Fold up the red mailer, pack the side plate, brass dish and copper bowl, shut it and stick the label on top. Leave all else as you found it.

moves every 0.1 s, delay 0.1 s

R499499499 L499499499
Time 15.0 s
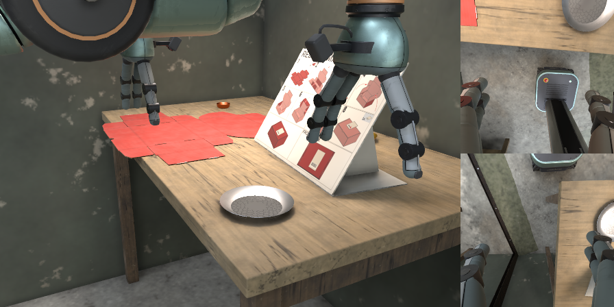C519 R537535363500600500452500588126t500425646i512574647m488574647e470492323 L456538430499600500548500412126t500575645i512426647m488426647e391504392

L498506493499506496500
L497516484498516491500
L496522477498523487500
L496523475498525485500
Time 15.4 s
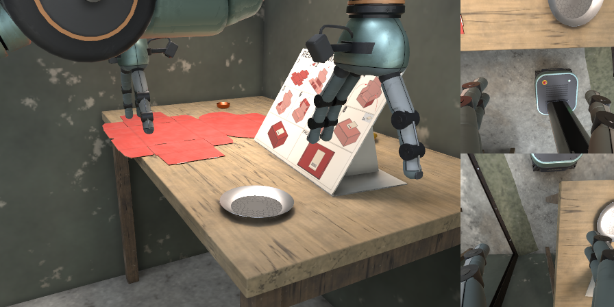C519 R537535363500600500452500588126t500425646i512574647m488574647e470492323 L456543426507600497533495406126t500575645i512426647m488426647e386504389

L496524476499525485500
L497524477500525485500
L497524477502525484500
L497523477503524484500
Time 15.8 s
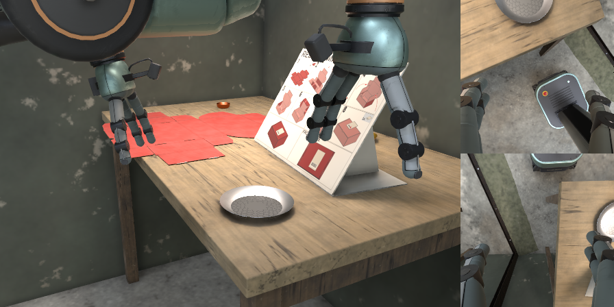C519 R537535363500600500452500588126t500425646i512574647m488574647e470492323 L455554415527596490494491401126t500575645i512426647m488426647e373503381

L496522478504523484500
L496524477505524484500
L496523478506523484500
L497523478506523483500
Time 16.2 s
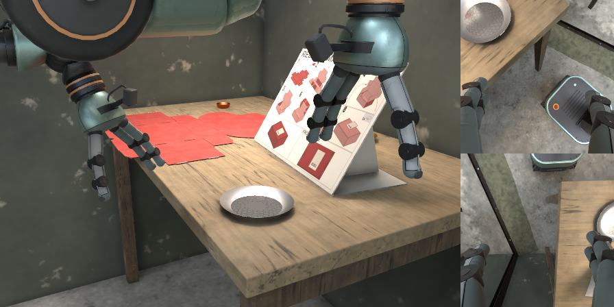C519 R537535363500600500452500588126t500425646i512574647m488574647e470492323 L454564405544588483459503409126t500575645i512426647m488426647e362500376

L497522479507522483500
L497523478508522483500
L497522479509521483500
L497522479510521483500
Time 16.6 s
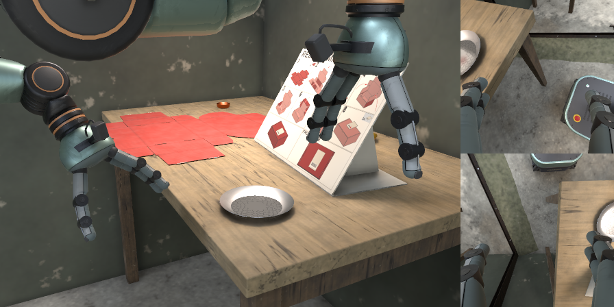C519 R537535363500600500452500588126t500425646i512574647m488574647e470492323 L454573396558578475436525427126t500575645i512426647m488426647e356497375

L497516484508516487500
L498507493504507494500
L499501499501502498500
hold
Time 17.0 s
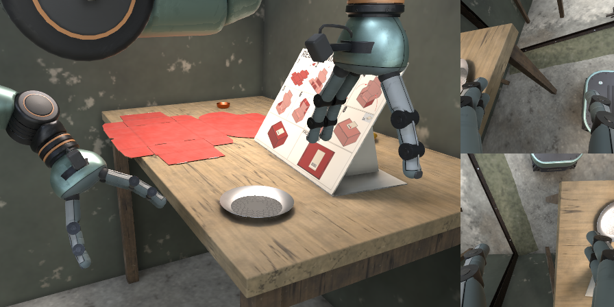C519 R537535363500600500452500588126t500425646i512574647m488574647e470492323 L453579391564571471429541442126t500575645i512426647m488426647e355497375

hold
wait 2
L499498499
L499498498
hold
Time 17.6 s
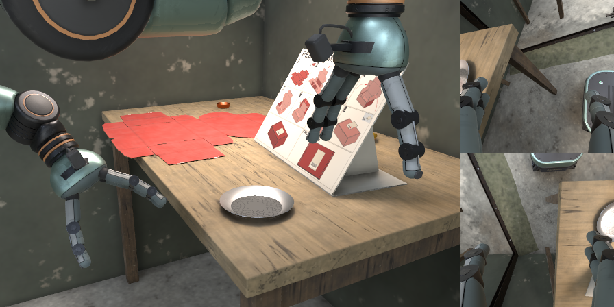C519 R537535363500600500452500588126t500425646i512574647m488574647e470492323 L453579391564571471429541443126t500575645i512426647m488426647e355497375

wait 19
Rt500501500i500499500m500499500 Lt500499500i500501500m500501500
R499498500t500505500i500495500m500495500 L499498500t500491500i500509500m500509500
Lt500488500i500512500m500512500
Rt500504500i500496500m500496500 Lt500489500i500511500m500511500
Rt500504500i500496500m500496500 Lt500492500i500511500m500511500
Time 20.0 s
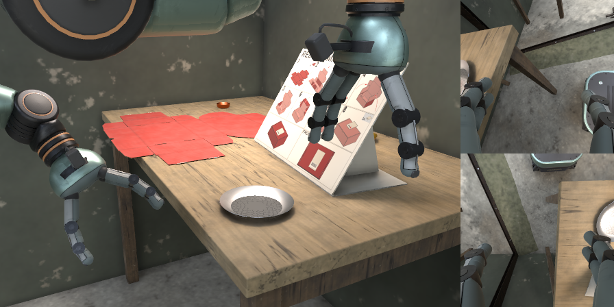C519 R537535363500600500452500588123t500429646i512569647m488569647e470492323 L453578391564571471429541443116t500567646i512434647m488434647e355497375

Ri500496500m500496500 Lt500493500i500511500m500511500
Rt500503500i500496500m500496500 Lt500494500i500511500m500511500
Rt500503500i500496500m500496500 Lt500494500i500511500m500511500
Ri500496500m500496500 Lt500494499i500511496m500511496
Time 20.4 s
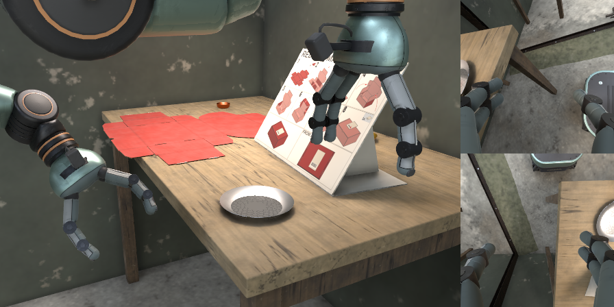C519 R537535363500600500452500588114t500433646i512564647m488564647e470492323 L453578391564571471429541443093t500557646i512447647m488447647e355497375

R499498499t500503499i500497499m500497499 Lt500493499i500511492m500511492
Rt500503499i500497499m500497499 Lt500492500i500509491m500509491
R498498499t500503500i500496500m500496500 Lt500491497i500505493m500505493
Rt500503500i500495500m500495500 Lt500491494i500503495m500503495
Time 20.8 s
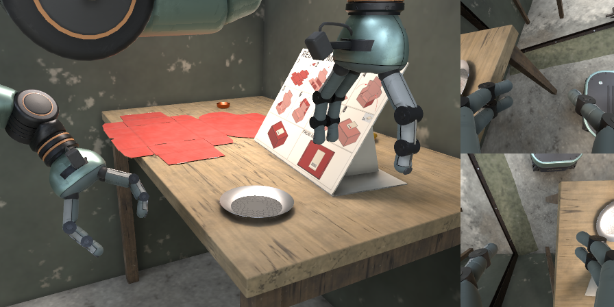C519 R537534363500600500452500588105t500437645i512560647m488560647e470492323 L453578391564571471429541443071t500550645i512462640m488462640e355497375

Rt500504500i500495500m500495500 Lt500491490
Rt500504500i500495500m500495500 Lt500495493
Rt500504500i500495500m500495500 Lt500496494
Rt500503500i500495500m500495500 Lt500499501i500502499m500502499
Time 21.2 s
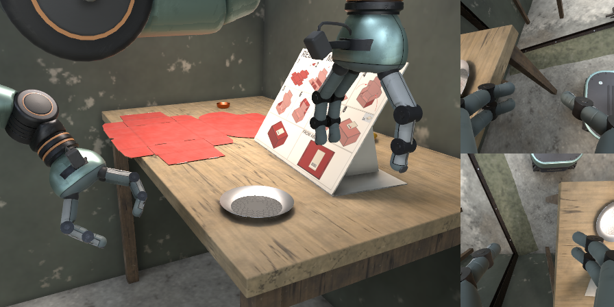C519 R536534363500600500452500588095t500442645i512554646m488554646e470492323 L453578391564571471429541443056t500538637i512465635m488465635e355497375

Rt500503500i500495500m500495500 Lt500496502i500504499m500504499
Rt500504500i500495500m500495500 Lt500500499i500499500m500499500
Rt500504500i500495500m500495500 Lt500500497i500499500m500499500 B500502500
Rt500505500i500495499m500495499 B502506501
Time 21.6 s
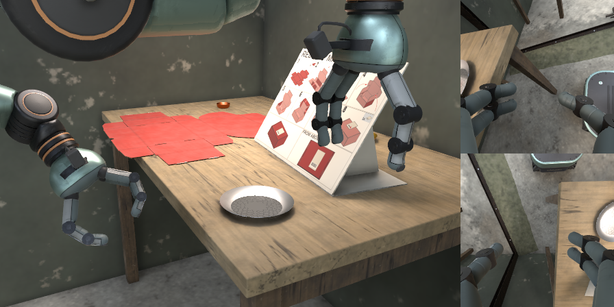C519 R536534363500600500452500588086t500445645i512549646m488549646e470492323 L453578391564571471429541443051t500535637i512467634m488467634e355497375

Rt500504500i500495497m500495497 Li500499500m500499500 B503513502
Rt500504500i500495495m500495495 B505520502
Rt500504500i500494493m500494493 L499499502500500500500 B506526503
Rt500504500i500495493m500495493 B508532504
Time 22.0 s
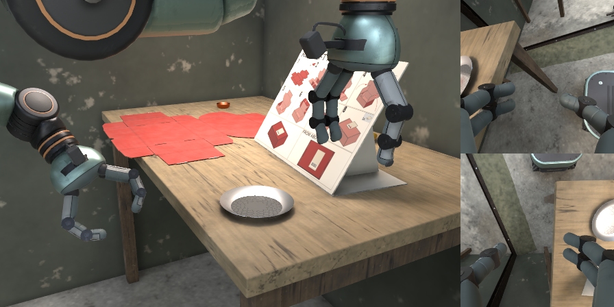C519 R535534367500600500452500588074t500450645i512542644m488542644e468492328 L452578395564571471429541443054t500536634i512465635m488465635e353497380

Rt500504499i500495493m500495493 B509538504
Rt500505497i500496493m500496493 L499500500 B511544504
Rt500505495i500496494m500496494 B512548505
Rt500505494i500496496m500496496 B513553506
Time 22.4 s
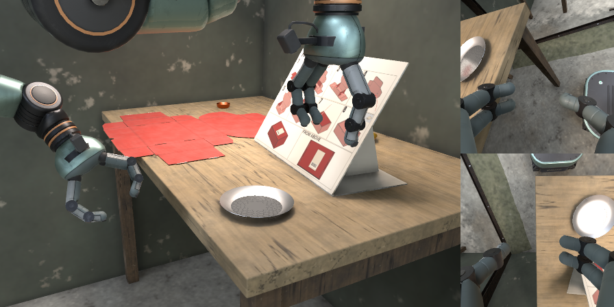C519 R531534385500600500451500587062t500456644i512535635m488535635e464492345 L447578412565571472430541442054t500536634i512465635m488465635e349497394

R499499501t500505492i500495498m500495498 B513558507
Rt500505492i500496499m500496499 B514561507
Rt500505493i500495500m500495500 B515565508
Rt500504494i500495500m500495500 B516567508
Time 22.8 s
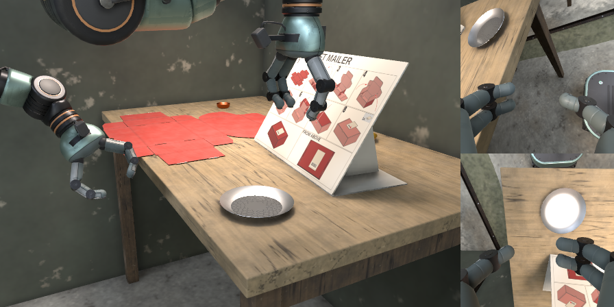C519 R523534412500600500449500586049t500463635i512529631m488529631e458492370 L439578437565571473431541440054t500536634i512465635m488465635e341497418

Rt500504497i500495500m500495500 B516570508
Rt500504499i500495500m500495500 B517570508
Rt500504500i500495500m500495500 B517572508
Ri500495500m500495500 B517573508
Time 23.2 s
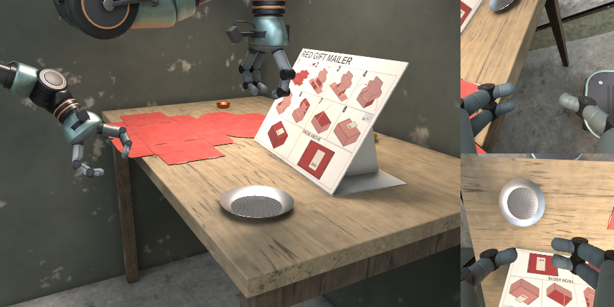C519 R513534444500600500447500585039t500468630i512524631m488524631e449492401 L428578467566571475432541439054t500536634i512465635m488465635e331497445

Rt500506500i500495500m500495500 B517572508
Rt500506500i500495500m500495500 B517570508
Rt500506500i500495500m500495500 B516568508
Rt500505499i500495500m500495500 B516568508
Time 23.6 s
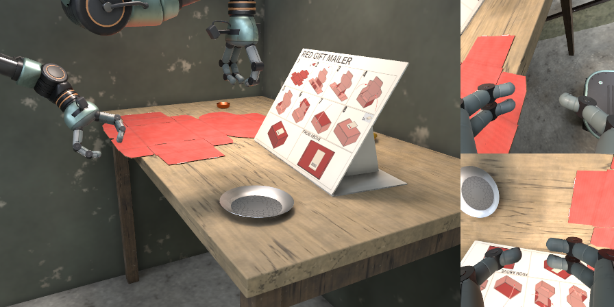C519 R502534478500600500445500584027t500474630i512518631m488518631e439492432 L417578499567571476434541437054t500536634i512465635m488465635e320497474

Rt500505499i500495500m500495500 B515565507
Rt500505500i500495500m500495500 B515562507
Rt500505500i500495500m500495500 B514558507
Rt500505500i500495500m500495500 B513554506
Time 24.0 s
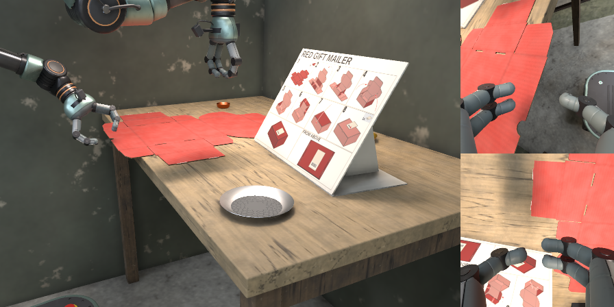C519 R491534508500600500443500582015t500480630i512512631m488512631e429492461 L405578527567571478435541436054t500536634i512465635m488465635e309497501

Rt500505500i500495500m500495500 B511550505
Rt500505500i500495500m500495500 B510543505
Rt500505500i500496500m500496500 B509538505
Rt500505500 B508533504
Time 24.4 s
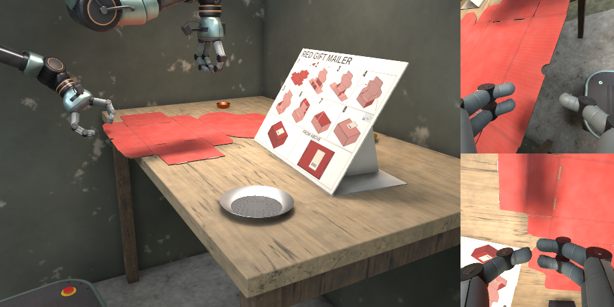C519 R482534531500600500442500581004t500486630i512507631m488507631e421492483 L396578549567571479437541434054t500536634i512465635m488465635e301497521

Rt500505500 B506526503
Rt500505500 B505520502
Rt500501499 B504514501
Rt500504497i500496498m500496498 B502507501
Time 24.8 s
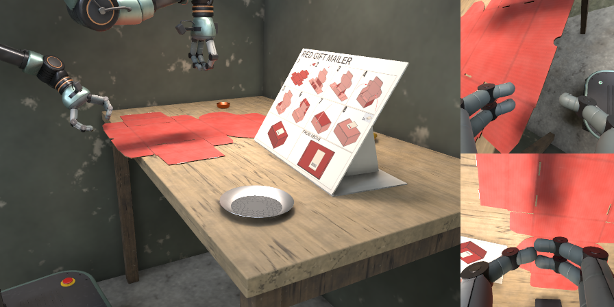C519 R477534544500600500441500581000t500492630i512504631m488504631e416492495 L391578561568571480437541434054t500536634i512465635m488465635e296497532

Rt500508494i500492495m500492495
Rt500513491i500489493m500489493
Rt500510493i500492494m500492494
Rt500504498i500497498m500497498
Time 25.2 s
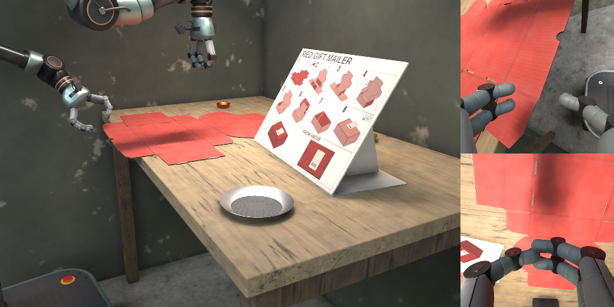C519 R477534546500600500441500581000t500495627i512501629m488501629e415492497 L390578562568571480437541434054t500536634i512465635m488465635e295497533

Rt500499500i500501500m500501500
Rt500497501i500503501m500503501
Rt500498501i500502501m500502501
hold
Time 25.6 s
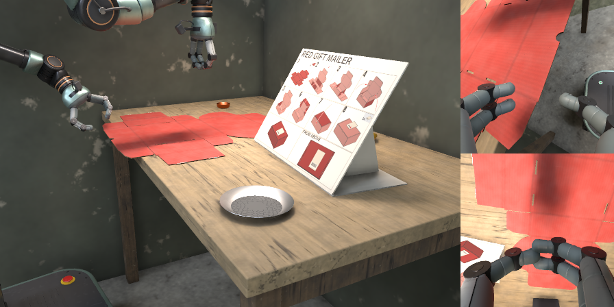C519 R477534546500600500441500581000t500494628i512502629m488502629e416492497 L390578562568571480437541434054t500536634i512465635m488465635e295497533

hold
R494508501505512502500
R489516504510524503500t500501500i500499500m500499500
R487520505512528505500
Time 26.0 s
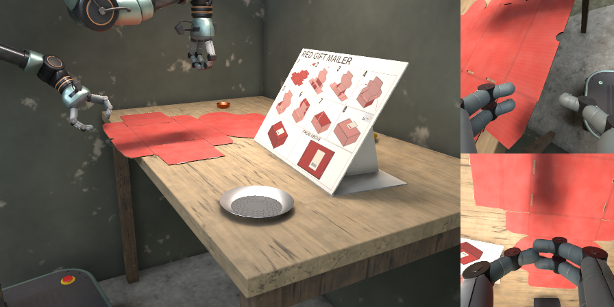C519 R476536546499600503447497584000t500493628i512503630m488503630e415493496 L390578562568571480437541434054t500536634i512465635m488465635e295497533

R487519505512528506500
R487519504511527508500
R486521505511528509500
R487520505511527510500
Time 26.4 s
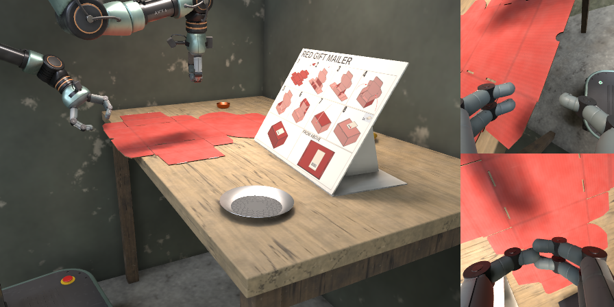C519 R470544549494598521486479597000t500494628i512503630m488503630e411497489 L390578562568571480437541434054t500536634i512465635m488465635e295497533

R486520505511527512500
R487520505510526513500
R486521505509525515500
R486521506510525516500
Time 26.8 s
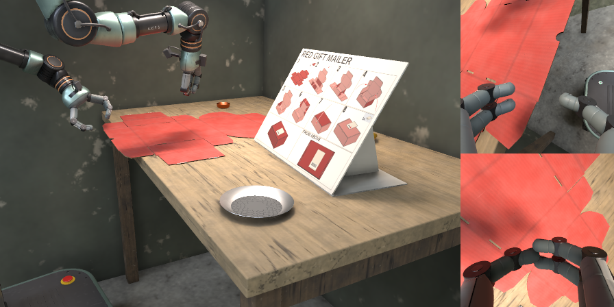C519 R465553552490592538529466589000t500494628i512503630m488503630e407501482 L390578562568571480437541434054t500536634i512465635m488465635e295497533

R486522505509524517500
R486522505509523518500
R487521506508522519500
R487521506508521521500
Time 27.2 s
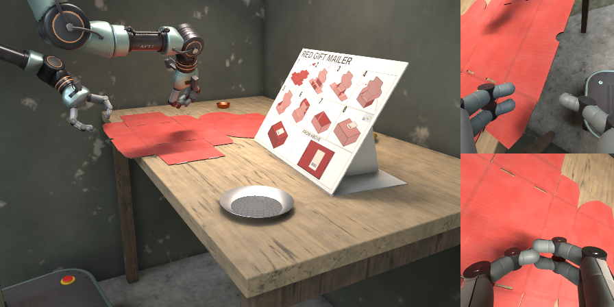C519 R459563555484582555567468567000t500494628i512503630m488503630e405502476 L390578562568571480437541434054t500536634i512465635m488465635e295497533

R486522506507520523500
R486522505506519523500
R486521505506517522500
R492512503504510513500
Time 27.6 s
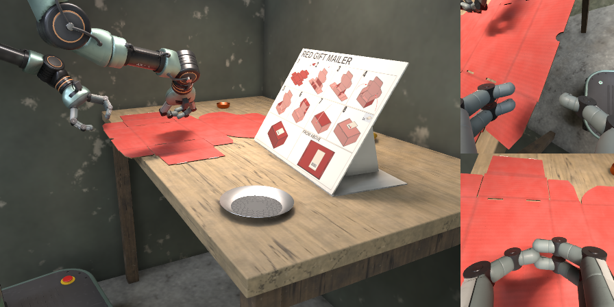C519 R453573558477570568591490540000t500494628i512503630m488503630e406502475 L390578562568571480437541434054t500536634i512465635m488465635e295497533

R497503501
hold
R499499500500500500500
hold
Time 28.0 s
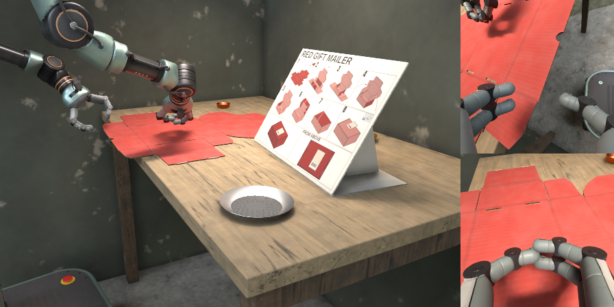C519 R451576559476564573595500532000t500494628i512503630m488503630e407502475 L390578562568571480437541434054t500536634i512465635m488465635e295497533

hold
R498508506 L508509499500500497500
R498517512 L517518500501499495500
R498518511 L522517503501499496500
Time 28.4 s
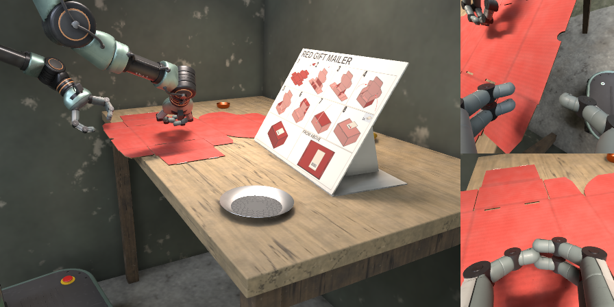C519 R450578561476564573595500532000t500494628i512503630m488503630e408501477 L393581562570569480438543434054t500536634i512465635m488465635e296498534

R499514505 L522509506
R499510500 L521502507
R497508498 L517497507498501501500t500498497i500503496m500503496
R497508497 L514489505494505503500t500497499i500501500m500501500
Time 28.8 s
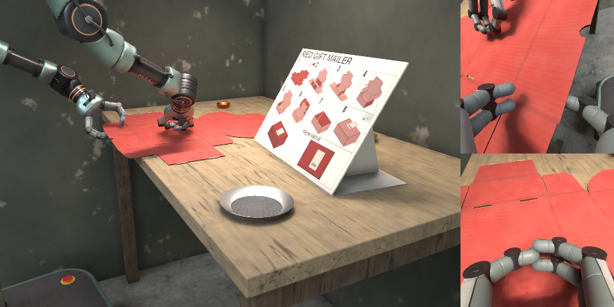C519 R451582564476564573595499532000t500494628i512503630m488501627e413499482 L402584565571567481440545434054t500537634i512465635m488465635e305501538

Rt500500501 L512481503491508506500t500494498i500504499m500504499
L513476503489509507500t500488497i500507499m500507499
Rm500502503 L515476503489508507500t500487496i500509498m500509498
L520477506491508507500t500485495i500510497m500510497
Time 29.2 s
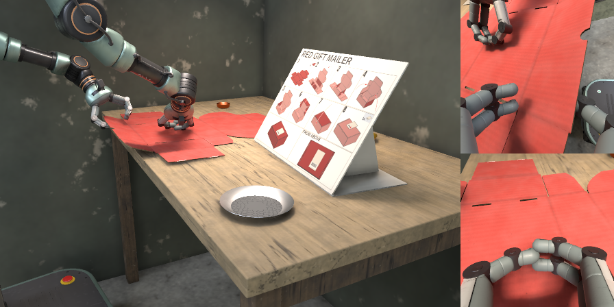C519 R451582564477564573595499532000t500494628i512503630m488501627e414498482 L406577565562569464429530436044t500532632i512471632m488471632e310503544

Rt500499501m500502503 L523480508493508507500t500501499i500498499m500498499
Rm500502503 L525484510495507506500i500495499m500495499
L525488511497505505500t500505500
L526492511498503503500t500501499
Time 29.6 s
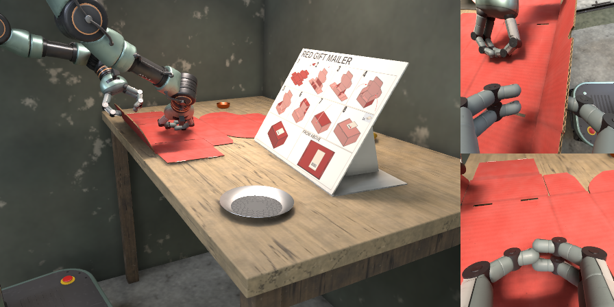C519 R451582564476564573595499532000t500494627i512503630m488501627e414498482 L414571569551571452420518442044t500533631i512472631m488472631e321505552

L527495511499502502500
L527499511t500497498
L526503511t500495498
L523506510t500494497
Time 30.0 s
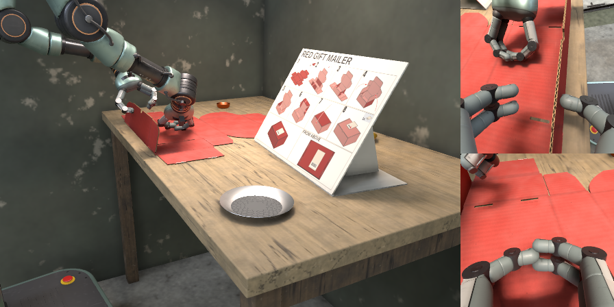C519 R451582564476564573595499532000t500493627i512503630m488501627e414498483 L424570573548572449418515444049t500536630i512470630m488470630e333504560

Rt500499501 L519508508t500493498
Rm500503503 L514512507t500493498
L510513505t500493499
L506510504
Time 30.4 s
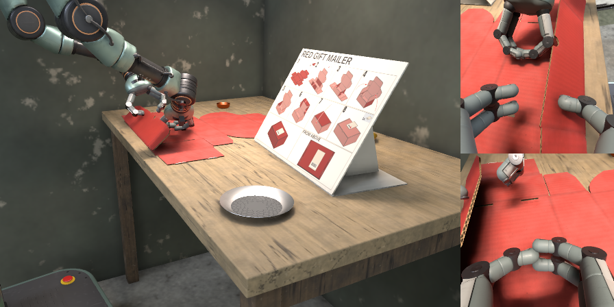C519 R451582564477564573595499532000t500493628i512503630m488502627e414498483 L431574576548571448418514444046t500534628i512470630m488470630e341501566

Rm500501503
Rt500502499i500498499m500498502 Lt500494502
Rt500507496i500494496m500494499 Lt500494503
Rt500512492i500490493m500491496
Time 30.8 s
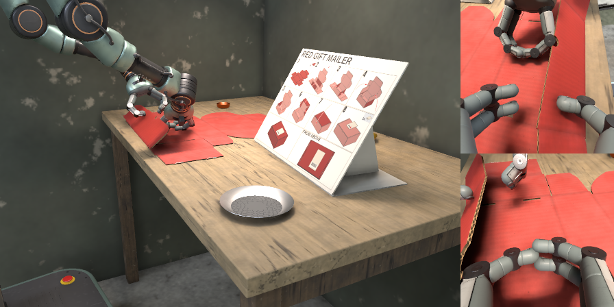C519 R451582564477564573595498532000t500494628i512502630m488503627e414498483 L431574576547572449418513444044t500531626i512470630m488470630e343501567

Lt500494504
Ri500492495m500490497 Lt500495504
Rm500491497
Rt500508495 Li500502500m500502500
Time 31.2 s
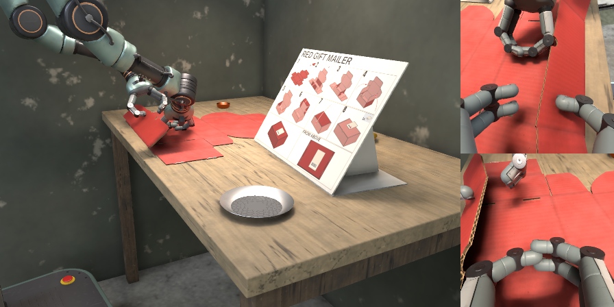C519 R451582564477564573595498532000t500497626i512501628m488502627e414498483 L431574576547572448418513444043t500531628i512470630m488470630e343501567

L501500501501503501500t500499501i500501500m500501500
L497492498502508505500t500496500i500504499m500504499
L492489496502508505500t500495499i500504499m500504499
Rt500506496i500494496m500494499 L486489494t500497499i500502500m500502500
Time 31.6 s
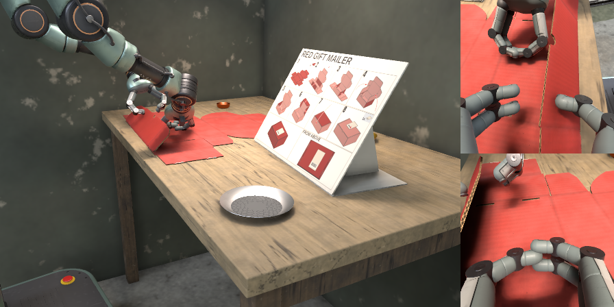C519 R452583564476564573595499532000t500497626i512501629m488501626e414498483 L430572576540575446414510450040t500530629i512472630m488472630e344501567

Rt500502498i500497498m500499501 L482493491500501500500t500497499i500502500m500502500
Rt500498501i500501500m500502503 L481496491i500502500m500502500
Rt500496502i500503501m500504504 L483498491499501500500
L485500492498502500500t500498500i500502500m500502500
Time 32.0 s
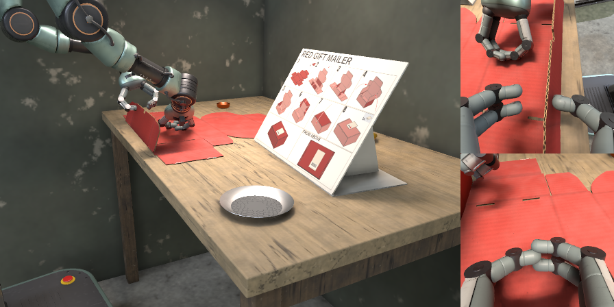C519 R451582564476564573595499532000t500495627i512502629m488502626e414498483 L422569572538575446413509451034t500526628i512475630m488475630e338503562

R497505495t500496502i500503501m500504504 L487501493496503501500t500497500i500502500m500502500
R498502494t500496502i500504501m500506504 L487502493495505501500t500496500i500503500m500503500
R500497493t500490502i500511501m500513504 L490501494496505501500t500496499i500503499m500503499
R502491492t500496501i500505500m500508503 L492501495496504501500t500496499i500504499m500504499
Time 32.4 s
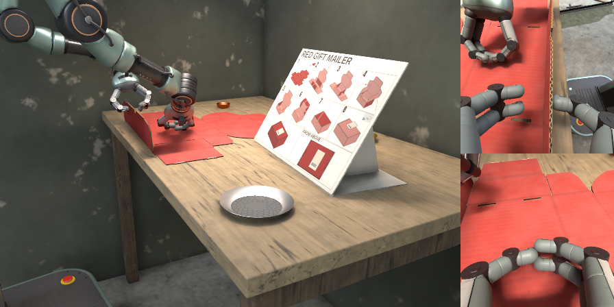C519 R451582563476564572595500532000t500491629i512506630m488504628e413499482 L417570569534572440411506456029t500523628i512478630m488478630e334504561

R504483492t500491500i500511500m500515502 L495500496t500496499i500504499m500504499
R503479492t500498500i500503500m500504501 L497499498499501500500t500496499i500504499m500504499
R500471491501497497500t500497500i500504500m500503500 L498499499t500496499i500504499m500504499
R497463489501495494500 Lt500495499i500504499m500504499
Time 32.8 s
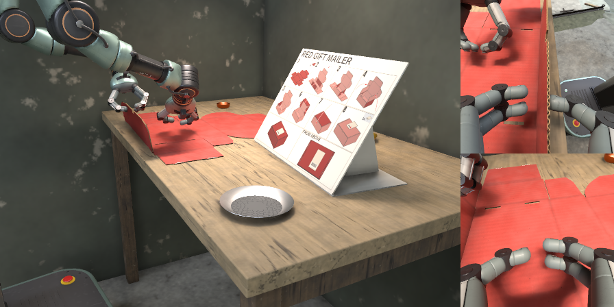C519 R453575560476565572595500532014t500484629i512515630m488516631e410501477 L415570568532571437409504458020t500519627i512482629m488482629e334504562

R495461485500493491500t500502500i500498500m500497500 Lt500495499i500504499m500504499
R492472478500489487500t500504499m500498499 Lt500495499i500504500m500504500
R489483472500485483500t500504500i500496500m500496500 Lt500495498i500505499m500505499
R487491467500482480500t500502499i500499499m500498499 Lt500495498i500505499m500505499
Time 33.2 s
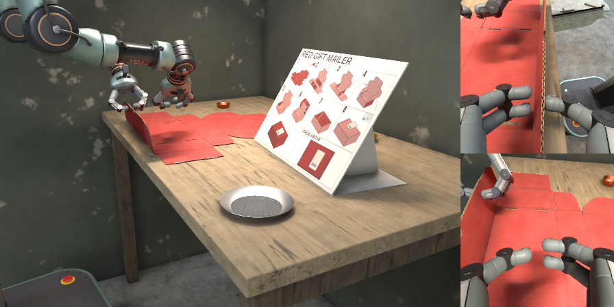C519 R450562552477568569588484545011t500486629i512513630m488514630e401504468 L415570568532570437409504458010t500514626i512486628m488486628e334504562

R486495463500480478500t500505497i500496498m500495498 Lt500495499i500505499m500505499
R484497461500477477500t500503501i500495501m500496501 Lt500495499i500505499m500505499
R484498460499476477500i500496501m500496501 Lt500495499i500505499m500505499
R485498461499476479500t500502502i500496501m500497501 Lt500494498i500505499m500506498
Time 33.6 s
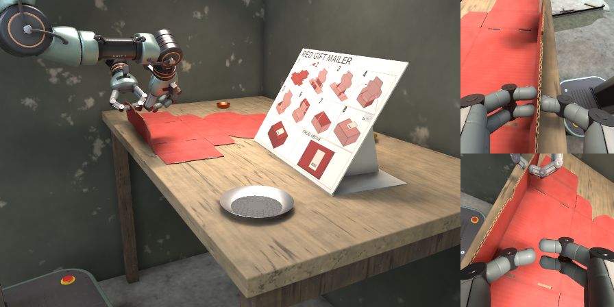C519 R445560536481576563561459568002t500490628i512509630m488510630e393504455 L415570568532571437409504458000t500509625i512492627m488491628e334503562

R485499462499476479500t500503501i500495500m500495500 Lt500493498i500505499m500507498
R485500462498475479500t500504500i500496500 Lt500493497i500506498m500508497
R485502461498474480500t500502498i500498499m500498499 Lt500492496i500507498m500509497
R485503461498474481500t500508494i500494496m500494496 Lt500491495i500508497m500510496
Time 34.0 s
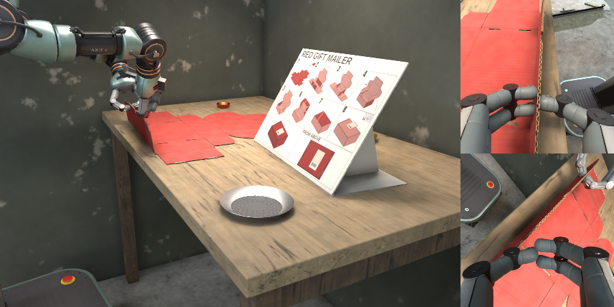C519 R439560520484583554517448584000t500493630i512505631m488505631e387502441 L415570568532570437409504458000t500508627i512493628m488491629e334503563

R486504464498476483500t500512492i500490494m500490494 Lt500490494i500508496m500511495
R487508467497477485500t500512492i500490494m500490494 Lt500489493i500509495m500511494
R488515470497479487500t500507496i500494497m500494497
R490530477498483489500t500502499i500497499m500497499
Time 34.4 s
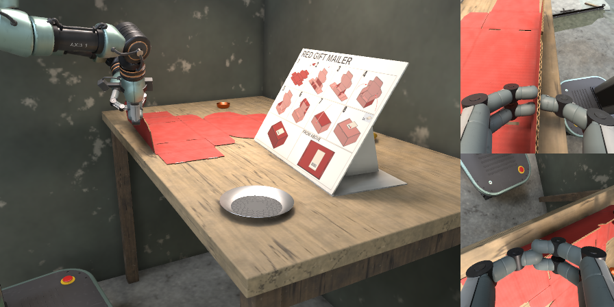C519 R433563504487588546475452584000t500497626i512502629m488502628e382496427 L415570568532571437409504458000t500508627i512493629m488492629e334503563

R492539483498488492500t500498501i500501501m500501501
R496525492499494496500t500498501i500502501m500502501
R498508498
hold
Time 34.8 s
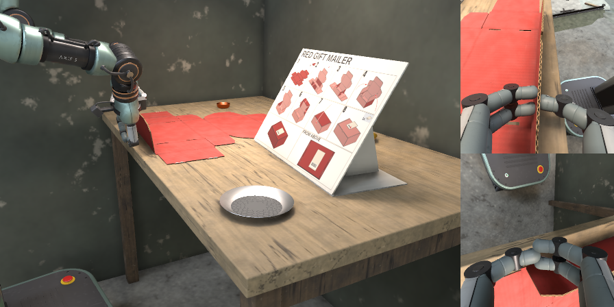C519 R431575498489590543458457580000t500495628i512503630m488504630e379495426 L415570568532571437409504458000t500508627i512493629m488492629e334503563

hold
Ri500499500m500499500
R499499499500499500500 L495501498500499501500 B502501497
R497499499500498500500t500501501 L491501497500498501500 B505503492
R496499500500498500500 L488501497499497501500 B508505487
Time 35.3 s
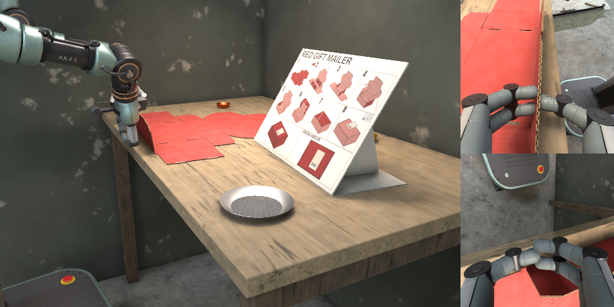C519 R431575498489590543458457580000t500495628i512504630m488504630e379496426 L415570568532571437409504458000t500508627i512493629m488492629e334504562

R495499501500497500500t500501500 L487501498499497500500 B510506484
R495499501500497500500 L487501498500497500500 B511506484
R496499500500497500500 L488501498500497501500 B509505486
R497500499 L491501499 B506503490
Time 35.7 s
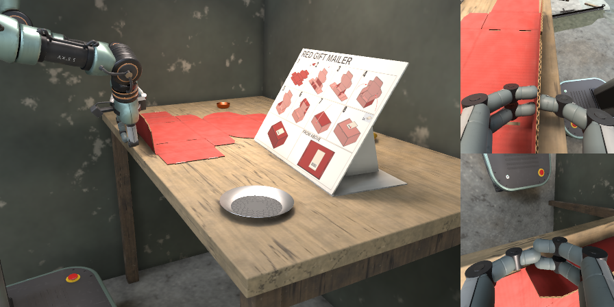C519 R431575498489590543458456580000t500495629i512504630m488504630e377495429 L415570568532571437409504458000t500508627i512493629m488492629e332504564

L494501499
hold
hold
hold
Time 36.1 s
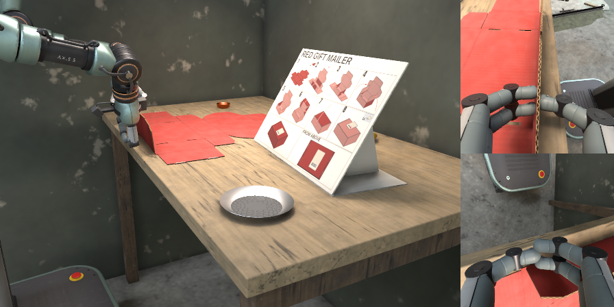C519 R431575498489590543459456580000t500495629i512504630m488504630e376495430 L415570568532571437409504458000t500508627i512493629m488492629e332505565

hold
hold
L499500500500500500500
hold
L499500500
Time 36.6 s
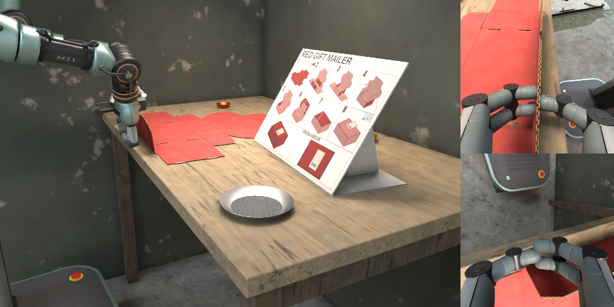C519 R431575498489590543459456580000t500495629i512504630m488504630e376495430 L415570568532571437409504458000t500508627i512493629m488492629e332505565

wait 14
Li500509496m500511493
hold
hold
hold
hold
hold
hold
hold
hold
hold
hold
hold
R507506511 L499504500
R515512520500501500500 L499507500
R523508518502501501500 L499508500
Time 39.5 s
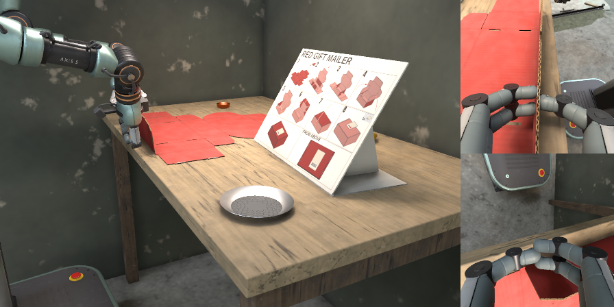C519 R433577501489589543459456580000t500495629i512504630m488504630e377497432 L415570568532570437409505458000t500508627i512493629m488492629e332505565

R528501510504500502500
R530498508505499502500 Li500509495m500510495
R529497511505499502500
R527496516504500502500
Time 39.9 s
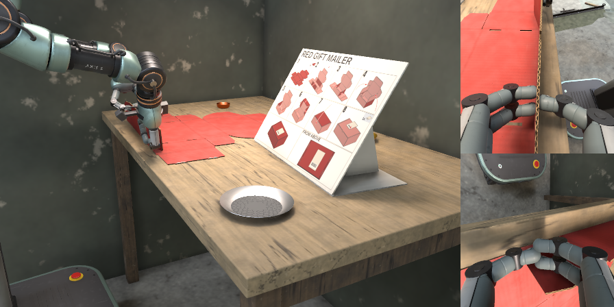C519 R444578506487586548460451577000t500495629i512504630m488504630e387500438 L416570568533571437409505458000t500508627i512493629m488493629e332505565

R524496520503500502500
R517496525503500501500
R512497529503500501500
R505498531502500502500
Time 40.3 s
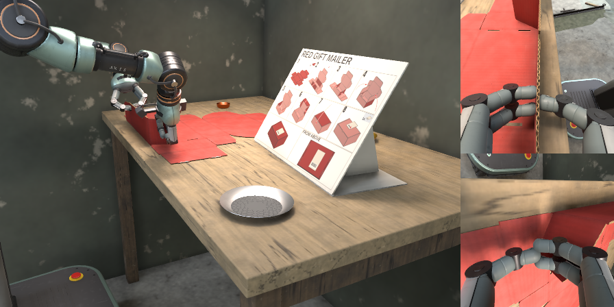C519 R453576515485583553461446574000t500495629i512504630m488504630e396502446 L416570568533571437409505458000t500508627i512493629m488493629e332505565

R499498531502500503500
R493499530502500504500
R489499530503500504500
R483500527502500504500
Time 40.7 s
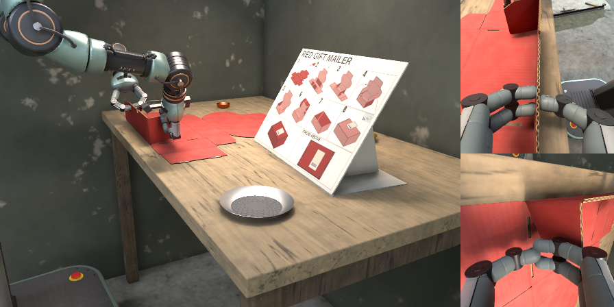C519 R452576528480581556463441572000t500495629i512503630m488504630e399504456 L416570568533571437409505458000t500508627i512493629m488493629e332505565

R478500523501500504500
R472501518500500504500
R471501512500500503500
hold
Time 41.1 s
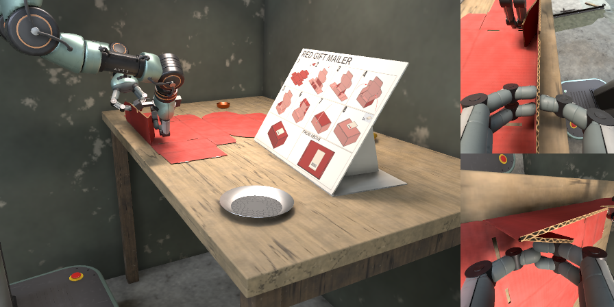C519 R442576537476578557467438571000t500495629i512503630m488504630e394505463 L416570568533571437409504458000t500508627i512493629m488493629e332505565

R499497500
R515492494
R524488489500500499500
R524485486500500498500
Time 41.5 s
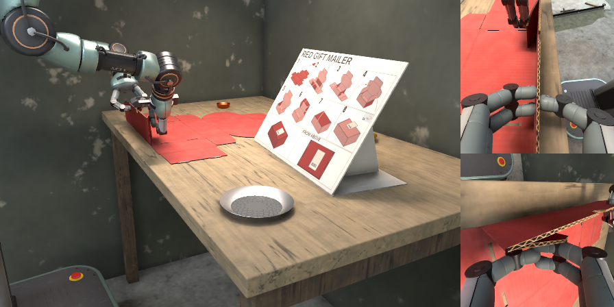C519 R443574536475578557467438571000t500495629i512503630m488504630e392505463 L416570568533571437409505458000t500508627i512493629m488493629e332505565

R519482484500500497500
R515476481
R513471478499500498500
R514475480498500497500
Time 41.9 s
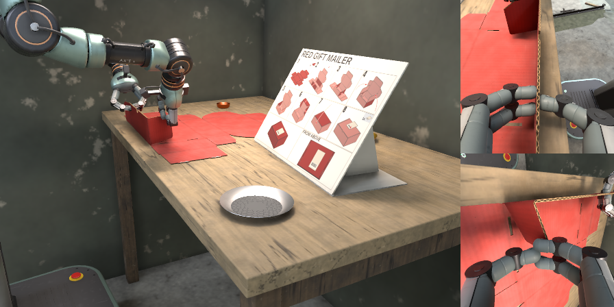C519 R452565528478579557465439571000t500495629i512503630m488504630e398504456 L416570568533571437409505458000t500508627i512493629m488493629e332505565

R517484484498500496500
R532500493498500492500t500498500i500501500m500501500
R547515503497500488500t500497501i500503500m500503500
R554521508497501487500t500491501i500509500m500509500
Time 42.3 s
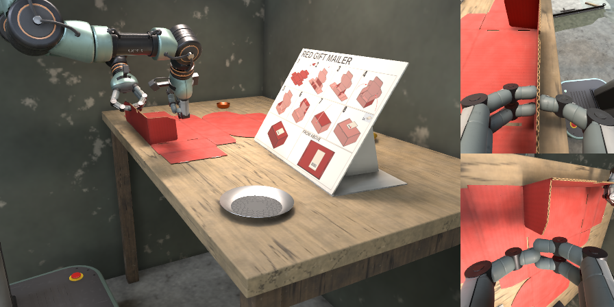C519 R463562523486583555460445573000t500494629i512504631m488504630e403502450 L416570568533571437409505458000t500508627i512493629m488493629e332505565

R555522508497502486500t500496501i500505500m500505500
R554521506497502486500t500491500i500510500m500509500
R550519505497502487500
R529511503498502492500
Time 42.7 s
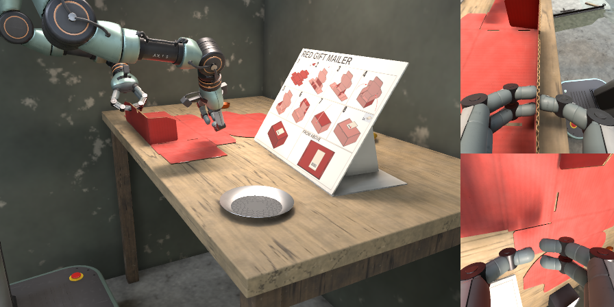C519 R487571526503586552452456576009t500486629i512512630m488512630e415501460 L416570568533571437409505458000t500508627i512493629m488493629e332505565

R509504502
hold
R499499500499500499500
hold
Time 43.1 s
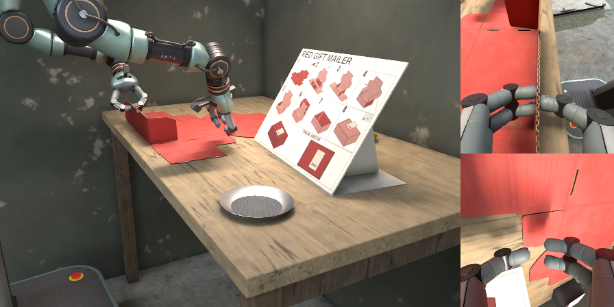C519 R492573526508586550450460577016t500483629i512516630m488515630e419499464 L416570568533571437409504458000t500508627i512493629m488493629e332505565

hold
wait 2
R500500501
R500500502
hold
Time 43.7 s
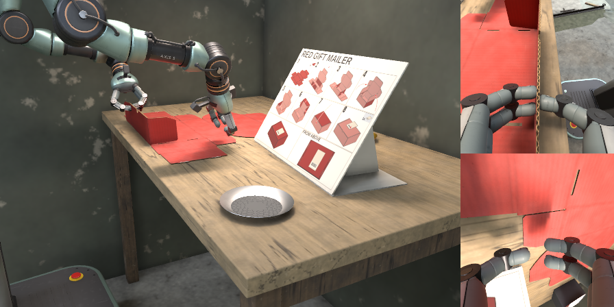C519 R492573526508586550450460577016t500483629i512516630m488515630e419499464 L416570568533571437409505458000t500508627i512493629m488493629e332505565

hold
hold
L497495500
L497484500
L499474499
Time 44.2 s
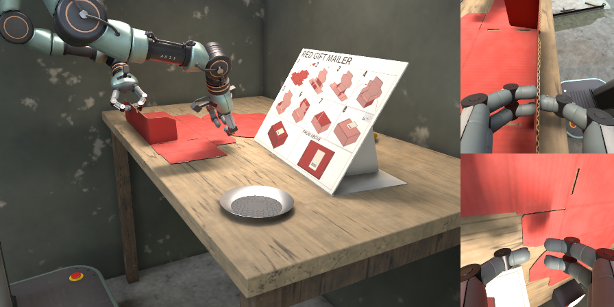C519 R492574527508586550450460577016t500483629i512516630m488515630e419499464 L415570568532571437409504458000t500508627i512493629m488493629e332505565

L499473499
L498477498
Rt500499500i500501500m500502500 L499483499
L500489500
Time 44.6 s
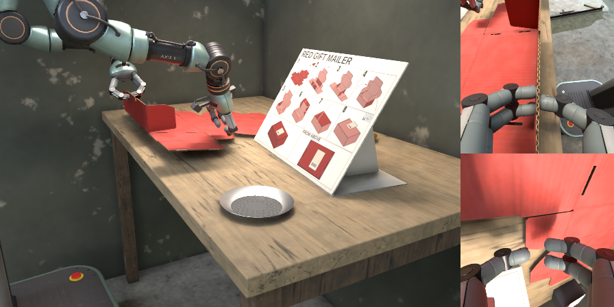C519 R492574527508586550450460577016t500483629i512516630m488515630e419499464 L415559568532571437409504458000t500508627i512493629m488493630e330505563

R500500501
L499498500
R499500500
hold
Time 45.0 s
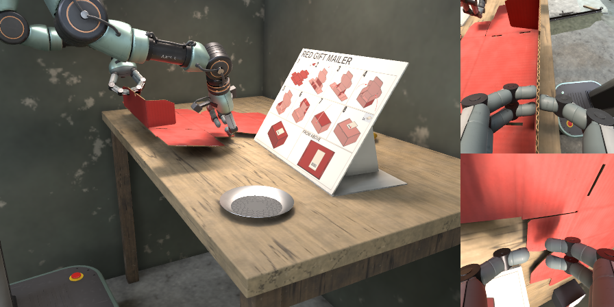C519 R493574527508586550450460577018t500482629i512517631m488517630e419499464 L415557568532571437409504458000t500508627i512493629m488493630e330505563

hold
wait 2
L499500500
R498499499
hold
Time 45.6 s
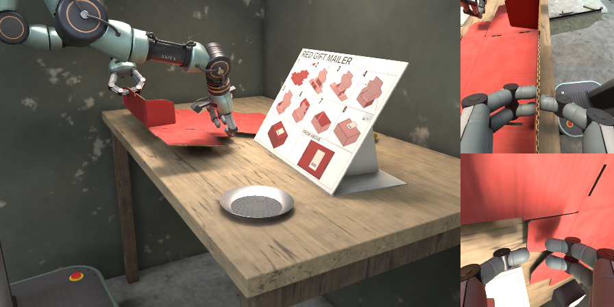C519 R492574527508586550450460577018t500482629i512517631m488517630e419499464 L415557568532571437409504458000t500508627i512493629m488493630e329505563

hold
hold
R500500500t500497500i500503500m500502500
R500501501t500496500i500504500m500504500
R500503502t500494500i500506500m500506500
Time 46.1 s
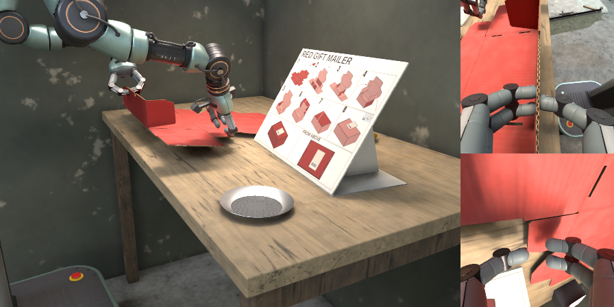C519 R492574527508586550450460577020t500481629i512518631m488518630e419499464 L415557568532571437409504458000t500508627i512493629m488493630e329505563

R500504502500499500500t500497500i500503500m500504500
R500503502t500493500i500507500m500507500
R500503502t500497500i500503500m500503500 L499499500
R500504502t500491502i500508500m500508500
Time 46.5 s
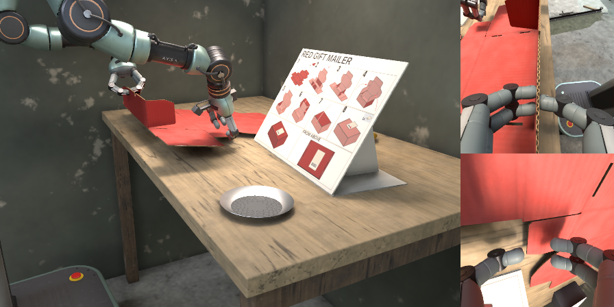C519 R493576528508586550450460577033t500474629i512524631m488525630e420499466 L415557568532571437409504458000t500508627i512493629m488493630e329505563

R500504502t500498500i500502500m500502500
R499504503500499500500t500492503i500508503m500508503
R499503503t500499500i500502500m500502500
R499502504t500494504i500508506m500507506
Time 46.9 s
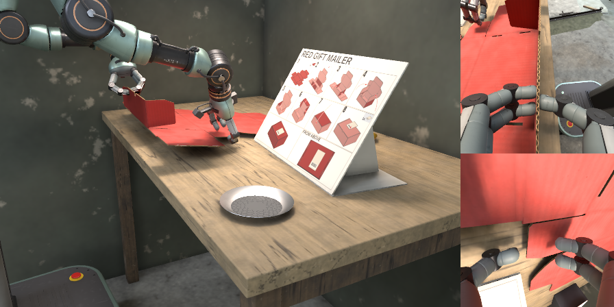C519 R493578529507586550449460576045t500468631i512531632m488531632e421498468 L415557568532571437409504458000t500508627i512493629m488493630e329505563

R498502504t500496504m500506506
R497502505t500495505m500505505
R496501507
R492500515t500499501
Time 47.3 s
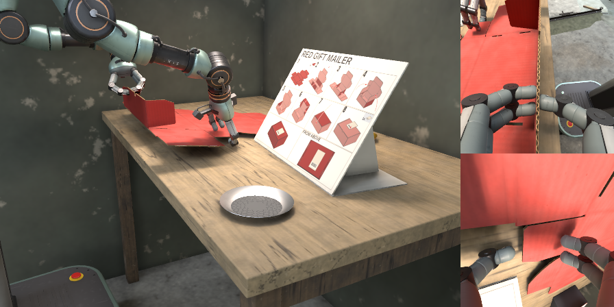C519 R492580531507586550449460576057t500463635i512537637m488537637e422498470 L415557568532571437409504458000t500508627i512493629m488493630e329505563

R489499520
R492498515 L499501500
Rt500499500 L499504500
R499499500 L499513500
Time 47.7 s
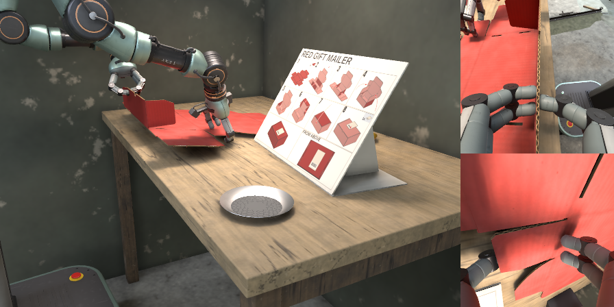C519 R489580537507586550449460576058t500462636i512537637m488537637e420498473 L415557568532571437409504458000t500508627i512493629m488493630e329505563

Rt500501499i500499500m500499500 L499523500
R499499500i500499499m500499499 L499528500
R499496501499500500500t500501500 L499528500
R498489505498500500500t500503500i500498500m500498500 L499520500
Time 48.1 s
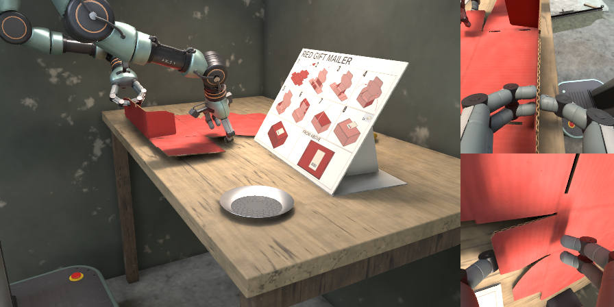C519 R489580537507586550449460576057t500462635i512536637m488536637e420498474 L415567568532571437409504458000t500508627i512493629m488493630e331505564

R496481509497501501500t500506499i500496500m500496500 L499511500
R493476515496501504500t500508498i500495499m500495499 L497508500
R491476522495500506500i500496499m500496499
R489480529496500506500i500497499m500497499
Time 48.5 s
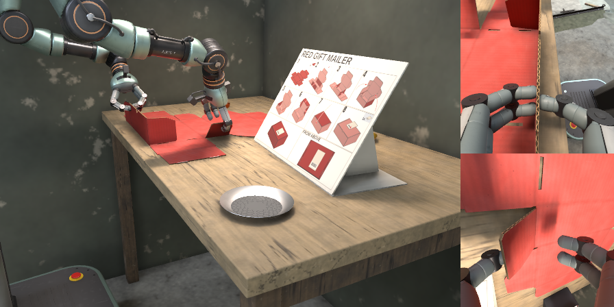C519 R487572541504589546451462578048t500467635i512532636m488532636e418499476 L415570568533570437409505458000t500508627i512493629m488493629e332505565

R488487531497500507500
R487493530501499508500t500495499i500504499m500504499
R486498530505498508500t500493499
R486507528509498507500
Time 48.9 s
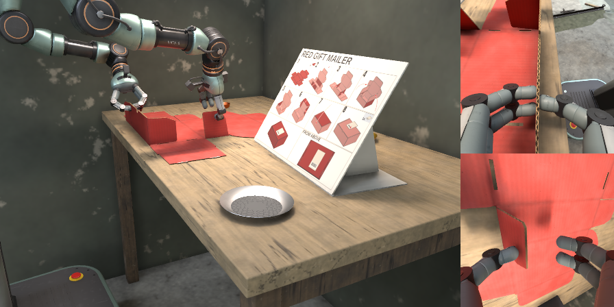C519 R482567554494589545455458579049t500466634i512532635m488532635e420496485 L416570568533570437409504458000t500508627i512493629m488493629e332505565

R488514525511499506500t500497499
R492513516508499504500
R497505506502499501500
R504493492494501497500t500500501
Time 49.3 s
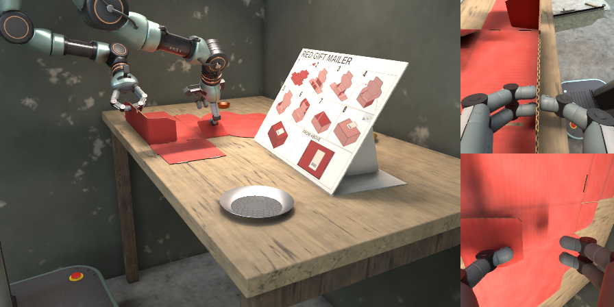C519 R477572563487583555457446572056t500462633i512535635m488535635e424493490 L416570568533570437409504458000t500508627i512493629m488493629e332505565

R509484480488502494500
R513486471486502493500t500501501
R515491465487502494500t500500502i500502502m500502502
R509491459492501498500
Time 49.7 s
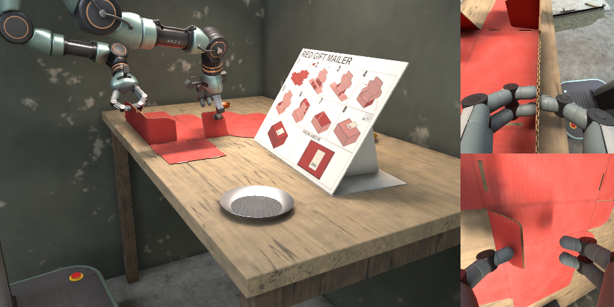C519 R482567554495591541455462580056t500462634i512535635m488535635e420495488 L416570568533570437409504458000t500508627i512493629m488493629e332505565

R502487453497500502500t500500502i500502502
R495489449500500504500m500500501
R492494447501500505500i500500501
R490499445501500505500
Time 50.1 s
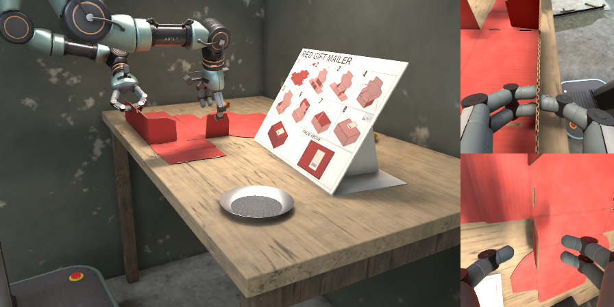C519 R482563533493593537456464582058t500462636i512538637m488537637e418499475 L416570568533570437409504458000t500508627i512493629m488493629e332505565

R491503447501500505500
R491509448500499505500
R492515449500499505500
R492522451501500505500
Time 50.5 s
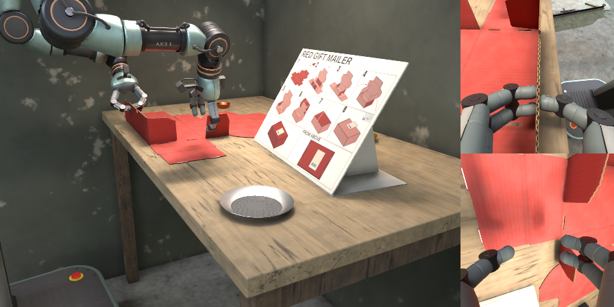C519 R478565509486592537458460582058t500462636i512537638m488537637e417499454 L416570568533570437409504458000t500508627i512493629m488493629e332505565

R493524455501500504500
R496515473500500502500
hold
hold
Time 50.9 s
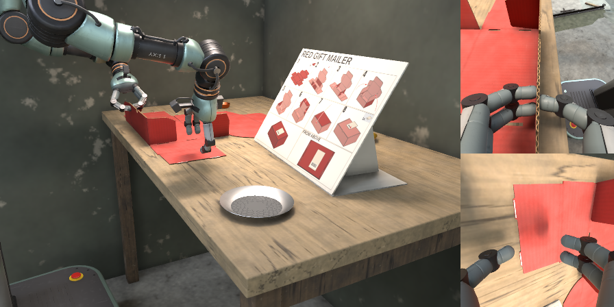C519 R476573494482590539460457581058t500462636i512537638m488537637e417497442 L416570568533571437409504458000t500508627i512493629m488493629e332505565

hold
hold
hold
R500500502
hold
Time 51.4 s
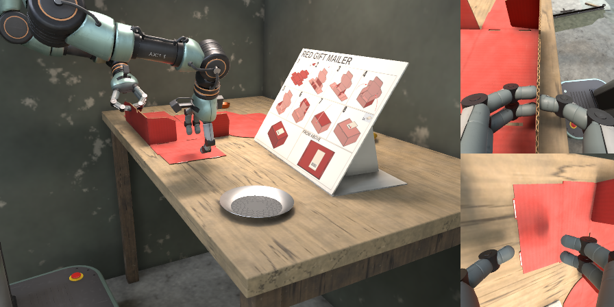C519 R476573494482591538460458581058t500462636i512537638m488537637e417497442 L416570568533571437409504458000t500508627i512493629m488493629e332505565

hold
hold
L496495501
R500501501 L496483501
R497508502 L499476500
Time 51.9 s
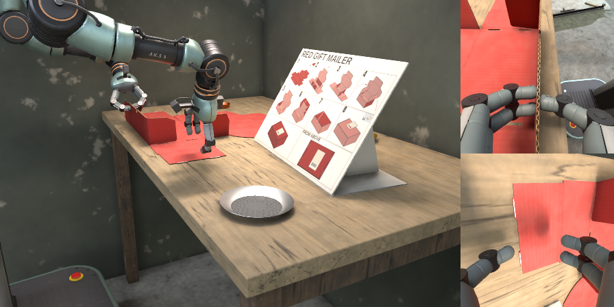C519 R476573494482591538460458581058t500462636i512537638m488537637e417497443 L415570568532571437409504458000t500508627i512493629m488493629e332505565

R494514504500501500500 L499480499
R491513511 L498488499
R489508517 L498494499
R490504517 L499498500
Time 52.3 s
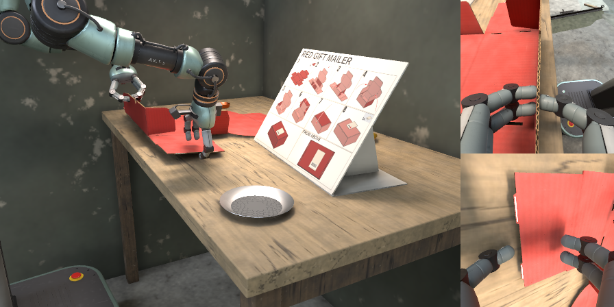C519 R475578497482591538461458582058t500462636i512537638m488537637e416498446 L415562568532571437409504458000t500508627i512493629m488493630e330505564

R493501513 L499501500
R497499506 L499508500
R498498502500500499500t500502498i500497497m500498497 L499515500
R497493501500500495500t500502500i500498500m500498500 L499522500
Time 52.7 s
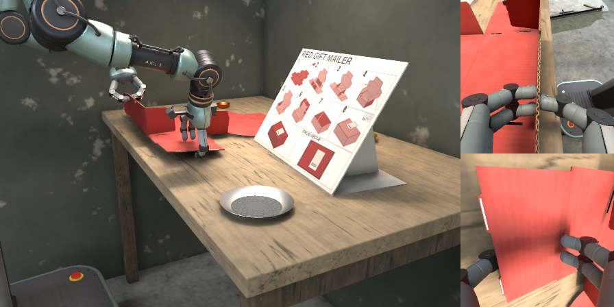C519 R472579502482591538461458582058t500462636i512537638m488537637e414499449 L415563568532571437409504458000t500508627i512493629m488493630e330505564

R496486503499500492500t500506499i500496500m500496500 L499524500
R494477508497500493500t500511498i500493500m500493500 L499516500
R493472512495501495500t500512497i500491499m500491499
R493473517493501496500t500513495i500490497m500490497
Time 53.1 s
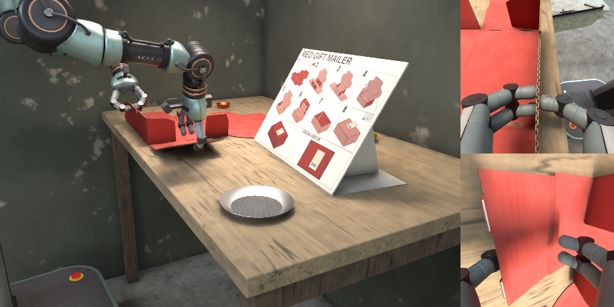C519 R471574504490593536458463583048t500467635i512533637m488533637e408500447 L415570568532570437409504458000t500508627i512493629m488493629e332505566

R492475521492501497500t500508497i500493498m500493498 L498507501
R490478525493500498500t500506498
R489481527495500498500t500495501i500496496m500496496
R487483529t500492498i500505496m500505496
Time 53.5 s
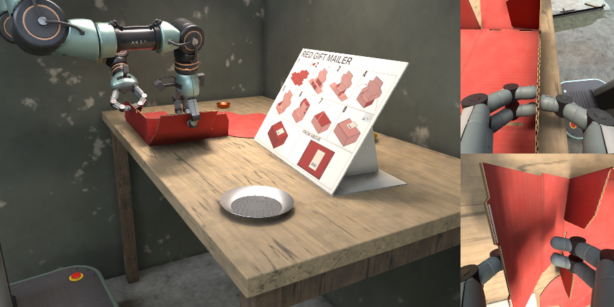C519 R467564511495596527457474586029t500478631i512524635m488524634e403503454 L415570568532570437409504458000t500508627i512493629m488493629e332505566

R486486529t500489498i500507497m500507497
R486490529t500492498
R486494530501500501500t500495499
R486497531504499502500t500498499
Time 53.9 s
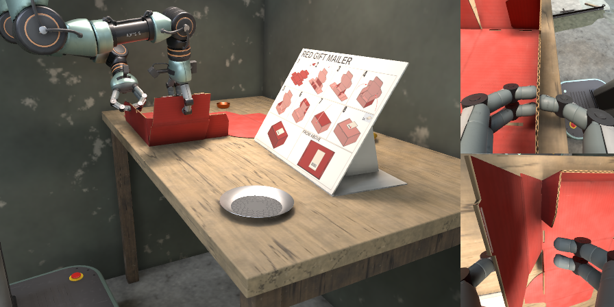C519 R462558523496597525457476587044t500467630i512528631m488528631e397505466 L415570568532570437409504458000t500508627i512493629m488493629e332505565

R487498530507499503500t500500499m500501500
R490499522507500503500t500502499
R493499514505500503500t500503500
R496499508503499502500t500503500
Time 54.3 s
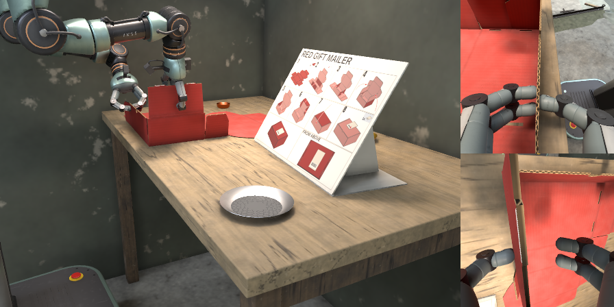C519 R456556535493594532457468585048t500465628i512530631m488530631e394504474 L415570568533570437409504458000t500508627i512493629m488493629e332505565

R497499506t500504500
R497500506501500500500
R497500507t500504500
R496500508t500505500
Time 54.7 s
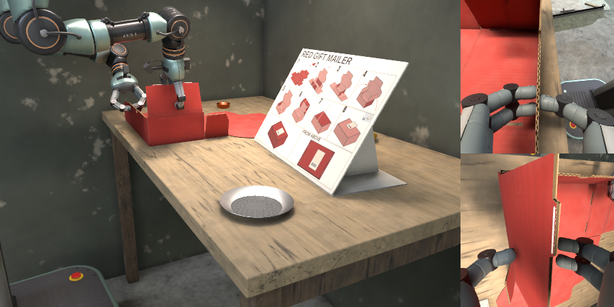C519 R455556537491593535457465583047t500466629i512530631m488530631e393504475 L415570568532570437409504458000t500508627i512493629m488493629e332505565

R496500509t500506500
R495501509t500507500
R495501509t500507499
R496501507t500507499
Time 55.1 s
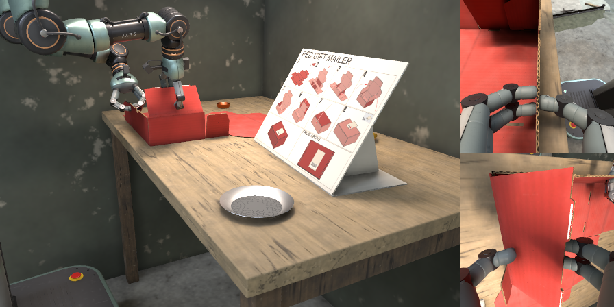C519 R454556540491593535457465583046t500467630i512530631m488530631e392504477 L416570568532570437409504458000t500508627i512493629m488493629e332505566

hold
hold
hold
R505501491495500498500
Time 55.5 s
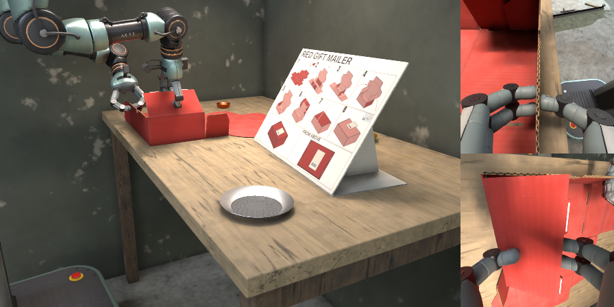C519 R453556541491593535457465583042t500471629i512530631m488530631e391504478 L416570568533570437409504458000t500508627i512493629m488493629e332505565

R511502480490500495500t500501501
R514504475490500495500 L497504500
R516506473493500497500t500498501 L497501500t500491495i500507496m500507496
R521509472496500499500t500498501 L498500501t500497499i500503499m500503499
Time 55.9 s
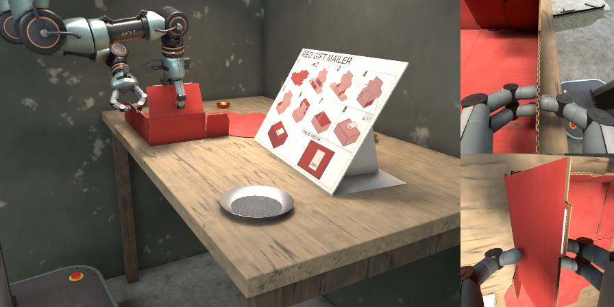C519 R457557534496597525455476586040t500473629i512530631m488530631e392504477 L415570568532570437409504458000t500508627i512493629m488493629e332505565

R525511472t500498501 Lt500501500i500499500m500499500
R528510478t500498500 Lt500502500i500498500m500498500
R528508487 L498500500t500500499i500499500m500500499
R532502501501500498500 Lt500501500i500499500m500499500
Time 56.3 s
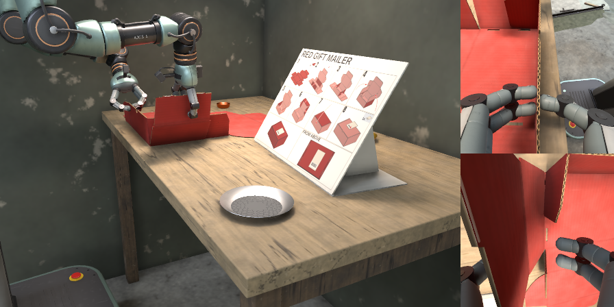C519 R467562523497598522455479587042t500470630i512530631m488530631e402504468 L415570568532571437409504458001t500510627i512492629m488492629e332505565

R536497514m500499500 Lt500504500i500496500m500496500
R538495522502500498500 Lt500510503i500492501m500490501
R539495527503500498500t500501500i500499500 Lt500510502i500492501
R531497535503500500500m500499500 Lt500506501i500494501m500494501
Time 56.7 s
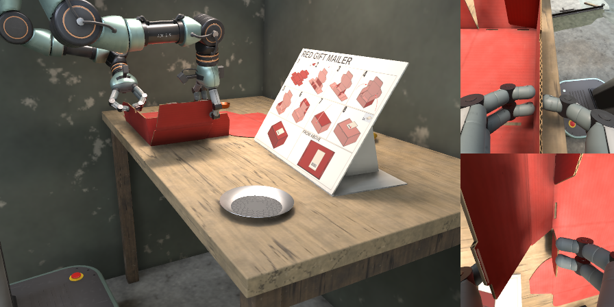C519 R483562527498597523455478587043t500469630i512530631m488530631e416500473 L415570568532571437409504458009t500514628i512488629m488488629e332505565

R519500540503499501500 L498498501i500497501
R507510532t500503499i500498499m500498499 L495491507
R499519518501500499500t500503500i500497500m500497500 L491483513
R495521509t500503499i500497499m500497499 L490480514
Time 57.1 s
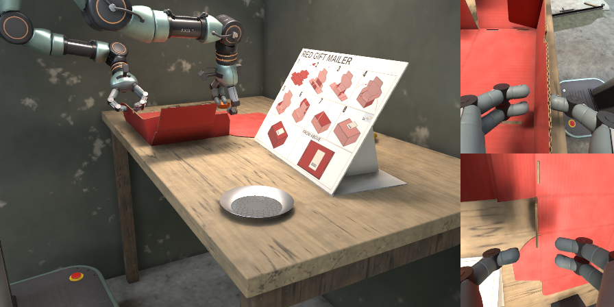C519 R493564542497596527454475585041t500471630i512529631m488529631e427493486 L414569569532571437409504458021t500520629i512483630m488482630e331505566

R495518506t500502500i500497500m500497500 L493481512499498499500t500499500
R496513506t500503500i500495500m500496500 L503487507498493499500t500496499i500502499m500501499
R496509505m500496500 L512493503496489498500t500496500i500503500m500503500
R497505504t500503500i500496500m500496500 L520497500494486497500t500495500i500505500m500504500
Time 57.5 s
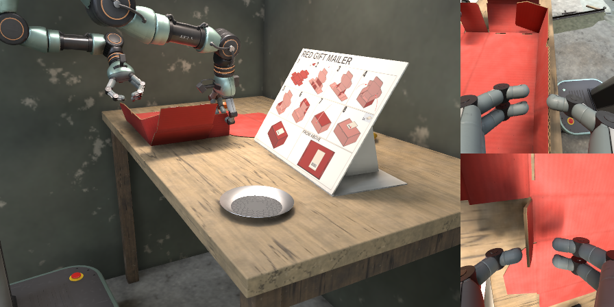C519 R491572546498596527454475585034t500474629i512525630m488525630e428491490 L413562575535570438411504454020t500519629i512483630m488483630e326505569

R498502502t500503500 L524498499493484496500t500496501m500504501
Rt500501499i500498499 L527498498492485496500i500505501m500504501
Rt500505497i500495498m500495498 L529500497492487497500t500497500i500505500m500505500
R499499500t500508496i500492497m500493497 L530506495495492498500t500497500i500505500m500505500
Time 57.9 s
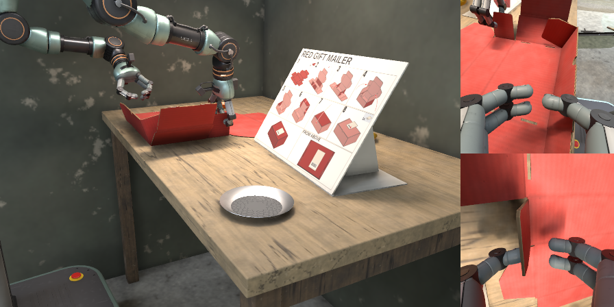C519 R491573547498596527454475585027t500477629i512521630m488521630e428490491 L423561575552562440423502436010t500514629i512488631m488487631e328505568

Rt500505498i500495498m500495498 L529515492498497499500t500496500i500506500m500505500
Rt500498502i500503502m500503502 L526528490t500496500i500505500m500505500
Rt500498503i500503503m500502503 L523537489t500496500m500505500
Rt500498502i500501502m500501502 L516537490t500496500
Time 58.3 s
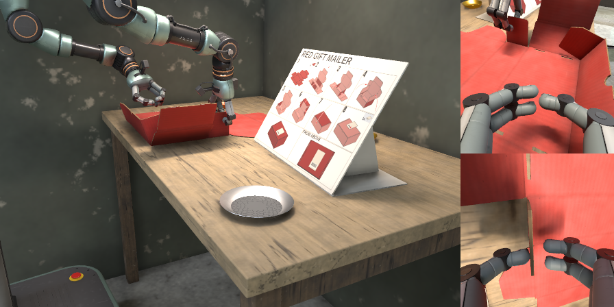C519 R491573547498596527454475585017t500482627i512516628m488516628e428490491 L436567572557558441428500431000t500510629i512494631m488492631e339504569

Rt500503499i500496499m500497499 L507531493t500500499m500501500
Rt500502500i500499500m500498500 L501524495t500497498i500504498m500503498
Rt500505499i500497499m500497499 L499518497t500492495i500508496m500507496
Rt500508497i500495498m500494498 L499511499t500488492i500511493m500511493
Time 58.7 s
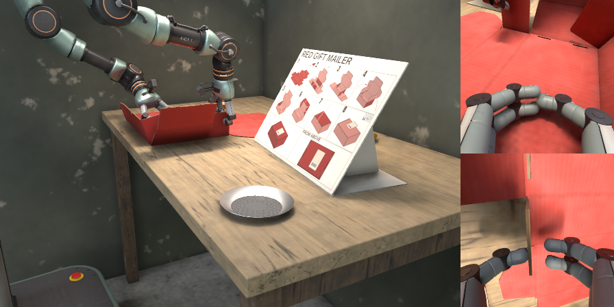C519 R491573548498596527454475585017t500482628i512516630m488517630e428490491 L441581569557557441428500431000t500508629i512496630m488496630e350501573

Rt500510496i500493497m500493497 L496511499i500509494m500508497
Rt500510495i500492496m500492496 Lt500494497i500505497m500504500
Rt500509496i500492497m500492497 Lt500499500i500501500m500500503
Rt500508497i500493498m500493498 L493510498t500503502i500497501m500496504
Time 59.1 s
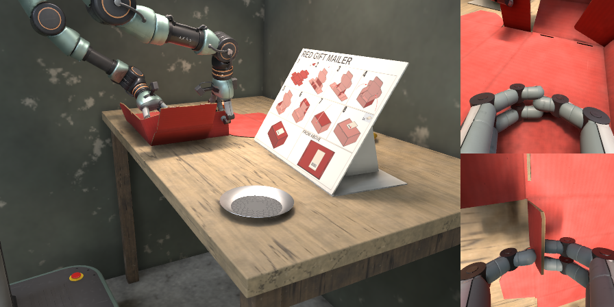C519 R490573547498596528454475585002t500491625i512510627m488510627e428490491 L443582569558557442428502430000t500504626i512499629m488500625e354499575

Ri500492498m500493498 L493510498499500501500t500503502
Rt500509496i500491497m500492497 Lt500503502
Rt500510495i500491496m500491496 Lm500495505
Ri500490495 Lt500503502
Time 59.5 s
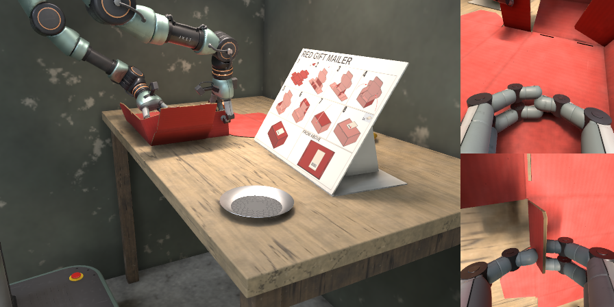C519 R490573547498596527455475586000t500492626i512509629m488509628e429490491 L443582569558557442428502430000t500506626i512497629m488500625e354499575

hold
Rm500491495
Li500500501m500494505
Lt500503503
hold
R499501502 Lt500504502
R495497500502500499500t500508496i500492496m500493497 Li500501500m500494505
R490493497503500497500t500507496i500493496
R486491495504500496500t500507496i500493496m500494497 Lm500493505
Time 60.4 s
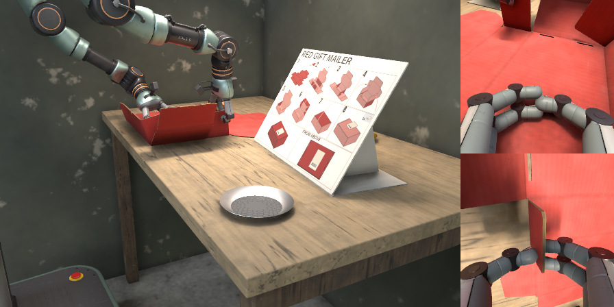C519 R490572547499596528455475585000t500492627i512509629m488509629e427491490 L443582569558557442428501430000t500507626i512497629m488500625e354499575

R484491494504500496500i500494496m500495497 Lt500503503
R482492494503500496500t500506496
R481494494503500496500t500506496
R481496493504500496500m500496498
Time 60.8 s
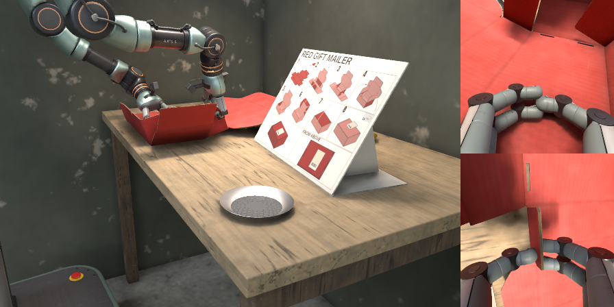C519 R485568544506594533453474584000t500491628i512508630m488508629e416498483 L443583569558557442428501430000t500507625i512498629m488500624e354499575

R481498492504499496500 Lt500504503
R481501492503499497500
R480502492503500497500i500495496 Lm500492505
R480504492503500496500t500506497
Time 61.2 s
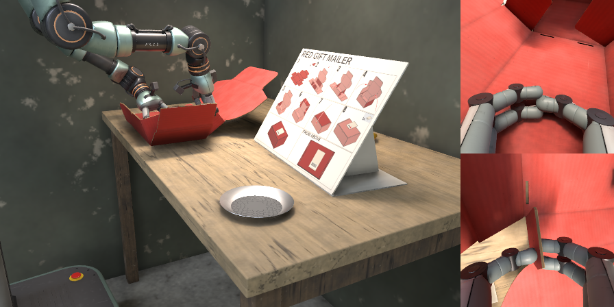C519 R479567542513592538451473583000t500491627i512509630m488509629e405502477 L443583569558557442428501430000t500508625i512498629m488500624e354499575

R481505492503499496500 Lm500493506
R481507492503499496500
R481509492503500496500 Lt500500501
R482511493503500497500 Lt500495498i500503498m500498505
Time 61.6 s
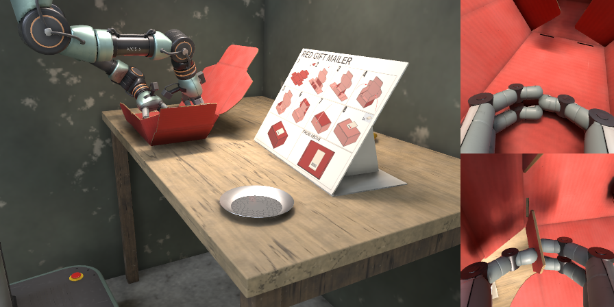C519 R473568539519588543448472581000t500491627i512509630m488509629e395504472 L443583569558557442428501430000t500511628i512498629m488499623e354499575

R484512494503499497500 Lt500489494i500507496m500502503
R485513494503499497500 Lt500488493i500508495m500504502
R485514494502500497500 Lt500493497i500504498m500501504
R489511496501500499500 Lt500499500i500499500m500498505
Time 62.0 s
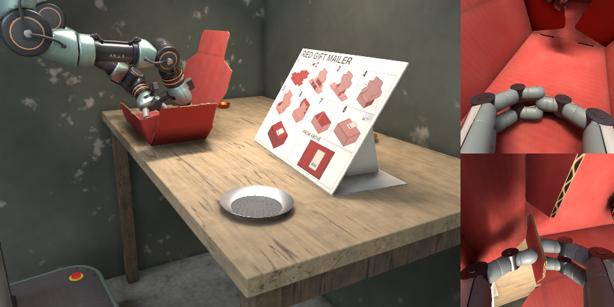C519 R467571536524585547446472579001t500492627i512509630m488509629e388505467 L443583569558557442428502430000t500507626i512500628m488500623e354499575

R494507498 Lt500503502i500497502m500495507
hold
hold
R498501500500500500500
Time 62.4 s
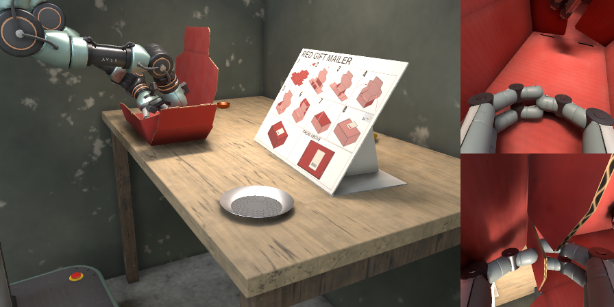C519 R465573535526584548446472579001t500492627i512509630m488509629e385505466 L443583569558557442428501430000t500508627i512498630m488500624e354499575

R498500500t500509495i500491494m500492497
R495502500504497506500t500511493i500489493m500491496
R492505500508495511500t500512492m500490495
R493509499507495509500i500488492
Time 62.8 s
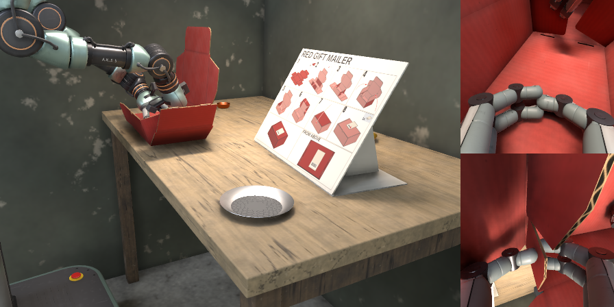C519 R465573535523583550445469578001t500492627i512509630m488509630e386505465 L443583569558557442428501430000t500508627i512498630m488500624e354499575

R494512499504497505500t500512493i500487491 L492508499m500495504
R496510500i500487490 L492504500t500502501i500498500m500494505
R497506501t500510496m500488494 L491497502t500505501i500494500m500490506
L491486507t500507502i500490501m500487506
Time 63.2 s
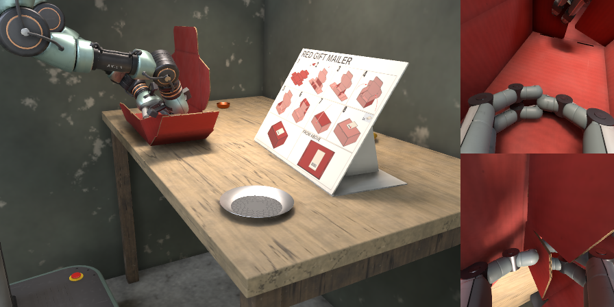C519 R463575535515581557445459573000t500493625i512510631m488510630e390505462 L442582569557558442428501430000t500509628i512497630m488498625e353499575

L493474510t500505501i500492501
Rt500509498i500486490 L492466512t500505501i500492501m500491502
L489462514500501500500i500495500m500496501
L486455517501502500500t500505500i500494500m500495500
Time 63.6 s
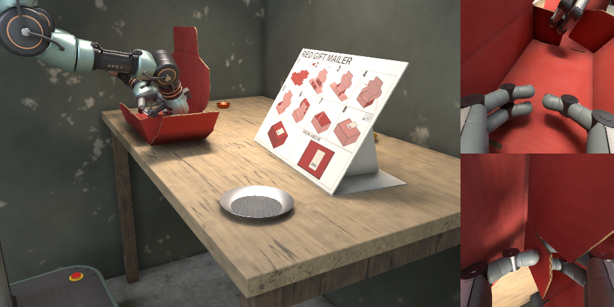C519 R463575535515581557445459573000t500493625i512510631m488510630e390505462 L439573573557558442428500430011t500515629i512488631m488486630e344503572

L483449520502502501500t500503500m500497500
L480445522502503502500t500505500i500494500m500495500
L480442524503504502500t500502500i500496500m500498500
L483442527503505501500t500504500i500495500m500496500
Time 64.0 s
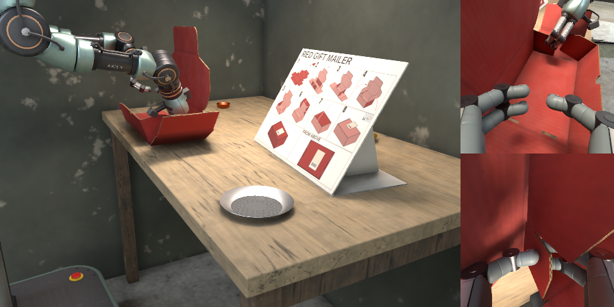C519 R463575535515581557445459573000t500493625i512510631m488510630e390505462 L432552581554561442426501432021t500520629i512482631m488481631e334504573

L487444527502505501500i500497500
Rt500508499i500485489 L490446529503505502500t500505500i500495500m500495500
L494452531504507503500t500503500i500497500m500497500
L508472536505510504500t500505501i500495500m500495500
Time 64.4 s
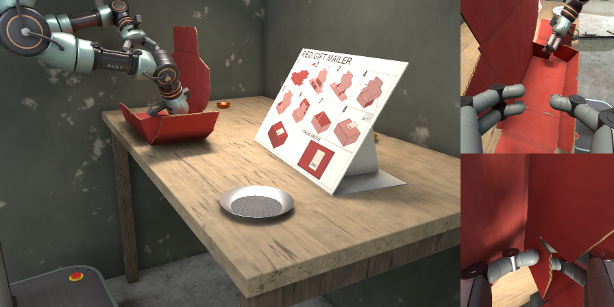C519 R463575535515581557445459573000t500493625i512510631m488510630e390505462 L425528592549565442422503438030t500524629i512477631m488477631e330502585

L523495537506512505500t500502500i500497500m500497500
L534513530505512504500t500503500i500496500m500496500
L536527518504510503500t500502500i500498500
L531538506503506502500
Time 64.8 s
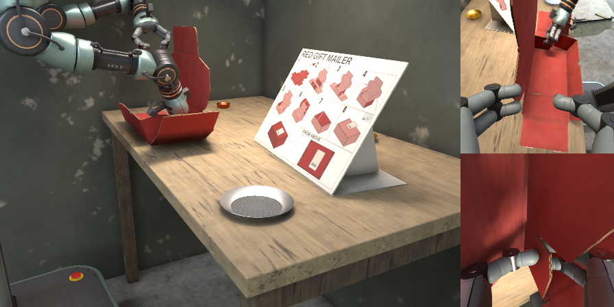C519 R463575535515581557445459573000t500493625i512510631m488510630e390505462 L433524607535572440413502451038t500528629i512473631m488473631e348495598

Rt500507500i500485488m500487492 L526545500502504501500
L517537499502502501500
L508518500
hold
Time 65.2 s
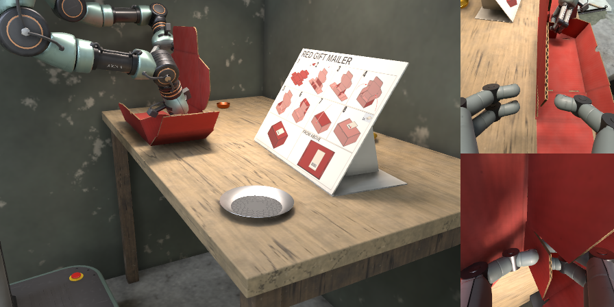C519 R463575535515581557445459573000t500493625i512510630m488510630e390505462 L444540609529574439409500458041t500529630i512472631m488471631e363488598

hold
L499501498t500498500i500501500m500501500
L501509491500501499500t500497499i500502499m500502499
L503516485501502499500t500495499i500504499m500504499
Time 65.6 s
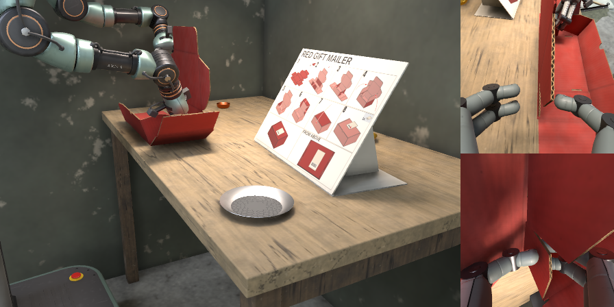C519 R463575535515581557445459573000t500493625i512510630m488510630e390505462 L444541609529574440409501458040t500529630i512472631m488471631e363488598

Rt500507501 L503517484501502499500t500499500i500501500m500501500
L503512487501502498500t500496499i500504499m500504499
L501507493t500499500i500502500m500502500
L500502498t500498499i500503499m500503499
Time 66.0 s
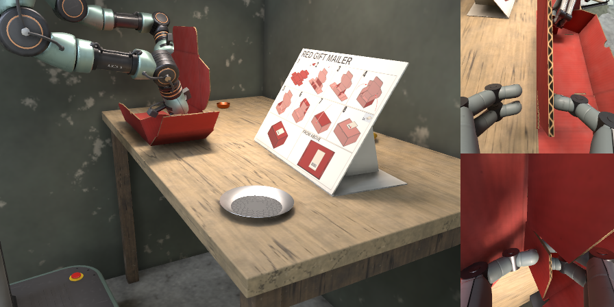C519 R463575535515581557445459573000t500493625i512510630m488510630e390505462 L446548603528574440408503461034t500525629i512474630m488474630e364489594

Rt500506502i500484487 Lt500501501i500500501m500501501
Lt500499500i500502500m500502500
Lt500499501i500502501m500502501
Lt500497499i500503499m500503499
Lt500493497i500506498m500506498
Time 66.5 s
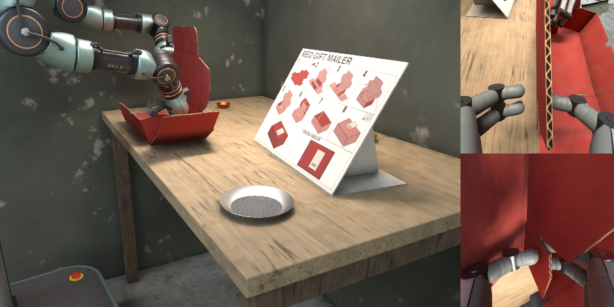C519 R463575535515581557445459573000t500493625i512510630m488510630e390505462 L446548602529574440408504461029t500523629i512478630m488478631e364489594

Lt500499500i500501500m500501500
Lt500496499i500504499m500504499
Lt500503502i500499501m500499501
Lt500497499i500504499m500504499
Lt500500501i500501501m500501501
Lt500497499i500502500m500502500
Rt500505503i500484486m500486491 Lt500498501i500502501m500502501
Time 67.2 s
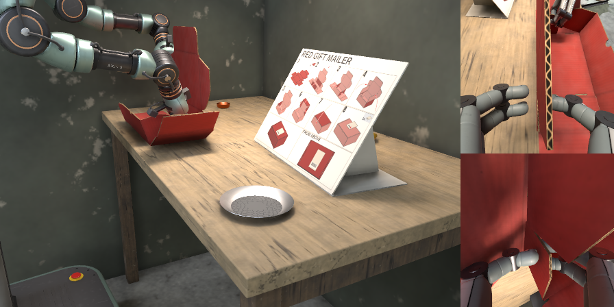C519 R463575535515581557445459573000t500493625i512510630m488510630e390505462 L446548602529574440408504461018t500518628i512483630m488483630e364489594

Lt500498500i500501500m500501500
Lt500494498i500505498m500505498
Lt500500501i500501500m500501500
Lt500496499i500504499m500504499
Lt500502502i500498502m500498502
Lt500498499i500502500m500502500
Lt500499501i500502501m500502501
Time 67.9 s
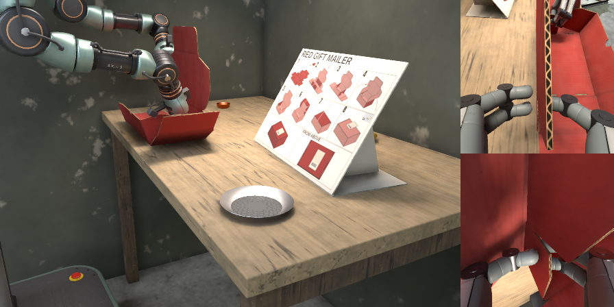C519 R463575535515581557445459573000t500493625i512510630m488510630e390505462 L446548602529574440408504461011t500515629i512486630m488486630e364489594

Ri500483485 Lt500497499i500502499m500502499
Lt500493497i500505498m500505498
Lt500493496i500506497m500506497
Lt500491494i500508496m500508496
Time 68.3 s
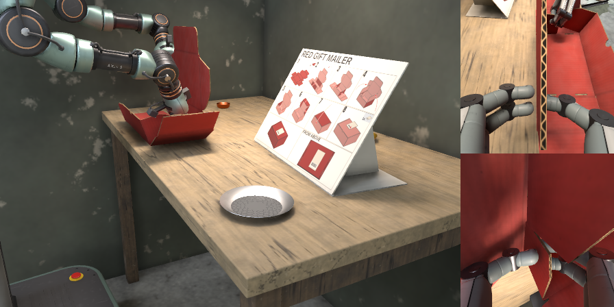C519 R463575535515581557445459573000t500493625i512510630m488510630e390505462 L446548602529574440408504461003t500510627i512490629m488490629e364489594

Lt500491495i500508496m500508496
Lm500506497
Lt500490495i500509496m500508497
hold
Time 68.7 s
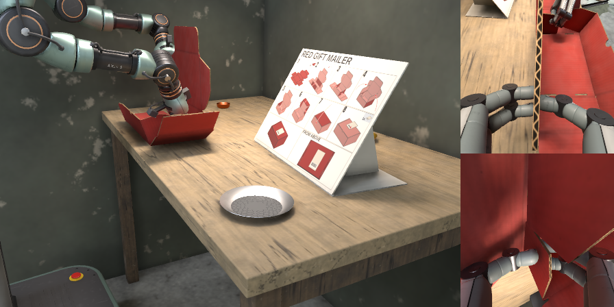C519 R463575535515581557445459573000t500493625i512510630m488510630e390505462 L446548602529574440408504461000t500508627i512492628m488492628e364489594

Lt500490494m500509496
Lt500489494i500510495m500510495
hold
L500501499
Rt500504502i500487491m500489493 L501502499
R498505500t500501501i500495497m500496498 L501504500
R498504500t500499500i500501500m500501500 L501505500
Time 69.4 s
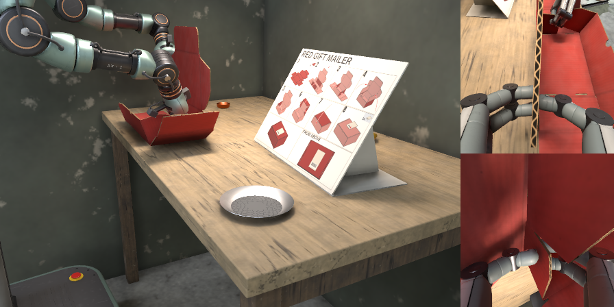C519 R463575535515581557445459573001t500492625i512510630m488510630e390505462 L446548602529574440408504461000t500507627i512492629m488492629e365489594

R498503500t500498500i500502500m500502500
R498501500t500499500i500500499m500500499 L500505499
R499498500t500499501i500501500m500501500
R499496499t500494502i500506500m500505500
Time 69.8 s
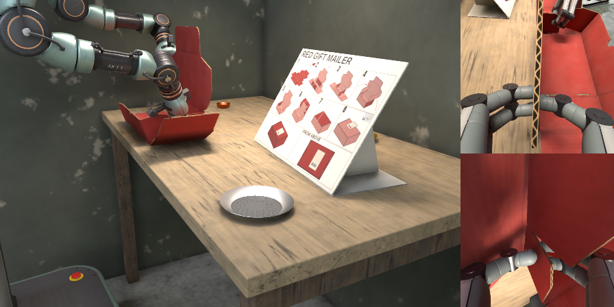C519 R463576536514581556445459573003t500491625i512511630m488511630e390505462 L447548603529574440408504461000t500507627i512492629m488492629e365488595

Rt500491503m500506501
Rt500491503
Rt500495502
hold
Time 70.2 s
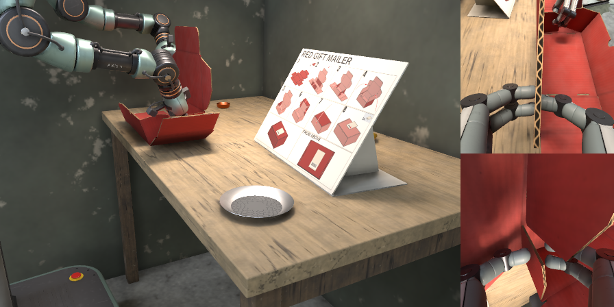C519 R462575535514581557445459573017t500482628i512517631m488517630e390505462 L447548603529574440408504461000t500507627i512492629m488492629e365488595

hold
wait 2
R500499498
hold
R499500499
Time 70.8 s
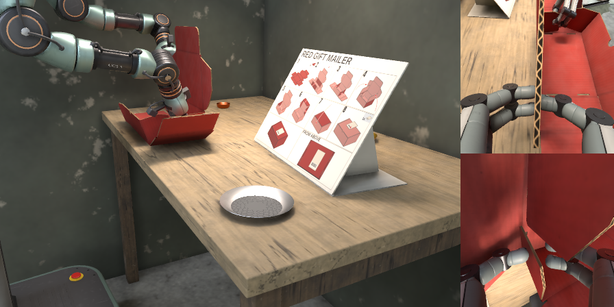C519 R463575535514581556445459573019t500481629i512517631m488517631e390505462 L447548603529574440408504461000t500507627i512492629m488492629e365488595

R499500500
Rt500500501
hold
Rt500493501i500507500m500507500
Rt500493500
hold
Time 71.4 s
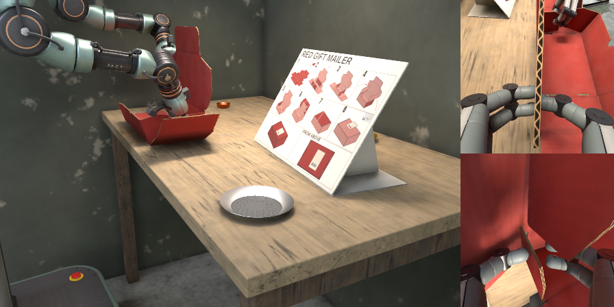C519 R462575535514581556445459573021t500480630i512519631m488518631e390505461 L447548603529574440408504461000t500507627i512492629m488492629e365488595

hold
hold
Rt500499500
R500494499497501500500
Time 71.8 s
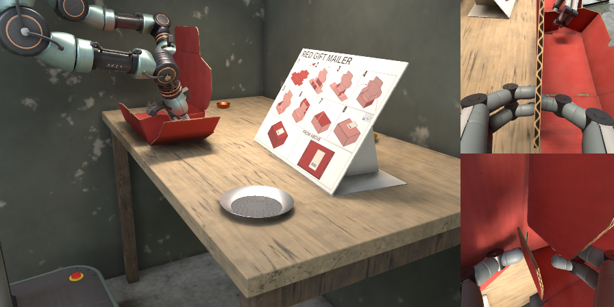C519 R462575535514581556445459573033t500474630i512524631m488524631e390505461 L447548603529574440408504461000t500507627i512492629m488492629e365488595

R500485498492502501500
R500476496488504501500
R500470493486504501500t500501500
R500468488488507502500t500499500i500502500m500502500
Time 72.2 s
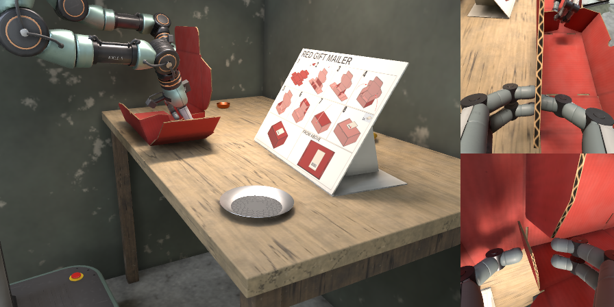C519 R463570534515587548448466578033t500474630i512524631m488524631e388505464 L447548603529574440408504461000t500507627i512492629m488492629e365488595

R500470485493512504500
R499473482497515506500t500496500i500504500m500504500
R498477481499516506500
R499483485500514505500
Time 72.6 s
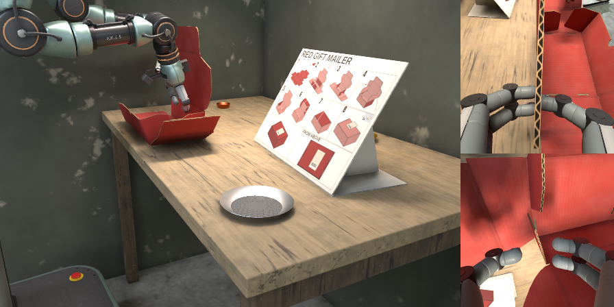C519 R462557528516593534462474589036t500473629i512526631m488526631e386505465 L447548603529574440408504461000t500507627i512492629m488492629e365488595

R499492494
hold
hold
hold
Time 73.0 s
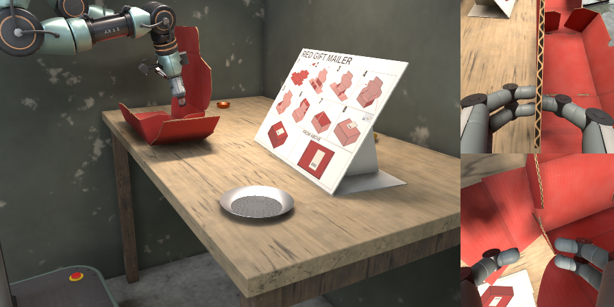C519 R462553524516593532475472593041t500470629i512528631m488528631e386505462 L447548603529574440408504461000t500507627i512492629m488492629e365488595

hold
hold
R499500477502507502500t500497500i500503500m500503500
R498500455503514503500
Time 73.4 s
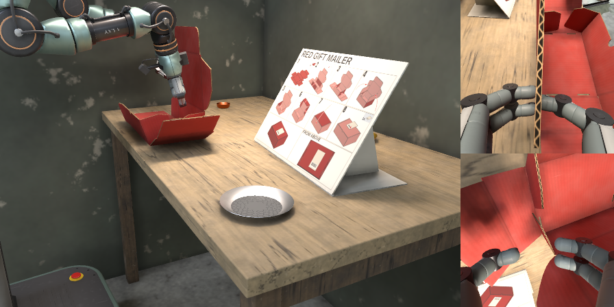C519 R462553523516593533476472593041t500470629i512529631m488528631e386505462 L447548603529574440408504461000t500507627i512492629m488492629e365488595

R498500446503517503500t500495502i500505502m500505502 L497505497
R498501451504517504500t500498501i500503501m500503501
R498501459504518504500t500496504i500505505m500505505
R498502465504518504500t500497504i500504505m500504505
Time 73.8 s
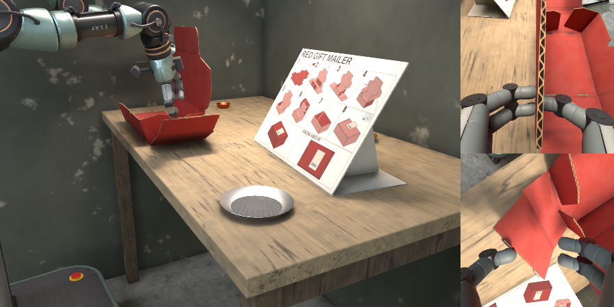C519 R462553502519593533501467594050t500466631i512533632m488533632e388499436 L447548603529575440408504461000t500507627i512492629m488492629e365488595

R497502471505518504500t500496506i500505506m500505506
R497502474505518505500i500502503m500502503
R497502477505518505500t500497505i500503505m500503505
R497503481505517504500t500499502i500501503m500502503
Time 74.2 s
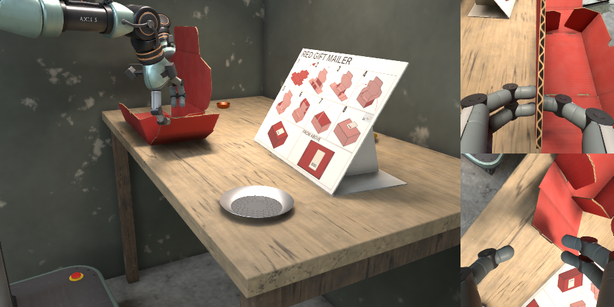C519 R461554489522592533529461588060t500462637i512538638m488538638e392488417 L447548603529574440408504461000t500507627i512492629m488492629e365488595

R497504485506517504500t500496505i500504505m500504505
R497506488506517505500t500498502i500502503m500502503
R497510490507516506500t500496505i500504505m500503505
R497515492509516506500t500498503i500502503
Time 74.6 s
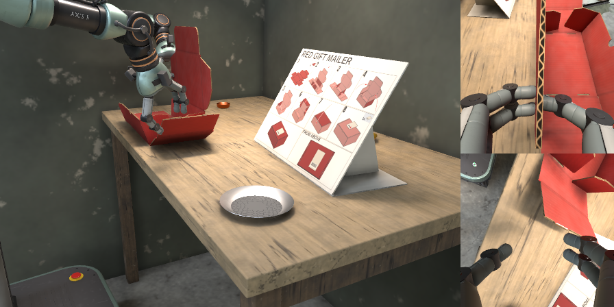C519 R460557483524590536552457574067t500458642i512542644m488543643e393481408 L447548603529574440408504461000t500507627i512492629m488492629e365488595

R496523497510514507500t500496503i500502502m500502502
R494529502511512507500i500502501m500502501
R492523513509507505500
R490512521505502503500t500498500m500502500
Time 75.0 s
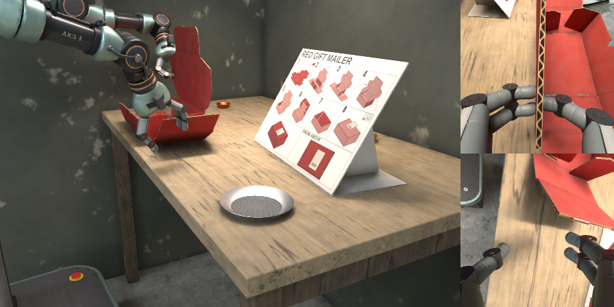C519 R458567482522587544570454555075t500454645i512546646m488545646e389483410 L447548603529574440408504461000t500507627i512492629m488492629e365488595

R491501526t500499500
R491494528501500500500t500498500i500501500
R491490528501500500500t500499500m500501500
R490490526t500499500m500501500
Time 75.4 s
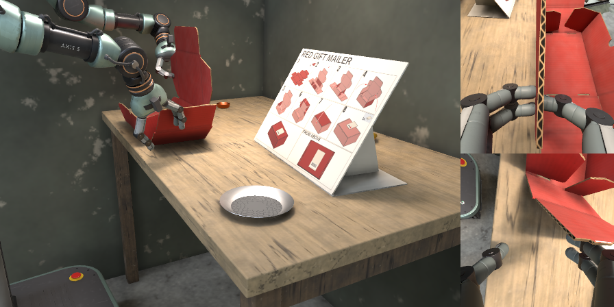C519 R454567494521585548571453553077t500452645i512547647m488547646e383490419 L447548603529574440408504461000t500507627i512492629m488492629e365488595

R486489524503500500500i500501500
R484488522505500500500t500499500m500501500
R481489520507501500500i500501500
R480491519508501499500
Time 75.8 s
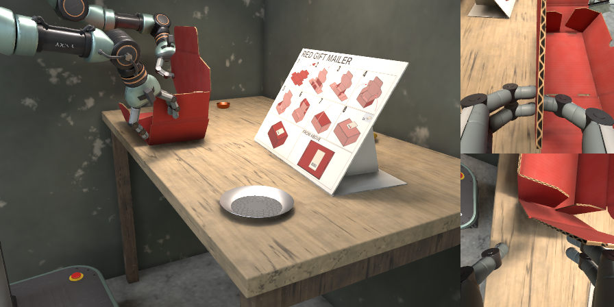C519 R448563504521583552571451550079t500451645i512547647m488547646e376493426 L447548603529574440408504461000t500507627i512492629m488492629e365488595

R480494520508501499500i500501500
R480496522508500500500
R481498524508500500500
R482499523508500501500
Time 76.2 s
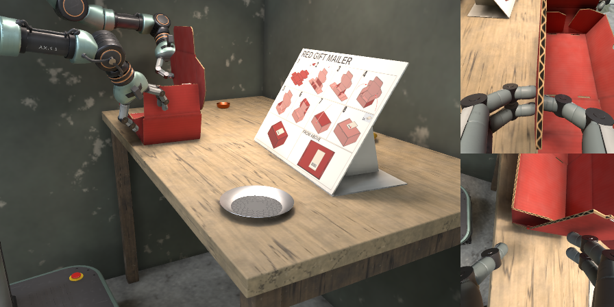C519 R440560513523576561571445543079t500451645i512548647m488547646e366494432 L447548603529574440408504461000t500507627i512492629m488492629e365488595

R486500523506501503500i500501500
R492500522503503505500
R501500521500503506500
R509501520499503507500i500501500
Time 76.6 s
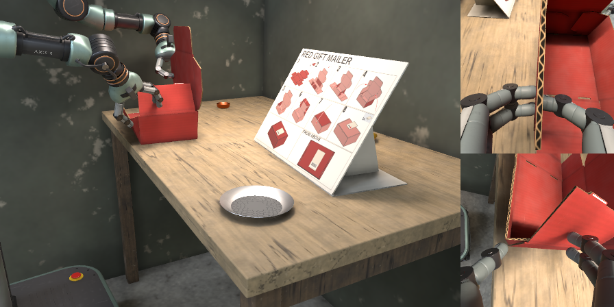C519 R435560523521573565575445537079t500451645i512548647m488547646e359495442 L447548603529574440408504461000t500507627i512492629m488492629e365488595

R515502519499502507500
R516503518498501507500
R513503517496500508500
R508504515494498509500i500499500m500499500
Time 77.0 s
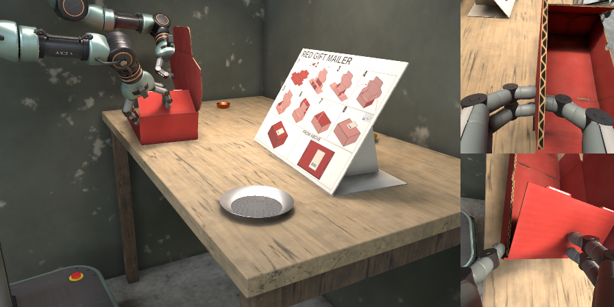C519 R440561530515576563581455536083t500448645i512549646m488548646e365500451 L447548603529575440408504461000t500507627i512492629m488492629e365488595

R504506510493494509500t500507500i500496500m500496500
R502509506492490508500t500510500i500495500m500493500
R502511501494486503500m500493501
R502513499495484499500i500497501
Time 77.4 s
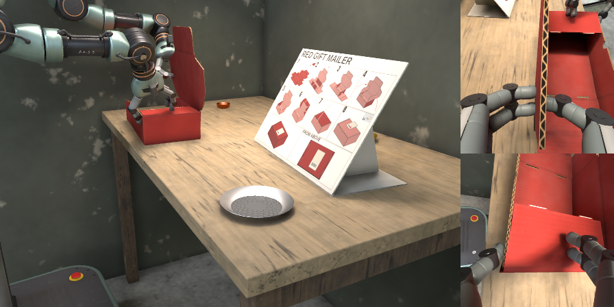C519 R441563533500583556581467548081t500449645i512546646m488549646e374503458 L446548603529575440408504461000t500507627i512492629m488492629e365488595

R502512497497489499500t500510501i500497500m500491501
Rt500509501i500496500m500489501
Rt500510500m500489500
R502504498499499500500t500510500i500497500m500488500
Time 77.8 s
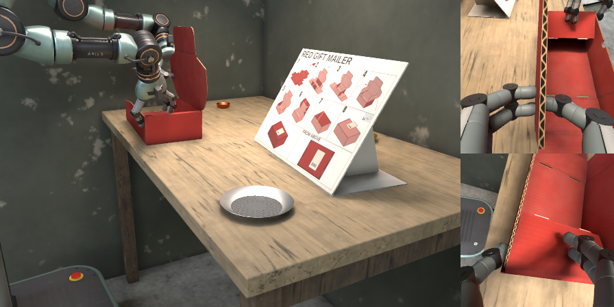C519 R441566533495584554574467559076t500453645i512542647m488550646e378504460 L446548603529574440408504461000t500507627i512492629m488492629e365488595

Rt500511500i500497500m500487500
hold
Rt500506500i500501500m500491500
R502503499t500504500i500503500m500493500
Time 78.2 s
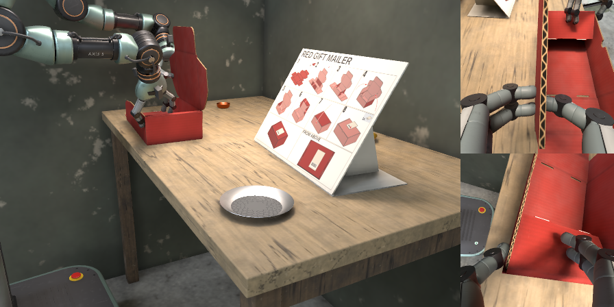C519 R441566533494585553574468559072t500455645i512539647m488548646e379504460 L446548603529574440408504461000t500507627i512492629m488492629e365488595

Rt500503500i500504500m500494500
R497504496499499499500t500501500i500504500m500496500 L497505497
R493505494498496498500t500499500i500505500m500499500 L496505496
R493506492497493497500t500494500i500508500m500503500 L495505495
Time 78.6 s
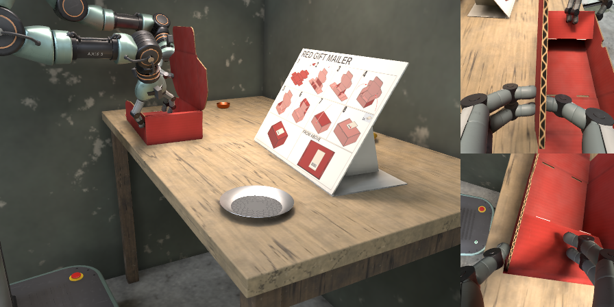C519 R440566533494585553572467561074t500455645i512543647m488549646e378504460 L446548603529574440408504461000t500507627i512492629m488492629e365488595

R496506492497490496500t500495500i500505500m500500501 L494505495
R502507493497487495500t500494500i500506500m500501501
R507507494497484494500
R510508494497483493500m500498501
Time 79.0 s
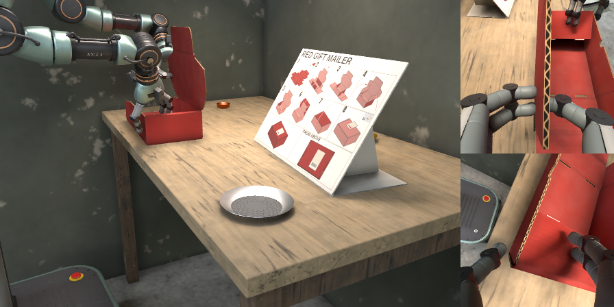C519 R440568531493587549559464572086t500449645i512550647m488554646e378504460 L445548603529574440408505461000t500508627i512492629m488492629e364490594

R511508494497482493500t500500501i500501500m500496501
R512506495497482493500t500501500m500495501
R513505496496482493500t500503500i500497500m500499501
R512506497496483494500t500505500m500496500
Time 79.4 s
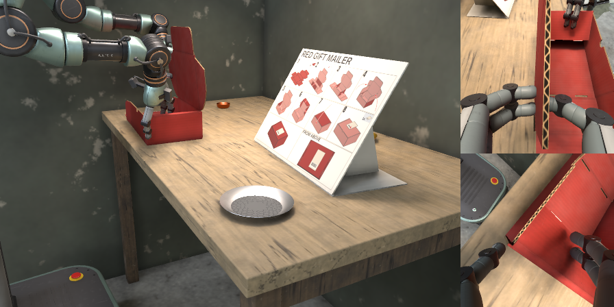C519 R444570529490589544534462586087t500448646i512552647m488553647e383505461 L445548603529574440408505461000t500508627i512492629m488492629e364490594

R512506499497483494500t500506500i500496500m500495500
R510506499497484495500m500495500
R508506500498485496500t500504500i500497500m500495500
R507506501498487497500t500503500i500497500
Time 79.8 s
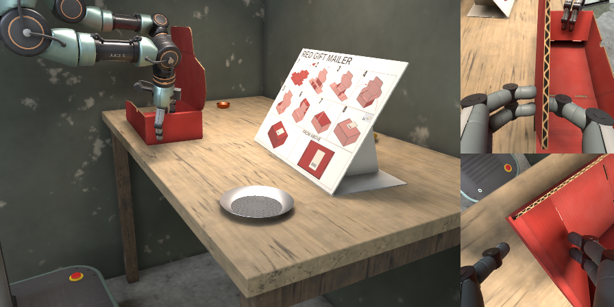C519 R448573530487592538509463592078t500454646i512548647m488551646e389505465 L445548603529574440408505461000t500508627i512492629m488492629e363490594

R506507500498489497500m500495501
R505506500499490497500t500503500i500497500m500495501
R504506500499490497500t500503500i500497500m500494501
R504506500500489496500t500505500i500495500m500492500
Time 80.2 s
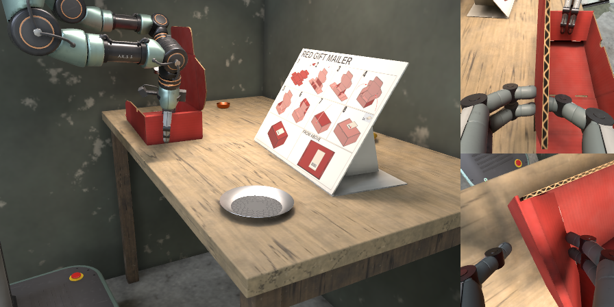C519 R451575530486592535492463593073t500457646i512545647m488550647e393505468 L445548603529574440408505461000t500508627i512492629m488492629e363490594

R503506501500489496500t500505500i500495500m500492500
R503506501500490496500t500505499i500495500m500492500
R503506502500490496500t500505499i500495500m500492500
R503505502500491496500t500505498i500495500m500493500
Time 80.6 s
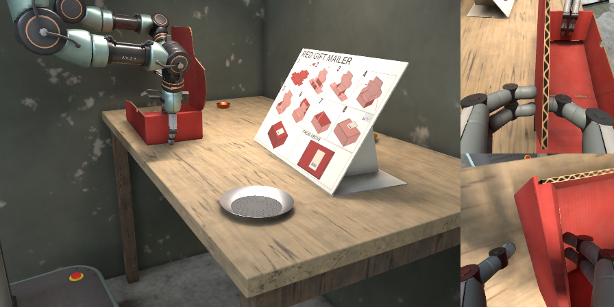C519 R452577531486593533475464590062t500463645i512541647m488544647e395505470 L445548603529574440408505461000t500508627i512492629m488492629e363490594

R502505502500492497500t500504498i500495500m500493500
R502504502500494497500t500504498i500495499
R501504501499496498500t500503498i500495499m500495500
R500503502497498498500t500503498i500495498m500495499
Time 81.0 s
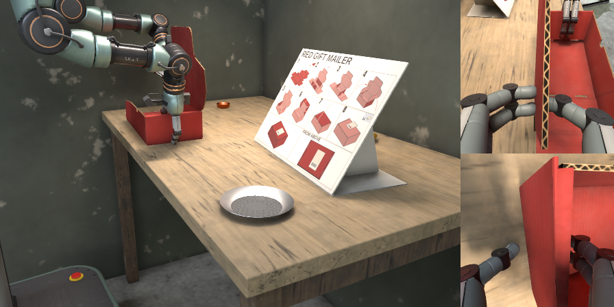C519 R453579532486594532464465586051t500469643i512537646m488538647e396504472 L445548603529574440408505461000t500508627i512492629m488492629e363490594

R499502502495499497500t500503498i500495498m500495499
R499502503494500497500t500503498i500495498m500495499
R499501502493500497500t500501499m500497500
R499501501494500497500t500503499i500496499m500496500
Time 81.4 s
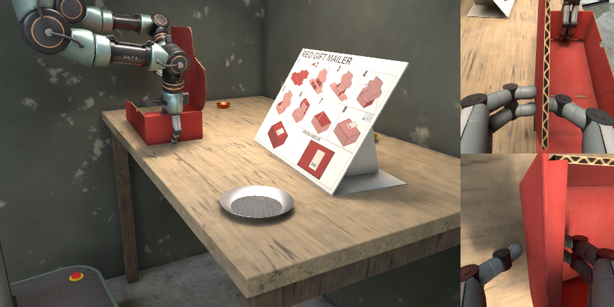C519 R453580533489596525461473588043t500472640i512532644m488533646e395504475 L445548603529574440408505461000t500508627i512492629m488492629e363490594

R499501500496500498500t500500499i500499499m500499499
R500501499497500499500t500504498i500496499m500496499
R500500498t500501499i500498499m500499499
R501500497498500499500t500504498i500496499m500496499
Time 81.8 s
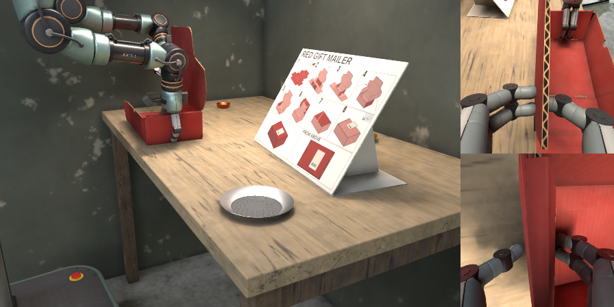C519 R453581533492598519460480590039t500475639i512530643m488531645e394504479 L445548603529574440408505461000t500508627i512492629m488492629e363490594

R501501496t500501500i500498500m500498500
R501500497t500504499i500495499m500495499
R501500497t500501500i500497500m500497500
R501500497t500503499i500495499m500495499
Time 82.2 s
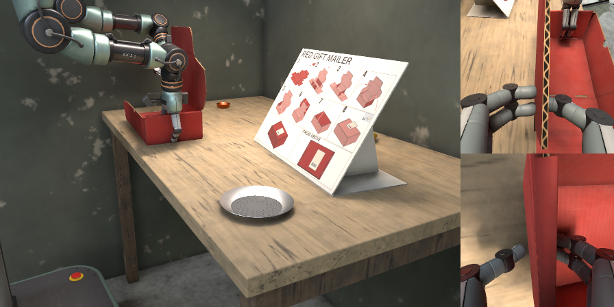C519 R453581532493598517460481590034t500477638i512529643m488529645e394504479 L445548603529574440408505461000t500508627i512492629m488492629e363490594

R501500496t500501499i500497499m500497499
Rt500501499i500496499m500497499
R500500498t500502499i500496499m500496499
Rt500503499i500496499m500496499
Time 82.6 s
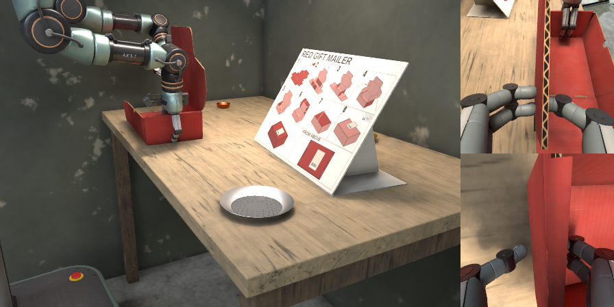C519 R453581532493598517460481590031t500479637i512527642m488527644e394504478 L445548603529574440408505461000t500508627i512492629m488492629e363490594

R500499498i500496498
Rt500501499
Rm500497499
Rm500498499
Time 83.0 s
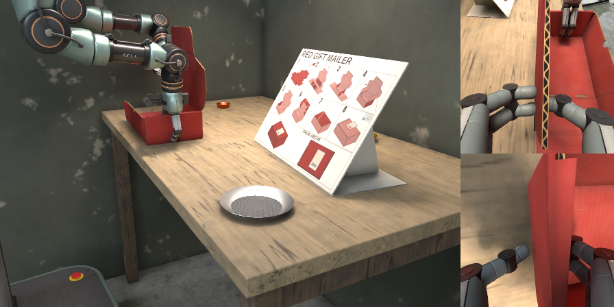C519 R453581531493598517460481590026t500481636i512525641m488525644e394504478 L445548603529574440408505461000t500508627i512492629m488492629e363490594

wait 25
Rt500499500i500499499m500500499
Rt500497501i500501500m500501500
Rt500499500i500499499m500499499
Rt500501499i500498499m500498499
hold
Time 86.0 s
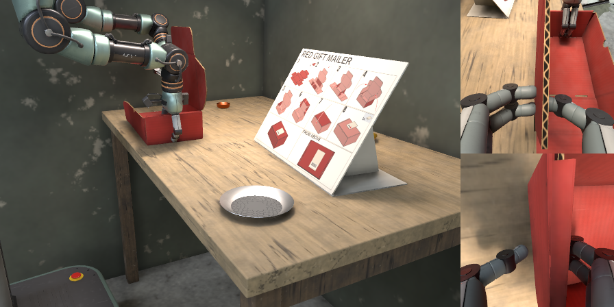C519 R453581531493598517460481590029t500480636i512525641m488526643e394504478 L445548603529574440408505461000t500508627i512492629m488492629e363490594

hold
hold
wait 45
R500498499
hold
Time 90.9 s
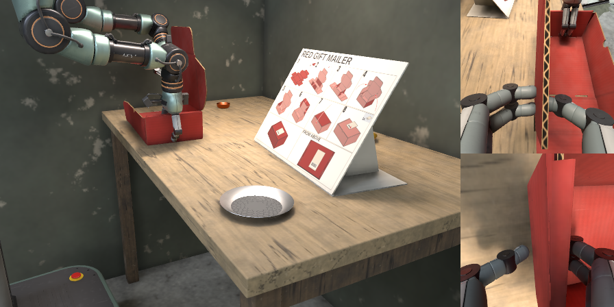C519 R453581531493598517460481590026t500481635i512525640m488525642e394504478 L445548602529574440408505461000t500508627i512492629m488492629e363490594

hold
R500499500
Rt500499501i500499500m500499500
Rt500497501i500501500m500501500
Rt500499500i500499499m500499499
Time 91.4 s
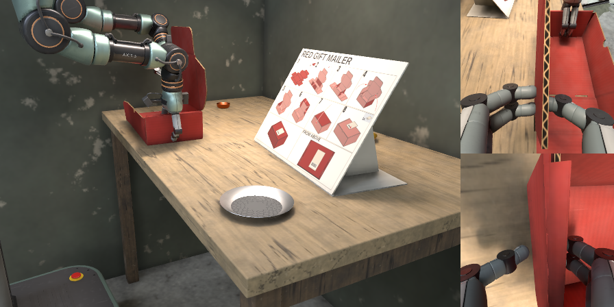C519 R453581531493598517460481590026t500481635i512525640m488525642e394504478 L445548602529574440408505461000t500508627i512492629m488492629e363490594

R500500499t500501499i500498499m500498499
R500500498
hold
hold
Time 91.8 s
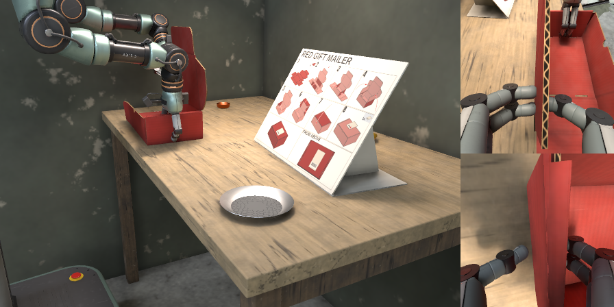C519 R454581531493598517460481590027t500481635i512525640m488525642e394504478 L445548602529574440408505461000t500508627i512492629m488492629e363490594

hold
R500500499
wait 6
R500500500
hold
hold
hold
hold
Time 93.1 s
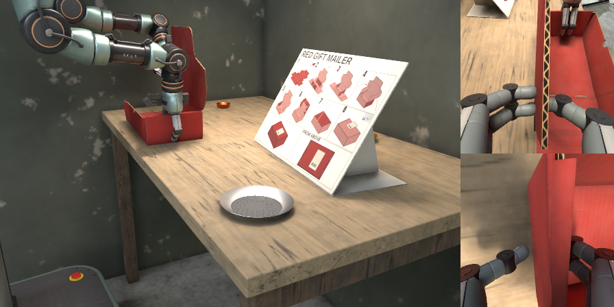C519 R454581531493598517460481590026t500481634i512524640m488524642e394504478 L445548602529574440408505461000t500508627i512492629m488492629e363490594

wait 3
Rt500498501i500500499m500500499
Ri500501500m500501500
Rt500499500i500499500m500499500
Rt500501499i500498500m500498500
Rt500502499m500498499
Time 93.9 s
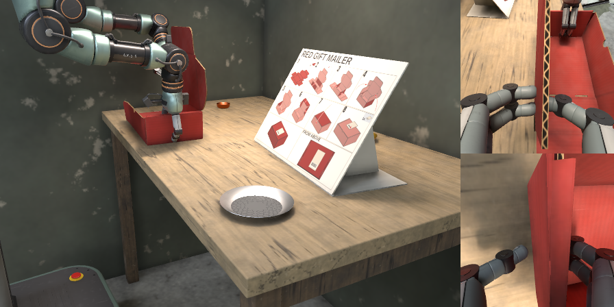C519 R454581531493598517460481590028t500480635i512525640m488525642e394504478 L445548602529574440408505461000t500508627i512492629m488492629e363490594

Ri500498499
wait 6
Rt500500499
Ri500498499m500498499
hold
hold
Ri500499499m500499499
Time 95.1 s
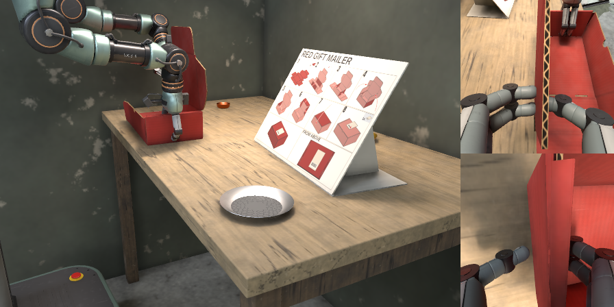C519 R454581531493598517460481590025t500482633i512524639m488524641e394504478 L445548602529574440408505461000t500508627i512492629m488492629e363490594

Rt500499500
Rt500499499i500498498m500499498
Rt500500498i500498497m500498497
Rt500494497i500501492m500503492 Lt500489492m500509495
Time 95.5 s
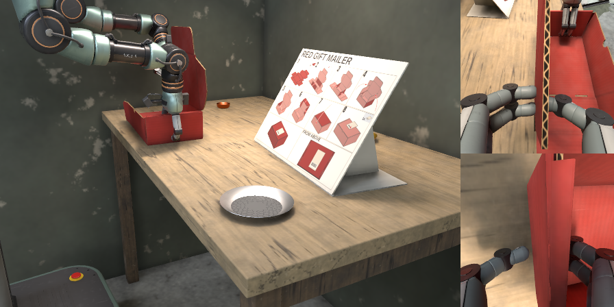C519 R454581531493598517460481590025t500481632i512523638m488524640e394504478 L445548602529574440408505461000t500508627i512492629m488492629e363490594

R500498499i500502491m500504491
Ri500502492m500503491
Ri500501494m500500494
Rm500498499
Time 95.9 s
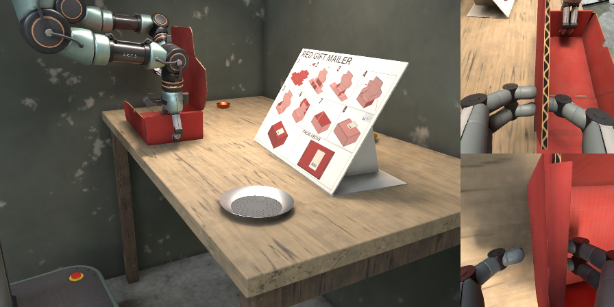C519 R454581531493598517460481590033t500476629i512526629m488526630e394504478 L445548602529574440408505461000t500508627i512492629m488492629e363490594

Ri500499498
R500498499t500504500i500503501m500502501
R500499498i500503503m500502501
R501500497
R501501497t500502500i500502502
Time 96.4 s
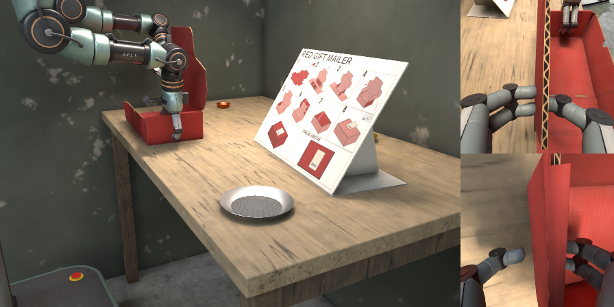C519 R454581531493598517460481590033t500478629i512528628m488528630e394504477 L445548602529574440408505461000t500507627i512492629m488492629e363490594

hold
R500500498t500501500
R501500497i500500501
hold
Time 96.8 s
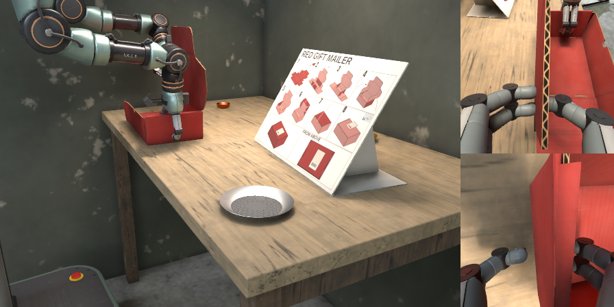C519 R454581530493598518460481590032t500480629i512530630m488529630e394504477 L445548602529574440408505461000t500508627i512492629m488492629e363490594

Rm500499500
Rt500497500i500499500
Rt500501498i500495498m500495498
Rt500507496i500491497m500491497
R499500500t500512493i500488495m500487495
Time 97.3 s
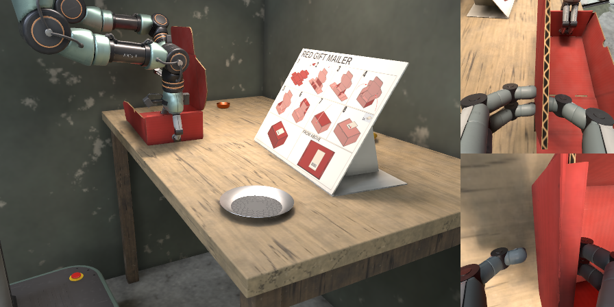C519 R454581530493598517460481590033t500479629i512529630m488529630e394504477 L445548602529574440408505461000t500508627i512492629m488492629e363490594

R499500501t500509495
Rt500507497i500492497m500491497
R499499500t500504500i500494499m500493498
R499499501t500504501i500494500m500493499
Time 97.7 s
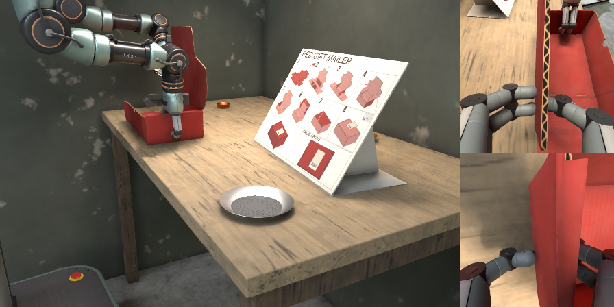C519 R454581530493598517460481590012t500490623i512519627m488519627e394504477 L445548602529574440408504461000t500508627i512492629m488492629e363490594

Rt500505499i500493499m500492498
R499500502t500507498i500493498m500492498
R499500503t500508497i500493497m500492497
R499499503t500509497i500493498m500492497
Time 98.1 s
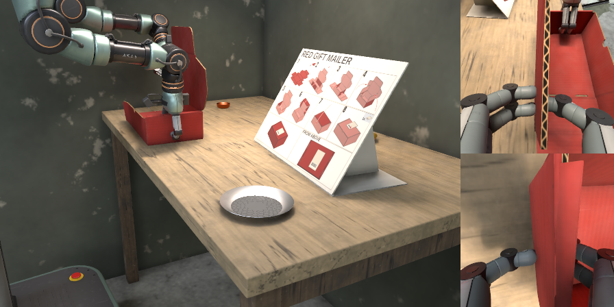C519 R454581530493598517460482590007t500491624i512515628m488515628e394504477 L446548602529574440408505461000t500507627i512492629m488492629e363490594

hold
Rt500509496
Ri500493497
R499503503m500492496
R499506503
R498507503
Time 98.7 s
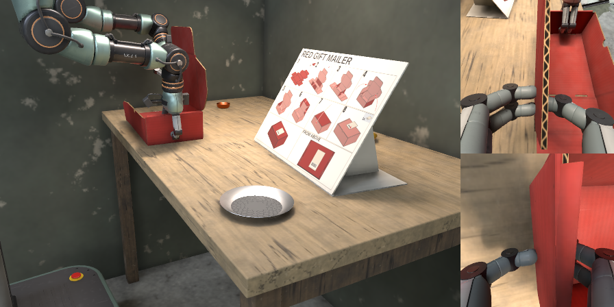C519 R454581530493598517460482590006t500492625i512515629m488515629e394504477 L445548602529574440408505461000t500507627i512492629m488492629e364490594

R498508503
hold
R498506504t500507499m500492497
R498505504i500494498
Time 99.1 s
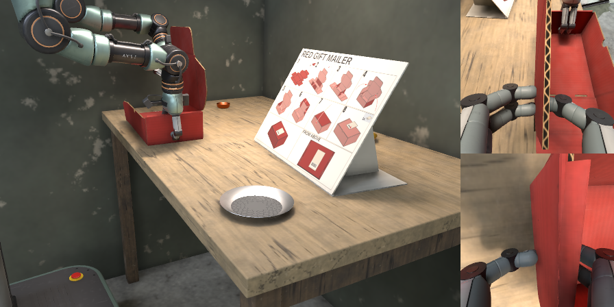C519 R454582530493598517460481590006t500491624i512515628m488515628e395504477 L445548602529574440408505461000t500507627i512492629m488492629e364489594

R498504503t500505499i500495498m500494498
R498502503t500502500i500498500m500498500
R498500503t500500499i500501500m500501500
R499496503t500499500i500502500m500502500
R499492502501500500500t500501499i500501500m500500499
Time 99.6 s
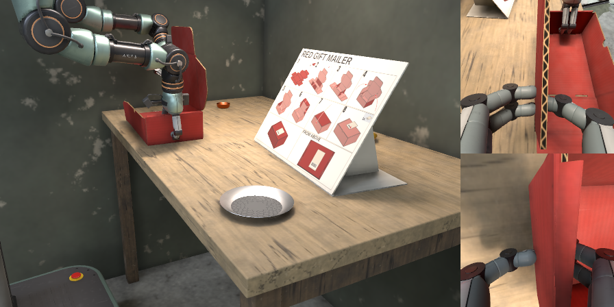C519 R454581530493598517460481590008t500490624i512515628m488515629e394504477 L446548602529574440408505461000t500507627i512492629m488492629e364490594

R499484501503500500500t500500499i500501500m500501500
R499477500505500500500t500499499i500502500m500503500
R501472499506499499500t500489502i500507501m500508501
R501472498506499499500t500490504i500502501m500503501
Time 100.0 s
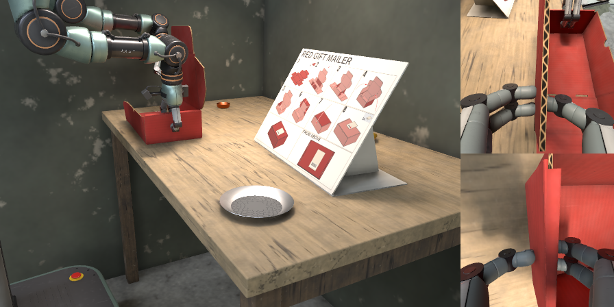C519 R454574531493597522460477589011t500488624i512517628m488517628e392504475 L445548603529574440408504461000t500507627i512492629m488492629e363490594

R501473498506499500500t500486506i500508502m500507502
R501477498505500500500t500495503i500503502m500502502
R502485498503500500500t500491502i500509501m500508501
R503492497t500499500i500501500m500501500
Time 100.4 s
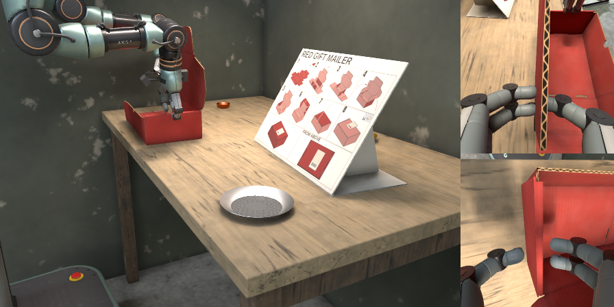C519 R454563530494595530459470586030t500476629i512523630m488523631e391505471 L445548602529574440408504461000t500507627i512492629m488492629e363490594

R503495496t500492501i500509501m500509501
R504497494t500499500i500501500m500501500
R505498492499500500500t500493503i500509505m500509505
R506498490t500496503i500501499m500501499
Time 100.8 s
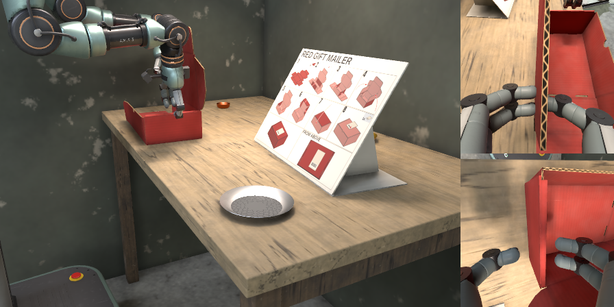C519 R456562528493595530459470586041t500470630i512529631m488529631e392505468 L445548602529574440408504461000t500507627i512492629m488492629e363490594

R505498490499500501500t500494504i500508507m500509507
R505498490498500501500t500495504i500505504m500505504
R505499490t500491510i500509511m500509511
R505499491499500500500t500495506i500502502m500502502
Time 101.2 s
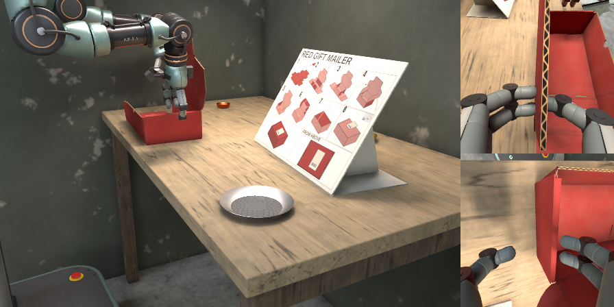C519 R459561524493596528459471587056t500463635i512537637m488537637e396505465 L446548602529574440408504461000t500507627i512492629m488492629e363490594

R504499492499500500500t500495507i500505507m500505507
R503499495499500501500
R501500497
hold
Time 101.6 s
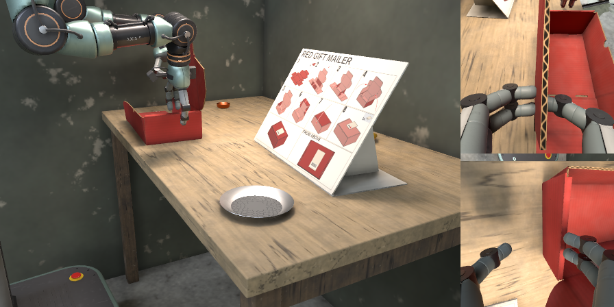C519 R460561521492596527460472587070t500456644i512543645m488543645e398504463 L446548602529574440408504461000t500507627i512492629m488492629e363490594

hold
Rt500499500
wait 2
R498502500
R497504501500501500500
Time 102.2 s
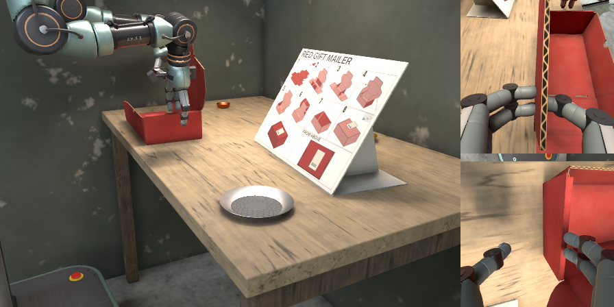C519 R460561521492596527459472587070t500456644i512543646m488543646e398504463 L446548602529574440408504461000t500507627i512492629m488492629e363490594

R496505501
R497505500
R498506500
R499508499
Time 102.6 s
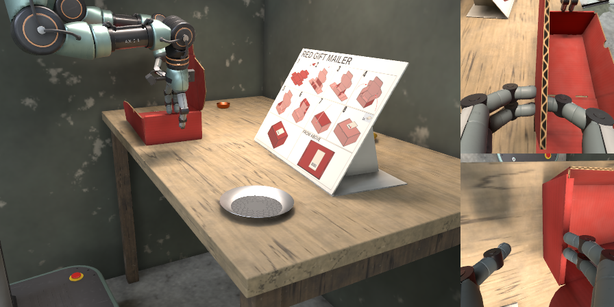C519 R459563522492596527460472587070t500456644i512543645m488543646e397505463 L446548602529574440408505461000t500507627i512492629m488492629e364490594

R499510499
R499513499
R499515498
R499517498497501499500i500498502
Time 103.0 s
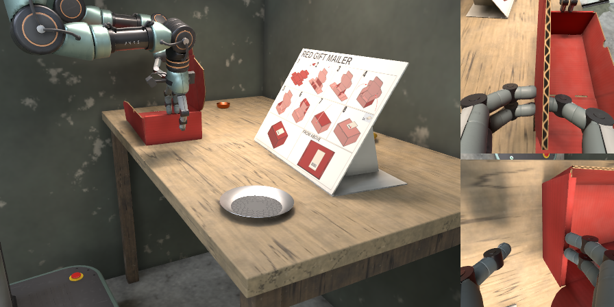C519 R459564522491595529460470586072t500456644i512545644m488545645e398504462 L445548602529574440408505461000t500507627i512492629m488492629e364489594

R499518498
R499518498i500495503m500496501
hold
R498516498i500493504m500494502
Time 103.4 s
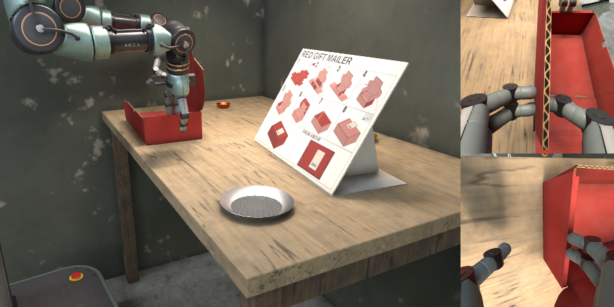C519 R460565522492595531460468586074t500456644i512547644m488547645e398504462 L445548602529574440408505461000t500507627i512492629m488492629e364489594

hold
R498516498i500492504m500493502
Ri500491504m500492502
hold
Ri500490504m500492501
Rm500491501
R498516498i500490503
R498508498i500489503
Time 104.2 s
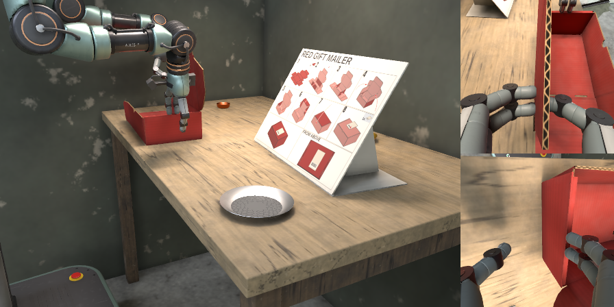C519 R460565522491594532460467586073t500456644i512546645m488545646e399504461 L445548602529574440408505461000t500507627i512492629m488492629e364489594

R498498498m500491500
R499489498i500490502
R499484498
R499486498i500495499m500502499
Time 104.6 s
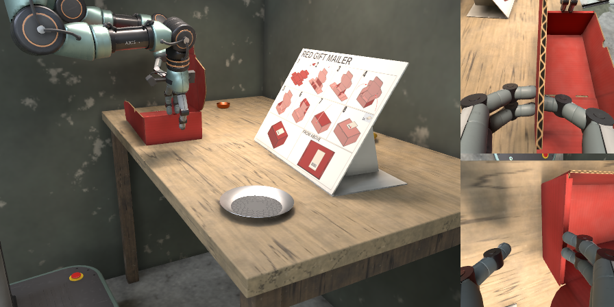C519 R459563522491595529461470587067t500456644i512541648m488539646e397505462 L446548602529574440408504461000t500507627i512492629m488492629e364490594

Ri500504498m500505500
R499499500499500500500i500507498m500506500
hold
R501500500i500504498m500502499 Lt500491494i500508496m500507497
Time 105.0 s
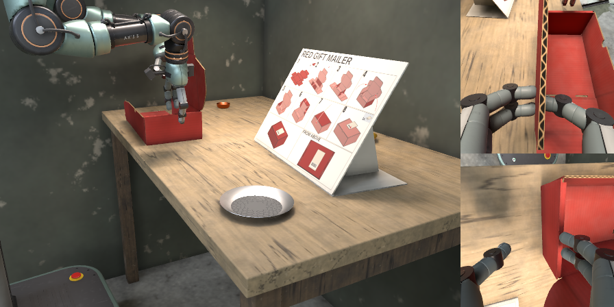C519 R459559521492596527461473588067t500456644i512539647m488541646e397505463 L445548602529574440408504461000t500507627i512492629m488492629e363490594

R502499498502499499500 Lt500497498i500503499m500503499
R503498497503497498500t500501500i500501500m500501500 L498504498t500501500i500499500m500499500
R503498497503497498500t500501499i500500499m500500499 Lt500502500i500498500m500498500
R504498498504497497500t500501500i500499500m500499500 L498502498t500501500i500499500m500499500
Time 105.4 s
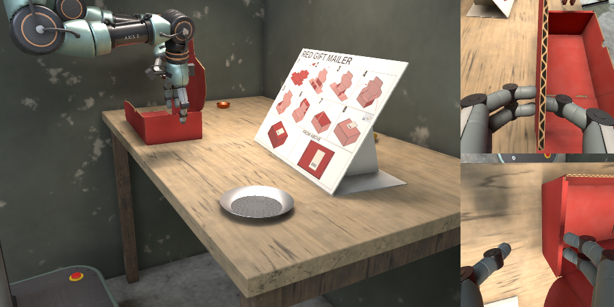C519 R460559521493596528459471586070t500456644i512543645m488543645e397504461 L445549602529574440408504461000t500508627i512492629m488492629e363490594

R504498497504497497500t500504500i500497500m500497500 L498500498t500501500i500499500m500498500
R503498497503496497500t500501500i500499500m500499500 L498497499t500504500i500496500m500496500
R503498497503496497500t500503500i500498500m500498500 L498496499t500511502i500491501m500491501
R503498497503497498500t500499498i500500498m500500498 L499495500t500506502i500494501m500495501
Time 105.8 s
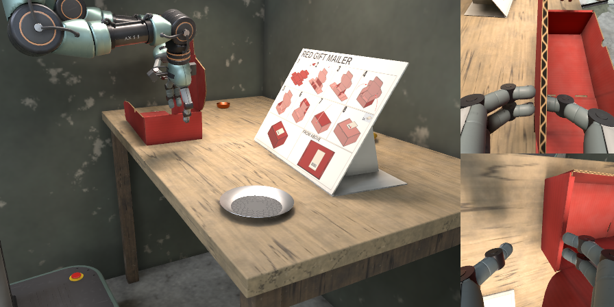C519 R462558520495594533453469583066t500458644i512541645m488541645e398504457 L445549602528574440408504461004t500510627i512489629m488489629e363490593

R503498497504497498500t500501500i500499500m500499500 L497489506t500509502i500491501m500492501
R503498497504497497500t500499497i500500497m500500497 L494483512t500503501i500497501m500497501
R503498498503497497500t500502499i500499499m500499499 L491478517t500507501i500494501m500493501
R503498498503497497500t500500497i500500497m500500497 L488477519501501499500t500503500i500498500m500497500
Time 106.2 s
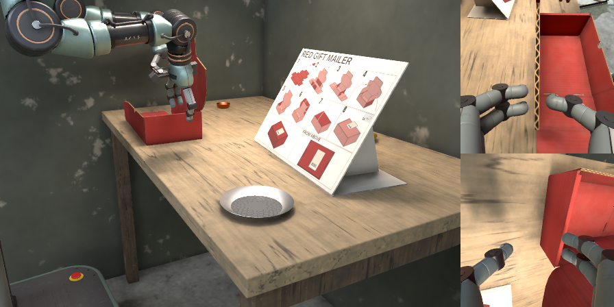C519 R464558519497593538448466579064t500459643i512540644m488540644e399503453 L444545604529575440408504461022t500520629i512481630m488481630e362490595

R503498497503497497500t500502499i500499500m500499500 L484477516505507495500m500498500
R503498497503497497500t500499499i500501500m500501500 L481480510510515491500t500497500
R503498497503497497500t500502500i500498500m500498500 L477483504514521488500t500495499i500502499m500502499
R503498497503497498500t500500499i500500498m500500498 L475488498516524486500t500496500i500503500m500503500
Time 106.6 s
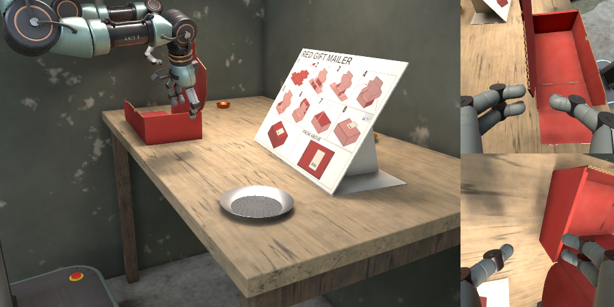C519 R466557518499591541443465575063t500460641i512540643m488540643e400503450 L438535611528577443405513472027t500522629i512479630m488478630e357491598

R502498497503497498500t500502501i500499500m500499500 L472493491516524486500t500496500i500500501m500504500
R503498498503497497500t500499498i500500498m500500498 L471497486516523487500i500499501m500504501
R503498497503496496500t500501500i500499500m500499500 L472503483515523487500t500498500m500504500
R503498497504496497500t500499498i500500498m500499498 L473508482515523487500t500498500i500499500m500505500
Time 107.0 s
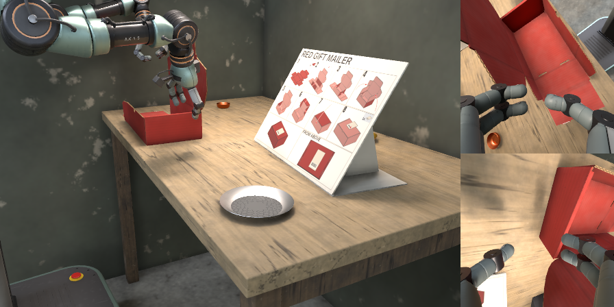C519 R467556518500589545439464570061t500461641i512539642m488539642e401502447 L427532609526584453407534510019t500517629i512480631m488482630e346497593

R503498498503497497500t500501500i500499500m500499500 L476510484515522487500t500497500m500505500
R504498498503497497500t500504500i500497500m500497500 L477511484515523487500m500505500
R503498498503497497500t500500499i500501500m500501500 L477511483516523486500t500497500m500505500
R503498497503497497500t500502500i500498499m500498499 L474512481515522486500t500497500m500505500
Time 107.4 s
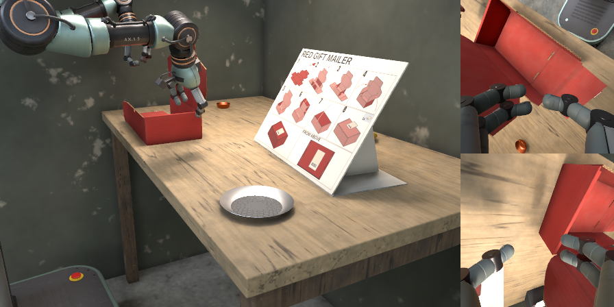C519 R469556517502587550433464565058t500462640i512538641m488537641e402501444 L416536602529589464425544549014t500515629i512479631m488487630e333503583

R503498497503497497500t500498499i500499496m500499496 L469514478511516491500t500497500m500505500
R502498497503497497500t500505494i500490490m500491490 L467516476506509495500t500497500m500505500
R501498499t500509490i500490491m500491491 L479510484t500497500m500504500
Rt500509492m500493494 L492504494t500497500m500503500
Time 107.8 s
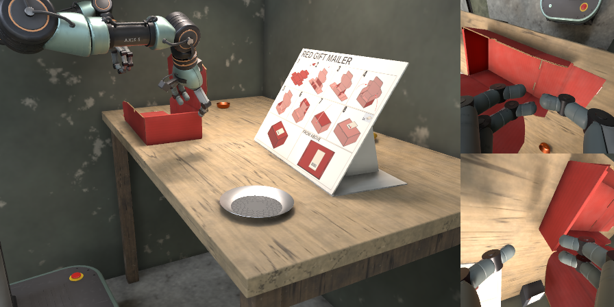C519 R471555516503584554429464560053t500463638i512533636m488534636e403500441 L404543593534590471446544572008t500511630i512479631m488493630e317504570

Ri500499498m500499498 Lt500497500
Rt500501502i500497499m500497499 Lt500497500
Rt500501504i500492497m500492497 Lt500496500
Rt500495501i500499500m500499500 Lt500498498i500504499m500503499
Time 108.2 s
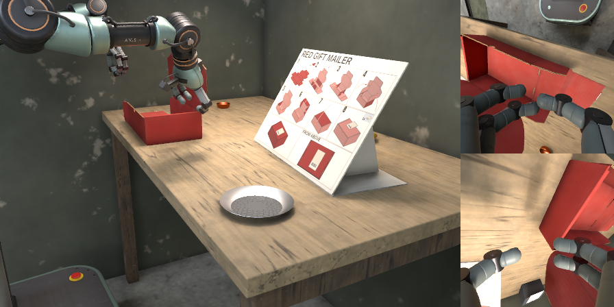C519 R471555516503584554429464560038t500472630i512527630m488527630e403500441 L403544592534589471446544572004t500508630i512479631m488496630e315504569

Rt500501498 L498498499t500498500i500504500m500501500
R498499499 Li500505500
R498499499t500503498i500502501 Li500505500
L499500500i500505500
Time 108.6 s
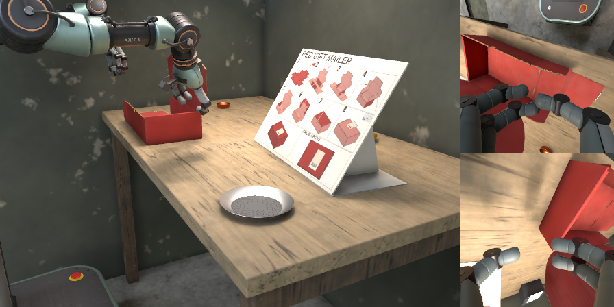C519 R471555516503584554429464560037t500471630i512525630m488525630e403500440 L402544591534589471446544572000t500506630i512482631m488496631e315504569

Li500505500
Li500505500
Li500505500 B497501495
Li500505500 B487503482
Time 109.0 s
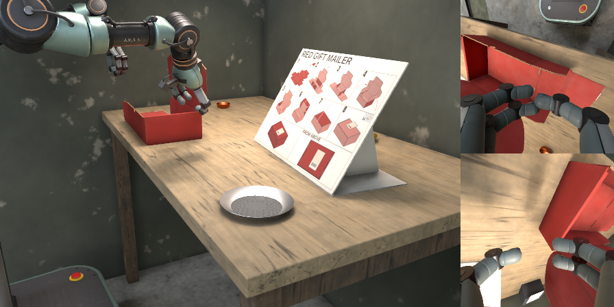C519 R471555516503584554429464560036t500473630i512526631m488526630e403500440 L402544591534589471446544572000t500506630i512488631m488496631e315504569

Li500505500 B474507464
Li500503500 B463510449
Lt500494495i500504497m500505497 B457512440
Lt500490492i500506495m500508494 B456512439
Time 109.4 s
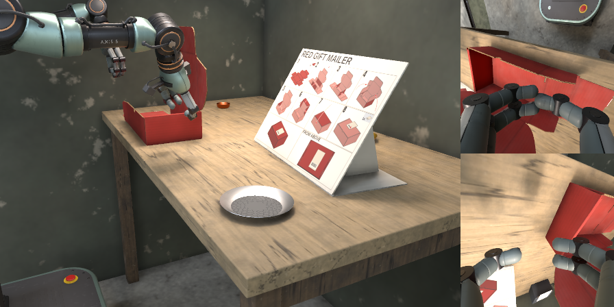C519 R462556501508584553435464567036t500473630i512526631m488526630e386500431 L402544583531590468453544577000t500506630i512493631m488496631e311504568

Lt500489492i500507495m500509494 B461511445
Lt500494496i500504498m500506497 B471508458
Lt500498499i500500501m500502499 B483505474
Lt500502501i500497501m500499500
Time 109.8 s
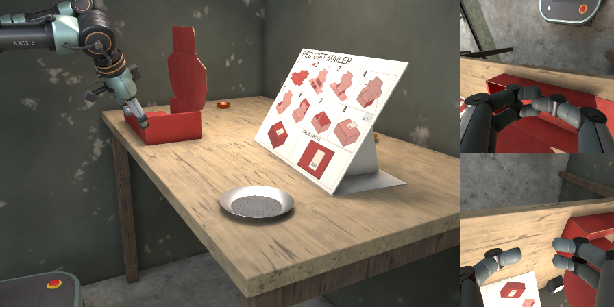C519 R441554476517584552446464576036t500473630i512526631m488526630e357500421 L394543567526589464466544583000t500502627i512496628m488497629e305504568

Li500498501m500499500
hold
Lm500501500
hold
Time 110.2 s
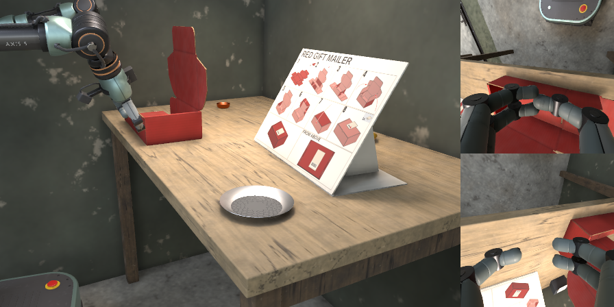C519 R441555475517584551448464577036t500473630i512526631m488526630e355500421 L396544567525589463467544584000t500504628i512493630m488496630e305504568

hold
hold
hold
hold
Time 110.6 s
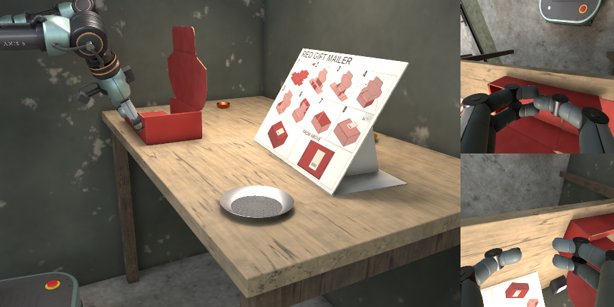C519 R440555475518584551447464577036t500473630i512526631m488526630e355500420 L395544566525589463467544584000t500504628i512493630m488496630e304504568

hold
R499501500 L499501500
R498506500e500507500 L498506500e500507500
R498514500e500516500 L498514500e500516500
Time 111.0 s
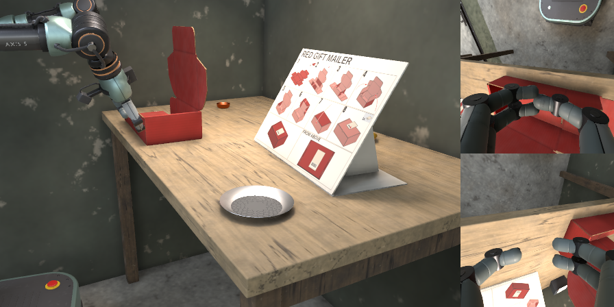C519 R441555475517584551448464577036t500473630i512526631m488526630e355500421 L395544566525589463467544584000t500504628i512493630m488496630e305504568

R499521500e500521500 L499521500e500521500
R500525500e500522502 L500525500e500521499
R500524500e500521502 L499525500t500499500m500502499e500521499
R499521500e500521500 L499522500e500521500
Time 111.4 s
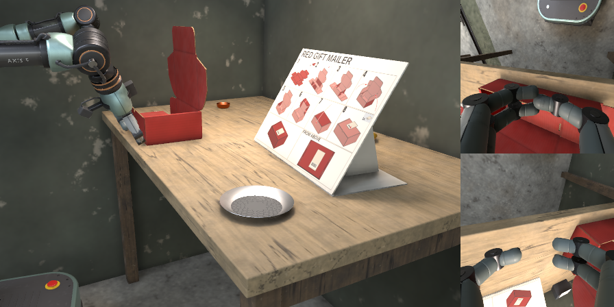C519 R441564475517584551448464577036t500473630i512526631m488526630e355508421 L395553566525589463467544584000t500504628i512493630m488496630e304512568

R498518500e500520499 L499518500e500520500
R498518500e500520499 L499518500e500520500
R499517500e500520499 L499517500m500501500e500520500
R500514500e501520498 L499514500e501521501
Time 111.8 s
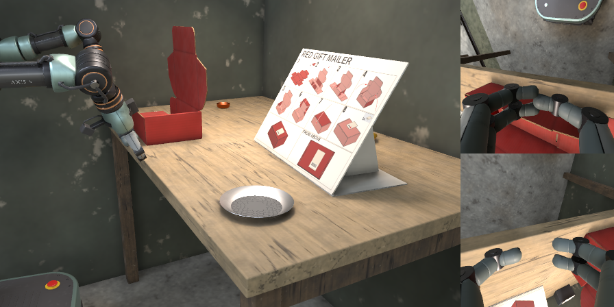C519 R440573475518584551448464577036t500473630i512526631m488526630e355516421 L395562566525589463467544584000t500504629i512493630m488496630e304521568

Re501513498 L499506500e501514501
L499501500m500501499
hold
R498500500
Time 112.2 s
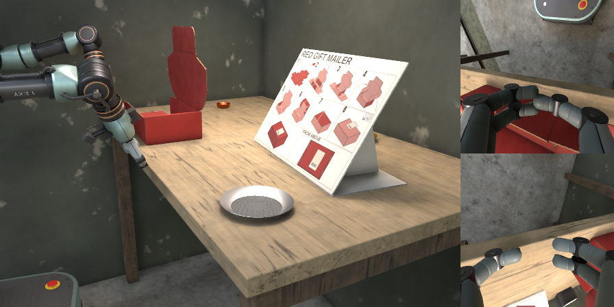C519 R441577475518584551448464577036t500473630i512526631m488526630e355522420 L395566566525589463467544584000t500504629i512493630m488496631e304527568

hold
R500499502
R505493519499500504500 L499500504
R511487539498500508500 L498500509
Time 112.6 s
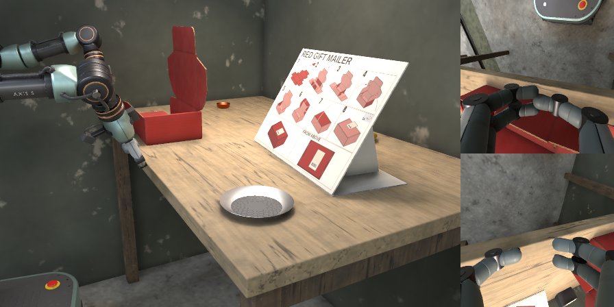C519 R441577475518584551448464577036t500473630i512526631m488526630e355522421 L395566566525589463467544584000t500504629i512493630m488496630e304526568

R515483551497500509500 L497500513
R516482554496500510500 L497500513
R515482552497500510500 L497500512
R514482550497500510500 L497499510
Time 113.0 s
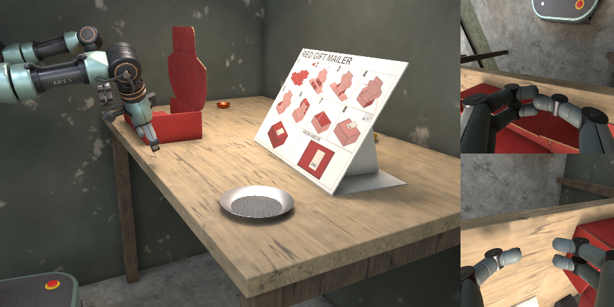C519 R446571494507588548452461579036t500473630i512526631m488526630e366525444 L394566571525589463467544584000t500504629i512493630m488496630e303526574

R514482550497500510500 L496499510
R515482551497500510500 L497500511
R515483551497500509500 L497500511
R514483548497500509500 L497499510t500500499
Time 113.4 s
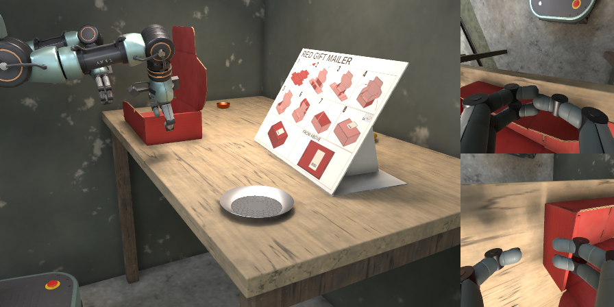C519 R452564516493590544459457580036t500473630i512526631m488526630e381518466 L393566576525589463467544584000t500504629i512493630m488496630e301524581

R509488531 L498499506
R503494510500500502500
hold
R499499497
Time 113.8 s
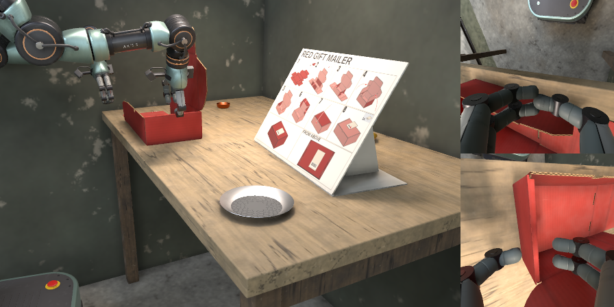C519 R456559530485590541462456582036t500473630i512526631m488526630e391509476 L393566579525589463467544584000t500504628i512493630m488496630e300523585

L499499499
hold
R500500500 L500500500t500499500
R501500499 L500500500
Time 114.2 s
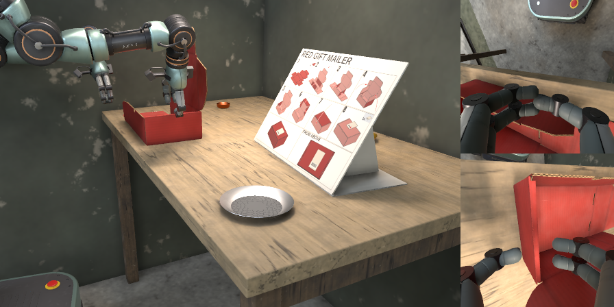C519 R456559530485590541462456582036t500473630i512526631m488526630e391509476 L393566579525589463467544584000t500504628i512493630m488496630e300523585

hold
hold
hold
R496512503502500499500t500503500i500497500m500497500
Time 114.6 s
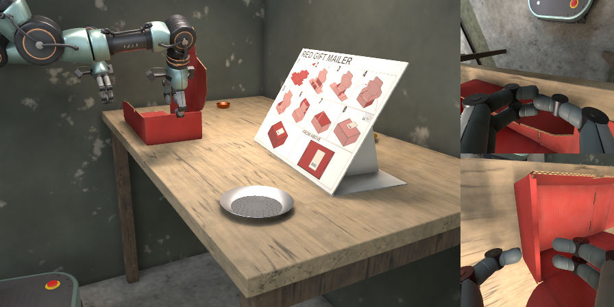C519 R457560530485590541462456582036t500473630i512526631m488526630e391509476 L393566579525589463467544584000t500504628i512493630m488496630e300523585

R494523506504499499500t500503499i500498499m500498500
R494524505504499500500t500503500i500497500m500497500
R497517502503499499500t500503499i500497499m500498499
R498511499502500499500t500508497i500493498m500494498
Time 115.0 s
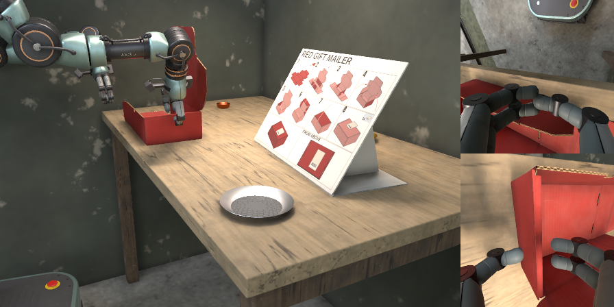C519 R455567532485588545461453579031t500475629i512524630m488524630e390510475 L393566579525589463467544584000t500504628i512493630m488496630e300523585

R500505497t500499500i500499500m500499500
R501501494t500504499i500496499m500495499
R503500491t500498502i500501502m500501502
R505499487t500501500i500498500m500499500
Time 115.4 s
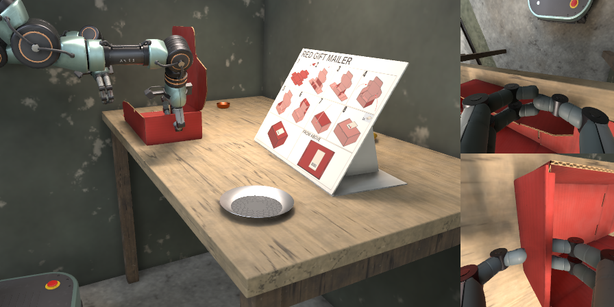C519 R455570531486587546461452579025t500478628i512520630m488521629e390511474 L393566579525589463467544584000t500504628i512493630m488496630e301523585

R506499484t500498501i500502501m500501501
R507499481m500501501
R507499481
R507499482
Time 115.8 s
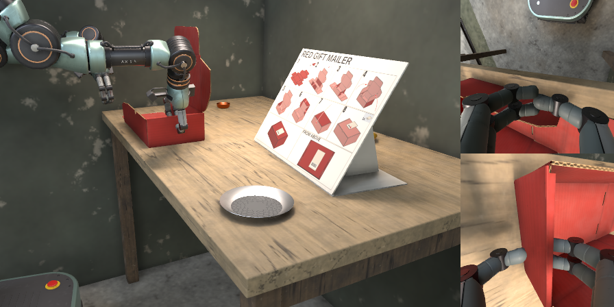C519 R458571525486587546461452579025t500478629i512521631m488521631e392511470 L393566579525589463467544584000t500504628i512493630m488496630e300523585

R505499486
R503499492
Rm500499499
hold
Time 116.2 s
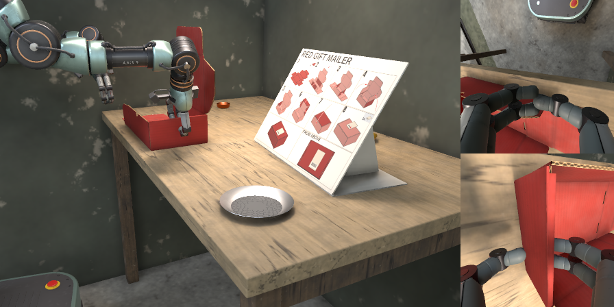C519 R460571520486587546461452579027t500478629i512521631m488522631e394511467 L393566579525589463467544584000t500504628i512493630m488496630e300523585

R499498499t500501500
Ri500499500m500499500
R499499500t500504500i500496500m500496500
R498499502t500502499i500498499m500498499
R498498503t500505498i500496498m500496498
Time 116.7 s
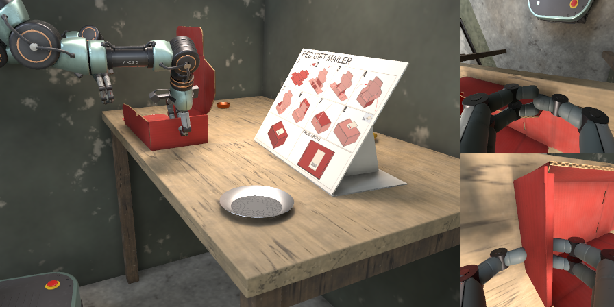C519 R460570520486587546461452579024t500479629i512520631m488521631e394511467 L393566579525589463467544584000t500504628i512493630m488496630e300523585

R498499503t500509495i500492496m500492496
Rt500509496i500492497m500492497
R498501500t500499503i500499502m500499502
R499503500t500498502i500501501m500500501
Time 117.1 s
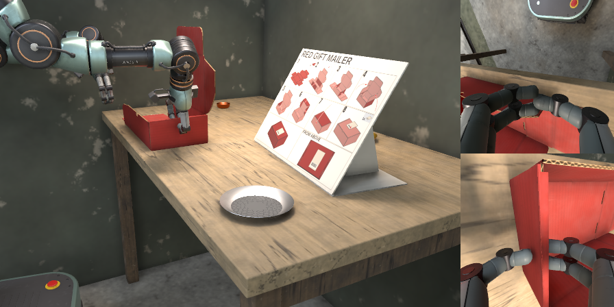C519 R460571521486588546461452579011t500486626i512514628m488515628e393511468 L393566579525589463467544584000t500504628i512493630m488496630e300523585

R499505500t500503500i500496499m500496499
R499505499t500511493i500490495m500489495
R499504499t500512493i500489495m500489495
R498505499m500489495
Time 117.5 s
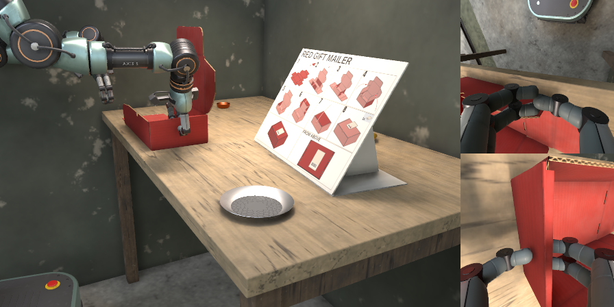C519 R460572521486588546461452579011t500486627i512514629m488514629e394511468 L393566579525589463467544584000t500504628i512493630m488496630e301523585

R498507499t500511495
R498509499
hold
Rt500509497i500489496m500488495
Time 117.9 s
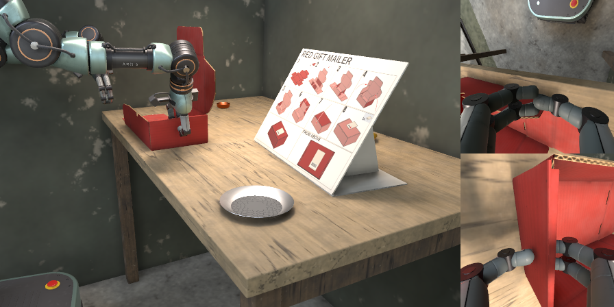C519 R460573521486588546460452578009t500488625i512514629m488514629e394510468 L393566579525589463467544584000t500504628i512493630m488496630e301523585

hold
hold
L508520493500498501500
L516537488500496501500
Rt500508499i500488494m500488494 L520531489499497500500
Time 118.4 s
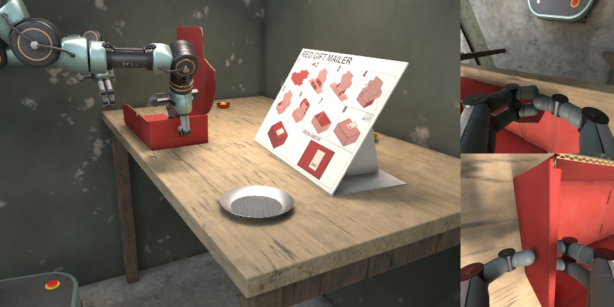C519 R460573521487588546460453579009t500488625i512514629m488514630e394510468 L395572577525589463465544583000t500504628i512493630m488496630e302524582

L521514498499499499500
L524503509497500498500
L527499517495500497500
L529497517495500497500
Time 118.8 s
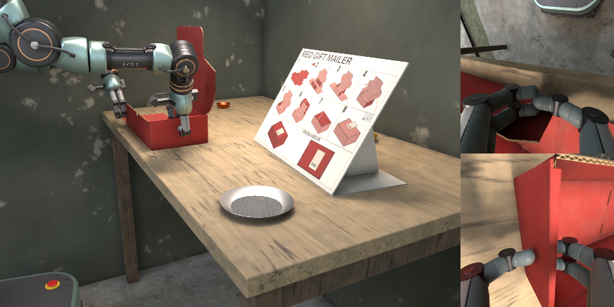C519 R460573521487588546460453579008t500489625i512514629m488515630e394510468 L405578578527588460465547581000t500504628i512493630m488496630e311526577

L531497511496500498500
L532497503497500498500
L532498497497500499500
Rt500507499i500486492m500488494 L530499489497500499500
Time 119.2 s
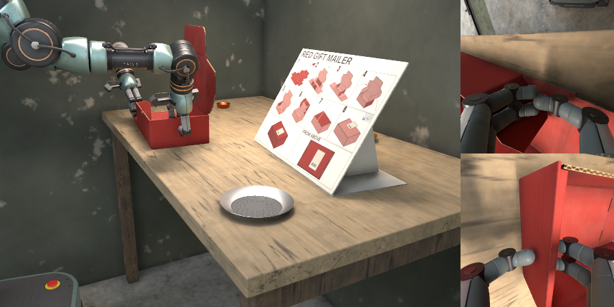C519 R461573521487588546461453579009t500489626i512515630m488514629e394510468 L418577582530584455467554578000t500504628i512493630m488496630e323524582

L526499482497500499500
R496507499501499501500 L522499477496500500500
L518499473495500501500
L513500469495500502500t500498498i500502499m500502498
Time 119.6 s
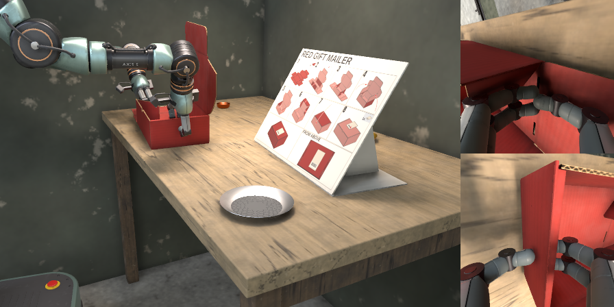C519 R461573521487588547461452579008t500488626i512514629m488513629e394510468 L429577574531581449468559574000t500504628i512494630m488496630e335523579

L507500468496500502500t500492495i500506497m500507496
L499500466497500502500t500491494i500506496m500508495
L491500467497500502500t500493496i500504497m500506497
Rt500506500 L492499478i500503498
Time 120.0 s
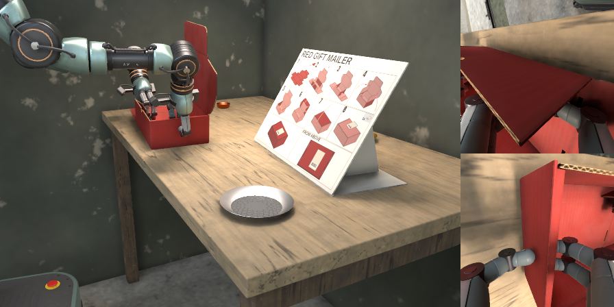C519 R461573521487587547461452579008t500488626i512514629m488513629e394510468 L431577560528578445466562571000t500502627i512496629m488497629e339523571

L497498495t500494496i500504498m500506497
L502494512501500500500t500493495i500505497m500507496
L505490524502500499500m500508496
L504485528502500498500t500494496i500504497m500506496
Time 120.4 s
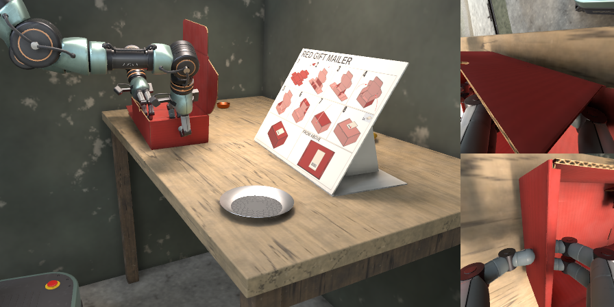C519 R461573521487587547461452578008t500488626i512513629m488513629e394510468 L430575560528578444466562570000t500502627i512496629m488498629e338523568

L500481526502500498500
L496474525502500499500i500505498m500506496
L493470524503500500500t500493495i500505497m500507496
L492475526504500499500
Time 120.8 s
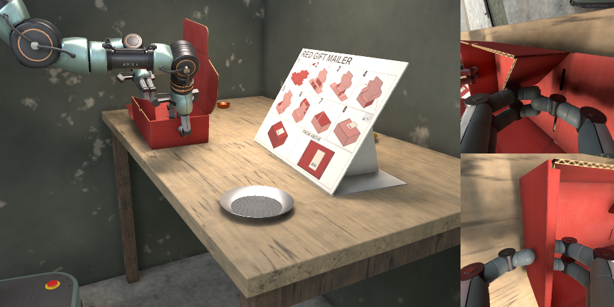C519 R461573521487587547461452578008t500488626i512513629m488513629e394510468 L430566571529579447467561572000t500502627i512496629m488498629e337522577

L493484532504500498500t500494496i500504498
L500497544505500496500t500495497m500506497
L509507557508500493500t500498498i500501499m500503498
L517513559510499491500t500501500i500499500m500500499
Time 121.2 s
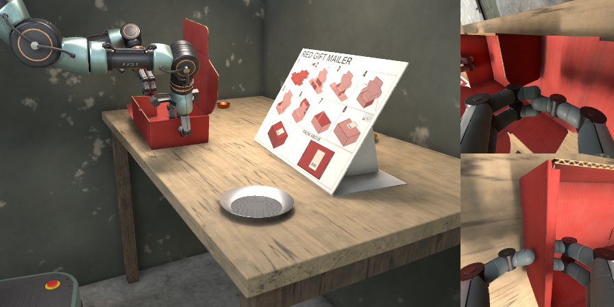C519 R461573521487587547461452578008t500488626i512513629m488513629e394510468 L428561588533582453470556577000t500502627i512496629m488498630e334521587

L524515556511499490500t500503501i500497501m500498500
L536515541512498489500i500498501m500499500
L547516526514497488500
L554516506513497488500
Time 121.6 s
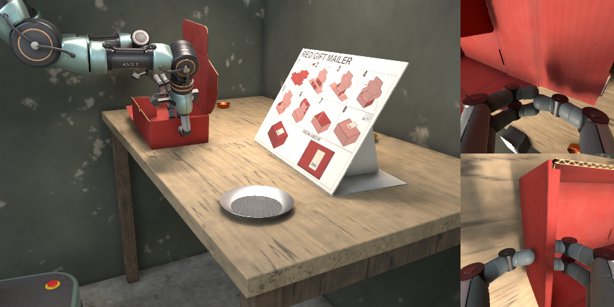C519 R461573521487588546460452579008t500488626i512513629m488513629e394510468 L441568610546582467476547585000t500504628i512493630m488496630e340515596

L552514492511498490500
Rt500506501i500487492m500489494 L534508488507499493500i500499500
Rt500510496i500489495m500491496 L513503490i500498501
hold
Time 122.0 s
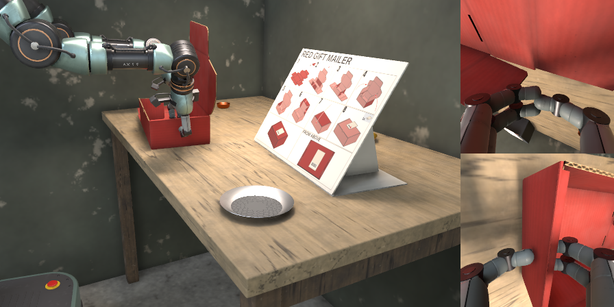C519 R461573520487588546461453579009t500487626i512514629m488512628e394510467 L458572611557579479479539590000t500505628i512496628m488498629e353511591

L502501492
hold
L503502491
L505509484m500498501
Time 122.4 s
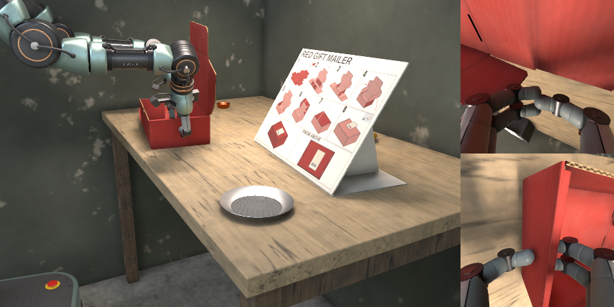C519 R461573520487588546461453579009t500488625i512514630m488513629e394510467 L458573610557579479479539590000t500505628i512496628m488498629e354511591

L505516477
L494513478498501501500
L478506486496501502500
Rt500509498i500485492 L469500489495501502500
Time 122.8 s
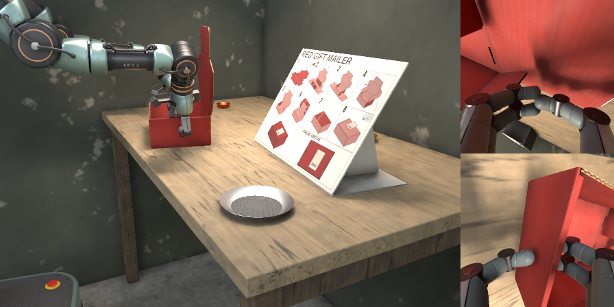C519 R461573520487588547462452579010t500488624i512517631m488513629e394510467 L457577605556579476480541589000t500505628i512495629m488497630e354512588

L466500488494502503500
L468500484494502504500
L473500479495502504500
Rm500489494 L477500477495501504500
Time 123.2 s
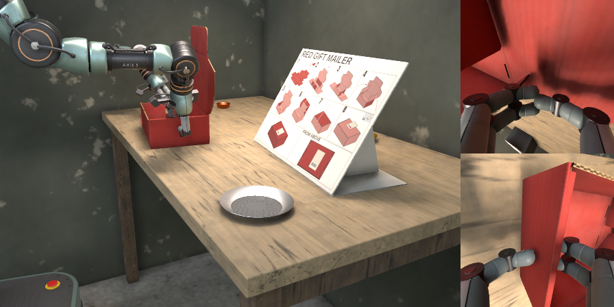C519 R460573521487587547461452579009t500489625i512516631m488514629e394510468 L443577599552579468480547586000t500505628i512494629m488496630e341518588

L482500475495501504500
L487500471495501504500
L492500468495501504500
L500500468494502502500
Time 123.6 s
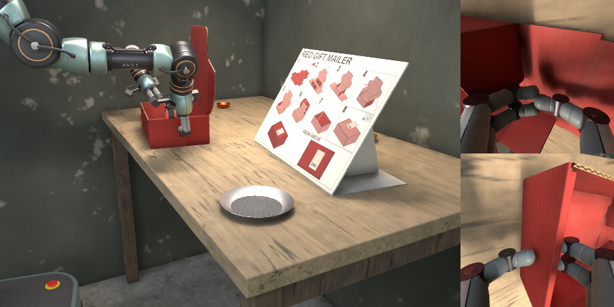C519 R460573521487587547461452578009t500489625i512516631m488514629e394510468 L436578588547580462478552582000t500505628i512494629m488496630e334522583

L507500469494502499500
L512500470494502498500t500499500
L515499472494502497500
L522499475494502497500m500501500
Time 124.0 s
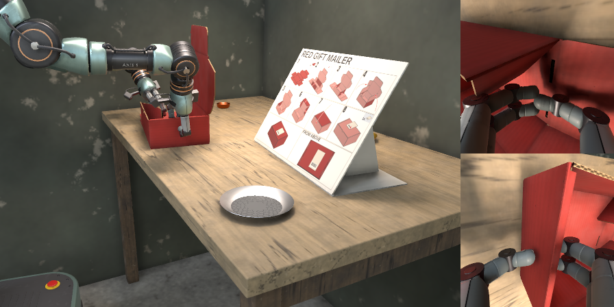C519 R460573521487587547461452578009t500489625i512516631m488514629e394510468 L439578574547576454481560578000t500505628i512494629m488496630e336523577

L527499480495502498500
L528499486497501498500
L521498493498500499500
L504495500500500500500
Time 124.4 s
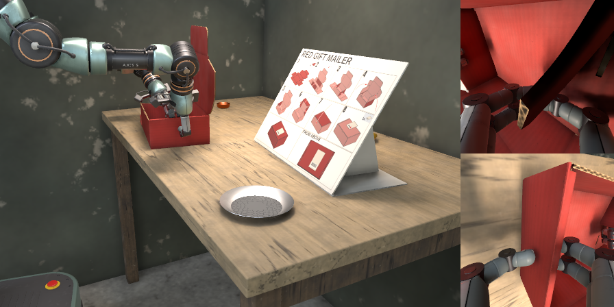C519 R461573521487587547461452578009t500489625i512516631m488514629e394510468 L450577567548571448484565574000t500504628i512494630m488496630e347519574

L487492505
Rt500507499m500488494 L476489510502499501500
L475484514
L479478516502499501500
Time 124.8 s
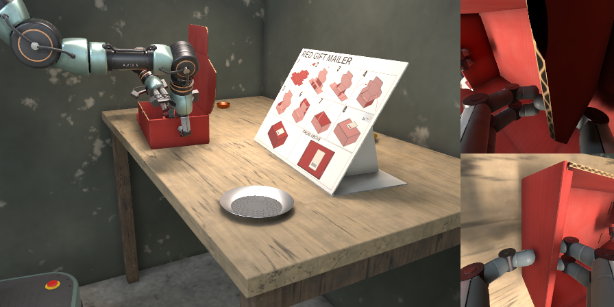C519 R461573521487587547461452578008t500489625i512515630m488514629e394510468 L445573570548572449483564575000t500504628i512494630m488496630e343521574

L483474517503499501500
L484473519504499502500
L482477523504499503500
L477493533504499508500t500501500i500499500m500499499
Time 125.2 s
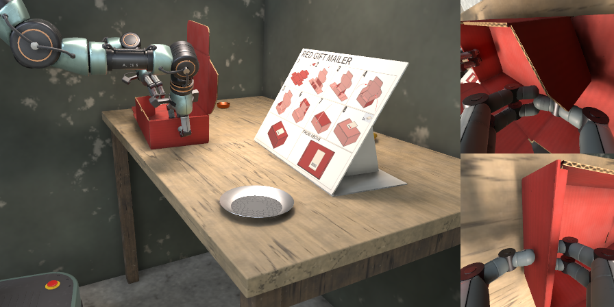C519 R461573521487587547461452578008t500489625i512514630m488513629e394510468 L437563578547575454481560578000t500504628i512494630m488496630e335523579

Rt500508498i500489495 L472509542503498512500t500504501i500498501m500496500
L469517547503498515500t500510501i500494501m500491500
L468519548503499516500t500506501i500497501m500495501
L468519548503499516500t500511500i500489500m500489500
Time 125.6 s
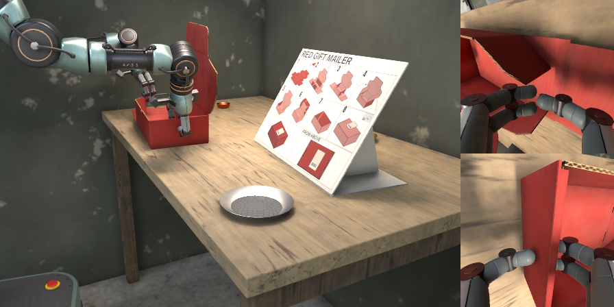C519 R460573521487587547460452578008t500489625i512515630m488513629e394510468 L424567596533585459468551580003t500510629i512490630m488491630e330520591

L470518543503500515500t500516500i500484500m500484500
L482511526503500509500t500522503i500478505m500476505
L493503509t500520507i500480507m500480507
L499499500501500501500m500486506
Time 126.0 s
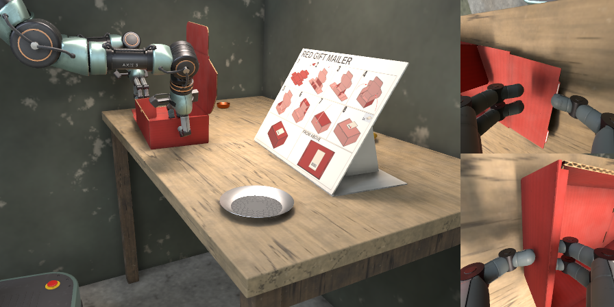C519 R460573521487587547460452578008t500489625i512515630m488513629e394510468 L414573611519590462460543581040t500529631i512472633m488472633e331516600

Lm500494503
hold
L501500499
hold
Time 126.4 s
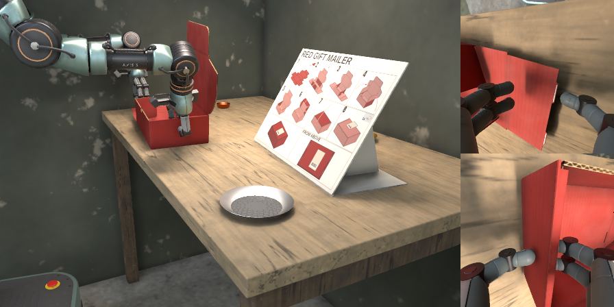C519 R460573521487587547460452578008t500489625i512515630m488513629e394510468 L414573611518591462460542581058t500538637i512463637m488463638e331516600

R497506499499500501500 L498497501t500497496i500502498m500502498
R497506500497500500500 L493492504t500494497i500503500m500502500
R496507501496499500500 L491490506t500498497i500503496m500503496
R496507502496499500500 L493492505t500497495i500504494m500504494
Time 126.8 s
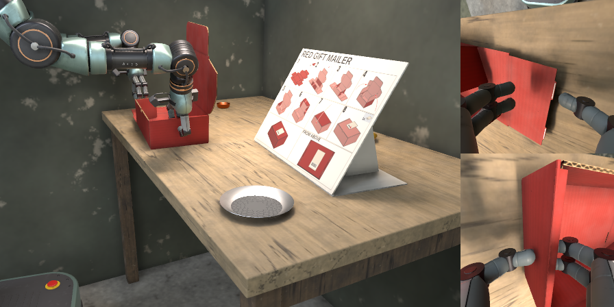C519 R460573521488589544460455580008t500489625i512515630m488513629e394511468 L412571612518591462460542582053t500534634i512465637m488465637e329515601

R496508501497500500500m500488493 L499495504500500499500t500499496
R497508500497500500500 L506499504500500498500t500498497i500503497m500503497
R496508500 L518502505500500495500t500492499i500504499m500504499
R496508501498500501500 L534506505501499491500i500505500m500505500
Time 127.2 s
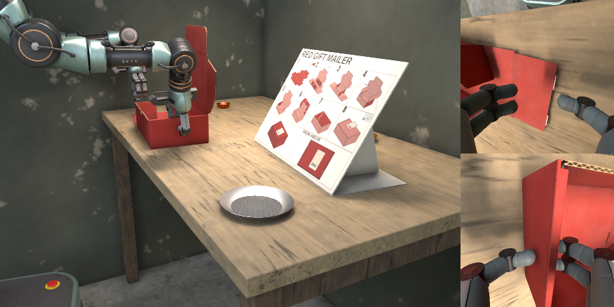C519 R460574522489591540459459582008t500489625i512515630m488514629e393510470 L413570614520590462461543581046t500532629i512469631m488469631e328515603

L544507503502499489500t500492500i500505500m500505500
L544505502503500489500i500505500m500505500
L540504501503500490500i500505500m500505500
Rt500508498m500490496 L537503500503500490500i500505500m500505500
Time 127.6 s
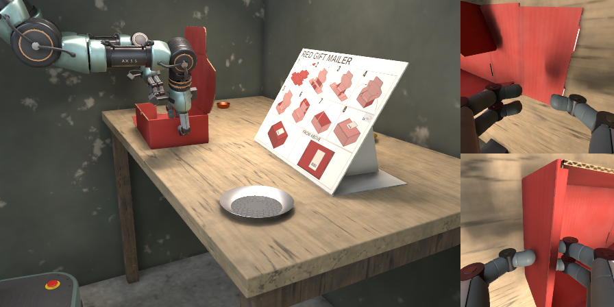C519 R460574522490592539459460582008t500489625i512515630m488514629e393510471 L431572616534587465468546583032t500524629i512475631m488475631e339513600

L538502498504501490500t500492500i500505500m500505500
L538501496505502491500i500505500m500505500
L538501494505502491500t500491500i500507500m500505500
L538500492506502491500t500494500i500505500m500505500
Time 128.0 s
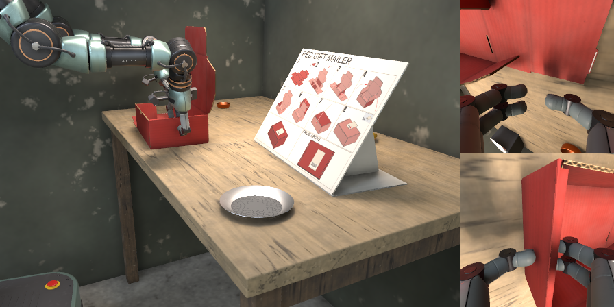C519 R460574522490592539459460582008t500489624i512515630m488514629e393510471 L447573615545583468476546586019t500517630i512481631m488481631e351509597

L537498490507502491500t500499500i500505500m500505500
L536496488507503492500t500499500i500505500m500505500
L529496489506503494500t500498500i500505500m500505500
L514498495i500505500m500505500
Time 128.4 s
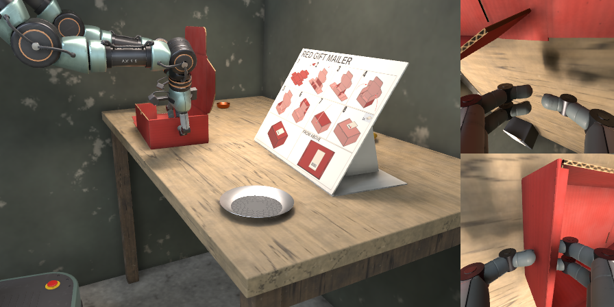C519 R460574522490592539459460582008t500489624i512515630m488514629e392510471 L463573611554580474485540590010t500514630i512487631m488486631e362504593

L502500499501500499500t500496500i500505500m500505500
Lt500496500i500505500m500505500
L499499500t500496500i500505500m500506500
Lt500496500
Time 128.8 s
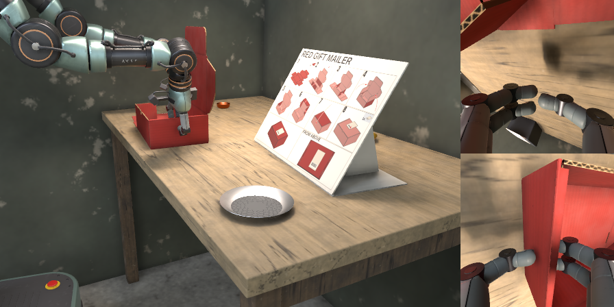C519 R460574522490592539459460582008t500489624i512515630m488514629e392510471 L465573610555580475486538591000t500509630i512493631m488492631e364502592

L495505496498501500500t500498499i500502499m500502499
L488513490495502501500t500494496i500506497m500505497
L481514487495502502500t500489492i500510494m500509494
L477507489495502503500t500487491i500511493m500511493
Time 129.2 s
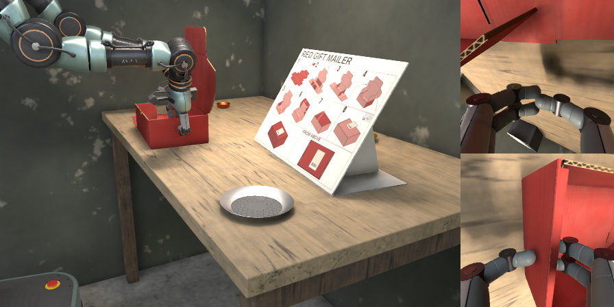C519 R460574522490591539460460582008t500489624i512515630m488514629e392510471 L462576607554579470487542590000t500505628i512497630m488496630e363503592

L475502491496501503500t500492495i500507496m500507496
L474500491496501503500t500498499i500502499m500502499
L476500487496501504500t500502501i500499501m500499501
L478499483496501504500t500502501i500498501m500498501
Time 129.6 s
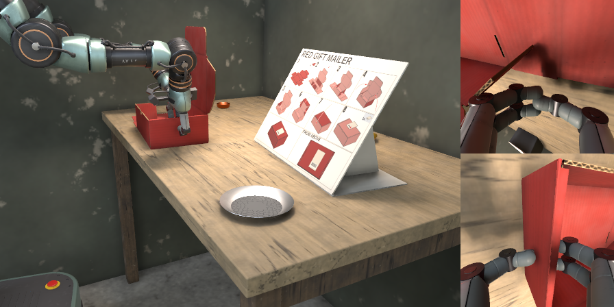C519 R460574522490592539460460582008t500489624i512515630m488514629e392510471 L451577603550579465487547587000t500504628i512498629m488498629e353511591

L482499480496501504500
L485500478496501504500
L490500476496501503500m500501500
L493500473495501503500
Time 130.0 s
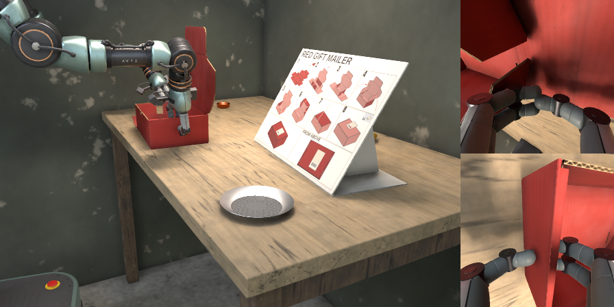C519 R460574522490592539460460582008t500489624i512515630m488514629e393510471 L444577594545580460485551585000t500505628i512497630m488496630e346516588

Rm500489495 L498499473495501503500
L503498473495502501500
L506497473495502500500
L507497474494502499500
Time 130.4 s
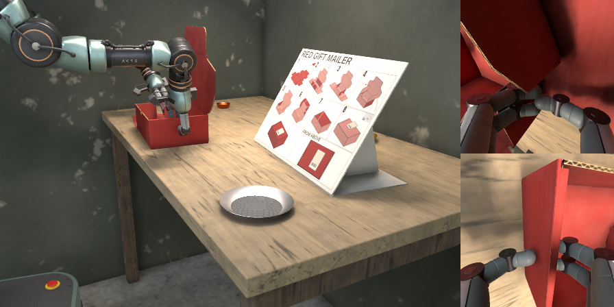C519 R460574522490592539459460582008t500489624i512515630m488514629e393510471 L443577583542578453485557581000t500506628i512496630m488497630e345518583

L512497476494501499500t500499500i500501500
L519498477495501499500
L523498480496501500500
L523498485497501500500
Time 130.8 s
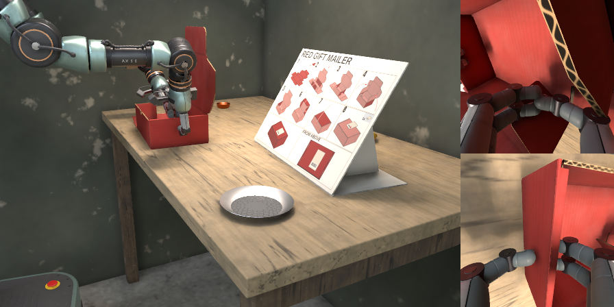C519 R460574522490592539459460582008t500489624i512515630m488514629e393510471 L450576572542573446487563576000t500505629i512497630m488497630e350517579

L514497493
L500495501
L487492509501500500500
L479488515502500500500
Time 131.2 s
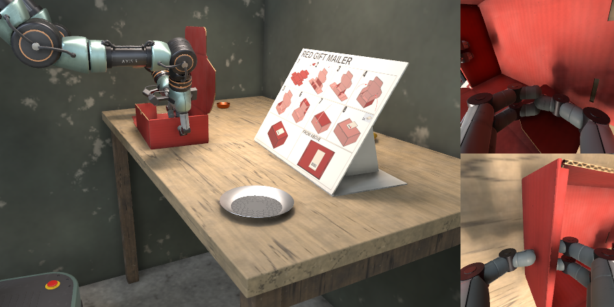C519 R460574522489591539460460582008t500489624i512515630m488514629e392510471 L453574570541572445488565575000t500505629i512497630m488497630e356513578

L479483519503499500500
L482478521503499500500
L486476522503499500500
L487477524504499501500
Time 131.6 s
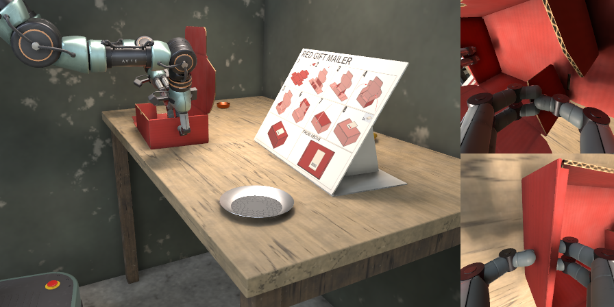C519 R460574522490591539460460582008t500489624i512515630m488514629e393510471 L445566579542575448487561578000t500505629i512497630m488497630e346518581

L483487530504499504500t500501500i500500499m500499500
L476504539504499509500t500503500i500497500m500497500
L472515545504498513500t500507500i500492500m500492500
L471519548504498515500t500508501i500491500m500491500
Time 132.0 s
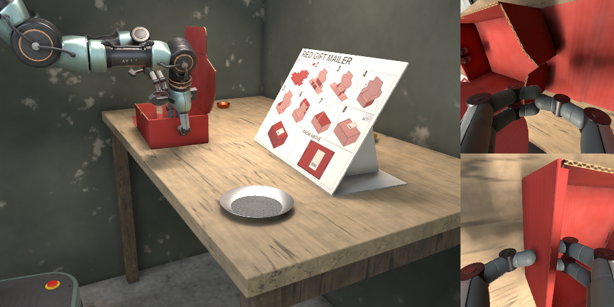C519 R460574522490591539459460582008t500489624i512515630m488514629e393510471 L436564593536581454480555581000t500507629i512495630m488495630e341517589

L470520548505499515500t500507501i500492501m500492501
L470519547505500515500t500512501i500487501m500487501
L476515537504500512500t500518501i500481500m500481500
L489507518502500506500t500521506i500477507m500477507
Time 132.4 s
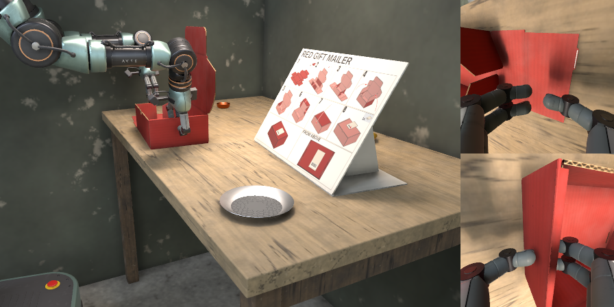C519 R460574522490592539460460582008t500489624i512515630m488514629e393510471 L423572614518590460468544584018t500519630i512483631m488483631e342513599

hold
hold
L500499498
Rt500507499m500488494 Lm500499500
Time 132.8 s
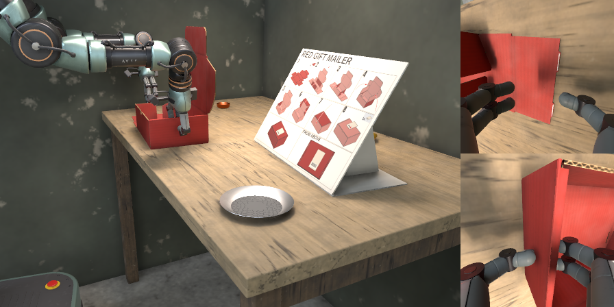C519 R460574522490592539460460582008t500489624i512515630m488514629e393510471 L421573616515591461467542584056t500537635i512464638m488463638e343511601

hold
hold
Lt500501501
L501499499
hold
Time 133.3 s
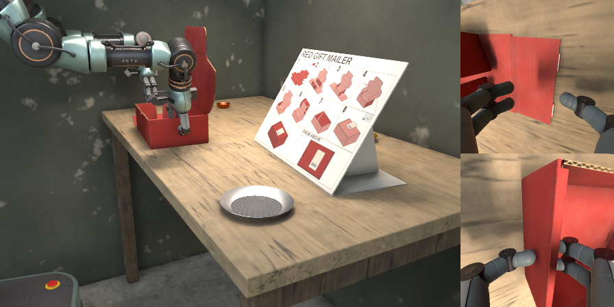C519 R460574522490592539459460582008t500489624i512515630m488514629e393510471 L421573616515591461467542584057t500537636i512463638m488463638e343511601

Lt500501500
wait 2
R497507498503499502500 L500501499
R498506497505499503500 L500502499
R498505497505500503500 L500503499
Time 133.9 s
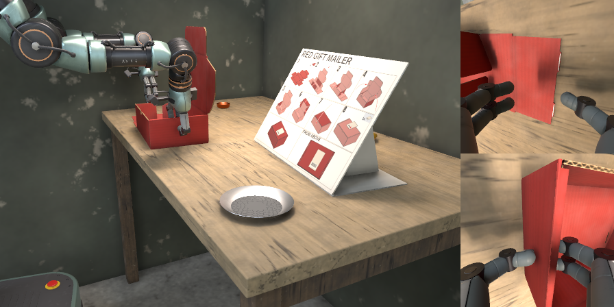C519 R460574522489591540459459582008t500489624i512515630m488514629e393510470 L421573616515591461467542584058t500538637i512463638m488463638e343511601

R498504496505500503500 L500504498
R498504496504499502500 L500505498500499500500
R498504496503499502500 L500506497
R497504498503500502500 L500507497
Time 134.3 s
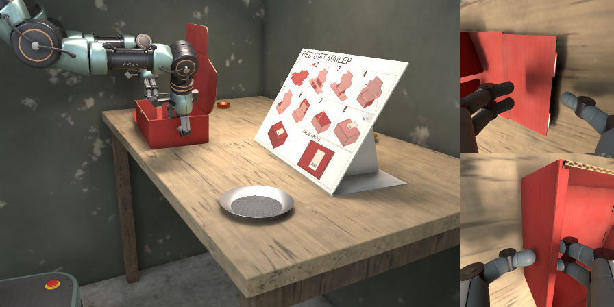C519 R460574521487588546460453579008t500489625i512515630m488514629e394510468 L421575615515591461467542584058t500538637i512463638m488463638e343511601

R497504498 L501508496
L502506494
L503504490
L505502484
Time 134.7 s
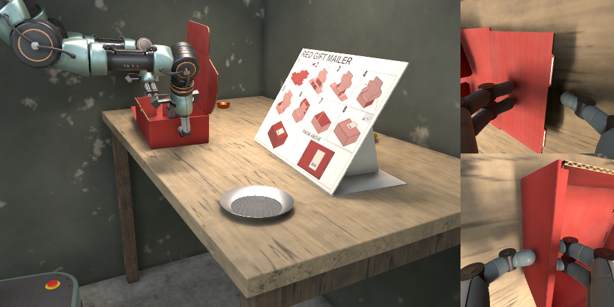C519 R461573521486587548461451578008t500489625i512515630m488514629e394510467 L422579614516591461466542584058t500539637i512463638m488463638e344512599

L507500479
R497504499499499501500 L505499485
R497505500497499500500 L502498494501500500500t500498497i500502496m500503496
R496506502496500499500 L501492496504500497500t500498500i500501500m500501500
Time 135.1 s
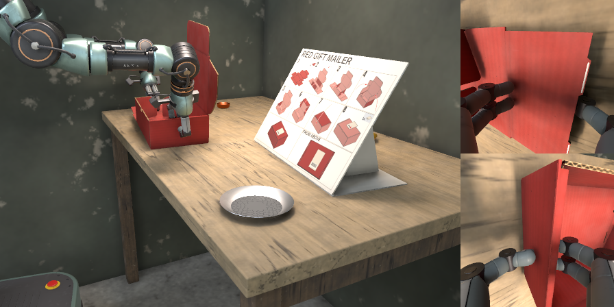C519 R461573521486587547461451578008t500489625i512515630m488514629e394510467 L425579607515591461466542584058t500539637i512463638m488463638e345513595

R495506503495500498500 L501484494507500495500t500494499i500504500m500504500
R496507502495500499500 L502476490507500498500t500498500i500501500m500501500
R496507501496499500500 L505472486507500501500t500494499i500505498m500505498
R496507501497499500500 L508472482507499502500t500489497i500509496m500509496
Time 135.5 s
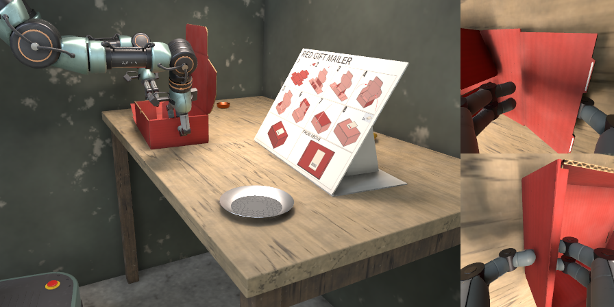C519 R460574522489590541460458581008t500489625i512515630m488514629e393510470 L425573605519593468468536587052t500535635i512466637m488466637e341516593

L508476479507499503500t500487497i500509497m500509497
Rt500508497m500490496 L509479476506500503500t500487496i500509498m500509498
L511482474504500502500t500490497i500506499m500506499
L512485471502500501500t500506497i500495497m500495497
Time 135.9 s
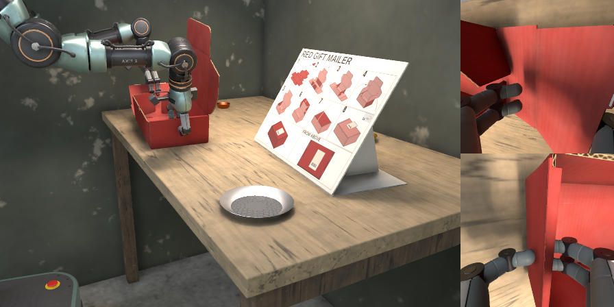C519 R461574521490592539459461582007t500489625i512513629m488512628e393510471 L428563598516596479466526590035t500527633i512475633m488475633e344518585

L512487470t500508497i500493498m500493498
L512491468t500507497
L513495467498501500500t500500496i500495500
L514498464494501498500t500494497i500495501
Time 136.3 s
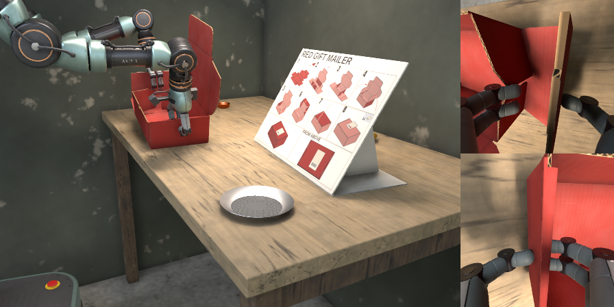C519 R461574521490592538459461582007t500488625i512512628m488511628e393510470 L433557587515597481465523591050t500539631i512473630m488471631e350518575

L513500466492501497500t500491497
L508499477493500497500t500493498i500499500
L505499486495500498500t500496500i500501500
R497507498t500508499i500488495m500489495 L503499492497500499500t500498502
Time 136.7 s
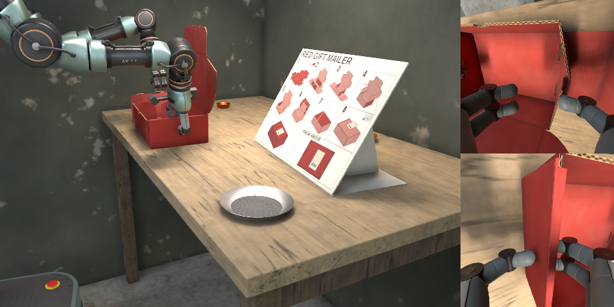C519 R460574522490591539459460582007t500489624i512514629m488513629e392510471 L438556574518594473467532589046t500532627i512469631m488470631e352517568

L502499494498501499500t500500502
L502499494
L502500494
L502500497501499501500
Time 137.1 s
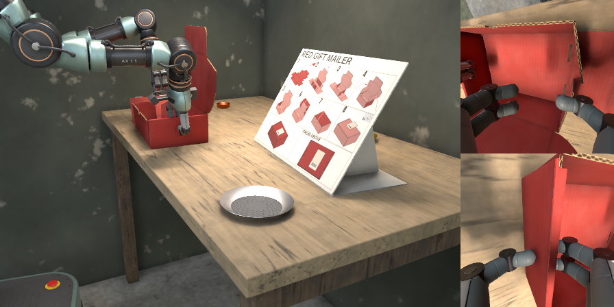C519 R460574522490592539459460582007t500489625i512514630m488513629e392510471 L439556571519593469468536588044t500531629i512470631m488470631e353517567

L499499504504499502500i500499500m500499500
L494496516508500503500
Rt500507499i500488493m500488494 L490493526510500503500
L487491531510499500500
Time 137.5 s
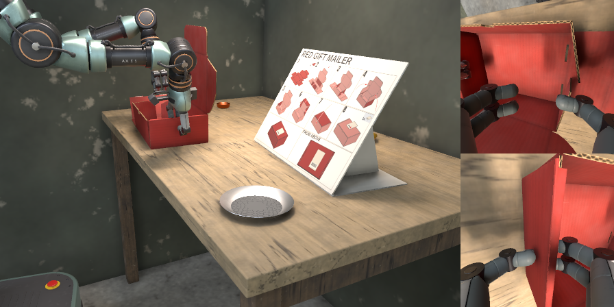C519 R460574522490592539459460582007t500489625i512514630m488513629e392510471 L438556573517595475467529590044t500531629i512470631m488470631e354517566

L487490532508499497500i500501500m500501500
L486487534507499496500
L486485537506499495500t500499501
L485483541506500494500t500497499i500502499m500502499
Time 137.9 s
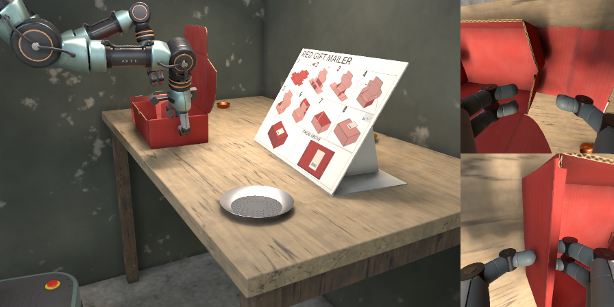C519 R460574522490592539459460582007t500489625i512514630m488513629e392510471 L433551587520597487466519592044t500531629i512470631m488470631e349519573

L486483540505500494500t500499500i500501500m500501500
L491488526503500496500t500498499i500502499m500502499
L497495509t500496499i500503499m500503499
Lt500500501i500501500m500501500
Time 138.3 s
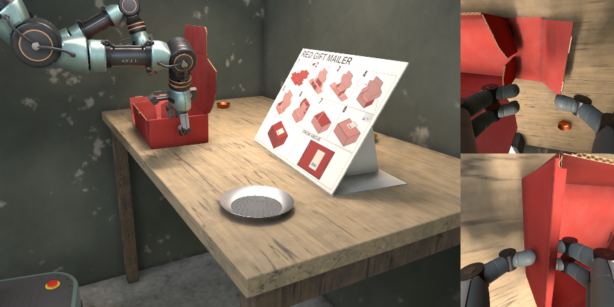C519 R460574522490592539459461582007t500489625i512514630m488513629e392510471 L427545603528596494467515593041t500529629i512471630m488471630e341519586

Lt500501501
hold
hold
L500500500499500500500t500503500i500497500m500497500
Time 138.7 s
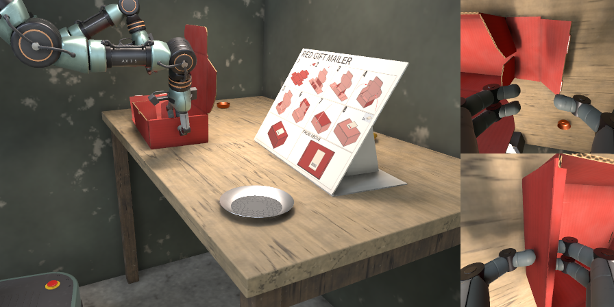C519 R460574522490592539459461582007t500489625i512514630m488513629e392510471 L427545603528596494467515593039t500529630i512472630m488472630e340519586

L500500500498500499500t500504500i500496500m500496500
L500500500498500499500t500505502i500494503m500494503
Rt500506500i500487493m500488493 L500501500498500500500t500503501i500497502m500497502
L500501500498500500500t500505506i500494506m500494506
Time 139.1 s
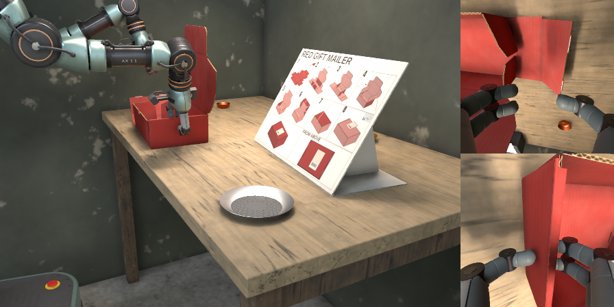C519 R460574522490592539459461582007t500489625i512514630m488513629e392510471 L427545603528596492467517593047t500532630i512469631m488469631e340519587

L500501500498500500500t500503504i500496505
L499502500498500500500t500505507i500496506m500496506
L500502500498500500500t500503503i500498503m500498503
L500502500498500500500t500506507i500497506m500497506
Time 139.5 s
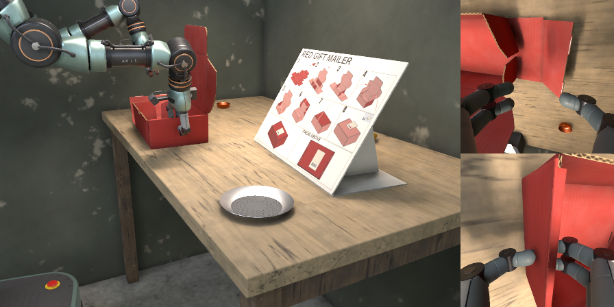C519 R460574522490592539459461582007t500489625i512514630m488513629e392510471 L427545603528595489467520592058t500537636i512463637m488463637e339518589

L500502500498501501500t500502502i500498503m500498503
L500503499t500505506i500497506m500497506
L500503499499500501500t500501502i500498503m500498503
L500504499498500501500t500505504i500493504m500493504
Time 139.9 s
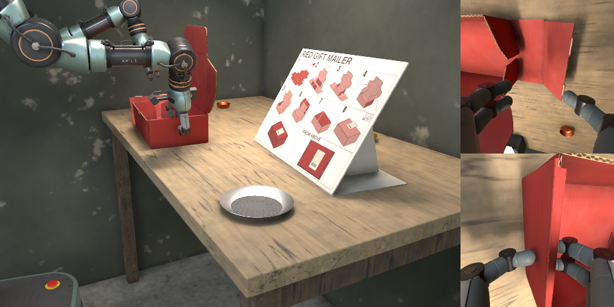C519 R460574522490592539459461582007t500489625i512514630m488513629e392510471 L427547603528595486468522592066t500542642i512459643m488459643e339518590

L500504500498500501500t500502502i500497502m500498502
L500505500498500501500t500507501i500493501m500494501
L500505500499500501500t500504501i500496501
L500506500499500502500t500506500i500494500m500494500
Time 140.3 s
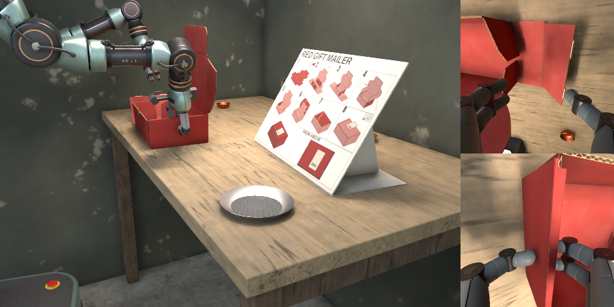C519 R460574522490592539459461582007t500489625i512514630m488513629e392510471 L427549603526595484467525591077t500547645i512453646m488454646e339518590

L501506499499500502500t500503500i500498500m500497500
L501506499499500502500t500505500i500495500m500494500
L500508499499500502500t500502500i500498500m500497500
Rt500505501i500487492m500488492 L500512499499500503500t500506500i500494500m500494500
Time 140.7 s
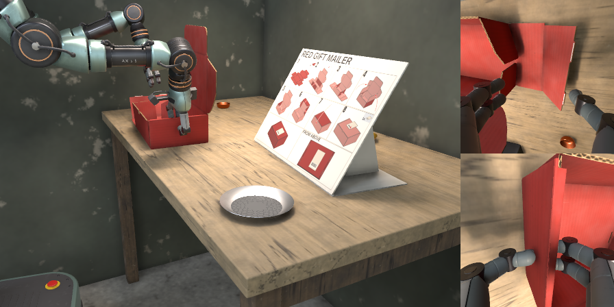C519 R460574522490592539459461582007t500489625i512514630m488513629e392510471 L427552603523596482467525591087t500553646i512448647m488449646e340517590

L500517499498500503500t500502500i500498500m500498500
L501524498498500503500t500505500i500495500m500495500
L502531496499500503500
L502533493
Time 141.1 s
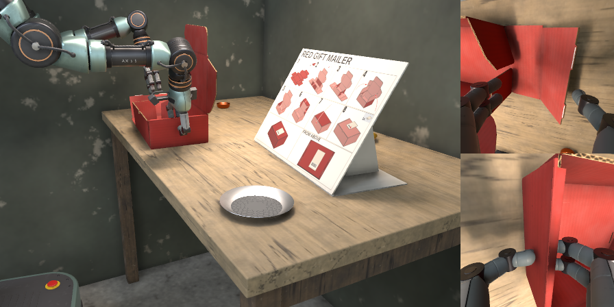C519 R460574522490592539459461582007t500489625i512514629m488513629e392510471 L427559603519596480466526590096t500557646i512444647m488444646e342517589

L503529491500500501500t500501500i500499500m500499500
L504518488
L506508486t500497500i500502500m500503500
L507502483t500494500
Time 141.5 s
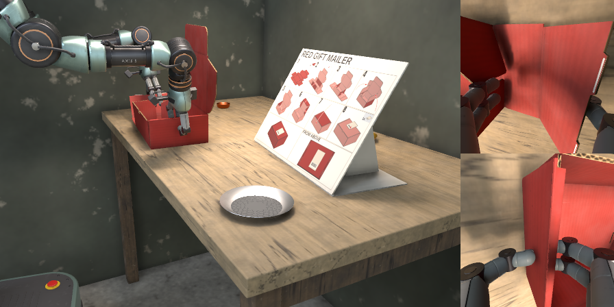C519 R460574522490592539459461582007t500489625i512514629m488513629e392510471 L428571599517596479465526590101t500560646i512442647m488441646e343518585

L507500482t500496500i500503500m500503500
L505499486t500495501i500504501m500504501
L503499491
L502499494t500496500i500504500m500504500
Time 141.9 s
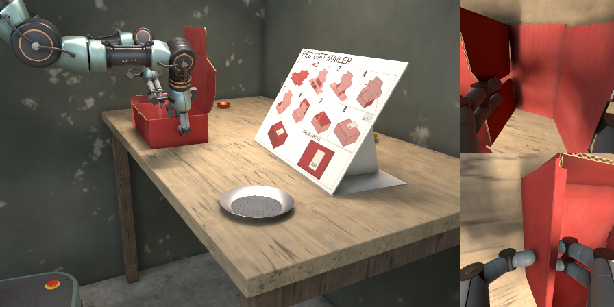C519 R460574523490592539459461582007t500489624i512514629m488513629e392510471 L431572593517596479465526590093t500555646i512445647m488445647e345519580

L502499496m500503500
L502499497t500496500i500503500m500503500
L501499497t500493500i500504500m500505500
L501499496t500492500i500505500m500506500
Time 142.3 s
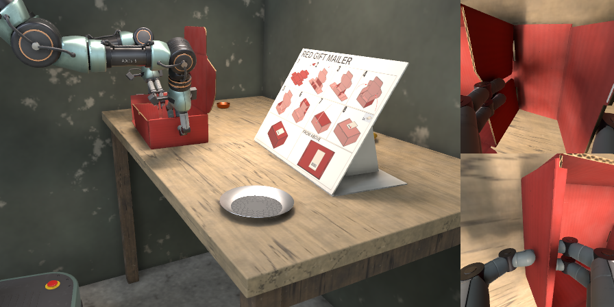C519 R460574523490592539459461582007t500489624i512514629m488513629e392510471 L431571592517596479465526590087t500553646i512449647m488449647e346519579

Rt500505502m500487492 L502499496t500491500i500506500m500506500
L502499495t500490500i500507500m500506500
L503500493t500489500i500507500m500507500
L503500493t500488499i500507499m500507499
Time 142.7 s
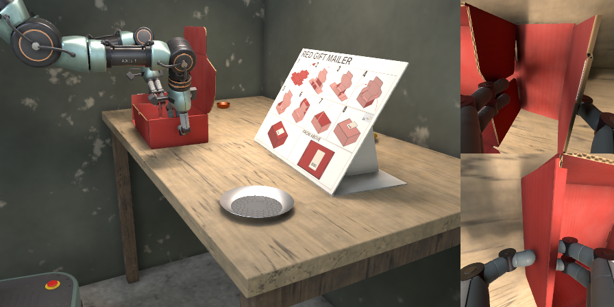C519 R460574523490592539459461582007t500489624i512514629m488513629e392510471 L432571591517596479465526590074t500547646i512455647m488456647e346519578

L502500494t500488499i500507499m500507499
Lt500493499i500504499m500504499
Lt500499500i500499500m500499499
L501500498
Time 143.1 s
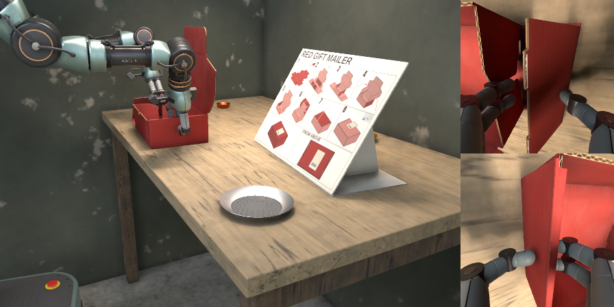C519 R460574523490592539459461582007t500489625i512514629m488513629e392510471 L432571589517596479465526590059t500539645i512463646m488464646e347519577

Lt500499499
Rt500504503
hold
hold
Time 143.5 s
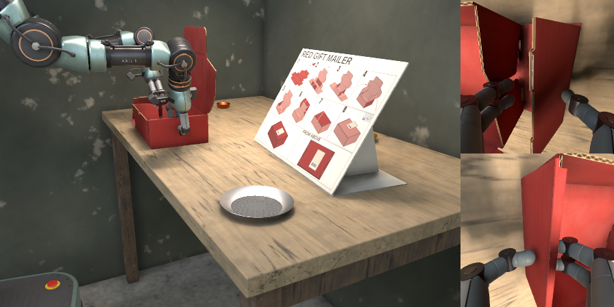C519 R460574523490592539459461582008t500489625i512514629m488513629e392510471 L433571589517596479465526590063t500542645i512461646m488462645e347519577

L502496496505499502500i500500499m500500499
L503491493510499504500
L505488490513499505500
L505489489513499505500
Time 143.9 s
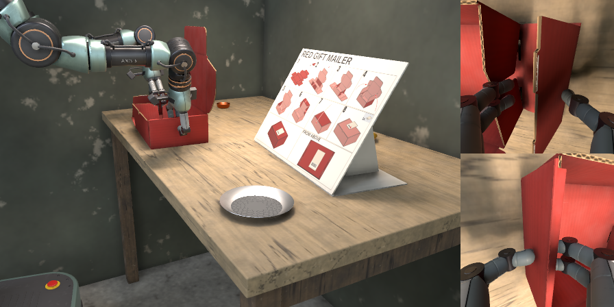C519 R460574522490592539459461582008t500488625i512514629m488513628e392510471 L433570588515598486464518591062t500541644i512462646m488462645e349519573

R497507498 L505489488511499504500
L505489488507499503500
Rt500506501 L505489487
L505489487
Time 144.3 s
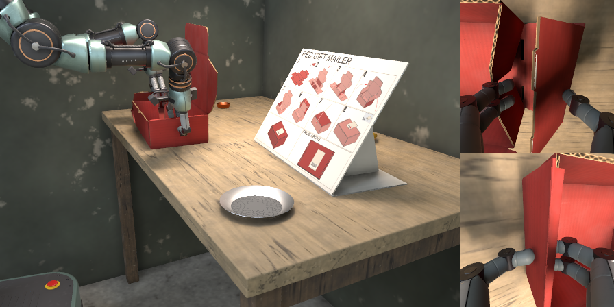C519 R460574522490592539459461582008t500488626i512513629m488512628e392510471 L435565585509600502461502592064t500543644i512462645m488462644e353517563

L505489488496501499500
L505489488492501497500
L504491489490501496500t500495499
L504492488490501496500
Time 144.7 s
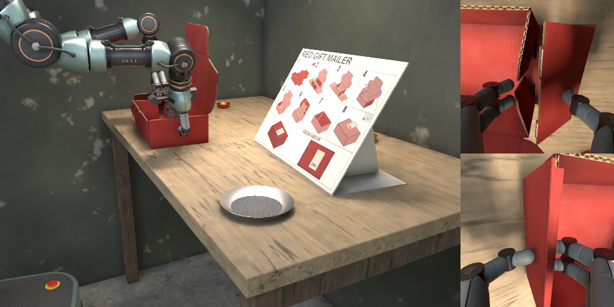C519 R460574522490592539459461582008t500488626i512513629m488512628e392510471 L437560580510599497462507592063t500542644i512461645m488462644e355516562

L504493488490501496500
L504493489491501496500i500501500m500501500
L503496493494500498500t500496499i500501499m500501499
Rt500507499m500488493 Lt500495499i500502499m500502499
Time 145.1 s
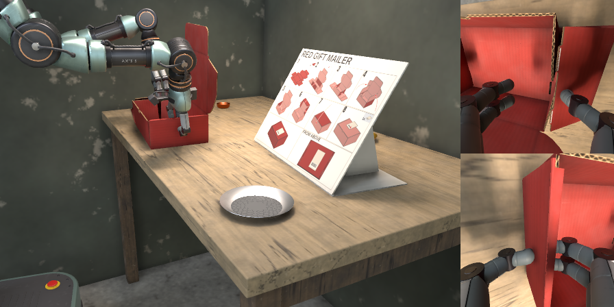C519 R460574522490592539459461582008t500488626i512513629m488512628e392510471 L439557575516597483464522591061t500540644i512461645m488462644e354517564

Lt500495499i500502499m500502499
Lt500495499i500503499m500503499
L499498501499500499500
L495492507495501498500t500499499i500500499m500500499
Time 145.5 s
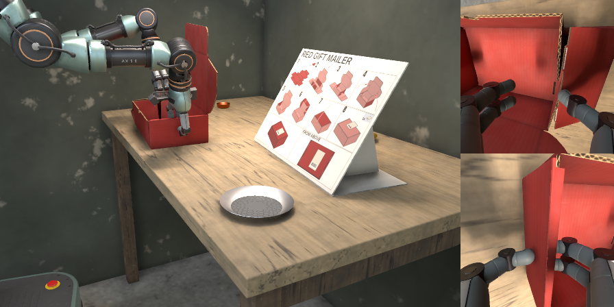C519 R460574522490592539459461582008t500488626i512513629m488513628e392510471 L439557574517597481464524590055t500536643i512464644m488464643e354516564

L491485515491501496500t500506502i500495502m500494503
L489483521489501495500t500510503i500491503m500491504
L488486522488501495500t500511503i500491502m500490503
L489489524488501495500i500494501
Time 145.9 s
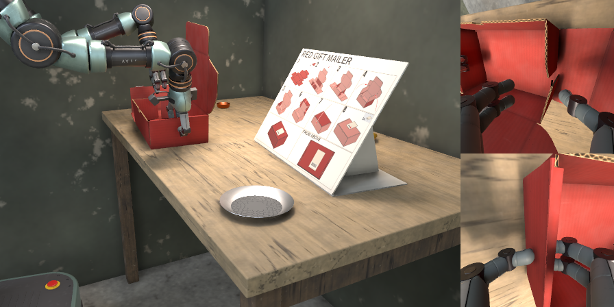C519 R460574522490592539459461582008t500488626i512513628m488512628e392510471 L436552579521593470467535587062t500540644i512460646m488460645e350518574

L489492525487502495500t500505500i500495500m500495500
Ri500488494m500489494 L488496527486502495500t500504500i500496500m500496500
L488501527486502495500
L489506525486501494500t500504500i500496500m500496500
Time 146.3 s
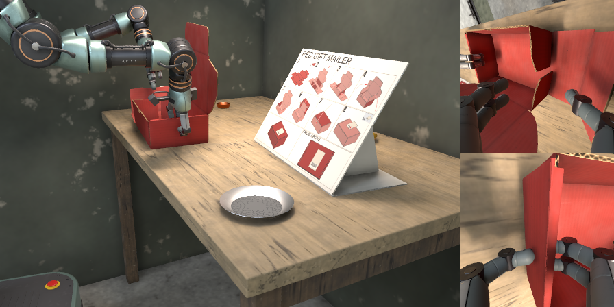C519 R460574522490592539459461582008t500488626i512513628m488512628e392510471 L431548589527584453472553580077t500548645i512453646m488453646e342516591

L490510522485501494500
L492513517487501495500t500505500i500495500m500495500
L495515511489501495500t500503500i500497500m500498500
L498517505491501496500t500505500i500495500m500495500
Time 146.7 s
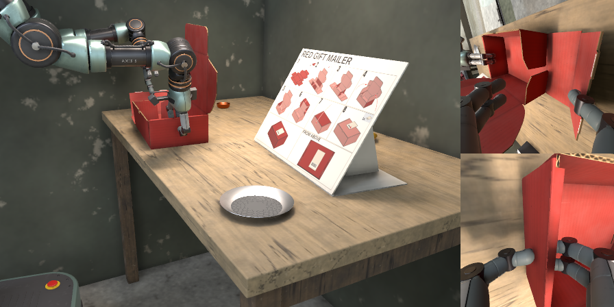C519 R460574522490592538459461582008t500488626i512513629m488513628e392510471 L427552599533570437478571567085t500552645i512450646m488449646e336513603

L498518502493500497500
L499512500496500498500
Lt500502500
Lt500501500
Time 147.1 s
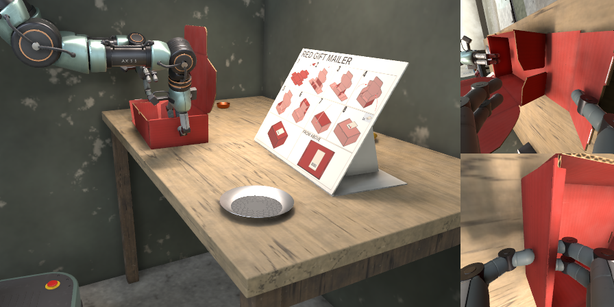C519 R460574522490592538459461582008t500488626i512513629m488513628e392510471 L426558601535561429482579559094t500556645i512445646m488445646e336512603

hold
hold
L503489491503500502500
L506478483507499503500
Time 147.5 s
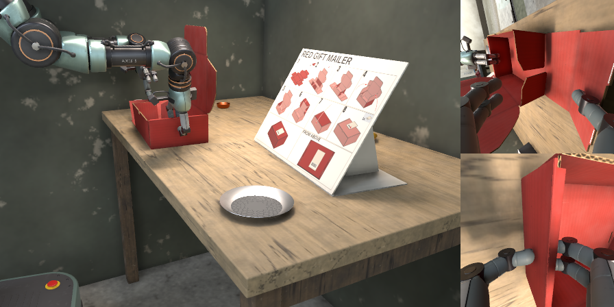C519 R460574522490592538459461582008t500488626i512513629m488513628e392510471 L426558601535561429483579559095t500556645i512445646m488445646e336512603

L506471483510499504500
L504471489511499505500
L502475496512499505500
L500482502513499505500
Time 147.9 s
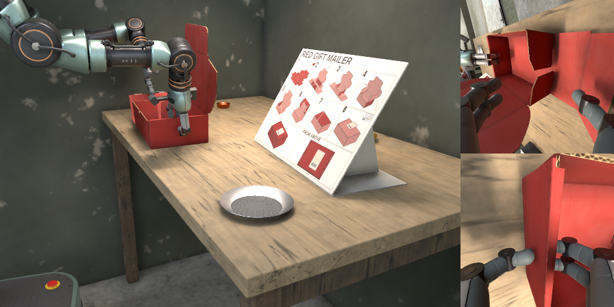C519 R460574522490592539459461582008t500488626i512513629m488513628e392510471 L428548595532572439477569569095t500557645i512445646m488445646e336514601

L495495513512499505500
L492507521509499504500
Rt500508498m500489495 L492519519504500502500
L494526512498500499500
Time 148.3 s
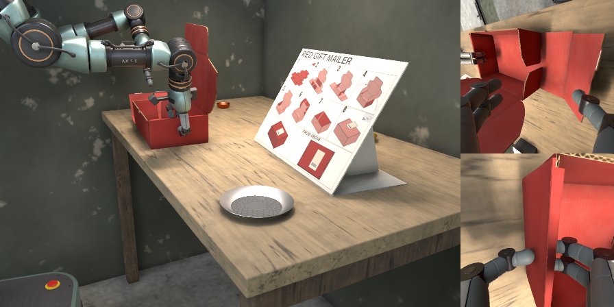C519 R460574522490592539459461582008t500488626i512513629m488513628e392510471 L426546600528583452472555579095t500557645i512445646m488445646e337513601

L497529505494501497500
L500529500491501496500
L502527494488501495500
L503523490487501495500
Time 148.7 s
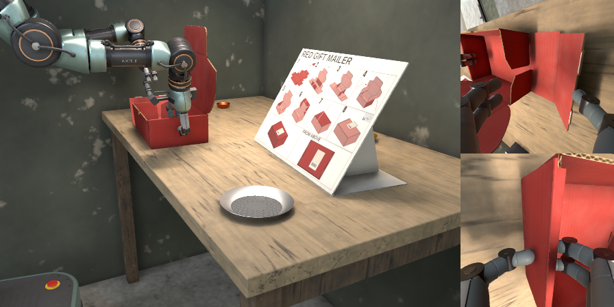C519 R460574523490592539459461582008t500488626i512514629m488513629e392510471 L425558604530579446474561575095t500557645i512445646m488445646e335513602

L503514492491501496500
hold
hold
hold
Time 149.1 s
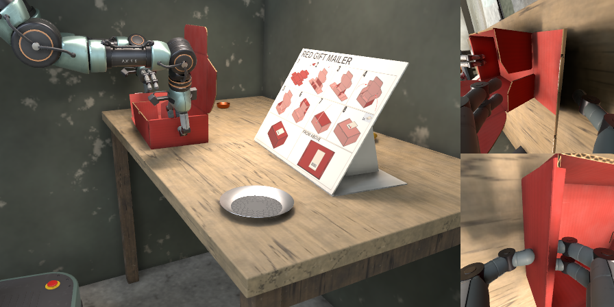C519 R460574522490592539459461582008t500488626i512513629m488513629e392510471 L426564601533569436479572566095t500557645i512445646m488445646e337513601

hold
hold
R497506497502500502500 L500503498497500500500i500499500m500499500
R498506497503500503500 L501507497494500500500t500501500i500498500
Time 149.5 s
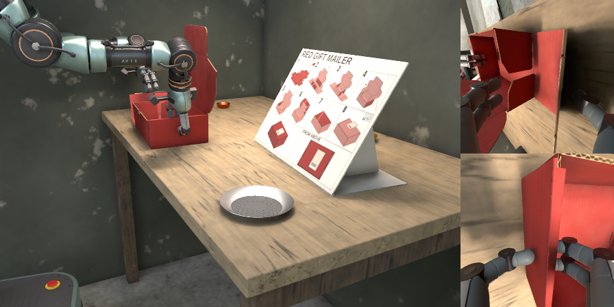C519 R460574522490592539459461582008t500488626i512513629m488513629e392510471 L426564601533569436479572567095t500557645i512445646m488445646e337513601

R498505497503499503500 L502509496494500499500
R497505497503499502500 L503508496494500499500m500499500
R497505497503500502500 L502506495495500499500
R497505498503500502500 L502505494496500499500t500501500i500499500m500498500
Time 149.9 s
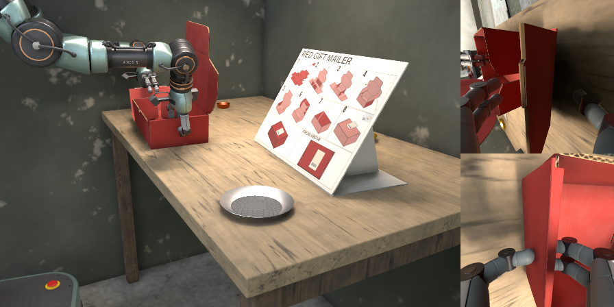C519 R460574522488590542460457581008t500488626i512513629m488513628e393510470 L427567600534563430480578560097t500558645i512443647m488444646e340512601

L502504493496500499500
R497505499501499501500 L503503493497501499500m500499500
L503502492498501499500
L504501490498500499500
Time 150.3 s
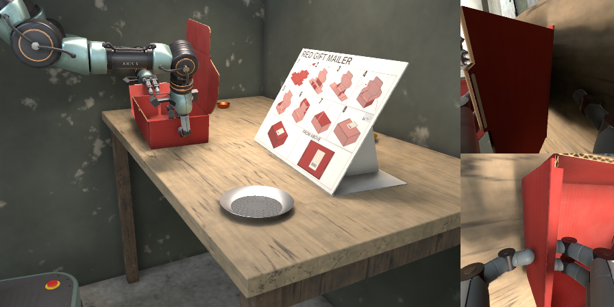C519 R460574521487589544460455580008t500488626i512513629m488513628e394510469 L428569597534558426481581555099t500558645i512443647m488443646e343512600

L504501488498500499500
L504500488498500499500
L505499487
L505499487499500500500
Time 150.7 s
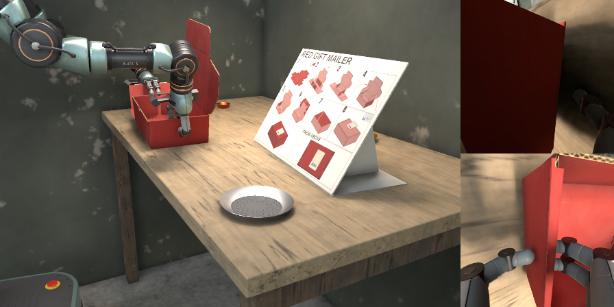C519 R460574521487589544460455580008t500488626i512513629m488512628e394510469 L430570592535555424483583553099t500559645i512443647m488443646e344512598

Rt500508497i500489495 L503499491
hold
hold
hold
hold
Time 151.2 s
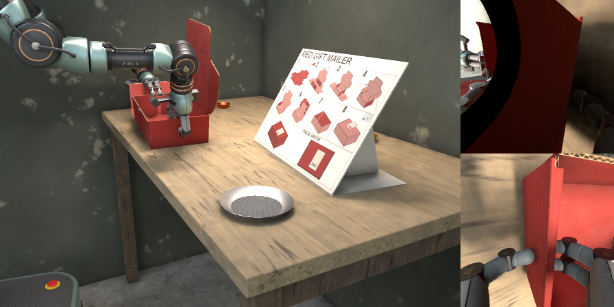C519 R460574521487589544460455580008t500488626i512513629m488512628e394510469 L431570589535554424483584552099t500559645i512443647m488443646e345513596

hold
L499499500
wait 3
R496505500499500501500 L500497499
R496506500498500500500 L500496500
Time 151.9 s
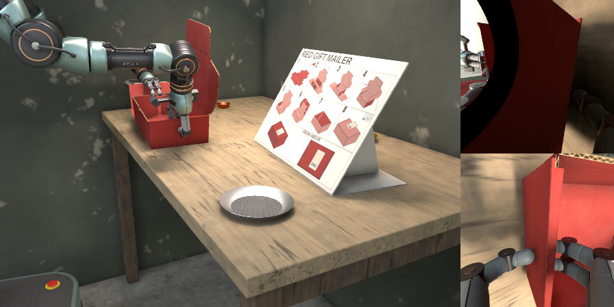C519 R460574521487589544460455580008t500488626i512513629m488512628e394510469 L431569589535554424483584552099t500559645i512443647m488443646e344513596

R496506501497499500500 L499495500
R496507501497499500500 L499495500
L500496500
R496507500 L500497500
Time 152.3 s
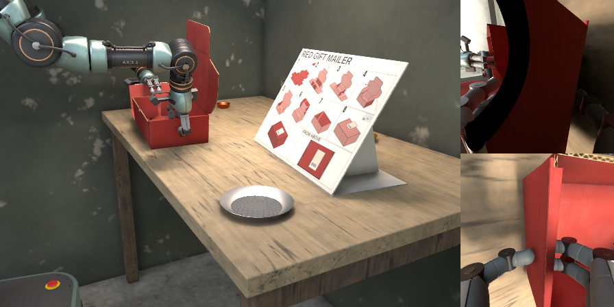C519 R460574522489591541460458582007t500488626i512513629m488512628e393510470 L431568589535554424483584552099t500559645i512443647m488443646e344513597

R496505500
R496504500500499501500i500491495m500491496
R496502500t500505499i500493497m500493498
R496500500t500503500i500495498m500496499
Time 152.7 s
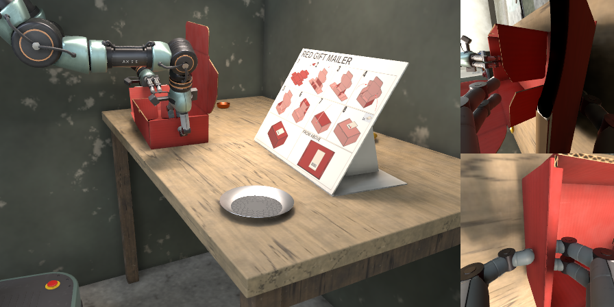C519 R460574522489591540459459582008t500488626i512513629m488512628e393510471 L431567589535554424483584552099t500559645i512443647m488443646e343513597

R496499499t500501499i500498499m500498499
R497499499t500500499i500500499m500500499
R498499499500500500500t500499499i500502499m500502499
R499498499t500497500i500503500m500503500
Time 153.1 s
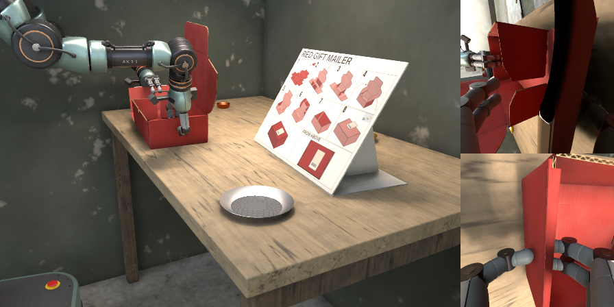C519 R460573522488591540459459582009t500487627i512513629m488513629e392511471 L431567590535554424483584552099t500559645i512443647m488443646e343513597

Rt500496501i500504500m500504500
Rt500496500
R499499499t500497501i500503501m500503501
Rt500497502
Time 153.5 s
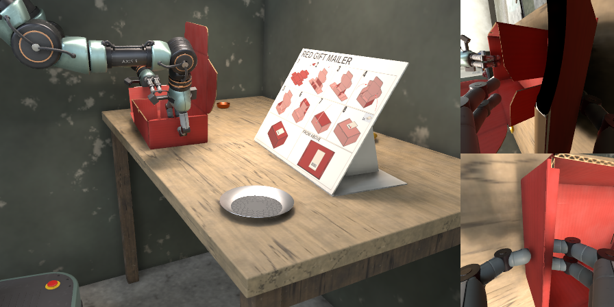C519 R460573522488591540459459582016t500483627i512517629m488516629e392511471 L431567589535554424483584552099t500559645i512443647m488443646e343513597

Rm500502501
Rt500496502i500503501m500503501
R499498499m500503501
R499494499501501500500t500497500i500503500m500503500
R500481500501503500500m500502500
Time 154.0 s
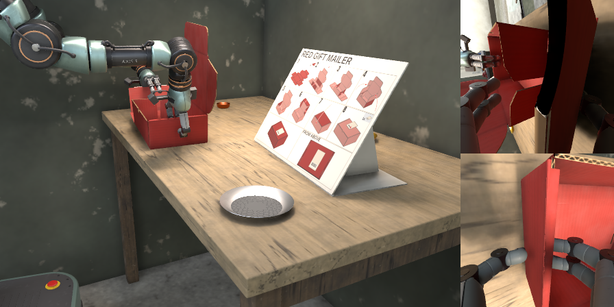C519 R460573522488591540459459582024t500479629i512520631m488520630e392511471 L431567589535554424483584552099t500559645i512443647m488443646e343513597

R500469500502505500500t500499500i500501500
R499469501503508501500 Lt500500501
R498477501504511503500t500501500
R495487503504516507500t500503499i500498499m500499500
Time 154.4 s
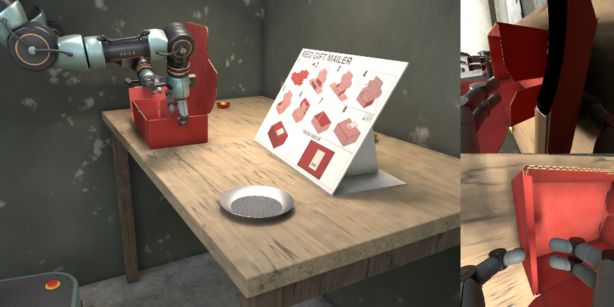C519 R460563522491590543466457583027t500477629i512522630m488521630e390512470 L431567589535554424483584552099t500559645i512443647m488443646e343513597

R492494505504521511500t500504500i500497500m500497500 Lt500499500
R488498508504525515500t500502499i500498499m500498499
R487498511505527517500t500506497i500495498m500495498
R487499513504527518500t500503501i500496501m500496501
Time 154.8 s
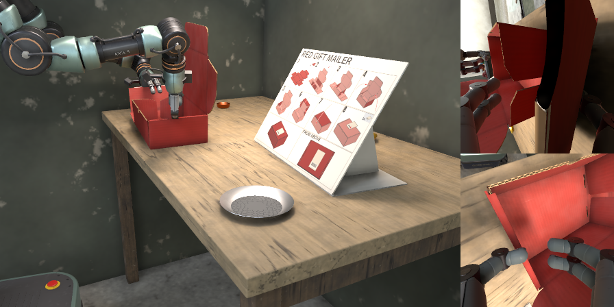C519 R457560525492586550498449586022t500480629i512520630m488520630e387515469 L431567589535554424483584552099t500559646i512443647m488443646e343513597

R490501516504525518500i500496501
R493507521504525519500t500501502i500497501m500497501
R496514526503526520500t500503500i500495500m500495500
R498520529502523518500t500504500i500495500m500495500
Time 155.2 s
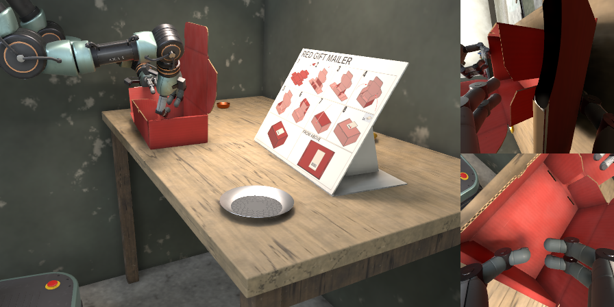C519 R453561533490580559544451575015t500483630i512515630m488516631e384516471 L431567589535554424483584552099t500559646i512443647m488443646e343513597

R499523529502518515500t500504500i500495500m500495500 Lt500500499
R498525526501512510500t500504500i500495500m500495500
R498524521t500504500i500495500m500495500
R497524517500501500500t500504500i500495500m500495500
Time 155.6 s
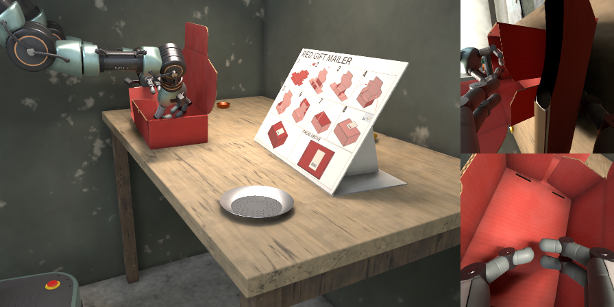C519 R452571545489577563573463558005t500488630i512510630m488510631e387512476 L431567589535554424483584552099t500559645i512443647m488443646e343513597

R498524513t500504500i500496500m500495500 Lt500499500
R498521508t500504500i500497500m500497500
R498517506t500501498i500498499m500498499
R498514503t500506496i500495497m500495497 Lt500499501
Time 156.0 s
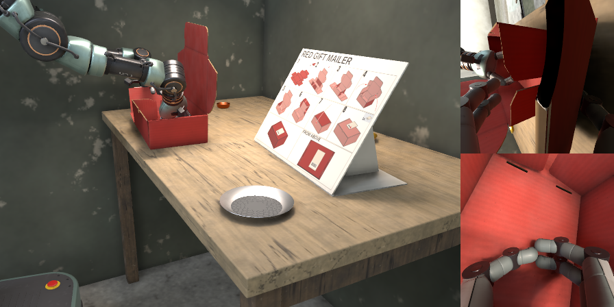C519 R452581552489577563573463557000t500493630i512505631m488505631e393507480 L431567589535554424483584552099t500559645i512443647m488443646e343513597

R498511501t500510493i500491494m500491495
R497511499t500512493i500489494m500489495
Rm500490496
R496510497t500508495
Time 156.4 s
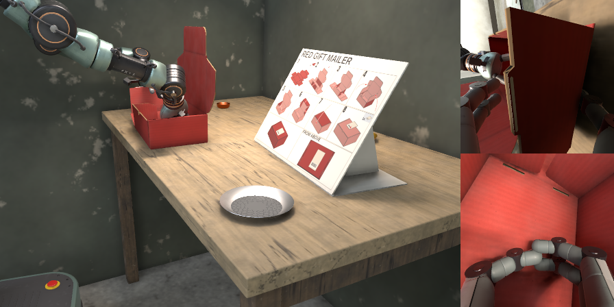C519 R452583554490577563573463557000t500497626i512502628m488503627e398501481 L430567589535554424483584552100t500560645i512443647m488443646e344513597

hold
Lt500498500
L502498499i500499500m500499500
L502494496
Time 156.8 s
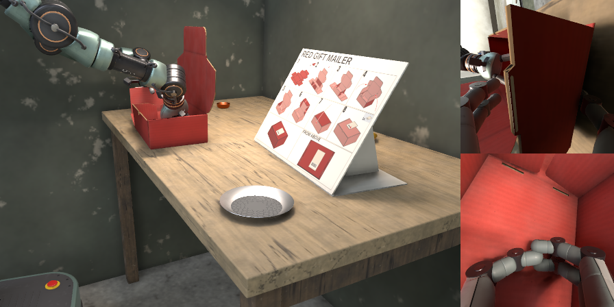C519 R452583554490577563573463557000t500498625i512501628m488502626e398501482 L430567589535554424483584552100t500560645i512443647m488443646e344513597

L503488492
L503486490
L504486490
L505487490t500497501
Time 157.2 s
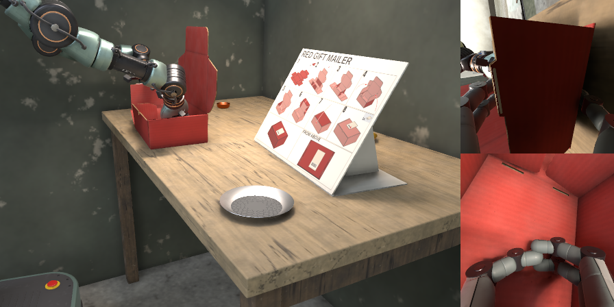C519 R452583554490577563573463557000t500498625i512501628m488502626e398501482 L431563587535555424483584552101t500561645i512442647m488442647e342514596

L505488489
L505488488
L506489487t500496501
L506491486t500495501
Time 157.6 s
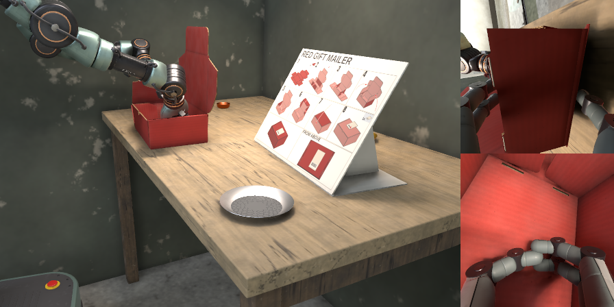C519 R452583554490577563573463557000t500498625i512501628m488502626e398501482 L433558583535555424483584552102t500561645i512442647m488442647e342515594

L507493486
L507495485
L507495485
L504497491t500495500
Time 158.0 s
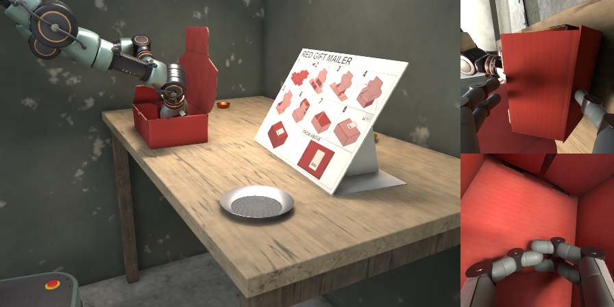C519 R452583554490577563573463557000t500498625i512501628m488502626e398501482 L435555577535555424483584552101t500560646i512442647m488442647e343517591

hold
L501500499
hold
Lt500498500m500501500
L501500500t500495501i500503501m500504501
L501500500500500501500t500493501i500505501m500505501
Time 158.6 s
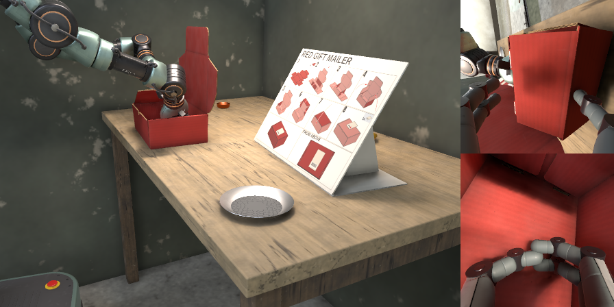C519 R452583554490577563573463557000t500498625i512501628m488502626e398501482 L436554575535555424483584552100t500559645i512442647m488442647e343517589

L500501501500500502500
L500502500500500502500m500503500
L500502500501500502500i500502500m500502500
L500502500502500502500t500496500i500502500m500502500
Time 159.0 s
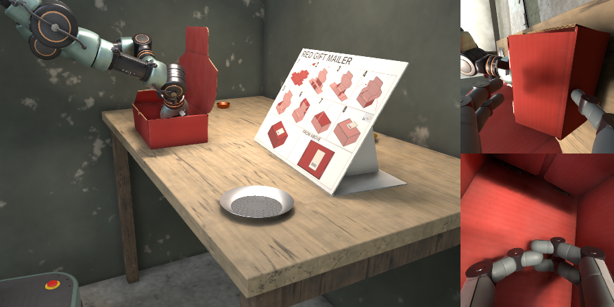C519 R452583554490577563573463557000t500498625i512501628m488502626e398501482 L436555575534555424481583552092t500555646i512446648m488447647e343517590

L501503499502500502500t500496500i500503500m500502500
L501503499502500502500t500496500m500503500
L501504499503500502500t500496500i500503500m500503500
L501504499503500502500t500496500i500503500m500503500
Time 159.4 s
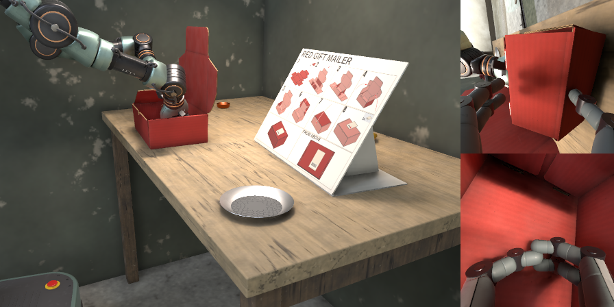C519 R452583554490577563573463557000t500498625i512501628m488502626e398501482 L436556576532559426479581555086t500552646i512449647m488449647e344516589

L501505499504500502500m500503500
L501506498505499503500t500497500i500503500m500503500
L502507496508499503500t500497500i500503500m500503500
L502508495510500504500t500496500i500503500m500503500
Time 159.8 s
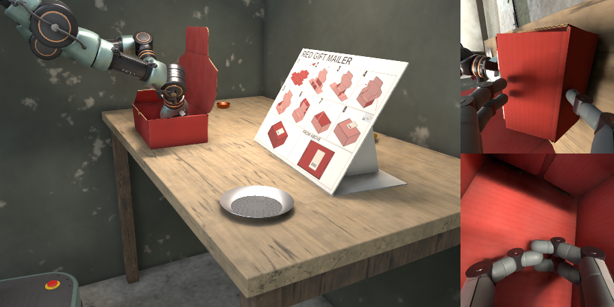C519 R452583554490577563573463557000t500498625i512501628m488502626e398501482 L436558575531564430476577560079t500548646i512452647m488452647e345517587

L503509495512500505500i500503499m500503499
L503510495513500506500t500497500i500504499m500503499
L503511495515500506500t500496500m500503500
L503514495515500506500t500495500i500504500m500503500
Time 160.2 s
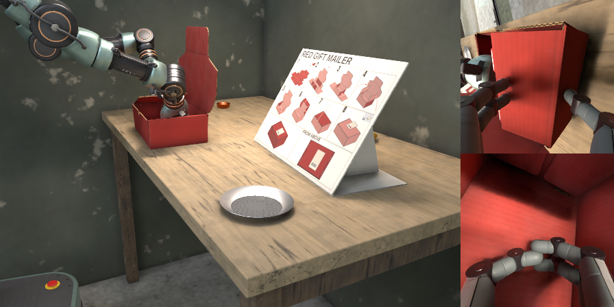C519 R452583554490577563573463557000t500498625i512501628m488502626e398501482 L437562574526577442471563572073t500545646i512455647m488456647e347518582

L503518496513499505500t500494500i500505500m500504500
L502521497509500504500
L501515498505500502500m500503500
hold
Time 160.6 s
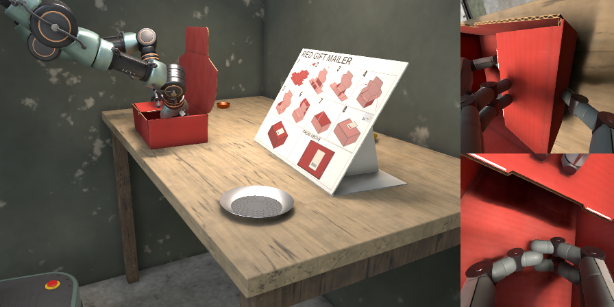C519 R452583554490577563573463557000t500498625i512501628m488502626e398501482 L437569573520588458467547582066t500542645i512459647m488459646e350518575

hold
hold
L501508499502500501500
L501513499504500502500
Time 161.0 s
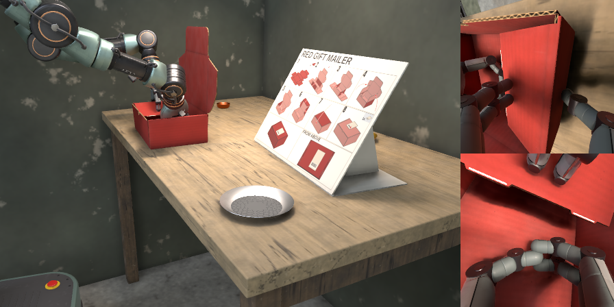C519 R452583554490577563573463557000t500498625i512501628m488502626e398501482 L437570573519589459466545583064t500541645i512460646m488460647e350518574

L501514500505500503500
L501513500505500503500
L500511501506500502500
L499510502506500503500
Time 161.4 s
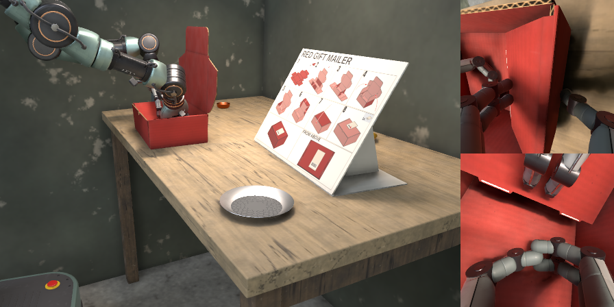C519 R452583554490577563573463557000t500498625i512501628m488502626e398501482 L437575574516592465465538585063t500539646i512460646m488460646e352517572

L499510502507500504500
L499510503508500504500
L497508503508500504500
L497506503507500504500
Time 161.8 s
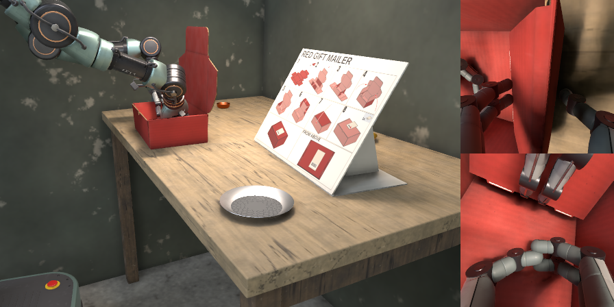C519 R452583554490577563573463557000t500498625i512501628m488502626e398501482 L436579575511596474463528589061t500538645i512460646m488460646e354517569

L498505503504500503500t500502500
L498504503502500502500
L498504502502500501500t500503500
L498503502m500501499
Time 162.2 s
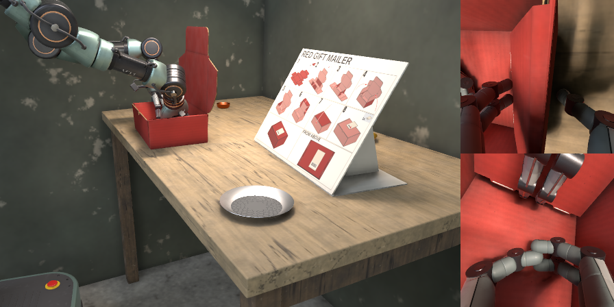C519 R452583554490577563573463557000t500498625i512501628m488502626e398501482 L436580576508598481462520590058t500535645i512460646m488460647e355516567

L498503502i500502499
L499503503t500503500
L499503503
L498503504m500502500
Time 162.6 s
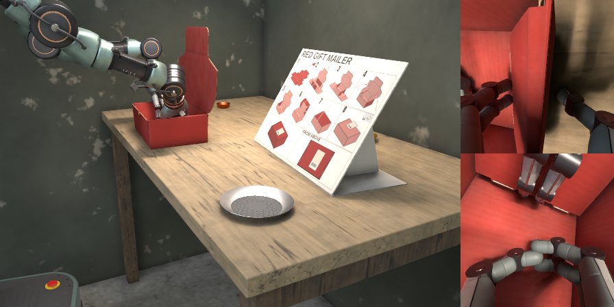C519 R452583554490577563573463557000t500498625i512501628m488502626e398501482 L435580576508598483462519591058t500535644i512459646m488459646e354516567

L498503504t500504500
Lt500504500m500502499
L499503503
hold
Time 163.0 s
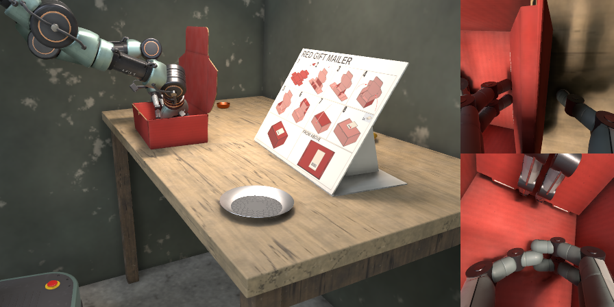C519 R452583554490577563573463557000t500498625i512501628m488502626e398501482 L435580577508598483462519591058t500534644i512459646m488459646e354516567

Lt500504500i500502499
Lm500502500
Li500503499
Lt500503500i500503499m500503499
Li500503499
L499502502t500503500
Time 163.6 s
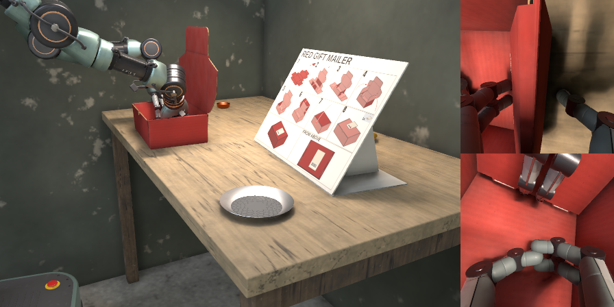C519 R452583554490577563573463557000t500498625i512501628m488502626e398501482 L435580577508598483462519591058t500535643i512460645m488460645e354516567

Lt500502500i500503499m500503499
Lt500501500i500503499m500503499
Lt500500499i500504499m500504499
Lt500499499i500504499m500504499
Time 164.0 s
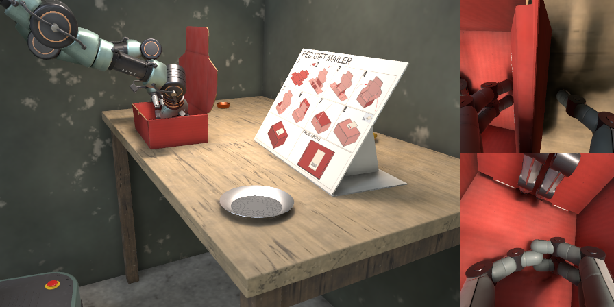C519 R452583554490577563573463557000t500498625i512501628m488502626e398501482 L435581577508598483462519591056t500534642i512461644m488461644e354516567

Lt500498499i500505499m500505499
Lt500497499i500505499m500505499
Lt500497499i500505499m500505499
Lt500497499i500505499m500505499
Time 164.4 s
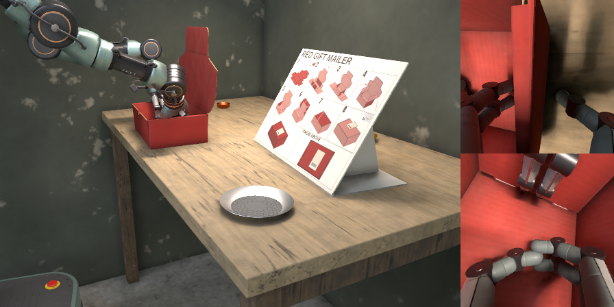C519 R452583554490577563573463557000t500498625i512501628m488502626e398501482 L435581577507598482462519591052t500533641i512464643m488464643e354516568

Lt500497499
Lt500497499i500505498m500505498
Lt500497499i500505498
Lt500497499i500505498m500505498
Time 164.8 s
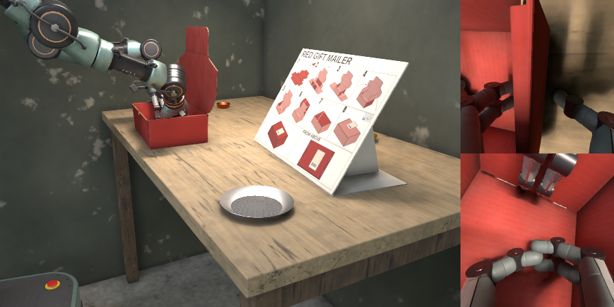C519 R452583554490577563573463557000t500498625i512501628m488502626e398501482 L435581577507598482462519591046t500529640i512466642m488466642e354516568

Lt500497499i500505499
Lt500497499i500505499m500505499
Lt500497499
Lt500497499i500505499m500505499
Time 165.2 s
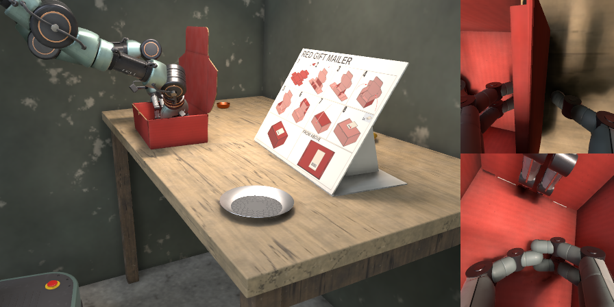C519 R452583554490577563573463557000t500498625i512501628m488502626e398501482 L435581577507598482462519591039t500526639i512469641m488469641e354516568

hold
Lt500498499i500505499m500504499
Lt500498499m500504499
Lt500497498i500505498m500505498
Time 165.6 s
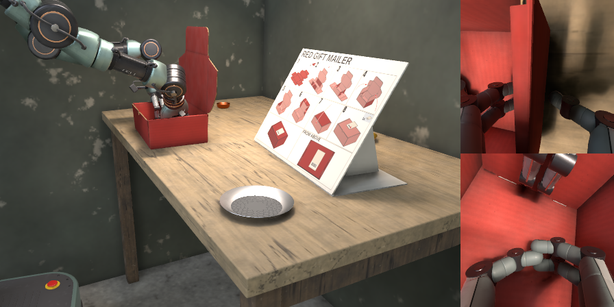C519 R452583554490577563573463557000t500498625i512501628m488502626e398501482 L435581577507598482462519591033t500522637i512472641m488472641e354516568

Lt500497499i500505498
Li500505498m500505498
Lt500498499i500505498m500505498
hold
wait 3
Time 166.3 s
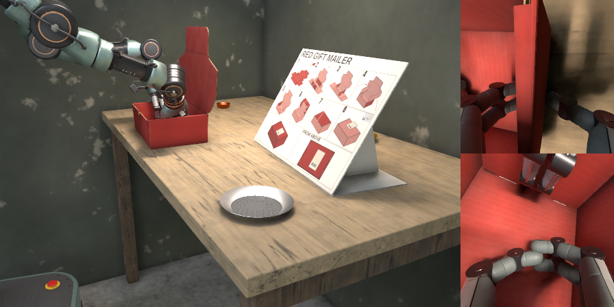C519 R452583554490577563573463557000t500498625i512501628m488502626e398501482 L435581577507598482462519591028t500518635i512473640m488474639e354516568

hold
Lt500500499i500505498m500504498
hold
Li500505497
Lm500504497
Lt500500499
Li500505497m500505497
Lt500499497i500509493m500509494
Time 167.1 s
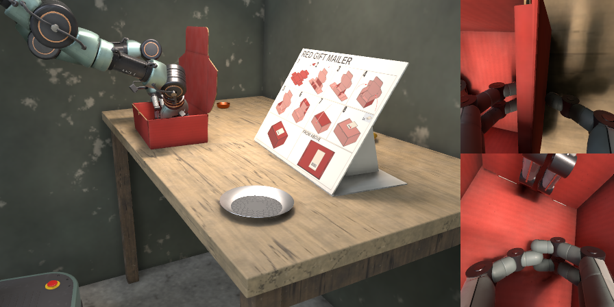C519 R452583554490577563573463557000t500498625i512501628m488502626e398501482 L435581577507598482462519591027t500518634i512474639m488474638e354516568

Lt500493493i500516488m500516489
Lt500496494i500511491m500511491
L500499503t500492498i500492496m500492496
Lt500490497i500492497m500492497
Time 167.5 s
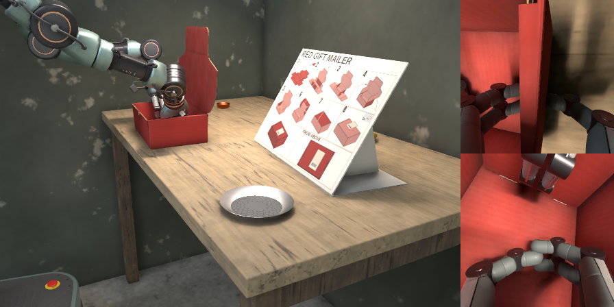C519 R452583554489577563573463557000t500498625i512501628m488502626e398501482 L435581577507598482462519591023t500518630i512478633m488478633e354516567

L500497503t500491498
L501498499t500495498i500497499m500497499
Lt500498499
L501499498
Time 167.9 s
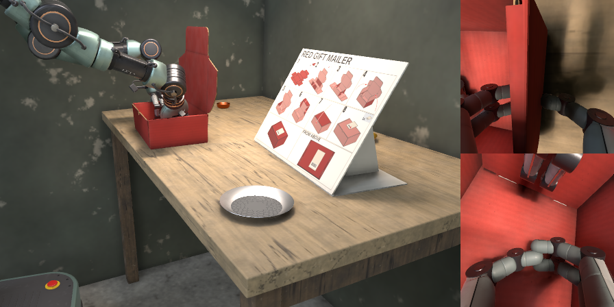C519 R452583554490577563573463557000t500498625i512501628m488502626e398501482 L434581578507598483462519591026t500512630i512470631m488470631e354516568

Lt500497498i500502499m500502499
Lt500492496i500507498m500507498
Lt500487492i500511496m500511496
L501500499t500484490i500512495m500512495
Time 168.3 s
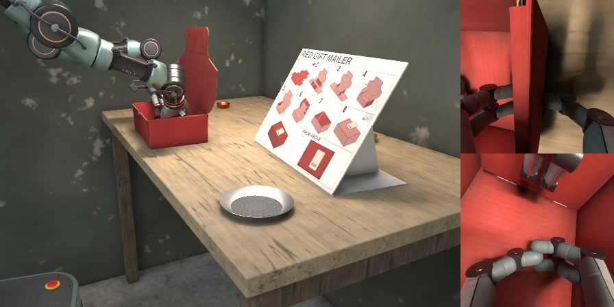C519 R452583554490577563573463557000t500498625i512501628m488502626e398501482 L434581578508598482462519591026t500513631i512470630m488470630e354517568

Lm500509496
Li500509497m500509497
L501500498
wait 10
L502501497
hold
hold
Lt500488492i500507497m500507497
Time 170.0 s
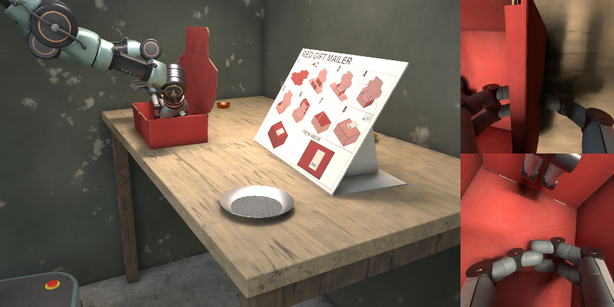C519 R452583554490577563573463557000t500498625i512501628m488502626e398501482 L434581578507598483462519591022t500511630i512472630m488472629e354516568

Lt500490494i500505498m500505498
L502500497t500492495i500504499m500504499
Lt500493496
L502499497t500494496i500503499m500503499
Lt500494497
Li500502499m500502499
L501499498t500494497
Lt500493496i500503499m500503499
L501500499t500488492i500507497m500507497
L500500500t500486490i500510496m500510496
L500500501
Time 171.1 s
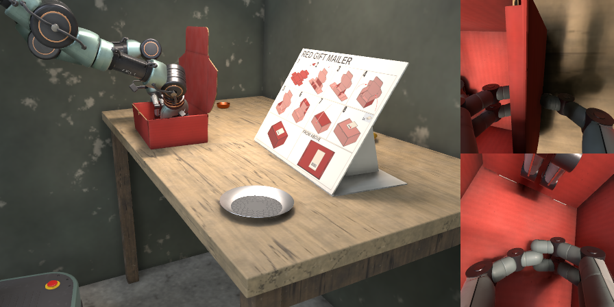C519 R452583554490577563573463557000t500498625i512501628m488502626e398501482 L434581578507598483462519591022t500511630i512472629m488472629e354517568

L500500501
Lt500487491
L500500502
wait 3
L500500501
hold
L500500500
L501500499
hold
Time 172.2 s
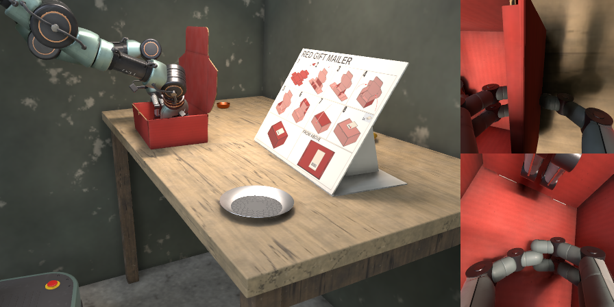C519 R452583554490577563573463557000t500498625i512501628m488502626e398501482 L434581578507598483462519591022t500511630i512472629m488472629e354517568

L501501498
L502501497
hold
hold
Lt500490493i500506498m500506498
L502500497t500492495i500504499m500504499
Lt500494496i500502499m500502499
Lt500495497i500501500m500501500
L501499497t500496498m500502500
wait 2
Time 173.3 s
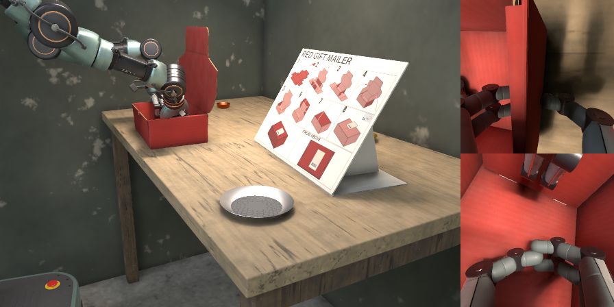C519 R452583554490577563573463557000t500498625i512501628m488502626e398501482 L434581578507598483462519591023t500512631i512472630m488472630e354517568

L501499498m500501499
L501500499t500492495i500504499m500504499
L500500501t500487492i500508497m500508497
L499500503t500486490i500510496m500510496
L499500504
L499500504t500487491
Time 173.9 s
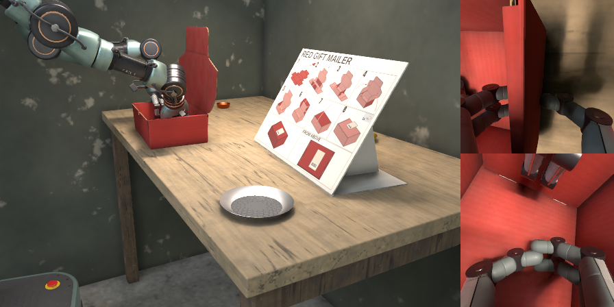C519 R452583554490577563573463557000t500498625i512501628m488502626e398501482 L434581578507598482462519591021t500511631i512472630m488472629e354517568

L498500505
hold
L499500505
hold
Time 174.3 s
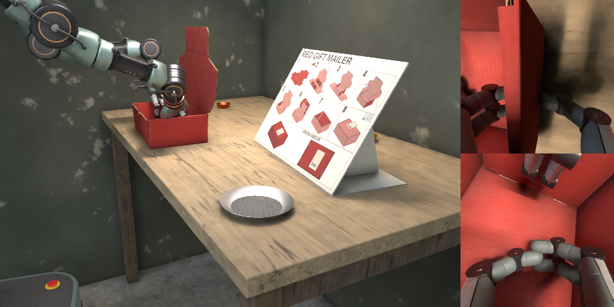C519 R452583554490577563573463557000t500498625i512501628m488502626e398501482 L434581579508598482463519591021t500509630i512471630m488471629e353517569

L499500504
L499500503
L500500502
L500501501
L501501499
L501501498
L502501496
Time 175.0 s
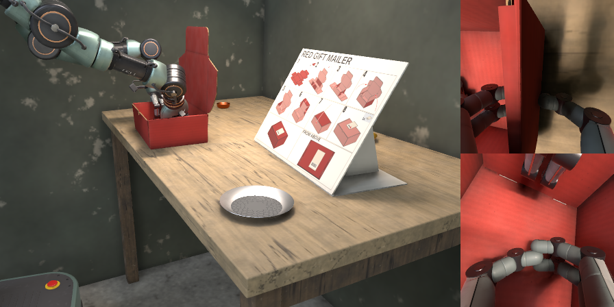C519 R452583554490577563573463557000t500498625i512501628m488502626e398501482 L434581579507598483462519591021t500509630i512471629m488471629e354517568

L502501496
hold
hold
L503500494500500500500t500493496i500505499m500505499
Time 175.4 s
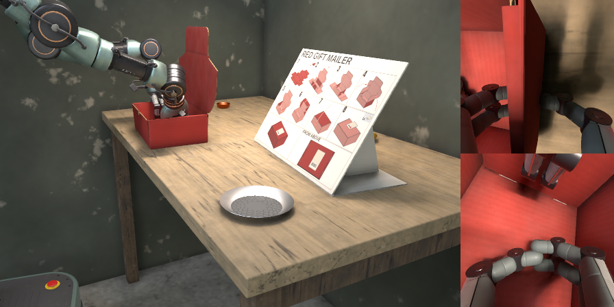C519 R452583554490577563573463557000t500498625i512501628m488502626e398501482 L434581578507598483462519591021t500510630i512472629m488472629e354517568

L504499491t500499500i500501500m500501500
L505499489501500501500t500501500i500498500m500499500
L505500489502500501500i500498500m500498500
L504503491504500502500
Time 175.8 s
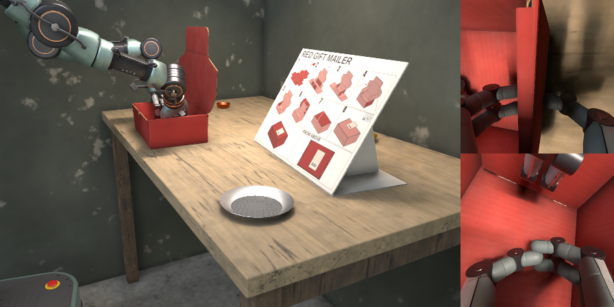C519 R452583554490577563573463557000t500498625i512501628m488502626e398501482 L435580577506599485462516591027t500516632i512472629m488472629e355516567

L503505493507500503500t500495498
L503506494508500504500t500493498
L503507494507500504500t500501497i500500501m500500501
L502506495504500502500t500498496i500503500m500503500
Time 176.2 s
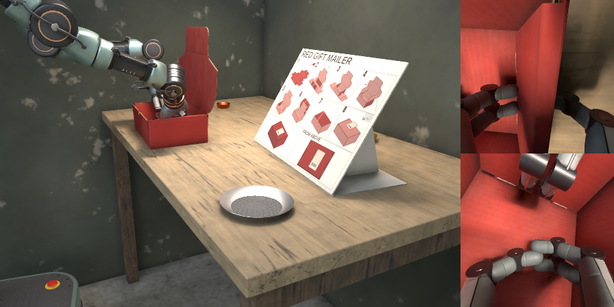C519 R452583554490577563573463557000t500498625i512501628m488502626e399500482 L435581577502600496461505592029t500517631i512471629m488471629e357515563

Lt500494495i500507499m500507499
Lt500487493i500510497m500510497
L501502497t500486493i500509497m500509497
L501501497500500500500
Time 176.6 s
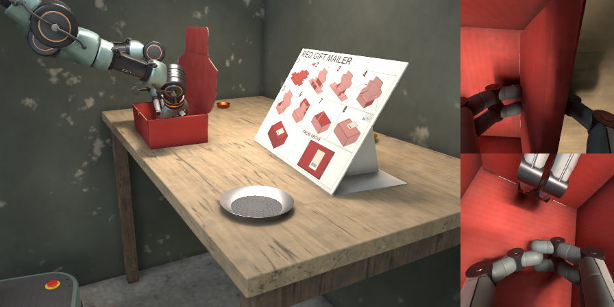C519 R452583554490577563573463557000t500498625i512501628m488502626e398501482 L435582577501600498461502592026t500518628i512475629m488475629e358514562

hold
L501501497t500488494
hold
L501501497
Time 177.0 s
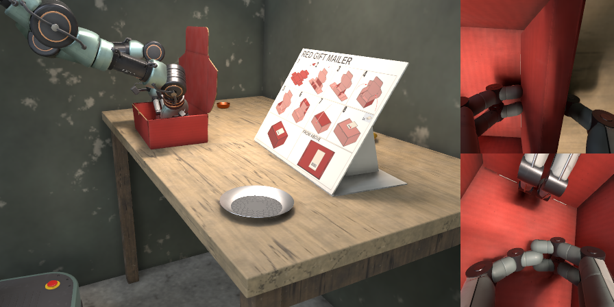C519 R452583554490577563573463557000t500498625i512501628m488502626e398501482 L435582577501600499461502592024t500517628i512476629m488476629e358514562

Lt500489495
L501501498
hold
Lt500488495i500508497m500508497
hold
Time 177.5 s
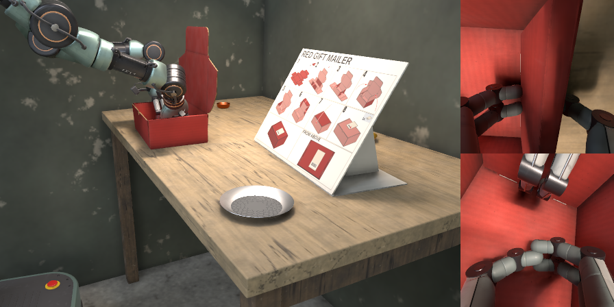C519 R452583554490577563573463557000t500498625i512501628m488502626e398501482 L435582577501600498461502592023t500516628i512476629m488476629e358514562

L501501497499500500500
L501501497498500499500m500509496
L501500498495500498500
L500500498492500497500
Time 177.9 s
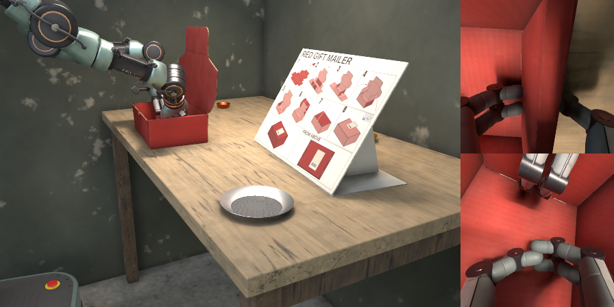C519 R452583554490577563573463557000t500498625i512501628m488502626e398501482 L435582577502600497461504592022t500515629i512477629m488477629e357515562

L500499498491501497500i500508496
L500498499490501496500t500489495m500509496
L500498498491500496500i500509496
L500498498492500497500t500489495
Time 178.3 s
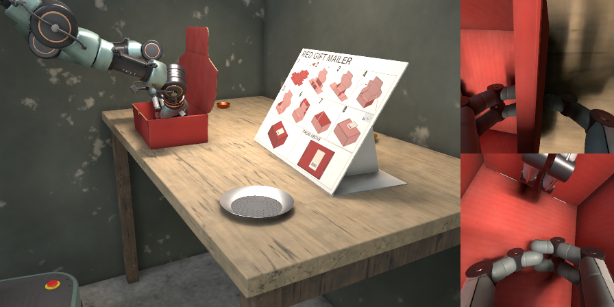C519 R452583554490577563573463557000t500498625i512501628m488502626e398501482 L435582577507598484462517591020t500514629i512477629m488477629e355516567

L501498498494500498500i500509496m500509496
hold
Lt500489495i500509496m500509496
hold
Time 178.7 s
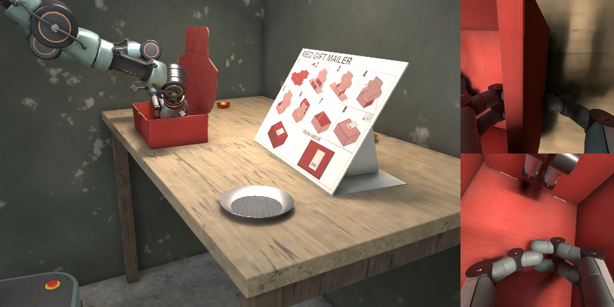C519 R452583554490577563573463557000t500498625i512501628m488502626e398501482 L435582578509597479462523590019t500514629i512478629m488478629e354517569

hold
hold
L501499497
hold
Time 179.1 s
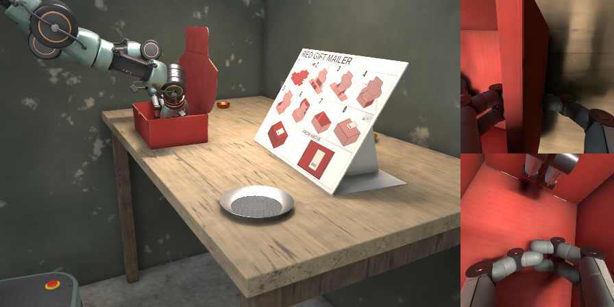C519 R452583554490577563573463557000t500498625i512501628m488502626e398501482 L435582578509597479462523590018t500514629i512479629m488479629e353517569

hold
L502499495500500500500t500493497i500506497m500506497
L502499493501500501500t500498499i500502499m500502499
L503499493503500502500t500501500i500499500m500499500
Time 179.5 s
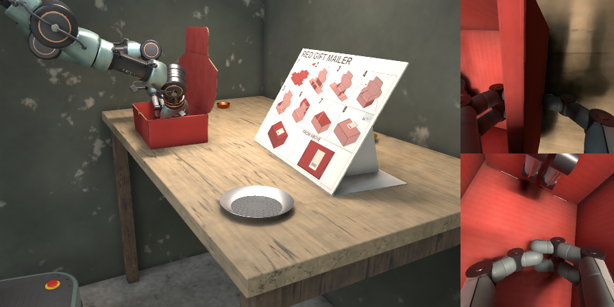C519 R452583554490577563573463557000t500498625i512501628m488502626e398501482 L435581578508598480462522590018t500514630i512479629m488479629e354517569

L503500493506500503500
L502502494510500504500
L502504495512500505500t500497499i500502500m500502500
L501503497508500503500t500496499i500504500m500504500
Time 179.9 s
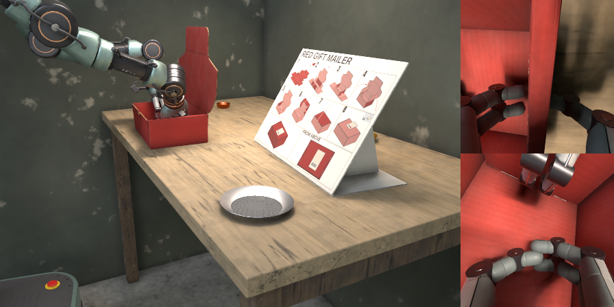C519 R452583554490577563573463557000t500498625i512501628m488502626e398501482 L435582577503600491461509592022t500517630i512478629m488478629e356515565

L501502497503500501500t500501500i500502502m500502502
L501502498501500501500i500503502m500503502
Lt500499499i500500501m500500501
L500501499t500492496i500504498m500504498
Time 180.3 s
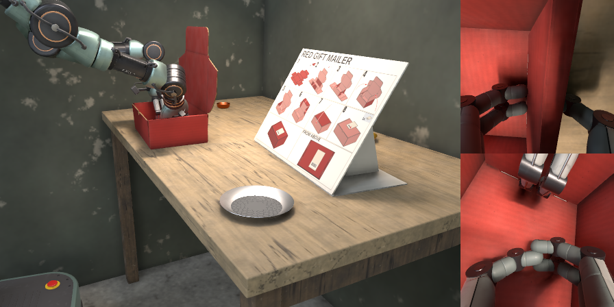C519 R452583554490577563573463557000t500498625i512501628m488502626e398501482 L435582577501600497461503592020t500518630i512481630m488481630e357515562

L500501500t500487492i500508495m500508495
L500501500t500486492i500509495m500509495
L500500500t500486492i500510495m500510495
Li500510496m500510496
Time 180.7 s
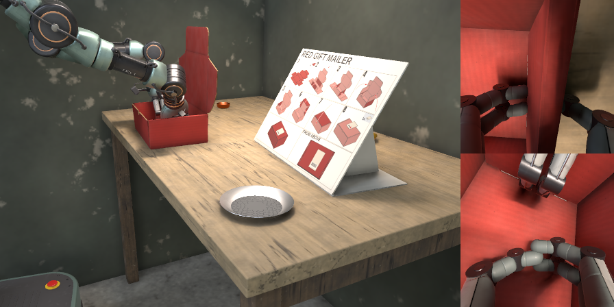C519 R452583554490577563573463557000t500498625i512501628m488502626e398501482 L435582577501600497461503592016t500516629i512482629m488482629e357515562

hold
Lt500487493i500509496m500510496
hold
hold
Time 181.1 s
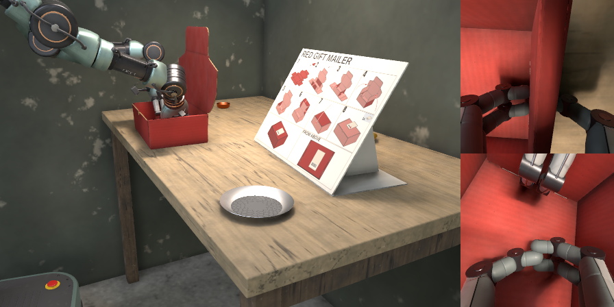C519 R452583554490577563573463557000t500498625i512501628m488502626e398501482 L435582577501600497461503592011t500514628i512485629m488485629e357515563

L501499498498500499500
L501499498496500498500t500487492i500509496m500509496
L501498499493500497500
L500497499491500496500
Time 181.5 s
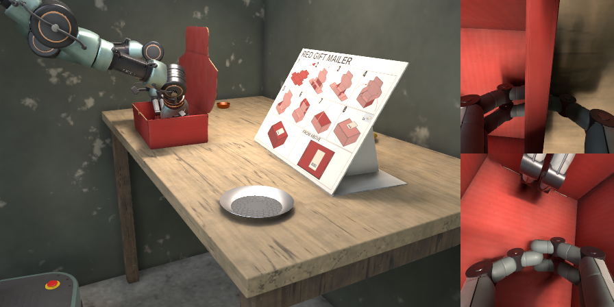C519 R452583554490577563573463557000t500498625i512501628m488502626e398501482 L434582578503600493461507592008t500512628i512487629m488487629e356515564

L501496499489500495500t500487492i500508496m500508496
L501496499488500495500t500487492i500508497m500508496
L501496499491500496500
L501496499494500497500t500486492i500510495m500510495
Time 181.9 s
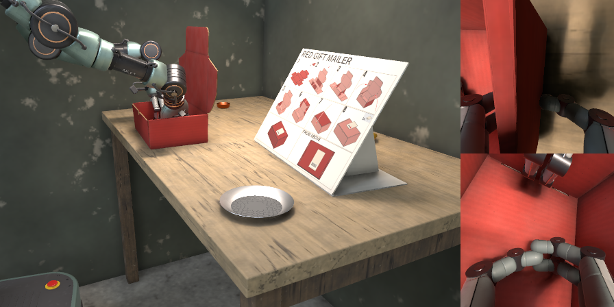C519 R452583554490577563573463557000t500498625i512501628m488501626e398501482 L434582578509597479462523590006t500511629i512488630m488488630e354517569

Lm500511494
L501496498498500499500
L501497498
hold
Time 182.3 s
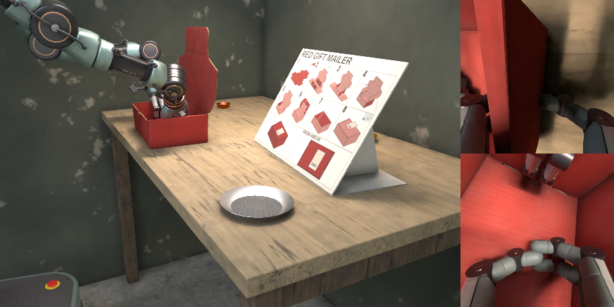C519 R452583554490577563573463557000t500498625i512501628m488501626e398501482 L434582578510596475463527589006t500511629i512487631m488487631e352517571

hold
L501499498504500502500
L501502498508500504500
L501503498508500504500
L501504498507500503500
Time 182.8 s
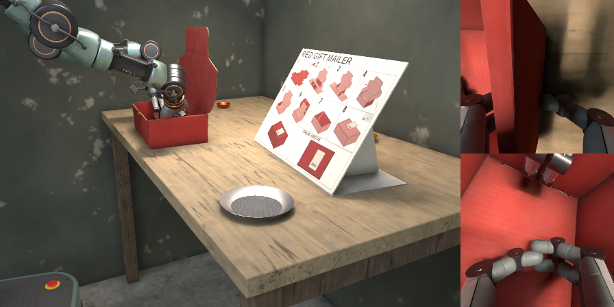C519 R452583554490577563573463557000t500498625i512501628m488501626e398501482 L434582578507598481462520590005t500510629i512488630m488488631e354516569

L501505498506500502500
L501505499504500501500
L501505499501500501500
R495510496501500501500
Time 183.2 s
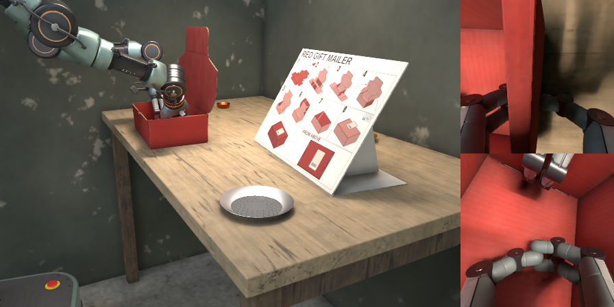C519 R452583554490577563573463557000t500498625i512501628m488502626e399500482 L434583578505599490462511592005t500510628i512488629m488488630e355516566

hold
hold
Lt500491495i500507496m500508496
L501503499t500494497i500505498m500505498
L500502499t500498499i500502499m500502499
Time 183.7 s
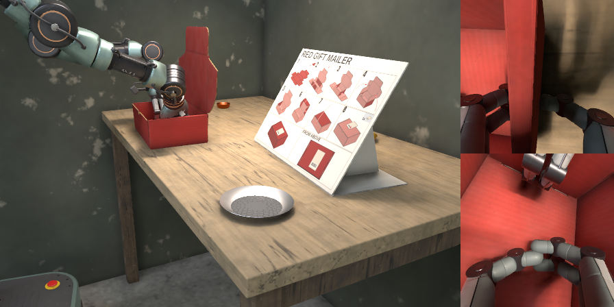C519 R452583554490577564573463557000t500498625i512501628m488502626e398501482 L434583578504599491462510592005t500510628i512488629m488488629e356516566

L500501499t500501500i500499500m500499500
L500499499t500502500i500498500m500498500
L500496499t500500499i500499500m500499500
L501493500t500501500i500499500m500499500
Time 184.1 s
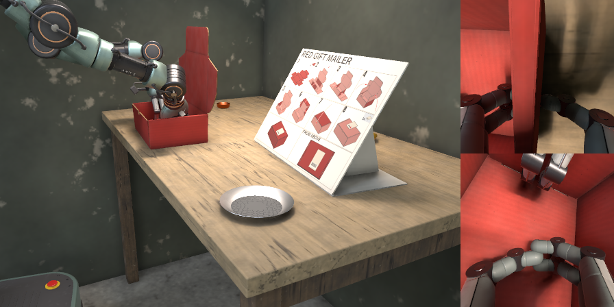C519 R452583554490577563573463557000t500498625i512501628m488501626e398501482 L434582578504599490462511592009t500512629i512486630m488487630e355516565

L501490500499500499500t500503500i500497500m500497500
L501483500496500497500t500511500i500492500m500492500
L500477501494500495500t500508500i500496500m500496500
L500473502493500494500t500510501i500493501m500493501
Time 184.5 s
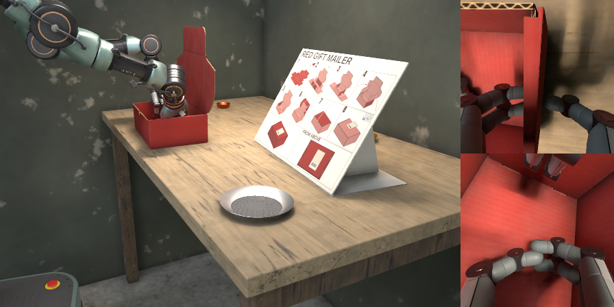C519 R452583554490577563573463557000t500498625i512501628m488502626e398501482 L434576578507599486462515591019t500518629i512482630m488482630e354516566

L500472501493501494500t500503501i500497501m500497501
L500474501493501494500t500506501i500493501m500493501
L500478500494501495500t500501500i500497500m500497500
L500486501496500497500t500507501i500493500m500493500
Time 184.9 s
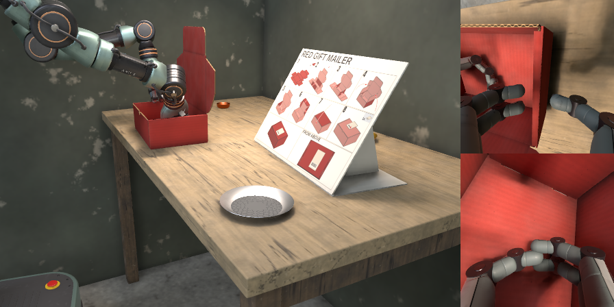C519 R452583554490577563573463557000t500498625i512501628m488502626e398501482 L434565578516596477465528589032t500525630i512476631m488476631e350518569

L501493502t500502500i500498500m500498500
L501497504t500508501i500492501m500492501
L500497506500500501500t500502499i500498500m500498500
L498498509500500502500t500506504i500491506m500491506
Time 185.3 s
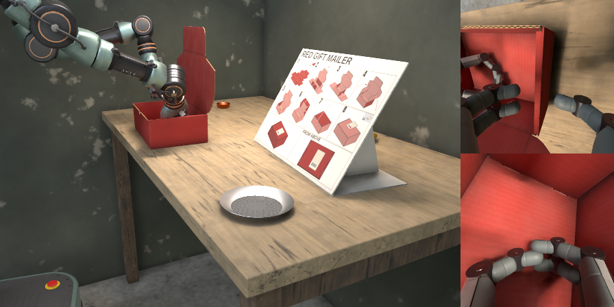C519 R452583554490577563573463557000t500498625i512501628m488502626e398501482 L434561579518595474465530589043t500531630i512471631m488471631e349519571

L498499511t500504503i500495504m500495504
L498500511501500501500t500508509i500495507m500495507
L498499511501500502500t500505505i500496504m500496504
L498499511t500506509i500496507m500496507
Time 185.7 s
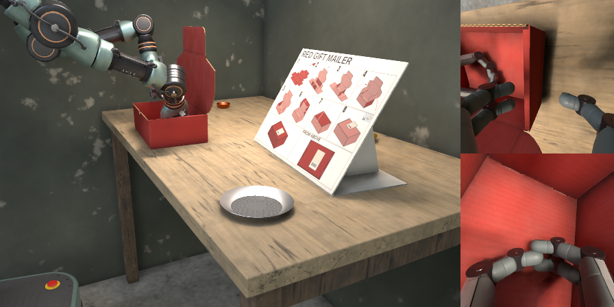C519 R452583554490577563573463557000t500498625i512501628m488502626e398501482 L433561584516596475464529589057t500538636i512464637m488464638e349518575

L498500510500500502500t500502502i500497502m500497502
L498500508t500503505i500496506m500496506
L499499506501500501500t500502503i500496505m500496505
L500500503i500497504m500497504
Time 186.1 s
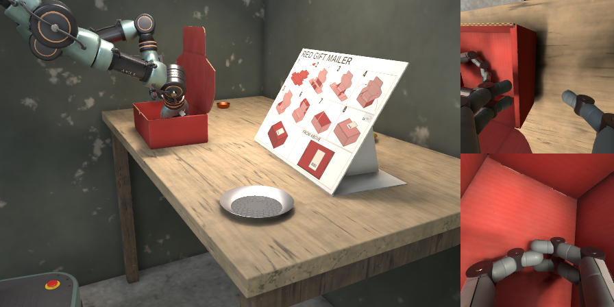C519 R452583554490577563573463557000t500498625i512501628m488501626e398501482 L432560588514596475464528589067t500542643i512458643m488458644e349517578

L501500501
Lt500501500
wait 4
L501501499
hold
L501501500
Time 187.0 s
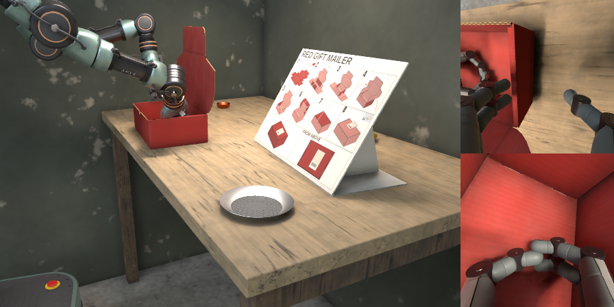C519 R452583554490577563573463557000t500498625i512501628m488502626e398501482 L432561588513596476464527589071t500545644i512456646m488456646e349517578

hold
hold
L501502500
L501505501
L501506501
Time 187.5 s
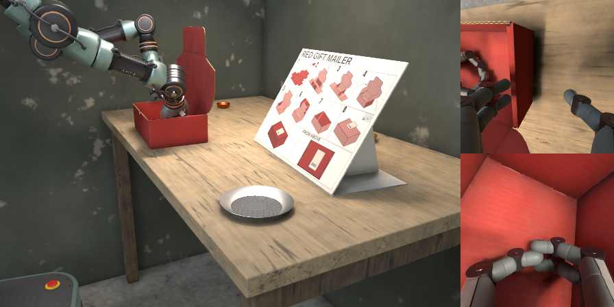C519 R452583554490577563573463557000t500498625i512501628m488502626e398501482 L432561588514596476464527589071t500545644i512456646m488456646e350517578

L500506501
L500507501
L500508501
L501509501
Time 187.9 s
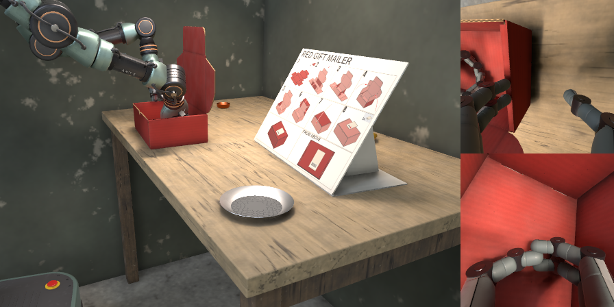C519 R452583554490577563573463557000t500498625i512501628m488502626e398501482 L432564589514596476464528589071t500545644i512456645m488456646e349517579

L500512500
L500514500i500502501
L500516501i500503501m500502500
L500517501i500504502
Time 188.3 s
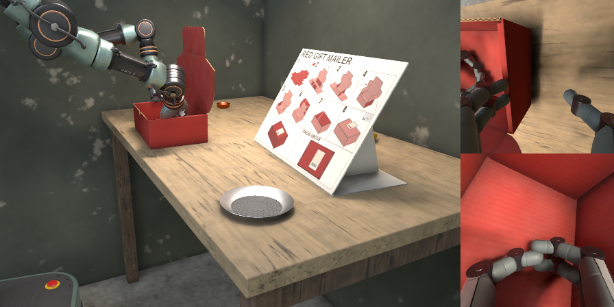C519 R452583554490577564573462557000t500498625i512501628m488502626e399500482 L432565589515595474465530589073t500545644i512454645m488454645e349517579

L499517500i500505502m500504501
Li500506502m500505501
Rt500507496 Li500507503m500506502
Li500508503
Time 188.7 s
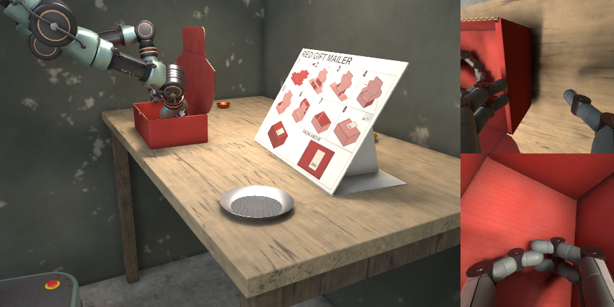C519 R452583554490576564573462557000t500498625i512501629m488502627e399500482 L432565589516595472466532588074t500544644i512453644m488453645e349517580

Rm500492498 Li500509503m500507502
Ri500493496m500493498
Rt500506496 Li500510503m500508501
L499517500i500510503m500508501
Li500511503m500508501
L499516500m500509501
L499507500
L499498500i500512502m500509501
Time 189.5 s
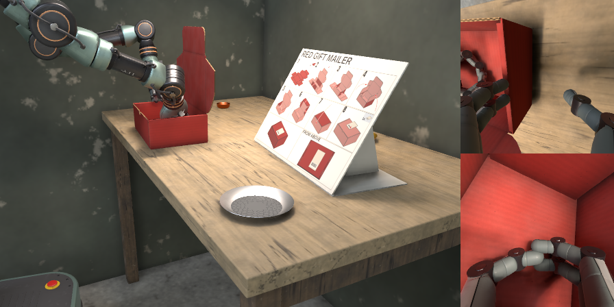C519 R452583554490576564573462557000t500498626i512501629m488502627e399500482 L432565589516595472466532588073t500544644i512454646m488455646e349517581

L500489500
Rt500507496m500492498 L500483501m500506500
Ri500492495 L500486501i500504499m500500499
Li500495498m500495499
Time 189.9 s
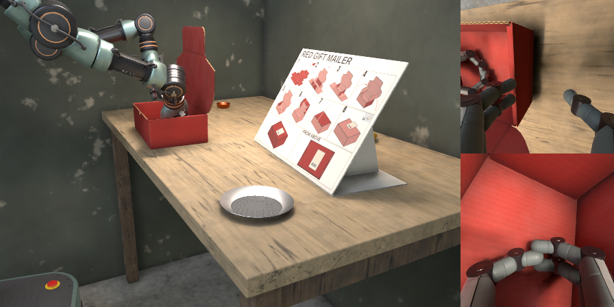C519 R452583554490577563573463557000t500498625i512501629m488502626e398501482 L432560589514596475464528589064t500545644i512465648m488463647e349517580

Li500492498m500494499
Li500493499
R495508496
R495501496 L501499500
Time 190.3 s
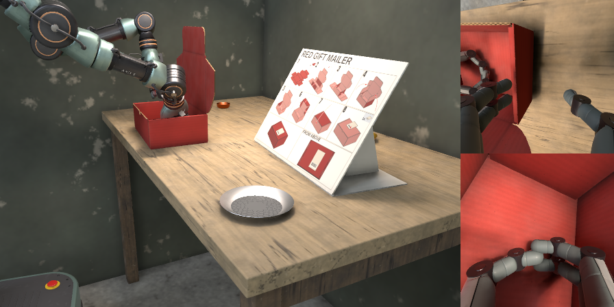C519 R452583554490577563573463557000t500498626i512501629m488502626e398501482 L432559589513596476464527589070t500545644i512458646m488457646e350517579

R496492497 L501498499
R496479497t500506496i500493496 L500496499
R497464496t500505497i500495497m500495498 L498495499
R497459493t500504498i500496498m500496498 L497495499
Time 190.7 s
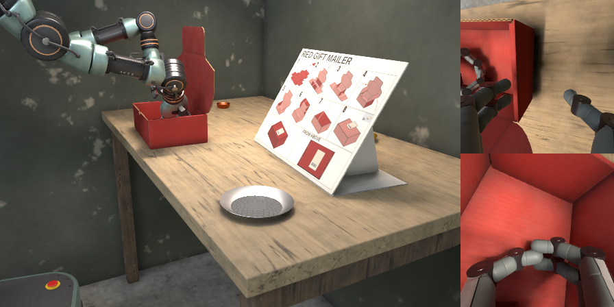C519 R452578553489577563574463557000t500498627i512501629m488501628e392507480 L433559589513596476464527589070t500545644i512457646m488457646e350517579

R498471494t500504498 L498496499
R499489497t500504498i500497498m500497498
Rt500503498
Ri500497498m500497499
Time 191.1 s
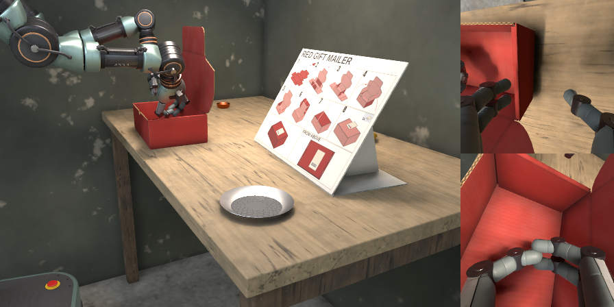C519 R451568551489576564574463557000t500497627i512502630m488502629e386511480 L432557589513596476464527589070t500545644i512457646m488457646e350517579

Rt500501499i500499498m500499499 L499499499
Rt500499500i500500499m500501500
Rt500497501i500502500m500502501
Rt500498501i500501500 L498499499
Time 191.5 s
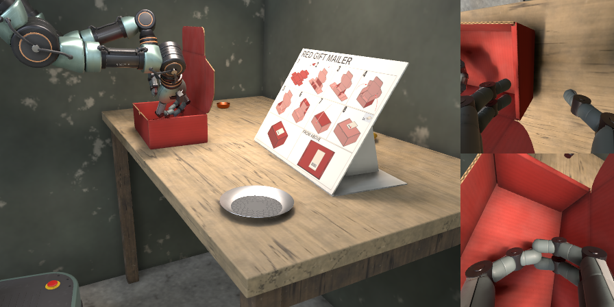C519 R451568551489576564574463557000t500496627i512503630m488503629e387510480 L432557589513596476464527589070t500545644i512457646m488457646e350517579

R498499499 L497499499
hold
R498499499
hold
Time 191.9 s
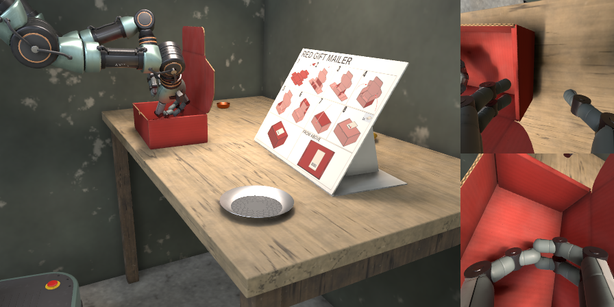C519 R451568551489576564574463557000t500495628i512504630m488503630e386511480 L431557589513596476464527589070t500545644i512457646m488457646e349517579

hold
R502489493 L499497499
R505480486i500499500 L499496499
R506476480m500499500 L499495499
R507476477m500499500 L500495499
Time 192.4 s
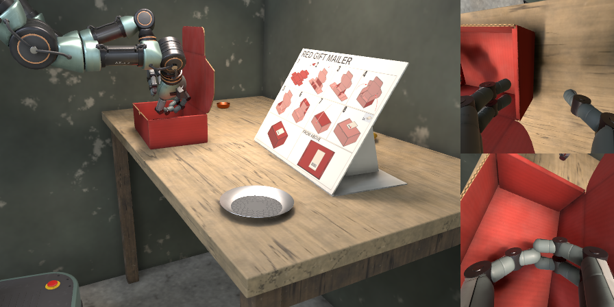C519 R452564549489576564574463557000t500495628i512504630m488503630e386511479 L431557589513596476464527589070t500545644i512457646m488457646e349517579

R510475474m500499500 L500495499
R512474469t500500501m500501500 L499496499
R513480464m500501500 L499496500
R513489458499499499500 L499496500
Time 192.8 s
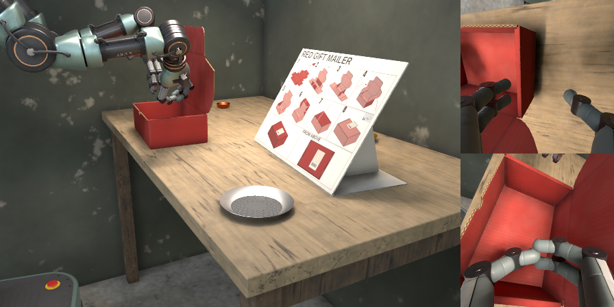C519 R457554538489576564574463557000t500495628i512503630m488503630e388513472 L432555589513596476464527589070t500545644i512457646m488457646e350517579

R509499450496497496500t500498500i500501499m500502500 L499495499
R504505443493495493500t500496501i500504500m500504501 L499495499
R501508439491493491500t500489502i500510501m500511501 L499495499
R500509439490492491500t500495501i500506500m500505500 L499496499
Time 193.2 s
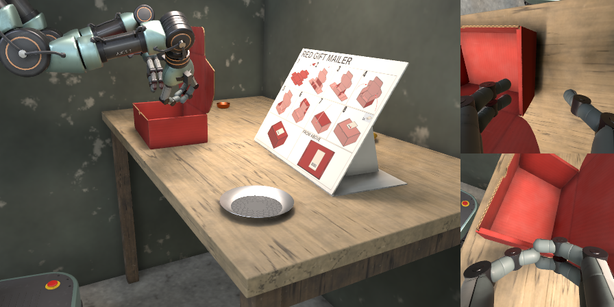C519 R461552517492580559569462561000t500494628i512504630m488505630e390515460 L432553589513596476464527589070t500545644i512457646m488457646e350517580

R501509441491493492500t500491500i500510500m500509500 L499496500
R502508443491493493500t500498500i500504500m500503500 L499496500
R503508444491493494500t500493500i500508500m500508500 L499495500
R503508442491493494500t500497500i500503500m500503500 L499495500
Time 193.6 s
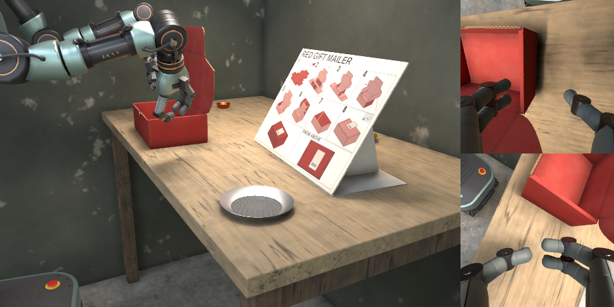C519 R462557491496588547557463573012t500484629i512514630m488514631e388517444 L431552589513596476464527589070t500545644i512457646m488457646e350517580

R503507442491493494500t500493500i500507500m500507500 L499496500
R503507443492494494500t500497500i500503500m500503500 L499496500
R502507443491494494500t500494500i500506500m500506500 L499495500
R502507444491493495500t500498500i500503500m500503500 L499495500
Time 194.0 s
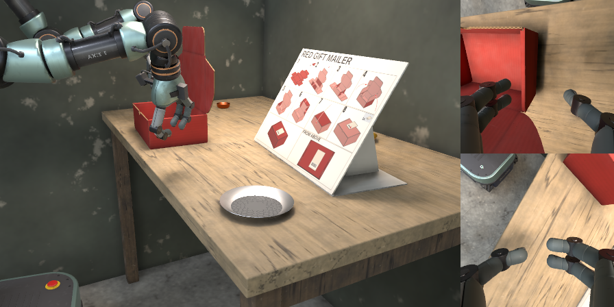C519 R464560466500594535546469583024t500479629i512520631m488520631e387515428 L432550589513596476464527589070t500545644i512457646m488457646e350516580

R503507444491493495500t500497500i500503500m500503500 L499496500
R503508443491493495500m500502500 L499496500
R502508443491493495500 L499496500
R502507444491493496500i500501500 L499496500
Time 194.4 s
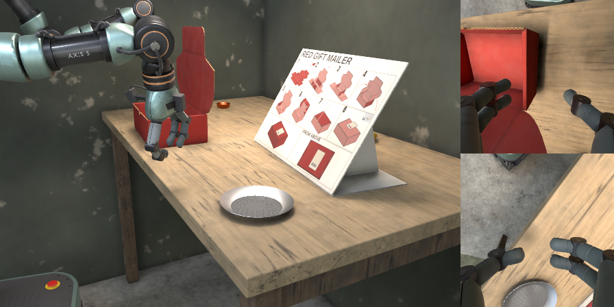C519 R466564441505597523535477591030t500476629i512523631m488523631e385510415 L432549589513596476464527589070t500545644i512457646m488457646e351516580

R503508442490493496500 L499495501
R503507447491493496500 L499495501
R501504467494495498500
R499500489
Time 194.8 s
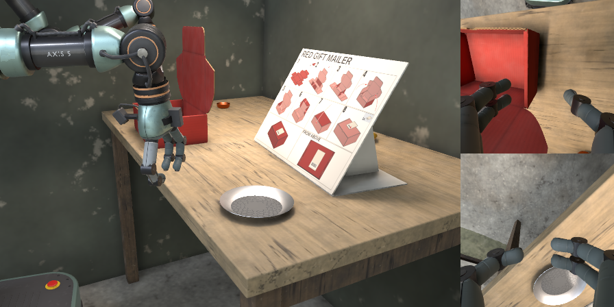C519 R468568416509599511524488596032t500475629i512524631m488524631e383505405 L432547589513596476464527589070t500545644i512457646m488457646e351516581

R499498500499500499500
hold
hold
hold
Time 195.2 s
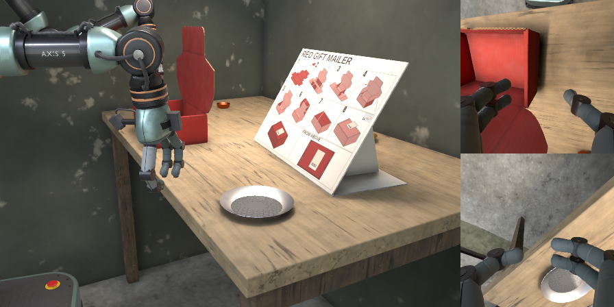C519 R468568413509599509522489597032t500475629i512524631m488524631e383504404 L432547589513596476464527589070t500545644i512457646m488457646e351516581

hold
hold
R499498502
L499499501
hold
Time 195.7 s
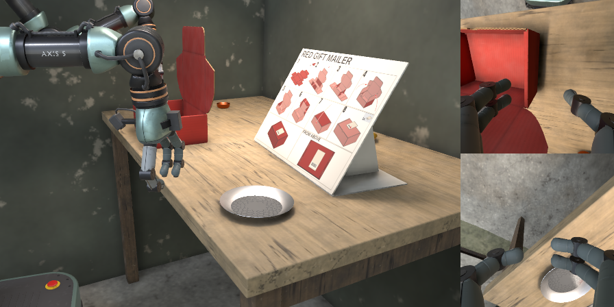C519 R468568414509599509522489597032t500475629i512524631m488524631e383504404 L432547589513596476464527589070t500545644i512457646m488457646e351516580

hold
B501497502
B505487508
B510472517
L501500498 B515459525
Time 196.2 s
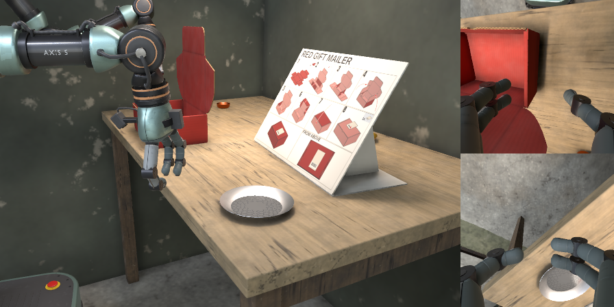C519 R470567414510599508521490597032t500475629i512524631m488524631e385504403 L432547589514596476463528589070t500545644i512457646m488457646e352516579

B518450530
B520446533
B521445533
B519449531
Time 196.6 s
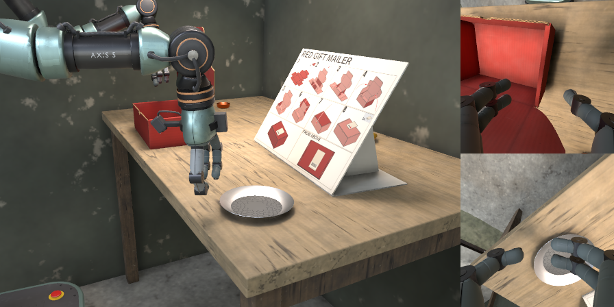C519 R490568410508599510513489599032t500475629i512524631m488524631e406504393 L438547581515596477456527585070t500545644i512457646m488457646e358516566

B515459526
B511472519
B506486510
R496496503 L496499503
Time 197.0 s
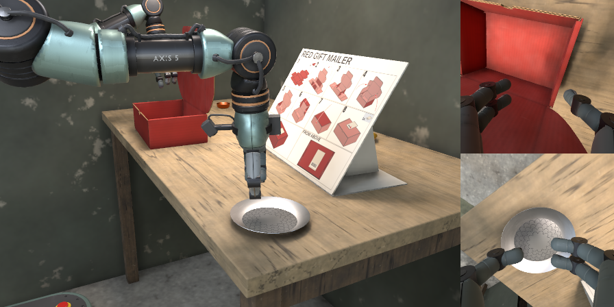C519 R510569408507599510505489599032t500475629i512524631m488524631e427504385 L443547575517596479449527582070t500545644i512457646m488457646e365516553

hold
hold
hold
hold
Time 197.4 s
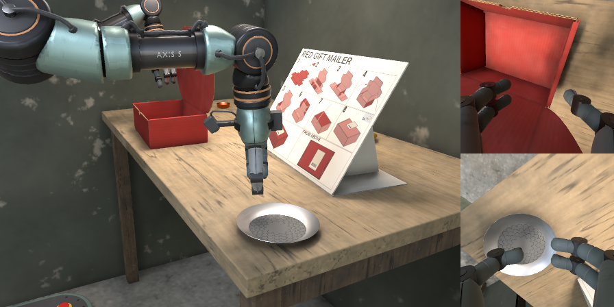C519 R509567410508599510504490599032t500475629i512524631m488524631e428504385 L442547576517596479448527581070t500545644i512457646m488457646e365516553

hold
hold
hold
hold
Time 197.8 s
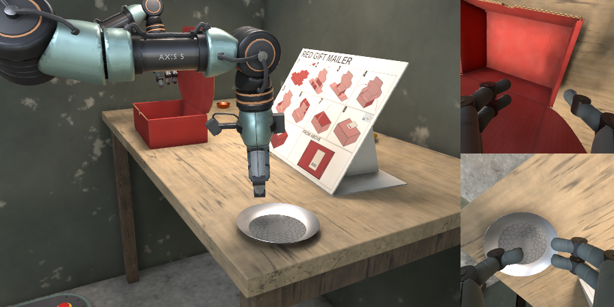C519 R510568409508599510505489599032t500475629i512524631m488524631e428504385 L443547575517596479448527581070t500545644i512457646m488457646e365516553

R499499497
R505501478500503500500
R510504458500507500500
R511508452500507500500
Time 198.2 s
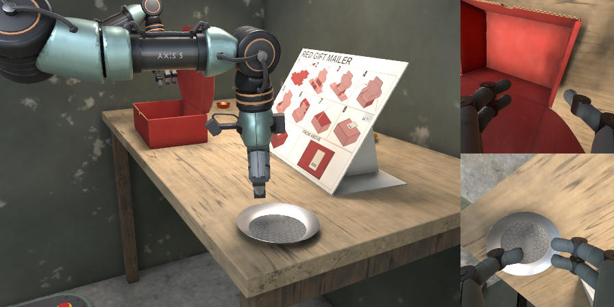C519 R511569406508599510506490599032t500475629i512524631m488524631e428503384 L443547576517596479448527581070t500545644i512457646m488457646e365516553

R508513459500506500500
R505520476
R501527491
R499527499
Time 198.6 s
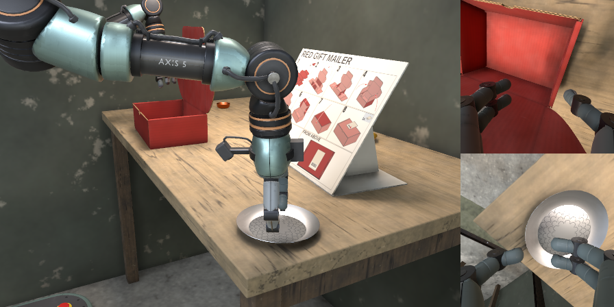C519 R515575389508599510515489598032t500475629i512524631m488524631e432499383 L443547575517596479448527581070t500545644i512457646m488457646e365516553

R499521500i500499500m500499500
R499514500
R499506500500501499500t500504500i500496500m500496500
R498501500t500502499i500499499m500499499
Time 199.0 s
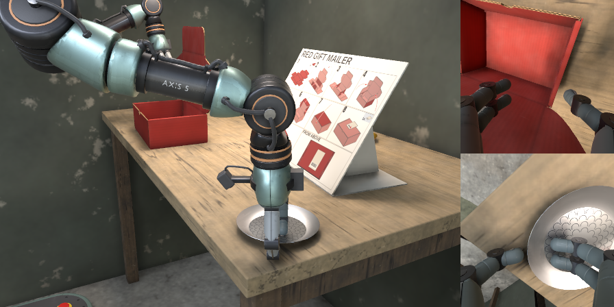C519 R516585388508599510515489598031t500475629i512524631m488524631e435501389 L443547575517596479448527581070t500545644i512457646m488457646e365516553

Rt500504498i500497499m500497498
R498500499501500500500t500506498i500495499m500496498
R499500499t500505499i500496500
Rt500505499i500496500m500496500
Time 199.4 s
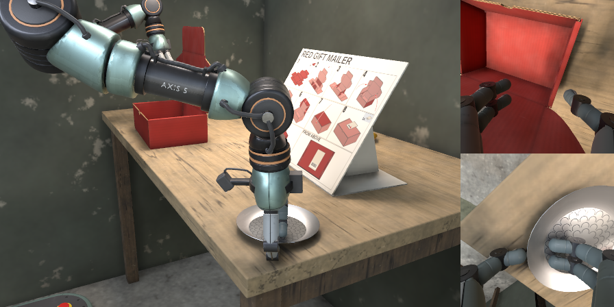C519 R515585388509599510515488598024t500480628i512521629m488520629e435501389 L443547575517596479448527581070t500545644i512457646m488457646e365516553

Rt500504498i500496499m500496499
Rt500504498i500496499m500496499 L499499500
Rt500504499i500496500m500496499
Rt500504499i500497500
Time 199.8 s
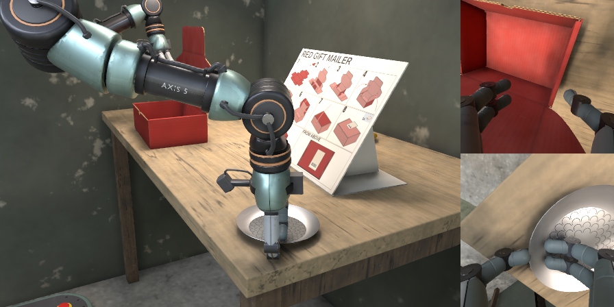C519 R515586388509599511515488598014t500484627i512516628m488516628e435501389 L443547575517596479448527581070t500545644i512457646m488457646e365516553

Ri500497501m500497500
Rt500504499m500497500
R499498501i500497500
R499497501501500500500i500497500m500497499
R499496502502500499500t500505498i500495499m500496498
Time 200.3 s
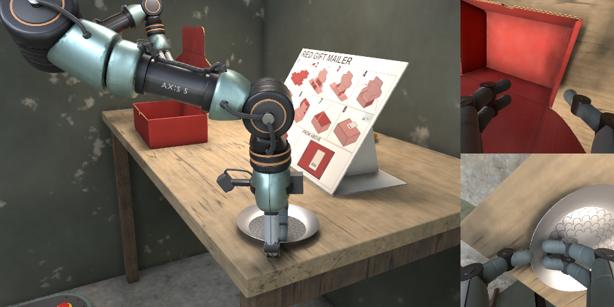C519 R515585388509599511515488598010t500486627i512514628m488513629e435501389 L443547575517596479448527581070t500545644i512457646m488457646e365516553

R499495502503500499500m500495498
R499494503504499499500t500505498i500495499
R499492503504499499500t500505498
R499491502505500499500t500506498
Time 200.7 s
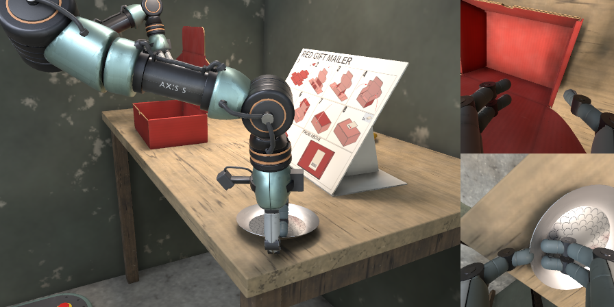C519 R516584389509598516515482597007t500487627i512512628m488512629e435500387 L443547575517596479448527581070t500545644i512457646m488457646e365516553

R499490502507500499500i500496499m500496499
R499490502508499498500i500496499
R499490503509499498500t500505498i500496499m500495499
R499489503509499498500i500495499
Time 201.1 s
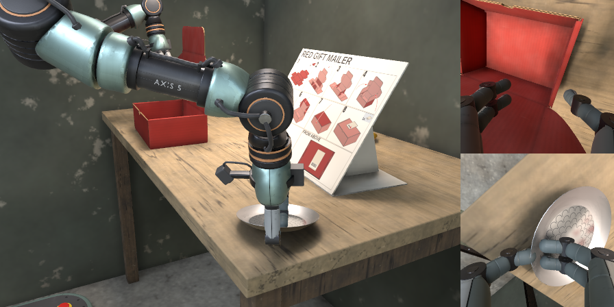C519 R516580390511596527513472595003t500490627i512510628m488510629e434499384 L443547575517596479448527581070t500545644i512457646m488457646e365516553

R499488504510500498500m500495498
R499489505510500498500t500504498i500495498
R500492503506499499500t500504499m500495498
Rt500504499
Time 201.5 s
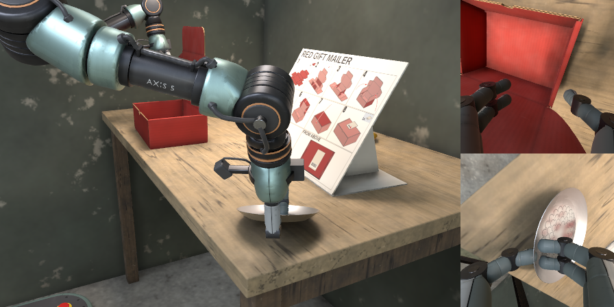C519 R516576392513591540512459590000t500492627i512509629m488509629e434497381 L443547575517596479448527581070t500545644i512457646m488457646e365516553

R499498501501500500500i500495498
Rt500504499m500495497
Rm500494497
Rt500506498i500494497m500493496
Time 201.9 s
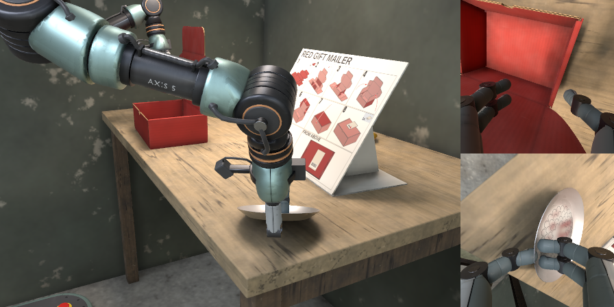C519 R516576392513590541512457590000t500492627i512508629m488509630e434497382 L443547575517596479448527581070t500545644i512457646m488457646e365516553

R498498501t500510494i500490494m500490493
Rm500489493
R498496501t500511494i500489494
R498494500
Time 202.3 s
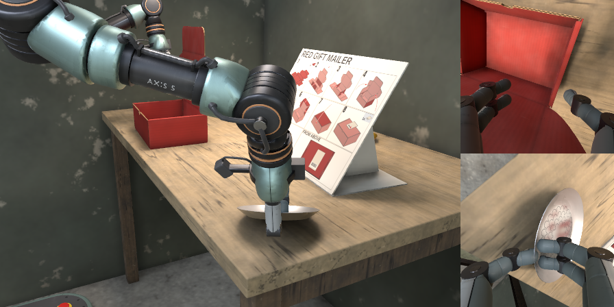C519 R516576392513590541512457590000t500493627i512508629m488508629e434497381 L443547575517596479448527581070t500545644i512457646m488457646e365516553

R498489500t500510495
R499484500m500489493
R499476500
R499472501
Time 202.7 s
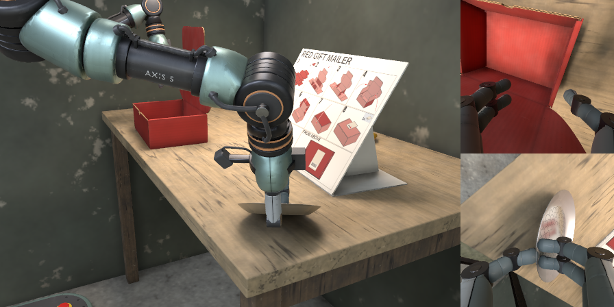C519 R516571392513590541512458590000t500493627i512508630m488508630e433496379 L443547575517596479448527581070t500545644i512457646m488457646e365516553

R498479500
hold
hold
R499499501i500489492
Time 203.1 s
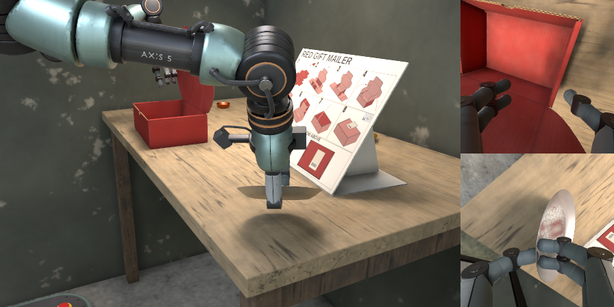C519 R516564392513590541512458590000t500493627i512508630m488508630e431493374 L443547575517596479448527581070t500545644i512457646m488457646e365516553

B499501501
B495505510
B486514526
B475523543
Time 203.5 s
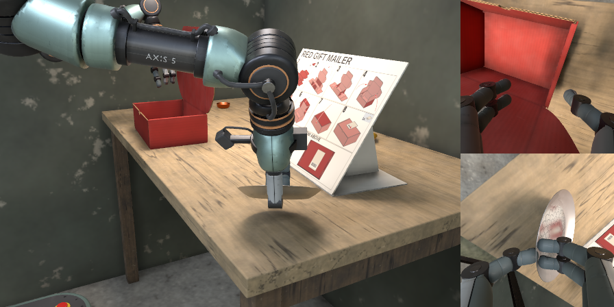C519 R516565396512590541510457590000t500493627i512508630m488508630e431493376 L440547577517596479447527580070t500545644i512457646m488457646e363516553

B466531556
B463534563
B464533562
B467529557
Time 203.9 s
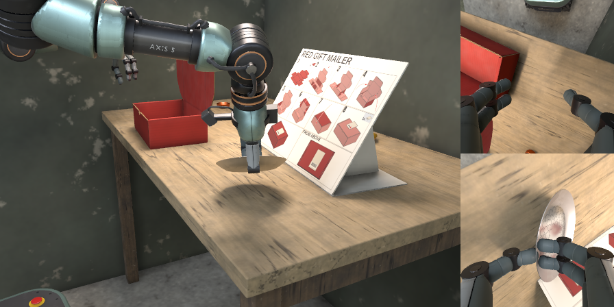C519 R506564431505590542495458591000t500493627i512508630m488508630e427493393 L399547598521596482434527570070t500545644i512457646m488457646e333516560

B475522543
B485513527
hold
hold
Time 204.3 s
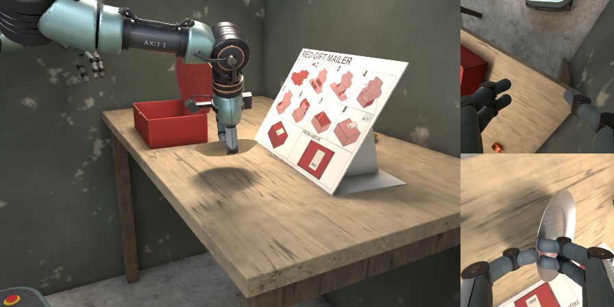C519 R496564452501590543485458589000t500493627i512508630m488508630e421494410 L372547606524596485427528562070t500545644i512457646m488457646e306516561

Rt500509495i500488491
hold
hold
hold
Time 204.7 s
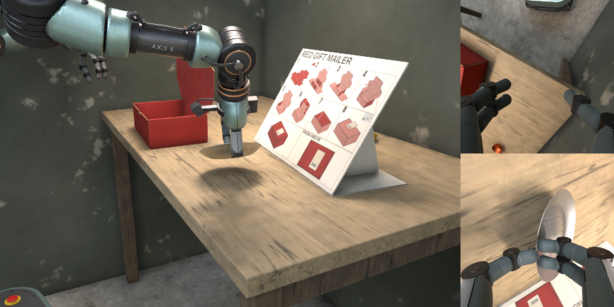C519 R499565452500590543485458589000t500493627i512508630m488508630e422493410 L375547605522596485427527563070t500545644i512457646m488457646e307516561

hold
hold
hold
hold
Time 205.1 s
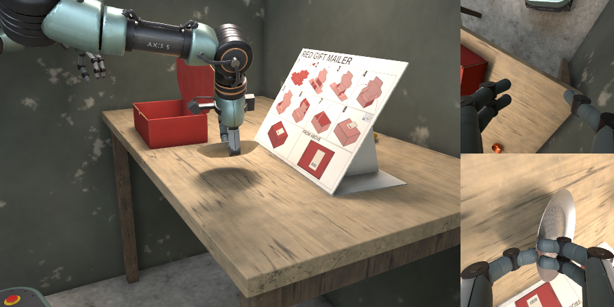C519 R498565452500590543485458589000t500493627i512508630m488508630e422493410 L374547605523596485427527563070t500545644i512457646m488457646e307516561

R493492519500498500500
R486485537501496500500
R481482544501496500500
R479482542501496500500
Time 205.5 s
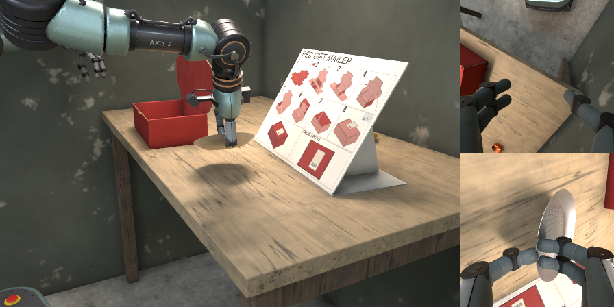C519 R494561462499590543482457589000t500493627i512508630m488508630e421495410 L374547605523596485427527563070t500545644i512457646m488457646e307516561

R475480539501495500500
R472478534501495500500t500509496i500488491m500488492
R468477532501496500500
R466476530501496500500
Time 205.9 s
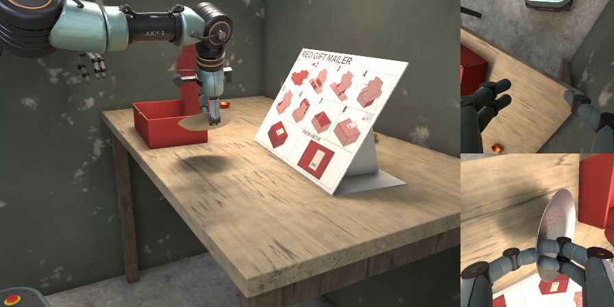C519 R484553478496590543476457587000t500492628i512508630m488508630e418498411 L374547605523596485427527563070t500545644i512457646m488457646e307516561

R466474527501496501500
R467472526501496501500
R470477530501496501500
R473486535501496500500
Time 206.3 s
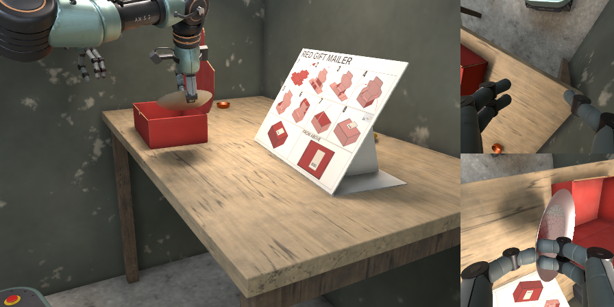C519 R470543490493590543471457585000t500492628i512508629m488508630e416499409 L374547605523596485427527563070t500545644i512457646m488457646e307516561

R475491540501496500500
R476494543501496500500
R478496544501496501500
R479498544501496501500
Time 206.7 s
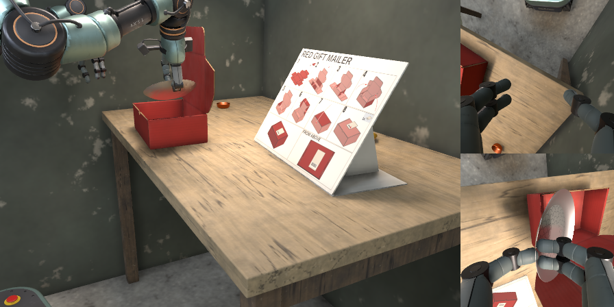C519 R459540507491589544466455583000t500492628i512508629m488508630e413509424 L374547605523596485427527563070t500545644i512457646m488457646e307516561

R480501545501496500500
R482504545
R486507546
R490510545
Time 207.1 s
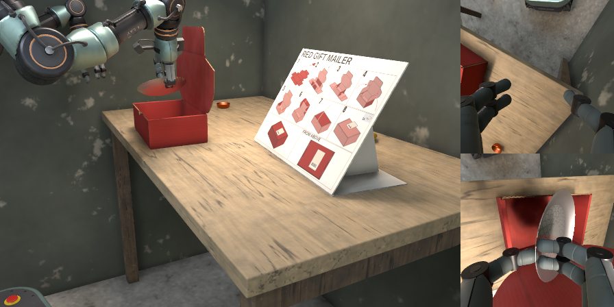C519 R451541527488589544463455581000t500492628i512507629m488508630e405516446 L374547605523596485427527563070t500545644i512457646m488457646e307516561

R496514545
R502516539
R503510523
R501503507
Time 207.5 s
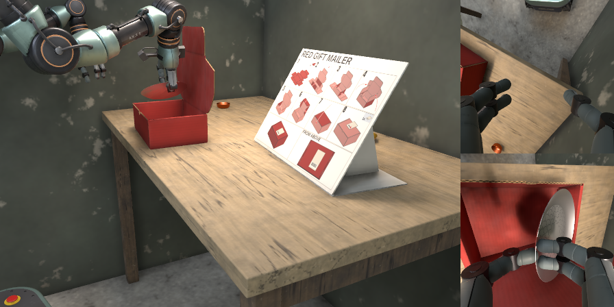C519 R450548545488589544463455581000t500492628i512507629m488508630e401515465 L374547605523596485427527563070t500545644i512457646m488457646e307516561

hold
hold
hold
hold
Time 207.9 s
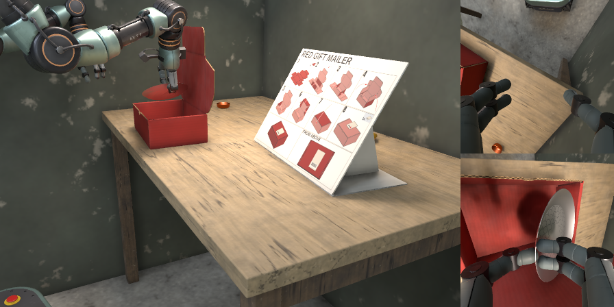C519 R451548546488589544463455581000t500492628i512507629m488508630e401514467 L374547605523596485427527563070t500545644i512457646m488457646e306516561

R500499499
hold
hold
hold
R499516498500499500500
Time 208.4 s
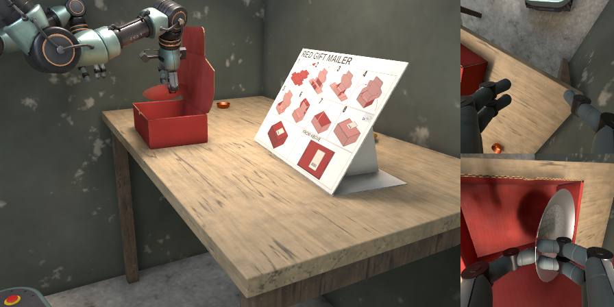C519 R451548546488589544463455581000t500492628i512507629m488508630e401514467 L374547605523596485427527563070t500545644i512457646m488457646e307516561

R499534498
R499539498501499500500
R500532499
R499528498
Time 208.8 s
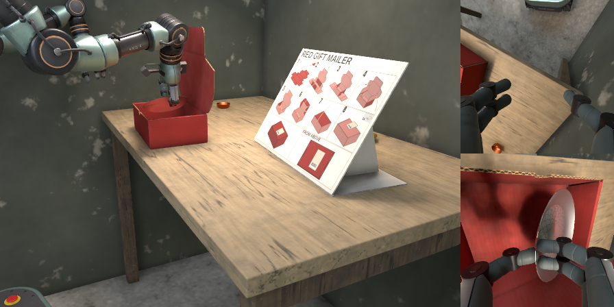C519 R451560546488589544462455581000t500492628i512507629m488508630e399515466 L374547605523596485427527563070t500545644i512457646m488457646e307516561

R499523499
R499518499
R499513499
R499509499499500499500
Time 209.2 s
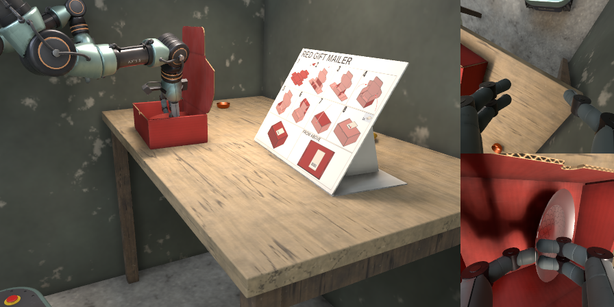C519 R451571545488589545462454580000t500492628i512507629m488508630e399516466 L374547605523596485427527563070t500545644i512457646m488457646e307516561

R500508498
R500507498498501499500
R500508497496501498500
R500507497493501497500
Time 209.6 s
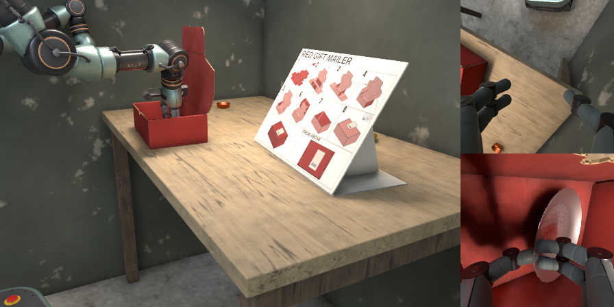C519 R451575545489590543462456581000t500492628i512507629m488507629e398516466 L374547605523596485427527563070t500545644i512457646m488457646e307516561

R501508496491500496500
R500508496491500496500
R500508497491501496500t500508496i500491494m500492495
R500508497491501497500t500503498i500497498m500497498
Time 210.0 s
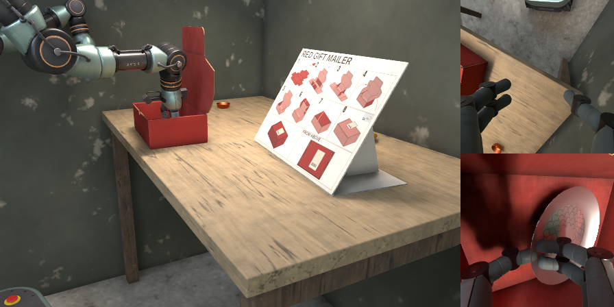C519 R452579544493594533461467586000t500491629i512507629m488507629e398515470 L374547605523596485427527563070t500545644i512457646m488457646e307516561

R500506497492501497500t500500499i500501500m500501500
R500505497492500496500t500500498i500502500m500502500
R500504498493500496500t500502498i500500499m500501500
R500503499494500497500t500501498i500501500m500501500
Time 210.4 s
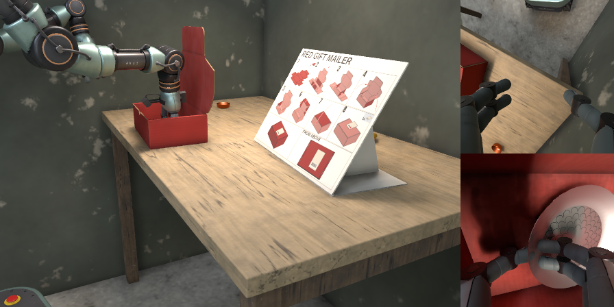C519 R452582542498598521460480590003t500488631i512509629m488509629e397513474 L374547605523596485427527563070t500545644i512457646m488457646e307516561

R499503499496501498500t500498498i500504501m500504501
R499501499497501499500t500492499i500511502m500511501
R499500499498500499500t500496498i500508502m500508501
Rt500490499i500511502m500510501
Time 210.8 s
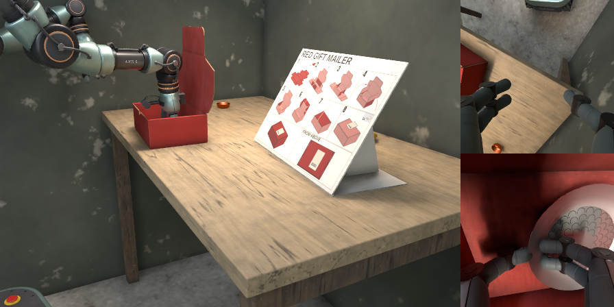C519 R452584542501599515461487591011t500485630i512513629m488513630e396512477 L374547605523596485427527563070t500545644i512457646m488457646e307516561

R499499500499500499500t500497500i500503501m500503501
Rt500494500i500506500m500506500
R499498500499500500500i500505500m500504500
Ri500504500
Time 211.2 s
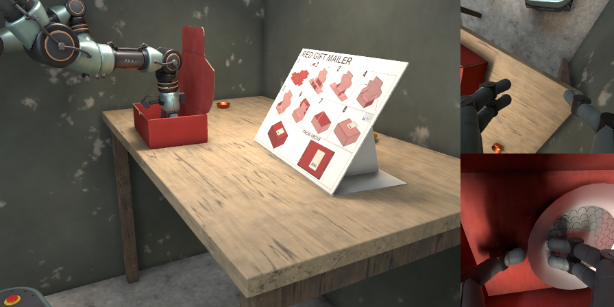C519 R452584542502599513460489591026t500478629i512521630m488521631e396512478 L374547605523596485427527563070t500545644i512457646m488457646e307516561

hold
hold
hold
R499495499 L491495496509505492500
R499490499 L483492492518510485500
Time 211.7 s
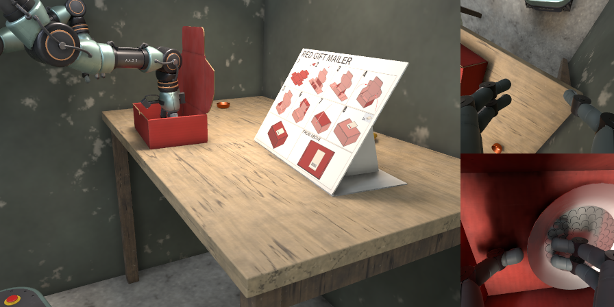C519 R452584542502599512460489591032t500475629i512524630m488524631e396511478 L374547605523596485427527563070t500545644i512457646m488457646e307516561

R499485498 L478490489523512482500
R498484498 L479489489524512483500
R499483499 L480491490523511484500
R500482500501500499500 L481492491524511484500
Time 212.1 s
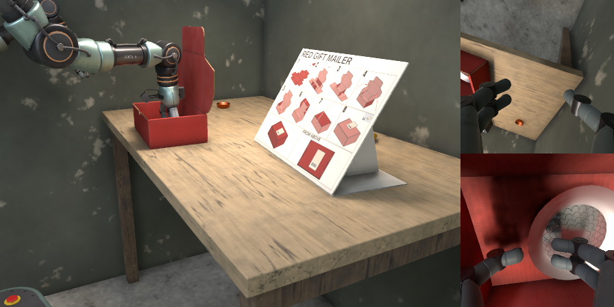C519 R452579542502599513460489591032t500475629i512524630m488524631e396512478 L367543602544589508444520580070t500545644i512457646m488457646e286524550

R500480499502500497500 L481491492525510485500
R499477498503500496500 L481491491526509485500
R498474498504500495500 L481491490527508486500
R497472499505500493500 L481491490527507486500
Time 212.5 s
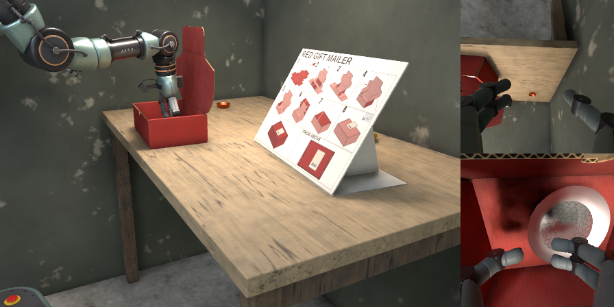C519 R452571542506599515460488591032t500475629i512524630m488524631e393514476 L359540600565570530460498591070t500545644i512457646m488457646e258523539

R497470499506499492500 L481491491528506487500
R498471499506499493500 L482492492527505488500
R499481499504500495500 L489494495517503492500
R500493499 L496497498506501496500
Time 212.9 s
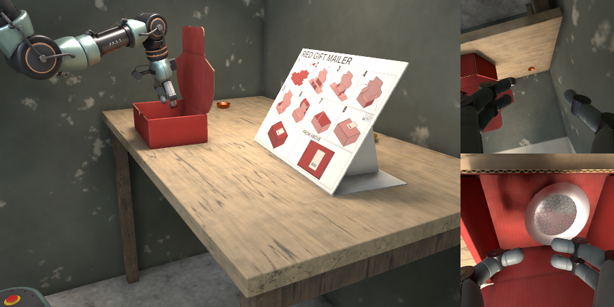C519 R451558542516596524458485589032t500475629i512524630m488524631e387518473 L351536596579542546465469588070t500545644i512457646m488457646e237514528

hold
hold
hold
hold
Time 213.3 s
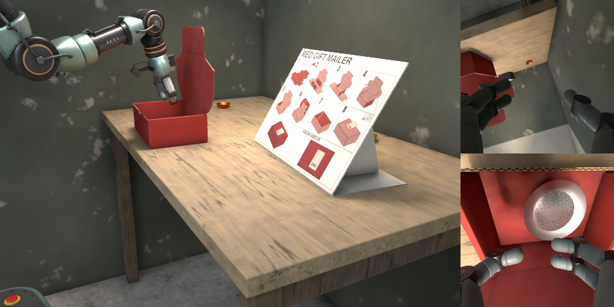C519 R452557542517595525458485589032t500475629i512524630m488524631e386518473 L351535596580537547465465587070t500545644i512457646m488457646e235512527

R499499498 L500498498
R499499498 L500498498
hold
hold
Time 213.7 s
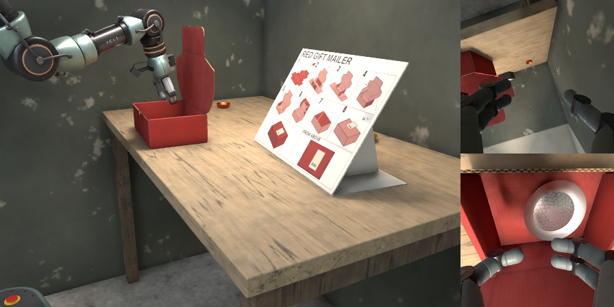C519 R451557542517595525458485589032t500475629i512524630m488524631e386518472 L351535596580537547465465587070t500545644i512457646m488457646e236513527

Li500499500m500499500
Lt500505502i500495501m500495501
Lt500511503i500487502m500485502
Lt500523502i500476501m500480502
Lt500525500i500476500m500475500
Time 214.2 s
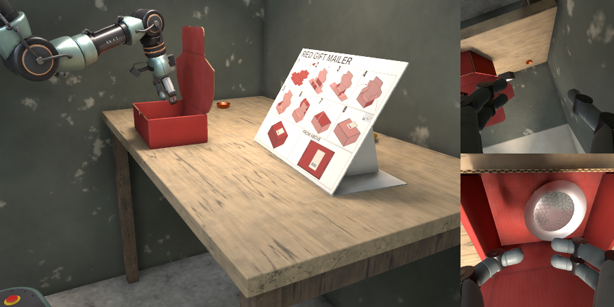C519 R451557542517595525458485589032t500475629i512524630m488524631e386518472 L351535596580537547465465587087t500552647i512449648m488448648e236512527

Lt500519498i500485499
Lt500508499i500491499
Lt500503499
hold
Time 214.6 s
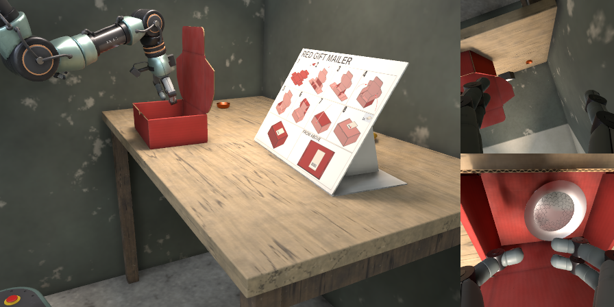C519 R451557542517595525458485589032t500475629i512524630m488524631e386518472 L351535596580537547465465587126t500574646i512427647m488426647e236512527

hold
R499495499e500496501 L500495499e501497499
R499489499e500490501 L500489499e501491499
R500482499e501483501 L499482499e501484499
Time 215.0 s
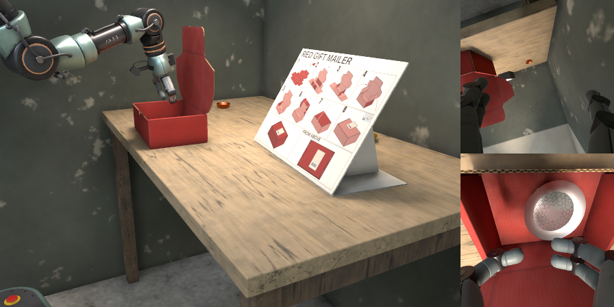C519 R451555542517595525458485589032t500475629i512524630m488524631e386518472 L351534596580537547465465587126t500575646i512426647m488426647e236512527

R500477499e501479501 L499476499e500479501
R500472499e501477501 L499471499e499477503
R499473499e501478501 L499473499e499478503
R499476499e501478501 L499477499e500479501
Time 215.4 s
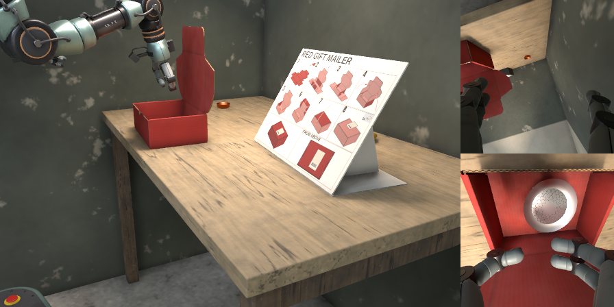C519 R451545542518595525458485589032t500475629i512524630m488524631e386509472 L351523596580537547465465587126t500576645i512426647m488426647e235504528

R500479499e500478500 L499479499e501480499
R500480499e500479500 L500479499e502480499
R500478499e501478501 L500478499e501480500
R499478499e500478500 L499478499e501479499
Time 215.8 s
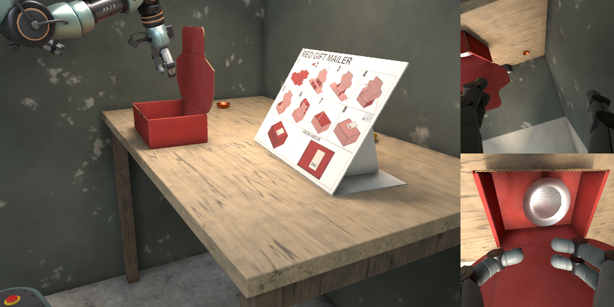C519 R451536542517595525458485589032t500475629i512524630m488524631e386500473 L351514596580537547465465587126t500576645i512426647m488426647e235494528

R499478499e500478500 L499478499e501479499
R499477499e501478500 L499477499e501479500
R500478499e501478501 L499477499e501479500
R500482499e500479500 L499482499e502481497
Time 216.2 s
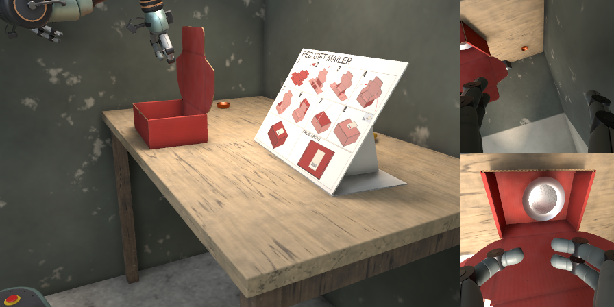C519 R451526542517595525458485589032t500475629i512524630m488524631e386491473 L351505596580537547465465587126t500576645i512426647m488426647e235485528

R500488499e500483499 L500488499e504485495
hold
hold
hold
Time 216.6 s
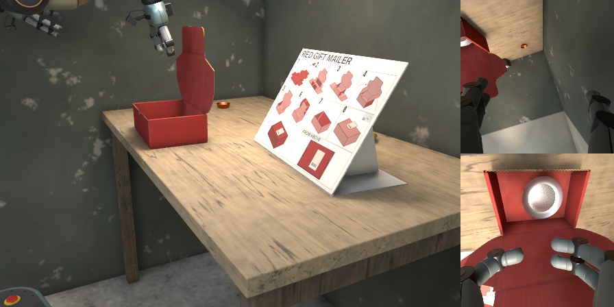C519 R451523542517595525458485589032t500475629i512524630m488524631e386484472 L351501596580537547465465587126t500576645i512426647m488426647e236478526

hold
hold
B500500499
B501501495
B502502488
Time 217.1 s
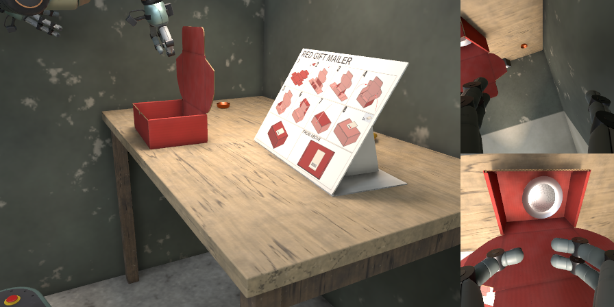C519 R451523542517595525458485589032t500475629i512524630m488524631e386484472 L351501596580537547465465587126t500576645i512426647m488426647e236479527

B504503481
B506503473
B507504466
B508506458
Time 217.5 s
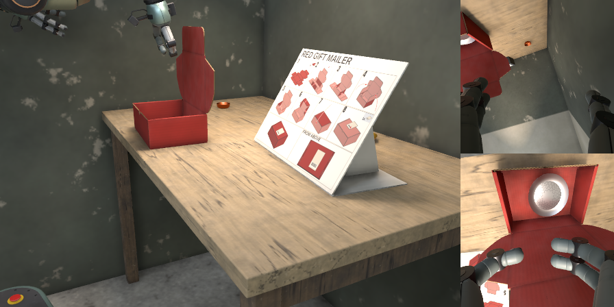C519 R455523536519595524462485591032t500475629i512524630m488524631e387484470 L357501595583537543470465589126t500576645i512426647m488426647e239479532

B510507452
B511507447
B512507441
B513508436
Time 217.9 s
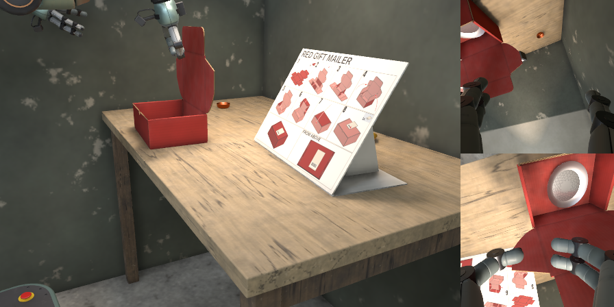C519 R464523520522595521476485596032t500475629i512524630m488524631e387484464 L376501592588537531483465592126t500576645i512426647m488426647e250479547

B514509430
B515509425
B516509424
B517510420
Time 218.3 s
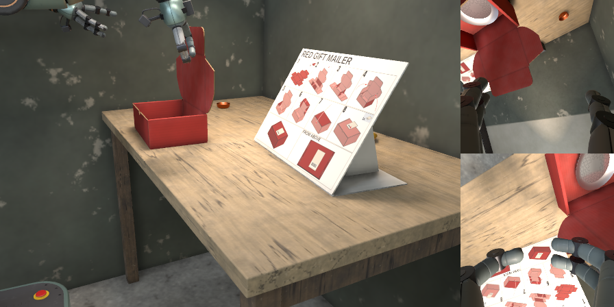C519 R472523494526595516496485599032t500475629i512524630m488524631e385484456 L401501583592537512502465594126t500576645i512426647m488426647e268479564

L499499499 B517510417
B517510417
B518510415
B517511415
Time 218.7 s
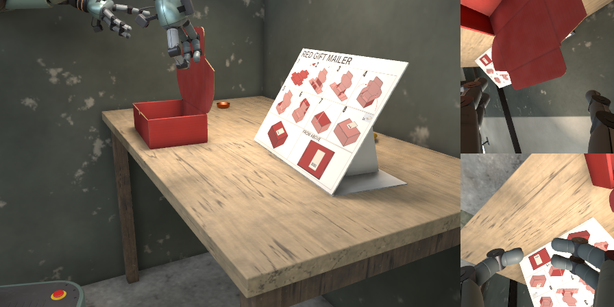C519 R475523462529595509520485597032t500475629i512524630m488524631e382484446 L427501566592537489525465591126t500576645i512426647m488426647e294478580

B517510417
R498499499 B517510416
B516510421
B516510422
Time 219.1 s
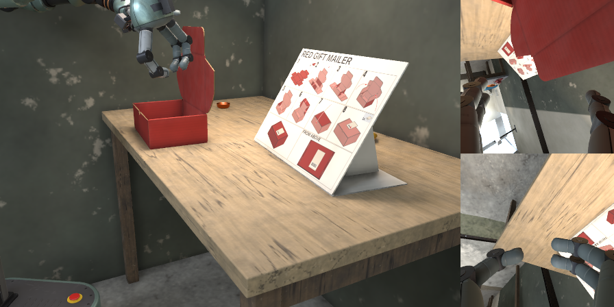C519 R470523430530595502544485589032t500475629i512524630m488524631e375484437 L450501542587537466547465581126t500576645i512426647m488426647e324478589

B516510423
B515509427
B514508432
B513507438
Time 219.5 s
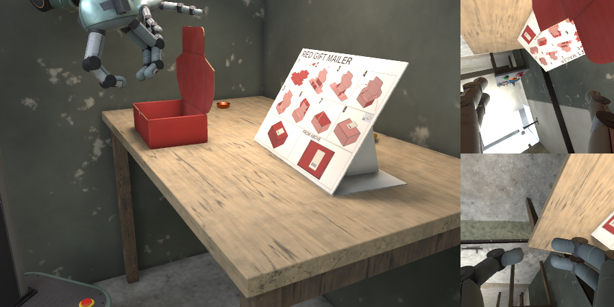C519 R458523402530595495563485576032t500475629i512524630m488524631e368484431 L464501516577537447564465569126t500576645i512426647m488426647e353478591

B511507443
B510507449
B509506455
B508505462
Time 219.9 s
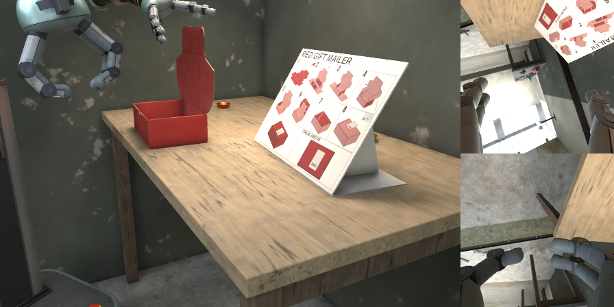C519 R446523383528595490575485564032t500475629i512524630m488524631e361484428 L471501494566537435575465557126t500576645i512426647m488426647e374478587

B506504470
B504503477
B503502483
B502501491
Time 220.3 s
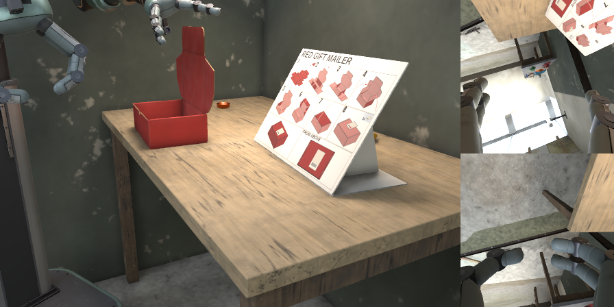C519 R437523374527595487581485557032t500475629i512524630m488524631e357484426 L473501482560537429580465549126t500576645i512426647m488426647e386478584

B503503497
B508510501
B518520501
L503501502500500500500 B528529500
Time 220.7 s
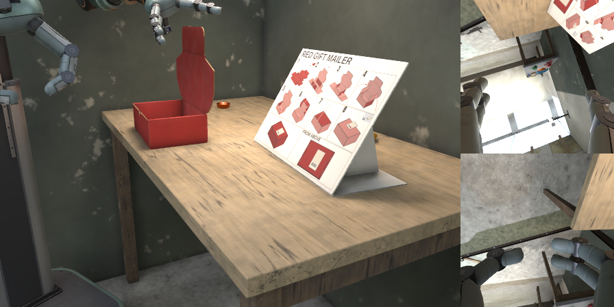C519 R436523373527595487582484556032t500475629i512524630m488524631e359484426 L474501480559537428580465548126t500576645i512426647m488426647e389478584

B535537500
B540542500
B543546500
B543546500
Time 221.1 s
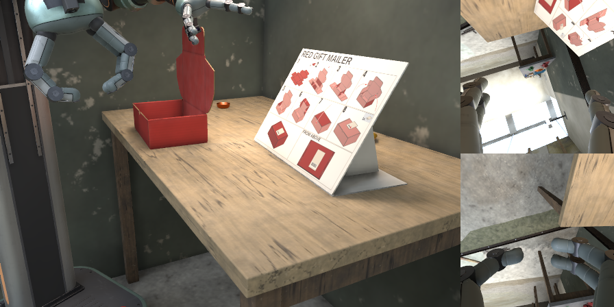C519 R458523376527595487582485556032t500475629i512524630m488524631e379484430 L495501484559537428580465548126t500576645i512426647m488426647e409478587

B539542500
B534537500
B528530500
B520522500
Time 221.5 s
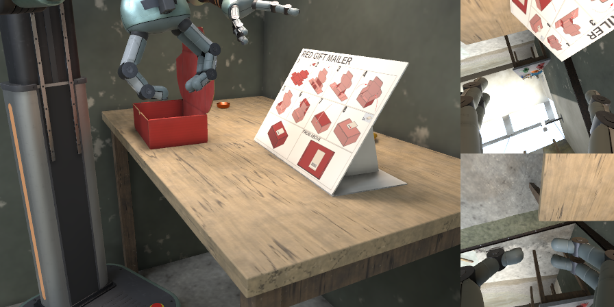C519 R483523381527595486582485556032t500475629i512524630m488524631e404484434 L521502489559537428581465548126t500576645i512426647m488426647e434478592

B511511500
hold
L495497499
hold
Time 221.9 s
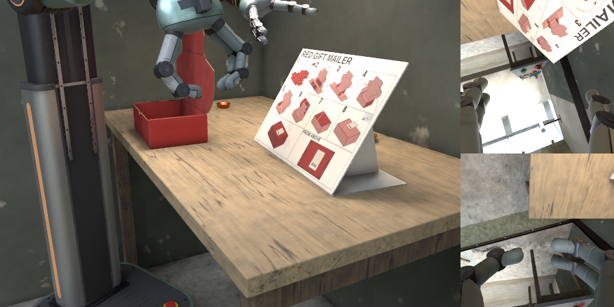C519 R492523382527595486582485556032t500475629i512524630m488524631e412484436 L529501490559537428581465548126t500576645i512426647m488426647e442478593

hold
hold
hold
hold
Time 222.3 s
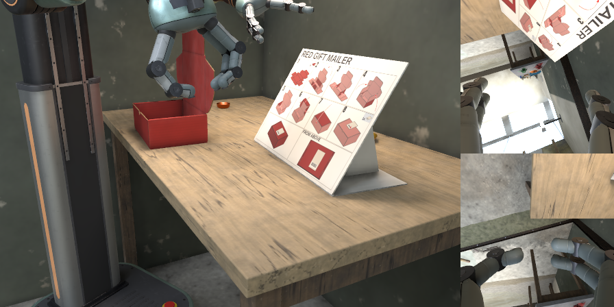C519 R490523382527595487582485556032t500475629i512524630m488524631e412484436 L528501490559537428580465548126t500576645i512426647m488426647e442478593

hold
hold
hold
L522490500503500503500t500497501i500502501m500501501
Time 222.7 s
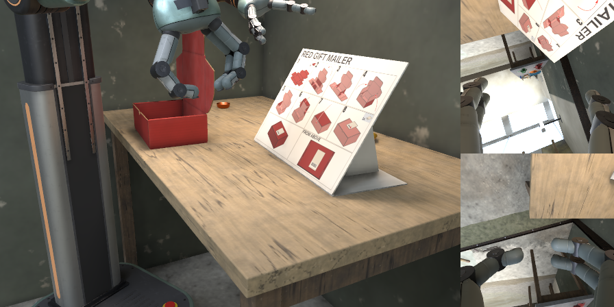C519 R491523382527595487582485556032t500475629i512524630m488524631e412484436 L528501490559537428580465548126t500576645i512426647m488426647e442478593

L546483500505500507500t500492503i500506502m500506502
L558482502507500508500t500496500i500502500m500502500
L557487506507500509500t500493503i500506502m500506502
L555490511508500510500t500501498i500500498m500499498
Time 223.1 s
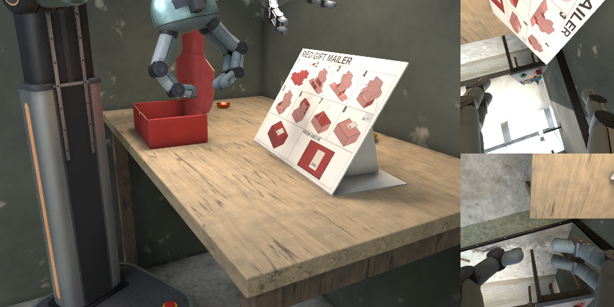C519 R491523382527595487582485556032t500475629i512524630m488524631e412484436 L544496490556546430583468546123t500570647i512430648m488430648e466475596

L551494514509500510500t500499498i500502498m500502498
L550496518509500510500i500501498m500501498
L549498522509500511500t500498499i500503499m500503499
L543503530509500511500t500497500i500501500m500501500
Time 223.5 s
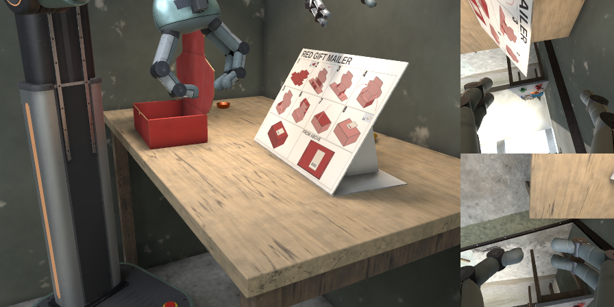C519 R491523382527595486582485556032t500475629i512524630m488524631e412484436 L568494497547562437588476542119t500568646i512433647m488432647e489466594

L537509536510500512500t500492502i500507502m500507502
L533517539510500512500t500498500i500502500m500502500
L529522539509500511500t500497501i500504501m500504501
L523527540509500511500t500491501i500509501m500508501
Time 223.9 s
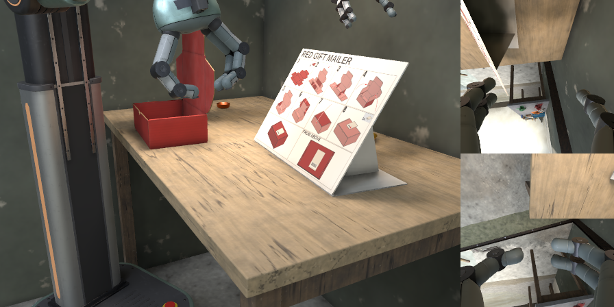C519 R491523382527595487582485556032t500475629i512524630m488524631e412484436 L585499511534577446591487539109t500563647i512437647m488437648e499462588

L516528541509500510500t500500499i500501500m500501500
L508531543508500509500t500495500i500504500m500504500
L502532543507500508500t500506499i500494499m500495499
L498520528505500505500t500505499i500495499
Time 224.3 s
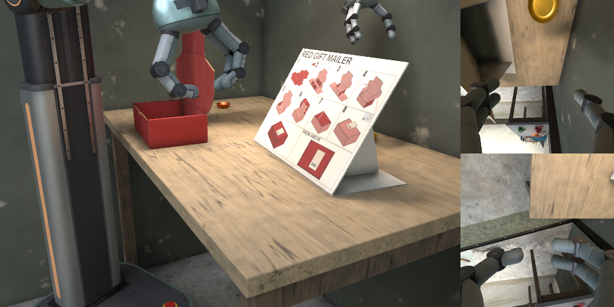C519 R491523382527595487582485556032t500475629i512524630m488524631e412484436 L593512529520587456593498537102t500560646i512441648m488441648e505461581

hold
L498499501m500498499
L498498499
hold
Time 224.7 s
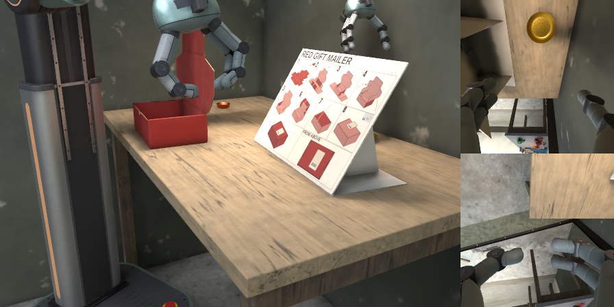C519 R491523382527595487582485556032t500475629i512524630m488524631e412484436 L592517537516590459593500537111t500564646i512437647m488437647e506461580

hold
hold
L499498499
L499498499
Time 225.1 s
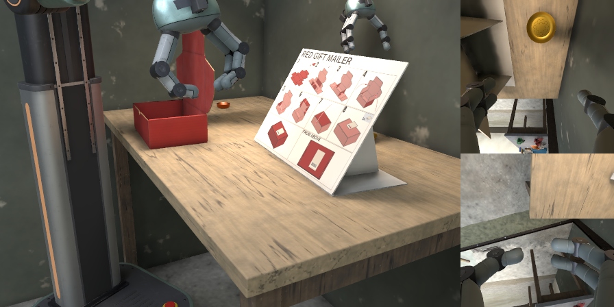C519 R491523382527595487582485556032t500475629i512524630m488524631e412484436 L593517537516590459593500537111t500565645i512437647m488436646e506461580

hold
hold
R499500500 L498500500
R499504500e501505499 L498504500e500506499
R499510500e501511499 L498510500e501512499
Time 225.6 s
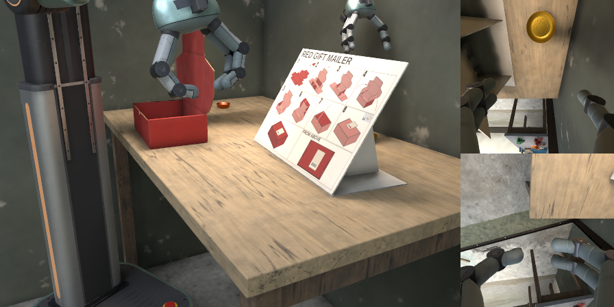C519 R491523382527595487582485556032t500475629i512524630m488524631e412484436 L593517536516590459593500537111t500565645i512437647m488436646e506461580

R498516500e501517499 L499515500e501518499
R498521499e501520499 L499520500e501521498
R498526499e500521499 L498524500e500523497
R499525500e500520500 L498523500e500522497
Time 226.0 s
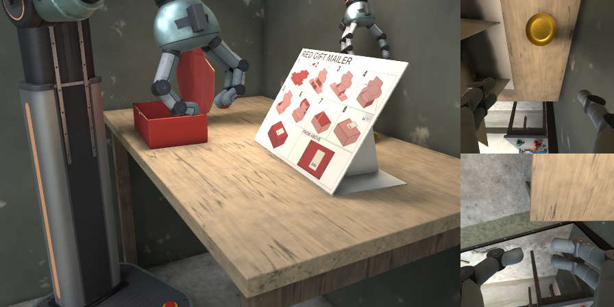C519 R491530382527595487582485556032t500475629i512524630m488524631e412491436 L593524537516590459593500537111t500565645i512437647m488436646e506468580

R499521500e501520500 L498520500e501521497
R498519500e501520499 L498519500e501521498
R498520500e501520499 L499519500e501521498
R498521500e501520499 L499520500e501522498
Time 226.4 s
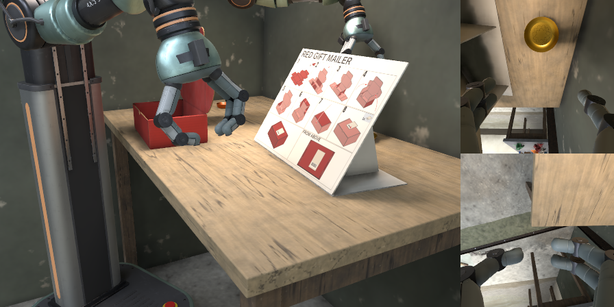C519 R491540382527595487582485556032t500475629i512524630m488524631e412500436 L592534537516590459593500537111t500565645i512437647m488436646e506477580

R499519500e501520499 L499518499e501521498
R499518500e501520499 L498518499e501521499
R499520500e501521499 L498519500e500522499
R498522500e501521499 L498521500e500523498
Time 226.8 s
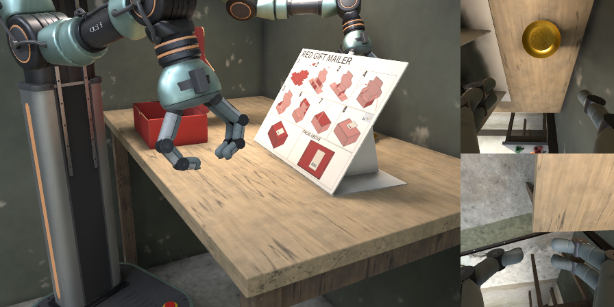C519 R491549382527595487582485556032t500475629i512524630m488524631e412509436 L593543536516590459593500537111t500565645i512437647m488436646e506486579

R499520500e501520499 L499519500e501521498
R499520500e501520499 L499520500e501521498
R499519500e501520499 L499518500e501521499
R498520500e501521499 L498519500e500521499
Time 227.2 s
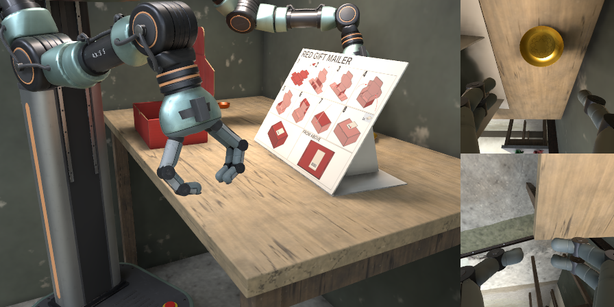C519 R491559382527595487582485556032t500475629i512524630m488524631e412518436 L593553537516590459593500537111t500565645i512437647m488436646e506495579

R498520500e501521499 L498519500e500521499
R498517500e501520499 L498517500e501521499
R499511500e502517499 L499511500e501517500
R499505500e502510499 L499504500e501510500
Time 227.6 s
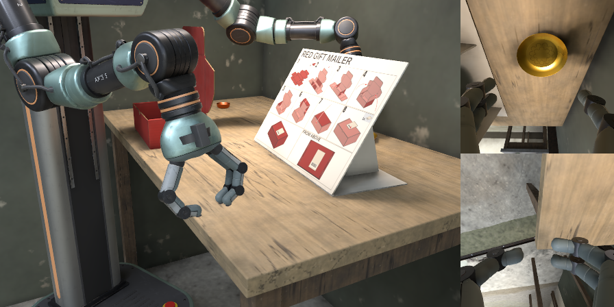C519 R491567382527595487582485556032t500475629i512524630m488524631e412528436 L593561536516590459593500537111t500565645i512437647m488436646e506504580

hold
hold
hold
hold
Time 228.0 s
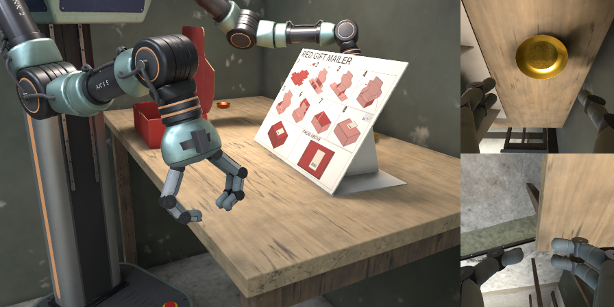C519 R491568382527595486582485556032t500475629i512524630m488524631e412530436 L593563537516590459593500537111t500565645i512437647m488436646e506506580

L499502500
L499516502503500501500
L500530504505500501500
L499532503504500501500
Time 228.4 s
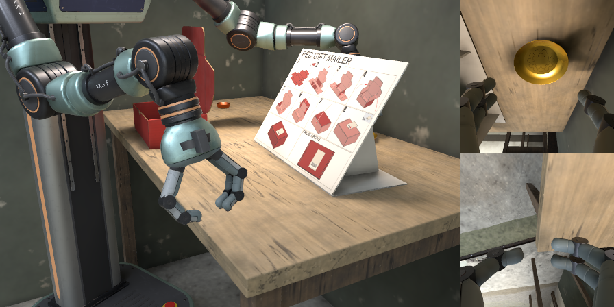C519 R491569382527595486582485556032t500475629i512524630m488524631e412530436 L593567537515591462593500537111t500565645i512437647m488436646e506507578

L499527502503500501500
L499521502
L499516501
L499509501
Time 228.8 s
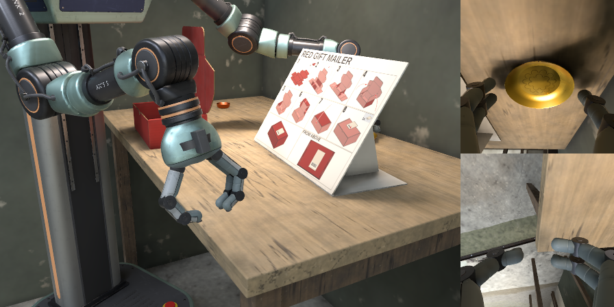C519 R491569382527595487582485556032t500475629i512524630m488524631e412530436 L593579538514593465593500537111t500565645i512437647m488436646e507510572

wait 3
Lt500499500i500501500m500501500
hold
Lt500497500i500502500m500502500
Lt500493501i500504501m500504501
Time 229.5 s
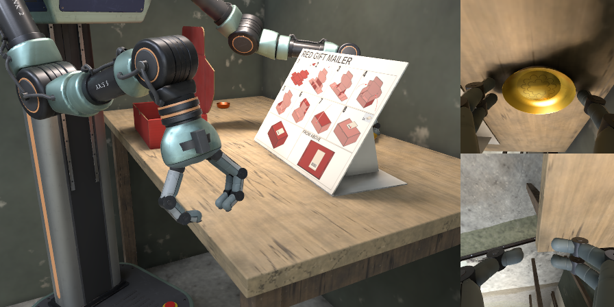C519 R491569382527595487582485556032t500475629i512524630m488524631e412530436 L593581538513593465593501537110t500564645i512436647m488437646e508510570

Lt500491501i500506501m500506501
Lt500491501i500508501m500507501
Lt500494501
Lt500495500i500508501m500504500
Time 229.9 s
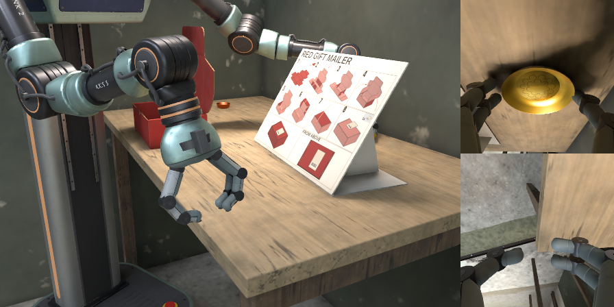C519 R491569382527595487582485556032t500475629i512524630m488524631e412530436 L593581538513593465593501537096t500555646i512439647m488443647e508510570

L499500500t500498500i500506501
Lt500496500i500507501m500503500
Lt500497500
Lt500495500i500509501m500505500
Lt500495500i500509501m500506500
Li500509501m500507500
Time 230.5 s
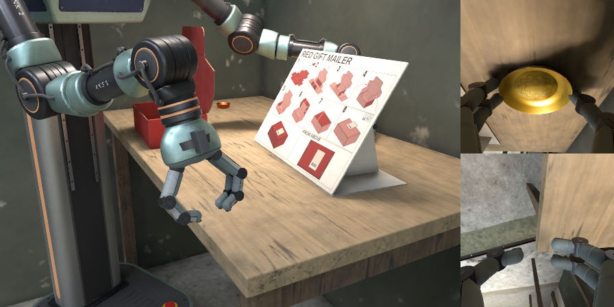C519 R491569382527595487582485556032t500475629i512524630m488524631e412530436 L593581538513593465593501537090t500551646i512442647m488445647e508510570

Lt500495500
Lt500494500m500508501
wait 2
L496500511507500501500m500509501
L492500521512500503500
L490500524513500504500m500510500
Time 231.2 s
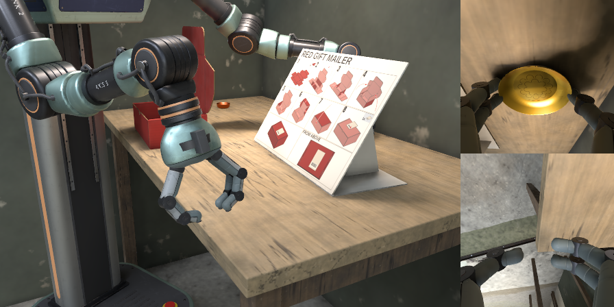C519 R491569382527595487582485556032t500475629i512524630m488524631e412530436 L592580541511595470593501537088t500550646i512447647m488445647e508510570

R499499500 L490500521512500503500
L492500516509500502500t500493500i500502500m500510500
L494500512506500502500
L496500508504500502500t500491500
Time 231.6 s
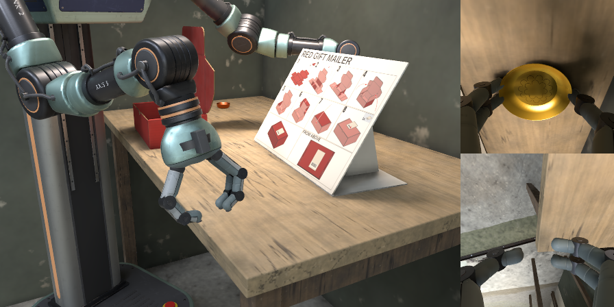C519 R491569382527595487582485556032t500475629i512524630m488524631e412530436 L589581549506599484593500537086t500551646i512448647m488446647e507510572

hold
L498499501501500500500i500502500m500511501
hold
hold
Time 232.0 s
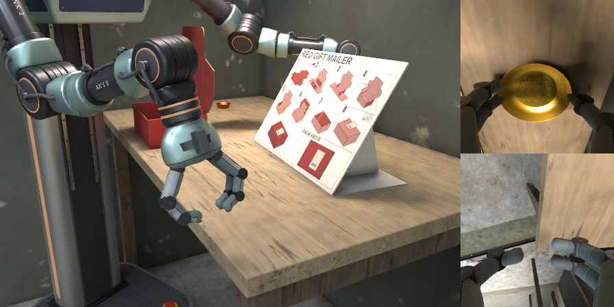C519 R491569382527595487582485556032t500475629i512524630m488524631e412530436 L588581551505599487593500537086t500550646i512448647m488446647e507510572

hold
L499493500
L499485500
L499475499
L498470499
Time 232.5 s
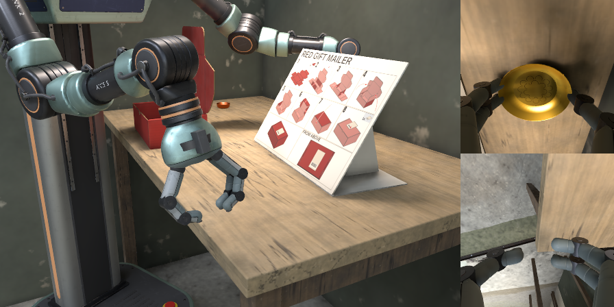C519 R491569382527595487582485556032t500475629i512524630m488524631e412530436 L588578551505599487593500537086t500550646i512448647m488446647e507509573

L498478500
hold
hold
hold
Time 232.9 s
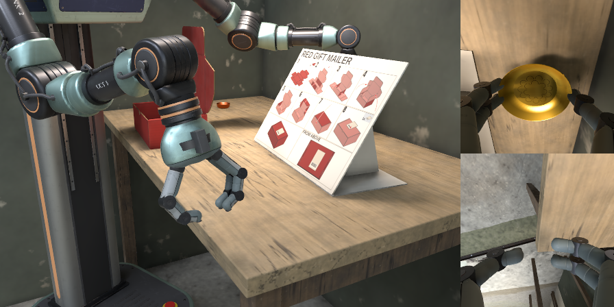C519 R491569382527595487582485556032t500475629i512524630m488524631e412530436 L588570551505599487593500537086t500550646i512448647m488446647e507508576

L499498499
R499496500e501496499 L499495500e501497498
R499491500e501491499 L498490500e501492498
R499484500e501484499 L498484500e501485498
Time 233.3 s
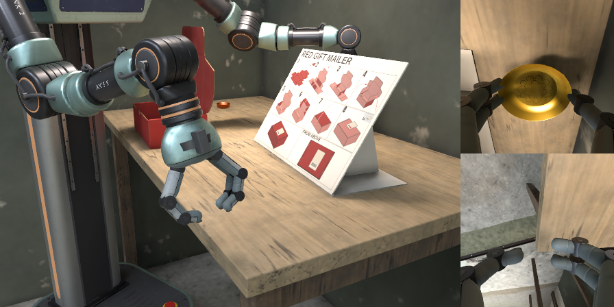C519 R491568382527595487582485556032t500475629i512524630m488524631e412530436 L588570551505599487593500537086t500550646i512448647m488446647e507507576

R498479500e501480499 L498479500e501480498
R498475500e501478499 L498474500e501478499
R498474500e502478499 L498472500e501478500
R499475500e502478499 L499474500e501478499
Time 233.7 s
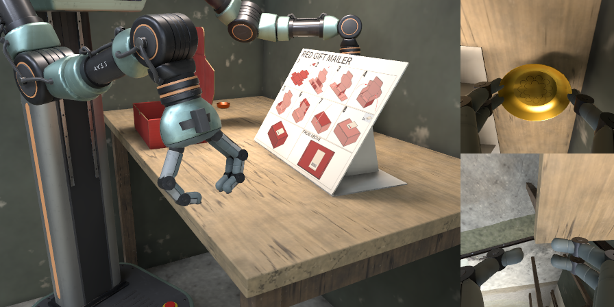C519 R491560382527595487582485556032t500475629i512524630m488524631e412522436 L588562551505599487593500537086t500550646i512448647m488446647e507500577

R499479500e501479499 L499478500e501480498
R499480500e501479499 L499478500e501480498
R499480500e501479499 L499479500e501480498
R498479500e501479499 L498478500e501480498
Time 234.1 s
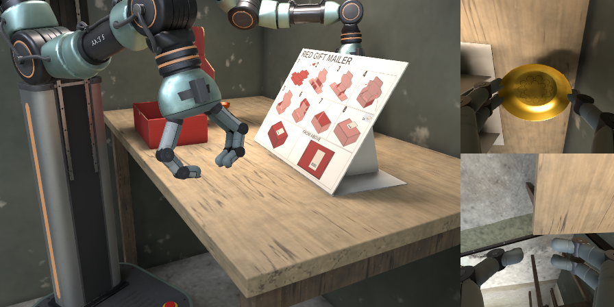C519 R491550382527595487582485556032t500475629i512524630m488524631e412513436 L588552551505599487593500537086t500550646i512448647m488446647e507490577

R498478500e501478499 L498477499e501479498
R498478500e501478499 L498477500e501479498
R499478500e501478499 L498477500e501479498
R499479500e501479499 L498478500e501479498
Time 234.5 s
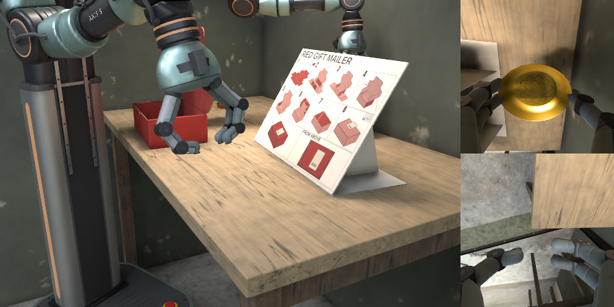C519 R491541382527595487582485556032t500475629i512524630m488524631e412504436 L588543551505599487593500537086t500550646i512448647m488446647e507481577

R499480500e501478499 L499478500e501480497
R498480500e501479499 L499478500e501480497
R498480500e501479499 L498479500e501480498
R498479499e501479499 L498478500e501480498
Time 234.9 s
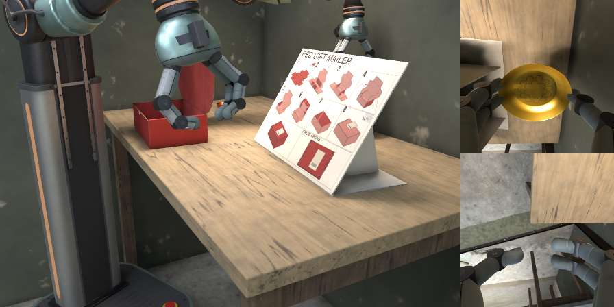C519 R491532382527595487582485556032t500475629i512524630m488524631e412495436 L588534551505599487593500537086t500550646i512448647m488446647e507472577

R498479499e501479499 L498478500e501480498
R499482500e501479499 L498481500e501481496
R499487500e500482500 L498487500e501484495
hold
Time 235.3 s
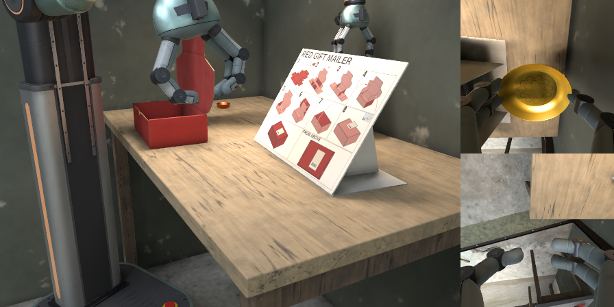C519 R491524382527595486582485556032t500475629i512524630m488524631e412486436 L588526551505599487593500537086t500550646i512448647m488446647e507464577

hold
hold
hold
L498497500
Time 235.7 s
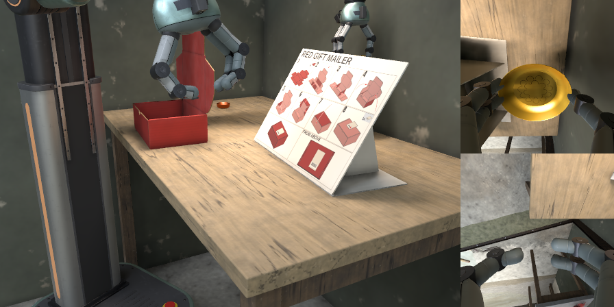C519 R491523382527595487582485556032t500475629i512524630m488524631e412484436 L588525551505599487593500537086t500550646i512448647m488446647e507462576

R498498500
B500499504
B500497512
B501493523
B501490533
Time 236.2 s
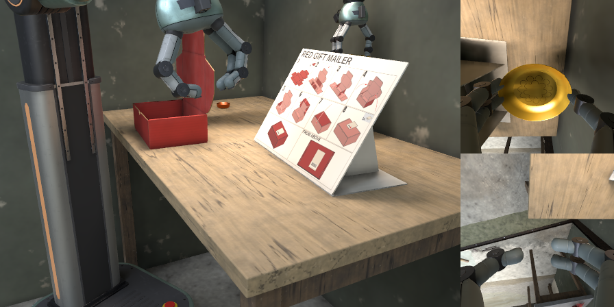C519 R493523383527595487581485557032t500475629i512524630m488524631e413484436 L587525553505599487592500539086t500550646i512448647m488446647e506462577

B501487542
B501485550
B502483558
B503481567
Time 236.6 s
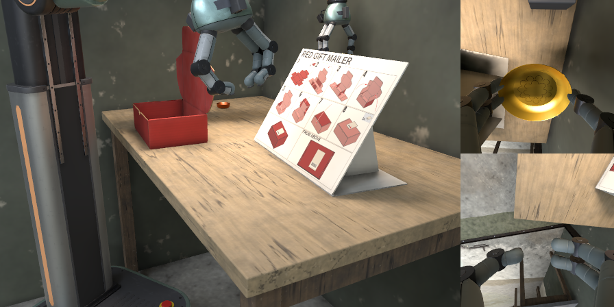C519 R504523390528595490574485566032t500475629i512524630m488524631e419484433 L578525570507599488587500549086t500550646i512448647m488446647e494462585

B503479571
B503478575
B503477579
B503477580
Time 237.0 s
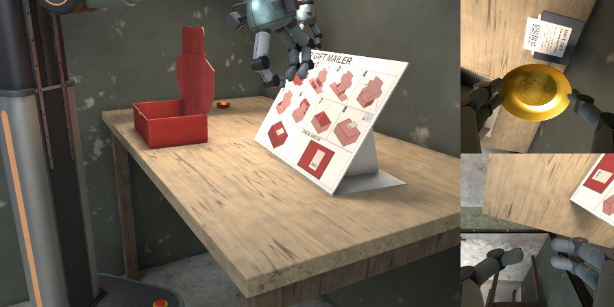C519 R523523407530595496558485580032t500475629i512524630m488524631e431484431 L558525599509599489575500566086t500550646i512448647m488446647e473462595

B503477580
B503477580
B503477578
B502478575
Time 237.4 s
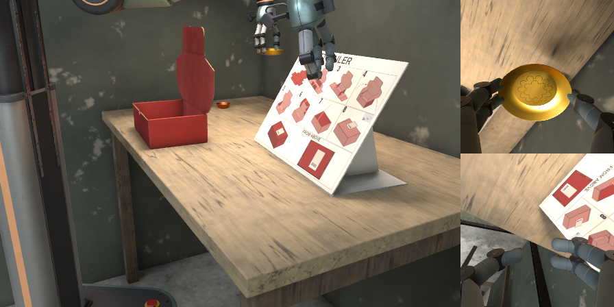C519 R540523430530595504537485592032t500475629i512524630m488524631e444484431 L527525624512599492557500582086t500550646i512448647m488446647e446462601

B502479569
B502481563
B502483557
B502486549
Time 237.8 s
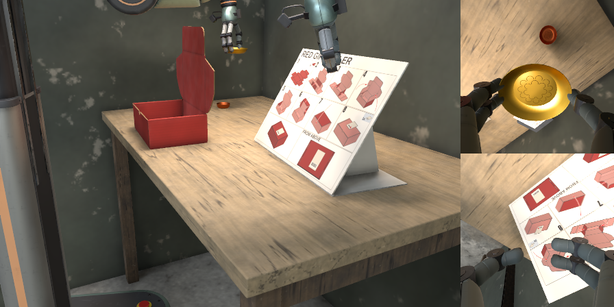C519 R549523453528595510517485597032t500475629i512524630m488524631e456484434 L496525640513599495538500593086t500550646i512448647m488446647e421462600

B501489540
B501491531
B500494521
B500497511
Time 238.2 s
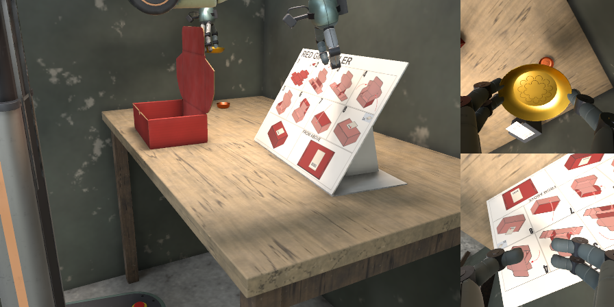C519 R553523468527595513505485599032t500475629i512524630m488524631e462484437 L476525647514599496526500597086t500550646i512448647m488446647e407462597

hold
hold
hold
R491499494 L487512487500495500500
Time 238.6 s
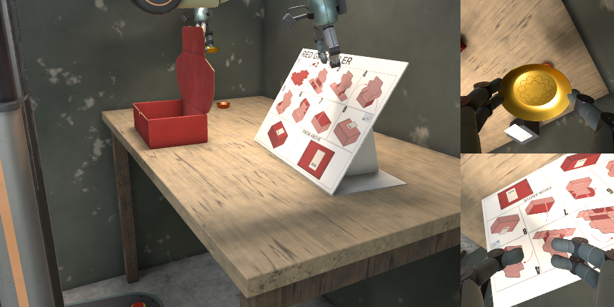C519 R553523470527595514503485599032t500475629i512524630m488524631e463484438 L473525648514599497524500597086t500550646i512448647m488446647e405462597

R482499489 L475526474500490500500
R477499487 L467531469500488500500
R477498487 L466530471500488499500
R479499487 L466530474500489499500
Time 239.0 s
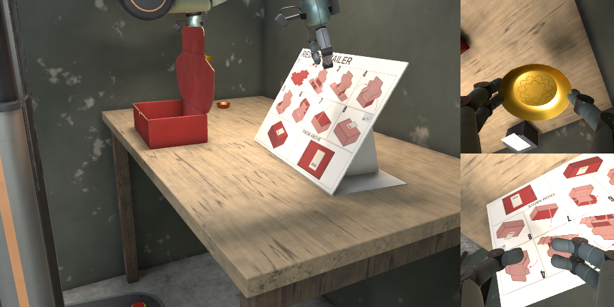C519 R547523467527595514503485599032t500475629i512524630m488524631e457487435 L465534640513599498513500599086t500550646i512448647m488446647e391465595

R480500488 L467531474500489500500
R481500488 L466530476499490500500
R480500488 L464528476499491500500
R479499488 L465522473500492500500
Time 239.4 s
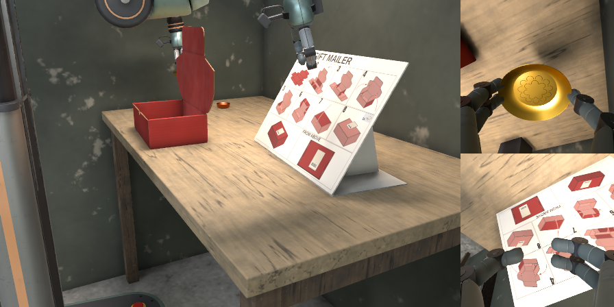C519 R538523462527595514503485599032t500475629i512524630m488524631e450490432 L450548629514599501496500600086t500550646i512448647m488446647e375465592

R478499488 L469515467500492500500
R479499487 L477507458499492500500
R480499487 L483501450499492500500
R481500488 L485495448500491500500
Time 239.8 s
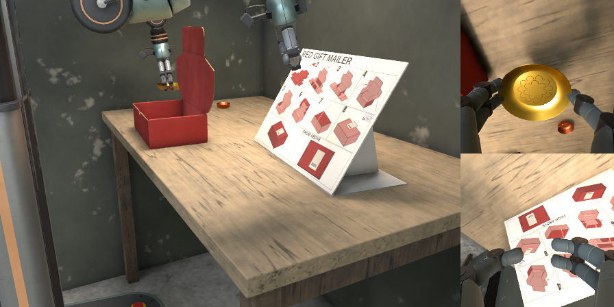C519 R529522458527595514503485599032t500475629i512524630m488524631e441492427 L437556615514599502484500599086t500550646i512448647m488446647e363461589

R480500488 L486491449500491500500
R479499488 L491489449499491500500
R479499488 L498488450499491500500
R479499488 L507490449500492500500
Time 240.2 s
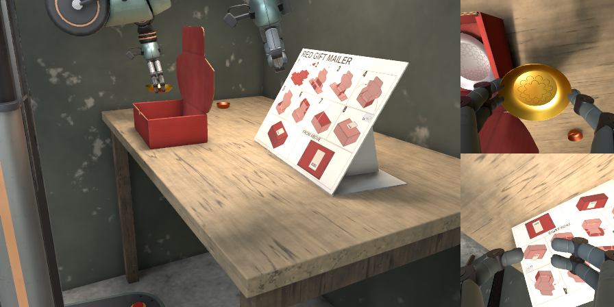C519 R521522453527595514503485599032t500475629i512524630m488524631e434493422 L432553594514599504471500596086t500550646i512448647m488446647e353460584

R480499488 L514494449500493501500
R480500487 L518498449500495500500
R480500487 L520501452500498500500
R479500488 L522504452
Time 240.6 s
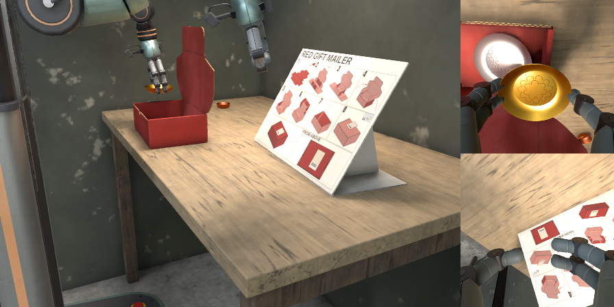C519 R512522448527595514503485599032t500475629i512524630m488524631e426493416 L437551572513599506461500592086t500550646i512448647m488446647e353476561

R481499489 L521506456
R488499493 L513505472
L505501489
hold
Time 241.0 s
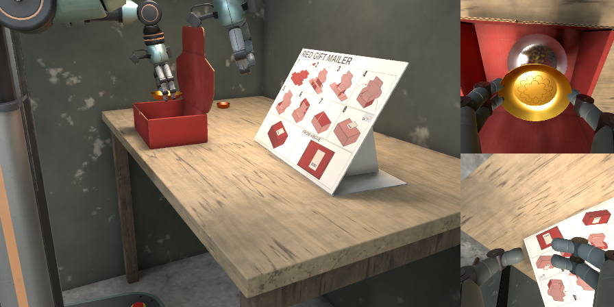C519 R505522443527595514503485599032t500475629i512524630m488524631e419492409 L446553555512599506461500592086t500550646i512448647m488446647e362486531

R499499502
hold
hold
L499500500
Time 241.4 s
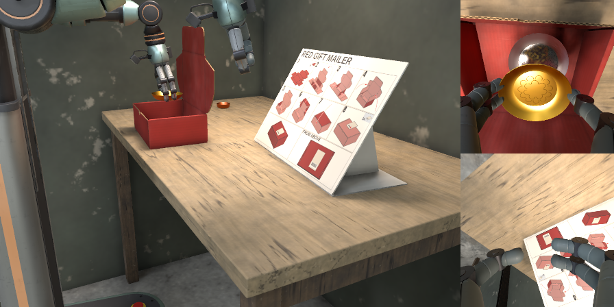C519 R505522444527595514503485599032t500475629i512524630m488524631e419492409 L446553555513599505461500592086t500550646i512448647m488446647e362486531

R500501499 L498501500
hold
hold
L500499500
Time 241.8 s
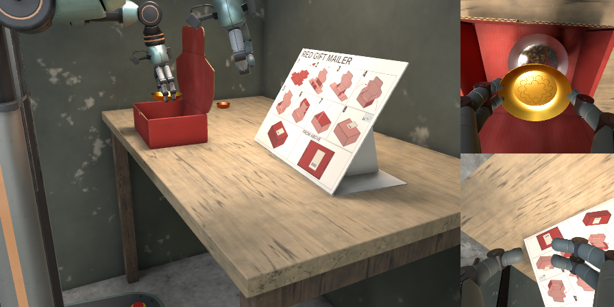C519 R505523444527595514503485599032t500475629i512524630m488524631e419492409 L446553555513599505461500592086t500550646i512448647m488446647e362486531

L500499500
L500508501
L500525502
L500535502
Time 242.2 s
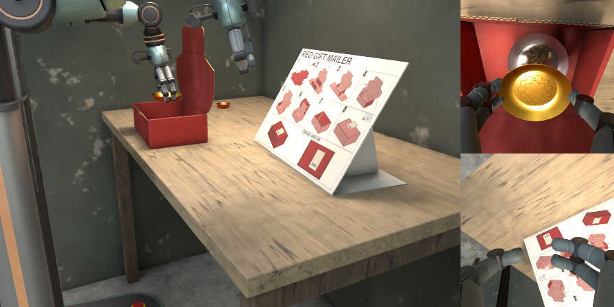C519 R505523444527595514503485599032t500475629i512524630m488524631e419492409 L446555555513599505461500592086t500550646i512448647m488446647e362486532

L500536501
L500532500
L499527500
L499520500
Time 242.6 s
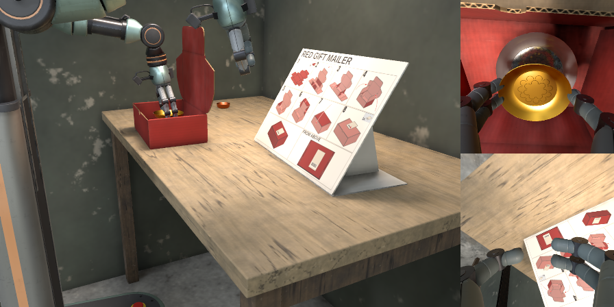C519 R505523444527595514503485599032t500475629i512524630m488524631e419492409 L446570556512599505461500592086t500550646i512448647m488446647e366488531

L499515500
L499510500
L499506499
hold
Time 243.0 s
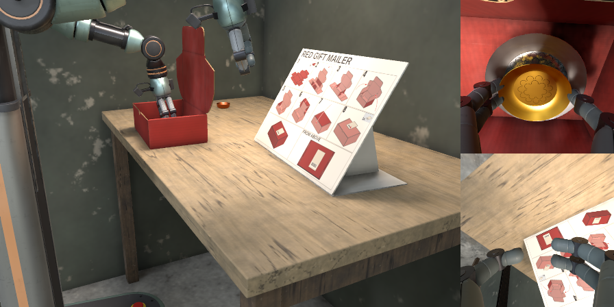C519 R505523444527595514503485599032t500475629i512524630m488524631e419492409 L446577556512599505461500592086t500550646i512448647m488446647e368489531

hold
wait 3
L499498500
Lt500496500i500501500m500506501
Lt500501500i500500501m500500501
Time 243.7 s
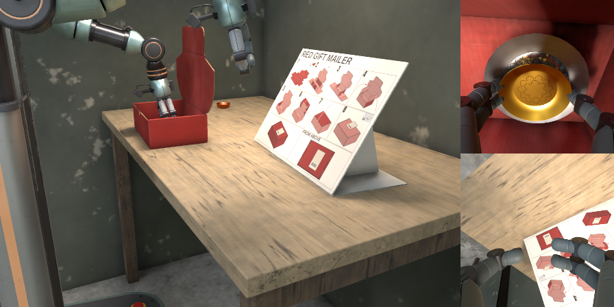C519 R505523444527595514503485599032t500475629i512524630m488524631e419492409 L446578556513599505461500592086t500550646i512448647m488446647e369489531

L500498500t500502500i500498500m500499500
Lt500503500i500497500m500498500
L500498500t500503500i500496500m500497500
Li500497500
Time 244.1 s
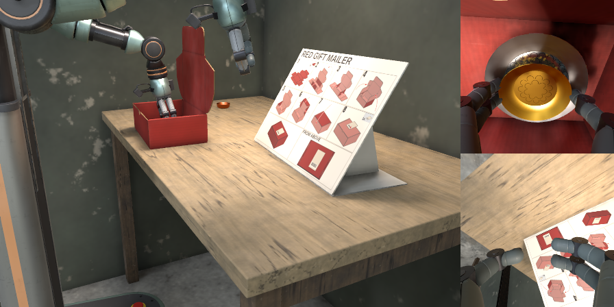C519 R505523444527595514503485599032t500475629i512524630m488524631e419492409 L446577556513599505461500592090t500553646i512447647m488444647e369489531

L499499500t500503500m500499500
Lt500503500m500501500
Lm500501499
L499494500t500502499i500499499
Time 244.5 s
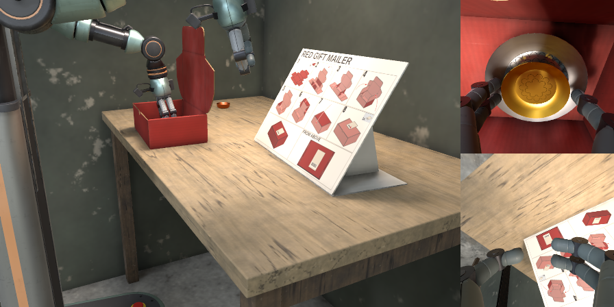C519 R505523444527595514503485599032t500475629i512524630m488524631e419492409 L446577556513599505461500592095t500556646i512444647m488443647e368489531

L499485500
L498473500500500498500
L497461500500500494500
L496456499500501492500
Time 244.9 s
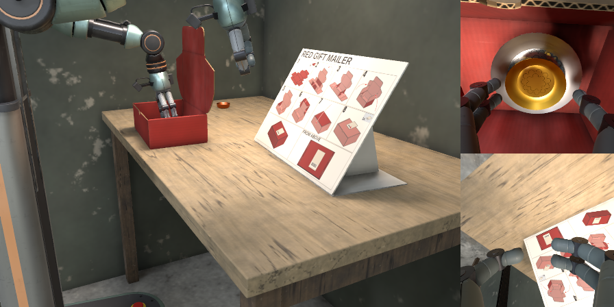C519 R505523444527595514503485599032t500475629i512524630m488524631e419492409 L446571556514599505461500592097t500558645i512443646m488444646e365488531

L495457500500501491500
L493467512500498494500t500497500i500502500m500502500
L492481533499493500500t500493501i500506501m500505501
L490493547498490504500t500498500i500502500m500502500
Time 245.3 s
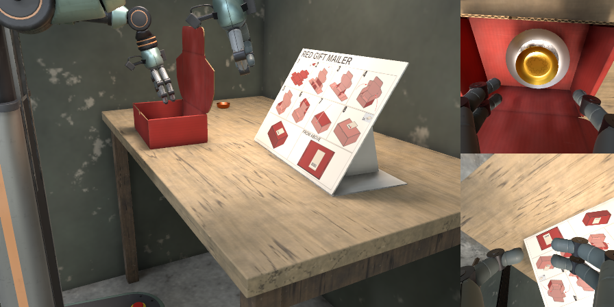C519 R505523443527595514503485599032t500475629i512524630m488524631e419492409 L444554558525597506461504592097t500557645i512444646m488444646e354482538

L488498551498490504500t500492501i500507501m500507501
R500499501 L484499549499491504500t500500499i500503500m500503500
L481500547499491504500t500499500i500504500m500504500
L480502544499492504500t500499500i500504500m500504500
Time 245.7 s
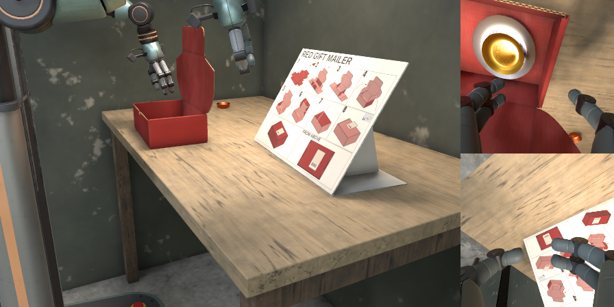C519 R505523444527595514503485599032t500475629i512524630m488524631e419492409 L438552579518598507448504585084t500551646i512449647m488449647e352472567

L480504543499492504500t500497500
L485511543499493503500t500496500i500504500m500504500
L493520544500494503500t500496500i500504500m500504500
L501523543500494503500
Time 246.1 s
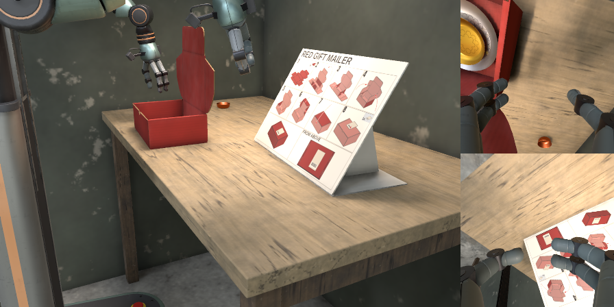C519 R505522444527595514503485599032t500475629i512524630m488524631e419492409 L430555598512599506438502578079t500549646i512453647m488453647e354460584

L508521542500493503500t500497500
L518514539500494503500
L531506532500497502500t500498500i500503500m500503500
L541499525i500501500m500501500
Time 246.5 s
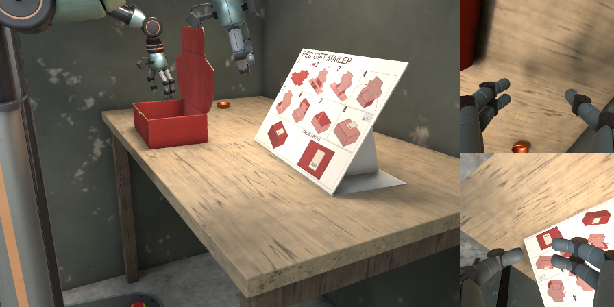C519 R505522444527595514503485599032t500475629i512524630m488524631e419492409 L434564616507600506431500572073t500546646i512456647m488456647e365469583

L546494517t500496500i500504500m500504500
L537493509t500499500i500499500m500499500
L518495502
hold
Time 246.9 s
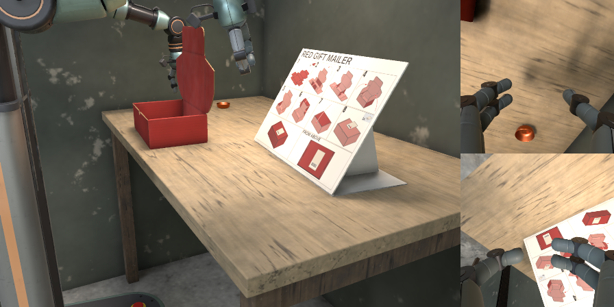C519 R505523444527595514503485599032t500475629i512524630m488524631e419492409 L451563625506600506430500572068t500543646i512458647m488458647e384476582

Lt500501500
hold
hold
hold
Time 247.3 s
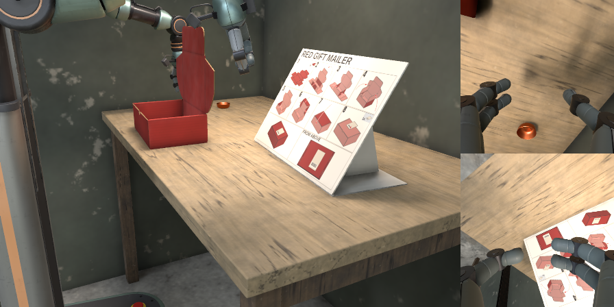C519 R505522444527595514503485599032t500475629i512524630m488524631e419492409 L452563625506600506430500572071t500544646i512457647m488457647e385477582

B500507494
B500520483
B500535471
B501547462
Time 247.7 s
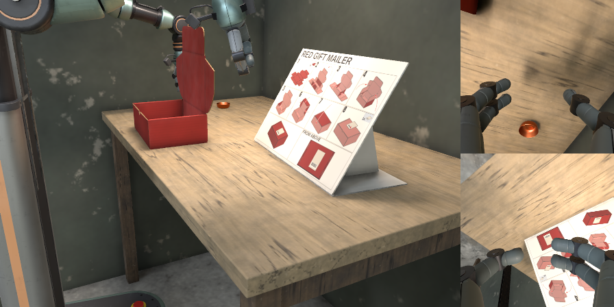C519 R504523443527595514505484599032t500475629i512524630m488524631e416492412 L455562626506600507432499573071t500544646i512457647m488456647e386477585

B502556454
B502561450
B502561449
B502557452
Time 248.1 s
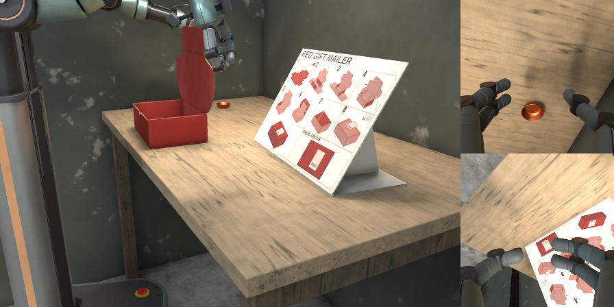C519 R493522453529595510518485597032t500475629i512524630m488524631e403492432 L468563640507600505442500582071t500544646i512456647m488456647e395477608

B502551456
B502541465
B501528476
B500515487
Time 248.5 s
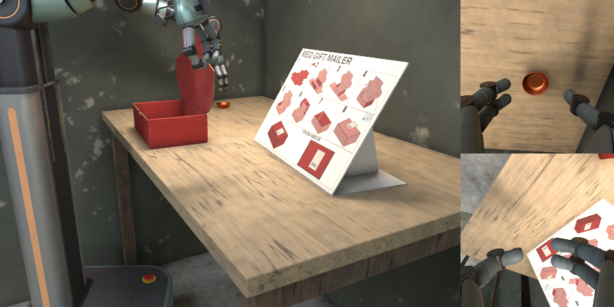C519 R485522463530595506530485594032t500475629i512524630m488524631e392491452 L484563651508600504453500588071t500544646i512456647m488456647e408477628

hold
hold
hold
hold
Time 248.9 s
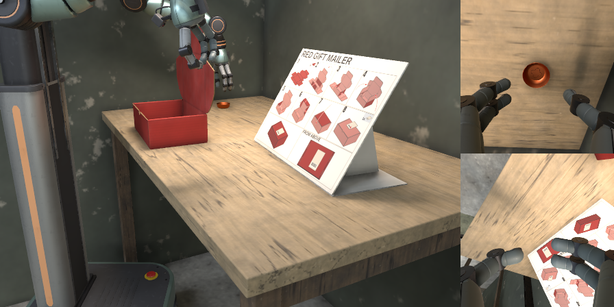C519 R483523464530595505532485593032t500475629i512524630m488524631e390491455 L487563652508600504455500589071t500544646i512456647m488456647e410477631

hold
hold
hold
hold
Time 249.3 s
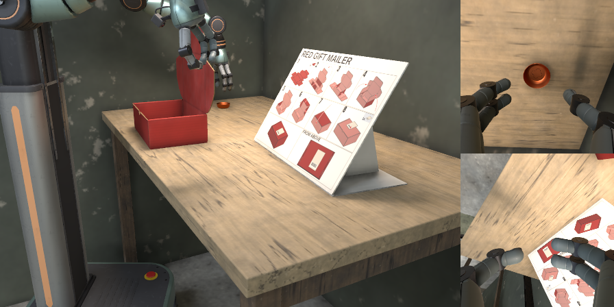C519 R483523464530595505532485594032t500475629i512524630m488524631e391492456 L487563652508600504455500589071t500544646i512456647m488456647e410477631

hold
L499501498
L501516499
L502530499
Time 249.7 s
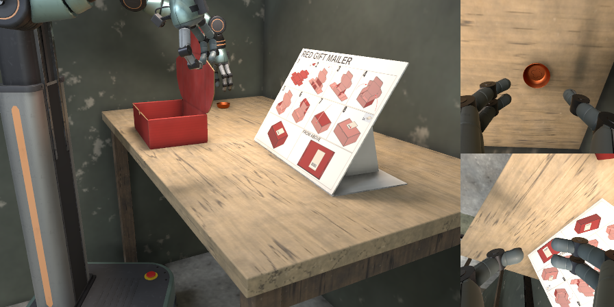C519 R483523463530595505532485593032t500475629i512524630m488524631e390492456 L487563652508600504455500589071t500544646i512456647m488456647e410477631

L502533498
L501526498
L499519498
L498513499
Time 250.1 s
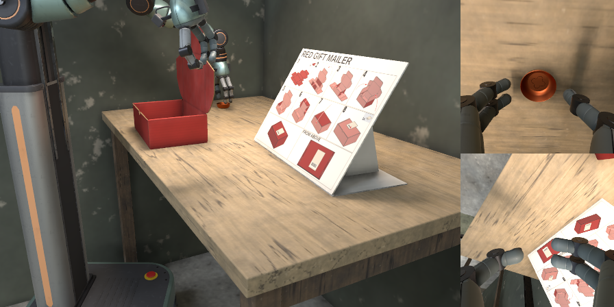C519 R484523464530595505532485594032t500475629i512524630m488524631e391492456 L488576652508600504455500589071t500544646i512456647m488456647e418480624

hold
L500501500
hold
hold
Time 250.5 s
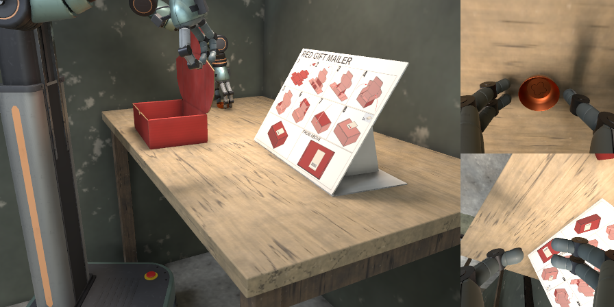C519 R483523464530595505532485593032t500475629i512524630m488524631e390492456 L488580652508600504455500589071t500544646i512456647m488456647e420481622

L499498499
Lt500498500i500502500m500502500
Lt500494500i500504500m500504500
Lt500499500i500501500m500501500
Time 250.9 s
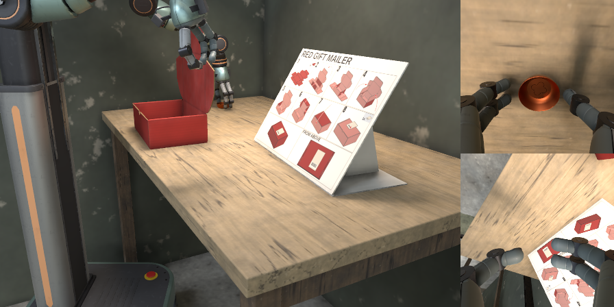C519 R483523464530595505532485593032t500475629i512524630m488524631e390492456 L488580652508600504455500589069t500544646i512457647m488457647e420481622

Lt500498500i500502500m500502500
Lt500501500i500500499m500500499
Lt500498500i500501500m500501500
Lt500494500i500504500m500504500
Lt500498500i500501500m500501500
Lt500495499i500505499m500505499
Lt500499500i500501500m500501500
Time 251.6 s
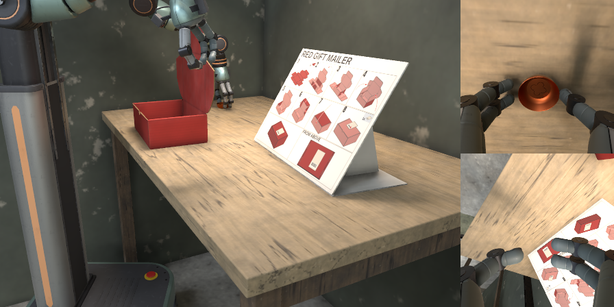C519 R483523464530595505532485594032t500475629i512524630m488524631e390492456 L488580652508600504455500589060t500538646i512461647m488461647e420481622

Lt500496500i500503500m500503500
Lt500500501
Lt500497500i500503500m500503500
Lt500497500i500503500m500503500
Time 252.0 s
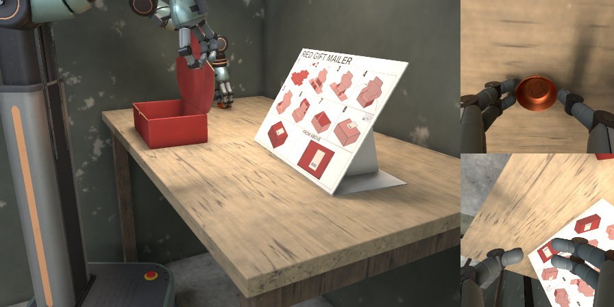C519 R483523464530595505532485594032t500475629i512524630m488524631e390492456 L488580652508600504455500589054t500535646i512464646m488464647e420481622

Lt500497499i500501500m500501500
Lt500494499i500504500m500504500
Lt500491498i500506499m500507499
Li500506499m500508499
Lt500491499i500507499m500509499
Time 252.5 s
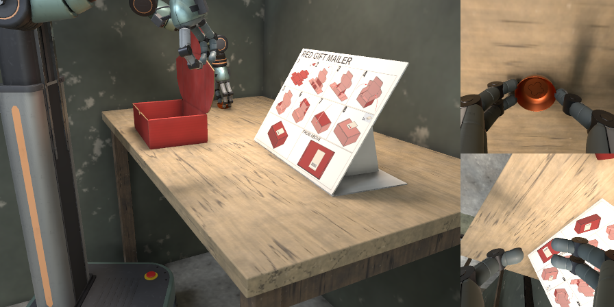C519 R483523464530595505532485593032t500475629i512524630m488524631e390492456 L488580652508600504455500589049t500532645i512467646m488465647e420481622

hold
Lt500491498
hold
hold
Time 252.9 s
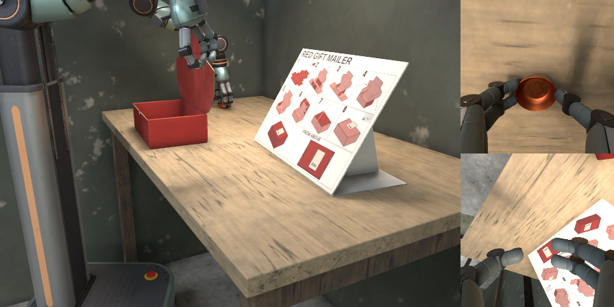C519 R483523464530595505532485593032t500475629i512524630m488524631e390492456 L488580652508600504455500589048t500532646i512468646m488466647e420481622

hold
hold
L499498499
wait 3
L499492499
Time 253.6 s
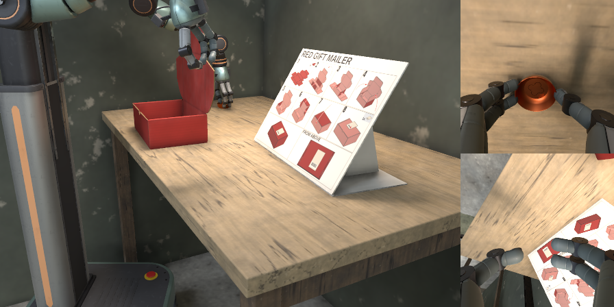C519 R483523464530595505532485593032t500475629i512524630m488524631e390492456 L488580651508600504455500589048t500532645i512468646m488466647e420481622

L499484499
L500476500
L499471499
L499480499
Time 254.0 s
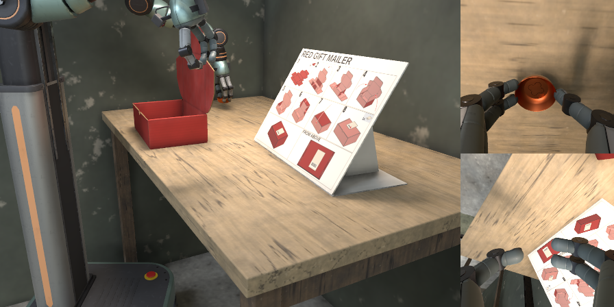C519 R483523464530595505532485593032t500475629i512524630m488524631e390492456 L488572652508600504455500589048t500532645i512468646m488466647e416480625

hold
hold
hold
hold
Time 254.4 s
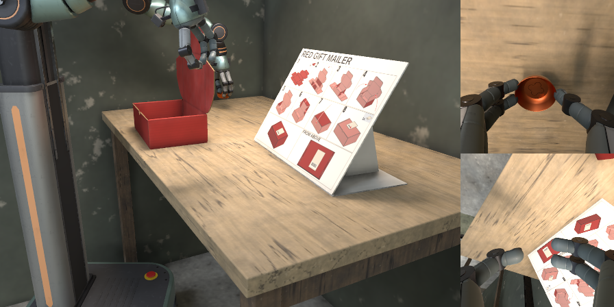C519 R483523464530595505532485594032t500475629i512524630m488524631e391492456 L488569651508600504455500589048t500532645i512468646m488466647e413479627

hold
B498498501
B491492504
B481483509
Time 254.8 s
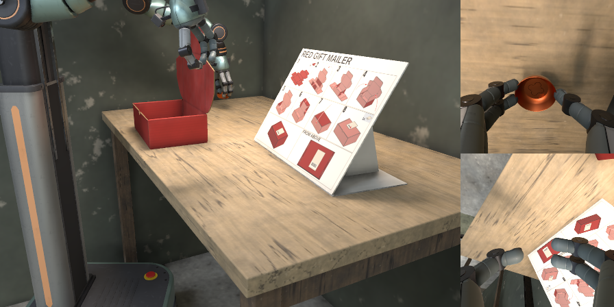C519 R483523464530595505532485594032t500475629i512524630m488524631e390492456 L487570651508600504455500589048t500532645i512468646m488466647e413479627

B471473514
L495494496 B463466518
B457461520
B455458522
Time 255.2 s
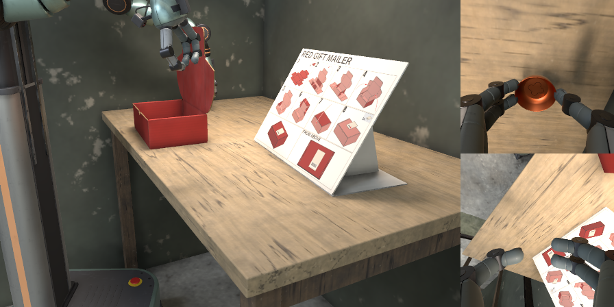C519 R472523456529595507528485595032t500475629i512524630m488524631e381491445 L468569644507600504451500587048t500532645i512468646m488466647e397479618

B454456523
B455457522
B459462520
B464466518
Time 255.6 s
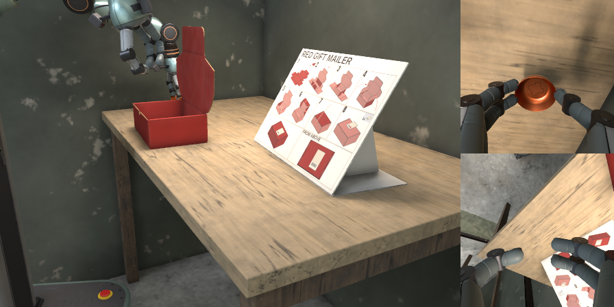C519 R457522442529595509521485596032t500475629i512524630m488524631e368492427 L441569629507600505445500584048t500532645i512468646m488466647e373479600

B471473515
B480481510
B490491505
hold
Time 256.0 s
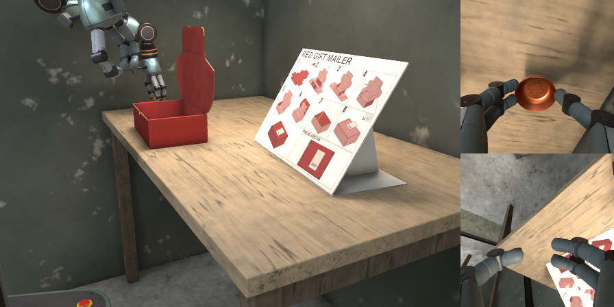C519 R448522434529595510517484597032t500475629i512524630m488524631e359492414 L425568620508600506442500582048t500532645i512468646m488466647e356479587

hold
hold
hold
hold
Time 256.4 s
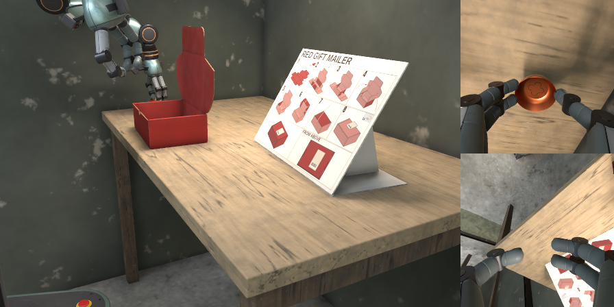C519 R450523436528595510518485597032t500475629i512524630m488524631e359492413 L426570622507600505442500582048t500532645i512468646m488466647e355479586

L498494494 B500500500
L505485479500502500500
L512476462500504500500
L514473453500504500500
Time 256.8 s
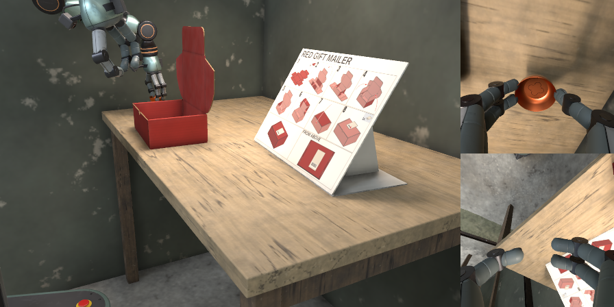C519 R449522435529595510517485597032t500475629i512524630m488524631e359492413 L427565616507600505444500583048t500532645i512468646m488466647e354479586

L513474451500504500500
L514476448500505500500
L514480447500505500500
L515484448500505500500
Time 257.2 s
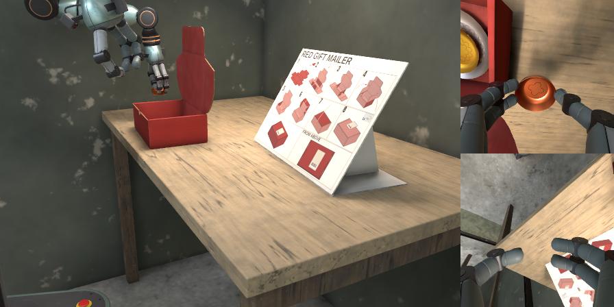C519 R449523435528595510517485597032t500475629i512524630m488524631e359492414 L433555594508600505450499586048t500532645i512468646m488466647e351484578

L515488448499505500500
L516492445499505500500
L515496446500505500500
L515500446500505500500
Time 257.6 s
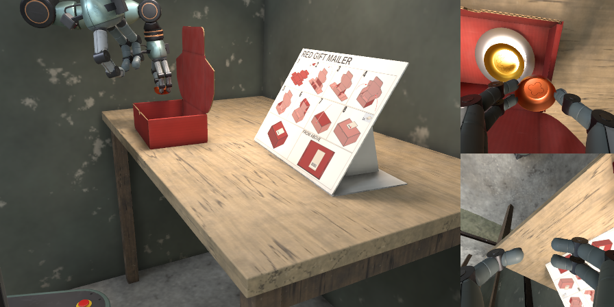C519 R449523435528595510517485597032t500475629i512524630m488524631e359492414 L441551572508600504456500590048t500532645i512468646m488466647e356491560

L514503448500505500500
L509502467
L503500489500501499500
hold
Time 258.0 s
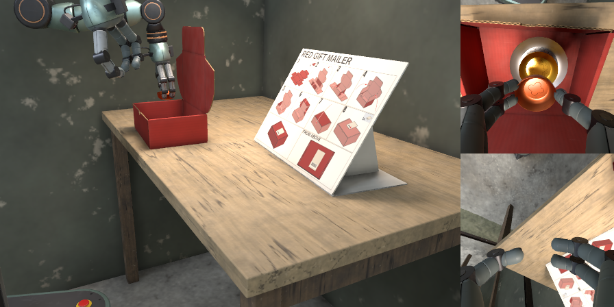C519 R449523434528595510517485597032t500475629i512524630m488524631e359492414 L446552554508600504461500592048t500532645i512468646m488466647e362493541

hold
R499499501 Lt500492499m500509498
hold
L499499500
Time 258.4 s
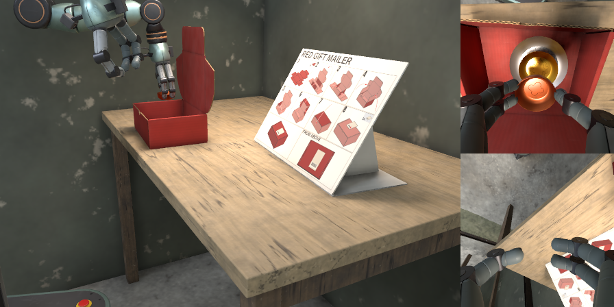C519 R449523435528595510517485597032t500475629i512524630m488524631e359492414 L446552555509600503461500592048t500532645i512468646m488466647e362493541

L499500501
hold
hold
hold
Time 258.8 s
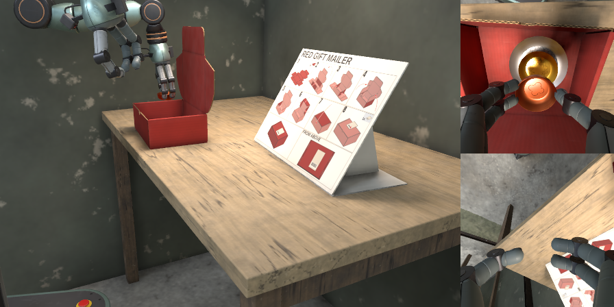C519 R449523435528595510517485597032t500475629i512524630m488524631e359492414 L446552555509600504461500592048t500532646i512468646m488467646e362493541

hold
L499516500
L500534501
L500539501
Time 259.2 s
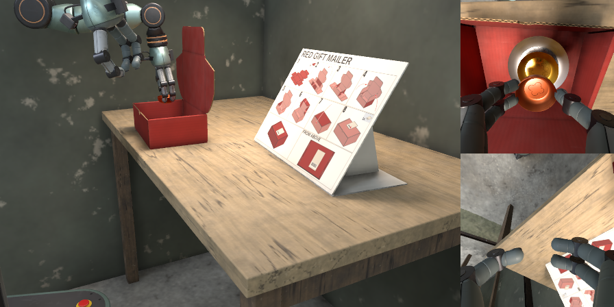C519 R449523435528595510517485597032t500475629i512524630m488524631e359492414 L446557555508600504461500592048t500532646i512468646m488467646e362493541

L500533501500500500500
L499528500
L499523500
L499519499
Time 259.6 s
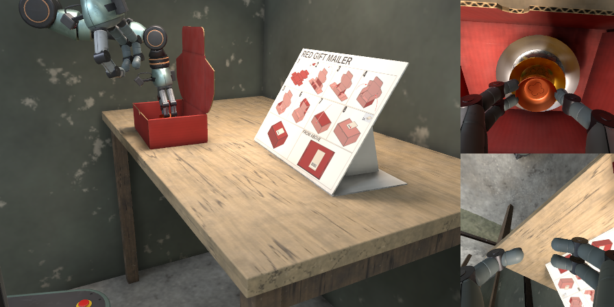C519 R450523435528595510517485597032t500475629i512524630m488524631e359492414 L446571555508600504461500592048t500532646i512468646m488467646e365493542

L499514500
L499509500
L499504500
hold
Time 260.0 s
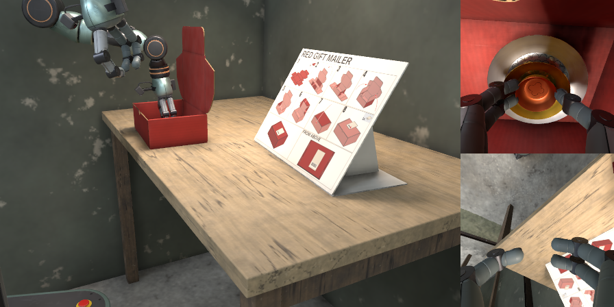C519 R449523435528595510517485597032t500475629i512524630m488524631e359492414 L446577555508600504461500592048t500532646i512468646m488467646e367492542

hold
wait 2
L499499500t500491498i500504500
L499498500t500493499i500503500m500506499
Lt500498500i500501500m500502500
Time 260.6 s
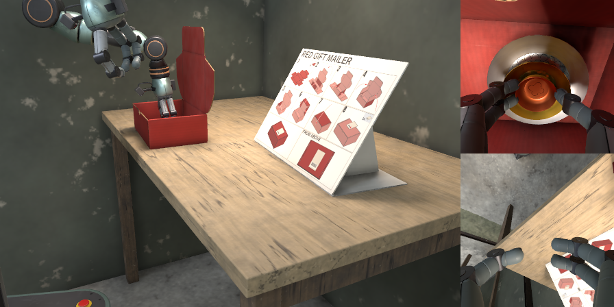C519 R449523435528595510517485597032t500475629i512524630m488524631e359492414 L446577555508600503461500592048t500532646i512468646m488467646e367492542

L499497500t500501500i500499500m500499500
Lt500502500i500498500m500498500
L500497500t500503500i500497500m500497500
Lt500504500i500496500m500496500
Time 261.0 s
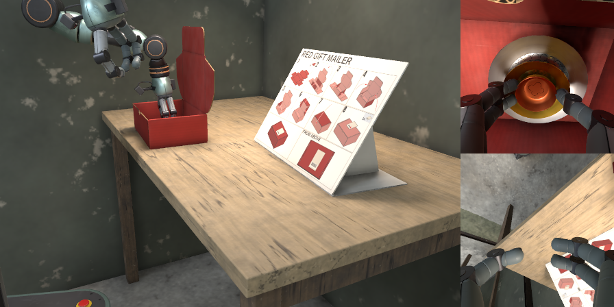C519 R449523435528595510517485597032t500475629i512524630m488524631e359492414 L446577555508600504461500592051t500534646i512467647m488465646e367492542

Lt500506500i500495500m500496500
Lt500506500i500494500m500499500
Lt500506499
R502497502502500501500t500497500i500502500m500503500 L498499500t500506499i500493500
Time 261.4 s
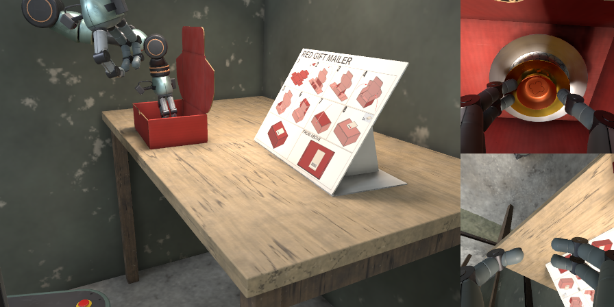C519 R449523435528595510517485597032t500475629i512524630m488524631e359492414 L446576555508600504461500592056t500536646i512466646m488462646e367492542

R517487510510499504500 L498495500t500506500i500493500
R533476518518498508500t500497500i500503500m500503500 L498491500t500506500i500493500
R543470521522498511500t500497500i500503500m500503500 L500487500
R543469522523498512500t500497500i500503500m500503500 L501485500t500499500i500501500
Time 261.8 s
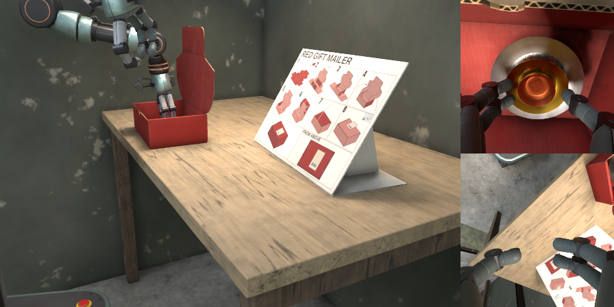C519 R459516441520594527518469594037t500472629i512527630m488527631e372492407 L446573555508600503461500592065t500542645i512459646m488462646e366492542

R541469523523499512500t500496500i500504500m500504500 L499482501500500499500t500497500i500503500
R541468523523499512500 L497479501500500497500
R540468524523500512500t500495503i500505503m500505503 L495476500500501495500t500498500
R539469524522500511500t500498501i500503501m500503501 L495474499501501492500
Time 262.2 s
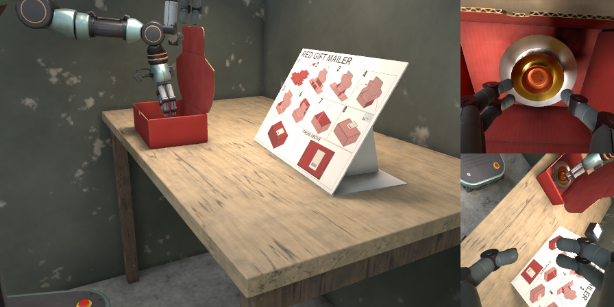C519 R477503451503582557524444579045t500468629i512531630m488531631e400486403 L446566555511599504461501592062t500540645i512461646m488462646e362493542

R541469525523501512500t500496507i500510512m500510512 L495470499501500490500i500501500
R538473522521501512500t500488514i500510513m500510513 L496471499501500489500
R523483514513501507500t500486514 L497482500501501493500
R508493505505501502500i500505505m500506505 L498493500
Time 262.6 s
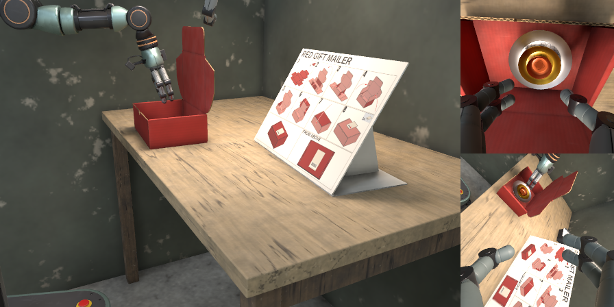C519 R493490461490560579537428559066t500459641i512542643m488542643e420476409 L444554555525597505462505593061t500540645i512461646m488462646e352493540

Ri500504503 L499498500500500499500
Rm500503501
hold
hold
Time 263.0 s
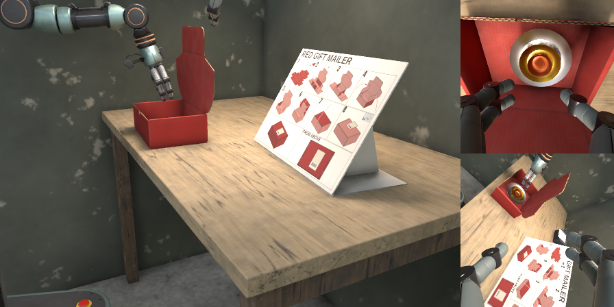C519 R494490462491558581537427557078t500451646i512547647m488547646e422474410 L444553555526596505463505593061t500540645i512462646m488462646e350493540

hold
R499500501 L500500500
hold
hold
L499499501
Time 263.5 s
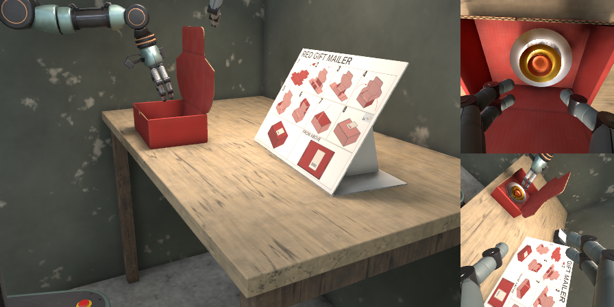C519 R494490462491559581537427557078t500452646i512547647m488547646e422474410 L445554555526596505463505593061t500540645i512462646m488462646e350493540

hold
hold
Lt500501501i500499501m500498501
Lt500510503i500490502m500489502
Lt500520503i500477502m500481502
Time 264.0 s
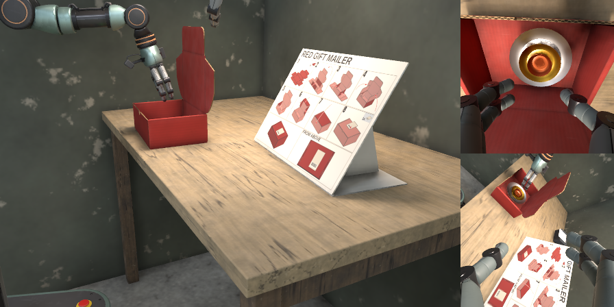C519 R494490462491559580537427557078t500452646i512547647m488547646e422474410 L445554555526596505463505593063t500541646i512461647m488461647e350493540

Lt500529501i500474501m500471500
Lt500525498i500475498m500474498
Lt500514498i500484498
Lt500508497
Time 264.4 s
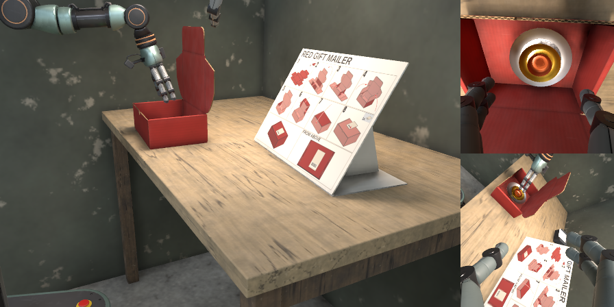C519 R494490462491559581537427557078t500452646i512547647m488547646e422474410 L445554555526596505463505593123t500571647i512431648m488431648e350493540

Li500497499
Lt500502499
Lt500491500i500508500m500508500
L499498500t500487500i500512500m500512500
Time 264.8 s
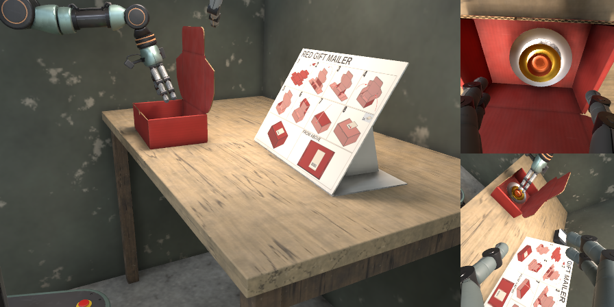C519 R494490462491559581537427557078t500452646i512547647m488547646e422474410 L445554555526596505463505593126t500575645i512427647m488427647e350493540

Lt500488500i500511500m500511500
Lt500491499i500510499m500510499
Lt500494500i500510500m500511500
Lt500494500i500511500m500511500
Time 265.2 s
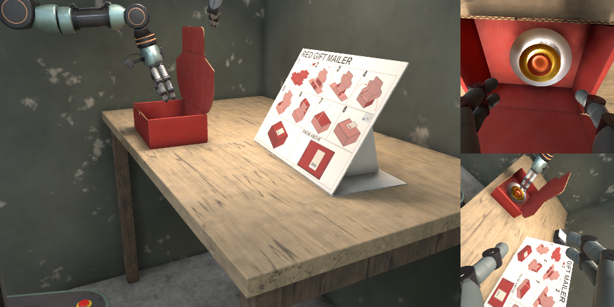C519 R494490462491559581537427557078t500452646i512547647m488547646e422474410 L445553555526596505463505593101t500560645i512442647m488442647e350493540

Lt500494500i500510500m500505500
Lt500493500i500504500m500504500
Lt500493500i500504500m500504500
Lt500501501
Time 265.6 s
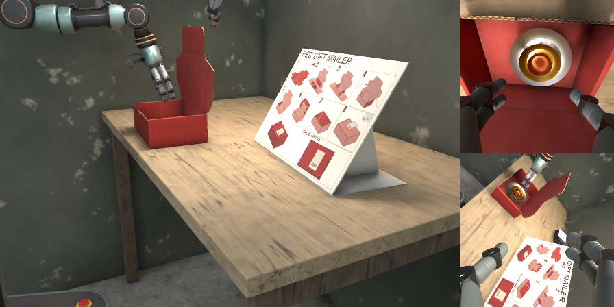C519 R494490462491559581537427557078t500452646i512547647m488547646e422474410 L445553555526596505463505593085t500553646i512451647m488450647e350493540

L498499500t500493501i500510500m500510500
Lt500497500i500501500m500501500
L499499500t500495500i500503500m500503500
Lt500500499i500496500m500497500
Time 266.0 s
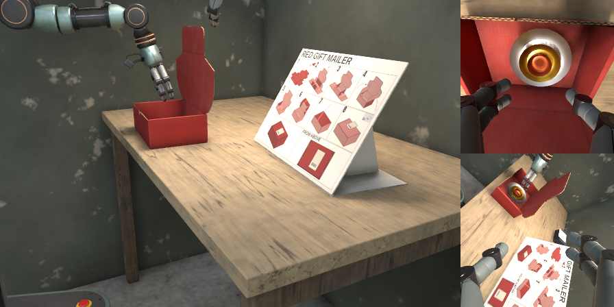C519 R494490462491559581537427557078t500452646i512547647m488547646e422474410 L444553555526596505463505593075t500548646i512456647m488456647e350493540

B500501501
L499499500 B498509510
B495524527
B492539544
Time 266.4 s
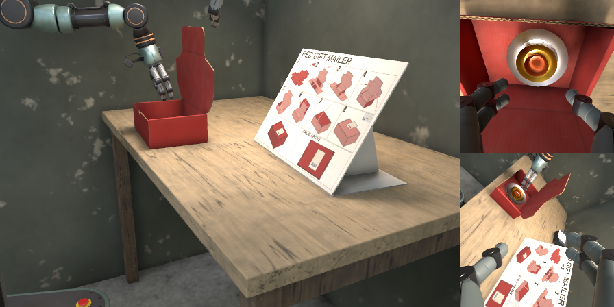C519 R494491466489558581536427558078t500452646i512547647m488547646e422474412 L443553558526596506461504592077t500548646i512453647m488454647e349493541

B490548555
B489550557
B490547553
B493536540
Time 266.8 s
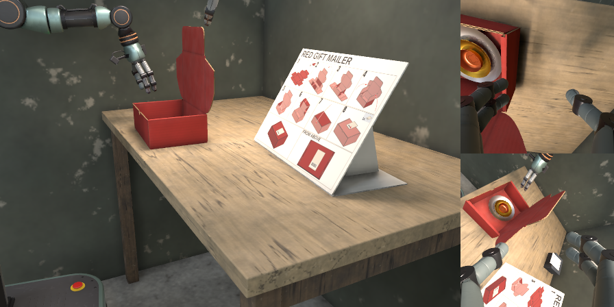C519 R485490512477559577526427563078t500452646i512547647m488547646e424475442 L420554594525596509447505585077t500548645i512453647m488454647e332493559

B496519522
hold
hold
hold
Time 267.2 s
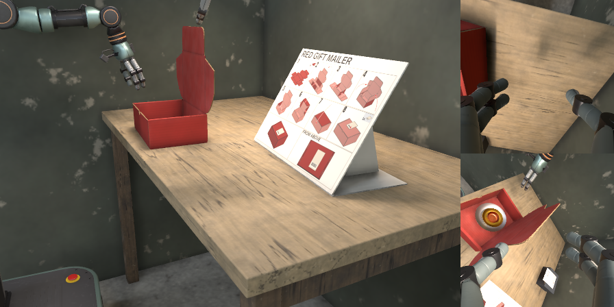C519 R480490525472559576523427565078t500452646i512547647m488547646e423474457 L410553604524596511442506581078t500548645i512453647m488454647e323493567

hold
hold
hold
hold
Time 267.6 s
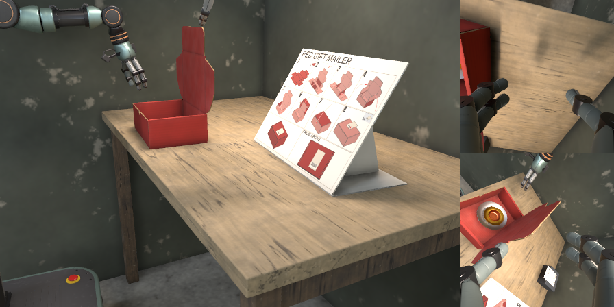C519 R482490524472559576523427564078t500452646i512547647m488547646e423474457 L412553603524596511442505581078t500548645i512453647m488454647e323493567

hold
hold
hold
R499502500 L499502500
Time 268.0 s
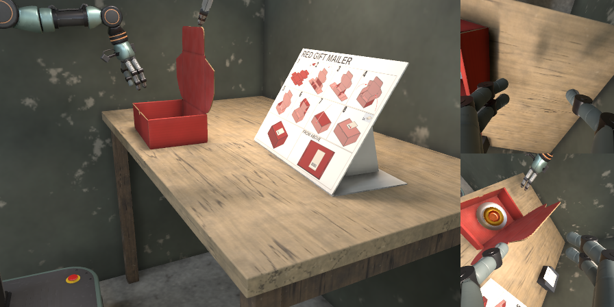C519 R481490524472559576523427564078t500452646i512547647m488547646e423474457 L411553603524596511442505581078t500548645i512453647m488454647e323493567

R497508502e500509501 L498509501e501509501
R497516501e501518501 L498517501e501518501
R498522500e501522501 L498523500e501522501
R500524499e500521501 L500524500e501521501
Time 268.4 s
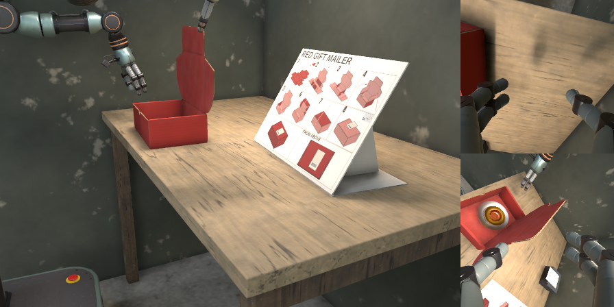C519 R481496525472559576523427565078t500452646i512547647m488547646e423478457 L411559603524596511442505581078t500548645i512453647m488454647e323497567

R500524499e500521501 L500524499e501521501
R499519500e501520501 L499519500e501521500
R498512501e502519501 L499512500e501521500
L499504500
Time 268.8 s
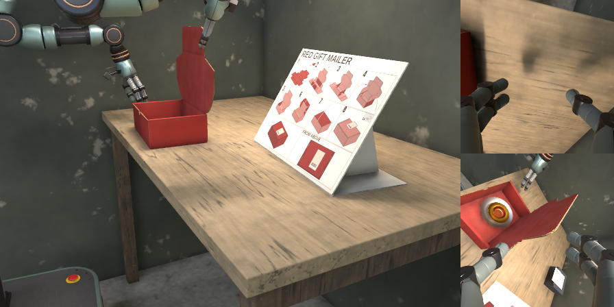C519 R481506524472559576523427564078t500452646i512547647m488547646e423488457 L411568603524596511442505581078t500548645i512453647m488454647e323506567

hold
hold
hold
hold
L509477498493499499500
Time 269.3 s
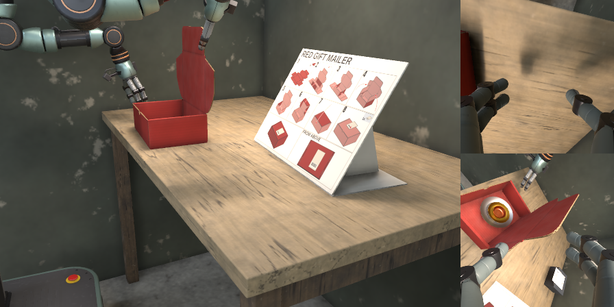C519 R481506525472559576523427564078t500452646i512547647m488547646e423490457 L411569603524596511442505581078t500548645i512453647m488454647e323509567

L519455496485499497500
L525446496482499497500
L526446496481499497500
L527446495479498497500
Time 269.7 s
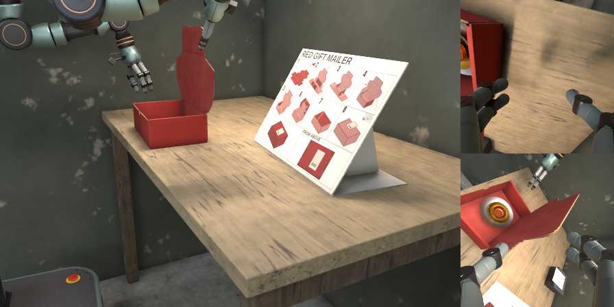C519 R481506525472559576523427564078t500452646i512547647m488547646e423490457 L418554602527596495441520578078t500548645i512453647m488454647e329509576

R499499499 L527448494478498498500
L529449494478498498500
L531451494477498498500
L533453493474497499500
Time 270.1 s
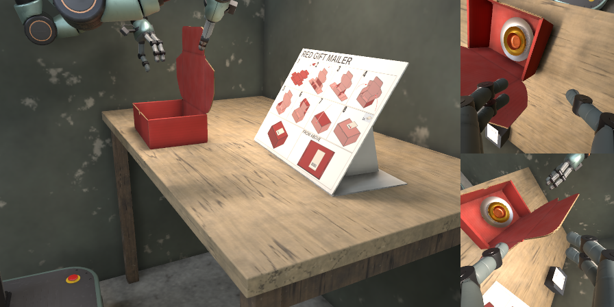C519 R481506525472559576523427564078t500452646i512547647m488547646e423490457 L431532599531589467440545566078t500548645i512453647m488454647e341504591

L534455492473497500500
L537457492471497500500
L536463492472497500500
L523476494482498500500
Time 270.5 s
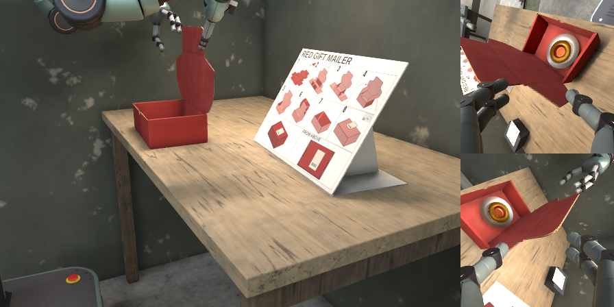C519 R481506525472559576523427564078t500452646i512547647m488547646e423490457 L446512595533570437438567541078t500548645i512453647m488454647e357495601

hold
hold
hold
hold
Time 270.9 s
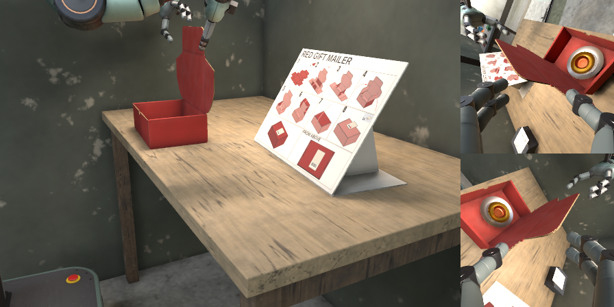C519 R481506525472559576523427564078t500452646i512547647m488547646e423490457 L452506594534559427437572529078t500548645i512453647m488454647e362492603

hold
L500500500
L500500500
hold
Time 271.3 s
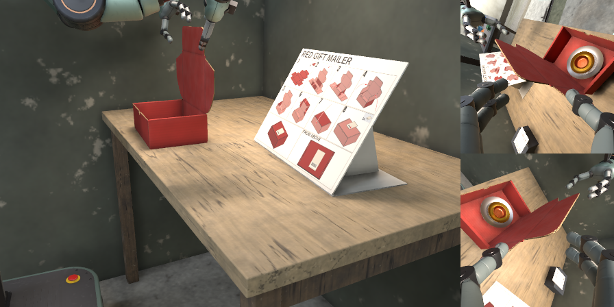C519 R481506525472559576523427565078t500452646i512547647m488547646e423490457 L452506594535559427437572529078t500548645i512453647m488454647e362492603

hold
R494511515 L507511485
R491523530 L515523471
R490526533 L517525467
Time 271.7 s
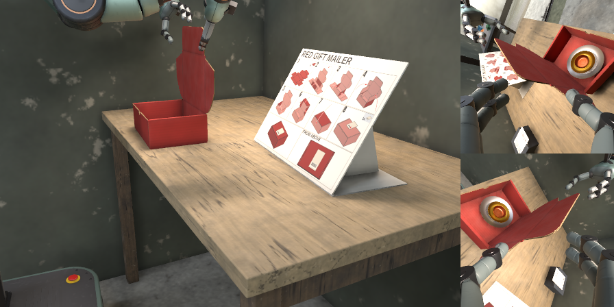C519 R481508527472559576523427565078t500452646i512547647m488547646e422491458 L454508592535559427438572529078t500548645i512453647m488454647e363492601

R493520526499500500500t500501500 L514520474
R494514519499499499500 L509514480500501499500
R495508512500498498500m500499501 L504507487501502498500t500499500
R496503506502495493500t500504500i500497500m500496501 L501502493503504494500t500495500i500502500m500503500
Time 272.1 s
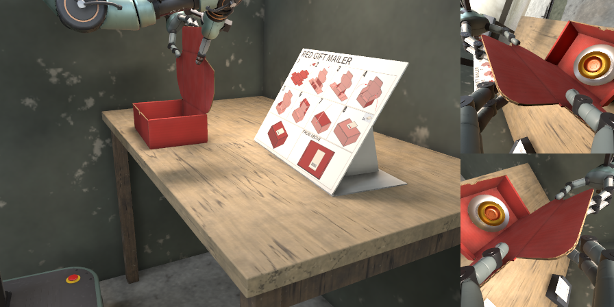C519 R478517539472559575522428565078t500452646i512547647m488547646e419493468 L460517580534559427438573529078t500548645i512453647m488454647e367494591

R497500503504493489500t500502500i500498500m500498500 L500500496505507490500t500498500m500501500
R497499501504493486500t500504500i500497500m500496500 L499499498507508488500t500496500i500503500m500503500
R496498500503494485500t500499500i500500499m500501500 L498498497509506487500t500495500i500505500m500504500
R494498500502495484500 L496498496510504486500t500496500i500503500m500503500
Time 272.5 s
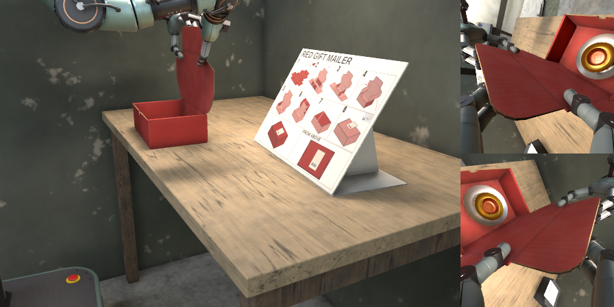C519 R477518541474560576506423563073t500455646i512545647m488544647e418494469 L461518578535560428450577540073t500545645i512455647m488455647e368495589

R493498500501496482500 L495498496512504485500t500499500i500501500m500499500
R492498500502497481500i500501501 L494498495512504485500t500502500i500499500m500497500
R492499499502496480500i500499501 L494499495512503485500t500501500m500498500
R492501499502496481500t500502500i500499501m500499500 L494501495512503486500
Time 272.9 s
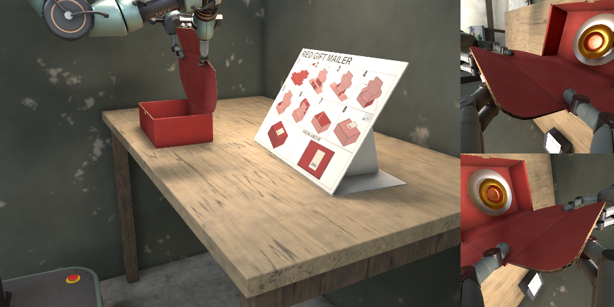C519 R474518541485563576483422561076t500453646i512545646m488545647e411498468 L460518577544562435469578555072t500545646i512456647m488456647e362499585

R492502499501496482500t500503500i500496500m500498500 L494502495512504487500i500501500
R492504499499494483500t500509499i500492499m500494499 L494503495513506489500t500495500i500503500m500503500
R493504500496492484500t500515499i500487499m500489499 L494504495513508491500t500490500i500507500m500507500
R494506501495491484500t500523497i500482497m500484498 L496506496514509492500t500483498i500512499m500512499
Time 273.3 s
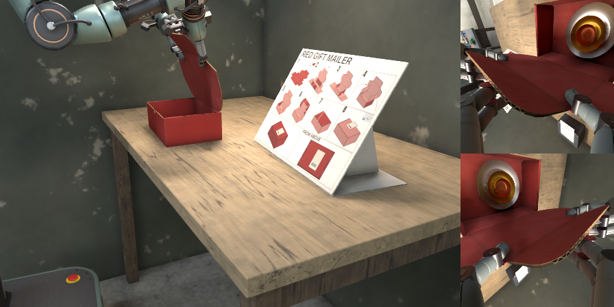C519 R472519540496564577460429558073t500454646i512544646m488543647e403502466 L457519575552564444487571569073t500547646i512456647m488456647e356503579

R494507500495491485500t500522496i500481495m500485498 L497507496514509493500t500477496i500517497m500517497
R495508500495492488500t500519496i500482495m500488498 L497507497512508495500t500478495i500517497m500515497
R496507500495494491500t500515496i500485494m500493497 L497506497509506497500i500516496m500510496
R497507501496496493500i500488495 L498506497507504498500t500488496
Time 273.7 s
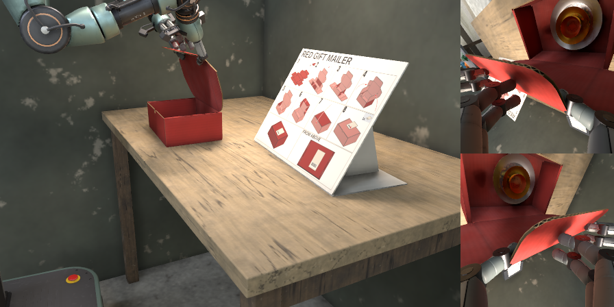C519 R470523540501569572440443556041t500472643i512533643m488526645e398504469 L456523574552569450502557582044t500530643i512466645m488472645e354504574

R497506501497497494500t500506497 L498506498506503498500t500493497i500510496
R498504500498498496500t500504497i500493497m500499498 L499504498504502499500t500495496i500508496m500501498
R498502500498499498500t500504497m500500498 L499502498503501500500
Rt500503497i500496498m500499497 L499501499i500506497m500500498
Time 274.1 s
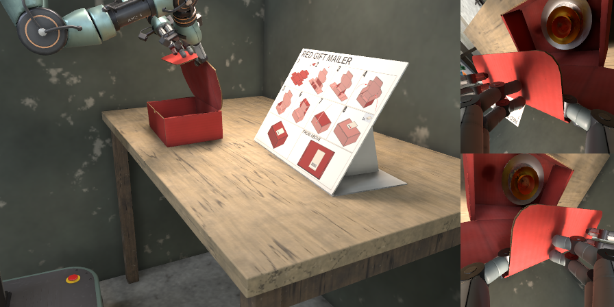C519 R470525540503572569433450555029t500478641i512526639m488523642e396504470 L456525573552571453508551586031t500522640i512472642m488477642e354504572

Lt500497498
Rm500500499 Lt500497498m500500499
Rt500502498i500497498m500501499 Li500505498m500500499
hold
Rt500502498
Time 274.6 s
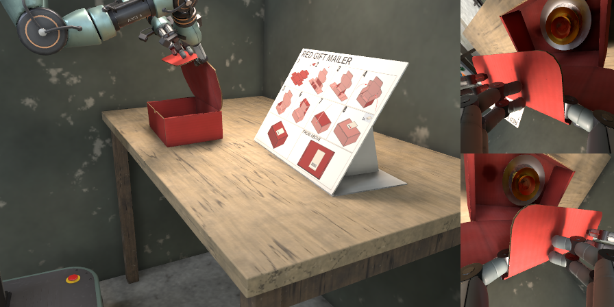C519 R469526540503572569433451555028t500479638i512526638m488522639e396504471 L456526573551572453508550586029t500522638i512473641m488478639e354504571

Rm500500499 Lt500498498
R499498499t500501498i500497499 L498498500i500505498m500500499
Ri500497498m500499498
Rt500500498i500497497
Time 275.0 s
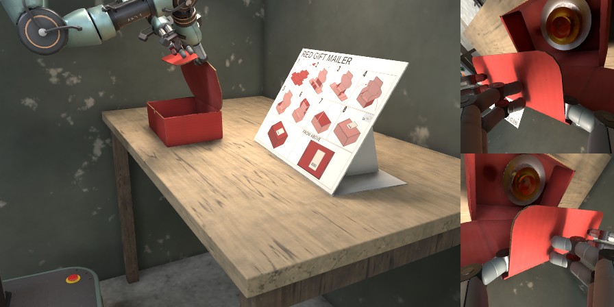C519 R469526540504573569433451555025t500481636i512525636m488522638e396504471 L456526573551572453508550586029t500522638i512473639m488478638e354504571

Rt500500497i500497495m500499495 Lt500497498i500504499
Rt500497497i500497497m500498495
Rt500496496i500501497m500501495 Lt500497498m500500499
Rt500487496i500510499m500510497 Li500504498
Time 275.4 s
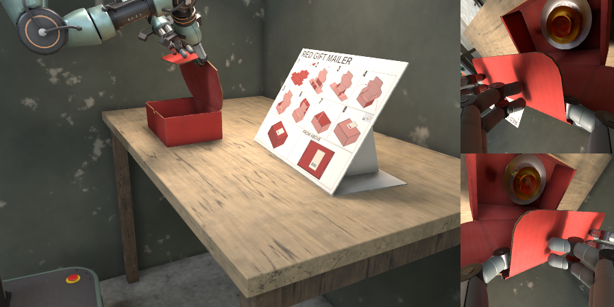C519 R469526540504573568433451556024t500479633i512521632m488520633e396504471 L455525573551572453508550586028t500521636i512474639m488478638e354504572

Rt500481500i500514503m500515503 Lt500498498m500500498
Rt500493498i500501500m500501500 Lt500498497i500507491m500504491
R499498499t500495499i500504499m500504499 Lt500499499i500502497m500501497
R499497499501501501500t500498504i500507505m500507505 L499498499500499500500t500495498i500511493m500510504
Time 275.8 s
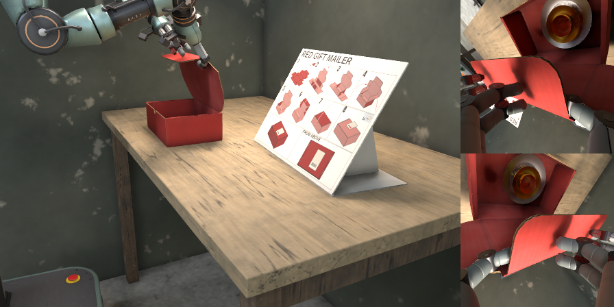C519 R469526540504573568433451556046t500465630i512529633m488529633e396504471 L456525573551572453508550586026t500522635i512476634m488481632e354504571

R499495499502502503500t500495508 L498496500498498500500t500490490i500508494m500511504
R498494499503504504500t500498506i500504502m500504502 L498494500495496501500t500488490i500510494m500508504
R498492499504505506500t500496506i500506507m500506507 L498492500493495502500t500491491i500506497
R498491499504506508500t500498503i500502502m500502502 L498490500492494502500t500491492i500506498m500502502
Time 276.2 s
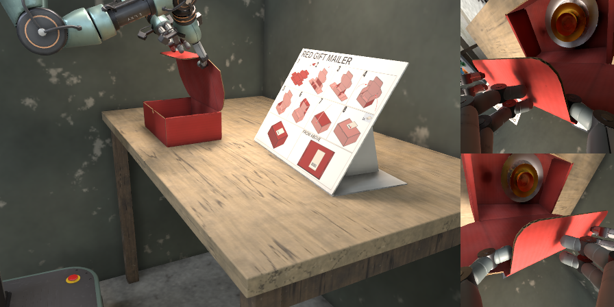C519 R469524540503571571437446557057t500462637i512536637m488536637e396504470 L455524573552570451504555583018t500519632i512480629m488488637e354504572

R499490499504507510500t500494508i500506509m500506509 L498490500491493503500t500497495i500498502m500495501
R500492499504507511500t500499502i500501501m500501501 L499491500490493505500t500490493i500506500m500500501
R502493499504508513500t500496504i500505505m500505505 L501493502489492507500t500496494i500499501m500495500
R503495500503509515500t500499501i500501502m500501502 L503494503488492509500t500488492i500508499m500503500
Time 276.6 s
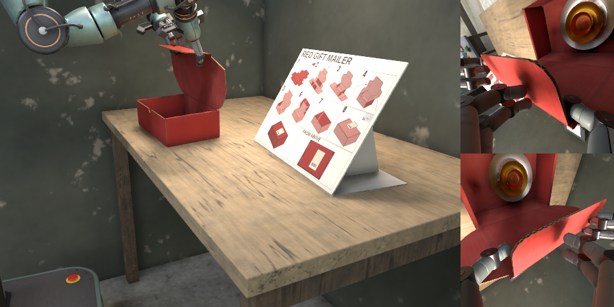C519 R469520540500567574453434559067t500457643i512542643m488541644e398504468 L455520573553566447492567574017t500518629i512480630m488486639e353504575

R504495500502509517500t500497502i500504503m500504503 L503494503488491510500t500496495i500500501m500498499
R504495500502508516500t500498501 L502494504488491510500t500497504i500492515m500490499
R504494495501506512500 L499494507491494508500t500514519i500479520m500479496
R504493489501504507500 L495494510496497505500t500532520i500467517m500473504
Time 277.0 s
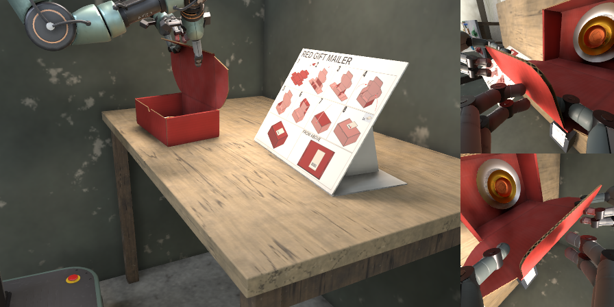C519 R471518540494564577477424561075t500454645i512546646m488546647e403502466 L457518575551563441473577558021t500517631i512475638m488481638e355503580

R505493479 L489492518499499502500t500536513i500473506m500478508
R508491469 L484491527t500523502i500489499m500488508
R511486463 L482486534t500506498i500501497m500494505
R514481462 L482482537t500498498i500506498
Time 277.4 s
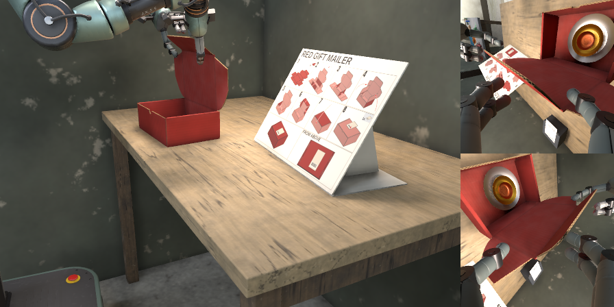C519 R475515530493563577482423561076t500453645i512546647m488546647e407501458 L452515584550563441469577556082t500551647i512448649m488456645e353502588

R513485467499498498500 L486485533502502499500t500496498i500505498
R511494475498496496500 L490494526504504498500t500497499
R509501481496492493500 L493501520508507497500
R508503484494489489500 L495503517511510496500i500501500
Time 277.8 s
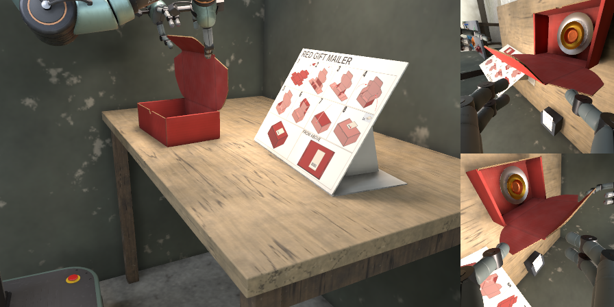C519 R480511517493565576476425562076t500453645i512546647m488546647e413497446 L447511597549565441473575560075t500547645i512454647m488454646e348498602

R507503488494488488500t500501500i500499500m500499500 L497504514513512496500t500499500i500503500m500503500
R506504489494487488500i500499500m500499500 L497504512513513496500i500501500m500501500
R506504491494486488500t500504500i500497500m500497500 L498504510513514496500t500498500i500503500m500503500
R506505492494486489500t500501500i500498500m500498500 L498505509512514497500t500499500i500500501m500500501
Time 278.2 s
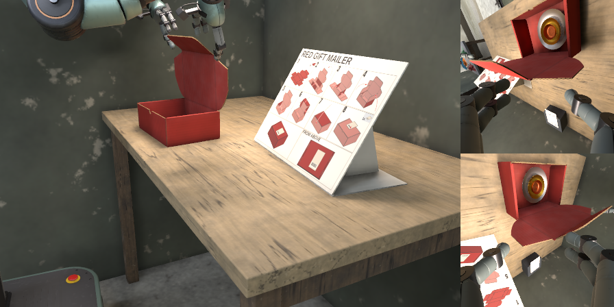C519 R484513512491573568452437561075t500454645i512546647m488545647e417494446 L445513604543572446490564576073t500546645i512456646m488456646e350496605

R505506494494485490500t500503500i500497500m500497500 L499507508512515497500i500500501
R504508495494485490500t500499500i500499500m500499500 L499508508511515497500i500499500m500500499
R504510496494486491500t500500499i500499499m500500499 L499510507510514498500t500499499i500501498
R503512496495488493500t500501497i500499497m500499497 L499512505508512498500t500498498i500502497m500502497
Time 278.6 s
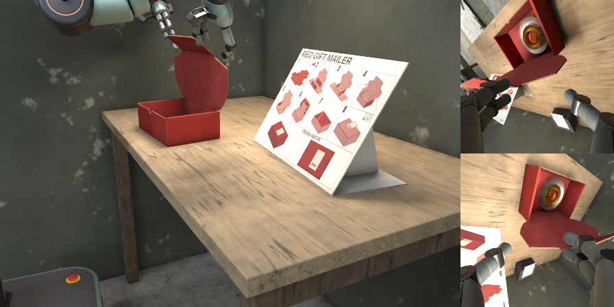C519 R486517509489580559431451553070t500456645i512543647m488543647e420492449 L445517607534579450511550586072t500545645i512456647m488456646e355494605

R500517500497492496500t500503500i500498500m500498500 L500516500505507499500t500496499i500502500m500502500
R497522505499497498500t500502498i500498497m500498497 L502522494502503500500t500498497i500502497m500502497
R493530512t500503500i500498500m500498500 L504531486t500497500i500502500m500502500
R491535517t500509499i500494499m500494499 L506535481t500492499i500507499m500507499
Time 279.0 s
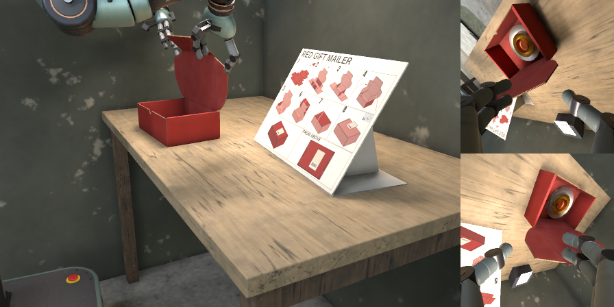C519 R486525510487582555424456547066t500458644i512541644m488541644e420493453 L446526607530582451520545587066t500542643i512459644m488459644e357495602

R493525513t500501499i500501500m500501500 L504524486t500499499i500499500m500500499
Rt500504499i500497499m500497499 L501510494t500495498i500503499m500503499
R499500501t500496498i500502497m500502497 Lt500492498i500506499m500505499
Rt500500499i500499500m500499500 Lt500491498i500507499m500507499
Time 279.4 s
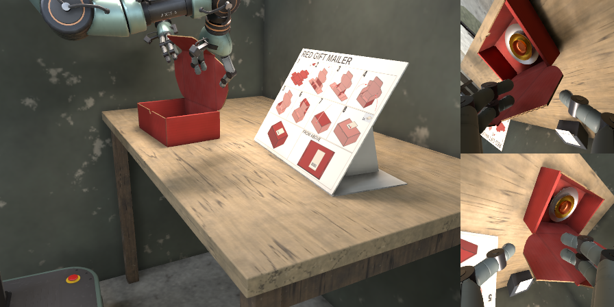C519 R485534514487582555424456547059t500462643i512538644m488538644e416495457 L448534602530582451519545587058t500537642i512462644m488462643e358497597

Rt500505499i500496500m500496500 Lt500505500i500497500m500497500
Rt500499500i500501500m500501500 Lt500505500i500497500m500498500
R499499503501497499500t500497498i500502497m500502497 L500501498501500499500t500501499i500500499m500500499
R499499510502492498500t500497500i500502500m500502500 L503507494502499497500t500496499
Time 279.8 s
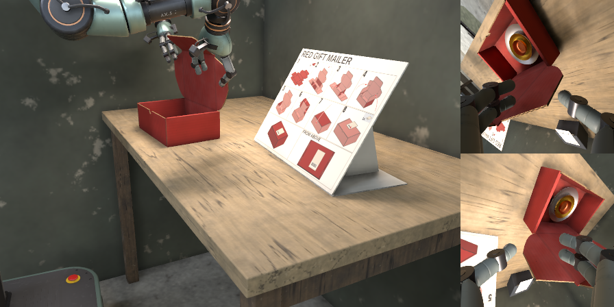C519 R484534515487582555423456547057t500463642i512537643m488537643e416496457 L448534602531582452519544587056t500536641i512463644m488463643e358497597

R506499516502491497500t500503499i500498500m500498500 L505511491502498496500
R521500520t500499499i500501499m500501499 L504513490502498496500t500507500i500495498m500495499
R524502521500498499500 L504512491502497497500
R514505520 L504511492501495498500
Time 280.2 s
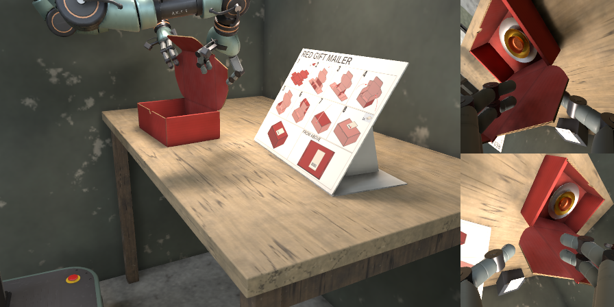C519 R490535522484581556418458539059t500462640i512538642m488538642e421492464 L450539598536582455519541589056t500536640i512463642m488464642e357499593

R499510521 L503508492500494499500i500498500
R489515523 L502506493499494500500
R485517523500501500500 L501505494499494501500t500500499i500500499m500500499
R487516517 L500504496498493502500
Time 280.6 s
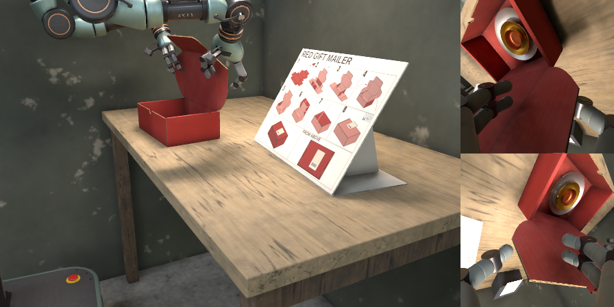C519 R490540532484581556418458538063t500460640i512540641m488540641e424488472 L452543596540581458512541590063t500541640i512460641m488460641e355501589

R492512510499504502500t500501500i500499500m500499500 L500502497496492503500t500499500i500501500m500501500
R496506505499509505500t500504500i500496500m500496500 L500501498495489504500t500496500i500503500m500503500
R498501501498512508500t500502498i500499500m500499500 L499500498494487505500t500498499i500501500m500501500
R497499499498514509500t500503500i500498500m500498500 L498500497494487506500t500497500i500503500m500502500
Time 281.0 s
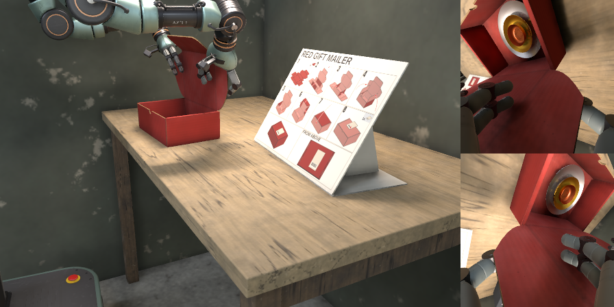C519 R487545536485581556424454546059t500461640i512538641m488538641e421490475 L452545595542581459497547588059t500538640i512462641m488462641e355502587

R495499499498514509500t500506499i500496499m500496499 L497500497494487506500t500494499i500505499m500505499
R494500499498514509500t500511498i500492498m500491498 L496500496493485507500t500488498i500509498m500510498
R494500500498514509500t500517495i500487497m500487497 L496500495492485507500t500482495i500513497m500514497
R494499501498515510500t500518494i500488497m500486497 L498499494492485507500t500483494i500512496m500514496
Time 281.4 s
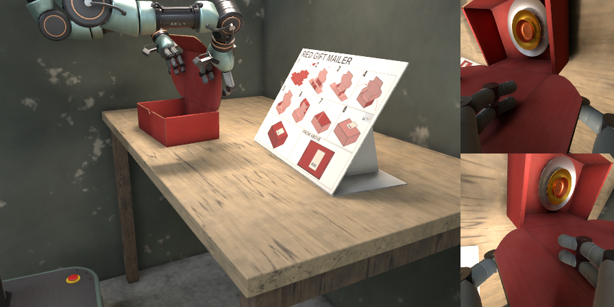C519 R486545536485581556442447561050t500467638i512533639m488534640e420491474 L451545594542581460474553581049t500533639i512468639m488466640e353502586

R494498503498516510500t500514494i500491497m500489496 L499499494492484507500
R493499504498515510500 L500499493493484506500t500492496m500507497
R493499504498514509500t500505496i500498498 L501498492493486506500t500495496i500504492m500506491
R494498504499512507500t500504494i500496490m500494490 L501498492494488505500t500497491i500502491m500504490
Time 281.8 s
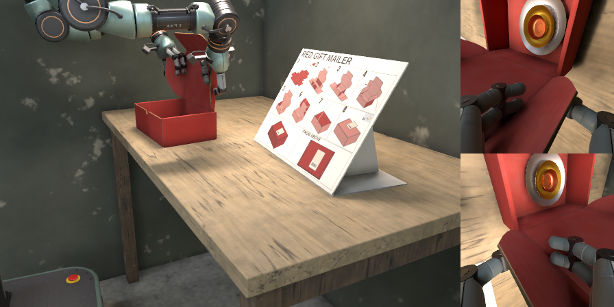C519 R484545537486581557465442574028t500478634i512522636m488524636e418493474 L451545591544581461452558566028t500522634i512478636m488477636e352503584

R494498504500511506500t500510489i500492490m500491490 L500498493495490503500t500497491m500501493
R493497503501509504500t500518491i500485493m500484493 L499497494496491501500t500501495i500495499m500496499
R494496503501508503500t500509498i500494501m500492500 L499496494497492500500t500498500i500499501m500500501
R495496503501507503500t500499502i500505505m500502503 L499496494497493501500t500499504i500501502
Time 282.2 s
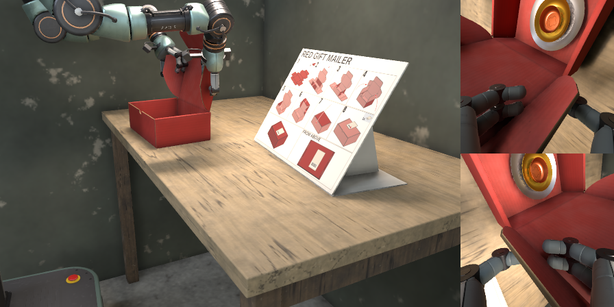C519 R482545538489581558480441578016t500482629i512512627m488518631e414495474 L452545589546580462441560554030t500524628i512478628m488476630e351504581

R495497504501507504500t500492503i500514505m500508502 L500498494497493501500t500497501i500499502m500501500
R496498504501506505500t500492501m500509501 L502498494497494502500t500493498i500500501m500501500
R496498503500505505500t500497501i500504501m500504501 L502497495496495502500t500489495i500503499m500504498
R497498503500505504500 L502496495497495502500t500486493i500507497m500508497
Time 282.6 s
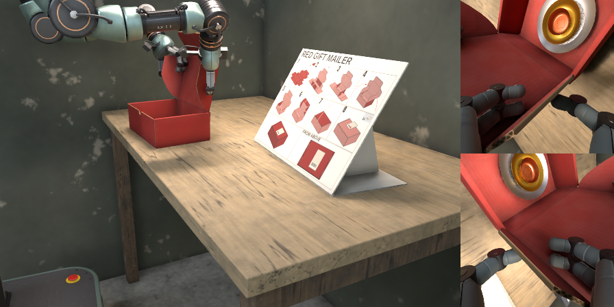C519 R480544539490580559491441580032t500474631i512522632m488523633e412496474 L452544587547580463435560546029t500524630i512479630m488477630e350505579

R496497503500504503500t500508497i500497498m500496497 L501496496498497501500m500506497
R495496502t500512495i500494497m500493496 L499495496499499500500t500494498i500504499m500504499
R495495501501498498500t500510496i500496497m500495497 L497495496501502498500t500499501i500500501m500501501
R494494499503494493500t500506498i500498499 L495494495505506494500t500500502m500501501
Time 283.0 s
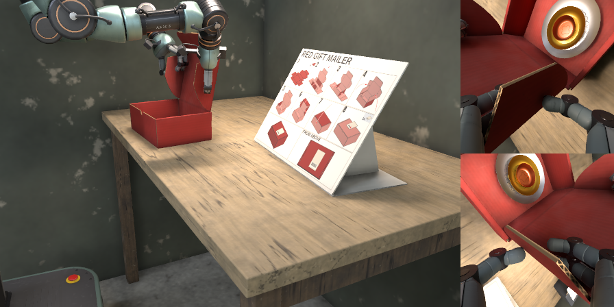C519 R479543540491580559496440580022t500479630i512518630m488519630e411497475 L452543586548580463432560542014t500515626i512485627m488483628e351505578

R492494498504490488500 L494494494509509491500t500499501
R491494496504488486500 L493494494511511490500i500500501m500500501
R491494496504488485500t500503499 L492494494511512489500m500500501
R491494496504488485500i500499500m500499500 L492495495511513489500
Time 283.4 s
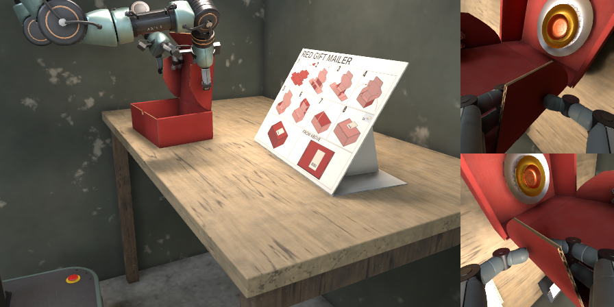C519 R477541539495578562474439575019t500481629i512517630m488517630e406500473 L450541584553578466447561558015t500516628i512484629m488483629e346506574

R491495497504488484500 L492495495512512489500m500501500
R491496497503488484500t500503499m500499500 L492495495512511489500t500498500i500501501
R491496496503489485500i500499500m500499500 L492496494511510490500i500501500
R492496497503492487500t500504499i500499500m500499500 L494497495510508492500t500497499i500501500
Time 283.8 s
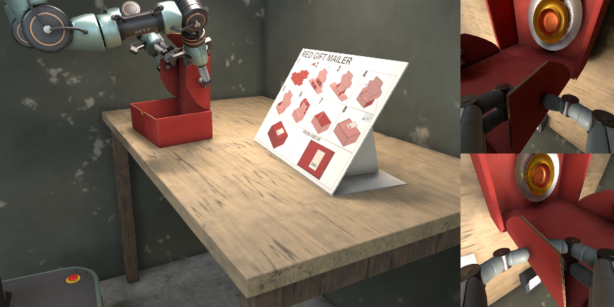C519 R474539537502575566449444566018t500482629i512517630m488517630e399503469 L447539582559574470468557576015t500516629i512484630m488483630e340508570

R494497499503495491500i500499500 L496497495507505494500i500501500m500501500
R495498501502499496500i500499500m500499500 L498498495502501496500
R497499502501502499500i500499500 L500500496499498498500
R497500503501503501500 L500500496498497500500
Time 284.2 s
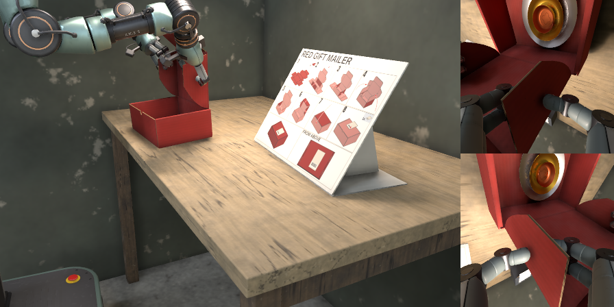C519 R472538537507573568441448561016t500483629i512516630m488516629e395505467 L446538581564572472476553581014t500515629i512485630m488484629e336508567

R496500503502503502500 L500500496498497500500
hold
hold
hold
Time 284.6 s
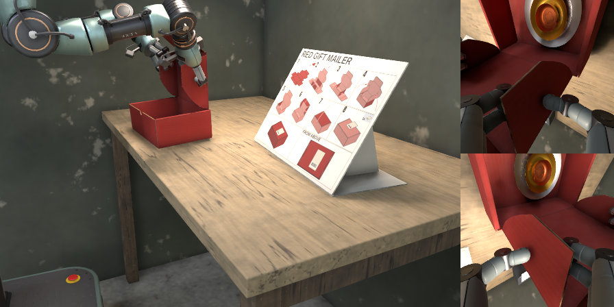C519 R471539537508572569444445563015t500483629i512515629m488515629e393506467 L446539580565571473473555579014t500515629i512485630m488484629e335508565

hold
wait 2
L500499498499500500500
R498499501500500500500 L500499498499499500500
R498500502500501501500 L500500498499498500500i500501499
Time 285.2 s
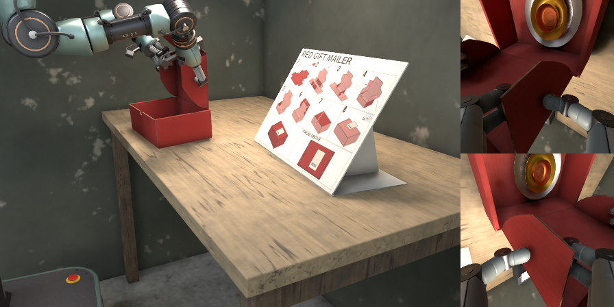C519 R471539538508572569445445563015t500483629i512515629m488515629e393506467 L446539580565571473473555579014t500515629i512485630m488484629e335508565

R500502503 L502502499
R502504503 L503504501
R502503502 L503503501
hold
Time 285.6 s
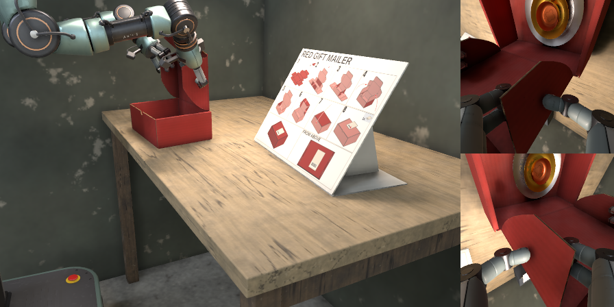C519 R472540538508572569446445563015t500483629i512515630m488515629e393505468 L447540580565571473471555578014t500515629i512485630m488484629e336508565

hold
hold
Rt500502499 Lt500498500
Rt500501500 Lt500499500
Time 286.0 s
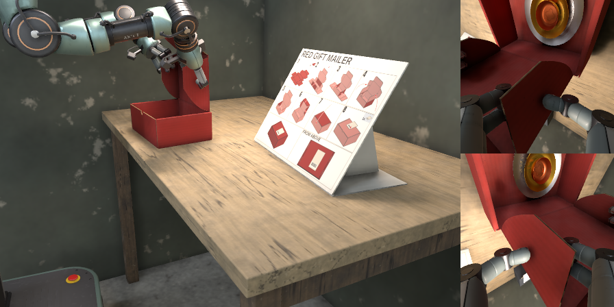C519 R472540538508572569446445563015t500483629i512515630m488515629e394505468 L447540580565571473471555578014t500515629i512485630m488484629e336508565

Rt500501500i500501501m500501501 Lt500501501i500499501m500499501
R499500501t500503499i500499500m500499500 Lt500499499i500501500m500500501
Rt500504498i500498500 Lt500497499i500502500m500501500
L499500499i500502499m500502499
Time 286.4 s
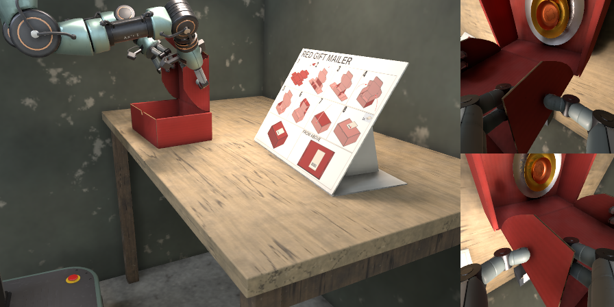C519 R472541538508572569446445563015t500483630i512515630m488515630e394505468 L447540580565571473471556578015t500516629i512485630m488484630e336508565

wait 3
Ri500499499
R498499501 L499500499499500500500
R497500500501501500500 L498500498
R494501499502502500500 L496502497499499499500
R491503496504502498500 L492504494499499497500
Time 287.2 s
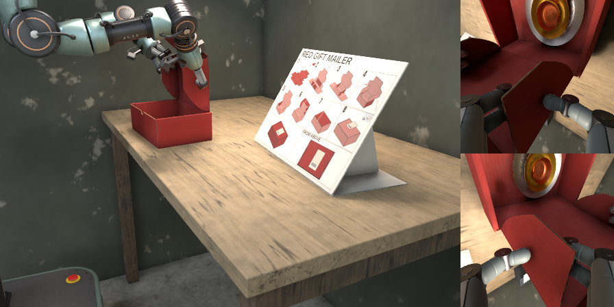C519 R472541538508571569447444564014t500483629i512515630m488515630e393506468 L447541580565571473471556578013t500516629i512486630m488486629e336508565

R488505494505502496500 L489506493500499494500
R487507493506500493500 L487508492501500491500
R487508493508498491500 L487509492503502488500
R488510494510496488500t500502500i500498499m500499500 L488510493505503486500i500502499
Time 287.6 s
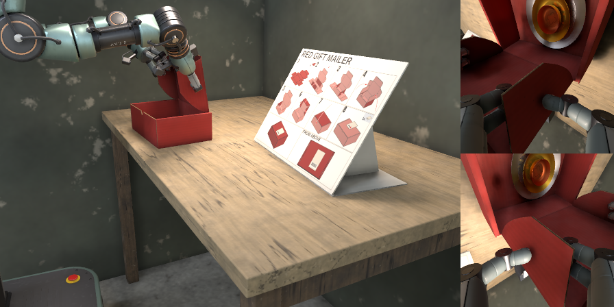C519 R468543536514566574445443561013t500484628i512514630m488515630e386508463 L443543578571565474475558577012t500515628i512485630m488486629e328509562

R489510494509495487500 L489511495505503486500
R492508496506497491500 L492508497503502490500t500498500i500503499m500501500
Ri500497499m500499500 Lt500497500m500502500
R499501501t500502500 Lt500496499i500504498
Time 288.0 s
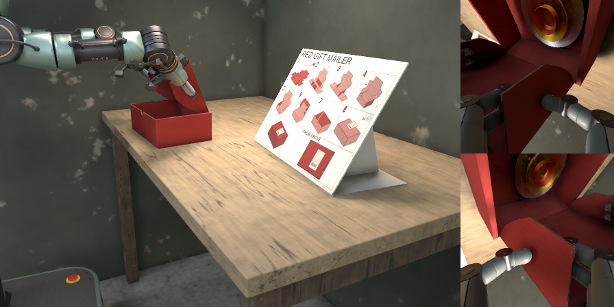C519 R464546534519554582434445552012t500485628i512515630m488514630e379509456 L439546576581553475488556582012t500514628i512486630m488486629e319508560

Rt500503500i500496498m500498499 L500501499i500505498m500502499
R498501500500499499500 L499501498501501499500t500496499m500503499
R496505498503497494500t500503500 L496505497503503495500t500495499i500506497
R493508496505496490500i500495497m500499499 L493509496506504491500m500503499
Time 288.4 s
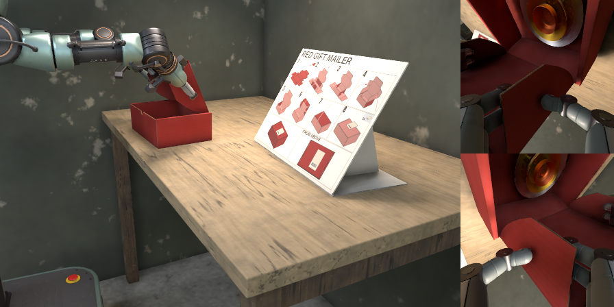C519 R464546534519553582434445551011t500485628i512515630m488512629e379509456 L439546576582552475489556582010t500513628i512486630m488487629e318508560

R491511495506496488500t500504500i500494497m500498499 L491512496508505489500i500507496m500503498
R492512495505495487500t500504499 L491513496508506489500t500494498m500504498
R493513495504495487500t500505499i500493496m500497499 L492514497508506490500i500508496
R494513495504495487500 L492514498509505491500t500493498
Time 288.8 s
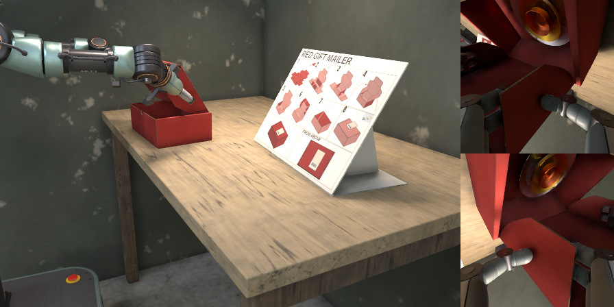C519 R461550531523543587423453543010t500486628i512514630m488512629e376509452 L436550575587542474503548588009t500513628i512486630m488488629e314508560

R494514495503495488500t500505499 L492515499510504492500
R495515495502496488500i500493496m500496498 L493516499510504493500i500509495m500505497
R496510497t500507499i500491496m500495498 L496511499506503496500
R498504500500499497500m500494497 L499505499502502498500t500494498i500509495m500507496
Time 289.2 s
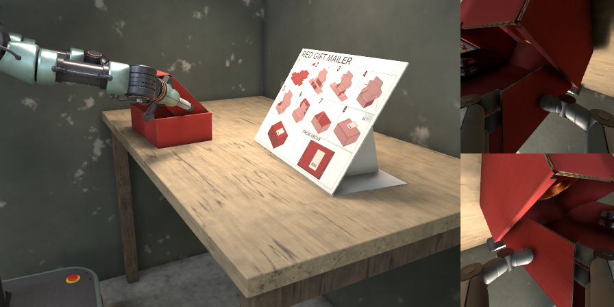C519 R460555529524535590414465537009t500487627i512513630m488512629e375509450 L433555574590535475513535593007t500512627i512487630m488488629e311507561

R499501501499499499500t500508498i500491495
Rm500494497 Lt500493498i500509494
Rm500493496 L500501499
Rt500506498i500493496m500495497 Lt500494499i500508496m500506497
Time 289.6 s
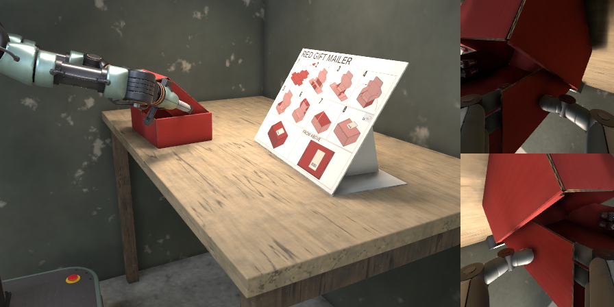C519 R459556529525535590413467537008t500487627i512513630m488511629e375509450 L433556574591533474514533593007t500512627i512487630m488488629e311507562

Rt500502499i500497498m500498499 Lt500498500i500503499m500502499
Rt500499500i500501500m500501500 Lt500501500i500499500m500499500
Rt500498500i500502500m500502500 Lt500502500i500498500m500498500
Rt500496501i500504500m500504500 Lt500504501i500496500m500497500
Rt500495501i500505500m500505500 Lt500505501i500495500m500496500
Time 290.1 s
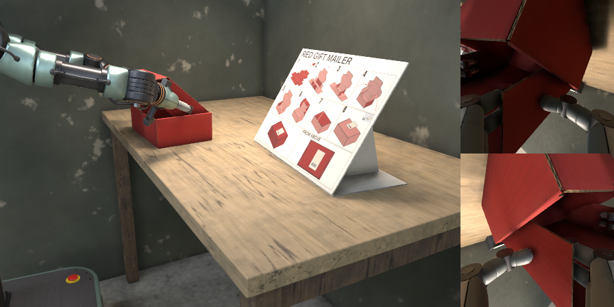C519 R459556529525535591413467536011t500485627i512514630m488512629e375509450 L433556574591534474515533593010t500513627i512486630m488486629e311507562

Rt500494502i500505501m500506501 Lt500507502m500495501
Rt500494502i500504500m500505501 Lt500507502i500497500m500496501
Rt500494502i500502500 Lt500507503m500497501
Rm500502501 Lt500505502i500498501
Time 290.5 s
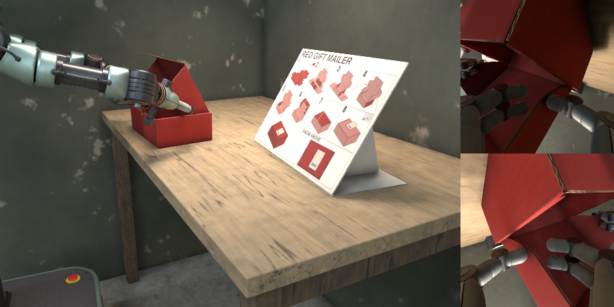C519 R459556529524535591413468536023t500479629i512519630m488518630e375509450 L433557574590534474515533593022t500521629i512481630m488482630e312507562

R498499500t500498501 Li500499500
R494498498t500500501 L495499496
R487498495 L489498492t500500501
R477497489t500502500 L478497487t500498500
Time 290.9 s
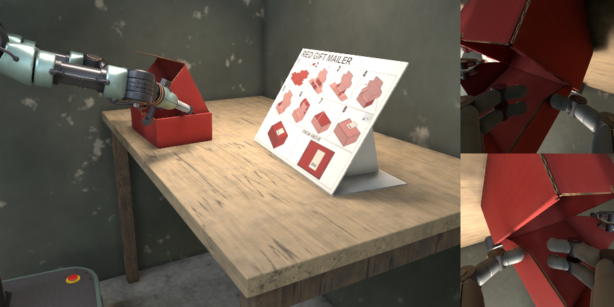C519 R458556529524535590413468536027t500475631i512520630m488520630e374509450 L432557573590534474515533593027t500525630i512480630m488481630e311507561

R471496483i500501500m500501500 L471495484i500499500m500499500
R475496481t500502499 L470496489t500498499
R486496479t500500499i500502500m500503500 L474497499500500500500t500500499i500498500m500497500
R501498470m500502500 L474498517
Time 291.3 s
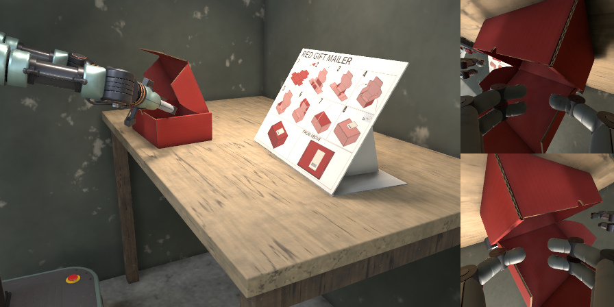C519 R448555521524535590413468536026t500477630i512520630m488520631e365507443 L421555568590534474515533593026t500523630i512479630m488480630e302504556

R512499464 L475499529
R510500474i500501500 L484499522
hold
L499499501
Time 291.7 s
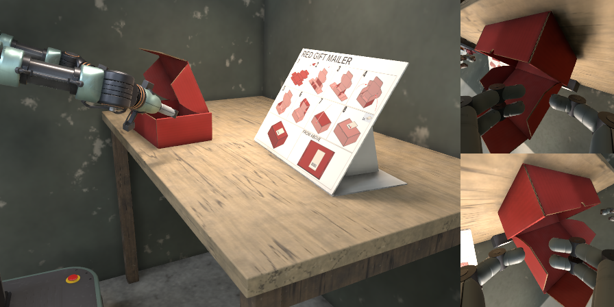C519 R451554510524535591412468536028t500477630i512522630m488522631e367504432 L412555577590534474515533593028t500523630i512478630m488478630e293501566

hold
L499500500
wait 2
R499500501
hold
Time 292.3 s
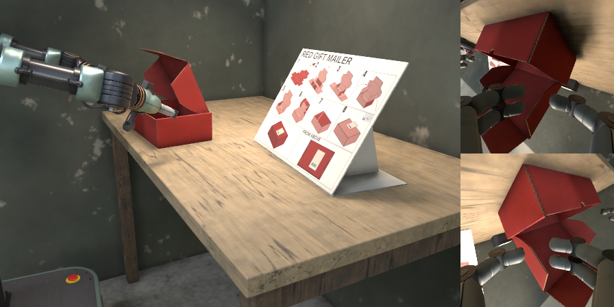C519 R451554510524535591413468536028t500477629i512522630m488522631e367504432 L412555577590534474515533593028t500523630i512478630m488478630e292501566

hold
R500499500
hold
R500491500500501504500t500499500i500501500m500501500 L500500503499501503500
R500476500499502511500 L500500510496502507500
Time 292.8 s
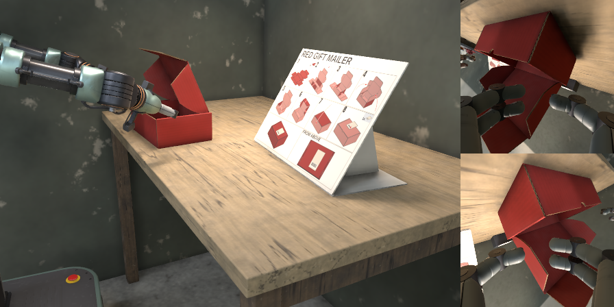C519 R451554510524535590413467536028t500477629i512522630m488522631e367504432 L412555577590534474515533593028t500523630i512478630m488478630e292501566

R500466500497503516500t500498500i500502500m500502500 L501501516494502510500t500499500m500501500
R501462501497504518500m500502500 L502502518493502512500
R501463501497505519500t500498500i500503500m500503500 L504502517493501512500
R502465501497505519500t500498500i500502500m500502500 L506502516493501511500
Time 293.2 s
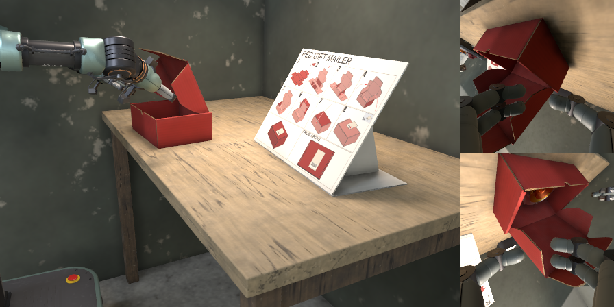C519 R451541510520544588425449542032t500475629i512524631m488524631e368502426 L413556583583545468512543589027t500523630i512478630m488478630e294502574

R502466501497506518500t500497500i500502500m500502500 L507502515494501511500i500501500
R502468501498506518500t500498500 L507502514494501510500
R502469501497506518500t500498500i500502500m500502500 L509502513494500509500
R503471502497506518500 L510502511495500509500
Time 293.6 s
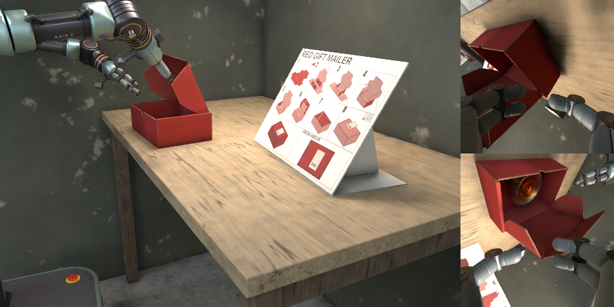C519 R452527511514552584445434550037t500472629i512526631m488526631e374500422 L416558590575554462505553585027t500522630i512479630m488478630e300503583

R503473502497506518500t500498500i500502500m500502500 L512502510496500508500
R502475502497506518500 L513502509497500506500
R502476502497507518500t500498500i500502500m500502500 L516502509496499506500
R503479501496507518500 L520502509495498507500
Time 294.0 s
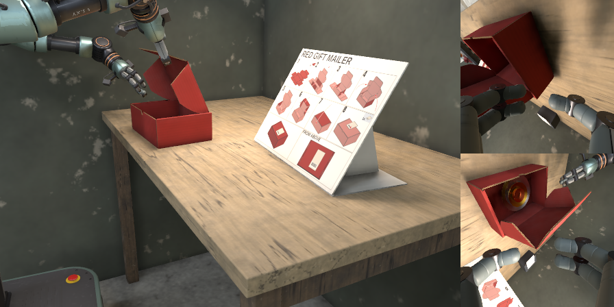C519 R453516512507560580468425558040t500471629i512528631m488528631e384499422 L422559594569559458499558581027t500522630i512479630m488478630e309504588

R503482502496507517500t500498500i500502500m500502500 L524502510495497508500
R503485502496507517500 L526503510495496509500
R503487502496507517500t500498500i500502500m500502500 L529502510494494509500
R504490502496507517500 L530502510494493509500
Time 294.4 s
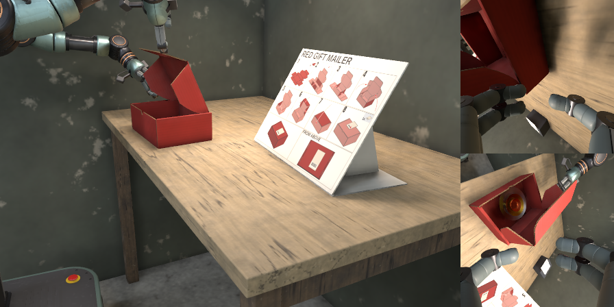C519 R455509512499565576495424565044t500469629i512530631m488530631e393499426 L432561598564564457487564575027t500522630i512479630m488478630e323506590

R504493502495508516500 L530502510494493509500
R503496503495508516500i500501500 L530502508494493509500
R502498504495508517500t500499500i500501500m500501500 L528502507495493508500
R502499505495508517500 L524503505495493507500
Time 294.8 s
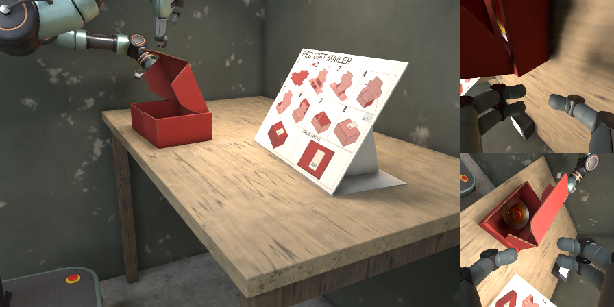C519 R457507513491569571521431570046t500468629i512531631m488531631e400500434 L446562602559568457471568567027t500522630i512479630m488478630e340504592

R503499507495508516500t500499501i500501501m500502501 L520503502496495506500
R502499509494508515500i500501501 L516503498498496504500
R501500510494508516500t500499502i500502501 L512503495499497503500
R501500511494508516500i500501501m500501501 L507505491
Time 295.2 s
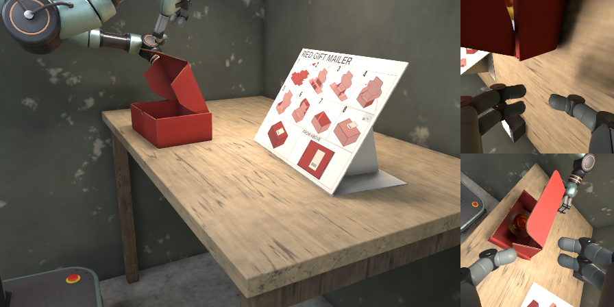C519 R458507517482572567545445571049t500467630i512532632m488533632e405501444 L454564603557570457461569561027t500522630i512479630m488478630e352501593

R501501513494509516500t500499501i500501501m500501501 L507505486
R501501515494509516500t500499501 L507507482
R501502515494509515500t500499501i500501501m500501501 L509506479
R501502516494509515500 L509507478
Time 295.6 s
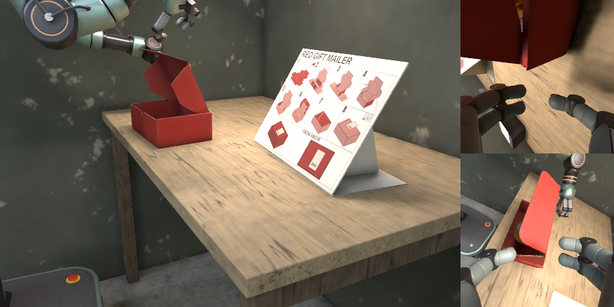C519 R459508523473572564565465568051t500465632i512534633m488534633e408500455 L458567597557571458460569560027t500522630i512479630m488478630e356501589

R501503517494509516500t500499501i500501502m500501502 L509506479
R501504518494509515500i500500501m500500501 L507505482
R500505519494509515500 L505503486
R500506519494509515500 L501502491
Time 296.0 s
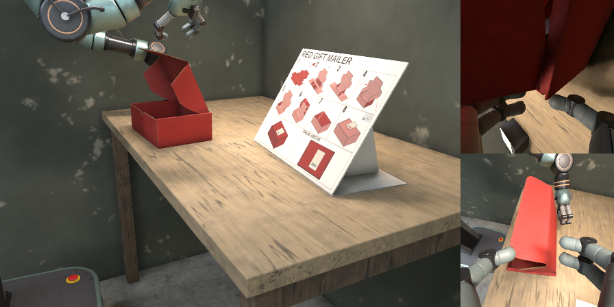C519 R459510530464571561579488560053t500464633i512535634m488535634e411498466 L462570588557571458460569561027t500522630i512479630m488478630e360500584

R501507519493509515500t500499501i500500501m500500501 L497500495
R500508520493509515500 L494499496
R500507515495507511500 L495499497
R500503507497503505500 L497499498
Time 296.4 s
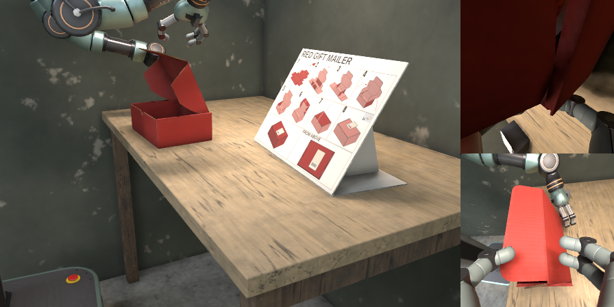C519 R460513539456568559586512549054t500464634i512535635m488535635e414495474 L461571586557571458460569561027t500522630i512479630m488478630e359501582

hold
hold
hold
hold
hold
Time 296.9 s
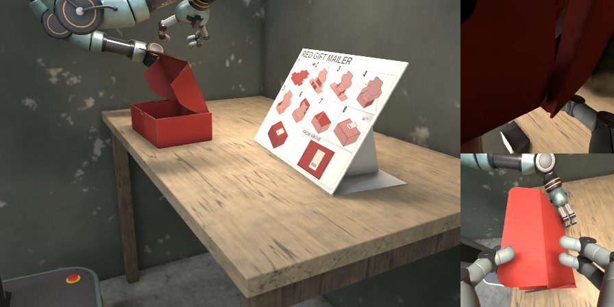C519 R460514540456568559586515548054t500464634i512535635m488535635e414494476 L461571586557571458460569560027t500522630i512479630m488478630e358501582

R499498499
hold
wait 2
R492508508
R486516515500499501500
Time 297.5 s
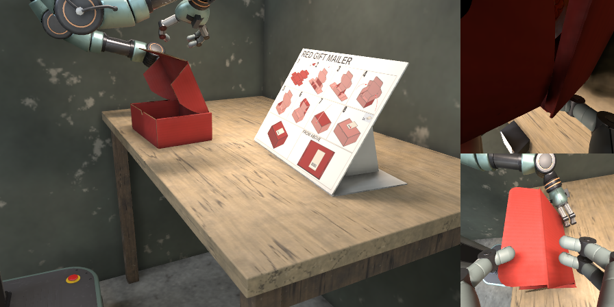C519 R460513539456568559586515548054t500464634i512535635m488535635e414494476 L461571586557571458460569560027t500522630i512479630m488478630e358501582

R485518512
R487516504501500498500
R486514496503500494500
R483512491505500492500
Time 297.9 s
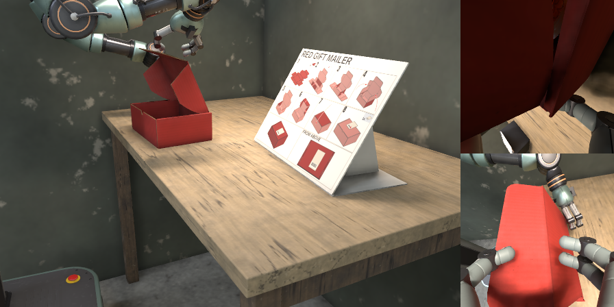C519 R455521544455568559586515549054t500464634i512535635m488535635e409497479 L461571586557571458460569560027t500522630i512479630m488478630e358501582

R482512489505500491500
R483513490505500490500
R484515491505500490500
R483518491505500491500
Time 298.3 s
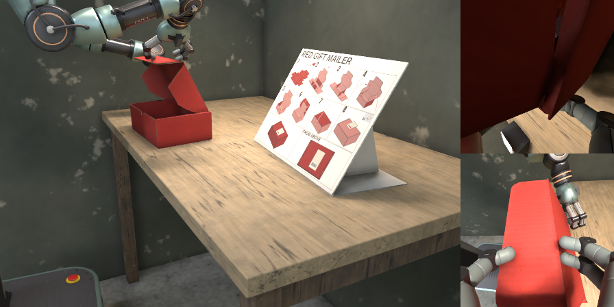C519 R448526540465568564587499549055t500464634i512535635m488537635e397503474 L461571586557571458460569561027t500522630i512479630m488478630e358501582

R484518491505500491500
R486518491505500492500m500496500
R490513494503499495500m500495500
Ri500499500
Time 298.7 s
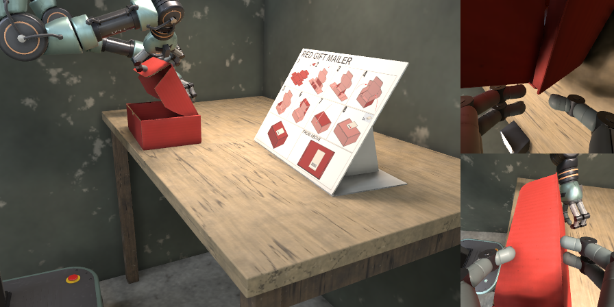C519 R443532537475567570586482548056t500464634i512536635m488539635e385507467 L461571586557571458460569560027t500522630i512479630m488478630e359501582

Rm500494500
Rm500493500
hold
Ri500498500m500492499
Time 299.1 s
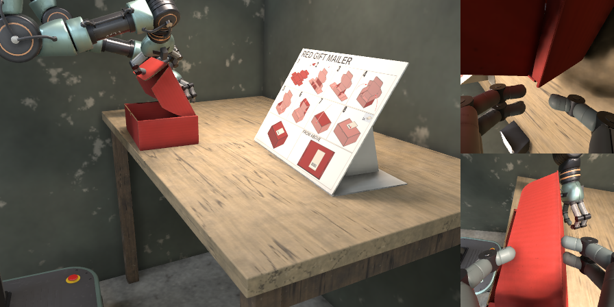C519 R442533537475567570585480549056t500464633i512536635m488538635e384508467 L461571586557571458460569560027t500522630i512479630m488478630e359501582

L498498501500501500500t500502500i500497500m500498500
Ri500497500m500491499 L494492508499504500500
R498503499i500498500 L491486517498506501500t500504500i500495500m500496500
Ri500500499 L489481519498508501500
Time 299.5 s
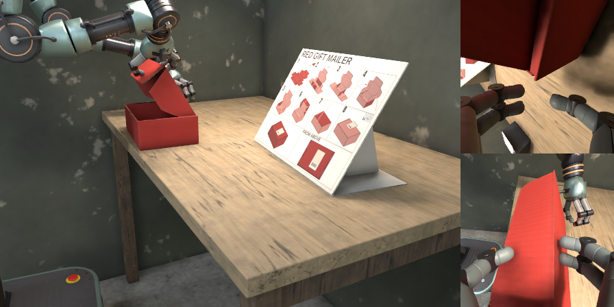C519 R442534537475567570585481549055t500462634i512535635m488533635e384508467 L459569588555570455462569561030t500524630i512477630m488477630e358501583

Ri500501500 L488477516497508501500t500504500i500497500m500497500
Rm500498499 L486471511495509501500t500504500i500497500m500496500
Rt500503500 L482466506494509501500
Rt500504500m500499500 L477462501493509500500t500504500i500496500m500496500
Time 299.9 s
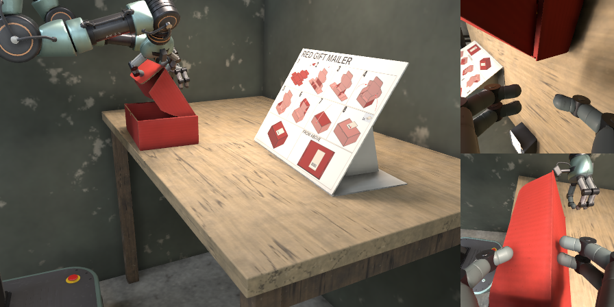C519 R442534537474567570585482549055t500461634i512535635m488532634e384508467 L454558594548568445468572562039t500529630i512473630m488473630e357500591

Rm500499500 L472460498493509500500
Rt500505499m500501500 L471462495493508500500t500504501i500496501m500496501
L470464491493508500500
Rt500505499m500501500 L470470485494507500500t500503502i500496503m500496503
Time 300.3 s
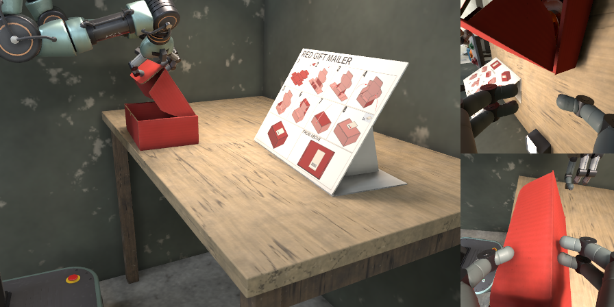C519 R442534537474567570585482549054t500463634i512535635m488533635e384508467 L442542593540563433475578558047t500533630i512469631m488469631e348501596

Rt500504499 L470475479495506500500t500503503i500496504m500497504
L474480473496505499500t500502502
Rm500501500 L479484469497504499500m500499501
L490491470498502500500
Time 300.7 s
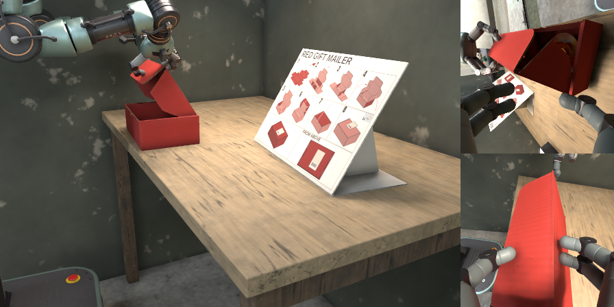C519 R442534537474567570585482549053t500465634i512535635m488534635e384508466 L430531584535558427481581555054t500536633i512465635m488465635e338503596

L500498474
L506502477499501500500t500500501
Rt500501500m500499500 L508504480
L506503486
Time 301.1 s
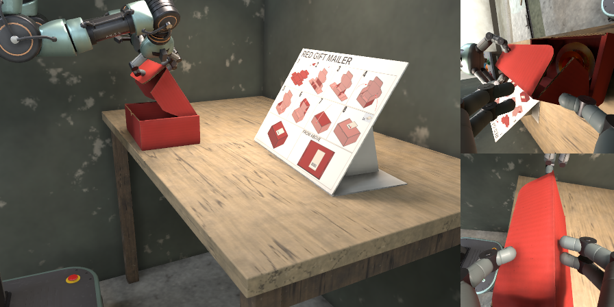C519 R442534537474567570585482549053t500465633i512535635m488536635e384508467 L430531573534557425481582554054t500536633i512464635m488465635e337506588

L503501491
hold
L500499497
hold
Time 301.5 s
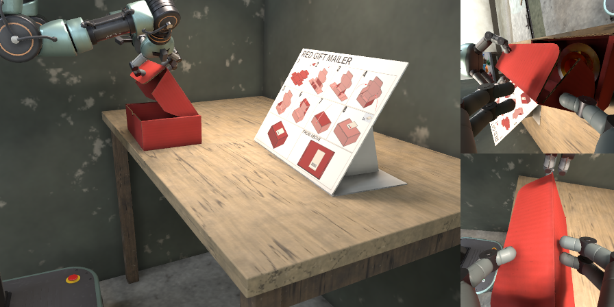C519 R442534537474567570585482549053t500465633i512535635m488535635e384508467 L432532570534557425481582554055t500537634i512464635m488465634e338507584

Rt500500501
Rt500500499m500499500 L499500498
R500501498500501500500 L496504496501499497500
R500501496500502499500t500501500 L493508494502498494500
R499502495500502498500t500501499i500499498m500499498 L491509493502498494500t500499500
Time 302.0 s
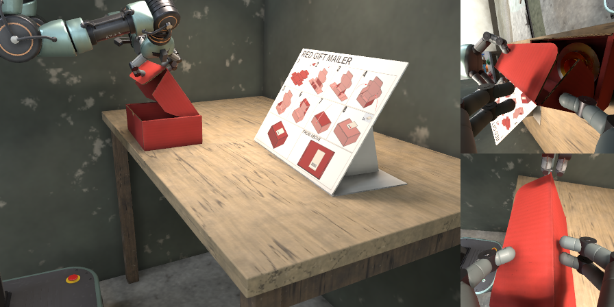C519 R442534536475567570586482548054t500464633i512535635m488535635e384508466 L431533569536557426483582555054t500536634i512464635m488465634e337507583

R498503496500502498500t500502498i500499499m500500499 L491508494502498494500
R497504497501502497500t500504500i500498500m500498500 L493508495502499494500
R496505498502502496500t500507499i500496500m500495500 L493507497502500495500
R495507498503503495500t500510498i500493499m500491499 L493506497502500496500
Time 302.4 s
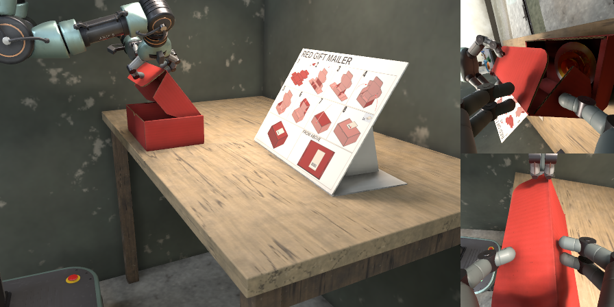C519 R441536535479568571586478546052t500465632i512534634m488535634e381508464 L428537567542556429489581557054t500535634i512464635m488465634e330508579

R495509499503503494500t500510497i500493498m500491498 L493506497502500496500
R494510498503502494500 L493507497502500495500t500501500
R495510498503502494500i500497499m500494498 L493507498502500495500
R495510498504503494500t500509496i500492496m500489495 L493507498502500496500
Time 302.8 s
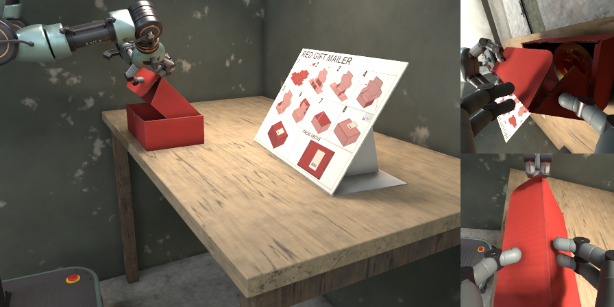C519 R439539534487566574586470542039t500472630i512527632m488530633e374509462 L425540566546555430495580560054t500536634i512464635m488465634e325508578

R496510498504503495500t500507497i500495497m500491496 L494507498502500496500
R497507499502501497500t500503499i500498498m500494497 L496504498502500497500
Ri500502500 L498502499
Rt500500501m500496498
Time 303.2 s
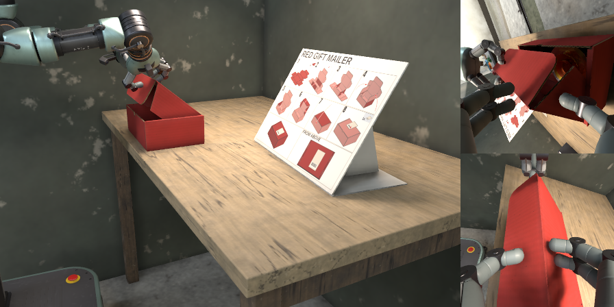C519 R438542534493563577585462538032t500475629i512522630m488528632e368509459 L423542565549555432499579562054t500536634i512464635m488465634e321508576

Ri500502501
Rm500498499
Rt500500501i500502500
L500499499
Ri500501500
hold
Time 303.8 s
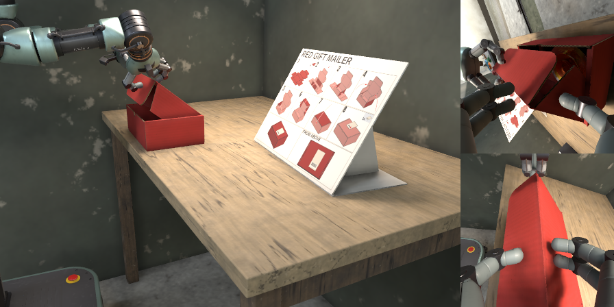C519 R438542534493563577585463538034t500474629i512525630m488527631e368509459 L423542565549555432498579562054t500536634i512464635m488465634e321508576

hold
L496496507
Rt500499500m500499500 L493492515500500499500t500498498i500502498m500501498
L490494521503499497500t500497500i500502500m500502500
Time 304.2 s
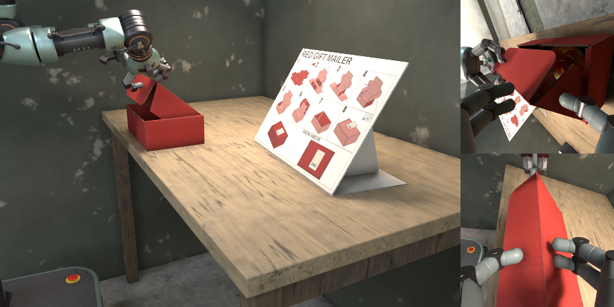C519 R438542534493563577585463538035t500474629i512525630m488527631e368509459 L422541567549555432499579562054t500536634i512464635m488465634e320508577

L488497524507497495500t500498498i500503496m500503496
L489499523509496495500t500499500i500501500m500501500
L491501522509495496500t500497499i500503499m500503499
L499509523506494499500t500497497i500504498m500504498
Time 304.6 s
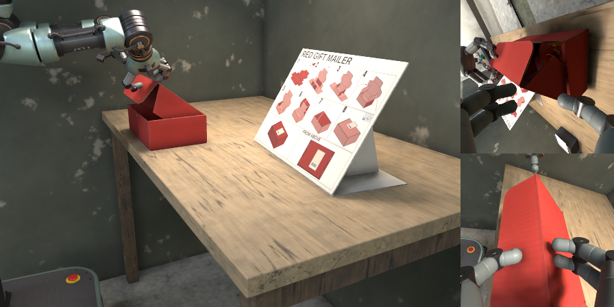C519 R438542534493563577585463538036t500473629i512525630m488527631e368509459 L418541577555558440500572569049t500534632i512467633m488468632e312506586

L508517524503494501500m500504498
L518525525501494503500t500498498
L525529525501494504500t500494500i500506500m500505500
L530529523500494505500t500494500i500505500m500505500
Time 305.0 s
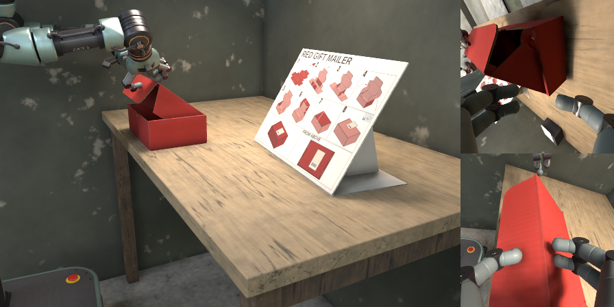C519 R438542534493563577585463538036t500473629i512525630m488527631e368509459 L423549588558562447493569572042t500530629i512471631m488471631e313505590

L533525518500493506500t500495500i500505500m500505500
L540519514498491508500t500497500i500504500m500504500
L545515510497491510500i500504500m500503500
L547512503497491510500t500498500
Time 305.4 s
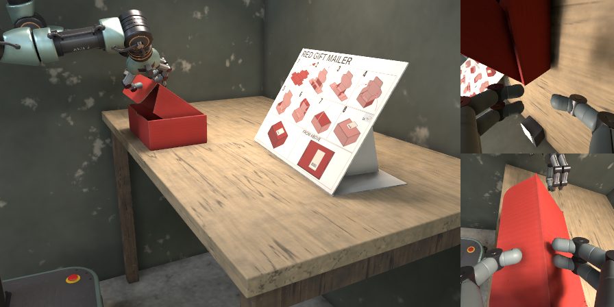C519 R438542534493563577585463538036t500473629i512525630m488527631e368509459 L439560596557566452478570568030t500524630i512477631m488477631e332506590

L544513496497492509500t500501500i500501500
L532514483498495506500t500498499i500503499m500504499
L520514471t500500499i500501500m500501500
L515514462t500497499i500503499m500503499
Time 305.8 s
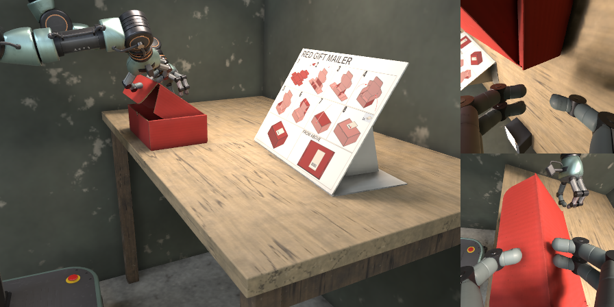C519 R438542534493563577585463538036t500473629i512525630m488527631e368509459 L456566592554570453464569563026t500523629i512480630m488480630e354502588

L512511463t500499500i500499500m500499500
L505507472t500499501
L497503486
hold
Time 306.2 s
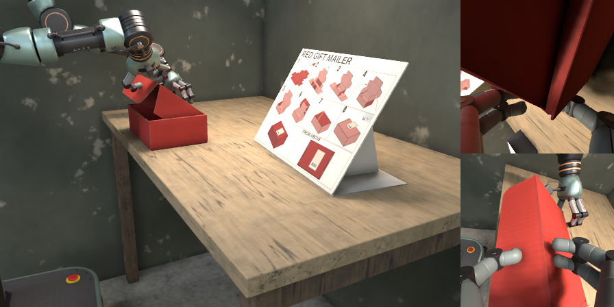C519 R438542534493563577585463538036t500473629i512525630m488526631e368509459 L460570579554570454464569563025t500522629i512480630m488480630e358502579

L497500498
hold
Li500499501
R500500500
R502502499501498498500 Li500498501
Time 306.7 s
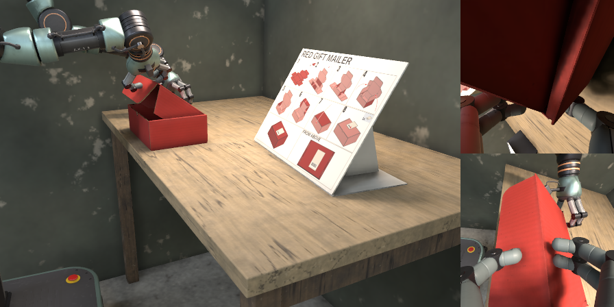C519 R438542534493563577585463538036t500473629i512525630m488526631e368509459 L459570579554570454464569563025t500522630i512480630m488479630e357502578

R504503497502496496500
R505504498502496496500
R505505499501498497500t500496501i500505500m500504499
R505505501501499497500
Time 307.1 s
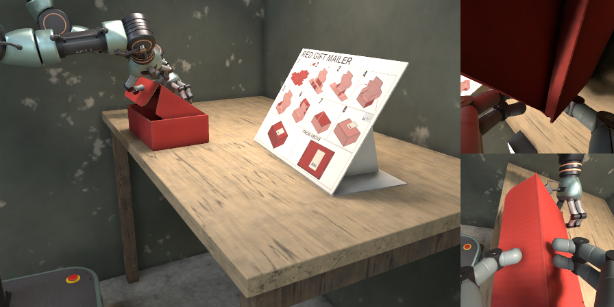C519 R439543533492562578581459541036t500473629i512525630m488526631e370509458 L459571579554570454464569563026t500522630i512479631m488479630e357502578

R505504503502500497500t500497501i500504500m500503500 Li500499500
R505503503502500497500i500501500
R505503503502500496500t500501500i500499500m500499500
R505503503502500495500t500502501m500499500
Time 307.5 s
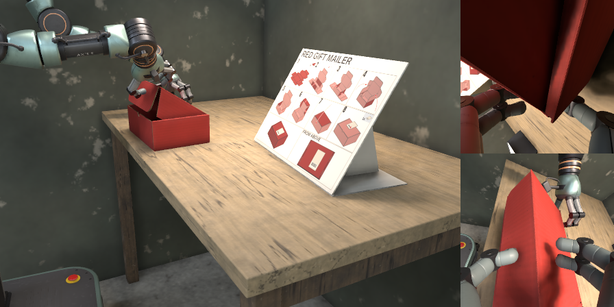C519 R441545534494561579580455540044t500468629i512530630m488530631e371509458 L459571579554570454464569563025t500522630i512479631m488479630e357502578

R504503503502500496500t500503501
R502501502502500497500
R501500502t500503501
hold
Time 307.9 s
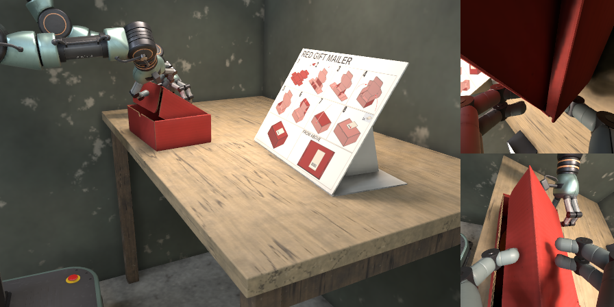C519 R442546534497559580577450540042t500470629i512529630m488529631e371509457 L459571579554570454464569563025t500522630i512479630m488479630e357502579

hold
hold
R503501499501497499500
R504503497502494498500
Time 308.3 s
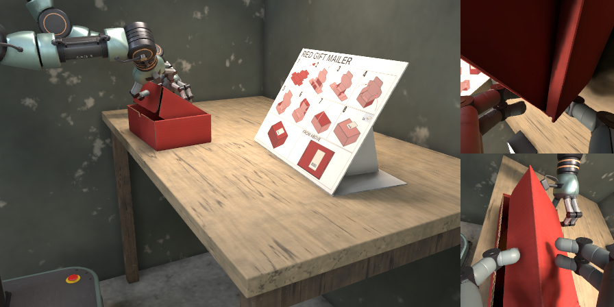C519 R442546534497559580577450540041t500470629i512529630m488529631e370509457 L459570579554570454464569563025t500522630i512479630m488479630e357502579

R504505496501495498500
R501506497501498498500
R499505499501499498500 Li500498501
R497506499501500498500
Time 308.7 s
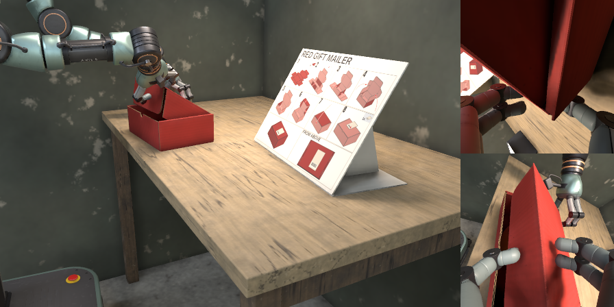C519 R444548533494558581573448543041t500471630i512529630m488529631e374509456 L459571579554570454464569563025t500522630i512479630m488479630e357502578

R497507499501500498500
R497507499502500498500
R498507499t500501500m500498500
R498507499501500498500
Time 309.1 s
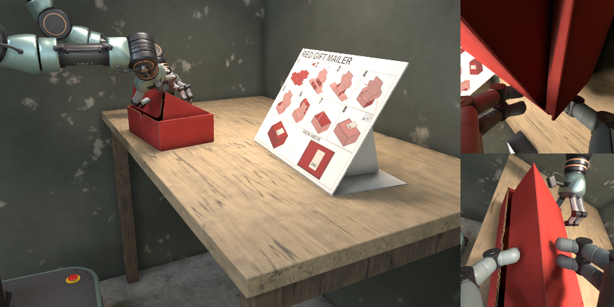C519 R442551532495557582572445542042t500470630i512529630m488531631e372509455 L459571579554570454464569563026t500522630i512479631m488479630e357502578

R498506500501500498500m500497500
R498507500501500499500
R498507499501500499500m500496500
R498506499501500498500
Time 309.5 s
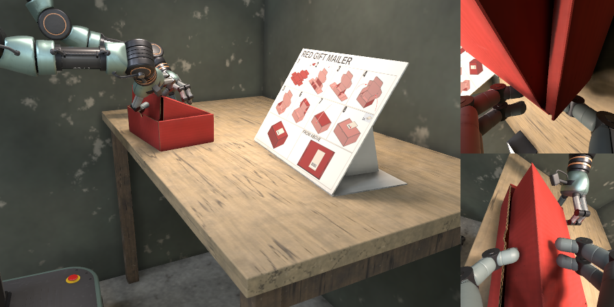C519 R442554532497556583570442542043t500469630i512529630m488531631e371509454 L459571579554570454464569563026t500522630i512479631m488479630e357502579

R498504500
Rt500503499m500495499
R500501501m500494499
Rt500503498
Rm500494499
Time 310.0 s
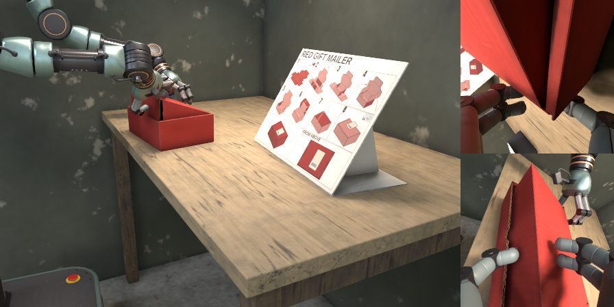C519 R442555532498555583569441541044t500469630i512529630m488531631e370509454 L459571579554570454464569563026t500522630i512479631m488479630e357502579

R500500500500500502500t500504498m500494499
R499500497496498507500m500494499 Li500499500
R498500494492496513500m500493499
R497500493490496516500t500504498 L499499499
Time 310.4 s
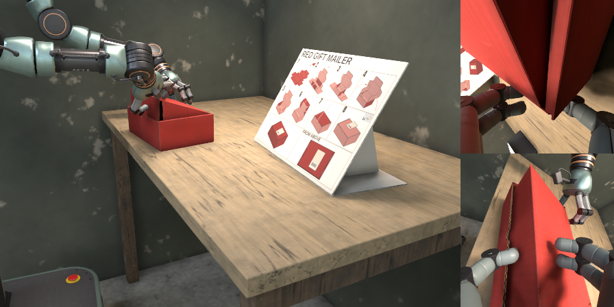C519 R441555531495557582571445543043t500469629i512529630m488530631e372509454 L459571579554570454464569563026t500522630i512479631m488479630e357502578

R496502493490498517500t500503499
R495504495490499516500t500499501
R494506496490499516500m500496498 Li500501500
R494509497490500515500t500498501
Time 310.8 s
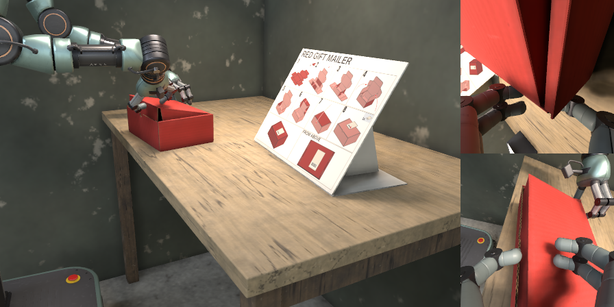C519 R440556529477565573580469552038t500473628i512529630m488527631e379509457 L459571578554570454464569563026t500522630i512478631m488479630e357502578

R495511497491500513500m500498499
R496511498494500510500t500499500m500499500
R497509499496500506500m500500501
R497505499m500501500
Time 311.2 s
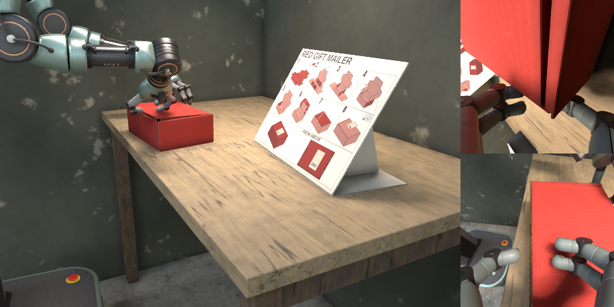C519 R438561527464568564583492555039t500471629i512529630m488525629e386508461 L459571579554570454464569563026t500522630i512479631m488479630e357502578

R498501500m500501501
Rm500502501
R499500500
Rm500502501
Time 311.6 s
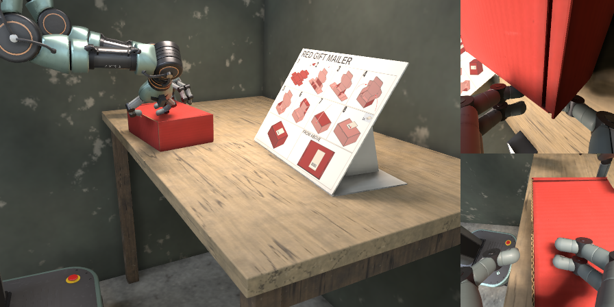C519 R437562527463568563583495555040t500470629i512529630m488526630e386508461 L459571578554570454464569563026t500522630i512479631m488479630e357502578

Rm500503501
hold
Rm500503502
Rm500503502
R500498500m500504502 L499498501
R499490497 L497492510
R498481494 L495485519
R497476492m500499500 L493482523
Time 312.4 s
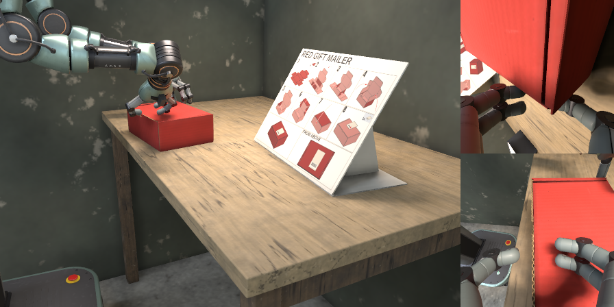C519 R438561527463568563583494555042t500470629i512529630m488530631e386508461 L459569580554570454464569563026t500522630i512479631m488479630e357503579

R497477492m500498499 L493483522
R497486495 L496489515
L499495505
R500499500
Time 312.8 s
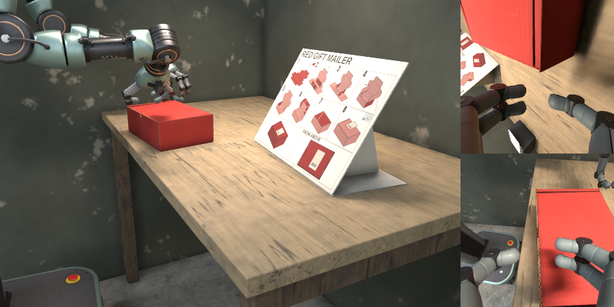C519 R437553524463569563583494555041t500470629i512529630m488529631e384508457 L456563589554570454464569563026t500522630i512479631m488479630e354503584

hold
hold
hold
L498499499
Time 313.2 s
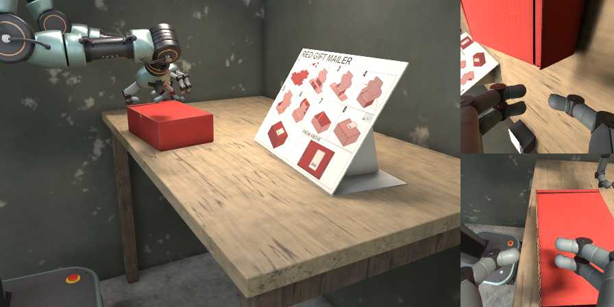C519 R437552524463568563583495555041t500470629i512529630m488529631e384508458 L457563589554570454464569563026t500522630i512479631m488479630e354502584

hold
R499499499
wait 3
Lt500502502i500498502m500498503
Lt500510509i500487510m500487511
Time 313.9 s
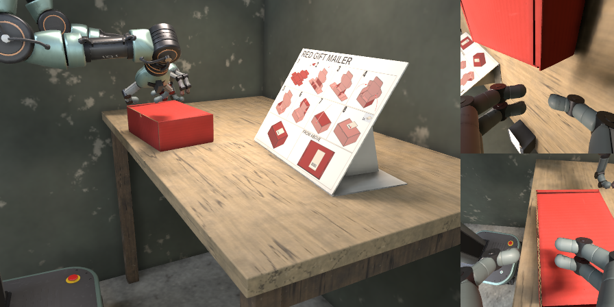C519 R437552524463568563583495555041t500470629i512529630m488529631e384508457 L456563589554570454464569563026t500522630i512479631m488479630e354503584

Lt500530517i500468517m500468517
Lt500546514i500459514m500459514
Lt500539507i500465506m500464506
Lt500524499i500480500
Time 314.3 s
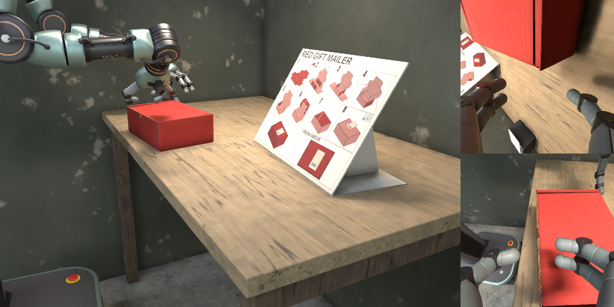C519 R437552524463568563583495555041t500470629i512529630m488529631e384508457 L456563589554570454464569563097t500558648i512444648m488444648e354503584

Lt500511498i500489499m500489499
Li500493499m500493499
Lm500496499
Rt500498502i500502502m500502502
Rt500491509i500511510m500511510
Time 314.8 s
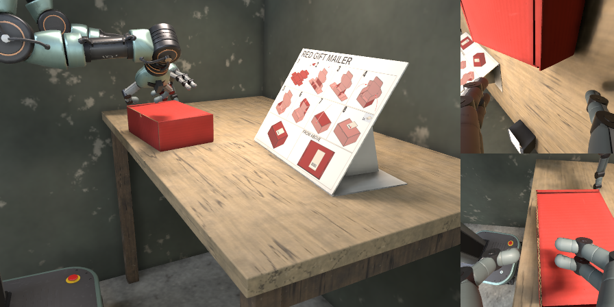C519 R437552524463568563583495555041t500470629i512529630m488529631e384508457 L456563589554570454464569563126t500576646i512426647m488426647e354503584

Rt500475516i500528516m500527516
Rt500462514i500534514m500534514
Rt500465507i500529507m500529507
Rt500481501
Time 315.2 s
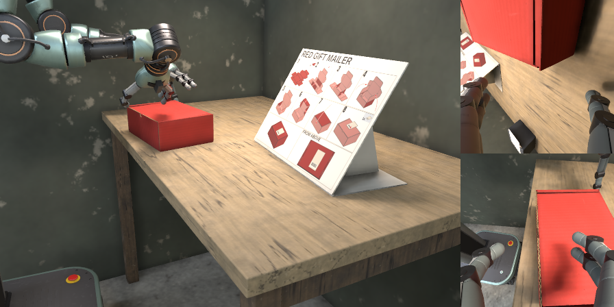C519 R437552524463568563583495555103t500439647i512560647m488560647e384508457 L456563589554570454464569563126t500576646i512426647m488426647e354503584

Rt500491499i500510499m500510499
Rt500497499
hold
L498495501
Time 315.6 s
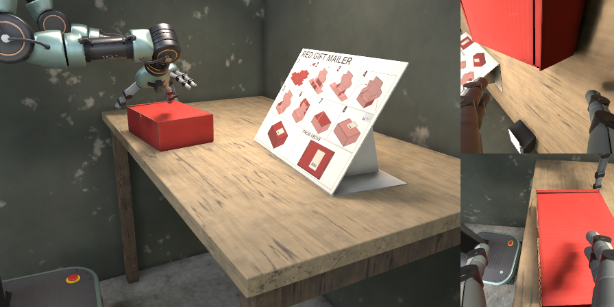C519 R437552524463568563583495555126t500425646i512574647m488574647e384508457 L456563589554570454464569563126t500576646i512426647m488426647e354503584

R500497499 L496488504
R501495498 L491486512499495500500t500497500i500502500m500502500
R501495497 L486490520498486499500t500493502i500505501m500505501
R500496498 L481494526496478498500t500497500i500501500m500501500
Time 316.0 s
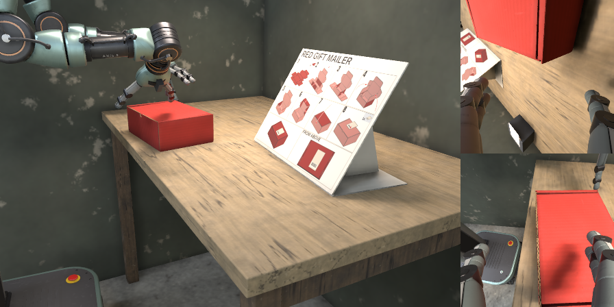C519 R437551523463568563583495555126t500425645i512574647m488574647e385508457 L454559593557570456461569560126t500574646i512427647m488427647e351503585

R500496498 L479494528493474496500t500496501i500503501m500503501
R500495498 L480494529491474494500t500500499i500501499m500502499
R500495497 L481495529490475493500t500498499i500503499m500503499
R501496497t500506500i500495500m500495500 L482496528489476491500t500491499i500509499m500510499
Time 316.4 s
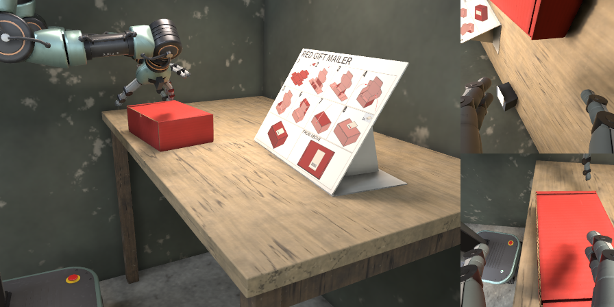C519 R438550523463568563583494555126t500425645i512574647m488574647e385508456 L446557606574562474447577535121t500570646i512431647m488431647e334506587

R501497498 L482496527488477490500t500490499i500510499m500511499
R500497498t500505500i500496500m500496500 L485497521490482492500t500491500i500511500m500511500
Rt500504500i500496500m500496500 L492498510495491496500t500493500i500511500m500512500
R499499499i500496500m500496500 Lt500495500i500512500m500512500
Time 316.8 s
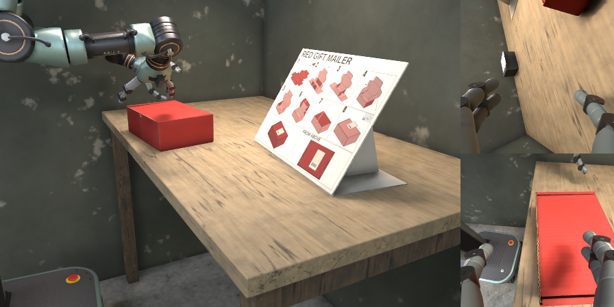C519 R438549522463568563583494555121t500431645i512569647m488569647e386508455 L440556616586550489450586507099t500559646i512443647m488443647e321506589

Rt500503500i500496500m500496500 Lt500494500i500511500m500512500
Rt500503500i500496500m500496500 Lt500494500i500511500m500512500
Rt500503500i500496500m500496500 Lt500492500i500512500m500512500
Rt500503500i500496500 Lt500492500i500512500m500512500
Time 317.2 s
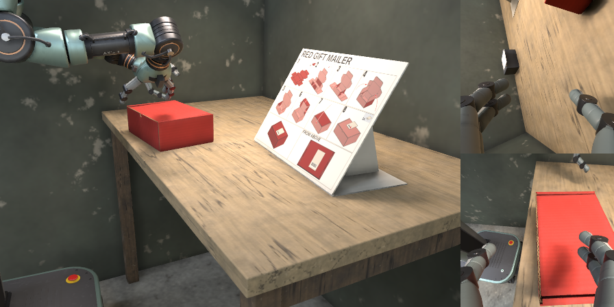C519 R438549522463568563583495555111t500435646i512563647m488563647e386508455 L440556616586550489451587506078t500552646i512456647m488458647e320506589

Rt500503500i500496500m500497500 Lt500491500i500512500m500512500
Rt500503500i500496500m500497500 Lt500491500i500512500m500512500
Rt500503500i500496500m500497500 Lt500491500i500512500m500506500
Rt500503500i500496500m500497500 Lt500489500i500505500m500505500 B502501498
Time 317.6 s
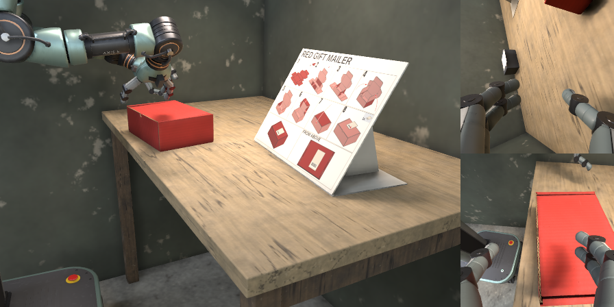C519 R438549522463568563583495555103t500439646i512558647m488560647e386508455 L440556616586550489451587507053t500542646i512470647m488472647e320506589

Rt500503500i500496500m500496500 Lt500488500i500505500m500504500 B511502489
R500499500t500503500i500496500 Lt500487500 B524502477
Rt500503500i500496500m500496500 Lt500497499i500505499m500504499 B537503464
R505502501500500501500t500503500i500496500m500496500 Lt500497499i500501500m500501500 B548504454
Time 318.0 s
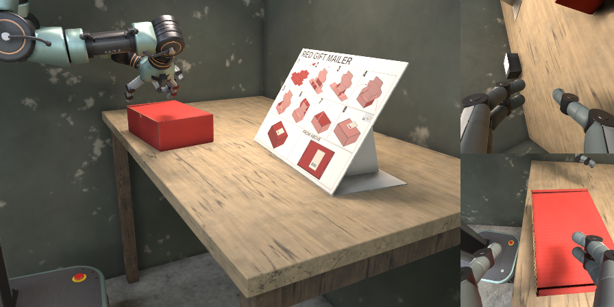C519 R443548520466568565586494551095t500442646i512554647m488556647e388508456 L449555614586549485452587509034t500528646i512476647m488476647e327506592

Rt500503500i500496500 Lt500497500 B555505447
Rt500503500i500496500m500496500 Lt500496500 B559505442
Rt500503500i500496500m500496500 B560504440
Rt500504500i500496500m500496500 B558504442
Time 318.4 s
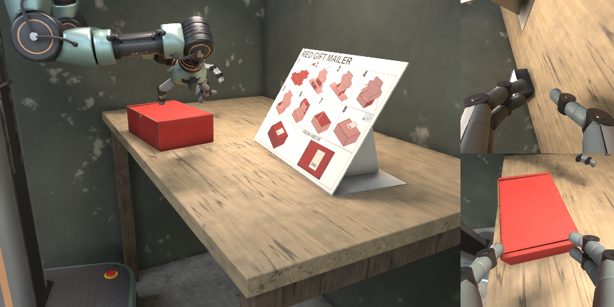C519 R467549513477568569593495536087t500446646i512549647m488552647e400508458 L489556604582550472453587517031t500525646i512477647m488477647e360506602

Rt500504500i500496500m500496500 B552503448
Rt500504500i500496500m500496500 B544503456
Rt500503500i500495500m500496500 B534503465
Rt500503500i500495500m500496500 B520502479
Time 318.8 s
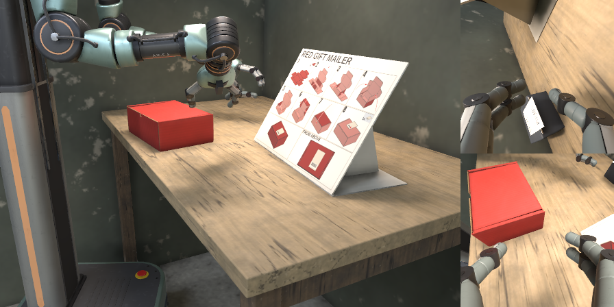C519 R486549501487568572597495522079t500450646i512545647m488547647e412508457 L521556589577550460456587523030t500524645i512477647m488477647e396506606

Rt500503500i500495500m500496500 B509501491
Rt500504500i500495500m500495500
Ri500495500m500495500
Rt500504500i500495500m500495500 L500499500
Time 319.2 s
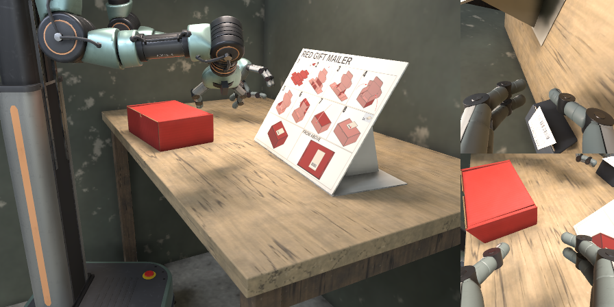C519 R488549499489568572598495520070t500454646i512539647m488542647e415508457 L525555585576550458457587525030t500524645i512477647m488477647e404506606

Rt500504500i500495500m500495500
Rt500504500i500495500m500495500
Rt500505500i500495500m500495500
Rt500505500i500495500m500495500
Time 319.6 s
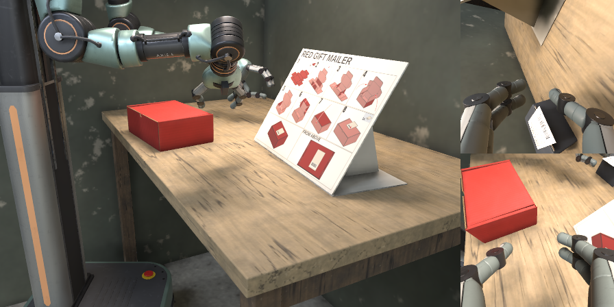C519 R489549499489568572598495520060t500458646i512534647m488537647e416508457 L526556586576550458456587525030t500524645i512477647m488477647e405506606

Rt500505500i500495500m500495500
Rt500505500i500494500m500495500
Rt500505500i500494500m500494500
Rt500505500i500494500m500494500
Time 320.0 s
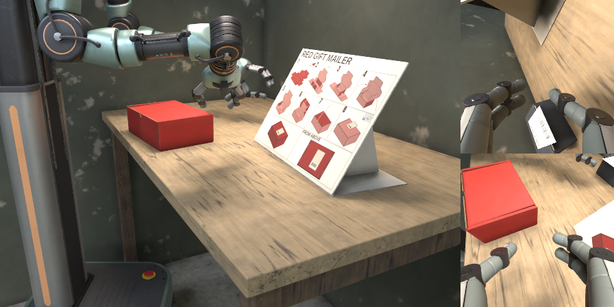C519 R489549499489568572598495520048t500464646i512528647m488531647e415508457 L526555586576550458457587525030t500524645i512477647m488477647e405506606

Rt500505500i500494500m500494500
Rt500506500i500494500m500494500
Rt500506500i500494500m500494500 L500499510
Rt500506500i500494500m500494500 L502499528
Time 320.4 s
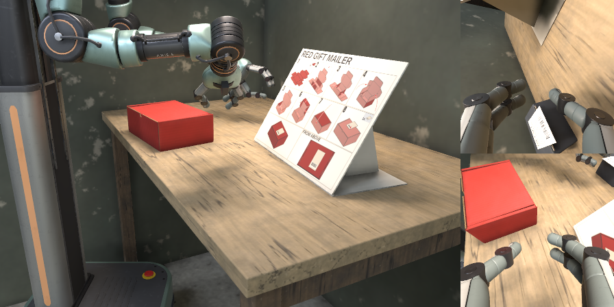C519 R489549499489568572598495520035t500471646i512521647m488524647e416508457 L526556586576550458457587524030t500524645i512477647m488477647e405506606

Rt500506500i500494500m500494500 L505499541
Rt500506500i500494500m500494500 L505500545500501500500
Rt500506500i500494500m500494500 L505500546
Rt500506500i500495500m500494500 L505499545
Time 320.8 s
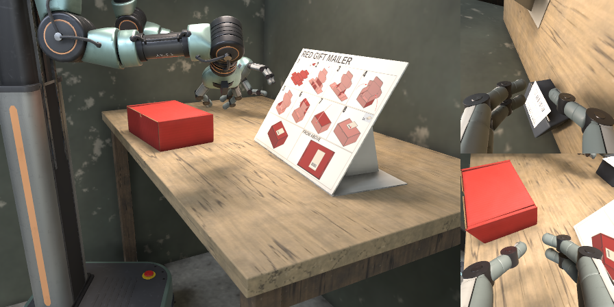C519 R489549499489568572598495520020t500478646i512514647m488517647e416508457 L528556603575550457457587525030t500524645i512477647m488477647e408502616

Rt500506500m500494500 L503499535
Rt500506500m500495500 L501499515
Rt500506500
Rt500501499i500499499m500498499
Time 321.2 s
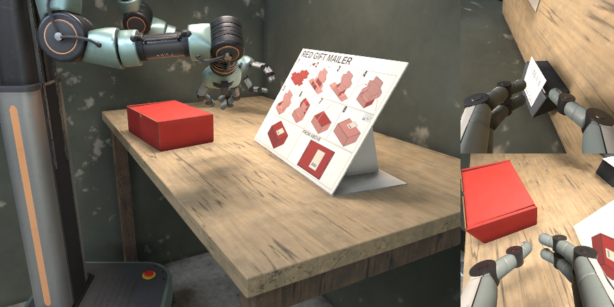C519 R489549499489568572598495520008t500485646i512510647m488511647e416508457 L530556615575550457457587525030t500524645i512477647m488477647e413498623

Rt500504498i500496498m500496498
Rt500503500i500499500m500499500
hold
Rt500501501 L499500499
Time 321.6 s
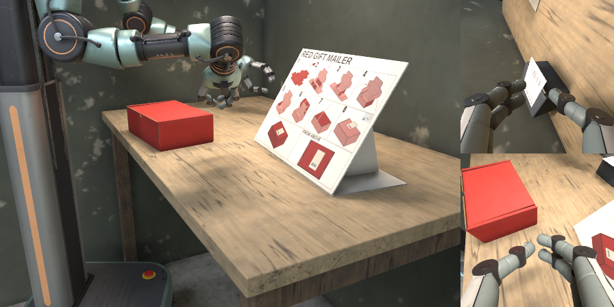C519 R489549499489568572598495520002t500489645i512508646m488508646e416508457 L530556615575550457457587525030t500524645i512477647m488477647e413498622

Ri500501500
hold
L499498499
hold
L501500499t500499500i500501500m500501500
L510507494i500501500
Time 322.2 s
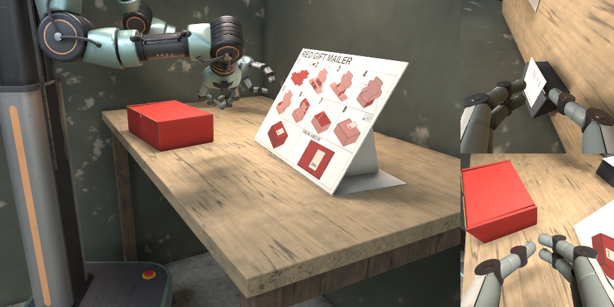C519 R489549499489568572598495520002t500490646i512509647m488509647e416508457 L530556615575550457457587525030t500524645i512477647m488477647e413498622

L519514489
L521515488t500496499i500503499m500503499
L519514488500500501500t500497500i500503500m500503500
L515511490t500497499i500502499
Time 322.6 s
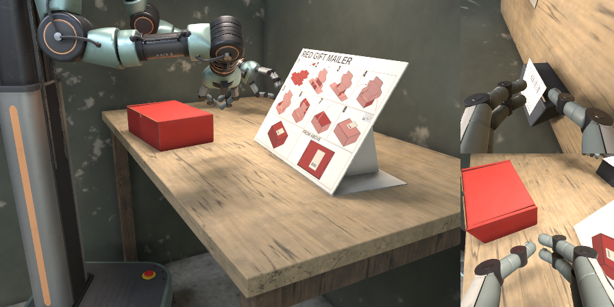C519 R489549499489568572598495520002t500490646i512509647m488509647e416508457 L536561611575550457457587525028t500523645i512478647m488478646e422499617

L512509492t500499500i500501500
L506505496t500498500i500502500m500501500
Lt500501501i500499501m500499500
Lt500498500i500502500m500503500
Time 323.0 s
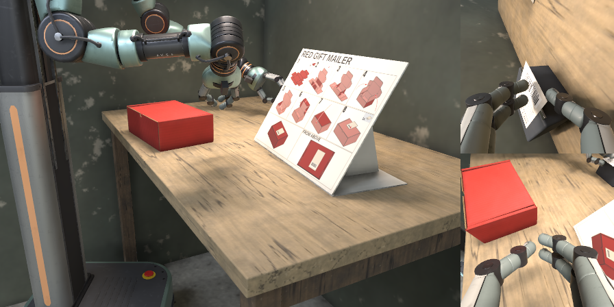C519 R489549499489568572598495520002t500490646i512509647m488509647e415508457 L542566608575550457456587524022t500520645i512481646m488480646e431498612

Lt500501500i500499500m500500501
Lt500497499i500503499m500503499
Lt500497500i500503500m500503500
L500499499t500498500i500502500m500503499
Lt500495499i500503499m500504499
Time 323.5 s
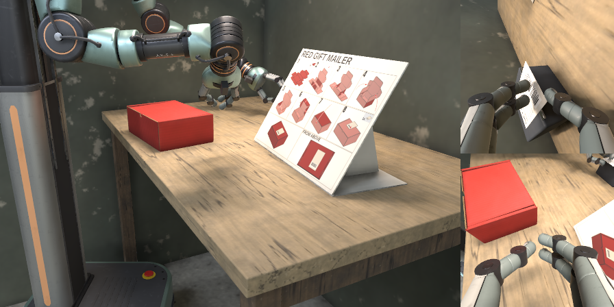C519 R489549499489568572598495520002t500490646i512509647m488509647e415508457 L542566608575550457456586525017t500518645i512483646m488483646e431498612

Lt500499500i500501500m500501500
Lt500497499i500503499m500503499
Lt500501501i500499501m500499501
Lt500498500i500501500m500501500
Lt500500501i500501501m500501501
Lt500499500i500501500m500501500
Li500501500
Li500501500
Lm500501500
Lt500496499i500503499m500503499
Lt500499500i500501500m500501500
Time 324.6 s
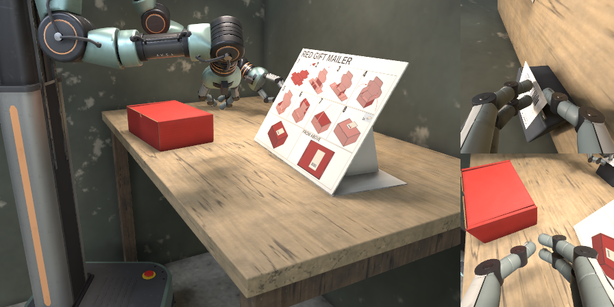C519 R489549499489568572598495520002t500490646i512509647m488509647e415508457 L542566608575550457456586525011t500515645i512486646m488486646e431498612

Lt500497499i500503499m500502499
Lt500501500i500500501m500499500
Lt500497499i500502499m500502499
Lt500502501i500499501m500499501
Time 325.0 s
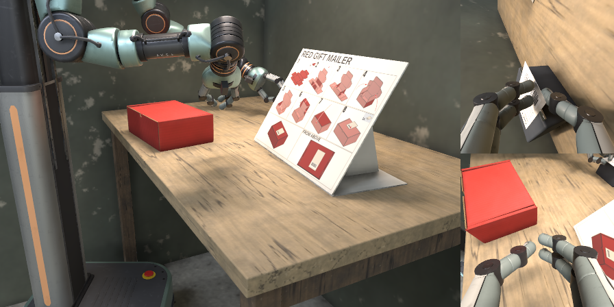C519 R489549499489568572598495520002t500490646i512509647m488509647e415508457 L542566608575550457456586525007t500512644i512488646m488488646e431498612

Lt500498500i500502499m500501500
Lt500495498i500504499m500503499
Lt500499501i500502501m500502501
Lt500501500i500500501m500500501
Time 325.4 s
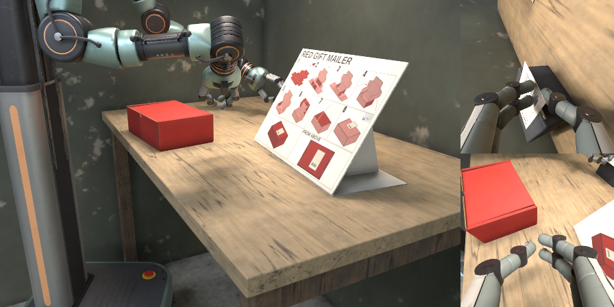C519 R489549499489568572598495520002t500490646i512509647m488509647e415508457 L542566608575550457456586525004t500511644i512489646m488489646e431498612

Lt500498499i500502499m500502499
Lt500493498i500506498m500506498
Lt500501501i500500501m500501500
Lt500501501i500501500
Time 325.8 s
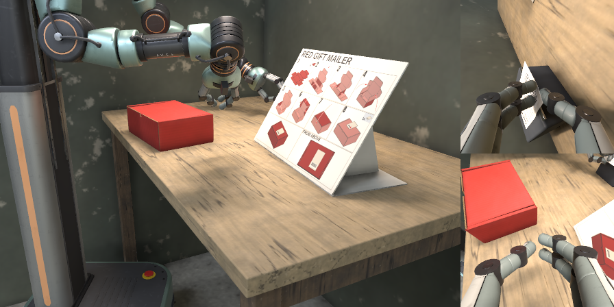C519 R489549499489568572598495520002t500490646i512509647m488509647e415508457 L542566608575550457456586525000t500509644i512492646m488490646e431498612

Lt500498499i500502499m500503499
Lt500495498i500505498m500505498
hold
Lt500495498i500505498m500506498
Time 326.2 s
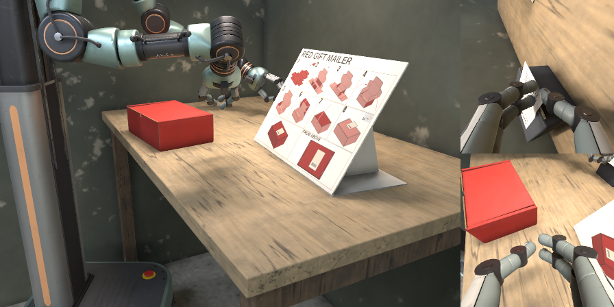C519 R489549499489568572598495520002t500490646i512509647m488509647e415508457 L542566608575550457456586525000t500509644i512493646m488491646e431498612

Lt500495498
hold
Lm500506498
hold
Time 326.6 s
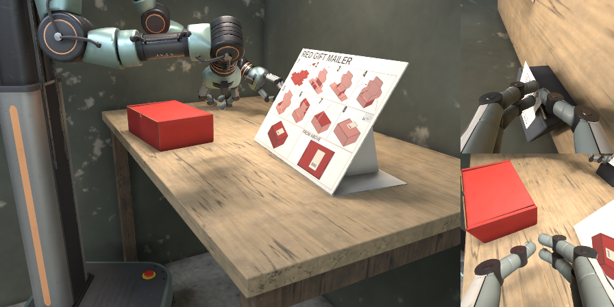C519 R489549499489568572598495520002t500490646i512509647m488509647e415508457 L542565608575550457456587525000t500508644i512494645m488491646e431498612

R508498502501502499500 L498496500
R524496507502505497500 L497491499m500506498
R536494511503508495500 L496486498t500495498
R539493512504508494500 L494481497
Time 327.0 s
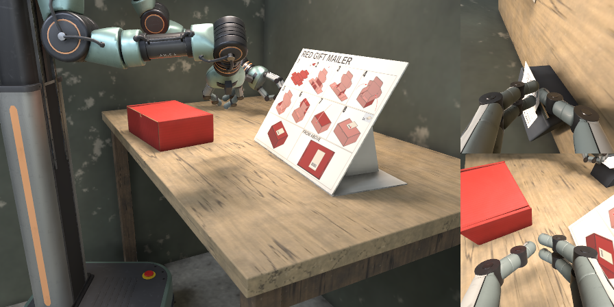C519 R494548500493567574598493516002t500490646i512509647m488509647e418507458 L542564608575550457456586525000t500508644i512494645m488492646e430499613

R537494511504508495500 L494477497i500504499
R538494511504508495500 L493473496
R540494511505508495500 L492468495
R539494511505507495500 L490465494
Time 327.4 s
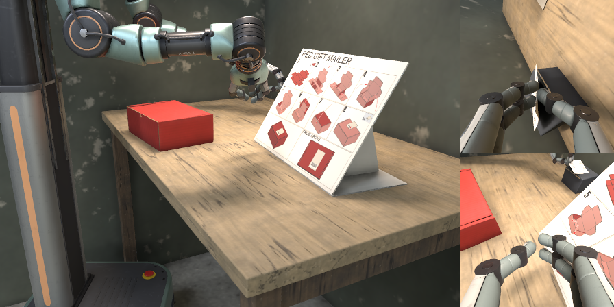C519 R511546506507563578599485504002t500490646i512509647m488509647e428505461 L540555607575551457456586525000t500507644i512494646m488493646e422500616

R531495509504505496500 L492470495
R513497504 L495485497
hold
hold
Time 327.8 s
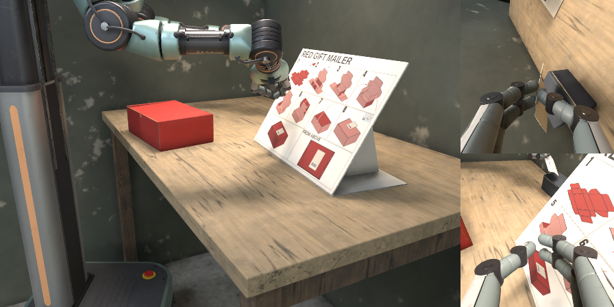C519 R524544510515558580598480496002t500490646i512509647m488509647e436502463 L537544605575551457456586525000t500507644i512494646m488493646e415499620

hold
hold
hold
R499500499 L500498500
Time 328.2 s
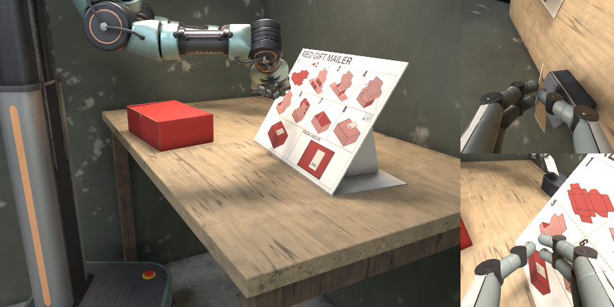C519 R524544510515558580598480496002t500490646i512509647m488509647e436502463 L537544605575550457456586525000t500507644i512494646m488493646e415499620

hold
R499499498
hold
hold
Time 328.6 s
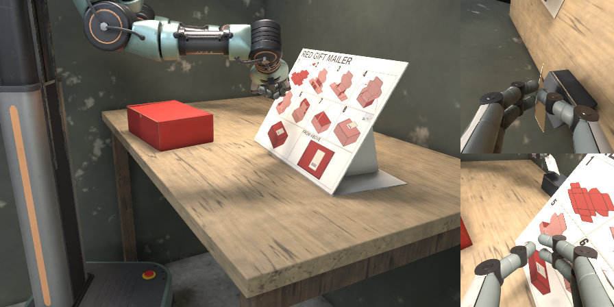C519 R524544510515558580598480496002t500490646i512509647m488509647e436502463 L537544605575550457456586525000t500507644i512494646m488493646e416499620

B500500501
R499499500 B495497507
B488491518
B478484532
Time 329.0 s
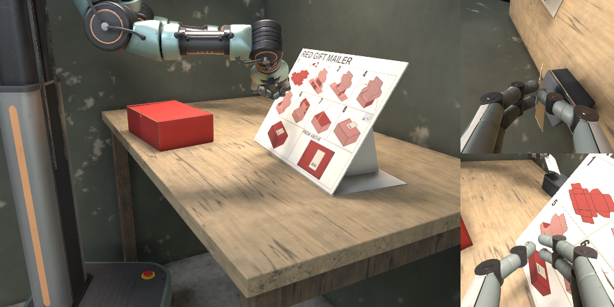C519 R524545511514558580598480497002t500490646i512509647m488509647e436502463 L536545607575551458455586524000t500507644i512494646m488493646e414499619

B470477545
B463471556
L497497498500500499500i500505498 B458466565
B454463571
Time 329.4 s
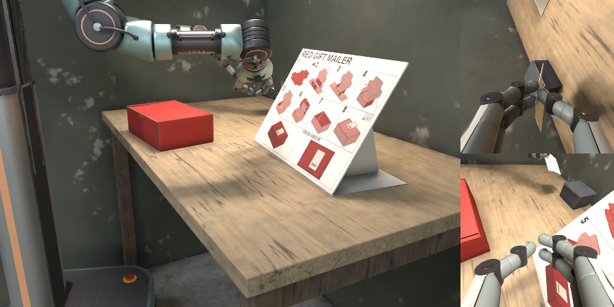C519 R510544520502558581597480512002t500490646i512509647m488509647e431502460 L508544616581550469453586517000t500507644i512494646m488493646e390499613

B453463573
B453462575
B453461576
B456464570
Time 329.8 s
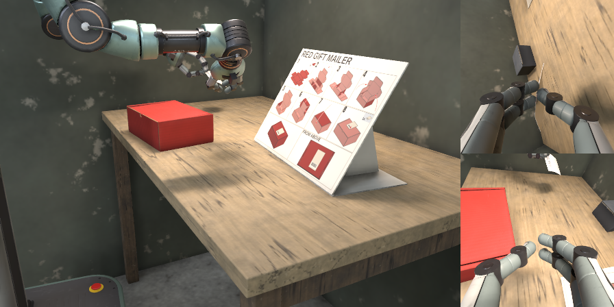C519 R489544530484558580592480533002t500490646i512509647m488509647e425502455 L465544624586550488450587506000t500507644i512494646m488493646e352499595

B460468563
B464472556
B470477547
B478483534
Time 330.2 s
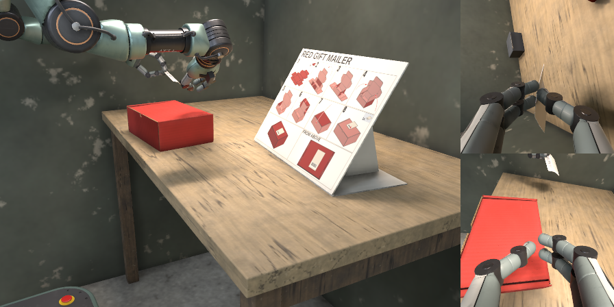C519 R469544534470558576585480549002t500490646i512509647m488509647e421502449 L429544622587550504450587497000t500507644i512494646m488493646e322499572

B487490520
hold
hold
hold
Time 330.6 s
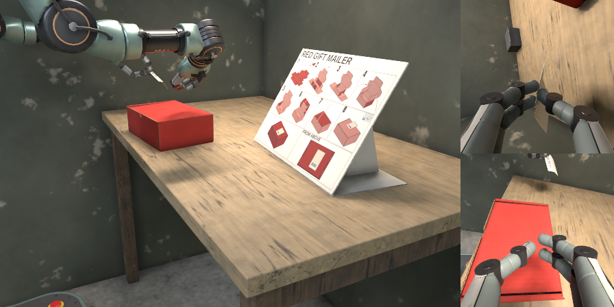C519 R464544535466558574582480553002t500490646i512509647m488509647e419502446 L420544620586550508450587495000t500507644i512494646m488493646e312499563

hold
hold
hold
hold
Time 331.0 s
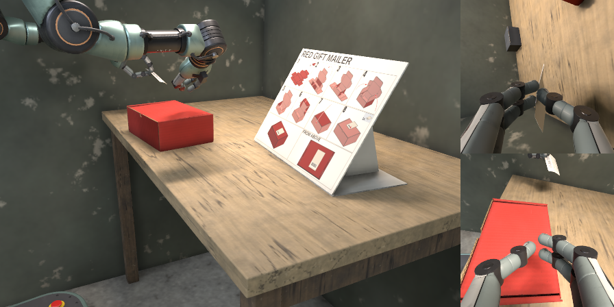C519 R464544536466558574582480553002t500490646i512509647m488509647e419502447 L420544621586550508450587495000t500507644i512494646m488493646e312499563

L500499499
hold
hold
L506497476495504498500
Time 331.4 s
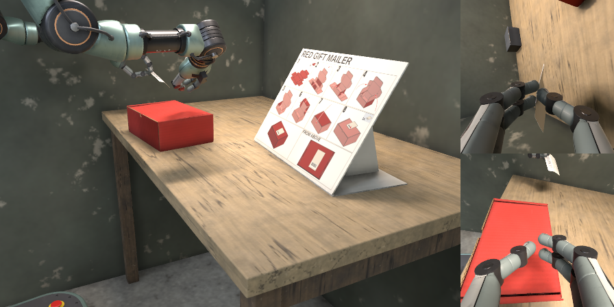C519 R464544535466558574582480553002t500490646i512509647m488509647e419502446 L420544621586550508450587495000t500507644i512494646m488493646e312499563

L512496452491508497500
L515495443489509496500
L516495443489509496500
L516496444488509497500
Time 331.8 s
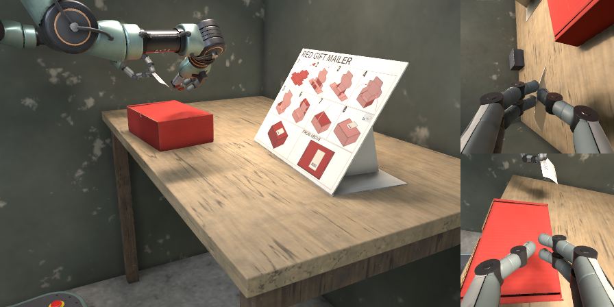C519 R464544535466558574582480553002t500490646i512509647m488509647e419502446 L426543602589546492453588489000t500507644i512494646m488493646e313502557

L516496445488510497500
L516495444488510497500
L515496444489510497500
L515496443489510497500
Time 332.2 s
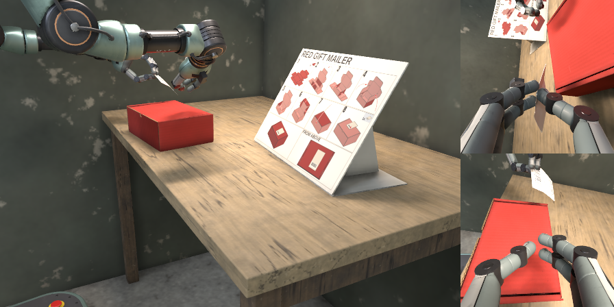C519 R464544535466558574582480553002t500490646i512509647m488509647e419502446 L433541578588539473455587480000t500507644i512494646m488493646e318506547

L515496443488510498500
L516496444488510498500
L515496449490509498500
L509497467493506499500
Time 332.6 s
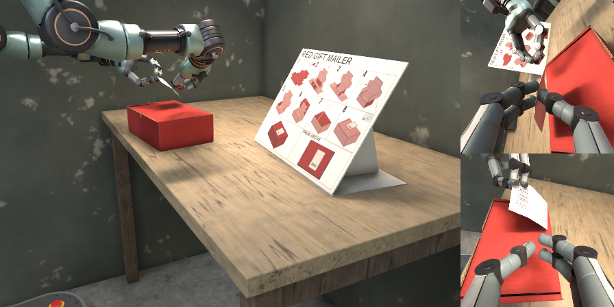C519 R464544535466558574582480553002t500490646i512509647m488509647e419502446 L440540553584530455455584471000t500507644i512494646m488493646e326508535

hold
L499499499500501500500
hold
L499501499i500506497
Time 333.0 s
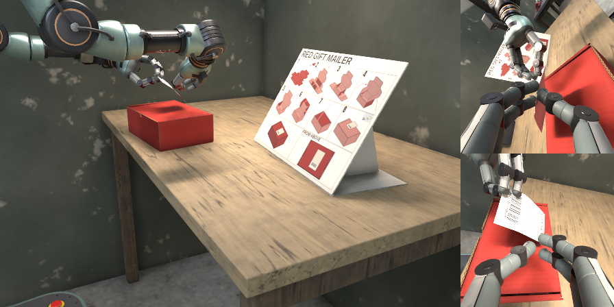C519 R464544535466558574582480553002t500490646i512509647m488509647e419502446 L442539548582527450454584470000t500507644i512494646m488493646e329509531

L503509495
L507517490500501500500
L504519491
R498501501 L498519494
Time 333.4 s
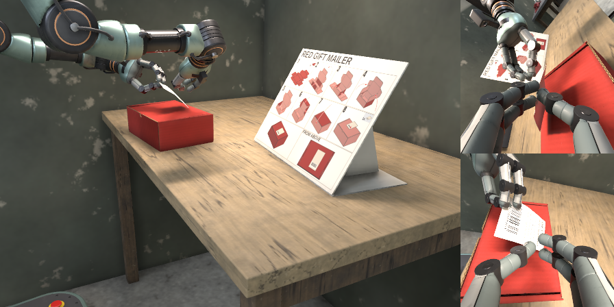C519 R464544535466558574582480553002t500490646i512509647m488509647e419502446 L443544545582527449454584470000t500508644i512495645m488493646e332508531

R493508509 L492519495
R488516516 L490519494
R486522519 L490518495
R488523517 L493515496
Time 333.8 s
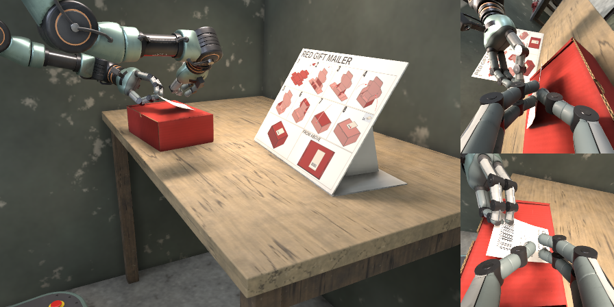C519 R461549540466558574582480553002t500490646i512509647m488509647e418502449 L441553543582527450454584470000t500508644i512495645m488493646e332508530

R494520510 L496509497
R498516502
R500512499
R500509499
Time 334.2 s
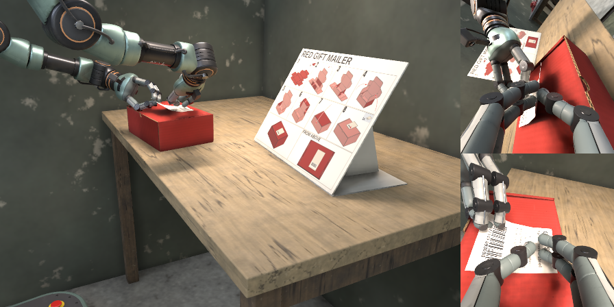C519 R459558544466558574582480553002t500490646i512509647m488509647e418500454 L439556542582527450454584470000t500508644i512495645m488493646e331508530

R500505499
R499505498
Rm500502500
Rm500502501
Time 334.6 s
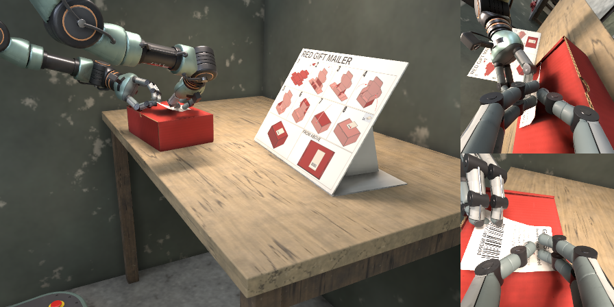C519 R459559544466557575582479553002t500490646i512509647m488508646e419500454 L439556542582527450454584470000t500508644i512495645m488493646e331508530

hold
Rm500503502
Lt500496498i500504498m500503499
Lt500499500i500501500m500501500
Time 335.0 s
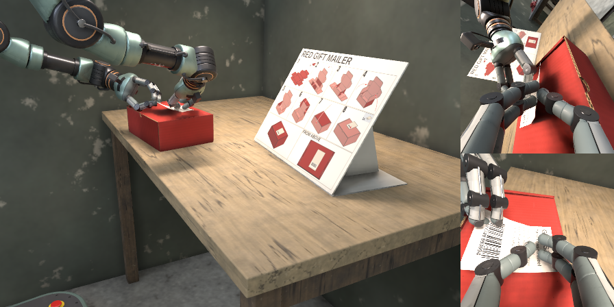C519 R459559544466557575582479553002t500490646i512509647m488508646e419500454 L439556542582527450454584470000t500508644i512495645m488493646e331508530

Rm500504502 Lt500501500i500499500m500499500
Lt500502500i500498500m500498500
Lt500504500i500496500m500496500
R499504498 Lt500505500i500495500m500495500
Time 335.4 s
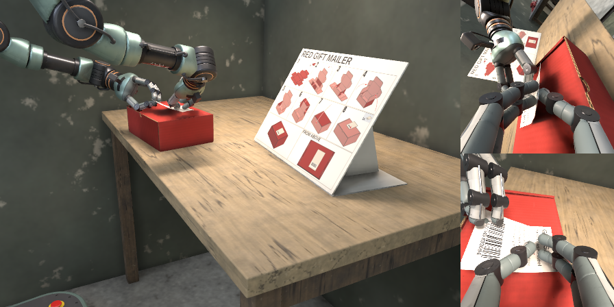C519 R459559544466557575582479553002t500490646i512509647m488508646e419500454 L439556542582527450454584470000t500509644i512493645m488492646e331508530

Rm500504503 Lt500511501i500490501m500492501
Rm500505503 Lt500513501i500491501m500493500
Lt500514502i500493501
Lt500512501m500497500
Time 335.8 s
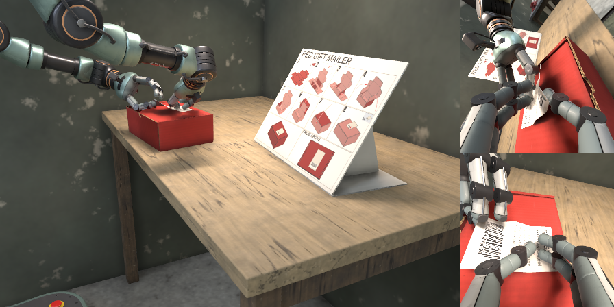C519 R459559544466557575582479553002t500490646i512509647m488508646e419500454 L440555542582527450454584470015t500517645i512484646m488484646e332508530

Lt500510501i500498500
Rm500505502
R499504498
R497504497499500501500m500506502
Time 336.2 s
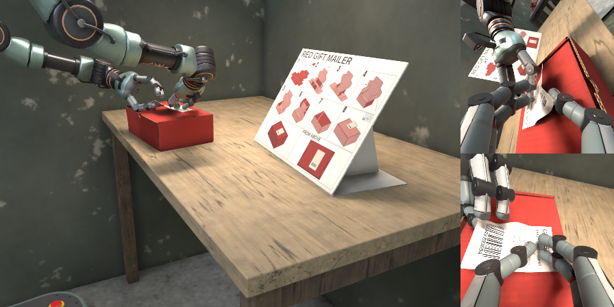C519 R459559544466557575582479553002t500490646i512509647m488508646e419500454 L440555542582528450454583470023t500522645i512482646m488482646e332508530

R494503495499500502500
R490502493499500504500 Lt500504500
R487501491498499506500
R485501490498499508500m500498500 Lt500503501
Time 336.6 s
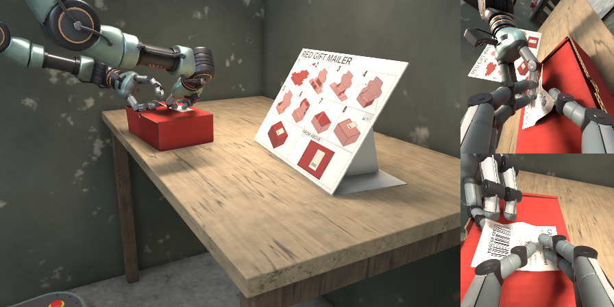C519 R457559542464556575583482553005t500491645i512509647m488516649e418501453 L440555542582528450453583470024t500523645i512482646m488482646e332508530

R484502489498499511500m500495499 Lt500503501
R485502490498499512500m500494499 Lt500502501
R486502490498499511500m500490497
R487505491498500509500m500487496
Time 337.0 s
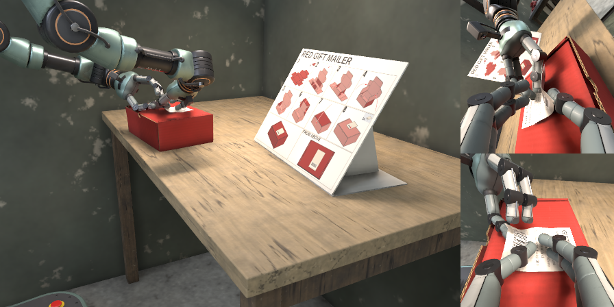C519 R452558538456552573584494554007t500490645i512509647m488520650e417502451 L440555542582528450453583470023t500522646i512482646m488482646e332508530

R489506493498500507500m500486496 Lt500502500
R492506495m500488496
Rm500490497 Lt500499499
hold
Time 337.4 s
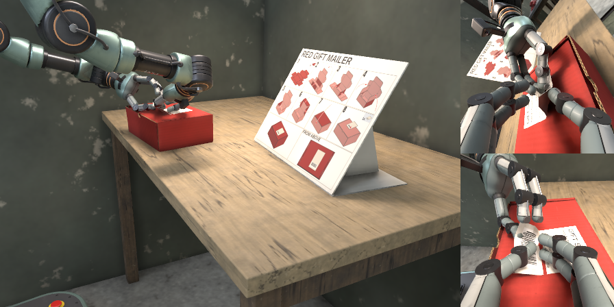C519 R449559537453549573584501554001t500491645i512509647m488508646e417502450 L440555542582529450453583470025t500524647i512482646m488482646e331508530

R496504497 Lt500498499
Rt500498500m500497499
Rm500498499 Lt500497498
R497504497499500501500m500499499
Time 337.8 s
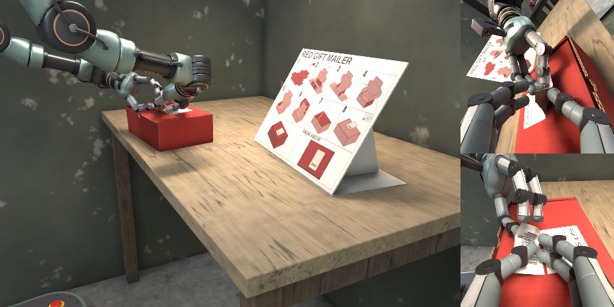C519 R449559537452549573584501554000t500491645i512509647m488505646e417502450 L440555542581529450453583471024t500523647i512482646m488482646e332508530

Rt500497501 Lt500497498
Rm500501500 Lt500497498
L496502500
Rm500502501 L491501501t500497498
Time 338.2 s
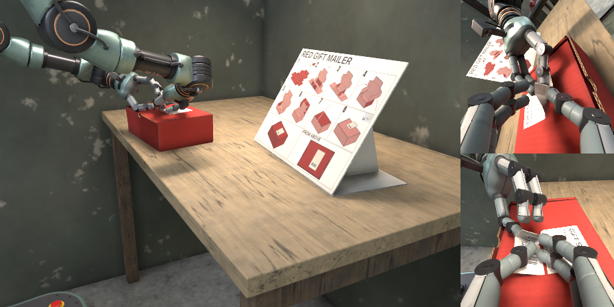C519 R449559537452549573584502554000t500491645i512509647m488506645e417502450 L440555542581529450453583471022t500521646i512482646m488482646e332508530

L484499502
Rm500503502 L477496503
Rt500501500 L474496504499500500500t500502500
Rm500504502 L483496505497499503500t500502501
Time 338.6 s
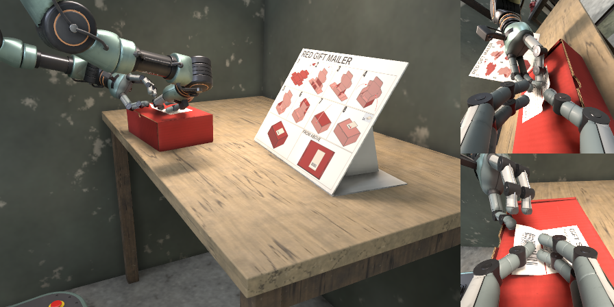C519 R449559536452549573584501554002t500488646i512509647m488506645e417502450 L433554543582528450453583470019t500518644i512482646m488482646e326509529

Rm500504502 L492498505495499507500t500503501
Rm500504502 L498498505493500512500t500499500i500502499m500502499
L499498504491500515500t500499501i500501500m500501500
Rm500505502 L499499503490500516500t500498500i500502500m500502500
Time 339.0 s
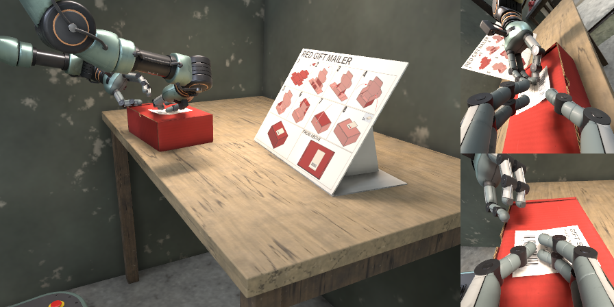C519 R449559536452549573584501554002t500489645i512509647m488507646e417502450 L430554545578534448443574463020t500519645i512482646m488483646e323509531

L499500502490499516500t500499501i500500501m500500501
Rm500506503 L499499503490499516500t500498500i500502500m500502500
Rm500506503 L499499502490500516500t500501500i500499500m500499500
Rm500507503 L500499502491500516500t500500501i500501500m500499500
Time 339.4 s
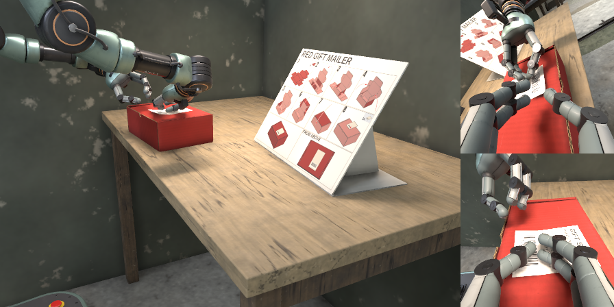C519 R449559536452549573584502554002t500489645i512509647m488507646e417502450 L429554546569543442429552453017t500517645i512483647m488484646e326509534

L501499502491500517500t500499500m500501500
Rm500508504 L501499502490500516500t500499500m500501500
L500500502490500516500m500501500
L500501502491500516500
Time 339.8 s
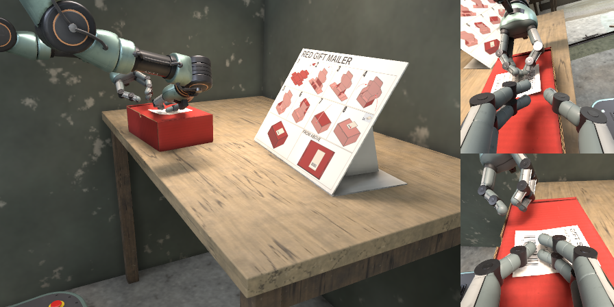C519 R449559536452549573584502554002t500490645i512509647m488507646e417502450 L429554547558550435419526448016t500517645i512484647m488484646e332508538

Rm500509504 L500500501491500515500
R498504499 L500502500494500511500
Rm500510504 L500505500497500506500
L500511500499500502500
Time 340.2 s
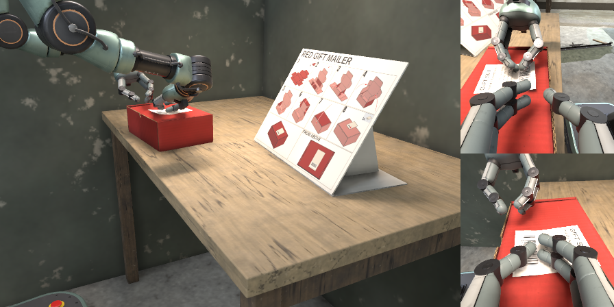C519 R449559536452549573584502554002t500490645i512509647m488507646e417502450 L429555547548553430416504446016t500517645i512484647m488484646e338506542

R497504498499500501500m500511504 L500515501
R494503496499500504500 L500512501
R489502493498500507500m500511504 L500506500500500500500
R484503490498500511500
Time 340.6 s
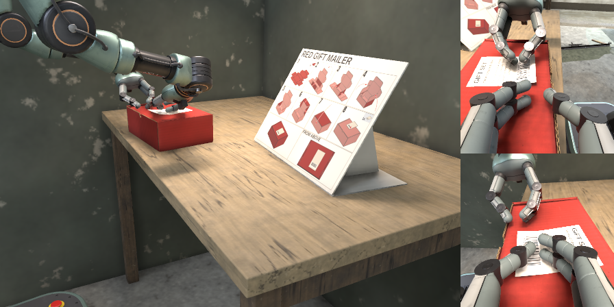C519 R448559535451547573584505554004t500490645i512509647m488512648e417502449 L429560548548552429416503446016t500517645i512484647m488485646e340505543

R481504488498500513500m500504501
R483504488498500511500m500498500 Lm500498501
R487501489497500508500m500493498 L498501500
R494490488497500505500m500491498 L496499501m500498502
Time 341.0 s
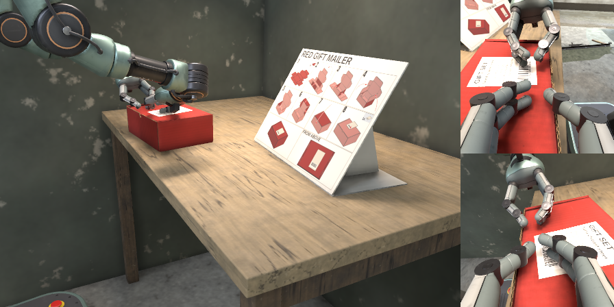C519 R442558532445541573583517553008t500489646i512509647m488520650e415503447 L429560548548552429416504446015t500517645i512484647m488485646e340505544

R501477487m500491498 L494495503
R504468483m500494498 L488485507m500498501
R503468478 L482475511m500500499
R503466472m500498499 L475467515m500501499
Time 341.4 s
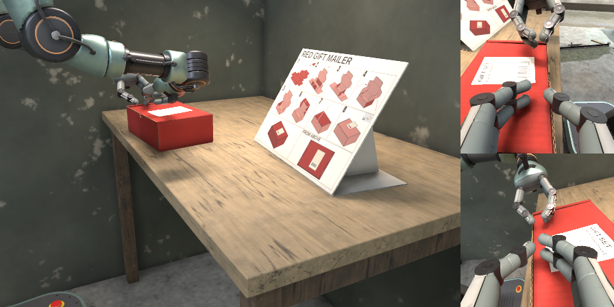C519 R443549525444541572582521553003t500489646i512509647m488511647e412506441 L426556550547553430416503446017t500517645i512484647m488483647e338506544

R504466468t500496500i500504500m500503499 L472461518t500504500i500496500m500497499
R504466466t500488500i500512500m500512500 L470459519t500513500i500488500m500488500
R504469467t500480500i500520500m500520500 L472461518t500519500i500482500m500481500
R502481479t500478500i500522500m500522500 L483475511t500515500i500485500
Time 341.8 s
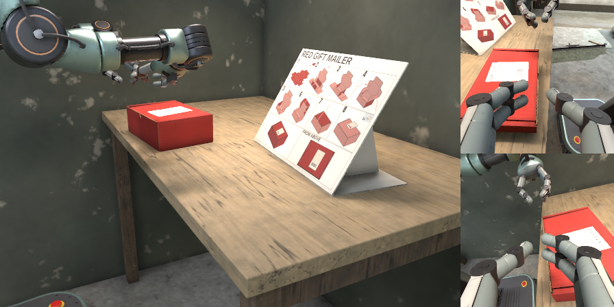C519 R445535512444541572582521553016t500482646i512516647m488516647e412506427 L414540558548553430416503446030t500525646i512477647m488477647e324505550

hold
R500499499 L499499500
Lm500499500
Li500499500
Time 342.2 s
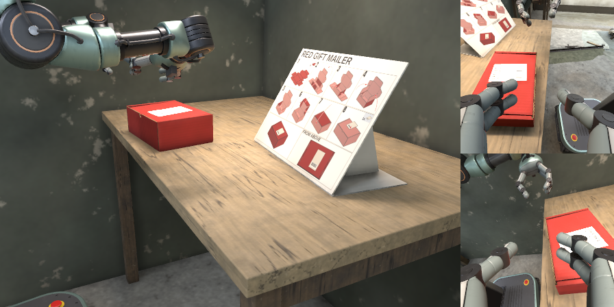C519 R446531508443541572582521553053t500464646i512534647m488534647e413506422 L411535560547553430416503446054t500536646i512466647m488465647e320504553

hold
hold
L498500499
hold
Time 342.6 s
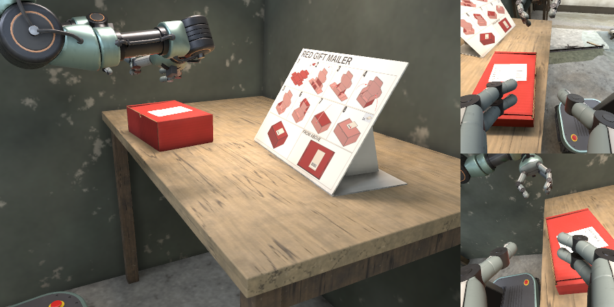C519 R445531508443540572582521553054t500464646i512535647m488535647e413506421 L411535560547553430416503446054t500536645i512465647m488465647e320504553

hold
hold
L511508484
L522518469
L527522462
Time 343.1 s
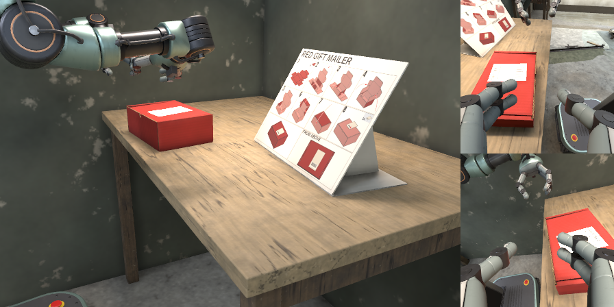C519 R445531508443541572582521553054t500464646i512535647m488535647e413506422 L413537558547553430416503446054t500536645i512465647m488465647e321505551

L526522463
L523521467
L518520473
L513519481
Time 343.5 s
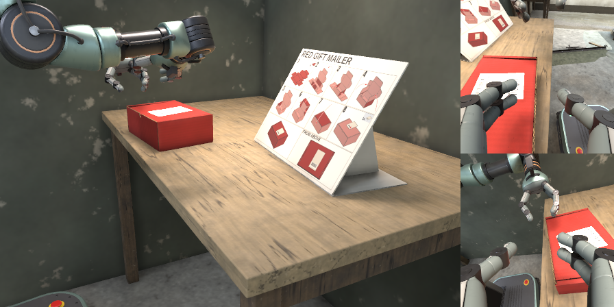C519 R446532508443540572582521553054t500464646i512535647m488535647e413506422 L424547542547553429416503446054t500536645i512465647m488465647e332508537

L508517488
L504516494
L501516498
L499514500
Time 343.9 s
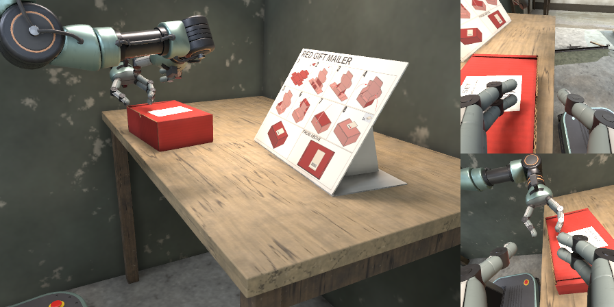C519 R446531508443540572582521553054t500464646i512535647m488535647e413506422 L429555536547553429416503446054t500536645i512465647m488465647e337507533

L499512501
L499508500
L499504500
hold
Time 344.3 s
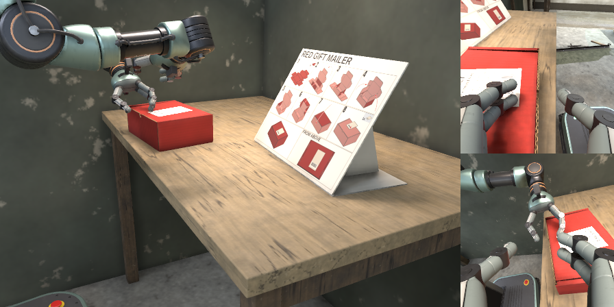C519 R446531508443540572582521553054t500464646i512535647m488535647e413506422 L429560536548552429416504446054t500536645i512465647m488466646e338507534

hold
hold
L497493501m500498501
L495482502
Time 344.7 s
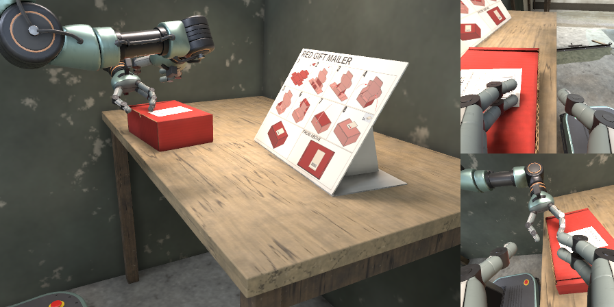C519 R446532508443540572582521553054t500464646i512535647m488535647e413506422 L429560536548552430416504446054t500536645i512465647m488466646e338507534

L493473505
L488472507
L482471511m500501500
L478471514
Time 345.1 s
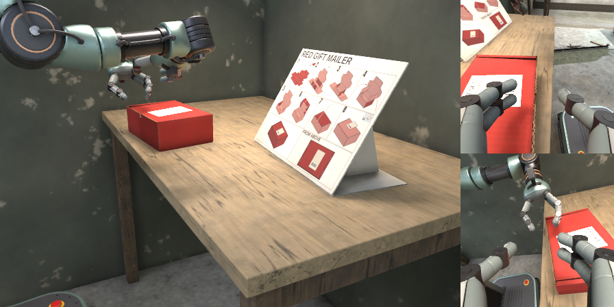C519 R446531508443540572582521553054t500464646i512535647m488535647e413506422 L425549539547553430416503446055t500536645i512465647m488464647e334508534

L472471518
L468470520
L465471522
L465473522
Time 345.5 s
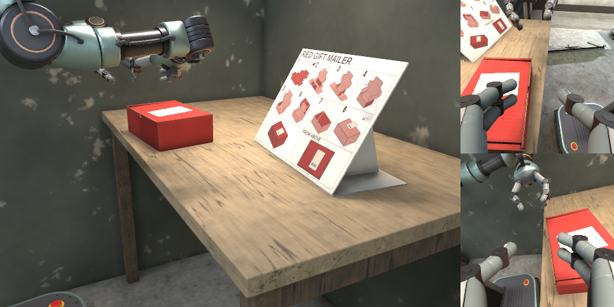C519 R446532508443540572582521553054t500464646i512535647m488535647e413506422 L413537547547553430416503446054t500536645i512465647m488465647e322508541

L478483513
L491494504
hold
L501500499
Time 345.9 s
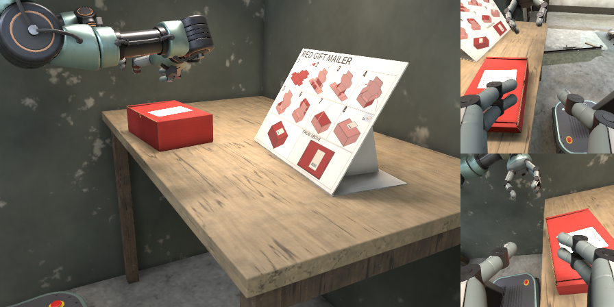C519 R445531508443541572582521553054t500464646i512535647m488535647e413506422 L405531552547553430416503446054t500536645i512465647m488465647e311505549

hold
hold
hold
hold
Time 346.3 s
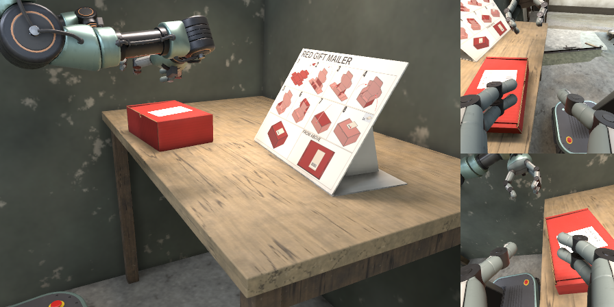C519 R446531508443540572582521553054t500464646i512535647m488535647e413506422 L406531552547553430416503446054t500536645i512465647m488465647e312505549

hold
hold
hold
hold
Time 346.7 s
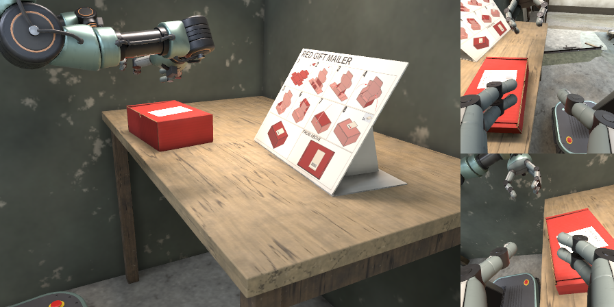C519 R446532508443540572582521553054t500464646i512535647m488535647e413506422 L406531552547553430416503446054t500536645i512465647m488465647e312505549

hold
hold
hold
hold
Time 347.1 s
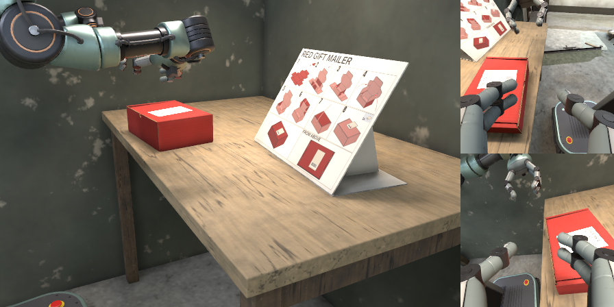C519 R446531508443540572582521553054t500464646i512535647m488535647e413506422 L406531552547553430416503446054t500536645i512465647m488465647e312505549

done
